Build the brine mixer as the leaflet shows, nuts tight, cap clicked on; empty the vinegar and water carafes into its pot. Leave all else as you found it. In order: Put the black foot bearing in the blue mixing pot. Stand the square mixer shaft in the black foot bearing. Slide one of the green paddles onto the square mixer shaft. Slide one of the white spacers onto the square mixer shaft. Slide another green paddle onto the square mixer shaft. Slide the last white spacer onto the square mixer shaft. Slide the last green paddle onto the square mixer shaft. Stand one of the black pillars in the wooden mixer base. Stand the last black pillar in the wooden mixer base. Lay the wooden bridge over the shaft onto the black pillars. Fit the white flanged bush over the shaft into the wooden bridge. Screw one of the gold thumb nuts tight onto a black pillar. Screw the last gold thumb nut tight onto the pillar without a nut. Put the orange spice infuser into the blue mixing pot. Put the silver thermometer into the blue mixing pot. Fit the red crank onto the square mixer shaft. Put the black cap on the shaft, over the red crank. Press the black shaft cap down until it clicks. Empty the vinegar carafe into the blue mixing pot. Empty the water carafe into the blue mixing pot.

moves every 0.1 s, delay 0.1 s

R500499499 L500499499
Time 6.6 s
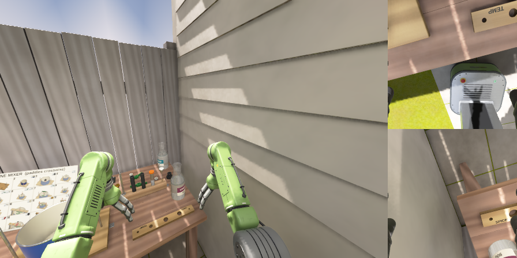C517 R526625370500600500402500480126t518426647i518574647m482574647r482426647e538590298 L418625349500600500598500520126t518574647i518426647m482426647r482574647e436590279 E488517

E510506
E534522
E568544
E602566
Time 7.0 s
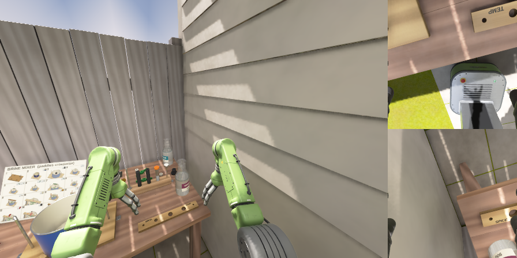C520 R535624368500600500401500486126t518426647i518574647m482574647r482426647e542589296 L426624354500600500599500514126t518574647i518426647m482426647r482574647e439588283 E492519

E626581
E635587
E627581
E602566
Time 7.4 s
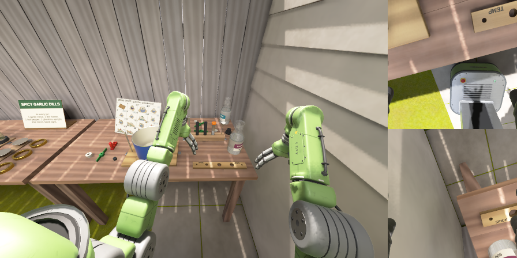C538 R598617335500600500406500535126t518426647i518574647m482574647r482426647e570582269 L495617376500600500594500465126t518574647i518426647m482426647r482574647e473581306 E520538

E566542
hold
hold
hold
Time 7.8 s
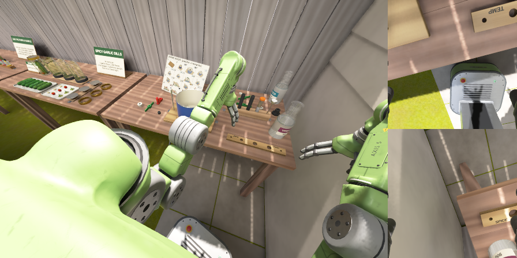C548 R624613305500600500420500560126t518426647i518574647m482574647r482426647e578578249 L537613373500600500580500440126t518574647i518426647m482426647r482574647e496578313 E537548

hold
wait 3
R499497499 L499497499
R499493499e501495501 L499493499e501495501
R499488499e501489501 L499488499e501489501
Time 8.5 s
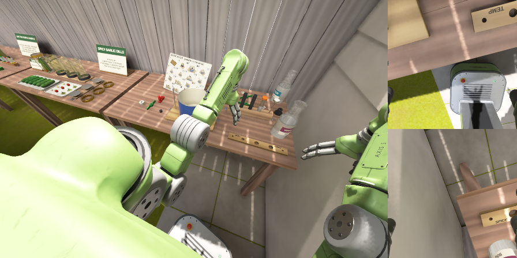C549 R625613304500600500421500561126t518426647i518574647m482574647r482426647e578578248 L538613372500600500579500439126t518574647i518426647m482426647r482574647e497577313 E537549

R499483498e501484501 L499483498e501484501
R499478498e501480501 L499478498e501480501
R499474499e502476502 L499474499e501476502
R500473499e502474502 L500472499e502474502
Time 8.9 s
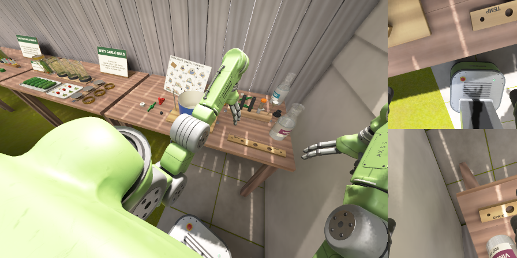C549 R625612304500600500421500561126t518426647i518574647m482574647r482426647e578577248 L538612372500600500579500439126t518574647i518426647m482426647r482574647e497577313 E537549

R500475499e501476502 L500474499e501476502
R500477499e501478501 L500477499e501478501
R499476499e501477502 L499476499e501477501
R499475499e501477501 L499476499e501477501
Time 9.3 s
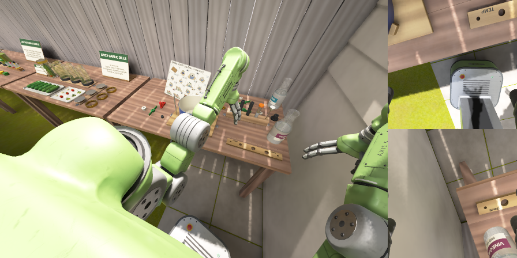C549 R625611304500600500421500561126t518426647i518574647m482574647r482426647e578576248 L538611372500600500579500439126t518574647i518426647m482426647r482574647e497576313 E537549

R499475499e501477502 L499476499e501477502
R499478499e501479501 L499478499e501479502
R499478499e501479501 L499477499e501478502
R499479499e501479501 L499478499e501479501
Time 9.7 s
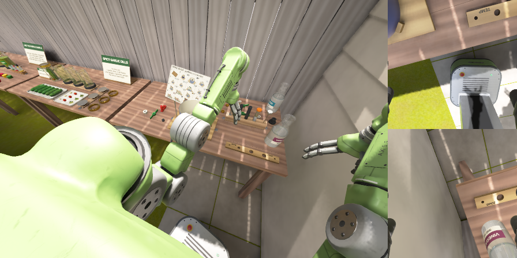C549 R625611304500600500421500561126t518426647i518574647m482574647r482426647e578576248 L538611372500600500579500439126t518574647i518426647m482426647r482574647e497576313 E537549

R499477499e501478502 L499477499e501478501
R499476498e501478502 L499477498e501478501
R499475499e501478502 L499476498e501478502
R499478499e501479502 L499478499e501480502
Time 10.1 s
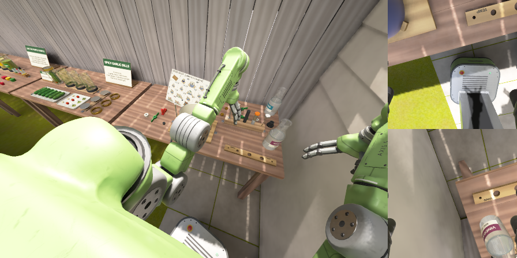C549 R625611304500600500421500561126t518426647i518574647m482574647r482426647e578576248 L538611372500600500579500439126t518574647i518426647m482426647r482574647e497576313 E537549

R499479499e501480502 L499478499e501480502
R499480499e501481501 L499479499e501480502
R500480499e501481501 L499480499e501480502
R499479499e501480502 L499479499e501480502
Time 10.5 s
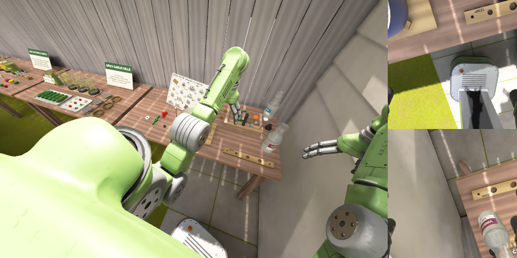C549 R625611304500600500421500561126t518426647i518574647m482574647r482426647e578576248 L538611372500600500579500439126t518574647i518426647m482426647r482574647e497576313 E537549

R499479498e501480502 L499479499e501480502
R499479498e501480502 L500479498e501480502
R499479498e502480502 L499479498e501480502
R500479499e502481502 L499479499e501481502
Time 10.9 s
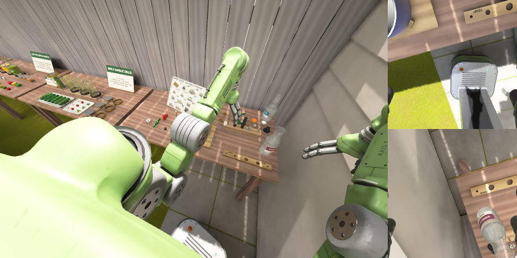C549 R625611304500600500421500561126t518426647i518574647m482574647r482426647e578576248 L538611372500600500579500439126t518574647i518426647m482426647r482574647e497576313 E537549

R499482499e502483502 L499482499e501484502
R499486499e501486501 L499486499e501487501
R499491499e500491501 L499492499e501491501
L499496499e501497502
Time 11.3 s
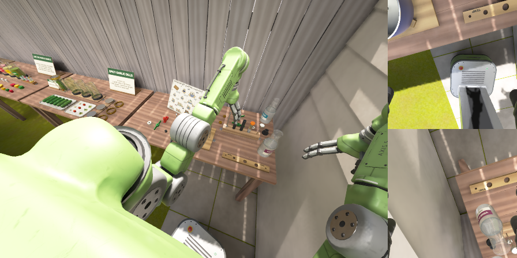C549 R625611304500600500421500561126t518426647i518574647m482574647r482426647e578576248 L538611372500600500579500439126t518574647i518426647m482426647r482574647e497576313 E537549

hold
hold
R499499499e501500501 Le501499501
Re501501502
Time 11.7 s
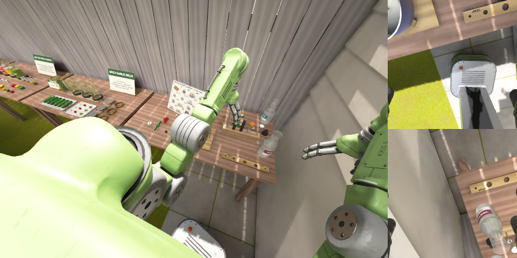C549 R625612304500600500421500561126t518426647i518574647m482574647r482426647e578576248 L538612372500600500579500439126t518574647i518426647m482426647r482574647e497577313 E537549

R499500499
hold
L498500498500498500500t500496500i500504500m500504500r500496500
L494506497500492500500t500494502i500509503m500509503r500491503
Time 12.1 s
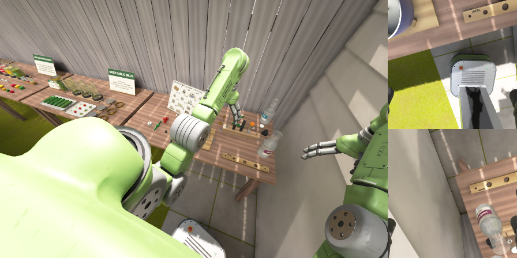C549 R625612304500600500421500561126t518426647i518574647m482574647r482426647e578577248 L538612372500600500579500439126t518574647i518426647m482426647r482574647e497576312 E537549

L488513496500485500500t500499500i500501500m500501500r500499500
L481521494500477500500t500497499i500503499m500503499r500497499
L476526493500471500500t500492499i500507499m500507499r500493499
L473528492500468500500t500489499i500510499m500510499r500490499
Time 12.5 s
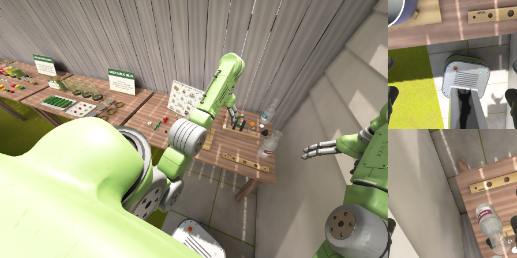C549 R625612304500600500421500561126t518426647i518574647m482574647r482426647e578577248 L534617371500600500590500456123t518570647i518431647m482431647r482569647e494582310 E537549

L473527493500468500500t500490500i500511500m500511500r500489500
L474526494500468500500t500493500i500511500m500511500r500489500
L473525495500467501500t500495500i500511500m500511500r500489500
L472522496500467501500t500495500i500511500m500511500r500489500
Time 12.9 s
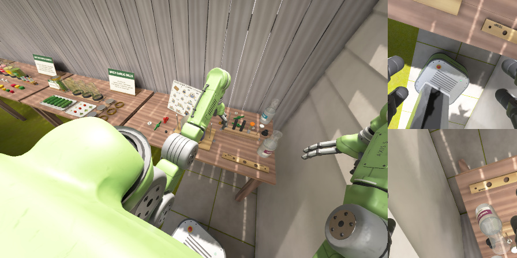C549 R625612304500600500421500561126t518426647i518574647m482574647r482426647e579577248 L522630369501600500600499505094t518556647i518446647m482446647r482554647e487596305 E537549

L471520498500467501500t500494500i500511500m500511500r500489500
L469516500500468500500t500492500i500511500m500511500r500489500
L468513502500468500500t500491500i500511500m500511500r500489500
L467510504500468500500t500491500i500511500m500511500r500489500
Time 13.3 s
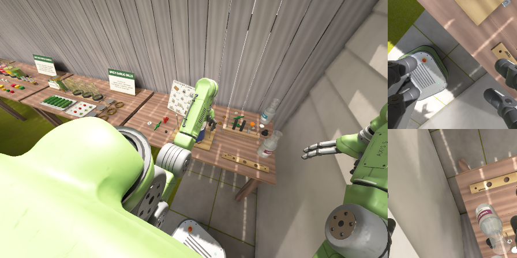C549 R625612304500600500421500561126t518426647i518574647m482574647r482426647e578577248 L512637369500600500589500545076t518550647i518458647m482458647r482543647e482602302 E537549

L467507505500469500500t500491500i500505500m500505500r500495500
L468503506500471500500t500491500i500505500m500505500r500495500
L468501507499473501500t500496500i500504499m500504499r500496499
L466499507500471501500t500489498i500520495m500520495r500480495
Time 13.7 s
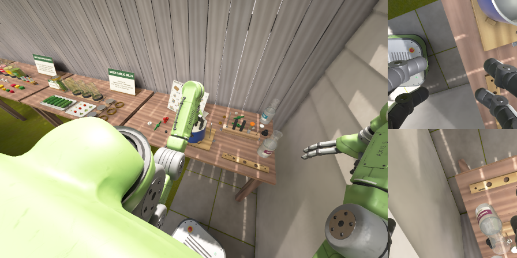C549 R625612304500600500421500561126t518426647i518574647m482574647r482426647e579577248 L499640371500600500562500579056t518538647i518466647m482466647r482534647e477606302 E537549

L464499507500469501500t500497500i500501500m500501500r500499500
R499499498 L462499505500468500500t500495500i500504500m500503500r500496500
L461499504500468500500t500500501i500491502m500491502r500509502
L461499502500468500500
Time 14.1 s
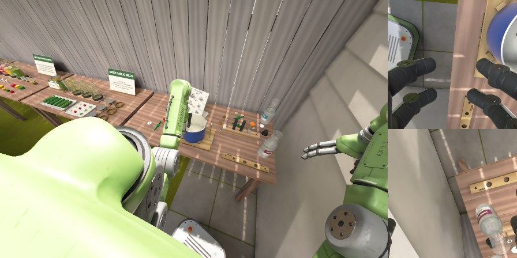C549 R625612304500600500421500561126t518426647i518574647m482574647r482426647e578577248 L482640374500600499518500598041t518531646i518474646m482474646r482526646e471605303 E537549

L461499502500468501500
L461499501500467501500
L462499500500467501500
L462499499500468501500
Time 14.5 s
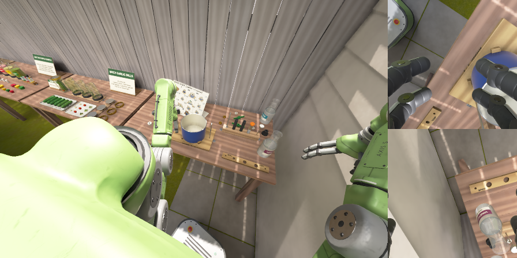C549 R625612304500600500421500561126t518426647i518574647m482574647r482426647e579577248 L468640376500600499478501597046t518531647i518469647m482469647r482531647e468605304 E537549

L464499499500470501500
L470499499501476500500
L479499498501483500500
L490499498
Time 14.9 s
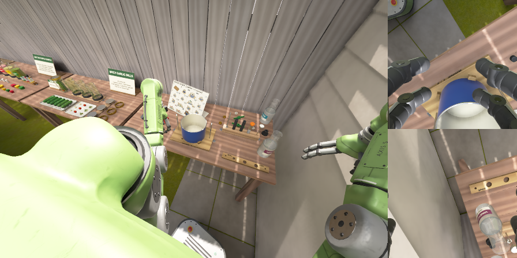C549 R625612304500600500421500561126t518426647i518574647m482574647r482426647e579577248 L454640376500600499440501580046t518531647i518469647m482469647r482531647e463605305 E537549

hold
hold
hold
L500499498500500500500
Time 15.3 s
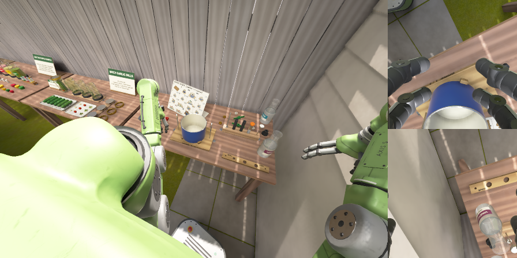C549 R625612304500600500421500561126t518426647i518574647m482574647r482426647e579577248 L451640376500600500434500575046t518531647i518469647m482469647r482531647e462605305 E537549

R499501498
R496507499
R493515500500498500500 L500499499
R488524500500497500500
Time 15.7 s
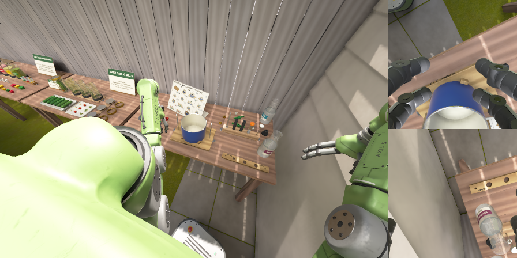C549 R625613304500600500421500561126t518426647i518574647m482574647r482426647e578578248 L451640376500600500434500575046t518531647i518469647m482469647r482531647e462605305 E537549

R486529500501497500500
R488525500
R492517500500499500500
R496508499
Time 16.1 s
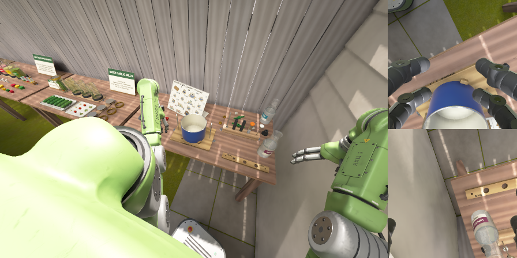C549 R620623305500600501419500558126t518426647i518574647m482574647r482426647e575588247 L452640376500600500434500575046t518531647i518469647m482469647r482531647e462605305 E537549

R499503499500499500500
hold
hold
hold
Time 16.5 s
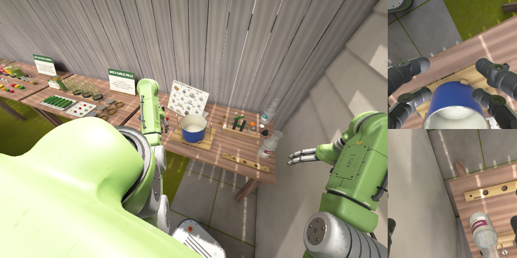C549 R619625305500600500418500557126t518426647i518574647m482574647r482426647e575590247 L452640376500600500434500575046t518531647i518469647m482469647r482531647e462605305 E537549

hold
R500499497
R500499496
hold
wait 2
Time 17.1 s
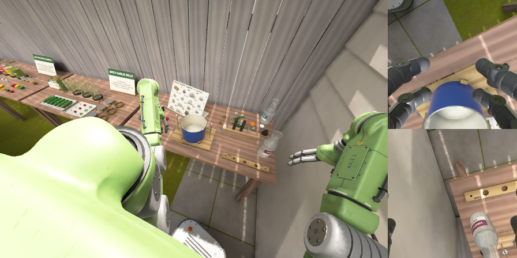C549 R619625305500600500418500557126t518426647i518574647m482574647r482426647e575589247 L452640376500600500434500575046t518531647i518469647m482469647r482531647e462605305 E537549

B501500501
B505500506
B512499515
B520499526
B528498536
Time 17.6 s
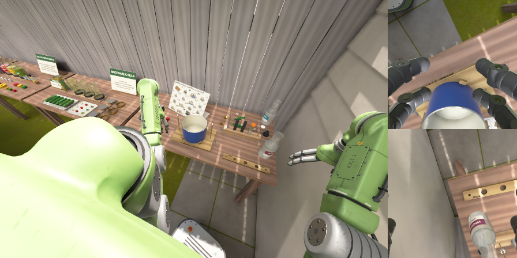C549 R619625305500600501418500557126t518426647i518574647m482574647r482426647e576590248 L452640376500600500434500575046t518531647i518469647m482469647r482531647e463605306 E537549

B535499545
B542498553
B547499559
B551499564
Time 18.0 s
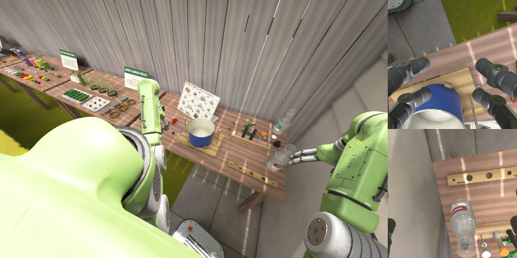C549 R619625305500600501418500557126t518426647i518574647m482574647r482426647e575590248 L452640377500600500434500575046t518531647i518469647m482469647r482531647e463605306 E537549

B554500570
B556499573
B557499574
B558499574
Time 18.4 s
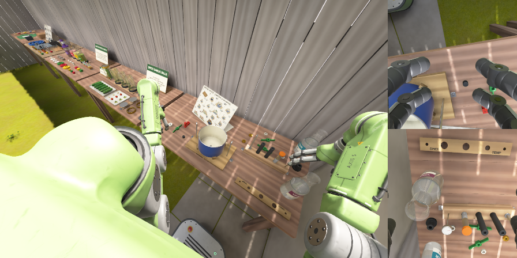C549 R619625305500600500418500557126t518426647i518574647m482574647r482426647e574589247 L451640376500600500434500575046t518531647i518469647m482469647r482531647e462605305 E537549

R499499499 B557500573
B554499569
B551499565
B547499560
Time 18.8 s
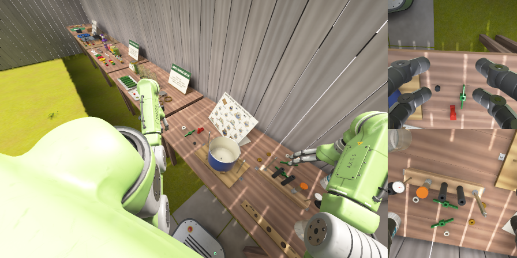C549 R619625305500600500418500557126t518426647i518574647m482574647r482426647e574589247 L451640376500600500434500575046t518531647i518469647m482469647r482531647e461605305 E537549

B541499553
B534499545
B528499536
B521499527
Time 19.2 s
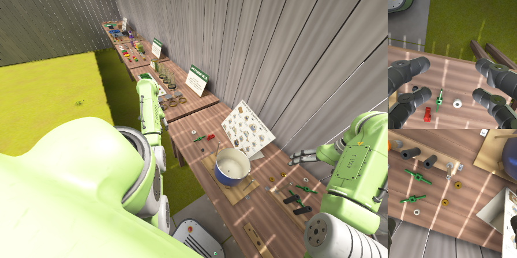C549 R618625304500600500418500557126t518426647i518574647m482574647r482426647e574589245 L451640375500600500434500575046t518531647i518469647m482469647r482531647e461605303 E537549

B513499517
hold
hold
hold
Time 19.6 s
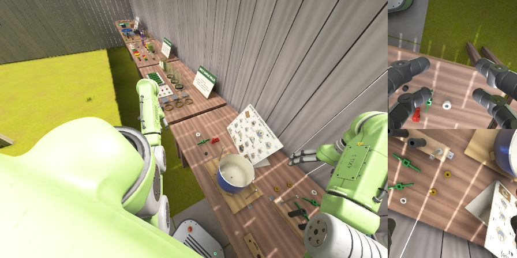C549 R618625304500600500418500557126t518426647i518574647m482574647r482426647e574589245 L451640375500600500434500575046t518531647i518469647m482469647r482531647e462605303 E537549

hold
hold
hold
E497500
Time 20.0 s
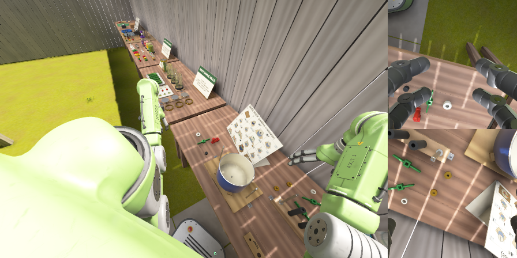C549 R619625305500600501418500557126t518426647i518574647m482574647r482426647e575589247 L452640376500600500434500575046t518531647i518469647m482469647r482531647e463605305 E537549

E481500
E452500
E417500
E385500
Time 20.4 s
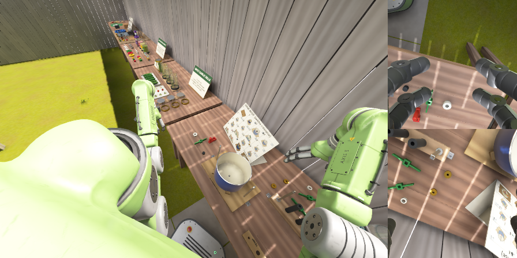C549 R614625312500600500415500552126t518426647i518574647m482574647r482426647e573589251 L443640373500600500430500571046t518531647i518469647m482469647r482531647e458605302 E534549

E362500
E353500
E358500
E378500
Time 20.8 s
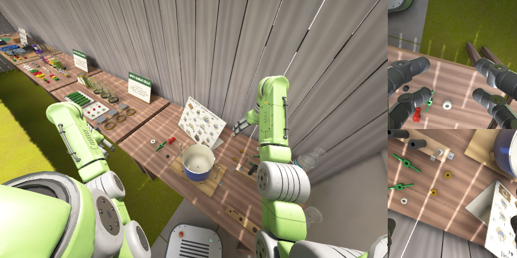C549 R560625357500600501400500504126t518426647i518574647m482574647r482426647e554589285 L381640327500600500404500528046t518531647i518469647m482469647r482531647e428605273 E504549

E409500
hold
hold
hold
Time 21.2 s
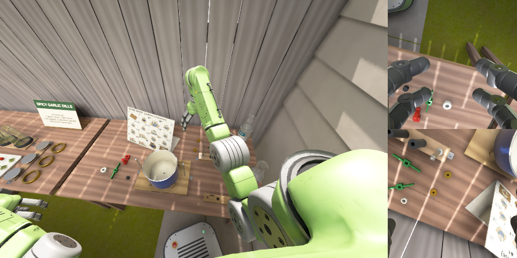C549 R501625371500600500408500461126t518426647i518574647m482574647r482426647e526589303 L351640267500600500401500484046t518531647i518469647m482469647r482531647e417605238 E479549

hold
hold
hold
hold
R509503499500497500500t500501500i500499500m500499500r500501500
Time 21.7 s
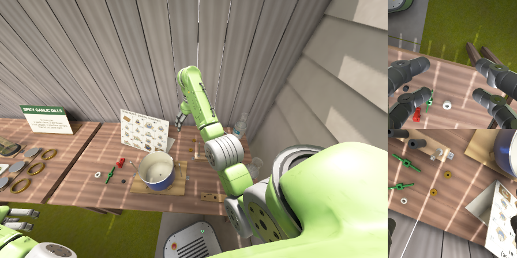C549 R496625371500600500409500458126t518426647i518574647m482574647r482426647e524589303 L350640263500600500402500481046t518531647i518469647m482469647r482531647e417605236 E478549

R519508500500494500500t500507502i500490503m500490503r500510503
R533514502500490500500t500502500i500498500m500498500r500502500
R545520504500486500500t500506499i500495499m500495499r500505499
R555525505500483500500t500508500i500495500m500495500r500505500
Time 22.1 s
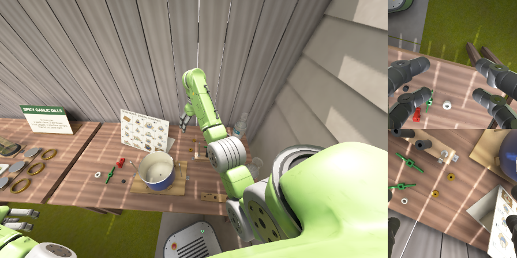C549 R503628371500600501413500451122t518431648i518568648m482568648r482432648e527591302 L350640263500600500402500481046t518531647i518469647m482469647r482531647e417605236 E478549

R560528505500481500500t500510502i500484503m500484503r500516503
R561528505500480500500t500498499i500500499m500500499r500500499
R561529505500480500500t500501499i500498498m500498498r500502498
R561529505500480499500t500506499i500496498m500496498r500504498
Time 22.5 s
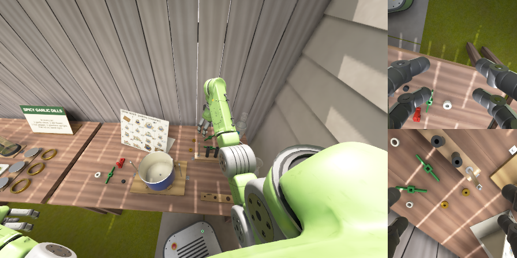C549 R526639374499600500428499430105t518438648i518559649m482559649r482441649e536598300 L350640263500600500402500481046t518531647i518469647m482469647r482531647e417605236 E478549

R561529504500480499500t500511500i500491499m500491499r500509499
R561528504500480499500t500510500i500489500m500489500r500511500
R561528505501480500500t500508500i500489500m500489500r500511500
R561528506501480499500t500506500i500489500m500489500r500511500
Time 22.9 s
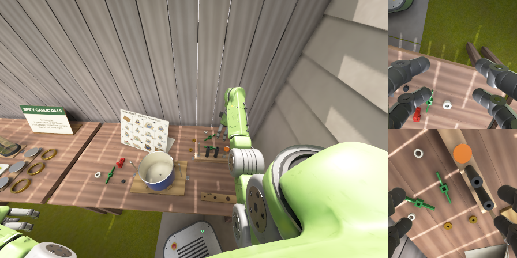C549 R550651376499600499451499413091t518446647i518553647m482553647r482447647e545602300 L350640263500600500402500481046t518531647i518469647m482469647r482531647e417605236 E478549

R561529505501480499500t500505500i500489500m500489500r500511500
R560530505501480499500t500506500i500488500m500488500r500512500
R557533505501480499500t500507500i500488500m500488500r500512500
R548541504500478499500t500508500i500495500m500495500r500505500
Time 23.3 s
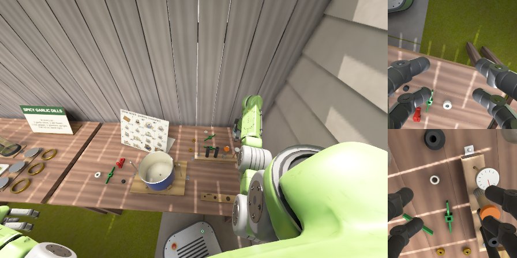C549 R575664378499600500478499402070t518454647i518540647m482540647r482460647e554605304 L350640263500600500402500481046t518531647i518469647m482469647r482531647e417605236 E478549

R537550503500478499500t500509500i500495500m500495500r500505500
R520554501501480500500t500505499i500495499m500495499r500505499
R507552500501484500500t500511498i500480495m500480495r500520495
R500540499501491499500t500502500i500499500m500499500r500501500
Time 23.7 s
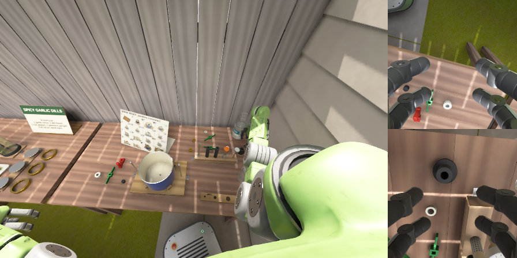C549 R590683379499600499508499400052t518464647i518532647m482532647r482468647e561609309 L350640263500600500402500481046t518531647i518469647m482469647r482531647e416605236 E478549

R498526500t500503500i500499500m500499500r500501500
R498512500i500509502m500509502r500491502e498510499
R499504499
hold
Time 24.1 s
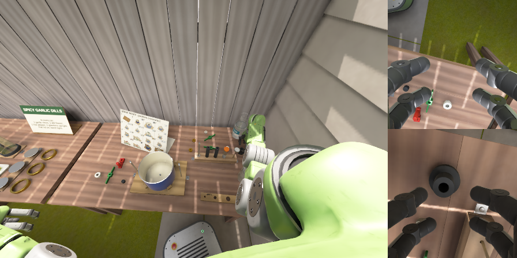C549 R591695379500600499516499401043t518468646i518527646m482527646r482473646e562614310 L350640263500600500402500481046t518531647i518469647m482469647r482531647e417605236 E478549

hold
hold
hold
R499499499
hold
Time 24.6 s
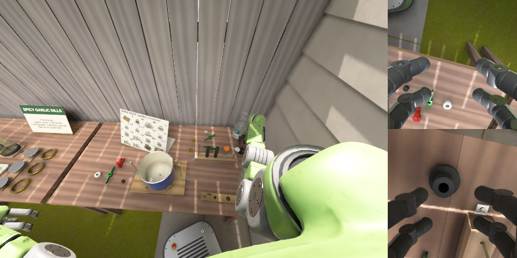C549 R590695379500600500515500401046t518468646i518531646m482531646r482469646e562614310 L350639263500600500402500481046t518531647i518469647m482469647r482531647e416605236 E478549

R499499499
hold
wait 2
R498505501501499500500
R496511504
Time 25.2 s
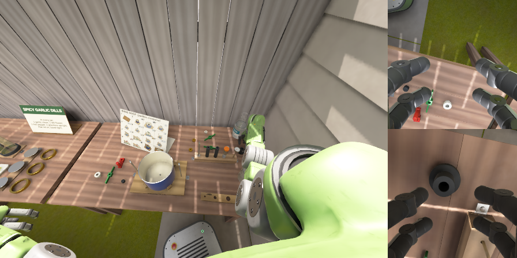C549 R590695379500600500515500401046t518468646i518531646m482531646r482469646e562615310 L350639263500600500402500481046t518531647i518469647m482469647r482531647e416605236 E478549

R494518505
R494521505
R496521502
R498517501
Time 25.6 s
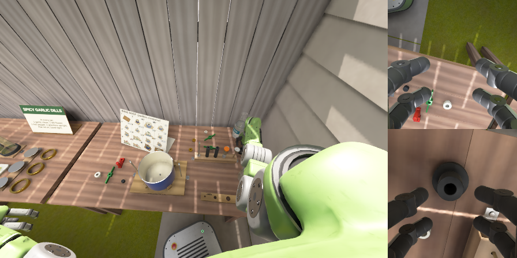C549 R588703382500600500516500401046t518468646i518531646m482531646r482469646e562616313 L350639263500600500402500481046t518531647i518469647m482469647r482531647e416604236 E478549

R500515499
R500512498
R500507498
hold
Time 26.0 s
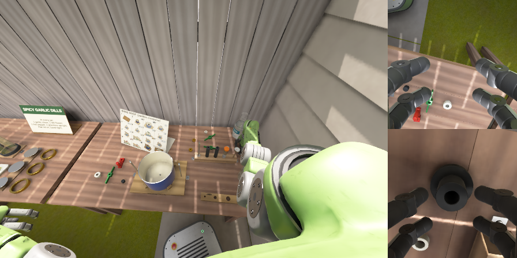C549 R588709382500600500516500401046t518468646i518531646m482531646r482469646e562617314 L350639263500600500402500481046t518531647i518469647m482469647r482531647e416604236 E478549

hold
Rt500502500i500497500m500497500r500503500
Rt500508500i500492500m500492500r500508500
Rt500511500i500488500m500488500r500512500
Rt500511500i500488500m500488500r500512500
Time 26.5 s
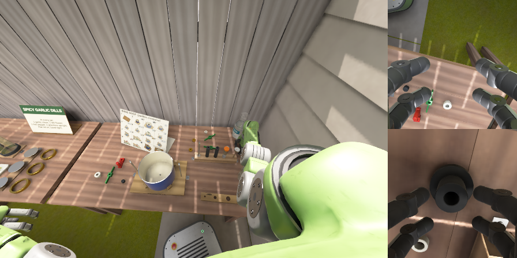C549 R588709382500600500516500401041t518471646i518528646m482528646r482472647e562618314 L350639263500600500402500481046t518531647i518469647m482469647r482531647e417604236 E478549

Rt500505500i500496500m500496500r500504500
Rt500509497i500486495m500487495r500513495
Rt500522490i500467483m500471485r500529485
Rt500533481i500454469m500459472r500541472
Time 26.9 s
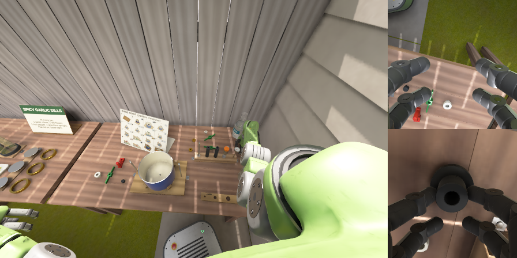C549 R588709382500600500516500401027t518478647i518521647m482517646r482483646e562618314 L350639263500600500402500481046t518531647i518469647m482469647r482531647e417605236 E478549

Rm500470479r500530479
Rt500535481i500452469m500470479r500530479
Rt500534482m500470480r500530480
hold
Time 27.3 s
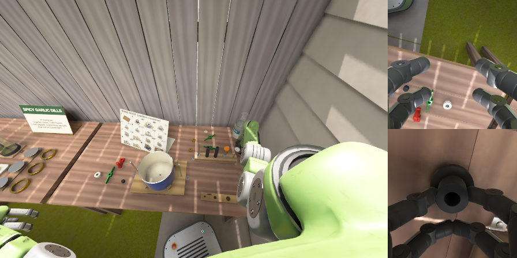C549 R588709382500600500516500401024t518481645i518520646m482505640r482495640e562618314 L350639263500600500402500481046t518531647i518469647m482469647r482531647e416604236 E478549

hold
R500491500 L502505499
R500480500500499500500 L503511500
R500464499500496500500 L505519500500501500500
R499452498500494500500 L506524500e507517499
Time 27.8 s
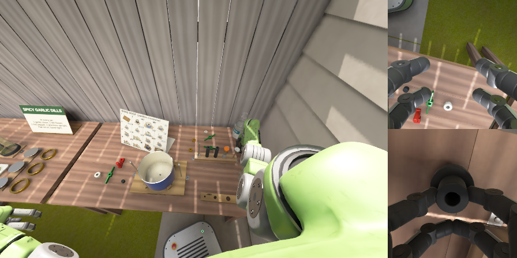C549 R588704382500600500517500402024t518481645i518520646m482505641r482495641e562617313 L351642263500600500402500482046t518531647i518469647m482469647r482531647e417606236 E478549

R498441499500490500500e498488496 L506522500500501500500e508513499
R495435499500487500500e497494498 L505516500e506508499
R484437496499485501500 L503509500
R471441494499485501500
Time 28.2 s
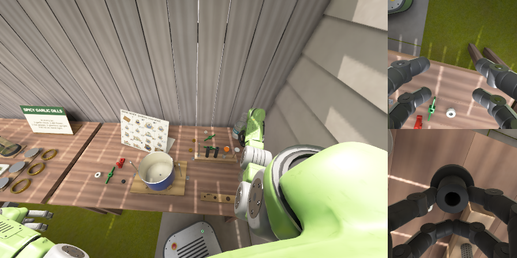C549 R586681382500600501532501405024t518481645i518520646m482505641r482495641e560614309 L353651263500600500401500483046t518531647i518469647m482469647r482531647e420613235 E478549

R457451492499485500500
R447460491499485500500 L499500499
R441465490499485500500
R440468489499486501500
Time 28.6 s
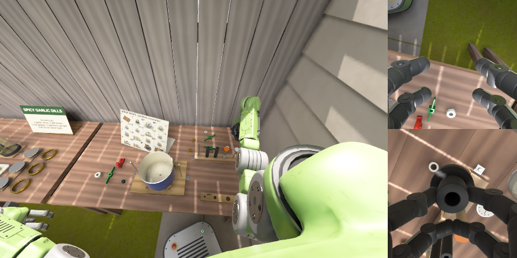C549 R565661379501600501553501415024t518481645i518520646m482505641r482495641e550609303 L353651264500600500401500483046t518531647i518469647m482469647r482531647e420613235 E478549

R439471487499486501500
R439474486499486501500
R438477484499486501500e479494490
R438479482499486501500e479499491
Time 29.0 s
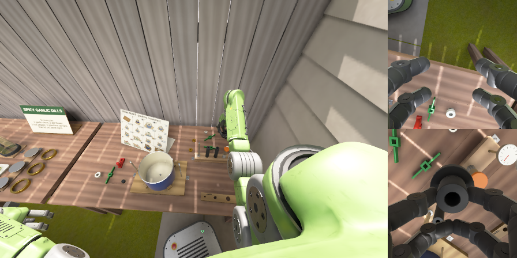C549 R544651374500600501566500425024t518481645i518520646m482505641r482495641e543605299 L353651264500600500401500483046t518531647i518469647m482469647r482531647e420613235 E478549

R438482480499486500500e479500491
R440485480499487500500e480499492
R448489481499488501500e483501494 Le499499500
R456492483500490501500
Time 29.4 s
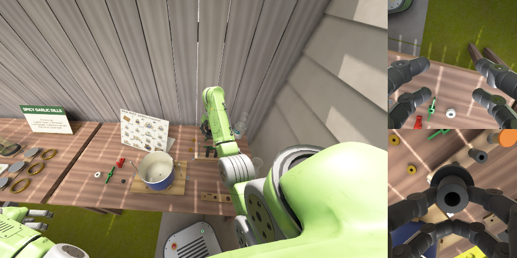C549 R519643367501600501579500439024t518481645i518520646m482505641r482495641e535604295 L353651264500600500401500483046t518531647i518469647m482469647r482531647e420613235 E478549

R461494483500491501500
R460495482499491501500
R453496479499489501500
R445498475500488500500
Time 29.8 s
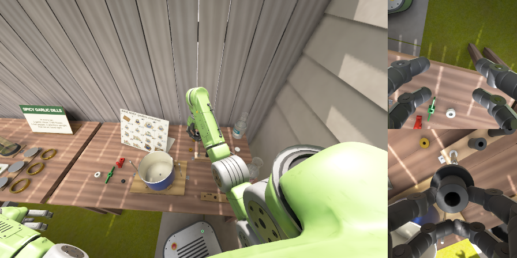C549 R502641360500600500587500450024t518481645i518520646m482505641r482495641e529604292 L353650264500600500401500483046t518531647i518469647m482469647r482531647e420612235 E478549

R441501472500487500500
R441504470500486501500
R442508468499486501500
R444511467500486501500
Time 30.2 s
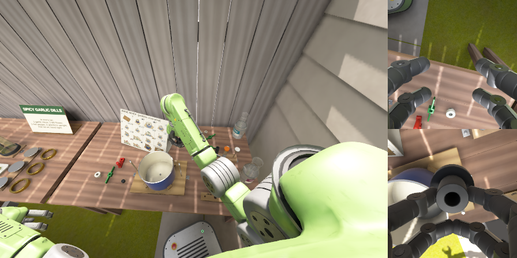C549 R478642349500600500595500468024t518481645i518520646m482505641r482495641e522604290 L353651264500600500401500483046t518531647i518469647m482469647r482531647e421612235 E478549

R446515466500486501500e478507493
R448518466500487501500e478506493 Le499499500
R452518468500488501500
R458517472500489501500
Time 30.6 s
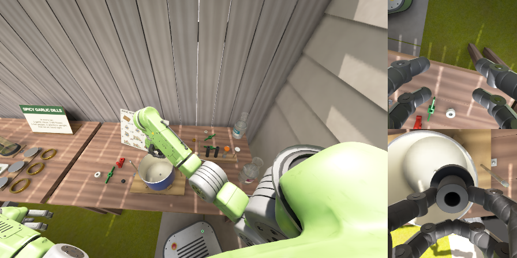C549 R455649336501600500599499486024t518481645i518520646m482505641r482495641e512606287 L353650264500600500401500483046t518531647i518469647m482469647r482531647e421612235 E478549

R473516482500493502500
R487515491500496502500
R498509497
hold
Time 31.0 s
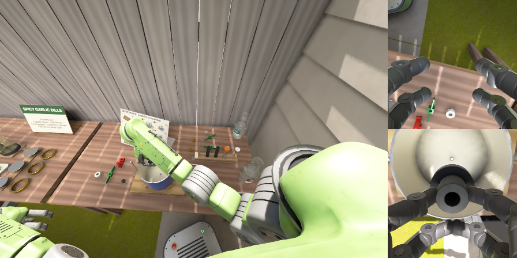C549 R445655329500600500600500496024t518481645i518520646m482505641r482495641e507610286 L353651264500600500401500483046t518531647i518469647m482469647r482531647e421612235 E478549

R502500500
hold
hold
hold
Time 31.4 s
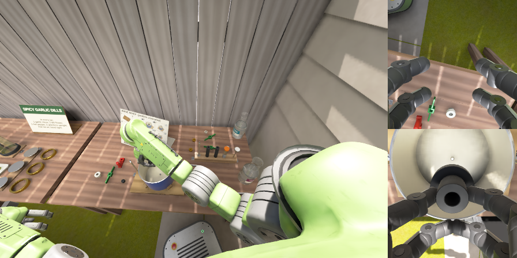C549 R445655329500600500600501495024t518481645i518520646m482505641r482495641e506611285 L353650264500600500401500483046t518531647i518469647m482469647r482531647e421612235 E478549

hold
R503499500 L503499499
L503498499
hold
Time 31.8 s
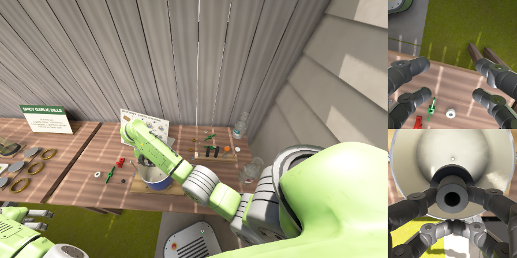C549 R445655329499600500600501495024t518481645i518520646m482505641r482495641e507611285 L354651264500600500401500483046t518531647i518469647m482469647r482531647e421612235 E478549

R502499499
hold
hold
R501507501
R502516503499500499500 L502499499
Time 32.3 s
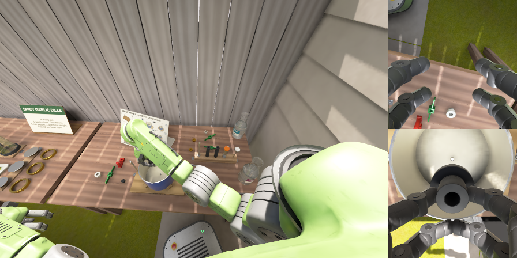C549 R445655329499600500600501495024t518481645i518520646m482505641r482495641e507611285 L353650264500600500401500483046t518531647i518469647m482469647r482531647e421612235 E478549

R502529505
R501538505499500500500
R501546503
R502548501
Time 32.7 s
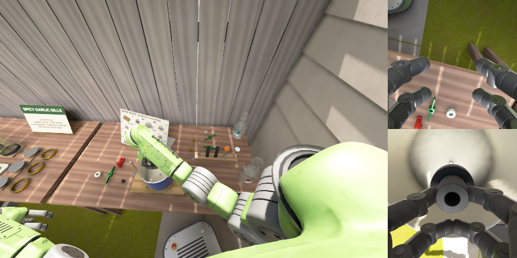C549 R445669331501600498600499495024t518481645i518520646m482505641r482495641e506616286 L353650264500600500401500483046t518531647i518469647m482469647r482531647e421612235 E478549

R502549500
R502548499
R501541500e500509500
R502533499e500507501 Le499498501
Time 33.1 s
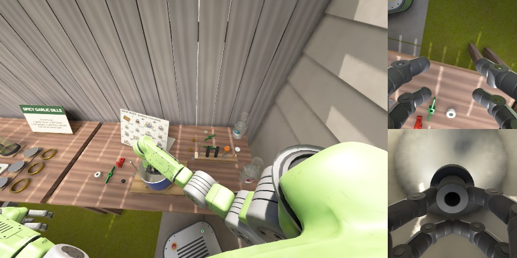C549 R445688331501600498600499495024t518481645i518520646m482505641r482495641e507624286 L353650264500600500401500483046t518531647i518469647m482469647r482531647e421612235 E478549

R501525500
R502519499
R501509500
R502503499
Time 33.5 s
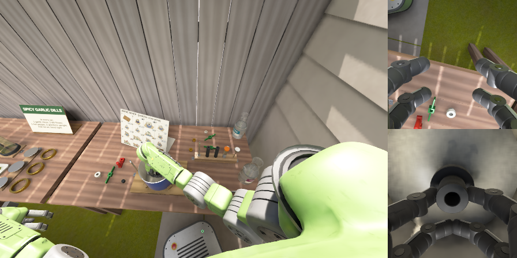C549 R445698331501600498600499495024t518481645i518520646m482505641r482495641e507626286 L354650264500600500401500483046t518531647i518469647m482469647r482531647e421611235 E478549

hold
hold
hold
R501502500
R501504500
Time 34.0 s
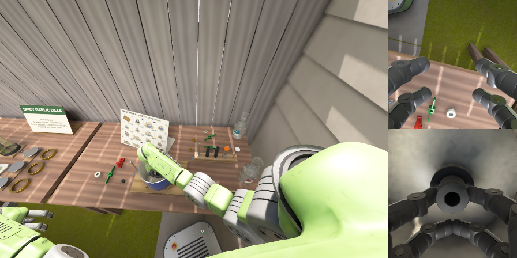C549 R445699331500600499600500495024t518481645i518520646m482505641r482495641e507627286 L353650264500600500401500483046t518531647i518469647m482469647r482531647e421611235 E478549

R501505499
R501505499
R501505499
R501505499
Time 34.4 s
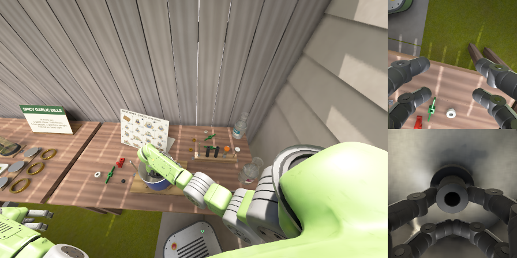C549 R445701331500600499600500495024t518481645i518520646m482505641r482495641e507627286 L353650264500600500401500483046t518531647i518469647m482469647r482531647e421611235 E478549

R501506499
R501505500
R502503500
hold
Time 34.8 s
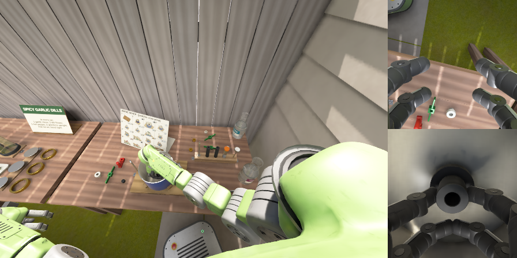C549 R445703332500600499600500495024t518481645i518520646m482505641r482495641e506628287 L353650264500600500401500483046t518531647i518469647m482469647r482531647e421611235 E478549

hold
R501499500
hold
hold
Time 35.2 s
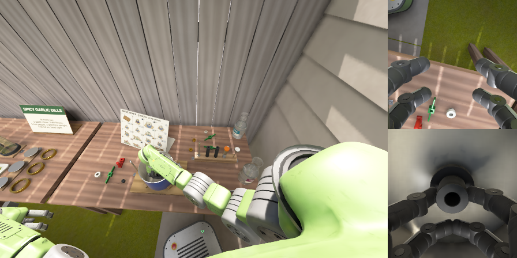C549 R445703332500600499600500495024t518481645i518520646m482505641r482495641e506628287 L353650264500600500401500483046t518531647i518469647m482469647r482531647e421611235 E478549

hold
Rt500530484i500455473m500472481r500528481
Rt500515495i500477492m500486493r500514493
Rt500499500i500500501m500501500r500499500
Ri500501500m500502500r500498500
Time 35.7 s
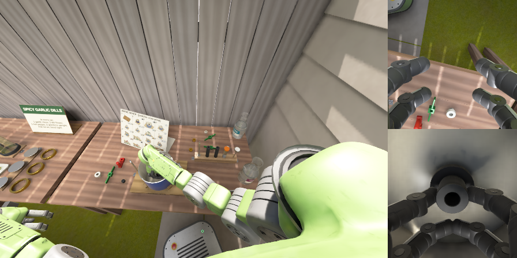C549 R445703332500600499600500495025t518480646i518521646m482505641r482495641e506628287 L353650264500600500401500483046t518531647i518469647m482469647r482531647e421611235 E478549

Rt500499500m500503500r500497500
Rt500499500i500501500m500502500r500498500
Rt500497500i500503500m500503500r500497500
Rt500489500i500510500m500517503r500483503
Rm500520504r500481504
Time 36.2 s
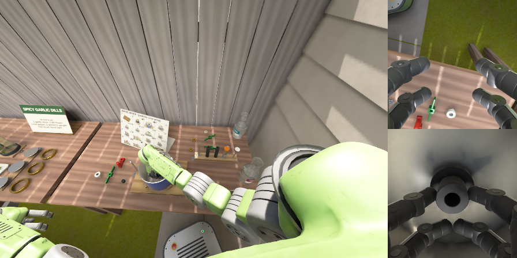C549 R445703332500600499600500495031t518477646i518524647m482509642r482491642e506627287 L353650264500600500401500483046t518531647i518469647m482469647r482531647e421611235 E478549

Rt500494501i500505500m500517504r500483504
Rt500500501m500510502r500490502
Rr500495501
Rt500501500
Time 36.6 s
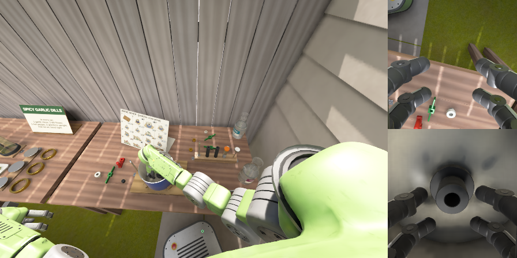C549 R445703332500600499600500495048t518468647i518531647m482528646r482472646e506628287 L353650264500600500401500483046t518531647i518469647m482469647r482531647e421611235 E478549

hold
hold
R502493499
R502484499
R502471499
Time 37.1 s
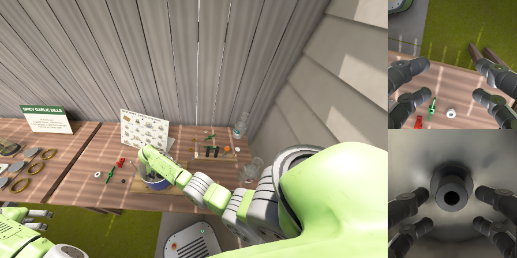C549 R445702332500600499600500495046t518469647i518531647m482530646r482470646e506627287 L354650264500600500401500483046t518531647i518469647m482469647r482531647e421611235 E478549

R501462499
R501456499
R501454500
R504453501500502500500
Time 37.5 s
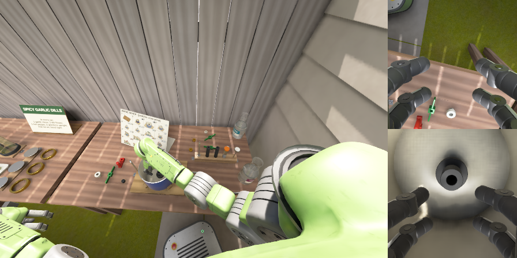C549 R445686331500600499600500495046t518469647i518531647m482530646r482470646e507624286 L353650264500600500401500483046t518531647i518469647m482469647r482531647e421611235 E478549

R508455504500505500500t500501500i500499500
R521463512499515499500
R534473520499525499500r500501500
R542480524500530499500r500500501
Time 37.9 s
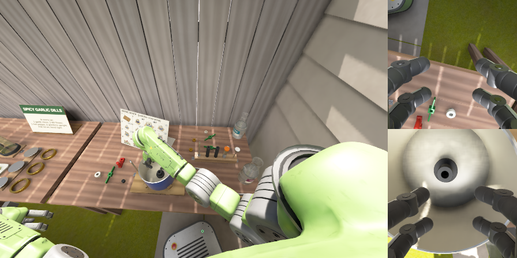C549 R451670335500600499598500481045t518470647i518531647m482530646r482470646e509619286 L354651264500600500401500483046t518531647i518469647m482469647r482531647e421611235 E478549

R544483526500532499500t500501500i500499500
R543483526500532499500m500500501
R543484526500532499500r500501500
R543484525500532499500m500499501
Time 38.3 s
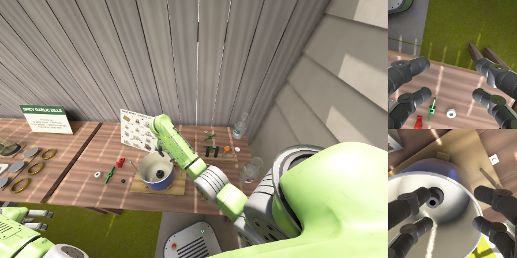C549 R467663345499600499581500441044t518470647i518530647m482530647r482470647e516618288 L353650264500600500401500483046t518531647i518469647m482469647r482531647e421611235 E478549

R543484525500532499500t500501500i500499500m500499500
R543483526500532499500m500499500
R544484525500532499500i500499500m500498500r500502500
R543483525501532499500m500499500r500501500
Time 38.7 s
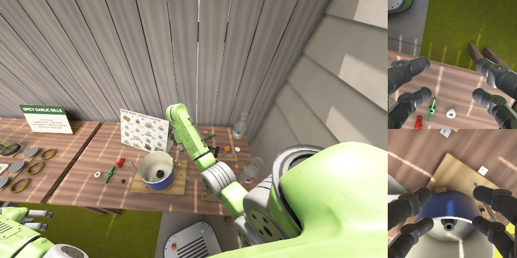C549 R484656356499600499547499411042t518471647i518529647m482530647r482471647e522616292 L353650263500600500401500483046t518531647i518469647m482469647r482531647e421611235 E478549

R543484525501531499500t500501500i500499500m500498500r500502500
R541485525500530499500m500499500r500501500
R538490522500527499500
R525501514500518500500
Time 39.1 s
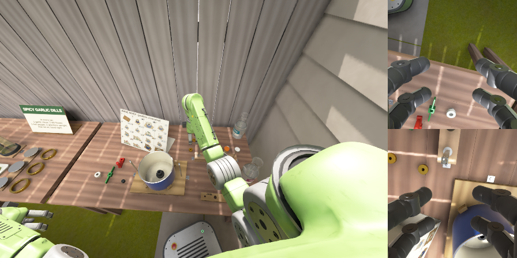C549 R501650366500600499504499400040t518472647i518528647m482528647r482472647e527613297 L353650263500600500401500483046t518531647i518469647m482469647r482531647e421611235 E478549

R511511505500508500500
R503510500
hold
hold
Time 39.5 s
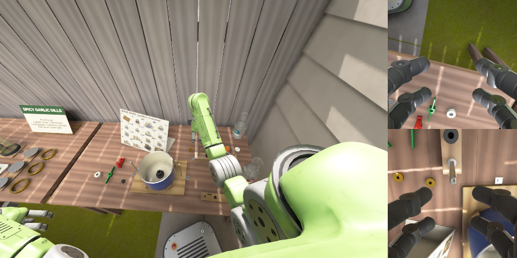C549 R506653368500600499493499400040t518472647i518528647m482528647r482472647e529614299 L353650263500600500401500483046t518531647i518469647m482469647r482531647e421611235 E478549

hold
R501500499
hold
R500501499
hold
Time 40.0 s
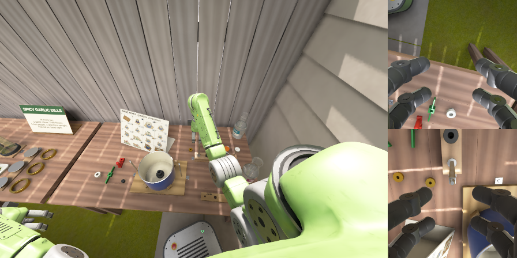C549 R506653368500600499493499400040t518472647i518528647m482528647r482472647e529615299 L353650263500600500401500483046t518531647i518469647m482469647r482531647e421611235 E478549

hold
hold
R501507499t500502499i500497499m500497499r500503499
R501517499501501500500t500508498i500488497m500488497r500512497e501508497
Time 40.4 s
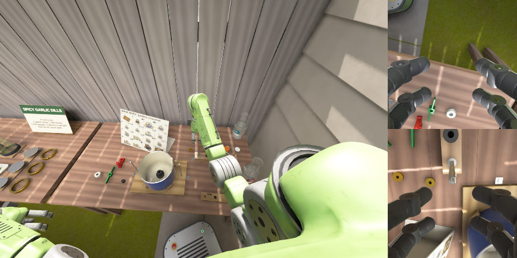C549 R505653368500600500493500400040t518472647i518528647m482528647r482472647e529615299 L353650263500600500401500483046t518531647i518469647m482469647r482531647e421611235 E478549

R501527499t500504500i500495500m500496500r500504500
R501533498t500509498i500487497m500486496r500514496
R501535499t500499501i500502501m500502501r500498501
R501535499i500503501
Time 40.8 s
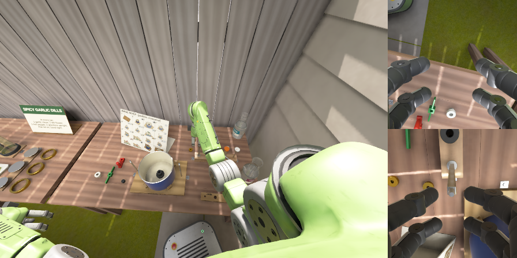C549 R505665368500600500492500400021t518480645i518518645m482517644r482483645e529620297 L353651263500600500401500483046t518531647i518469647m482469647r482531647e421612235 E478549

R501535499
R501534499
R501529499
R501522499
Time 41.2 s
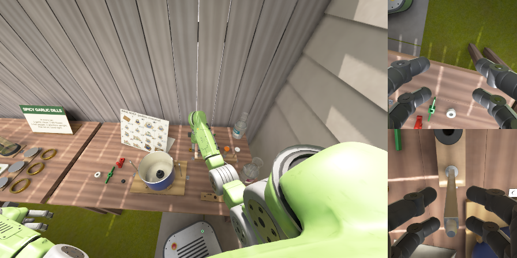C549 R505680368500600500492500400030t518477646i518522646m482522646r482478646e530627296 L353651263500600500401500483046t518531647i518469647m482469647r482531647e421612235 E478549

R501512499
hold
hold
Rt500503500i500498500m500498500r500502500
Rt500505500i500496500m500496500r500504500
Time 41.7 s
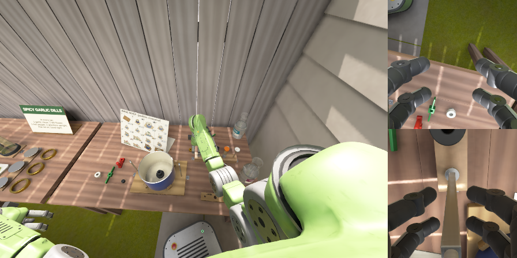C549 R505684368500600500492500400030t518477647i518523646m482522646r482478646e530630295 L353651263500600500401500483046t518531647i518469647m482469647r482531647e421612235 E478549

Rr500504500
Rt500505500i500496500m500496500r500504500
Rt500505500i500496500m500496500r500504500
Rt500505500i500496500m500496500r500504500
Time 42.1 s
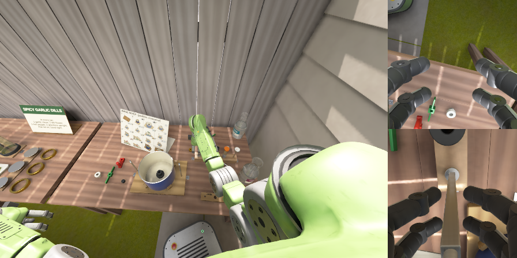C549 R505684368500600500492500400021t518482646i518519646m482519646r482482646e530630295 L353651263500600500401500483046t518531647i518469647m482469647r482531647e421612235 E478549

Rt500505500i500496500m500496500r500504500
Rt500505500i500496500m500496500r500504500
Rt500505500i500496500m500496500r500504500
Rt500505500i500496500m500496500r500504500
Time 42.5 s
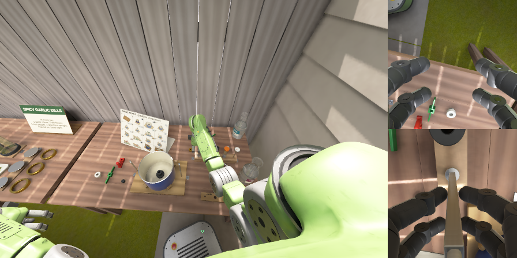C549 R505684368500600500492500400010t518489647i518514646m482514646r482486646e530630295 L353651263500600500401500483046t518531647i518469647m482469647r482531647e421612235 E478549

Rt500499500i500501500m500496500r500504500
R501500499m500496500r500505500
Rt500499499m500496500r500505500
Rm500496500r500505500
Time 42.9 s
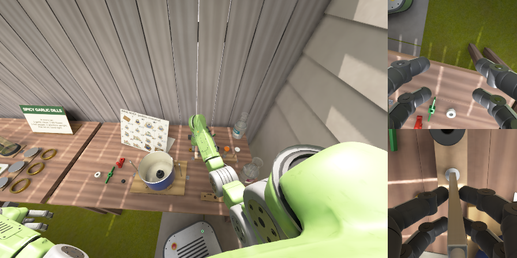C549 R505684368500600500492500400009t518489647i518514647m482509646r482491646e530630295 L353651263500600500401500483046t518531647i518469647m482469647r482531647e421612235 E478549

Rt500501500i500499500m500499500r500501500
Rt500514494i500480491m500482490r500518490
Rt500502500i500498500m500497500r500503500
Rt500505498i500491497m500491496r500510496
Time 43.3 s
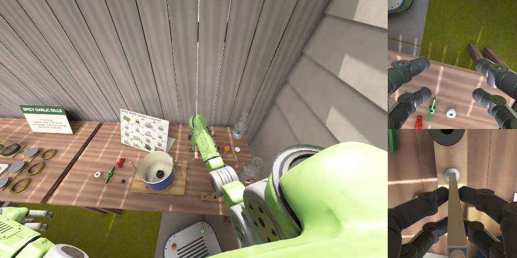C549 R505684368500600500492500400005t518491646i518512646m482506646r482495646e530630295 L353651263500600500401500483046t518531647i518469647m482469647r482531647e421612235 E478549

Rt500518490i500474486m500473484r500527484
Rt500530481i500459471m500459468r500541467
Rt500532478i500457467m500457464r500543463
Ri500457468
hold
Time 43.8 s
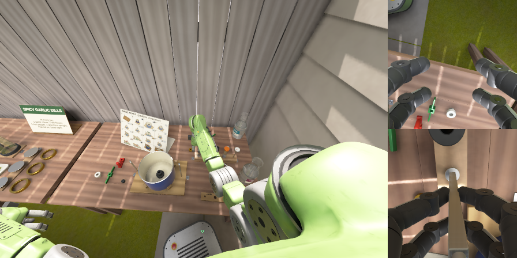C549 R505684368500600500492500400003t518493645i518512645m482505645r482496646e530630295 L353651263500600500401500483046t518531647i518469647m482469647r482531647e421612235 E478549

hold
Rt500530480
hold
R501498499
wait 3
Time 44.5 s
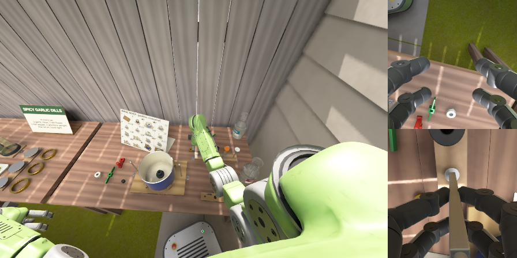C549 R505684368500600500492500400003t518493645i518512646m482505645r482496646e530630295 L353651263500600500401500483046t518531647i518469647m482469647r482531647e421612235 E478549

R501491500
R501481500
R500468500
R498459498
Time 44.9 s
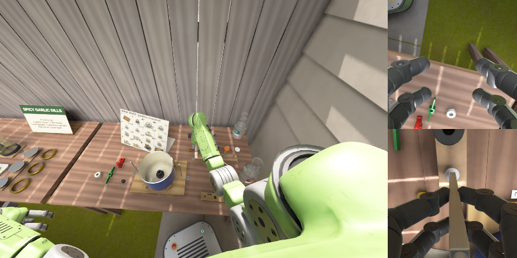C549 R505679368500600500492500400003t518493645i518512646m482505645r482496646e530629295 L353651263500600500401500483046t518531647i518469647m482469647r482531647e421612235 E478549

R488452493
R477450487
R467450483
R461452480
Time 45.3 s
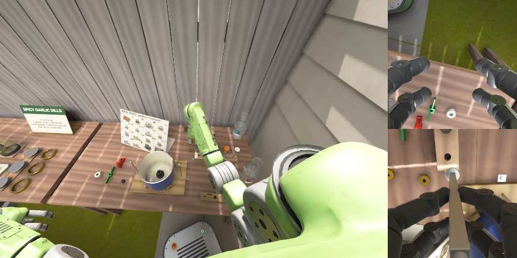C549 R499660365500600501492501400003t518493645i518512646m482505645r482496646e527621296 L353650263500600500401500483046t518531647i518469647m482469647r482531647e421612235 E478549

R455458477
R453465475
R457475477
R463484480
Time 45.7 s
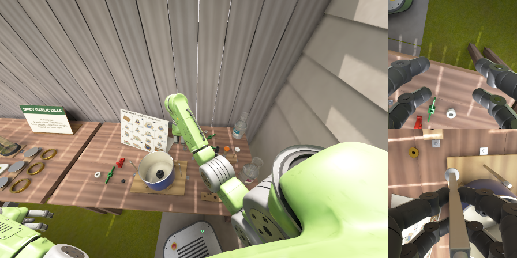C549 R481644356500600501492501400003t518493645i518512646m482505645r482496646e521610295 L353651263500600500401500483046t518531647i518469647m482469647r482531647e421612235 E478549

R466491482
R465496481500499501500
R459504479
R455510476
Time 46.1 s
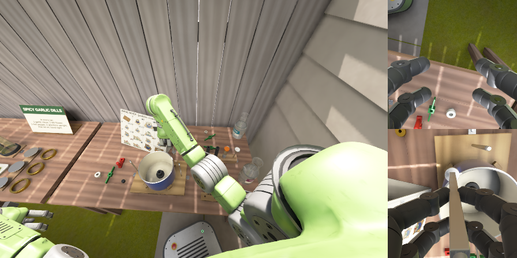C549 R465642349500600501493501400003t518493645i518512646m482505645r482496646e513607294 L353651263500600500401500483046t518531647i518469647m482469647r482531647e421612235 E478549

R460516478
R468518483
R472524485
R474530485
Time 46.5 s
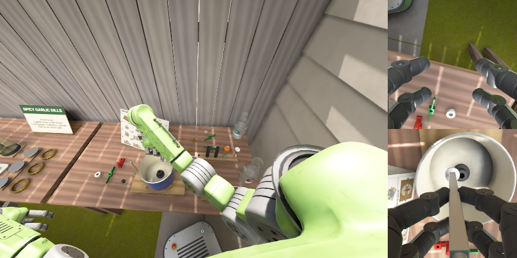C549 R449649341500600501493501400003t518493645i518512646m482505645r482496646e505612293 L354651263500600500401500483046t518531647i518469647m482469647r482531647e422612235 E478549

R480538488
R487541492
R495535496
R499524498
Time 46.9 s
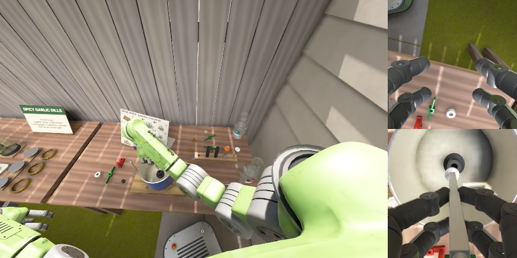C549 R441664337500600500493500400003t518493645i518512646m482505645r482496646e500622292 L354651263500600500401500483046t518531647i518469647m482469647r482531647e422612235 E478549

R502512499
hold
hold
R502499500
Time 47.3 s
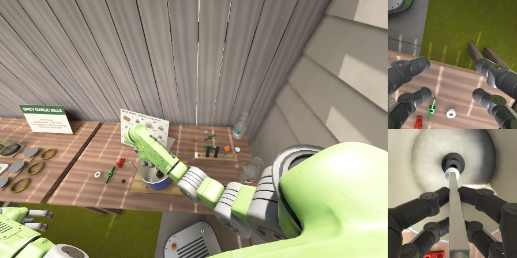C549 R441669336500600501493501400003t518493645i518512646m482505645r482496646e501625291 L354651263500600500401500483046t518531647i518469647m482469647r482531647e421612235 E478549

hold
hold
hold
R502499500
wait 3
R501506498500499500500
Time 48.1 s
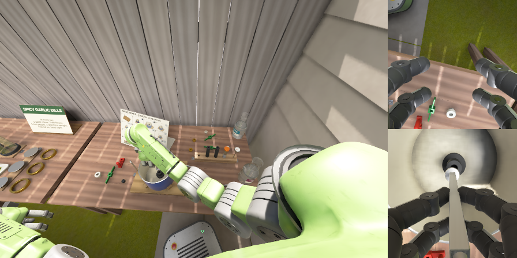C549 R441669337499600501493501400003t518493645i518512646m482505645r482496646e501625291 L354651263500600500401500483046t518531647i518469647m482469647r482531647e421612235 E478549

R501511496
R501509496
hold
hold
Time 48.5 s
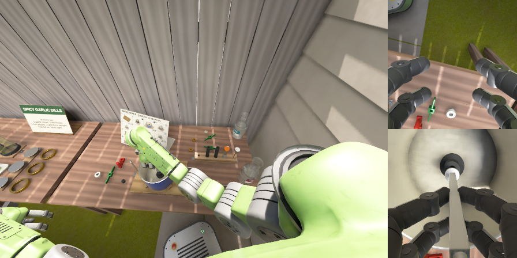C549 R441672336500600500494500400003t518493645i518512646m482505645r482496646e502627290 L354651263500600500401500483046t518531647i518469647m482469647r482531647e421612235 E478549

R502499500
hold
R502501500500499500500
R502503499500498500500
R501505499
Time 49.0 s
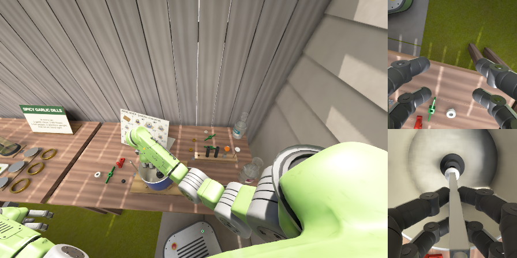C549 R441673336500600500495500400003t518493645i518512646m482505645r482496646e502627290 L354651263500600500401500483046t518531647i518469647m482469647r482531647e421612235 E478549

R501505499
R501504499
R502504499
R502504500
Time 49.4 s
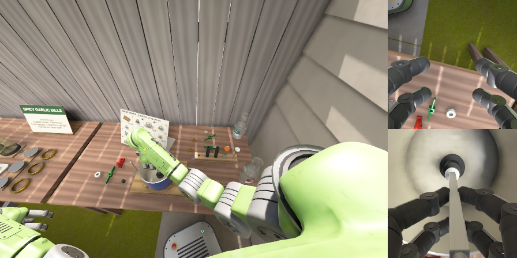C549 R441675336500600500496500400003t518493645i518512646m482505645r482496646e502628290 L354651263500600500401500483046t518531647i518469647m482469647r482531647e421612235 E478549

R502505500
R502504500
R502504500
R502504500
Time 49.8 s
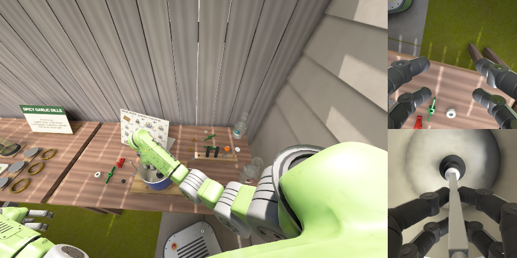C549 R441678336500600500496500400003t518493645i518512646m482505645r482496646e502629290 L354651263500600500401500483046t518531647i518469647m482469647r482531647e421612235 E478549

R502505501
R502504501
R502504500i500456467
hold
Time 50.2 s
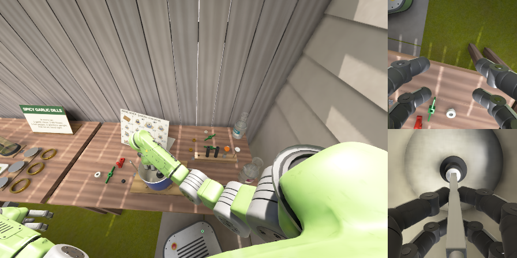C549 R441680336500600500496500400003t518493645i518512645m482505645r482496646e503629290 L354651263500600500401500483046t518531647i518469647m482469647r482531647e421612235 E478549

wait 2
Rt500516492i500475487m500475486r500525485
Rt500501500i500499500m500499500r500501500
Rt500499500i500501500m500501500r500499500
Rt500499500i500501500r500499500
Rt500499499i500501499m500501499r500499499
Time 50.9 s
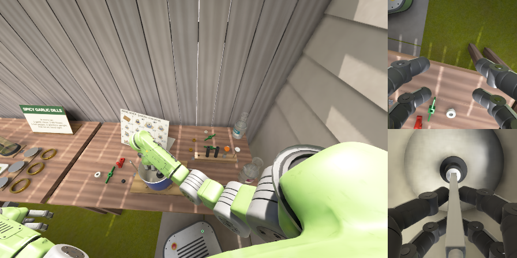C549 R441680336500600500496500400008t518490646i518514646m482507646r482494647e503629290 L354651263500600500401500483046t518531647i518469647m482469647r482531647e421612235 E478549

Rt500498499i500502499m500502499r500498499
Rt500491500i500509500m500511500r500488500
Rt500490501m500511501
Rt500493501i500506501r500490501
Ri500500501r500495500
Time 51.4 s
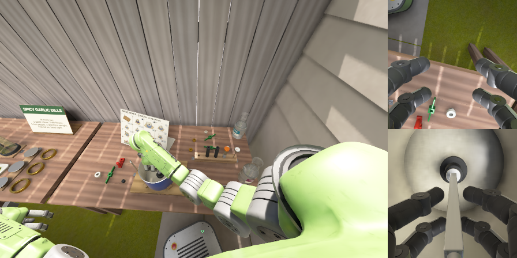C549 R441680336500600500496500400025t518481646i518522646m482517646r482484646e503629290 L354651264500600500401500483046t518531647i518469647m482469647r482531647e421612235 E478549

Ri500498500m500502500
hold
Rm500501500
Ri500499500
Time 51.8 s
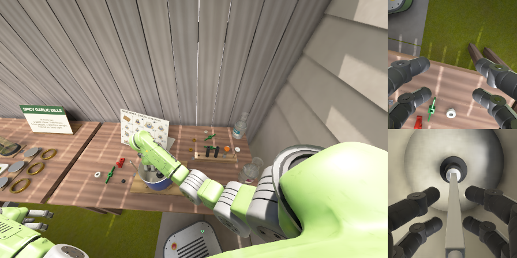C549 R441680336500600500496500400025t518480647i518521646m482519646r482480646e503629290 L354651264500600500401500483046t518531647i518469647m482469647r482531647e421612235 E478549

hold
hold
hold
hold
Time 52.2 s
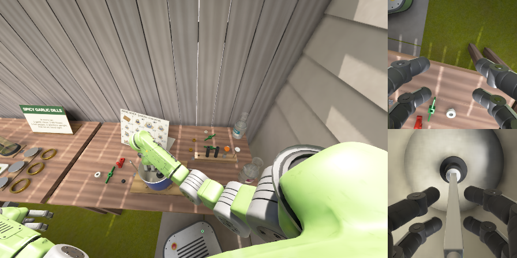C549 R441680336500600500496500400024t518480647i518520646m482519646r482480646e503629290 L354651264500600500401500483046t518531647i518469647m482469647r482531647e421612235 E478549

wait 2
R501492500
R501483500
R501470499
R502461499
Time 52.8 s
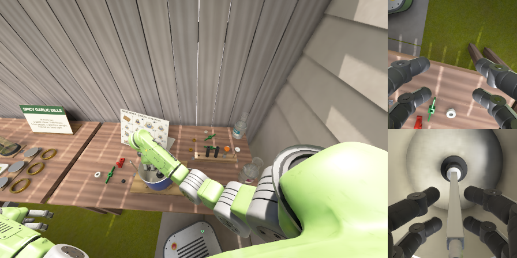C549 R441677337500600500496500400024t518480647i518520646m482519646r482480646e502628290 L354651263500600500401500483046t518531647i518469647m482469647r482531647e421612235 E478549

R502455500
R506455501500501500500
R519457506500504500500
R536461511499507500500
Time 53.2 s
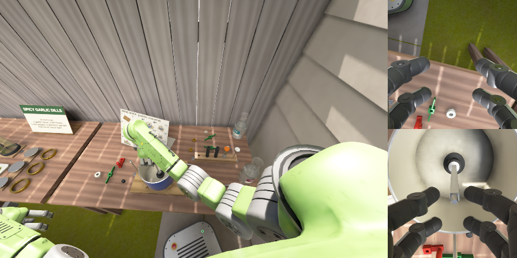C549 R442660337499600501495501400024t518480647i518520646m482520646r482480646e501622291 L354651263500600500401500483046t518531647i518469647m482469647r482531647e421612235 E478549

R550470516499510499500
R556480518499512499500
R554494517500512499500
R548504515500510499500
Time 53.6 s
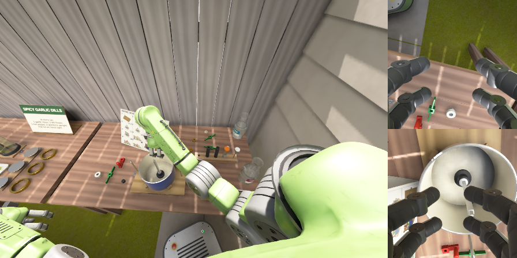C549 R459648342499600501483500402024t518480647i518520646m482520646r482480646e511614291 L354651264500600500401500483046t518531647i518469647m482469647r482531647e421612235 E478549

R539512512500508499500
R533515511500507499500
R535525511500508499500
R540533513500510499500
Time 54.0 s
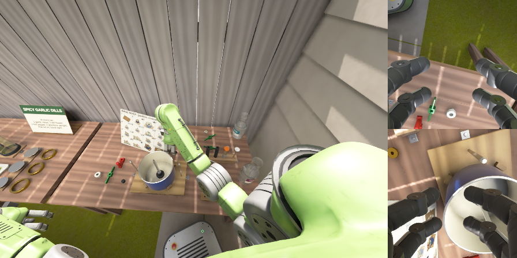C549 R475651348499600501471500404024t518480647i518520646m482520646r482480646e519617290 L353651264500600500401500483046t518531647i518469647m482469647r482531647e421612235 E478549

R543540513499511500500
R543544513500512500500
R539546512500512500500
R534543511500511499500
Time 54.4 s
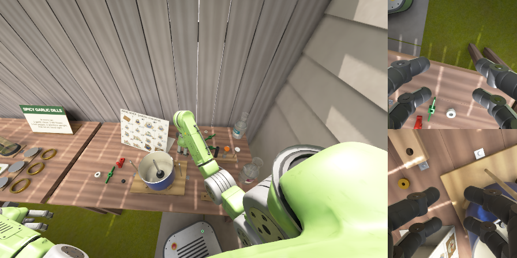C549 R492667353500600500457500410024t518480647i518520646m482520646r482480646e526629289 L353651264500600500401500483046t518531647i518469647m482469647r482531647e421612235 E478549

R526535508500508499500
R519525505501506500500
R511513502
R504504500
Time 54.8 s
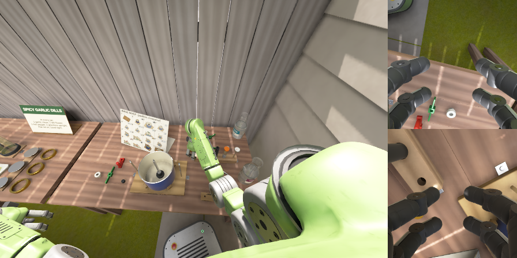C549 R502682357500600499446499416024t518480647i518520646m482520647r482480646e530636287 L353651263500600500401500483046t518531647i518469647m482469647r482531647e421612235 E478549

hold
hold
hold
hold
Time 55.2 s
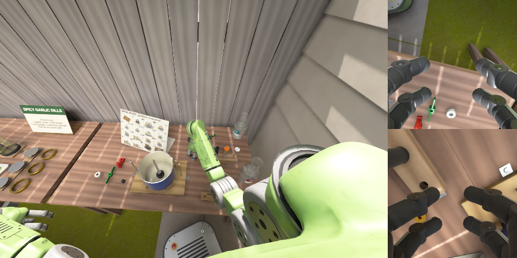C549 R503683357500600500445500417024t518480647i518520646m482520646r482480646e531637287 L353651264500600500401500483046t518531647i518469647m482469647r482531647e421612235 E478549

B503499500
B511496500
B523491500
B535486500
B544482501
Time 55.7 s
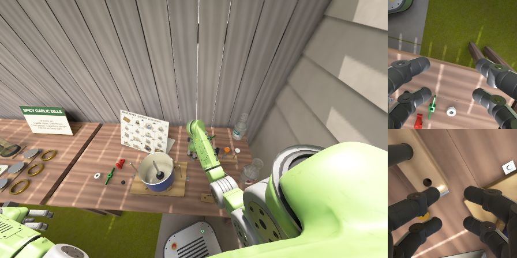C548 R503682359500600501445501416024t518480647i518520646m482520647r482480646e531637290 L353651265500600500401500483046t518531647i518469647m482469647r482531647e421612238 E478549

B550480501
R501502504 B552479501
B550479500
B545481500
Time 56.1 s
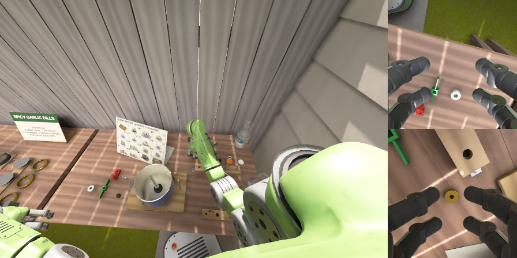C549 R503683357500600500445500416024t518480647i518520646m482520646r482480646e531637287 L353651264500600500401500483046t518531647i518469647m482469647r482531647e421612235 E478549

B537485500
B526490500
B513495500
hold
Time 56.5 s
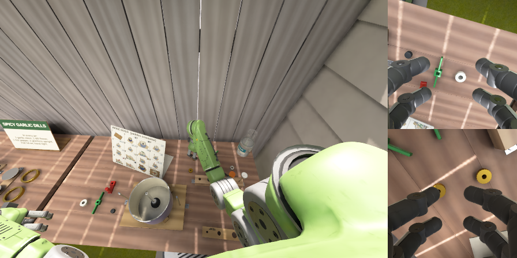C549 R503683356500600500445500416024t518480647i518520646m482520646r482480646e531637284 L353650262500600499401500483046t518531647i518469647m482469647r482531647e421611233 E478549

hold
hold
hold
hold
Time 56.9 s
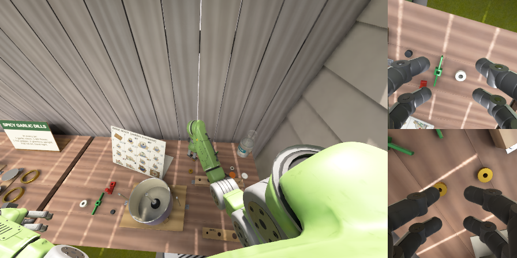C549 R503683357500600500445500416024t518480647i518520646m482520646r482480646e531637287 L353650263500600500402500483046t518531647i518469647m482469647r482531647e421612236 E478549

hold
hold
hold
hold
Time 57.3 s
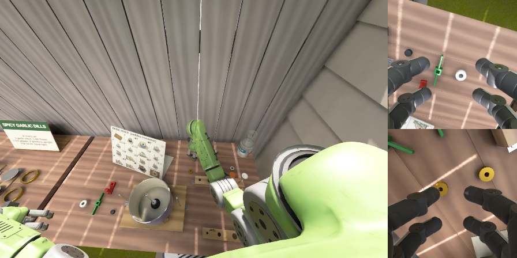C549 R503683357500600500445500416024t518480647i518520646m482520646r482480646e531637287 L353651263500600499401500483046t518531647i518469647m482469647r482531647e421612235 E478549

hold
R507501502500495500500t500499500i500501500m500501500r500499500
R515504508500489501500t500498500i500502500m500503500r500498500
R525507514499481502500
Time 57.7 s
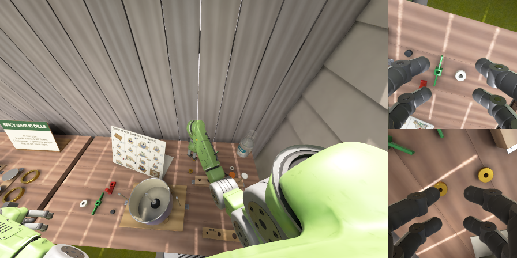C549 R504683358500600500447500415024t518480647i518520646m482520647r482480646e531637288 L353651264500600500401500483046t518531647i518469647m482469647r482531647e421612236 E478549

R533508517499475502500t500497500i500503500m500503500r500497500
R538509519499470502500
R539510518500469502500t500497500i500503500m500503500r500497500
R539510519500469503500
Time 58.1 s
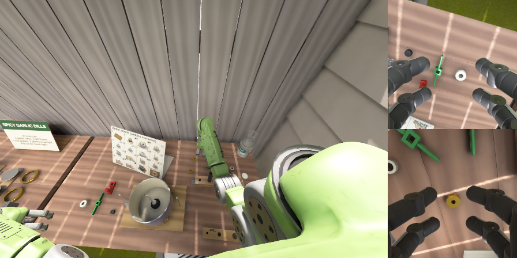C549 R516686364497600498477497403030t518477647i518523646m482523647r482477646e535636291 L353651263500600500401500483046t518531647i518469647m482469647r482531647e421612235 E478549

R538509519501470503500t500498500i500503500m500503500r500497500
R538509520501470503500t500498500
R538510519501470503500t500497500i500503500m500503500r500497500
R537512518501470503500
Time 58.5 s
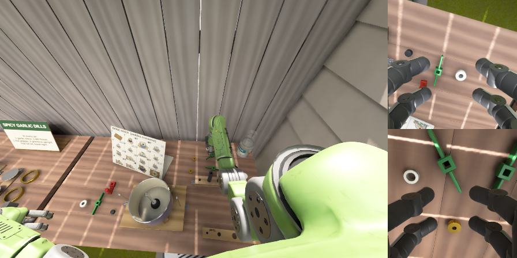C549 R531691372494600496520498402036t518474647i518526646m482526647r482474646e539633298 L353651263500600500401500483046t518531647i518469647m482469647r482531647e421612235 E478549

R533513516502474502500
R521515510501483501500
R509515504501493500500
R502510500
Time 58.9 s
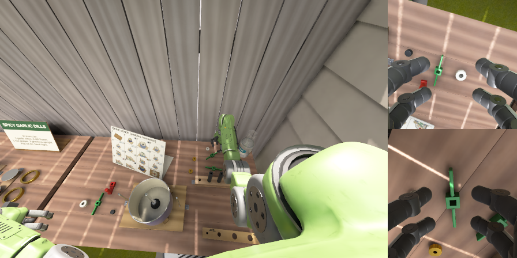C549 R544696379492600495553500415040t518472647i518528647m482528647r482472647e544630305 L353650263500600500401500483046t518531647i518469647m482469647r482531647e421612235 E478549

R500503498501500500500
hold
hold
R501500500
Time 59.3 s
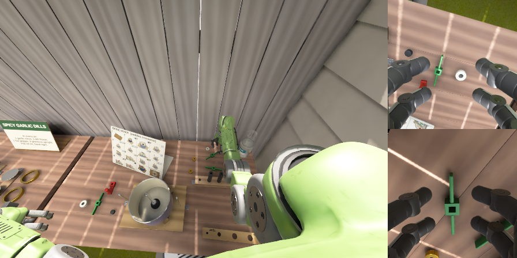C549 R544699379492600495554500416040t518472647i518528647m482528647r482472647e544631305 L353650263500600500401500483046t518531647i518469647m482469647r482531647e421612235 E478549

R501500500
R500503500t500502500i500498500m500497500r500502500
R500508499t500508498i500489497m500489497r500511497
R500516499t500505500i500495500m500495500r500505500
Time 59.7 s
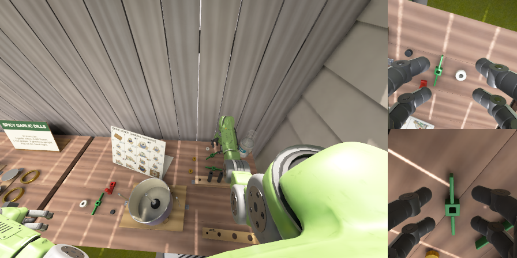C549 R544700379492600495554500416039t518472647i518528647m482528647r482473647e544631305 L353650263500600500401500483046t518531647i518469647m482469647r482531647e421612235 E478549

R500523499500501499500t500504501i500497501m500497501r500503501
R499525499t500503500i500496500m500496500r500504500
R499521499t500501500i500499500m500499500r500501500
R500516499501500500500
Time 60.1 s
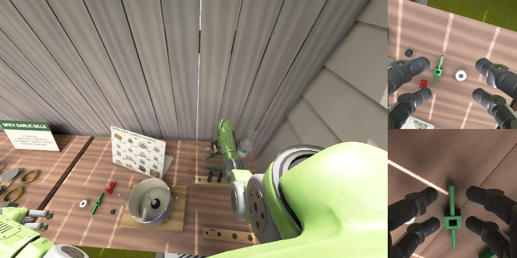C549 R544708379493600495553499415027t518479647i518521646m482521647r482479646e544632306 L353650263500600500401500483046t518531647i518469647m482469647r482531647e421612235 E478549

R500514499
R501509499
hold
hold
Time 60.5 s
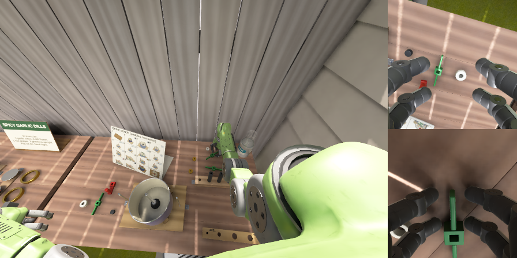C549 R544714379493600495553500415026t518479646i518520646m482521646r482480646e544632307 L353650263500600500401500483046t518531647i518469647m482469647r482531647e421612235 E478549

hold
R500500499t500504500i500496500m500496500r500504500
hold
Rt500504500m500496500
Rt500504500i500496500m500496500r500504500
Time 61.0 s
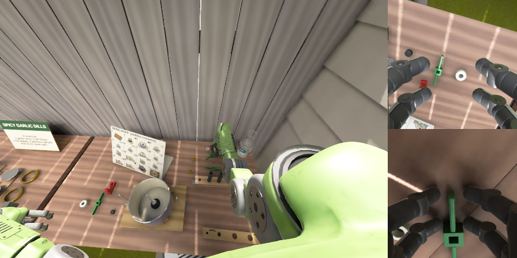C549 R544715379493600495553500415020t518482646i518518646m482518646r482482646e544632307 L353650263500600500401500483046t518531647i518469647m482469647r482531647e421612235 E478549

Rt500504500m500496500
Rt500504500i500496500m500496500r500504500
Rt500504500i500496500m500496500r500504500
Rt500504500i500496500m500496500r500504500
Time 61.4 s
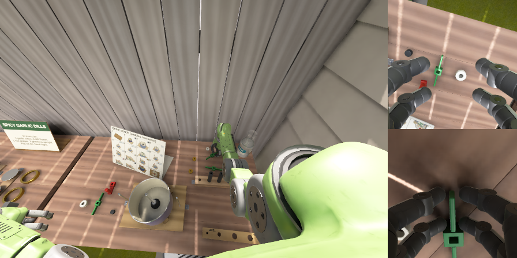C549 R544715379493600495553500415012t518486646i518514646m482514646r482486646e544632307 L353650263500600500401500483046t518531647i518469647m482469647r482531647e421612235 E478549

Rt500504500i500496500m500496500r500504500
Rt500504500i500496500m500496500r500504500
Rt500504500i500496500m500496500r500504500
Rt500502499i500496499m500496499r500503499
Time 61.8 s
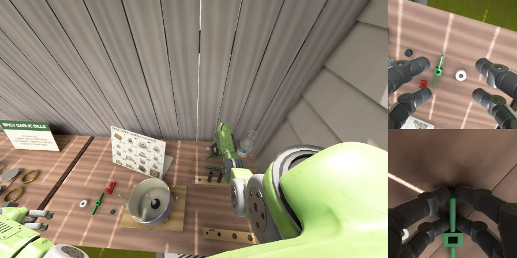C549 R544714379493600495553500415003t518491647i518510647m482510647r482490647e544632307 L353650263500600500401500483046t518531647i518469647m482469647r482531647e421612235 E478549

Rt500509496i500487494m500486494r500513494
Rt500515492i500478488m500478488r500522488
Rt500517491i500475486m500475486r500524486
Rm500476486
Rr500523487
hold
Rm500477487
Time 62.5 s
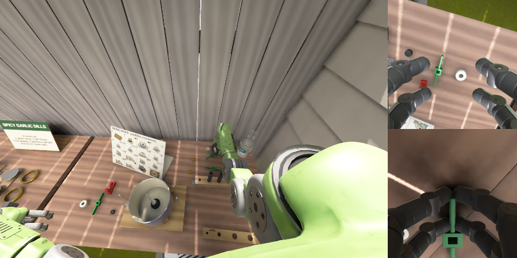C549 R544714379493600495553500415000t518493646i518509646m482508646r482492645e544632307 L353650263500600500401500483046t518531647i518469647m482469647r482531647e421612235 E478549

hold
hold
R500499499
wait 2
R500491499
R498483498
R490475491501497500500
R480471481500494500500
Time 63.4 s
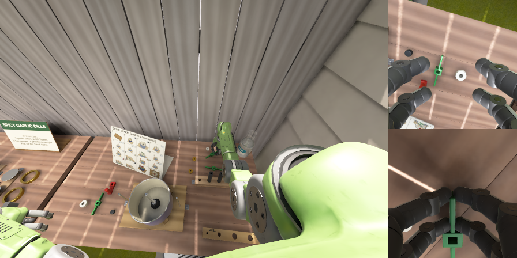C549 R542709378493600496554500416000t518493646i518509646m482508646r482492645e543633304 L353650263500600500401500483046t518531647i518469647m482469647r482531647e421612235 E478549

R468470471500491500500
R459471465500489500500
R455473461499487500500
R455473461499487500500
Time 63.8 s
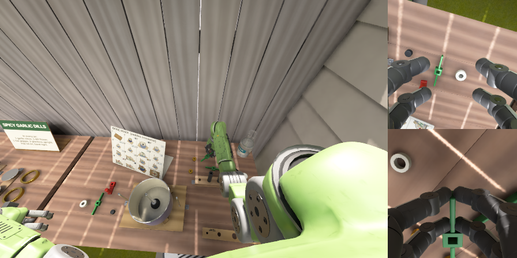C549 R529698367494600496564501423000t518493646i518509646m482508646r482492645e540636294 L353650263500600500401500483046t518531647i518469647m482469647r482531647e421612235 E478549

R455473461499487500500
R455474461499487500500
R455474461499487501500
R455474460499487501500
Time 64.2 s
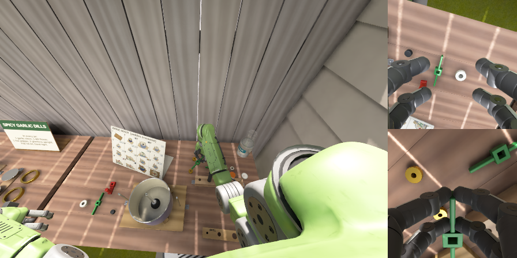C549 R511688352496600495577500436000t518493646i518509646m482508646r482492645e536636282 L353651264500600500401500483046t518531647i518469647m482469647r482531647e421612235 E478549

R455473461499487501500
R455473461499487500500
R455473461499487500500
R456474461499487501500
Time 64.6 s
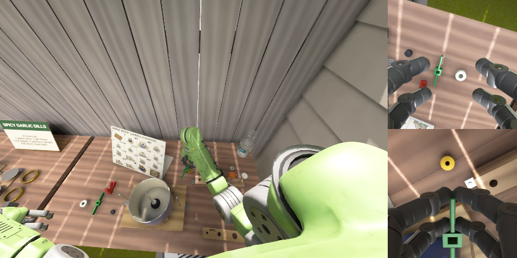C549 R493677336497600494587500451000t518493646i518509646m482508646r482492645e533633276 L353651264500600500401500483046t518531647i518469647m482469647r482531647e421612235 E478549

R456474461499487501500
R456474461499487501500
R455473460499487500500
R455473461499487500500
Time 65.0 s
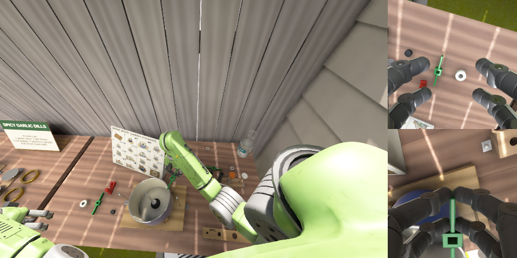C549 R474666321498600494595500468000t518493646i518509646m482508646r482492645e529628273 L353651264500600500401500483046t518531647i518469647m482469647r482531647e421612235 E478549

R455473461499487501500
R456473462498487501500
R461475464498488501500
R467480470499490501500
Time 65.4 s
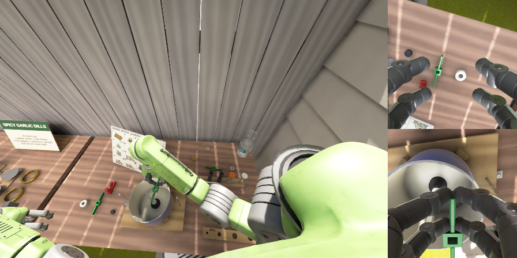C549 R456656305500600492599499486000t518493646i518509646m482508646r482492645e521620273 L353651264500600500401500483046t518531647i518469647m482469647r482531647e421612235 E478549

R478491480500494501500
R489502489500497501500
R498505496
R501502499
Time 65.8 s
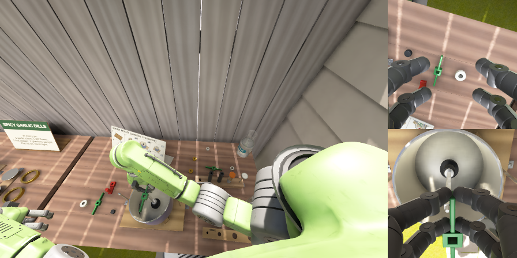C549 R448653298500600492600500493000t518493646i518509646m482508646r482492645e515616273 L354651264500600500401500483046t518531647i518469647m482469647r482531647e422612236 E478549

hold
hold
R501499499
hold
R500500502499499500500
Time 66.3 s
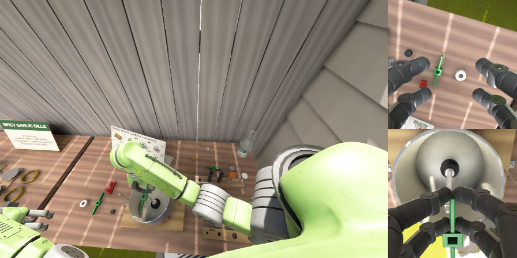C549 R447654298499600492600500493000t518493646i518509646m482508646r482492645e514617273 L353651264500600500401500483046t518531647i518469647m482469647r482531647e421612235 E478549

R499500507
R498502511500498500500
R498506512500498500500e494498505
R498506509500498500500e496497504
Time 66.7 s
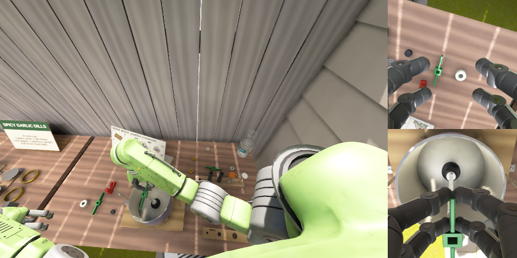C549 R446654301500600491600500496000t518493646i518509646m482508646r482492645e513617274 L353651264500600500401500483046t518531647i518469647m482469647r482531647e421612235 E478549

R500503504e498498502
Re499500500
hold
hold
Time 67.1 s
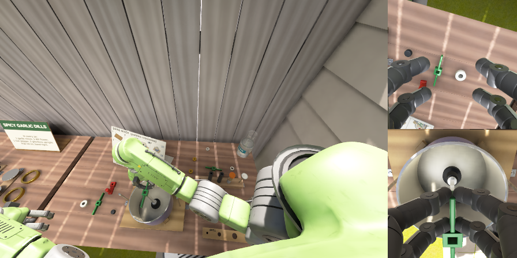C549 R446657303500600491600500497000t518493646i518509646m482508646r482492645e512617275 L353651264500600500401500483046t518531647i518469647m482469647r482531647e421612235 E478549

hold
hold
R502499500
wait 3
R502501499
R502503499
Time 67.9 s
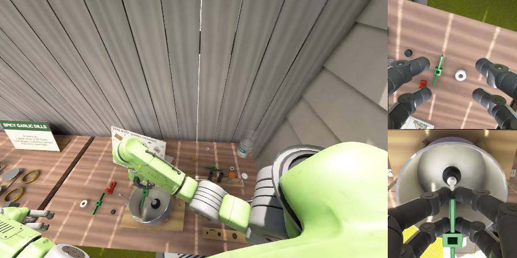C549 R446656303500600491600500497000t518493646i518509646m482508646r482492645e512617275 L353651264500600500401500483046t518531647i518469647m482469647r482531647e421612235 E478549

R501505499
R501505499
R501505499
R502505500t500516491r500522488
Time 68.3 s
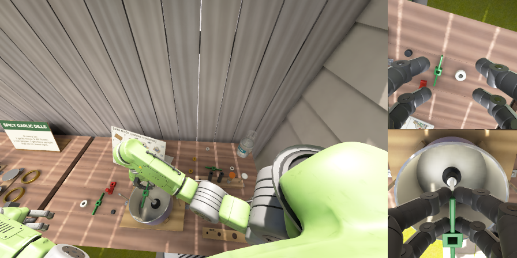C549 R446658303500600491600500497000t518493646i518509646m482508646r482492645e512618275 L353651264500600500401500483046t518531647i518469647m482469647r482531647e421612235 E478549

R502505500
R501504500
R501504499
R501505499
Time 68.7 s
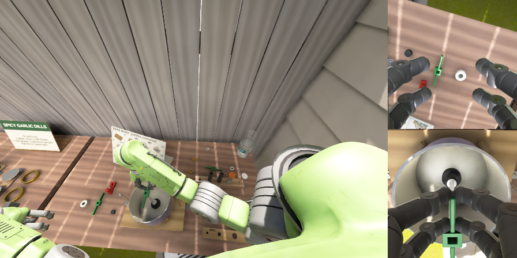C549 R446661303500600491600500497000t518493646i518509646m482508646r482492646e513620275 L353651264500600500401500483046t518531647i518469647m482469647r482531647e421612235 E478549

R502504499
hold
hold
hold
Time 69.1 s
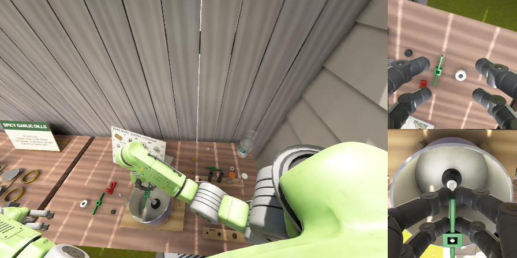C549 R446662303500600491600500497000t518493646i518509646m482508646r482492646e513621275 L353651264500600500401500483046t518531647i518469647m482469647r482531647e421612235 E478549

R501507499
R501516499e502506499
R501525499e504509498
R502529499
R502532499
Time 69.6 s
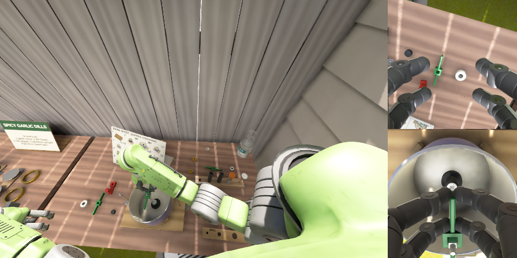C549 R446668303500600491600500497000t518493646i518509646m482508646r482492646e513623275 L353651264500600500401500483046t518531647i518469647m482469647r482531647e421612235 E478549

R501531499
R502532499
R501532500
R502532499
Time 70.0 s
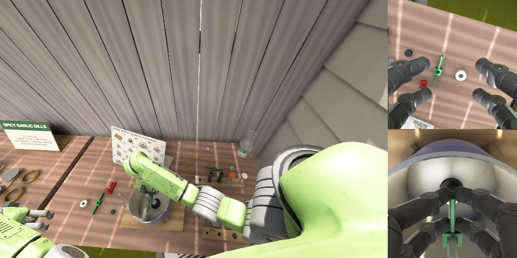C549 R446681303500600491600499497000t518493646i518509646m482508646r482492646e515629274 L353651264500600500401500483046t518531647i518469647m482469647r482531647e421612235 E478549

R501531499
R501527499
R501521500t500512494i500481491m500482491r500517492
R502511500t500504498i500493497m500494497r500506497
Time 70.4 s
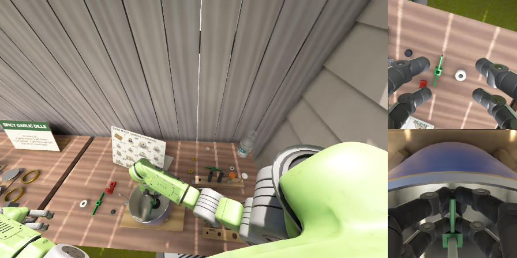C549 R446694303501600491600499497000t518493646i518509646m482508646r482492646e515633274 L353651264500600500401500483046t518531647i518469647m482469647r482531647e421612235 E478549

R502504499t500499500i500501500m500501500r500499500
R502500499t500499500m500501500r500499500
Rt500499500i500502500m500501500r500499500
Rt500498500i500502500m500502500r500498500
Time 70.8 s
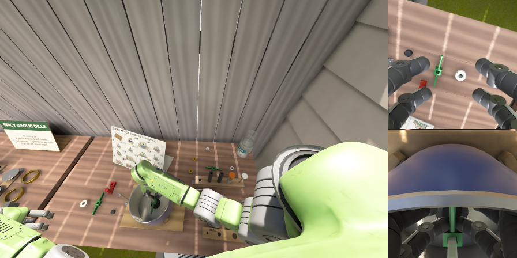C549 R446697303500600491600500497004t518491646i518511646m482510646r482490646e515634273 L353651264500600500401500483046t518531647i518469647m482469647r482531647e421612235 E478549

Rt500494500i500506500m500506500r500495500
Rt500491500i500509500m500509500r500491500
Rt500492500i500507500
Rm500505500
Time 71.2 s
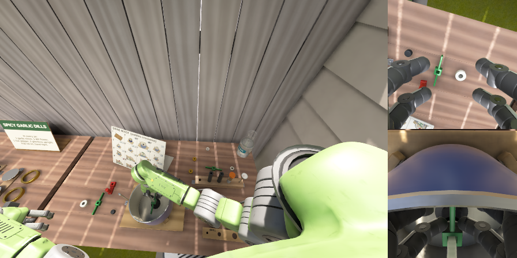C549 R446697303500600491600500497015t518485646i518516646m482515646r482485646e516634274 L353651264500600500401500483046t518531647i518469647m482469647r482531647e421612235 E478549

hold
hold
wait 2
R501491499
R501481499
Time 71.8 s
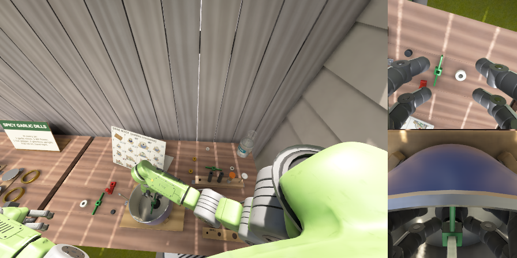C549 R446697303500600491600500497023t518480646i518520646m482520646r482480646e516634273 L353651264500600500401500483046t518531647i518469647m482469647r482531647e421612235 E478549

R501468500
R501459500
R501453500
R502452501500501500500t500498500i500502500m500502500r500498500
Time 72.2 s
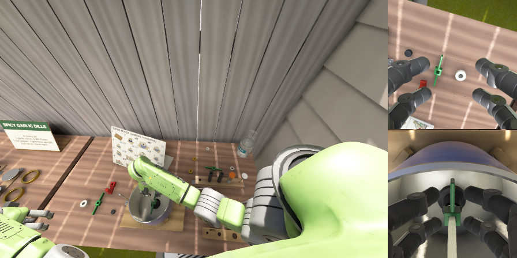C549 R446686303500600491600500497024t518480646i518520646m482520646r482480646e516631273 L353651264500600500401500483046t518531647i518469647m482469647r482531647e421612235 E478549

R511453510500502499500
R521456521501503499500t500497500i500503500m500503500r500497500
R531460532502505498500t500497500i500503500m500503500r500497500
R538464539503506497500t500497500i500503500m500503500r500497500
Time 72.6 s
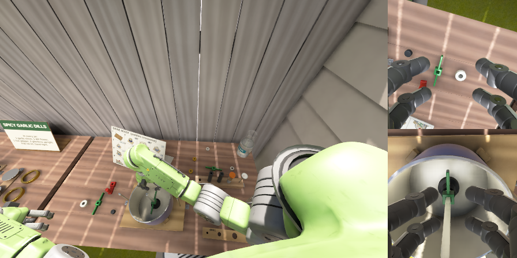C549 R450667307499600492600500494027t518478646i518522646m482522646r482478646e516623275 L354651264500600500401500483046t518531647i518469647m482469647r482531647e421612235 E478549

R542468543503507497500t500497500i500504500m500504500r500497500
R544471544503507497500t500497500r500497500
R545476546503507497500t500497500i500503500m500503500r500497500
R545481546504507498500i500502500m500502500
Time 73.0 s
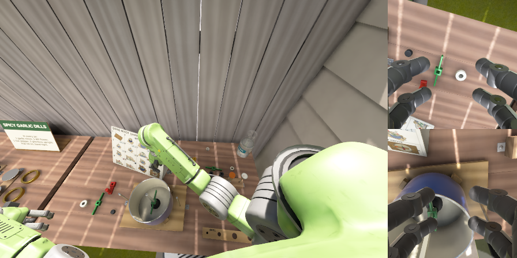C549 R465654323501600496599498485035t518474646i518526646m482526646r482475646e521614278 L353651264500600500401500483046t518531647i518469647m482469647r482531647e421612235 E478549

R545486546504507498500
R543491543504507498500i500501500m500501500e506497515 Le500499500
R537494537503506498500e504499515
R531497531503504498500e503500513
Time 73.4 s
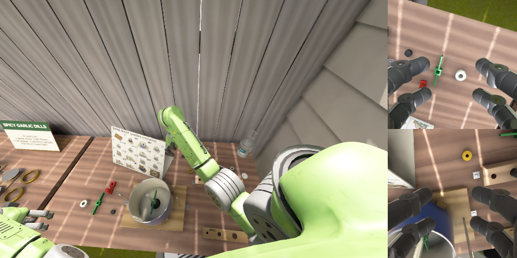C549 R483647342503600500597497475039t518472646i518527646m482527647r482473646e525609283 L353651264500600500401500483046t518531647i518469647m482469647r482531647e421612235 E478549

R531499531503504498500
R535502535503505498500
R540505541503506499500
R544509545504507499500
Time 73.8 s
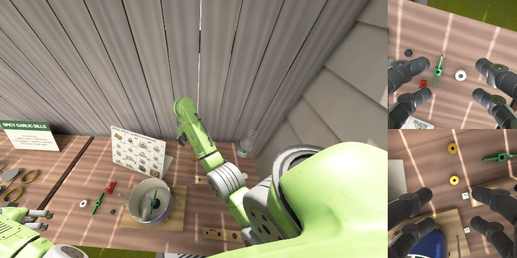C549 R496647355506600503595496469039t518472646i518528646m482528647r482473646e527609289 L353651264500600500401500483046t518531647i518469647m482469647r482531647e421611235 E478549

R546514547505507499500
R545519546505507499500
R543525545505507499500
R541531542505507499500
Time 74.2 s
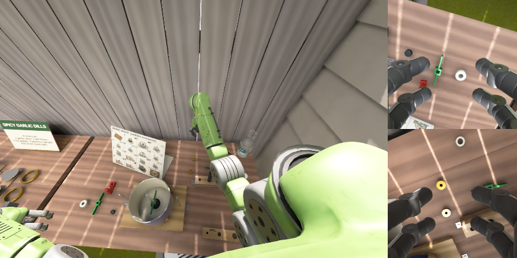C549 R513652374507600507591496460039t518472646i518528646m482528647r482473646e530612299 L353651263500600500401500483046t518531647i518469647m482469647r482531647e421611235 E478549

R537539537505507499500
R530547530505508499500
R520557519506508499500
R510562509506507499500
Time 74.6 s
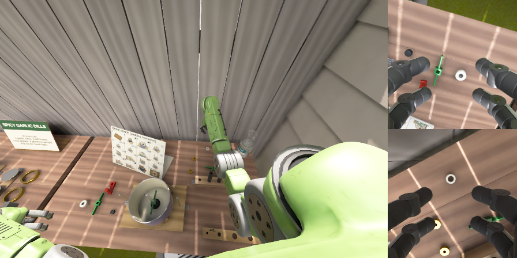C549 R528668389510599511587497450039t518472646i518528646m482528647r482473646e534618307 L353650263500600500401500483046t518531647i518469647m482469647r482531647e421611235 E478549

R503562502505506500500
R500555499505505500500
R499542498
R499528498502501500500
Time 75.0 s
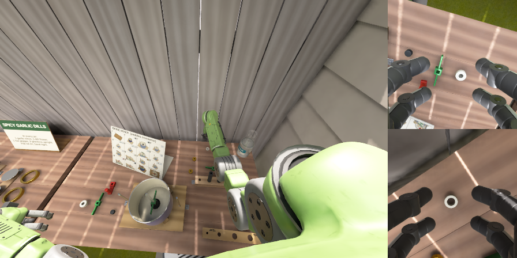C549 R531694392512598516581499442039t518472646i518528646m482528647r482473646e535628306 L353650263500600500401500483046t518531647i518469647m482469647r482531647e421611235 E478549

R499514499
hold
hold
hold
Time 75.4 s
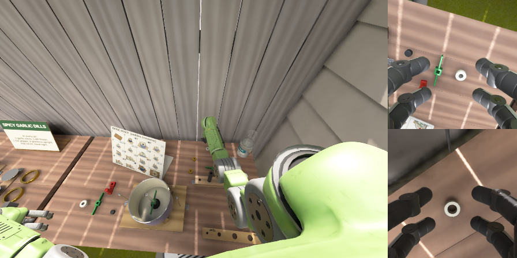C549 R531699392512598516581500442039t518472646i518528646m482528647r482473646e535629306 L353650263500600500401500483046t518531647i518469647m482469647r482531647e421611235 E478549

R501499499
hold
R501504499
R500513499
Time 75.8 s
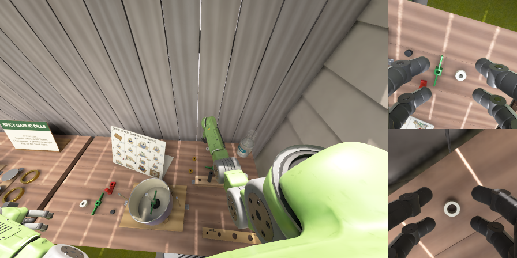C549 R531699392512598517581500442039t518472646i518528646m482528647r482473646e535629306 L353650263500600500401500483046t518531647i518469647m482469647r482531647e421611235 E478549

R499523499t500502500i500497500m500497500r500503500
R499528498t500505499i500492498m500492498r500508498
R500527499t500501500i500498500m500497500r500502500
R500523498t500499501i500502501m500502501r500498501
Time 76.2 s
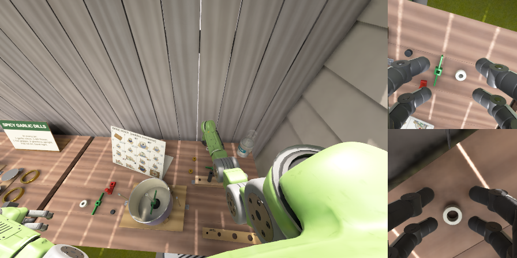C549 R531709392512598516581500442032t518475646i518523646m482523646r482477645e534630307 L353650263500600500401500483046t518531647i518469647m482469647r482531647e421611235 E478549

R501514499i500504501m500504501
R501506499
hold
Rm500501500r500498500
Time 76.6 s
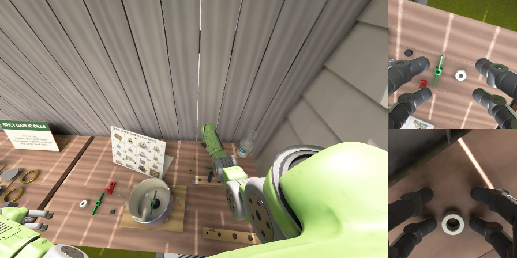C549 R531714392512598517581500442037t518473647i518527647m482526647r482474647e534630308 L353650263500600500401500483046t518531647i518469647m482469647r482531647e421611235 E478549

Rt500506500i500495500m500495500r500505500
hold
Rt500506500i500495500
Rt500505500i500495500m500495500r500505500
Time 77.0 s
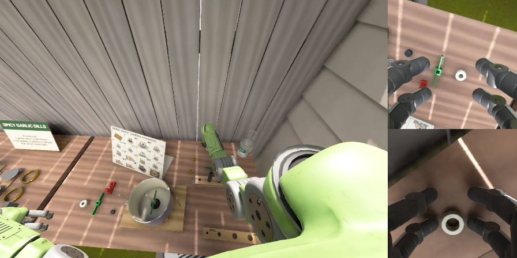C549 R531714392512598517581500442028t518479647i518523647m482523647r482477647e534630309 L353651263500600500401500483046t518531647i518469647m482469647r482531647e421611235 E478549

Rt500501500i500498500m500498500r500502500
Rt500507497i500491497m500490497r500510497
Rt500514494i500481493m500481493r500519493
Rt500516493i500478491m500477491r500523491
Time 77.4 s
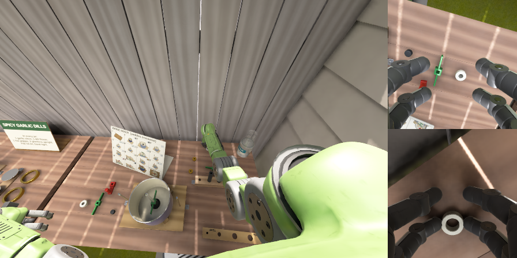C549 R531714392512598517581500442016t518485645i518516645m482518646r482481646e534630308 L353650263500600500401500483046t518531647i518469647m482469647r482531647e421611235 E478549

Rt500510496i500486494m500480492r500520492
Rt500489504i500512505m500500501r500500501
hold
Rt500491504
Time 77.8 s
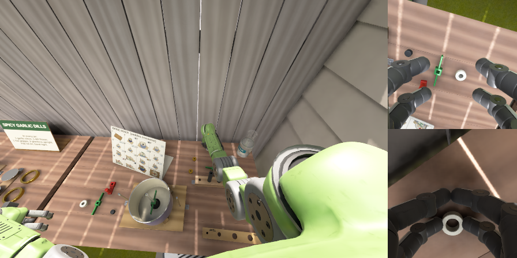C549 R531714392512598517581500442005t518488644i518509643m482518646r482481646e534630308 L353650263500600500401500483046t518531647i518469647m482469647r482531647e421611235 E478549

Rm500499501r500502501
R500497499
R500491499m500498500
R498481497
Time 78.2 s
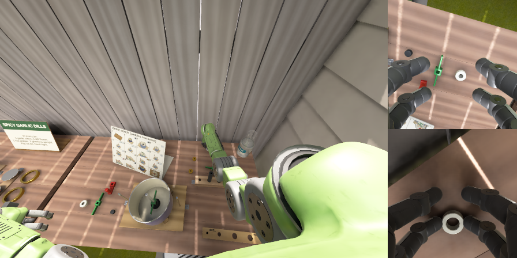C549 R530713392512598516581500442019t518483647i518517646m482519648r482481648e534630308 L353651263500600500401500483046t518531647i518469647m482469647r482531647e421611235 E478549

R493471492501498500500m500497499r500503499
R484466483500495500500m500497499
R475464474500493500500
R469463468500491500500m500496498r500504498
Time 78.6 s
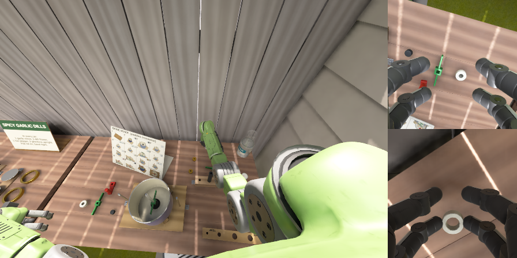C549 R526702387511598518584500445019t518483647i518517646m482519648r482481648e534632302 L353650263500600500401500483046t518531647i518469647m482469647r482531647e421611235 E478549

R467464466499491500500
R468466469499491500500
R472470473499492500500m500496499
R478476478499493500500
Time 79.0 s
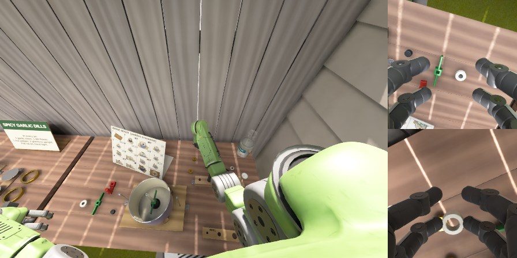C549 R513688375509598520590500456019t518483647i518517646m482519647r482481647e532633291 L353651264500600500401500483046t518531647i518469647m482469647r482531647e421611235 E478549

R485483484499495500500m500495499
R492490491r500504498
R497495496r500505498
Rm500495498
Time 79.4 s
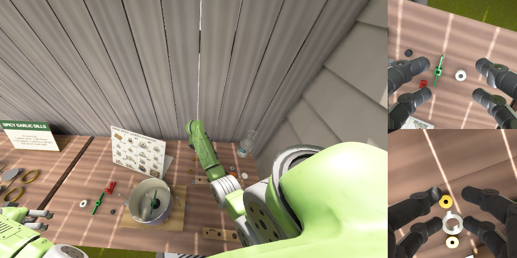C549 R507682370508598520592500461019t518483647i518517646m482519647r482481647e531632287 L353651264500600500401500483046t518531647i518469647m482469647r482531647e421611235 E478549

Rm500494498
hold
hold
B497503500
Rm500494498r500506499 B489512500
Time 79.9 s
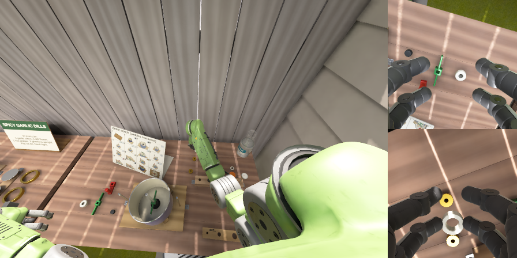C549 R507682370508598519592500461019t518483647i518517646m482518647r482482646e531631287 L353651263500600500401500483046t518531647i518469647m482469647r482531647e421611235 E478549

B478524500
B468534500
B462540500
Rm500493498 B462541500
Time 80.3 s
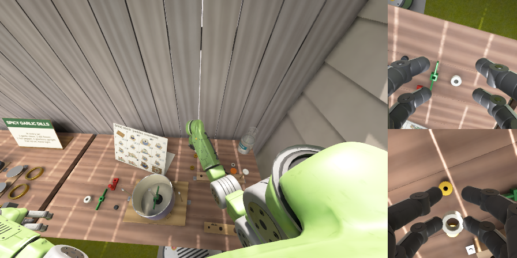C549 R506682367508598518592500461019t518483647i518517646m482518647r482482647e529631282 L353650261500600499401499483046t518531647i518469647m482469647r482531647e420611231 E478549

Rr500507498 B466537500
B475527500
B487513500
hold
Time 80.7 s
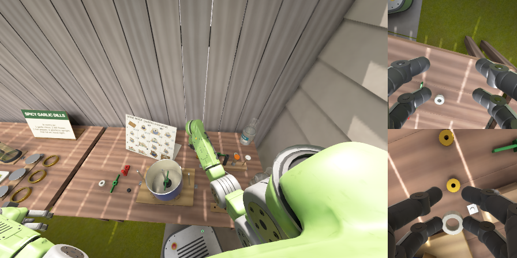C548 R508680372509598520592500461019t518483647i518517646m482518647r482482647e532632291 L354651265501600501402501483046t518531647i518469647m482469647r482531647e423611239 E478549

hold
Rr500508497
hold
Rm500492498
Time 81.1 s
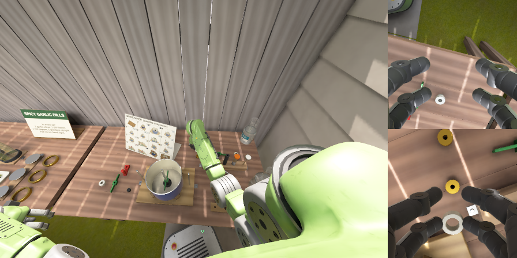C549 R507682369508598519592500461019t518483647i518517646m482518647r482482647e530631285 L353650263500600499401500483046t518531647i518469647m482469647r482531647e420611233 E478549

hold
hold
hold
hold
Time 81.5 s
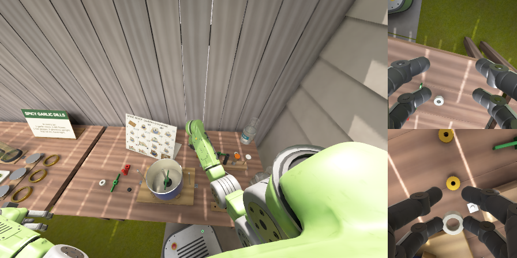C549 R507681370508598519592500461019t518483647i518517646m482518647r482482647e531632288 L354651264500600500402500483046t518531647i518469647m482469647r482531647e422611236 E478549

Rm500491497
hold
hold
hold
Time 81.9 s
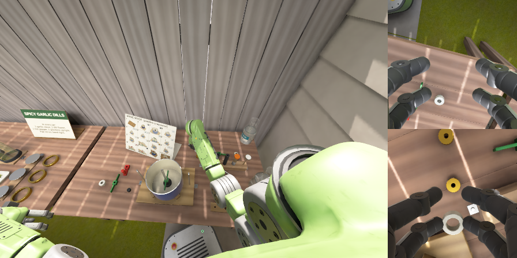C549 R507682369508598519592500461019t518483647i518517646m482518647r482482647e530631286 L353650263500600500401500483046t518531647i518469647m482469647r482531647e421611234 E478549

hold
hold
hold
R495496494500499500500m500491497 L504505506500501500500
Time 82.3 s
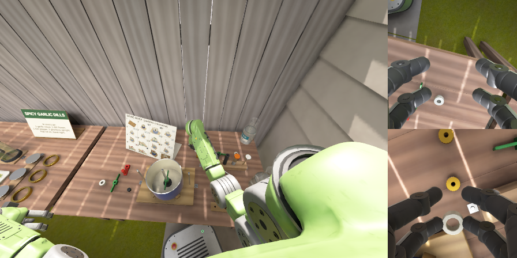C549 R507681370508598519592500461019t518483647i518517646m482518647r482482647e531631287 L353651264500600500401500483046t518531647i518469647m482469647r482531647e421611235 E478549

R489491487500497500500r500508498 L506512513501502500500t500499500i500502500m500502500r500498500
R479483477500495500500m500490496 L510523524501504500500i500501500m500501500r500499500
R470477468500493500500 L513531533502505500500
R462472461500492500500r500509497 L516539541503506500500
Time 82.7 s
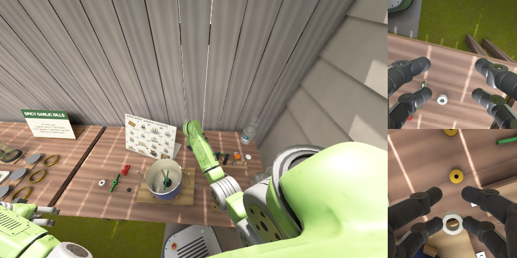C549 R502678365508598519594500465019t518483647i518517646m482518647r482482647e530631284 L355655269500600500401501486044t518530647i518470647m482470647r482530647e422615236 E478549

R459471458499491500500 L517542545503506501500t500499500i500501500m500501500r500499500
R458469456499491501500m500491497 L518544548503507501500
R458469456499491501500 L518544548503507501500
R458469456499491500500r500510496 L519544548503507501500t500499500i500501500m500501500r500499500
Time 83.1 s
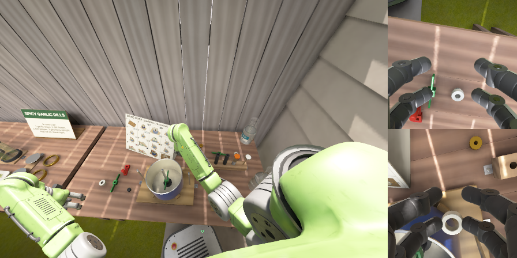C549 R486667349505598520597500476019t518483647i518517646m482517646r482481647e528628278 L362673287501600503400501495043t518529647i518470647m482470647r482530647e424625242 E478549

R458470456499491500500 L519543547504507501500
R461471459499491500500 L518541545504507501500t500496499i500506499m500506499r500494499
R466475464500492501500r500510497 L515536540504506501500t500499500i500501500m500501500r500499500
R477488475 L512527530503504501500
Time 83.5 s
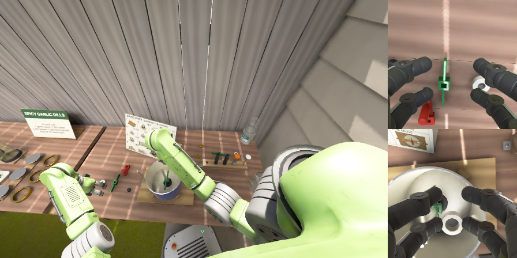C549 R469655331503598521599500489019t518483647i518517646m482517646r482482646e524622274 L369691306501600506400501505040t518528646i518472646m482472646r482528646e424631248 E478549

R488501486499497500500m500491498r500511497 L508517520502503501500
R497505494499499500500 L505508510t500501500
hold
L501499499501500500500
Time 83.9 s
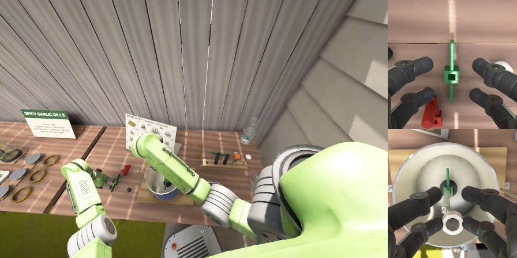C549 R462653324502598521600500494019t518483647i518517646m482518647r482482647e522620273 L372699315500600508400500509039t518528647i518472646m482472646r482528646e424632253 E478549

hold
hold
Rm500490496
R500500500
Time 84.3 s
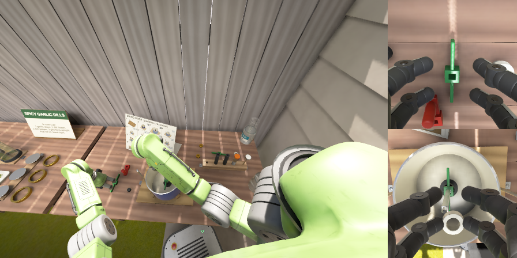C549 R462653324501598521600500494019t518483647i518517646m482519647r482483647e521621273 L372699315501600509400500509040t518528646i518472646m482472646r482528646e423632253 E478549

Rm500489496 L500499499
hold
R501499499
Rr500510496
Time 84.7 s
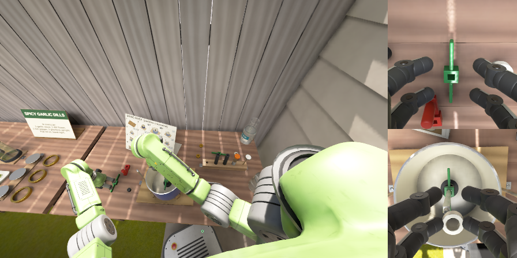C549 R462653324501598521600500494019t518483647i518517646m482518647r482482647e521621273 L372699315501600509400500509040t518528646i518472646m482472646r482528646e423632252 E478549

hold
hold
R501500500m500489496
R499501501499500500500
R497501503
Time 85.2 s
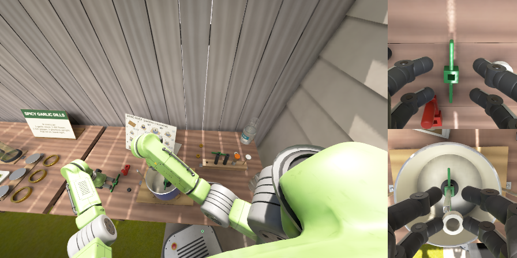C549 R461653325501598521600500494019t518483647i518517646m482518647r482482646e521621273 L372699315501600509400500509040t518528646i518472646m482472646r482528646e423632253 E478549

R497501503498500500500
R498502503m500489496
R499504502
R500504501
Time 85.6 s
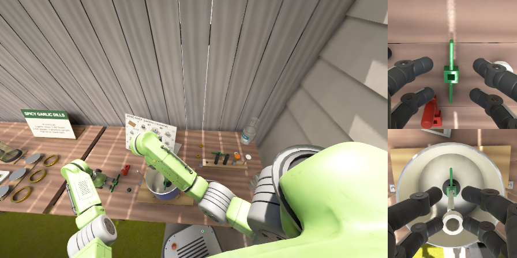C549 R460654326502598518600500494019t518483647i518517646m482518647r482482646e519620275 L372699315501600509400500509040t518528646i518472646m482472646r482528646e424632252 E478549

R501505500
R501505499
R501505499m500488496
R501505499
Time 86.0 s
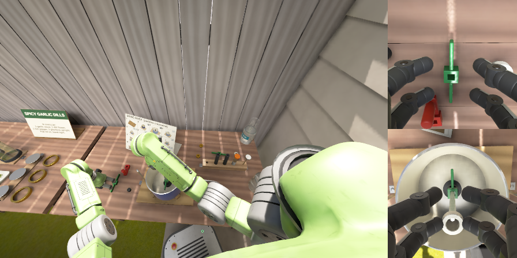C549 R459656326501598518600500494019t518483647i518517646m482518647r482482646e519622275 L372699315501600509400500509040t518528646i518472646m482472646r482528646e423632252 E478549

R502506500r500511497
R502506500
R502506499
R501505499
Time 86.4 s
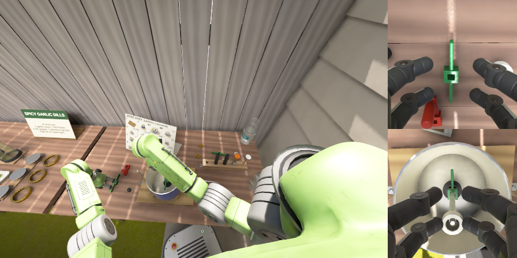C549 R460659326501598518600500494019t518483647i518517646m482518646r482482647e519623275 L372699315501600509400500509040t518528646i518472646m482472646r482528646e424632252 E478549

R501505499
R501504499
hold
hold
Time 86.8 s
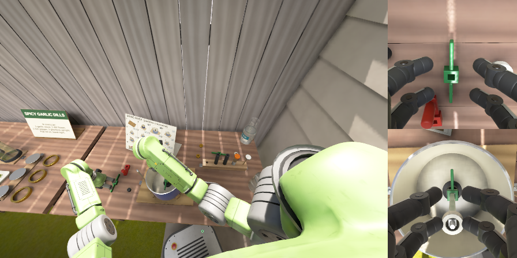C549 R459661326501598518600500493019t518483647i518517646m482518646r482482647e520624274 L372699315501600509400500509040t518528646i518472646m482472646r482528646e423632252 E478549

hold
R501506500r500512496
R501514500498500501500
R501520501492500501500
R501521502485500501500
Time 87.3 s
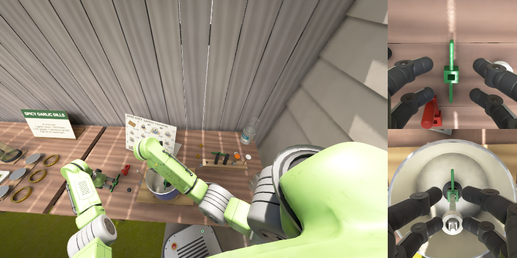C549 R459664326501598517600500494019t518483647i518517646m482518647r482482647e520626275 L372699315501600509400500509040t518528646i518472646m482472646r482528646e423632253 E478549

R502521503480500501500
R502521503478500502500
R502521503477500502500
R502521502478500502500
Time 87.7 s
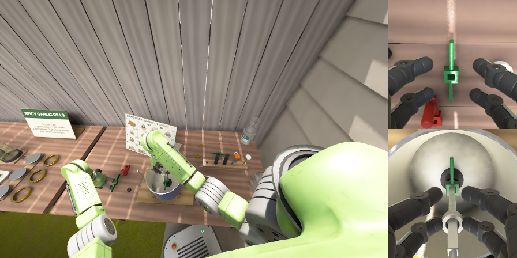C549 R459673327500600492600500494019t518483647i518517646m482518646r482482647e517625282 L372699315501600509400500509040t518528646i518472646m482472646r482528646e424632252 E478549

R502523501481500502500r500512495
R501526500486500501500
R501528500493500501500
R502528499r500512496
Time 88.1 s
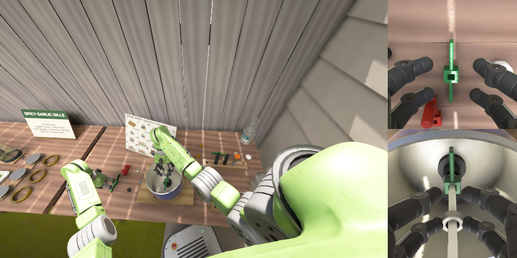C549 R459682327498594466600500494019t518483647i518517646m482518647r482482646e513624291 L372699315501600509400500509040t518528646i518472646m482472646r482528646e424632252 E478549

R502525499
R501519499t500497500i500503501m500491497r500509497
R501511499500500500500t500492499i500508500m500498497r500503497
Rt500492499i500508500m500499497r500501497
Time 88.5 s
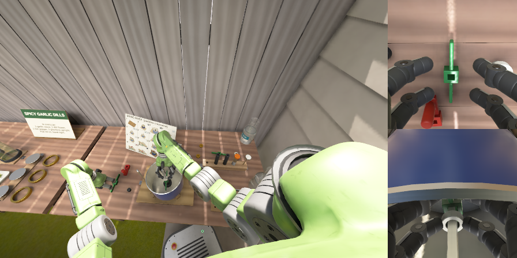C549 R459693327498593464600500494020t518482647i518518646m482518647r482482646e513628292 L372699315501600509400500509040t518528646i518472646m482472646r482528646e424632252 E478549

Rt500495500m500501498r500500498
Rm500501499r500499499
Rm500502500r500498500
Rm500503501r500497501
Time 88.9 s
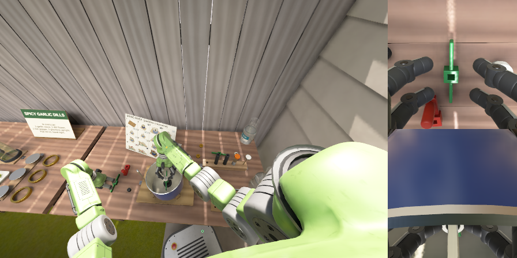C549 R459694327498593463600500494035t518474646i518525647m482520645r482481644e513628292 L372699315501600509400500509040t518528646i518472646m482472646r482528646e424632252 E478549

Rm500505502r500495502
Rm500505502r500495502
hold
hold
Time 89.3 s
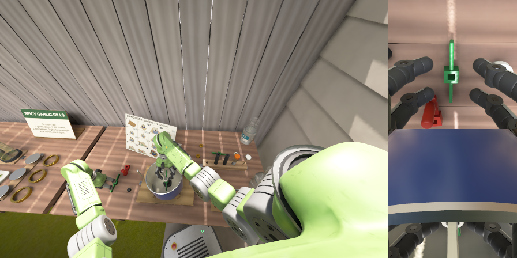C549 R459694327498593463600500494035t518474647i518526647m482524646r482476646e512628292 L372699315501600509400500509040t518528646i518472646m482472646r482528646e424632252 E478549

R501491500r500499500
R502480500r500499500
R501467500
R501459499
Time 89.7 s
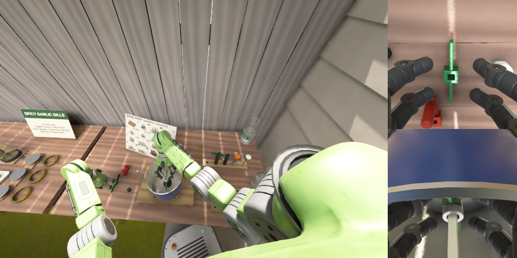C549 R459690327498593464600500494036t518474647i518526647m482526647r482475646e513627292 L372699315501600509400500509040t518528646i518472646m482472646r482528646e424632252 E478549

R501453499
R501452499
R501451499
R501451499500501499500t500499500i500501500m500501500r500499500
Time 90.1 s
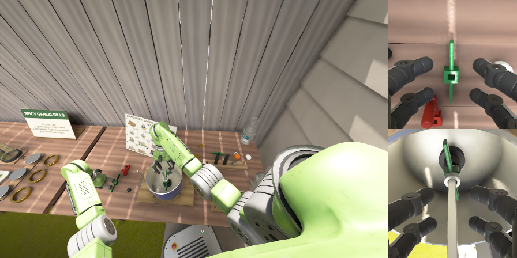C549 R459672327497593464600501494036t518474647i518526647m482526647r482474646e513620292 L372699315501600509400500509040t518528646i518472646m482472646r482528646e424632252 E478549

R501454499500504498500
R503460501501507497500t500498500i500502500m500502500r500498500
R513474511502512495500e504464503 Le499501501
R524489523503516493500
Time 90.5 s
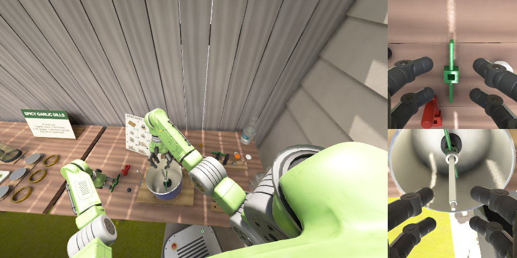C549 R459654327497594465599499488038t518473647i518527647m482527647r482473646e513606292 L372699315501600509400500509040t518528646i518472646m482472646r482528646e424632252 E478549

R534505535503520493500
R541516542504521493500 L502500500
R545522544504522493500e513512516
R547523542504522493500e514511515
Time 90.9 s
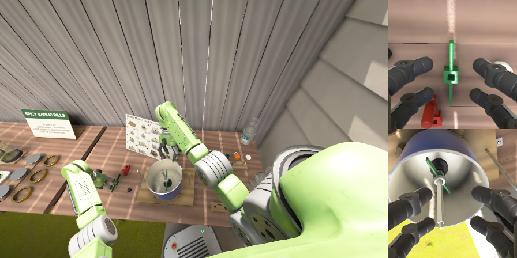C549 R472655340498595470592490463040t518472647i518528647m482528647r482472646e517603296 L372700315501600509400500509040t518528646i518472646m482472646r482528646e424633253 E478549

R550524538505522493500 Le499496501
R553524535505521494500
R554523532505521494500
R555524528505521494500
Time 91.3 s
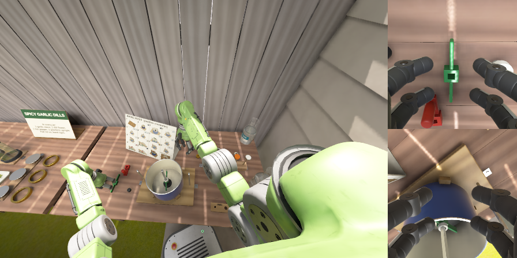C549 R491665356498597475575485436040t518472647i518528647m482528647r482472646e524608300 L372700315501600509400500509040t518528646i518472646m482472646r482528646e424632252 E478549

R550520523505519495500
R544517519504516496500
R538515515504514497500
R537514513504514497500
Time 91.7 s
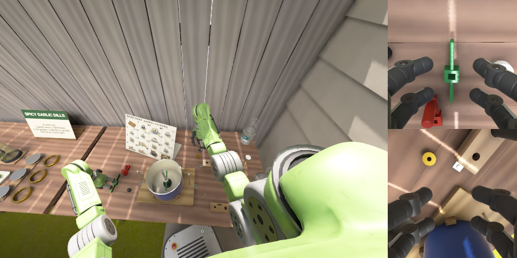C549 R511674366498598481554485417040t518472647i518528647m482528647r482472646e531614303 L372700315501600509400500509040t518528646i518472646m482472646r482528646e423633252 E478549

R545517512504517496500
R554519514504519496500
R560522513505521497500
R563523511505522497500
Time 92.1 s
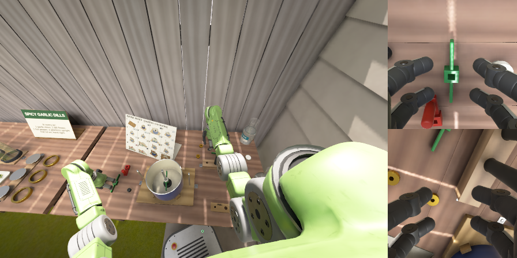C549 R530681372499599486533487407040t518472647i518528647m482528647r482472646e537618304 L372700315501600509400500509040t518528646i518472646m482472646r482528646e423633252 E478549

R563523507505523497500
R563522504505523497500
R564521502505522497500
R563521500505521497500
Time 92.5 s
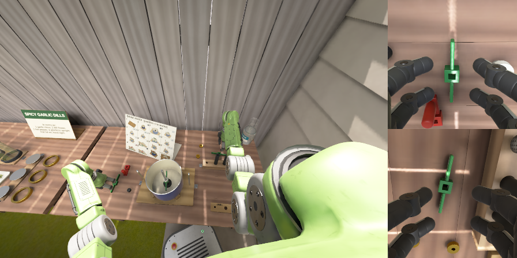C549 R555690376499600492501492400040t518472647i518528647m482528647r482472646e546624304 L372700315501600509400500509040t518528646i518472646m482472646r482528646e423633252 E478549

R559520498505520498500
R552518496504518499500
R539512497503514499500
R526508498502510499500
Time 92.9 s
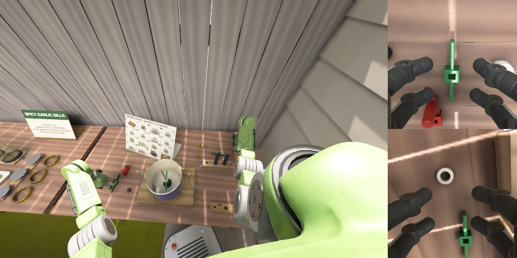C549 R579699376499600498473498404040t518472647i518528647m482528647r482472646e556626304 L372700315500600509400500509040t518528646i518472646m482472646r482528646e423633252 E478549

R512503498
hold
R499499499501500499500
R499499499
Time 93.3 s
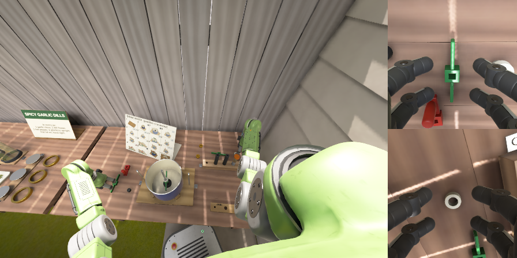C549 R586701376500600499464499407040t518472647i518528647m482528647r482472646e558626305 L372700315500600509400500509040t518528646i518472646m482472646r482528646e423633252 E478549

hold
hold
hold
hold
R499499499
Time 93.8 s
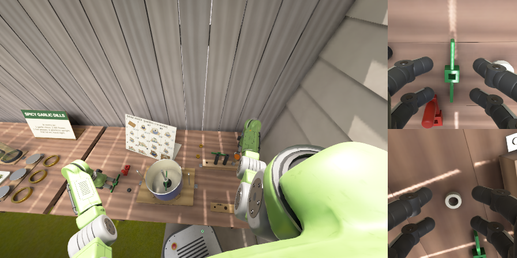C549 R586701376500600500464500407040t518472647i518528647m482528647r482472646e558627304 L372700315500600508400500509040t518528646i518472646m482472646r482528646e423633252 E478549

hold
hold
hold
L500505498t500499500i500501500m500501500r500499500
L501512497t500495499i500508498m500508498r500492498
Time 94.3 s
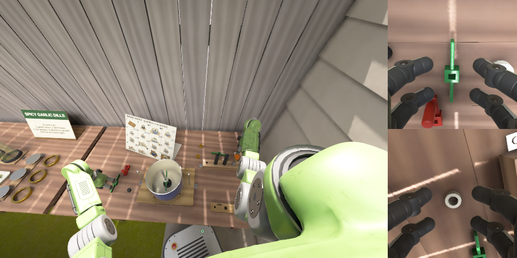C549 R586701376500600500464500407040t518472647i518528647m482528647r482472646e558627304 L372700315500600509400500509040t518528646i518472646m482472646r482528646e423633252 E478549

L501520496t500498500i500502500m500502500r500498500
L500524496500499500500t500496500i500504500m500504500r500496500
L500524496t500496501i500502501m500502501r500498501
L500519498t500498500i500501500m500501500r500499500
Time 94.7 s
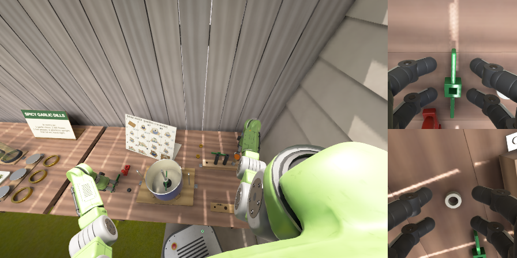C549 R586701376500600500464500407040t518472647i518528647m482528647r482472646e558627304 L372710314501600508400500509030t518523646i518477646m482477646r482523646e423634252 E478549

L500515499501500500500t500495498i500508498m500508498r500492498
L500511499t500499500i500501500m500501500r500499500
L501507498t500495499i500506499m500506499r500494499
Lt500491497i500511496m500511496r500489496
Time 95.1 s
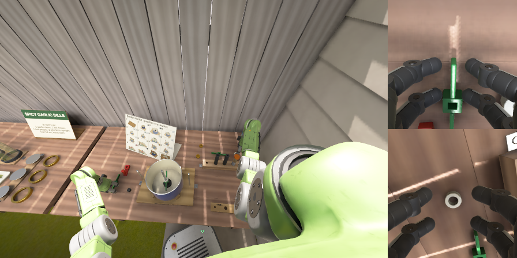C549 R586701376500600500464500407040t518472647i518528647m482528647r482472646e558627304 L372715314501600509400500509023t518520646i518481646m482481646r482519646e422635252 E478549

Lt500501501i500498501m500498501r500502501
Lt500502502i500498502m500498502r500502502
Lt500500502i500499503m500499503r500501503
hold
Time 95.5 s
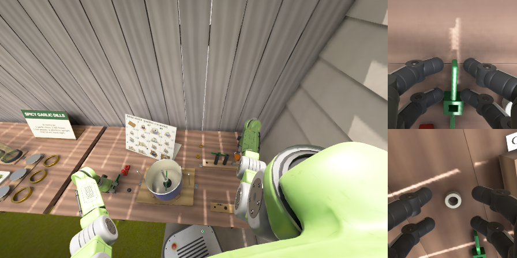C549 R586701376500600500464500407040t518472647i518528647m482528647r482472646e558627304 L372715314501600509400500509020t518519646i518483646m482483646r482518646e422635252 E478549

Lt500495500i500505500m500505500r500495500
Lt500495500i500505500m500505500r500495500
Lt500495500i500505500m500505500r500495500
Lt500495500i500505500m500505500r500495500
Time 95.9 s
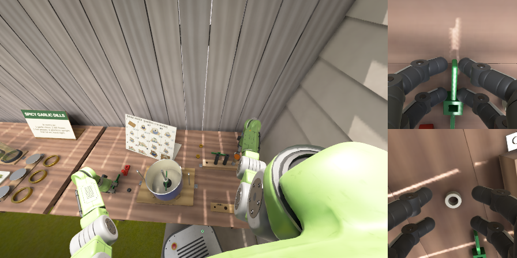C549 R586701376500600500464500407040t518472647i518528647m482528647r482472646e558627304 L372715314501600509400500509008t518512646i518488647m482488647r482512647e422635252 E478549

Lt500495500i500505500m500505500r500495500
Lt500499500i500501500m500503500r500497500
Lt500494497i500510495m500510495r500490495
Lt500488493i500520489m500520489r500481489
Lt500482491i500526485m500526485r500474485
Lt500483491
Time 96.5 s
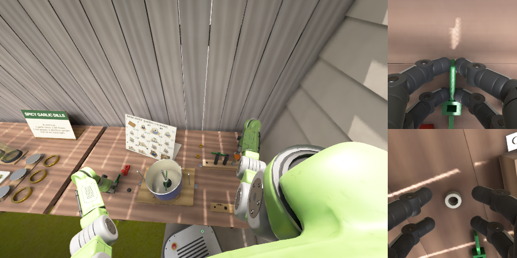C549 R586701376500600500464500407040t518472647i518528647m482528647r482472646e558627304 L372715314501600509400500509001t518509646i518492646m482492646r482509646e422635252 E478549

hold
hold
L500491499
L499481499500501500500
R500499499500500501500 L499465499500506500500
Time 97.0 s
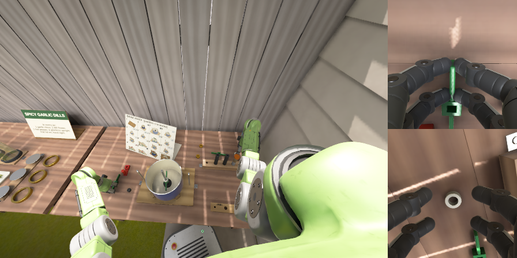C549 R586701376500600500464500407040t518472647i518528647m482528647r482472646e558627304 L372714314501600509400500509000t518508646i518492646m482492646r482508646e423635252 E478549

L501452500499512500500
L507442502499520501500
L514439505499526501500
L523445509498526500500
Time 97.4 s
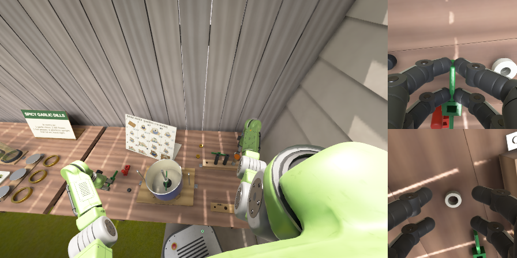C549 R586701376500600500464500407040t518472647i518528647m482528647r482472646e558627305 L373696314501600508403499524000t518508646i518492646m482492646r482508646e424632251 E478549

L529454512498524499500
R499499499 L531466511499520499500
L529473510499517499500
L535473511499519500500
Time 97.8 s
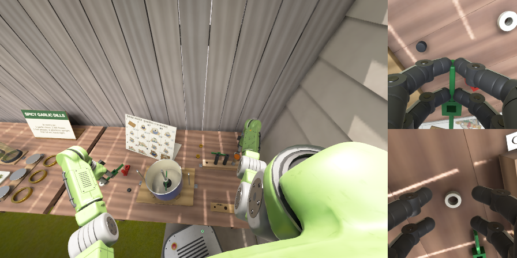C549 R585701376500600500464500407040t518472647i518528647m482528647r482472646e558627304 L383677318503600506416499555000t518508646i518492646m482492646r482508646e427627253 E478549

L543469512499522500500
L550467512500524499500
L550470510500524499500
L544476507500521499500
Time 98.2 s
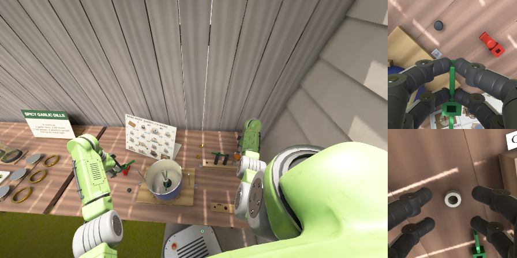C549 R585701376500600500464500407040t518472647i518528647m482528647r482472646e558627304 L400666323504600504436499576000t518508646i518492646m482492646r482508646e433622254 E478549

L537482504499517499500
L539483503499517498500
L546482502500521498500
L556483500500524498500
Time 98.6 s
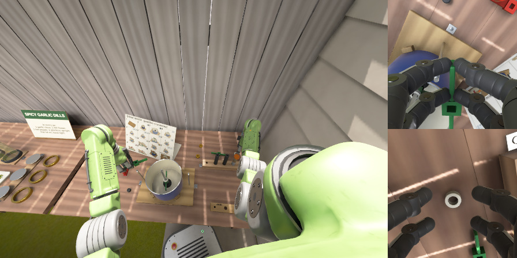C549 R585701376500600500464500407040t518472647i518528647m482528647r482472646e558627304 L417657326506600502459500591000t518508646i518492646m482492646r482508646e438617254 E478549

L562486497500526499500
L561490494500525499500
L553495492501521498500
L534504494501514498500
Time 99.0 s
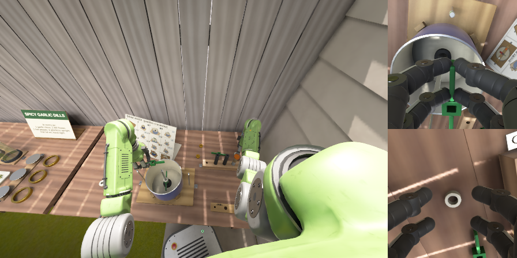C549 R585701376500600500464500407040t518472647i518528647m482528647r482472646e558627304 L441651325507600500492500600000t518508646i518492646m482492646r482508646e446613252 E478549

L517510496500508498500
L505509498
hold
hold
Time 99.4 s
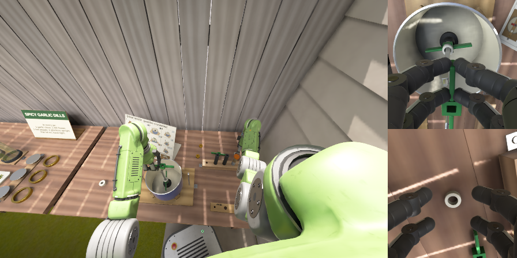C549 R585701376500600500464500407040t518472647i518528647m482528647r482472646e558627305 L451654324509600499507500600000t518508646i518492646m482492646r482508646e448614251 E478549

L499499498
hold
hold
hold
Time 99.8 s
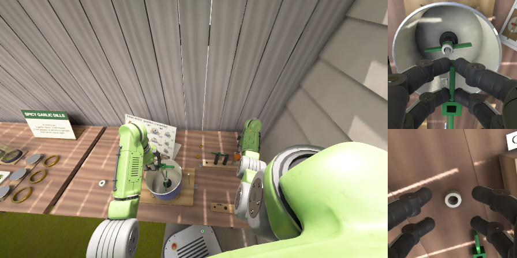C549 R585701376500600500464500407040t518472647i518528647m482528647r482472646e558627304 L451654324509600499506500600000t518508646i518492646m482492646r482508646e448614250 E478549

L498500498
hold
hold
L499499498
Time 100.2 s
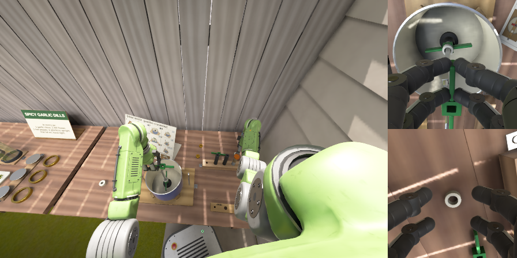C549 R585701376500600500464500407040t518472647i518528647m482528647r482472646e558627304 L451654324509600499506500600000t518508646i518492646m482492646r482508646e448614250 E478549

hold
L498500497500498500500
L496500494500496500500
L494503491500494500500
L494506490500494500500
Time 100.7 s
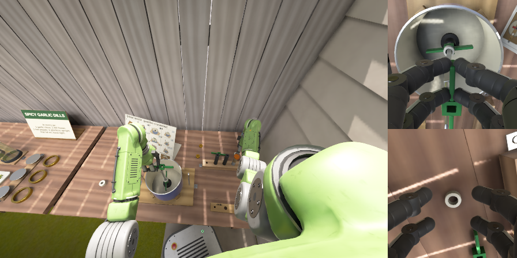C549 R585701376500600500464500407040t518472647i518528647m482528647r482472646e558627304 L450654323509600500503500600000t518508646i518492646m482492646r482508646e448615249 E478549

L495507492500495500500
hold
hold
hold
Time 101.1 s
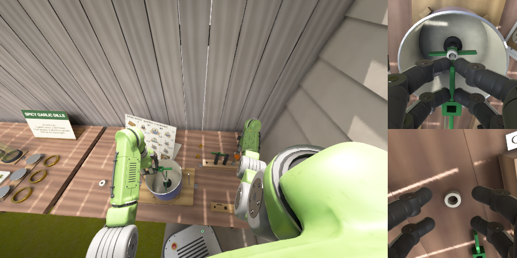C549 R585701376500600500464500407040t518472647i518528647m482528647r482472646e558627305 L448656321509600500497500600000t518508646i518492646m482492646r482508646e448617247 E478549

hold
hold
hold
L499502498i500524487r500476487
L499504499
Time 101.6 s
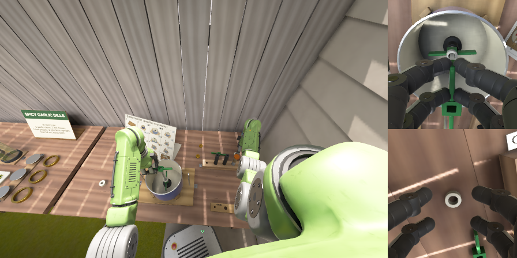C549 R585701376500600500464500407040t518472647i518528647m482528647r482472646e558627304 L448656321509600500497500600000t518508646i518492646m482492646r482508646e448617247 E478549

L499505499
L500505499
L500505498
L500505498
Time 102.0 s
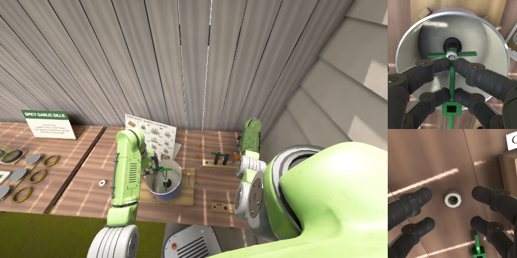C549 R585701376500600500464500407040t518472647i518528647m482528647r482472646e558627304 L448658321509600500497500600000t518508646i518492646m482492646r482508646e448618247 E478549

L499505498
L499505499
L499505499
L500505499
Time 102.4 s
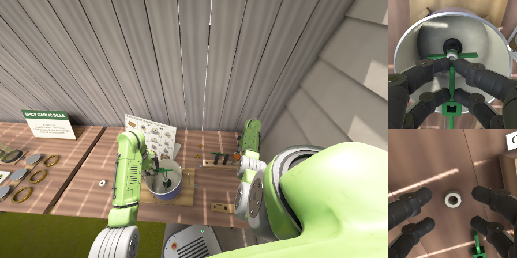C549 R585701376500600500464500407040t518472647i518528647m482528647r482472646e558627305 L448661321509600500497500600000t518508646i518492646m482492646r482508646e448620246 E478549

hold
hold
hold
L499507499500502500500
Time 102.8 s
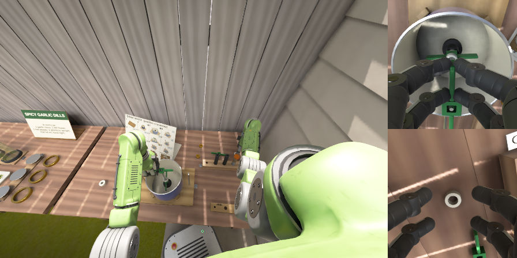C549 R585701376500600500464500407040t518472647i518528647m482528647r482472646e558627304 L448662321509600500497500600000t518508646i518492646m482492646r482508646e448620246 E478549

L499516501500505500500
L500524502500507500500
L500529503501506500500
L500531501501504500500
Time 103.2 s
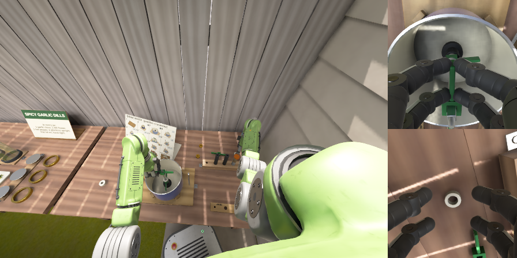C549 R585701376500600500464500407040t518472647i518528647m482528647r482472646e558627305 L448669322509600499504501600000t518508646i518492646m482492646r482508646e448623247 E478549

L500532499
L500532499
L500531498
L499526499
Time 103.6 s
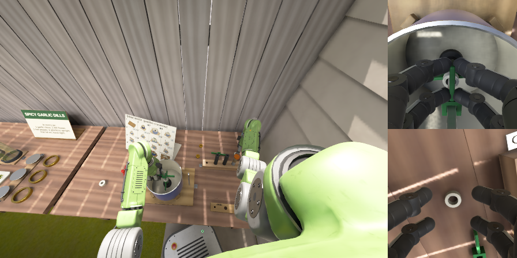C549 R585701376500600500464500407040t518472647i518528647m482528647r482472646e558627304 L449683322509600499506501600000t518508646i518492646m482492646r482508646e448629246 E478549

L499520499t500488494i500518491m500519490r500481491
L499511499t500496498i500506497m500507497r500493497
L500504498t500501500i500499500m500499500r500501500
Lt500501500i500499500m500499500r500501500
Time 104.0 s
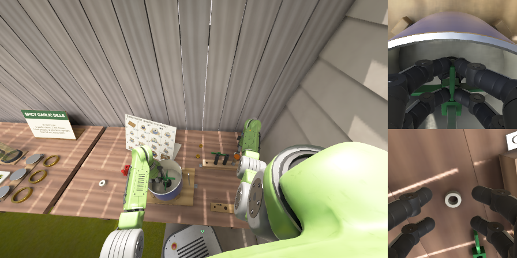C549 R585701376500600500464500407040t518472647i518528647m482528647r482472646e558627304 L448690322509600499506500600002t518509646i518491646m482491646r482509646e448632246 E478549

Lt500502500i500499500m500499500r500502500
Lt500502500i500498500m500498500r500502500
Lt500506500i500494500m500494500r500506500
Lt500509500i500491500m500491500r500509500
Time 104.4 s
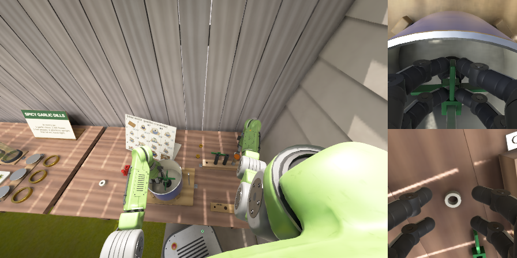C549 R585701376500600500464500407040t518472647i518528647m482528647r482472646e558627305 L449690322509600499506500600007t518511646i518489646m482489647r482511647e448632245 E478549

Lt500507500
L499499499
hold
Lm500499500
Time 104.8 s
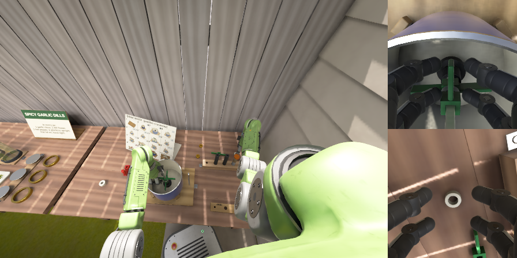C549 R585701376500600500464500407040t518472647i518528647m482528647r482472646e558627304 L449690322509600499506500600023t518519646i518481646m482481647r482519647e448632245 E478549

hold
hold
L500492499
L500484499
L499472499
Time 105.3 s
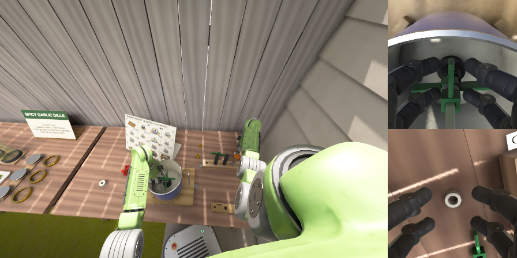C549 R585701376500600500464500407040t518472647i518528647m482528647r482472646e558627304 L449688322509600500506500600023t518519646i518480646m482480647r482520647e448632245 E478549

L499463498
L496456499
L491455499499498501500
L477457499499493502500
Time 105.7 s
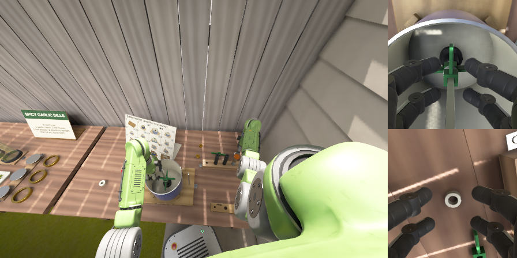C549 R585701376500600500464500407040t518472647i518528647m482528647r482472646e558627305 L448673322508600500506499600023t518519646i518480646m482480647r482520647e448627246 E478549

L464460499499489503500
L458470498499488503500
L460481497499489502500
L463493496499490502500
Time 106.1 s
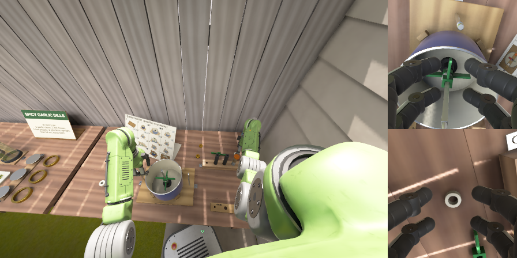C549 R585701376499600500464500407040t518472647i518528647m482528647r482472646e558627305 L434659322505600500492500600023t518519646i518480646m482480647r482520647e445619249 E478549

L465500495500491502500
L462509493500490503500
L460516491500489503500
L465518491500490503500
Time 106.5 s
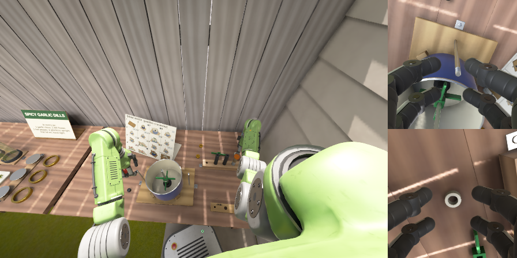C549 R585701376499600500464500407040t518472647i518528647m482528647r482472646e558627304 L419660320502600500478501597023t518519646i518480646m482480647r482520647e441618250 E478549

L474515493500493503500
L486509496
hold
hold
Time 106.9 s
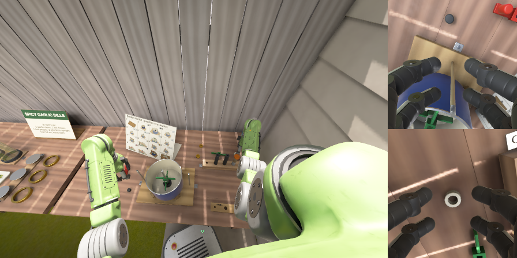C549 R585701376500600500464500407040t518472647i518528647m482528647r482472646e558627304 L410665319500600500470500595023t518519646i518480646m482480647r482520647e439622249 E478549

L500499498
R500500499
R500508499
R499517498t500501500i500499500m500499500r500501500
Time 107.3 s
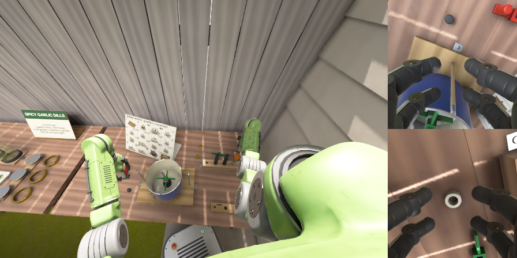C549 R585701376500600500464500407040t518472647i518528647m482528647r482472646e558627305 L410665319499600500470500595023t518519646i518480646m482480647r482520647e438622249 E478549

R499526497 L500500499
R500528499
R500525498
R500518499501500499500
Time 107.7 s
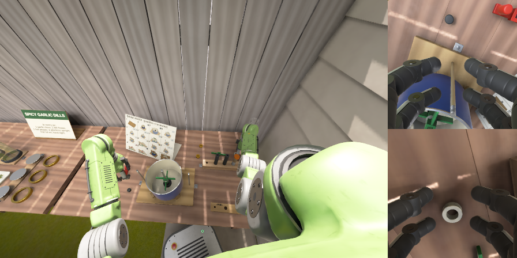C549 R585712376499600499464499407038t518473647i518527647m482527647r482473646e559628306 L410665319499600500470500595023t518519646i518480646m482480647r482520647e438622249 E478549

R499510498
hold
hold
Rt500503500i500497500m500498500r500502500
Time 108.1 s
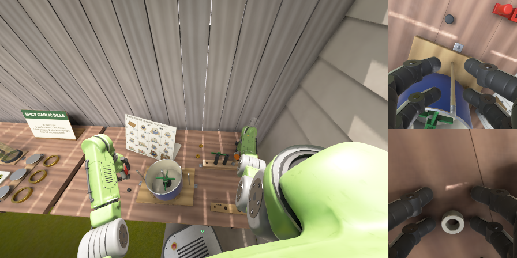C549 R585716376500600500464500407038t518473647i518527647m482526647r482473646e559628307 L410665319499600500470500595023t518519646i518480646m482480647r482520647e438622249 E478549

Rt500505500i500495500m500495500r500505500
Rt500505500
Rt500505500i500495500m500495500r500504500
Rt500505500i500495500m500495500r500504500
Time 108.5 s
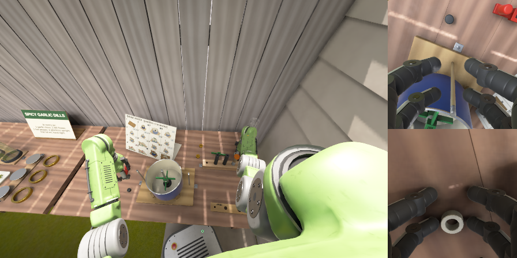C549 R585716376500600500464500407029t518478647i518523647m482523646r482477646e559629307 L410665319499600500470500595023t518519646i518480646m482480647r482520647e438622249 E478549

Ri500495500m500495500r500504500
Rt500503499i500496499m500496499r500504499
Rt500509497i500487496m500487496r500513496
Rt500514494i500480491m500479491r500521491
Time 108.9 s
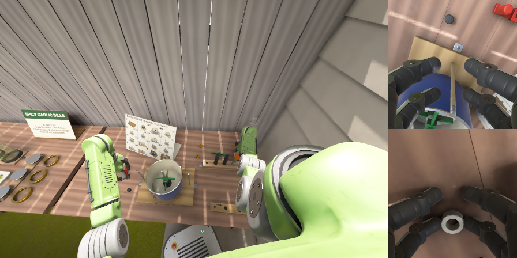C549 R585716376500600500464500407018t518483646i518517646m482519646r482481646e559629307 L410665319499600500470500595023t518519646i518480646m482480647r482520647e438622249 E478549

Ri500484493m500481492r500519492
Rt500492503i500509504m500500501r500500501
hold
Rr500501501
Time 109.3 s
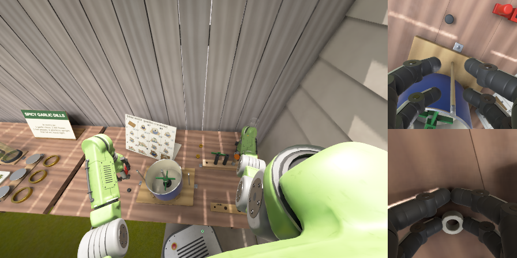C549 R585716376500600500464500407005t518488644i518509644m482518646r482481646e559629307 L410665319499600500470500595023t518519646i518480646m482480647r482520647e438622249 E478549

R500498499
R500491499
R497481499500499500500m500498500r500503500
R486470500500495500500
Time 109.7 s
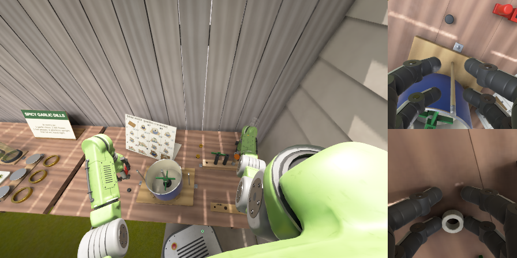C549 R585714376500600500464500407018t518483647i518517647m482519647r482481647e559629307 L410665319499600500470500595023t518519646i518480646m482480647r482520647e438622249 E478549

R472463499500491500500r500503499
R458458500500487500500m500497499r500504499
R449457500500484500500
R445458500499482500500m500496499
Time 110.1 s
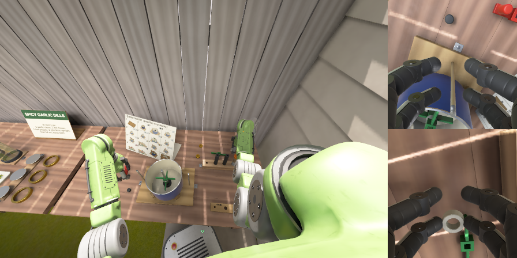C549 R573699376501600501478501403019t518482647i518517647m482519648r482482647e553629302 L410665319499600500470500595023t518519646i518480646m482480647r482520647e438622249 E478549

R445458499499482501500
R444459498499482501500m500496498
R443460495499482501500m500495498r500504498
R442462491499481500500
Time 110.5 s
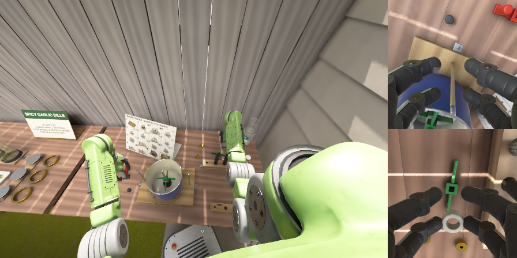C549 R551682376500600501503501400019t518482647i518517647m482519647r482482647e545626299 L410665319499600500470500595023t518519646i518480646m482480647r482520647e439622249 E478549

R442464487500481500500
R441466484500481501500
R441468481499481501500m500495498r500505498
R445472480499483501500
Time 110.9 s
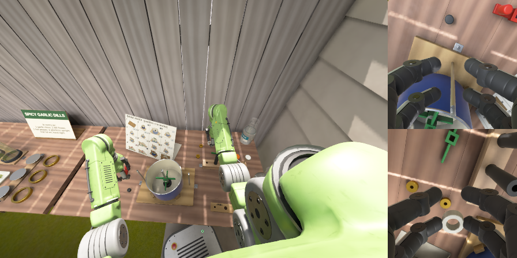C549 R525666370500600501532501405019t518482647i518517647m482518647r482482647e536620295 L410665319499600500470500595023t518519646i518480646m482480647r482520647e439622249 E478549

R451477479499485500500
R460482481499487500500
R465485482499489501500m500494499
R461485478499487501500r500506499
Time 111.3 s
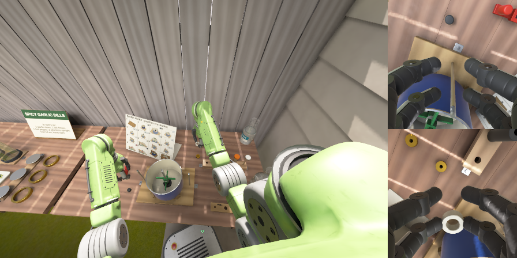C549 R509659364501600500548500412019t518482647i518517647m482518646r482482646e532617292 L410665319499600500470500595023t518519646i518480646m482480647r482520647e439622249 E478549

R453482473500485501500
R448482466500483500500m500494498
R447484462500482500500
R448488457499481500500
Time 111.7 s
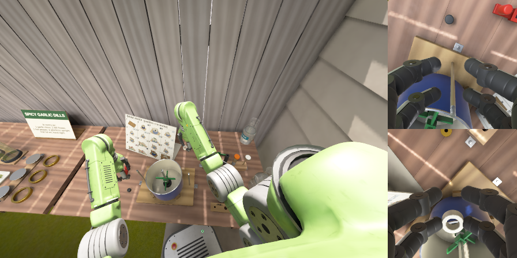C549 R489653352501600501565500424019t518482647i518517647m482518647r482482647e526613288 L410665319499600500470500595023t518519646i518480646m482480647r482520647e439622249 E478549

R450491454499481501500m500494498
R454497450499482501500r500507498
R458501448500482501500
R463503450500483501500
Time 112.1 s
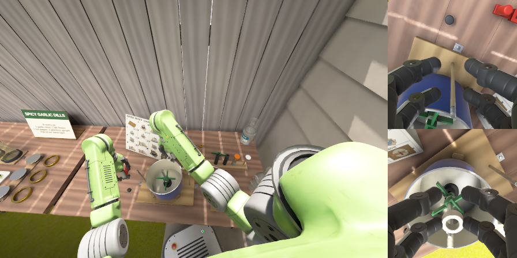C549 R469650333500600500583500444019t518482647i518517647m482518647r482482647e521611282 L410665319499600500470500595023t518519646i518480646m482480647r482520647e439622249 E478549

R468504456499486501500
R478508469499491500500
R489511484499495500500m500493498
R497508495r500508497
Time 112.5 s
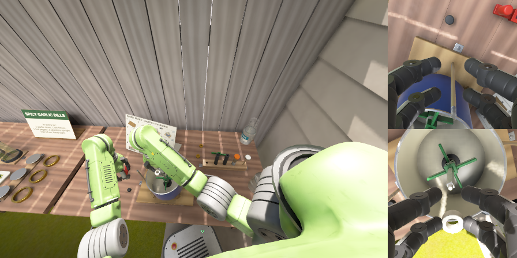C549 R457653318501600501591500459019t518482647i518517647m482518647r482482647e518613277 L410665319499600500470500595023t518519646i518480646m482480647r482520647e439622250 E478549

hold
R501500500500500501500
hold
Rm500493497
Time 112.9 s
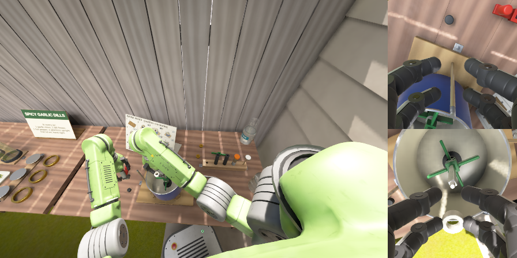C549 R457654318500600500592500460019t518482647i518517647m482518647r482482647e518614276 L410665319500600500470500595023t518519646i518480646m482480647r482520647e439622249 E478549

hold
Rm500492497
R502500499
hold
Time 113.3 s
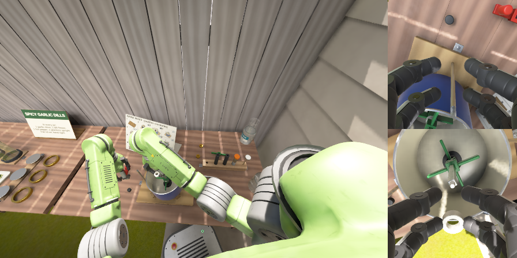C549 R457654318500600500592500460019t518482647i518517647m482518646r482482647e518614276 L410665319500600500470500595023t518519646i518480646m482480647r482520647e439622250 E478549

hold
hold
R504500507r500508498
R508501516
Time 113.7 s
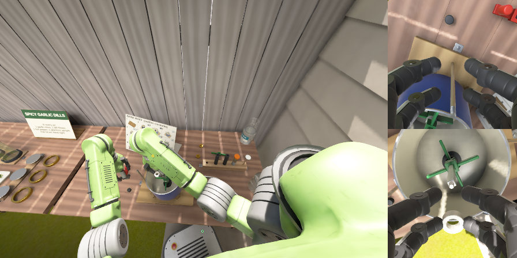C549 R457654318500600500592500460019t518482647i518517647m482518646r482482647e518614276 L410665319500600500470500595023t518519646i518480646m482480647r482520647e439622250 E478549

R510505520499500500500m500491498
R509508519r500508497
R506506512
hold
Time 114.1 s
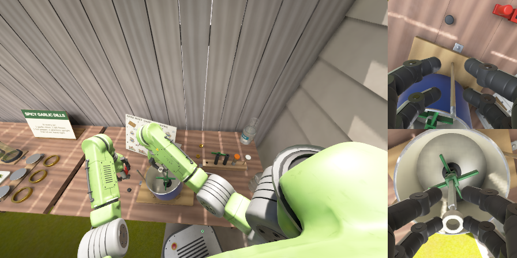C549 R460657326500600499592500460019t518482647i518517647m482518647r482482647e518615279 L410665319500600500470500595023t518519646i518480646m482480647r482520647e439622249 E478549

Rm500491497
hold
hold
Rr500509497
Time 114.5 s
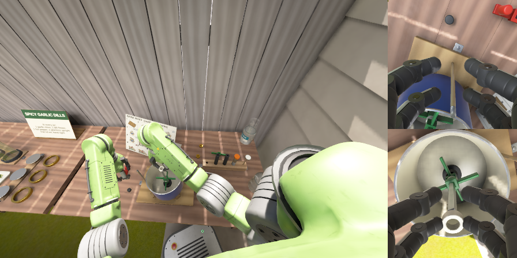C549 R461657326500600499592500460019t518482647i518517647m482518647r482482647e518615279 L410665319499600500470500595023t518519646i518480646m482480647r482520647e439622250 E478549

hold
R501501500
R501503500
R501504499m500490496
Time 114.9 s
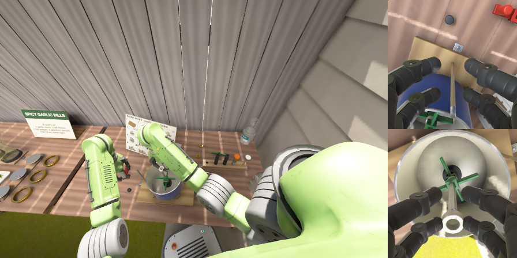C549 R461657326500600499592500460019t518482647i518517647m482518647r482482647e518615279 L410666319500600500470500595023t518519646i518480646m482480647r482520647e439622249 E478549

R501505499
R501505499
R501505499
R501505499
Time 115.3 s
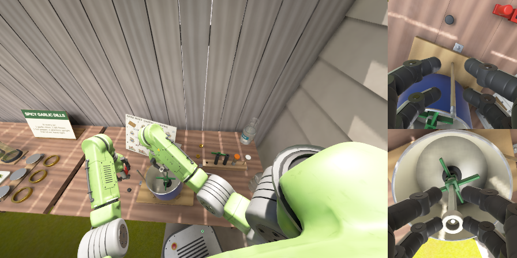C549 R461659326500600499592500460019t518482647i518517647m482518646r482482647e518617279 L410665319500600500470500595023t518519646i518480646m482480647r482520647e439622250 E478549

R501506499
R501505499
R501505499
R501504499r500510497
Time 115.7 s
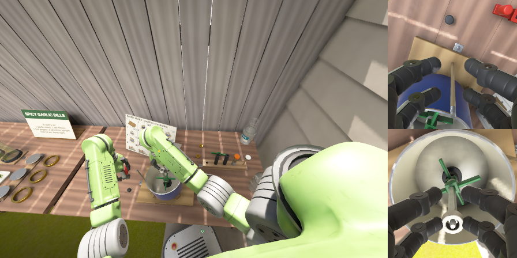C549 R461662326500600499592500460019t518482647i518517647m482518646r482482647e518618279 L410665319500600500470500595023t518519646i518480646m482480647r482520647e439622249 E478549

hold
R500499499500500500500
Rm500490497
hold
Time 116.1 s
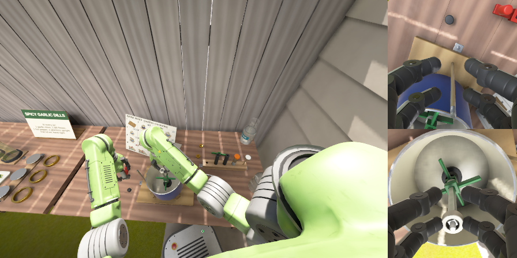C549 R461663326500600499592499460019t518482647i518517647m482518646r482482647e518619279 L410665319500600500470500595023t518519646i518480646m482480647r482520647e439622249 E478549

hold
R501506500
R501513500499500500500
R502520500496500502500
R502524501491500504500r500511497
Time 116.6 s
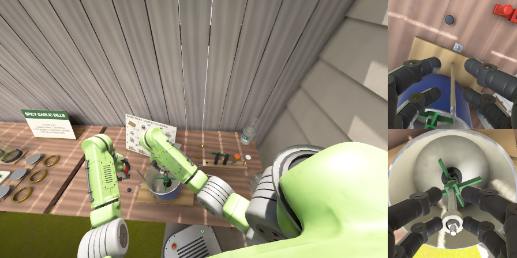C549 R461665326500600498592499460019t518482647i518517647m482518647r482482647e518620279 L410665319499600500470500595023t518519646i518480646m482480647r482520647e439622250 E478549

R502529501487500506500
R502529502486500506500
R502528501487500506500
R502527500490501505500
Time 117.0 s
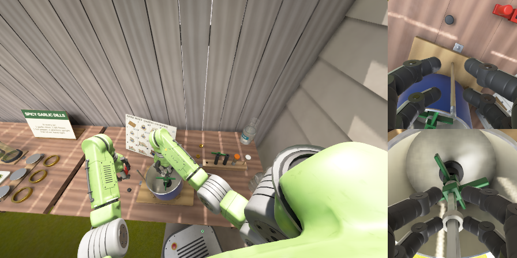C549 R461676326494598483592499460019t518482647i518517647m482518647r482482647e519624283 L410665319499600500470500595023t518519646i518480646m482480647r482520647e439622250 E478549

R501523499r500511496
R501517499499500501500t500497500i500503500m500492497r500508496
R501509499t500492500i500509500m500499498r500501497
Rt500492500m500501498r500499497
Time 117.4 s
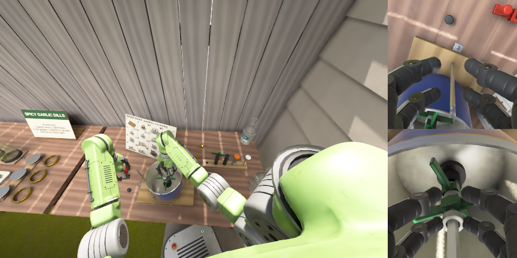C549 R461686326490596474592499460020t518482647i518517647m482518647r482482647e519627285 L410665319499600500470500595023t518519646i518480646m482480647r482520647e439622249 E478549

Rm500502498r500498498
Rm500503499r500497499
Rm500503500r500497500
Rm500505502r500495502
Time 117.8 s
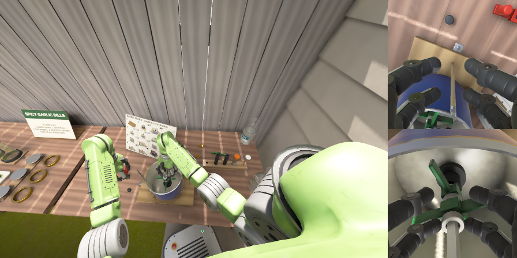C549 R461687326490596474592499460036t518474647i518526647m482520645r482480644e519628285 L410665319500600500470500595023t518519646i518480646m482480647r482520647e439622249 E478549

Rr500495502
Rm500503501
Rr500498501
Rm500501500
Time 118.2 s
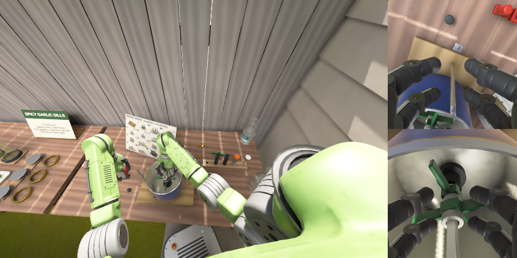C549 R461687326490596474592499460036t518474647i518526647m482525646r482474646e519628285 L410665319500600500470500595023t518519646i518480646m482480647r482520647e439622249 E478549

R500498499
R500491499
R501482499
R501470499
R501460500
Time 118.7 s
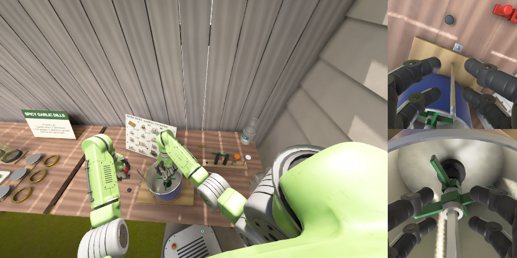C549 R461680326489596474592499460036t518474647i518526647m482526646r482474647e519626285 L410665319500600500470500595023t518519646i518480646m482480647r482520647e439622249 E478549

R500454500
R502454501500501500500m500501500
R510459509500504499500
R521467520500508497500t500499500i500501500m500502500r500499500
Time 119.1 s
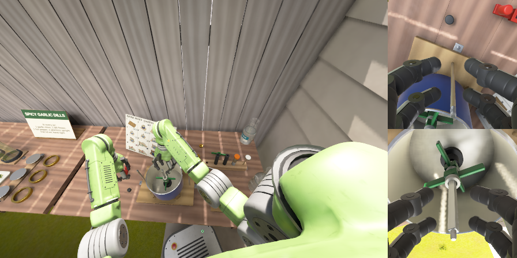C549 R461664327489596475591500459036t518474647i518526647m482526646r482474647e519619286 L410665319500600500470500595023t518519646i518480646m482480647r482520647e439622249 E478549

R532479534500513496500m500501500
R540491542501517495500t500499500i500502500m500501500
R547499545502519495500t500499500r500499500
R550502542503520495500
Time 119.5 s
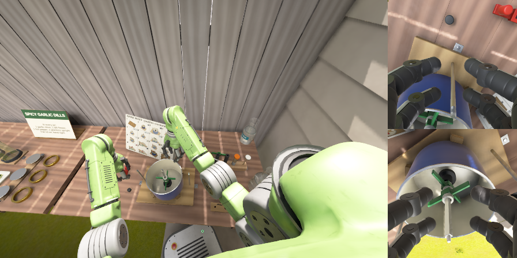C549 R477657344489597478579495439039t518473647i518527647m482527646r482473647e522612292 L410665319500600500470500595023t518519646i518480646m482480647r482520647e439622249 E478549

R552506537503520495500
R552508533503519496500
R546509527502517496500
R539508521502514497500
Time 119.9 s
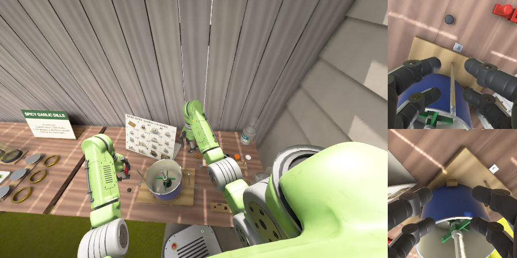C549 R495660357489598483562494422040t518472647i518528647m482527646r482472647e527613295 L410665319500600500470500595023t518519646i518480646m482480647r482520647e439622249 E478549

R536509518502512497500
R537510517502512497500
R543513518502515497500
R551517519503518497500
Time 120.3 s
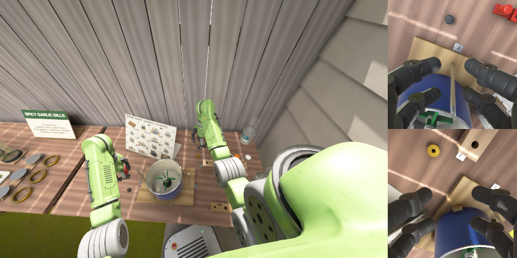C549 R511664365490599487546493412040t518472647i518528647m482527646r482472647e532616298 L410665319500600500470500595023t518519646i518480646m482480647r482520647e439622249 E478549

R557521517503520498500
R559523515503520498500
R558525511503520498500
R557527508503520498500
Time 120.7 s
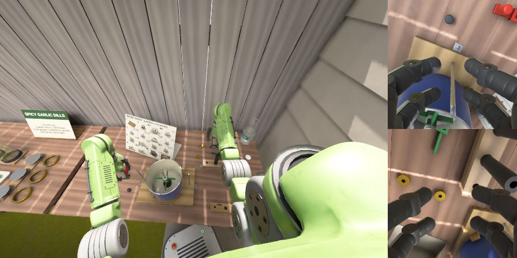C549 R534673372490599493520495402040t518472647i518528647m482527646r482472647e540621300 L410665319499600500470500595023t518519646i518480646m482480647r482520647e439622249 E478549

R555531506503520498500
R551535505503520498500
R536541503503518498500
R519543500503515499500
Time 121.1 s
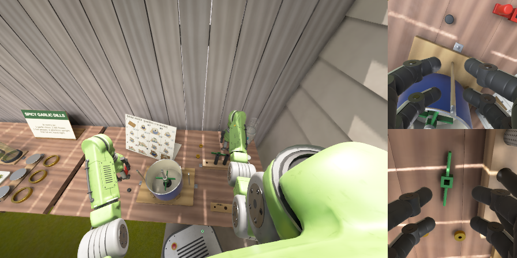C549 R555686375491600499492498400040t518472647i518528647m482527646r482472647e547627300 L410665319499600500470500595023t518519646i518480646m482480647r482520647e439622249 E478549

R506536499502510499500
R501525499
R498512499
hold
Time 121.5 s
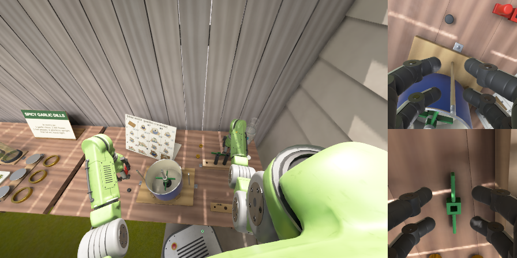C549 R558700375491600501480499402040t518472647i518528647m482527646r482472647e549632299 L410665319499600500470500595023t518519646i518480646m482480647r482520647e438622249 E478549

hold
hold
R500499499
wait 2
R499499499
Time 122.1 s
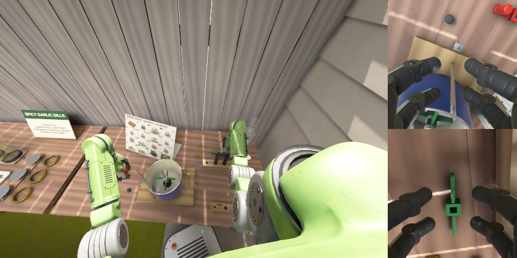C549 R558700375492600502480500402040t518472647i518528647m482527646r482472647e548633298 L410665319499600500470500595023t518519646i518480646m482480647r482520647e439622249 E478549

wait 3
R500504499t500502500i500498500m500499500r500501500
R500511499t500505499i500493499m500494499r500507499
R499520498t500502500i500497500m500498500r500502500
R499524498t500506500i500494500m500494500r500506500
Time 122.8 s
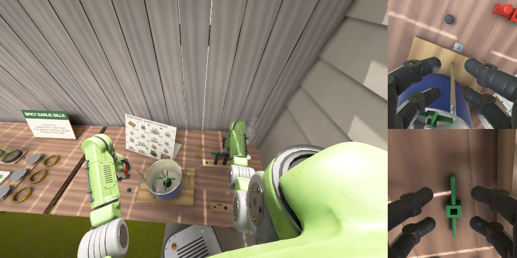C549 R558702375492600502480500402036t518474646i518526647m482526646r482474646e549633299 L410665319499600500470500595023t518519646i518480646m482480647r482520647e439622249 E478549

R500523499t500509500i500495500m500491500
R500518499t500505500i500495500m500496500r500505500
R500514498t500505500i500495500m500496500r500505500
R500512498i500495500m500497500r500505500
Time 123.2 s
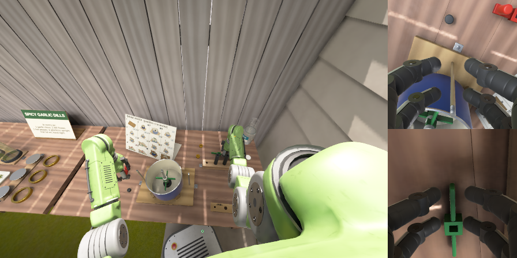C549 R558712375492600501480500402021t518482646i518520647m482518646r482479646e549634300 L410665319499600500470500595023t518519646i518480646m482480647r482520647e439622249 E478549

Rt500501500i500498500m500499500r500501500
Rt500506498i500491497m500491497r500509497
R500499499t500501500i500499500m500499500r500502500
Rt500504501i500496501m500497501r500503501
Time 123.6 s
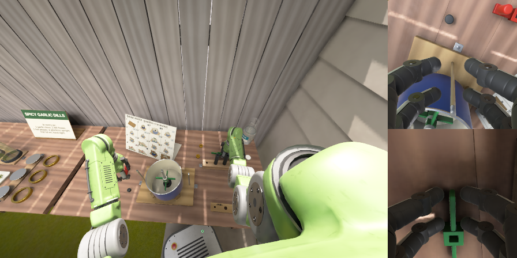C549 R558715375492600502480500402014t518485646i518515646m482515646r482484646e549635300 L410665319499600500470500595023t518519646i518480646m482480647r482520647e439622249 E478549

Rt500502501i500498501m500499501r500502501
Rt500504501i500496501m500497501r500504501
Rt500505500i500495500m500496500r500505500
Rt500505500i500495500m500496500r500505500
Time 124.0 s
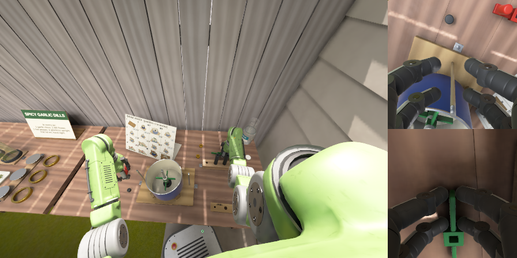C549 R558715375492600502480500402006t518489647i518511647m482512646r482488647e549635300 L410665319499600500470500595023t518519646i518480646m482480647r482520647e439622249 E478549

Rt500501500i500499500m500495500r500506500
Rt500504498i500494497m500496498r500505498
Rt500511494i500484492m500486493r500514493
Rt500518491i500475487m500478488r500522487
Rt500519490i500473485m500475486r500525486
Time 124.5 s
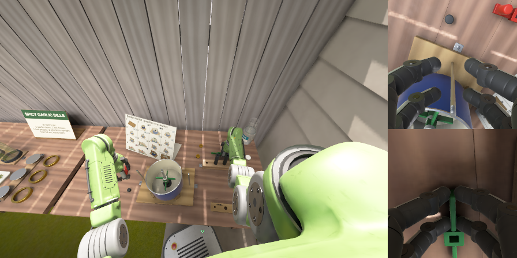C549 R558715375492600502480500402002t518492647i518509647m482510646r482492647e549635300 L410665319499600500470500595023t518519646i518480646m482480647r482520647e439622249 E478549

Rr500524486
Ri500473485
hold
hold
R499491499
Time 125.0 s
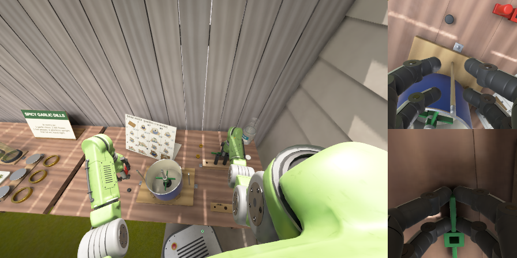C549 R558715375492600502480500402000t518493646i518509647m482509646r482493646e549635300 L410665319499600500470500595023t518519646i518480646m482480647r482520647e439622249 E478549

R499480499500499500500
R498464499500494500500
R493453498500488500500
R477448498501481499500
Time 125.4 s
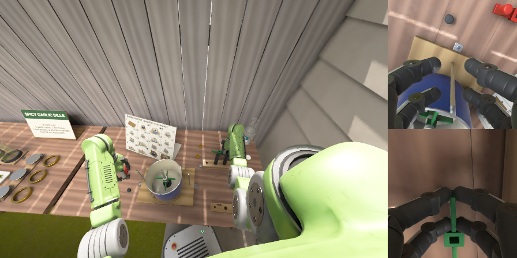C549 R558705375492600501485500401000t518493646i518509647m482509646r482493646e548634299 L410665319499600500470500595023t518519646i518480646m482480647r482520647e438622249 E478549

R460451496500477499500
R448456494500475499500
R443460494499475499500
R441463491499475499500
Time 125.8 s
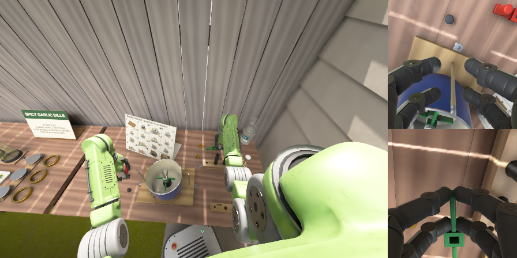C549 R542687374493600500517501401000t518493646i518509647m482509646r482493646e543631297 L410665319499600500470500595023t518519646i518480646m482480647r482520647e439622249 E478549

R441464488499475500500
R441466484499475500500
R442469481499475500500
R446472479499477500500
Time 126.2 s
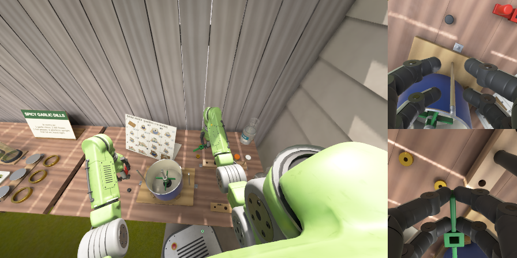C549 R515671368496600497553500415000t518493646i518509647m482509646r482493646e534624295 L410665319499600500470500595023t518519646i518480646m482480647r482520647e439622249 E478549

R452476479499479501500
R460481481499483501500
R465485483499485500500
R462484479499483500500
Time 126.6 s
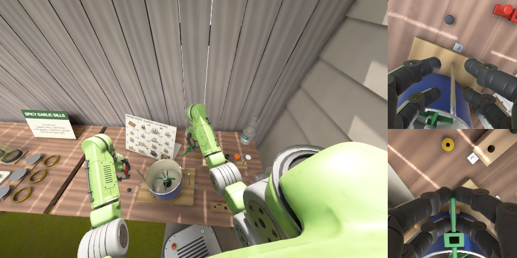C549 R500664361496600496571500429000t518493646i518509647m482509646r482493646e529620294 L410665319499600500470500595023t518519646i518480646m482480647r482520647e439622249 E478549

R454481473499479501500
R449480466499477501500
R447481462499476501500
R449484457499476501500
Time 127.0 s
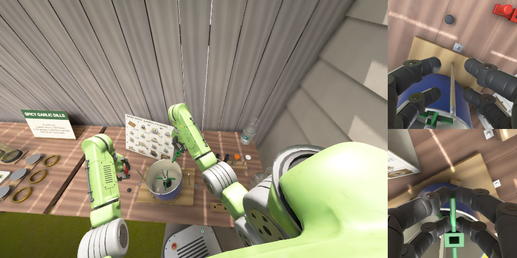C549 R481656350498600494588499453000t518493646i518509647m482509646r482493646e523615291 L410665319499600500470500595023t518519646i518480646m482480647r482520647e439622249 E478549

R451487455499476501500
R458491456498478501500
R464494461498481501500e487487489 Le499501501
R476501473499487501500
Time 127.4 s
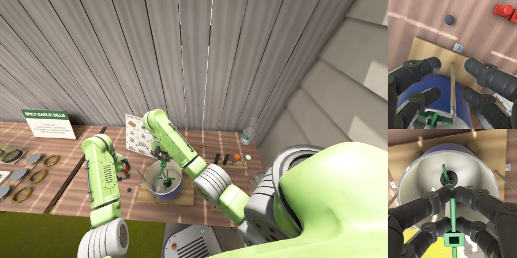C549 R462652333500600492599499484000t518493646i518509647m482509646r482493646e516611286 L410666319499600500470500595023t518519646i518480646m482480647r482520647e439622250 E478549

R488507485499493501500
R497508494
hold
R501500500500500501500
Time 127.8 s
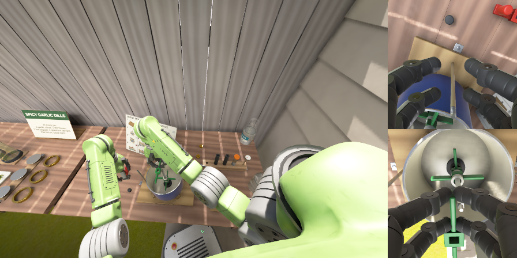C549 R456655327500600491600499494000t518493646i518509647m482509646r482493646e513610284 L410666319500600500470500595023t518519646i518480646m482480647r482520647e439623250 E478549

R501499500
R502499500
R504500504500499500500
R505501507500497500500
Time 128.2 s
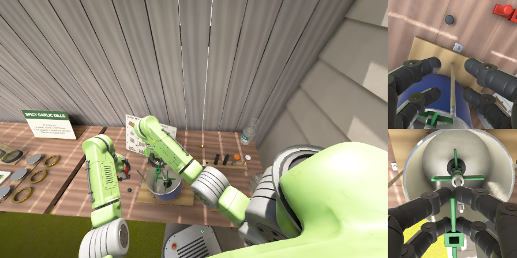C549 R456655328499600491600500494000t518493646i518509647m482509646r482493646e514611284 L410666319500600500470500595023t518519646i518480646m482480647r482520647e439623249 E478549

R506504510501496500500
R506507510501497500500
R505505506
R503501501500499501500
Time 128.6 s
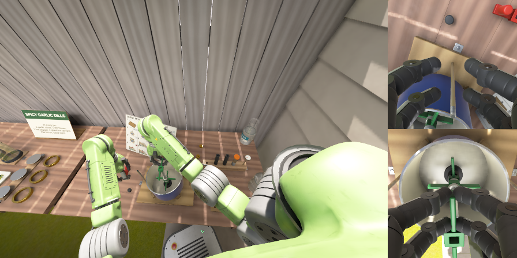C549 R458657332500600492600500498000t518493646i518509647m482509646r482493646e514611285 L410666319500600500470500595023t518519646i518480646m482480647r482520647e439623249 E478549

hold
hold
hold
hold
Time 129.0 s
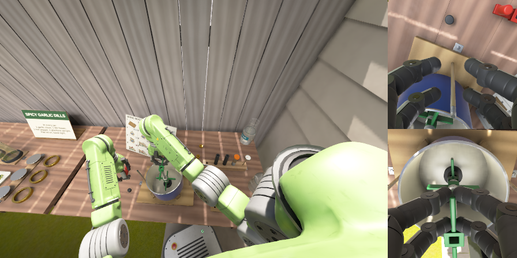C549 R459657332499600492600501499000t518493646i518509647m482509646r482493646e514611285 L410666319500600500470500595023t518519646i518480646m482480647r482520647e439623249 E478549

R501501500500500499500
R501503500
R501505499
R501505499
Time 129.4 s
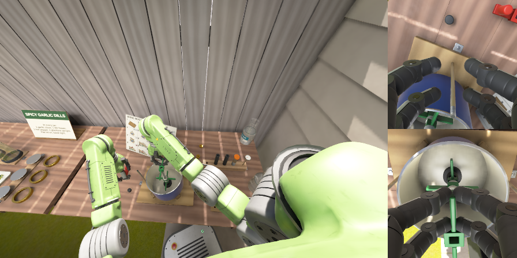C549 R459658332500600491600500499000t518493646i518509647m482509646r482493646e514611286 L410666319500600500470500595023t518519646i518480646m482480647r482520647e439623249 E478549

R501505499
R501505499
R501505499
R501505499
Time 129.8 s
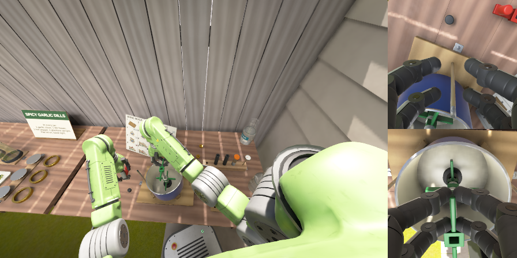C549 R459660332500600491600500499000t518493646i518509647m482509646r482493646e514613285 L410666319500600500470500595023t518519646i518480646m482480647r482520647e439623249 E478549

R501505499
R501505499
R501504499
hold
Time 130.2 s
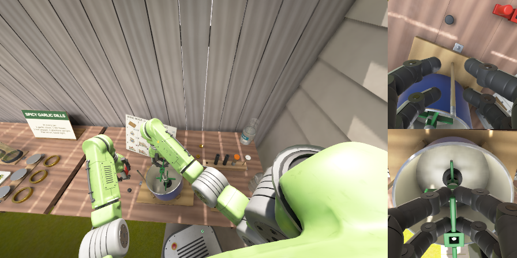C549 R459663332500600491600500499000t518493646i518509647m482509646r482493646e514614285 L410666319500600500470500595023t518519646i518480646m482480647r482520647e439623249 E478549

hold
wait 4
R502500499
hold
hold
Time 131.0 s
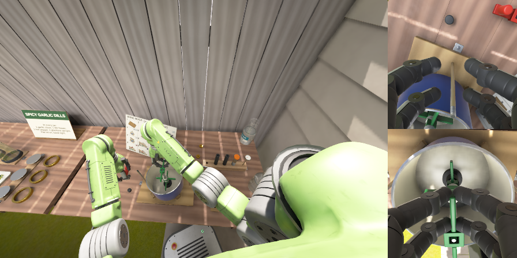C549 R459663332500600491600500499000t518493646i518509647m482509646r482493646e514615285 L410666319500600500470500595023t518519646i518480646m482480647r482520647e439623249 E478549

hold
R501506499500502500500
R502515500500503500500
R503523500500504500500
R502528499500504500500
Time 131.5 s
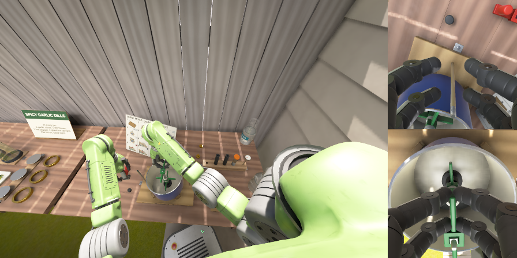C549 R459669332500600491600499495000t518493646i518509647m482509646r482493646e515618285 L410666319500600500470500595023t518519646i518480646m482480647r482520647e439623250 E478549

R502531499
R501530499
R501525499
R501519499t500514494i500479490m500481491r500518491
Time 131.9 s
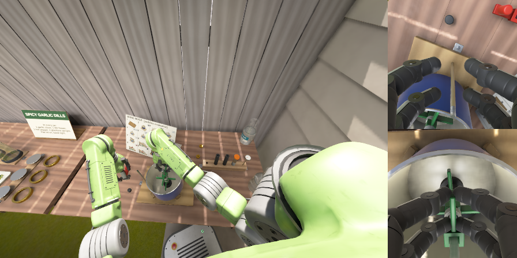C549 R459680332500600491600499493000t518493646i518509647m482509646r482493646e515623284 L410666319499600500470500595023t518519646i518480646m482480647r482520647e439623249 E478549

R501511499t500505498i500493497m500493497r500506497
Rt500499500i500501500m500501500r500499500
Rt500499500i500501500m500501500r500499500
Rt500498500i500501500m500502500r500499500
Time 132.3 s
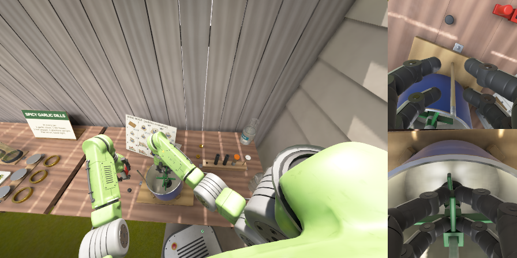C549 R459684332500600491600499493003t518491647i518510647m482510646r482491647e516625284 L410666319500600500470500595023t518519646i518480646m482480647r482520647e439623249 E478549

Rt500498499i500502499m500502499r500498499
Rt500494499i500505499m500506499r500495499
Rt500491500i500509500m500509500r500490500
Rm500507501
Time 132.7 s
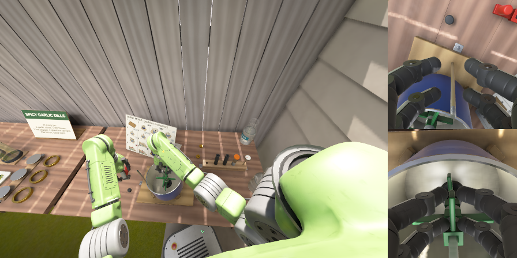C549 R459684332500600491600499493011t518486646i518513646m482514645r482488646e516625284 L410666319500600500470500595023t518519646i518480646m482480647r482520647e439623249 E478549

hold
Rt500498500i500502500
hold
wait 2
R501491500 L501497499500493500500t500502500i500499500m500499500r500501500
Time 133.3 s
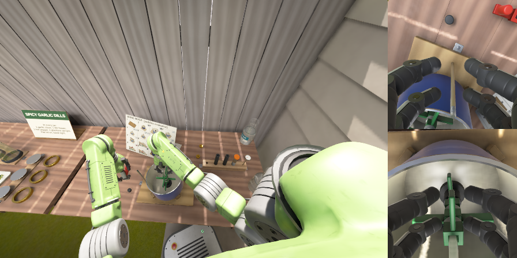C549 R459684332500600491600499493024t518480647i518520647m482519646r482480646e516625284 L410666319500600500470500595023t518519646i518480646m482480647r482520647e439623249 E478549

R501482500 L501493499500486500500t500504500i500497500m500497500r500503500
R504469502501501500500 L501489499501477500500i500496500
R509461507501503500500 L501487500501471500500m500497500r500503500
R521462521501508499500 L501486500500467500500t500503500i500496500m500496500r500504500
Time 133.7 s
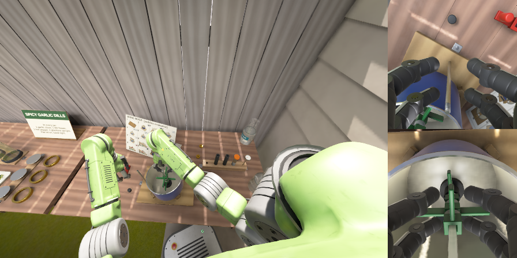C549 R460677332500600492600500493024t518480647i518520647m482519646r482480646e516622284 L410664319500600500453500588029t518523646i518478646m482478647r482522647e439623250 E478549

R534469534502512499500 L502486501500467500500
R541475542502514499500 L503488502500467500500t500503500i500497500m500497500r500503500
R543476544503515498500 L504489503500467500500t500503500i500497500m500497500r500503500
R543476545503515498500 L505490505500467500500
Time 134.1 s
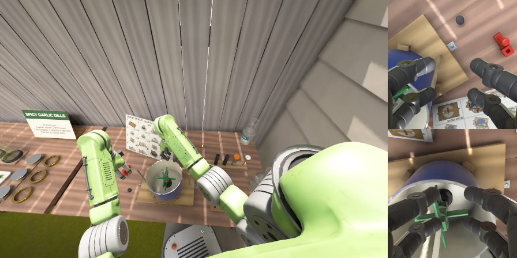C549 R471664344499600494598499478024t518480647i518520647m482519646r482480646e519616288 L410659319499600500418499558035t518526646i518474646m482474647r482526647e438622252 E478549

R542477543503515499500 L506492506500467500500
R540478540503514499500 L507494507500467500500
R535481534503513499500 L508495507500467499500
R526486525502509499500 L509495508500467500500
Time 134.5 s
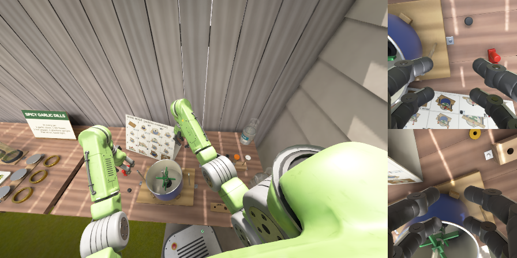C549 R488655362500600498591499458024t518480647i518520647m482519646r482480646e523611296 L412656322499600500401499514040t518528646i518472647m482472647r482528647e438621254 E478549

R518490516501506499500 L509496509500467500500
R509494508 L509496509500467500500
R503498502501501500500 L509496509501467500500
L509496509501467500500
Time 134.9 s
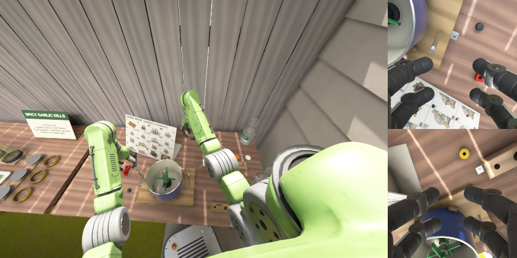C549 R496650370500600499586499449024t518480647i518520647m482519646r482480646e524608301 L416654326499600499405499468040t518528646i518472647m482472647r482528647e438620257 E478549

L509496509500467500500
L509496509500467499500
L509496510501467500500
L510497510501467500500
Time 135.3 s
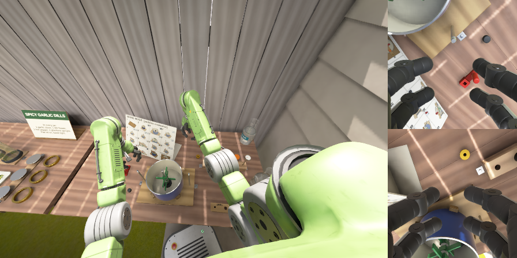C549 R496650370500600500586500449024t518480647i518520647m482519646r482480646e524608301 L420653330499600499430499429040t518528646i518472647m482472647r482528647e439618261 E478549

L510496510500467500500
L509496509500467499500
L509496509501467500500
L509496509501467500500
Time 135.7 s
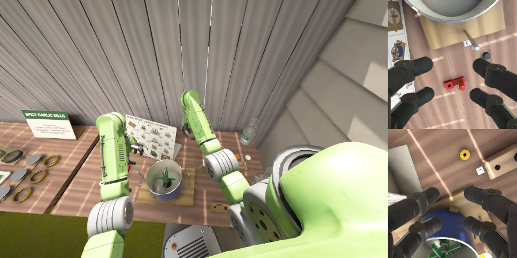C549 R496651370500600500586500449024t518480647i518520647m482519646r482480646e524608301 L423652334500600499469499405040t518528646i518472647m482472647r482528647e440617264 E478549

L509496508500468500500
L507496507500473500500
L505497505501480500500
L503498502501489500500
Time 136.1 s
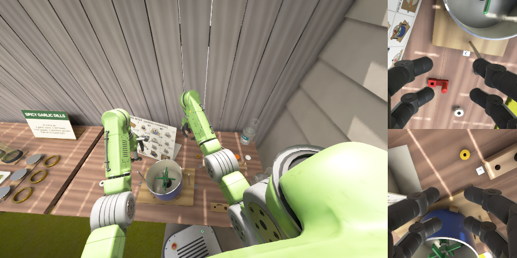C549 R496651370500600500586500449024t518480647i518520647m482519646r482480646e524608301 L427651338500600499513499401040t518528646i518472647m482472647r482528647e441615268 E478549

hold
hold
hold
hold
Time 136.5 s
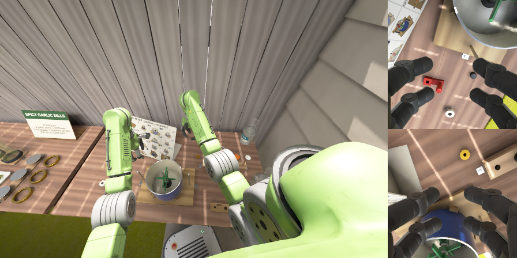C549 R496651370500600500586500449024t518480647i518520647m482519646r482480646e524608301 L427650339500600500522500403040t518528646i518472647m482472647r482528647e441615268 E478549

hold
R500499499 L500500499
R499499498 L501500499
hold
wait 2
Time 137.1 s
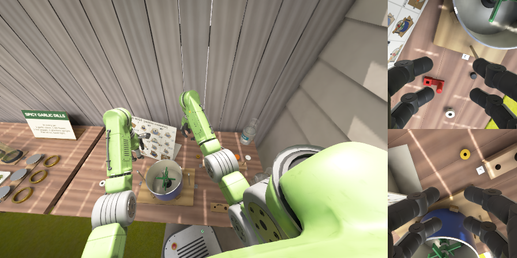C549 R496651370500600500586500449024t518480647i518520647m482519646r482480646e524608301 L428651339500600500522500402040t518528646i518472647m482472647r482528647e441616268 E478549

B498499497
L500499499 B494496486
B489492470
B483488454
B477484441
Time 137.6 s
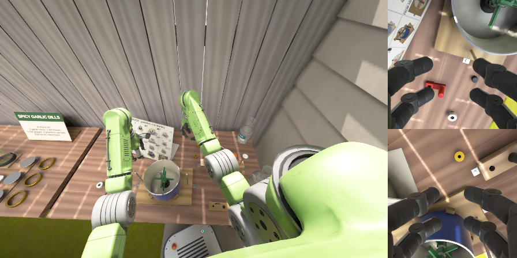C549 R497651370501600500586499449024t518480647i518520647m482519646r482480646e526608300 L428651339500600500522499402040t518528646i518472647m482472647r482528647e443616268 E478549

B473481432
B471480426
B471480425
B472481427
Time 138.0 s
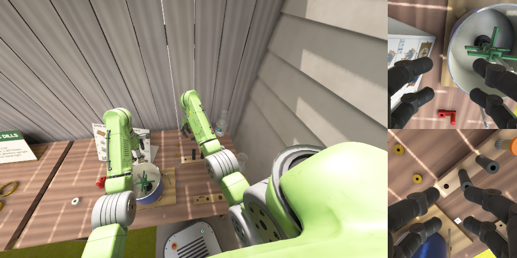C549 R496651369500600500586500449024t518480647i518520647m482519646r482480646e524608300 L428650339500600500522500402040t518528646i518472647m482472647r482528647e441615268 E478549

R497499499 B475482434
B479485444
B484489457
B489493473
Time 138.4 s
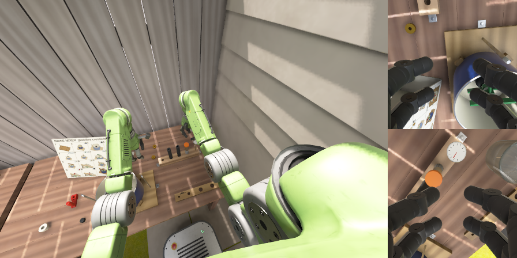C549 R495650370500600500586500449024t518480647i518520647m482519646r482480646e523608301 L427650339499600499522500402040t518528646i518472647m482472647r482528647e440616269 E478549

B496497489
hold
hold
hold
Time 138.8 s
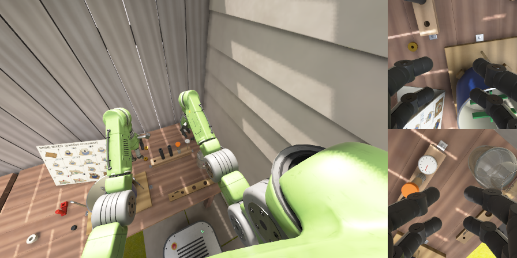C549 R495650371500600500586500449024t518480647i518520647m482519646r482480646e523608302 L427650340499600500522500402040t518528646i518472647m482472647r482528647e440616270 E478549

hold
hold
hold
hold
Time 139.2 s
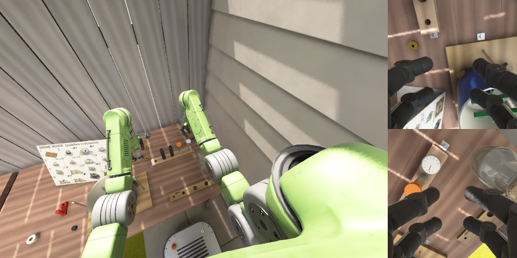C549 R496650370500600500586500449024t518480647i518520647m482519646r482480646e525608300 L428651339500600499522500402040t518528646i518472647m482472647r482528647e442616268 E478549

hold
hold
L502502504500499500500
L507505509500498500500e502500509
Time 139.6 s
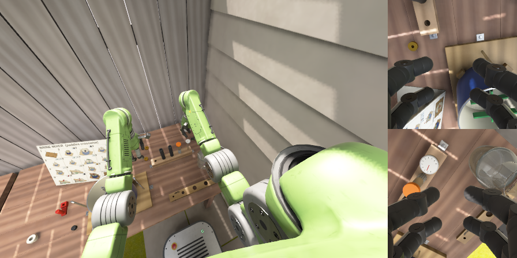C549 R496651370500600500586500449024t518480647i518520647m482519646r482480646e524608301 L428651340500600500522500402040t518528646i518472647m482472647r482528647e441616269 E478549

L514509518500497500500e504498514
Re499499502 L520512525501496500500e506498520
L524516534501494500500
L527519538501493500500
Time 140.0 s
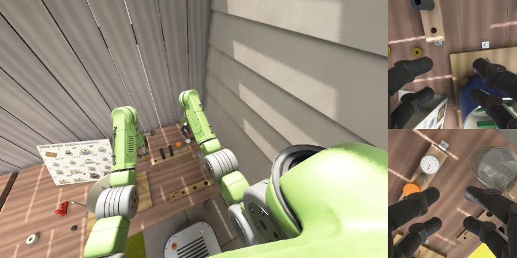C549 R496650370500600500586500449024t518480647i518520647m482519646r482480646e524607301 L432654346500600499526499403040t518528646i518472647m482472647r482528647e443614274 E478549

L524520535501494500500
L519520527501495499500
L511518515502497499500
L504515505
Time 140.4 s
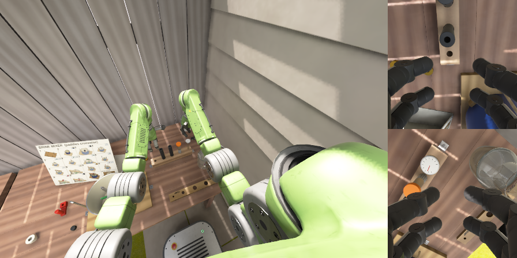C549 R496650370500600500586500449024t518480647i518520647m482519646r482480646e524607300 L442662360500600498534498406040t518528646i518472647m482472647r482528647e446614285 E478549

L501509498
hold
hold
L499500499500500500500
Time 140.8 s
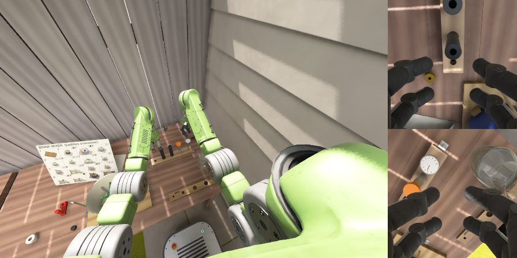C549 R496649370500600500586500449024t518480647i518520647m482519646r482480646e524607301 L443666362500600500535500406040t518528646i518472647m482472647r482528647e447615285 E478549

hold
L500501499i500501500m500501500r500499500
L500507498
L500516498
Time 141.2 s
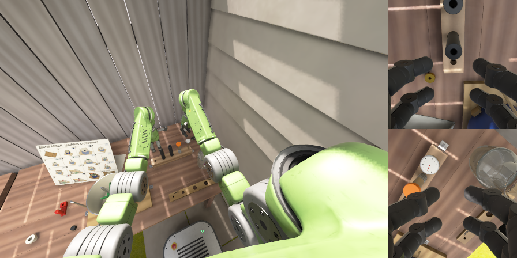C549 R496650370500600500586500449024t518480647i518520647m482519646r482480646e524607300 L443666362500600500535500406040t518528646i518472647m482472647r482528647e447615285 E478549

L500527498t500496500i500506499m500506499r500494499
L500534499t500499500i500501500m500500499r500499500
L500537499i500499500m500499500r500501500
L500535499
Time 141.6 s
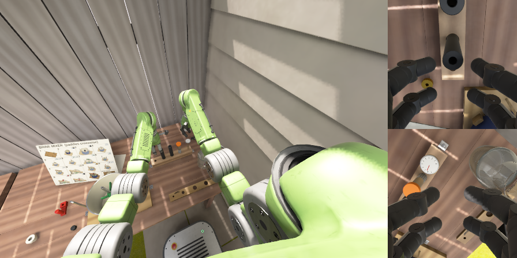C549 R496649370500600500586500449024t518480647i518520647m482519646r482480646e524607301 L443676362500600500535499406034t518526646i518476646m482476646r482524646e447618285 E478549

L500530498
L500523498
L500512498
L500503498
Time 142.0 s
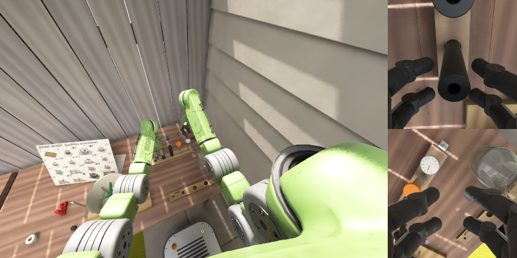C549 R496650370500600500586500449024t518480647i518520647m482519646r482480646e524607300 L443689362500600499535499406038t518527646i518473646m482473647r482527647e447620285 E478549

hold
Lt500498500i500502500m500503500r500497500
Lt500496500i500504500m500505500r500495500
Lt500496500i500504500m500505500
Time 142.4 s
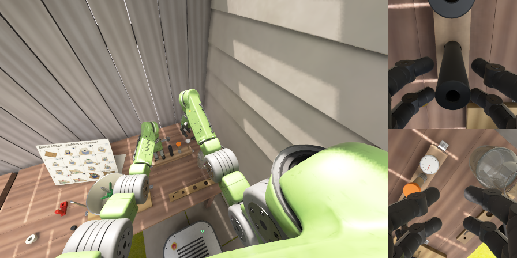C549 R496649370500600500586500449024t518480647i518520647m482519646r482480646e524607301 L443691362500600500535500406037t518526646i518473646m482474647r482526647e447621285 E478549

Lt500496500i500504500m500505500r500495500
Lt500496500i500504500m500505500r500495500
Lt500496500i500504500m500505500r500495500
Lt500496500i500504500m500505500r500495500
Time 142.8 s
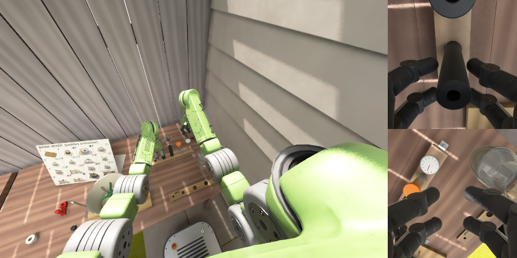C549 R496650370500600500586500449024t518480647i518520647m482519646r482480646e524607300 L443690362500600500535500406027t518521646i518478646m482480647r482520647e447621284 E478549

Lt500496500i500504500m500505500r500495500
Lt500499500i500504500m500505500r500495500
Lt500501500i500499500m500505500r500495500
Lt500499500i500501500m500501500r500499500
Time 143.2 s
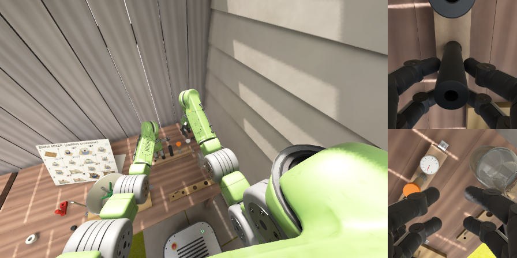C549 R496650370500600500586500449024t518480647i518520647m482519646r482480646e524607301 L443690362500600500535500406021t518518647i518481647m482486647r482515647e447621285 E478549

Lt500492497i500510496m500509496r500492496
Lt500486495i500520492m500517492r500483492
Lt500482493i500525489m500521489r500479489
Lr500484492
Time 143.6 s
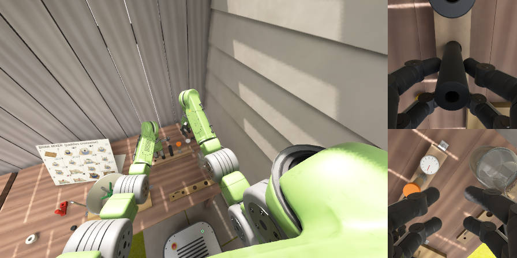C549 R496650370500600500586500449024t518480647i518520647m482519646r482480646e524607301 L443691362500600500535500406018t518517646i518482646m482494644r482507644e447621284 E478549

Lt500483493i500524490r500484492
Lt500489496i500518494m500509496r500491496
Lt500493498i500511497m500503499r500497499
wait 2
Lt500492497
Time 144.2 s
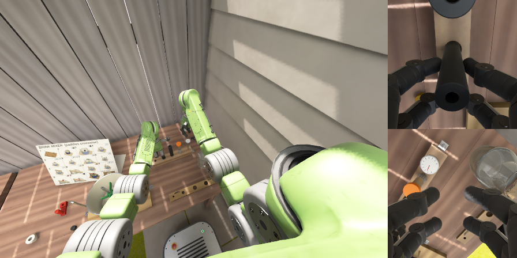C549 R496650370500600500586500449024t518480647i518520647m482519646r482480646e524607301 L443690362500600500535500406018t518517647i518483647m482494644r482506644e447621285 E478549

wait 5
E507500
E530500
E564500
E599500
E625500
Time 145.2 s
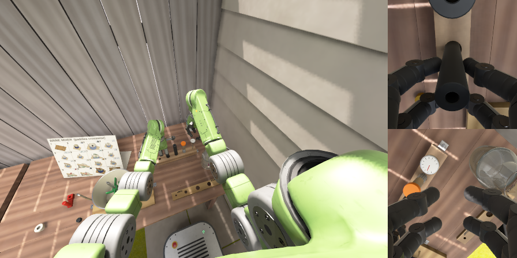C549 R509650370500600500581500442024t518480647i518520647m482519646r482480646e531607298 L456690367500600500526500403018t518517647i518483647m482494644r482506644e452621289 E483549

E635500
L499499499 E629500
E605500
E570500
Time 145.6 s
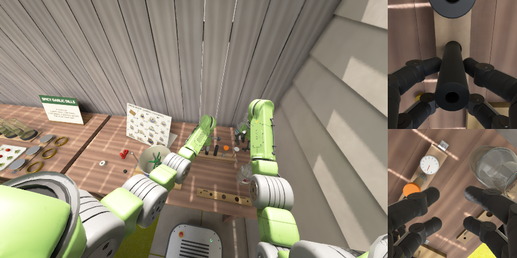C549 R577650347500600500541500409024t518480647i518520647m482519646r482480646e560607274 L529690371500600500475500403018t518517647i518483647m482494644r482506644e487621305 E513549

hold
hold
Lm500503498r500497498
Lm500502498r500498498
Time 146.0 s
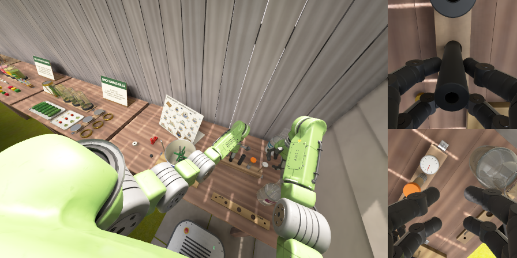C549 R602650325500600500519500402024t518480647i518520647m482519646r482480646e568607258 L561690360500600500453500412018t518517647i518483647m482494644r482506644e505621306 E526549

Lm500503499r500497499
Lm500502499r500498499
Lm500504499r500496499
L499492499
L499483499
L499469499
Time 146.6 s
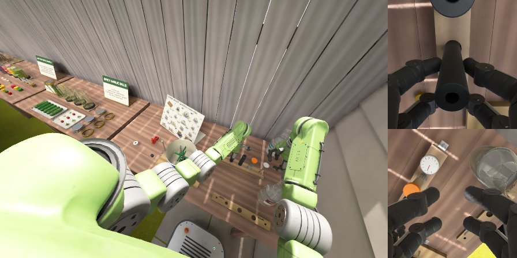C549 R603650325500600500518500402024t518480647i518520647m482519646r482480646e569607258 L562689359500600500452500412018t518517647i518483647m482494644r482507644e506621306 E527549

L498459499
L491452501t500490496i500514494m500506497r500494497
L480452503500501501500t500488495i500517493m500509496r500491496
L463456506500502501500t500487495i500519492m500511495r500489495
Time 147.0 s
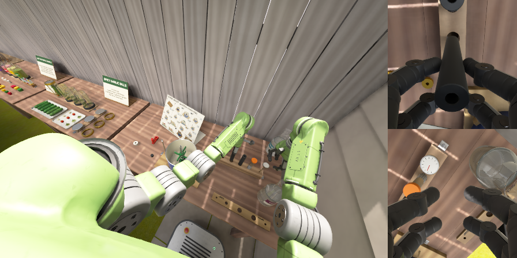C549 R603650325500600500518500402024t518480647i518520647m482519646r482480646e568607258 L560672360501600500452501412018t518516647i518483646m482494644r482506644e505619306 E527549

L448463509500503501500t500485494i500521492m500513494r500487494
L439467511500503501500t500484493i500523490m500515492r500485492
L437468512499504501500t500483493i500524489m500516492r500484492
L436469512499504501500
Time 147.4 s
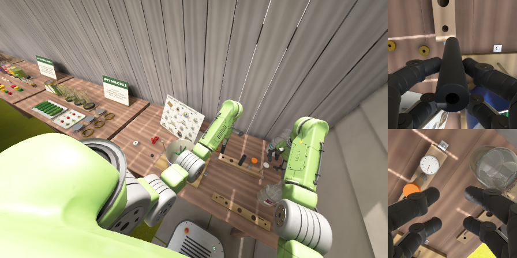C549 R603650325500600500518500402024t518480647i518520647m482519646r482480646e569607258 L540657364501600501448501414017t518516646i518483646m482495643r482506643e495619305 E527549

L436471511499504501500
L437473510500503501500
L439475510500503501500
L447480509500503501500
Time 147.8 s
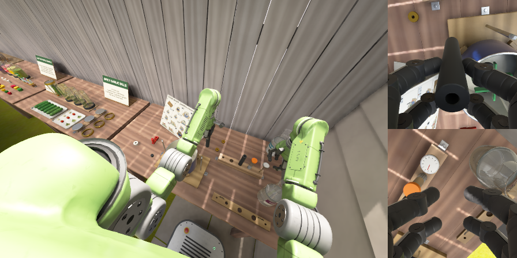C549 R603650325500600500518500402024t518480647i518520647m482519646r482480646e569607258 L515646369501600501444502417016t518516646i518483646m482495644r482505643e483613304 E527549

L456485507499503501500
L457487507t500485493i500522490m500514493r500486493
L452485508500502501500t500487494i500520492m500512494r500488494
L444485510500503501500t500492497i500513496m500505498r500495498
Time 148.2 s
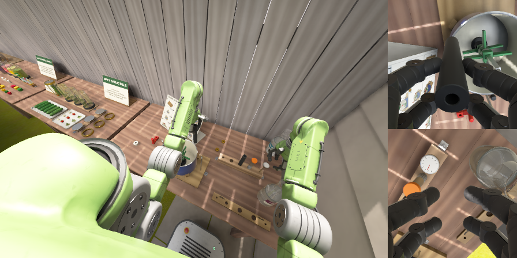C549 R603650325500600500518500402024t518480647i518520647m482519646r482480646e569607258 L496640373501600501441501419016t518516646i518483646m482495644r482505643e475606304 E527549

L438485511500504501500i500512496m500504498r500496498
L433488513500504501500t500493497i500511496m500503498r500497498
Re501501502 L433492514500504501500t500492497i500513495m500505498r500495498e476479508
L437495514500503501500e478482510
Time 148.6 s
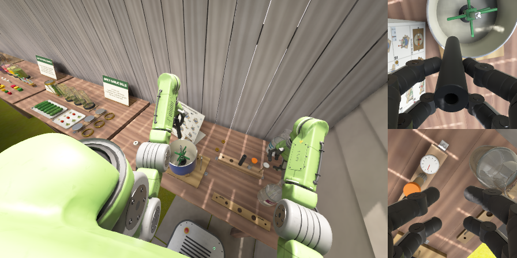C549 R603650325500600500518500402024t518480647i518520647m482519646r482480646e569607258 L471635378500600500437501422018t518516646i518483647m482494644r482506644e466600305 E527549

L444497513501503501500t500489496i500515494m500508497r500493497
L460504509t500488495i500517493m500510495r500490495
L478508505t500486494i500520492m500512494r500488494
L492508501i500519492m500511494
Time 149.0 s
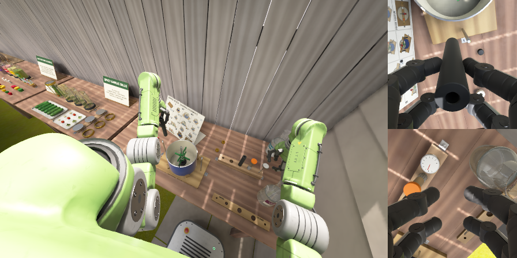C549 R603651325500600500518500402024t518480647i518520647m482519646r482480646e570609258 L451638383500600501434500425017t518516646i518483646m482495644r482506644e457598309 E527549

Lt500492497i500511496m500504498r500496498
Lm500503499r500497499
hold
hold
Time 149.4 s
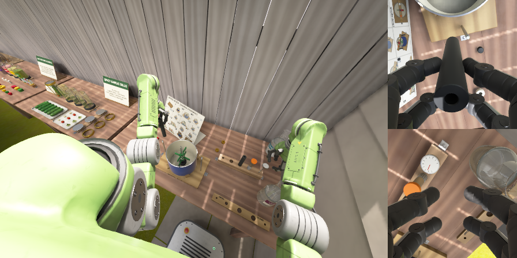C549 R603651325500600500518500402024t518480647i518520647m482519646r482480646e569609258 L450638383500600501434500425017t518516646i518483646m482494644r482507644e457599309 E527549

hold
L501499499
L502499498
L502499498
hold
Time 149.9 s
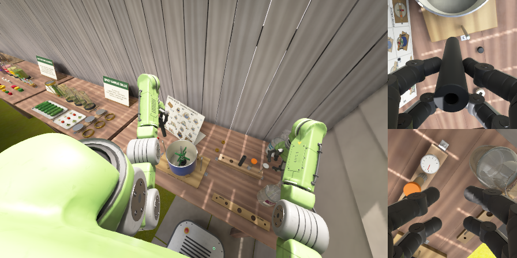C549 R603651325500600500518500402024t518480647i518520647m482519646r482480646e569609258 L450639383500600501434500425017t518516646i518483646m482494644r482507644e457599309 E527549

hold
L496499492
L492501485
L490505482
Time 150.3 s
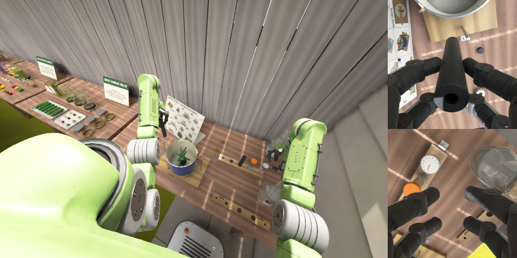C549 R603651325500600500518500402024t518480647i518520647m482519646r482480646e569609258 L449639382500600501434500425017t518516646i518483646m482494644r482507644e457600307 E527549

L491508483
L494507489
hold
hold
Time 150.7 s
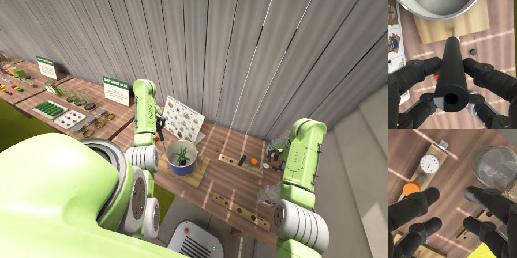C549 R603651325500600500518500402024t518480647i518520647m482519646r482480646e569609258 L446641377500600501434501425017t518516646i518483646m482494644r482507644e456602303 E527549

hold
hold
L500501498
L500503498
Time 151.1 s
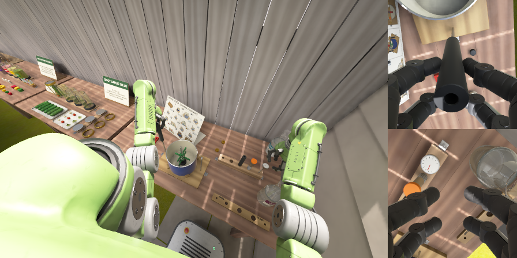C549 R603652325500600500518500402024t518480647i518520647m482519646r482480646e569609258 L446642377500600501434500425017t518516646i518483646m482494644r482507644e456602303 E527549

L501504498
L501504498
L501505498
L500505499
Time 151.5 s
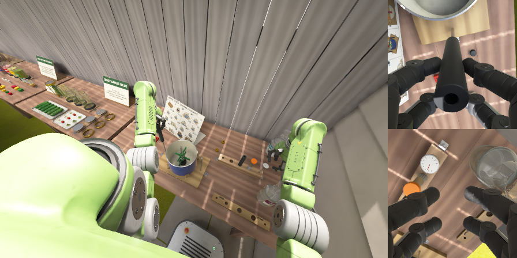C549 R603651325500600500518500402024t518480647i518520647m482519646r482480646e569609258 L447643377499600501434500425017t518516646i518483646m482494644r482507644e456604303 E527549

L500504499
L500503499
L500502498
hold
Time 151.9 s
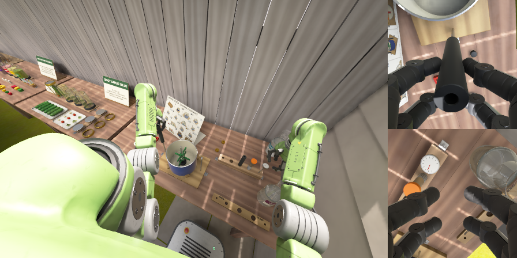C549 R603651325500600500518500402024t518480647i518520647m482519646r482480646e569609258 L447646377499600501434500425017t518516646i518483646m482494644r482507644e456605303 E527549

hold
hold
L500503499
L500511498
L500520498
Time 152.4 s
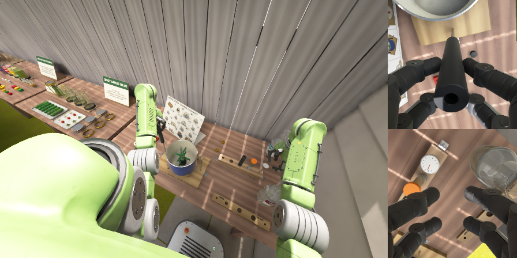C549 R603651325500600500518500402024t518480647i518520647m482519646r482480646e569609258 L446646377499600501434500425017t518516646i518483646m482494644r482507644e456606303 E527549

L500529497i500512496m500505498r500495498
L500531498i500511496m500504498r500496498
L501533498
L501533499500501500500
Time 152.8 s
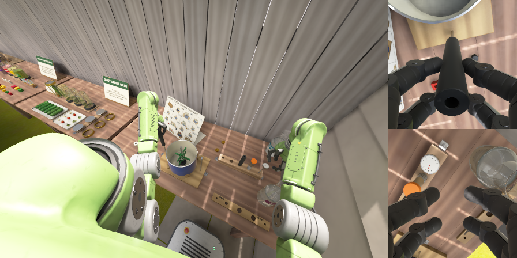C549 R603651325500600500518500402024t518480647i518520647m482519646r482480646e569609258 L446657377500600501434500425016t518516646i518483646m482494644r482507644e456613302 E527549

L500533499i500512496m500505498r500495498
L500532499500500500500t500490496i500515494m500508496r500492496
L500532498t500489495i500517493m500510495r500490495
L500532499t500487495i500520492m500512494r500488494
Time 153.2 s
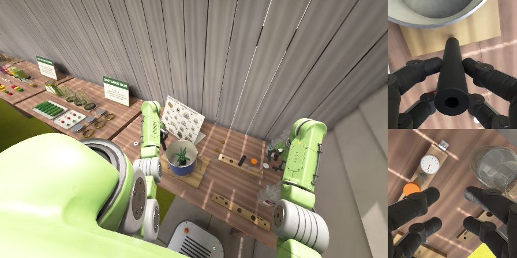C549 R603651325500600500518500402024t518480647i518520647m482519646r482480646e569609258 L447671377500600500434500425016t518516646i518483646m482494644r482506644e456620301 E527549

L500533498t500485494i500522491m500514493r500486493
L500530498t500484493i500524489m500516492r500484492
L500524499
L500515499t500492497i500512495m500508496r500492496
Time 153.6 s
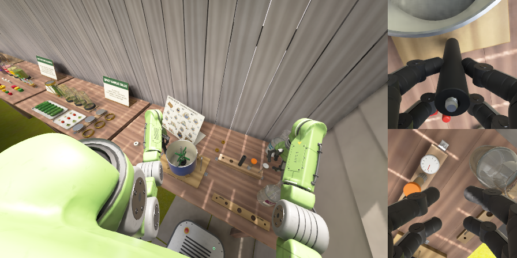C549 R603651325500600500518500402024t518480647i518520647m482519646r482480646e569609258 L447685377500600500434500425015t518515646i518484646m482495643r482506643e456626300 E527549

L500507499t500501500i500500501m500499500r500501500
Lt500501500i500499500
Lt500501500i500499500m500499500r500502500
Lt500501500i500498500m500498500r500502500
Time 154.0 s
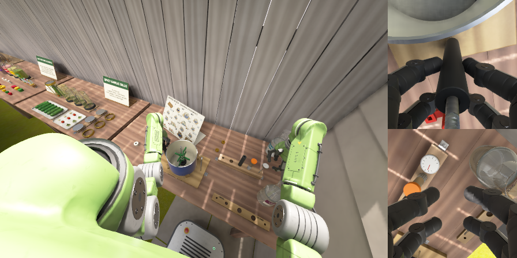C549 R603651325500600500518500402024t518480647i518520647m482519646r482480646e569609258 L447689377500600500434500425019t519517646i518482647m482493644r482508644e457627300 E527549

Lt500502500i500498500m500497500r500502500
Lt500509500i500491500m500486502r500513502
Lm500485502r500515502
Lt500505500i500495500m500486502r500513502
L500499498499500501500r500508501
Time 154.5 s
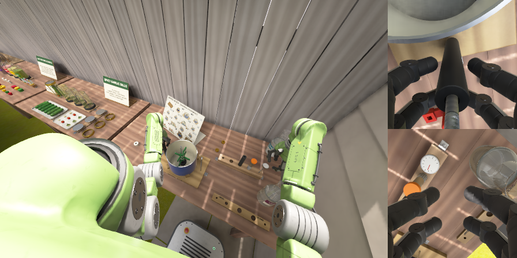C549 R603651325500600500518500402024t518480647i518520647m482519646r482480646e569609258 L447689377500600500434500425033t519525646i518475647m482482645r482517645e457627300 E527549

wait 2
Lm500499500
hold
Lm500499500
hold
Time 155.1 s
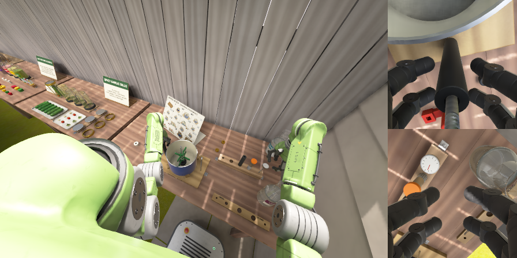C549 R603651325500600500518500402024t518480647i518520647m482519646r482480646e569609258 L447689377499600499434499425036t519526646i518474647m482474646r482525646e457627300 E527549

hold
R494502504500504500500t500499500i500501500m500501500r500499500 L500491499
R487505512500509500500t500497500i500503500m500503500r500497500 L500481499
R477509523500517500500m500503500 L501468499
R468512532500523500500m500503500 L500460499
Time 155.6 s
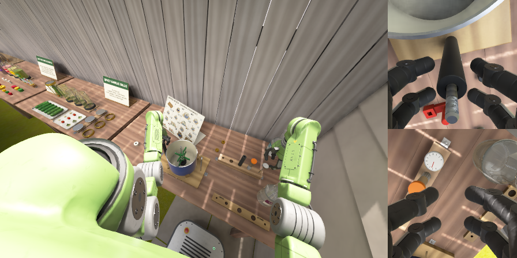C549 R599653328500600499510499400027t518478647i518522647m482521646r482479646e569610260 L446684377499600499434499425036t519526646i518474647m482474646r482525646e457626300 E527549

R460515539501528500500t500497500i500504500m500504500r500496500 L500454501
R457517542501530500500i500503500m500503500r500497500 L499455503
R458518540501530500500t500496500i500505500m500505500r500495500 L498463511
R464518535501526500500t500497500r500497500 L497475519
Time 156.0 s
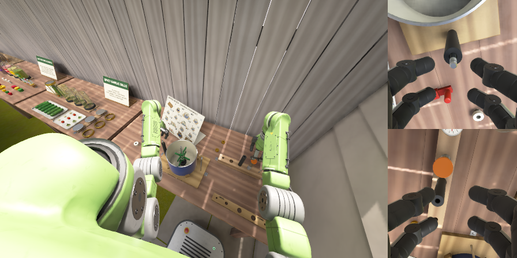C549 R584660345500600499471499404034t518475647i518525647m482525646r482475647e565613271 L446666378499600500434499425036t519526646i518474647m482474646r482525646e457620302 E527549

R477519522501517500500 L496491525500500499500
R490518509m500501500 L496507527
R499513500 L496520527
R501504498 L497527524
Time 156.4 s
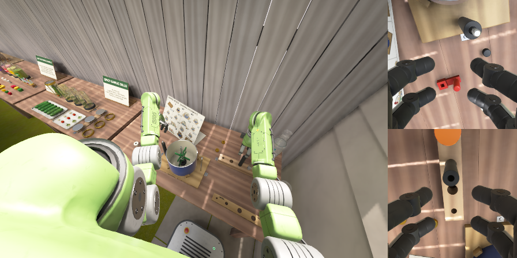C549 R576667352500600499452499412040t518472647i518528647m482528647r482472647e561615277 L445665388500600499434499425036t519526646i518474647m482474646r482525646e455614311 E527549

R501499498501500500500 L497531519
R500499498 L498532514
L498539510
L499547508502499500500
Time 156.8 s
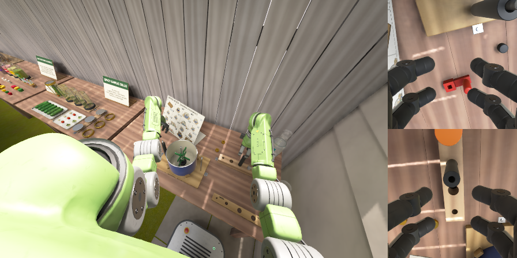C549 R576668353500600500452500412040t518472647i518528647m482528647r482472647e561616277 L443678396499600499434499425036t519526646i518474647m482474646r482525646e454616320 E527549

L500552505
R501499498 L500550502
L501538500
L501525499502500499500
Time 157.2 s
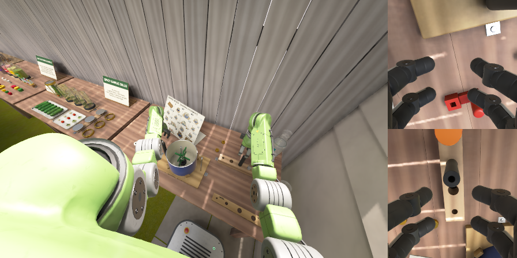C549 R576668352500600500452500412040t518472647i518528647m482528647r482472647e561616277 L443698399500600499435499424036t519526646i518474647m482474646r482525646e453619323 E527549

L501512498
hold
hold
hold
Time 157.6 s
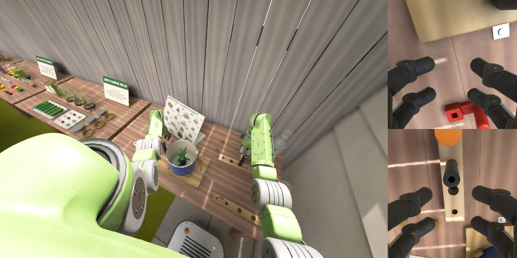C549 R576668352500600500452500412040t518472647i518528647m482528647r482472647e561616277 L443703399501600500435501424036t519526646i518474647m482474646r482525646e453619324 E527549

hold
hold
R501499498
R502499498
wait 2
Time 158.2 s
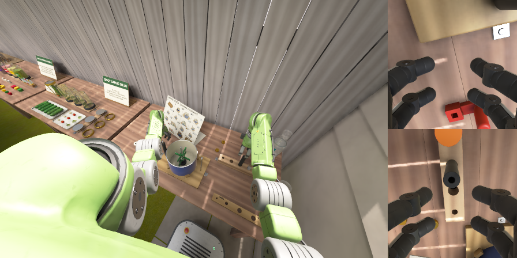C549 R576668352500600500452500412040t518472647i518528647m482528647r482472647e561616277 L443703399501600500435501424036t519526646i518474647m482474646r482525646e453620324 E527549

hold
R501508498i500499500m500499500
R500518498t500501500i500498500r500501500
R500528498i500499500
R500533499
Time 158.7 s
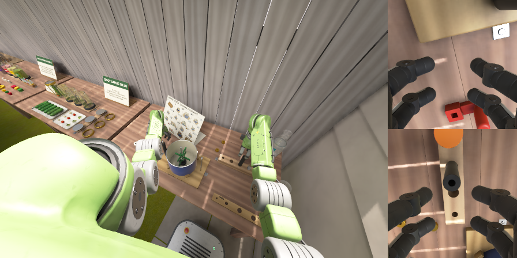C549 R576672352500600499452499412039t518472647i518528647m482528647r482472647e561617277 L443703399501600500435501424036t519526646i518474647m482474646r482525646e453620324 E527549

R501537498
R501536498
R500529498
R500522498
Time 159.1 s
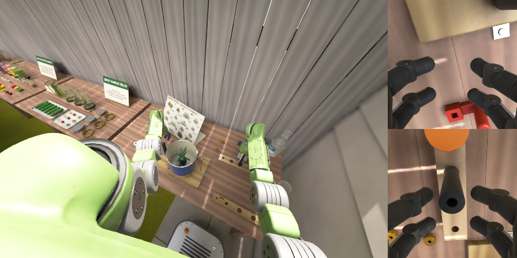C549 R576686352500600499452499412038t518473647i518527647m482527647r482473647e561620277 L443703399500600500435501424036t519526646i518474647m482474646r482525646e453620324 E527549

R500512498
hold
hold
R500499498t500503500i500497500m500497500r500503500
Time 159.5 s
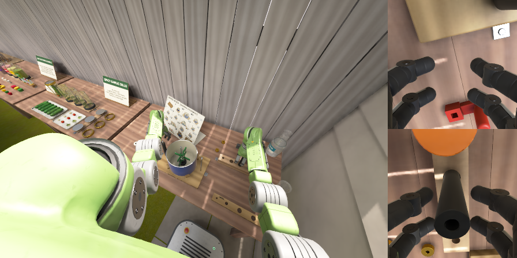C549 R576692352500600499452499412038t518473647i518527647m482527647r482473647e561621277 L443703399500600500435501424036t519526646i518474647m482474646r482525646e453620324 E527549

Rt500505500i500494500m500495500r500505500
Rt500505500r500505500
Rt500505500i500494500m500495500r500505500
Rt500505500i500494500m500495500r500505500
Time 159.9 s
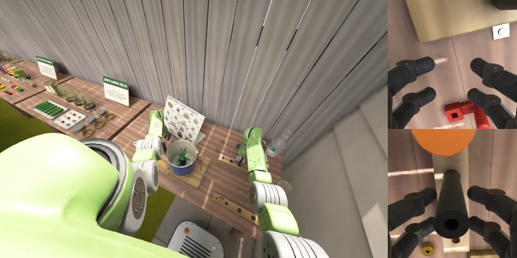C549 R576692352500600500452500412028t518478647i518522647m482523646r482478647e561622277 L443703399500600500435501424036t519526646i518474647m482474646r482525646e453620324 E527549

Rt500505500i500494500m500495500r500505500
Rt500505500i500494500m500495500r500505500
Rt500500499i500499499m500495500r500505500
Rm500495500r500505500
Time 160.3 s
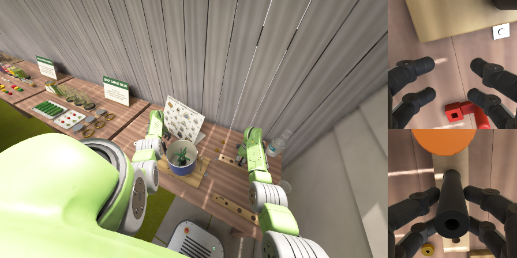C549 R576692352500600500452500412021t518482647i518519648m482518647r482483647e561622277 L443703399500600500435501424036t519526646i518474647m482474646r482525646e453620324 E527549

Rt500500499m500495500r500505500
Rm500495500r500504500
Rt500506498i500490497m500493497r500507497
Rt500511496i500483493m500487493r500513493
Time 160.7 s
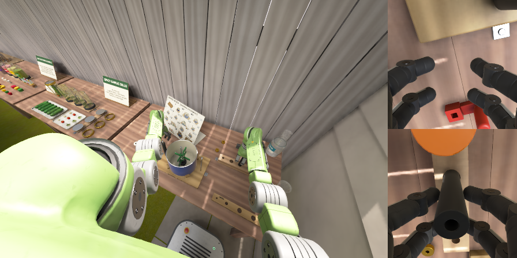C549 R576692352500600500452500412022t518481646i518519647m482512647r482488647e561622277 L443703399500600500435501424036t519526646i518474647m482474646r482525646e453620324 E527549

Rt500508497i500488496m500493496r500508496
Rt500509497i500489496m500496498
Ri500488496m500496498r500505498
Rm500495498
Rt500509497i500487496r500506498
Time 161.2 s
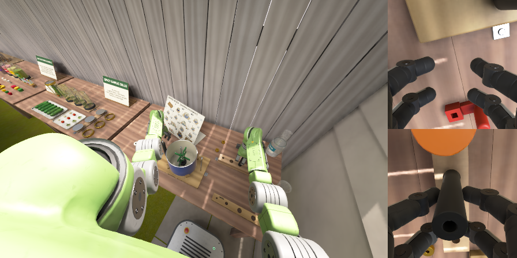C549 R576692352500600500452500412019t518482646i518517646m482507643r482494644e561622277 L443703399500600500435501424036t519526646i518474647m482474646r482525646e453620324 E527549

Rm500494498
Rt500510497i500486495m500493497r500507497
Ri500485495
Rt500511496i500485494
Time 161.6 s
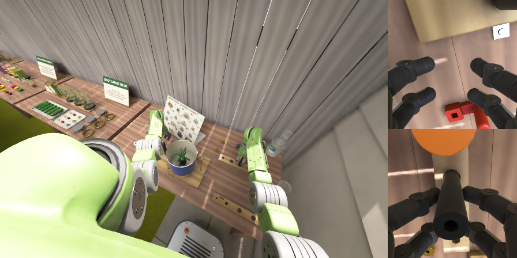C549 R576692352500600500452500412019t518482646i518517646m482506644r482494644e561622277 L443703399500600500435501424036t519526646i518474647m482474646r482525646e453620324 E527549

Ri500484494m500492496r500508496
hold
Rt500512496i500483493m500491496r500509496
hold
R501498498t500512495i500482492m500490495r500510495 L501497498
R501491498i500481492 L501492498
R500482498t500513495m500489495r500511495 L500486498
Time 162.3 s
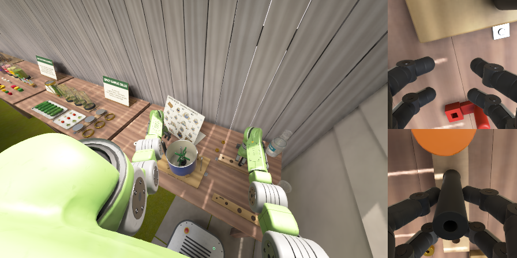C549 R576692352500600500452500412018t518483646i518517646m482506643r482495644e561622277 L443703399501600500435501424036t519526646i518474647m482474646r482525646e453620324 E527549

R500469498i500481492 L500477499
R500459498i500480492m500488495 L500473498
R501453499500501500500t500515494i500479491m500487494r500513494 L500474498
R501453499t500516493i500477490m500485492r500515492 L501481498
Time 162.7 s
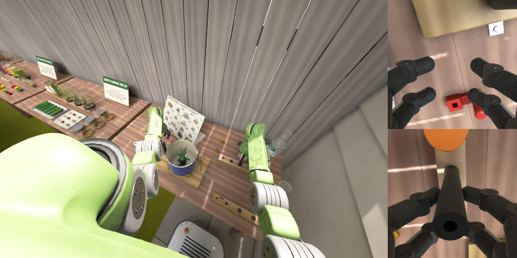C549 R576681352500600500452500412018t518483646i518516646m482506644r482495644e561620276 L443695399500600501435501424036t519526646i518474647m482474646r482525646e453620322 E527549

R502457499500501500500t500517492i500476489m500484491r500516491 L501489499
R503462498500502500500
R508458496499503500500t500516493
R514451495499503500500
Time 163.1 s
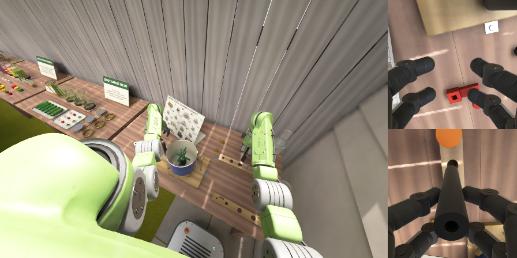C549 R577664352500600501451501413017t518483646i518517646m482506643r482495643e561615277 L443690399500600501435501424036t519526646i518474647m482474646r482525646e453619322 E527549

R519448494500503500500
R519452494500503500500
R515462494
R511474496499501500500
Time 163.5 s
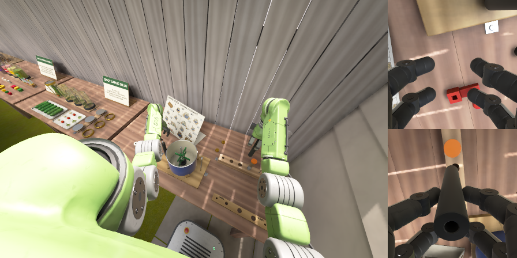C549 R583645351500600501447501415017t518483646i518517646m482506643r482495643e565605278 L443690399501600500435501424036t519526646i518474647m482474646r482525646e453619322 E527549

R506487497
hold
hold
R500499498
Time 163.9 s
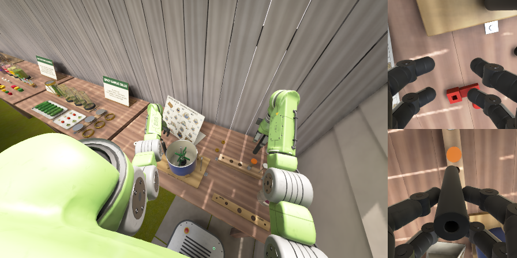C549 R586638350500600500446500416017t518483646i518517646m482506643r482495643e566599279 L443690399500600500435501424036t519526646i518474647m482474646r482525646e453619322 E527549

hold
hold
L500498498
R500499497 L500498498
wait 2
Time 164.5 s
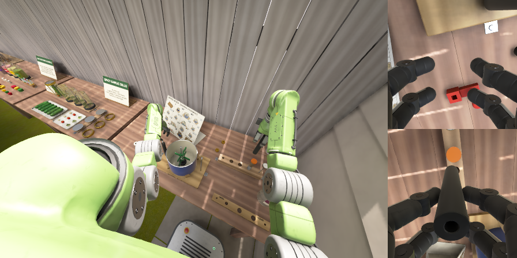C549 R585638350500600500446500416017t518483646i518517646m482506643r482495643e566599279 L443690399500600500435501424036t519526646i518474647m482474646r482525646e453619322 E527549

hold
B499502500
B498508500
B496517500
B493527500
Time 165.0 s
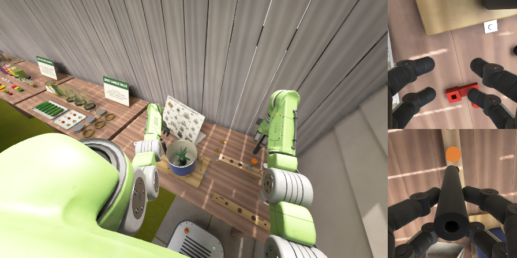C549 R585638350500600500446500416017t518483646i518517646m482506643r482495643e565599279 L442690399500600500435501424036t519526646i518474647m482474646r482525646e452619322 E527549

B491535500
B489543501
B487549501
B486554501
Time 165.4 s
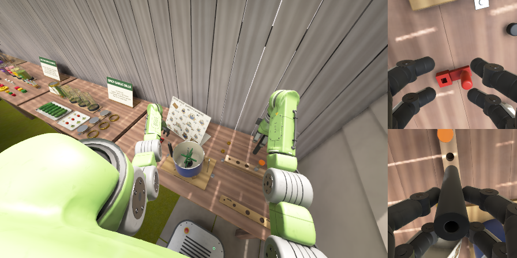C549 R585638350500600500446500416017t518483646i518517646m482506643r482495643e565599279 L442690399500600501435501424036t519526646i518474647m482474646r482525646e452619322 E527549

B485557500
B485559500
B484560500
B485559501
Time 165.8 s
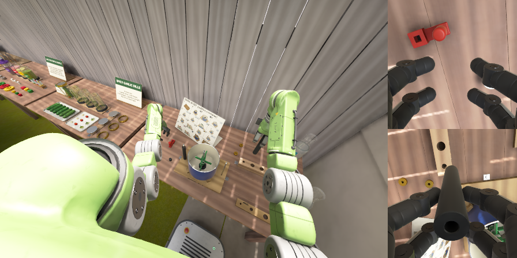C549 R585638350500600500446500416017t518483646i518517646m482506643r482495643e566599279 L443690399500600500435501424036t519526646i518474647m482474646r482525646e453619322 E527549

B485557501
L501498498 B487553501
B488547501
B490540500
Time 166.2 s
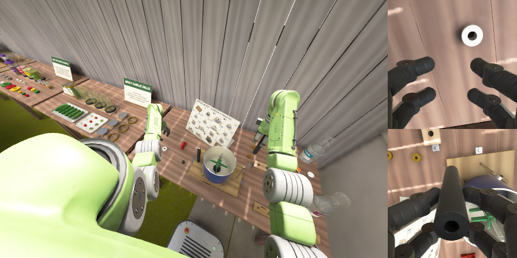C549 R586638350500600500446500416017t518483646i518517646m482506643r482495643e567599278 L443690399501600500435501424036t519526646i518474647m482474646r482525646e454619322 E527549

B491533500
B494524500
B496515500
hold
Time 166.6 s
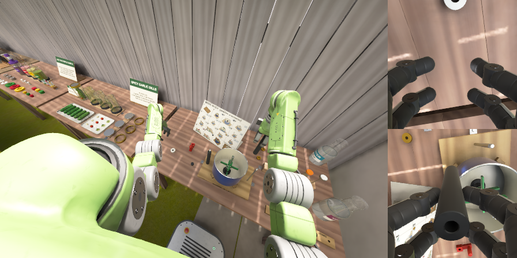C549 R587638349500600500446500416017t518483646i518517646m482506643r482495643e568599278 L444690398501600500435501424036t519526646i518474647m482474646r482525646e455619321 E527549

hold
hold
hold
hold
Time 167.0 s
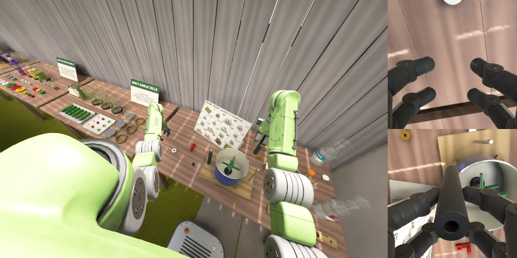C549 R586638350500600500446500416017t518483646i518517646m482506643r482495643e566599279 L444690399500600500435501424036t519526646i518474647m482474646r482525646e453619322 E527549

hold
R499498497500507500500
R502499495500514500500e501497498 Le500500502
R505499492500523500500e501496497
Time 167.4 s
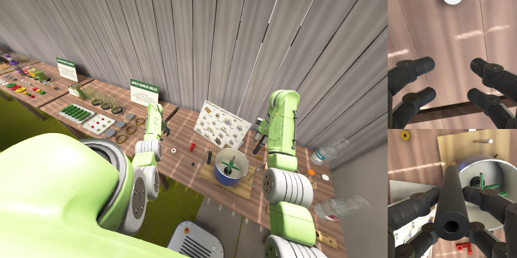C549 R585638350500600500443500418017t518483646i518517646m482506643r482495643e566599278 L443690399501600500435501424036t519526646i518474647m482474646r482525646e453619322 E527549

R505498491500529500500e501493494 Le500499502
R505498490500533500500e501493494 L502498498e500500502
R504498491500533500500
R503498491500533500500
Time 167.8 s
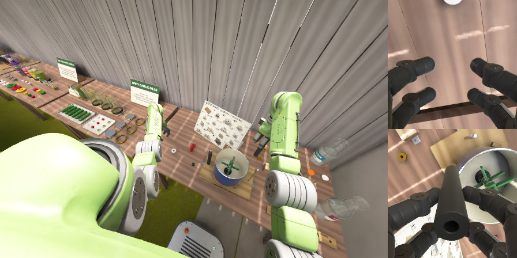C549 R587638347500600500417500444017t518483646i518517646m482506643r482495643e566598276 L443691399500600500435501424036t519526646i518474647m482474646r482525646e453620322 E527549

R503498491500533500500
R504498491500534500500
R505498491500534500500
R505498491500533500500
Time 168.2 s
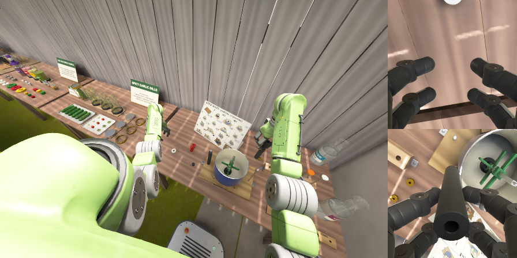C549 R588638344500600500401500488017t518483646i518517646m482506643r482495643e567600274 L443691399501600500435501424036t519526646i518474647m482474646r482525646e453620322 E527549

R505499490499533500500
R504498490499533500500
R504497491500533500500
R504498491500533499500
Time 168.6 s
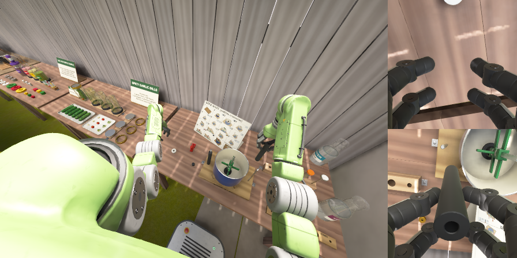C549 R590637341500600499406500535017t518483646i518517646m482506643r482495643e567602272 L443691399500600500435501424036t519526646i518474647m482474646r482525646e453620322 E527549

R504498491500533500500
R504498491500533500500
R504498491500534500500
R504498491500534500500
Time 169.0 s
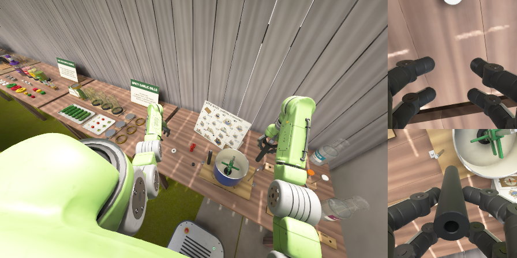C549 R591637338500600500432500574017t518483646i518517646m482506643r482495643e568602270 L443691399501600500435501424036t519526646i518474647m482474646r482525646e453620322 E527549

R504498490500533500500
R504498490500533500500
R504498491500533500500
R504498491500533500500
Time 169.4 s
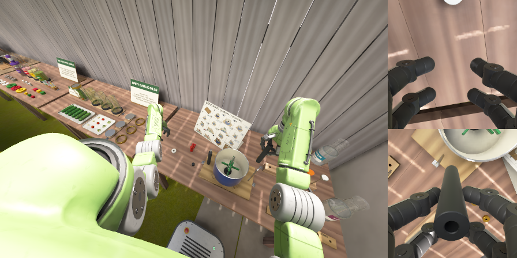C549 R593636335500600500473500596017t518483646i518517646m482506643r482495643e568601267 L443691399500600500435501424036t519526646i518474647m482474646r482525646e453620322 E527549

R504499491500532500500
R503505493500523500500
R502509495500513500500
R501508497500506500500
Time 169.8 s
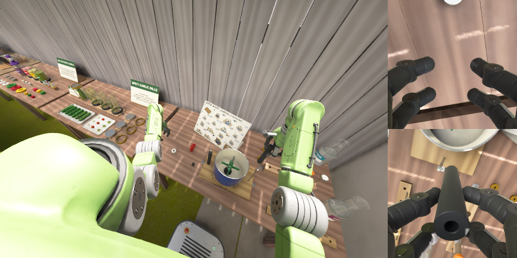C549 R594637332500600500515500599017t518483646i518517646m482506643r482495643e568602265 L443691399501600500435501424036t519526646i518474647m482474646r482525646e453620322 E527549

hold
hold
hold
R500500491
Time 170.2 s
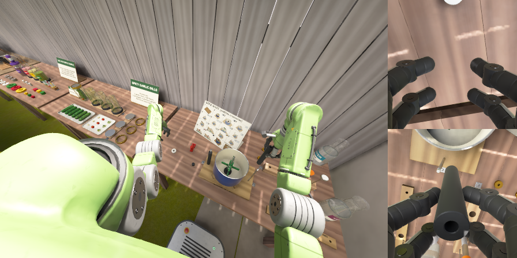C549 R594639332500600500520500598017t518483646i518517646m482506643r482495643e568604265 L443691399500600500435501424036t519526646i518474647m482474646r482525646e453620322 E527549

R499502484e497498487 Le500500502
R499506481e496501485
R499509483e496504488
R499508489e498505494
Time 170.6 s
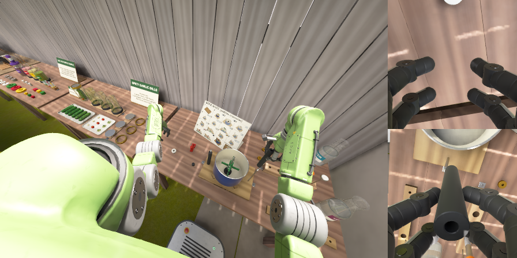C549 R594640328500600500520500598017t518483646i518517646m482506643r482495643e567604260 L443691399500600500435501424036t519526646i518474647m482474646r482525646e453621322 E527549

R500503496e500501500
Re501499503
hold
hold
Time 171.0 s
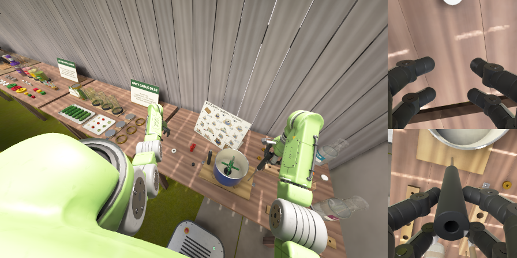C549 R594643326500600500520500598017t518483646i518517646m482506643r482495643e566606258 L443691399500600500435501424036t519526646i518474647m482474646r482525646e453621322 E527549

Ri499476489
R500500497i499476489
R501502497i499476489
R501504498i499476489e500500500 Le500500502
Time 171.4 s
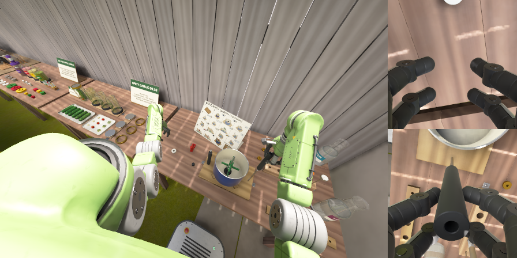C549 R594643326500600500520500598017t518483646i518517646m482506643r482495643e566606258 L443691399500600500435501424036t519526646i518474647m482474646r482525646e453621322 E527549

R501505498i499476489e500500501
R500505498i499476489e500500501
R500505498i499476489
R500504498i499476489e500499500 Le500499502
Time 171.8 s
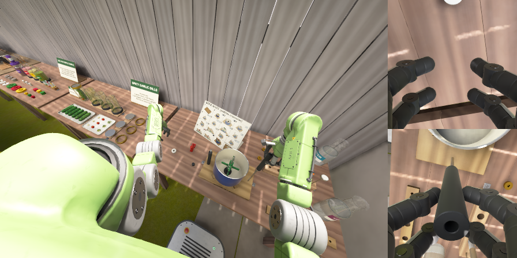C549 R594645325500600500520500598017t518483646i518517646m482506643r482495643e566606258 L443691399500600500435501424036t519526646i518474647m482474646r482525646e453621322 E527549

R500504498i499476489e500500501
R501503499i499476489e500499502
Ri499476489e501500502
Ri499476489
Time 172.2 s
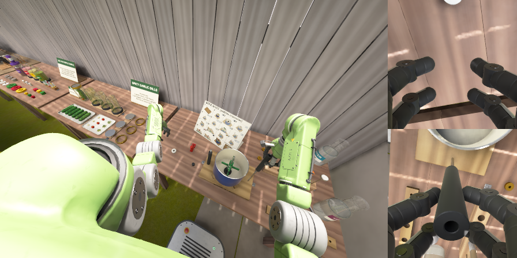C549 R594647325500600500520500598017t518483646i518517646m482506643r482495643e566606257 L443691399500600501435501424036t519526646i518474647m482474646r482525646e453621322 E527549

R500499498i499476489
Ri499476489
R500503498
R500511498
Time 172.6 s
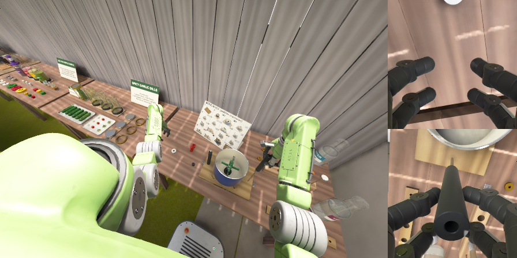C549 R594647326500600500520500598017t518483646i518517646m482506643r482495643e565606257 L443691399500600500435501424036t519526646i518474647m482474646r482525646e453621322 E527549

R500520498
R500528498
R500532497
R500533497
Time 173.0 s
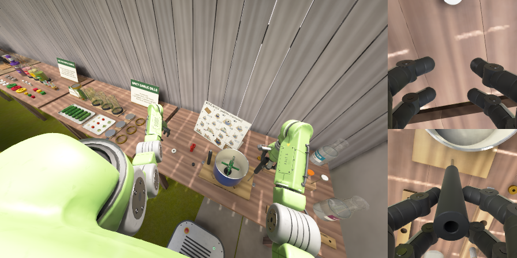C549 R594656325500600500520501598017t518483646i518517646m482506643r482495643e565611256 L443691399500600500435501424036t519526646i518474647m482474646r482525646e453621322 E527549

R501533498
R501533498
R500533498
R500533498
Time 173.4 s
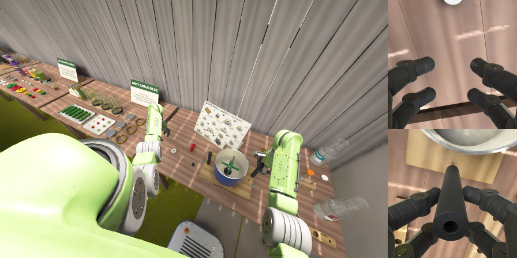C549 R594670325500600499520501598017t518483646i518517646m482506643r482495643e565619255 L443691399500600500435501424036t519526646i518474647m482474646r482525646e453621322 E527549

R500533499
R500533499
R500530498
R500524498
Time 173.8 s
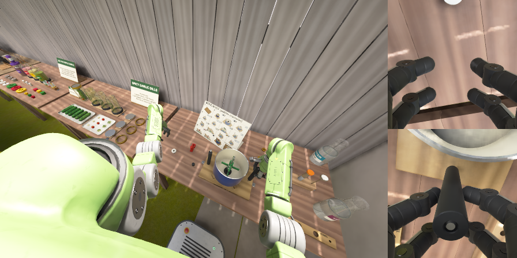C549 R594684325500600499520501598017t518483646i518517646m482506643r482495643e564626254 L443691399500600500435501424036t519526646i518474647m482474646r482525646e453621322 E527549

R501515498t500508497i500487495m500492496r500508496
R501507498t500499500i500499500m500499500r500501500
Ri500501500m500501500r500499500
R500499498500500501500t500499500i500501500m500501500r500499500
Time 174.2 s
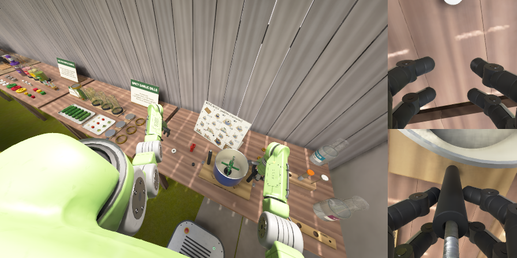C549 R594690325500600500520500598020t518481646i518518647m482507644r482494644e564628254 L443691399500600500435501424036t519526646i518474647m482474646r482525646e453621322 E527549

Rt500499500i500502500m500502500r500498500
R500499499t500498500i500502500m500502500r500498500
Rt500492500i500508499m500514501r500486501
Rt500493500i500507500m500515502r500484502
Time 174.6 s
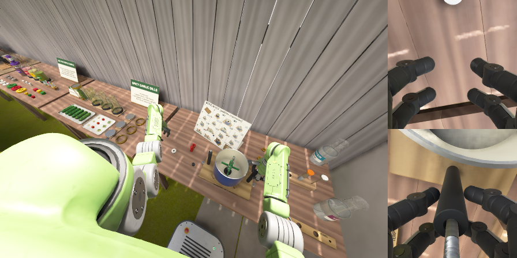C549 R594690325499600499520501598025t518480646i518520647m482509644r482491644e564628254 L443691399500600500435501424036t519526646i518474647m482474646r482525646e453621322 E527549

Rt500496500i500504500m500514502r500486502
Ri500501500r500492501
Rm500504501
hold
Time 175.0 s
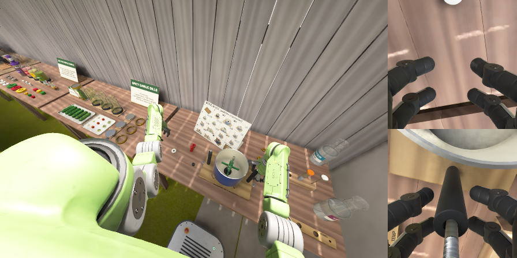C549 R594690325499600499520501598036t518474646i518526647m482524646r482476646e564628254 L443691399500600500435501424036t519526646i518474647m482474646r482525646e453621322 E527549

Rr500499500
Rm500501500
hold
R501495499 L503500497t500501500i500499500m500499500r500502500
R501488499 L506503493500501500500
R500476498 L513507488t500504500i500497500m500496500r500504500
R500465498 L520511484500502500500i500497500m500497500
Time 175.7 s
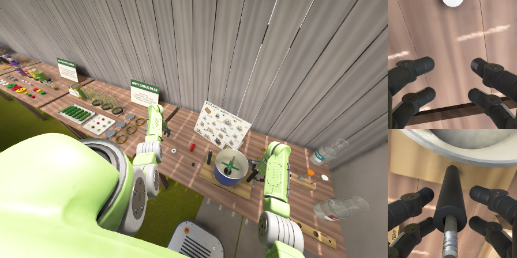C549 R594688325499600500520501598036t518474646i518526646m482526647r482475646e564628254 L444692398501600500434501425037t519526646i518473647m482474646r482526646e454622321 E527549

R502457498t500499500i500501500m500501500r500498500 L525515480500502500500t500505500i500495500m500495500r500505500
R506456497500501500500 L526516478500503500500
R520468495500502500500t500494500i500506500m500506500r500494500 L522513481t500503500i500496500m500497500r500503500
R540488491500504500500t500494500i500507500m500506500r500494500 L517510486500502500500i500498500m500498500
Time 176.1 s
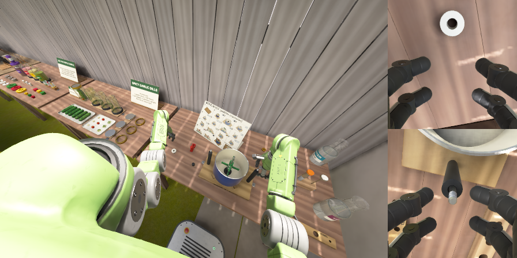C549 R595672325499600500521500598037t518473646i518526646m482526647r482473646e565622255 L453698391500600500432500427046t519531647i518469647m482469646r482531646e458628314 E527549

R555506485499505500500i500505500 L510506492
R559514479499506500500t500494500i500507500m500507500r500493500 L505502496
R556515474500506499500i500505500m500505500r500495500
R551515467501506499500t500494500i500506500m500506500r500494500
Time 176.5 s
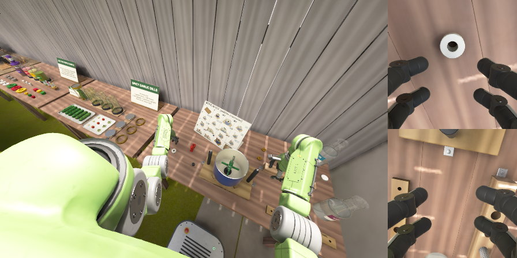C549 R614671320499600499527501596050t518467646i518533647m482533647r482467646e573620256 L458701388500600500431500428049t519533646i518467647m482467646r482532646e460631310 E527549

R542513466500505499500
R532510469500504499500
R526509471500504499500
R525509468500504499500e507501487 Le500500502
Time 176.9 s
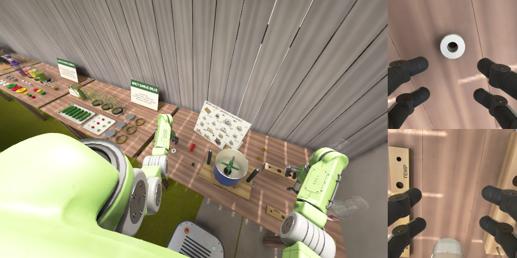C549 R631677307499600500534500594061t518461646i518538647m482538647r482462646e579622251 L457701388500600500431500428049t519533646i518467647m482467646r482532646e459631310 E527549

R526511461500504499500
R527514452500505499500
R524515445500506500500
R518515439500506500500 L500499498
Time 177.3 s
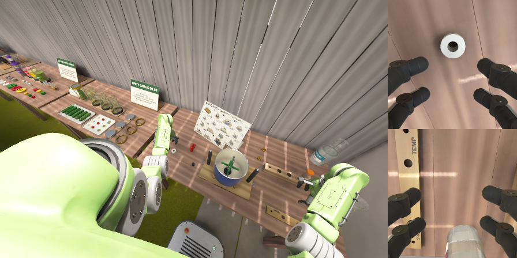C549 R642682292500600500540500592062t518461646i518539647m482539647r482461646e582624244 L458701388500600500431500428049t519533646i518467647m482467646r482532646e460631310 E527549

R512515441500505499500
R507516447499505499500
R504516462499504500500
R501517480
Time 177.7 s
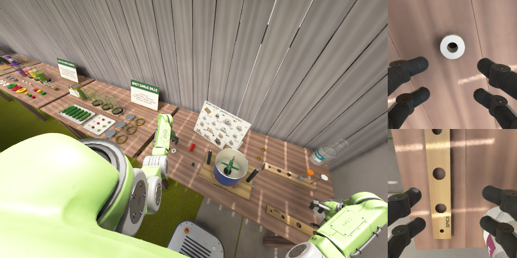C549 R648689267500600501547499588062t518461646i518539647m482539647r482461646e578630233 L458701388500600500431500428049t519533646i518467647m482467646r482532646e460631311 E527549

R500515494
hold
hold
hold
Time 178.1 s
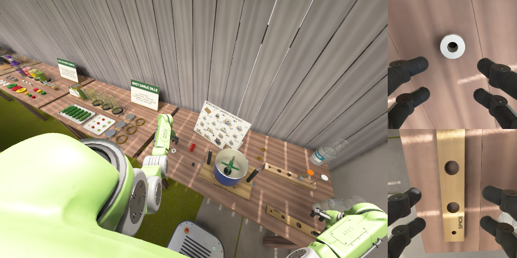C549 R648694264500600500548500588062t518461646i518539647m482539647r482461646e578631232 L458701388500600500431500428049t519533646i518467647m482467646r482532646e460631311 E527549

hold
hold
hold
R499500500 L499500500
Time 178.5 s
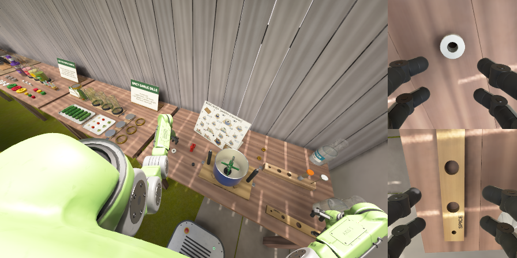C549 R648694264500600500548500588062t518461646i518539647m482539647r482461646e578631232 L458701388500600500431500428049t519533646i518467647m482467646r482532646e460631311 E527549

hold
L500500500
hold
hold
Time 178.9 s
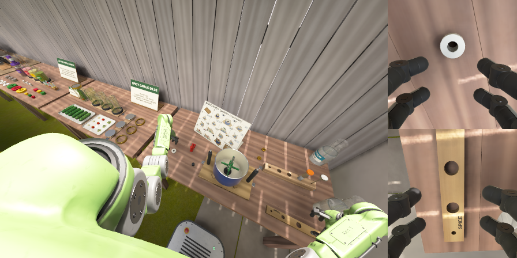C549 R648694264500600500548500588062t518461646i518539647m482539647r482461646e578631232 L457701388500600500431500428049t519533646i518467647m482467646r482532646e459631311 E527549

R500506499
R500514499
R499524499
R499531500
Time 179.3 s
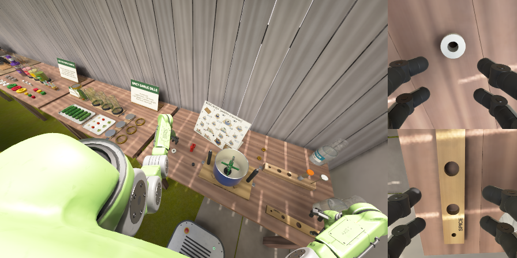C549 R648697264500600500548500588062t518461646i518539647m482539647r482461646e578632232 L458701388500600500431500428049t519533646i518467647m482467646r482532646e460631311 E527549

R499535499
R500534499e502506501 Le500496501
R499528499e503505501
R499522499e502504501
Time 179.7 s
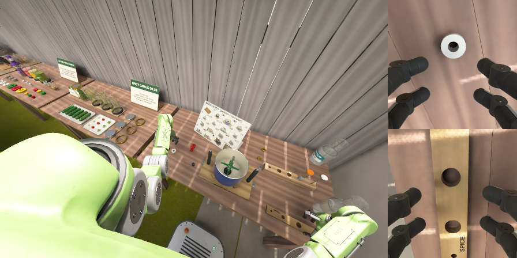C549 R648710264500600500548501588062t518461646i518539647m482539647r482461646e579635232 L458701388500600500431500428049t519533646i518467647m482467646r482532646e460631311 E527549

R499517499e502503501
R499513499e502501501
R500507499
hold
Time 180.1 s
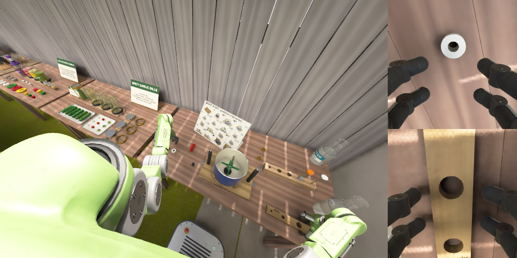C549 R648718264500600500548500588062t518461646i518539647m482539647r482461646e580635233 L458701388500600500431500428049t519533646i518467647m482467646r482532646e460631311 E527549

R499500499
Rt500503500i500497500m500497500r500503500
Rt500508500i500492500m500492500r500508500
R500499499t500512500i500488500m500488500r500512500
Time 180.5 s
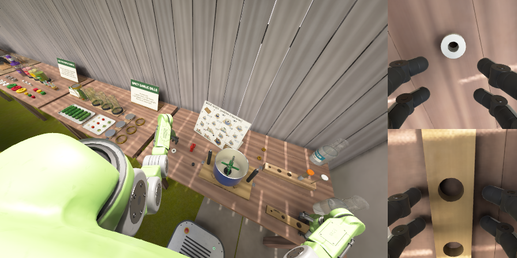C549 R648719264500600500548500588061t518461646i518538647m482538647r482462646e580635233 L458701388500600500431500428049t519533646i518467647m482467646r482532646e460631311 E527549

Rt500512500i500488500m500488500r500512500
Rt500502500i500498500m500498500r500501500
Rt500509497i500486496m500485496r500514496
Rt500523491i500467486m500466486r500533487
Rt500535483i500453473m500452473r500547474
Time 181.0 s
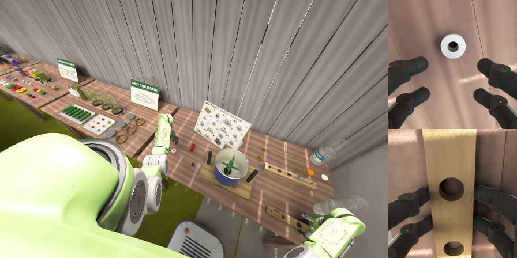C549 R648719264500600500548500588041t518472646i518528647m482528647r482472646e581635233 L458701388500600500431500428049t519533646i518467647m482467646r482532646e460631311 E527549

Ri500454475
Rm500454474
Rt500532485r500545476
Ri500454475
hold
R500498499
R500491499 L500499498
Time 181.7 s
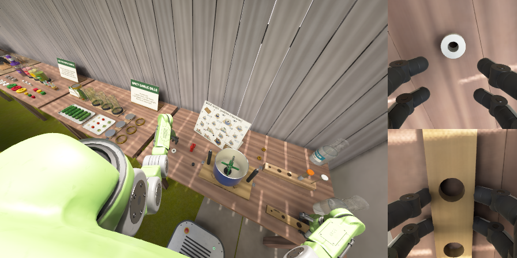C549 R648719264500600500548500588037t518474645i518527646m482527646r482474645e580635233 L458701388500600500431500428049t519533646i518467647m482467646r482532646e460631311 E527549

R498481500500498500500 L501498498
R492469505501492500500
R485461511500484500500 L500499499
R478458517500475500500
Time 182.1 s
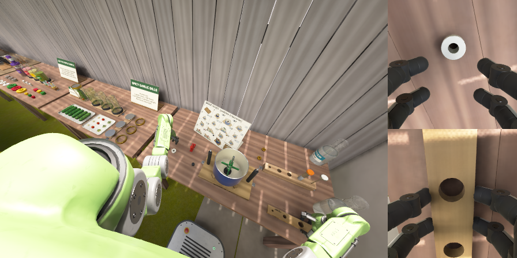C549 R647712265500600500544500590037t518474645i518527646m482527646r482474645e578635232 L458701388500600500431500428049t519533646i518467647m482467646r482532646e459631311 E527549

R473460520500469500500
R471462522500467501500
R471462523500466501500
R470463523500466501500
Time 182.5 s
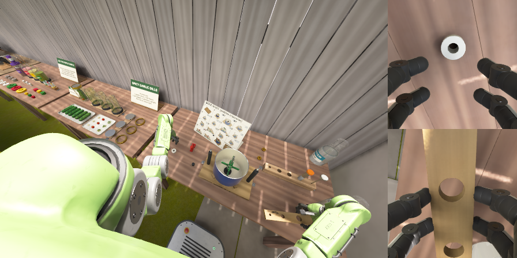C549 R638696273501600500507500600037t518474645i518527646m482527646r482474645e571632232 L458701388500600500431500428049t519533646i518467647m482467646r482532646e460631311 E527549

R469465523500466501500
R469466523500466501500e491482504 Le500501501
R468466524500466501500
R467468524500466501500
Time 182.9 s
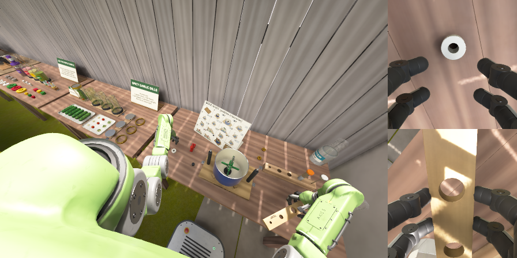C549 R625682282501600501460500592037t518474645i518527646m482527646r482474645e566627233 L458701388500600500431500428049t519533646i518467647m482467646r482532646e460631311 E527549

R465470525500466501500
R465472525499466501500
R465473524500467501500
R468476522500470501500
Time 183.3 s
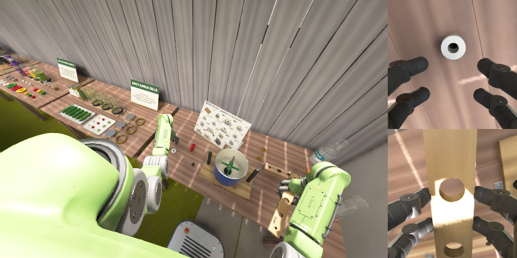C549 R612669293500600500422500563037t518474645i518527646m482527646r482474645e563621234 L458701388500600500431500428049t519533646i518467647m482467646r482532646e460632311 E527549

R470480520500473501500
R470482520500473501500e497494511
R467482522500472501500e497496512
R465482524500470500500e496496515
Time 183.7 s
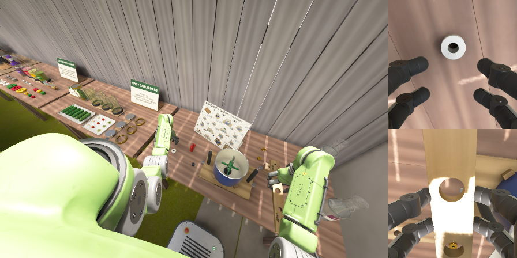C549 R599661302500600500404500526037t518474645i518527646m482527646r482474645e561616237 L458701388500600500431500428049t519533646i518467647m482467646r482532646e460632310 E527549

R462483526500468500500e495493516
R460487526500466501500
R459489526500466501500
R458493525501467501500
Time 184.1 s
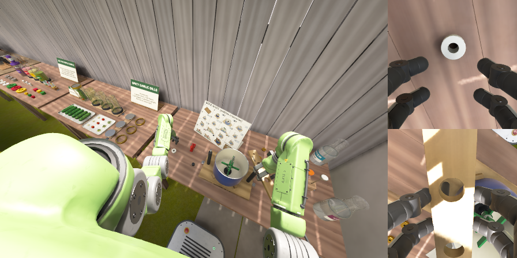C549 R584654313500600500402500482037t518474645i518527646m482527646r482474645e558613243 L458701388500600500431500428049t519533646i518467647m482467646r482532646e460632310 E527549

R457495525501467501500
R457499525501466500500
R457502525500466500500
R457503525500468501500
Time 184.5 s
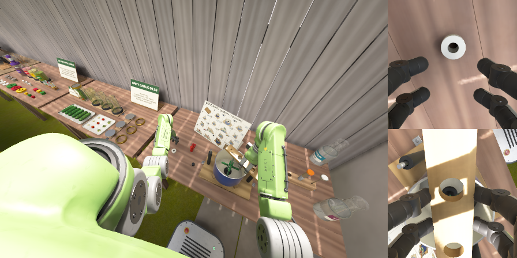C549 R566653324500600500421500439037t518474645i518527645m482527646r482474645e554610250 L458701388500600500431500428049t519533646i518467647m482467646r482532646e460632310 E527549

R461504523501471501500
R473507515501479501500
R486511507501488500500
R496508501 L501498498
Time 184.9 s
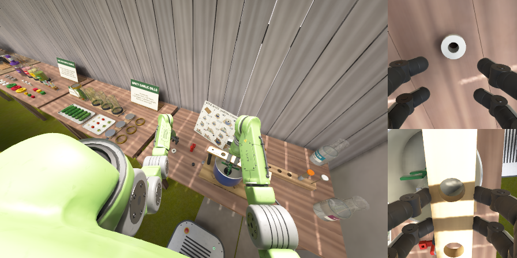C549 R551655333500600499452499412037t518474645i518527645m482527646r482474645e550608258 L458701387500600500431500428049t519533646i518467647m482467646r482532646e460632310 E527549

hold
hold
hold
hold
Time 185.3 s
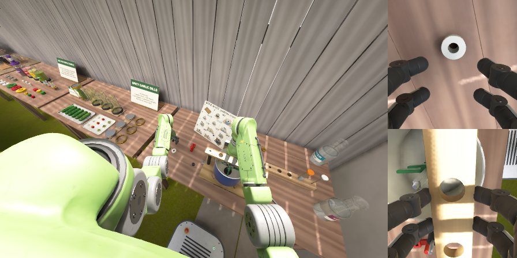C549 R549657334500600500455500411037t518474645i518527645m482527646r482474645e549610258 L458701387500600500431500428049t519533646i518467647m482467646r482532646e460632310 E527549

hold
hold
R502499498
hold
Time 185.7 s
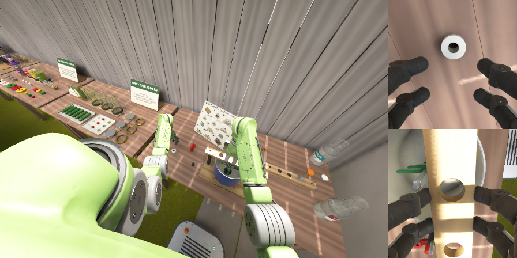C549 R550657334500600500455500411037t518474645i518527645m482527646r482474645e549610258 L458701387500600500431500428049t519533646i518467647m482467646r482532646e460632310 E527549

R501499498
hold
hold
R502499507
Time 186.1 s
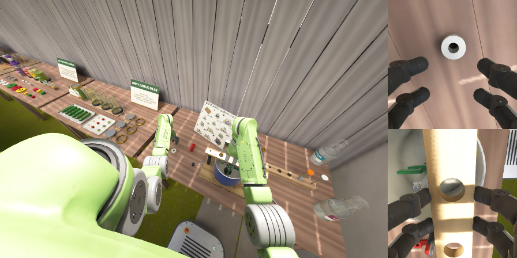C549 R550657334500600500455500411037t518474645i518527645m482527646r482474645e549610258 L458701387500600500431500428049t519533646i518467647m482467646r482532646e460632310 E527549

R505500515e502491517
R508502523e503490523
R508504524e503492524
R506509517
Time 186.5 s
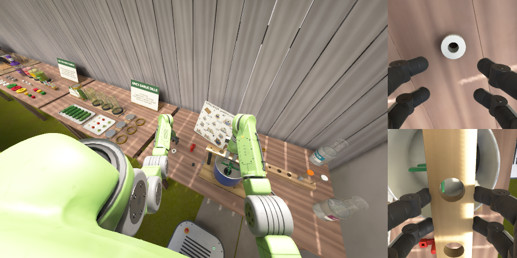C549 R552659341500600499455499411037t518474645i518527645m482527646r482474645e550608264 L458701388500600500431500428049t519533646i518467647m482467646r482532646e460631310 E527549

R503512508
R501510500
hold
hold
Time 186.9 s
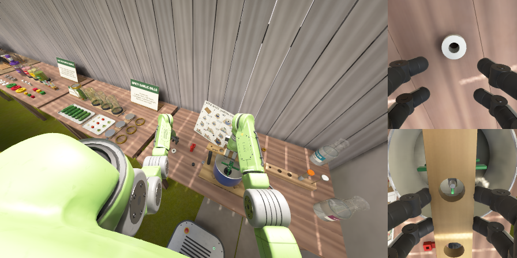C549 R553662345500600499455499411037t518474645i518527645m482527646r482474645e551608268 L458701387500600500431500428049t519533646i518467647m482467646r482532646e460632310 E527549

hold
hold
R500502499
R500504499501500499500
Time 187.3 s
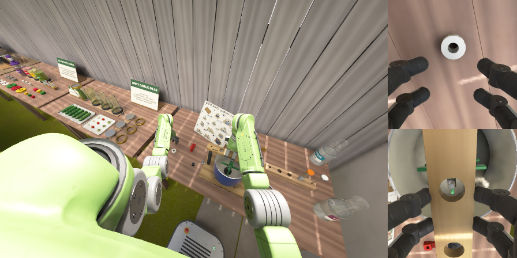C549 R553662345500600500455500411037t518474645i518527645m482527646r482474645e551608268 L458701387500600500431500428049t519533647i518467647m482467646r482532646e460632310 E527549

R500505498
R501505497
R501505498
R501505498
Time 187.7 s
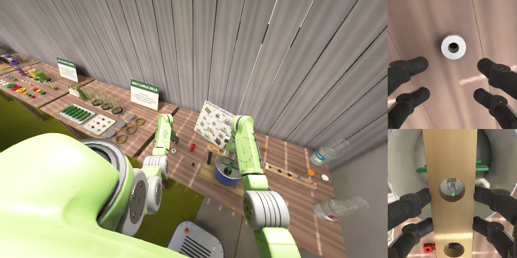C549 R553665345501600500455501411037t518474645i518527645m482527646r482474645e551610267 L458701387500600500431500428049t519533646i518467647m482467646r482532646e460632310 E527549

R500504499
R500505498
R500505499
R501505498
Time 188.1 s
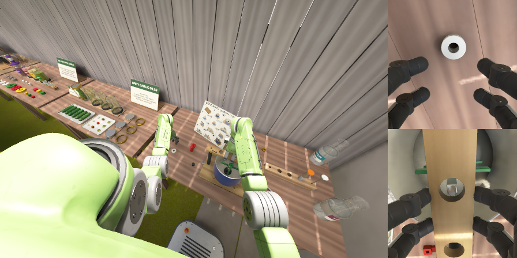C549 R553668345501600500455501411037t518474645i518527645m482527646r482474645e550611267 L458701387500600500431500428049t519533646i518467647m482467646r482532646e460632310 E527549

R501504498
R501504498
hold
R500500499
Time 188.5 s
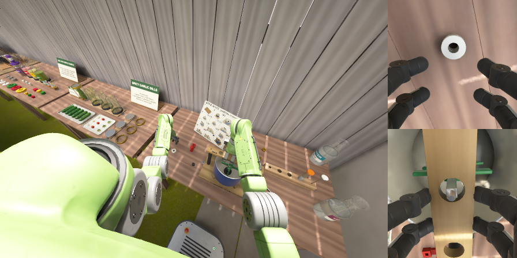C549 R553670345501600500455501411037t518474645i518527645m482527646r482474645e551612267 L458701387500600500431500428049t519533646i518467647m482467646r482532646e460632310 E527549

hold
hold
R501504498
R501509498
R500511498
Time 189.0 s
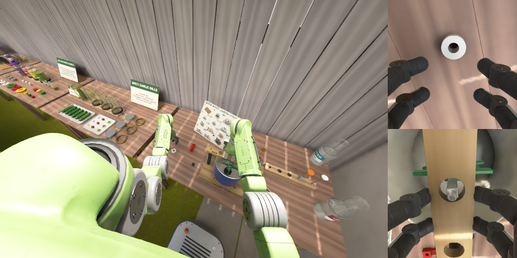C549 R553670345501600501455501411037t518474645i518527645m482527646r482474645e550612267 L458701387500600500431500428049t519533646i518467647m482467646r482532646e460632310 E527549

R500510499t501525490i499464484m499463483r499536484
R500506498t500509498i500486497m500486497r500513497
Rt500499500i500500501m500500501r500500501
Ri500501500m500501500r500499500
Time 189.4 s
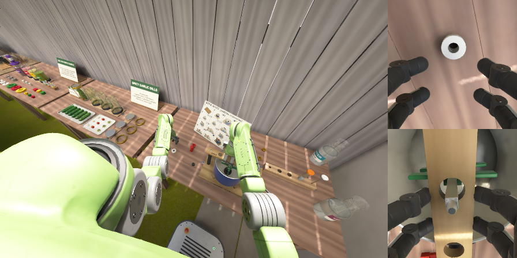C549 R553675345501600500455501411038t518473645i518527646m482527646r482473646e550614267 L458701387500600500431500428049t519533646i518467647m482467646r482532646e460632310 E527549

Rt500499499i500501499m500501499r500499499
Rt500499499i500501499m500501499r500499499
Rt500495500i500505500m500506500r500495500
Rt500491501i500508500m500508500r500491501
Rt500494501i500506500m500506500r500493500
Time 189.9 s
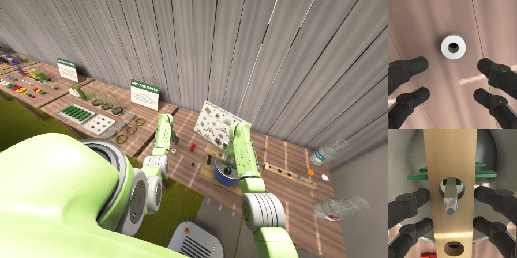C549 R553675345501600501455501411045t518470645i518531646m482531646r482470646e551614267 L458701387500600500431500428049t519533646i518467647m482467646r482532646e460632310 E527549

Ri500504500m500503500r500496500
Rr500499500
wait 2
R501491499
R501480498
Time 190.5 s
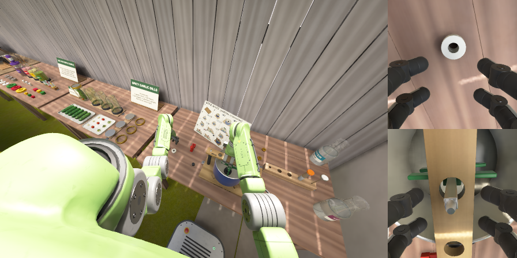C549 R553675345501600500455501411057t518464646i518537646m482537646r482463646e550614267 L458701387500600500431500428049t519533646i518467647m482467646r482532646e460632310 E527549

R503466496
R507459491500502500500t500502500i500498500m500497500r500502500
R521463477500506500500t500503500i500495500m500494500r500505500
R536475461499510500500t500511498i500483497m500483497r500517497
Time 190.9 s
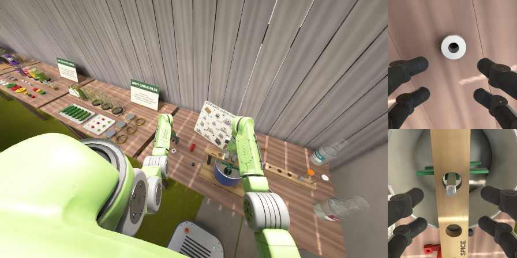C549 R554663344501600501454501411057t518464646i518537646m482536646r482463646e551610266 L458701387500600500431500428049t519533646i518467647m482467646r482532646e460632310 E527549

R546486451499513501500t500504500i500497500m500497500r500504500
R549493450499514501500t500506500i500492499m500491499r500509499
R549503452499515500500t500499502i500504502m500504502r500496502
R547511455499514499500t500499501
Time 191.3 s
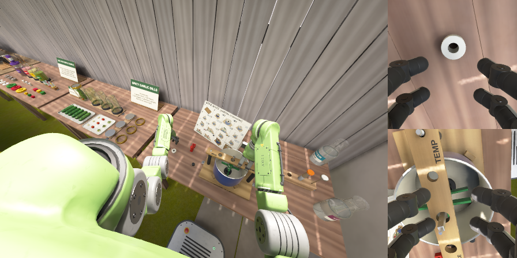C549 R570656327500600501440501420041t518471646i518528645m482527646r482473645e556610252 L458701387501600500431500428049t519533646i518467647m482467646r482532646e460632310 E527549

R539516463499512500500m500505501
R531519471499509500500
R529523475499509500500e504520488 Le501494501
R531530475499510499500e504522489
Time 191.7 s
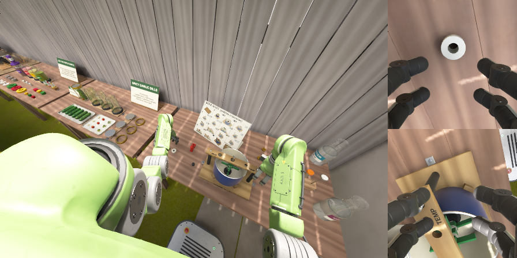C549 R586661312500600501427501431044t518470647i518530647m482530647r482470647e558614241 L458701388500600500431500428049t519533646i518467647m482467646r482532646e460632311 E527549

R535538474499512499500e505520489
R538546473500513500500 Le500499501
R539550475500514500500
R538552478500514499500
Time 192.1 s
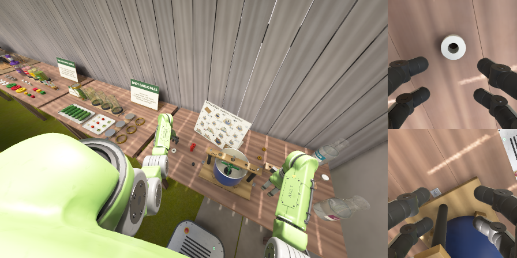C549 R600676302500600500417500444044t518470647i518530647m482530647r482470647e560622236 L458700388500600500431500428049t519533646i518467647m482467646r482532646e460630310 E527549

R535552482500514499500
R530546485501512499500
R522535489501509499500
R515523493500506499500
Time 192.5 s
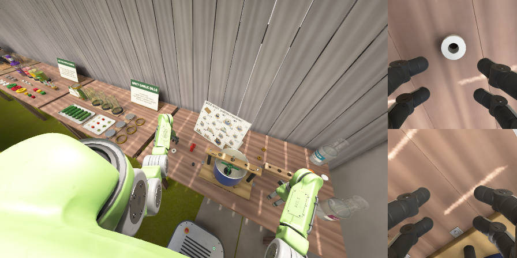C549 R614697295499600500408499460044t518470647i518530647m482530647r482470647e564630236 L458701388500600500431500428049t519533646i518467647m482467646r482532646e460630311 E527549

R507511496
hold
hold
hold
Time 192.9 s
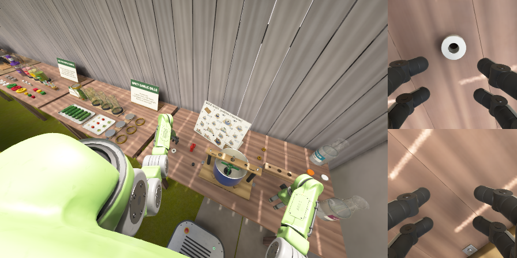C549 R618703293500600499406500465044t518470647i518530647m482530647r482470647e566632237 L458701388500600500431500428049t519533646i518467647m482467646r482532646e460630310 E527549

hold
hold
L501508498
L501518497
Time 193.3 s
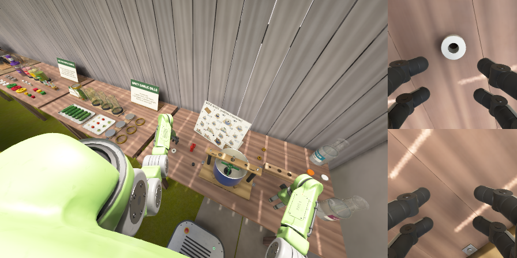C549 R618703293500600500406500465044t518470647i518530647m482530647r482470647e566632236 L458701388500600500431500428049t519533646i518467647m482467646r482532646e460630311 E527549

L501527497
L500528498
L500525497
R500500499 L500518498
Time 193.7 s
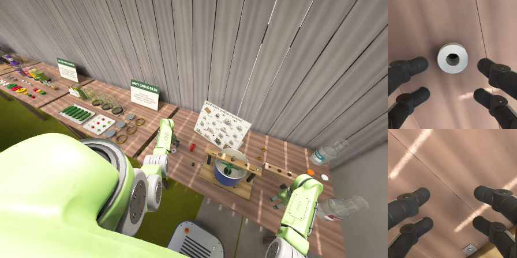C549 R618703293500600500406500465044t518470647i518530647m482530647r482470647e566632236 L459712387500600500431500428049t519533646i518467647m482467646r482532646e460631312 E527549

L500510499
hold
hold
Lt500497500i500503500m500502500r500498500
Lt500492500i500509500m500508500r500492500
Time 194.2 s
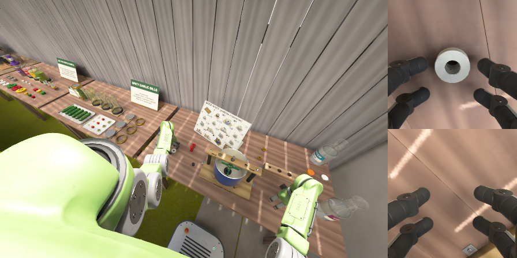C549 R618703293500600500406500465044t518470647i518530647m482530647r482470647e566632236 L459716387500600500431500428049t519533646i518467647m482467646r482532646e460631312 E527549

Lt500488500i500512500m500512500r500489500
Lt500488500i500512500m500512500r500489500
Lt500495500i500502499m500505500r500496500
Lt500491497i500515495m500512496r500488496
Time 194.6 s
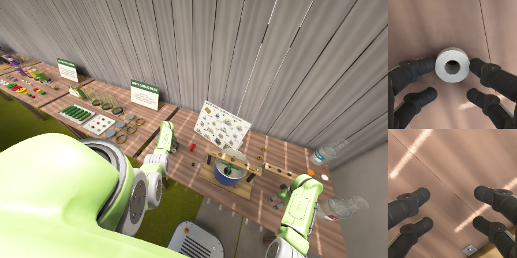C549 R618703293500600500406500465044t518470647i518530647m482530647r482470647e566632236 L459716387500600500431500428030t519523647i518476647m482477646r482523646e460631312 E527549

L500499498500500501500t500479490i500534483m500528486r500471486
Lt500468481i500548470m500541473r500459473
L500499499t500468482m500531479r500469479
Lt500465481i500549469m500528482r500472482
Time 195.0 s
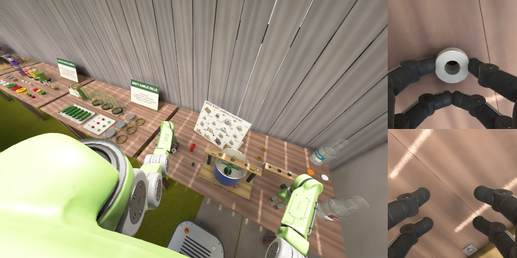C549 R618703293500600500406500465044t518470647i518530647m482530647r482470647e566632236 L459716387500600500431500428027t519521646i518478646m482495639r482505639e460632312 E527549

Lt500466482m500527483r500473484
Lr500473483
hold
L500497499
L500490499
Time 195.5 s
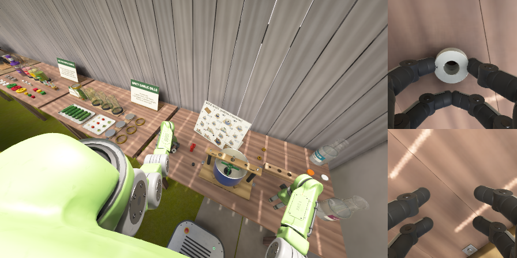C549 R618703293500600500406500465044t518470647i518530647m482530647r482470647e566632236 L459716387500600500431500428026t519520645i518478646m482495640r482505640e460631312 E527549

L502481499500501500500
L513470498500505500500
L526461498500510500500
L540456497500515500500
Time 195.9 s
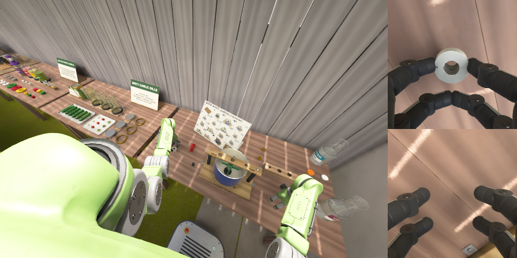C549 R618703293500600500406500465044t518470647i518530647m482530647r482470647e566632236 L462707386500600500428500431026t519520645i518478646m482495640r482505640e461632310 E527549

L548455496500518500500
L553456494500520500500
L554457493499521500500
L555459490499521500500
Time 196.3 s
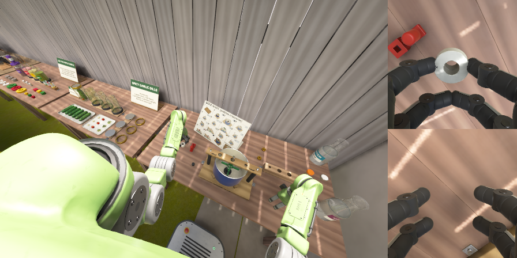C549 R618703293500600500406500465044t518470647i518530647m482530647r482470647e566632237 L481689385499600501413500451026t519520645i518478646m482495640r482505640e467629308 E527549

L556460488499521499500
L553465485499520499500
L548469484499518500500
L541475485500515500500
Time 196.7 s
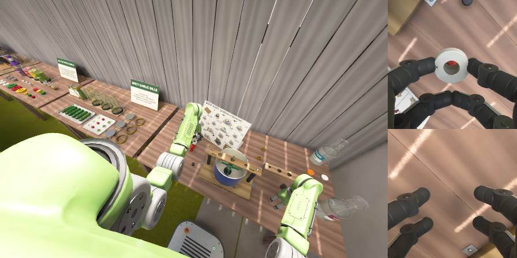C549 R618703293500600500406500465044t518470647i518530647m482530647r482470647e566632236 L503674380500600500402500478026t519520645i518478646m482495640r482505640e476624308 E527549

Re501501501 L535479487500512499500e515486499
L537480484499513499500
L544476480499516500500
L551474475500519500500
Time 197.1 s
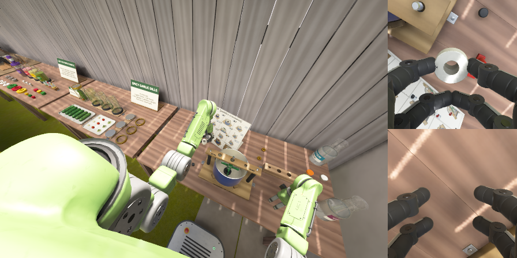C549 R618704293500600500406500465044t518470647i518530647m482530647r482470647e566633237 L519666374500600500400500498026t519520645i518478646m482495640r482505640e483620307 E527549

L554475471500520500500
R500499499 L555478466500520499500
L553480464500520499500
L548484464500518500500
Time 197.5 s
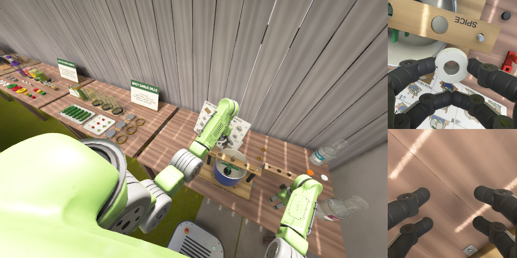C549 R618704293500600500406500465044t518470647i518530647m482530647r482470647e565633237 L541657362500600501403500525026t519520645i518478646m482495640r482505640e492614304 E527549

L541488468499516500500
L528497478499511499500
L514506488500506499500
L503507495
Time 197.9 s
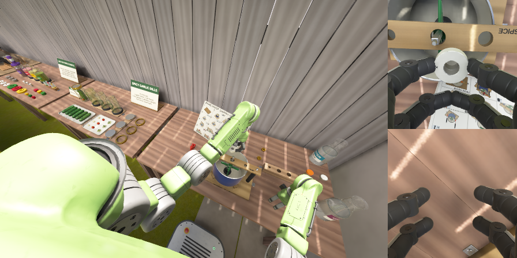C549 R618704293500600500406500465044t518470647i518530647m482530647r482470647e565633237 L556654351500600500410500544026t519520645i518478646m482495640r482505640e500610301 E527549

hold
L498499500
hold
L499500499
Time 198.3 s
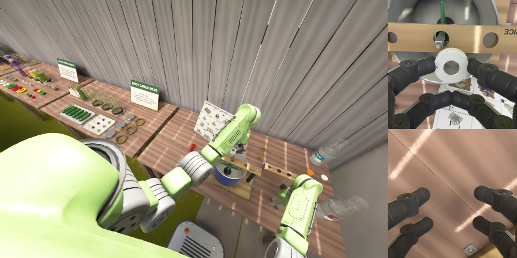C549 R618704293500600500406500465044t518470647i518530647m482530647r482470647e565633237 L557655350500600501411500545026t519520645i518478646m482495640r482505640e501612300 E527549

L502501495499500500500
L505502490
L506505489498500500500
L505509490
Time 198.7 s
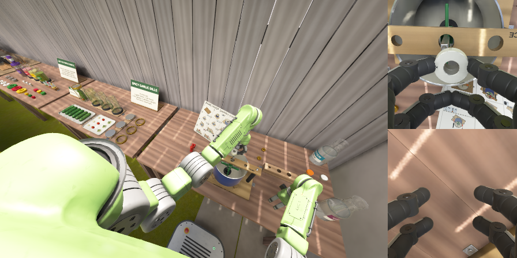C549 R618704293500600500406500465044t518470647i518530647m482530647r482470647e565633237 L558656348500600500411500545026t519520645i518478646m482495640r482505640e501612299 E527549

L502507494
hold
hold
hold
L499499499
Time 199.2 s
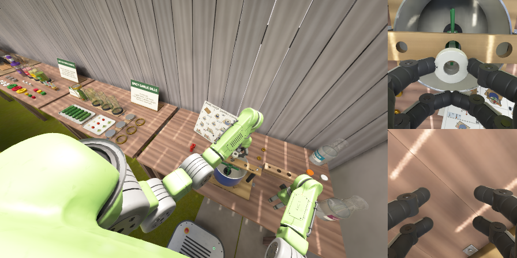C549 R618704293500600500406500465044t518470647i518530647m482530647r482470647e565633237 L559658346500600498411501545026t519520645i518478646m482495640r482505640e502613298 E527549

hold
L499501499
L498504499500500501500
L498505499
L498505499
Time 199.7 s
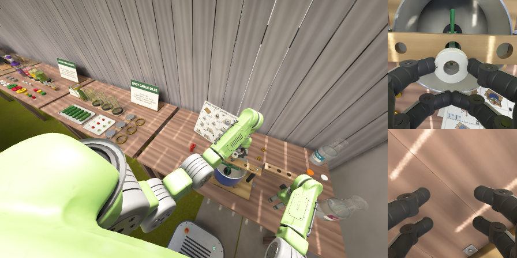C549 R618704293500600500406500465044t518470647i518530647m482530647r482470647e565633237 L559659346499600498411500545026t519520645i518478646m482495640r482505640e502614298 E527549

L499505499
L499505499
L499505499
L498505499
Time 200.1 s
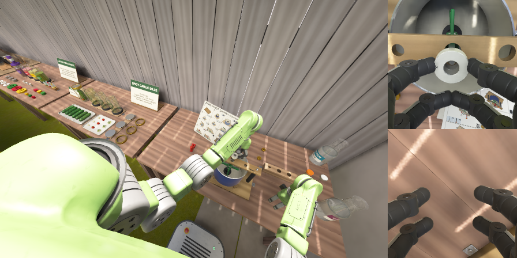C549 R618704293500600500406500465044t518470647i518530647m482530647r482470647e565633237 L559662346499600498410500545026t519520645i518478646m482495640r482505640e502615298 E527549

L498505499
L498505500
L498505500
L498505499
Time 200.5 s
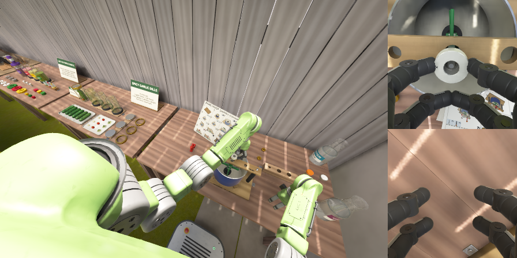C549 R618704293500600500406500465044t518470647i518530647m482530647r482470647e565633237 L559664346499600498411500545026t519520645i518478646m482495640r482505640e502616298 E527549

L499505499
L499505499
L498504500
L498505499
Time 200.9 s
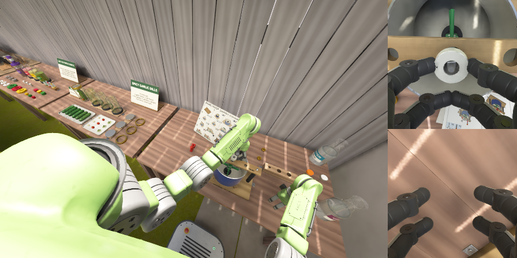C549 R618704293500600500406500465044t518470647i518530647m482530647r482470647e565633237 L559666346499600498411500545026t519520645i518478646m482495640r482505640e502617298 E527549

L498505499
L498505499
L498505500
L499505499
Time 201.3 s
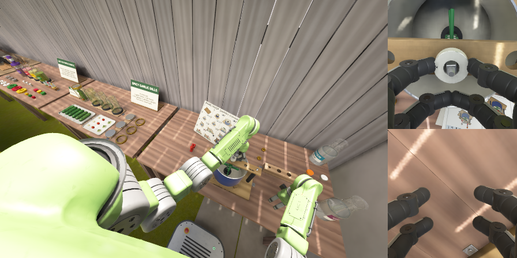C549 R618704293500600500406500465044t518470647i518530647m482530647r482470647e565633237 L559669346499600498410500545026t519520645i518478646m482495640r482505640e501618298 E527549

L499505499
L499505499
L498506500
L498506499
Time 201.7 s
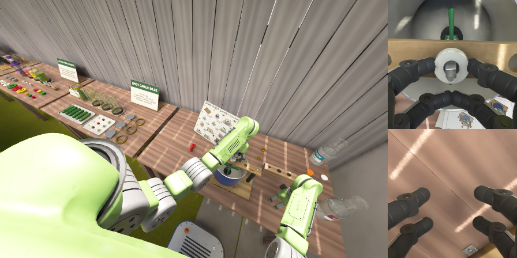C549 R618704293500600500406500465044t518470647i518530647m482530647r482470647e565633237 L559671346499600498411500545026t519520645i518478646m482495640r482505640e501619298 E527549

L498507499
L499499500
hold
L499498500
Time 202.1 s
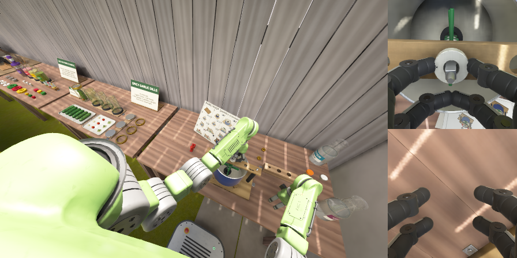C549 R618704293500600500406500465044t518470647i518530647m482530647r482470647e566633237 L559671346499600498411500545026t519520645i518478646m482495640r482505640e501620298 E527549

hold
hold
hold
hold
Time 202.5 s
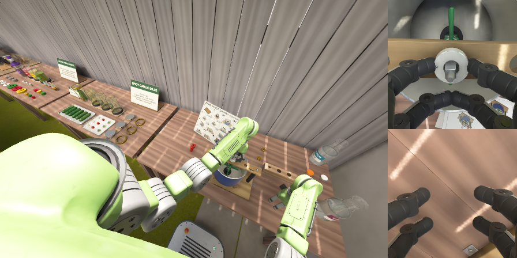C549 R618704293500600500406500465044t518470647i518530647m482530647r482470647e565633237 L559671346499600498411500545026t519520645i518478646m482495640r482505640e501620297 E527549

hold
L499498499t500482493i500528489m500515492r500485492
Lt500499500i500501500m500501500r500499500
Lt500501500i500499500m500499500r500501500
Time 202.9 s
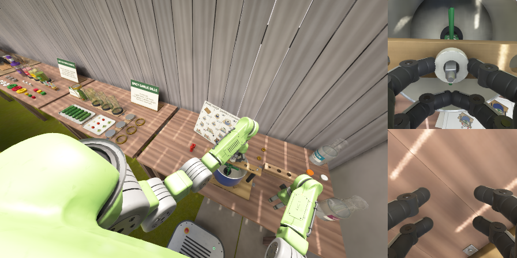C549 R618704293500600500406500465044t518470647i518530647m482530647r482470647e565633237 L559671346499600498410500545027t519520646i518477646m482495641r482505640e501620297 E527549

Lt500501500i500499500r500501500
Lt500501499i500499499m500499499r500501499
Lt500502500i500499500m500498500r500502500
Lt500509500i500492500m500485503r500516503
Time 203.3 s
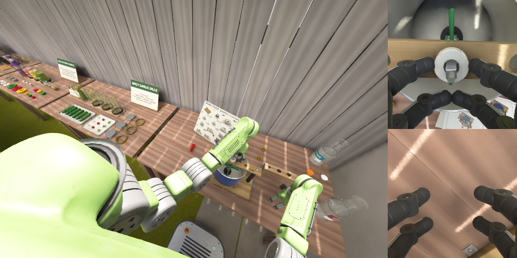C549 R618704293500600500406500465044t518470647i518530647m482530647r482470647e565633237 L559671346499600498411500545032t519523646i518475646m482492641r482507641e501620298 E527549

Lt500509501m500481505r500519505
Lt500506500i500495500m500482504r500518504
Lt500501500i500499500m500489503r500511503
Li500501500m500494501r500506501
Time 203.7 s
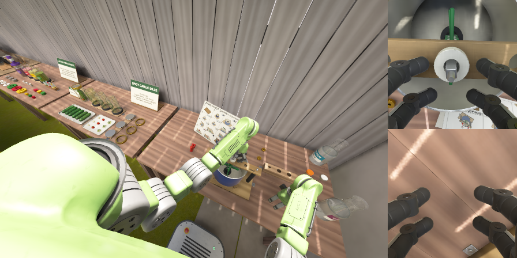C549 R618704293500600500406500465044t518470647i518530647m482530647r482470647e565633237 L559671346499600498411500545047t519531646i518468646m482474645r482526645e501620298 E527549

Lr500504501
L499497499
L499492499m500499500
L499488499501501499500
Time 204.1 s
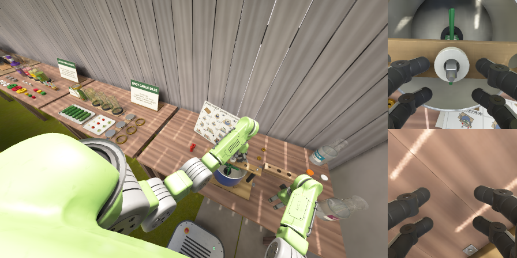C549 R618704293500600500406500465044t518470647i518530647m482530647r482470647e565633237 L559670346499600498410500545046t519531646i518469646m482470646r482530646e501619298 E527549

L499486499
L499489498501500500500
hold
hold
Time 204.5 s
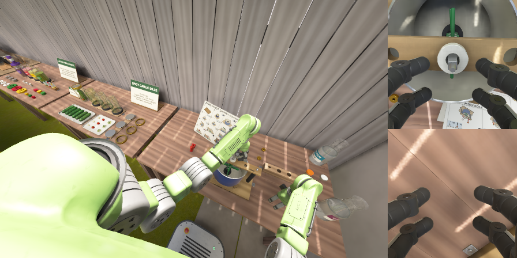C549 R618704293500600500406500465044t518470647i518530647m482530647r482470647e565633237 L559666346499600500411500545046t519531646i518469646m482470646r482531646e501618297 E527549

hold
Lt500495500i500505500m500505500r500495500
Lt500490500i500511500m500510500r500489500
Lt500489500i500512500m500511500r500488500
Lt500489500i500511500m500511500r500489500
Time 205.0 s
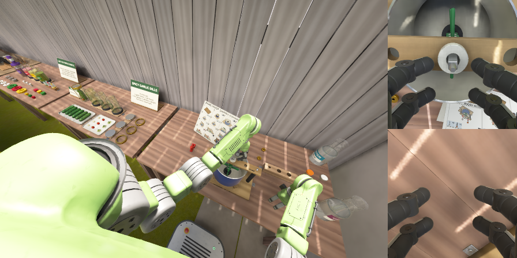C549 R618704293500600500406500465044t518470647i518530647m482530647r482470647e565633237 L559666346499600500411500545033t519524646i518475647m482476646r482524647e501618297 E527549

Lt500492498i500512496m500511497r500488496
Lt500500501i500501500m500500501r500499500
Lt500499500i500502500m500502500r500498500
Lt500488495i500516493m500517493r500483493
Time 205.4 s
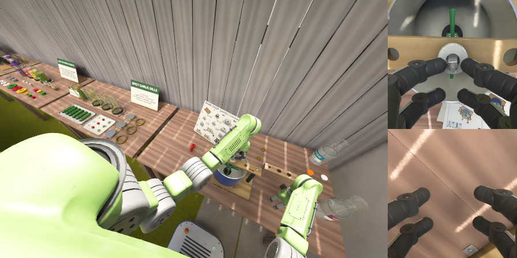C549 R618704293500600500406500465044t518470647i518530647m482530647r482470647e565633237 L559666346499600500411500545016t519517646i518485645m482484646r482515645e501618297 E527549

Lt500499500i500500501m500501501r500500501
Lt500495499i500507498m500507498r500493498
L499500500t500505503i500492504m500492504r500509504
L499502500i500494502
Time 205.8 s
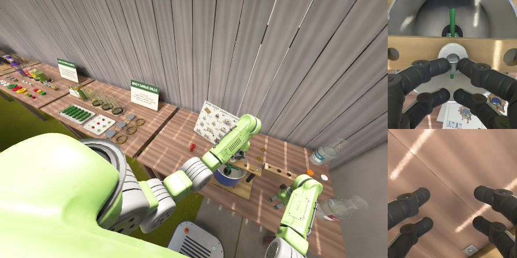C549 R618704293500600500406500465044t518470647i518530647m482530647r482470647e565633237 L559666346499600500411500545005t519511645i518490644m482491644r482508644e501618297 E527549

L499503500
Li500498501
L498500499m500499500
hold
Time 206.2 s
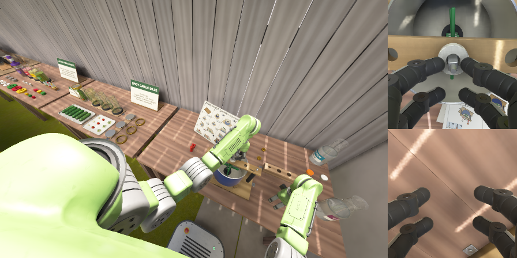C549 R618704293500600500406500465044t518470647i518530647m482530647r482470647e565633237 L559667346499600500411500545016t519516647i518484647m482485647r482515647e501618297 E527549

hold
hold
hold
L498500500
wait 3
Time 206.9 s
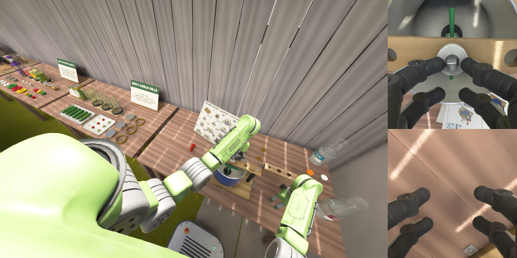C549 R618704293500600500406500465044t518470647i518530647m482530647r482470647e565633237 L559667346499600500411500545015t519516647i518484647m482485647r482515647e501618297 E527549

L498501499
L498504499
L499506499
L499506500
L498508500
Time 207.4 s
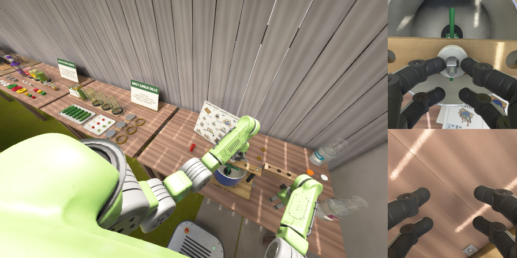C549 R618704293500600500406500465044t518470647i518530647m482530647r482470647e565633237 L559668346500600500411500545015t519516647i518485646m482485647r482515647e501619297 E527549

L497511499500500500500i500499500
L498512499
L498512500
L497514499
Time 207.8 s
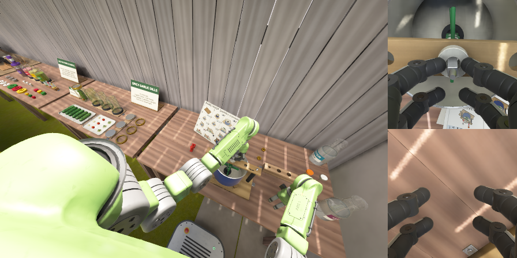C549 R618704293500600500406500465044t518470647i518530647m482530647r482470647e566633237 L560670347500600500411500545014t519516647i518486645m482485647r482515647e501620298 E527549

L497516499i500498502
L497517499
L497518499t499499500i500498503
L497519499
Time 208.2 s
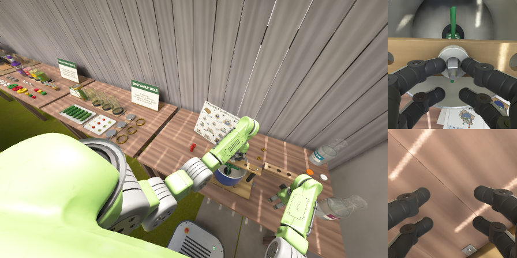C548 R618704294500600500406500465044t518470647i518530647m482530647r482470647e567633239 L561670348500600500411500545015t519516646i518486645m482485647r482515647e502620299 E527549

Lt500498499i500500501m500504498r500496498
L496520499t500494498i500505499m500510496r500490496
Lt500490497i500510497m500515494r500485494
Lt500485495i500517494m500519491r500481491
Lt500483494i500520492m500519490r500481490
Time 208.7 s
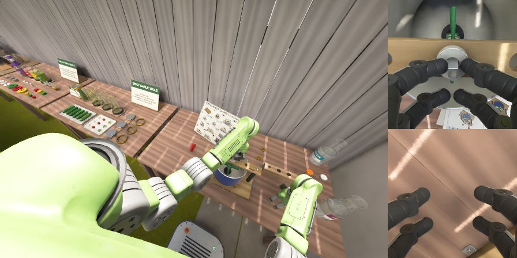C549 R618704294500600500406500465044t518470647i518530647m482530647r482470647e567633238 L560671348500600499411500545010t519515644i518488643m482493643r482507643e503620299 E527549

Lt500485495i500519493m500516492r500484492
Li500517494m500515493r500485493
L497515498t499487496i500515495m500513494r500487494
L497510498t499488496i500514495m500511494r500488494
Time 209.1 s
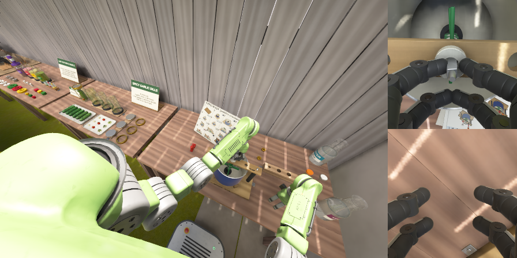C549 R618704294500600500406500465044t518470647i518530647m482530647r482470647e567633238 L560671348499600500411500545009t519514644i518489642m482495643r482505643e503620299 E527549

L498502498t499489497i500512496m500510495r500490495
L498492498t500491497i500510497m500508496r500492496
L498485498t500493498i500508498m500506497r500494497
L499481498t500503501i500496503m500490503r500510503
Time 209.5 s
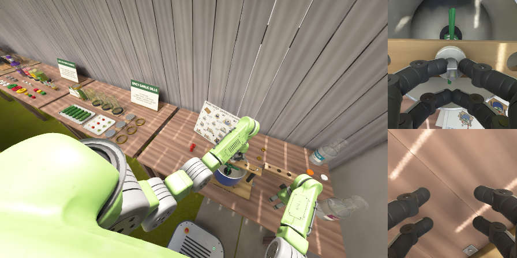C549 R618704293500600499406500465044t518470647i518530647m482530647r482470647e565632237 L559669346499600499411499545009t518513645i518488644m482494643r482506643e501619297 E527549

L498485497t500503502i500495503
Li500495503
Li500498501
hold
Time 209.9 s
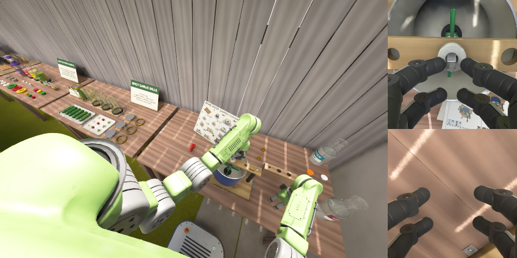C549 R618704293500600500406500465044t518470647i518530647m482530647r482470647e565632237 L559665346500600500411500545016t518516647i518484647m482486646r482514646e501618297 E527549

Lt500499499
R499494500 L498494500
R499486499 L496486500500501500500t500501500m500499501r500501501
R498474499 L484483505500507500500t500505500i500496499m500495500r500505500
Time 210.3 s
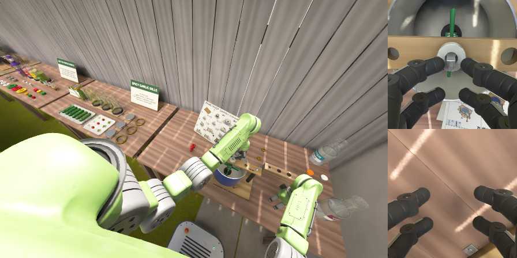C549 R618703293500600500406500465044t518470647i518530647m482530647r482470647e565632236 L559664346500600500411500545015t518515646i518484647m482485646r482515646e501618297 E527549

R498464499 L469488512500516500500t500502500i500499499m500499500r500501500
R498458500 L453493520500523500500t500506500i500494500m500494500r500506500
R498456501 L445496525500528500500t500501500i500498500m500498500r500502500
R498464501 L441499528500530500500t500506500i500493500m500493500r500507500
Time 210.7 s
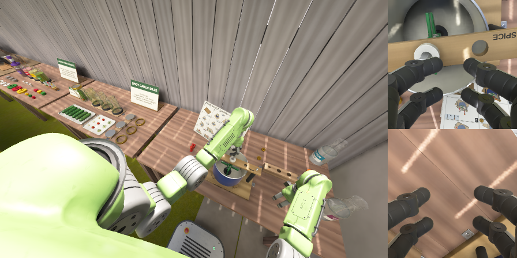C549 R618690293501600500406501465044t518470647i518530647m482530647r482470647e565629236 L548659351500600500421500561021t518519647i518482646m482482646r482518646e495616298 E527549

R499474501 L441503528500530501500t500501500i500498500m500499500r500501500
R499486500 L445507525500529501500t500506500i500494500m500494500r500506500
L451509522500526501500t500505500i500495500m500495500r500505500
L459509518501522501500m500495500
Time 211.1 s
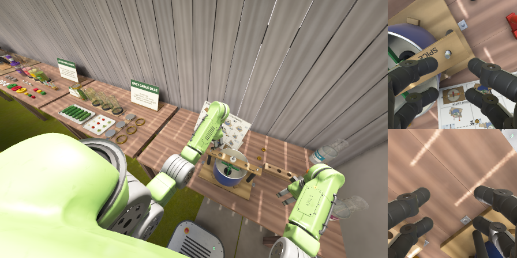C549 R618679293501600500406500465044t518470647i518530647m482530647r482470647e566625237 L526660362500600499452501588031t518524647i518477646m482477647r482523647e484615299 E527549

L465508515501519500500
R500499499 L464510516500520500500
L457514520500523501500
L452519522501526501500
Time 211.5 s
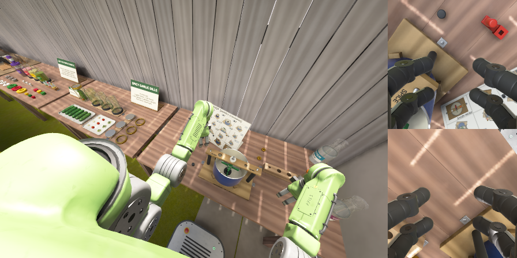C549 R618679293500600500406500465044t518470647i518530647m482530647r482470647e566625237 L510664369500600499481501598040t518528647i518472646m482472647r482528647e478615301 E527549

L449522523501528500500
L453522521500526500500e485499510
L461519518501522500500
L468520514501520500500
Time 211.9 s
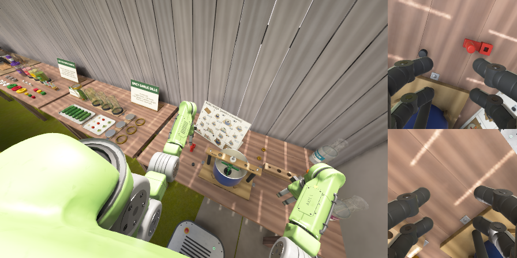C549 R618679293500600500406500465044t518470647i518530647m482530647r482470647e566625237 L491673379500600499518501598040t518528647i518472646m482472647r482528647e471616304 E527549

L470521513501520501500
L471527513501522501500
L471534513501525500500
L477536509501523500500
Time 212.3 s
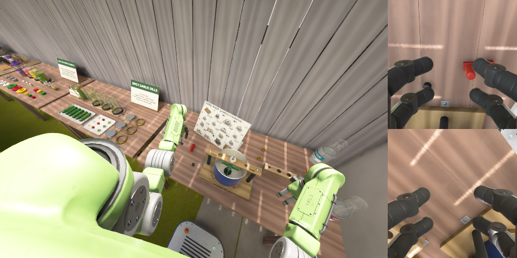C549 R618679293500600500406500465044t518470647i518530647m482530647r482470647e566625237 L478682385500600499546501589040t518528647i518472646m482472647r482528647e467617309 E527549

L487530505501518500500
L495519501501511500500
hold
hold
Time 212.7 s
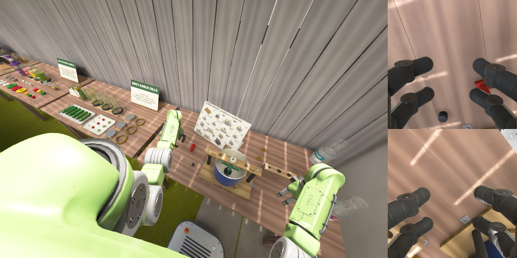C549 R618679293500600500406500465044t518470647i518530647m482530647r482470647e566625236 L472695388500600499567500574040t518528647i518472646m482472647r482528647e465619312 E527549

hold
hold
hold
hold
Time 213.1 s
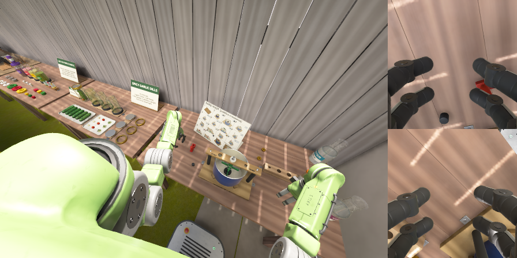C549 R618679293500600500406500465044t518470647i518530647m482530647r482470647e566625237 L471695388500600500568500574040t518528647i518472646m482472647r482528647e465619312 E527549

R499501500 L501500499
hold
R499500499 L501499499
hold
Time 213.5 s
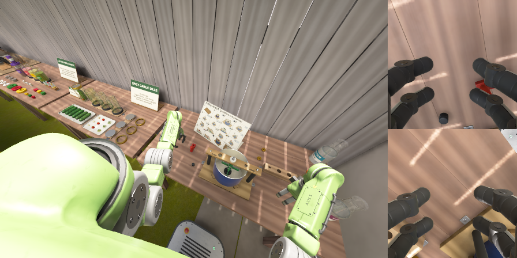C549 R618679294500600500406500465044t518470647i518530647m482530647r482470647e566625237 L472695388500600500568500574040t518528647i518472646m482472647r482528647e465619312 E527549

hold
B501499502
B507494510
R500500499 B517486525
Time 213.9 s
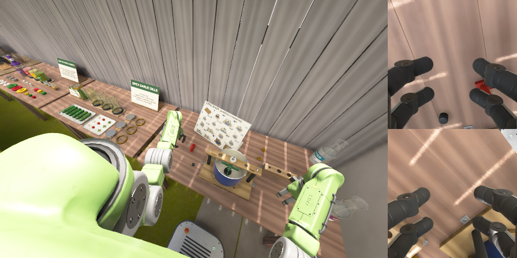C549 R618679294500600500406500465044t518470647i518530647m482530647r482470647e566625237 L472695388500600500568500574040t518528647i518472646m482472647r482528647e466619312 E527549

B529477542
R504503501500500501500 B539470556
B546465566
R504503502 B551462573
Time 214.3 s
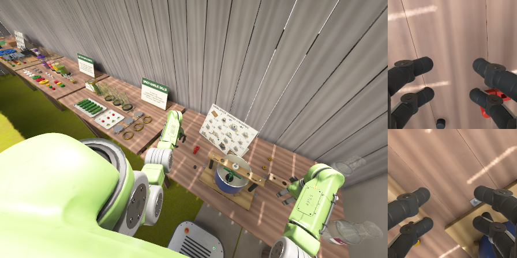C549 R619679294500600500406500465044t518470647i518530647m482530647r482470647e565625235 L473695389500600500568500574040t518528647i518472646m482472647r482528647e467619313 E527549

B553461576
B551462574
B547465569
B540470559
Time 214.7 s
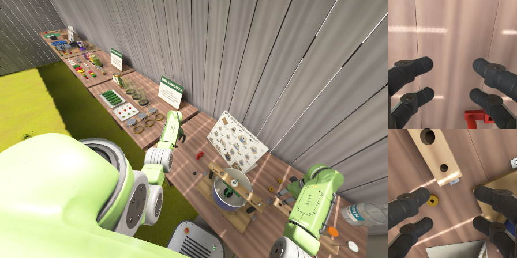C549 R617680294500600500406499465044t518470647i518530647m482530647r482470647e562625234 L471695388500600500568500574040t518528647i518472646m482472647r482528647e463619312 E527549

B531476546
B520484531
B509493515
hold
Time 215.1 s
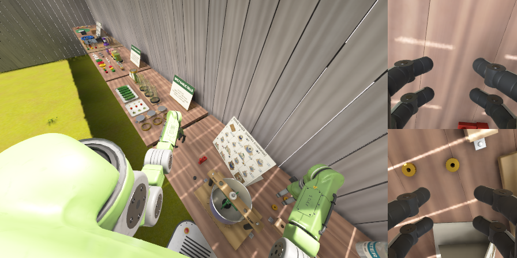C549 R616680293500600500406499465044t518470647i518530647m482530647r482470647e563625234 L471695387500600500568500574040t518528647i518472646m482472647r482528647e463619310 E527549

hold
hold
hold
hold
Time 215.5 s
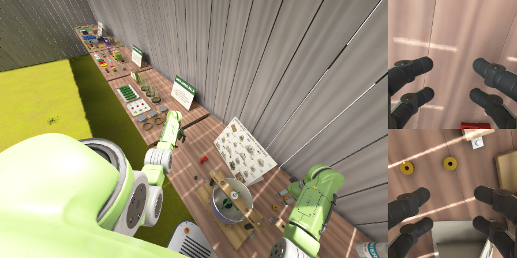C549 R618679294500600500406500465044t518470647i518530647m482530647r482470647e567625237 L472695388500600500568500574040t518528647i518472646m482472647r482528647e467620312 E527549

hold
hold
hold
hold
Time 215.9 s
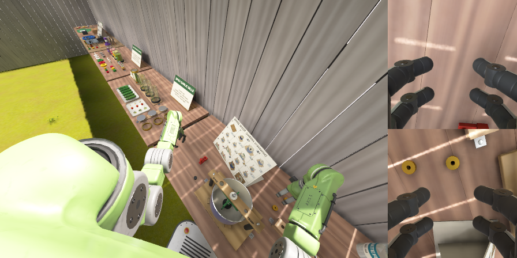C549 R617680293500600500406500465044t518470647i518530647m482530647r482470647e565625236 L472695388500600500568500574040t518528647i518472646m482472647r482528647e465619311 E527549

hold
R500504499
R501513499
R501526497
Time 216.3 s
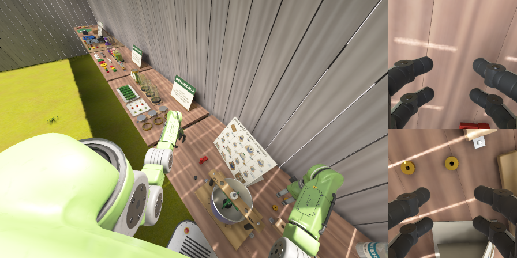C549 R618680294500600500406500465044t518470647i518530647m482530647r482470647e566625237 L472695388500600500568500574040t518528647i518472646m482472647r482528647e466619312 E527549

R501536496500501500500
R500542495
R500541496
R499532497
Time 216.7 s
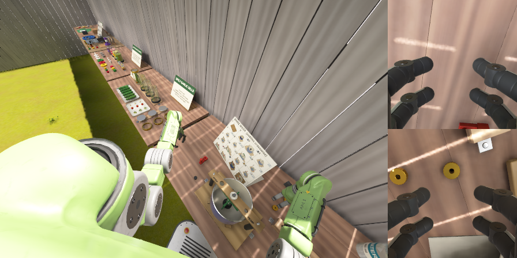C549 R618695292499600499406499466044t518470647i518530647m482530647r482470647e565630236 L472695388500600500568500574040t518528647i518472646m482472647r482528647e465619312 E527549

R499521498
R499510499
R500503499
hold
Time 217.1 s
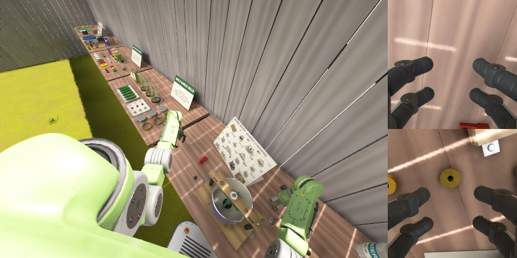C549 R618703292500600500406500466044t518470647i518530647m482530647r482470647e565633236 L472695388500600500568500574040t518528647i518472646m482472647r482528647e465619312 E527549

hold
hold
hold
R500500499
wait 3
R499506499500497500500
R499513499500494500500
R499521499501490500500
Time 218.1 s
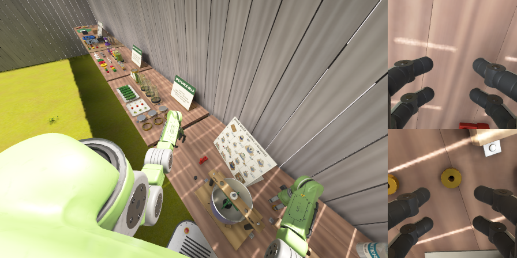C549 R618704292500600500406500465044t518470647i518530647m482530647r482470647e565633236 L472695388500600500568500574040t518528647i518472646m482472647r482528647e465619312 E527549

R499525498501488500500
R499525498500491500500
R500520499
R500515499
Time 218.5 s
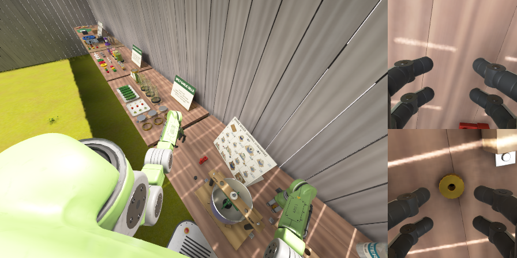C549 R618714292500600500412499452044t518470647i518530647m482530647r482470647e566635236 L472695388500600500568500574040t518528647i518472646m482472647r482528647e465619312 E527549

R499512499501500499500
R499507499
hold
hold
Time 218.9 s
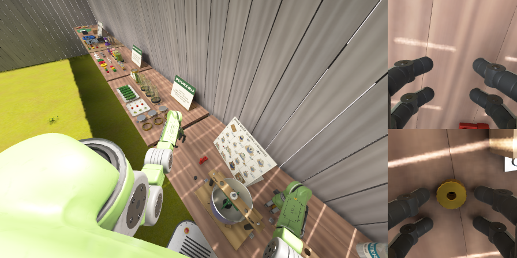C549 R617719292500600500413500452044t518470647i518530647m482530647r482470647e566637237 L472695388500600500568500574040t518528647i518472646m482472647r482528647e465619312 E527549

Rt500503500i500497500m500497500r500503500
Rt500509500i500491500m500491500r500509500
Rt500512500i500488500m500488500r500512500
Rt500512500i500488500m500488500r500513500
Rt500505499i500493498m500493498r500507498
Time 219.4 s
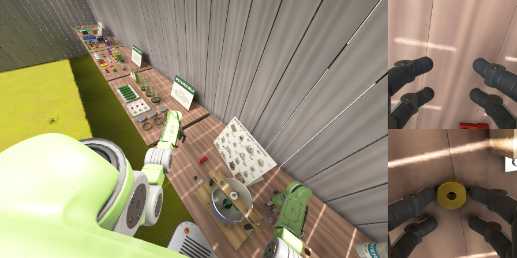C549 R617719292500600500413500452029t518478647i518523647m482523647r482477647e566637237 L472695388500600500568500574040t518528647i518472646m482472647r482528647e465619312 E527549

Rt500515494i500478491m500479491r500521491
Rt500526486i500462478m500466480r500534480
Rt500531482i500457472m500465476r500535476
Ri500458474m500474483r500526482
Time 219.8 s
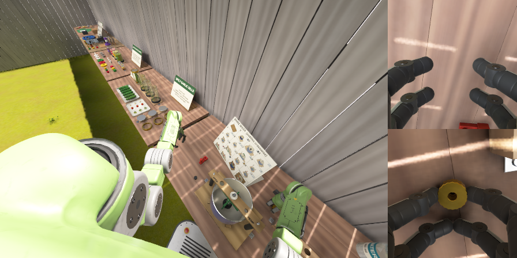C549 R617719292500600500413500452022t518482646i518520646m482506641r482495641e566637237 L472695388500600500568500574040t518528647i518472646m482472647r482528647e465619312 E527549

Rt501531483i500455473m500472483r500528482
Rt501532482i500454471m500471481r500529481
Ri500453470m500470480r500529480
Ri500454471m500471480
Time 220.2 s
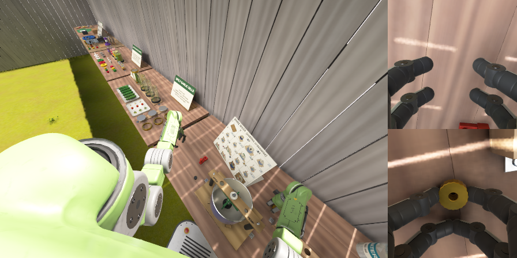C549 R617719292500600500413500452021t519483646i518520646m482505641r482495641e566637237 L472695388500600500568500574040t518528647i518472646m482472647r482528647e465619312 E527549

R500498499t499531484i500455473m500472482r500528481
R500491499
R500481499500499500500t499530484i500456473m500473482r500527482
R500465499500493500500i500456474m500474482
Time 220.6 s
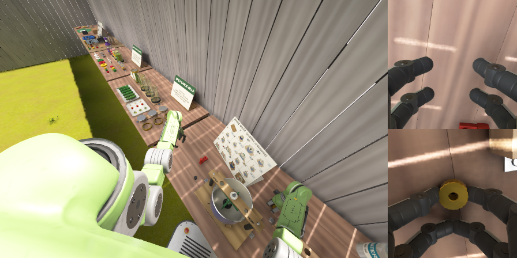C549 R617718292500600500413501452021t518483646i518520646m482505641r482495641e566636236 L472695388500600500568500574040t518528647i518472646m482472647r482528647e465619312 E527549

R499452499500485500500t500529485i500457475m500474483r500526483
R500441499500477501500
R499435499499472501500
R500431500499469501500i500458476m500475484r500525484e503471503
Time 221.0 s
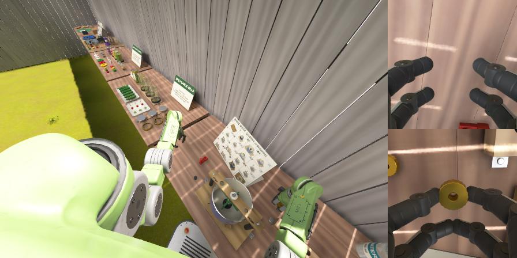C549 R617700292501600501423501436021t518483646i518520646m482505641r482495641e564632235 L472695388500600500568500574040t518528647i518472646m482472647r482528647e465619312 E527549

R500431500499468500500t501528485e503467504
R500431500500468501500
R497433500499468501500
R491440504499467501500t500528486e504473508
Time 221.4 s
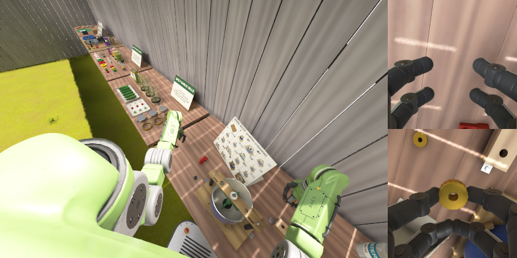C549 R618673292500600501457501410021t519483646i518520646m482505641r482495641e565620235 L472695388500600500568500574040t518528647i518472646m482472647r482528647e465619312 E527549

R484450509499467500500e501481509
R475466516500469500500e498490509
R468482520500472501500e495495508
R465495520499476501500e493499506
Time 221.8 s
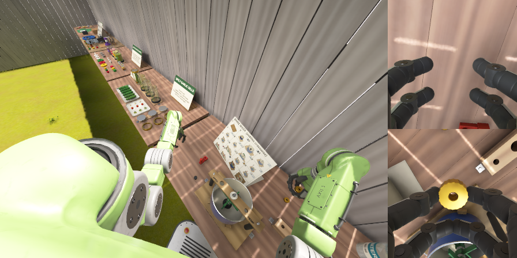C549 R612652296501600501500501400021t519483646i518520646m482505641r482495641e565612238 L472695388500600500568500574040t518528647i518472646m482472647r482528647e465619312 E527549

R464501519500479501500e492501505
R456505520500477500500e489506505 Le500499501
R447507522500473500500e487510505 Le500498501
R445507519500473501500
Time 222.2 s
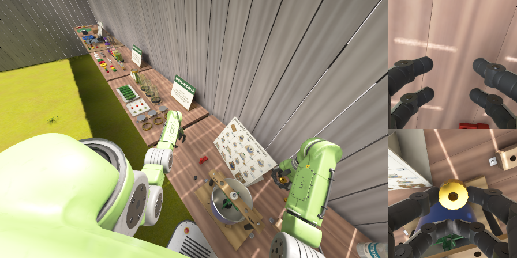C549 R596652304500600500533500406021t519483646i518520646m482505641r482495641e561612240 L472695388500600500568500574040t518528647i518472646m482472647r482528647e465619312 E527549

R449507515500475501500
R457505511501479501500
R460505508501481501500
R454505507501478501500
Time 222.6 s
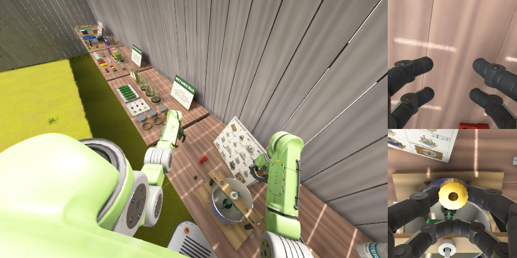C549 R576654312500600499564499423021t519483646i518520646m482505641r482495641e556614241 L472694388500600500568500574040t518528647i518472646m482472647r482528647e466618312 E527549

R444507506500473501500
R437507504500470500500
R435508500500470501500
R439507497500472501500i501458476m500476485
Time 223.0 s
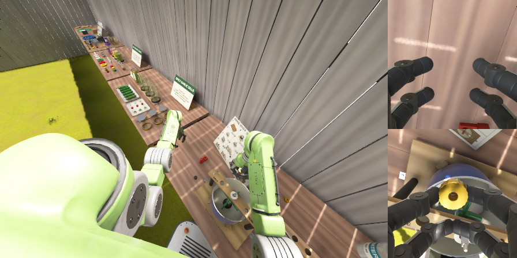C549 R554657315500600500587499451021t519483646i518520646m482505641r482495641e550615241 L472694388500600500568500574040t518528647i518472646m482472647r482528647e465618312 E527549

R447507495500475501500i501458476
R465509495501483501500i501458476
R483512497501491501500t499528486i501458476
R496509498i502458476
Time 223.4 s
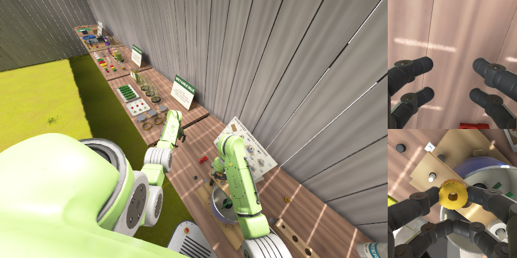C549 R533661314501600499599499483021t519483646i518520646m482505641r482495641e546617240 L472694388500600500568500574040t518528647i518472646m482472647r482528647e466618312 E527549

Ri502458476
Ri502458476
Ri502458476
R499499499i502458476
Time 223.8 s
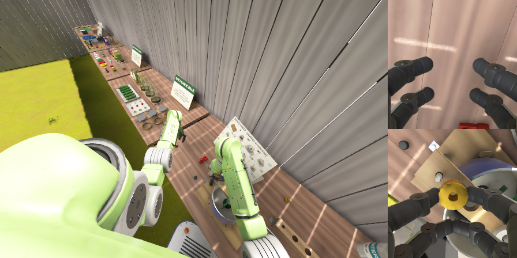C549 R531663314500600500599500486021t518483646i518520646m482505641r482495641e545618240 L472694388500600500568500574040t518528647i518472646m482472647r482528647e465618312 E527549

R495500501i502458476
R492502504i501458476
R491506505i501458476r500524485
R491509505i501458476
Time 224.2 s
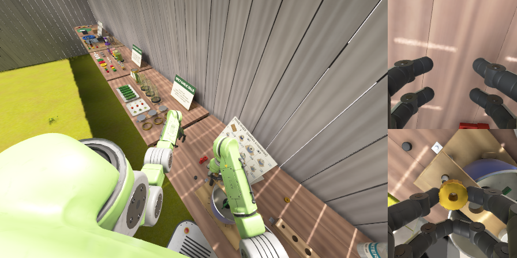C549 R529664315500600500599500486021t518483646i518520646m482505641r482495641e545618241 L472694388500600500568500574040t518528647i518472646m482472647r482528647e466618312 E527549

Ri501458476
R498502500i501458476
Ri501459476
Ri501459476
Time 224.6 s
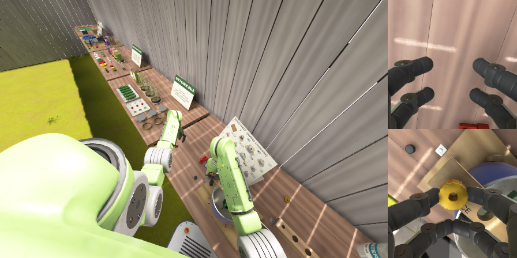C549 R527666316500600500599500486021t518483646i518520646m482505641r482495641e544620243 L472694388500600500568500574040t518528647i518472646m482472647r482528647e466618312 E527549

R501499498i501458476
hold
R501499498
R502499498
hold
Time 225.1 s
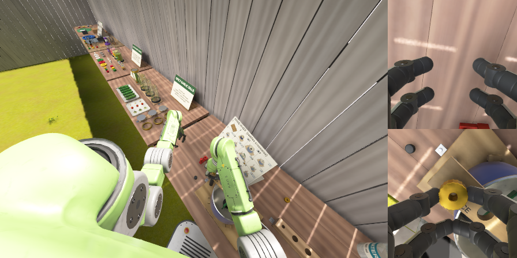C549 R527666316500600500599500486021t518483646i518520646m482505641r482495641e544620243 L472694388500600500568500574040t518528647i518472646m482472647r482528647e466618312 E527549

hold
hold
R500501499
R500502499
R500504498
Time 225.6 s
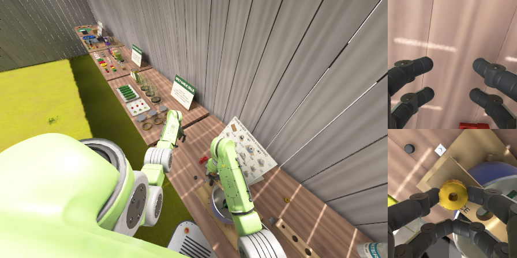C549 R527667316500600500599500486021t518483646i518520646m482505641r482495641e544620243 L472694388500600500568500574040t518528647i518472646m482472647r482528647e466618312 E527549

R500504498501499500500
R500505498
R501504499
R501504499
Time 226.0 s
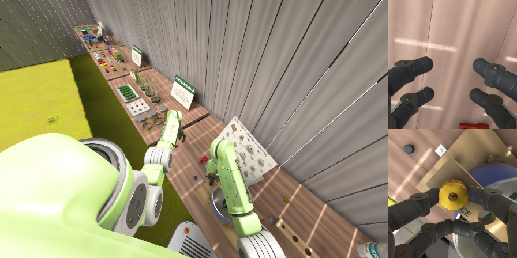C549 R527669316500600500599500486021t518483646i518520646m482505641r482495641e544621242 L472694388500600500568500574040t518528647i518472646m482472647r482528647e466618312 E527549

R501504499
R500504498
R500504498
R500504498
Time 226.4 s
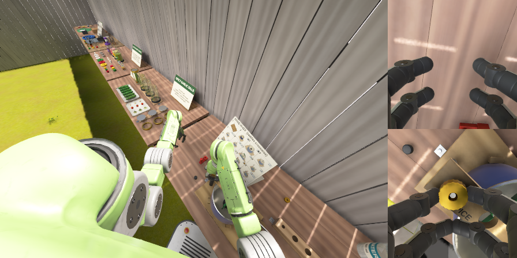C549 R527671316500600501599500487021t518483646i518520646m482505641r482495641e544622242 L472694388500600500568500574040t518528647i518472646m482472647r482528647e466618312 E527549

hold
R501499499
hold
hold
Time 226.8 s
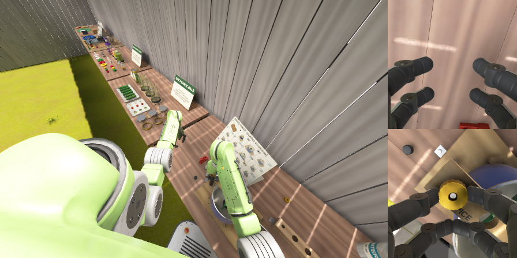C549 R527671317500600501599500486021t518483646i518520646m482505641r482495641e544622242 L472694388500600500568500574040t518528647i518472646m482472647r482528647e466618312 E527549

hold
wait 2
R498500499500524500500
R495500501500548500500
R493500503500560500500
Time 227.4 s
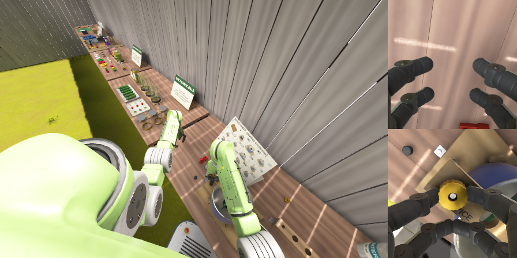C549 R527671317500600501597500476021t518482646i518519646m482505641r482495641e544623242 L472694388500600500568500574040t518528647i518472646m482472647r482528647e466618312 E527549

R494500504500561500500
R496500505500561500500t501528486i500460477
R497500506500561500500
R499500507500561500500
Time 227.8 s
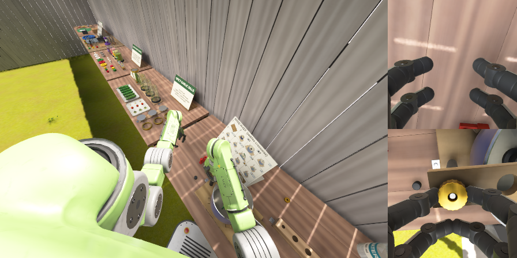C549 R524671319500600500546500411021t518482646i518519646m482505641r482495641e543626246 L472694388500600500568500574040t518528647i518472646m482472647r482528647e466618312 E527549

R501500507500561500500
R503500507500561500500
R504500506500561500500
R506500505501561500500
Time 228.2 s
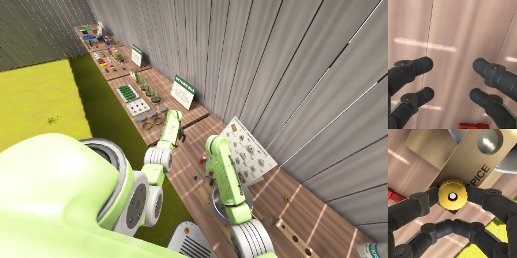C549 R524671322500600500463500407021t518482646i518519646m482505641r482495641e542629250 L472694388500600500568500574040t518528647i518472646m482472647r482528647e466618311 E527549

R508500504501561500500
R509500502500561500500e502504506
R509500501500561500500e503501504
R509500499500561500500e503500501
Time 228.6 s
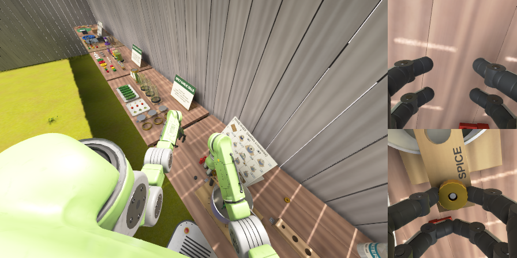C549 R527671325500600500406500467021t518482646i518519646m482505641r482495641e542632253 L472694388500600500568500574040t518528647i518472646m482472647r482528647e466618311 E527549

R509500497500561500500e504500499
R509500495500562500500e504500497
R508500493501561500500e504499494
R506500492501560500500e503499492
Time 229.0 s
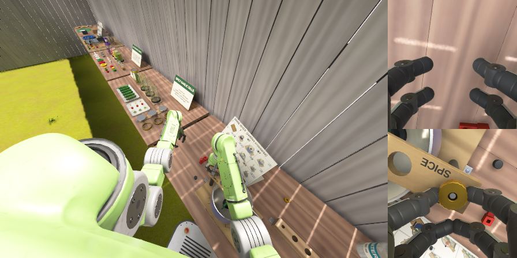C549 R531671324500600499419500559021t518482646i518519646m482505641r482495641e544632251 L472695388500600500568500574040t518528647i518472646m482472647r482528647e465618312 E527549

R505500491500561500500e503501493
R503500490500562500500e502500493
R502500490500561500500e501503493
R499499490500561499500e500505493
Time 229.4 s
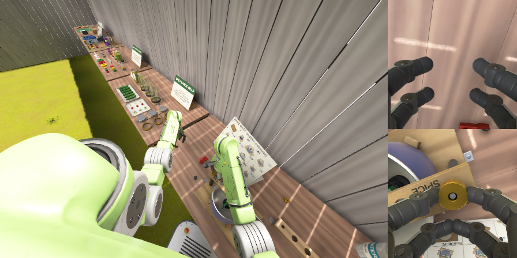C549 R532672322499600500481500598021t518482646i518519646m482505641r482495641e544632249 L472695388500600500568500574040t518528647i518472646m482472647r482528647e465618312 E527549

R498500491500557499500e500507494
R499500494500537500500e500504496
R500500497500515500500e500502499
hold
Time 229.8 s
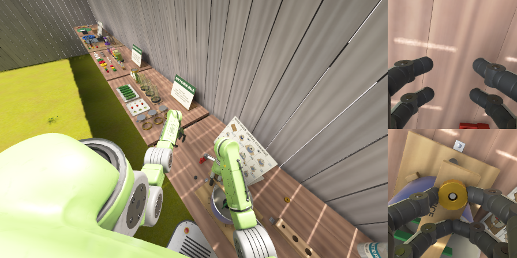C549 R532670319500600500552500586021t518482646i518519646m482505641r482495641e545633247 L472694388500600500568500574040t518528647i518472646m482472647r482528647e466618312 E527549

hold
R501499499500500500500
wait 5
Rm500477485
Rm500478485r500523485
Rt500527487i500461479m500480486r500521486
Rt500513495i500480492m500491494r500509494
Rt500499500i500499500m500503500r500497500
Ri500501500m500504501r500495501
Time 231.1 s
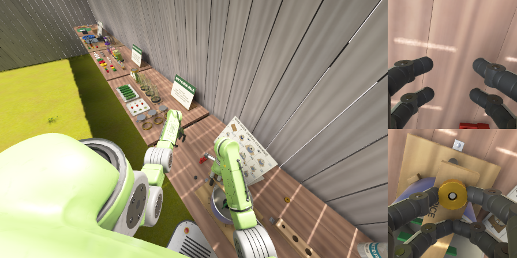C549 R532670318500600500554500584021t518482646i518519646m482506641r482495641e545633247 L472694388500600500568500574040t518528647i518472646m482472647r482528647e466618312 E527549

Rt500499500i500502500m500505501r500495501
R500500498t500499500i500502500
Rt500498499i500503500m500503500r500497500
Rt500495500i500505500m500511503r500489503
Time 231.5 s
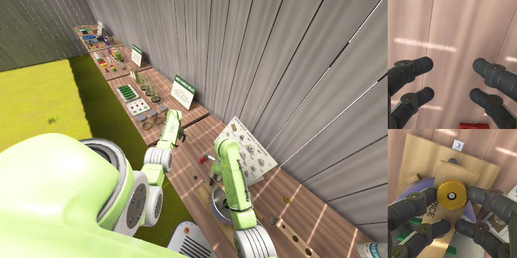C549 R532670318500600500554500584027t518479647i518522646m482510642r482490642e545633246 L472694388500600500568500574040t518528647i518472646m482472647r482528647e466618312 E527549

Ri500504500m500512504r500487504
Rt500498501i500501500m500511504r500488504
Rm500507502
R501498501500486500500t500499500i500501500m500505501r500495501
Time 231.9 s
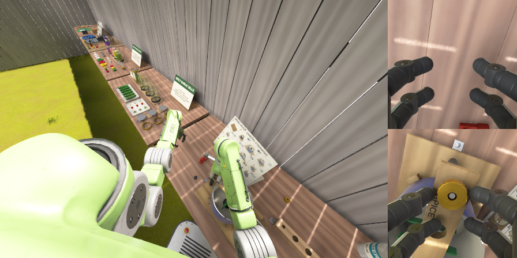C549 R532670318500600500554500584035t518474647i518526647m482521645r482478646e544633246 L472694388500600500568500574040t518528647i518472646m482472647r482528647e466618312 E527549

R503496504500463500500
R503496507500447500500
R502497507500441501500
R499499507500441501500
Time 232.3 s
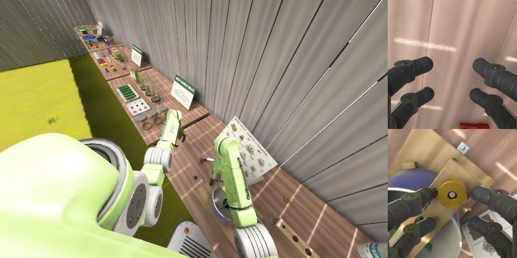C549 R533669320500600499514501599037t518474647i518526647m482526646r482474647e545630248 L472694388500600500568500574040t518528647i518472646m482472647r482528647e466618312 E527549

R498499507501441500500
R496499506501441500500
R494499505500440500500
R493499504500441500500e497487504 Le500501501
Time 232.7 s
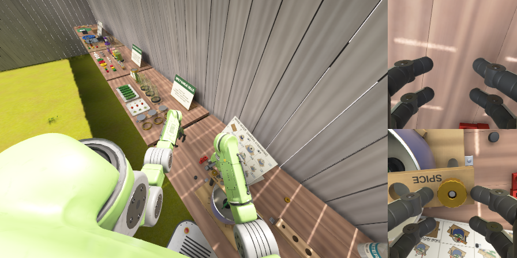C549 R532669324500600500436500577037t518474647i518527647m482526646r482473647e544626250 L472694388500600500568500574040t518528647i518472646m482472647r482528647e466618312 E527549

R492499502500441500500
R491499500500441501500
R491500498500441500500
R492500496500441500500
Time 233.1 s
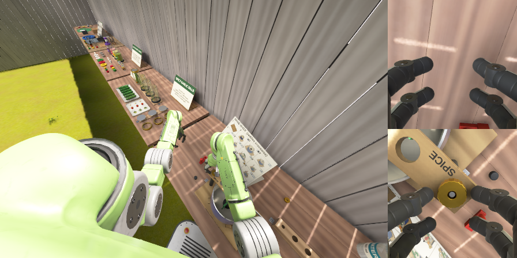C549 R528670325500600499400500504037t518474647i518527647m482526646r482473647e543623251 L472694388500600500568500574040t518528647i518472646m482472647r482528647e466619312 E527549

R493500494500441500500
R493499493500441501500
R495499492500441501500
R497499491500441500500
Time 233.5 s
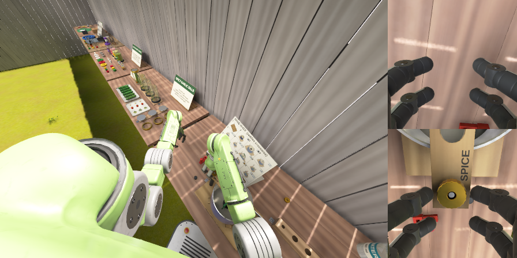C549 R525670324500600500430500429037t518474647i518527647m482526646r482473647e542620249 L472694388500600500568500574040t518528647i518472646m482472647r482528647e466619312 E527549

R498500490500441500500
R499500489500441500500
R501499490500441500500
R503499490500441500500e503499492
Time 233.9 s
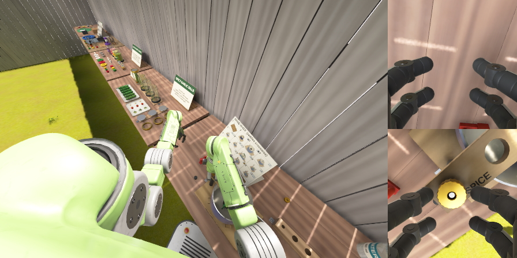C549 R524670320500600500506500400037t518474647i518527647m482526646r482473647e542617246 L472694388500600500568500574040t518528647i518472646m482472647r482528647e466619312 E527549

R505499491500441500500e503503493
R507500492500440501500e503504494
R508499494500441501500t500501500i500499500r500501500e503502495
R509501495500441500500t500503499i500496499m500497499r500504499e503503497
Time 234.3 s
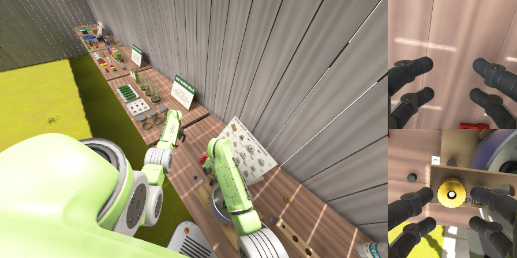C549 R525669317500600500578500438037t518474647i518527647m482526646r482473647e544616243 L472694388500600500568500574040t518528647i518472646m482472647r482528647e466619312 E527549

R510502497500441500500t500507498i500491498m500491498r500509498e503503498 Le500497502
R507502498500455500500t500502500i500497500m500497500r500503500
R503500498500478500500t500498501i500502501m500502501r500498501
R501500498500494500500
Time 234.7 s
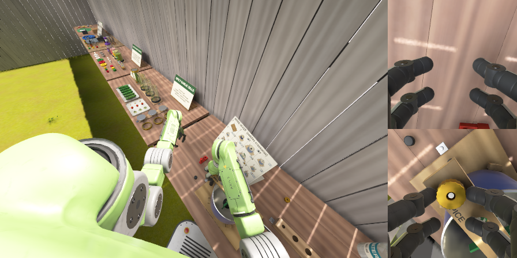C549 R529670316500600500600500509027t518478646i518521646m482521645r482479645e545617241 L472694388500600500568500574040t518528647i518472646m482472647r482528647e466618312 E527549

hold
Rt500501500i500499500m500500501r500501500
Rt500505500i500495500m500495500r500505500
hold
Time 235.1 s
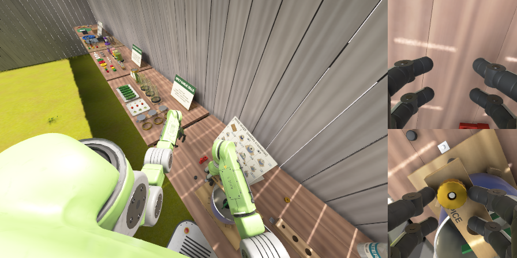C549 R529670316500600500599500515032t518476647i518524647m482525647r482476647e545617241 L472694388500600500568500574040t518528647i518472646m482472647r482528647e466619312 E527549

R498499499500515499500t500505500i500495500m500494500r500505500
R495499499500538499500t500501500i500498500m500498500r500501500
R492499501500555500500t500515494i500479492m500480492r500520492
R492499502500560500500t500526487i500464480m500466481r500534481
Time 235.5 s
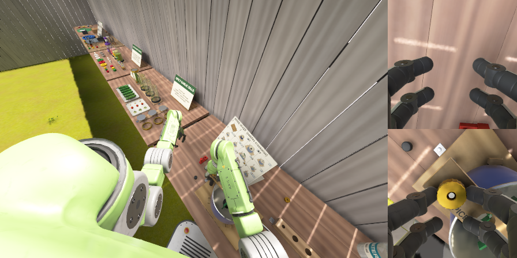C549 R527670316500600500598500481026t518479647i518520647m482519647r482481646e544618242 L472694388500600500568500574040t518528647i518472646m482472647r482528647e466619312 E527549

R493499504500561500500t500529485i500461477m500466479r500534479
R494499506501561500500t500527487i500463480m500479488r500521488
R496498505501551500500t500524489i500466483m500482491r500518491
R498498503500536500500t500523490i500468484m500484492r500516492
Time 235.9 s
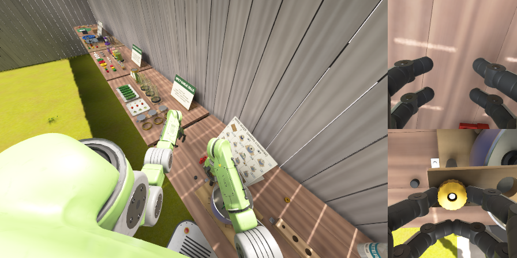C549 R524670319500600500551500414021t518482646i518519646m482505641r482495641e543622245 L472694388500600500568500574040t518528647i518472646m482472647r482528647e466619312 E527549

R500498502500525500500t500522491i500469485m500485493r500515493
R500498502500521500500t500520492i500471487m500486494r500514494
R500499501501520500500t501519492i500472487m500488494r500512494
R500499501501520499500t501518493i500474489m500489495r500511495
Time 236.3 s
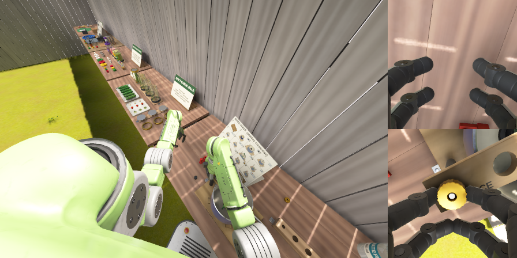C549 R524670320500600499517499401022t518481646i518519646m482505642r482495642e542624247 L472694388500600500568500574040t518528647i518472646m482472647r482528647e466619311 E527549

R500499501500520499500t501516494i500476490m500492496r500509496
R501499502500520500500t500515495i500478492m500493497r500507497
R502499502500520500500t500514495i500480492m500495497r500506497
R502499502500520500500t500513495i500481493m500496498r500504498
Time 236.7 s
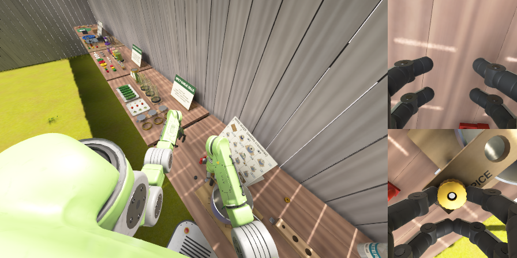C549 R524670321500600500488500401022t519481647i518519647m482506642r482494642e542625248 L472694388500600500568500574040t518528647i518472646m482472647r482528647e466619311 E527549

R502499501500519500500t500512496i500482494m500497499r500503499
R502499501500520500500t500511496i500484494m500498499r500502499
R503499503500530500500r500501499
R504499504500545500500t500510497i500485495m500499500
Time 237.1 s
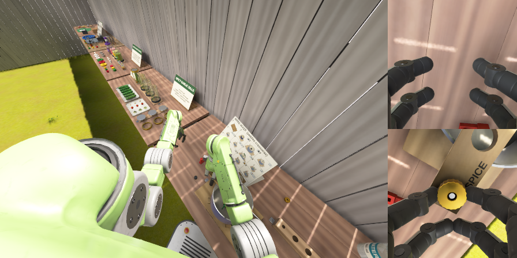C549 R524670322500600499460499408023t518481647i518519647m482507643r482494643e542626249 L472694388500600500568500574040t518528647i518472646m482472647r482528647e466619312 E527549

R506499505501556500500i500486495r500500499
R508499504501560499500r500501500
R509499502500561500500m500499499
R510499500500561500500m500500499r500501500
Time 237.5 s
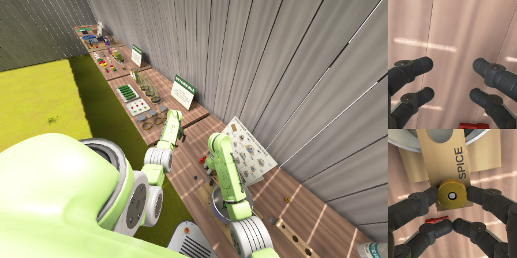C549 R527670325500600500407500462023t518481647i518520647m482507643r482493643e542629252 L472694388500600500568500574040t518528647i518472646m482472647r482528647e466619312 E527549

R510499499500561500500t500509497i500487496m500501500r500499500e503505503
R509499497500561500500t500508497i500488496e503502500
R509499494500561500500m500501501e503500498
R508499493500561500500i500487496e503498495 Le500500502
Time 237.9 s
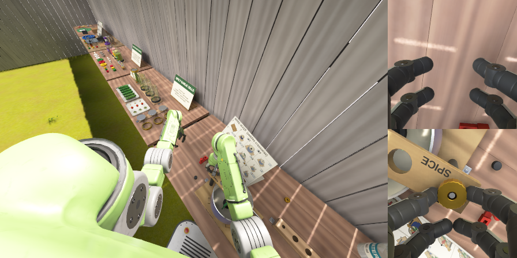C549 R530670325500600500411500546023t518481647i518520647m482508643r482492643e543631252 L472694388500600500568500574040t518528647i518472646m482472647r482528647e466619311 E527549

R506500492500561500500t500510497i500485495m500498500r500502500
R505499491500561500500t500510496m500497498r500502499
R503499490500561500500
R501499490500561500500m500499499
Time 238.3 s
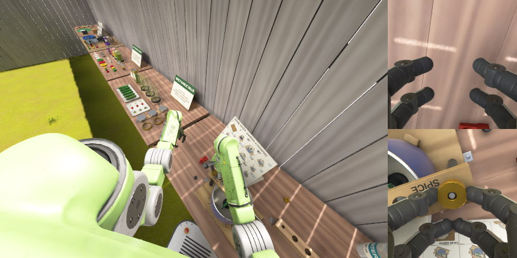C549 R533671322500600500477500597023t518481647i518520647m482507643r482493643e544633250 L472694388500600500568500574040t518528647i518472646m482472647r482528647e466619312 E527549

R499499490500561500500
R497499490500560500500t501511496i499484494m500497499r500503499
R497499492500546500500t501513495i499483493m500496498r500504498
R499499496500523500500i499482493m500495498r500505498
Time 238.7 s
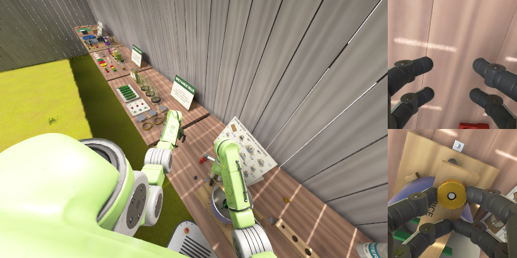C549 R532671318500600500562500579023t519480647i518519647m482507642r482493642e544636247 L472694388500600500568500574040t518528647i518472646m482472647r482528647e466619312 E527549

R500499498i499482493
Rr500504499
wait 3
R500497499i500483494m500497499r500503499
R499496499t500512496i500484494r500502499
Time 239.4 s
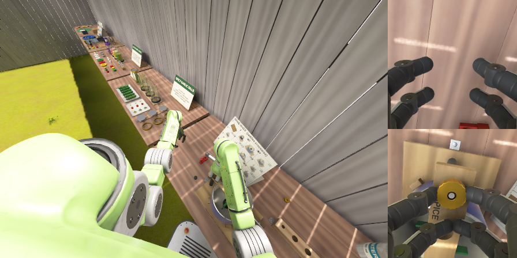C549 R532671318500600500566500575023t519480647i518519647m482507642r482494642e544636247 L472694388500600500568500574040t518528647i518472646m482472647r482528647e466619312 E527549

hold
Rt500511496i500484494m500498499
Ri500485494r500501499
Ri500486495m500499500
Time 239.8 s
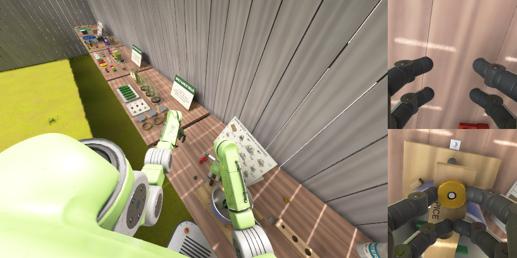C549 R531671318500600500566500575023t519480647i518519647m482507643r482493642e544636247 L472694388500600500568500574040t518528647i518472646m482472647r482528647e465619311 E527549

R500499498500500500500t500510497
Rr500501500
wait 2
Rt500506498i500491497m500499500r500501500
Rt500501500i500498500m500500499r500500499
Rt500499500i500501500m500501500r500499500
Rt500498500i500501500m500502500r500498500
Rt500498499i500502499m500503500r500498500
Rt500497499i500502499m500503500r500497500
Rt500495500i500505500m500511502r500490502
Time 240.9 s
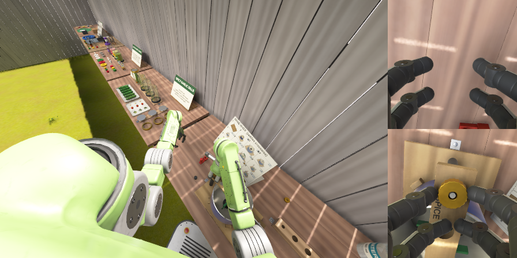C549 R531671318500600500566500575029t519478647i518522647m482509643r482491643e544636247 L472694388500600500568500574040t518528647i518472646m482472647r482528647e466619312 E527549

Rt500497500i500504500m500512503r500488503
Ri500501500m500511503r500488503
Rm500507502r500492502
R501499500500491500500t500499500i500501500m500506501r500494501
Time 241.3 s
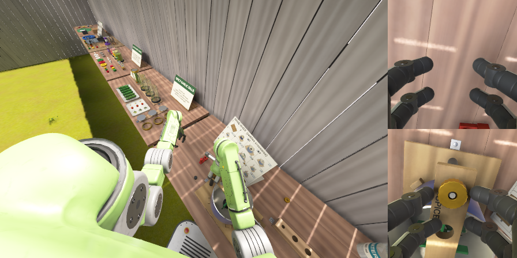C549 R531671318500600500566500575035t519475647i518526647m482521646r482479646e544636247 L472694388500600500568500574040t518528647i518472646m482472647r482528647e466619312 E527549

R503496503500470500500i500501500r500496501
R504495506500451500500e501483503
R503496508500442501500e501481503
R501498508501440501500r500499500e500485504
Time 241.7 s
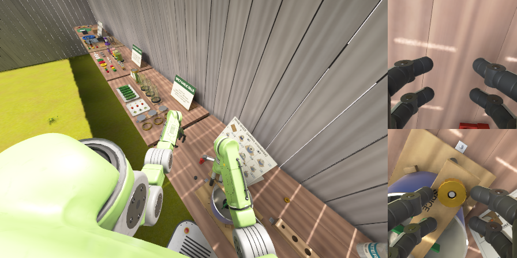C549 R532670320500600499524500597037t519474647i518526647m482526646r482474647e544633248 L472695388500600500568500574040t518528647i518472646m482472647r482528647e466620312 E527549

R499500507501440500500
R498499507500440500500
R496499506500440500500
R494499505500440500500
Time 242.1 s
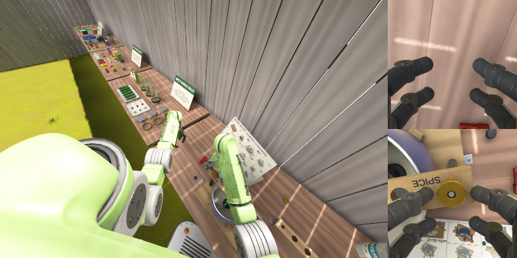C549 R531670324500600500435500576037t519474647i518526647m482526646r482474647e544627250 L472695388500600500568500574040t518528647i518472646m482472647r482528647e466619312 E527549

R493500503500441500500
R492499502500440501500
R492499500500440501500
R491499498500440500500e498488499
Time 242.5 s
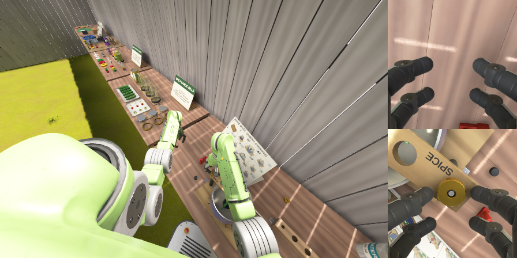C549 R529670325500600499401500512037t519474647i518526647m482526646r482474647e543624251 L472695388500600500568500574040t518528647i518472646m482472647r482528647e466620312 E527549

R492499496501441500500e498488497
R492499494500441500500
R493499493500440500500
R495499492500440500500
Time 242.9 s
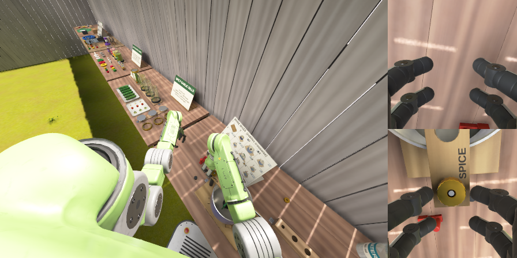C549 R525670324500600500425500434037t519474647i518526647m482526646r482474647e542620250 L472695388500600500568500574040t518528647i518472646m482472647r482528647e466620312 E527549

R497500490500440501500
R498500490500440501500
R500499489500440500500
R502499490500440500500
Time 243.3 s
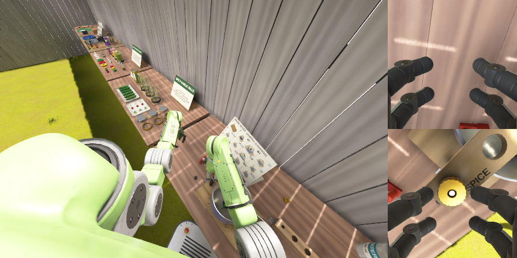C549 R524670321500600500499500400037t519474647i518526647m482526646r482474647e542617247 L472695388500600500568500574040t518528647i518472646m482472647r482528647e466619312 E527549

R504500490500441500500e502499493
R505499491500441500500e503504494
R507499492500440500500e503505494
R508500494500440500500t500501500i500499500m500499500r500501500e503502496
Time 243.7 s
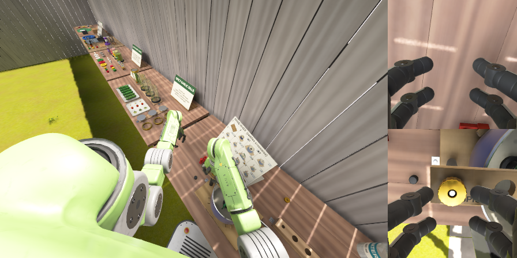C549 R525669318500600500574500433037t519474647i518526647m482526646r482474647e543615243 L472694388500600500568500574040t518528647i518472646m482472647r482528647e466619312 E527549

R509501496500440500500e503502497
R508502497500449500500e502501498
R505501498500470500500r500501500e501500500
hold
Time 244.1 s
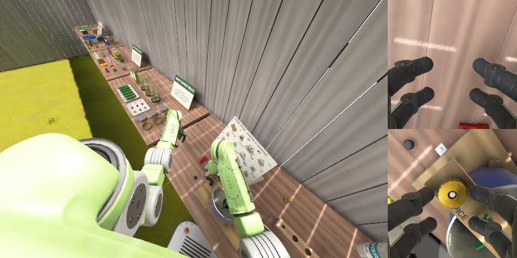C549 R528670317500600500600500502035t519475647i518526647m482525646r482474647e544616241 L472694388500600500568500574040t518528647i518472646m482472647r482528647e466619312 E527549

hold
hold
R501501498t500505500i500495500m500496500r500504500
R501502498500505500500i500494500m500495500r500505500
R498502499500524500500t500505500i500494500r500505500
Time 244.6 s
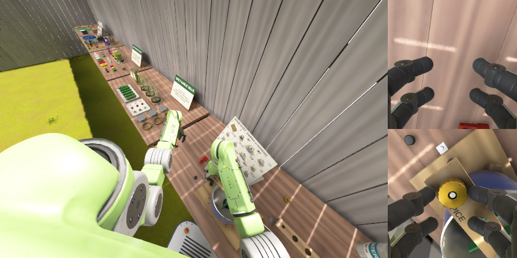C549 R528670316500600500600500505030t519477647i518523647m482523646r482477647e544616241 L472694388500600500568500574040t518528647i518472646m482472647r482528647e466619312 E527549

R494500500500544500500t500505500i500494500m500495500r500505500
R492500501500556500500t500501499i500498499m500498500r500502500
R492500503501559500500t500514494i500481492m500483493r500517493
R494500505501560500500t500525488i500465481m500469483r500531483
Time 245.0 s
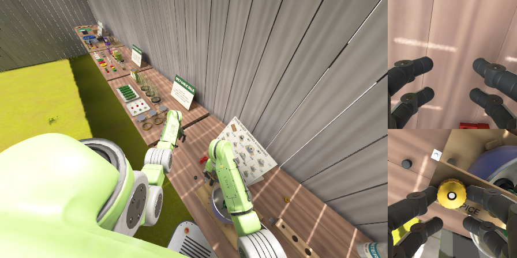C549 R526671317500600500585500447026t519479647i518521647m482518646r482482646e544619243 L472694388500600500568500574040t518528647i518472646m482472647r482528647e466619312 E527549

R495499506500560500500t500529486i500460477m500466480r500534480
R497499507500560500500t500527487i500462479m500479488r500521488
R498499507501560500500t500526488i500463481m500481490r500520490
R500498507501560500500t500525489i500465482m500482491r500518491
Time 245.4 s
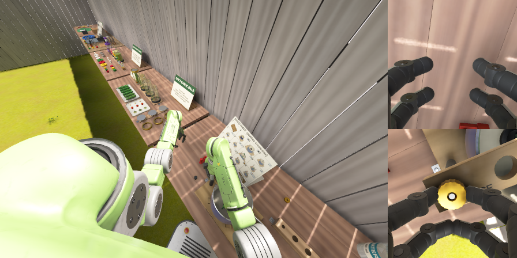C549 R524671320500600500516500401022t519481646i518519646m482505640r482495640e542623246 L472694388500600500568500574040t518528647i518472646m482472647r482528647e466619312 E527549

R502498507500560500500t500523490i500467484m500483492r500517492
R504499507500560500500t500522491i500469485m500485493r500515492
R506499506500560500500t500521491i500470486m500487493r500513493
R507499504500560500500t500519492i500472488m500488494r500512494
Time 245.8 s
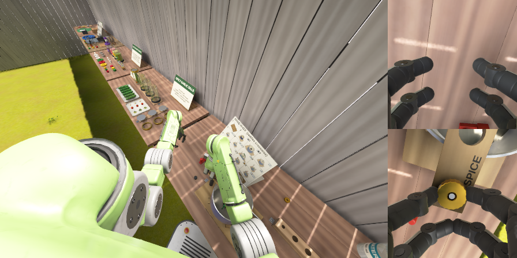C549 R525671323500600500437500422022t519481646i518519646m482506642r482495642e542626250 L472694388500600500568500574040t518528647i518472646m482472647r482528647e466619311 E527549

R508499503500560500500t500518493i500474489m500490495r500510495
R509499501500560499500t500517493i500475489m500491495r500509495
R509499499500559499500t500517494i500476490m500492496r500508496
R509499497500560500500t500516494
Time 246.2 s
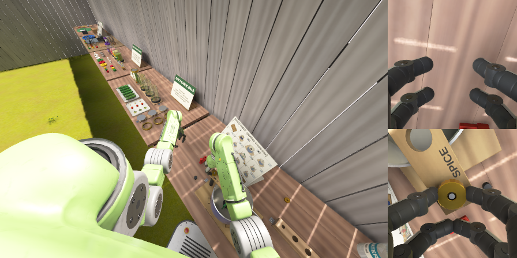C549 R528671325500600500400500496022t519481646i518519646m482506642r482495642e542630252 L472694388500600500568500574040t518528647i518472646m482472647r482528647e466619311 E527549

R509499496500559500500i500477491m500493497r500507497e503505499
R508499494500560500500e503502497
R507499492500560500500t500515494i500478491m500494497r500506497e503500495
R506499491500560500500e503499493
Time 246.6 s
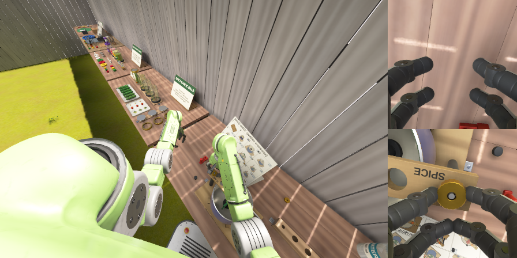C549 R531671324500600500430500571023t519480646i518519646m482506642r482494642e544632251 L472695388500600500568500574040t518528647i518472646m482472647r482528647e466619311 E527549

R504499490500560500500t500515495i500479492m500495498e502498492
R502499489500559499500r500505498e501500493
R500499489500560499500e501503494
R498499490500560500500e500505495
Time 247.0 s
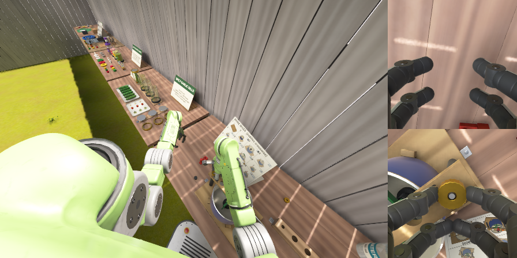C549 R533672320500600500506500600023t519481647i518519647m482506642r482494642e544633248 L472695388500600500568500574040t518528647i518472646m482472647r482528647e466619312 E527549

R497499491500556500500t500512495i500481493m500497498r500503498
R498499494500536500500t500512496i500482494m500498499r500502499
R499499497500515500500t500511496i500483494m500499499r500501499
hold
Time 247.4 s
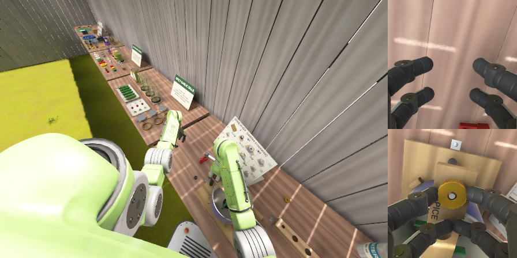C549 R532671318500600500564500577023t519480647i518519647m482507642r482494642e544634246 L472694388500600500568500574040t518528647i518472646m482472647r482528647e466619312 E527549

hold
Rt500508497i500487496m500499500
Rt500503499i500496499r500501500
Rt500499500i500501500m500501500r500499500
Rt500499500i500501500m500501500
Rt500498500i500502500m500502500r500498500
Rt500498500i500502500m500503500r500497500
Rt500495499i500505499m500509501r500491501
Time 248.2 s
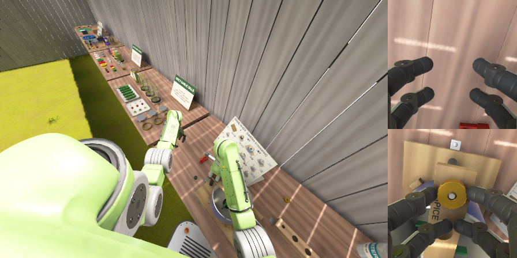C549 R532671318500600500565500576028t519478647i518522647m482509642r482492642e544634246 L472694388500600500568500574040t518528647i518472646m482472647r482528647e466619312 E527549

Rt500497500i500503500m500512503r500488503
Rt500499500i500502500m500511503r500488503
Rm500508503r500491503
R501500499501496500500t500499500i500501500m500507502r500493502
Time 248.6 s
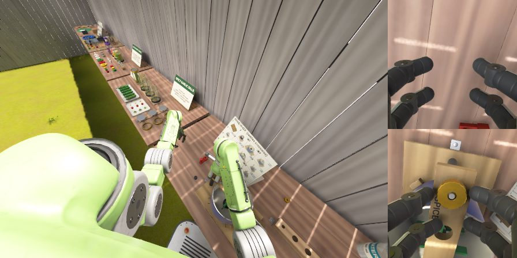C549 R532671318500600500565500576035t519475647i518525647m482520645r482480645e544634246 L472694388500600500568500574040t518528647i518472646m482472647r482528647e466619312 E527549

R502498502500476500500
R504497505500453500500
R503497507500440500500r500498500
R502499507500437500500
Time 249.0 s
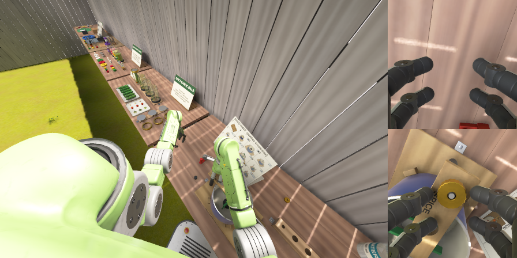C549 R532670320500600500527500596037t519474647i518526647m482526647r482475647e544633247 L472694388500600500568500574040t518528647i518472646m482472647r482528647e466619312 E527549

R499499508500438500500
R497499508500438501500
R495499506500437501500
R494499505500437500500e498486504
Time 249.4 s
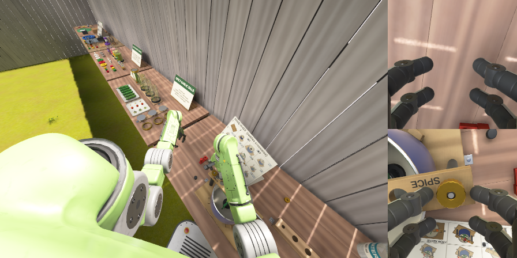C549 R532670323500600500443500582037t519473647i518526647m482526647r482473647e544628250 L472694388500600500568500574040t518528647i518472646m482472647r482528647e466619312 E527549

R493499503500437500500
R492499502500438500500
R491500499500438501500
R491499498501437501500
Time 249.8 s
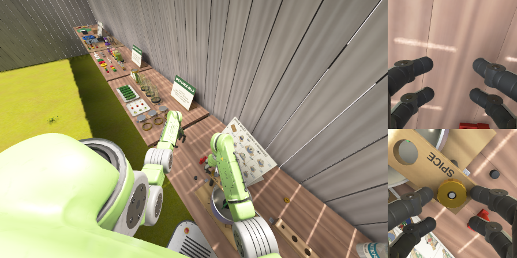C549 R529671325500600499400500508037t519473647i518526647m482526647r482473647e543624251 L472695388500600500568500574040t518528647i518472646m482472647r482528647e466619312 E527549

R491499495501437501500
R492499493500438500500
R494499492500438500500
R496500491500438500500e500489493
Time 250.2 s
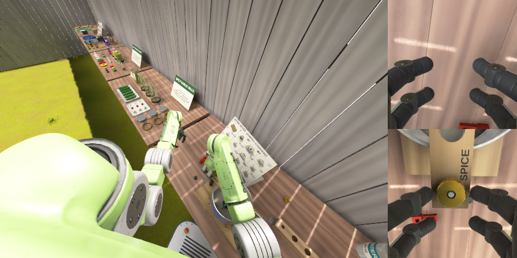C549 R525671324500600500431500428037t519473647i518526647m482526647r482473647e542621250 L472695388500600500568500574040t518528647i518472646m482472647r482528647e466620312 E527549

R497500490500437500500e501488491
R499499489500437500500
R501499489500437500500
R503499489500437500500e503498491
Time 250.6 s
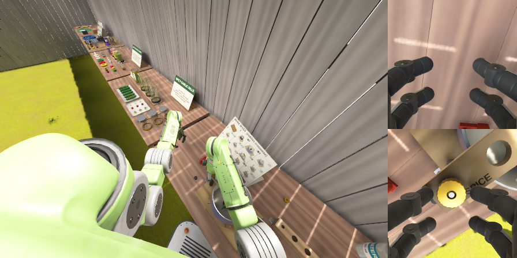C549 R524671320500600500512500401037t519473647i518526647m482526647r482473647e542617246 L472695388500600500568500574040t518528647i518472646m482472647r482528647e466619312 E527549

R505500490500437500500e503503492
R507500492500438500500e503504494
R508499494500438500500e503502495
R509499495500437500500t500501500i500499500m500499500r500501500e503502497
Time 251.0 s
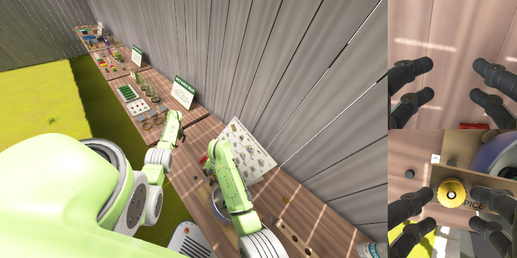C549 R526670317500600500584500445037t519473647i518526647m482526647r482473647e544616242 L472695388500600500568500574040t518528647i518472646m482472647r482528647e466619312 E527549

R510501497499437500500e503501498
R510502499499441500500e502502500
R506502499500462500500t500501500r500501500
R503501499500484500500
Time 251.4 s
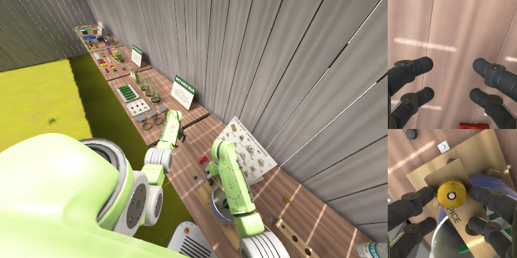C549 R529671317500600500597500526035t519474647i518525647m482525647r482474647e545617241 L472694388500600500568500574040t518528647i518472646m482472647r482528647e466619312 E527549

hold
hold
R500499498t500503500i500496500m500497500r500503500
R499499498500504500500t500509500i500491500m500491500r500508500
R497499498501523500500t500507500i500494500m500494500r500506500
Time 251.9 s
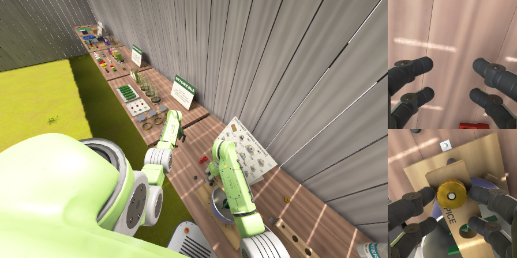C549 R530671317500600500595500532033t519476647i518525647m482524647r482475647e545617241 L472694388500600500568500574040t518528647i518472646m482472647r482528647e466619312 E527549

R494500498501544500500t500509497i500486495m500486496r500514496
R492500499500556500500t500521490i500469485m500471486r500529486
R491500501500558500500t500532481i500456471m500460473r500540473
R492499503500559500500t500533481i500455470m500468477
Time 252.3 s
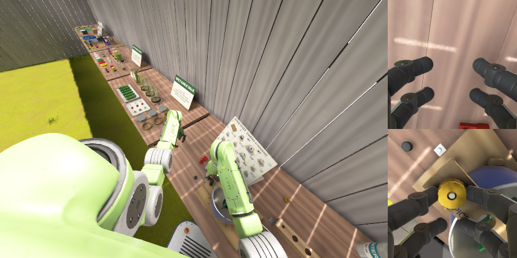C549 R527671317500600500596500472022t519482646i518519646m482505641r482494641e544620243 L472694388500600500568500574040t518528647i518472646m482472647r482528647e466619312 E527549

R493498504501559500500t500535480i500452468m500469478r500531479
R495498505501559500500m500470479r500530480
R496498506501559500500
R498498507500559500500t500534481
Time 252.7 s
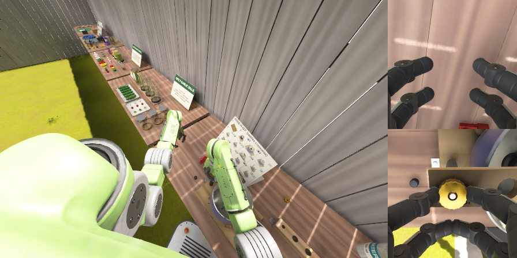C549 R524671318500600500553500415021t518482646i518519646m482505641r482495640e543623245 L472694388500600500568500574040t518528647i518472646m482472647r482528647e466619311 E527549

R500498507500559500500
R502498507501559500500
R503498506501559499500
R505498505500559499500
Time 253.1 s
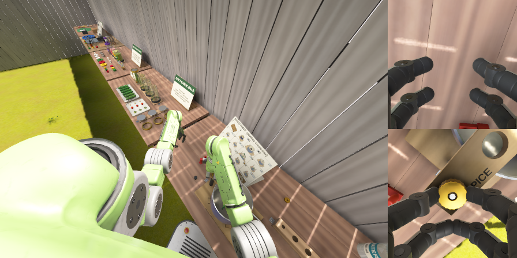C549 R524671322500600500473500404021t518482646i518519646m482505641r482495640e542627249 L472694388500600500568500574040t518528647i518472646m482472647r482528647e466619311 E527549

R506498505500559500500
R507498503501559500500
R508498502501557500500
R507498500500549500500
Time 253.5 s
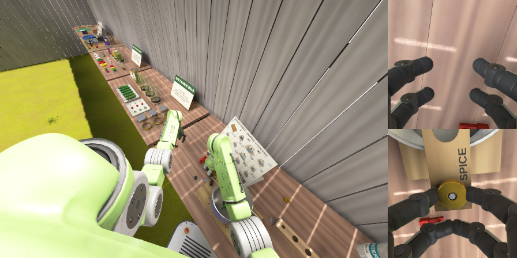C549 R526671324500600500411500454021t518482646i518519646m482505641r482495640e542630252 L472694388500600500568500574040t518528647i518472646m482472647r482528647e465619311 E527549

R506498499500539500500
R505498498500533500500
R505498498500532500500
R504498497500532500500e501497501
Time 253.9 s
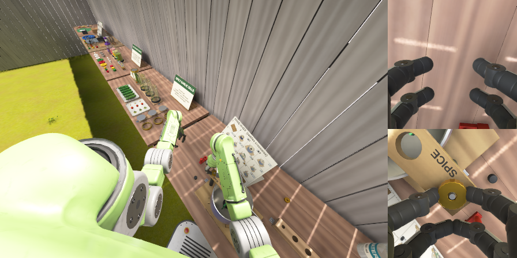C549 R529671325500600500401500512021t518482646i518519646m482505641r482495640e543632252 L472694388500600500568500574040t518528647i518472646m482472647r482528647e465619311 E527549

R504498497500531500500e501497501
R504499496500531500500e501498500
R504498496500532500500e502500500
R503498495500532500500e502497498
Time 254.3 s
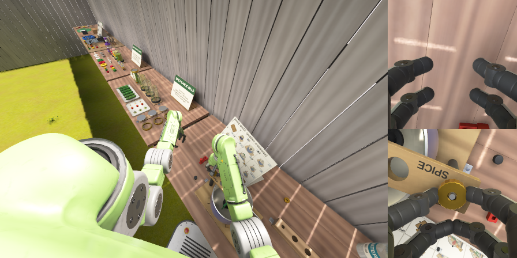C549 R530672324500600500415500553021t518482646i518519646m482505641r482495640e543633252 L472695388500600500568500574040t518528647i518472646m482472647r482528647e465619312 E527549

R503498495500532500500e502498499
R503498495500532500500e502497498
R503498495500532500500e502499499
R502499494500533500500t502535480i499453469e501501499
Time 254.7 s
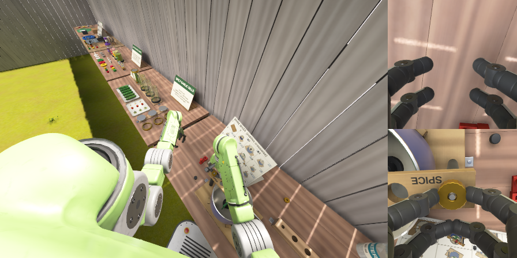C549 R532672323500600500446500584021t517482646i518519646m482505641r482495640e544633250 L472695388500600500568500574040t518528647i518472646m482472647r482528647e465619312 E527549

R502499494500533500500e501499497
R501499494500533500500i499453469e501500497
R501499494500532500500i499453469e501498496
R500499494500532500500i498453469e501501498
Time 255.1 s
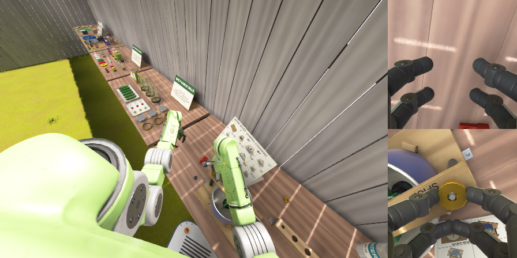C549 R532672321500600500488500599021t517482646i518519646m482505641r482495640e544633248 L472695388500600500568500574040t518528647i518472646m482472647r482528647e466619312 E527549

R500499494500531501500i498453469e501502497
R500499495500522501500i498452469
hold
hold
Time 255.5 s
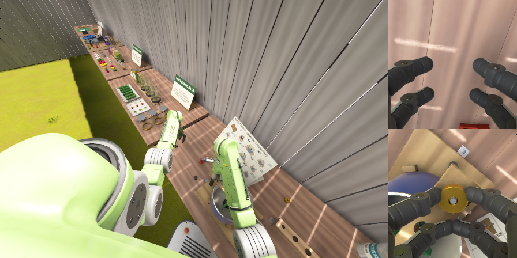C549 R532671319499600500525500597019t519484646i518519646m482505641r482495641e545633247 L472695388500600500568500574040t518528647i518472646m482472647r482528647e466619311 E527549

hold
R504499496500514499500
R503499494500527499500t499532481i501453468
R503499493500534499500
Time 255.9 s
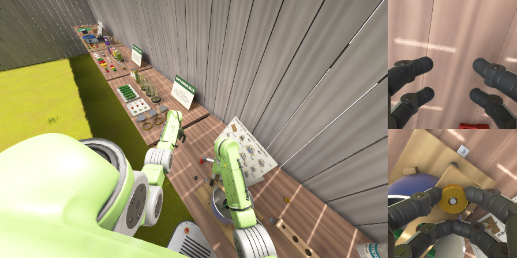C549 R532671319499600500532501595019t519484646i518519646m482505641r482495641e545633247 L473695388500600500568500574040t518528647i518472646m482472647r482528647e466619311 E527549

R504499493500533499500
R507500492500522499500
Rt500526485i500458471m500471480r500528481
R510500491t500524486i500460473m500472482r500527482
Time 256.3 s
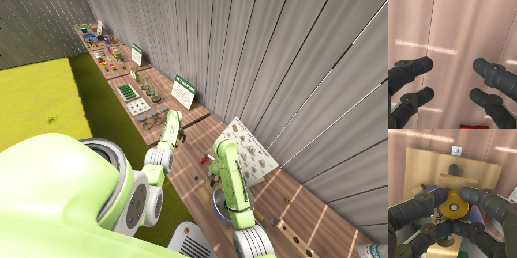C549 R531671317499600500567501575010t519489644i518514646m482505641r482495641e546635245 L474695387500600500568500574040t518528647i518472646m482472647r482528647e468619309 E527549

Rt500524487i500461474m500473483r500526483
R503498495500500500500t499523487i500462475m500474483r500526484
hold
R504498495
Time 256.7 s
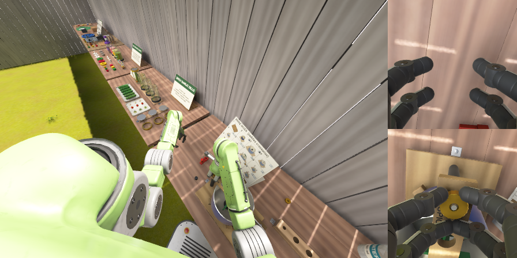C549 R530671318499600500567501574009t519489644i518514646m482505641r482495641e546635245 L474695386500600500568500574040t518528647i518472646m482472647r482528647e468619309 E527549

hold
R501499497500500500500
hold
Rt500522488i500462475m500473482r500526483
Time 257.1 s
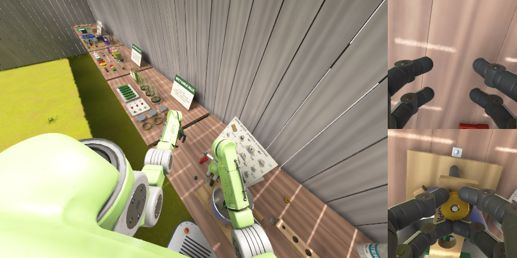C549 R529671319499600500567501574000t519498640i518510644m482503641r482496641e544635247 L473695387500600500568500574040t518528647i518472646m482472647r482528647e467619310 E527549

Rt499514492m500474482r500526482
R500499497500500500500i500465476m500475482r500526482
R500499497t499510493r500525481
Rt499509493i500467476m500476483
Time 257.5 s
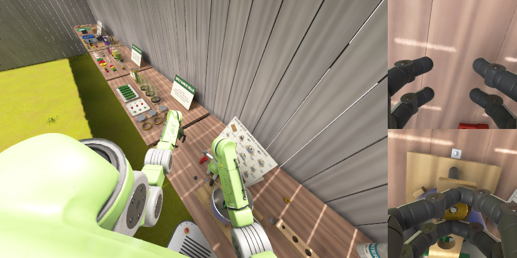C549 R528671319498600500567501574000t520502638i518509645m482503640r482496641e544635247 L472695387500600500568500574040t518528647i518472646m482472647r482528647e466619310 E527549

Ri500468476m500476482r500524481
Rt499508493i500469477m500477483r500524482
Rt499507492i500470477m500478482r500524482
Rt499501496i500478484m500486489r500516488
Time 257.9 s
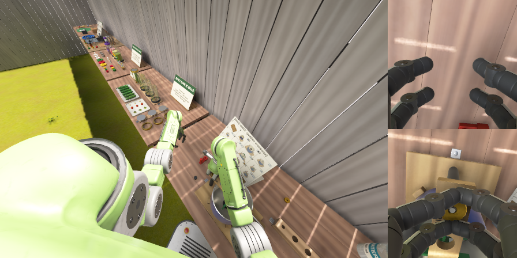C549 R528671320498600500567501574000t520501638i518508644m482504640r482494641e543635248 L472695387500600500568500574040t518528647i518472646m482472647r482528647e465619311 E527549

Rt499484503i500500498m500507501r500495500
Rt499470507i500521504m500527507r500476506
Rt499467509i500526506m500530508r500471508
Rt500480504i500524504m500526506r500478505
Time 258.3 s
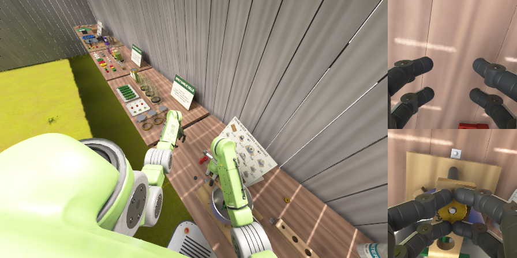C549 R528671320498600500567501574009t519487640i518512644m482510641r482488641e543635248 L472695387500600500568500574040t518528647i518472646m482472647r482528647e465619310 E527549

Rt500495502i500510501m500509502r500492501
Rt500502501i500501499m500500501r500500499
Ri500497499m500497500r500502500
Rt500502500i500497499m500497499r500502500
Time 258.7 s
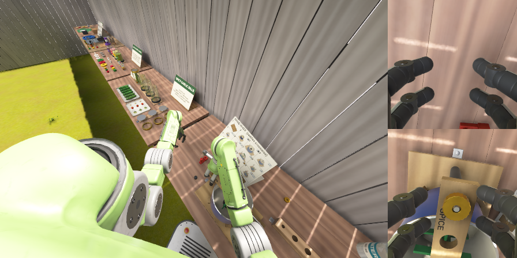C549 R528671320498600500567501574048t519469645i518532648m482533647r482468646e543635249 L472694388500600500568500574040t518528647i518472646m482472647r482528647e466619312 E527549

Rt500502500i500497499m500497499r500502500
Ri500498500r500502501
Rt500501501i500498500m500498500r500502500
R501499498500501499500t500501501
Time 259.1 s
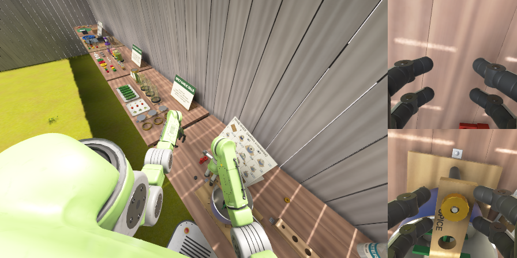C549 R528671320498600500567501574042t519471646i518529647m482530646r482470647e543635249 L472694388500600500568500574040t518528647i518472646m482472647r482528647e466619311 E527549

R501500498500502498500
Rr500501500
Rm500499500
Rt500501500i500499499r500501500
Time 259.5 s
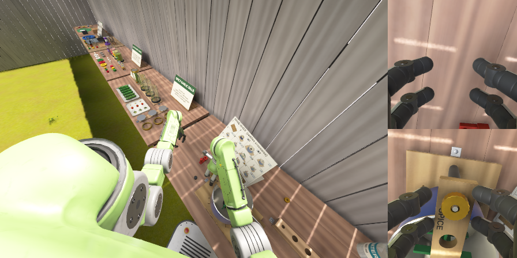C549 R528671320500600500568500573040t519472647i518528647m482528646r482472646e543635249 L472695388500600500568500574040t518528647i518472646m482472647r482528647e466619312 E527549

Rr500501500
R503496497i500499500
R509489493
R516481490500495500500t500499500i500501500
R523475490500485500500
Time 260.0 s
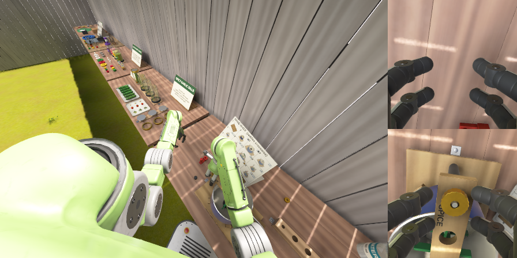C549 R530669319500600500568500573038t519473647i518527647m482528646r482473647e544634248 L472695388500600500568500574040t518528647i518472646m482472647r482528647e466619311 E527549

R528473491500476500500i500501500m500501500r500499500e509470491
R532476491500470500500e510467489
R534479491500467500500t500499500i500501500e510468489
R535481492500466500500r500499500e509472491
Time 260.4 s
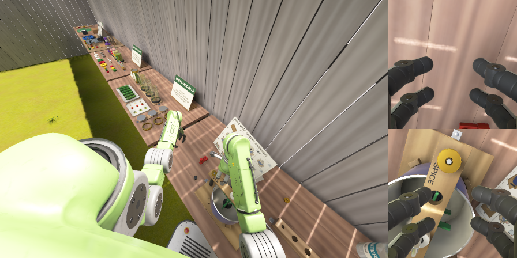C549 R540660315499600500544500590040t519472647i518528647m482528646r482472647e547624243 L472695388500600500568500574040t518528647i518472646m482472647r482528647e466619312 E527549

R535481492500466500500t500499500i500501500m500501500r500499500e508477494
R536482492500466499500e508484496
R536485491500466499500t500499500i500501500r500499500e508490498
R537487491500465500500e508493499
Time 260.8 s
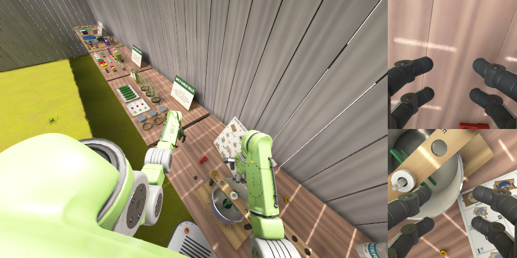C549 R554652313499600500498500600042t519471647i518529647m482529646r482471647e551615239 L472695388500600500568500574040t518528647i518472646m482472647r482528647e466619312 E527549

R537490491500466500500e508493500
R537492491500466499500e508495502
R538494490500465499500m500501500r500499500e509496501
R538495490500465499500e509498503
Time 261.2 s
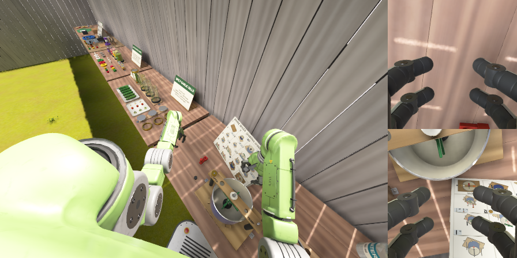C549 R569648309499600500452499587043t519470647i518529647m482529646r482471647e554612238 L472695388500600500568500574040t518528647i518472646m482472647r482528647e465620312 E527549

R538497490500466500500e510498504
R535499491500469500500
R534501492500470499500
R534502491500469499500e510500504
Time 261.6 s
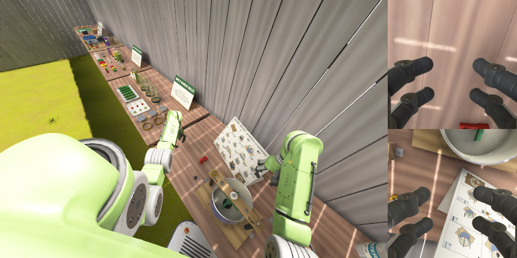C549 R584647306499600500417499556043t519470647i518529647m482530646r482470647e558611239 L472695388500600500568500574040t518528647i518472646m482472647r482528647e465619312 E527549

R536503491500468499500e512503505
R538505491500467499500e513502505
R538507491500466500500e514501504
R537509490500465500500e514504505 Le500499501
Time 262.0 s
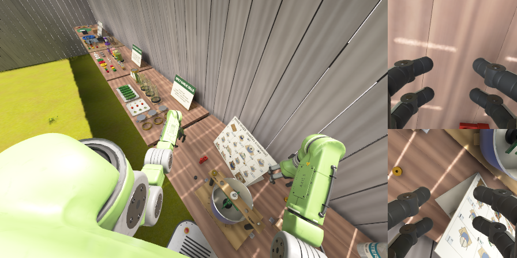C549 R599647303500600500401500515043t519470647i518529647m482530646r482470647e562610240 L472694388500600500568500574040t518528647i518472646m482472647r482528647e465619312 E527549

R536511490500465500500
R535512491500466499500
R535515491500466499500
R534517491501466499500
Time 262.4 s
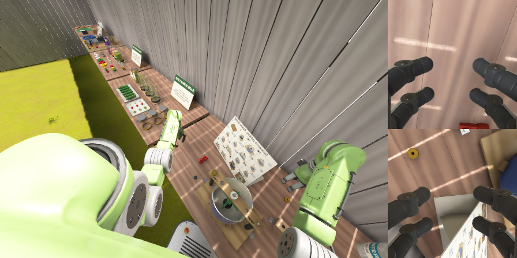C549 R614652299499600499406499467043t519470647i518529647m482530646r482470647e568610242 L472694388500600500568500574040t518528647i518472646m482472647r482528647e465619312 E527549

R533519491501466500500
R532520492501466500500
R531522493501466499500
R528524493501466499500
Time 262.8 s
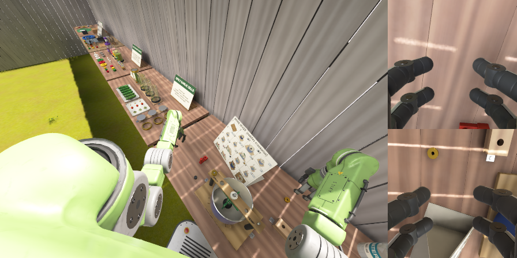C549 R628659296499600499432499427043t519470647i518529647m482530646r482470647e574611243 L472694388500600500568500574040t518528647i518472646m482472647r482528647e465619312 E527549

R523526494500465499500
R518529495500466499500
R514532496501466499500
R510534496501466499500
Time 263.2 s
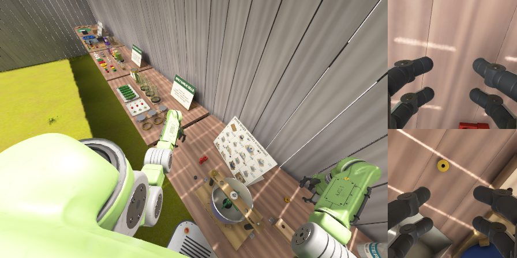C549 R638670294500600499474499403043t519470647i518529647m482530646r482470647e579613244 L472694388500600500568500574040t518528647i518472646m482472647r482528647e465619312 E527549

R506536497501465499500
R501538499500466500500
R499539499500466500500
R499540500501467499500
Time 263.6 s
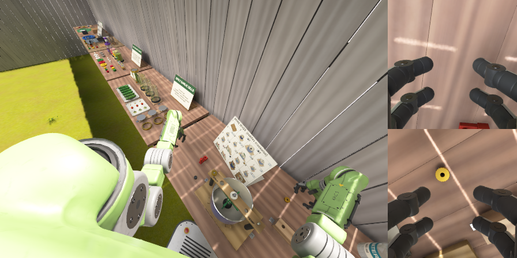C549 R641685293500600499522499402043t519470647i518529647m482530646r482470647e582616245 L472694388500600500568500574040t518528647i518472646m482472647r482528647e465619312 E527549

R499538499501473499500
R499531499501484500500
R499521499
R499510499501499499500
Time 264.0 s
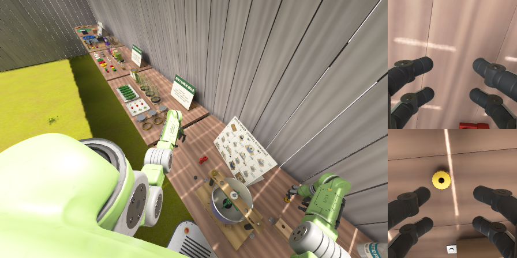C549 R641700293500600500556500417043t519470647i518529647m482530646r482470647e583620246 L472694388500600500568500574040t518528647i518472646m482472647r482528647e465619312 E527549

hold
hold
R499499499500500500500
hold
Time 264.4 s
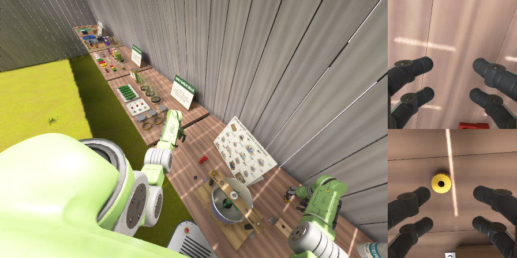C549 R641703293501600500557500418043t519470647i518529647m482530646r482470647e583622246 L472694388500600500568500574040t518528647i518472646m482472647r482528647e465619312 E527549

R499502500
R496506502500501500500
R493513503500503500500
R491520505500504500500e502501506
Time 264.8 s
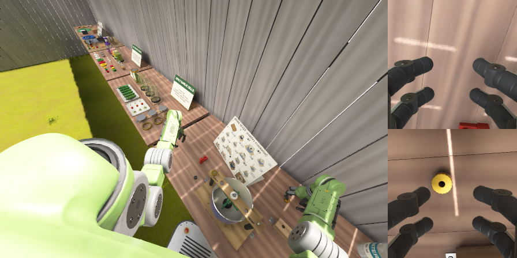C549 R641704294500600500557500418043t519470647i518529647m482530646r482470647e583622246 L472694388500600500568500574040t518528647i518472646m482472647r482528647e465619312 E527549

R492523505500504500500e503503508 Le500497502
R494521503500503500500
R497518501
R499514500
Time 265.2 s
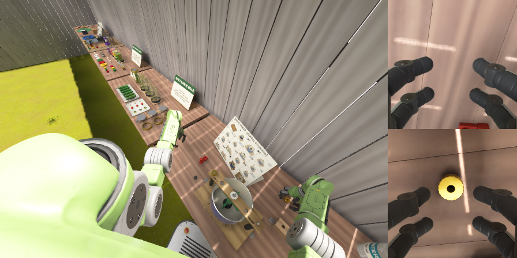C549 R638713295500600499552500415043t519470647i518529647m482530646r482470647e583624248 L472694388500600500568500574040t518528647i518472646m482472647r482528647e465618312 E527549

R499510499
R499505498
hold
hold
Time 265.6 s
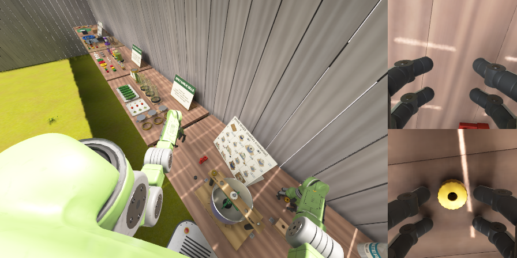C549 R638718296500600500552500415043t519470647i518529647m482530646r482470647e584625249 L472694388500600500568500574040t518528647i518472646m482472647r482528647e465618312 E527549

Rt500504500i500496500m500496500r500504500
Rt500510500i500490500m500491500r500510500
Rt500512500i500488500m500489500r500512500
Rt500511500i500488500m500489500r500512500
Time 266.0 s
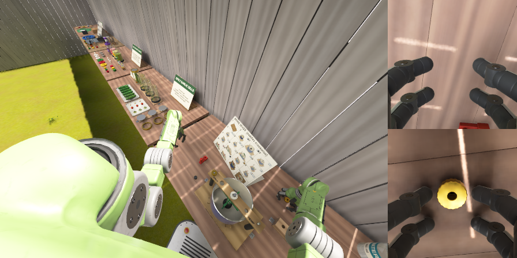C549 R638718296500600500552500415035t519475647i518526647m482527646r482473647e584625249 L472694388500600500568500574040t518528647i518472646m482472647r482528647e465618312 E527549

Rt499500500i500498500m500496500r500505500
Rt500499499i500500499m500496500r500505500
Rt500507498i500492497m500495499r500505498
Rt500521492i500473489m500477490r500523489
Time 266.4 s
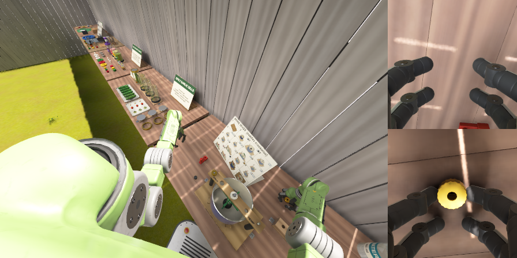C549 R638718296500600500552500415026t518479647i518521647m482518646r482484647e584625249 L472694388500600500568500574040t518528647i518472646m482472647r482528647e465618312 E527549

Rt500532484i500458476m500463477r500537476
Rt500535480i500452469m500464474r500536474
Rt500532483i500456473m500472481r500528482
Rt500530484i500457475m500474483r500525484
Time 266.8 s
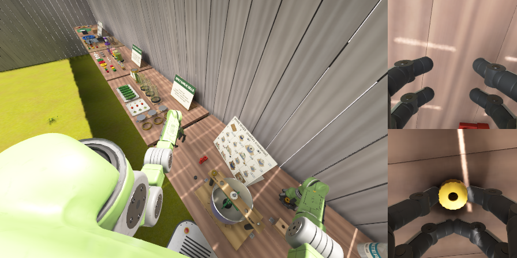C549 R638718296500600500552500415021t518483646i518520646m482506641r482496641e584625249 L472694388500600500568500574040t518528647i518472646m482472647r482528647e465618312 E527549

Rt500528486i500459477m500475485r500524486
Rt500527486i500460478m500476486r500523486
Rm500477486r500522486
Rt500526487i500461480m500478487r500521487
Ri500462480
R499499500
Rt500525488i500463481m500479488r500520488
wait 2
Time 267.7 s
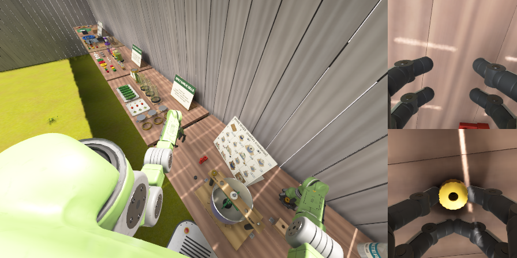C549 R638718296500600500552500415021t518483646i518520647m482506642r482496641e584625249 L472694388500600500568500574040t518528647i518472646m482472647r482528647e465618312 E527549

R499491499
R499480499
R500465499500498500500
R500452499500496500500
R500441499500493500500
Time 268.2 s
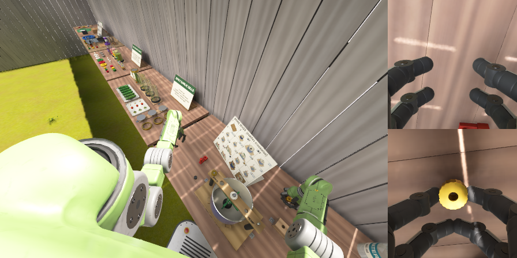C549 R637711296500600500553500415021t518483646i518520647m482506642r482496641e582623247 L472694388500600500568500574040t518528647i518472646m482472647r482528647e465618312 E527549

R499435499500491501500
R499432500500491501500
R498432500499491501500
R491434500499490500500
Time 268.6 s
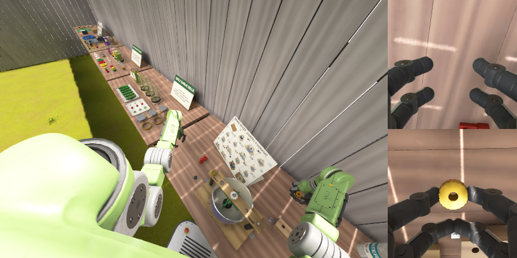C549 R637686296500600501562500421021t518483646i518520647m482506642r482496641e579616245 L472694388500600500568500574040t518528647i518472646m482472647r482528647e465618312 E527549

R482439500499489501500
R472454501499489501500e486487496 Le500499501
R465471501499491501500
R460485502499493501500t500524489i499464482m500480489r500519489
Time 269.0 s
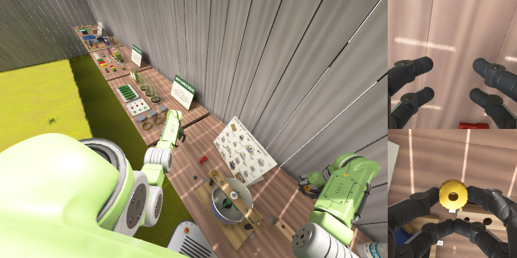C549 R631662296500600500572500431021t518483646i518520647m482506642r482496641e575607243 L472694388500600500568500574040t518528647i518472646m482472647r482528647e465618312 E527549

R458491504500494501500
R452494507500493501500
R449493509500492500500
R453492510500493500500
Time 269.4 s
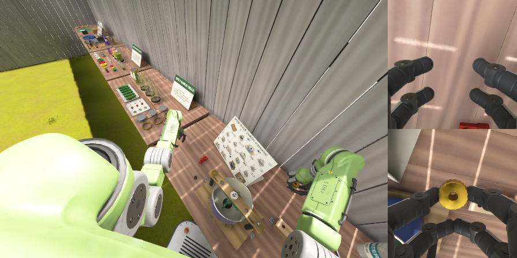C549 R614657299500600500579500438021t518483646i518520647m482506642r482496642e566607239 L472694388500600500568500574040t518528647i518472646m482472647r482528647e465618312 E527549

R460494511500494501500
R461493517499494501500
R458492523499493501500i499464482
R455491530500492501500i499464482r500518489
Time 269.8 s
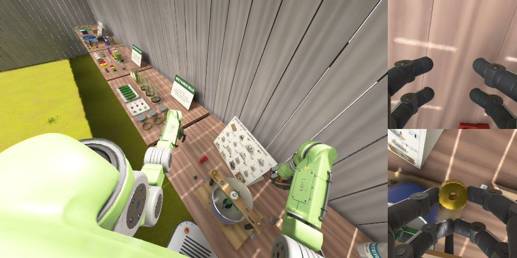C549 R597654304501600500584499446021t518483646i518520647m482506642r482496642e560609238 L472694388500600500568500574040t518528647i518472646m482472647r482528647e466618312 E527549

R456491532501492501500i499464482
R463492529501493501500i499464482
R474493522500495501500i499464482
R487496512i499464482
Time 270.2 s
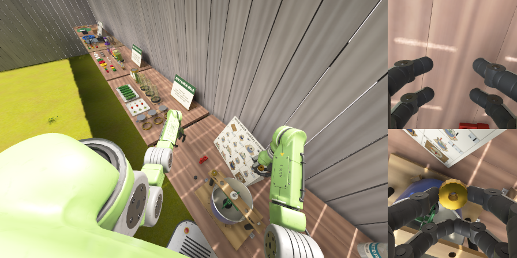C549 R579651317500600499590499456021t518483646i518520647m482506642r482496642e557608245 L472694388500600500568500574040t518528647i518472646m482472647r482528647e465618312 E527549

R496498503501499500500i498464482
Ri498464482
Ri498464482
Ri498464482
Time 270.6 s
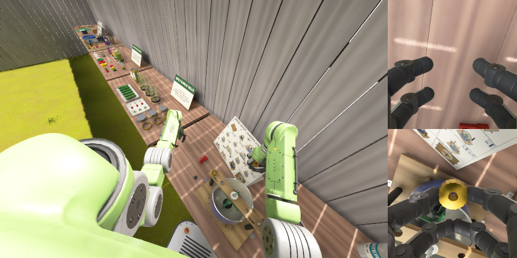C549 R576650320500600499591500458021t518483646i518520647m482506642r482496642e557607247 L472694388500600500568500574040t518528647i518472646m482472647r482528647e465618311 E527549

R500499499i498464482
Ri498464482 B498500496
Ri498464482 B492502485
Ri498464482 B482504470
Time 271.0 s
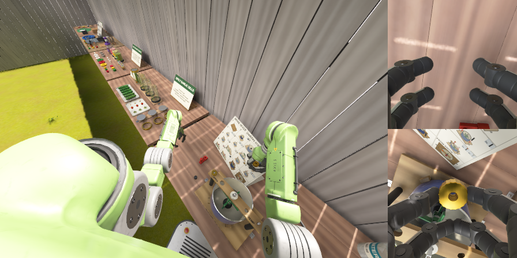C549 R576650320500600500591500458021t518483646i518520647m482506642r482496642e557607248 L472694388500600500568500574040t518528647i518472646m482472647r482528647e465618312 E527549

Ri498464482 B473507455
Ri498464482 B466508442
Ri498464482 B460511432
Ri498464482 B456512426
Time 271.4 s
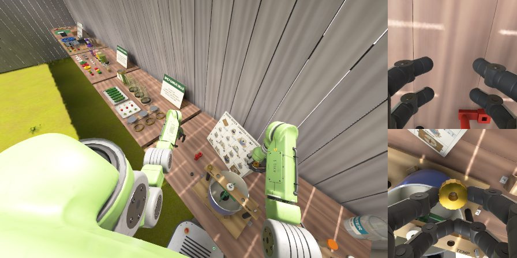C549 R575650319500600499591500458021t518483646i518520647m482506642r482496642e555607243 L471693387500600500568500574040t518528647i518472646m482472647r482528647e465618309 E527549

Ri498464482 B456512425
Ri498464482 B458512426
Ri498464482 B461511432
Ri498464482 B466509441
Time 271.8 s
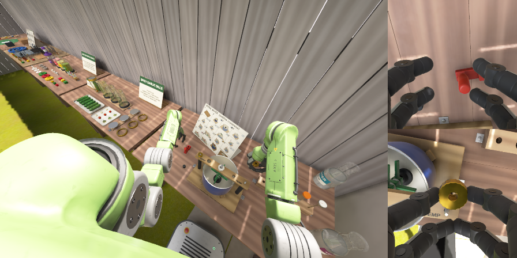C549 R576650321500600500591500458021t518483646i518520647m482506642r482496642e557607249 L472693388500600500568500574040t518528647i518472646m482472647r482528647e465618313 E527549

Ri498464482 B473507454
Ri498464482 B481505468
Ri498464482 B491502484
Ri498464482
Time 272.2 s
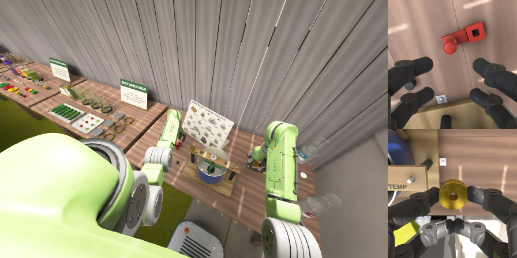C549 R576650321500600500591500458021t518483646i518520647m482506642r482496642e558607249 L472693389500600500568500574040t518528647i518472646m482472647r482528647e466618313 E527549

Ri498464482
Ri498464482
Ri498464482
Ri497464482
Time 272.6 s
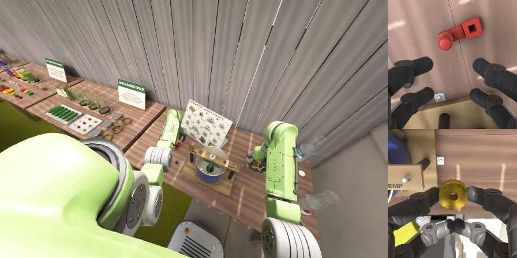C549 R576651320500600499591500458021t518483646i518520647m482506642r482496642e557607247 L472694388500600500568500574040t518528647i518472646m482472647r482528647e465618311 E527549

Ri497464482
Ri497464482
Ri497464482
Ri497464482
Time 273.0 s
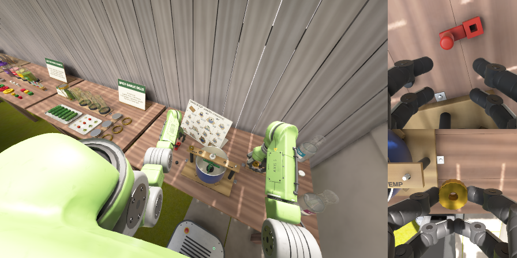C549 R576650320500600500591500458021t518483646i518520647m482506642r482496642e557607248 L472693388500600500568500574040t518528647i518472646m482472647r482528647e466618312 E527549

Ri497464482
R498500499500499500500i497464482
R491502500500497500500i497464482e498506502 Le500499501
R482506502500494500500i497464482e496511503 Le500498501
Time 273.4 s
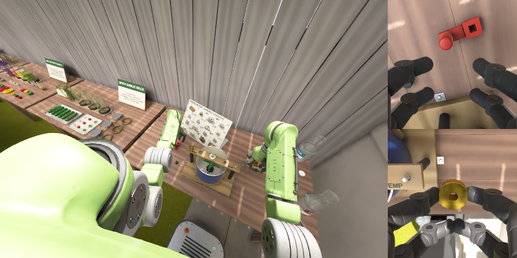C549 R576650320500600499591500458021t518483646i518520647m482506642r482496642e557607247 L472694388500600500568500574040t518528647i518472646m482472647r482528647e465618311 E527549

R472512505501490500500i497464482
R464516508501487500500i497464482
R462518509500486500500i497464482
R467517508500488500500i497464482
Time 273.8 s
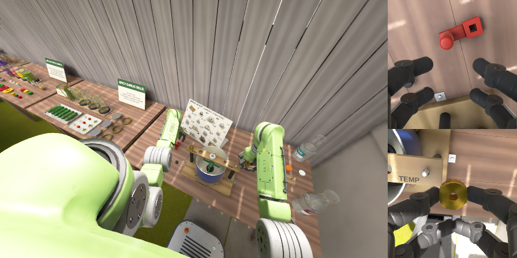C549 R565654323500600500595500470021t518483646i518520647m482506642r482496642e554611249 L472692388500600500568500574040t518528647i518472646m482472647r482528647e465616312 E527549

R480516504500493501500i497464482e495505501
R492513500501497501500i497464482
R499507498t501524489i497464482
Ri497464482
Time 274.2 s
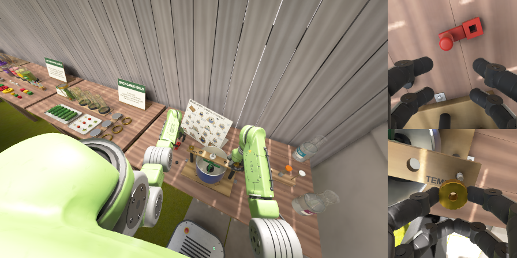C549 R556661325500600499598500481021t518483646i518520647m482506642r482496642e551613249 L472693388500600500568500574040t518528647i518472646m482472647r482528647e466617311 E527549

Ri497464482
Ri497464482
Ri497464482
R503500500i497464482
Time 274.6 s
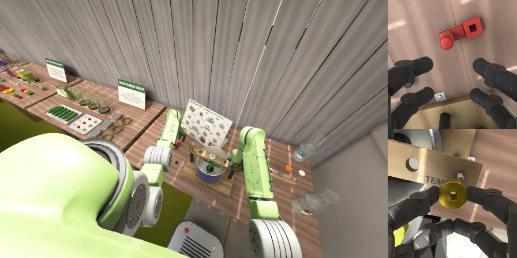C549 R556662325500600500598500482021t519483646i518520647m482506642r482496642e551614250 L472693388500600500568500574040t518528647i518472646m482472647r482528647e465617312 E527549

R505500501i497464482
R506501501i497464482
R505502501i497464482m500481489
R504503500t499524489i497464482
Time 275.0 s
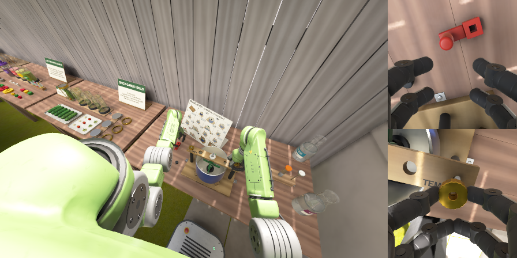C549 R557662326500600500598500481021t519483646i518520647m482506642r482496642e552614250 L472693388500600500568500574040t518528647i518472646m482472647r482528647e466617312 E527549

R504503500i497464482
R502504499i497464482
R501505499i497464482
R500505499i497464482
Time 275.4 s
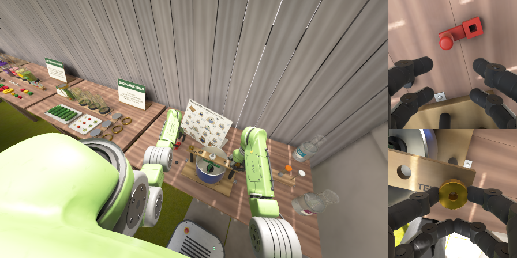C549 R559664327500600500598500481021t518483646i518520647m482506642r482496642e552615251 L472693388500600500568500574040t518528647i518472646m482472647r482528647e465617312 E527549

R501505499i497464482
R501506498i497464482
R500506498i497464482
R500505498i497464482
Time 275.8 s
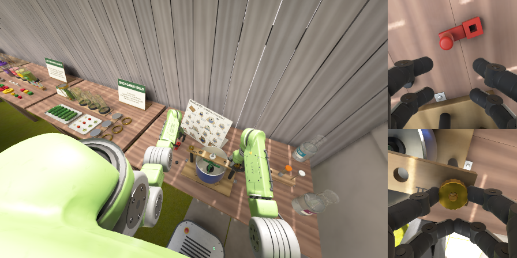C549 R559667327500600500598500482021t518483646i518520647m482506642r482496642e552616251 L472693388500600500568500574040t518528647i518472646m482472647r482528647e465617312 E527549

R500505499i497464482
R501505499i497464482
R500504499i497464482
R500502498i497464482
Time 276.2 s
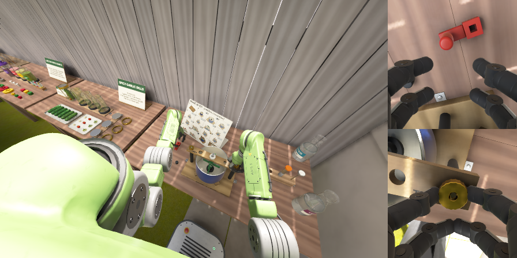C549 R559669327500600500598500481021t518483646i518520646m482506642r482496642e552617250 L472693388500600500568500574040t518528647i518472646m482472647r482528647e465617312 E527549

Ri497464482m500480489
Ri497464482
Ri497464482
R500502499500507500500i497464482
R497502500500527500500i497464482
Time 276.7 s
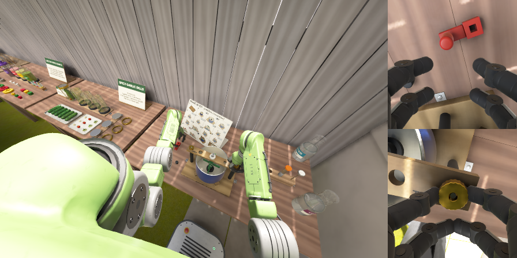C549 R559669327500600500598500481021t518483646i518520646m482506642r482496642e552617250 L472693388500600500568500574040t518528647i518472646m482472647r482528647e466617312 E527549

R495502502500547500500t501524489i497464482
R494502503500557500500i497464482
R495502505500559500500i497464482
R496502506500559501500i497464482
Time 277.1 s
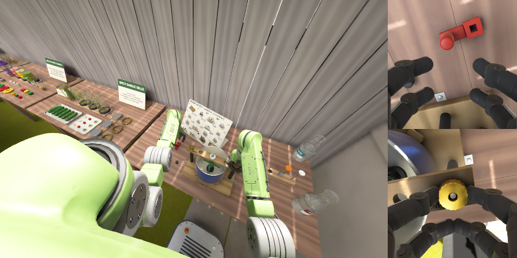C549 R557669328501600501575500434021t519483646i518520646m482506642r482496642e552620252 L472693388500600500568500574040t518528647i518472646m482472647r482528647e466617312 E527549

R498502507500559501500i497464482
R499502507500559500500i497464482
R501502507499559500500i497464482
R503502507500559501500i497464482
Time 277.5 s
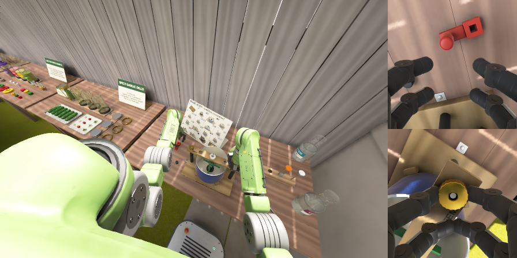C549 R556669332501600501502501400021t519483646i518520646m482506642r482496642e551623256 L472693388500600500568500574040t518528647i518472646m482472647r482528647e466617312 E527549

R505502506500560501500i497464482
R506502505500559500500i497464482
R507502504500559500500i497464482
R508502502500559500500i497464482
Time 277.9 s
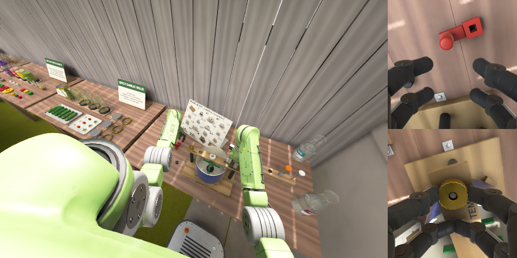C549 R557670335500600500428500430021t519483646i518520646m482506642r482496642e552625260 L472693388500600500568500574040t518528647i518472646m482472647r482528647e466617312 E527549

R508502501500560500500i497464482
R509502499500560500500i497464482
R509502497501559500500i497464482
R508502495501559500500i497465482
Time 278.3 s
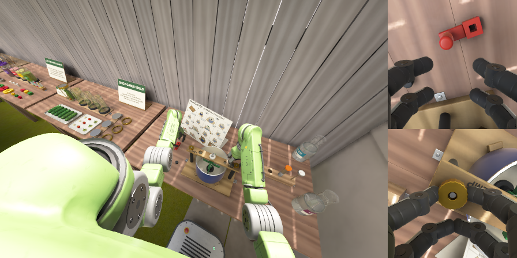C549 R560670336500600499400500505021t519482646i518520646m482506642r482496642e553628262 L472693388500600500568500574040t518528647i518472646m482472647r482528647e465617312 E527549

R507502494500559500500i497465482
R506502493500559500500i497465482
R505502492500559500500i497465482
R503502491500560500500i497465482e501505495
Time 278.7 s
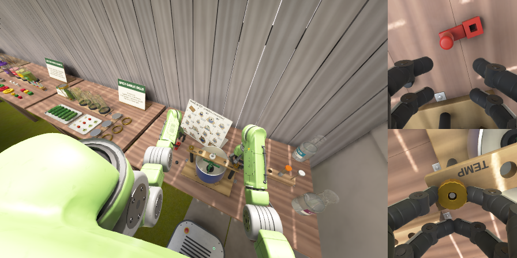C549 R563670334500600500436500577021t519482647i518519646m482506642r482496642e554631261 L472693388500600500568500574040t518528647i518472646m482472647r482528647e465617312 E527549

R502502490500560500500i497465482e500502493 Le500504501
R500502490500559500500i497465482m500480488r500519489e499499490 Le500506500
R498502490500559500500i497465482
R496502491500560500500i497465482
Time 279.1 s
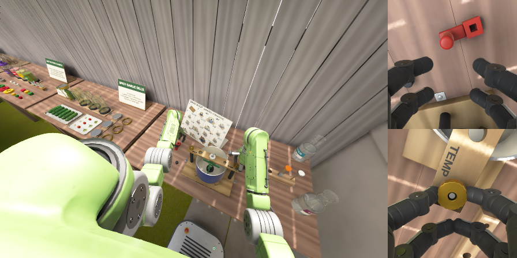C549 R564671331500600500512500599021t519482647i518519646m482506642r482496642e555633258 L472694388500600500568500574040t518528647i518472646m482472647r482528647e466619312 E527549

R496502492500553500500i497465482
R497501495500532500500i498465482
Ri498465482
Ri498465482
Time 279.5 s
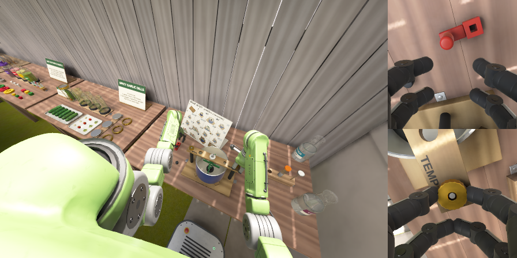C549 R563671328499600501572500570021t519482647i518519646m482506642r482496642e554636256 L472694388500600500568500574040t518528647i518472646m482472647r482528647e466619312 E527549

R500501499500501499500i498465482
Ri498465483
Ri498465483
R500499499500500500500i498465483
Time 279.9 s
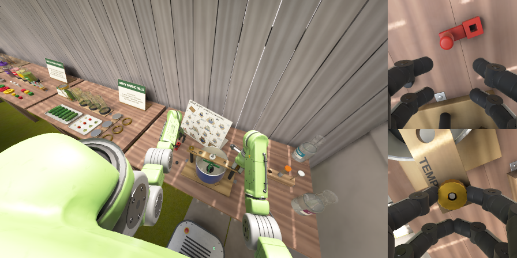C549 R563671328500600501573500568021t519482647i518519646m482506642r482496642e554636256 L472694388500600500568500574040t518528647i518472646m482472647r482528647e466619312 E527549

Ri498465482
Ri498465482
Ri498465482
R500500499t500519492i498473488m500485492r500514492
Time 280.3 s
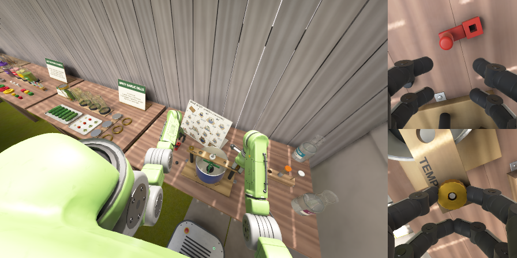C549 R563671328500600501573500568021t519482647i518519646m482506642r482496642e554636256 L472694388500600500568500574040t518528647i518472646m482472647r482528647e465619312 E527549

Rt500507498i499490497m500495498r500505498
Rt500499500i500501500m500501500r500499500
Rt500499500m500502500r500498500
Rt500498500i500501500m500502500r500498500
Rt500498500i500502500m500502500r500498500
Rt500495500i500505500m500508501r500492501
Rt500495500i500506500m500512503r500486503 L500499498
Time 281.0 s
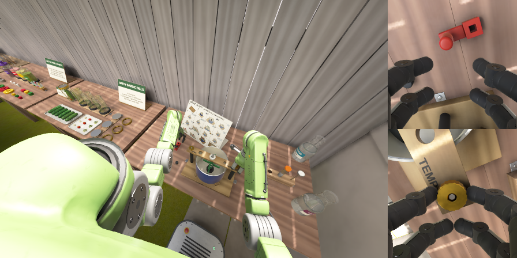C549 R563671328500600501573500568028t519478647i518522647m482510643r482493642e554636255 L472694388500600500568500574040t518528647i518472646m482472647r482528647e465619311 E527549

Rt500498500i500503500m500512503r500486504
Ri500499500m500509502r500489503
R501499499500496500500t499499500i500500499m500507501r500492502
R503497502499476500500i500501500
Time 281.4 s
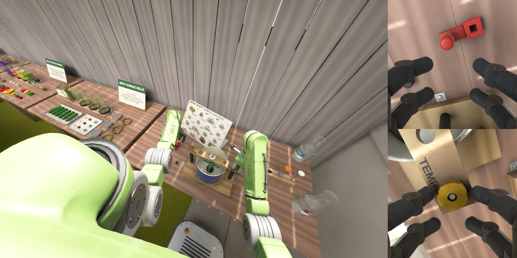C549 R563671328500600501573500568035t519475647i518526647m482522646r482478646e554636255 L472694388500600500568500574040t518528647i518472646m482472647r482528647e465619311 E527549

R505495505499453500500i500501500e502483505
R504495507500441500500e502480505
R502498507500438500500
R500500507500438500500
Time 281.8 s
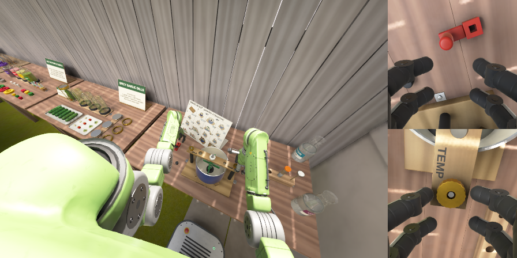C549 R564671330500600500518500598037t518473647i518526647m482526646r482474647e554631257 L472695388500600500568500574040t518528647i518472646m482472647r482528647e465619311 E527549

R499499508500438501500
R497499508500438501500
R495499506501438500500
R493499504501438500500
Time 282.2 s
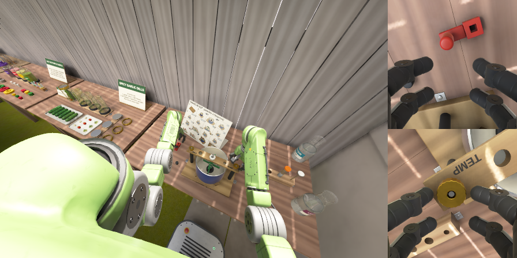C549 R563671334500600499435501576037t518473647i518526647m482526646r482474647e554627260 L472695388500600500568500574040t518528647i518472646m482472647r482528647e465620311 E527549

R492499502500438500500
R491499501500438500500
R491499499500438501500
R491499497500438501500e497489497
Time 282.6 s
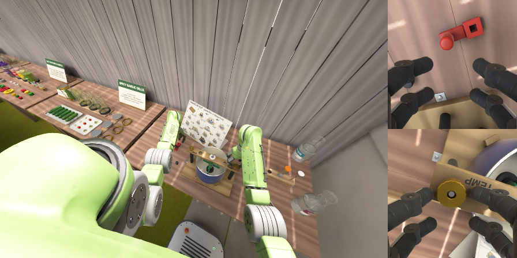C549 R560671336500600500400500499037t518473647i518526647m482526646r482474647e553624260 L472695388500600500568500574040t518528647i518472646m482472647r482528647e465620311 E527549

R492499495500438500500
R493500492500438500500
R494499491500438500500
R496499490500438500500
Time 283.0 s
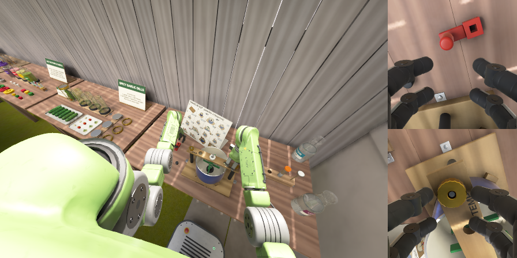C549 R557671334500600499436500423037t518473647i518526647m482526646r482474647e552620258 L472695388500600500568500574040t518528647i518472646m482472647r482528647e465620311 E527549

R498499490500438501500
R500500489500438501500
R502500489500438500500
R504500490500438500500
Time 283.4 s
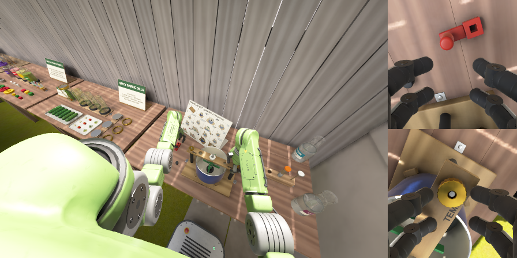C549 R556670330500600500519500402037t518473647i518526647m482526646r482474647e551618254 L472695388500600500568500574040t518528647i518472646m482472647r482528647e466620312 E527549

R506499491500438500500t500502499r500501500
R507501492500438500500i500499500m500499500
R507502494500441500500
R505502496500462500500
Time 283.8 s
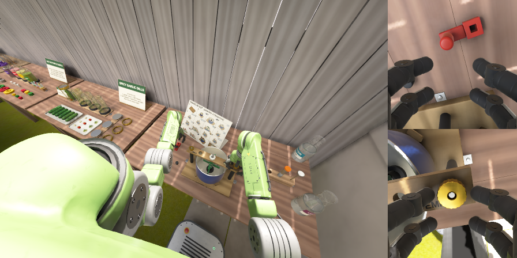C549 R558671327500600500587500451035t518475646i518526647m482526646r482475647e552615250 L472695388500600500568500574040t518528647i518472646m482472647r482528647e465620312 E527549

R503500497500484501500i500499500
hold
hold
R500500499500501499500t500502500i500498500m500498500r500503500
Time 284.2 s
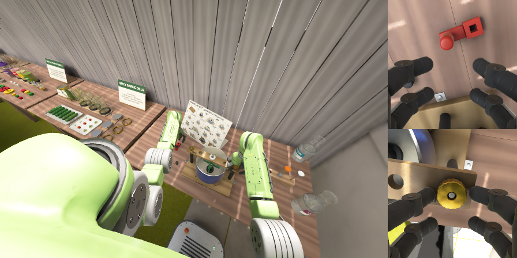C549 R559671327500600500596500473034t518475646i518525646m482525646r482475647e552613250 L472695388500600500568500574040t518528647i518472646m482472647r482528647e465620312 E527549

R499500499500505499500t500504500i500495500m500496500r500505500
R497499500500524500500r500505500
R494499502500544500500t500504500i500495500m500496500r500505500
R493499504500556500500t500499500i500499500m500496500r500505500
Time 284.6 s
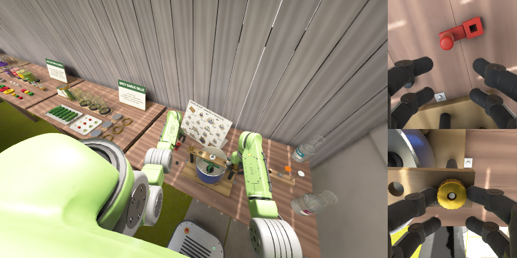C549 R558671327500600500588500453028t518478646i518522647m482522646r482480647e552614250 L472695388500600500568500574040t518528647i518472646m482472647r482528647e465620312 E527549

R494500505500558500500m500496501
R496500506500559500500t500501500i500498499m500499500r500501499
R497499507500558500500t500514495i500479492m500483493r500518492
R499499508501559499500t500527488i500463480m500467481r500534480
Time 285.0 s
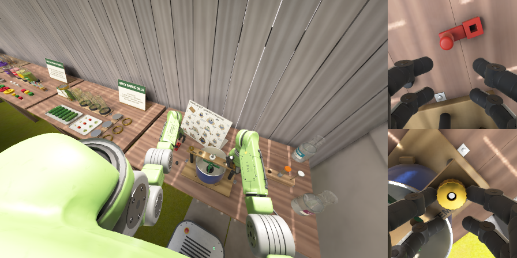C549 R556671330500600499526499403027t518478646i518521647m482518646r482484646e551618253 L472695388500600500568500574040t518528647i518472646m482472647r482528647e465620312 E527549

R501499508501559499500t501533482i500454471m500461474r500539473
R503498507500559500500t501530484i500457474m500473482r500526482
R505498506500559500500t500528486i500460477m500475485r500524485
R506498505501559500500t499527487i500462479m500477487r500522487
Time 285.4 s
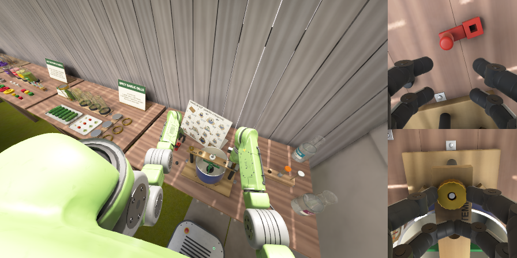C549 R556672333500600499447499415022t519481645i518519646m482506641r482497640e551621257 L472695388500600500568500574040t518528647i518472646m482472647r482528647e465620311 E527549

R507498504501559500500t499526488i500463480m500478488r500521488
R508498502500559500500t500525489i500464482m500479489r500520489
R509498501500559500500t500524489i500466482m500481489r500519489
R509498499500559500500t501523490i500467484m500482490r500518490
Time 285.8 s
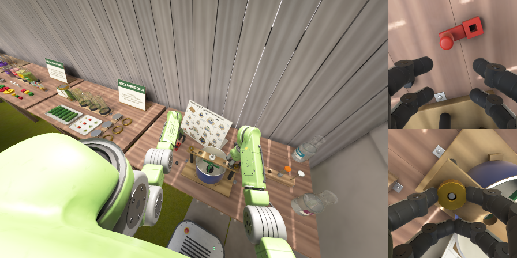C549 R559672335499600500402499482022t518480646i518519646m482506642r482496641e552624259 L472695388500600500568500574040t518528647i518472646m482472647r482528647e465620311 E527549

R509498497500558499500t500522491i500468485m500483491r500517491
R508499495500559500500i500469485m500484491r500516491e503505501
R508499493500559500500t500521491i500470486m500485492r500515492e503505499
R506499492500559500500i500472487m500486493r500514493e502505496
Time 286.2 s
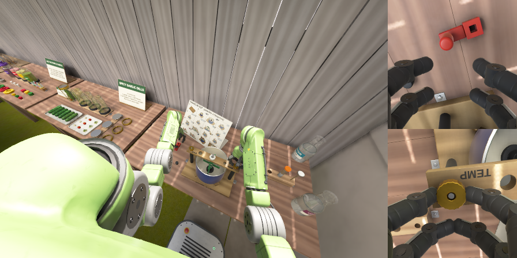C549 R562671334499600500420499561023t518480646i518519646m482507642r482496641e554627259 L472695388500600500568500574040t518528647i518472646m482472647r482528647e465619311 E527549

R505499491500559500500t500520492m500487493r500513493e502507497 Le500500502
R503499490500558500500i500473488m500487494
R501499489500559500500t500519493m500488494r500512494
R499499489500559500500i500474489
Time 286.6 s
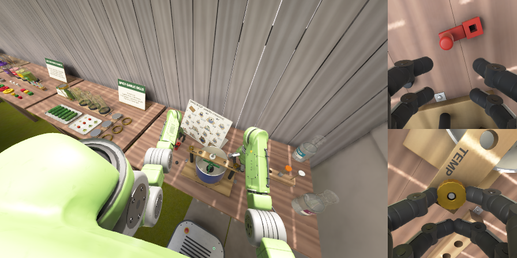C549 R564670331500600501491499600023t518480646i518519646m482507642r482496642e554629258 L472694388500600500568500574040t518528647i518472646m482472647r482528647e465619311 E527549

R498499490500559500500t500518493m500489494r500511494
R496499491500559500500t500517493i500475489m500490495r500510495
R495499492500555500500t500516494i500476490m500491496r500509496
R496499495500536500500i500477491r500508496
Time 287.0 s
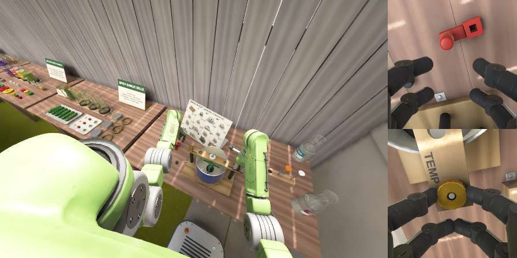C549 R563670328501600501567499574023t518480646i518519646m482507642r482496642e554633255 L472694388500600500568500574040t518528647i518472646m482472647r482528647e465619311 E527549

Rt501515494i500478491m500492496
Rr500507496
Ri500479492m500493497r500507497
Rt500511496i500484494m500495497r500505497
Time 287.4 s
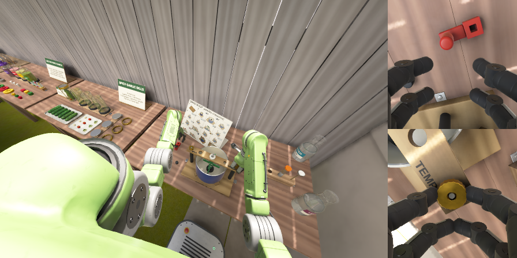C549 R562670327501600500581499558023t519480646i518519647m482507642r482496642e553634255 L472694388500600500568500574040t518528647i518472646m482472647r482528647e465619312 E527549

Rt500504499i500494498m500498499r500502499
Rt500499500i500501500m500501500r500499500
Rt500499500i500501500m500501500
Rt500498500i500501500m500502500r500498500
Rt500498500i500502500m500502500r500498500
Rt500495500i500505500m500507501r500492501
Rt500496500i500504500m500511503r500486503
Rt500499500i500502500m500512503r500486504
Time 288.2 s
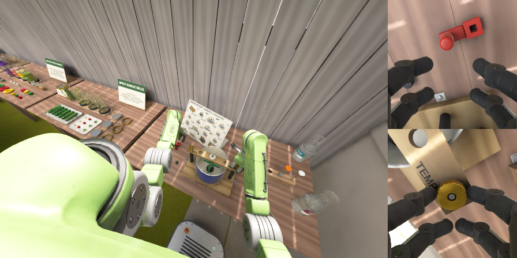C549 R562670328501600500581499558032t519476647i518523647m482511643r482492642e554634255 L472694388500600500568500574040t518528647i518472646m482472647r482528647e465619311 E527549

Rr500489503
R501499498500497500500t500500499i500501500m500507502r500492502
R503498501500477500500t500499500m500505501
R505497504500455501500
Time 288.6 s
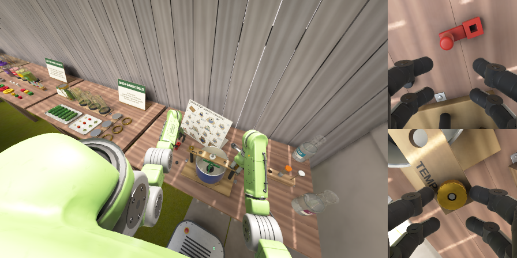C549 R562670327501600500580499559035t519474647i518526647m482523646r482477646e554634255 L472694388500600500568500574040t518528647i518472646m482472647r482528647e465619311 E527549

R505497506500442501500r500498500
R504498507500440500500
R502499507500440500500
R500499508500440500500
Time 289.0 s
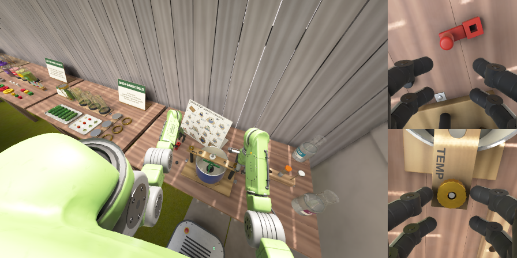C549 R564669331500600500511500599037t519473647i518526647m482526647r482474647e554629258 L472694388500600500568500574040t518528647i518472646m482472647r482528647e465619311 E527549

R498499507501440500500
R496499507501440500500
R494499505500440500500e498487504
R493499504500440500500 Le500501502
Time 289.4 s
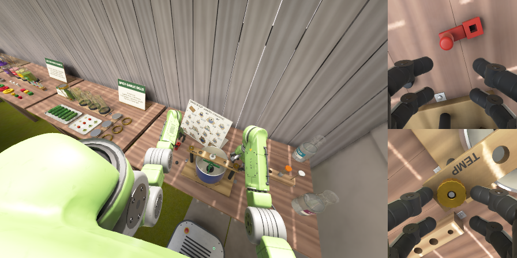C549 R563669334500600500441500581037t519473647i518526647m482526647r482473647e554627259 L472694388500600500568500574040t518528647i518472646m482472647r482528647e465619311 E527549

R492499502500440500500
R492501500500440500500
R492499499500440500500
R491499497500440501500
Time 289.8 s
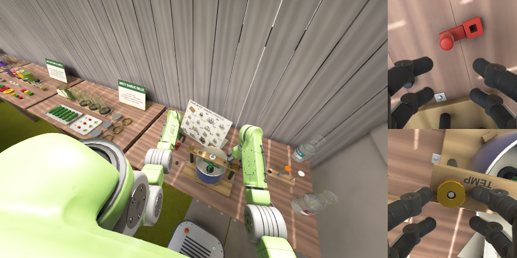C549 R560670335500600500400500510037t519473647i518526647m482526647r482473647e553624260 L472695388500600500568500574040t518528647i518472646m482472647r482528647e465620311 E527549

R492499495500440501500
R493500493500440500500
R494499492500440500500
R496499490500441500500
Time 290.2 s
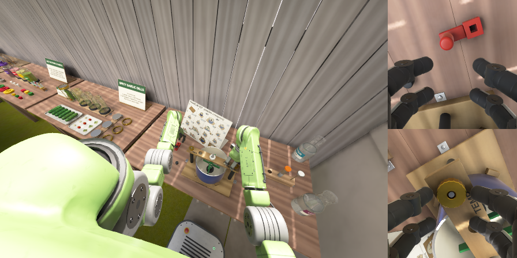C549 R557671334500600500427500432037t519473647i518526647m482526647r482473647e552621258 L472695388500600500568500574040t518528647i518472646m482472647r482528647e465620311 E527549

R498499490500440500500e499490491
R499499489500440500500
R501499490500440500500
R503500490500440501500
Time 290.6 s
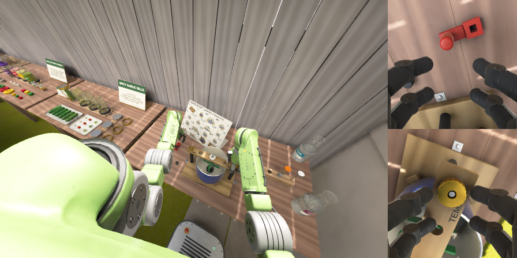C549 R555671331501600500503500400037t519473647i518526647m482526647r482473647e551618254 L472695388500600500568500574040t518528647i518472646m482472647r482528647e465620311 E527549

R506500491500440501500
R507500492500440500500t500501500i500499500m500499500
R508501493500440500500t500504499i500493498m500494499r500506499
R508502494500444500500t500501500i500499500m500499500r500502500
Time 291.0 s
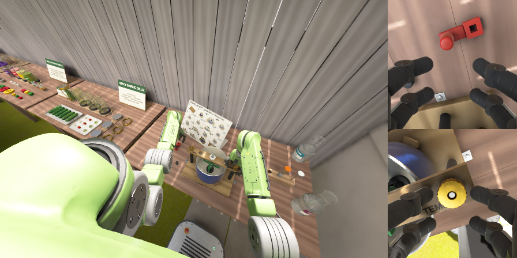C549 R557671328500600500576500436037t519474647i518526647m482526647r482473647e552615251 L472695388500600500568500574040t518528647i518472646m482472647r482528647e465620312 E527549

R505501496500464500500
R502500498500485500500
Ri500501500m500501500r500499500
hold
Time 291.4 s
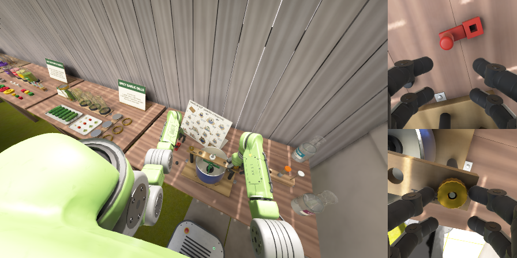C549 R559672327500600500599500484034t519475647i518525647m482525647r482476646e552613250 L472695388500600500568500574040t518528647i518472646m482472647r482528647e465620312 E527549

Rt500503500i500497500m500497500r500503500
R501499498t500505500i500495500m500495500r500505500
R501499498500504500500t500505500i500495500
R498499500500523500500t500505500i500495500m500495500r500505500
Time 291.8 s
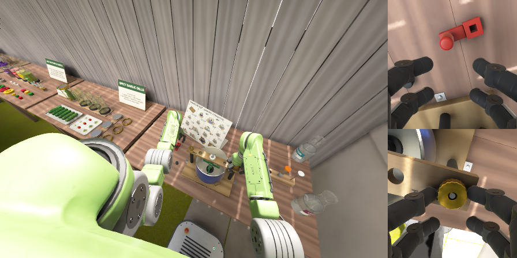C549 R559671327500600500599500484028t519478647i518522647m482522647r482479646e552613250 L472695388500600500568500574040t518528647i518472646m482472647r482528647e465620311 E527549

R494499502500545500500t500501500i500498500m500499500r500501500
R493500503501558500500t500514494i500481492m500482493r500518493
R494500505501560500500t500526487i500464481m500467482r500533482
R495499506500560500500t500530484i500459476m500464478r500535478
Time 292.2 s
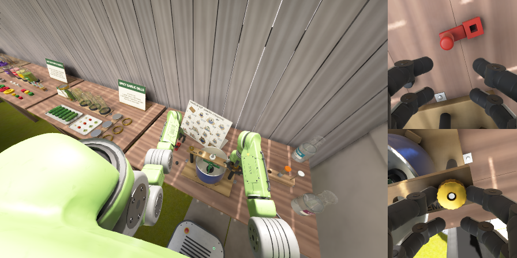C549 R557672328500600500571500429024t518480646i518520646m482511643r482490643e552616251 L472695388500600500568500574040t518528647i518472646m482472647r482528647e466620312 E527549

R497499507500560500500t500527487i500463480m500479488r500521488
R499498507501560500500t500526488i500463481r500520490
R501498507501560500500t500525489i500465482m500481491r500518491
R503498507500560500500t500524490i500466483m500482491
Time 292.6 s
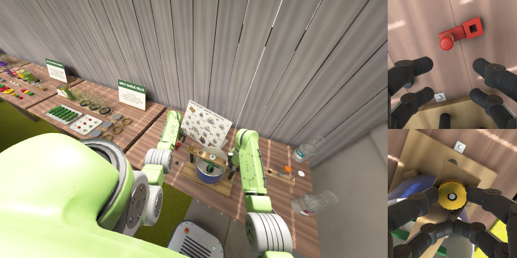C549 R556672331500600500494500400022t518481646i518519646m482505641r482495641e551619254 L472695388500600500568500574040t518528647i518472646m482472647r482528647e465620311 E527549

R504498507500560500500t500523490i500467484m500483491r500516491
R506499506500560499500t500522491i500469486m500485492r500514492
R507499504500561499500t500519492i500471487m500488494r500512494
R508499502500560500500t500518493i500473489m500489495r500510495
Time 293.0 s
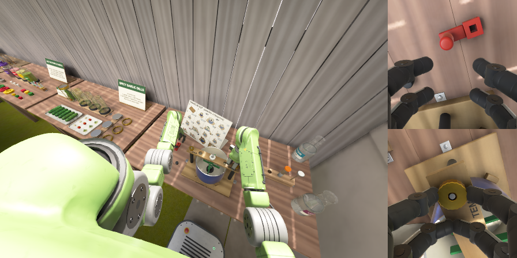C549 R557672334500600500421500438022t518481646i518520646m482505642r482495641e552622258 L472695388500600500568500574040t518528647i518472646m482472647r482528647e465620311 E527549

R509499501501560500500t500517494i500475490m500491496r500509496
R509499499500560500500t500516494i500476490m500492496r500508496
R510499497500560499500i500477491m500493497r500507497
R509499495500560500500t500514494i500479491m500494497r500506497
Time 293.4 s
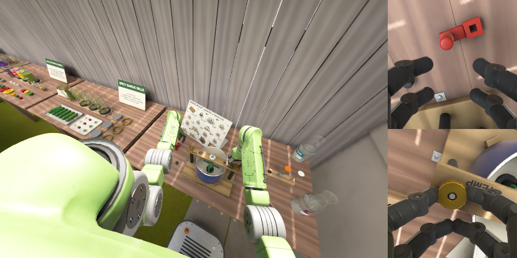C549 R561672335500600500402500518023t518481647i518520646m482506642r482494642e553625260 L472695388500600500568500574040t518528647i518472646m482472647r482528647e465620311 E527549

R508499494500560500500t501514495i499480492m500495498r500505498
R507499492500560500500t501513495i499481493m500496498r500504498
R506499491500560500500i499481493
R504499490500560500500i499481493m500496498r500503498
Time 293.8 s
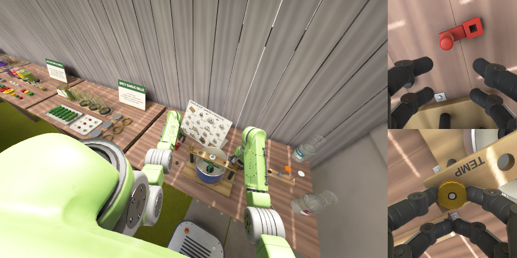C549 R564672333500600500448500585023t519481647i518520647m482506642r482494642e554629259 L472695388500600500568500574040t518528647i518472646m482472647r482528647e465620311 E527549

R502499490500560500500i499482493m500497498
R500499490500560500500
R498499490500560500500i499481493m500496498r500504498
R496499491500560500500t499514495i499479492m500494498r500506498
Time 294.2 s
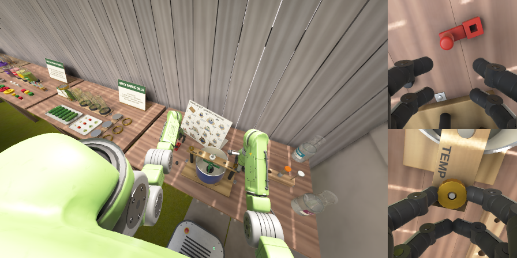C549 R564672330500600500530500595023t519480647i518520647m482507642r482494642e555633257 L472695388500600500568500574040t518528647i518472646m482472647r482528647e465620311 E527549

R495499492500556500500t499515494i500478491m500493497r500507497
R497499495500536500500t500515494
R499499497500515500500i500479492m500494498r500506498
hold
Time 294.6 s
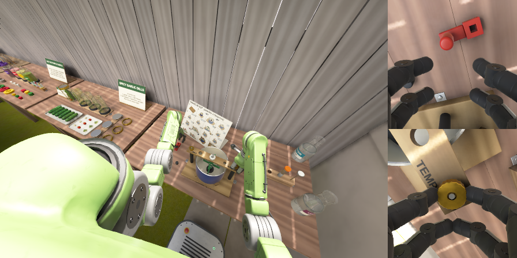C549 R563672327500600500581500559023t518480647i518519647m482506642r482494642e554636255 L472695388500600500568500574040t518528647i518472646m482472647r482528647e465620311 E527549

Rt500514495i499480493m500495498r500505498
Rt500510496i500485495m500497498r500503498
Rt500504499i500495499m500499499r500501499
Rt500499500i500501500m500501500r500499500
Rt500499500i500501500m500501500r500499500
Rt500499499i500502499m500502500r500498500
Rt500498499i500502499m500502500r500498500
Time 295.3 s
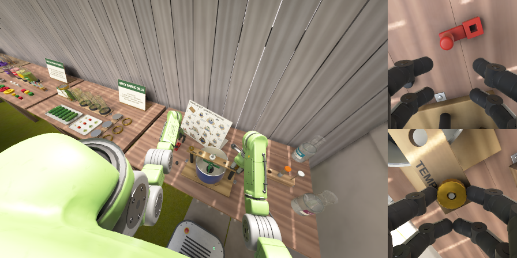C549 R563672327500600500581500559028t519478647i518522647m482508643r482492642e554636255 L472695388500600500568500574040t518528647i518472646m482472647r482528647e465620311 E527549

Rt500495500i500505500m500508501r500492501
Ri500504500m500513503r500487503
Rt500498500i500502500m500513503r500487503
Rt500501500m500509503r500490503
R501499499500496500500t499500500i500501500m500507501r500493501
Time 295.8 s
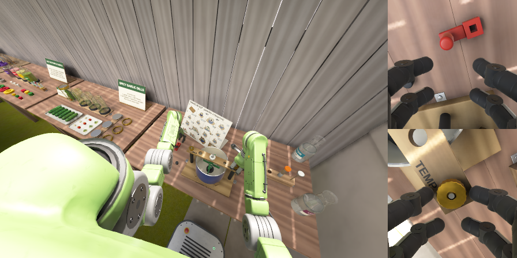C549 R563672327500600500581500559036t519474647i518525646m482519645r482481645e554636255 L472695388500600500568500574040t518528647i518472646m482472647r482528647e465620311 E527549

R503498501500476500500t500499500r500495501
R505497504500454500500t500499500m500503500
R505497506500442500500e502486506
R504498507500439500500
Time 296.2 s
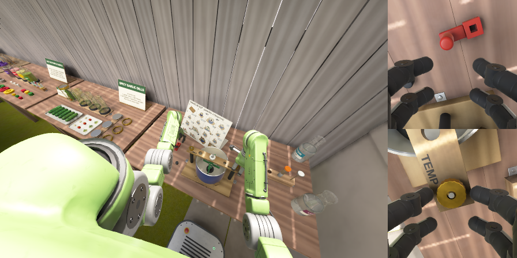C549 R564671329500600500559500581037t518473647i518526646m482526646r482474646e554634256 L472695388500600500568500574040t518528647i518472646m482472647r482528647e465620311 E527549

R501499507500439500500
R499499507500439500500
R497499507500439500500
R496499507500439501500
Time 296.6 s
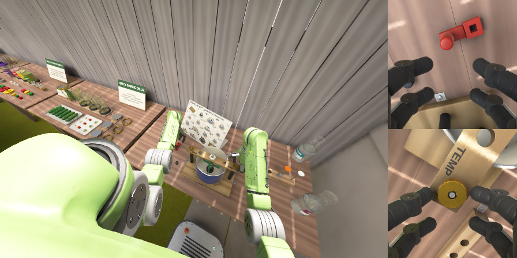C549 R564671332500600500466500594037t518473647i518526646m482526646r482474646e554629259 L472695388500600500568500574040t518528647i518472646m482472647r482528647e465620311 E527549

R494499506500439500500
R493499504500439500500
R492500501500439500500
R492499500500439501500
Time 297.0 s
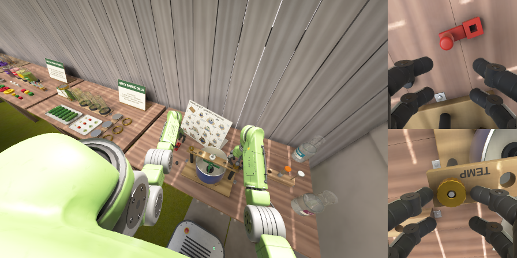C549 R562671335500600500411500546037t518473647i518526646m482526646r482474646e554626260 L472695388500600500568500574040t518528647i518472646m482472647r482528647e465620311 E527549

R491499498500439501500
R492499496501439500500e497490496
R492500494501439500500
R493499493500438500500
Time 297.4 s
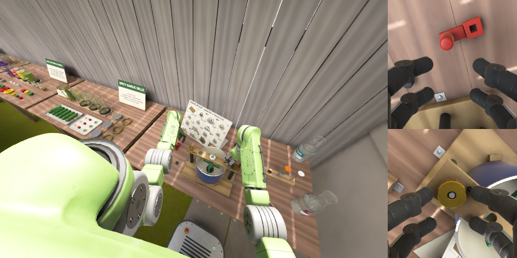C549 R558671335500600500407500462037t518473647i518526646m482526646r482474646e552623259 L472695388500600500568500574040t518528647i518472646m482472647r482528647e465620311 E527549

R494499491500439500500
R496499491500439500500
R498500490500439500500
R501500489500438500500
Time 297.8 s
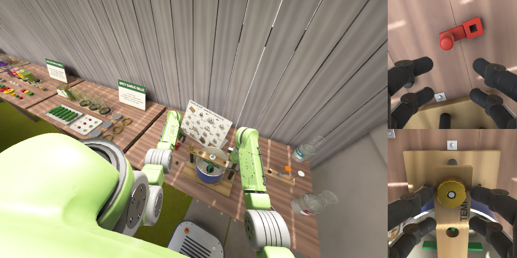C549 R556671332500600500468500405037t518473647i518526646m482526646r482474646e551620256 L472695388500600500568500574040t518528647i518472646m482472647r482528647e465620311 E527549

R502500489500439500500
R504499490500439500500
R506499491499439500500
R508500492499439500500e502487495
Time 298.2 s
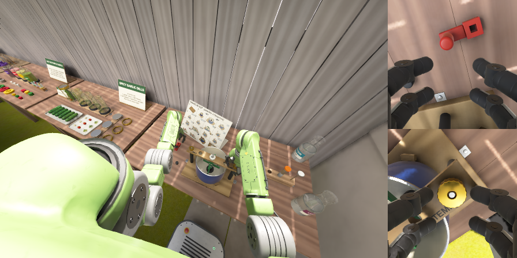C549 R556671329500600500552500414037t518473647i518526646m482526646r482474646e551617252 L472695388500600500568500574040t518528647i518472646m482472647r482528647e465620311 E527549

R508501494500439501500t500504499i500494499m500495499r500506499
R508502495500443501500t500502500i500499500m500499500r500501500
R506501497500462500500t500505499i500494499m500494499r500507499
Rt500499501i500502501m500501501r500498501
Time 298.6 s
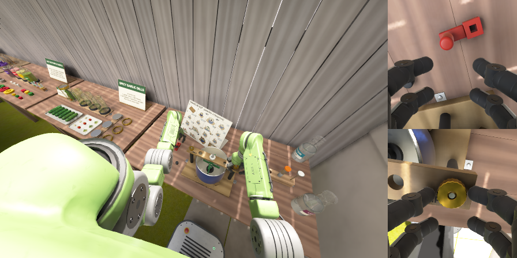C549 R559671327500600500598500482032t518476646i518523646m482524646r482477646e552613250 L472695388500600500568500574040t518528647i518472646m482472647r482528647e465620312 E527549

Rm500502501
R500500499500500500500
Rt500499500i500501500r500499500
hold
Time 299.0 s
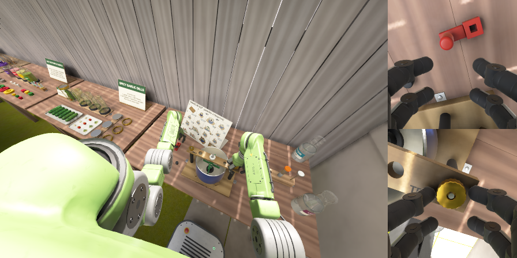C549 R560672327500600500600500495034t518475647i518525647m482525647r482475647e552612250 L472695388500600500568500574040t518528647i518472646m482472647r482528647e465620311 E527549

R500499498t500504500i500496500m500497500r500504500
Rt500510500i500491500m500491500r500509500
R499499498501504500500t500504500i500497500m500497500r500503500e500504500
R497499499501523500500t500510496i500486495m500486495r500515495e499511501 Le500501501
R494500500500544500500t500522489i500468484m500470485r500530484
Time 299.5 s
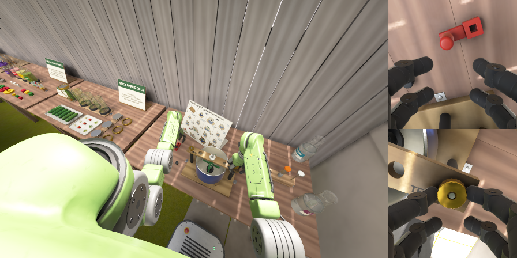C549 R560671327500600500600500494025t518480647i518521647m482519647r482481647e552612249 L472695388500600500568500574040t518528647i518472646m482472647r482528647e465620311 E527549

R493499502500555500500t500532481i500455470m500458472r500542472
R493499503500558500500t500533481i500455470m500468478r500532478
R495498505501558500500t500534480i500453469m500469479r500530479
R496498506501558500500t500534481m500470480r500530480
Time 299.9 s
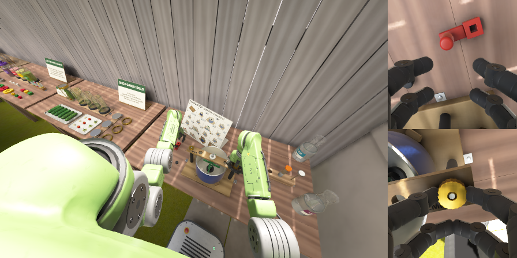C549 R557670328500600500573500432021t518482646i518519646m482505640r482496640e552616251 L472694388500600500568500574040t518528647i518472646m482472647r482528647e465619311 E527549

R498498506500558500500e499502510
R499498507500558500500m500470479r500530479
R501498507500558499500
R503498506500559499500
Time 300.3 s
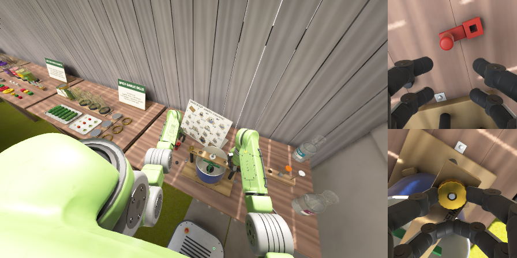C549 R555671331500600500500500400021t518482646i518519646m482505641r482496641e551618254 L472694388500600500568500574040t518528647i518472646m482472647r482528647e465619311 E527549

R504498505501558500500
R506498505501558500500
R507498503500559500500
R508498502500559500500
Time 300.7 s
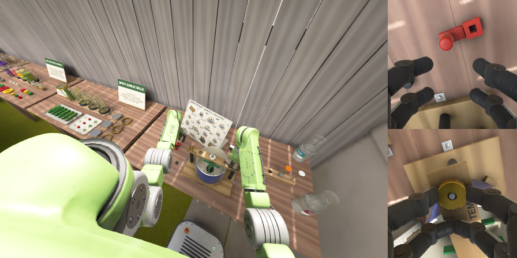C549 R557671334500600500427500431021t518482646i518519646m482505641r482496641e552622257 L472694387500600500568500574040t518528647i518472646m482472647r482528647e465619311 E527549

R509498500500558500500
R509498498500556499500
R507498497500548499500
R506498497500539500500
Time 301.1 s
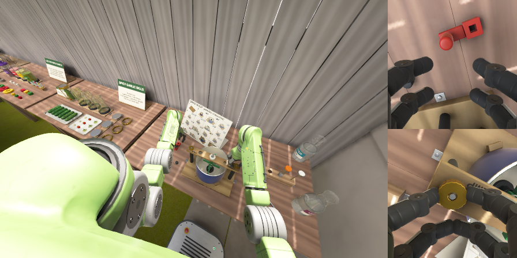C549 R560671335500600500400500505021t518482646i518519646m482505641r482496641e553624259 L472694387500600500568500574040t518528647i518472646m482472647r482528647e465619311 E527549

R505498496500533500500
R504498496500532500500
R504498495500531500500
R504498495500531500500
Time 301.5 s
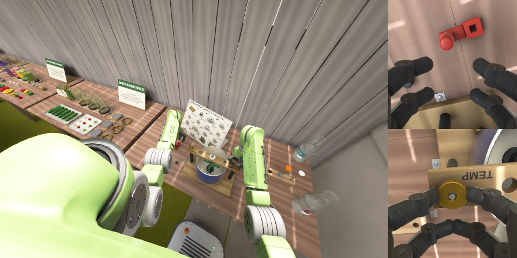C549 R562671334500600500416500554021t518482646i518519646m482505641r482496641e554627260 L472694388500600500568500574040t518528647i518472646m482472647r482528647e465619311 E527549

R503498495500531500500
R503498494500531500500
R502498494500531500500e501500499
R502498494500532500500
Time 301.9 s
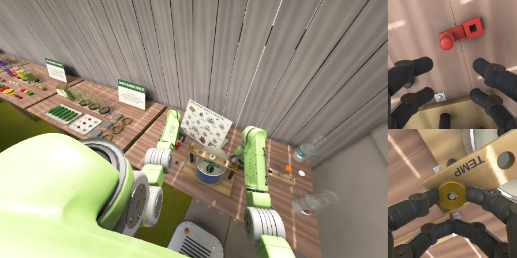C549 R564671333500600500447500585021t518482646i518519646m482505641r482496641e554629259 L472694388500600500568500574040t518528647i518472646m482472647r482528647e465619311 E527549

R501498494500532500500
R501498494500532501500
R501498494500531501500
R500498494500531500500
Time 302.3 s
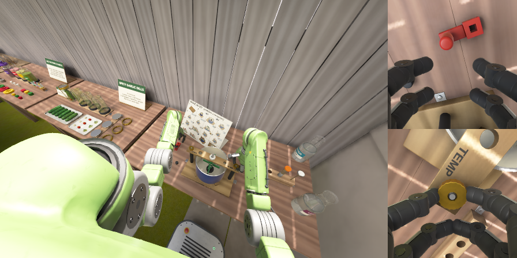C549 R564672331500600500488500599021t518482646i518519646m482505641r482496641e554631257 L472695388500600500568500574040t518528647i518472646m482472647r482528647e465619311 E527549

R499498494500531500500
R499498493500532500500
R499498494500532500500
R498498494500530500500i499453469
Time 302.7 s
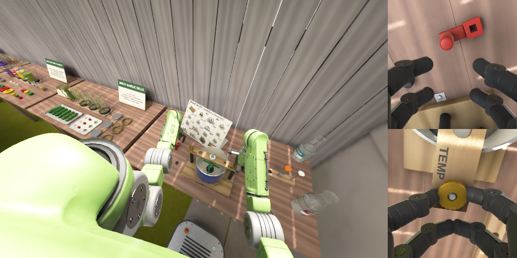C549 R564671329500600500531500595021t517482646i518519646m482505641r482496641e554633256 L472695388500600500568500574040t518528647i518472646m482472647r482528647e465619311 E527549

R499498495500520500500t502534481i499453469
R500498497500509501500i498453469
Ri498453469
Ri498453469
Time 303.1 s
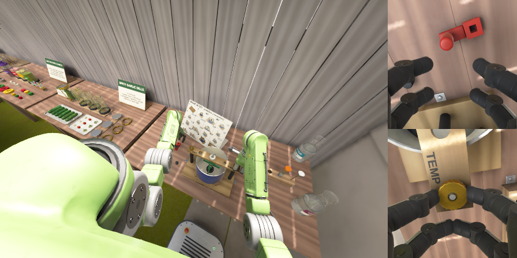C549 R563672328500600500556500583021t516482646i518519646m482505641r482496641e554634255 L472695388500600500568500574040t518528647i518472646m482472647r482528647e465619311 E527549

Ri498453469
R501498498500502500500i498453469
R500498497500509500500i498453469
R499498496500521500500i498453468
R497498495500531500500i497453468
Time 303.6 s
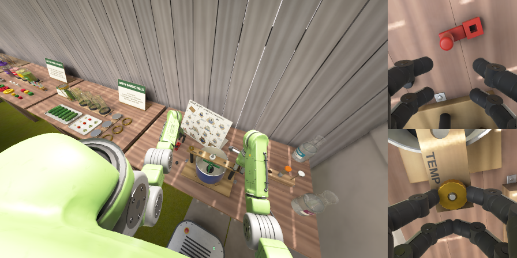C549 R563672328500600500559500581021t516482646i518519646m482505641r482496641e554634255 L472695388500600500568500574040t518528647i518472646m482472647r482528647e465619311 E527549

R497498495500535500500i497453468
R497498495500528500500i497453468
R499498496500516500500t503534481i497453468
R500499500500493501500i497453469
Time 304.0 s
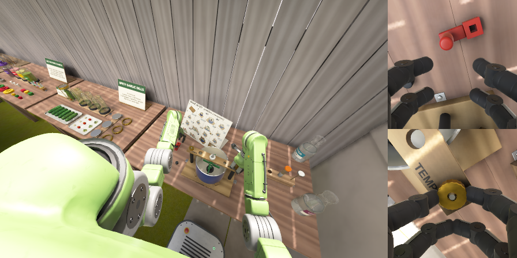C549 R562672327500600500585500552022t516482646i518519646m482505641r482496641e554636255 L472695388500600500568500574040t518528647i518472646m482472647r482528647e465619311 E527549

Ri497453469
Ri496454469
R497499503501499500500i496454469
Ri496454469
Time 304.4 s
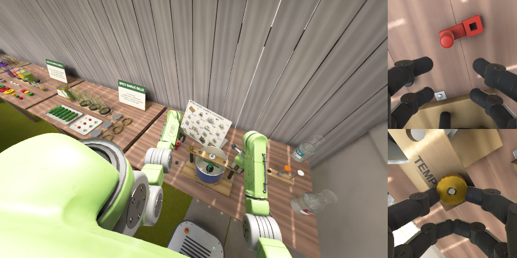C549 R563672327500600499582501557019t519483646i518518646m482505641r482496641e553636256 L472694388500600500568500574040t518528647i518472646m482472647r482528647e465619313 E527549

R499500500500500500500i496454469
Ri496454469
Ri497454469
Ri497455469
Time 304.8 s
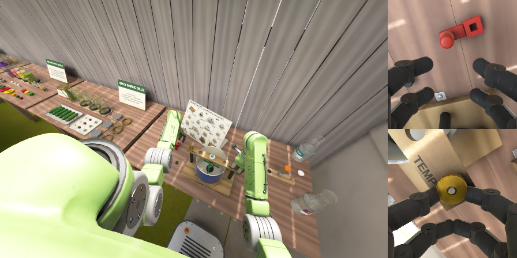C549 R563672327500600500583500556019t519483646i518518645m482505641r482496641e554636256 L472694388500600500568500574040t518528647i518472646m482472647r482528647e465619313 E527549

Rt500523489i497467483m500479487r500521487
Rt500505499i499491498m500494498r500506498
Rt500499500i500500501m500501500r500499500
Rt500499500i500501500m500502500r500498500
Rt500499499i500501499m500502499r500497499
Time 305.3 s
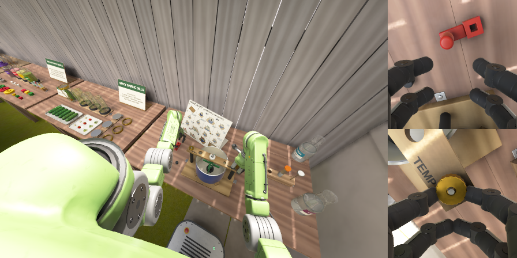C549 R563672327500600500583500556023t518480647i518519646m482507642r482494642e554636255 L472695388500600500568500574040t518528647i518472646m482472647r482528647e465619312 E527549

Rt500499499i500502499m500502499
Rt500494500i500506500m500511502r500489502
Rt501492500i500508500m500515504r500485504
Rm500514504r500485504
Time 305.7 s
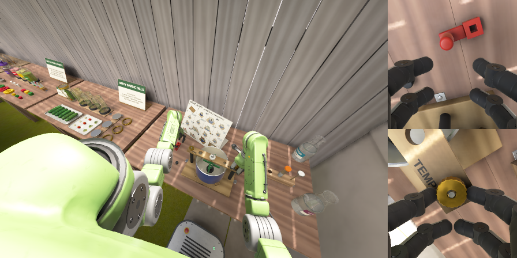C549 R563672327500600499583500556029t518477646i518523646m482511641r482490641e554636255 L472695388500600500568500574040t518528647i518472646m482472647r482528647e465619311 E527549

Rt500499500i500502500m500509503r500490503
Rm500505502r500494502
Rm500503501
hold
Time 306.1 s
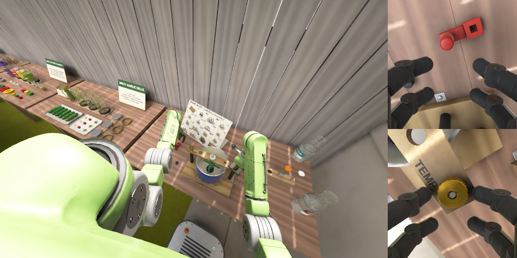C549 R563672327500600499583500556039t518473646i518527646m482526646r482474646e554636255 L472695388500600500568500574040t518528647i518472646m482472647r482528647e465619311 E527549

Rr500499500
Rm500501500
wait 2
R501499498500499500500
hold
R501499498501499500500
hold
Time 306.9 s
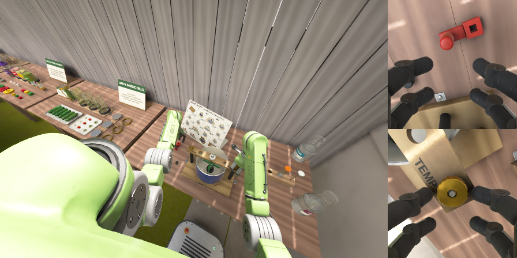C549 R563672327500600499582500557038t518473646i518527646m482527646r482474646e554636255 L472695388500600500568500574040t518528647i518472646m482472647r482528647e465619311 E527549

hold
R499490500
R499481501500499500500m500501500r500499500
R504473502500491500500
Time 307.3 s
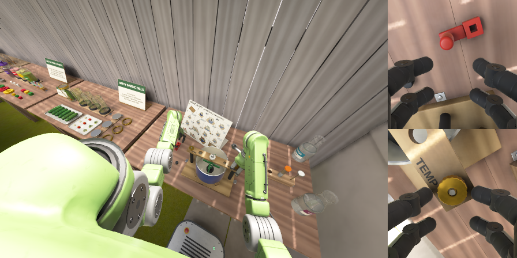C549 R563669327500600500582500558038t518473646i518527646m482527646r482473646e554635255 L472695388500600500568500574040t518528647i518472646m482472647r482528647e465619311 E527549

R511472500499481500500t500499500i500501500m500502500r500498500
R516473500500473500500e506468503
R519478500500469500500t500498500i500502500m500502500r500498500e506468501
R520481500500468499500e507468501
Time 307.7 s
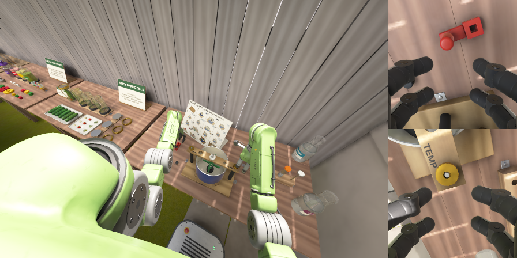C549 R568659328500600500558500582040t518472646i518528646m482529646r482472646e556622256 L472695388500600500568500574040t518528647i518472646m482472647r482528647e465619312 E527549

R520482500500467499500t500498500i500502500m500502500r500498500e506469501
R520482501500467500500e507473503
R520483501500467500500t500498500i500502500
R521485501500467499500m500501500r500499500
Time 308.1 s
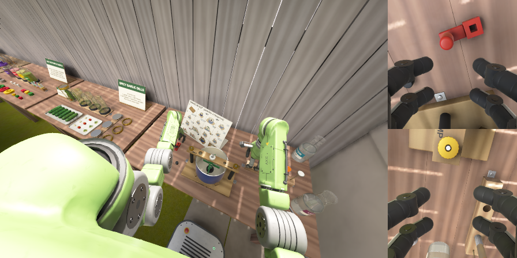C549 R575652329501600500520500598044t518470646i518530646m482530646r482470646e558613256 L472695388500600500568500574040t518528647i518472646m482472647r482528647e465619312 E527549

R522486500500467499500m500501500r500499500
R522487500499468499500
R522489500499467500500i500501500m500501500r500499500
R523490501499467500500
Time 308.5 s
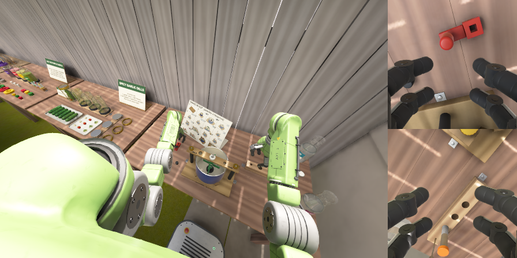C549 R585647329502600500469501595046t518469646i518531646m482531646r482469646e562605258 L472695388500600500568500574040t518528647i518472646m482472647r482528647e465619312 E527549

R524492501500467500500
R524493501500467499500
R524496501499467499500
R523497501499469499500e510486506
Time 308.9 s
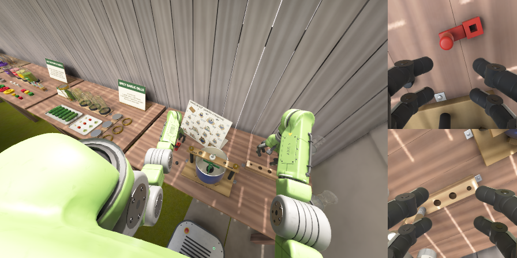C549 R594644330502600500433502574047t518469646i518531646m482531646r482469646e565601260 L472695388500600500568500574040t518528647i518472646m482472647r482528647e465619311 E527549

R522499500500472500500e510489505
R523500500500471500500e511496506
R524501500499469499500e512499508
R524503501499468499500e512499509
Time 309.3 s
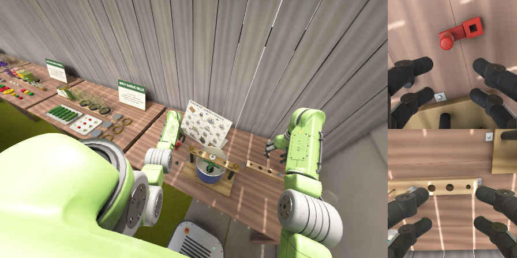C549 R603644331502600499409502540047t518469646i518532646m482531646r482469646e569596262 L472695388500600500568500574040t518528647i518472646m482472647r482528647e465619311 E527549

R524504501499468500500e513499508
R524507501499467500500e513500507
R523507501500467499500e512503507 Le500499502
R522509500500467499500e512502506
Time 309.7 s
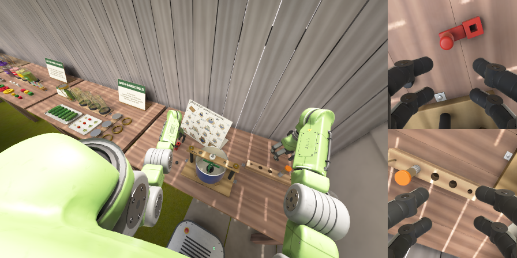C549 R613646332503600499400503495047t518469646i518532646m482531646r482469646e574595265 L472694388500600500568500574040t518528647i518472646m482472647r482528647e465619311 E527549

R521511500499467500500e512504507 Le501497502
R521512500499467500500
R520514500499467499500
R520515501499467499500
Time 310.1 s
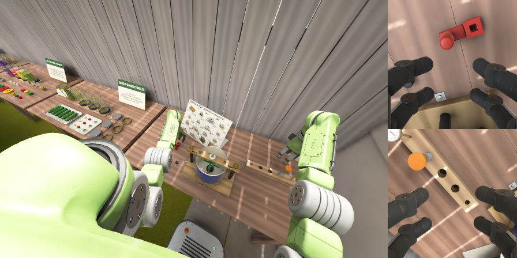C549 R622650332503600499413502451047t518469646i518532646m482531646r482469646e579596267 L472694388500600500568500574040t518528647i518472646m482472647r482528647e465618311 E527549

R519517500499467500500
R519516500499467500500
R519517500499467499500
R519518500499468499500
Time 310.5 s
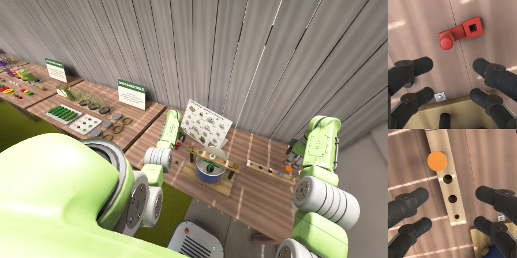C549 R630657333504600498445501417047t518469646i518532646m482531646r482469646e583595269 L472694388500600500568500574040t518528647i518472646m482472647r482528647e465618311 E527549

R517520500499470500500
R511520500500480500500
R505518499501491500500
R500511499
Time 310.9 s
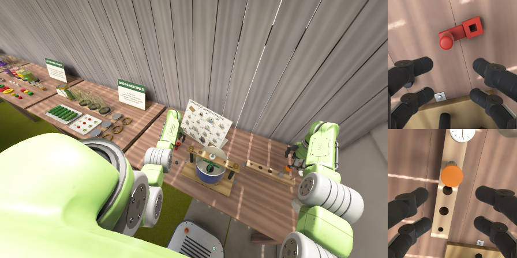C549 R636666334504600498477499403047t518469646i518532646m482531646r482469646e587595272 L472694388500600500568500574040t518528647i518472646m482472647r482528647e465618311 E527549

R499504498
R499500499500500499500
hold
hold
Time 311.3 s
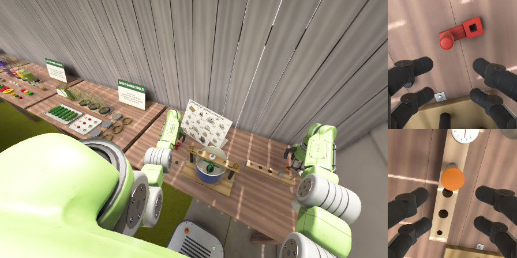C549 R636668334505600499478500403047t518469646i518532646m482531646r482469646e588597272 L472694388500600500568500574040t518528647i518472646m482472647r482528647e465618311 E527549

R499499498 L500499499
hold
R500503498
R500508498e502510502 Le501498502
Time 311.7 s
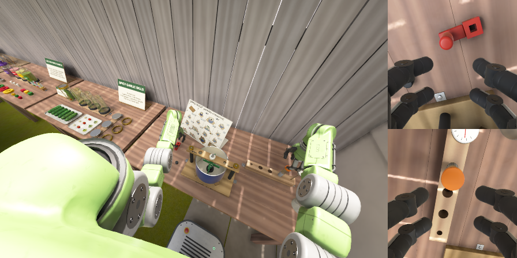C549 R636668334505600499478500403047t518469646i518532646m482531646r482469646e587597272 L472694388500600500568500574040t518528647i518472646m482472647r482528647e465618311 E527549

R500516498
R500523497
R501524498
R500521497
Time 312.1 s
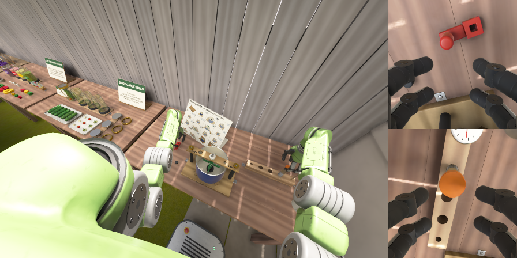C549 R636675333505600498478500403047t518469646i518532646m482531646r482469646e588601272 L472693388500600500568500574040t518528647i518472646m482472647r482528647e465617311 E527549

R500516498
R499514498
R499510499
hold
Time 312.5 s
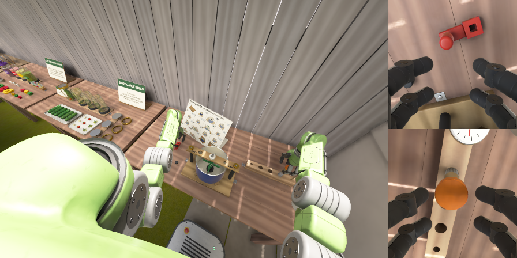C549 R636682333505600498478500403047t518469646i518532646m482531646r482469646e588604272 L472693388500600500568500574040t518528647i518472646m482472647r482528647e465617311 E527549

Re499507499
hold
Rt500505500i500495500m500495500r500505500
Rt500510500i500489500m500489500r500511500
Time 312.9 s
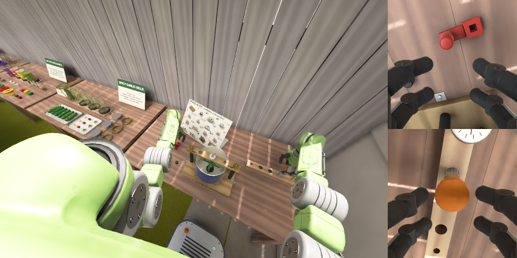C549 R636683333505600499478500403047t518469646i518531646m482531646r482469646e588605272 L472693388500600500568500574040t518528647i518472646m482472647r482528647e465617311 E527549

Rt500511500i500489500m500488500r500512500
Rt500510500i500489500m500489500r500511500
Rt500505499i500492498m500492498r500508498
Rt500514494i500478491m500482492r500518492
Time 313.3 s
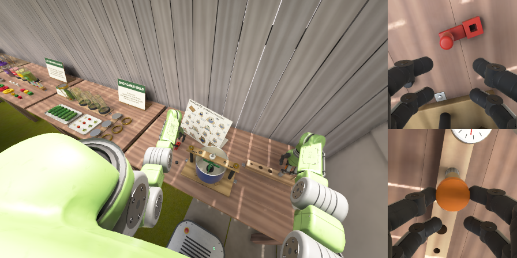C549 R636682333505600499478500403029t518478647i518524647m482519646r482481646e588605272 L472693388500600500568500574040t518528647i518472646m482472647r482528647e465617311 E527549

Rt500522489i500466483m500472485r500528485
Rt500523489
Rt500526489i500464483m500482491r500518491
hold
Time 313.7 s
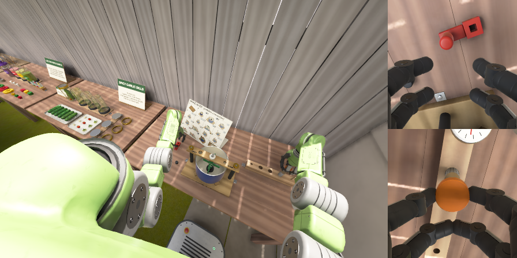C549 R636683333505600499478500403027t518479646i518522646m482505641r482495641e588605272 L472693388500600500568500574040t518528647i518472646m482472647r482528647e465617311 E527549

hold
Ri500463482
hold
hold
hold
R499499498
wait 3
R499490499e500500500
R499480499
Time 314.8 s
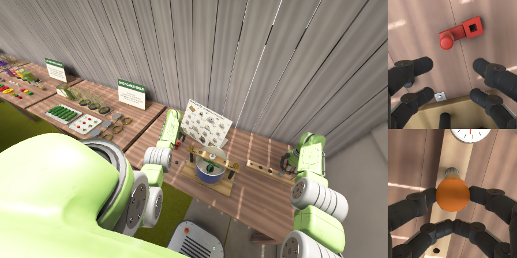C549 R636682333505600499478500403027t518480646i518522646m482505641r482495641e588605272 L472693388500600500568500574040t518528647i518472646m482472647r482528647e465617311 E527549

R500466499
R497458498
R488454501500501500500
R475458504
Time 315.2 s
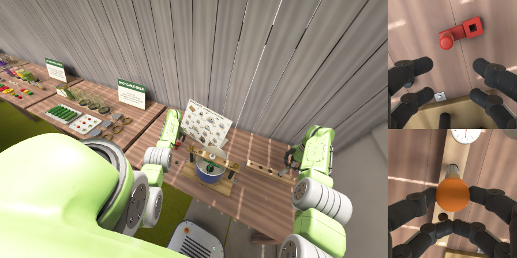C549 R635668333505600499478500403027t518480646i518522646m482505641r482495641e587602271 L472693388500600500568500574040t518528647i518472646m482472647r482528647e465617311 E527549

R458467509500502500500
R443476512500503500500
R434482514499504501500
R433482514499504501500
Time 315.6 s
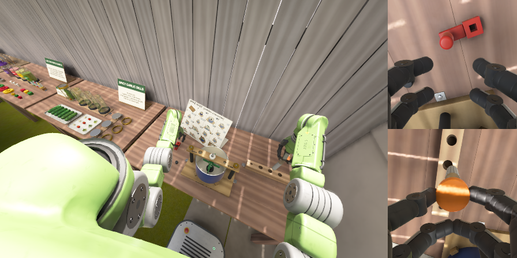C549 R617656338506600500474501403027t518480646i518522646m482505641r482495641e579600270 L472693388500600500568500574040t518528647i518472646m482472647r482528647e465617311 E527549

R434483514499503500500
R435483514500503500500
R437483513500503501500
R441483512500503501500
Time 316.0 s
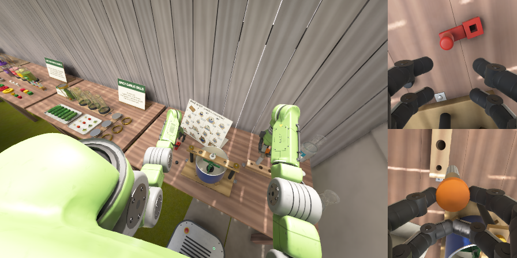C549 R591649344506600499470501405027t518480646i518522646m482505641r482495641e567599271 L472693388500600500568500574040t518528647i518472646m482472647r482528647e465617311 E527549

R451486510
R459488508500502501500
R459488508500502501500
R453487509500503500500
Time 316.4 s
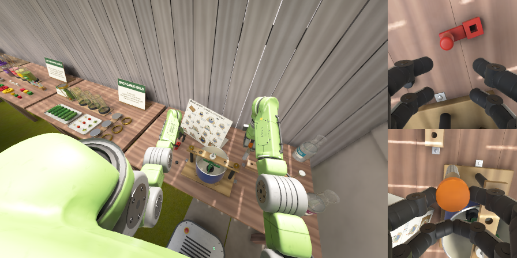C549 R571644349505600499466500406027t518480646i518522646m482505641r482495641e558597274 L472693388500600500568500574040t518528647i518472646m482472647r482528647e466617311 E527549

R445484511500503500500
R439483512500503501500
R435482513500503501500
R435482512500503500500
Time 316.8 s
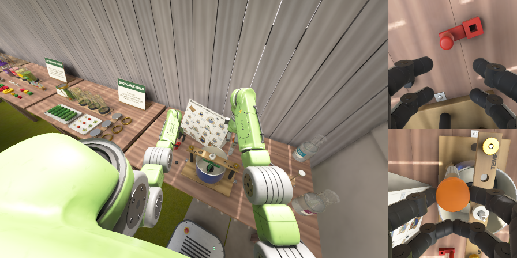C549 R548638354505600498463500407027t518480646i518522646m482505641r482495641e549593279 L472693388500600500568500574040t518528647i518472646m482472647r482528647e465617311 E527549

R436482512500503500500e469478518
R437483511500503501500
R441484511501503501500
R449488509501503501500
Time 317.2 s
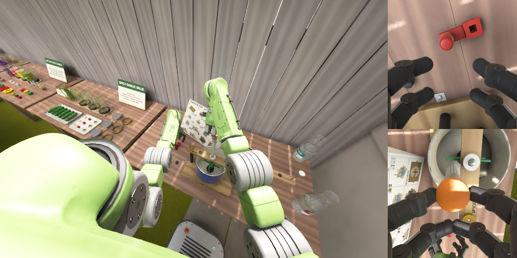C549 R522632360505600497458499409027t518480646i518522646m482505641r482495641e536585286 L472694388500600500568500574040t518528647i518472646m482472647r482528647e466617311 E527549

R465496505
R482504502
R495506499
hold
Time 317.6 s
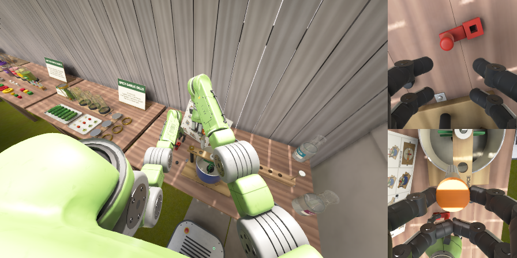C549 R509631363505600497457499410027t518480646i518522646m482505641r482495641e528581291 L472694387500600500568500574040t518528647i518472646m482472647r482528647e466617311 E527549

hold
R501499498
hold
hold
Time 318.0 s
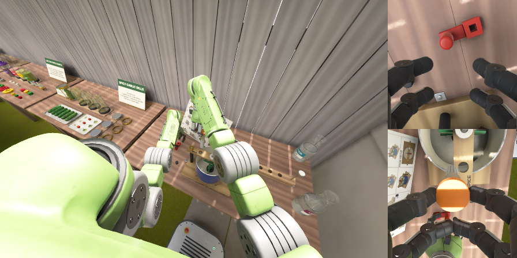C549 R509631363504600497457500410027t518480646i518522646m482505641r482495641e528582291 L472693387500600500568500574040t518528647i518472646m482472647r482528647e466617311 E527549

hold
hold
R503499497
hold
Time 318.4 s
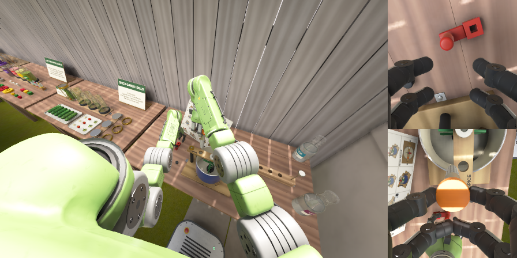C549 R509631363504600497457500410027t518480646i518522646m482505641r482495641e528582291 L472694387500600500568500574040t518528647i518472646m482472647r482528647e466617311 E527549

hold
R501499498
hold
hold
R498500490
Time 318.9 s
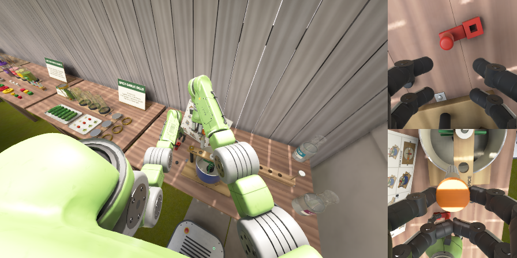C549 R509631363504600497457500410027t518480646i518522646m482505641r482495641e528582291 L472694387500600500568500574040t518528647i518472646m482472647r482528647e466617311 E527549

R495502482
R494507481
R496510486
R498509491
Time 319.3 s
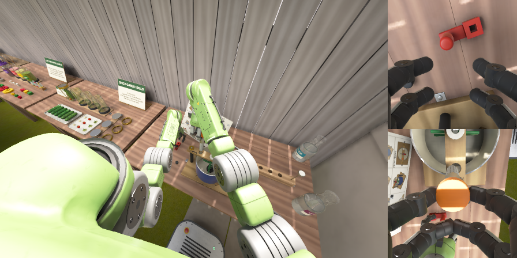C549 R507633358504600498457500410027t518480646i518522646m482505641r482495641e528586287 L472693387500600500568500574040t518528647i518472646m482472647r482528647e466617311 E527549

hold
hold
R501499499
hold
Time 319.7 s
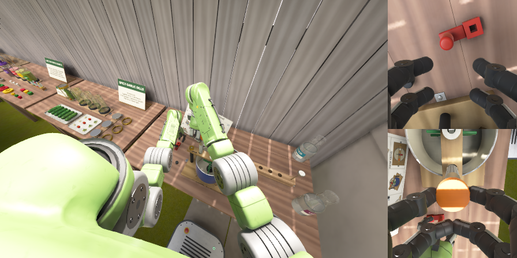C549 R507635357504600498457500410027t518480646i518522646m482505641r482495641e528588285 L472694388500600500568500574040t518528647i518472646m482472647r482528647e466617311 E527549

R501499498
R501501498
R501503498
R501504498
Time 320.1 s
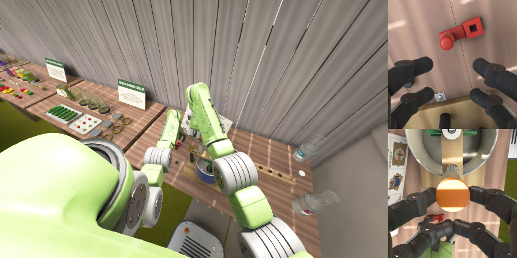C549 R507636357504600497457500410027t518480646i518522646m482505641r482495641e528588286 L472693388500600500568500574040t518528647i518472646m482472647r482528647e466617311 E527549

R501504498
R500504498
R500504498
R500504498
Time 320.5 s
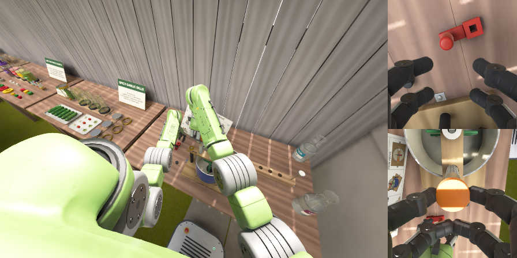C549 R507638357504600497457500410027t518480646i518522646m482505641r482495641e528590285 L472694388500600500568500574040t518528647i518472646m482472647r482528647e466617311 E527549

R501504498
R501504498
hold
hold
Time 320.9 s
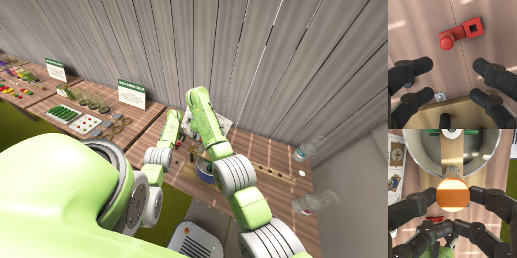C549 R507640357504600497457500410027t518480646i518522646m482505641r482495641e528591286 L472694388500600500568500574040t518528647i518472646m482472647r482528647e466617311 E527549

hold
R501503498
R500512497
R500522497
R500529498
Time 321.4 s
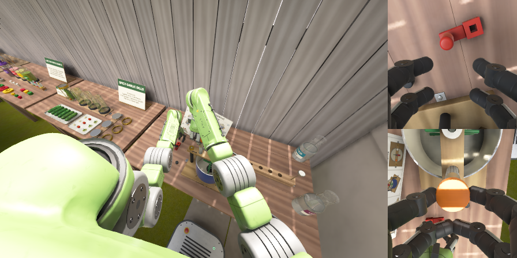C549 R507642357505600497457500410027t518480646i518522646m482505641r482495641e528593285 L472694388500600500568500574040t518528647i518472646m482472647r482528647e466617311 E527549

R501534498
R501535498
R501535498
R501535498
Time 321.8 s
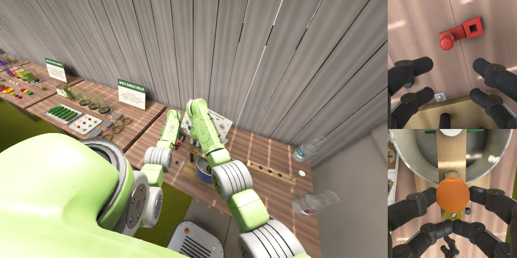C549 R507655357505600497457499410027t518480646i518522646m482505641r482495641e528600285 L472694388500600500568500574040t518528647i518472646m482472647r482528647e466617311 E527549

R501532498
R501526497
R500516498t500513495i500480493m500491495r500509495
R500507498t500499500i500499500m500499500r500501500
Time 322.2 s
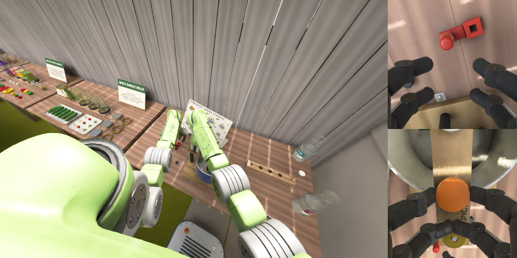C549 R507669357505600497456499410027t518480646i518522646m482505641r482495641e528606284 L472694388500600500568500574040t518528647i518472646m482472647r482528647e466617311 E527549

Ri500501500m500501500r500499500
R501499498t500499500i500501500m500501500r500499500
Rt500499500i500502500m500502500r500498500
Rt500498500i500502500m500502500r500498500
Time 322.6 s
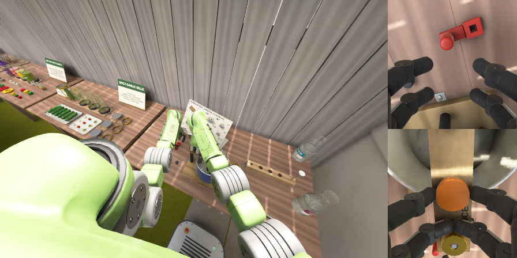C549 R507671357504600497456500410031t518477646i518525647m482507642r482493642e528607284 L472694388500600500568500574040t518528647i518472646m482472647r482528647e466617311 E527549

Rt500491500i500508500m500515503r500484503
R501499498501500500500t500492500i500507500m500519504r500481504
Rt500495500i500504500m500518504r500482504
Rm500511502r500489502
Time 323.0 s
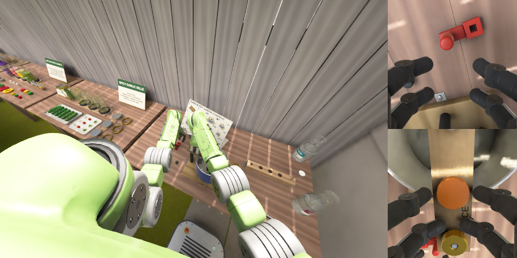C549 R507671357504600498457500410045t518470646i518530647m482519644r482481644e528607284 L472694388500600500568500574040t518528647i518472646m482472647r482528647e466617311 E527549

Rm500507501r500494501
R500499498501500499500
hold
Rr500499500
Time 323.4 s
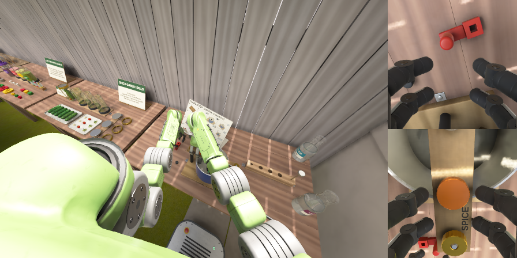C549 R507671357505600499456501410047t518469646i518531647m482530646r482470646e528607284 L472694388500600500568500574040t518528647i518472646m482472647r482528647e466617311 E527549

hold
hold
R501491498 L496499499
R503481498500499501500r500499500 L492500500500499500500
R512471496500497501500 L490500501500498500500
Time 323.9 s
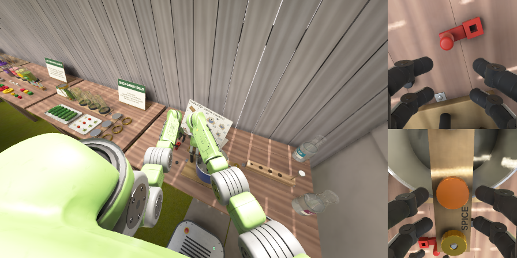C549 R507670357505600499457501410047t518469646i518531647m482530646r482469646e528607283 L472694388500600500568500574040t518528647i518472646m482472647r482528647e466617311 E527549

R525466492500495500500t500499500m500501500 L491500501
R541466489500492500500 L495499500
R554470486500489500500i500501499m500502500r500499500
R560473484499488500500i500501499 L501498498
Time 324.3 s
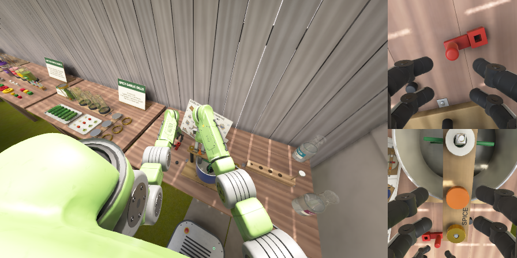C549 R516657354505600500463502407047t518468646i518531647m482531646r482469646e533606280 L468694388500600500566500575040t518528647i518472646m482472647r482528647e465617312 E527549

R562474484499488500500t500499500i500501500r500499500
R563478484499488499500
R564482484499487499500
R564486484499487499500
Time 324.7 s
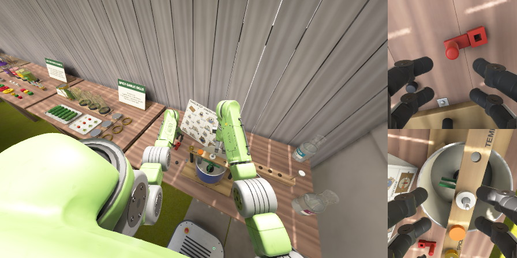C549 R540647349504600501479502402049t518467646i518532646m482532646r482468646e544604274 L468694389500600500566500575040t518528647i518472646m482472647r482528647e464617312 E527549

R564489483499487500500r500499500
R563492484499488500500
R560495485499489499500i500501500
R550497487499491499500
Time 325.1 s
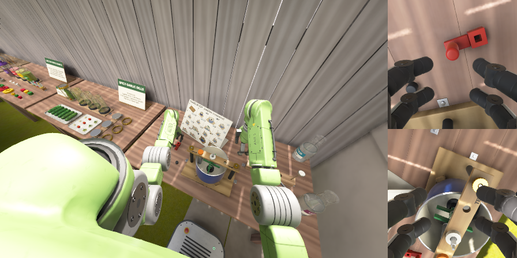C549 R566643343503600501497501400049t518467646i518532647m482532646r482467646e555601268 L468694389500600500566500575040t518528647i518472646m482472647r482528647e464617312 E527549

R541499489500492499500
R541501489500492499500
R548502487500491499500
R556504485500490500500
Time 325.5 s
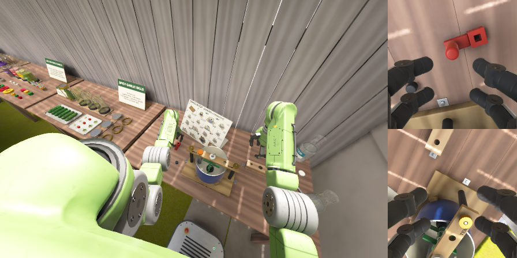C549 R584642339504600501509501400050t518467646i518533647m482532646r482467646e562600265 L468694389500600500566500575040t518528647i518472646m482472647r482528647e464617312 E527549

R562507484500489500500e526495499
R564511484500488500500e527495499 Le500502501
R563515484500487499500
R562519484500487499500
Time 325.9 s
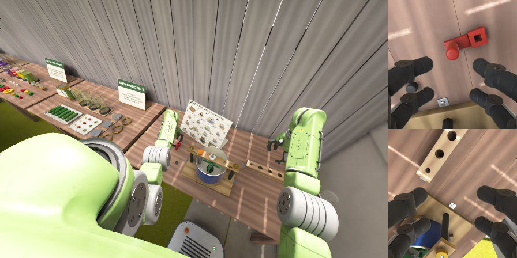C549 R608646333503600502525501403050t518467646i518533647m482532646r482467646e572599264 L468694389500600500566500575040t518528647i518472646m482472647r482528647e464617313 E527549

R561521485500488499500
R559524485500488499500
R558526485501488499500
R553526486501489499500e531506503 Le501498502
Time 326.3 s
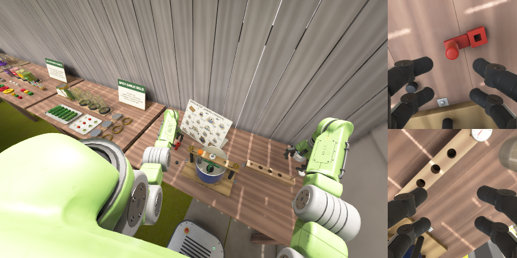C549 R633654327503600501541500409050t518467646i518533647m482532646r482467646e585599265 L468694389500600500566500575040t518528647i518472646m482472647r482528647e464618312 E527549

R545525488501491499500
R527523493501494499500
R511519497
R501512499
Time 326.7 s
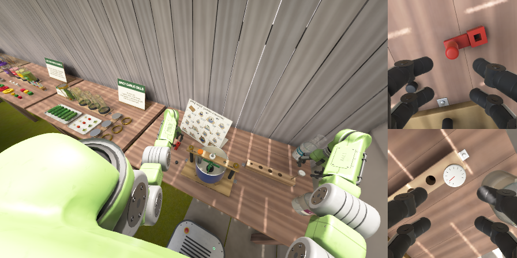C549 R651664322503600502553501415050t518467646i518533647m482532646r482467646e595599265 L467693389500600500566500575040t518528647i518472646m482472647r482528647e463617312 E527549

R498503499
R498499499500500499500
hold
hold
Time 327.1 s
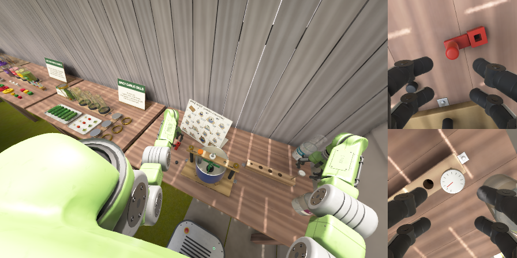C549 R652667322504600503553500415050t518467646i518533647m482532646r482467646e595601265 L468693389500600500566500575040t518528647i518472646m482472647r482528647e464617312 E527549

hold
R499499500
R498499500 L501498498
hold
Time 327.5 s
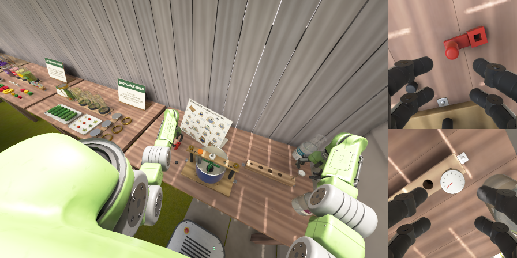C549 R652667323504600502553500415050t518467646i518533647m482532646r482467646e595601265 L467693389500600500566500575040t518528647i518472646m482472647r482528647e463617312 E527549

R498499498
L499499499
hold
R500503499
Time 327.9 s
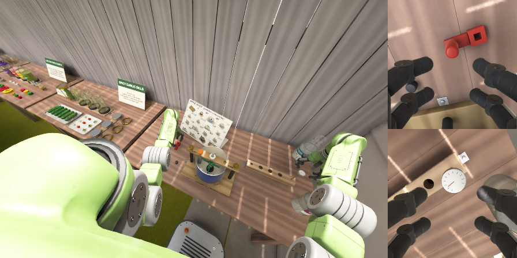C549 R652667323504600503553500415050t518467646i518533647m482532646r482467646e595601265 L468693388500600500566500575040t518528647i518472646m482472647r482528647e464617312 E527549

R499509498
R499516497
R499522497
R500523498
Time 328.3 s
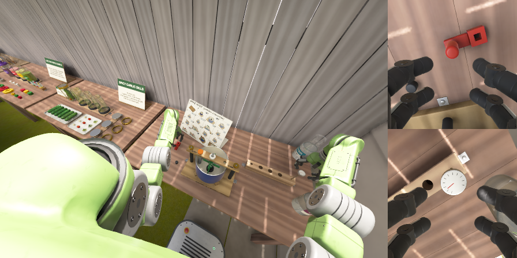C549 R652671322504600502553500415050t518467646i518533647m482532646r482467646e595602265 L468693388500600500566500575040t518528647i518472646m482472647r482528647e463617312 E527549

R500520498
R499516498501500499500
R499513499
R499510498
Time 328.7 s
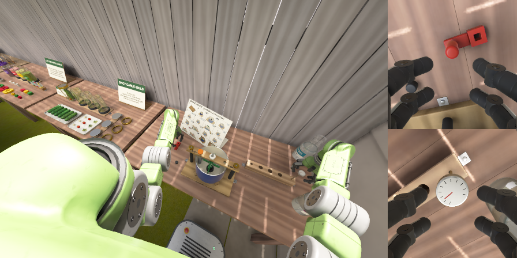C549 R652679322504600503553500415050t518467646i518533647m482532646r482467646e595606265 L468693388500600500566500575040t518528647i518472646m482472647r482528647e463617312 E527549

hold
R499500499
hold
Rt500505500i500494500m500495500r500505500
Rt500511500i500489500m500489500r500511500
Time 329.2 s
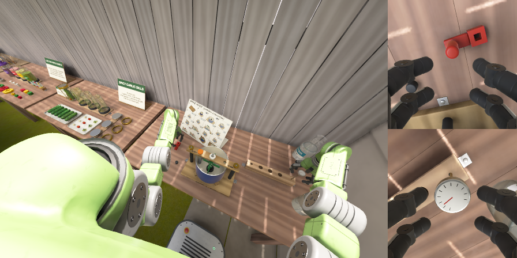C549 R652682322504600503553500415050t518467646i518533647m482532646r482467646e595607265 L468693388500600500566500575040t518528647i518472646m482472647r482528647e463617312 E527549

Rt500512500i500488500m500489500r500512500
Rt500511500i500488500m500489500r500512500
Rt500505498i500491497m500492498r500508498
R499500498t500514494i500477490m500481492r500518492
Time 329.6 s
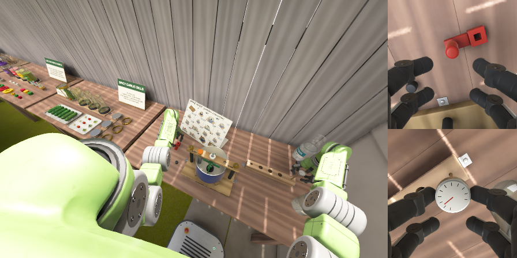C549 R652682322505600503553500415032t518477647i518525647m482521646r482479646e595607265 L468693388500600500566500575040t518528647i518472646m482472647r482528647e463617312 E527549

Rt500523489i500465482m500472485r500527485
Rt500524489
Rt500527488i500464483m500484492r500517492
Rt500527489r500516493
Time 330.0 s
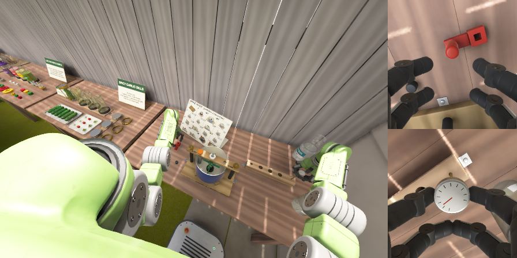C549 R652682322504600503553500415029t518478646i518522646m482505639r482494639e595607265 L468693388500600500566500575040t518528647i518472646m482472647r482528647e463617312 E527549

Rt500526489
Rm500484492
hold
R499494499
R499486499
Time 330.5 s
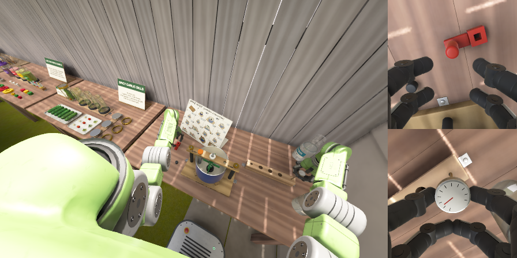C549 R652682322504600503553500415029t518478646i518523646m482505641r482495641e595607265 L468693388500600500566500575040t518528647i518472646m482472647r482528647e463617312 E527549

R499474499
R499462499
R495453499500501500500
R486451500499503500500
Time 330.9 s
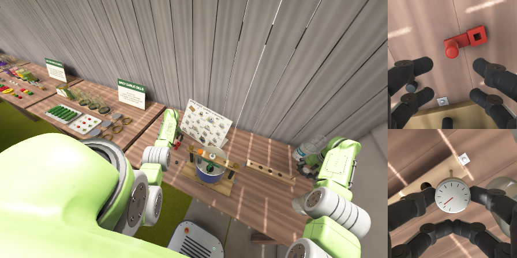C549 R651671322505600503553500415029t518478646i518523646m482505641r482495641e594604265 L468693388500600500566500575040t518528647i518472646m482472647r482528647e463617312 E527549

R471455503499506500500
R454461506500509501500 L500499499
R442467508500511501500
R439469509499512501500
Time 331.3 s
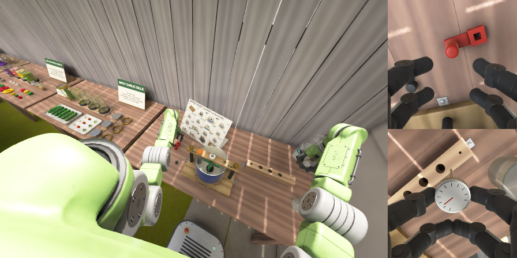C549 R638654324505600503545501411029t518478646i518523646m482505641r482495641e587601263 L468693388500600500566500575040t518528647i518472646m482472647r482528647e463616312 E527549

R438470509499513501500
R437471509499513501500
R438474508499512501500
R439475508500512501500
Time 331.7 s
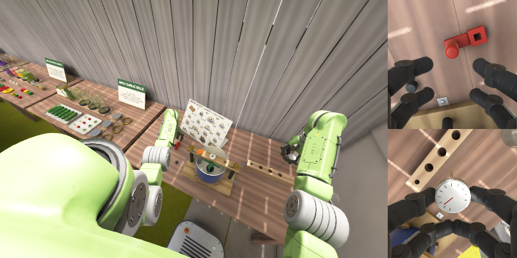C549 R614642328505600502529500404029t518478646i518523646m482505641r482495641e575599262 L468693388500600500566500575040t518528647i518472646m482472647r482528647e464616312 E527549

R445479507500511501500
R454484506499509501500
R459487506499508501500
R457486507500508500500
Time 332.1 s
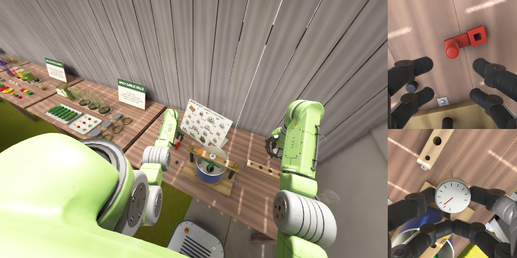C549 R593634331505600501515500401029t518478646i518523646m482505641r482495641e566596261 L468693389500600500566500575040t518528647i518472646m482472647r482528647e464616312 E527549

R449486508500510500500
R441487509500511501500
R436488512500512501500
R435491514500512500500
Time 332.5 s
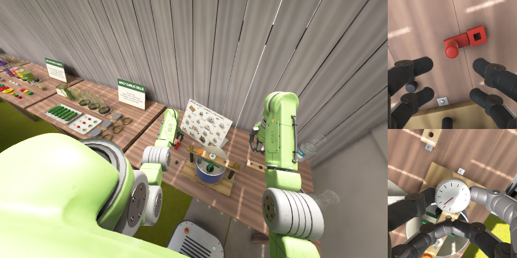C549 R571629336505600500500500400029t518478646i518523646m482505641r482495641e558594263 L468693388500600500566500575040t518528647i518472646m482472647r482528647e464616312 E527549

R438496514500512500500e476492515
R443498513500511500500e477492515
R456502510500508501500e483494512
R475508505501504501500e490500506 Le500503500
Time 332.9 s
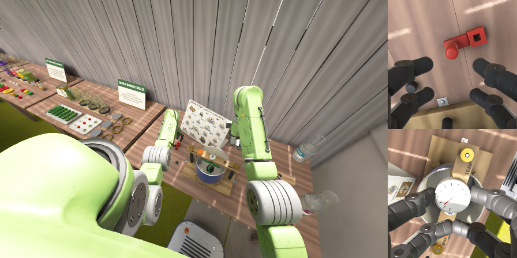C549 R547629342506600499484500401029t518478646i518523646m482505641r482495641e548591269 L468694389500600500566500575040t518528647i518472646m482472647r482528647e464617312 E527549

R490509501501502501500
hold
R501500498
hold
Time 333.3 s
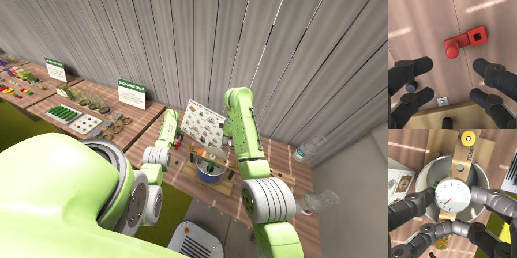C549 R542631343505600499481500402029t518478646i518523646m482505641r482495641e545591270 L468693388500600500566500575040t518528647i518472646m482472647r482528647e464617312 E527549

hold
hold
R499501491
R498503483
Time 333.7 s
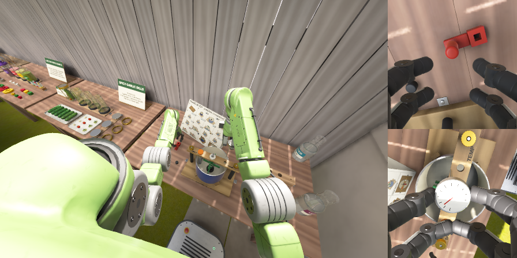C549 R542631343505600499481500402029t518478646i518523646m482505641r482495641e545592270 L468693388500600500566500575040t518528647i518472646m482472647r482528647e464617312 E527549

R498508483
R499510488
R500508494
R500503498
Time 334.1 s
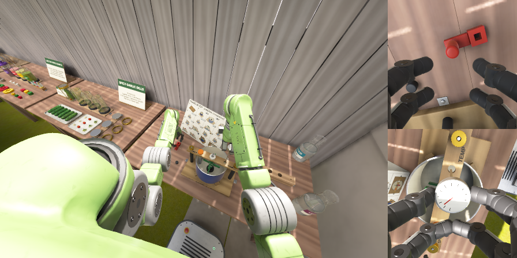C549 R541635338505600499481500402029t518478646i518523646m482505641r482495641e545595265 L468693389500600500566500575040t518528647i518472646m482472647r482528647e464617312 E527549

hold
hold
hold
hold
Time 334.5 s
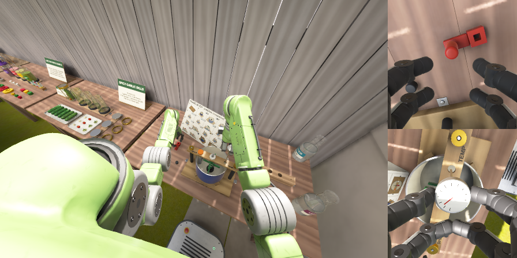C549 R541635338505600499481500402029t518478646i518523646m482505641r482495641e545595264 L468694388500600500566500575040t518528647i518472646m482472647r482528647e464617312 E527549

R501499496
hold
hold
R501499499
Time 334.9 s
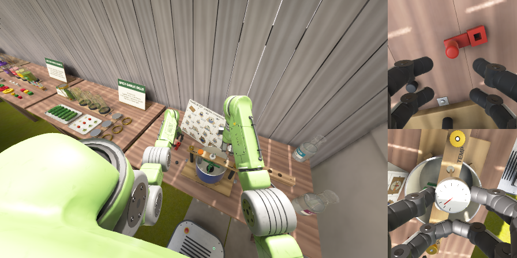C549 R541635338505600499481500402029t518478646i518523646m482505641r482495641e545596264 L468693389500600500566500575040t518528647i518472646m482472647r482528647e464617312 E527549

hold
R501499498
R501500498
R501502498
R501504498
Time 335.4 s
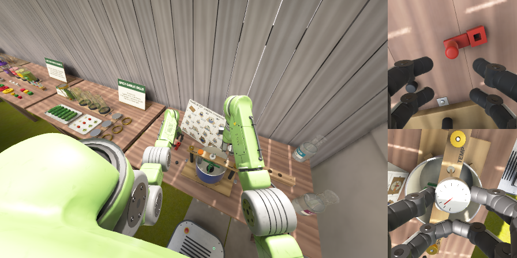C549 R541635338505600499481500402029t518478646i518523646m482505641r482495641e545596264 L468693388500600500566500575040t518528647i518472646m482472647r482528647e464617312 E527549

R500505498
R500505498
R500505499
R501505498
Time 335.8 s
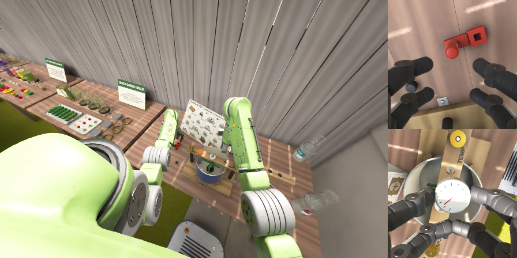C549 R541638338505600499481500402029t518478646i518523646m482505641r482495641e545597264 L468693388500600500566500575040t518528647i518472646m482472647r482528647e464617312 E527549

R501505498
R501504498
hold
hold
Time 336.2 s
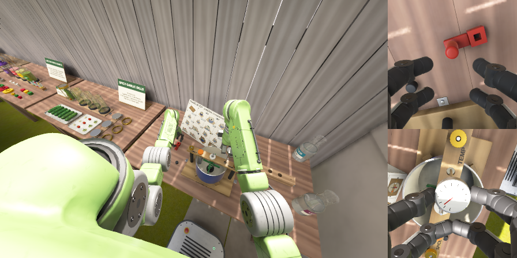C549 R542640338505600499481500402029t518478646i518523646m482505641r482495641e545599264 L468693388500600500566500575040t518528647i518472646m482472647r482528647e464617312 E527549

R500499498
hold
hold
hold
R500499499
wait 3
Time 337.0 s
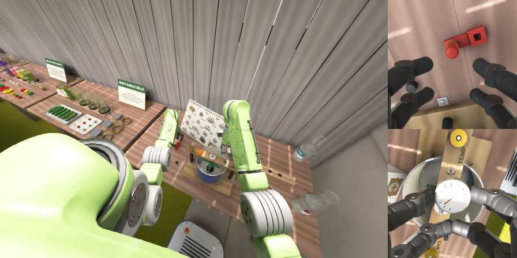C549 R541640338505600499481500402029t518478646i518523646m482505641r482495641e545599264 L468693388500600500566500575040t518528647i518472646m482472647r482528647e464617312 E527549

R501504499
R501512499
R501521499
R501529500
R501533500
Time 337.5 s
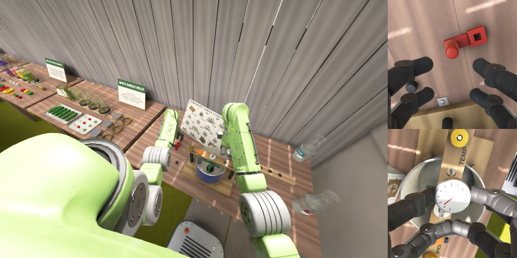C549 R541645338505600499481500402029t518478646i518523646m482505641r482495641e545602264 L468693388500600500566500575040t518528647i518472646m482472647r482528647e464617312 E527549

R501535499
R501535498
R501535498500500500500
R500531498
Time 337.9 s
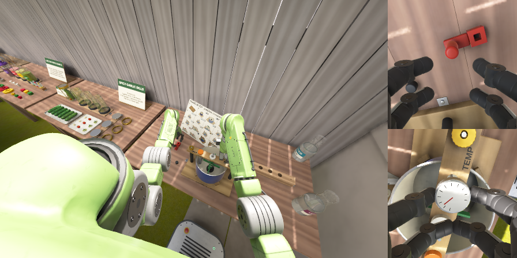C549 R542659338505600499481500402029t518478646i518523646m482505641r482495641e545611263 L468693388500600500566500575040t518528647i518472646m482472647r482528647e464617312 E527549

R500526498
R500517499500500500500t500513496i500480494m500492496r500509496
Rt500499500i500499500m500499500r500501500
R500500499i500501500m500501500r500499500
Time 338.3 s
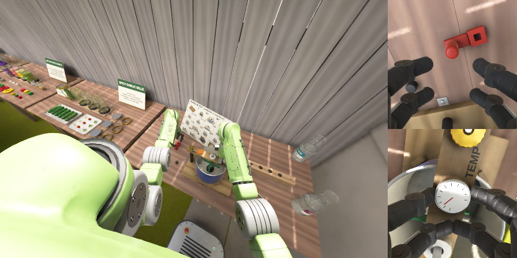C549 R542670338505600498481499402029t518478646i518523646m482505641r482495641e545617263 L468693388500600500566500575040t518528647i518472646m482472647r482528647e464617312 E527549

R500499498500500500500t500499500i500501500m500501500r500499500
Rt500499500i500501500m500502500r500498500
Rt500498500i500502500m500502500r500498500
R501499498499500500500t500491500i500508500m500516503r500484503
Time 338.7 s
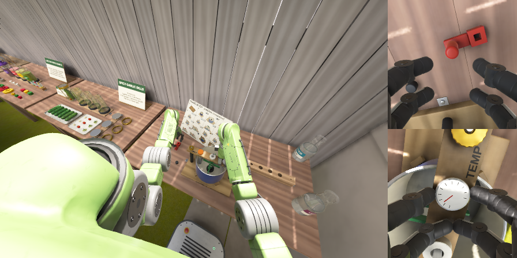C549 R542671339505600498481499402034t518476646i518525647m482508641r482492642e545617263 L468693388500600500566500575040t518528647i518472646m482472647r482528647e464617312 E527549

Rm500520504r500480504
Rt500495500i500505500m500519504r500481504
Ri500501499m500512502r500488502
Rm500506501r500492501
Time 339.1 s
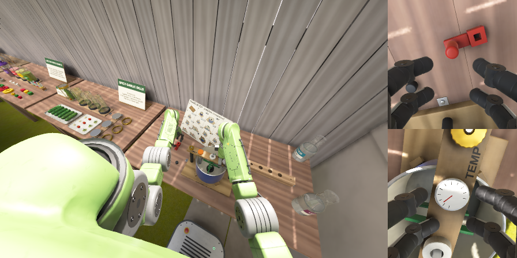C549 R542671338505600497481498402049t518468646i518532647m482525645r482475645e545617264 L468693388500600500566500575040t518528647i518472646m482472647r482528647e464617312 E527549

Rm500503501r500493501
R500500499r500494501
Rr500494501
Rr500495501
Rr500495502
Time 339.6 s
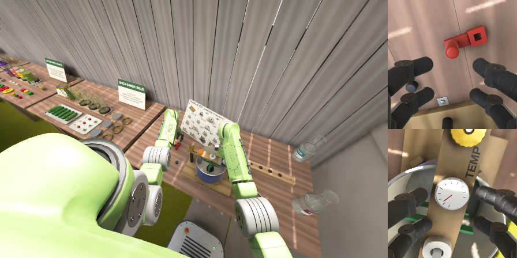C549 R542671339505600497481498402048t518468646i518532646m482532647r482468646e545617264 L468693389500600500566500575040t518528647i518472646m482472647r482528647e464617312 E527549

hold
R501497498
R501490499
R504480497r500498500
R509468494500502500500r500502499
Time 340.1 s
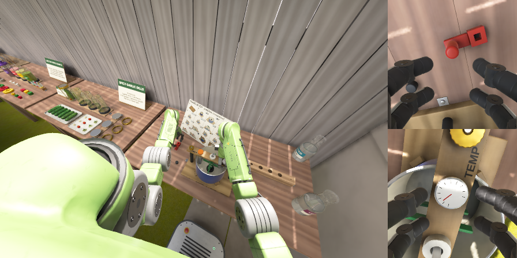C549 R542669339505600497481498402048t518468646i518532646m482532647r482465648e545616264 L468693389500600500566500575040t518528647i518472646m482472647r482528647e464617312 E527549

R520465487500505501500r500503499
R533468480501509501500
R540478477501510501500r500502500
R538488479501509501500
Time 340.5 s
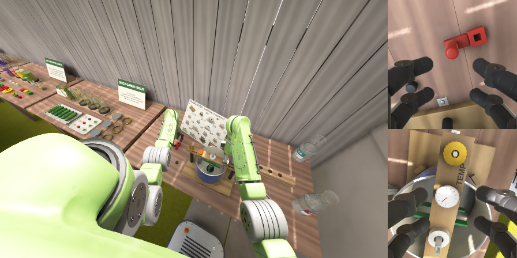C549 R549657334504600498475499403048t518468646i518532646m482532647r482467647e549611260 L468694388500600500566500575040t518528647i518472646m482472647r482528647e464617312 E527549

R533499481500508501500
R531507482500508501500
R533515481500509501500
R535522479501510501500
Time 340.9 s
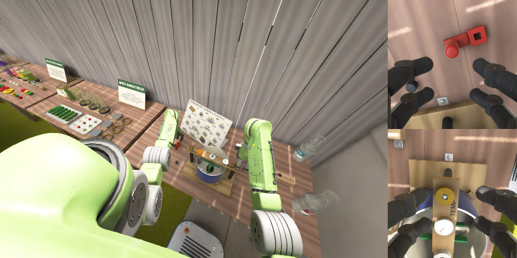C549 R563655327502600499464499407048t518468646i518532646m482532647r482468647e553612253 L468693389500600500566500575040t518528647i518472646m482472647r482528647e464617313 E527549

R533525480501509501500 L500499498
R526521484501507501500
R516514490500505500500
R507506495
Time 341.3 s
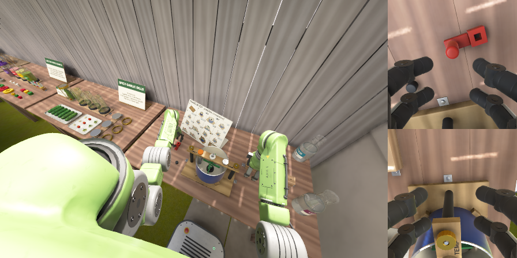C549 R575664320500600500452500412048t518468646i518532646m482532647r482468647e557619247 L468693389500600500566500575040t518528647i518472646m482472647r482528647e464617312 E527549

hold
hold
hold
R500500498
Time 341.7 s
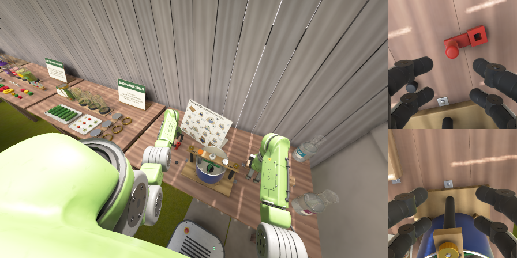C549 R577666319500600499450500413048t518468646i518532646m482532647r482468647e557620246 L468694389500600500566500575040t518528647i518472646m482472647r482528647e464617312 E527549

L501500498t500498500i500502500m500502500r500498500
L501505498t500496499i500506499m500506499r500494499
L501512499500499500500t500498500i500502500m500502500r500498500
L500519499t500496499i500505499m500506499r500494499
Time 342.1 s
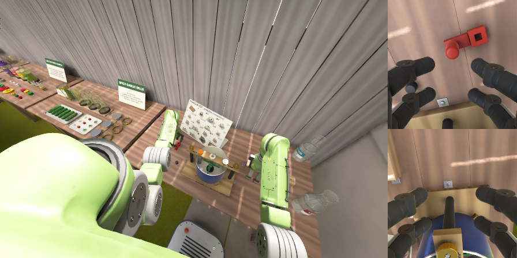C549 R577666319500600499450500413048t518468646i518532646m482532647r482468647e557620246 L468695389500600500566500575034t518525646i518475646m482475646r482525646e464618313 E527549

L500523498500499500500t500489497i500515496m500515496r500485496
L500522498t500498500i500503500m500503500r500497500
L501518498t500503501i500496501m500496501r500504501
L501514499
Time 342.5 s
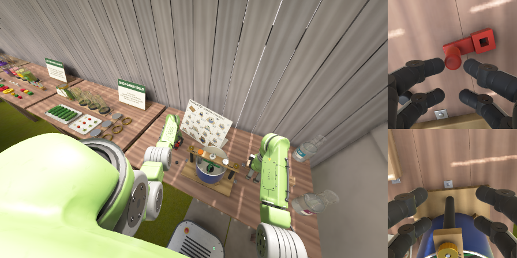C549 R577666319500600499450500413048t518468646i518532646m482532647r482468647e557620246 L468704388500600499565501576021t518520645i518483645m482483645r482517645e464620314 E527549

L500512498i500495501m500495501
L500506499
hold
hold
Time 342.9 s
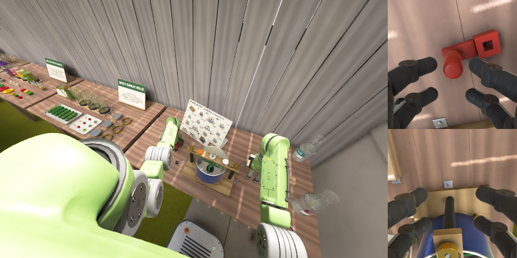C549 R577666319500600499450500413048t518468646i518532646m482532647r482468647e557620246 L468708388500600499565500576032t518524646i518476646m482477646r482523646e464621315 E527549

Lt500498500i500502500m500502500r500498500
Lt500496500i500504500m500504500r500496500
Lm500504500
Lt500496500i500504500m500504500r500496500
Lt500496500i500504500m500504500r500496500
Lt500496500i500504500m500504500r500496500
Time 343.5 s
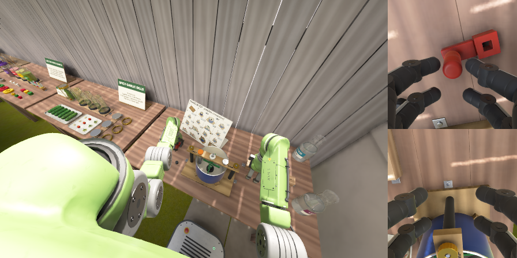C549 R577666319500600499450500413048t518468646i518532646m482532647r482468647e557620246 L468708388500600500565500576024t518520646i518480646m482480646r482519646e464621315 E527549

Lt500496500i500504500m500504500r500496500
Lt500496500i500504500m500504500r500496500
Lt500501500i500499500m500504500r500496500
Li500499500m500505500r500496500
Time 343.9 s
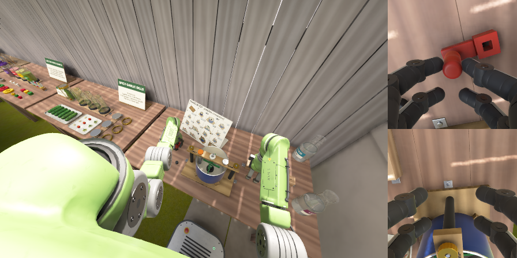C549 R577666319500600499450500413048t518468646i518532646m482532647r482468647e557620246 L468708388500600500565500576017t518516647i518483647m482485646r482515646e464621315 E527549

Lm500505500r500496500
Lm500505500r500496500
Lm500505500r500496500
Lm500505500r500496500
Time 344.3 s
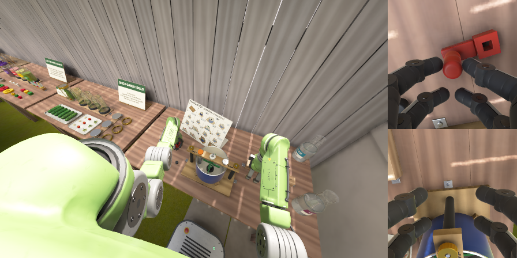C549 R577666319500600499450500413048t518468646i518532646m482532647r482468647e557620246 L468708388500600500565500576019t518517646i518482647m482490647r482510646e464621315 E527549

Lm500504500r500496500
Lt500499500i500502500m500501500r500499500
Lt500486495i500520492m500519490r500481490
Lt500498501i500502500m500502500r500497500
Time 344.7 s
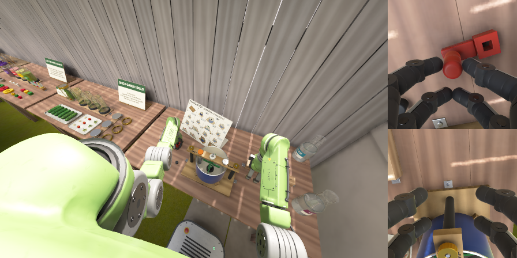C549 R577666319500600499450500413048t518468646i518532646m482532647r482468647e557620246 L468708388500600500565500576017t518517646i518483647m482494647r482507647e464621315 E527549

Lt500495498i500509497m500510496r500491496
Lt500482491i500527486m500527483r500473484
Lt500470482i500542472m500542467r500459468
Lt500468480i500544468m500544462r500457463
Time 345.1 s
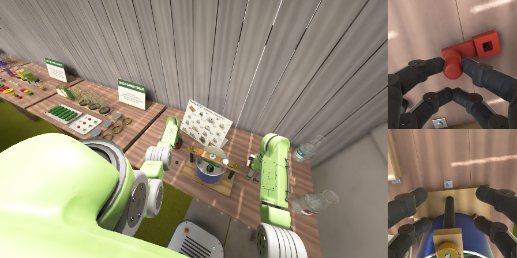C549 R577666319500600499450500413048t518468646i518532646m482532647r482468647e557620246 L468708388500600500565500576013t518514646i518486646m482496646r482506646e464621315 E527549

Lr500457464
Li500544468m500543463
hold
hold
L500491499
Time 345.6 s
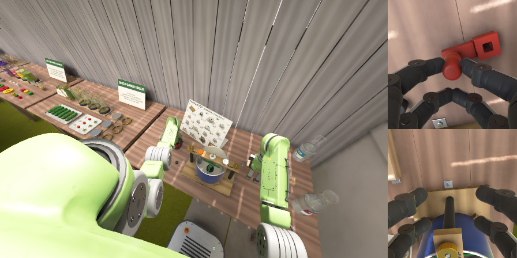C549 R577666319500600499450500413048t518468646i518532646m482532647r482468647e557620246 L468708388500600500565500576012t518513645i518486646m482496646r482505645e464621315 E527549

L502481499501499500500
L510469500501494500500
L521461500500487500500
L533454503500481500500
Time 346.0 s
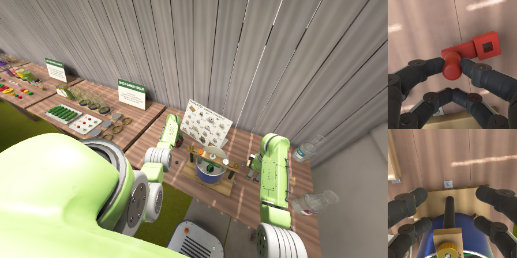C549 R577666319500600499450500413048t518468646i518532646m482532647r482468647e557620246 L471700389500600501561499579012t518513645i518486646m482496646r482505645e465620313 E527549

L542452503500476500500
L546451501500473500500
L547452497499473500500
L547454492499473499500
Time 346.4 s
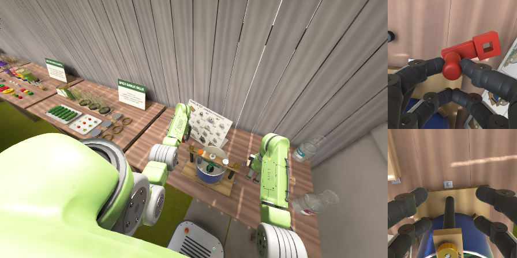C549 R577666319500600499450499413048t518468646i518532646m482532647r482468647e557620246 L487681390500600501531499595012t518513645i518486646m482496646r482505645e471615313 E527549

L547457487500473499500
L541465484500477500500
L535471483499481500500
L530475483499483500500
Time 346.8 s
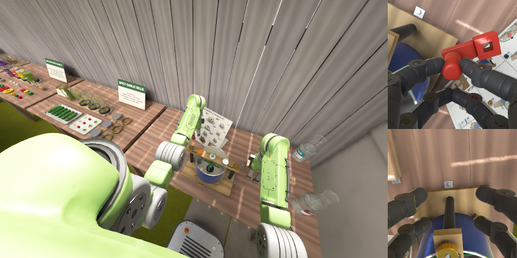C549 R577666319500600499450500413048t518468646i518532646m482532647r482468647e557620246 L505665385500600501497499600012t518513645i518486646m482496646r482505645e478611312 E527549

L530476481499482499500
L534474474500479499500
L538471466500476500500
L538472456499474500500
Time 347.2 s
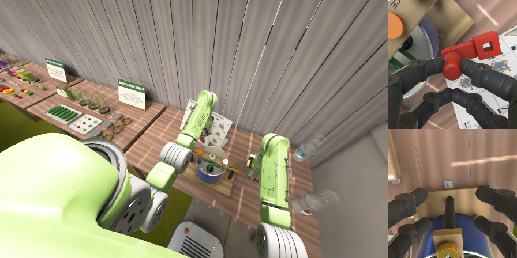C549 R577666319500600499450499413048t518468646i518532646m482532647r482468647e557620246 L518655376500600501469499595012t518513645i518486646m482496646r482505645e483608308 E527549

L536475451499473500500
Re501501501 L530481450499475500500e507493475
L523487455499479500500
Re501501502 L514497469499486500500e501496484
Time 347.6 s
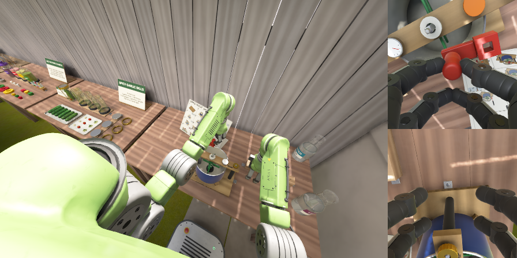C549 R577666319500600499450500413048t518468646i518532646m482532647r482468647e556621246 L532646357500600501438499578012t518513645i518486646m482496646r482505645e487607299 E527549

L506506483499493500500e500501491
L501507494
hold
hold
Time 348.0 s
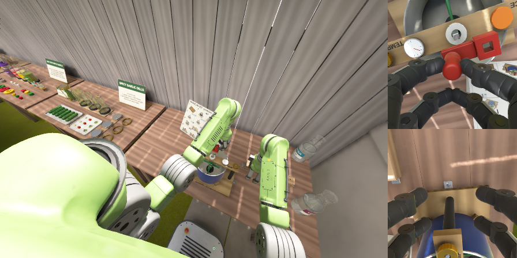C549 R577667319500600499450500413048t518468646i518532646m482532647r482468647e557621247 L535648351500600500430500572012t518513645i518486646m482496646r482505645e487607294 E527549

hold
hold
hold
hold
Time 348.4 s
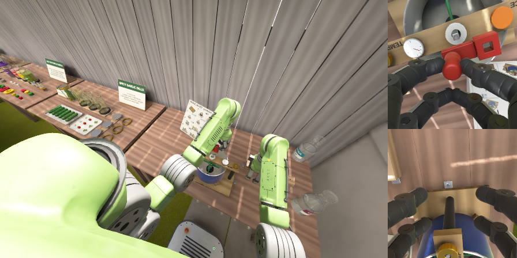C549 R577667319500600499450500413048t518468646i518532646m482532647r482468647e557621246 L535648351500600500430500572012t518513645i518486646m482496646r482505645e487607294 E527549

hold
L499500499
hold
hold
hold
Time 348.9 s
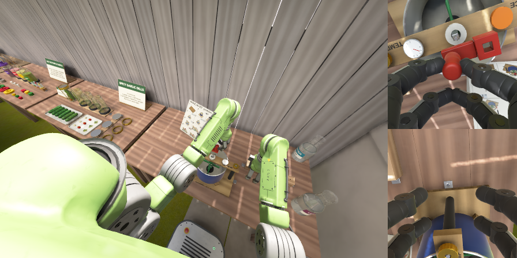C549 R577667319500600499450500413048t518468646i518532646m482532647r482468647e557621246 L535648351500600500431500572012t518513645i518486646m482496646r482505645e487608294 E527549

L502499495
L506500490
L510500486
L512501484
L511504485
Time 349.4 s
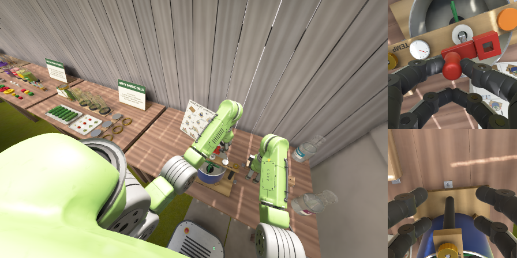C549 R577667319500600499450500413048t518468646i518532646m482532647r482468647e557621246 L537649348500600500430500572012t518513645i518486646m482496646r482505645e488608293 E527549

L508508488499500500500
L504506493
hold
L499499499500500499500
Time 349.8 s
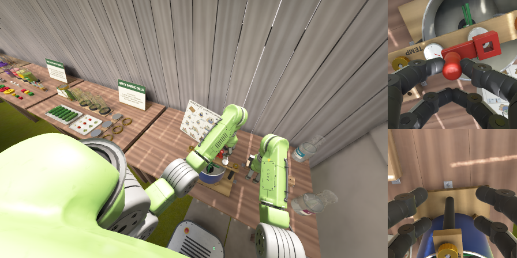C549 R577667319500600499450500413048t518468646i518532646m482532647r482468647e557621247 L541651344500600499430500572012t518513645i518486646m482496646r482505645e488610291 E527549

hold
hold
hold
L500502499
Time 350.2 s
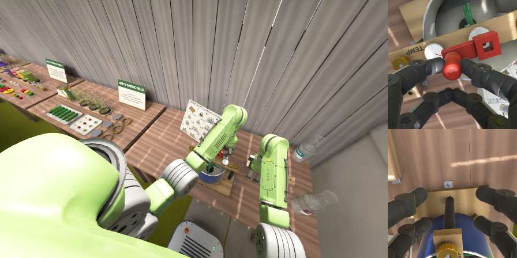C549 R577667319500600499450500413048t518468646i518532646m482532647r482468647e557621247 L541651344501600499430501572012t518513645i518486646m482496646r482505645e488610291 E527549

L500504499
L500505499
L500505499
L499505499
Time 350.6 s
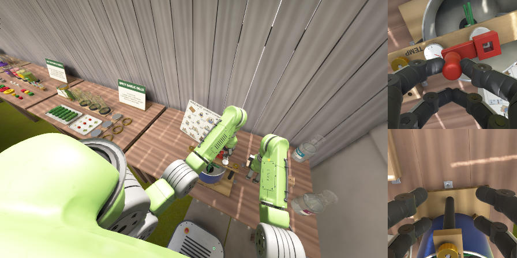C549 R577667319500600499450500413048t518468646i518532646m482532647r482468647e557621247 L541653344501600499431501572012t518513645i518486646m482496646r482505645e488611291 E527549

L499505499
L499505499
L499505499
L499505499
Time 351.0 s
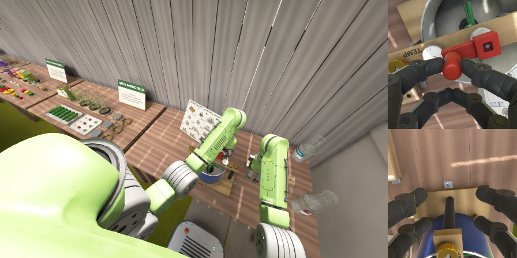C549 R577667319500600499450500413048t518468646i518532646m482532647r482468647e557621247 L541655344501600499430501572012t518513645i518486646m482496646r482505645e488613291 E527549

L499505499t500470482
L500505499
L499505499
L499505499
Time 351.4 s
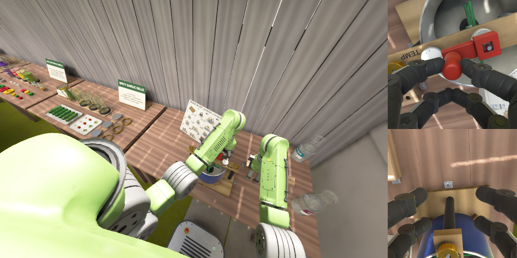C549 R577667319500600499450500413048t518468646i518532646m482532647r482468647e557621247 L541658344500600499431501572012t518513645i518486646m482496646r482505645e488614291 E527549

L499504499
L500503499
hold
hold
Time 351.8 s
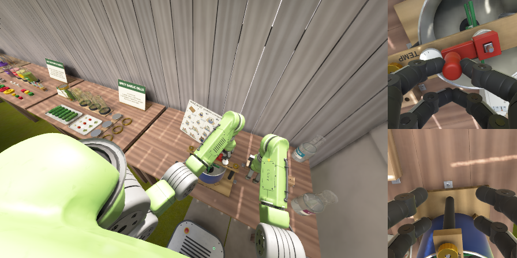C549 R577667319500600499450500413048t518468646i518532646m482532647r482468647e557621247 L541660344500600499430501572012t518513645i518486646m482496646r482505645e488616291 E527549

hold
Lt500484493i500526487m500525485r500475486
L499499499t500501500i500501500m500501500r500499500
Li500499500m500499500r500501500
Lt500501500i500499500m500499500
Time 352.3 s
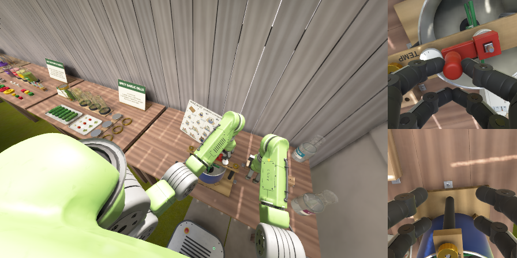C549 R577667319500600499450500413048t518468646i518532646m482532647r482468647e557621247 L541660344501600499431501572015t518516646i518485646m482495647r482506646e488616291 E527549

Lt500501499i500499499m500499499r500501499
Lt500502499i500498499m500498499r500502499
Lt500509500i500491500m500489500r500512500
Lt500509501m500485500r500514501
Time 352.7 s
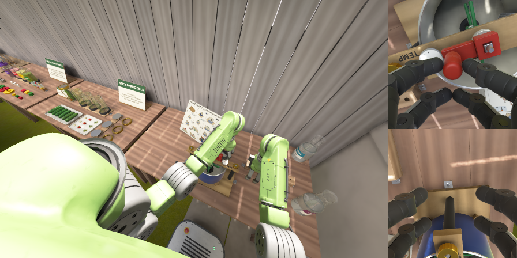C549 R577667319500600499450500413048t518468646i518532646m482532647r482468647e557621247 L541660344500600499430501572020t518518645i518482646m482492646r482509646e488616291 E527549

Lt500506502i500494501r500512501
Lt500500501i500499500m500492500
Lt500498500i500502500r500503500
Lt500498500i500502500
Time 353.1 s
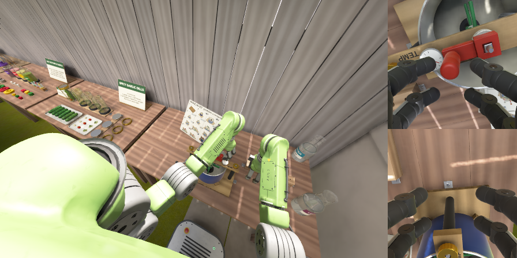C549 R577667319500600499450500413048t518468646i518532646m482532647r482468647e557621247 L541660344500600499430501572033t518525647i518475646m482478646r482522647e488616291 E527549

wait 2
L499491499
L499481499t500503500i500497500m500497500r500503500
Re500496500 L498466499500497500500m500496500r500504500e502492502
L493458501500493500500m500497500r500503500
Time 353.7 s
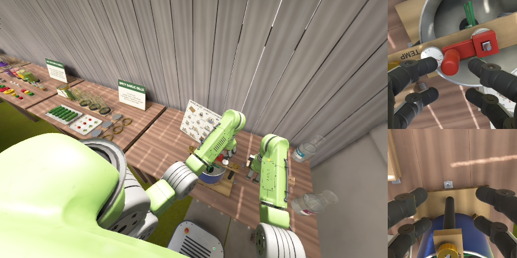C549 R577667319500600499450500413048t518468646i518532646m482532647r482468647e557621246 L541656344501600499431501572031t518524647i518477646m482477646r482523647e488614291 E527549

L473471508500489500500t500503500i500497500m500497500r500503500
L451494514500486501500
L438513516500485501500
L437519517500485501500
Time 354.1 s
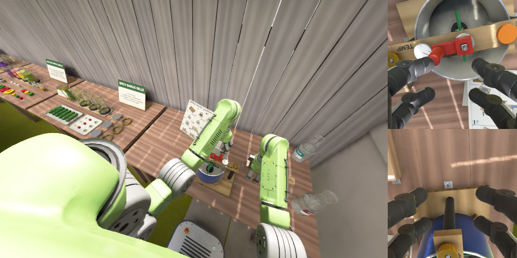C549 R577667319500600499451499413048t518468646i518532646m482532647r482468647e556620246 L531646347501600500421501562039t518528647i518473646m482473647r482527647e484610291 E527549

L438522518500486501500
L439523517500487501500
L440523517500487501500
L440523517500486501500
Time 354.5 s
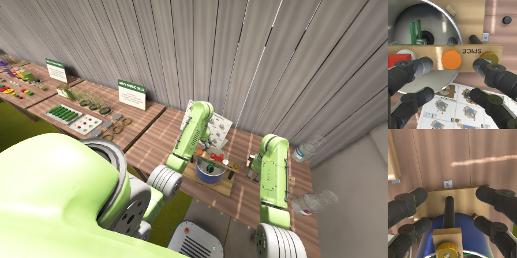C549 R577667319500600499450500413048t518468646i518532646m482532647r482468647e557620246 L506654354501600500411501545040t518528647i518472646m482472647r482528647e474617289 E527549

L441523517501486501500
L442525516501486501500
L447533514500486501500
L455543512500485501500
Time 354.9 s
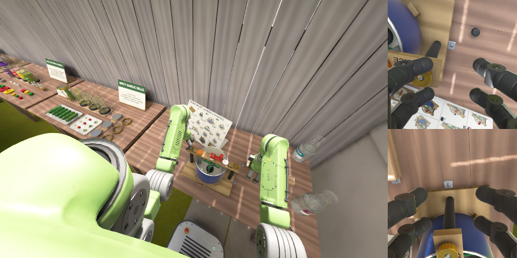C549 R577667319500600499450500413048t518468646i518532646m482532647r482468647e557620246 L482664362500600500404500527040t518528647i518472646m482472647r482528647e467624289 E527549

L470554508501485500500
L485560504501486500500
L496559500501487501500
L500553499501489501500
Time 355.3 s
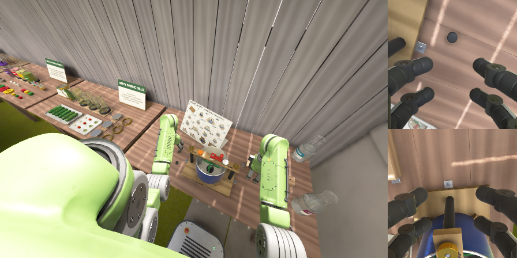C549 R577667319500600499450500413048t518468646i518532646m482532647r482468647e557620246 L469685366501600499400501507040t518528647i518472646m482472647r482528647e463634290 E527549

L502540498
L502527499502498500500
L501513499
hold
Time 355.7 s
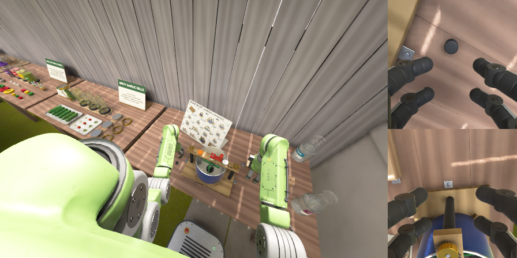C549 R577667319500600499450500413048t518468646i518532646m482532647r482468647e557620246 L468702366500600499400500497040t518528647i518472646m482472647r482528647e463639289 E527549

hold
L501499499500500500500
hold
R500499499 L500500499t500499500i500501500m500501500r500499500
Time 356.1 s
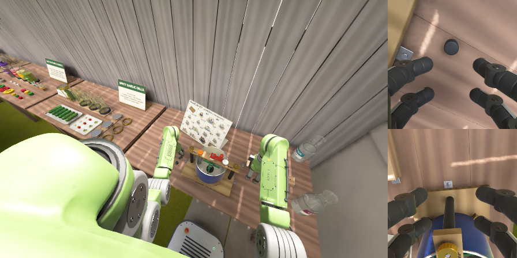C549 R577667319500600499450500413048t518468646i518532646m482532647r482468647e557620246 L469704366500600500400500496040t518528647i518472646m482472647r482528647e463640288 E527549

L500505498
L500511498t500498500i500502500r500498500
L501519497t500496499i500505499m500505499r500494499
L501524497t500499500i500501500m500501500r500499500
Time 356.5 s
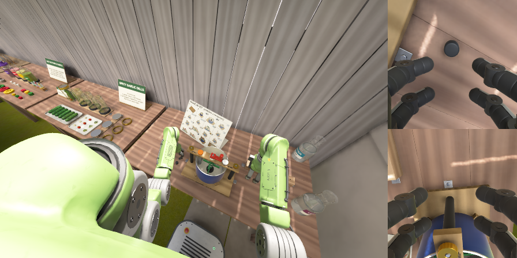C549 R577667319500600499450500413048t518468646i518532646m482532647r482468647e557620246 L469706365500600500400500496038t518527647i518473646m482473647r482527647e463640288 E527549

L501523497
L500518499
L500515499
L500512499
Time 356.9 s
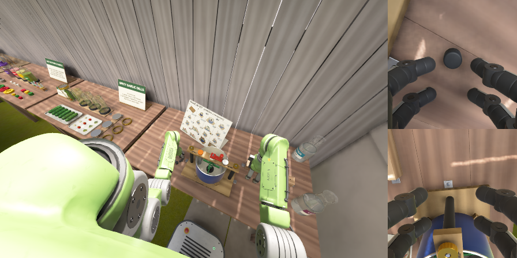C549 R577667319500600499450500413048t518468646i518532646m482532647r482468647e557620246 L469715365500600500400500496035t518526647i518475646m482475646r482525647e463641289 E527549

L500506499
L500502498
hold
Lt500497500i500502500m500502500r500497500
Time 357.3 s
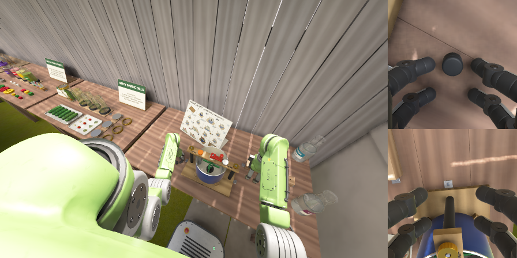C549 R577667319500600499450500413048t518468646i518532646m482532647r482468647e557620246 L469719365500600500400500496035t518526647i518474646m482474646r482526647e463642289 E527549

Lt500495500i500504500m500505500r500495500
Lt500495500i500504500r500495500
Lt500495500i500504500m500505500r500495500
Lt500495500i500504500m500505500r500495500
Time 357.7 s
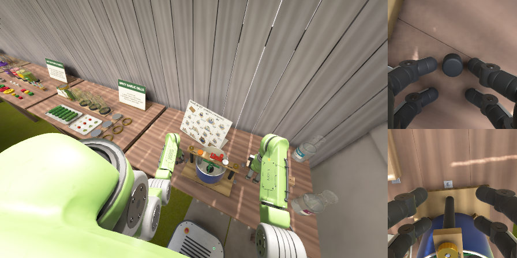C549 R577667319500600499450500413048t518468646i518532646m482532647r482468647e557620246 L469719365500600500400500496028t518522647i518477646m482478646r482522647e463642289 E527549

Lt500495500i500504500m500505500r500495500
Lt500495500i500504500m500505500r500495500
Lt500495500i500504500m500505500r500495500
Lt500501500i500499500m500505500r500495500
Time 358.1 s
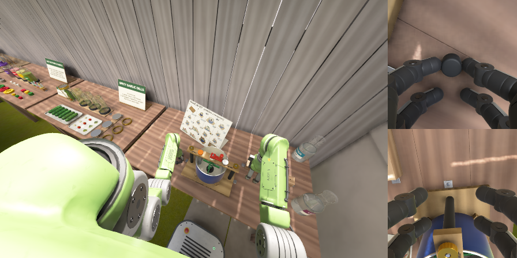C549 R577667319500600499450500413048t518468646i518532646m482532647r482468647e557620246 L469719365500600500400500496019t518516647i518481647m482483646r482516647e463642289 E527549

Lm500505500r500495500
Lt500491497i500511497m500508497r500491497
Lt500477490i500530486m500525486r500474485
Lt500467482i500544473m500537473r500462472
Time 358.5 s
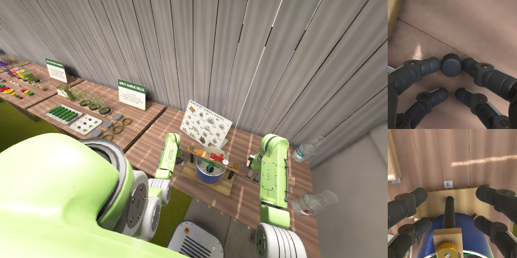C549 R577667319500600499450500413048t518468646i518532646m482532647r482468647e557620246 L469719365500600500400500496018t518516647i518481647m482490646r482510646e463642289 E527549

Lt500467480i500546469m500535473r500465472
Lt500469481i500545471m500534476r500467475
Lt500470482i500543473m500532478r500468477
Lt500476487i500536480m500526484r500474484
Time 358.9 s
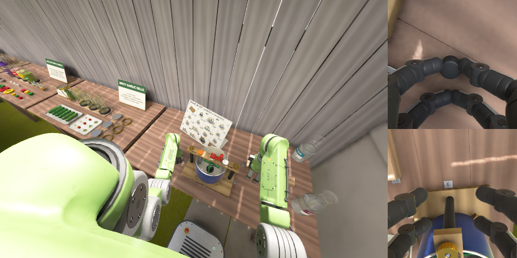C549 R577667319500600499450500413048t518468646i518532646m482532647r482468647e557620246 L469719365500600500400500496013t519512646i518483646m482495643r482504643e463642289 E527549

Lt500482492i500528487m500518491r500482491
Lt500487495i500521491m500511495r500489495
Lm500511495
Li500520492m500511495r500489495
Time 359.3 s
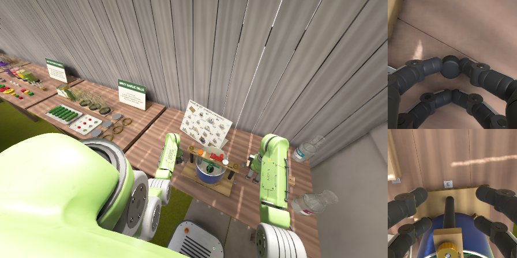C549 R577667319500600499450500413048t518468646i518532646m482532647r482468647e557620246 L469718365500600500400500496014t519513647i518483646m482494643r482505644e463642289 E527549

hold
L501500500t500487494i500519492m500510495r500490495
Li500518493m500509496
Lr500491496
hold
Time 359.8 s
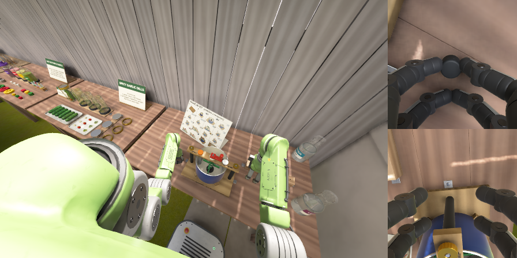C549 R577667319500600499450500413048t518468646i518532646m482532647r482468647e557620246 L469719365500600500400500496015t519513647i518483646m482494644r482505644e463642289 E527549

hold
L500492499
L500482499
L500467499500499500500
L500455499500498500500t500486494i500520492m500511495r500489494
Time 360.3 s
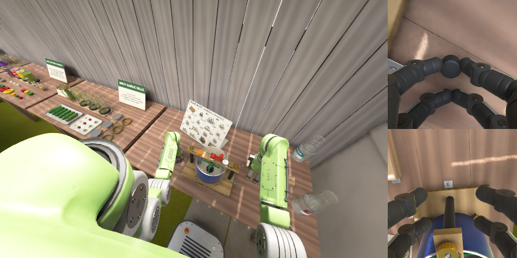C549 R577667319500600499450499413048t518468646i518532646m482532647r482468647e557620246 L469714365500600500400500496015t519513647i518483646m482494644r482505644e463642288 E527549

L500443499500496500500t500484493i500524490m500514493r500486492
L500437499500495500500t500481491i500527487m500518490r500482490
L502434499499494500500t500479489i500530485m500521488r500480488
L505435498499494500500t500477488i500533483m500523486r500477486
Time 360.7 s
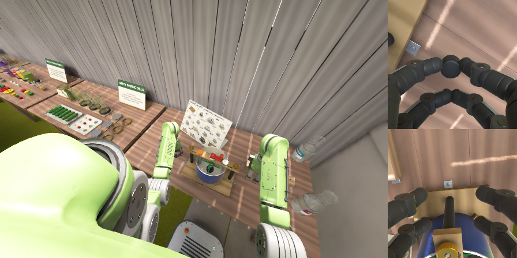C549 R577667319500600499450499413048t518468646i518532646m482532647r482468647e557620246 L469691365500600501400500491014t519513647i518483646m482494644r482505644e463638288 E527549

L512439497499495500500t500475486i500536480m500526483r500474483
L519445496499495500500t500475486i500537479e506471508
L523457495499496500500m500527483r500473482e507470505
L525467494499496500500t500475486i500538478m500527482e507472502
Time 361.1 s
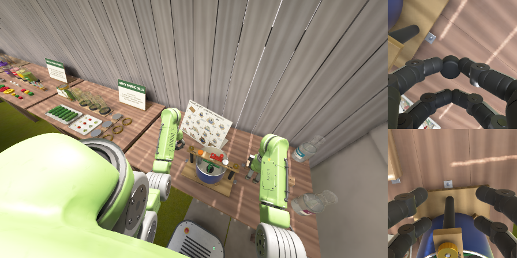C549 R577667319500600499450499413048t518468646i518532646m482532647r482468647e557621246 L475668364500600500401500483013t519512646i518483646m482495643r482505643e465630290 E527549

L530473492499496500500t500474486m500528482e509474500
L537473492500496500500t500480490i500531484m500521488r500479488e510473500
L541476490500496500500t499486494i500523491m500512494r500487494e512475500
L542480490500496500500t499488495i500520492m500509495r500490495e512481501
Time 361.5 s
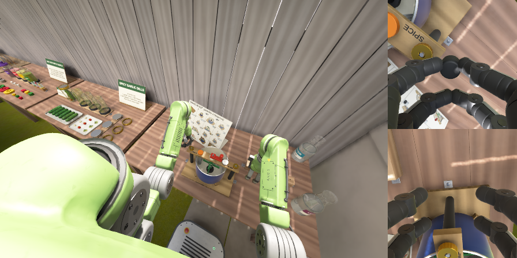C549 R577667319500600499450500413048t518468646i518532646m482532647r482468647e557621246 L488657361500600500402500478014t519512646i518483646m482495643r482505643e468619290 E527549

L539484491500497499500t500486494i500522491m500511494r500488494
L537489492500497499500t500488495i500520492m500510495r500490495
L543493490500496499500t500486494i500521491m500512494r500489494
L551498488500496499500t500488495i500519492m500510496r500490495e520496506
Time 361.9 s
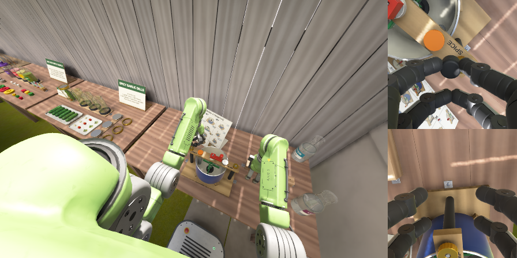C549 R577667319500600499450500413048t518468646i518532646m482532647r482468647e557621247 L504652358499600500404499473014t518513647i518483647m482494644r482505644e473613291 E527549

L553503488500496499500e521496506
L547509489500496500500t500485493i500523490m500513493r500487493e519499505
L531513492500497499500t500482492i500526488m500517491r500484491
R500499499 L515514496t500480491i500529486m500520489r500481489
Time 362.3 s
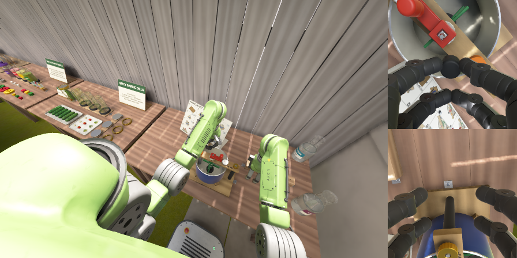C549 R577667319500600499450500413048t518468646i518532646m482532647r482468647e557620246 L524653354499600500405499468014t518513647i518483647m482494644r482505644e481612293 E527549

L503509498t500478489i500532483m500522487r500478487
Lt500484493i500525489m500515493r500486493
Lt500489495i500518492m500508496r500492496
L499499499500500500500i500518493
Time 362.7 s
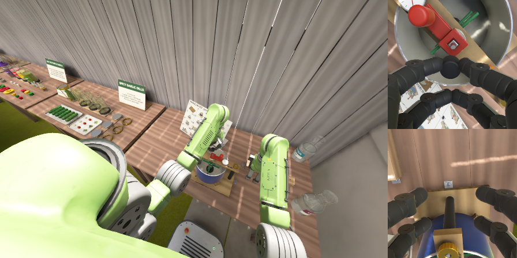C549 R577667319500600499450500413048t518468646i518532646m482532647r482468647e557620246 L526657353500600500406500467014t518513647i518483646m482494644r482505644e482614293 E527549

Lm500508496
Lm500509496
L500500498
L501501495
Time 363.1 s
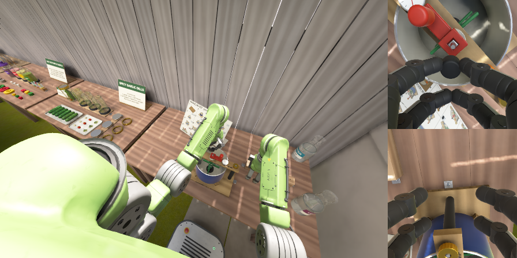C549 R577667319500600499450500413048t518468646i518532646m482532647r482468647e557620246 L526657353500600500406500467015t518513647i518483647m482494644r482505644e482614293 E527549

L501502491
L502505489501500500500
L502508490
L501507494
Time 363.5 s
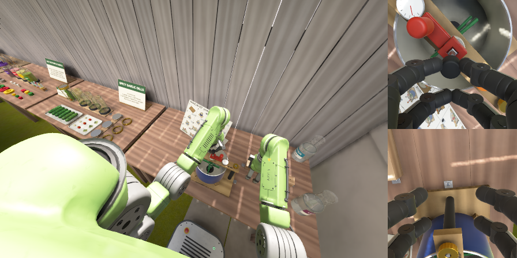C549 R577667319500600499450500413048t518468646i518532646m482532647r482468647e557620246 L527658350500600500406500467015t518513647i518483647m482494644r482505644e482616291 E527549

hold
hold
hold
hold
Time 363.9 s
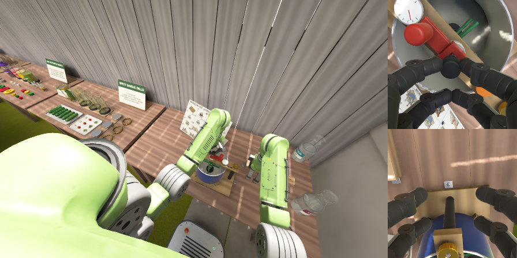C549 R577667319500600499450500413048t518468646i518532646m482532647r482468647e557620246 L527660349500600500406500467015t518513647i518483647m482494644r482505644e481617290 E527549

L499500498
L499502498
L499503499
L499504499
L499504499
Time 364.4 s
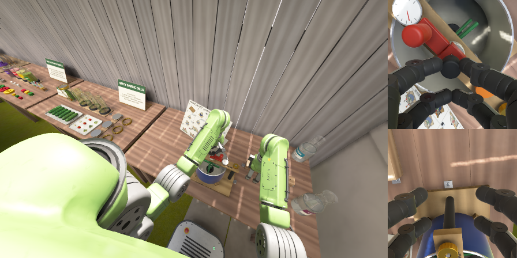C549 R577667319500600499450500413048t518468646i518532646m482532647r482468647e557620247 L527661349500600500406500467015t518513647i518483647m482494644r482505644e481618290 E527549

L499505499
L500505499
L500504499
hold
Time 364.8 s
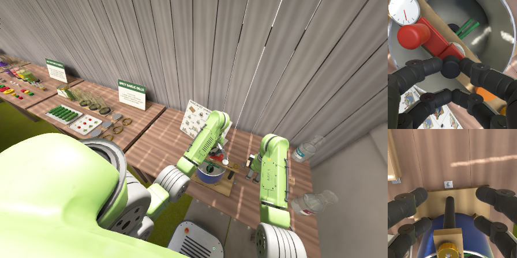C549 R577667319500600499450500413048t518468646i518532646m482532647r482468647e557620246 L527663349500600500406500467015t518513647i518483646m482494644r482505644e481619289 E527549

Lt500486494i500520491m500511494r500489494
Lt500484492i500524489m500515492r500485492
Lt500481491i500528487m500518490r500482490
Lt500485493i500522490m500515492r500485492
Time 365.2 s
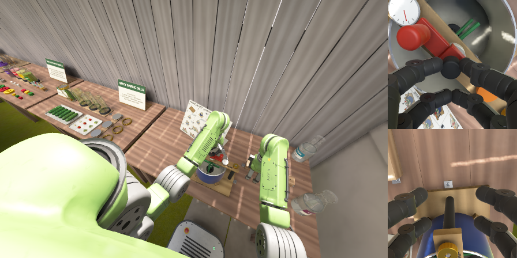C549 R577667319500600499450500413048t518468646i518532646m482532647r482468647e557620247 L527663349500600500406500467014t518513646i518483646m482494643r482505644e481619290 E527549

Lt500495498i500508498m500505498r500495498
Lt500501500i500499500m500499500r500501500
Lt500501500i500499500m500498500r500502500
Lt500502500i500498500m500498500r500502500
Lt500502500i500498500m500498500r500502500
Lt500506500i500495500m500493501r500508501
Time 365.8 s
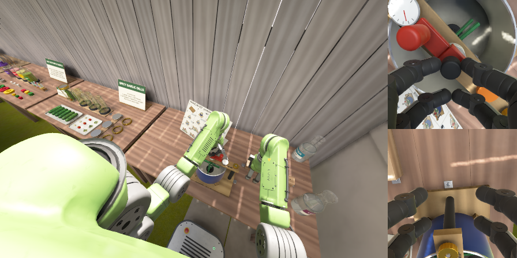C549 R577667319500600499450500413048t518468646i518532646m482532647r482468647e557620247 L527663349500600500406500467019t518516647i518480647m482492644r482507644e481619289 E527549

Lt500509500i500491500m500486502r500514502
Li500493500m500487502r500514502
Li500497500m500490502r500510502
Li500502500r500506501
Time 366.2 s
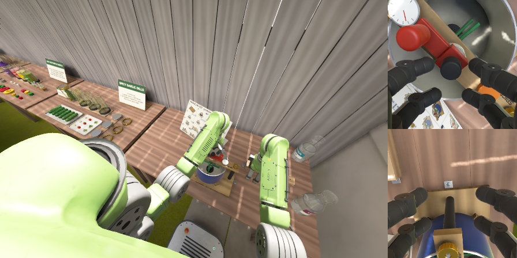C549 R577667319500600499450500413048t518468646i518532646m482532647r482468647e557620246 L527663349500600500406500467035t518524647i518473647m482479646r482520646e481619289 E527549

Li500502500
Lm500498500
L499493499m500499500
L500487500
L505486502
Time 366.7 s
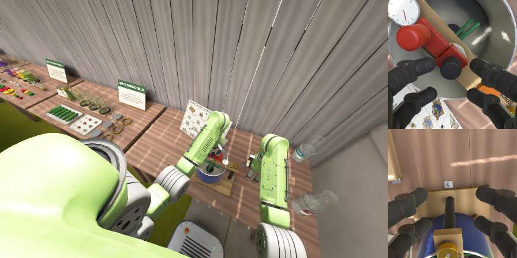C549 R577667319500600499450500413048t518468646i518532646m482532647r482468647e557620246 L527663349500600500406500467034t518525647i518475647m482475647r482525647e481619289 E527549

L511490504
L514495506
L513499506
L508500504
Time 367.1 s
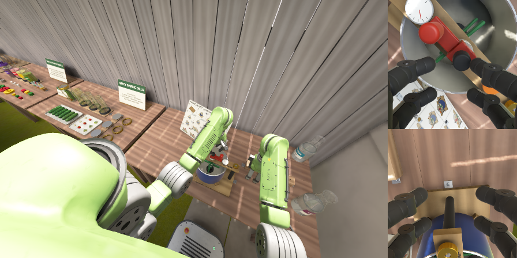C549 R577667319500600499450500413048t518468646i518532646m482532647r482468647e557620247 L530659351500600500406500467034t518525647i518475647m482475647r482525647e484616292 E527549

hold
L500499499
hold
hold
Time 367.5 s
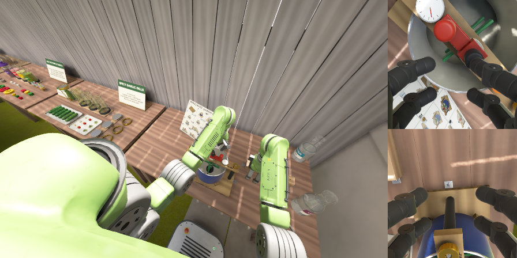C549 R577667319500600499450500413048t518468646i518532646m482532647r482468647e557620246 L532659352500600500406500467034t518525647i518475647m482475647r482525647e485616294 E527549

L499502499
L500505499
L500507499
L500507499
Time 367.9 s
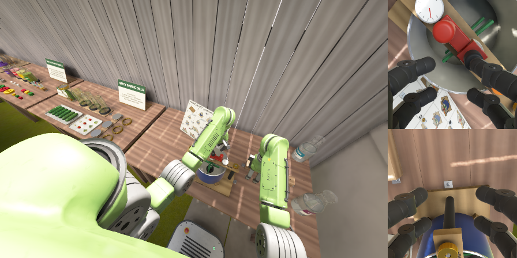C549 R577667319500600499450500413048t518468646i518532646m482532647r482468647e557620247 L533660352500600500406500467034t518525647i518475647m482475647r482525647e486616294 E527549

L499509499
L499511499
L499514499
L499516499
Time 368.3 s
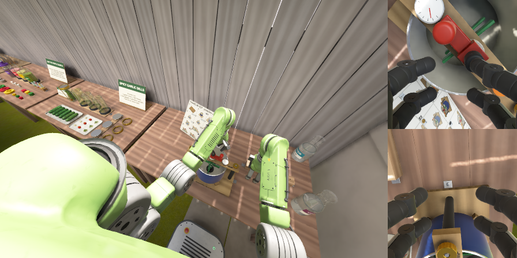C549 R577667320500600500450500413048t518468646i518532646m482532647r482468647e557620248 L533661353500600501406500467034t518525646i518475647m482475647r482525647e486617295 E527549

L499517499
L499517499t500500502
L499518499t500500503
Lt500501503
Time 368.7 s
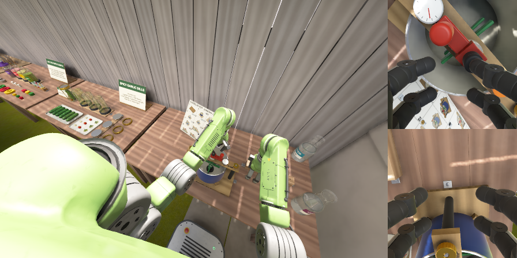C549 R578667320500600500450500413048t518468646i518532646m482532647r482468647e558620248 L533661354499600500406499467034t518524645i518475647m482475647r482525647e487617296 E527549

L499518499
Lt500502504
L499519499
L499519499
Lt501502504
Lt501503504
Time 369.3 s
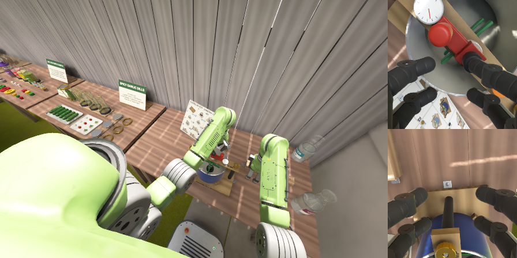C548 R578667320500600500450500413048t518468646i518532646m482532647r482468647e558620249 L534661354499600500406499467033t518524646i518475647m482475647r482525647e488617297 E527549

L499519499
L499514499
L499508499
L498501499t501504502
L498496499
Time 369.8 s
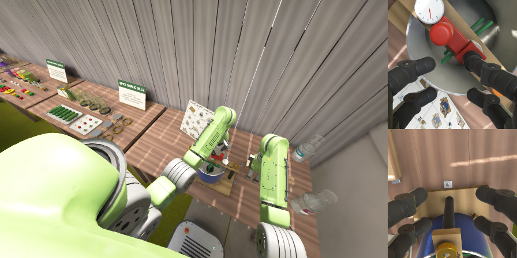C549 R577667320500600500450500413048t518468646i518532646m482532647r482468647e557620248 L533660353499600499406499467034t519524648i518475647m482475647r482525647e487616296 E527549

L498496498
L499496498t500501500
Lt499498498
hold
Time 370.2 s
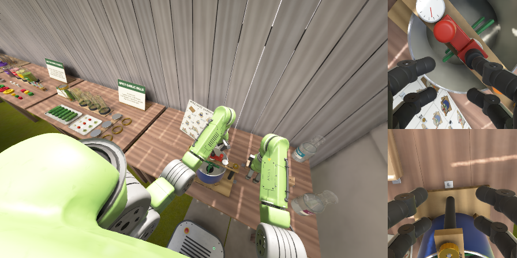C549 R577667319500600499450499413048t518468646i518532646m482532647r482468647e557620246 L533659352500600500406500467036t519527649i518475647m482475647r482525647e486616294 E527549

hold
hold
L499500500
hold
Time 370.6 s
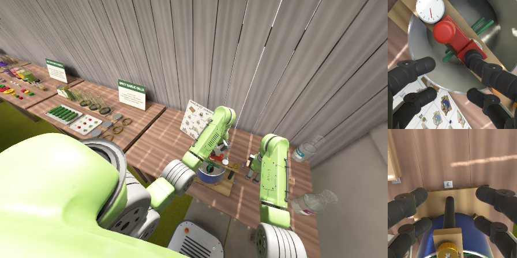C549 R577667319500600499450500413048t518468646i518532646m482532647r482468647e557620247 L533659352500600500406500467035t518525647i518475647m482475647r482525647e486616294 E527549

L499500499
hold
hold
hold
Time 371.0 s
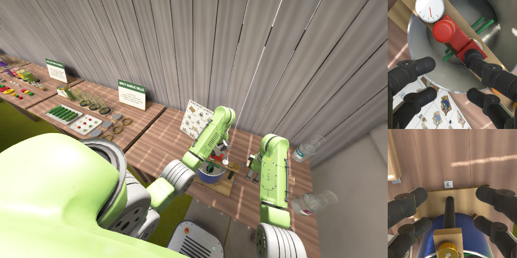C549 R577667319500600499450500413048t518468646i518532646m482532647r482468647e557620246 L533659352500600500406500467035t518525647i518475647m482475647r482525647e486616294 E527549

R506496496499506498500t500496500i500505501m500505500r500496500 L499495499
R514492492499512496500t500497500i500503501m500503500r500497500 L500489500
R524487488498520493500t500492500i500508500m500508500r500492500 L503482504
R531484484498527490500t500498500i500502500m500503500r500497500 L505480508499500500500
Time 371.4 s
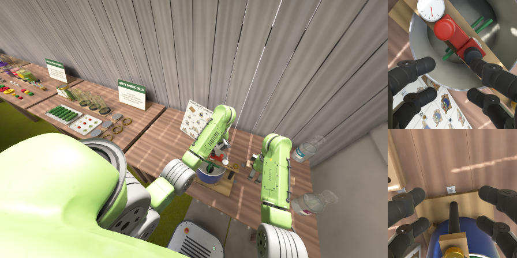C549 R581665317504600498441501419054t518465646i518535647m482535647r482465647e557620246 L533657353500600500406500467035t518525647i518475647m482475647r482525647e486615294 E527549

R535482482498530488500t500494500i500507500m500507500r500493500 L506483510
R536482482499531487500t500498500i500502500m500503500r500497500 L506489509
R537482482500531487500t500493500i500508500m500508500r500492500 L503495505500499500500
R537483482501530486500t500498500i500502500m500502500r500498500
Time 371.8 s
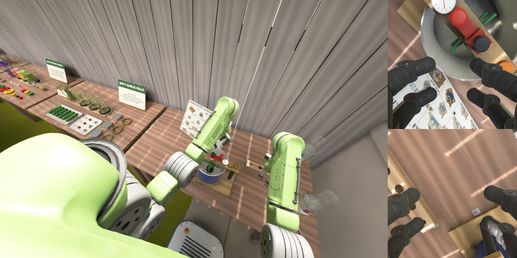C549 R596658310518598492414511450065t518459646i518540647m482541647r482459647e558617245 L535651357500600499406500467035t518525647i518475647m482475647r482525647e489610299 E527549

R536484481503530485500t500493500i500507500m500507500r500493500
R536484481504530485500t500498500i500502500m500503500r500498500
R537485481505529485500t500493500i500508500m500508500r500492500
R537486482505528484500t500498500i500503500m500503500r500497500
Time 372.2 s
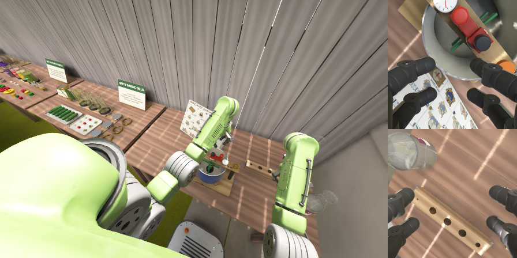C549 R612651302532594486405531491076t518454647i518546647m482546647r482454647e561617245 L535650357500600499406500466035t518525647i518475647m482475647r482525647e489610299 E527549

R538488481506528483500t500493500i500507500m500507500r500493500
R538488481508527483500t500498500i500502500m500502500r500498500
R535489483508525484500t500493500i500507500m500507500r500493500
R532491484508522485500t500489500i500511500m500511500r500489500
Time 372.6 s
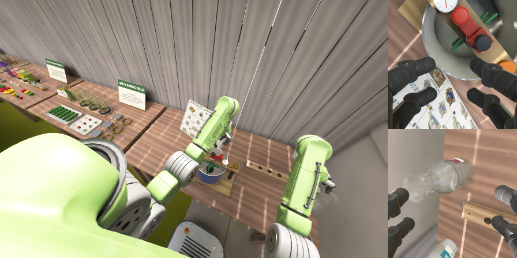C549 R628646295545587479419550530087t518448647i518552647m482552647r482448647e563620245 L535651357500600499406500466035t518525647i518475647m482475647r482525647e489610299 E527549

R532492483509522484500t500486500i500516499m500516499r500484499
R534494482511523483500t500483500i500518499m500517499r500483499 L499499499
R537494481512523482500
R538495481513523481500t500493500r500493500
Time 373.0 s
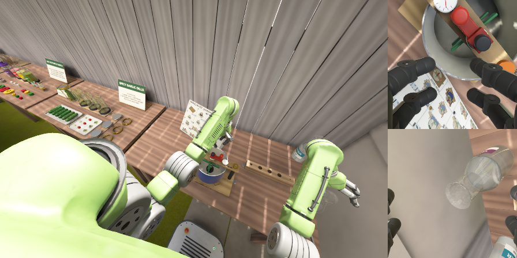C549 R642643288556579474446559560125t518429647i518571646m482570646r482430647e567624246 L535650357500600499406500466035t518525647i518475647m482475647r482525647e489610299 E527549

R539496481514523480500r500498500
R539498481515522480500
R539499481516520479500
R538499480517520479500
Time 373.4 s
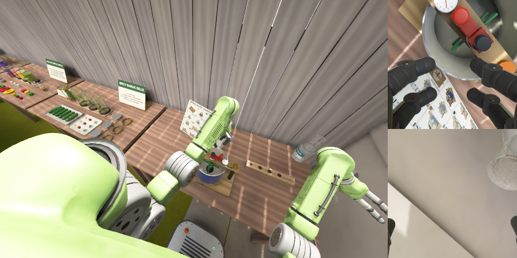C549 R659642280567568469485554583126t518425647i518574646m482574646r482426646e571629245 L535650357500600499406500466035t518525647i518475647m482475647r482525647e489610299 E527549

R538500480518519479500
R539500481518518478500
R539502481519516478500
R538502481519515478500
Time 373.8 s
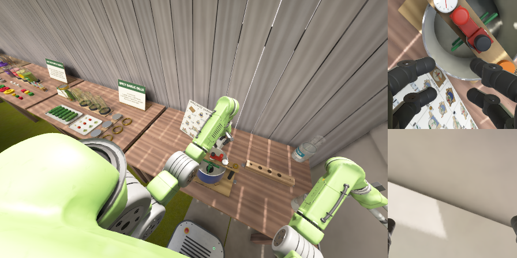C549 R675641272576554464522530593126t518425647i518574646m482574646r482426646e575633244 L535650357500600499406500466035t518525647i518475647m482475647r482525647e489610299 E527549

R533502483517513481500
R526502487514509484500
R514502492508505490500
R504500497
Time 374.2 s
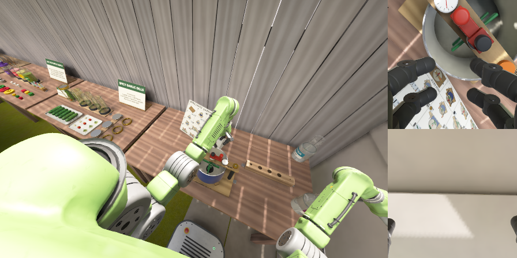C549 R688642266582543462542502591126t518425647i518574646m482574646r482426646e578635243 L535650357500600499406500466035t518525647i518475647m482475647r482525647e489610299 E527549

hold
R498499500500499500500
hold
hold
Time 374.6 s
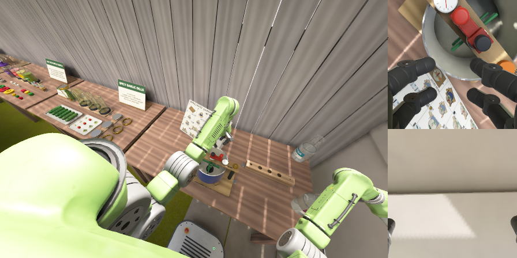C549 R689642266582542462542500591126t518425647i518574646m482574646r482426646e579635243 L535650357500600499406500466035t518525647i518475647m482475647r482525647e489610299 E527549

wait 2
R497499499
R496499500 L498499499
R497499500
hold
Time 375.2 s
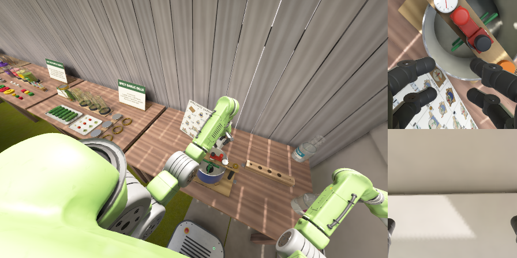C549 R689643266582542462542500591126t518425647i518574646m482574646r482426646e578636243 L535650357500600499406500466035t518525647i518475647m482475647r482525647e489610299 E527549

hold
B497500502
B489500511
B476499526
B462498541
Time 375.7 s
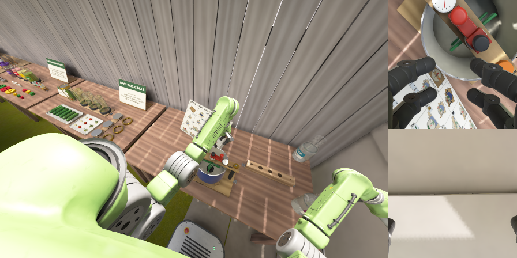C549 R688643265582542462542501591126t518425647i518574646m482574646r482426646e578636241 L535651356500600499406499466035t518525647i518475647m482475647r482525647e488609298 E527549

B450498553
B441498562
B435497569
B433496572
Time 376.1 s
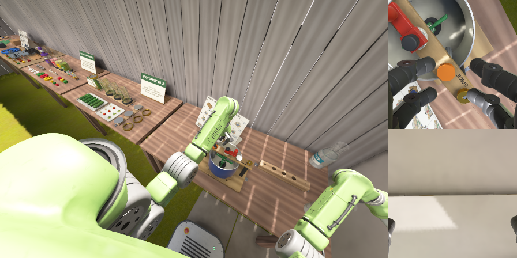C549 R688642264582542462542500591126t518425647i518574646m482574646r482426646e577636240 L534650355500600499406500466035t518525647i518475647m482475647r482525647e487609296 E527549

B434496571
B439496566
B446497558
B456498548
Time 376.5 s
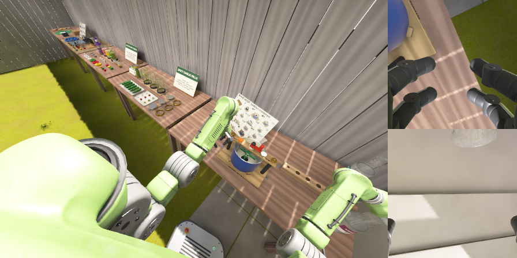C549 R689642266582542462542500591126t518425647i518574646m482574646r482426646e578635243 L536650357500600499406500466035t518525647i518475647m482475647r482525647e488610297 E527549

B468499535
B482499520
hold
hold
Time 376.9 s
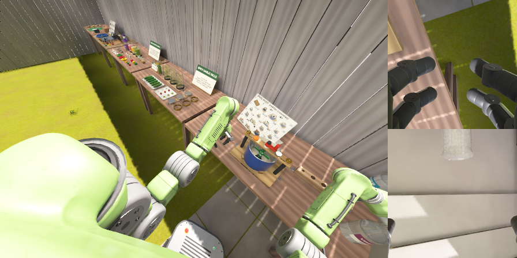C548 R689642267583542462542500591126t518425647i518574646m482574646r482426646e580636245 L536650358500600500406500466035t518525647i518475647m482475647r482525647e491610301 E527549

hold
hold
hold
hold
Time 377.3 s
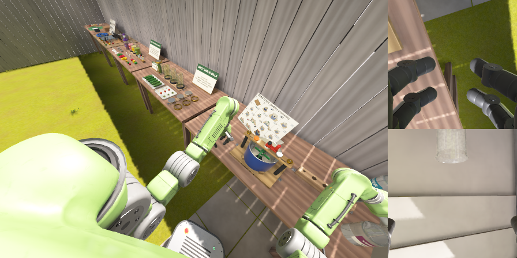C549 R688643266582542462542501591126t518425647i518574646m482574646r482426646e578635242 L535651357500600499406499466035t518525647i518475647m482475647r482525647e488610298 E527549

hold
hold
hold
hold
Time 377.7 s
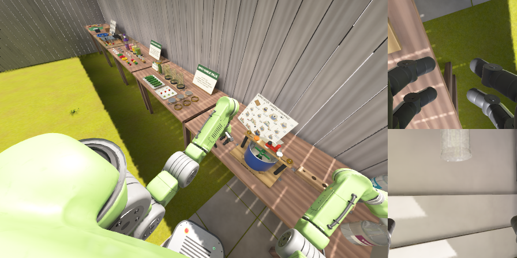C549 R689642266582542462542500591126t518425647i518574646m482574646r482426646e579636243 L535650357500600500406500466035t518525647i518475647m482475647r482525647e489610300 E527549

E499500
E485500
E457500
E421500
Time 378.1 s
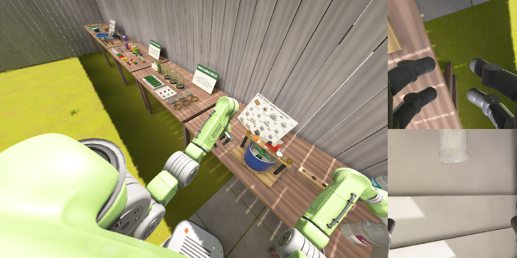C549 R688643267583542463541500591126t518425647i518574646m482574646r482426646e578636243 L534651357500600499406500465035t518525647i518475647m482475647r482525647e488610298 E526549

E390500
E371500
E368500
E382500
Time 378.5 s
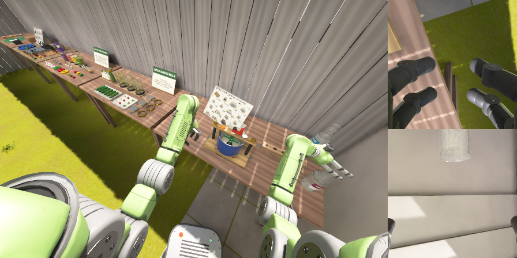C549 R662642334591542496505500600126t518425647i518574646m482574646r482426646e568636272 L485650361500600499426500433035t518525647i518475647m482475647r482525647e464610290 E505549

E411500
hold
hold
hold
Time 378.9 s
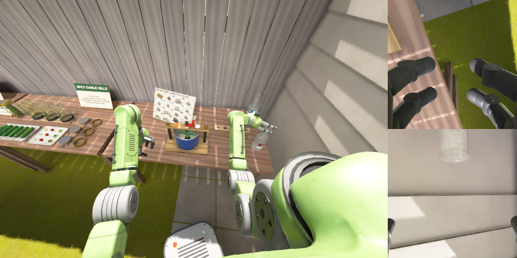C549 R605643391584542533463500593126t518425647i518574646m482574646r482426646e545636296 L433650343500600499459500409035t518525647i518475647m482475647r482525647e443610270 E480549

hold
hold
hold
hold
R496498501
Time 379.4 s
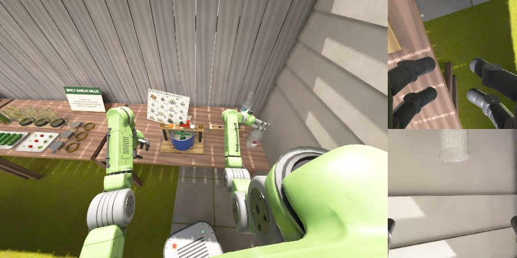C549 R600643394583542536461500592126t518425647i518574646m482574646r482426646e544636297 L430650341500600499462500407035t518525647i518475647m482475647r482525647e442610268 E479549

R492498503500499500500
R492498503
hold
hold
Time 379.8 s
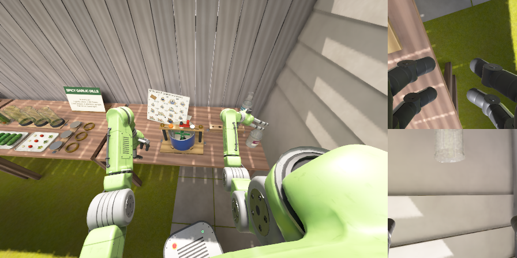C549 R598642396583542536460500592126t518425647i518574646m482574646r482426646e543635298 L430650341500600500462500407035t518525647i518475647m482475647r482525647e442610268 E479549

R500499498
hold
R500502498 L500502498
R500507498e500507501 L500507498e500508501
R500513499e500514502 L500513498e500514502
R499518499e500520502 L499519499e500520502
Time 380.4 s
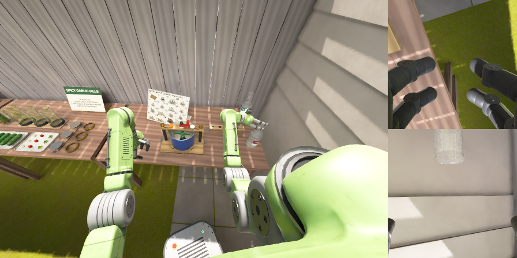C549 R598643396583542536460500592126t518425647i518574646m482574646r482426646e543635298 L430651341500600500462500407035t518525647i518475647m482475647r482525647e442610268 E479549

R499522499e500521501 L499523499e499522501
R499526499e500522500 L499526499e500525501
R500525499e500522500 L500525498e500525501
R500522498e500522501 L500522498e500523501
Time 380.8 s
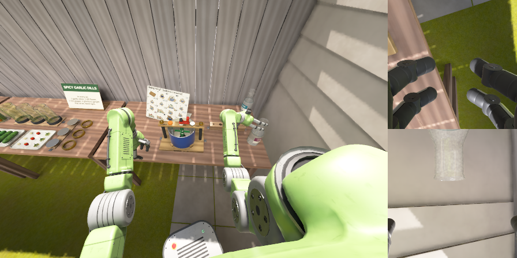C549 R598644396583542536460500592126t518425647i518574646m482574646r482426646e543635298 L430652341500600499462500407035t518525647i518475647m482475647r482525647e442611268 E479549

R500520498e500522501 L500521498e500522501
R499520498e500522501 L499521499e499522502
R499521499e500522501 L499522499e499523502
R499522499e500522501 L500523499e500523501
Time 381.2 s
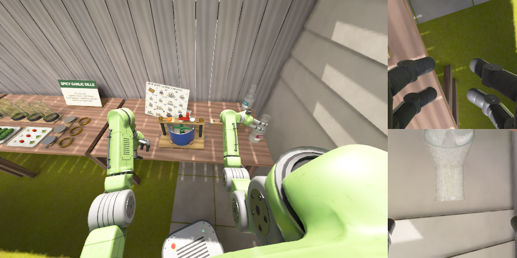C549 R598644396583542536460500592126t518425647i518574646m482574646r482426646e543637298 L430652341500600500462500407035t518525647i518475647m482475647r482525647e442612268 E479549

R500520499e500522501 L500521499e500521501
R500520498e500522501 L500521498e500521501
R500521498e500522501 L500521498e500522501
R500521498e500522501 L500521498e500522501
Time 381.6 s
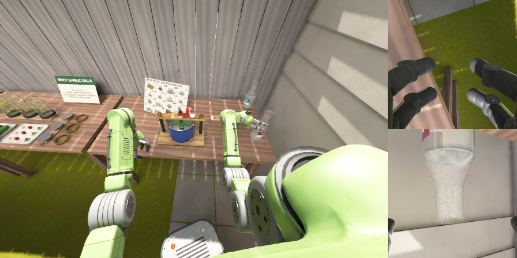C549 R598644396583542536460500592126t518425647i518574646m482574646r482426646e543635298 L430652341500600500462500407035t518525647i518475647m482475647r482525647e442611268 E479549

R499520499e500522502 L499520499e499522502
R499522499e500522501 L499522499e499523502
R499522499e500522501 L499523499e500523501
R500521499e500522501 L500522499e500522501
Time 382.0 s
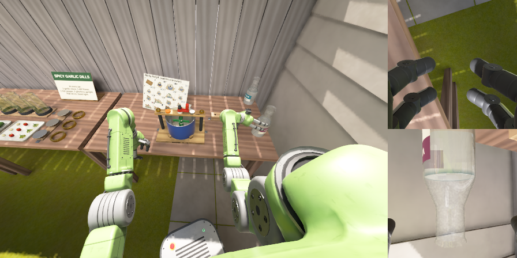C549 R598644396583542536460500592126t518425647i518574646m482574646r482426646e543635298 L430652341500600500462500407035t518525647i518475647m482475647r482525647e442611268 E479549

R500520499e500522501 L500521499e500522501
R500519499e500521502 L500519498e500521501
R500515499e500520502 L500515498e500518502
R500508499e500514502 L499509499e499512502
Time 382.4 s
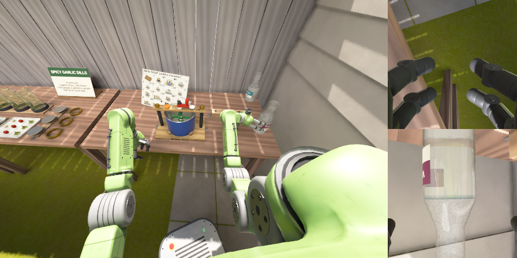C549 R598644396583542536460500592126t518425647i518574646m482574646r482426646e543635298 L430652341500600500462500407035t518525647i518475647m482475647r482525647e442611268 E479549

hold
hold
R499499498 L500500498
hold
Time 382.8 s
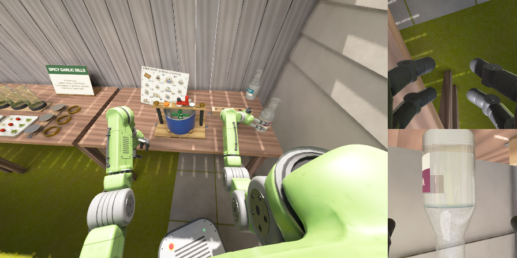C549 R598642396583542536460500592126t518425647i518574646m482574646r482426646e543635298 L430650341500600500462500407035t518525647i518475647m482475647r482525647e442610268 E479549

hold
R506501501
R513503503
R521505505500500501500
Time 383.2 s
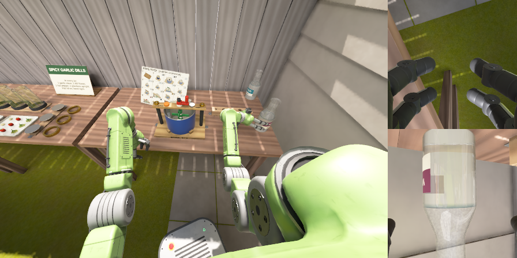C549 R599643396583542536460500592126t518425647i518574646m482574646r482426646e543635298 L430651341500600500462500407035t518525647i518475647m482475647r482525647e442610268 E479549

R526506507
R527505508
R526505508
R524504509
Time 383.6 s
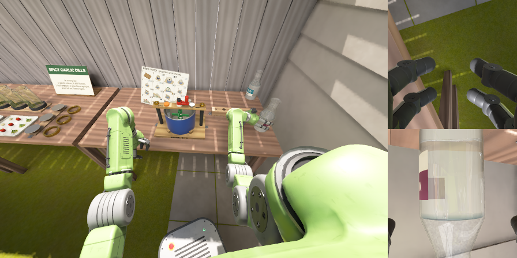C549 R608645399583543536460500592126t518425647i518574646m482574646r482426646e547634301 L430651341500600500462500407035t518525647i518475647m482475647r482525647e442610268 E479549

R522504509
R519503507
R515503505
R508501503
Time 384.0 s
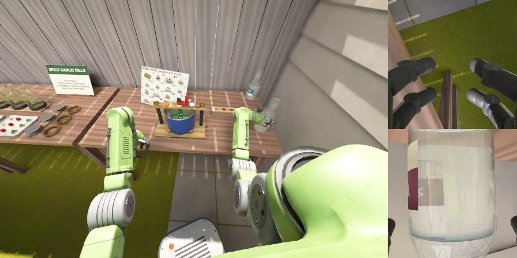C549 R618647403583543536460500592126t518425647i518574646m482574646r482426646e551632305 L430651341500600500462500407035t518525647i518475647m482475647r482525647e442610268 E479549

hold
hold
Rt500503499i500496500m500496500r500503500
Rt500509499i500491500m500490500r500509500
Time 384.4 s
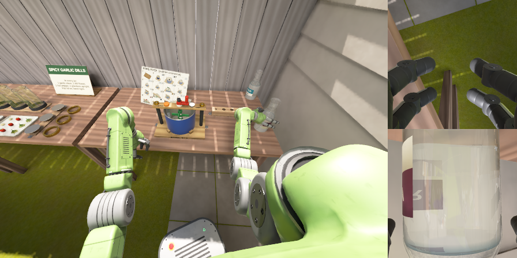C549 R620648404583543536460500592126t518426647i518574646m482573646r482426646e552631306 L430651341500600500462500407035t518525647i518475647m482475647r482525647e442610268 E479549

Rt500512500i500487500m500487500r500512500
Rt500511500i500488500m500488500r500512500
Rt500508500i500488500m500488500r500512500
Rt500506500i500488500m500487500r500512500
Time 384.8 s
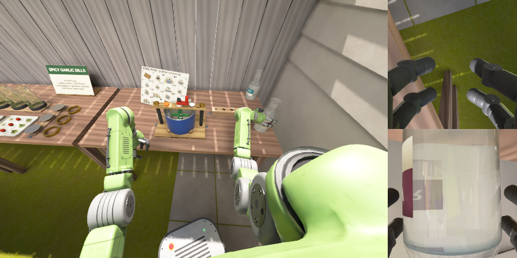C549 R620648404583543536460500592104t518439647i518560647m482559646r482440647e552631306 L430651341500600499462500407035t518525647i518475647m482475647r482525647e442610268 E479549

Rt500505500i500488500m500488500r500512500
Rt500506500i500495500m500495500r500505500
Rt500508500i500501500m500500501r500499500
R500498498t500509500i500501500m500501500
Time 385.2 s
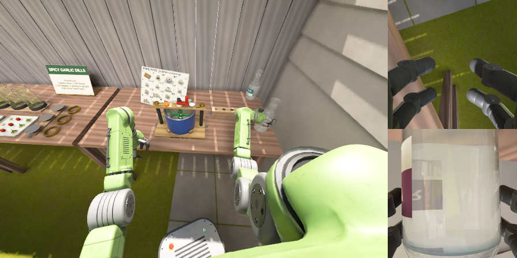C549 R620648404583543536460500592089t518447647i518551646m482551646r482448647e552631306 L430651341500600499462500407035t518525647i518475647m482475647r482525647e442610268 E479549

Rt500504500i500487500m500487500r500512500
Rt500519499i500464496m500464495r500535496
Rt500535495i500445486m500445485r500553486
Rt500540492i500441481m500441480r500558481
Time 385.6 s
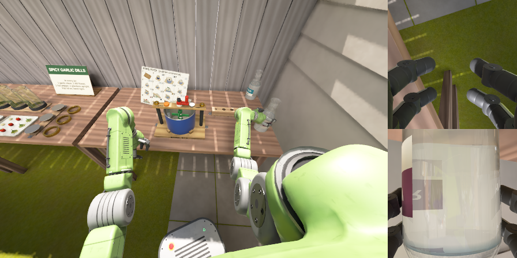C549 R620648404583543536460500591085t518449647i518550646m482549646r482450647e552631306 L430651341500600499462500407035t518525647i518475647m482475647r482525647e442610268 E479549

Rr500558481
Rt500541492m500442480
Rt500538493i500444482m500444482r500555483
Rt500536494i500447485m500447485r500552486
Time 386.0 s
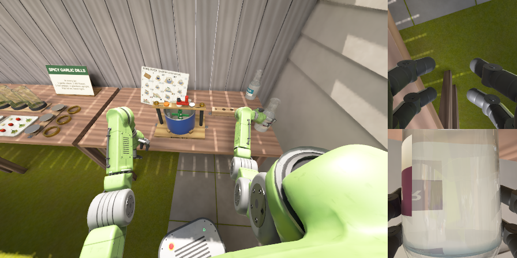C549 R620648404583543536460500592083t518450646i518549646m482548646r482452646e552631307 L430651341500600500462500407035t518525647i518475647m482475647r482525647e442610268 E479549

Rt500534495i500449486m500450486r500549487
R498498498t500532496i500451488m500452488r500547489 L500500498
R498492498t500531496i500452488m500453488r500546489 L500504494
R498482499i500453489 L501508490
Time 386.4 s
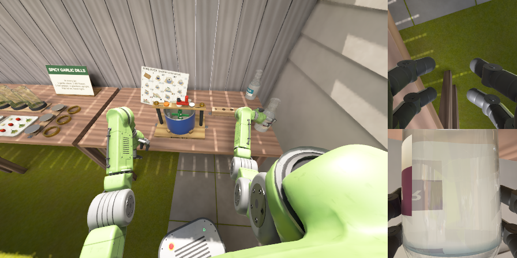C549 R620647404583543536460500592084t519450646i518549646m482548646r482451646e552631306 L430651341500600499462500407035t518525647i518475647m482475647r482525647e441610268 E479549

R499467499500499499500t500530496m500454489r500545490 L502515482
R499454499500497498500 L503522476
R494455496497495498500i500454489 L504526472
R488462494495494497500m500455489r500544490 L504525473
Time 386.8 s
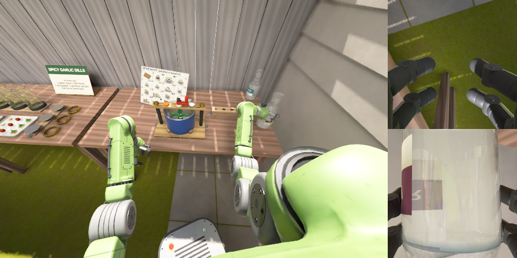C549 R620636404582543538457502590084t519450646i518549646m482548646r482451646e552629306 L431658333500600500462500407035t518525647i518475647m482475647r482525647e442615261 E479549

R474470492494492496500 L503519479
R462477490493491495500 L502513486500500500500
R453482488492490494500 L500507492
R451484487493490494500
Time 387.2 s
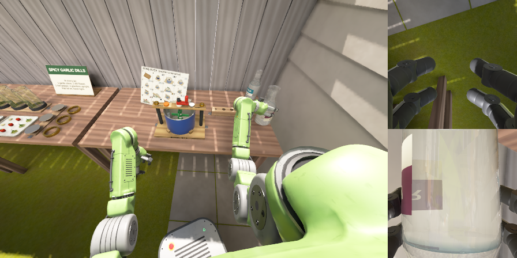C549 R608626401580542544447513584084t519450646i518549646m482548646r482451646e548629304 L432665327500600500462500407035t518525647i518475647m482475647r482525647e444622253 E479549

R451486487493490494500 L499499498
R451486487493491494500
R451487487493491494500
R451487487493491493500
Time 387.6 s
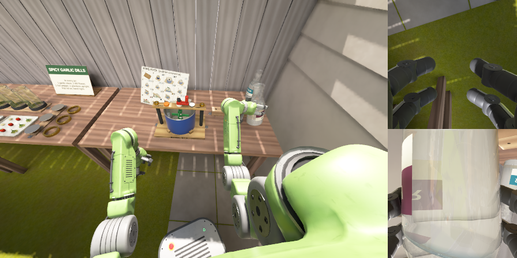C549 R589621397576541550438526574084t519450646i518549646m482548646r482451646e542632298 L432666326500600500462500407035t518525647i518475647m482475647r482525647e444622253 E479549

R451487487493491493500
R451487487494491493500
R451487487494491493500
R451487487494491492500
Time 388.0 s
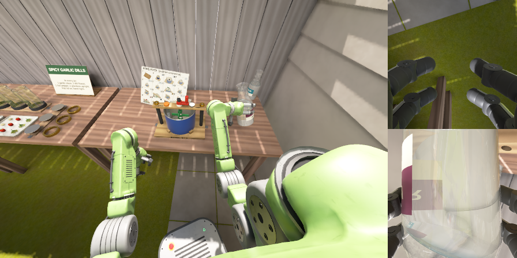C549 R569617393573539556432538562084t519450646i518549646m482548646r482451646e536633293 L432666326500600500462500407035t518525647i518475647m482475647r482525647e444622253 E479549

R451487487494491492500
R451488486494491492500
R450487486494492491500
R451488487494492491500
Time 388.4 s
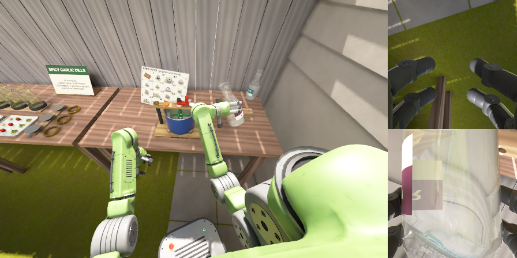C549 R550613388570536562429550550084t519450646i518549646m482548646r482451646e530632289 L432666327500600500462500407035t518525647i518475647m482475647r482525647e444622253 E479549

R451488487494492491500
R451488487494492491500
R452488487495492491500
R456488488495492491500
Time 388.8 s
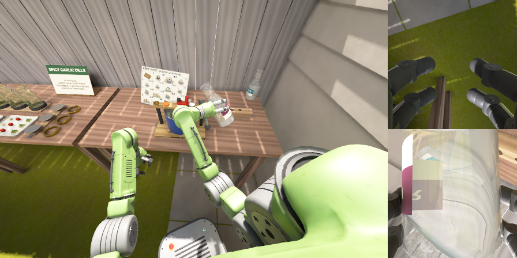C549 R530608384567533567431562537084t519450646i518550646m482548646r482452646e524631287 L433666327500600500462500407035t518525647i518475647m482475647r482525647e445622253 E479549

R465491491496494492500
R475492493498496494500
R487496496499498497500
hold
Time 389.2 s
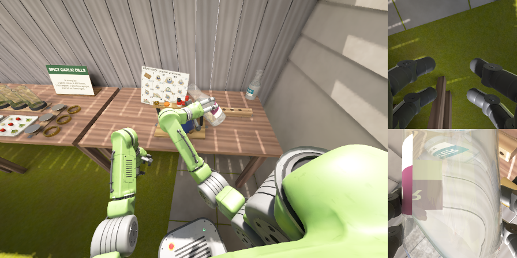C549 R517606381564530570435570529084t519450646i518550646m482548646r482452646e519629287 L433666327500600500462500407035t518525647i518475647m482475647r482525647e445622253 E479549

hold
R501497498
hold
hold
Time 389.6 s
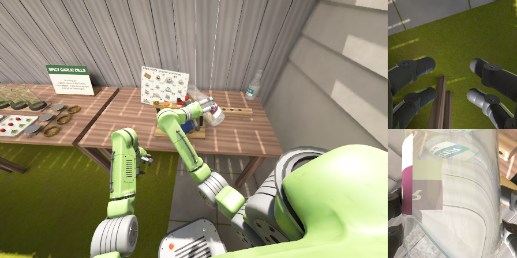C549 R517606381564530571435570529084t519450646i518550646m482548646r482452646e518629287 L433666327500600500462500407035t518525647i518475647m482475647r482525647e445622253 E479549

R499497498
R499496498 L500499498
hold
hold
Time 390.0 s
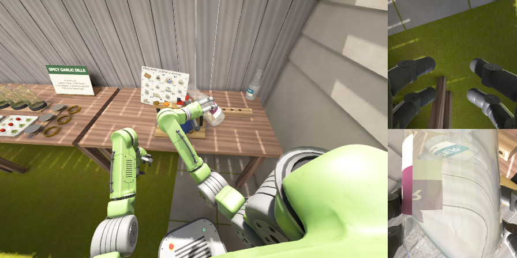C549 R517605381564530571435570529084t519450646i518550646m482548646r482452646e518629287 L433666326500600500462500407035t518525647i518475647m482475647r482525647e445622253 E479549

hold
R500505498499500497500
R500514498497499494500 L500499499
R500524498496499492500
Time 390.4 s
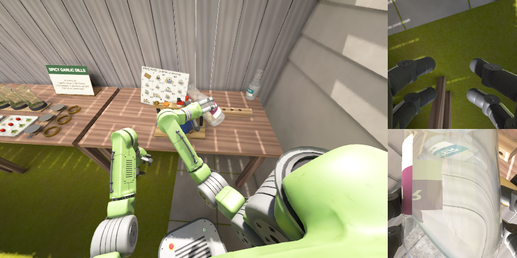C549 R517607381565530570436572528084t519450646i518550646m482548646r482452646e518629287 L433666326500600500462500407035t518525647i518475647m482475647r482525647e445622253 E479549

R500528499496500491500
R500530499496500490500
R500529498496500490500
R500530498496500490500
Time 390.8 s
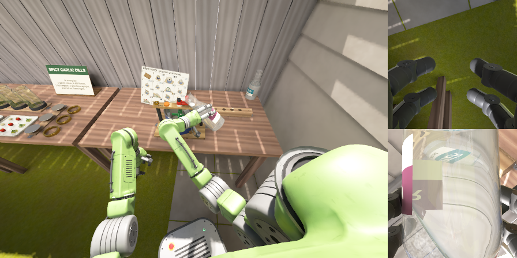C549 R517619381568525569446581524084t519450646i518550646m482548646r482452646e520633284 L433665326500600500462500407035t518525647i518475647m482475647r482525647e445622253 E479549

R500529498496500490500
R500525498496500492500
R500519498497500493500
R500508498497500494500
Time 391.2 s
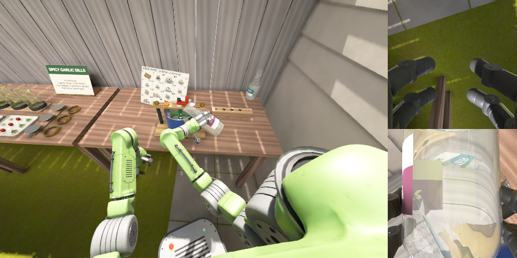C549 R517631381571521568456587519084t519450646i518550646m482549646r482452646e522636281 L433665326500600500462500407035t518525647i518475647m482475647r482525647e445622253 E479549

R501500498497500494500
R501494498498500494500t500529497i500454490m500455490r500543491
R502494498498500494500
R501493498498500495500
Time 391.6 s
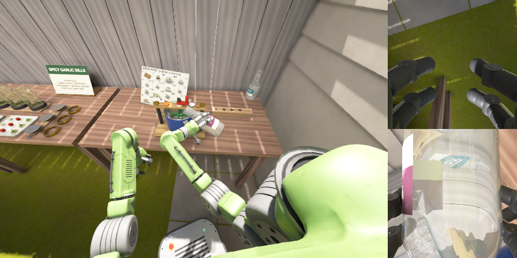C549 R517632380572517567463591517084t519450646i518550646m482549646r482452646e522636281 L433665326500600500462500407035t518525647i518475647m482475647r482525647e445622253 E479549

R501493498498500495500
R501494498498500495500
R501495498498500496500
R501495498498500496500
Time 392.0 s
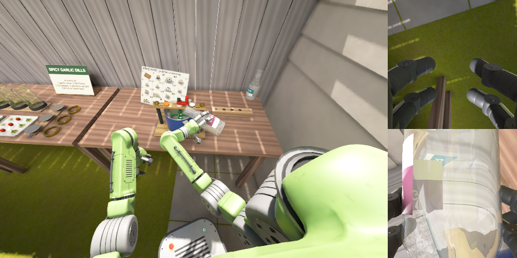C549 R518631380573515567468594514084t519450646i518550646m482549646r482452646e522636281 L433665326500600500462500407035t518525647i518475647m482475647r482525647e445622253 E479549

R500495498498500496500
R500495498499500496500
R500495499499500497500
R500495499499500497500
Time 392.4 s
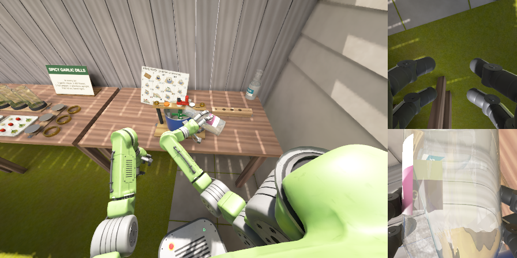C549 R518630380574513566473595512084t519450646i518550646m482549646r482452646e522636281 L433665326500600500462500407035t518525647i518475647m482475647r482525647e445622253 E479549

R500495498499500497500
R500495498499500497500
R501496498499500497500
R501495499499500497500
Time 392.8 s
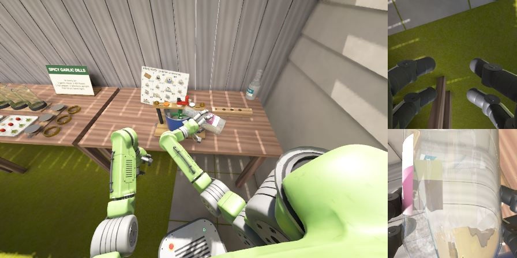C549 R518629380574511566476596510084t519450646i518550646m482549646r482452646e522636281 L433665326500600500462500407035t518525647i518475647m482475647r482525647e445622253 E479549

R500496499499500497500
R500495499499500497500
R500495498
R500495498499500498500
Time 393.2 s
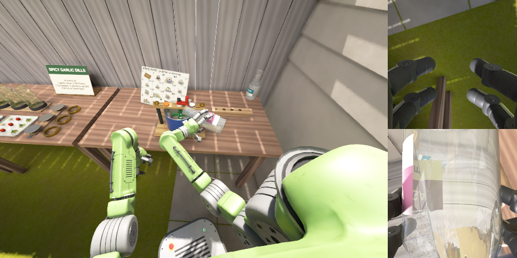C549 R518628380574510566479597509084t519450646i518550646m482549646r482452646e522636281 L433666326500600500462500407035t518525647i518475647m482475647r482525647e445622253 E479549

R500495498499500497500
R500495498499500497500
R500495498499500497500
R500495499499500498500
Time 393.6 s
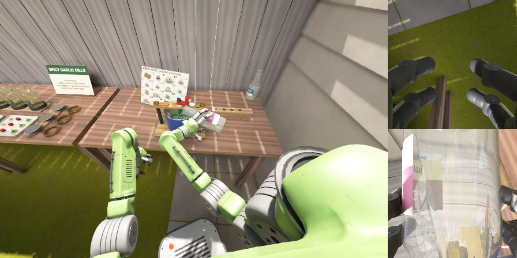C549 R518627380575508566482598508084t519450646i518550646m482549646r482452646e522635282 L433665326500600500462500407035t518525647i518475647m482475647r482525647e445622253 E479549

R500495499499500498500
R500495499499500498500
R500496498499500497500
R500495498499500497500
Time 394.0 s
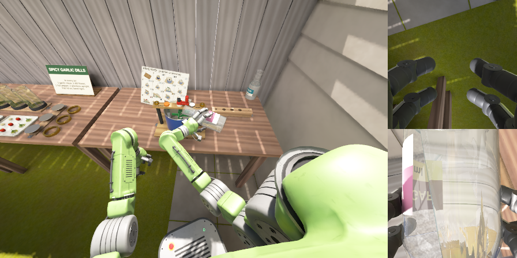C549 R518626380575507566484599507084t519450646i518550646m482549646r482452646e521635282 L433665326500600500462500407035t518525647i518475647m482475647r482525647e445622253 E479549

R500495498499500497500
R500495499499500498500
R500495499499500498500
R500495499499500498500
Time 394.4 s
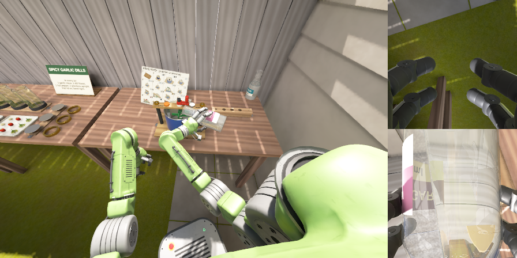C549 R518625380575506566487599505084t519450646i518550646m482549646r482452646e521635282 L433665327500600500462500407035t518525647i518475647m482475647r482525647e445622253 E479549

R500495498499500497500
R500495498499500497500
hold
R500496499499500498500
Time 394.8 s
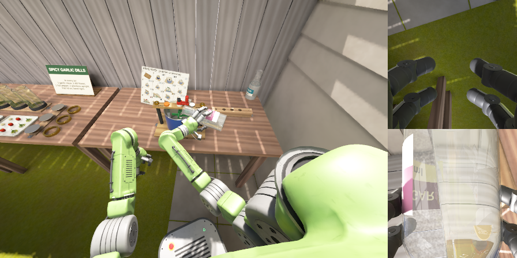C549 R518624380575504566491600504084t519450646i518550646m482549646r482452646e521635282 L433665327500600500462500407035t518525647i518475647m482475647r482525647e445622253 E479549

R500496499499500498500
hold
R500498499500500499500
hold
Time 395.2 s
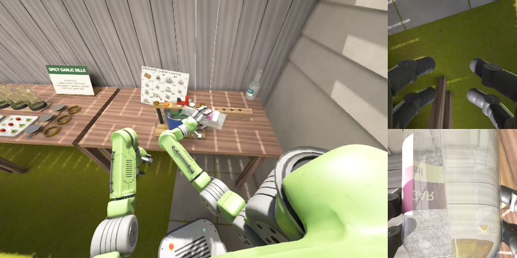C549 R518623380575504566493600503084t519450646i518550646m482549646r482452646e521635282 L433665327500600500462500407035t518525647i518475647m482475647r482525647e445622253 E479549

hold
hold
hold
hold
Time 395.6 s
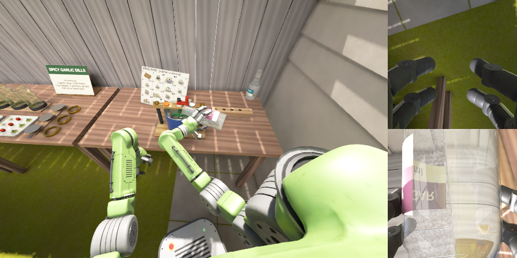C549 R518623380575503566493600503084t519450646i518550646m482549646r482452646e521635282 L433665327500600500462500407035t518525647i518475647m482475647r482525647e445622253 E479549

hold
hold
R500497498499500499500
R500496498499500498500
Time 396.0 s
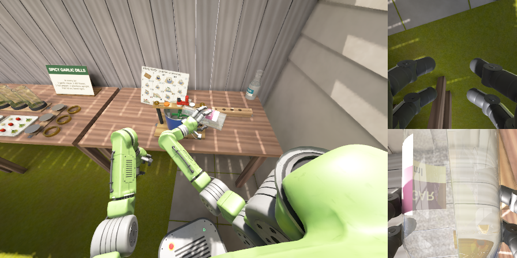C549 R518623380575503566493600503084t519450646i518550646m482549646r482452646e521635282 L433665327500600500462500407035t518525647i518475647m482475647r482525647e445622253 E479549

R500495499499500497500
R500495499
R500496499499500498500
R500496499499500498500
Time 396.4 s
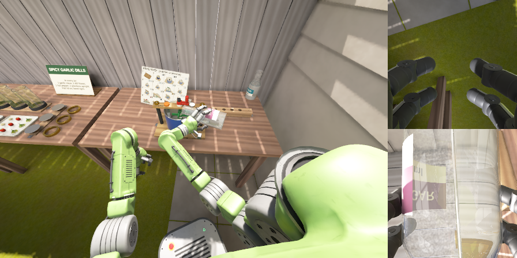C549 R518622380575502566496600502084t519450646i518550646m482549646r482452646e521635282 L433665327500600500462500407035t518525647i518475647m482475647r482525647e445622253 E479549

R499496499499500497500
R499495499499500497500
R499495499499500497500
R500495499499500497500
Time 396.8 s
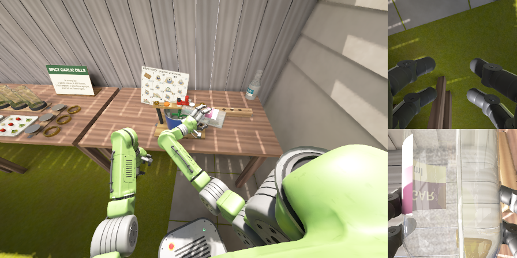C549 R517621381575501566499600500084t519450646i518550646m482549646r482452646e521635283 L433665327500600500462500407035t518525647i518475647m482475647r482525647e445622253 E479549

R500494499498500496500
R499494499498500496500
R499493499498500495500
R498492499498500494500
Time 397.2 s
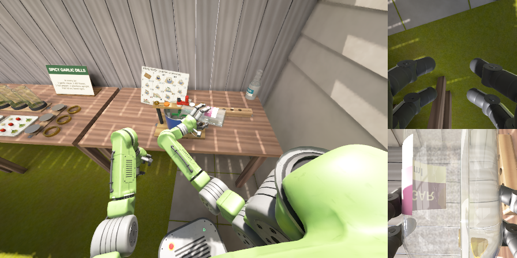C549 R517619381575498566504600497084t519450646i518550646m482549646r482452646e520634283 L433665327500600500462500407035t518525647i518475647m482475647r482525647e445622253 E479549

R498491500498500494500
R498491500497500494500
R498490500497500493500
R497490500497500492500
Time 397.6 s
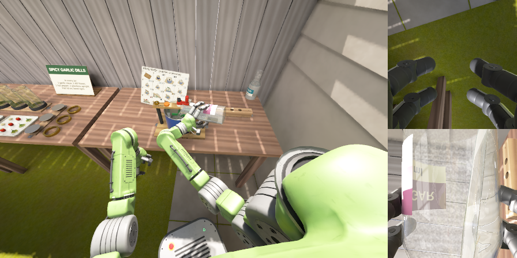C549 R516616381575494566513599494084t519450646i518550646m482548646r482452646e520634283 L433666327500600500462500407035t518525647i518475647m482475647r482525647e445622253 E479549

R497490500497499492500
R496490501496499492500 L500499499
R496489501496500492500
R495489501496500492500
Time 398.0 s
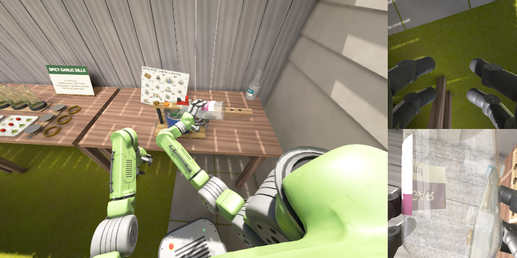C549 R515612382574489567525596489084t519450646i518550646m482548646r482452646e519633284 L432665327500600500462500407035t518525647i518475647m482475647r482525647e445622253 E479549

R495490501497500492500
R495490501497500491500
R495491502496500491500
R494490502496500491500
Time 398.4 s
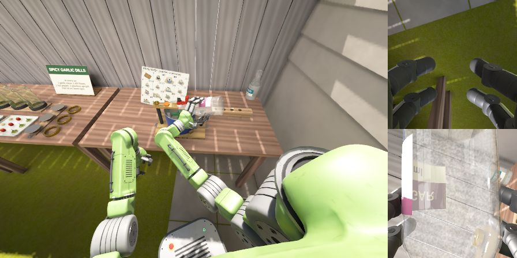C549 R512608383572483567536592484084t519450646i518550646m482548646r482452646e518632285 L432665327500600500462500407035t518525647i518475647m482475647r482525647e445622253 E479549

R494491502497500492500e498494502 Le500501501
R495492501497500492500
R496493501497500493500
R496494501497500494500
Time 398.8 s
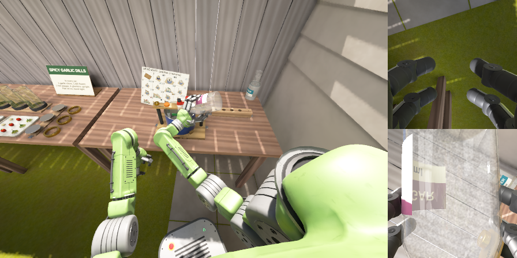C549 R510605384570479568547586479084t519450646i518550646m482548646r482452646e518631285 L433666327500600500462500407035t518525647i518475647m482475647r482525647e445623253 E479549

hold
hold
hold
hold
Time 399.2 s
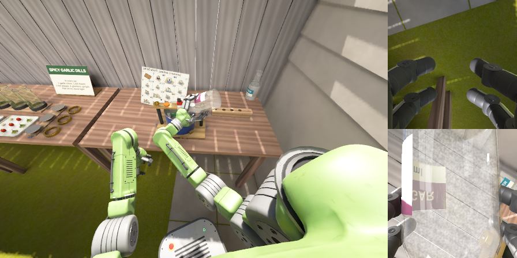C549 R509604384569477568550584477084t519450646i518550646m482548646r482452646e517631286 L432666327500600500462500407035t518525647i518475647m482475647r482525647e445623253 E479549

hold
hold
hold
R501499500
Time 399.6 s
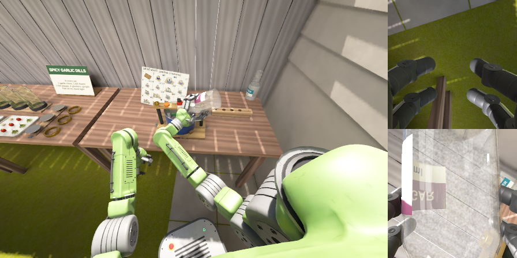C549 R509604384569477568550584477084t519450646i518550646m482548646r482452646e517631286 L432666327500600500462500407035t518525647i518475647m482475647r482525647e445623253 E479549

hold
hold
hold
R503504497502499504500
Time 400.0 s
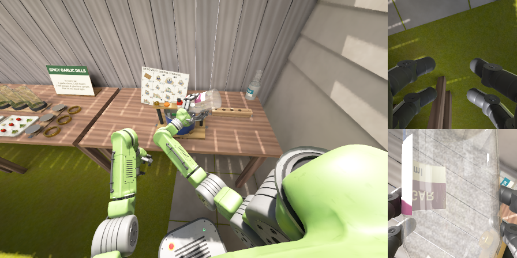C549 R509604385569477568550584477084t519450646i518550646m482548646r482452646e517631286 L432666327500600500462500407035t518525647i518475647m482475647r482525647e445623253 E479549

R507510496504499510500
R511517494507499516500
R513521493509500521500
R514524493510500524500
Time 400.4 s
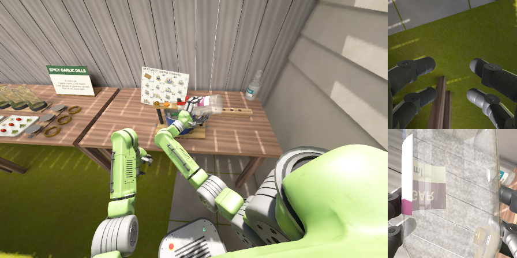C549 R512609383571484568536592484084t519450646i518550646m482548646r482452646e518632285 L432666327500600500462500407035t518525647i518475647m482475647r482525647e445623253 E479549

R513526494511500525500
R511526495511501524500
R508524496510501523500
R505524497510500525500
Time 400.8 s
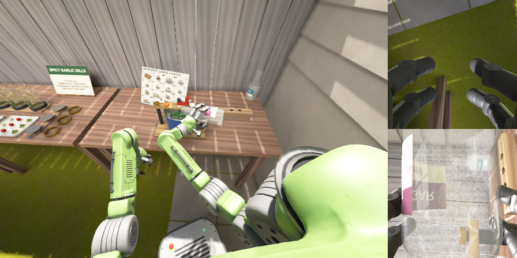C549 R517622381575500566499600501084t519450646i518550646m482548646r482452646e521634283 L432666327500600500462500407035t518525647i518475647m482475647r482525647e445623253 E479549

R503525497511500527500
R501517499511500527500
R499505500511500525500
R499481500510500523500
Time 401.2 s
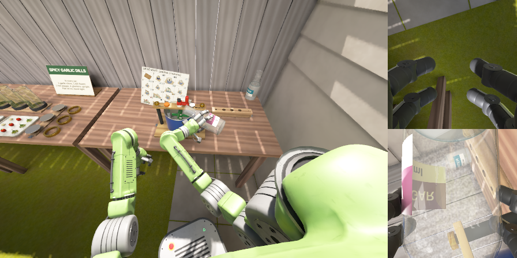C549 R517630381571517568463591516084t519450646i518550646m482548646r482452646e522636282 L432666327500600500462500407035t518525647i518475647m482475647r482525647e445623253 E479549

R500461499509500521500
R500450499508500519500
R501452498506500515500
R501461499504501510500
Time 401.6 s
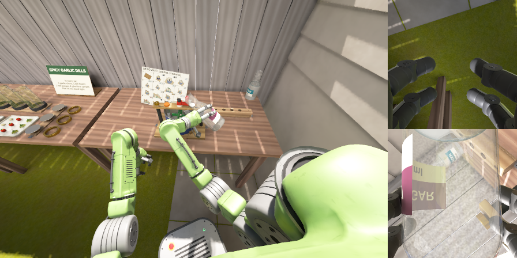C549 R517615381566527570442577526084t519450646i518550646m482548646r482452646e521633283 L432666327500600500462500407035t518525647i518475647m482475647r482525647e445623253 E479549

R501474499503501506500
R500487499
R500495499500500501500
hold
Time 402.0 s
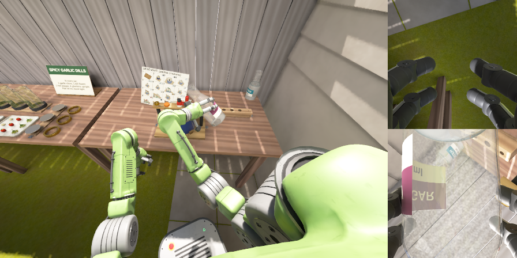C549 R517606381564530571436571528084t519450646i518550646m482548646r482452646e519629287 L432666327500600500462500407035t518525647i518475647m482475647r482525647e445623253 E479549

hold
R508502500501501502500
R516504503502503504500
R530508506504505506500
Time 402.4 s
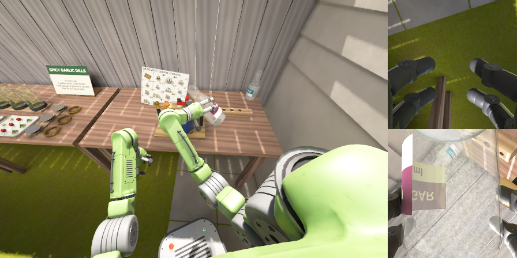C549 R519607381564531570435570529084t519450646i518550646m482548646r482452646e519629287 L433666327500600500462500407035t518525647i518475647m482475647r482525647e445623253 E479549

R540511509505507508500
R551514511506509510500
R556515512507511511500
R558517512508512511500
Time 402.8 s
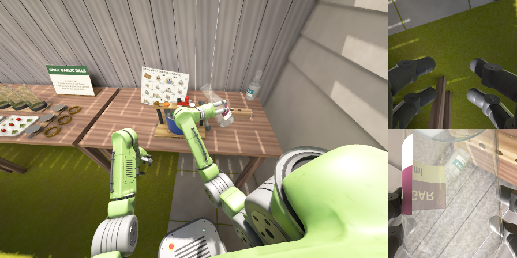C549 R536612386568534565431559541084t519450646i518550646m482548646r482452646e525632287 L432666327500600500462500407035t518525647i518475647m482475647r482525647e445623253 E479549

R559517513508512511500
R559516513508511511500
R559516513509512510500
R558517513509512509500
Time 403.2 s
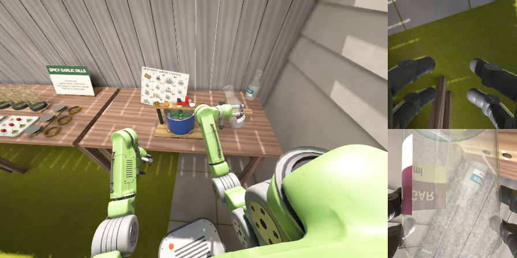C549 R560619391572538558431543558084t519450646i518550646m482548646r482452646e532634290 L432666327500600500462500407035t518525647i518475647m482475647r482525647e445623253 E479549

R558517513509512509500
R558516513509512509500
R559516513510513508500
R559516513510513507500
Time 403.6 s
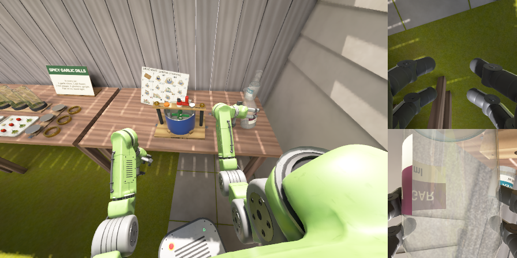C549 R584627396577540550438526574084t519450646i518550646m482548646r482452646e539635295 L432666327500600500462500407035t518525647i518475647m482475647r482525647e444623253 E479549

R558517513510512507500
R558516513510512507500
R556517512510512506500
R546521510509510505500
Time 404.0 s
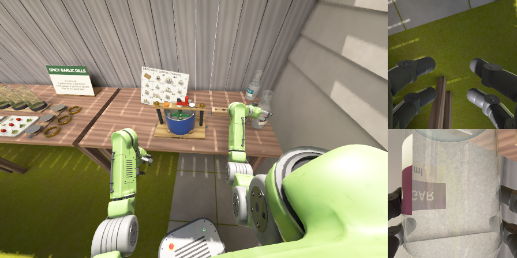C549 R609634402581542541451509587084t519450646i518550646m482548646r482452646e546633302 L432666327500600500462500407035t518525647i518475647m482475647r482525647e444623253 E479549

R532526507506507503500
R516525503503504502500
R504519501
R499510499
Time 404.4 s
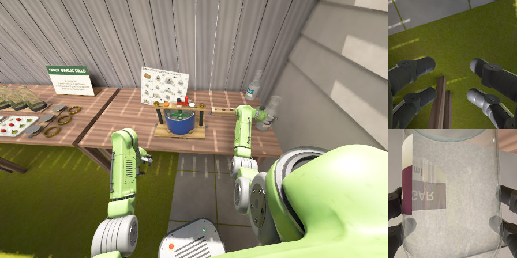C549 R620645404583543536460501592084t519450646i518550646m482548646r482452646e552631307 L432666326500600500462500407035t518525647i518475647m482475647r482525647e444623253 E479549

hold
hold
hold
hold
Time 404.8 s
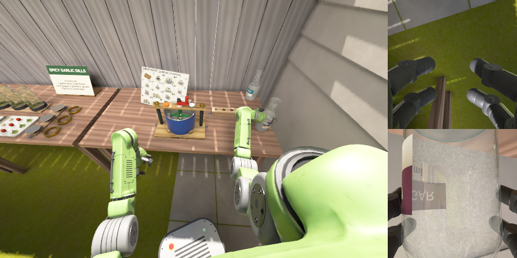C549 R620646404583542536460501591084t519450646i518550646m482548646r482452646e552631307 L432666327500600500462500407035t518525647i518475647m482475647r482525647e444623253 E479549

hold
R498498499
R498497499
hold
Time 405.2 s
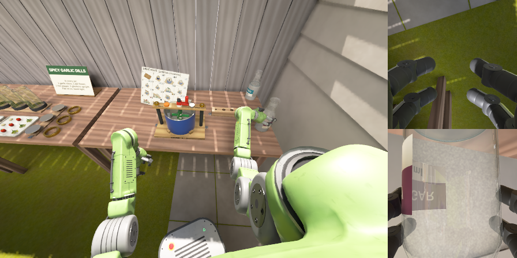C549 R620646404583542536460501591084t519450646i518550646m482548646r482452646e552631307 L432666327500600500462500407035t518525647i518475647m482475647r482525647e444623253 E479549

hold
hold
R499500499
R499502499
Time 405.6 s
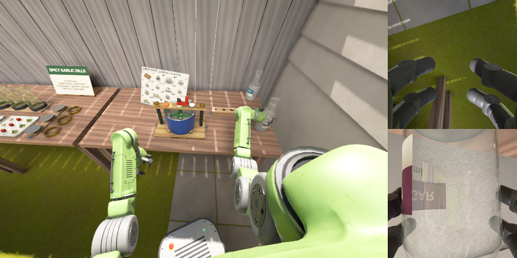C549 R620646404583542536460501591084t519450646i518550646m482548646r482452646e552631307 L432666327500600500462500407035t518525647i518475647m482475647r482525647e444623253 E479549

R499503498501500500500
R499504498
R500504498
R500504499
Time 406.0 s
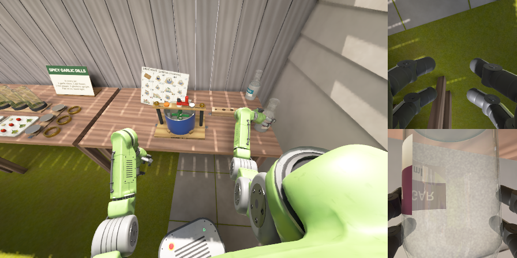C549 R620648404583542537460500591084t519450646i518550646m482548646r482452646e552632306 L432666327500600500462500407035t518525647i518475647m482475647r482525647e444623253 E479549

hold
R499499499
hold
hold
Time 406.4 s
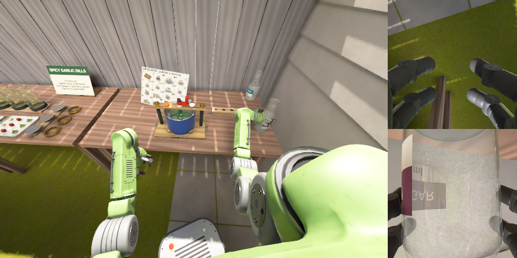C549 R620648405583542537459500591084t519450646i518549646m482548646r482452646e552631307 L432666327500600500462500407035t518525647i518475647m482475647r482525647e444623253 E479549

R500499498
hold
hold
Rt500522498i500465495m500466495r500533495
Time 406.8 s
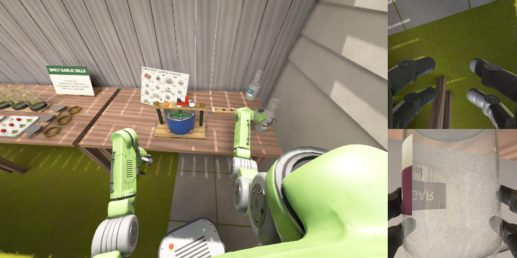C549 R620648404583542537460500591084t519450646i518550646m482548646r482452646e552631307 L432666327500600500462500407035t518525647i518475647m482475647r482525647e444623253 E479549

R499499499t500507500i500488500m500488500r500512500
Rt500499500i500501500m500501500r500500501
Rt500499500i500501500m500501500r500499500
Rt500499500i500501500m500501500r500499500
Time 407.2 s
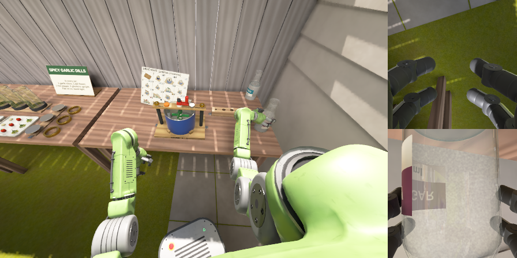C549 R620648404583542537460500591088t519448646i518551646m482550646r482449647e552632307 L432666327500600500462500407035t518525647i518475647m482475647r482525647e444623253 E479549

Rt500498500i500502500m500501500r500499500
Rt500495500i500505500m500505500r500496500
Rt500491500i500511500m500512500r500489500
Rt500487500i500514500m500515500r500485500
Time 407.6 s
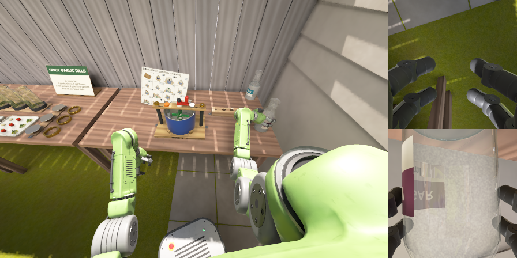C549 R620648404583542537460500591095t519444646i518555647m482554647r482446647e552632306 L432666327500600500462500407035t518525647i518475647m482475647r482525647e444623253 E479549

Ri500510500
Rt500495500r500495500
Rr500499500
hold
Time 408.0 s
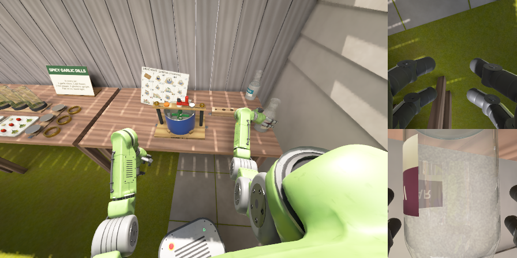C549 R620648404583542537460500591119t519432646i518567647m482567647r482433647e552632306 L432666327500600500462500407035t518525647i518475647m482475647r482525647e444623253 E479549

hold
R498498498
R493497495
R485496492
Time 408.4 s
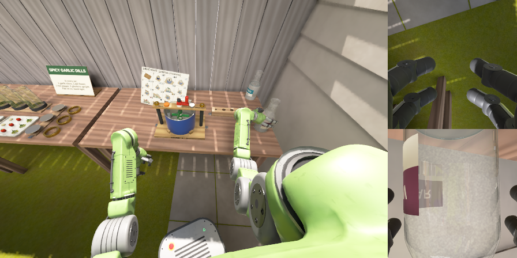C549 R620648404583542537460500591119t519433646i518567647m482567647r482433647e552632306 L432666327500600500462500407035t518525647i518475647m482475647r482525647e444623253 E479549

R474493488
R466491484
R462490482
R462490482
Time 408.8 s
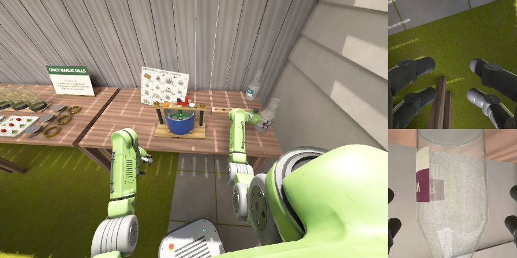C549 R609646399583542537459500591119t519433646i518567647m482567647r482433647e548634302 L432666327500600500462500407035t518525647i518475647m482475647r482525647e444623253 E479549

R469492485
R479494489
R489497494
hold
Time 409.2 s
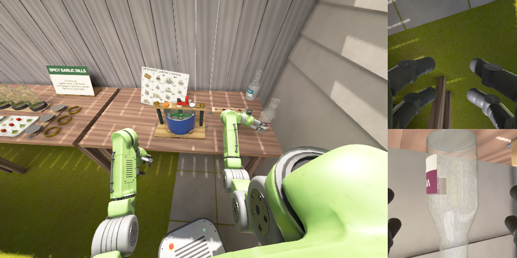C549 R597643394583542537459500591119t519433646i518567647m482567647r482433647e543637297 L432666327500600500462500407035t518525647i518475647m482475647r482525647e444623253 E479549

hold
hold
hold
hold
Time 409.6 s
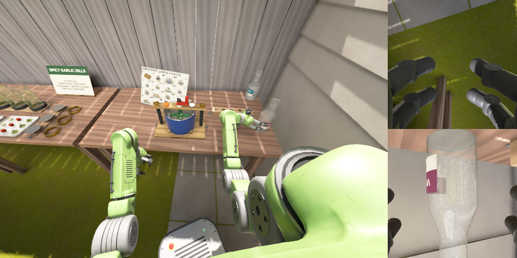C549 R597643394583542537459500591119t519433646i518567647m482567647r482433647e543637297 L432666327500600500462500407035t518525647i518475647m482475647r482525647e444623253 E479549

R493495499500498500500 L494495497500498500500
R484491499500496500500 L487490495500496500500
R470484498500494500500 L477482493500494500500
R460478498500492500500 L469476490500492500500
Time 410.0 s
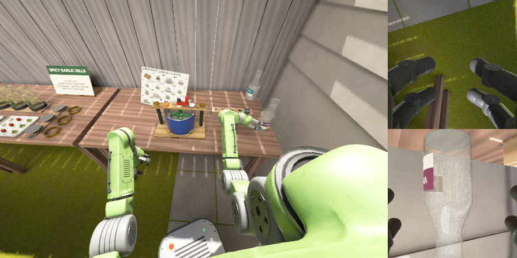C549 R593641394581542539456500590119t519433646i518567647m482567647r482433647e542637296 L429663326500600500466500406035t518525647i518475647m482475647r482525647e444622253 E479549

R455474499500490500500e493500498 L465472489500490500500e490478499
R457475499500490500500e493502499 L466473489500490500500e490477499
R466480499501493500500 L473478492500492501500
R477488499501495500500 L482486494500495501500
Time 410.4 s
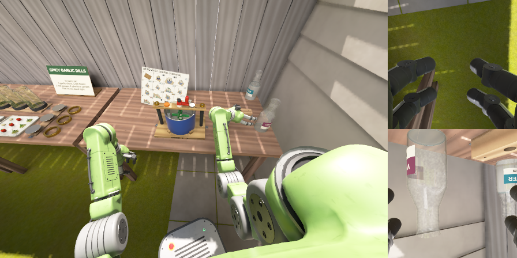C549 R575631395575542550445500583119t519433646i518567647m482567647r482433647e538637294 L416653322500600500478500402035t518525647i518475647m482475647r482525647e440615253 E479549

R489494500 L491492497
Re498494500 L497497498500499500500
hold
R500499499
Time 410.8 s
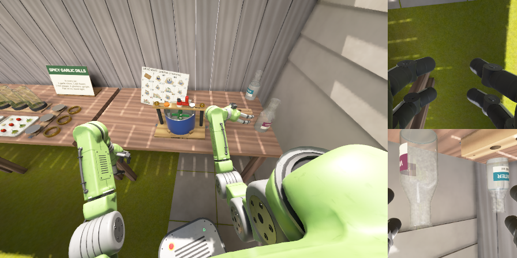C549 R571629395574542553442500582119t519433646i518567647m482567647r482433647e536637294 L412650321500600500481500402035t518525647i518475647m482475647r482525647e438612253 E479549

hold
B501500500
B506496500
B515488500
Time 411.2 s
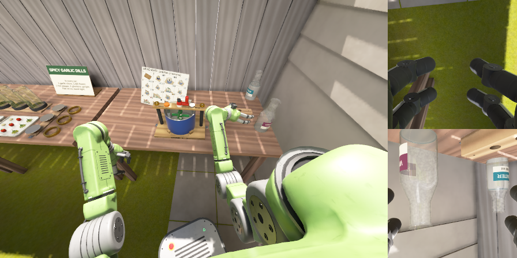C549 R571629395574542553442499582119t519433646i518567647m482567647r482433647e536637294 L412650321500600500482500402035t518525647i518475647m482475647r482525647e438612253 E479549

B526479501
R503504504499500500500 B536472501
B544466501
B550462501
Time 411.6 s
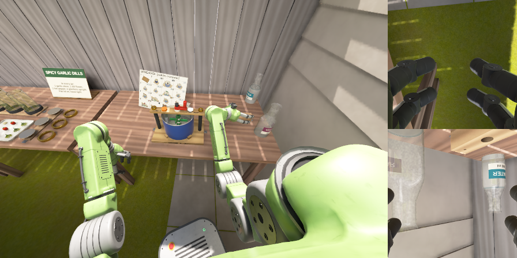C548 R571629396574542553442500582119t519433646i518567647m482567647r482433647e535637293 L412650322500600501481501402035t518525647i518475647m482475647r482525647e438612252 E479549

R500500500 B553460501
B553459501
B550461501
B545465501
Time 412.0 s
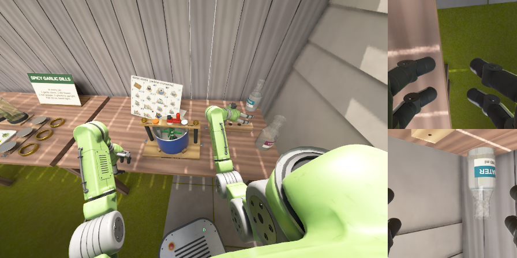C549 R571630395574542552442500582119t519433646i518567647m482567647r482433647e535637290 L412651321500600500482500402035t518525647i518475647m482475647r482525647e437612249 E479549

B537471500
B528478500
B518486500
hold
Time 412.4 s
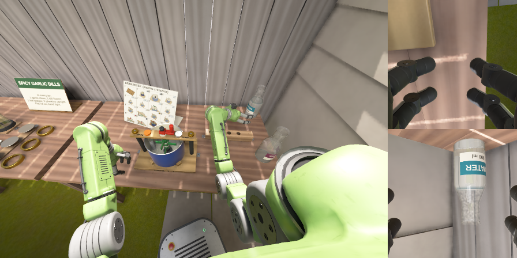C549 R571630394574543552442500582119t519433646i518567647m482567647r482433647e535637290 L412650320500600500482500402035t518525647i518475647m482475647r482525647e437612249 E479549

hold
hold
hold
hold
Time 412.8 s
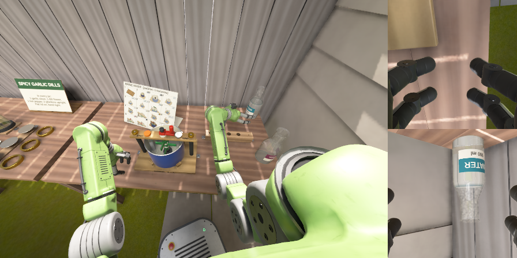C549 R571629395574542553442500582119t519433646i518567647m482567647r482433647e536637294 L412650321500600500482500402035t518525647i518475647m482475647r482525647e439612253 E479549

hold
hold
hold
hold
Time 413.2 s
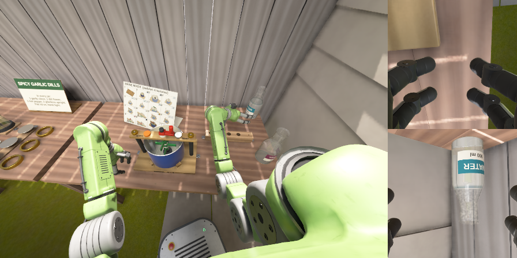C549 R571630395574542552442500582119t519433646i518567647m482567647r482433647e536637293 L412650321500600500481500402035t518525647i518475647m482475647r482525647e438612252 E479549

R506500503500498500500i500501500r500499500
R513503511500496501500t499498500i500502500m500502500r500498500
R524507521499493501500i500502500m500503500r500498500
R533510528499489501500t500498500r500498500
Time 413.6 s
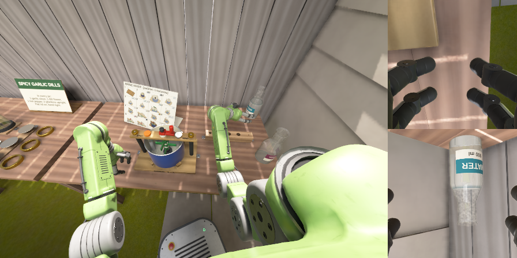C549 R576631400571543556438500579122t518431646i518569646m482569646r482431647e538636295 L412650321500600500482500402035t518525647i518475647m482475647r482525647e439612253 E479549

R541512534500486500500t500497500i500503500m500503500r500497500
R545513537501485500500t500498500i500502500m500501500r500498500
R543514536501485500500t500497500i500504500m500503500r500497500
R536515530501487500500
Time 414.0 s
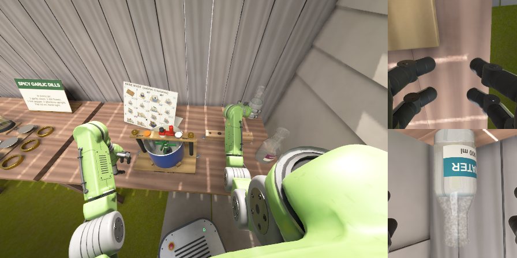C549 R591636413561543567426500567126t518428646i518572646m482571646r482428646e544636298 L412650321500600500482500402035t518525647i518475647m482475647r482525647e438612253 E479549

R522517518501492500500t500498500
R509516507
R501511500501499500500
hold
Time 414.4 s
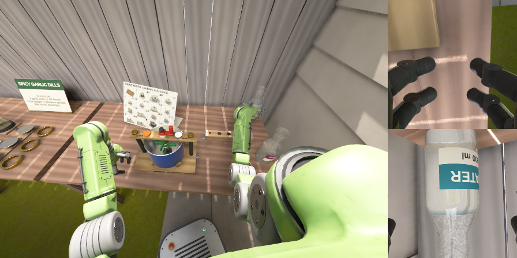C549 R598642420554543572420500560126t518426646i518574646m482574646r482426646e550635301 L412650321500600500482500402035t518525647i518475647m482475647r482525647e438612252 E479549

hold
hold
R504500505
R509502511500499499500
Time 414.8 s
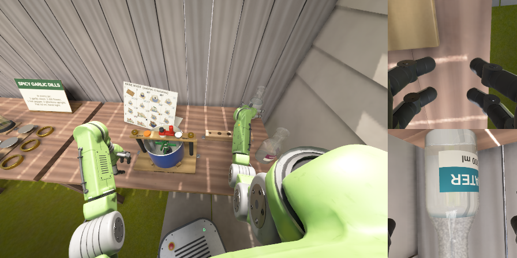C549 R599643420554542573420500560126t518426646i518574646m482574646r482426646e550635301 L412650321500600500482500402035t518525647i518475647m482475647r482525647e438612253 E479549

R514504516
R516505520
R517505521
R516504520
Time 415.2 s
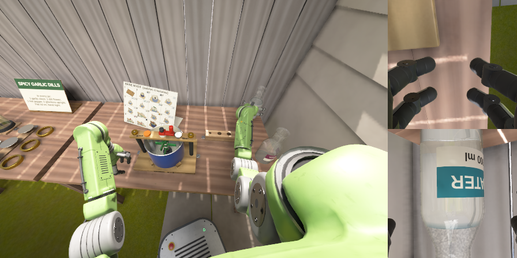C549 R604645428554542573419500559126t518426646i518574646m482574646r482426646e552632306 L412650321500600500482500402035t518525647i518475647m482475647r482525647e438612252 E479549

R515504519
R514503518
R512503516
R510502513
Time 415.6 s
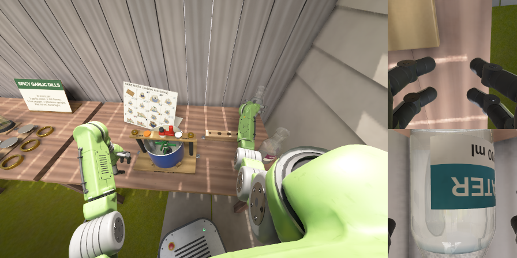C549 R611647436554542573420500559126t518426646i518574646m482574646r482426646e556626314 L412650321500600500482500402035t518525647i518475647m482475647r482525647e438612252 E479549

R505500507
hold
hold
Rt500504500i500497500m500497500r500503500
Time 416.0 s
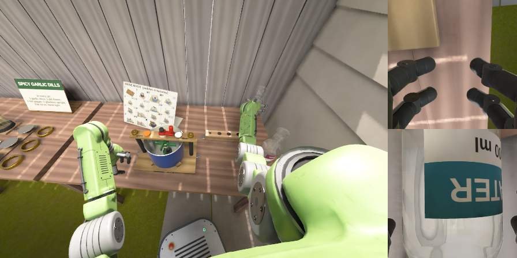C549 R613648439554542573419500559126t518426646i518574646m482574646r482426646e558622318 L412650321500600500482500402035t518525647i518475647m482475647r482525647e438612252 E479549

Rt500510500i500491500m500491500r500509500
Rt500513500i500488500m500488500r500512500
Rt500511500i500488500m500488500r500512500
Rt500507500i500488500m500488500r500512500
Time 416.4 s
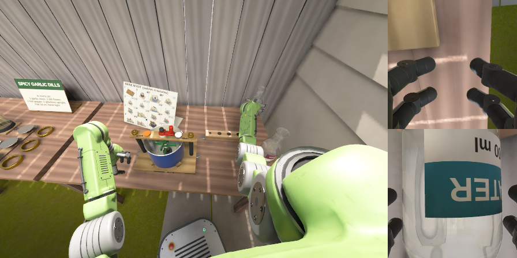C549 R613648439554542573419500559107t518439647i518562647m482561647r482439647e558622318 L412650321500600500482500402035t518525647i518475647m482475647r482525647e438612252 E479549

Rt500505500i500488500m500488500r500512500
Rt500504500i500488500m500488500r500512500
Rt500505500i500495500m500495500r500505500
Rt500507500i500501500m500501500r500499500
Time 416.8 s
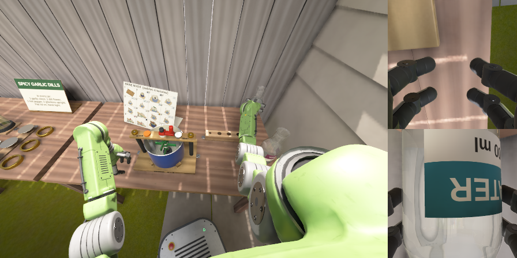C549 R613648439554542573419500559091t518445647i518552647m482551647r482449647e558622318 L412650321500600500482500402035t518525647i518475647m482475647r482525647e438612252 E479549

Rt500509500i500501500m500501500
Rt500504500i500488500m500489500r500512500
Rt500519500i500465496m500465496r500535496
Rt500535495i500445486m500446486r500553486
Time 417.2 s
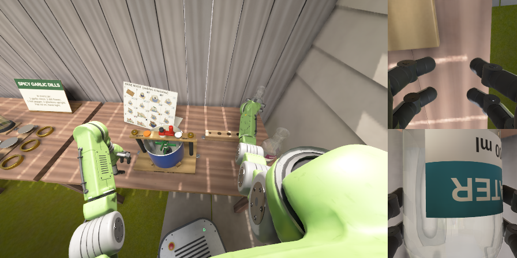C549 R613648439554542573419500559086t518449647i518551647m482550647r482450647e558622318 L412650321500600500482500402035t518525647i518475647m482475647r482525647e438612252 E479549

Rt500540492i500441481m500442480r500558481
Rm500443480
Rt500541491
R500499498t500538493i500445484m500447483r500554483
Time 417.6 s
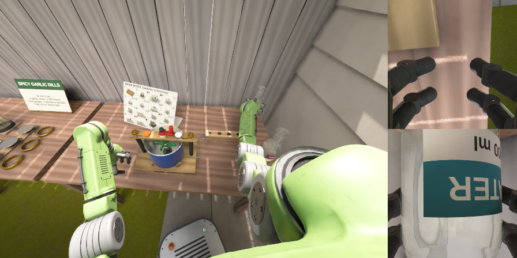C549 R613648439554543573419500559083t519450647i518549646m482547646r482452646e558622319 L412650321500600500482500402035t518525647i518475647m482475647r482525647e438612252 E479549

Rt500535494i500448486m500450486r500551486
Rt500533495i500451488m500453487r500548488
R500497498t500530496i500454490m500455489r500545490
R499490498i500455490m500456490r500544490
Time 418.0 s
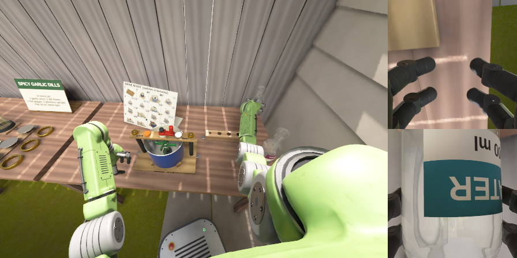C549 R613648439554543573419500559084t519450647i518549646m482547646r482452646e558621319 L412650321500600500482500402035t518525647i518475647m482475647r482525647e438612252 E479549

R499480498t500529496m500457490
R499464498501499499500i500456490m500458490r500543490
R498449499502498499500i500456491r500543491
R492449494501497500500t500528497i500457491m500459491r500542491
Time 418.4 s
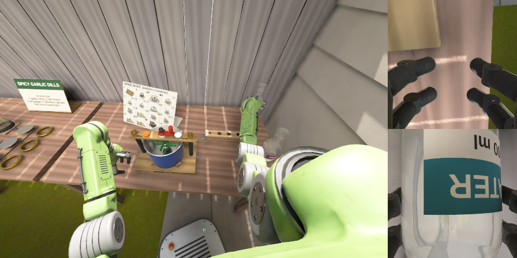C549 R613641438553543573419500559084t519450646i518549646m482547646r482452646e558621317 L412650320500600500482500402035t518525647i518475647m482475647r482525647e438612251 E479549

R484459489500496500500
R472467483500495500500
R461474478500494500500
R454477475500494500500
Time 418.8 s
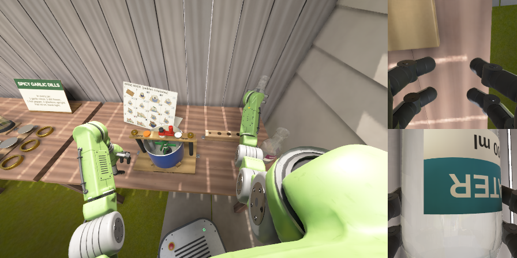C549 R605627434548543576416500554084t519450646i518549646m482547647r482452646e556622315 L412650321500600500482500402035t518525647i518475647m482475647r482525647e438612252 E479549

R453479474500494500500
R453480474501494500500
R453481474501494500500
R454482475501495499500
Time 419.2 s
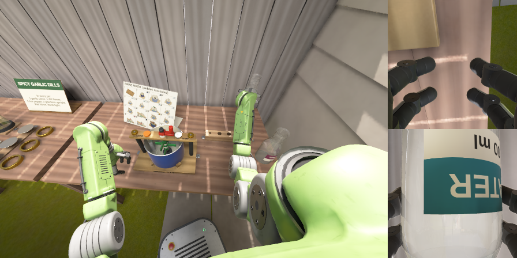C549 R586620424542543580411500546084t519450646i518549646m482547647r482452646e550628307 L412650321500600500482500402035t518525647i518475647m482475647r482525647e438612252 E479549

R457483477501495499500
R465486481500496500500
R475489486500497500500
R487492492
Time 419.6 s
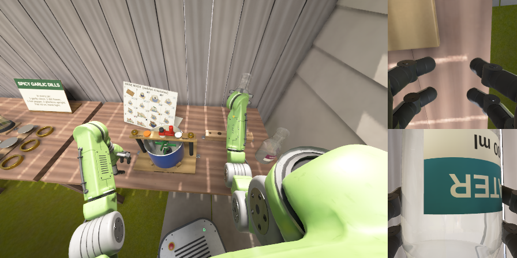C549 R570615416537543583408500540084t519450646i518549646m482547647r482452646e544631301 L412650321500600500482500402035t518525647i518475647m482475647r482525647e438612252 E479549

hold
hold
hold
B499500500
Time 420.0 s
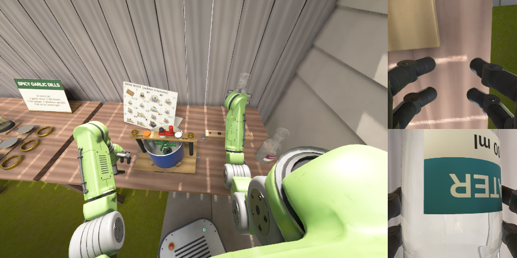C549 R568614416536542583408500540084t519450646i518549646m482547647r482452646e543631300 L412650321500600500481500402035t518525647i518475647m482475647r482525647e438612252 E479549

B495504500
B486512500
R498495495 B475521500
B464528501
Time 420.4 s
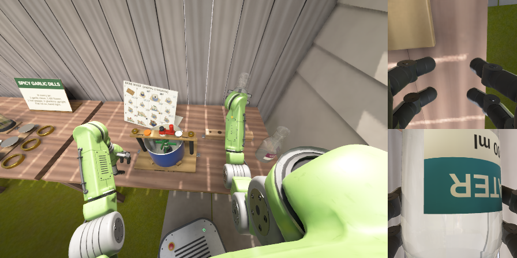C549 R568615415536543583408500540084t519450646i518549646m482547647r482452646e543631299 L412651319500600499481499402035t518525647i518475647m482475647r482525647e438612251 E479549

B456534501
L499498495 B451539501
B448542500
B448541500
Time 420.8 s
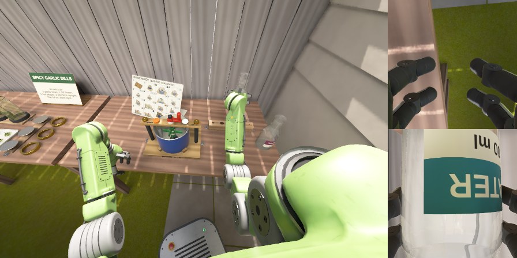C549 R568614415536542583408500540084t519450646i518549646m482547647r482452646e544632303 L412650321500600500482500402035t518525647i518475647m482475647r482525647e439612255 E479549

B450539501
B456535501
B463530501
B471524500
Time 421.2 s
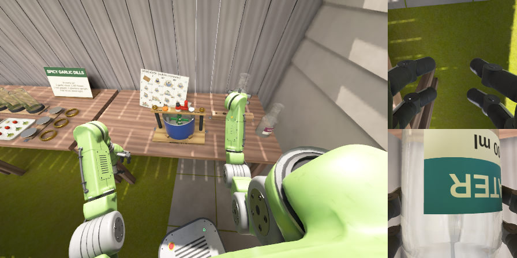C549 R568614416536542583408500540084t519450646i518549646m482547647r482452646e544632303 L412650322500600500481500402035t518525647i518475647m482475647r482525647e439612256 E479549

B481515500
B492507500
hold
hold
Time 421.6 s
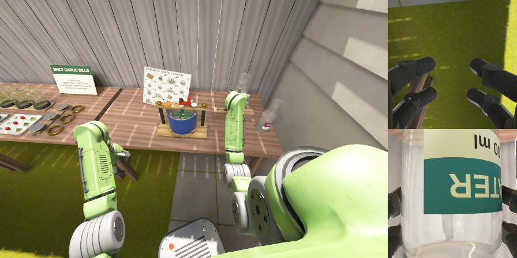C549 R568614416536542583408500540084t519450646i518549646m482547647r482452646e544632302 L412650322500600501481501402035t518525647i518475647m482475647r482525647e439612254 E479549

hold
hold
hold
hold
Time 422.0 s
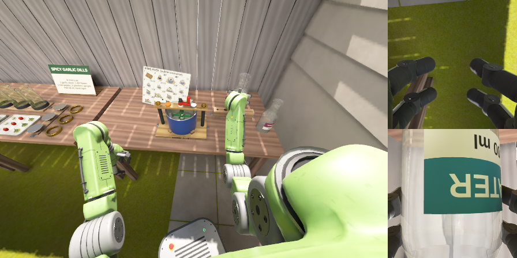C549 R568614415536542583408500540084t519450646i518549646m482547647r482452646e543631299 L412650321500600500481500402035t518525647i518475647m482475647r482525647e438612251 E479549

hold
hold
hold
hold
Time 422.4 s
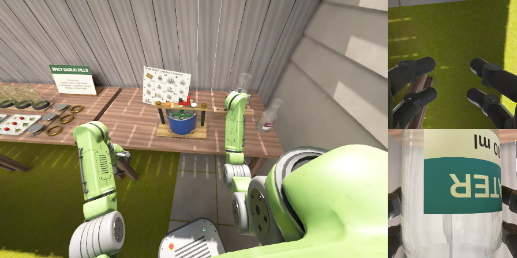C549 R568614416536542583408500540084t519450646i518549646m482547647r482452646e543632300 L412650321500600500482500402035t518525647i518475647m482475647r482525647e438612252 E479549

R488494491499500496500
R476492485497500491500
R463491479495500487500i500458492r500541492
R457491475494500484500
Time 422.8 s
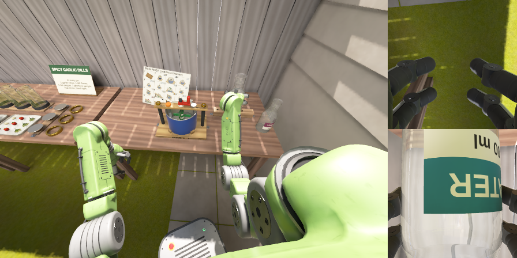C549 R562613412539542582409509539084t519449647i518549646m482547646r482452646e541632298 L412650321500600500482500402035t518525647i518475647m482475647r482525647e438612252 E479549

R453490472494500482500
R454491472493500482500
R461491474494501484500
R467492476494501486500
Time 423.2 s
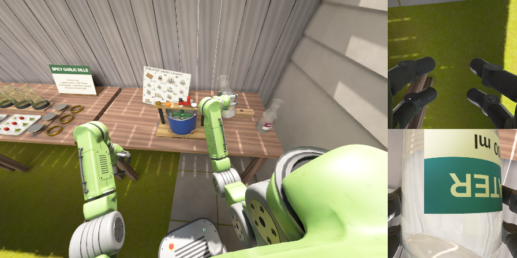C549 R545611402549538578414534538084t519450647i518550646m482547646r482452646e533632294 L412650321500600500482500402035t518525647i518475647m482475647r482525647e438612252 E479549

R467493474494501486500
R463492470492501484500
R461491466492501483500
R461491464492501483500
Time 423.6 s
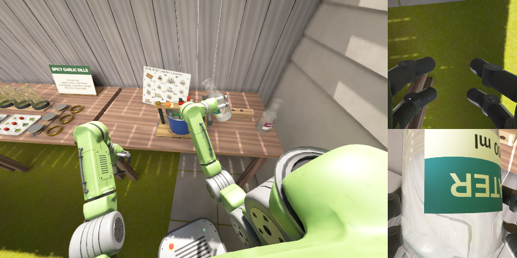C549 R531608392558535574423554535084t519450647i518550646m482547646r482452646e526632290 L412650321500600500482500402035t518525647i518475647m482475647r482525647e438612252 E479549

R467492468493501485500
R476493475494501488500
R487495486496501493500
hold
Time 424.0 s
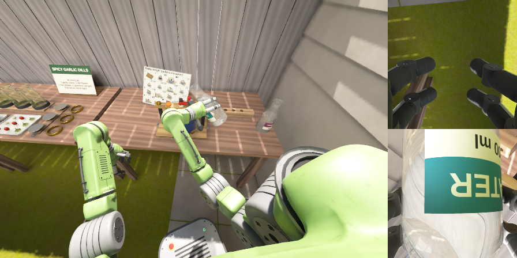C549 R520606381564530571434569530084t519450647i518550646m482547646r482452646e520630287 L412650321500600500482500402035t518525647i518475647m482475647r482525647e439612252 E479549

hold
R501498498
hold
hold
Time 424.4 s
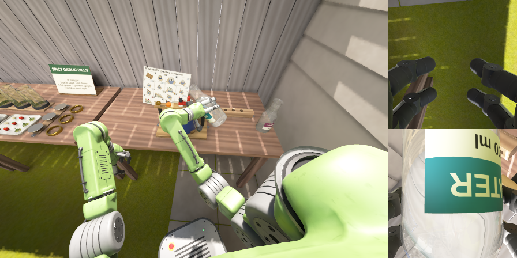C549 R519606380565530570435570530084t519450647i518550646m482547646r482452646e519630286 L412650321500600500482500402035t518525647i518475647m482475647r482525647e438612252 E479549

R500498497
R501498497499500499500
hold
R501497498500500499500
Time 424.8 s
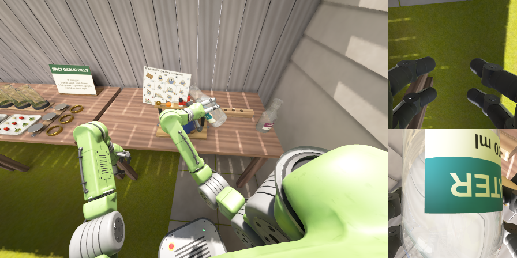C549 R519606380565530570435571529084t519450647i518550646m482547646r482452646e519630286 L412650321500600500482500402035t518525647i518475647m482475647r482525647e439612252 E479549

hold
hold
R499505498499500497500
R499514499498500495500
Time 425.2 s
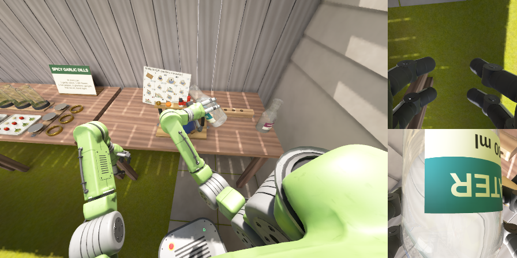C549 R520606380565530570436571530084t519450647i518550646m482547646r482452646e519630286 L412650321500600500482500402035t518525647i518475647m482475647r482525647e439612252 E479549

R500524499496500492500
R500527499496499491500
R500530498496499490500
R500530498496500491500
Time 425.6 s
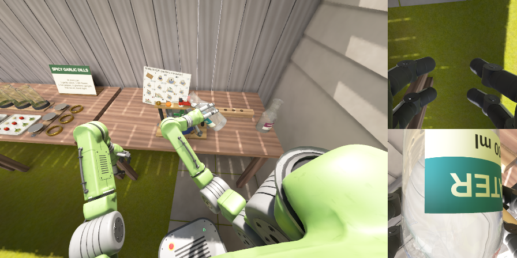C549 R519617380567526569443578526084t519450647i518550646m482547646r482452646e521633283 L412650321500600500482500402035t518525647i518475647m482475647r482525647e439612252 E479549

R500530498496500491500
R500529499496500491500
R500524499496500491500
R500518498496500493500
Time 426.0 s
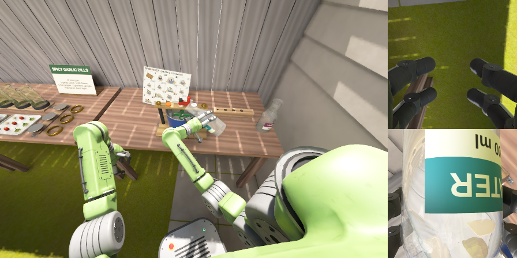C549 R520630380570521568454586521084t519450647i518550646m482547646r482452646e523637281 L412650321500600500482500402035t518525647i518475647m482475647r482525647e439612252 E479549

R500508498497500494500
R501500498497500494500
R501495498498500494500
R501494497498500495500
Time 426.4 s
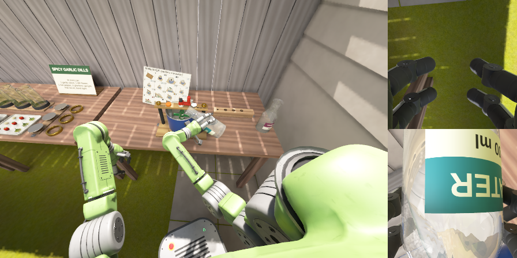C549 R520634380572518567461590518084t519450647i518550646m482547646r482452646e523638280 L412650321500600500482500402035t518525647i518475647m482475647r482525647e439612252 E479549

R501493498498500495500
R501493498497500495500
R501494498498500495500
R501495498498500496500
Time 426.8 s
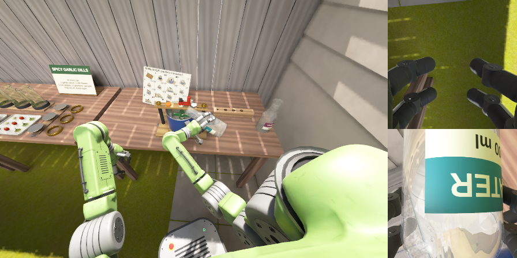C549 R520632380573515566467593515084t519450647i518550646m482547646r482452646e523637280 L412650321500600500482500402035t518525647i518475647m482475647r482525647e439612252 E479549

R501495498498500496500
R501494498498500496500
R500494498499500496500
R500495499499500497500
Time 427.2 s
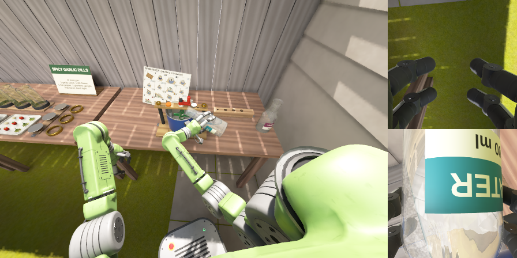C549 R521631380574513566471595513084t519450647i518550646m482547646r482452646e523637280 L412650321500600500482500402035t518525647i518475647m482475647r482525647e439612252 E479549

R500495499499500497500
R500495499499500497500
R500495498499500497500
R500495498499500497500
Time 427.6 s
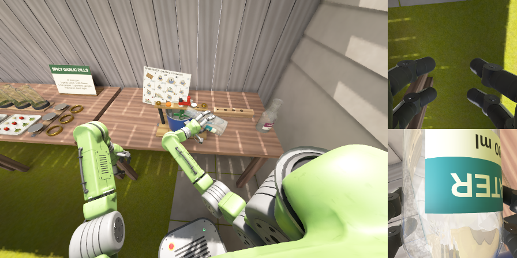C549 R520630380574511566475596511084t519450647i518550646m482547646r482453646e523637281 L412650321500600500482500402035t518525647i518475647m482475647r482525647e439612252 E479549

R501495498499500497500
R501495498499500497500
R500495499499500498500
R500495499498500498500
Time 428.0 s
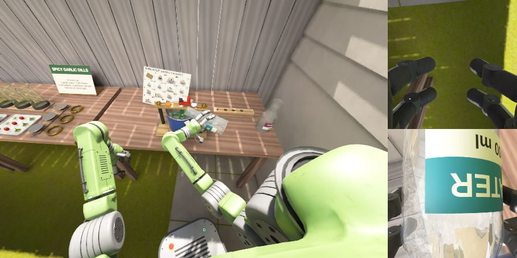C549 R521629380575510566478597510084t519450647i518550646m482547646r482453646e523637281 L412650321500600500482500402035t518525647i518475647m482475647r482525647e439612252 E479549

R500495499498500497500
R500496498499500497500
R500495498499500497500
hold
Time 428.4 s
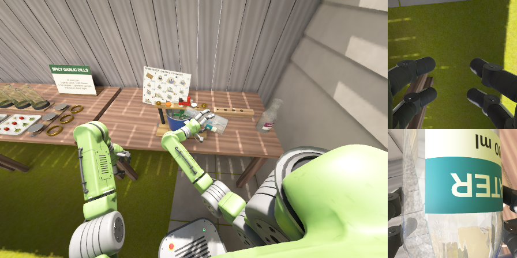C549 R520628380575509566481598509084t519450647i518550646m482547646r482453646e523637281 L412650321500600500482500402035t518525647i518475647m482475647r482525647e439612252 E479549

R501495499499500498500
R500495499499500497500
R500495498499500497500
R500495498499500497500
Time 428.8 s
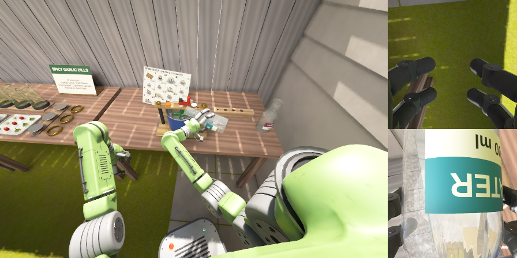C549 R521627380575507566484598507084t519450647i518550646m482547646r482453646e523637281 L412650321500600500482500402035t518525647i518475647m482475647r482525647e439612252 E479549

hold
R500495499499500498500
R500495499499500498500
R500495499499500497500
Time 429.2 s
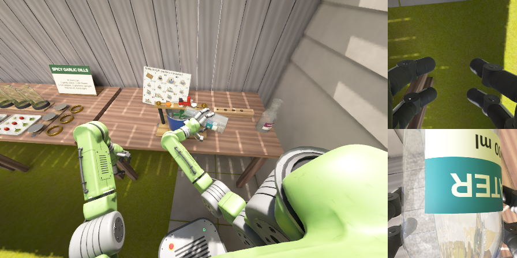C549 R520626380575506565486599506084t519450647i518550646m482547646r482453646e523637281 L412650321500600500482500402035t518525647i518475647m482475647r482525647e439612252 E479549

R500496499499500497500
R500495499499500497500
R500495498499500498500
R500495498499500498500
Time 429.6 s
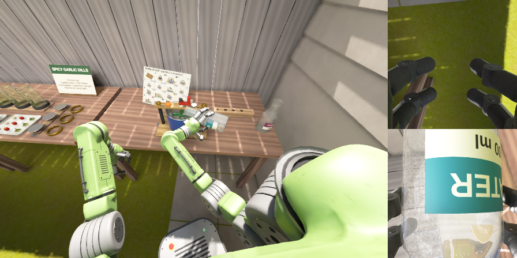C549 R520625380576505565490599505084t519450647i518550646m482547646r482453646e522636281 L412650321500600500482500402035t518525647i518475647m482475647r482525647e439612252 E479549

R500496498499500498500
R500496499499500497500
hold
R500497499
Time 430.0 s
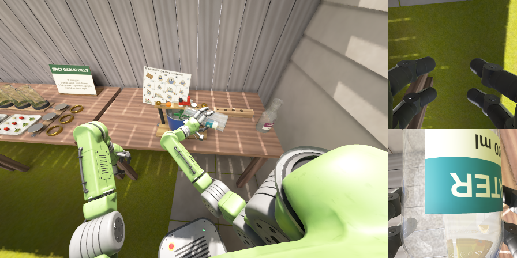C549 R520624380576503565493600503084t519450647i518550646m482547646r482452646e522636281 L412650321500600500482500402035t518525647i518475647m482475647r482525647e439612252 E479549

hold
hold
hold
hold
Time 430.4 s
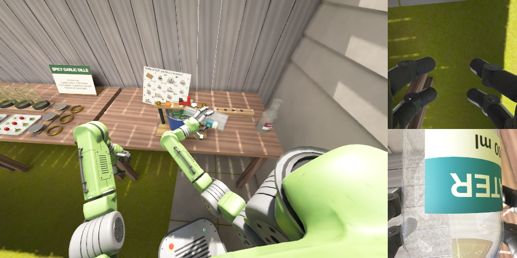C549 R520624380576503565493600503084t519450647i518550646m482547646r482452646e522636281 L412650321500600500482500402035t518525647i518475647m482475647r482525647e439612252 E479549

hold
hold
R501497499499500499500
R500496499499500498500
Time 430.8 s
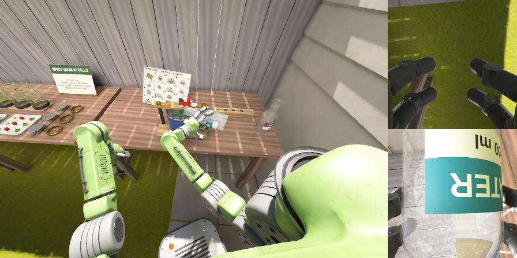C549 R520624380576503565493600503084t519450647i518550646m482547646r482452646e522636281 L412650321500600500482500402035t518525647i518475647m482475647r482525647e439612252 E479549

R500496499499500498500
R500496499499500498500
R500496499499500498500
R500496499499500497500
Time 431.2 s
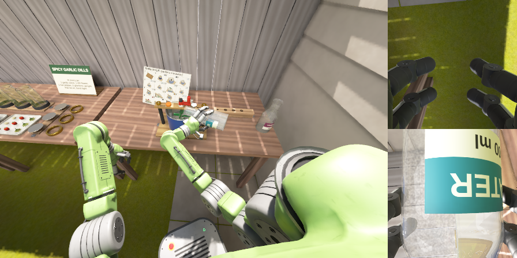C549 R520623380576502565495600502084t519450647i518550647m482547646r482452646e522636282 L412650321500600500482500402035t518525647i518475647m482475647r482525647e439612252 E479549

R500495499499500497500
R500495499499500497500
R500495499499500497500
R499495499499500497500
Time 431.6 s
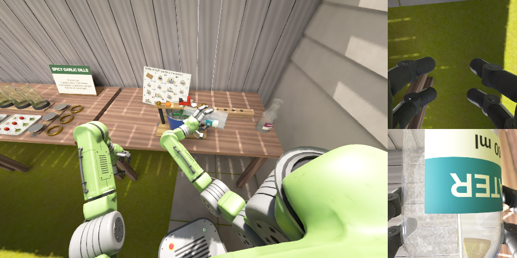C549 R520622380576500565499600500084t519450647i518550647m482547646r482452646e522636282 L412650321500600500482500402035t518525647i518475647m482475647r482525647e439612252 E479549

R499494499498500497500
R499494499498500496500
R499493499498500495500
R499492499498500494500
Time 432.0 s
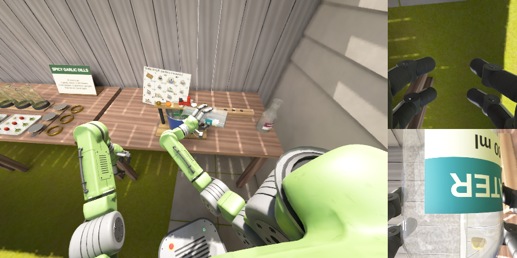C549 R519620380576498565504600498084t519450647i518550647m482547646r482452646e522636282 L412650321500600500482500402035t518525647i518475647m482475647r482525647e439612252 E479549

R499491500497500494500
R498491500497500494500
R498491500497500493500
R497490500497500492500
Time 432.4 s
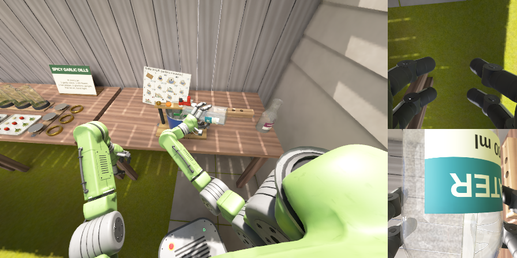C549 R519616381575494565513599494084t519450647i518550647m482547646r482452646e521635283 L412650321500600500482500402035t518525647i518475647m482475647r482525647e439612253 E479549

R497490501496500492500
R497490501496500492500
R497490501497500492500
R496490501497500492500
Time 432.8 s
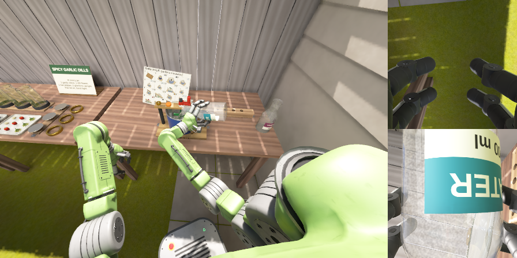C549 R517613382575489566524596489084t519450647i518550647m482547646r482452646e521635283 L412650321500600500482500402035t518525647i518475647m482475647r482525647e439612253 E479549

R495490501496500492500
R495490501496500491500
R494489502496500491500
R494490502496500491500
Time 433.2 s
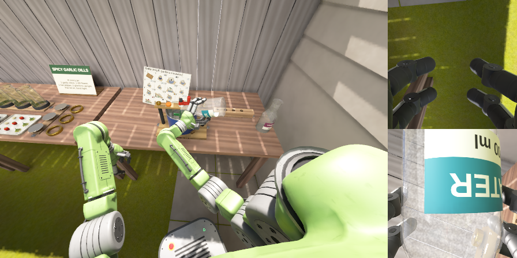C549 R515609383573483566536592484084t519450647i518550647m482547646r482452646e520634284 L412650321500600500482500402035t518525647i518475647m482475647r482525647e439612253 E479549

R494491502497500492500
R495492501497499492500
R496493501497499493500
R497494501497500495500
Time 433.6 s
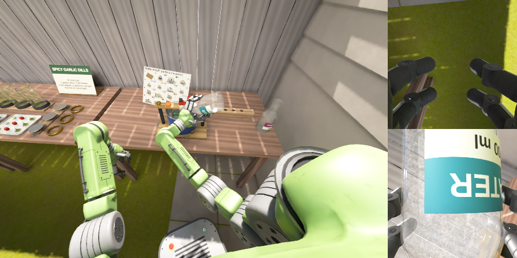C549 R512605384570478568546586479084t519450647i518550647m482547646r482452646e519633285 L412650321500600500482500402035t518525647i518475647m482475647r482525647e439612253 E479549

R498496501498500497500
R499498500
hold
hold
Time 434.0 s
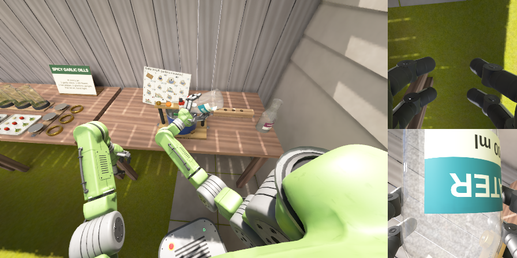C549 R511604384570477568550584477084t519450647i518550647m482547646r482452646e518633285 L412650321500600500482500402035t518525647i518475647m482475647r482525647e439612253 E479549

hold
hold
R501499500
hold
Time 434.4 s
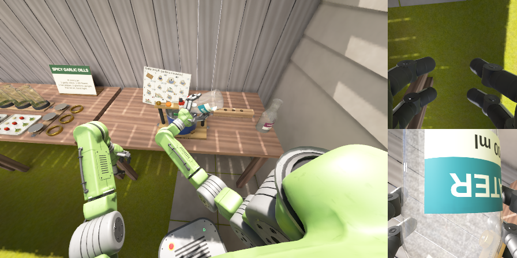C549 R511604384569477568550584477084t519450647i518550647m482547646r482452646e518633285 L412650321500600500482500402035t518525647i518475647m482475647r482525647e439612253 E479549

hold
hold
R504504497502500504500
R508509496504500510500
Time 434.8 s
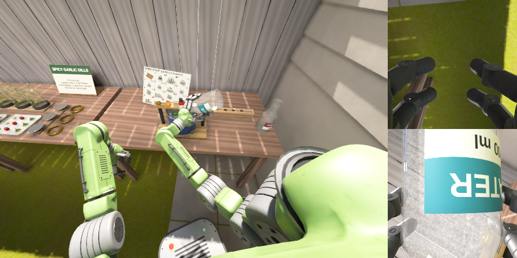C549 R511604385570478568549584477084t519450647i518550647m482547646r482452646e518633285 L412650321500600500482500402035t518525647i518475647m482475647r482525647e439612253 E479549

R511517494507499516500
R513521493510499521500
R514525493511500524500
R514525494511501525500
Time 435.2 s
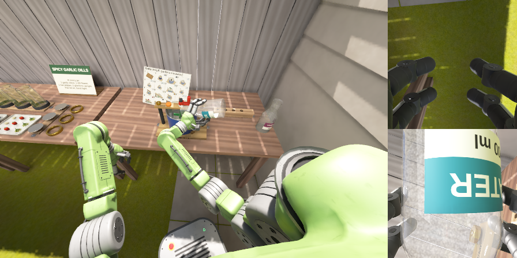C549 R516612382573487567528595488084t519450647i518550647m482547646r482452646e520634284 L412650321500600500482500402035t518525647i518475647m482475647r482525647e439612253 E479549

R511526495510501524500
R508525496510501523500
R505525497511500525500
R503525498512500527500
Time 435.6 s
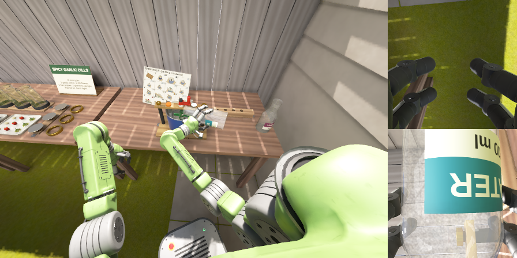C549 R520623381575503566494600503084t519450647i518550647m482547646r482452646e522636282 L412650321500600500482500402035t518525647i518475647m482475647r482525647e439612253 E479549

R501517499512500526500
R500504499511500525500
R499481499510500524500
R500460499509500522500
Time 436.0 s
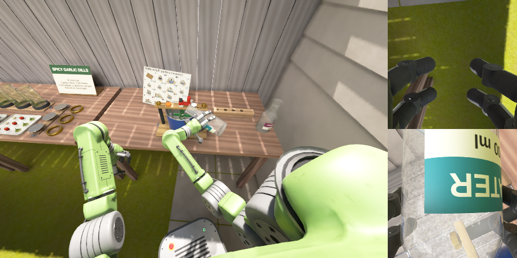C549 R520629381571519568459589519084t519450647i518550647m482547646r482452646e523637281 L412650321500600500482500402035t518525647i518475647m482475647r482525647e439612253 E479549

R500450499508500518500
R501452499506500514500
R501462499504501510500
R501474499503501507500
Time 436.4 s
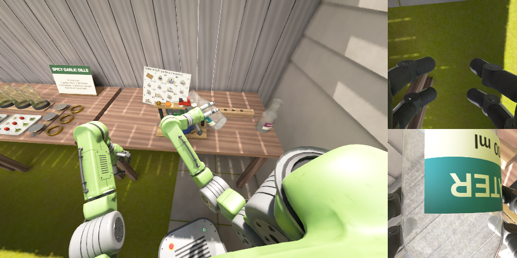C549 R520611381565528570439574527084t519450647i518550647m482547646r482452646e521633285 L412650321500600500482500402035t518525647i518475647m482475647r482525647e439612253 E479549

R501487499
hold
hold
hold
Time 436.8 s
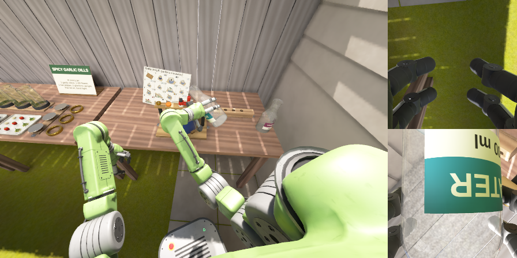C549 R520606381565530570436571529084t519450647i518550647m482547646r482452646e519631287 L412650321500600500482500402035t518525647i518475647m482475647r482525647e439612253 E479549

R507501504502500503500
R516502511504499507500
R530504520506499512500
R541505528508498516500
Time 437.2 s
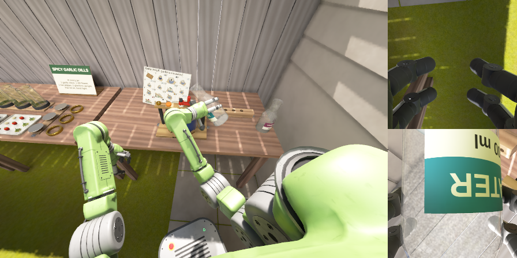C549 R524607384562531572431566531084t519450647i518550647m482547646r482452646e521631287 L412650321500600500482500402035t518525647i518475647m482475647r482525647e439612253 E479549

R549507534510498520500
R554507538510498523500
R556508539510499524500
R555508538510499524500
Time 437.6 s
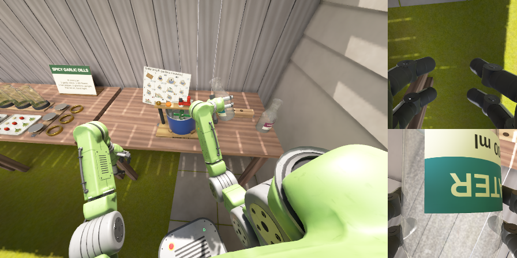C549 R543610399551538577415539537084t519450647i518550647m482547646r482452646e529633291 L412650321500600500482500402035t518525647i518475647m482475647r482525647e438612253 E479549

R552507535510499522500
R547505532509499520500
R535504524506499516500
R524502515504499511500
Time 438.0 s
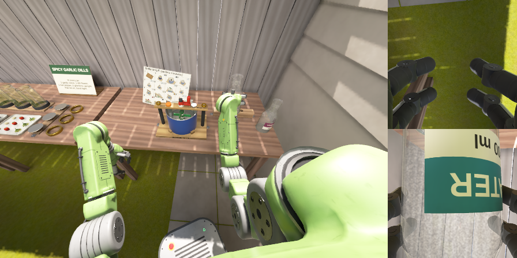C549 R564614414537542583408505539084t519450647i518550647m482547646r482452646e541632299 L412650321500600500482500402035t518525647i518475647m482475647r482525647e438612252 E479549

R511501506
hold
hold
hold
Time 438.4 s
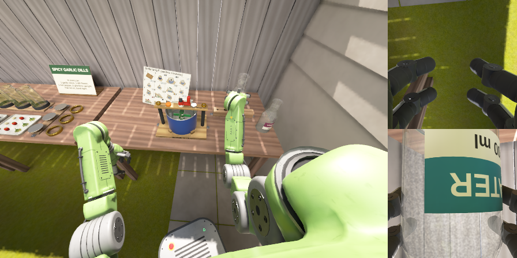C549 R567614416535542584408500538084t519450647i518550647m482547646r482452646e543632300 L412650321500600500482500402035t518525647i518475647m482475647r482525647e438612252 E479549

R500499499
hold
R500499499
R499499499
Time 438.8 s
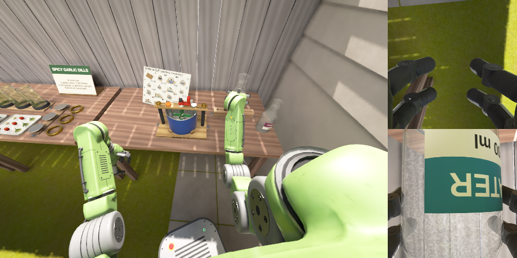C549 R567615416535542584408501538084t519450647i518550647m482547646r482452646e543632300 L412650321500600500482500402035t518525647i518475647m482475647r482525647e438612252 E479549

hold
hold
hold
B502498500
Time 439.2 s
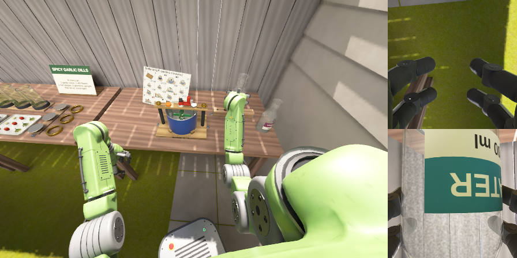C549 R567615416535542584408501538084t519450647i518550647m482547646r482452646e543632300 L412650321500600500482500402035t518525647i518475647m482475647r482525647e438612253 E479549

B509492500
B520484500
B532476500
B541468500
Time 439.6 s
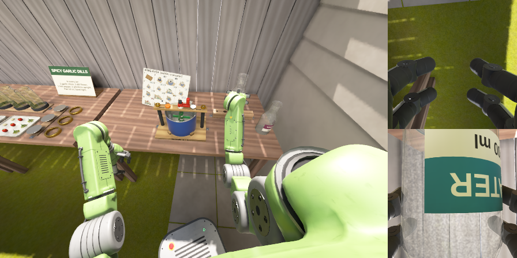C548 R567613417535541584408500538084t519450647i518550647m482547646r482452646e543632301 L412650323500600501481501402035t518525647i518475647m482475647r482525647e438612254 E479549

B547462500
B551459500
B552459499
B551459499
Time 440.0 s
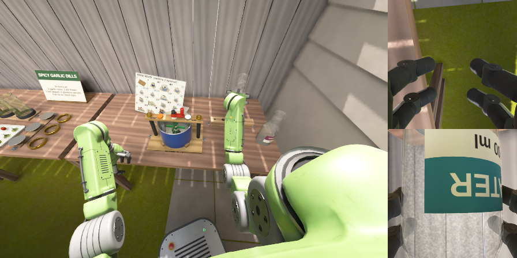C549 R567615417535542584408501538084t519450647i518550647m482547646r482452646e542632297 L412651321500600500481500402035t518525647i518475647m482475647r482525647e437612249 E479549

B547462500
B542467500
R499497497 B534473500
B525481500
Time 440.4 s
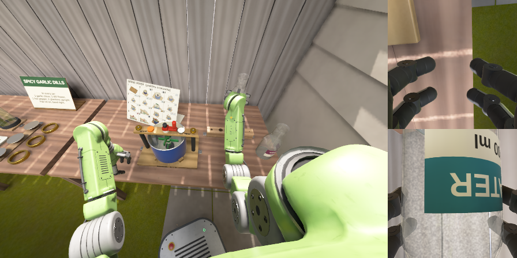C549 R567615416535542584408501538084t519450647i518550647m482547646r482452646e542632297 L412650321500600500481500402035t518525647i518475647m482475647r482525647e437612249 E479549

B514489500
hold
hold
hold
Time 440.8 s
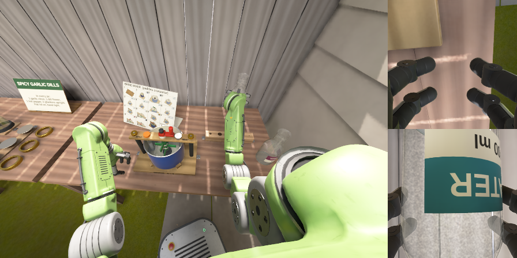C549 R567614415535542584408501538084t519450647i518550647m482547646r482452646e543632299 L412650320500600500482500402035t518525647i518475647m482475647r482525647e438612251 E479549

hold
hold
hold
hold
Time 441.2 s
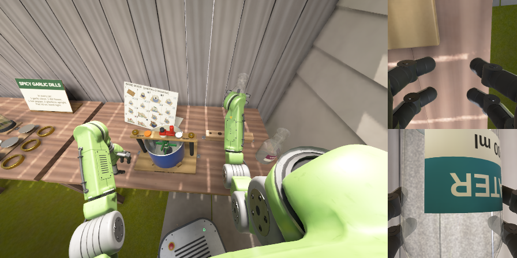C549 R567615417535542584408501538084t519450647i518550647m482547646r482452646e543632300 L412650321500600500481500402035t518525647i518475647m482475647r482525647e438612253 E479549

hold
hold
hold
R506502502500501500500
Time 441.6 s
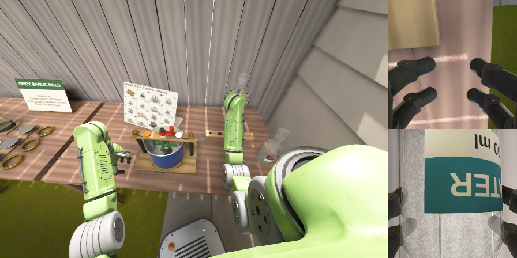C549 R567614416535542584408501538084t519450647i518550647m482547646r482452646e543632300 L412650321500600500482500402035t518525647i518475647m482475647r482525647e438612253 E479549

R513506506500502500500
R524511511500504500500
R532515515500505501500
R542519518500506501500
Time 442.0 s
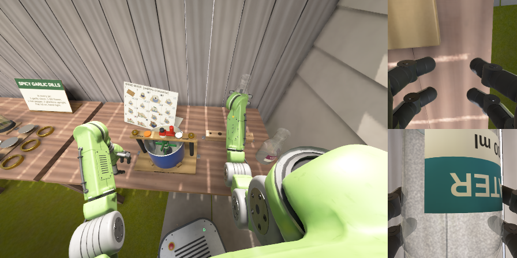C549 R574618420538542582409500542084t519450647i518550647m482547646r482452646e544632302 L412650321500600500482500402035t518525647i518475647m482475647r482525647e438612252 E479549

R547522520500507500500
R550524522500508500500
R550524523500508500500
R551524523500508500500
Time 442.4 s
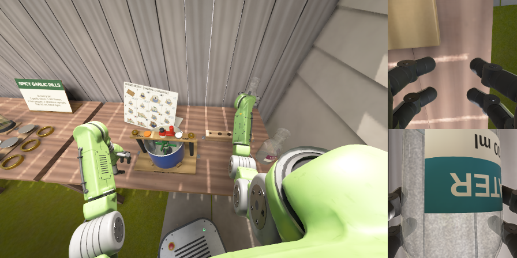C549 R593628429546543578414500551084t519450647i518550647m482547646r482452646e550629308 L412650321500600500482500402035t518525647i518475647m482475647r482525647e438612252 E479549

R548524521500507500500
R538527516501506500500
R526530510501504500500
R512527504
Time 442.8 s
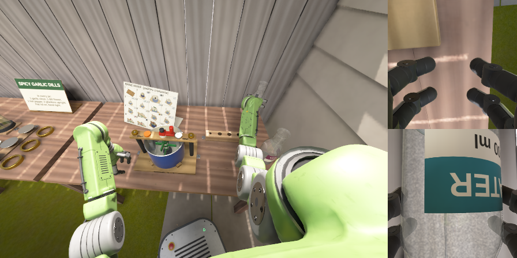C549 R612641437553543573419500559084t519450647i518550647m482547646r482452646e558622317 L412650321500600500481500402035t518525647i518475647m482475647r482525647e438612252 E479549

R504519500500501499500
R500509498
hold
R499498499
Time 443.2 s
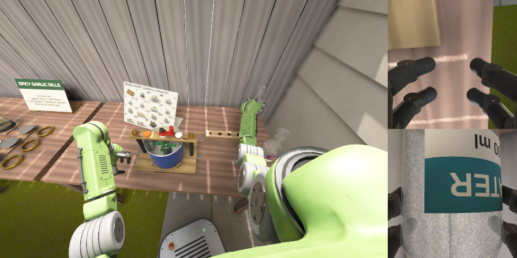C549 R614646438554542573420500560084t519450647i518550647m482547646r482452646e558622318 L412650321500600500482500402035t518525647i518475647m482475647r482525647e438612252 E479549

hold
hold
R499500499
R499502499
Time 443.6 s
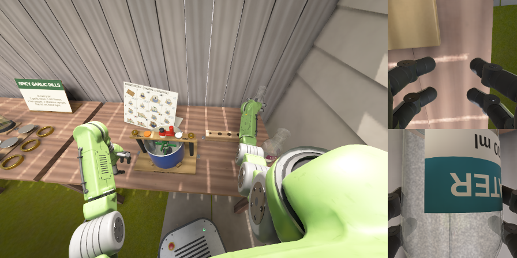C549 R613646438554542573420500560084t519450647i518550647m482547646r482452646e558622318 L412650321500600500482500402035t518525647i518475647m482475647r482525647e438612252 E479549

R500503498
R500503498
R500504498
R499505498
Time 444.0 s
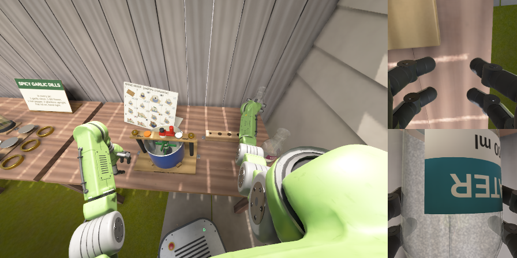C549 R614648438554542573420500560084t519450647i518550647m482547646r482452646e558622318 L412650321500600500482500402035t518525647i518475647m482475647r482525647e438612252 E479549

R500499499500500500500
hold
R500499499
hold
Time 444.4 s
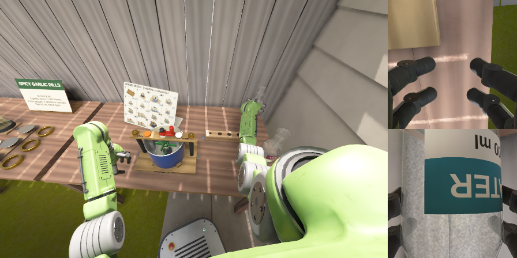C549 R614648438554542573420500560084t519450647i518550647m482547646r482452646e558622318 L412650321500600500481500402035t518525647i518475647m482475647r482525647e438612252 E479549

hold
hold
R499499498t499523498i500463494m500465494r500535494
Rt500510500i500484500m500485500r500515500
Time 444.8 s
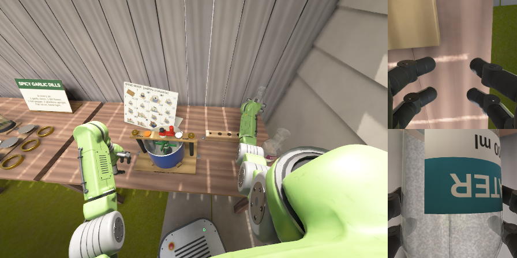C549 R614648438554542573420500560084t519450647i518550647m482547646r482452646e558622318 L412650321500600500482500402035t518525647i518475647m482475647r482525647e438612253 E479549

Rt500499500i500500501m500500501r500500501
Ri500501500m500501500r500499500
Rt500499500i500501500m500501500r500499500
Rt500498500i500502500m500501500r500499500
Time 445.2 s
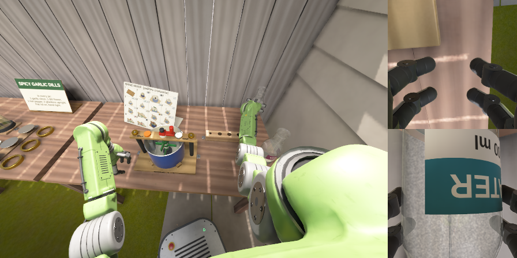C549 R614648438554542573420500560088t519448646i518552647m482550647r482450647e558622318 L412650321500600500482500402035t518525647i518475647m482475647r482525647e438612252 E479549

Rt500496500i500504500m500504500r500496500
Rt500492500i500510500m500511500r500490500
Rt500488500i500514500m500516500r500485500
Rt499489500
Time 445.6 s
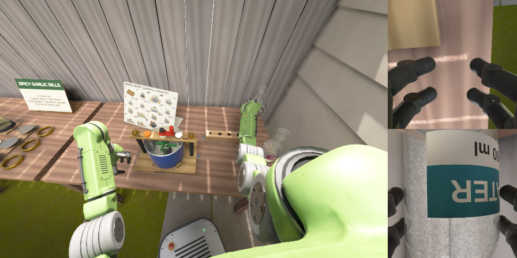C549 R613648438554542573420500560102t519441647i518559647m482557647r482443647e558622318 L412650321500600500482500402035t518525647i518475647m482475647r482525647e438612252 E479549

Rt499494500
hold
hold
hold
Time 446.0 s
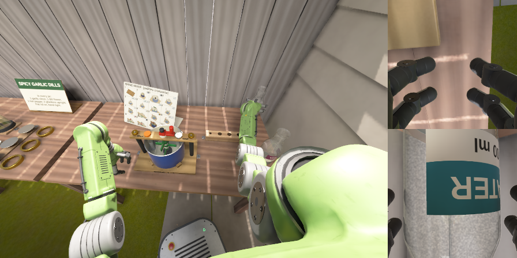C549 R613648438554542573420500560119t518433647i518568647m482567647r482434647e558622318 L412650321500600500482500402035t518525647i518475647m482475647r482525647e438612252 E479549

Ri500499500
R496497493
R491495487
R484493478
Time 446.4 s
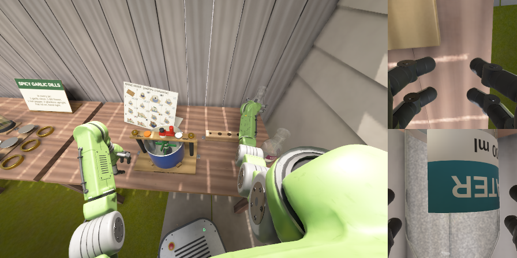C549 R613647436554542573420500560118t518433647i518567647m482567647r482434647e558623317 L412650321500600500482500402035t518525647i518475647m482475647r482525647e438612252 E479549

R479491470
R475491465
R475491465
R479492472
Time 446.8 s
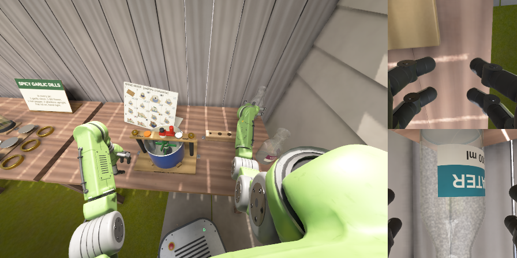C549 R604644425554542573420500560118t518433647i518566647m482567647r482433647e553631307 L412650321500600500482500402035t518525647i518475647m482475647r482525647e438612252 E479549

R485494479
R492496488
hold
hold
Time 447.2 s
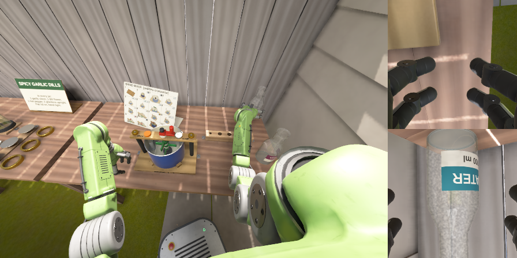C549 R599642418554542573420500560118t518433647i518566647m482567647r482433647e550636299 L412650321500600500482500402035t518525647i518475647m482475647r482525647e438612253 E479549

hold
hold
hold
hold
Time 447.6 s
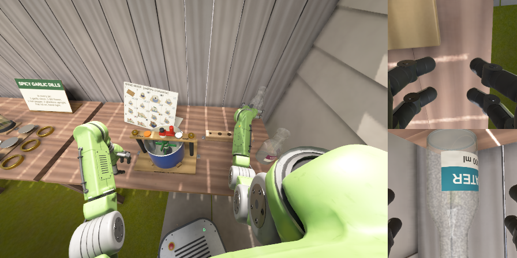C549 R599643418554542573420500560118t518433647i518566647m482567647r482433647e550636299 L412650321500600500482500402035t518525647i518475647m482475647r482525647e438612253 E479549

hold
hold
hold
hold
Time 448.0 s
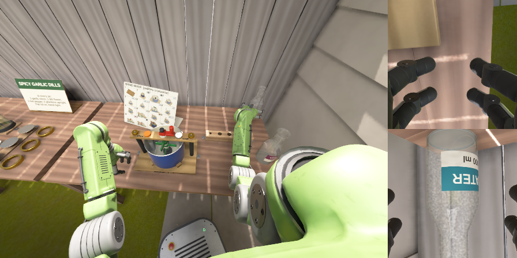C549 R599643418554542573420500560118t518433647i518566647m482567647r482433647e550636299 L412650321500600500482500402035t518525647i518475647m482475647r482525647e438612253 E479549

hold
hold
hold
hold
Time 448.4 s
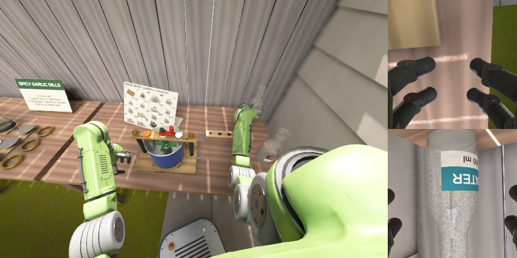C549 R599643418554542573420500560118t518433647i518566647m482567647r482433647e550636299 L412650321500600500482500402035t518525647i518475647m482475647r482525647e438612253 E479549

hold
hold
hold
hold
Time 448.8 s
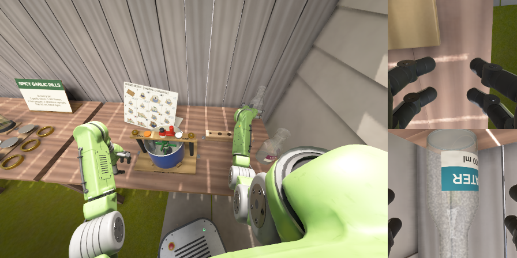C549 R599643418554542573420500560118t518433647i518566647m482567647r482433647e550636299 L412650321500600500482500402035t518525647i518475647m482475647r482525647e438612253 E479549

done
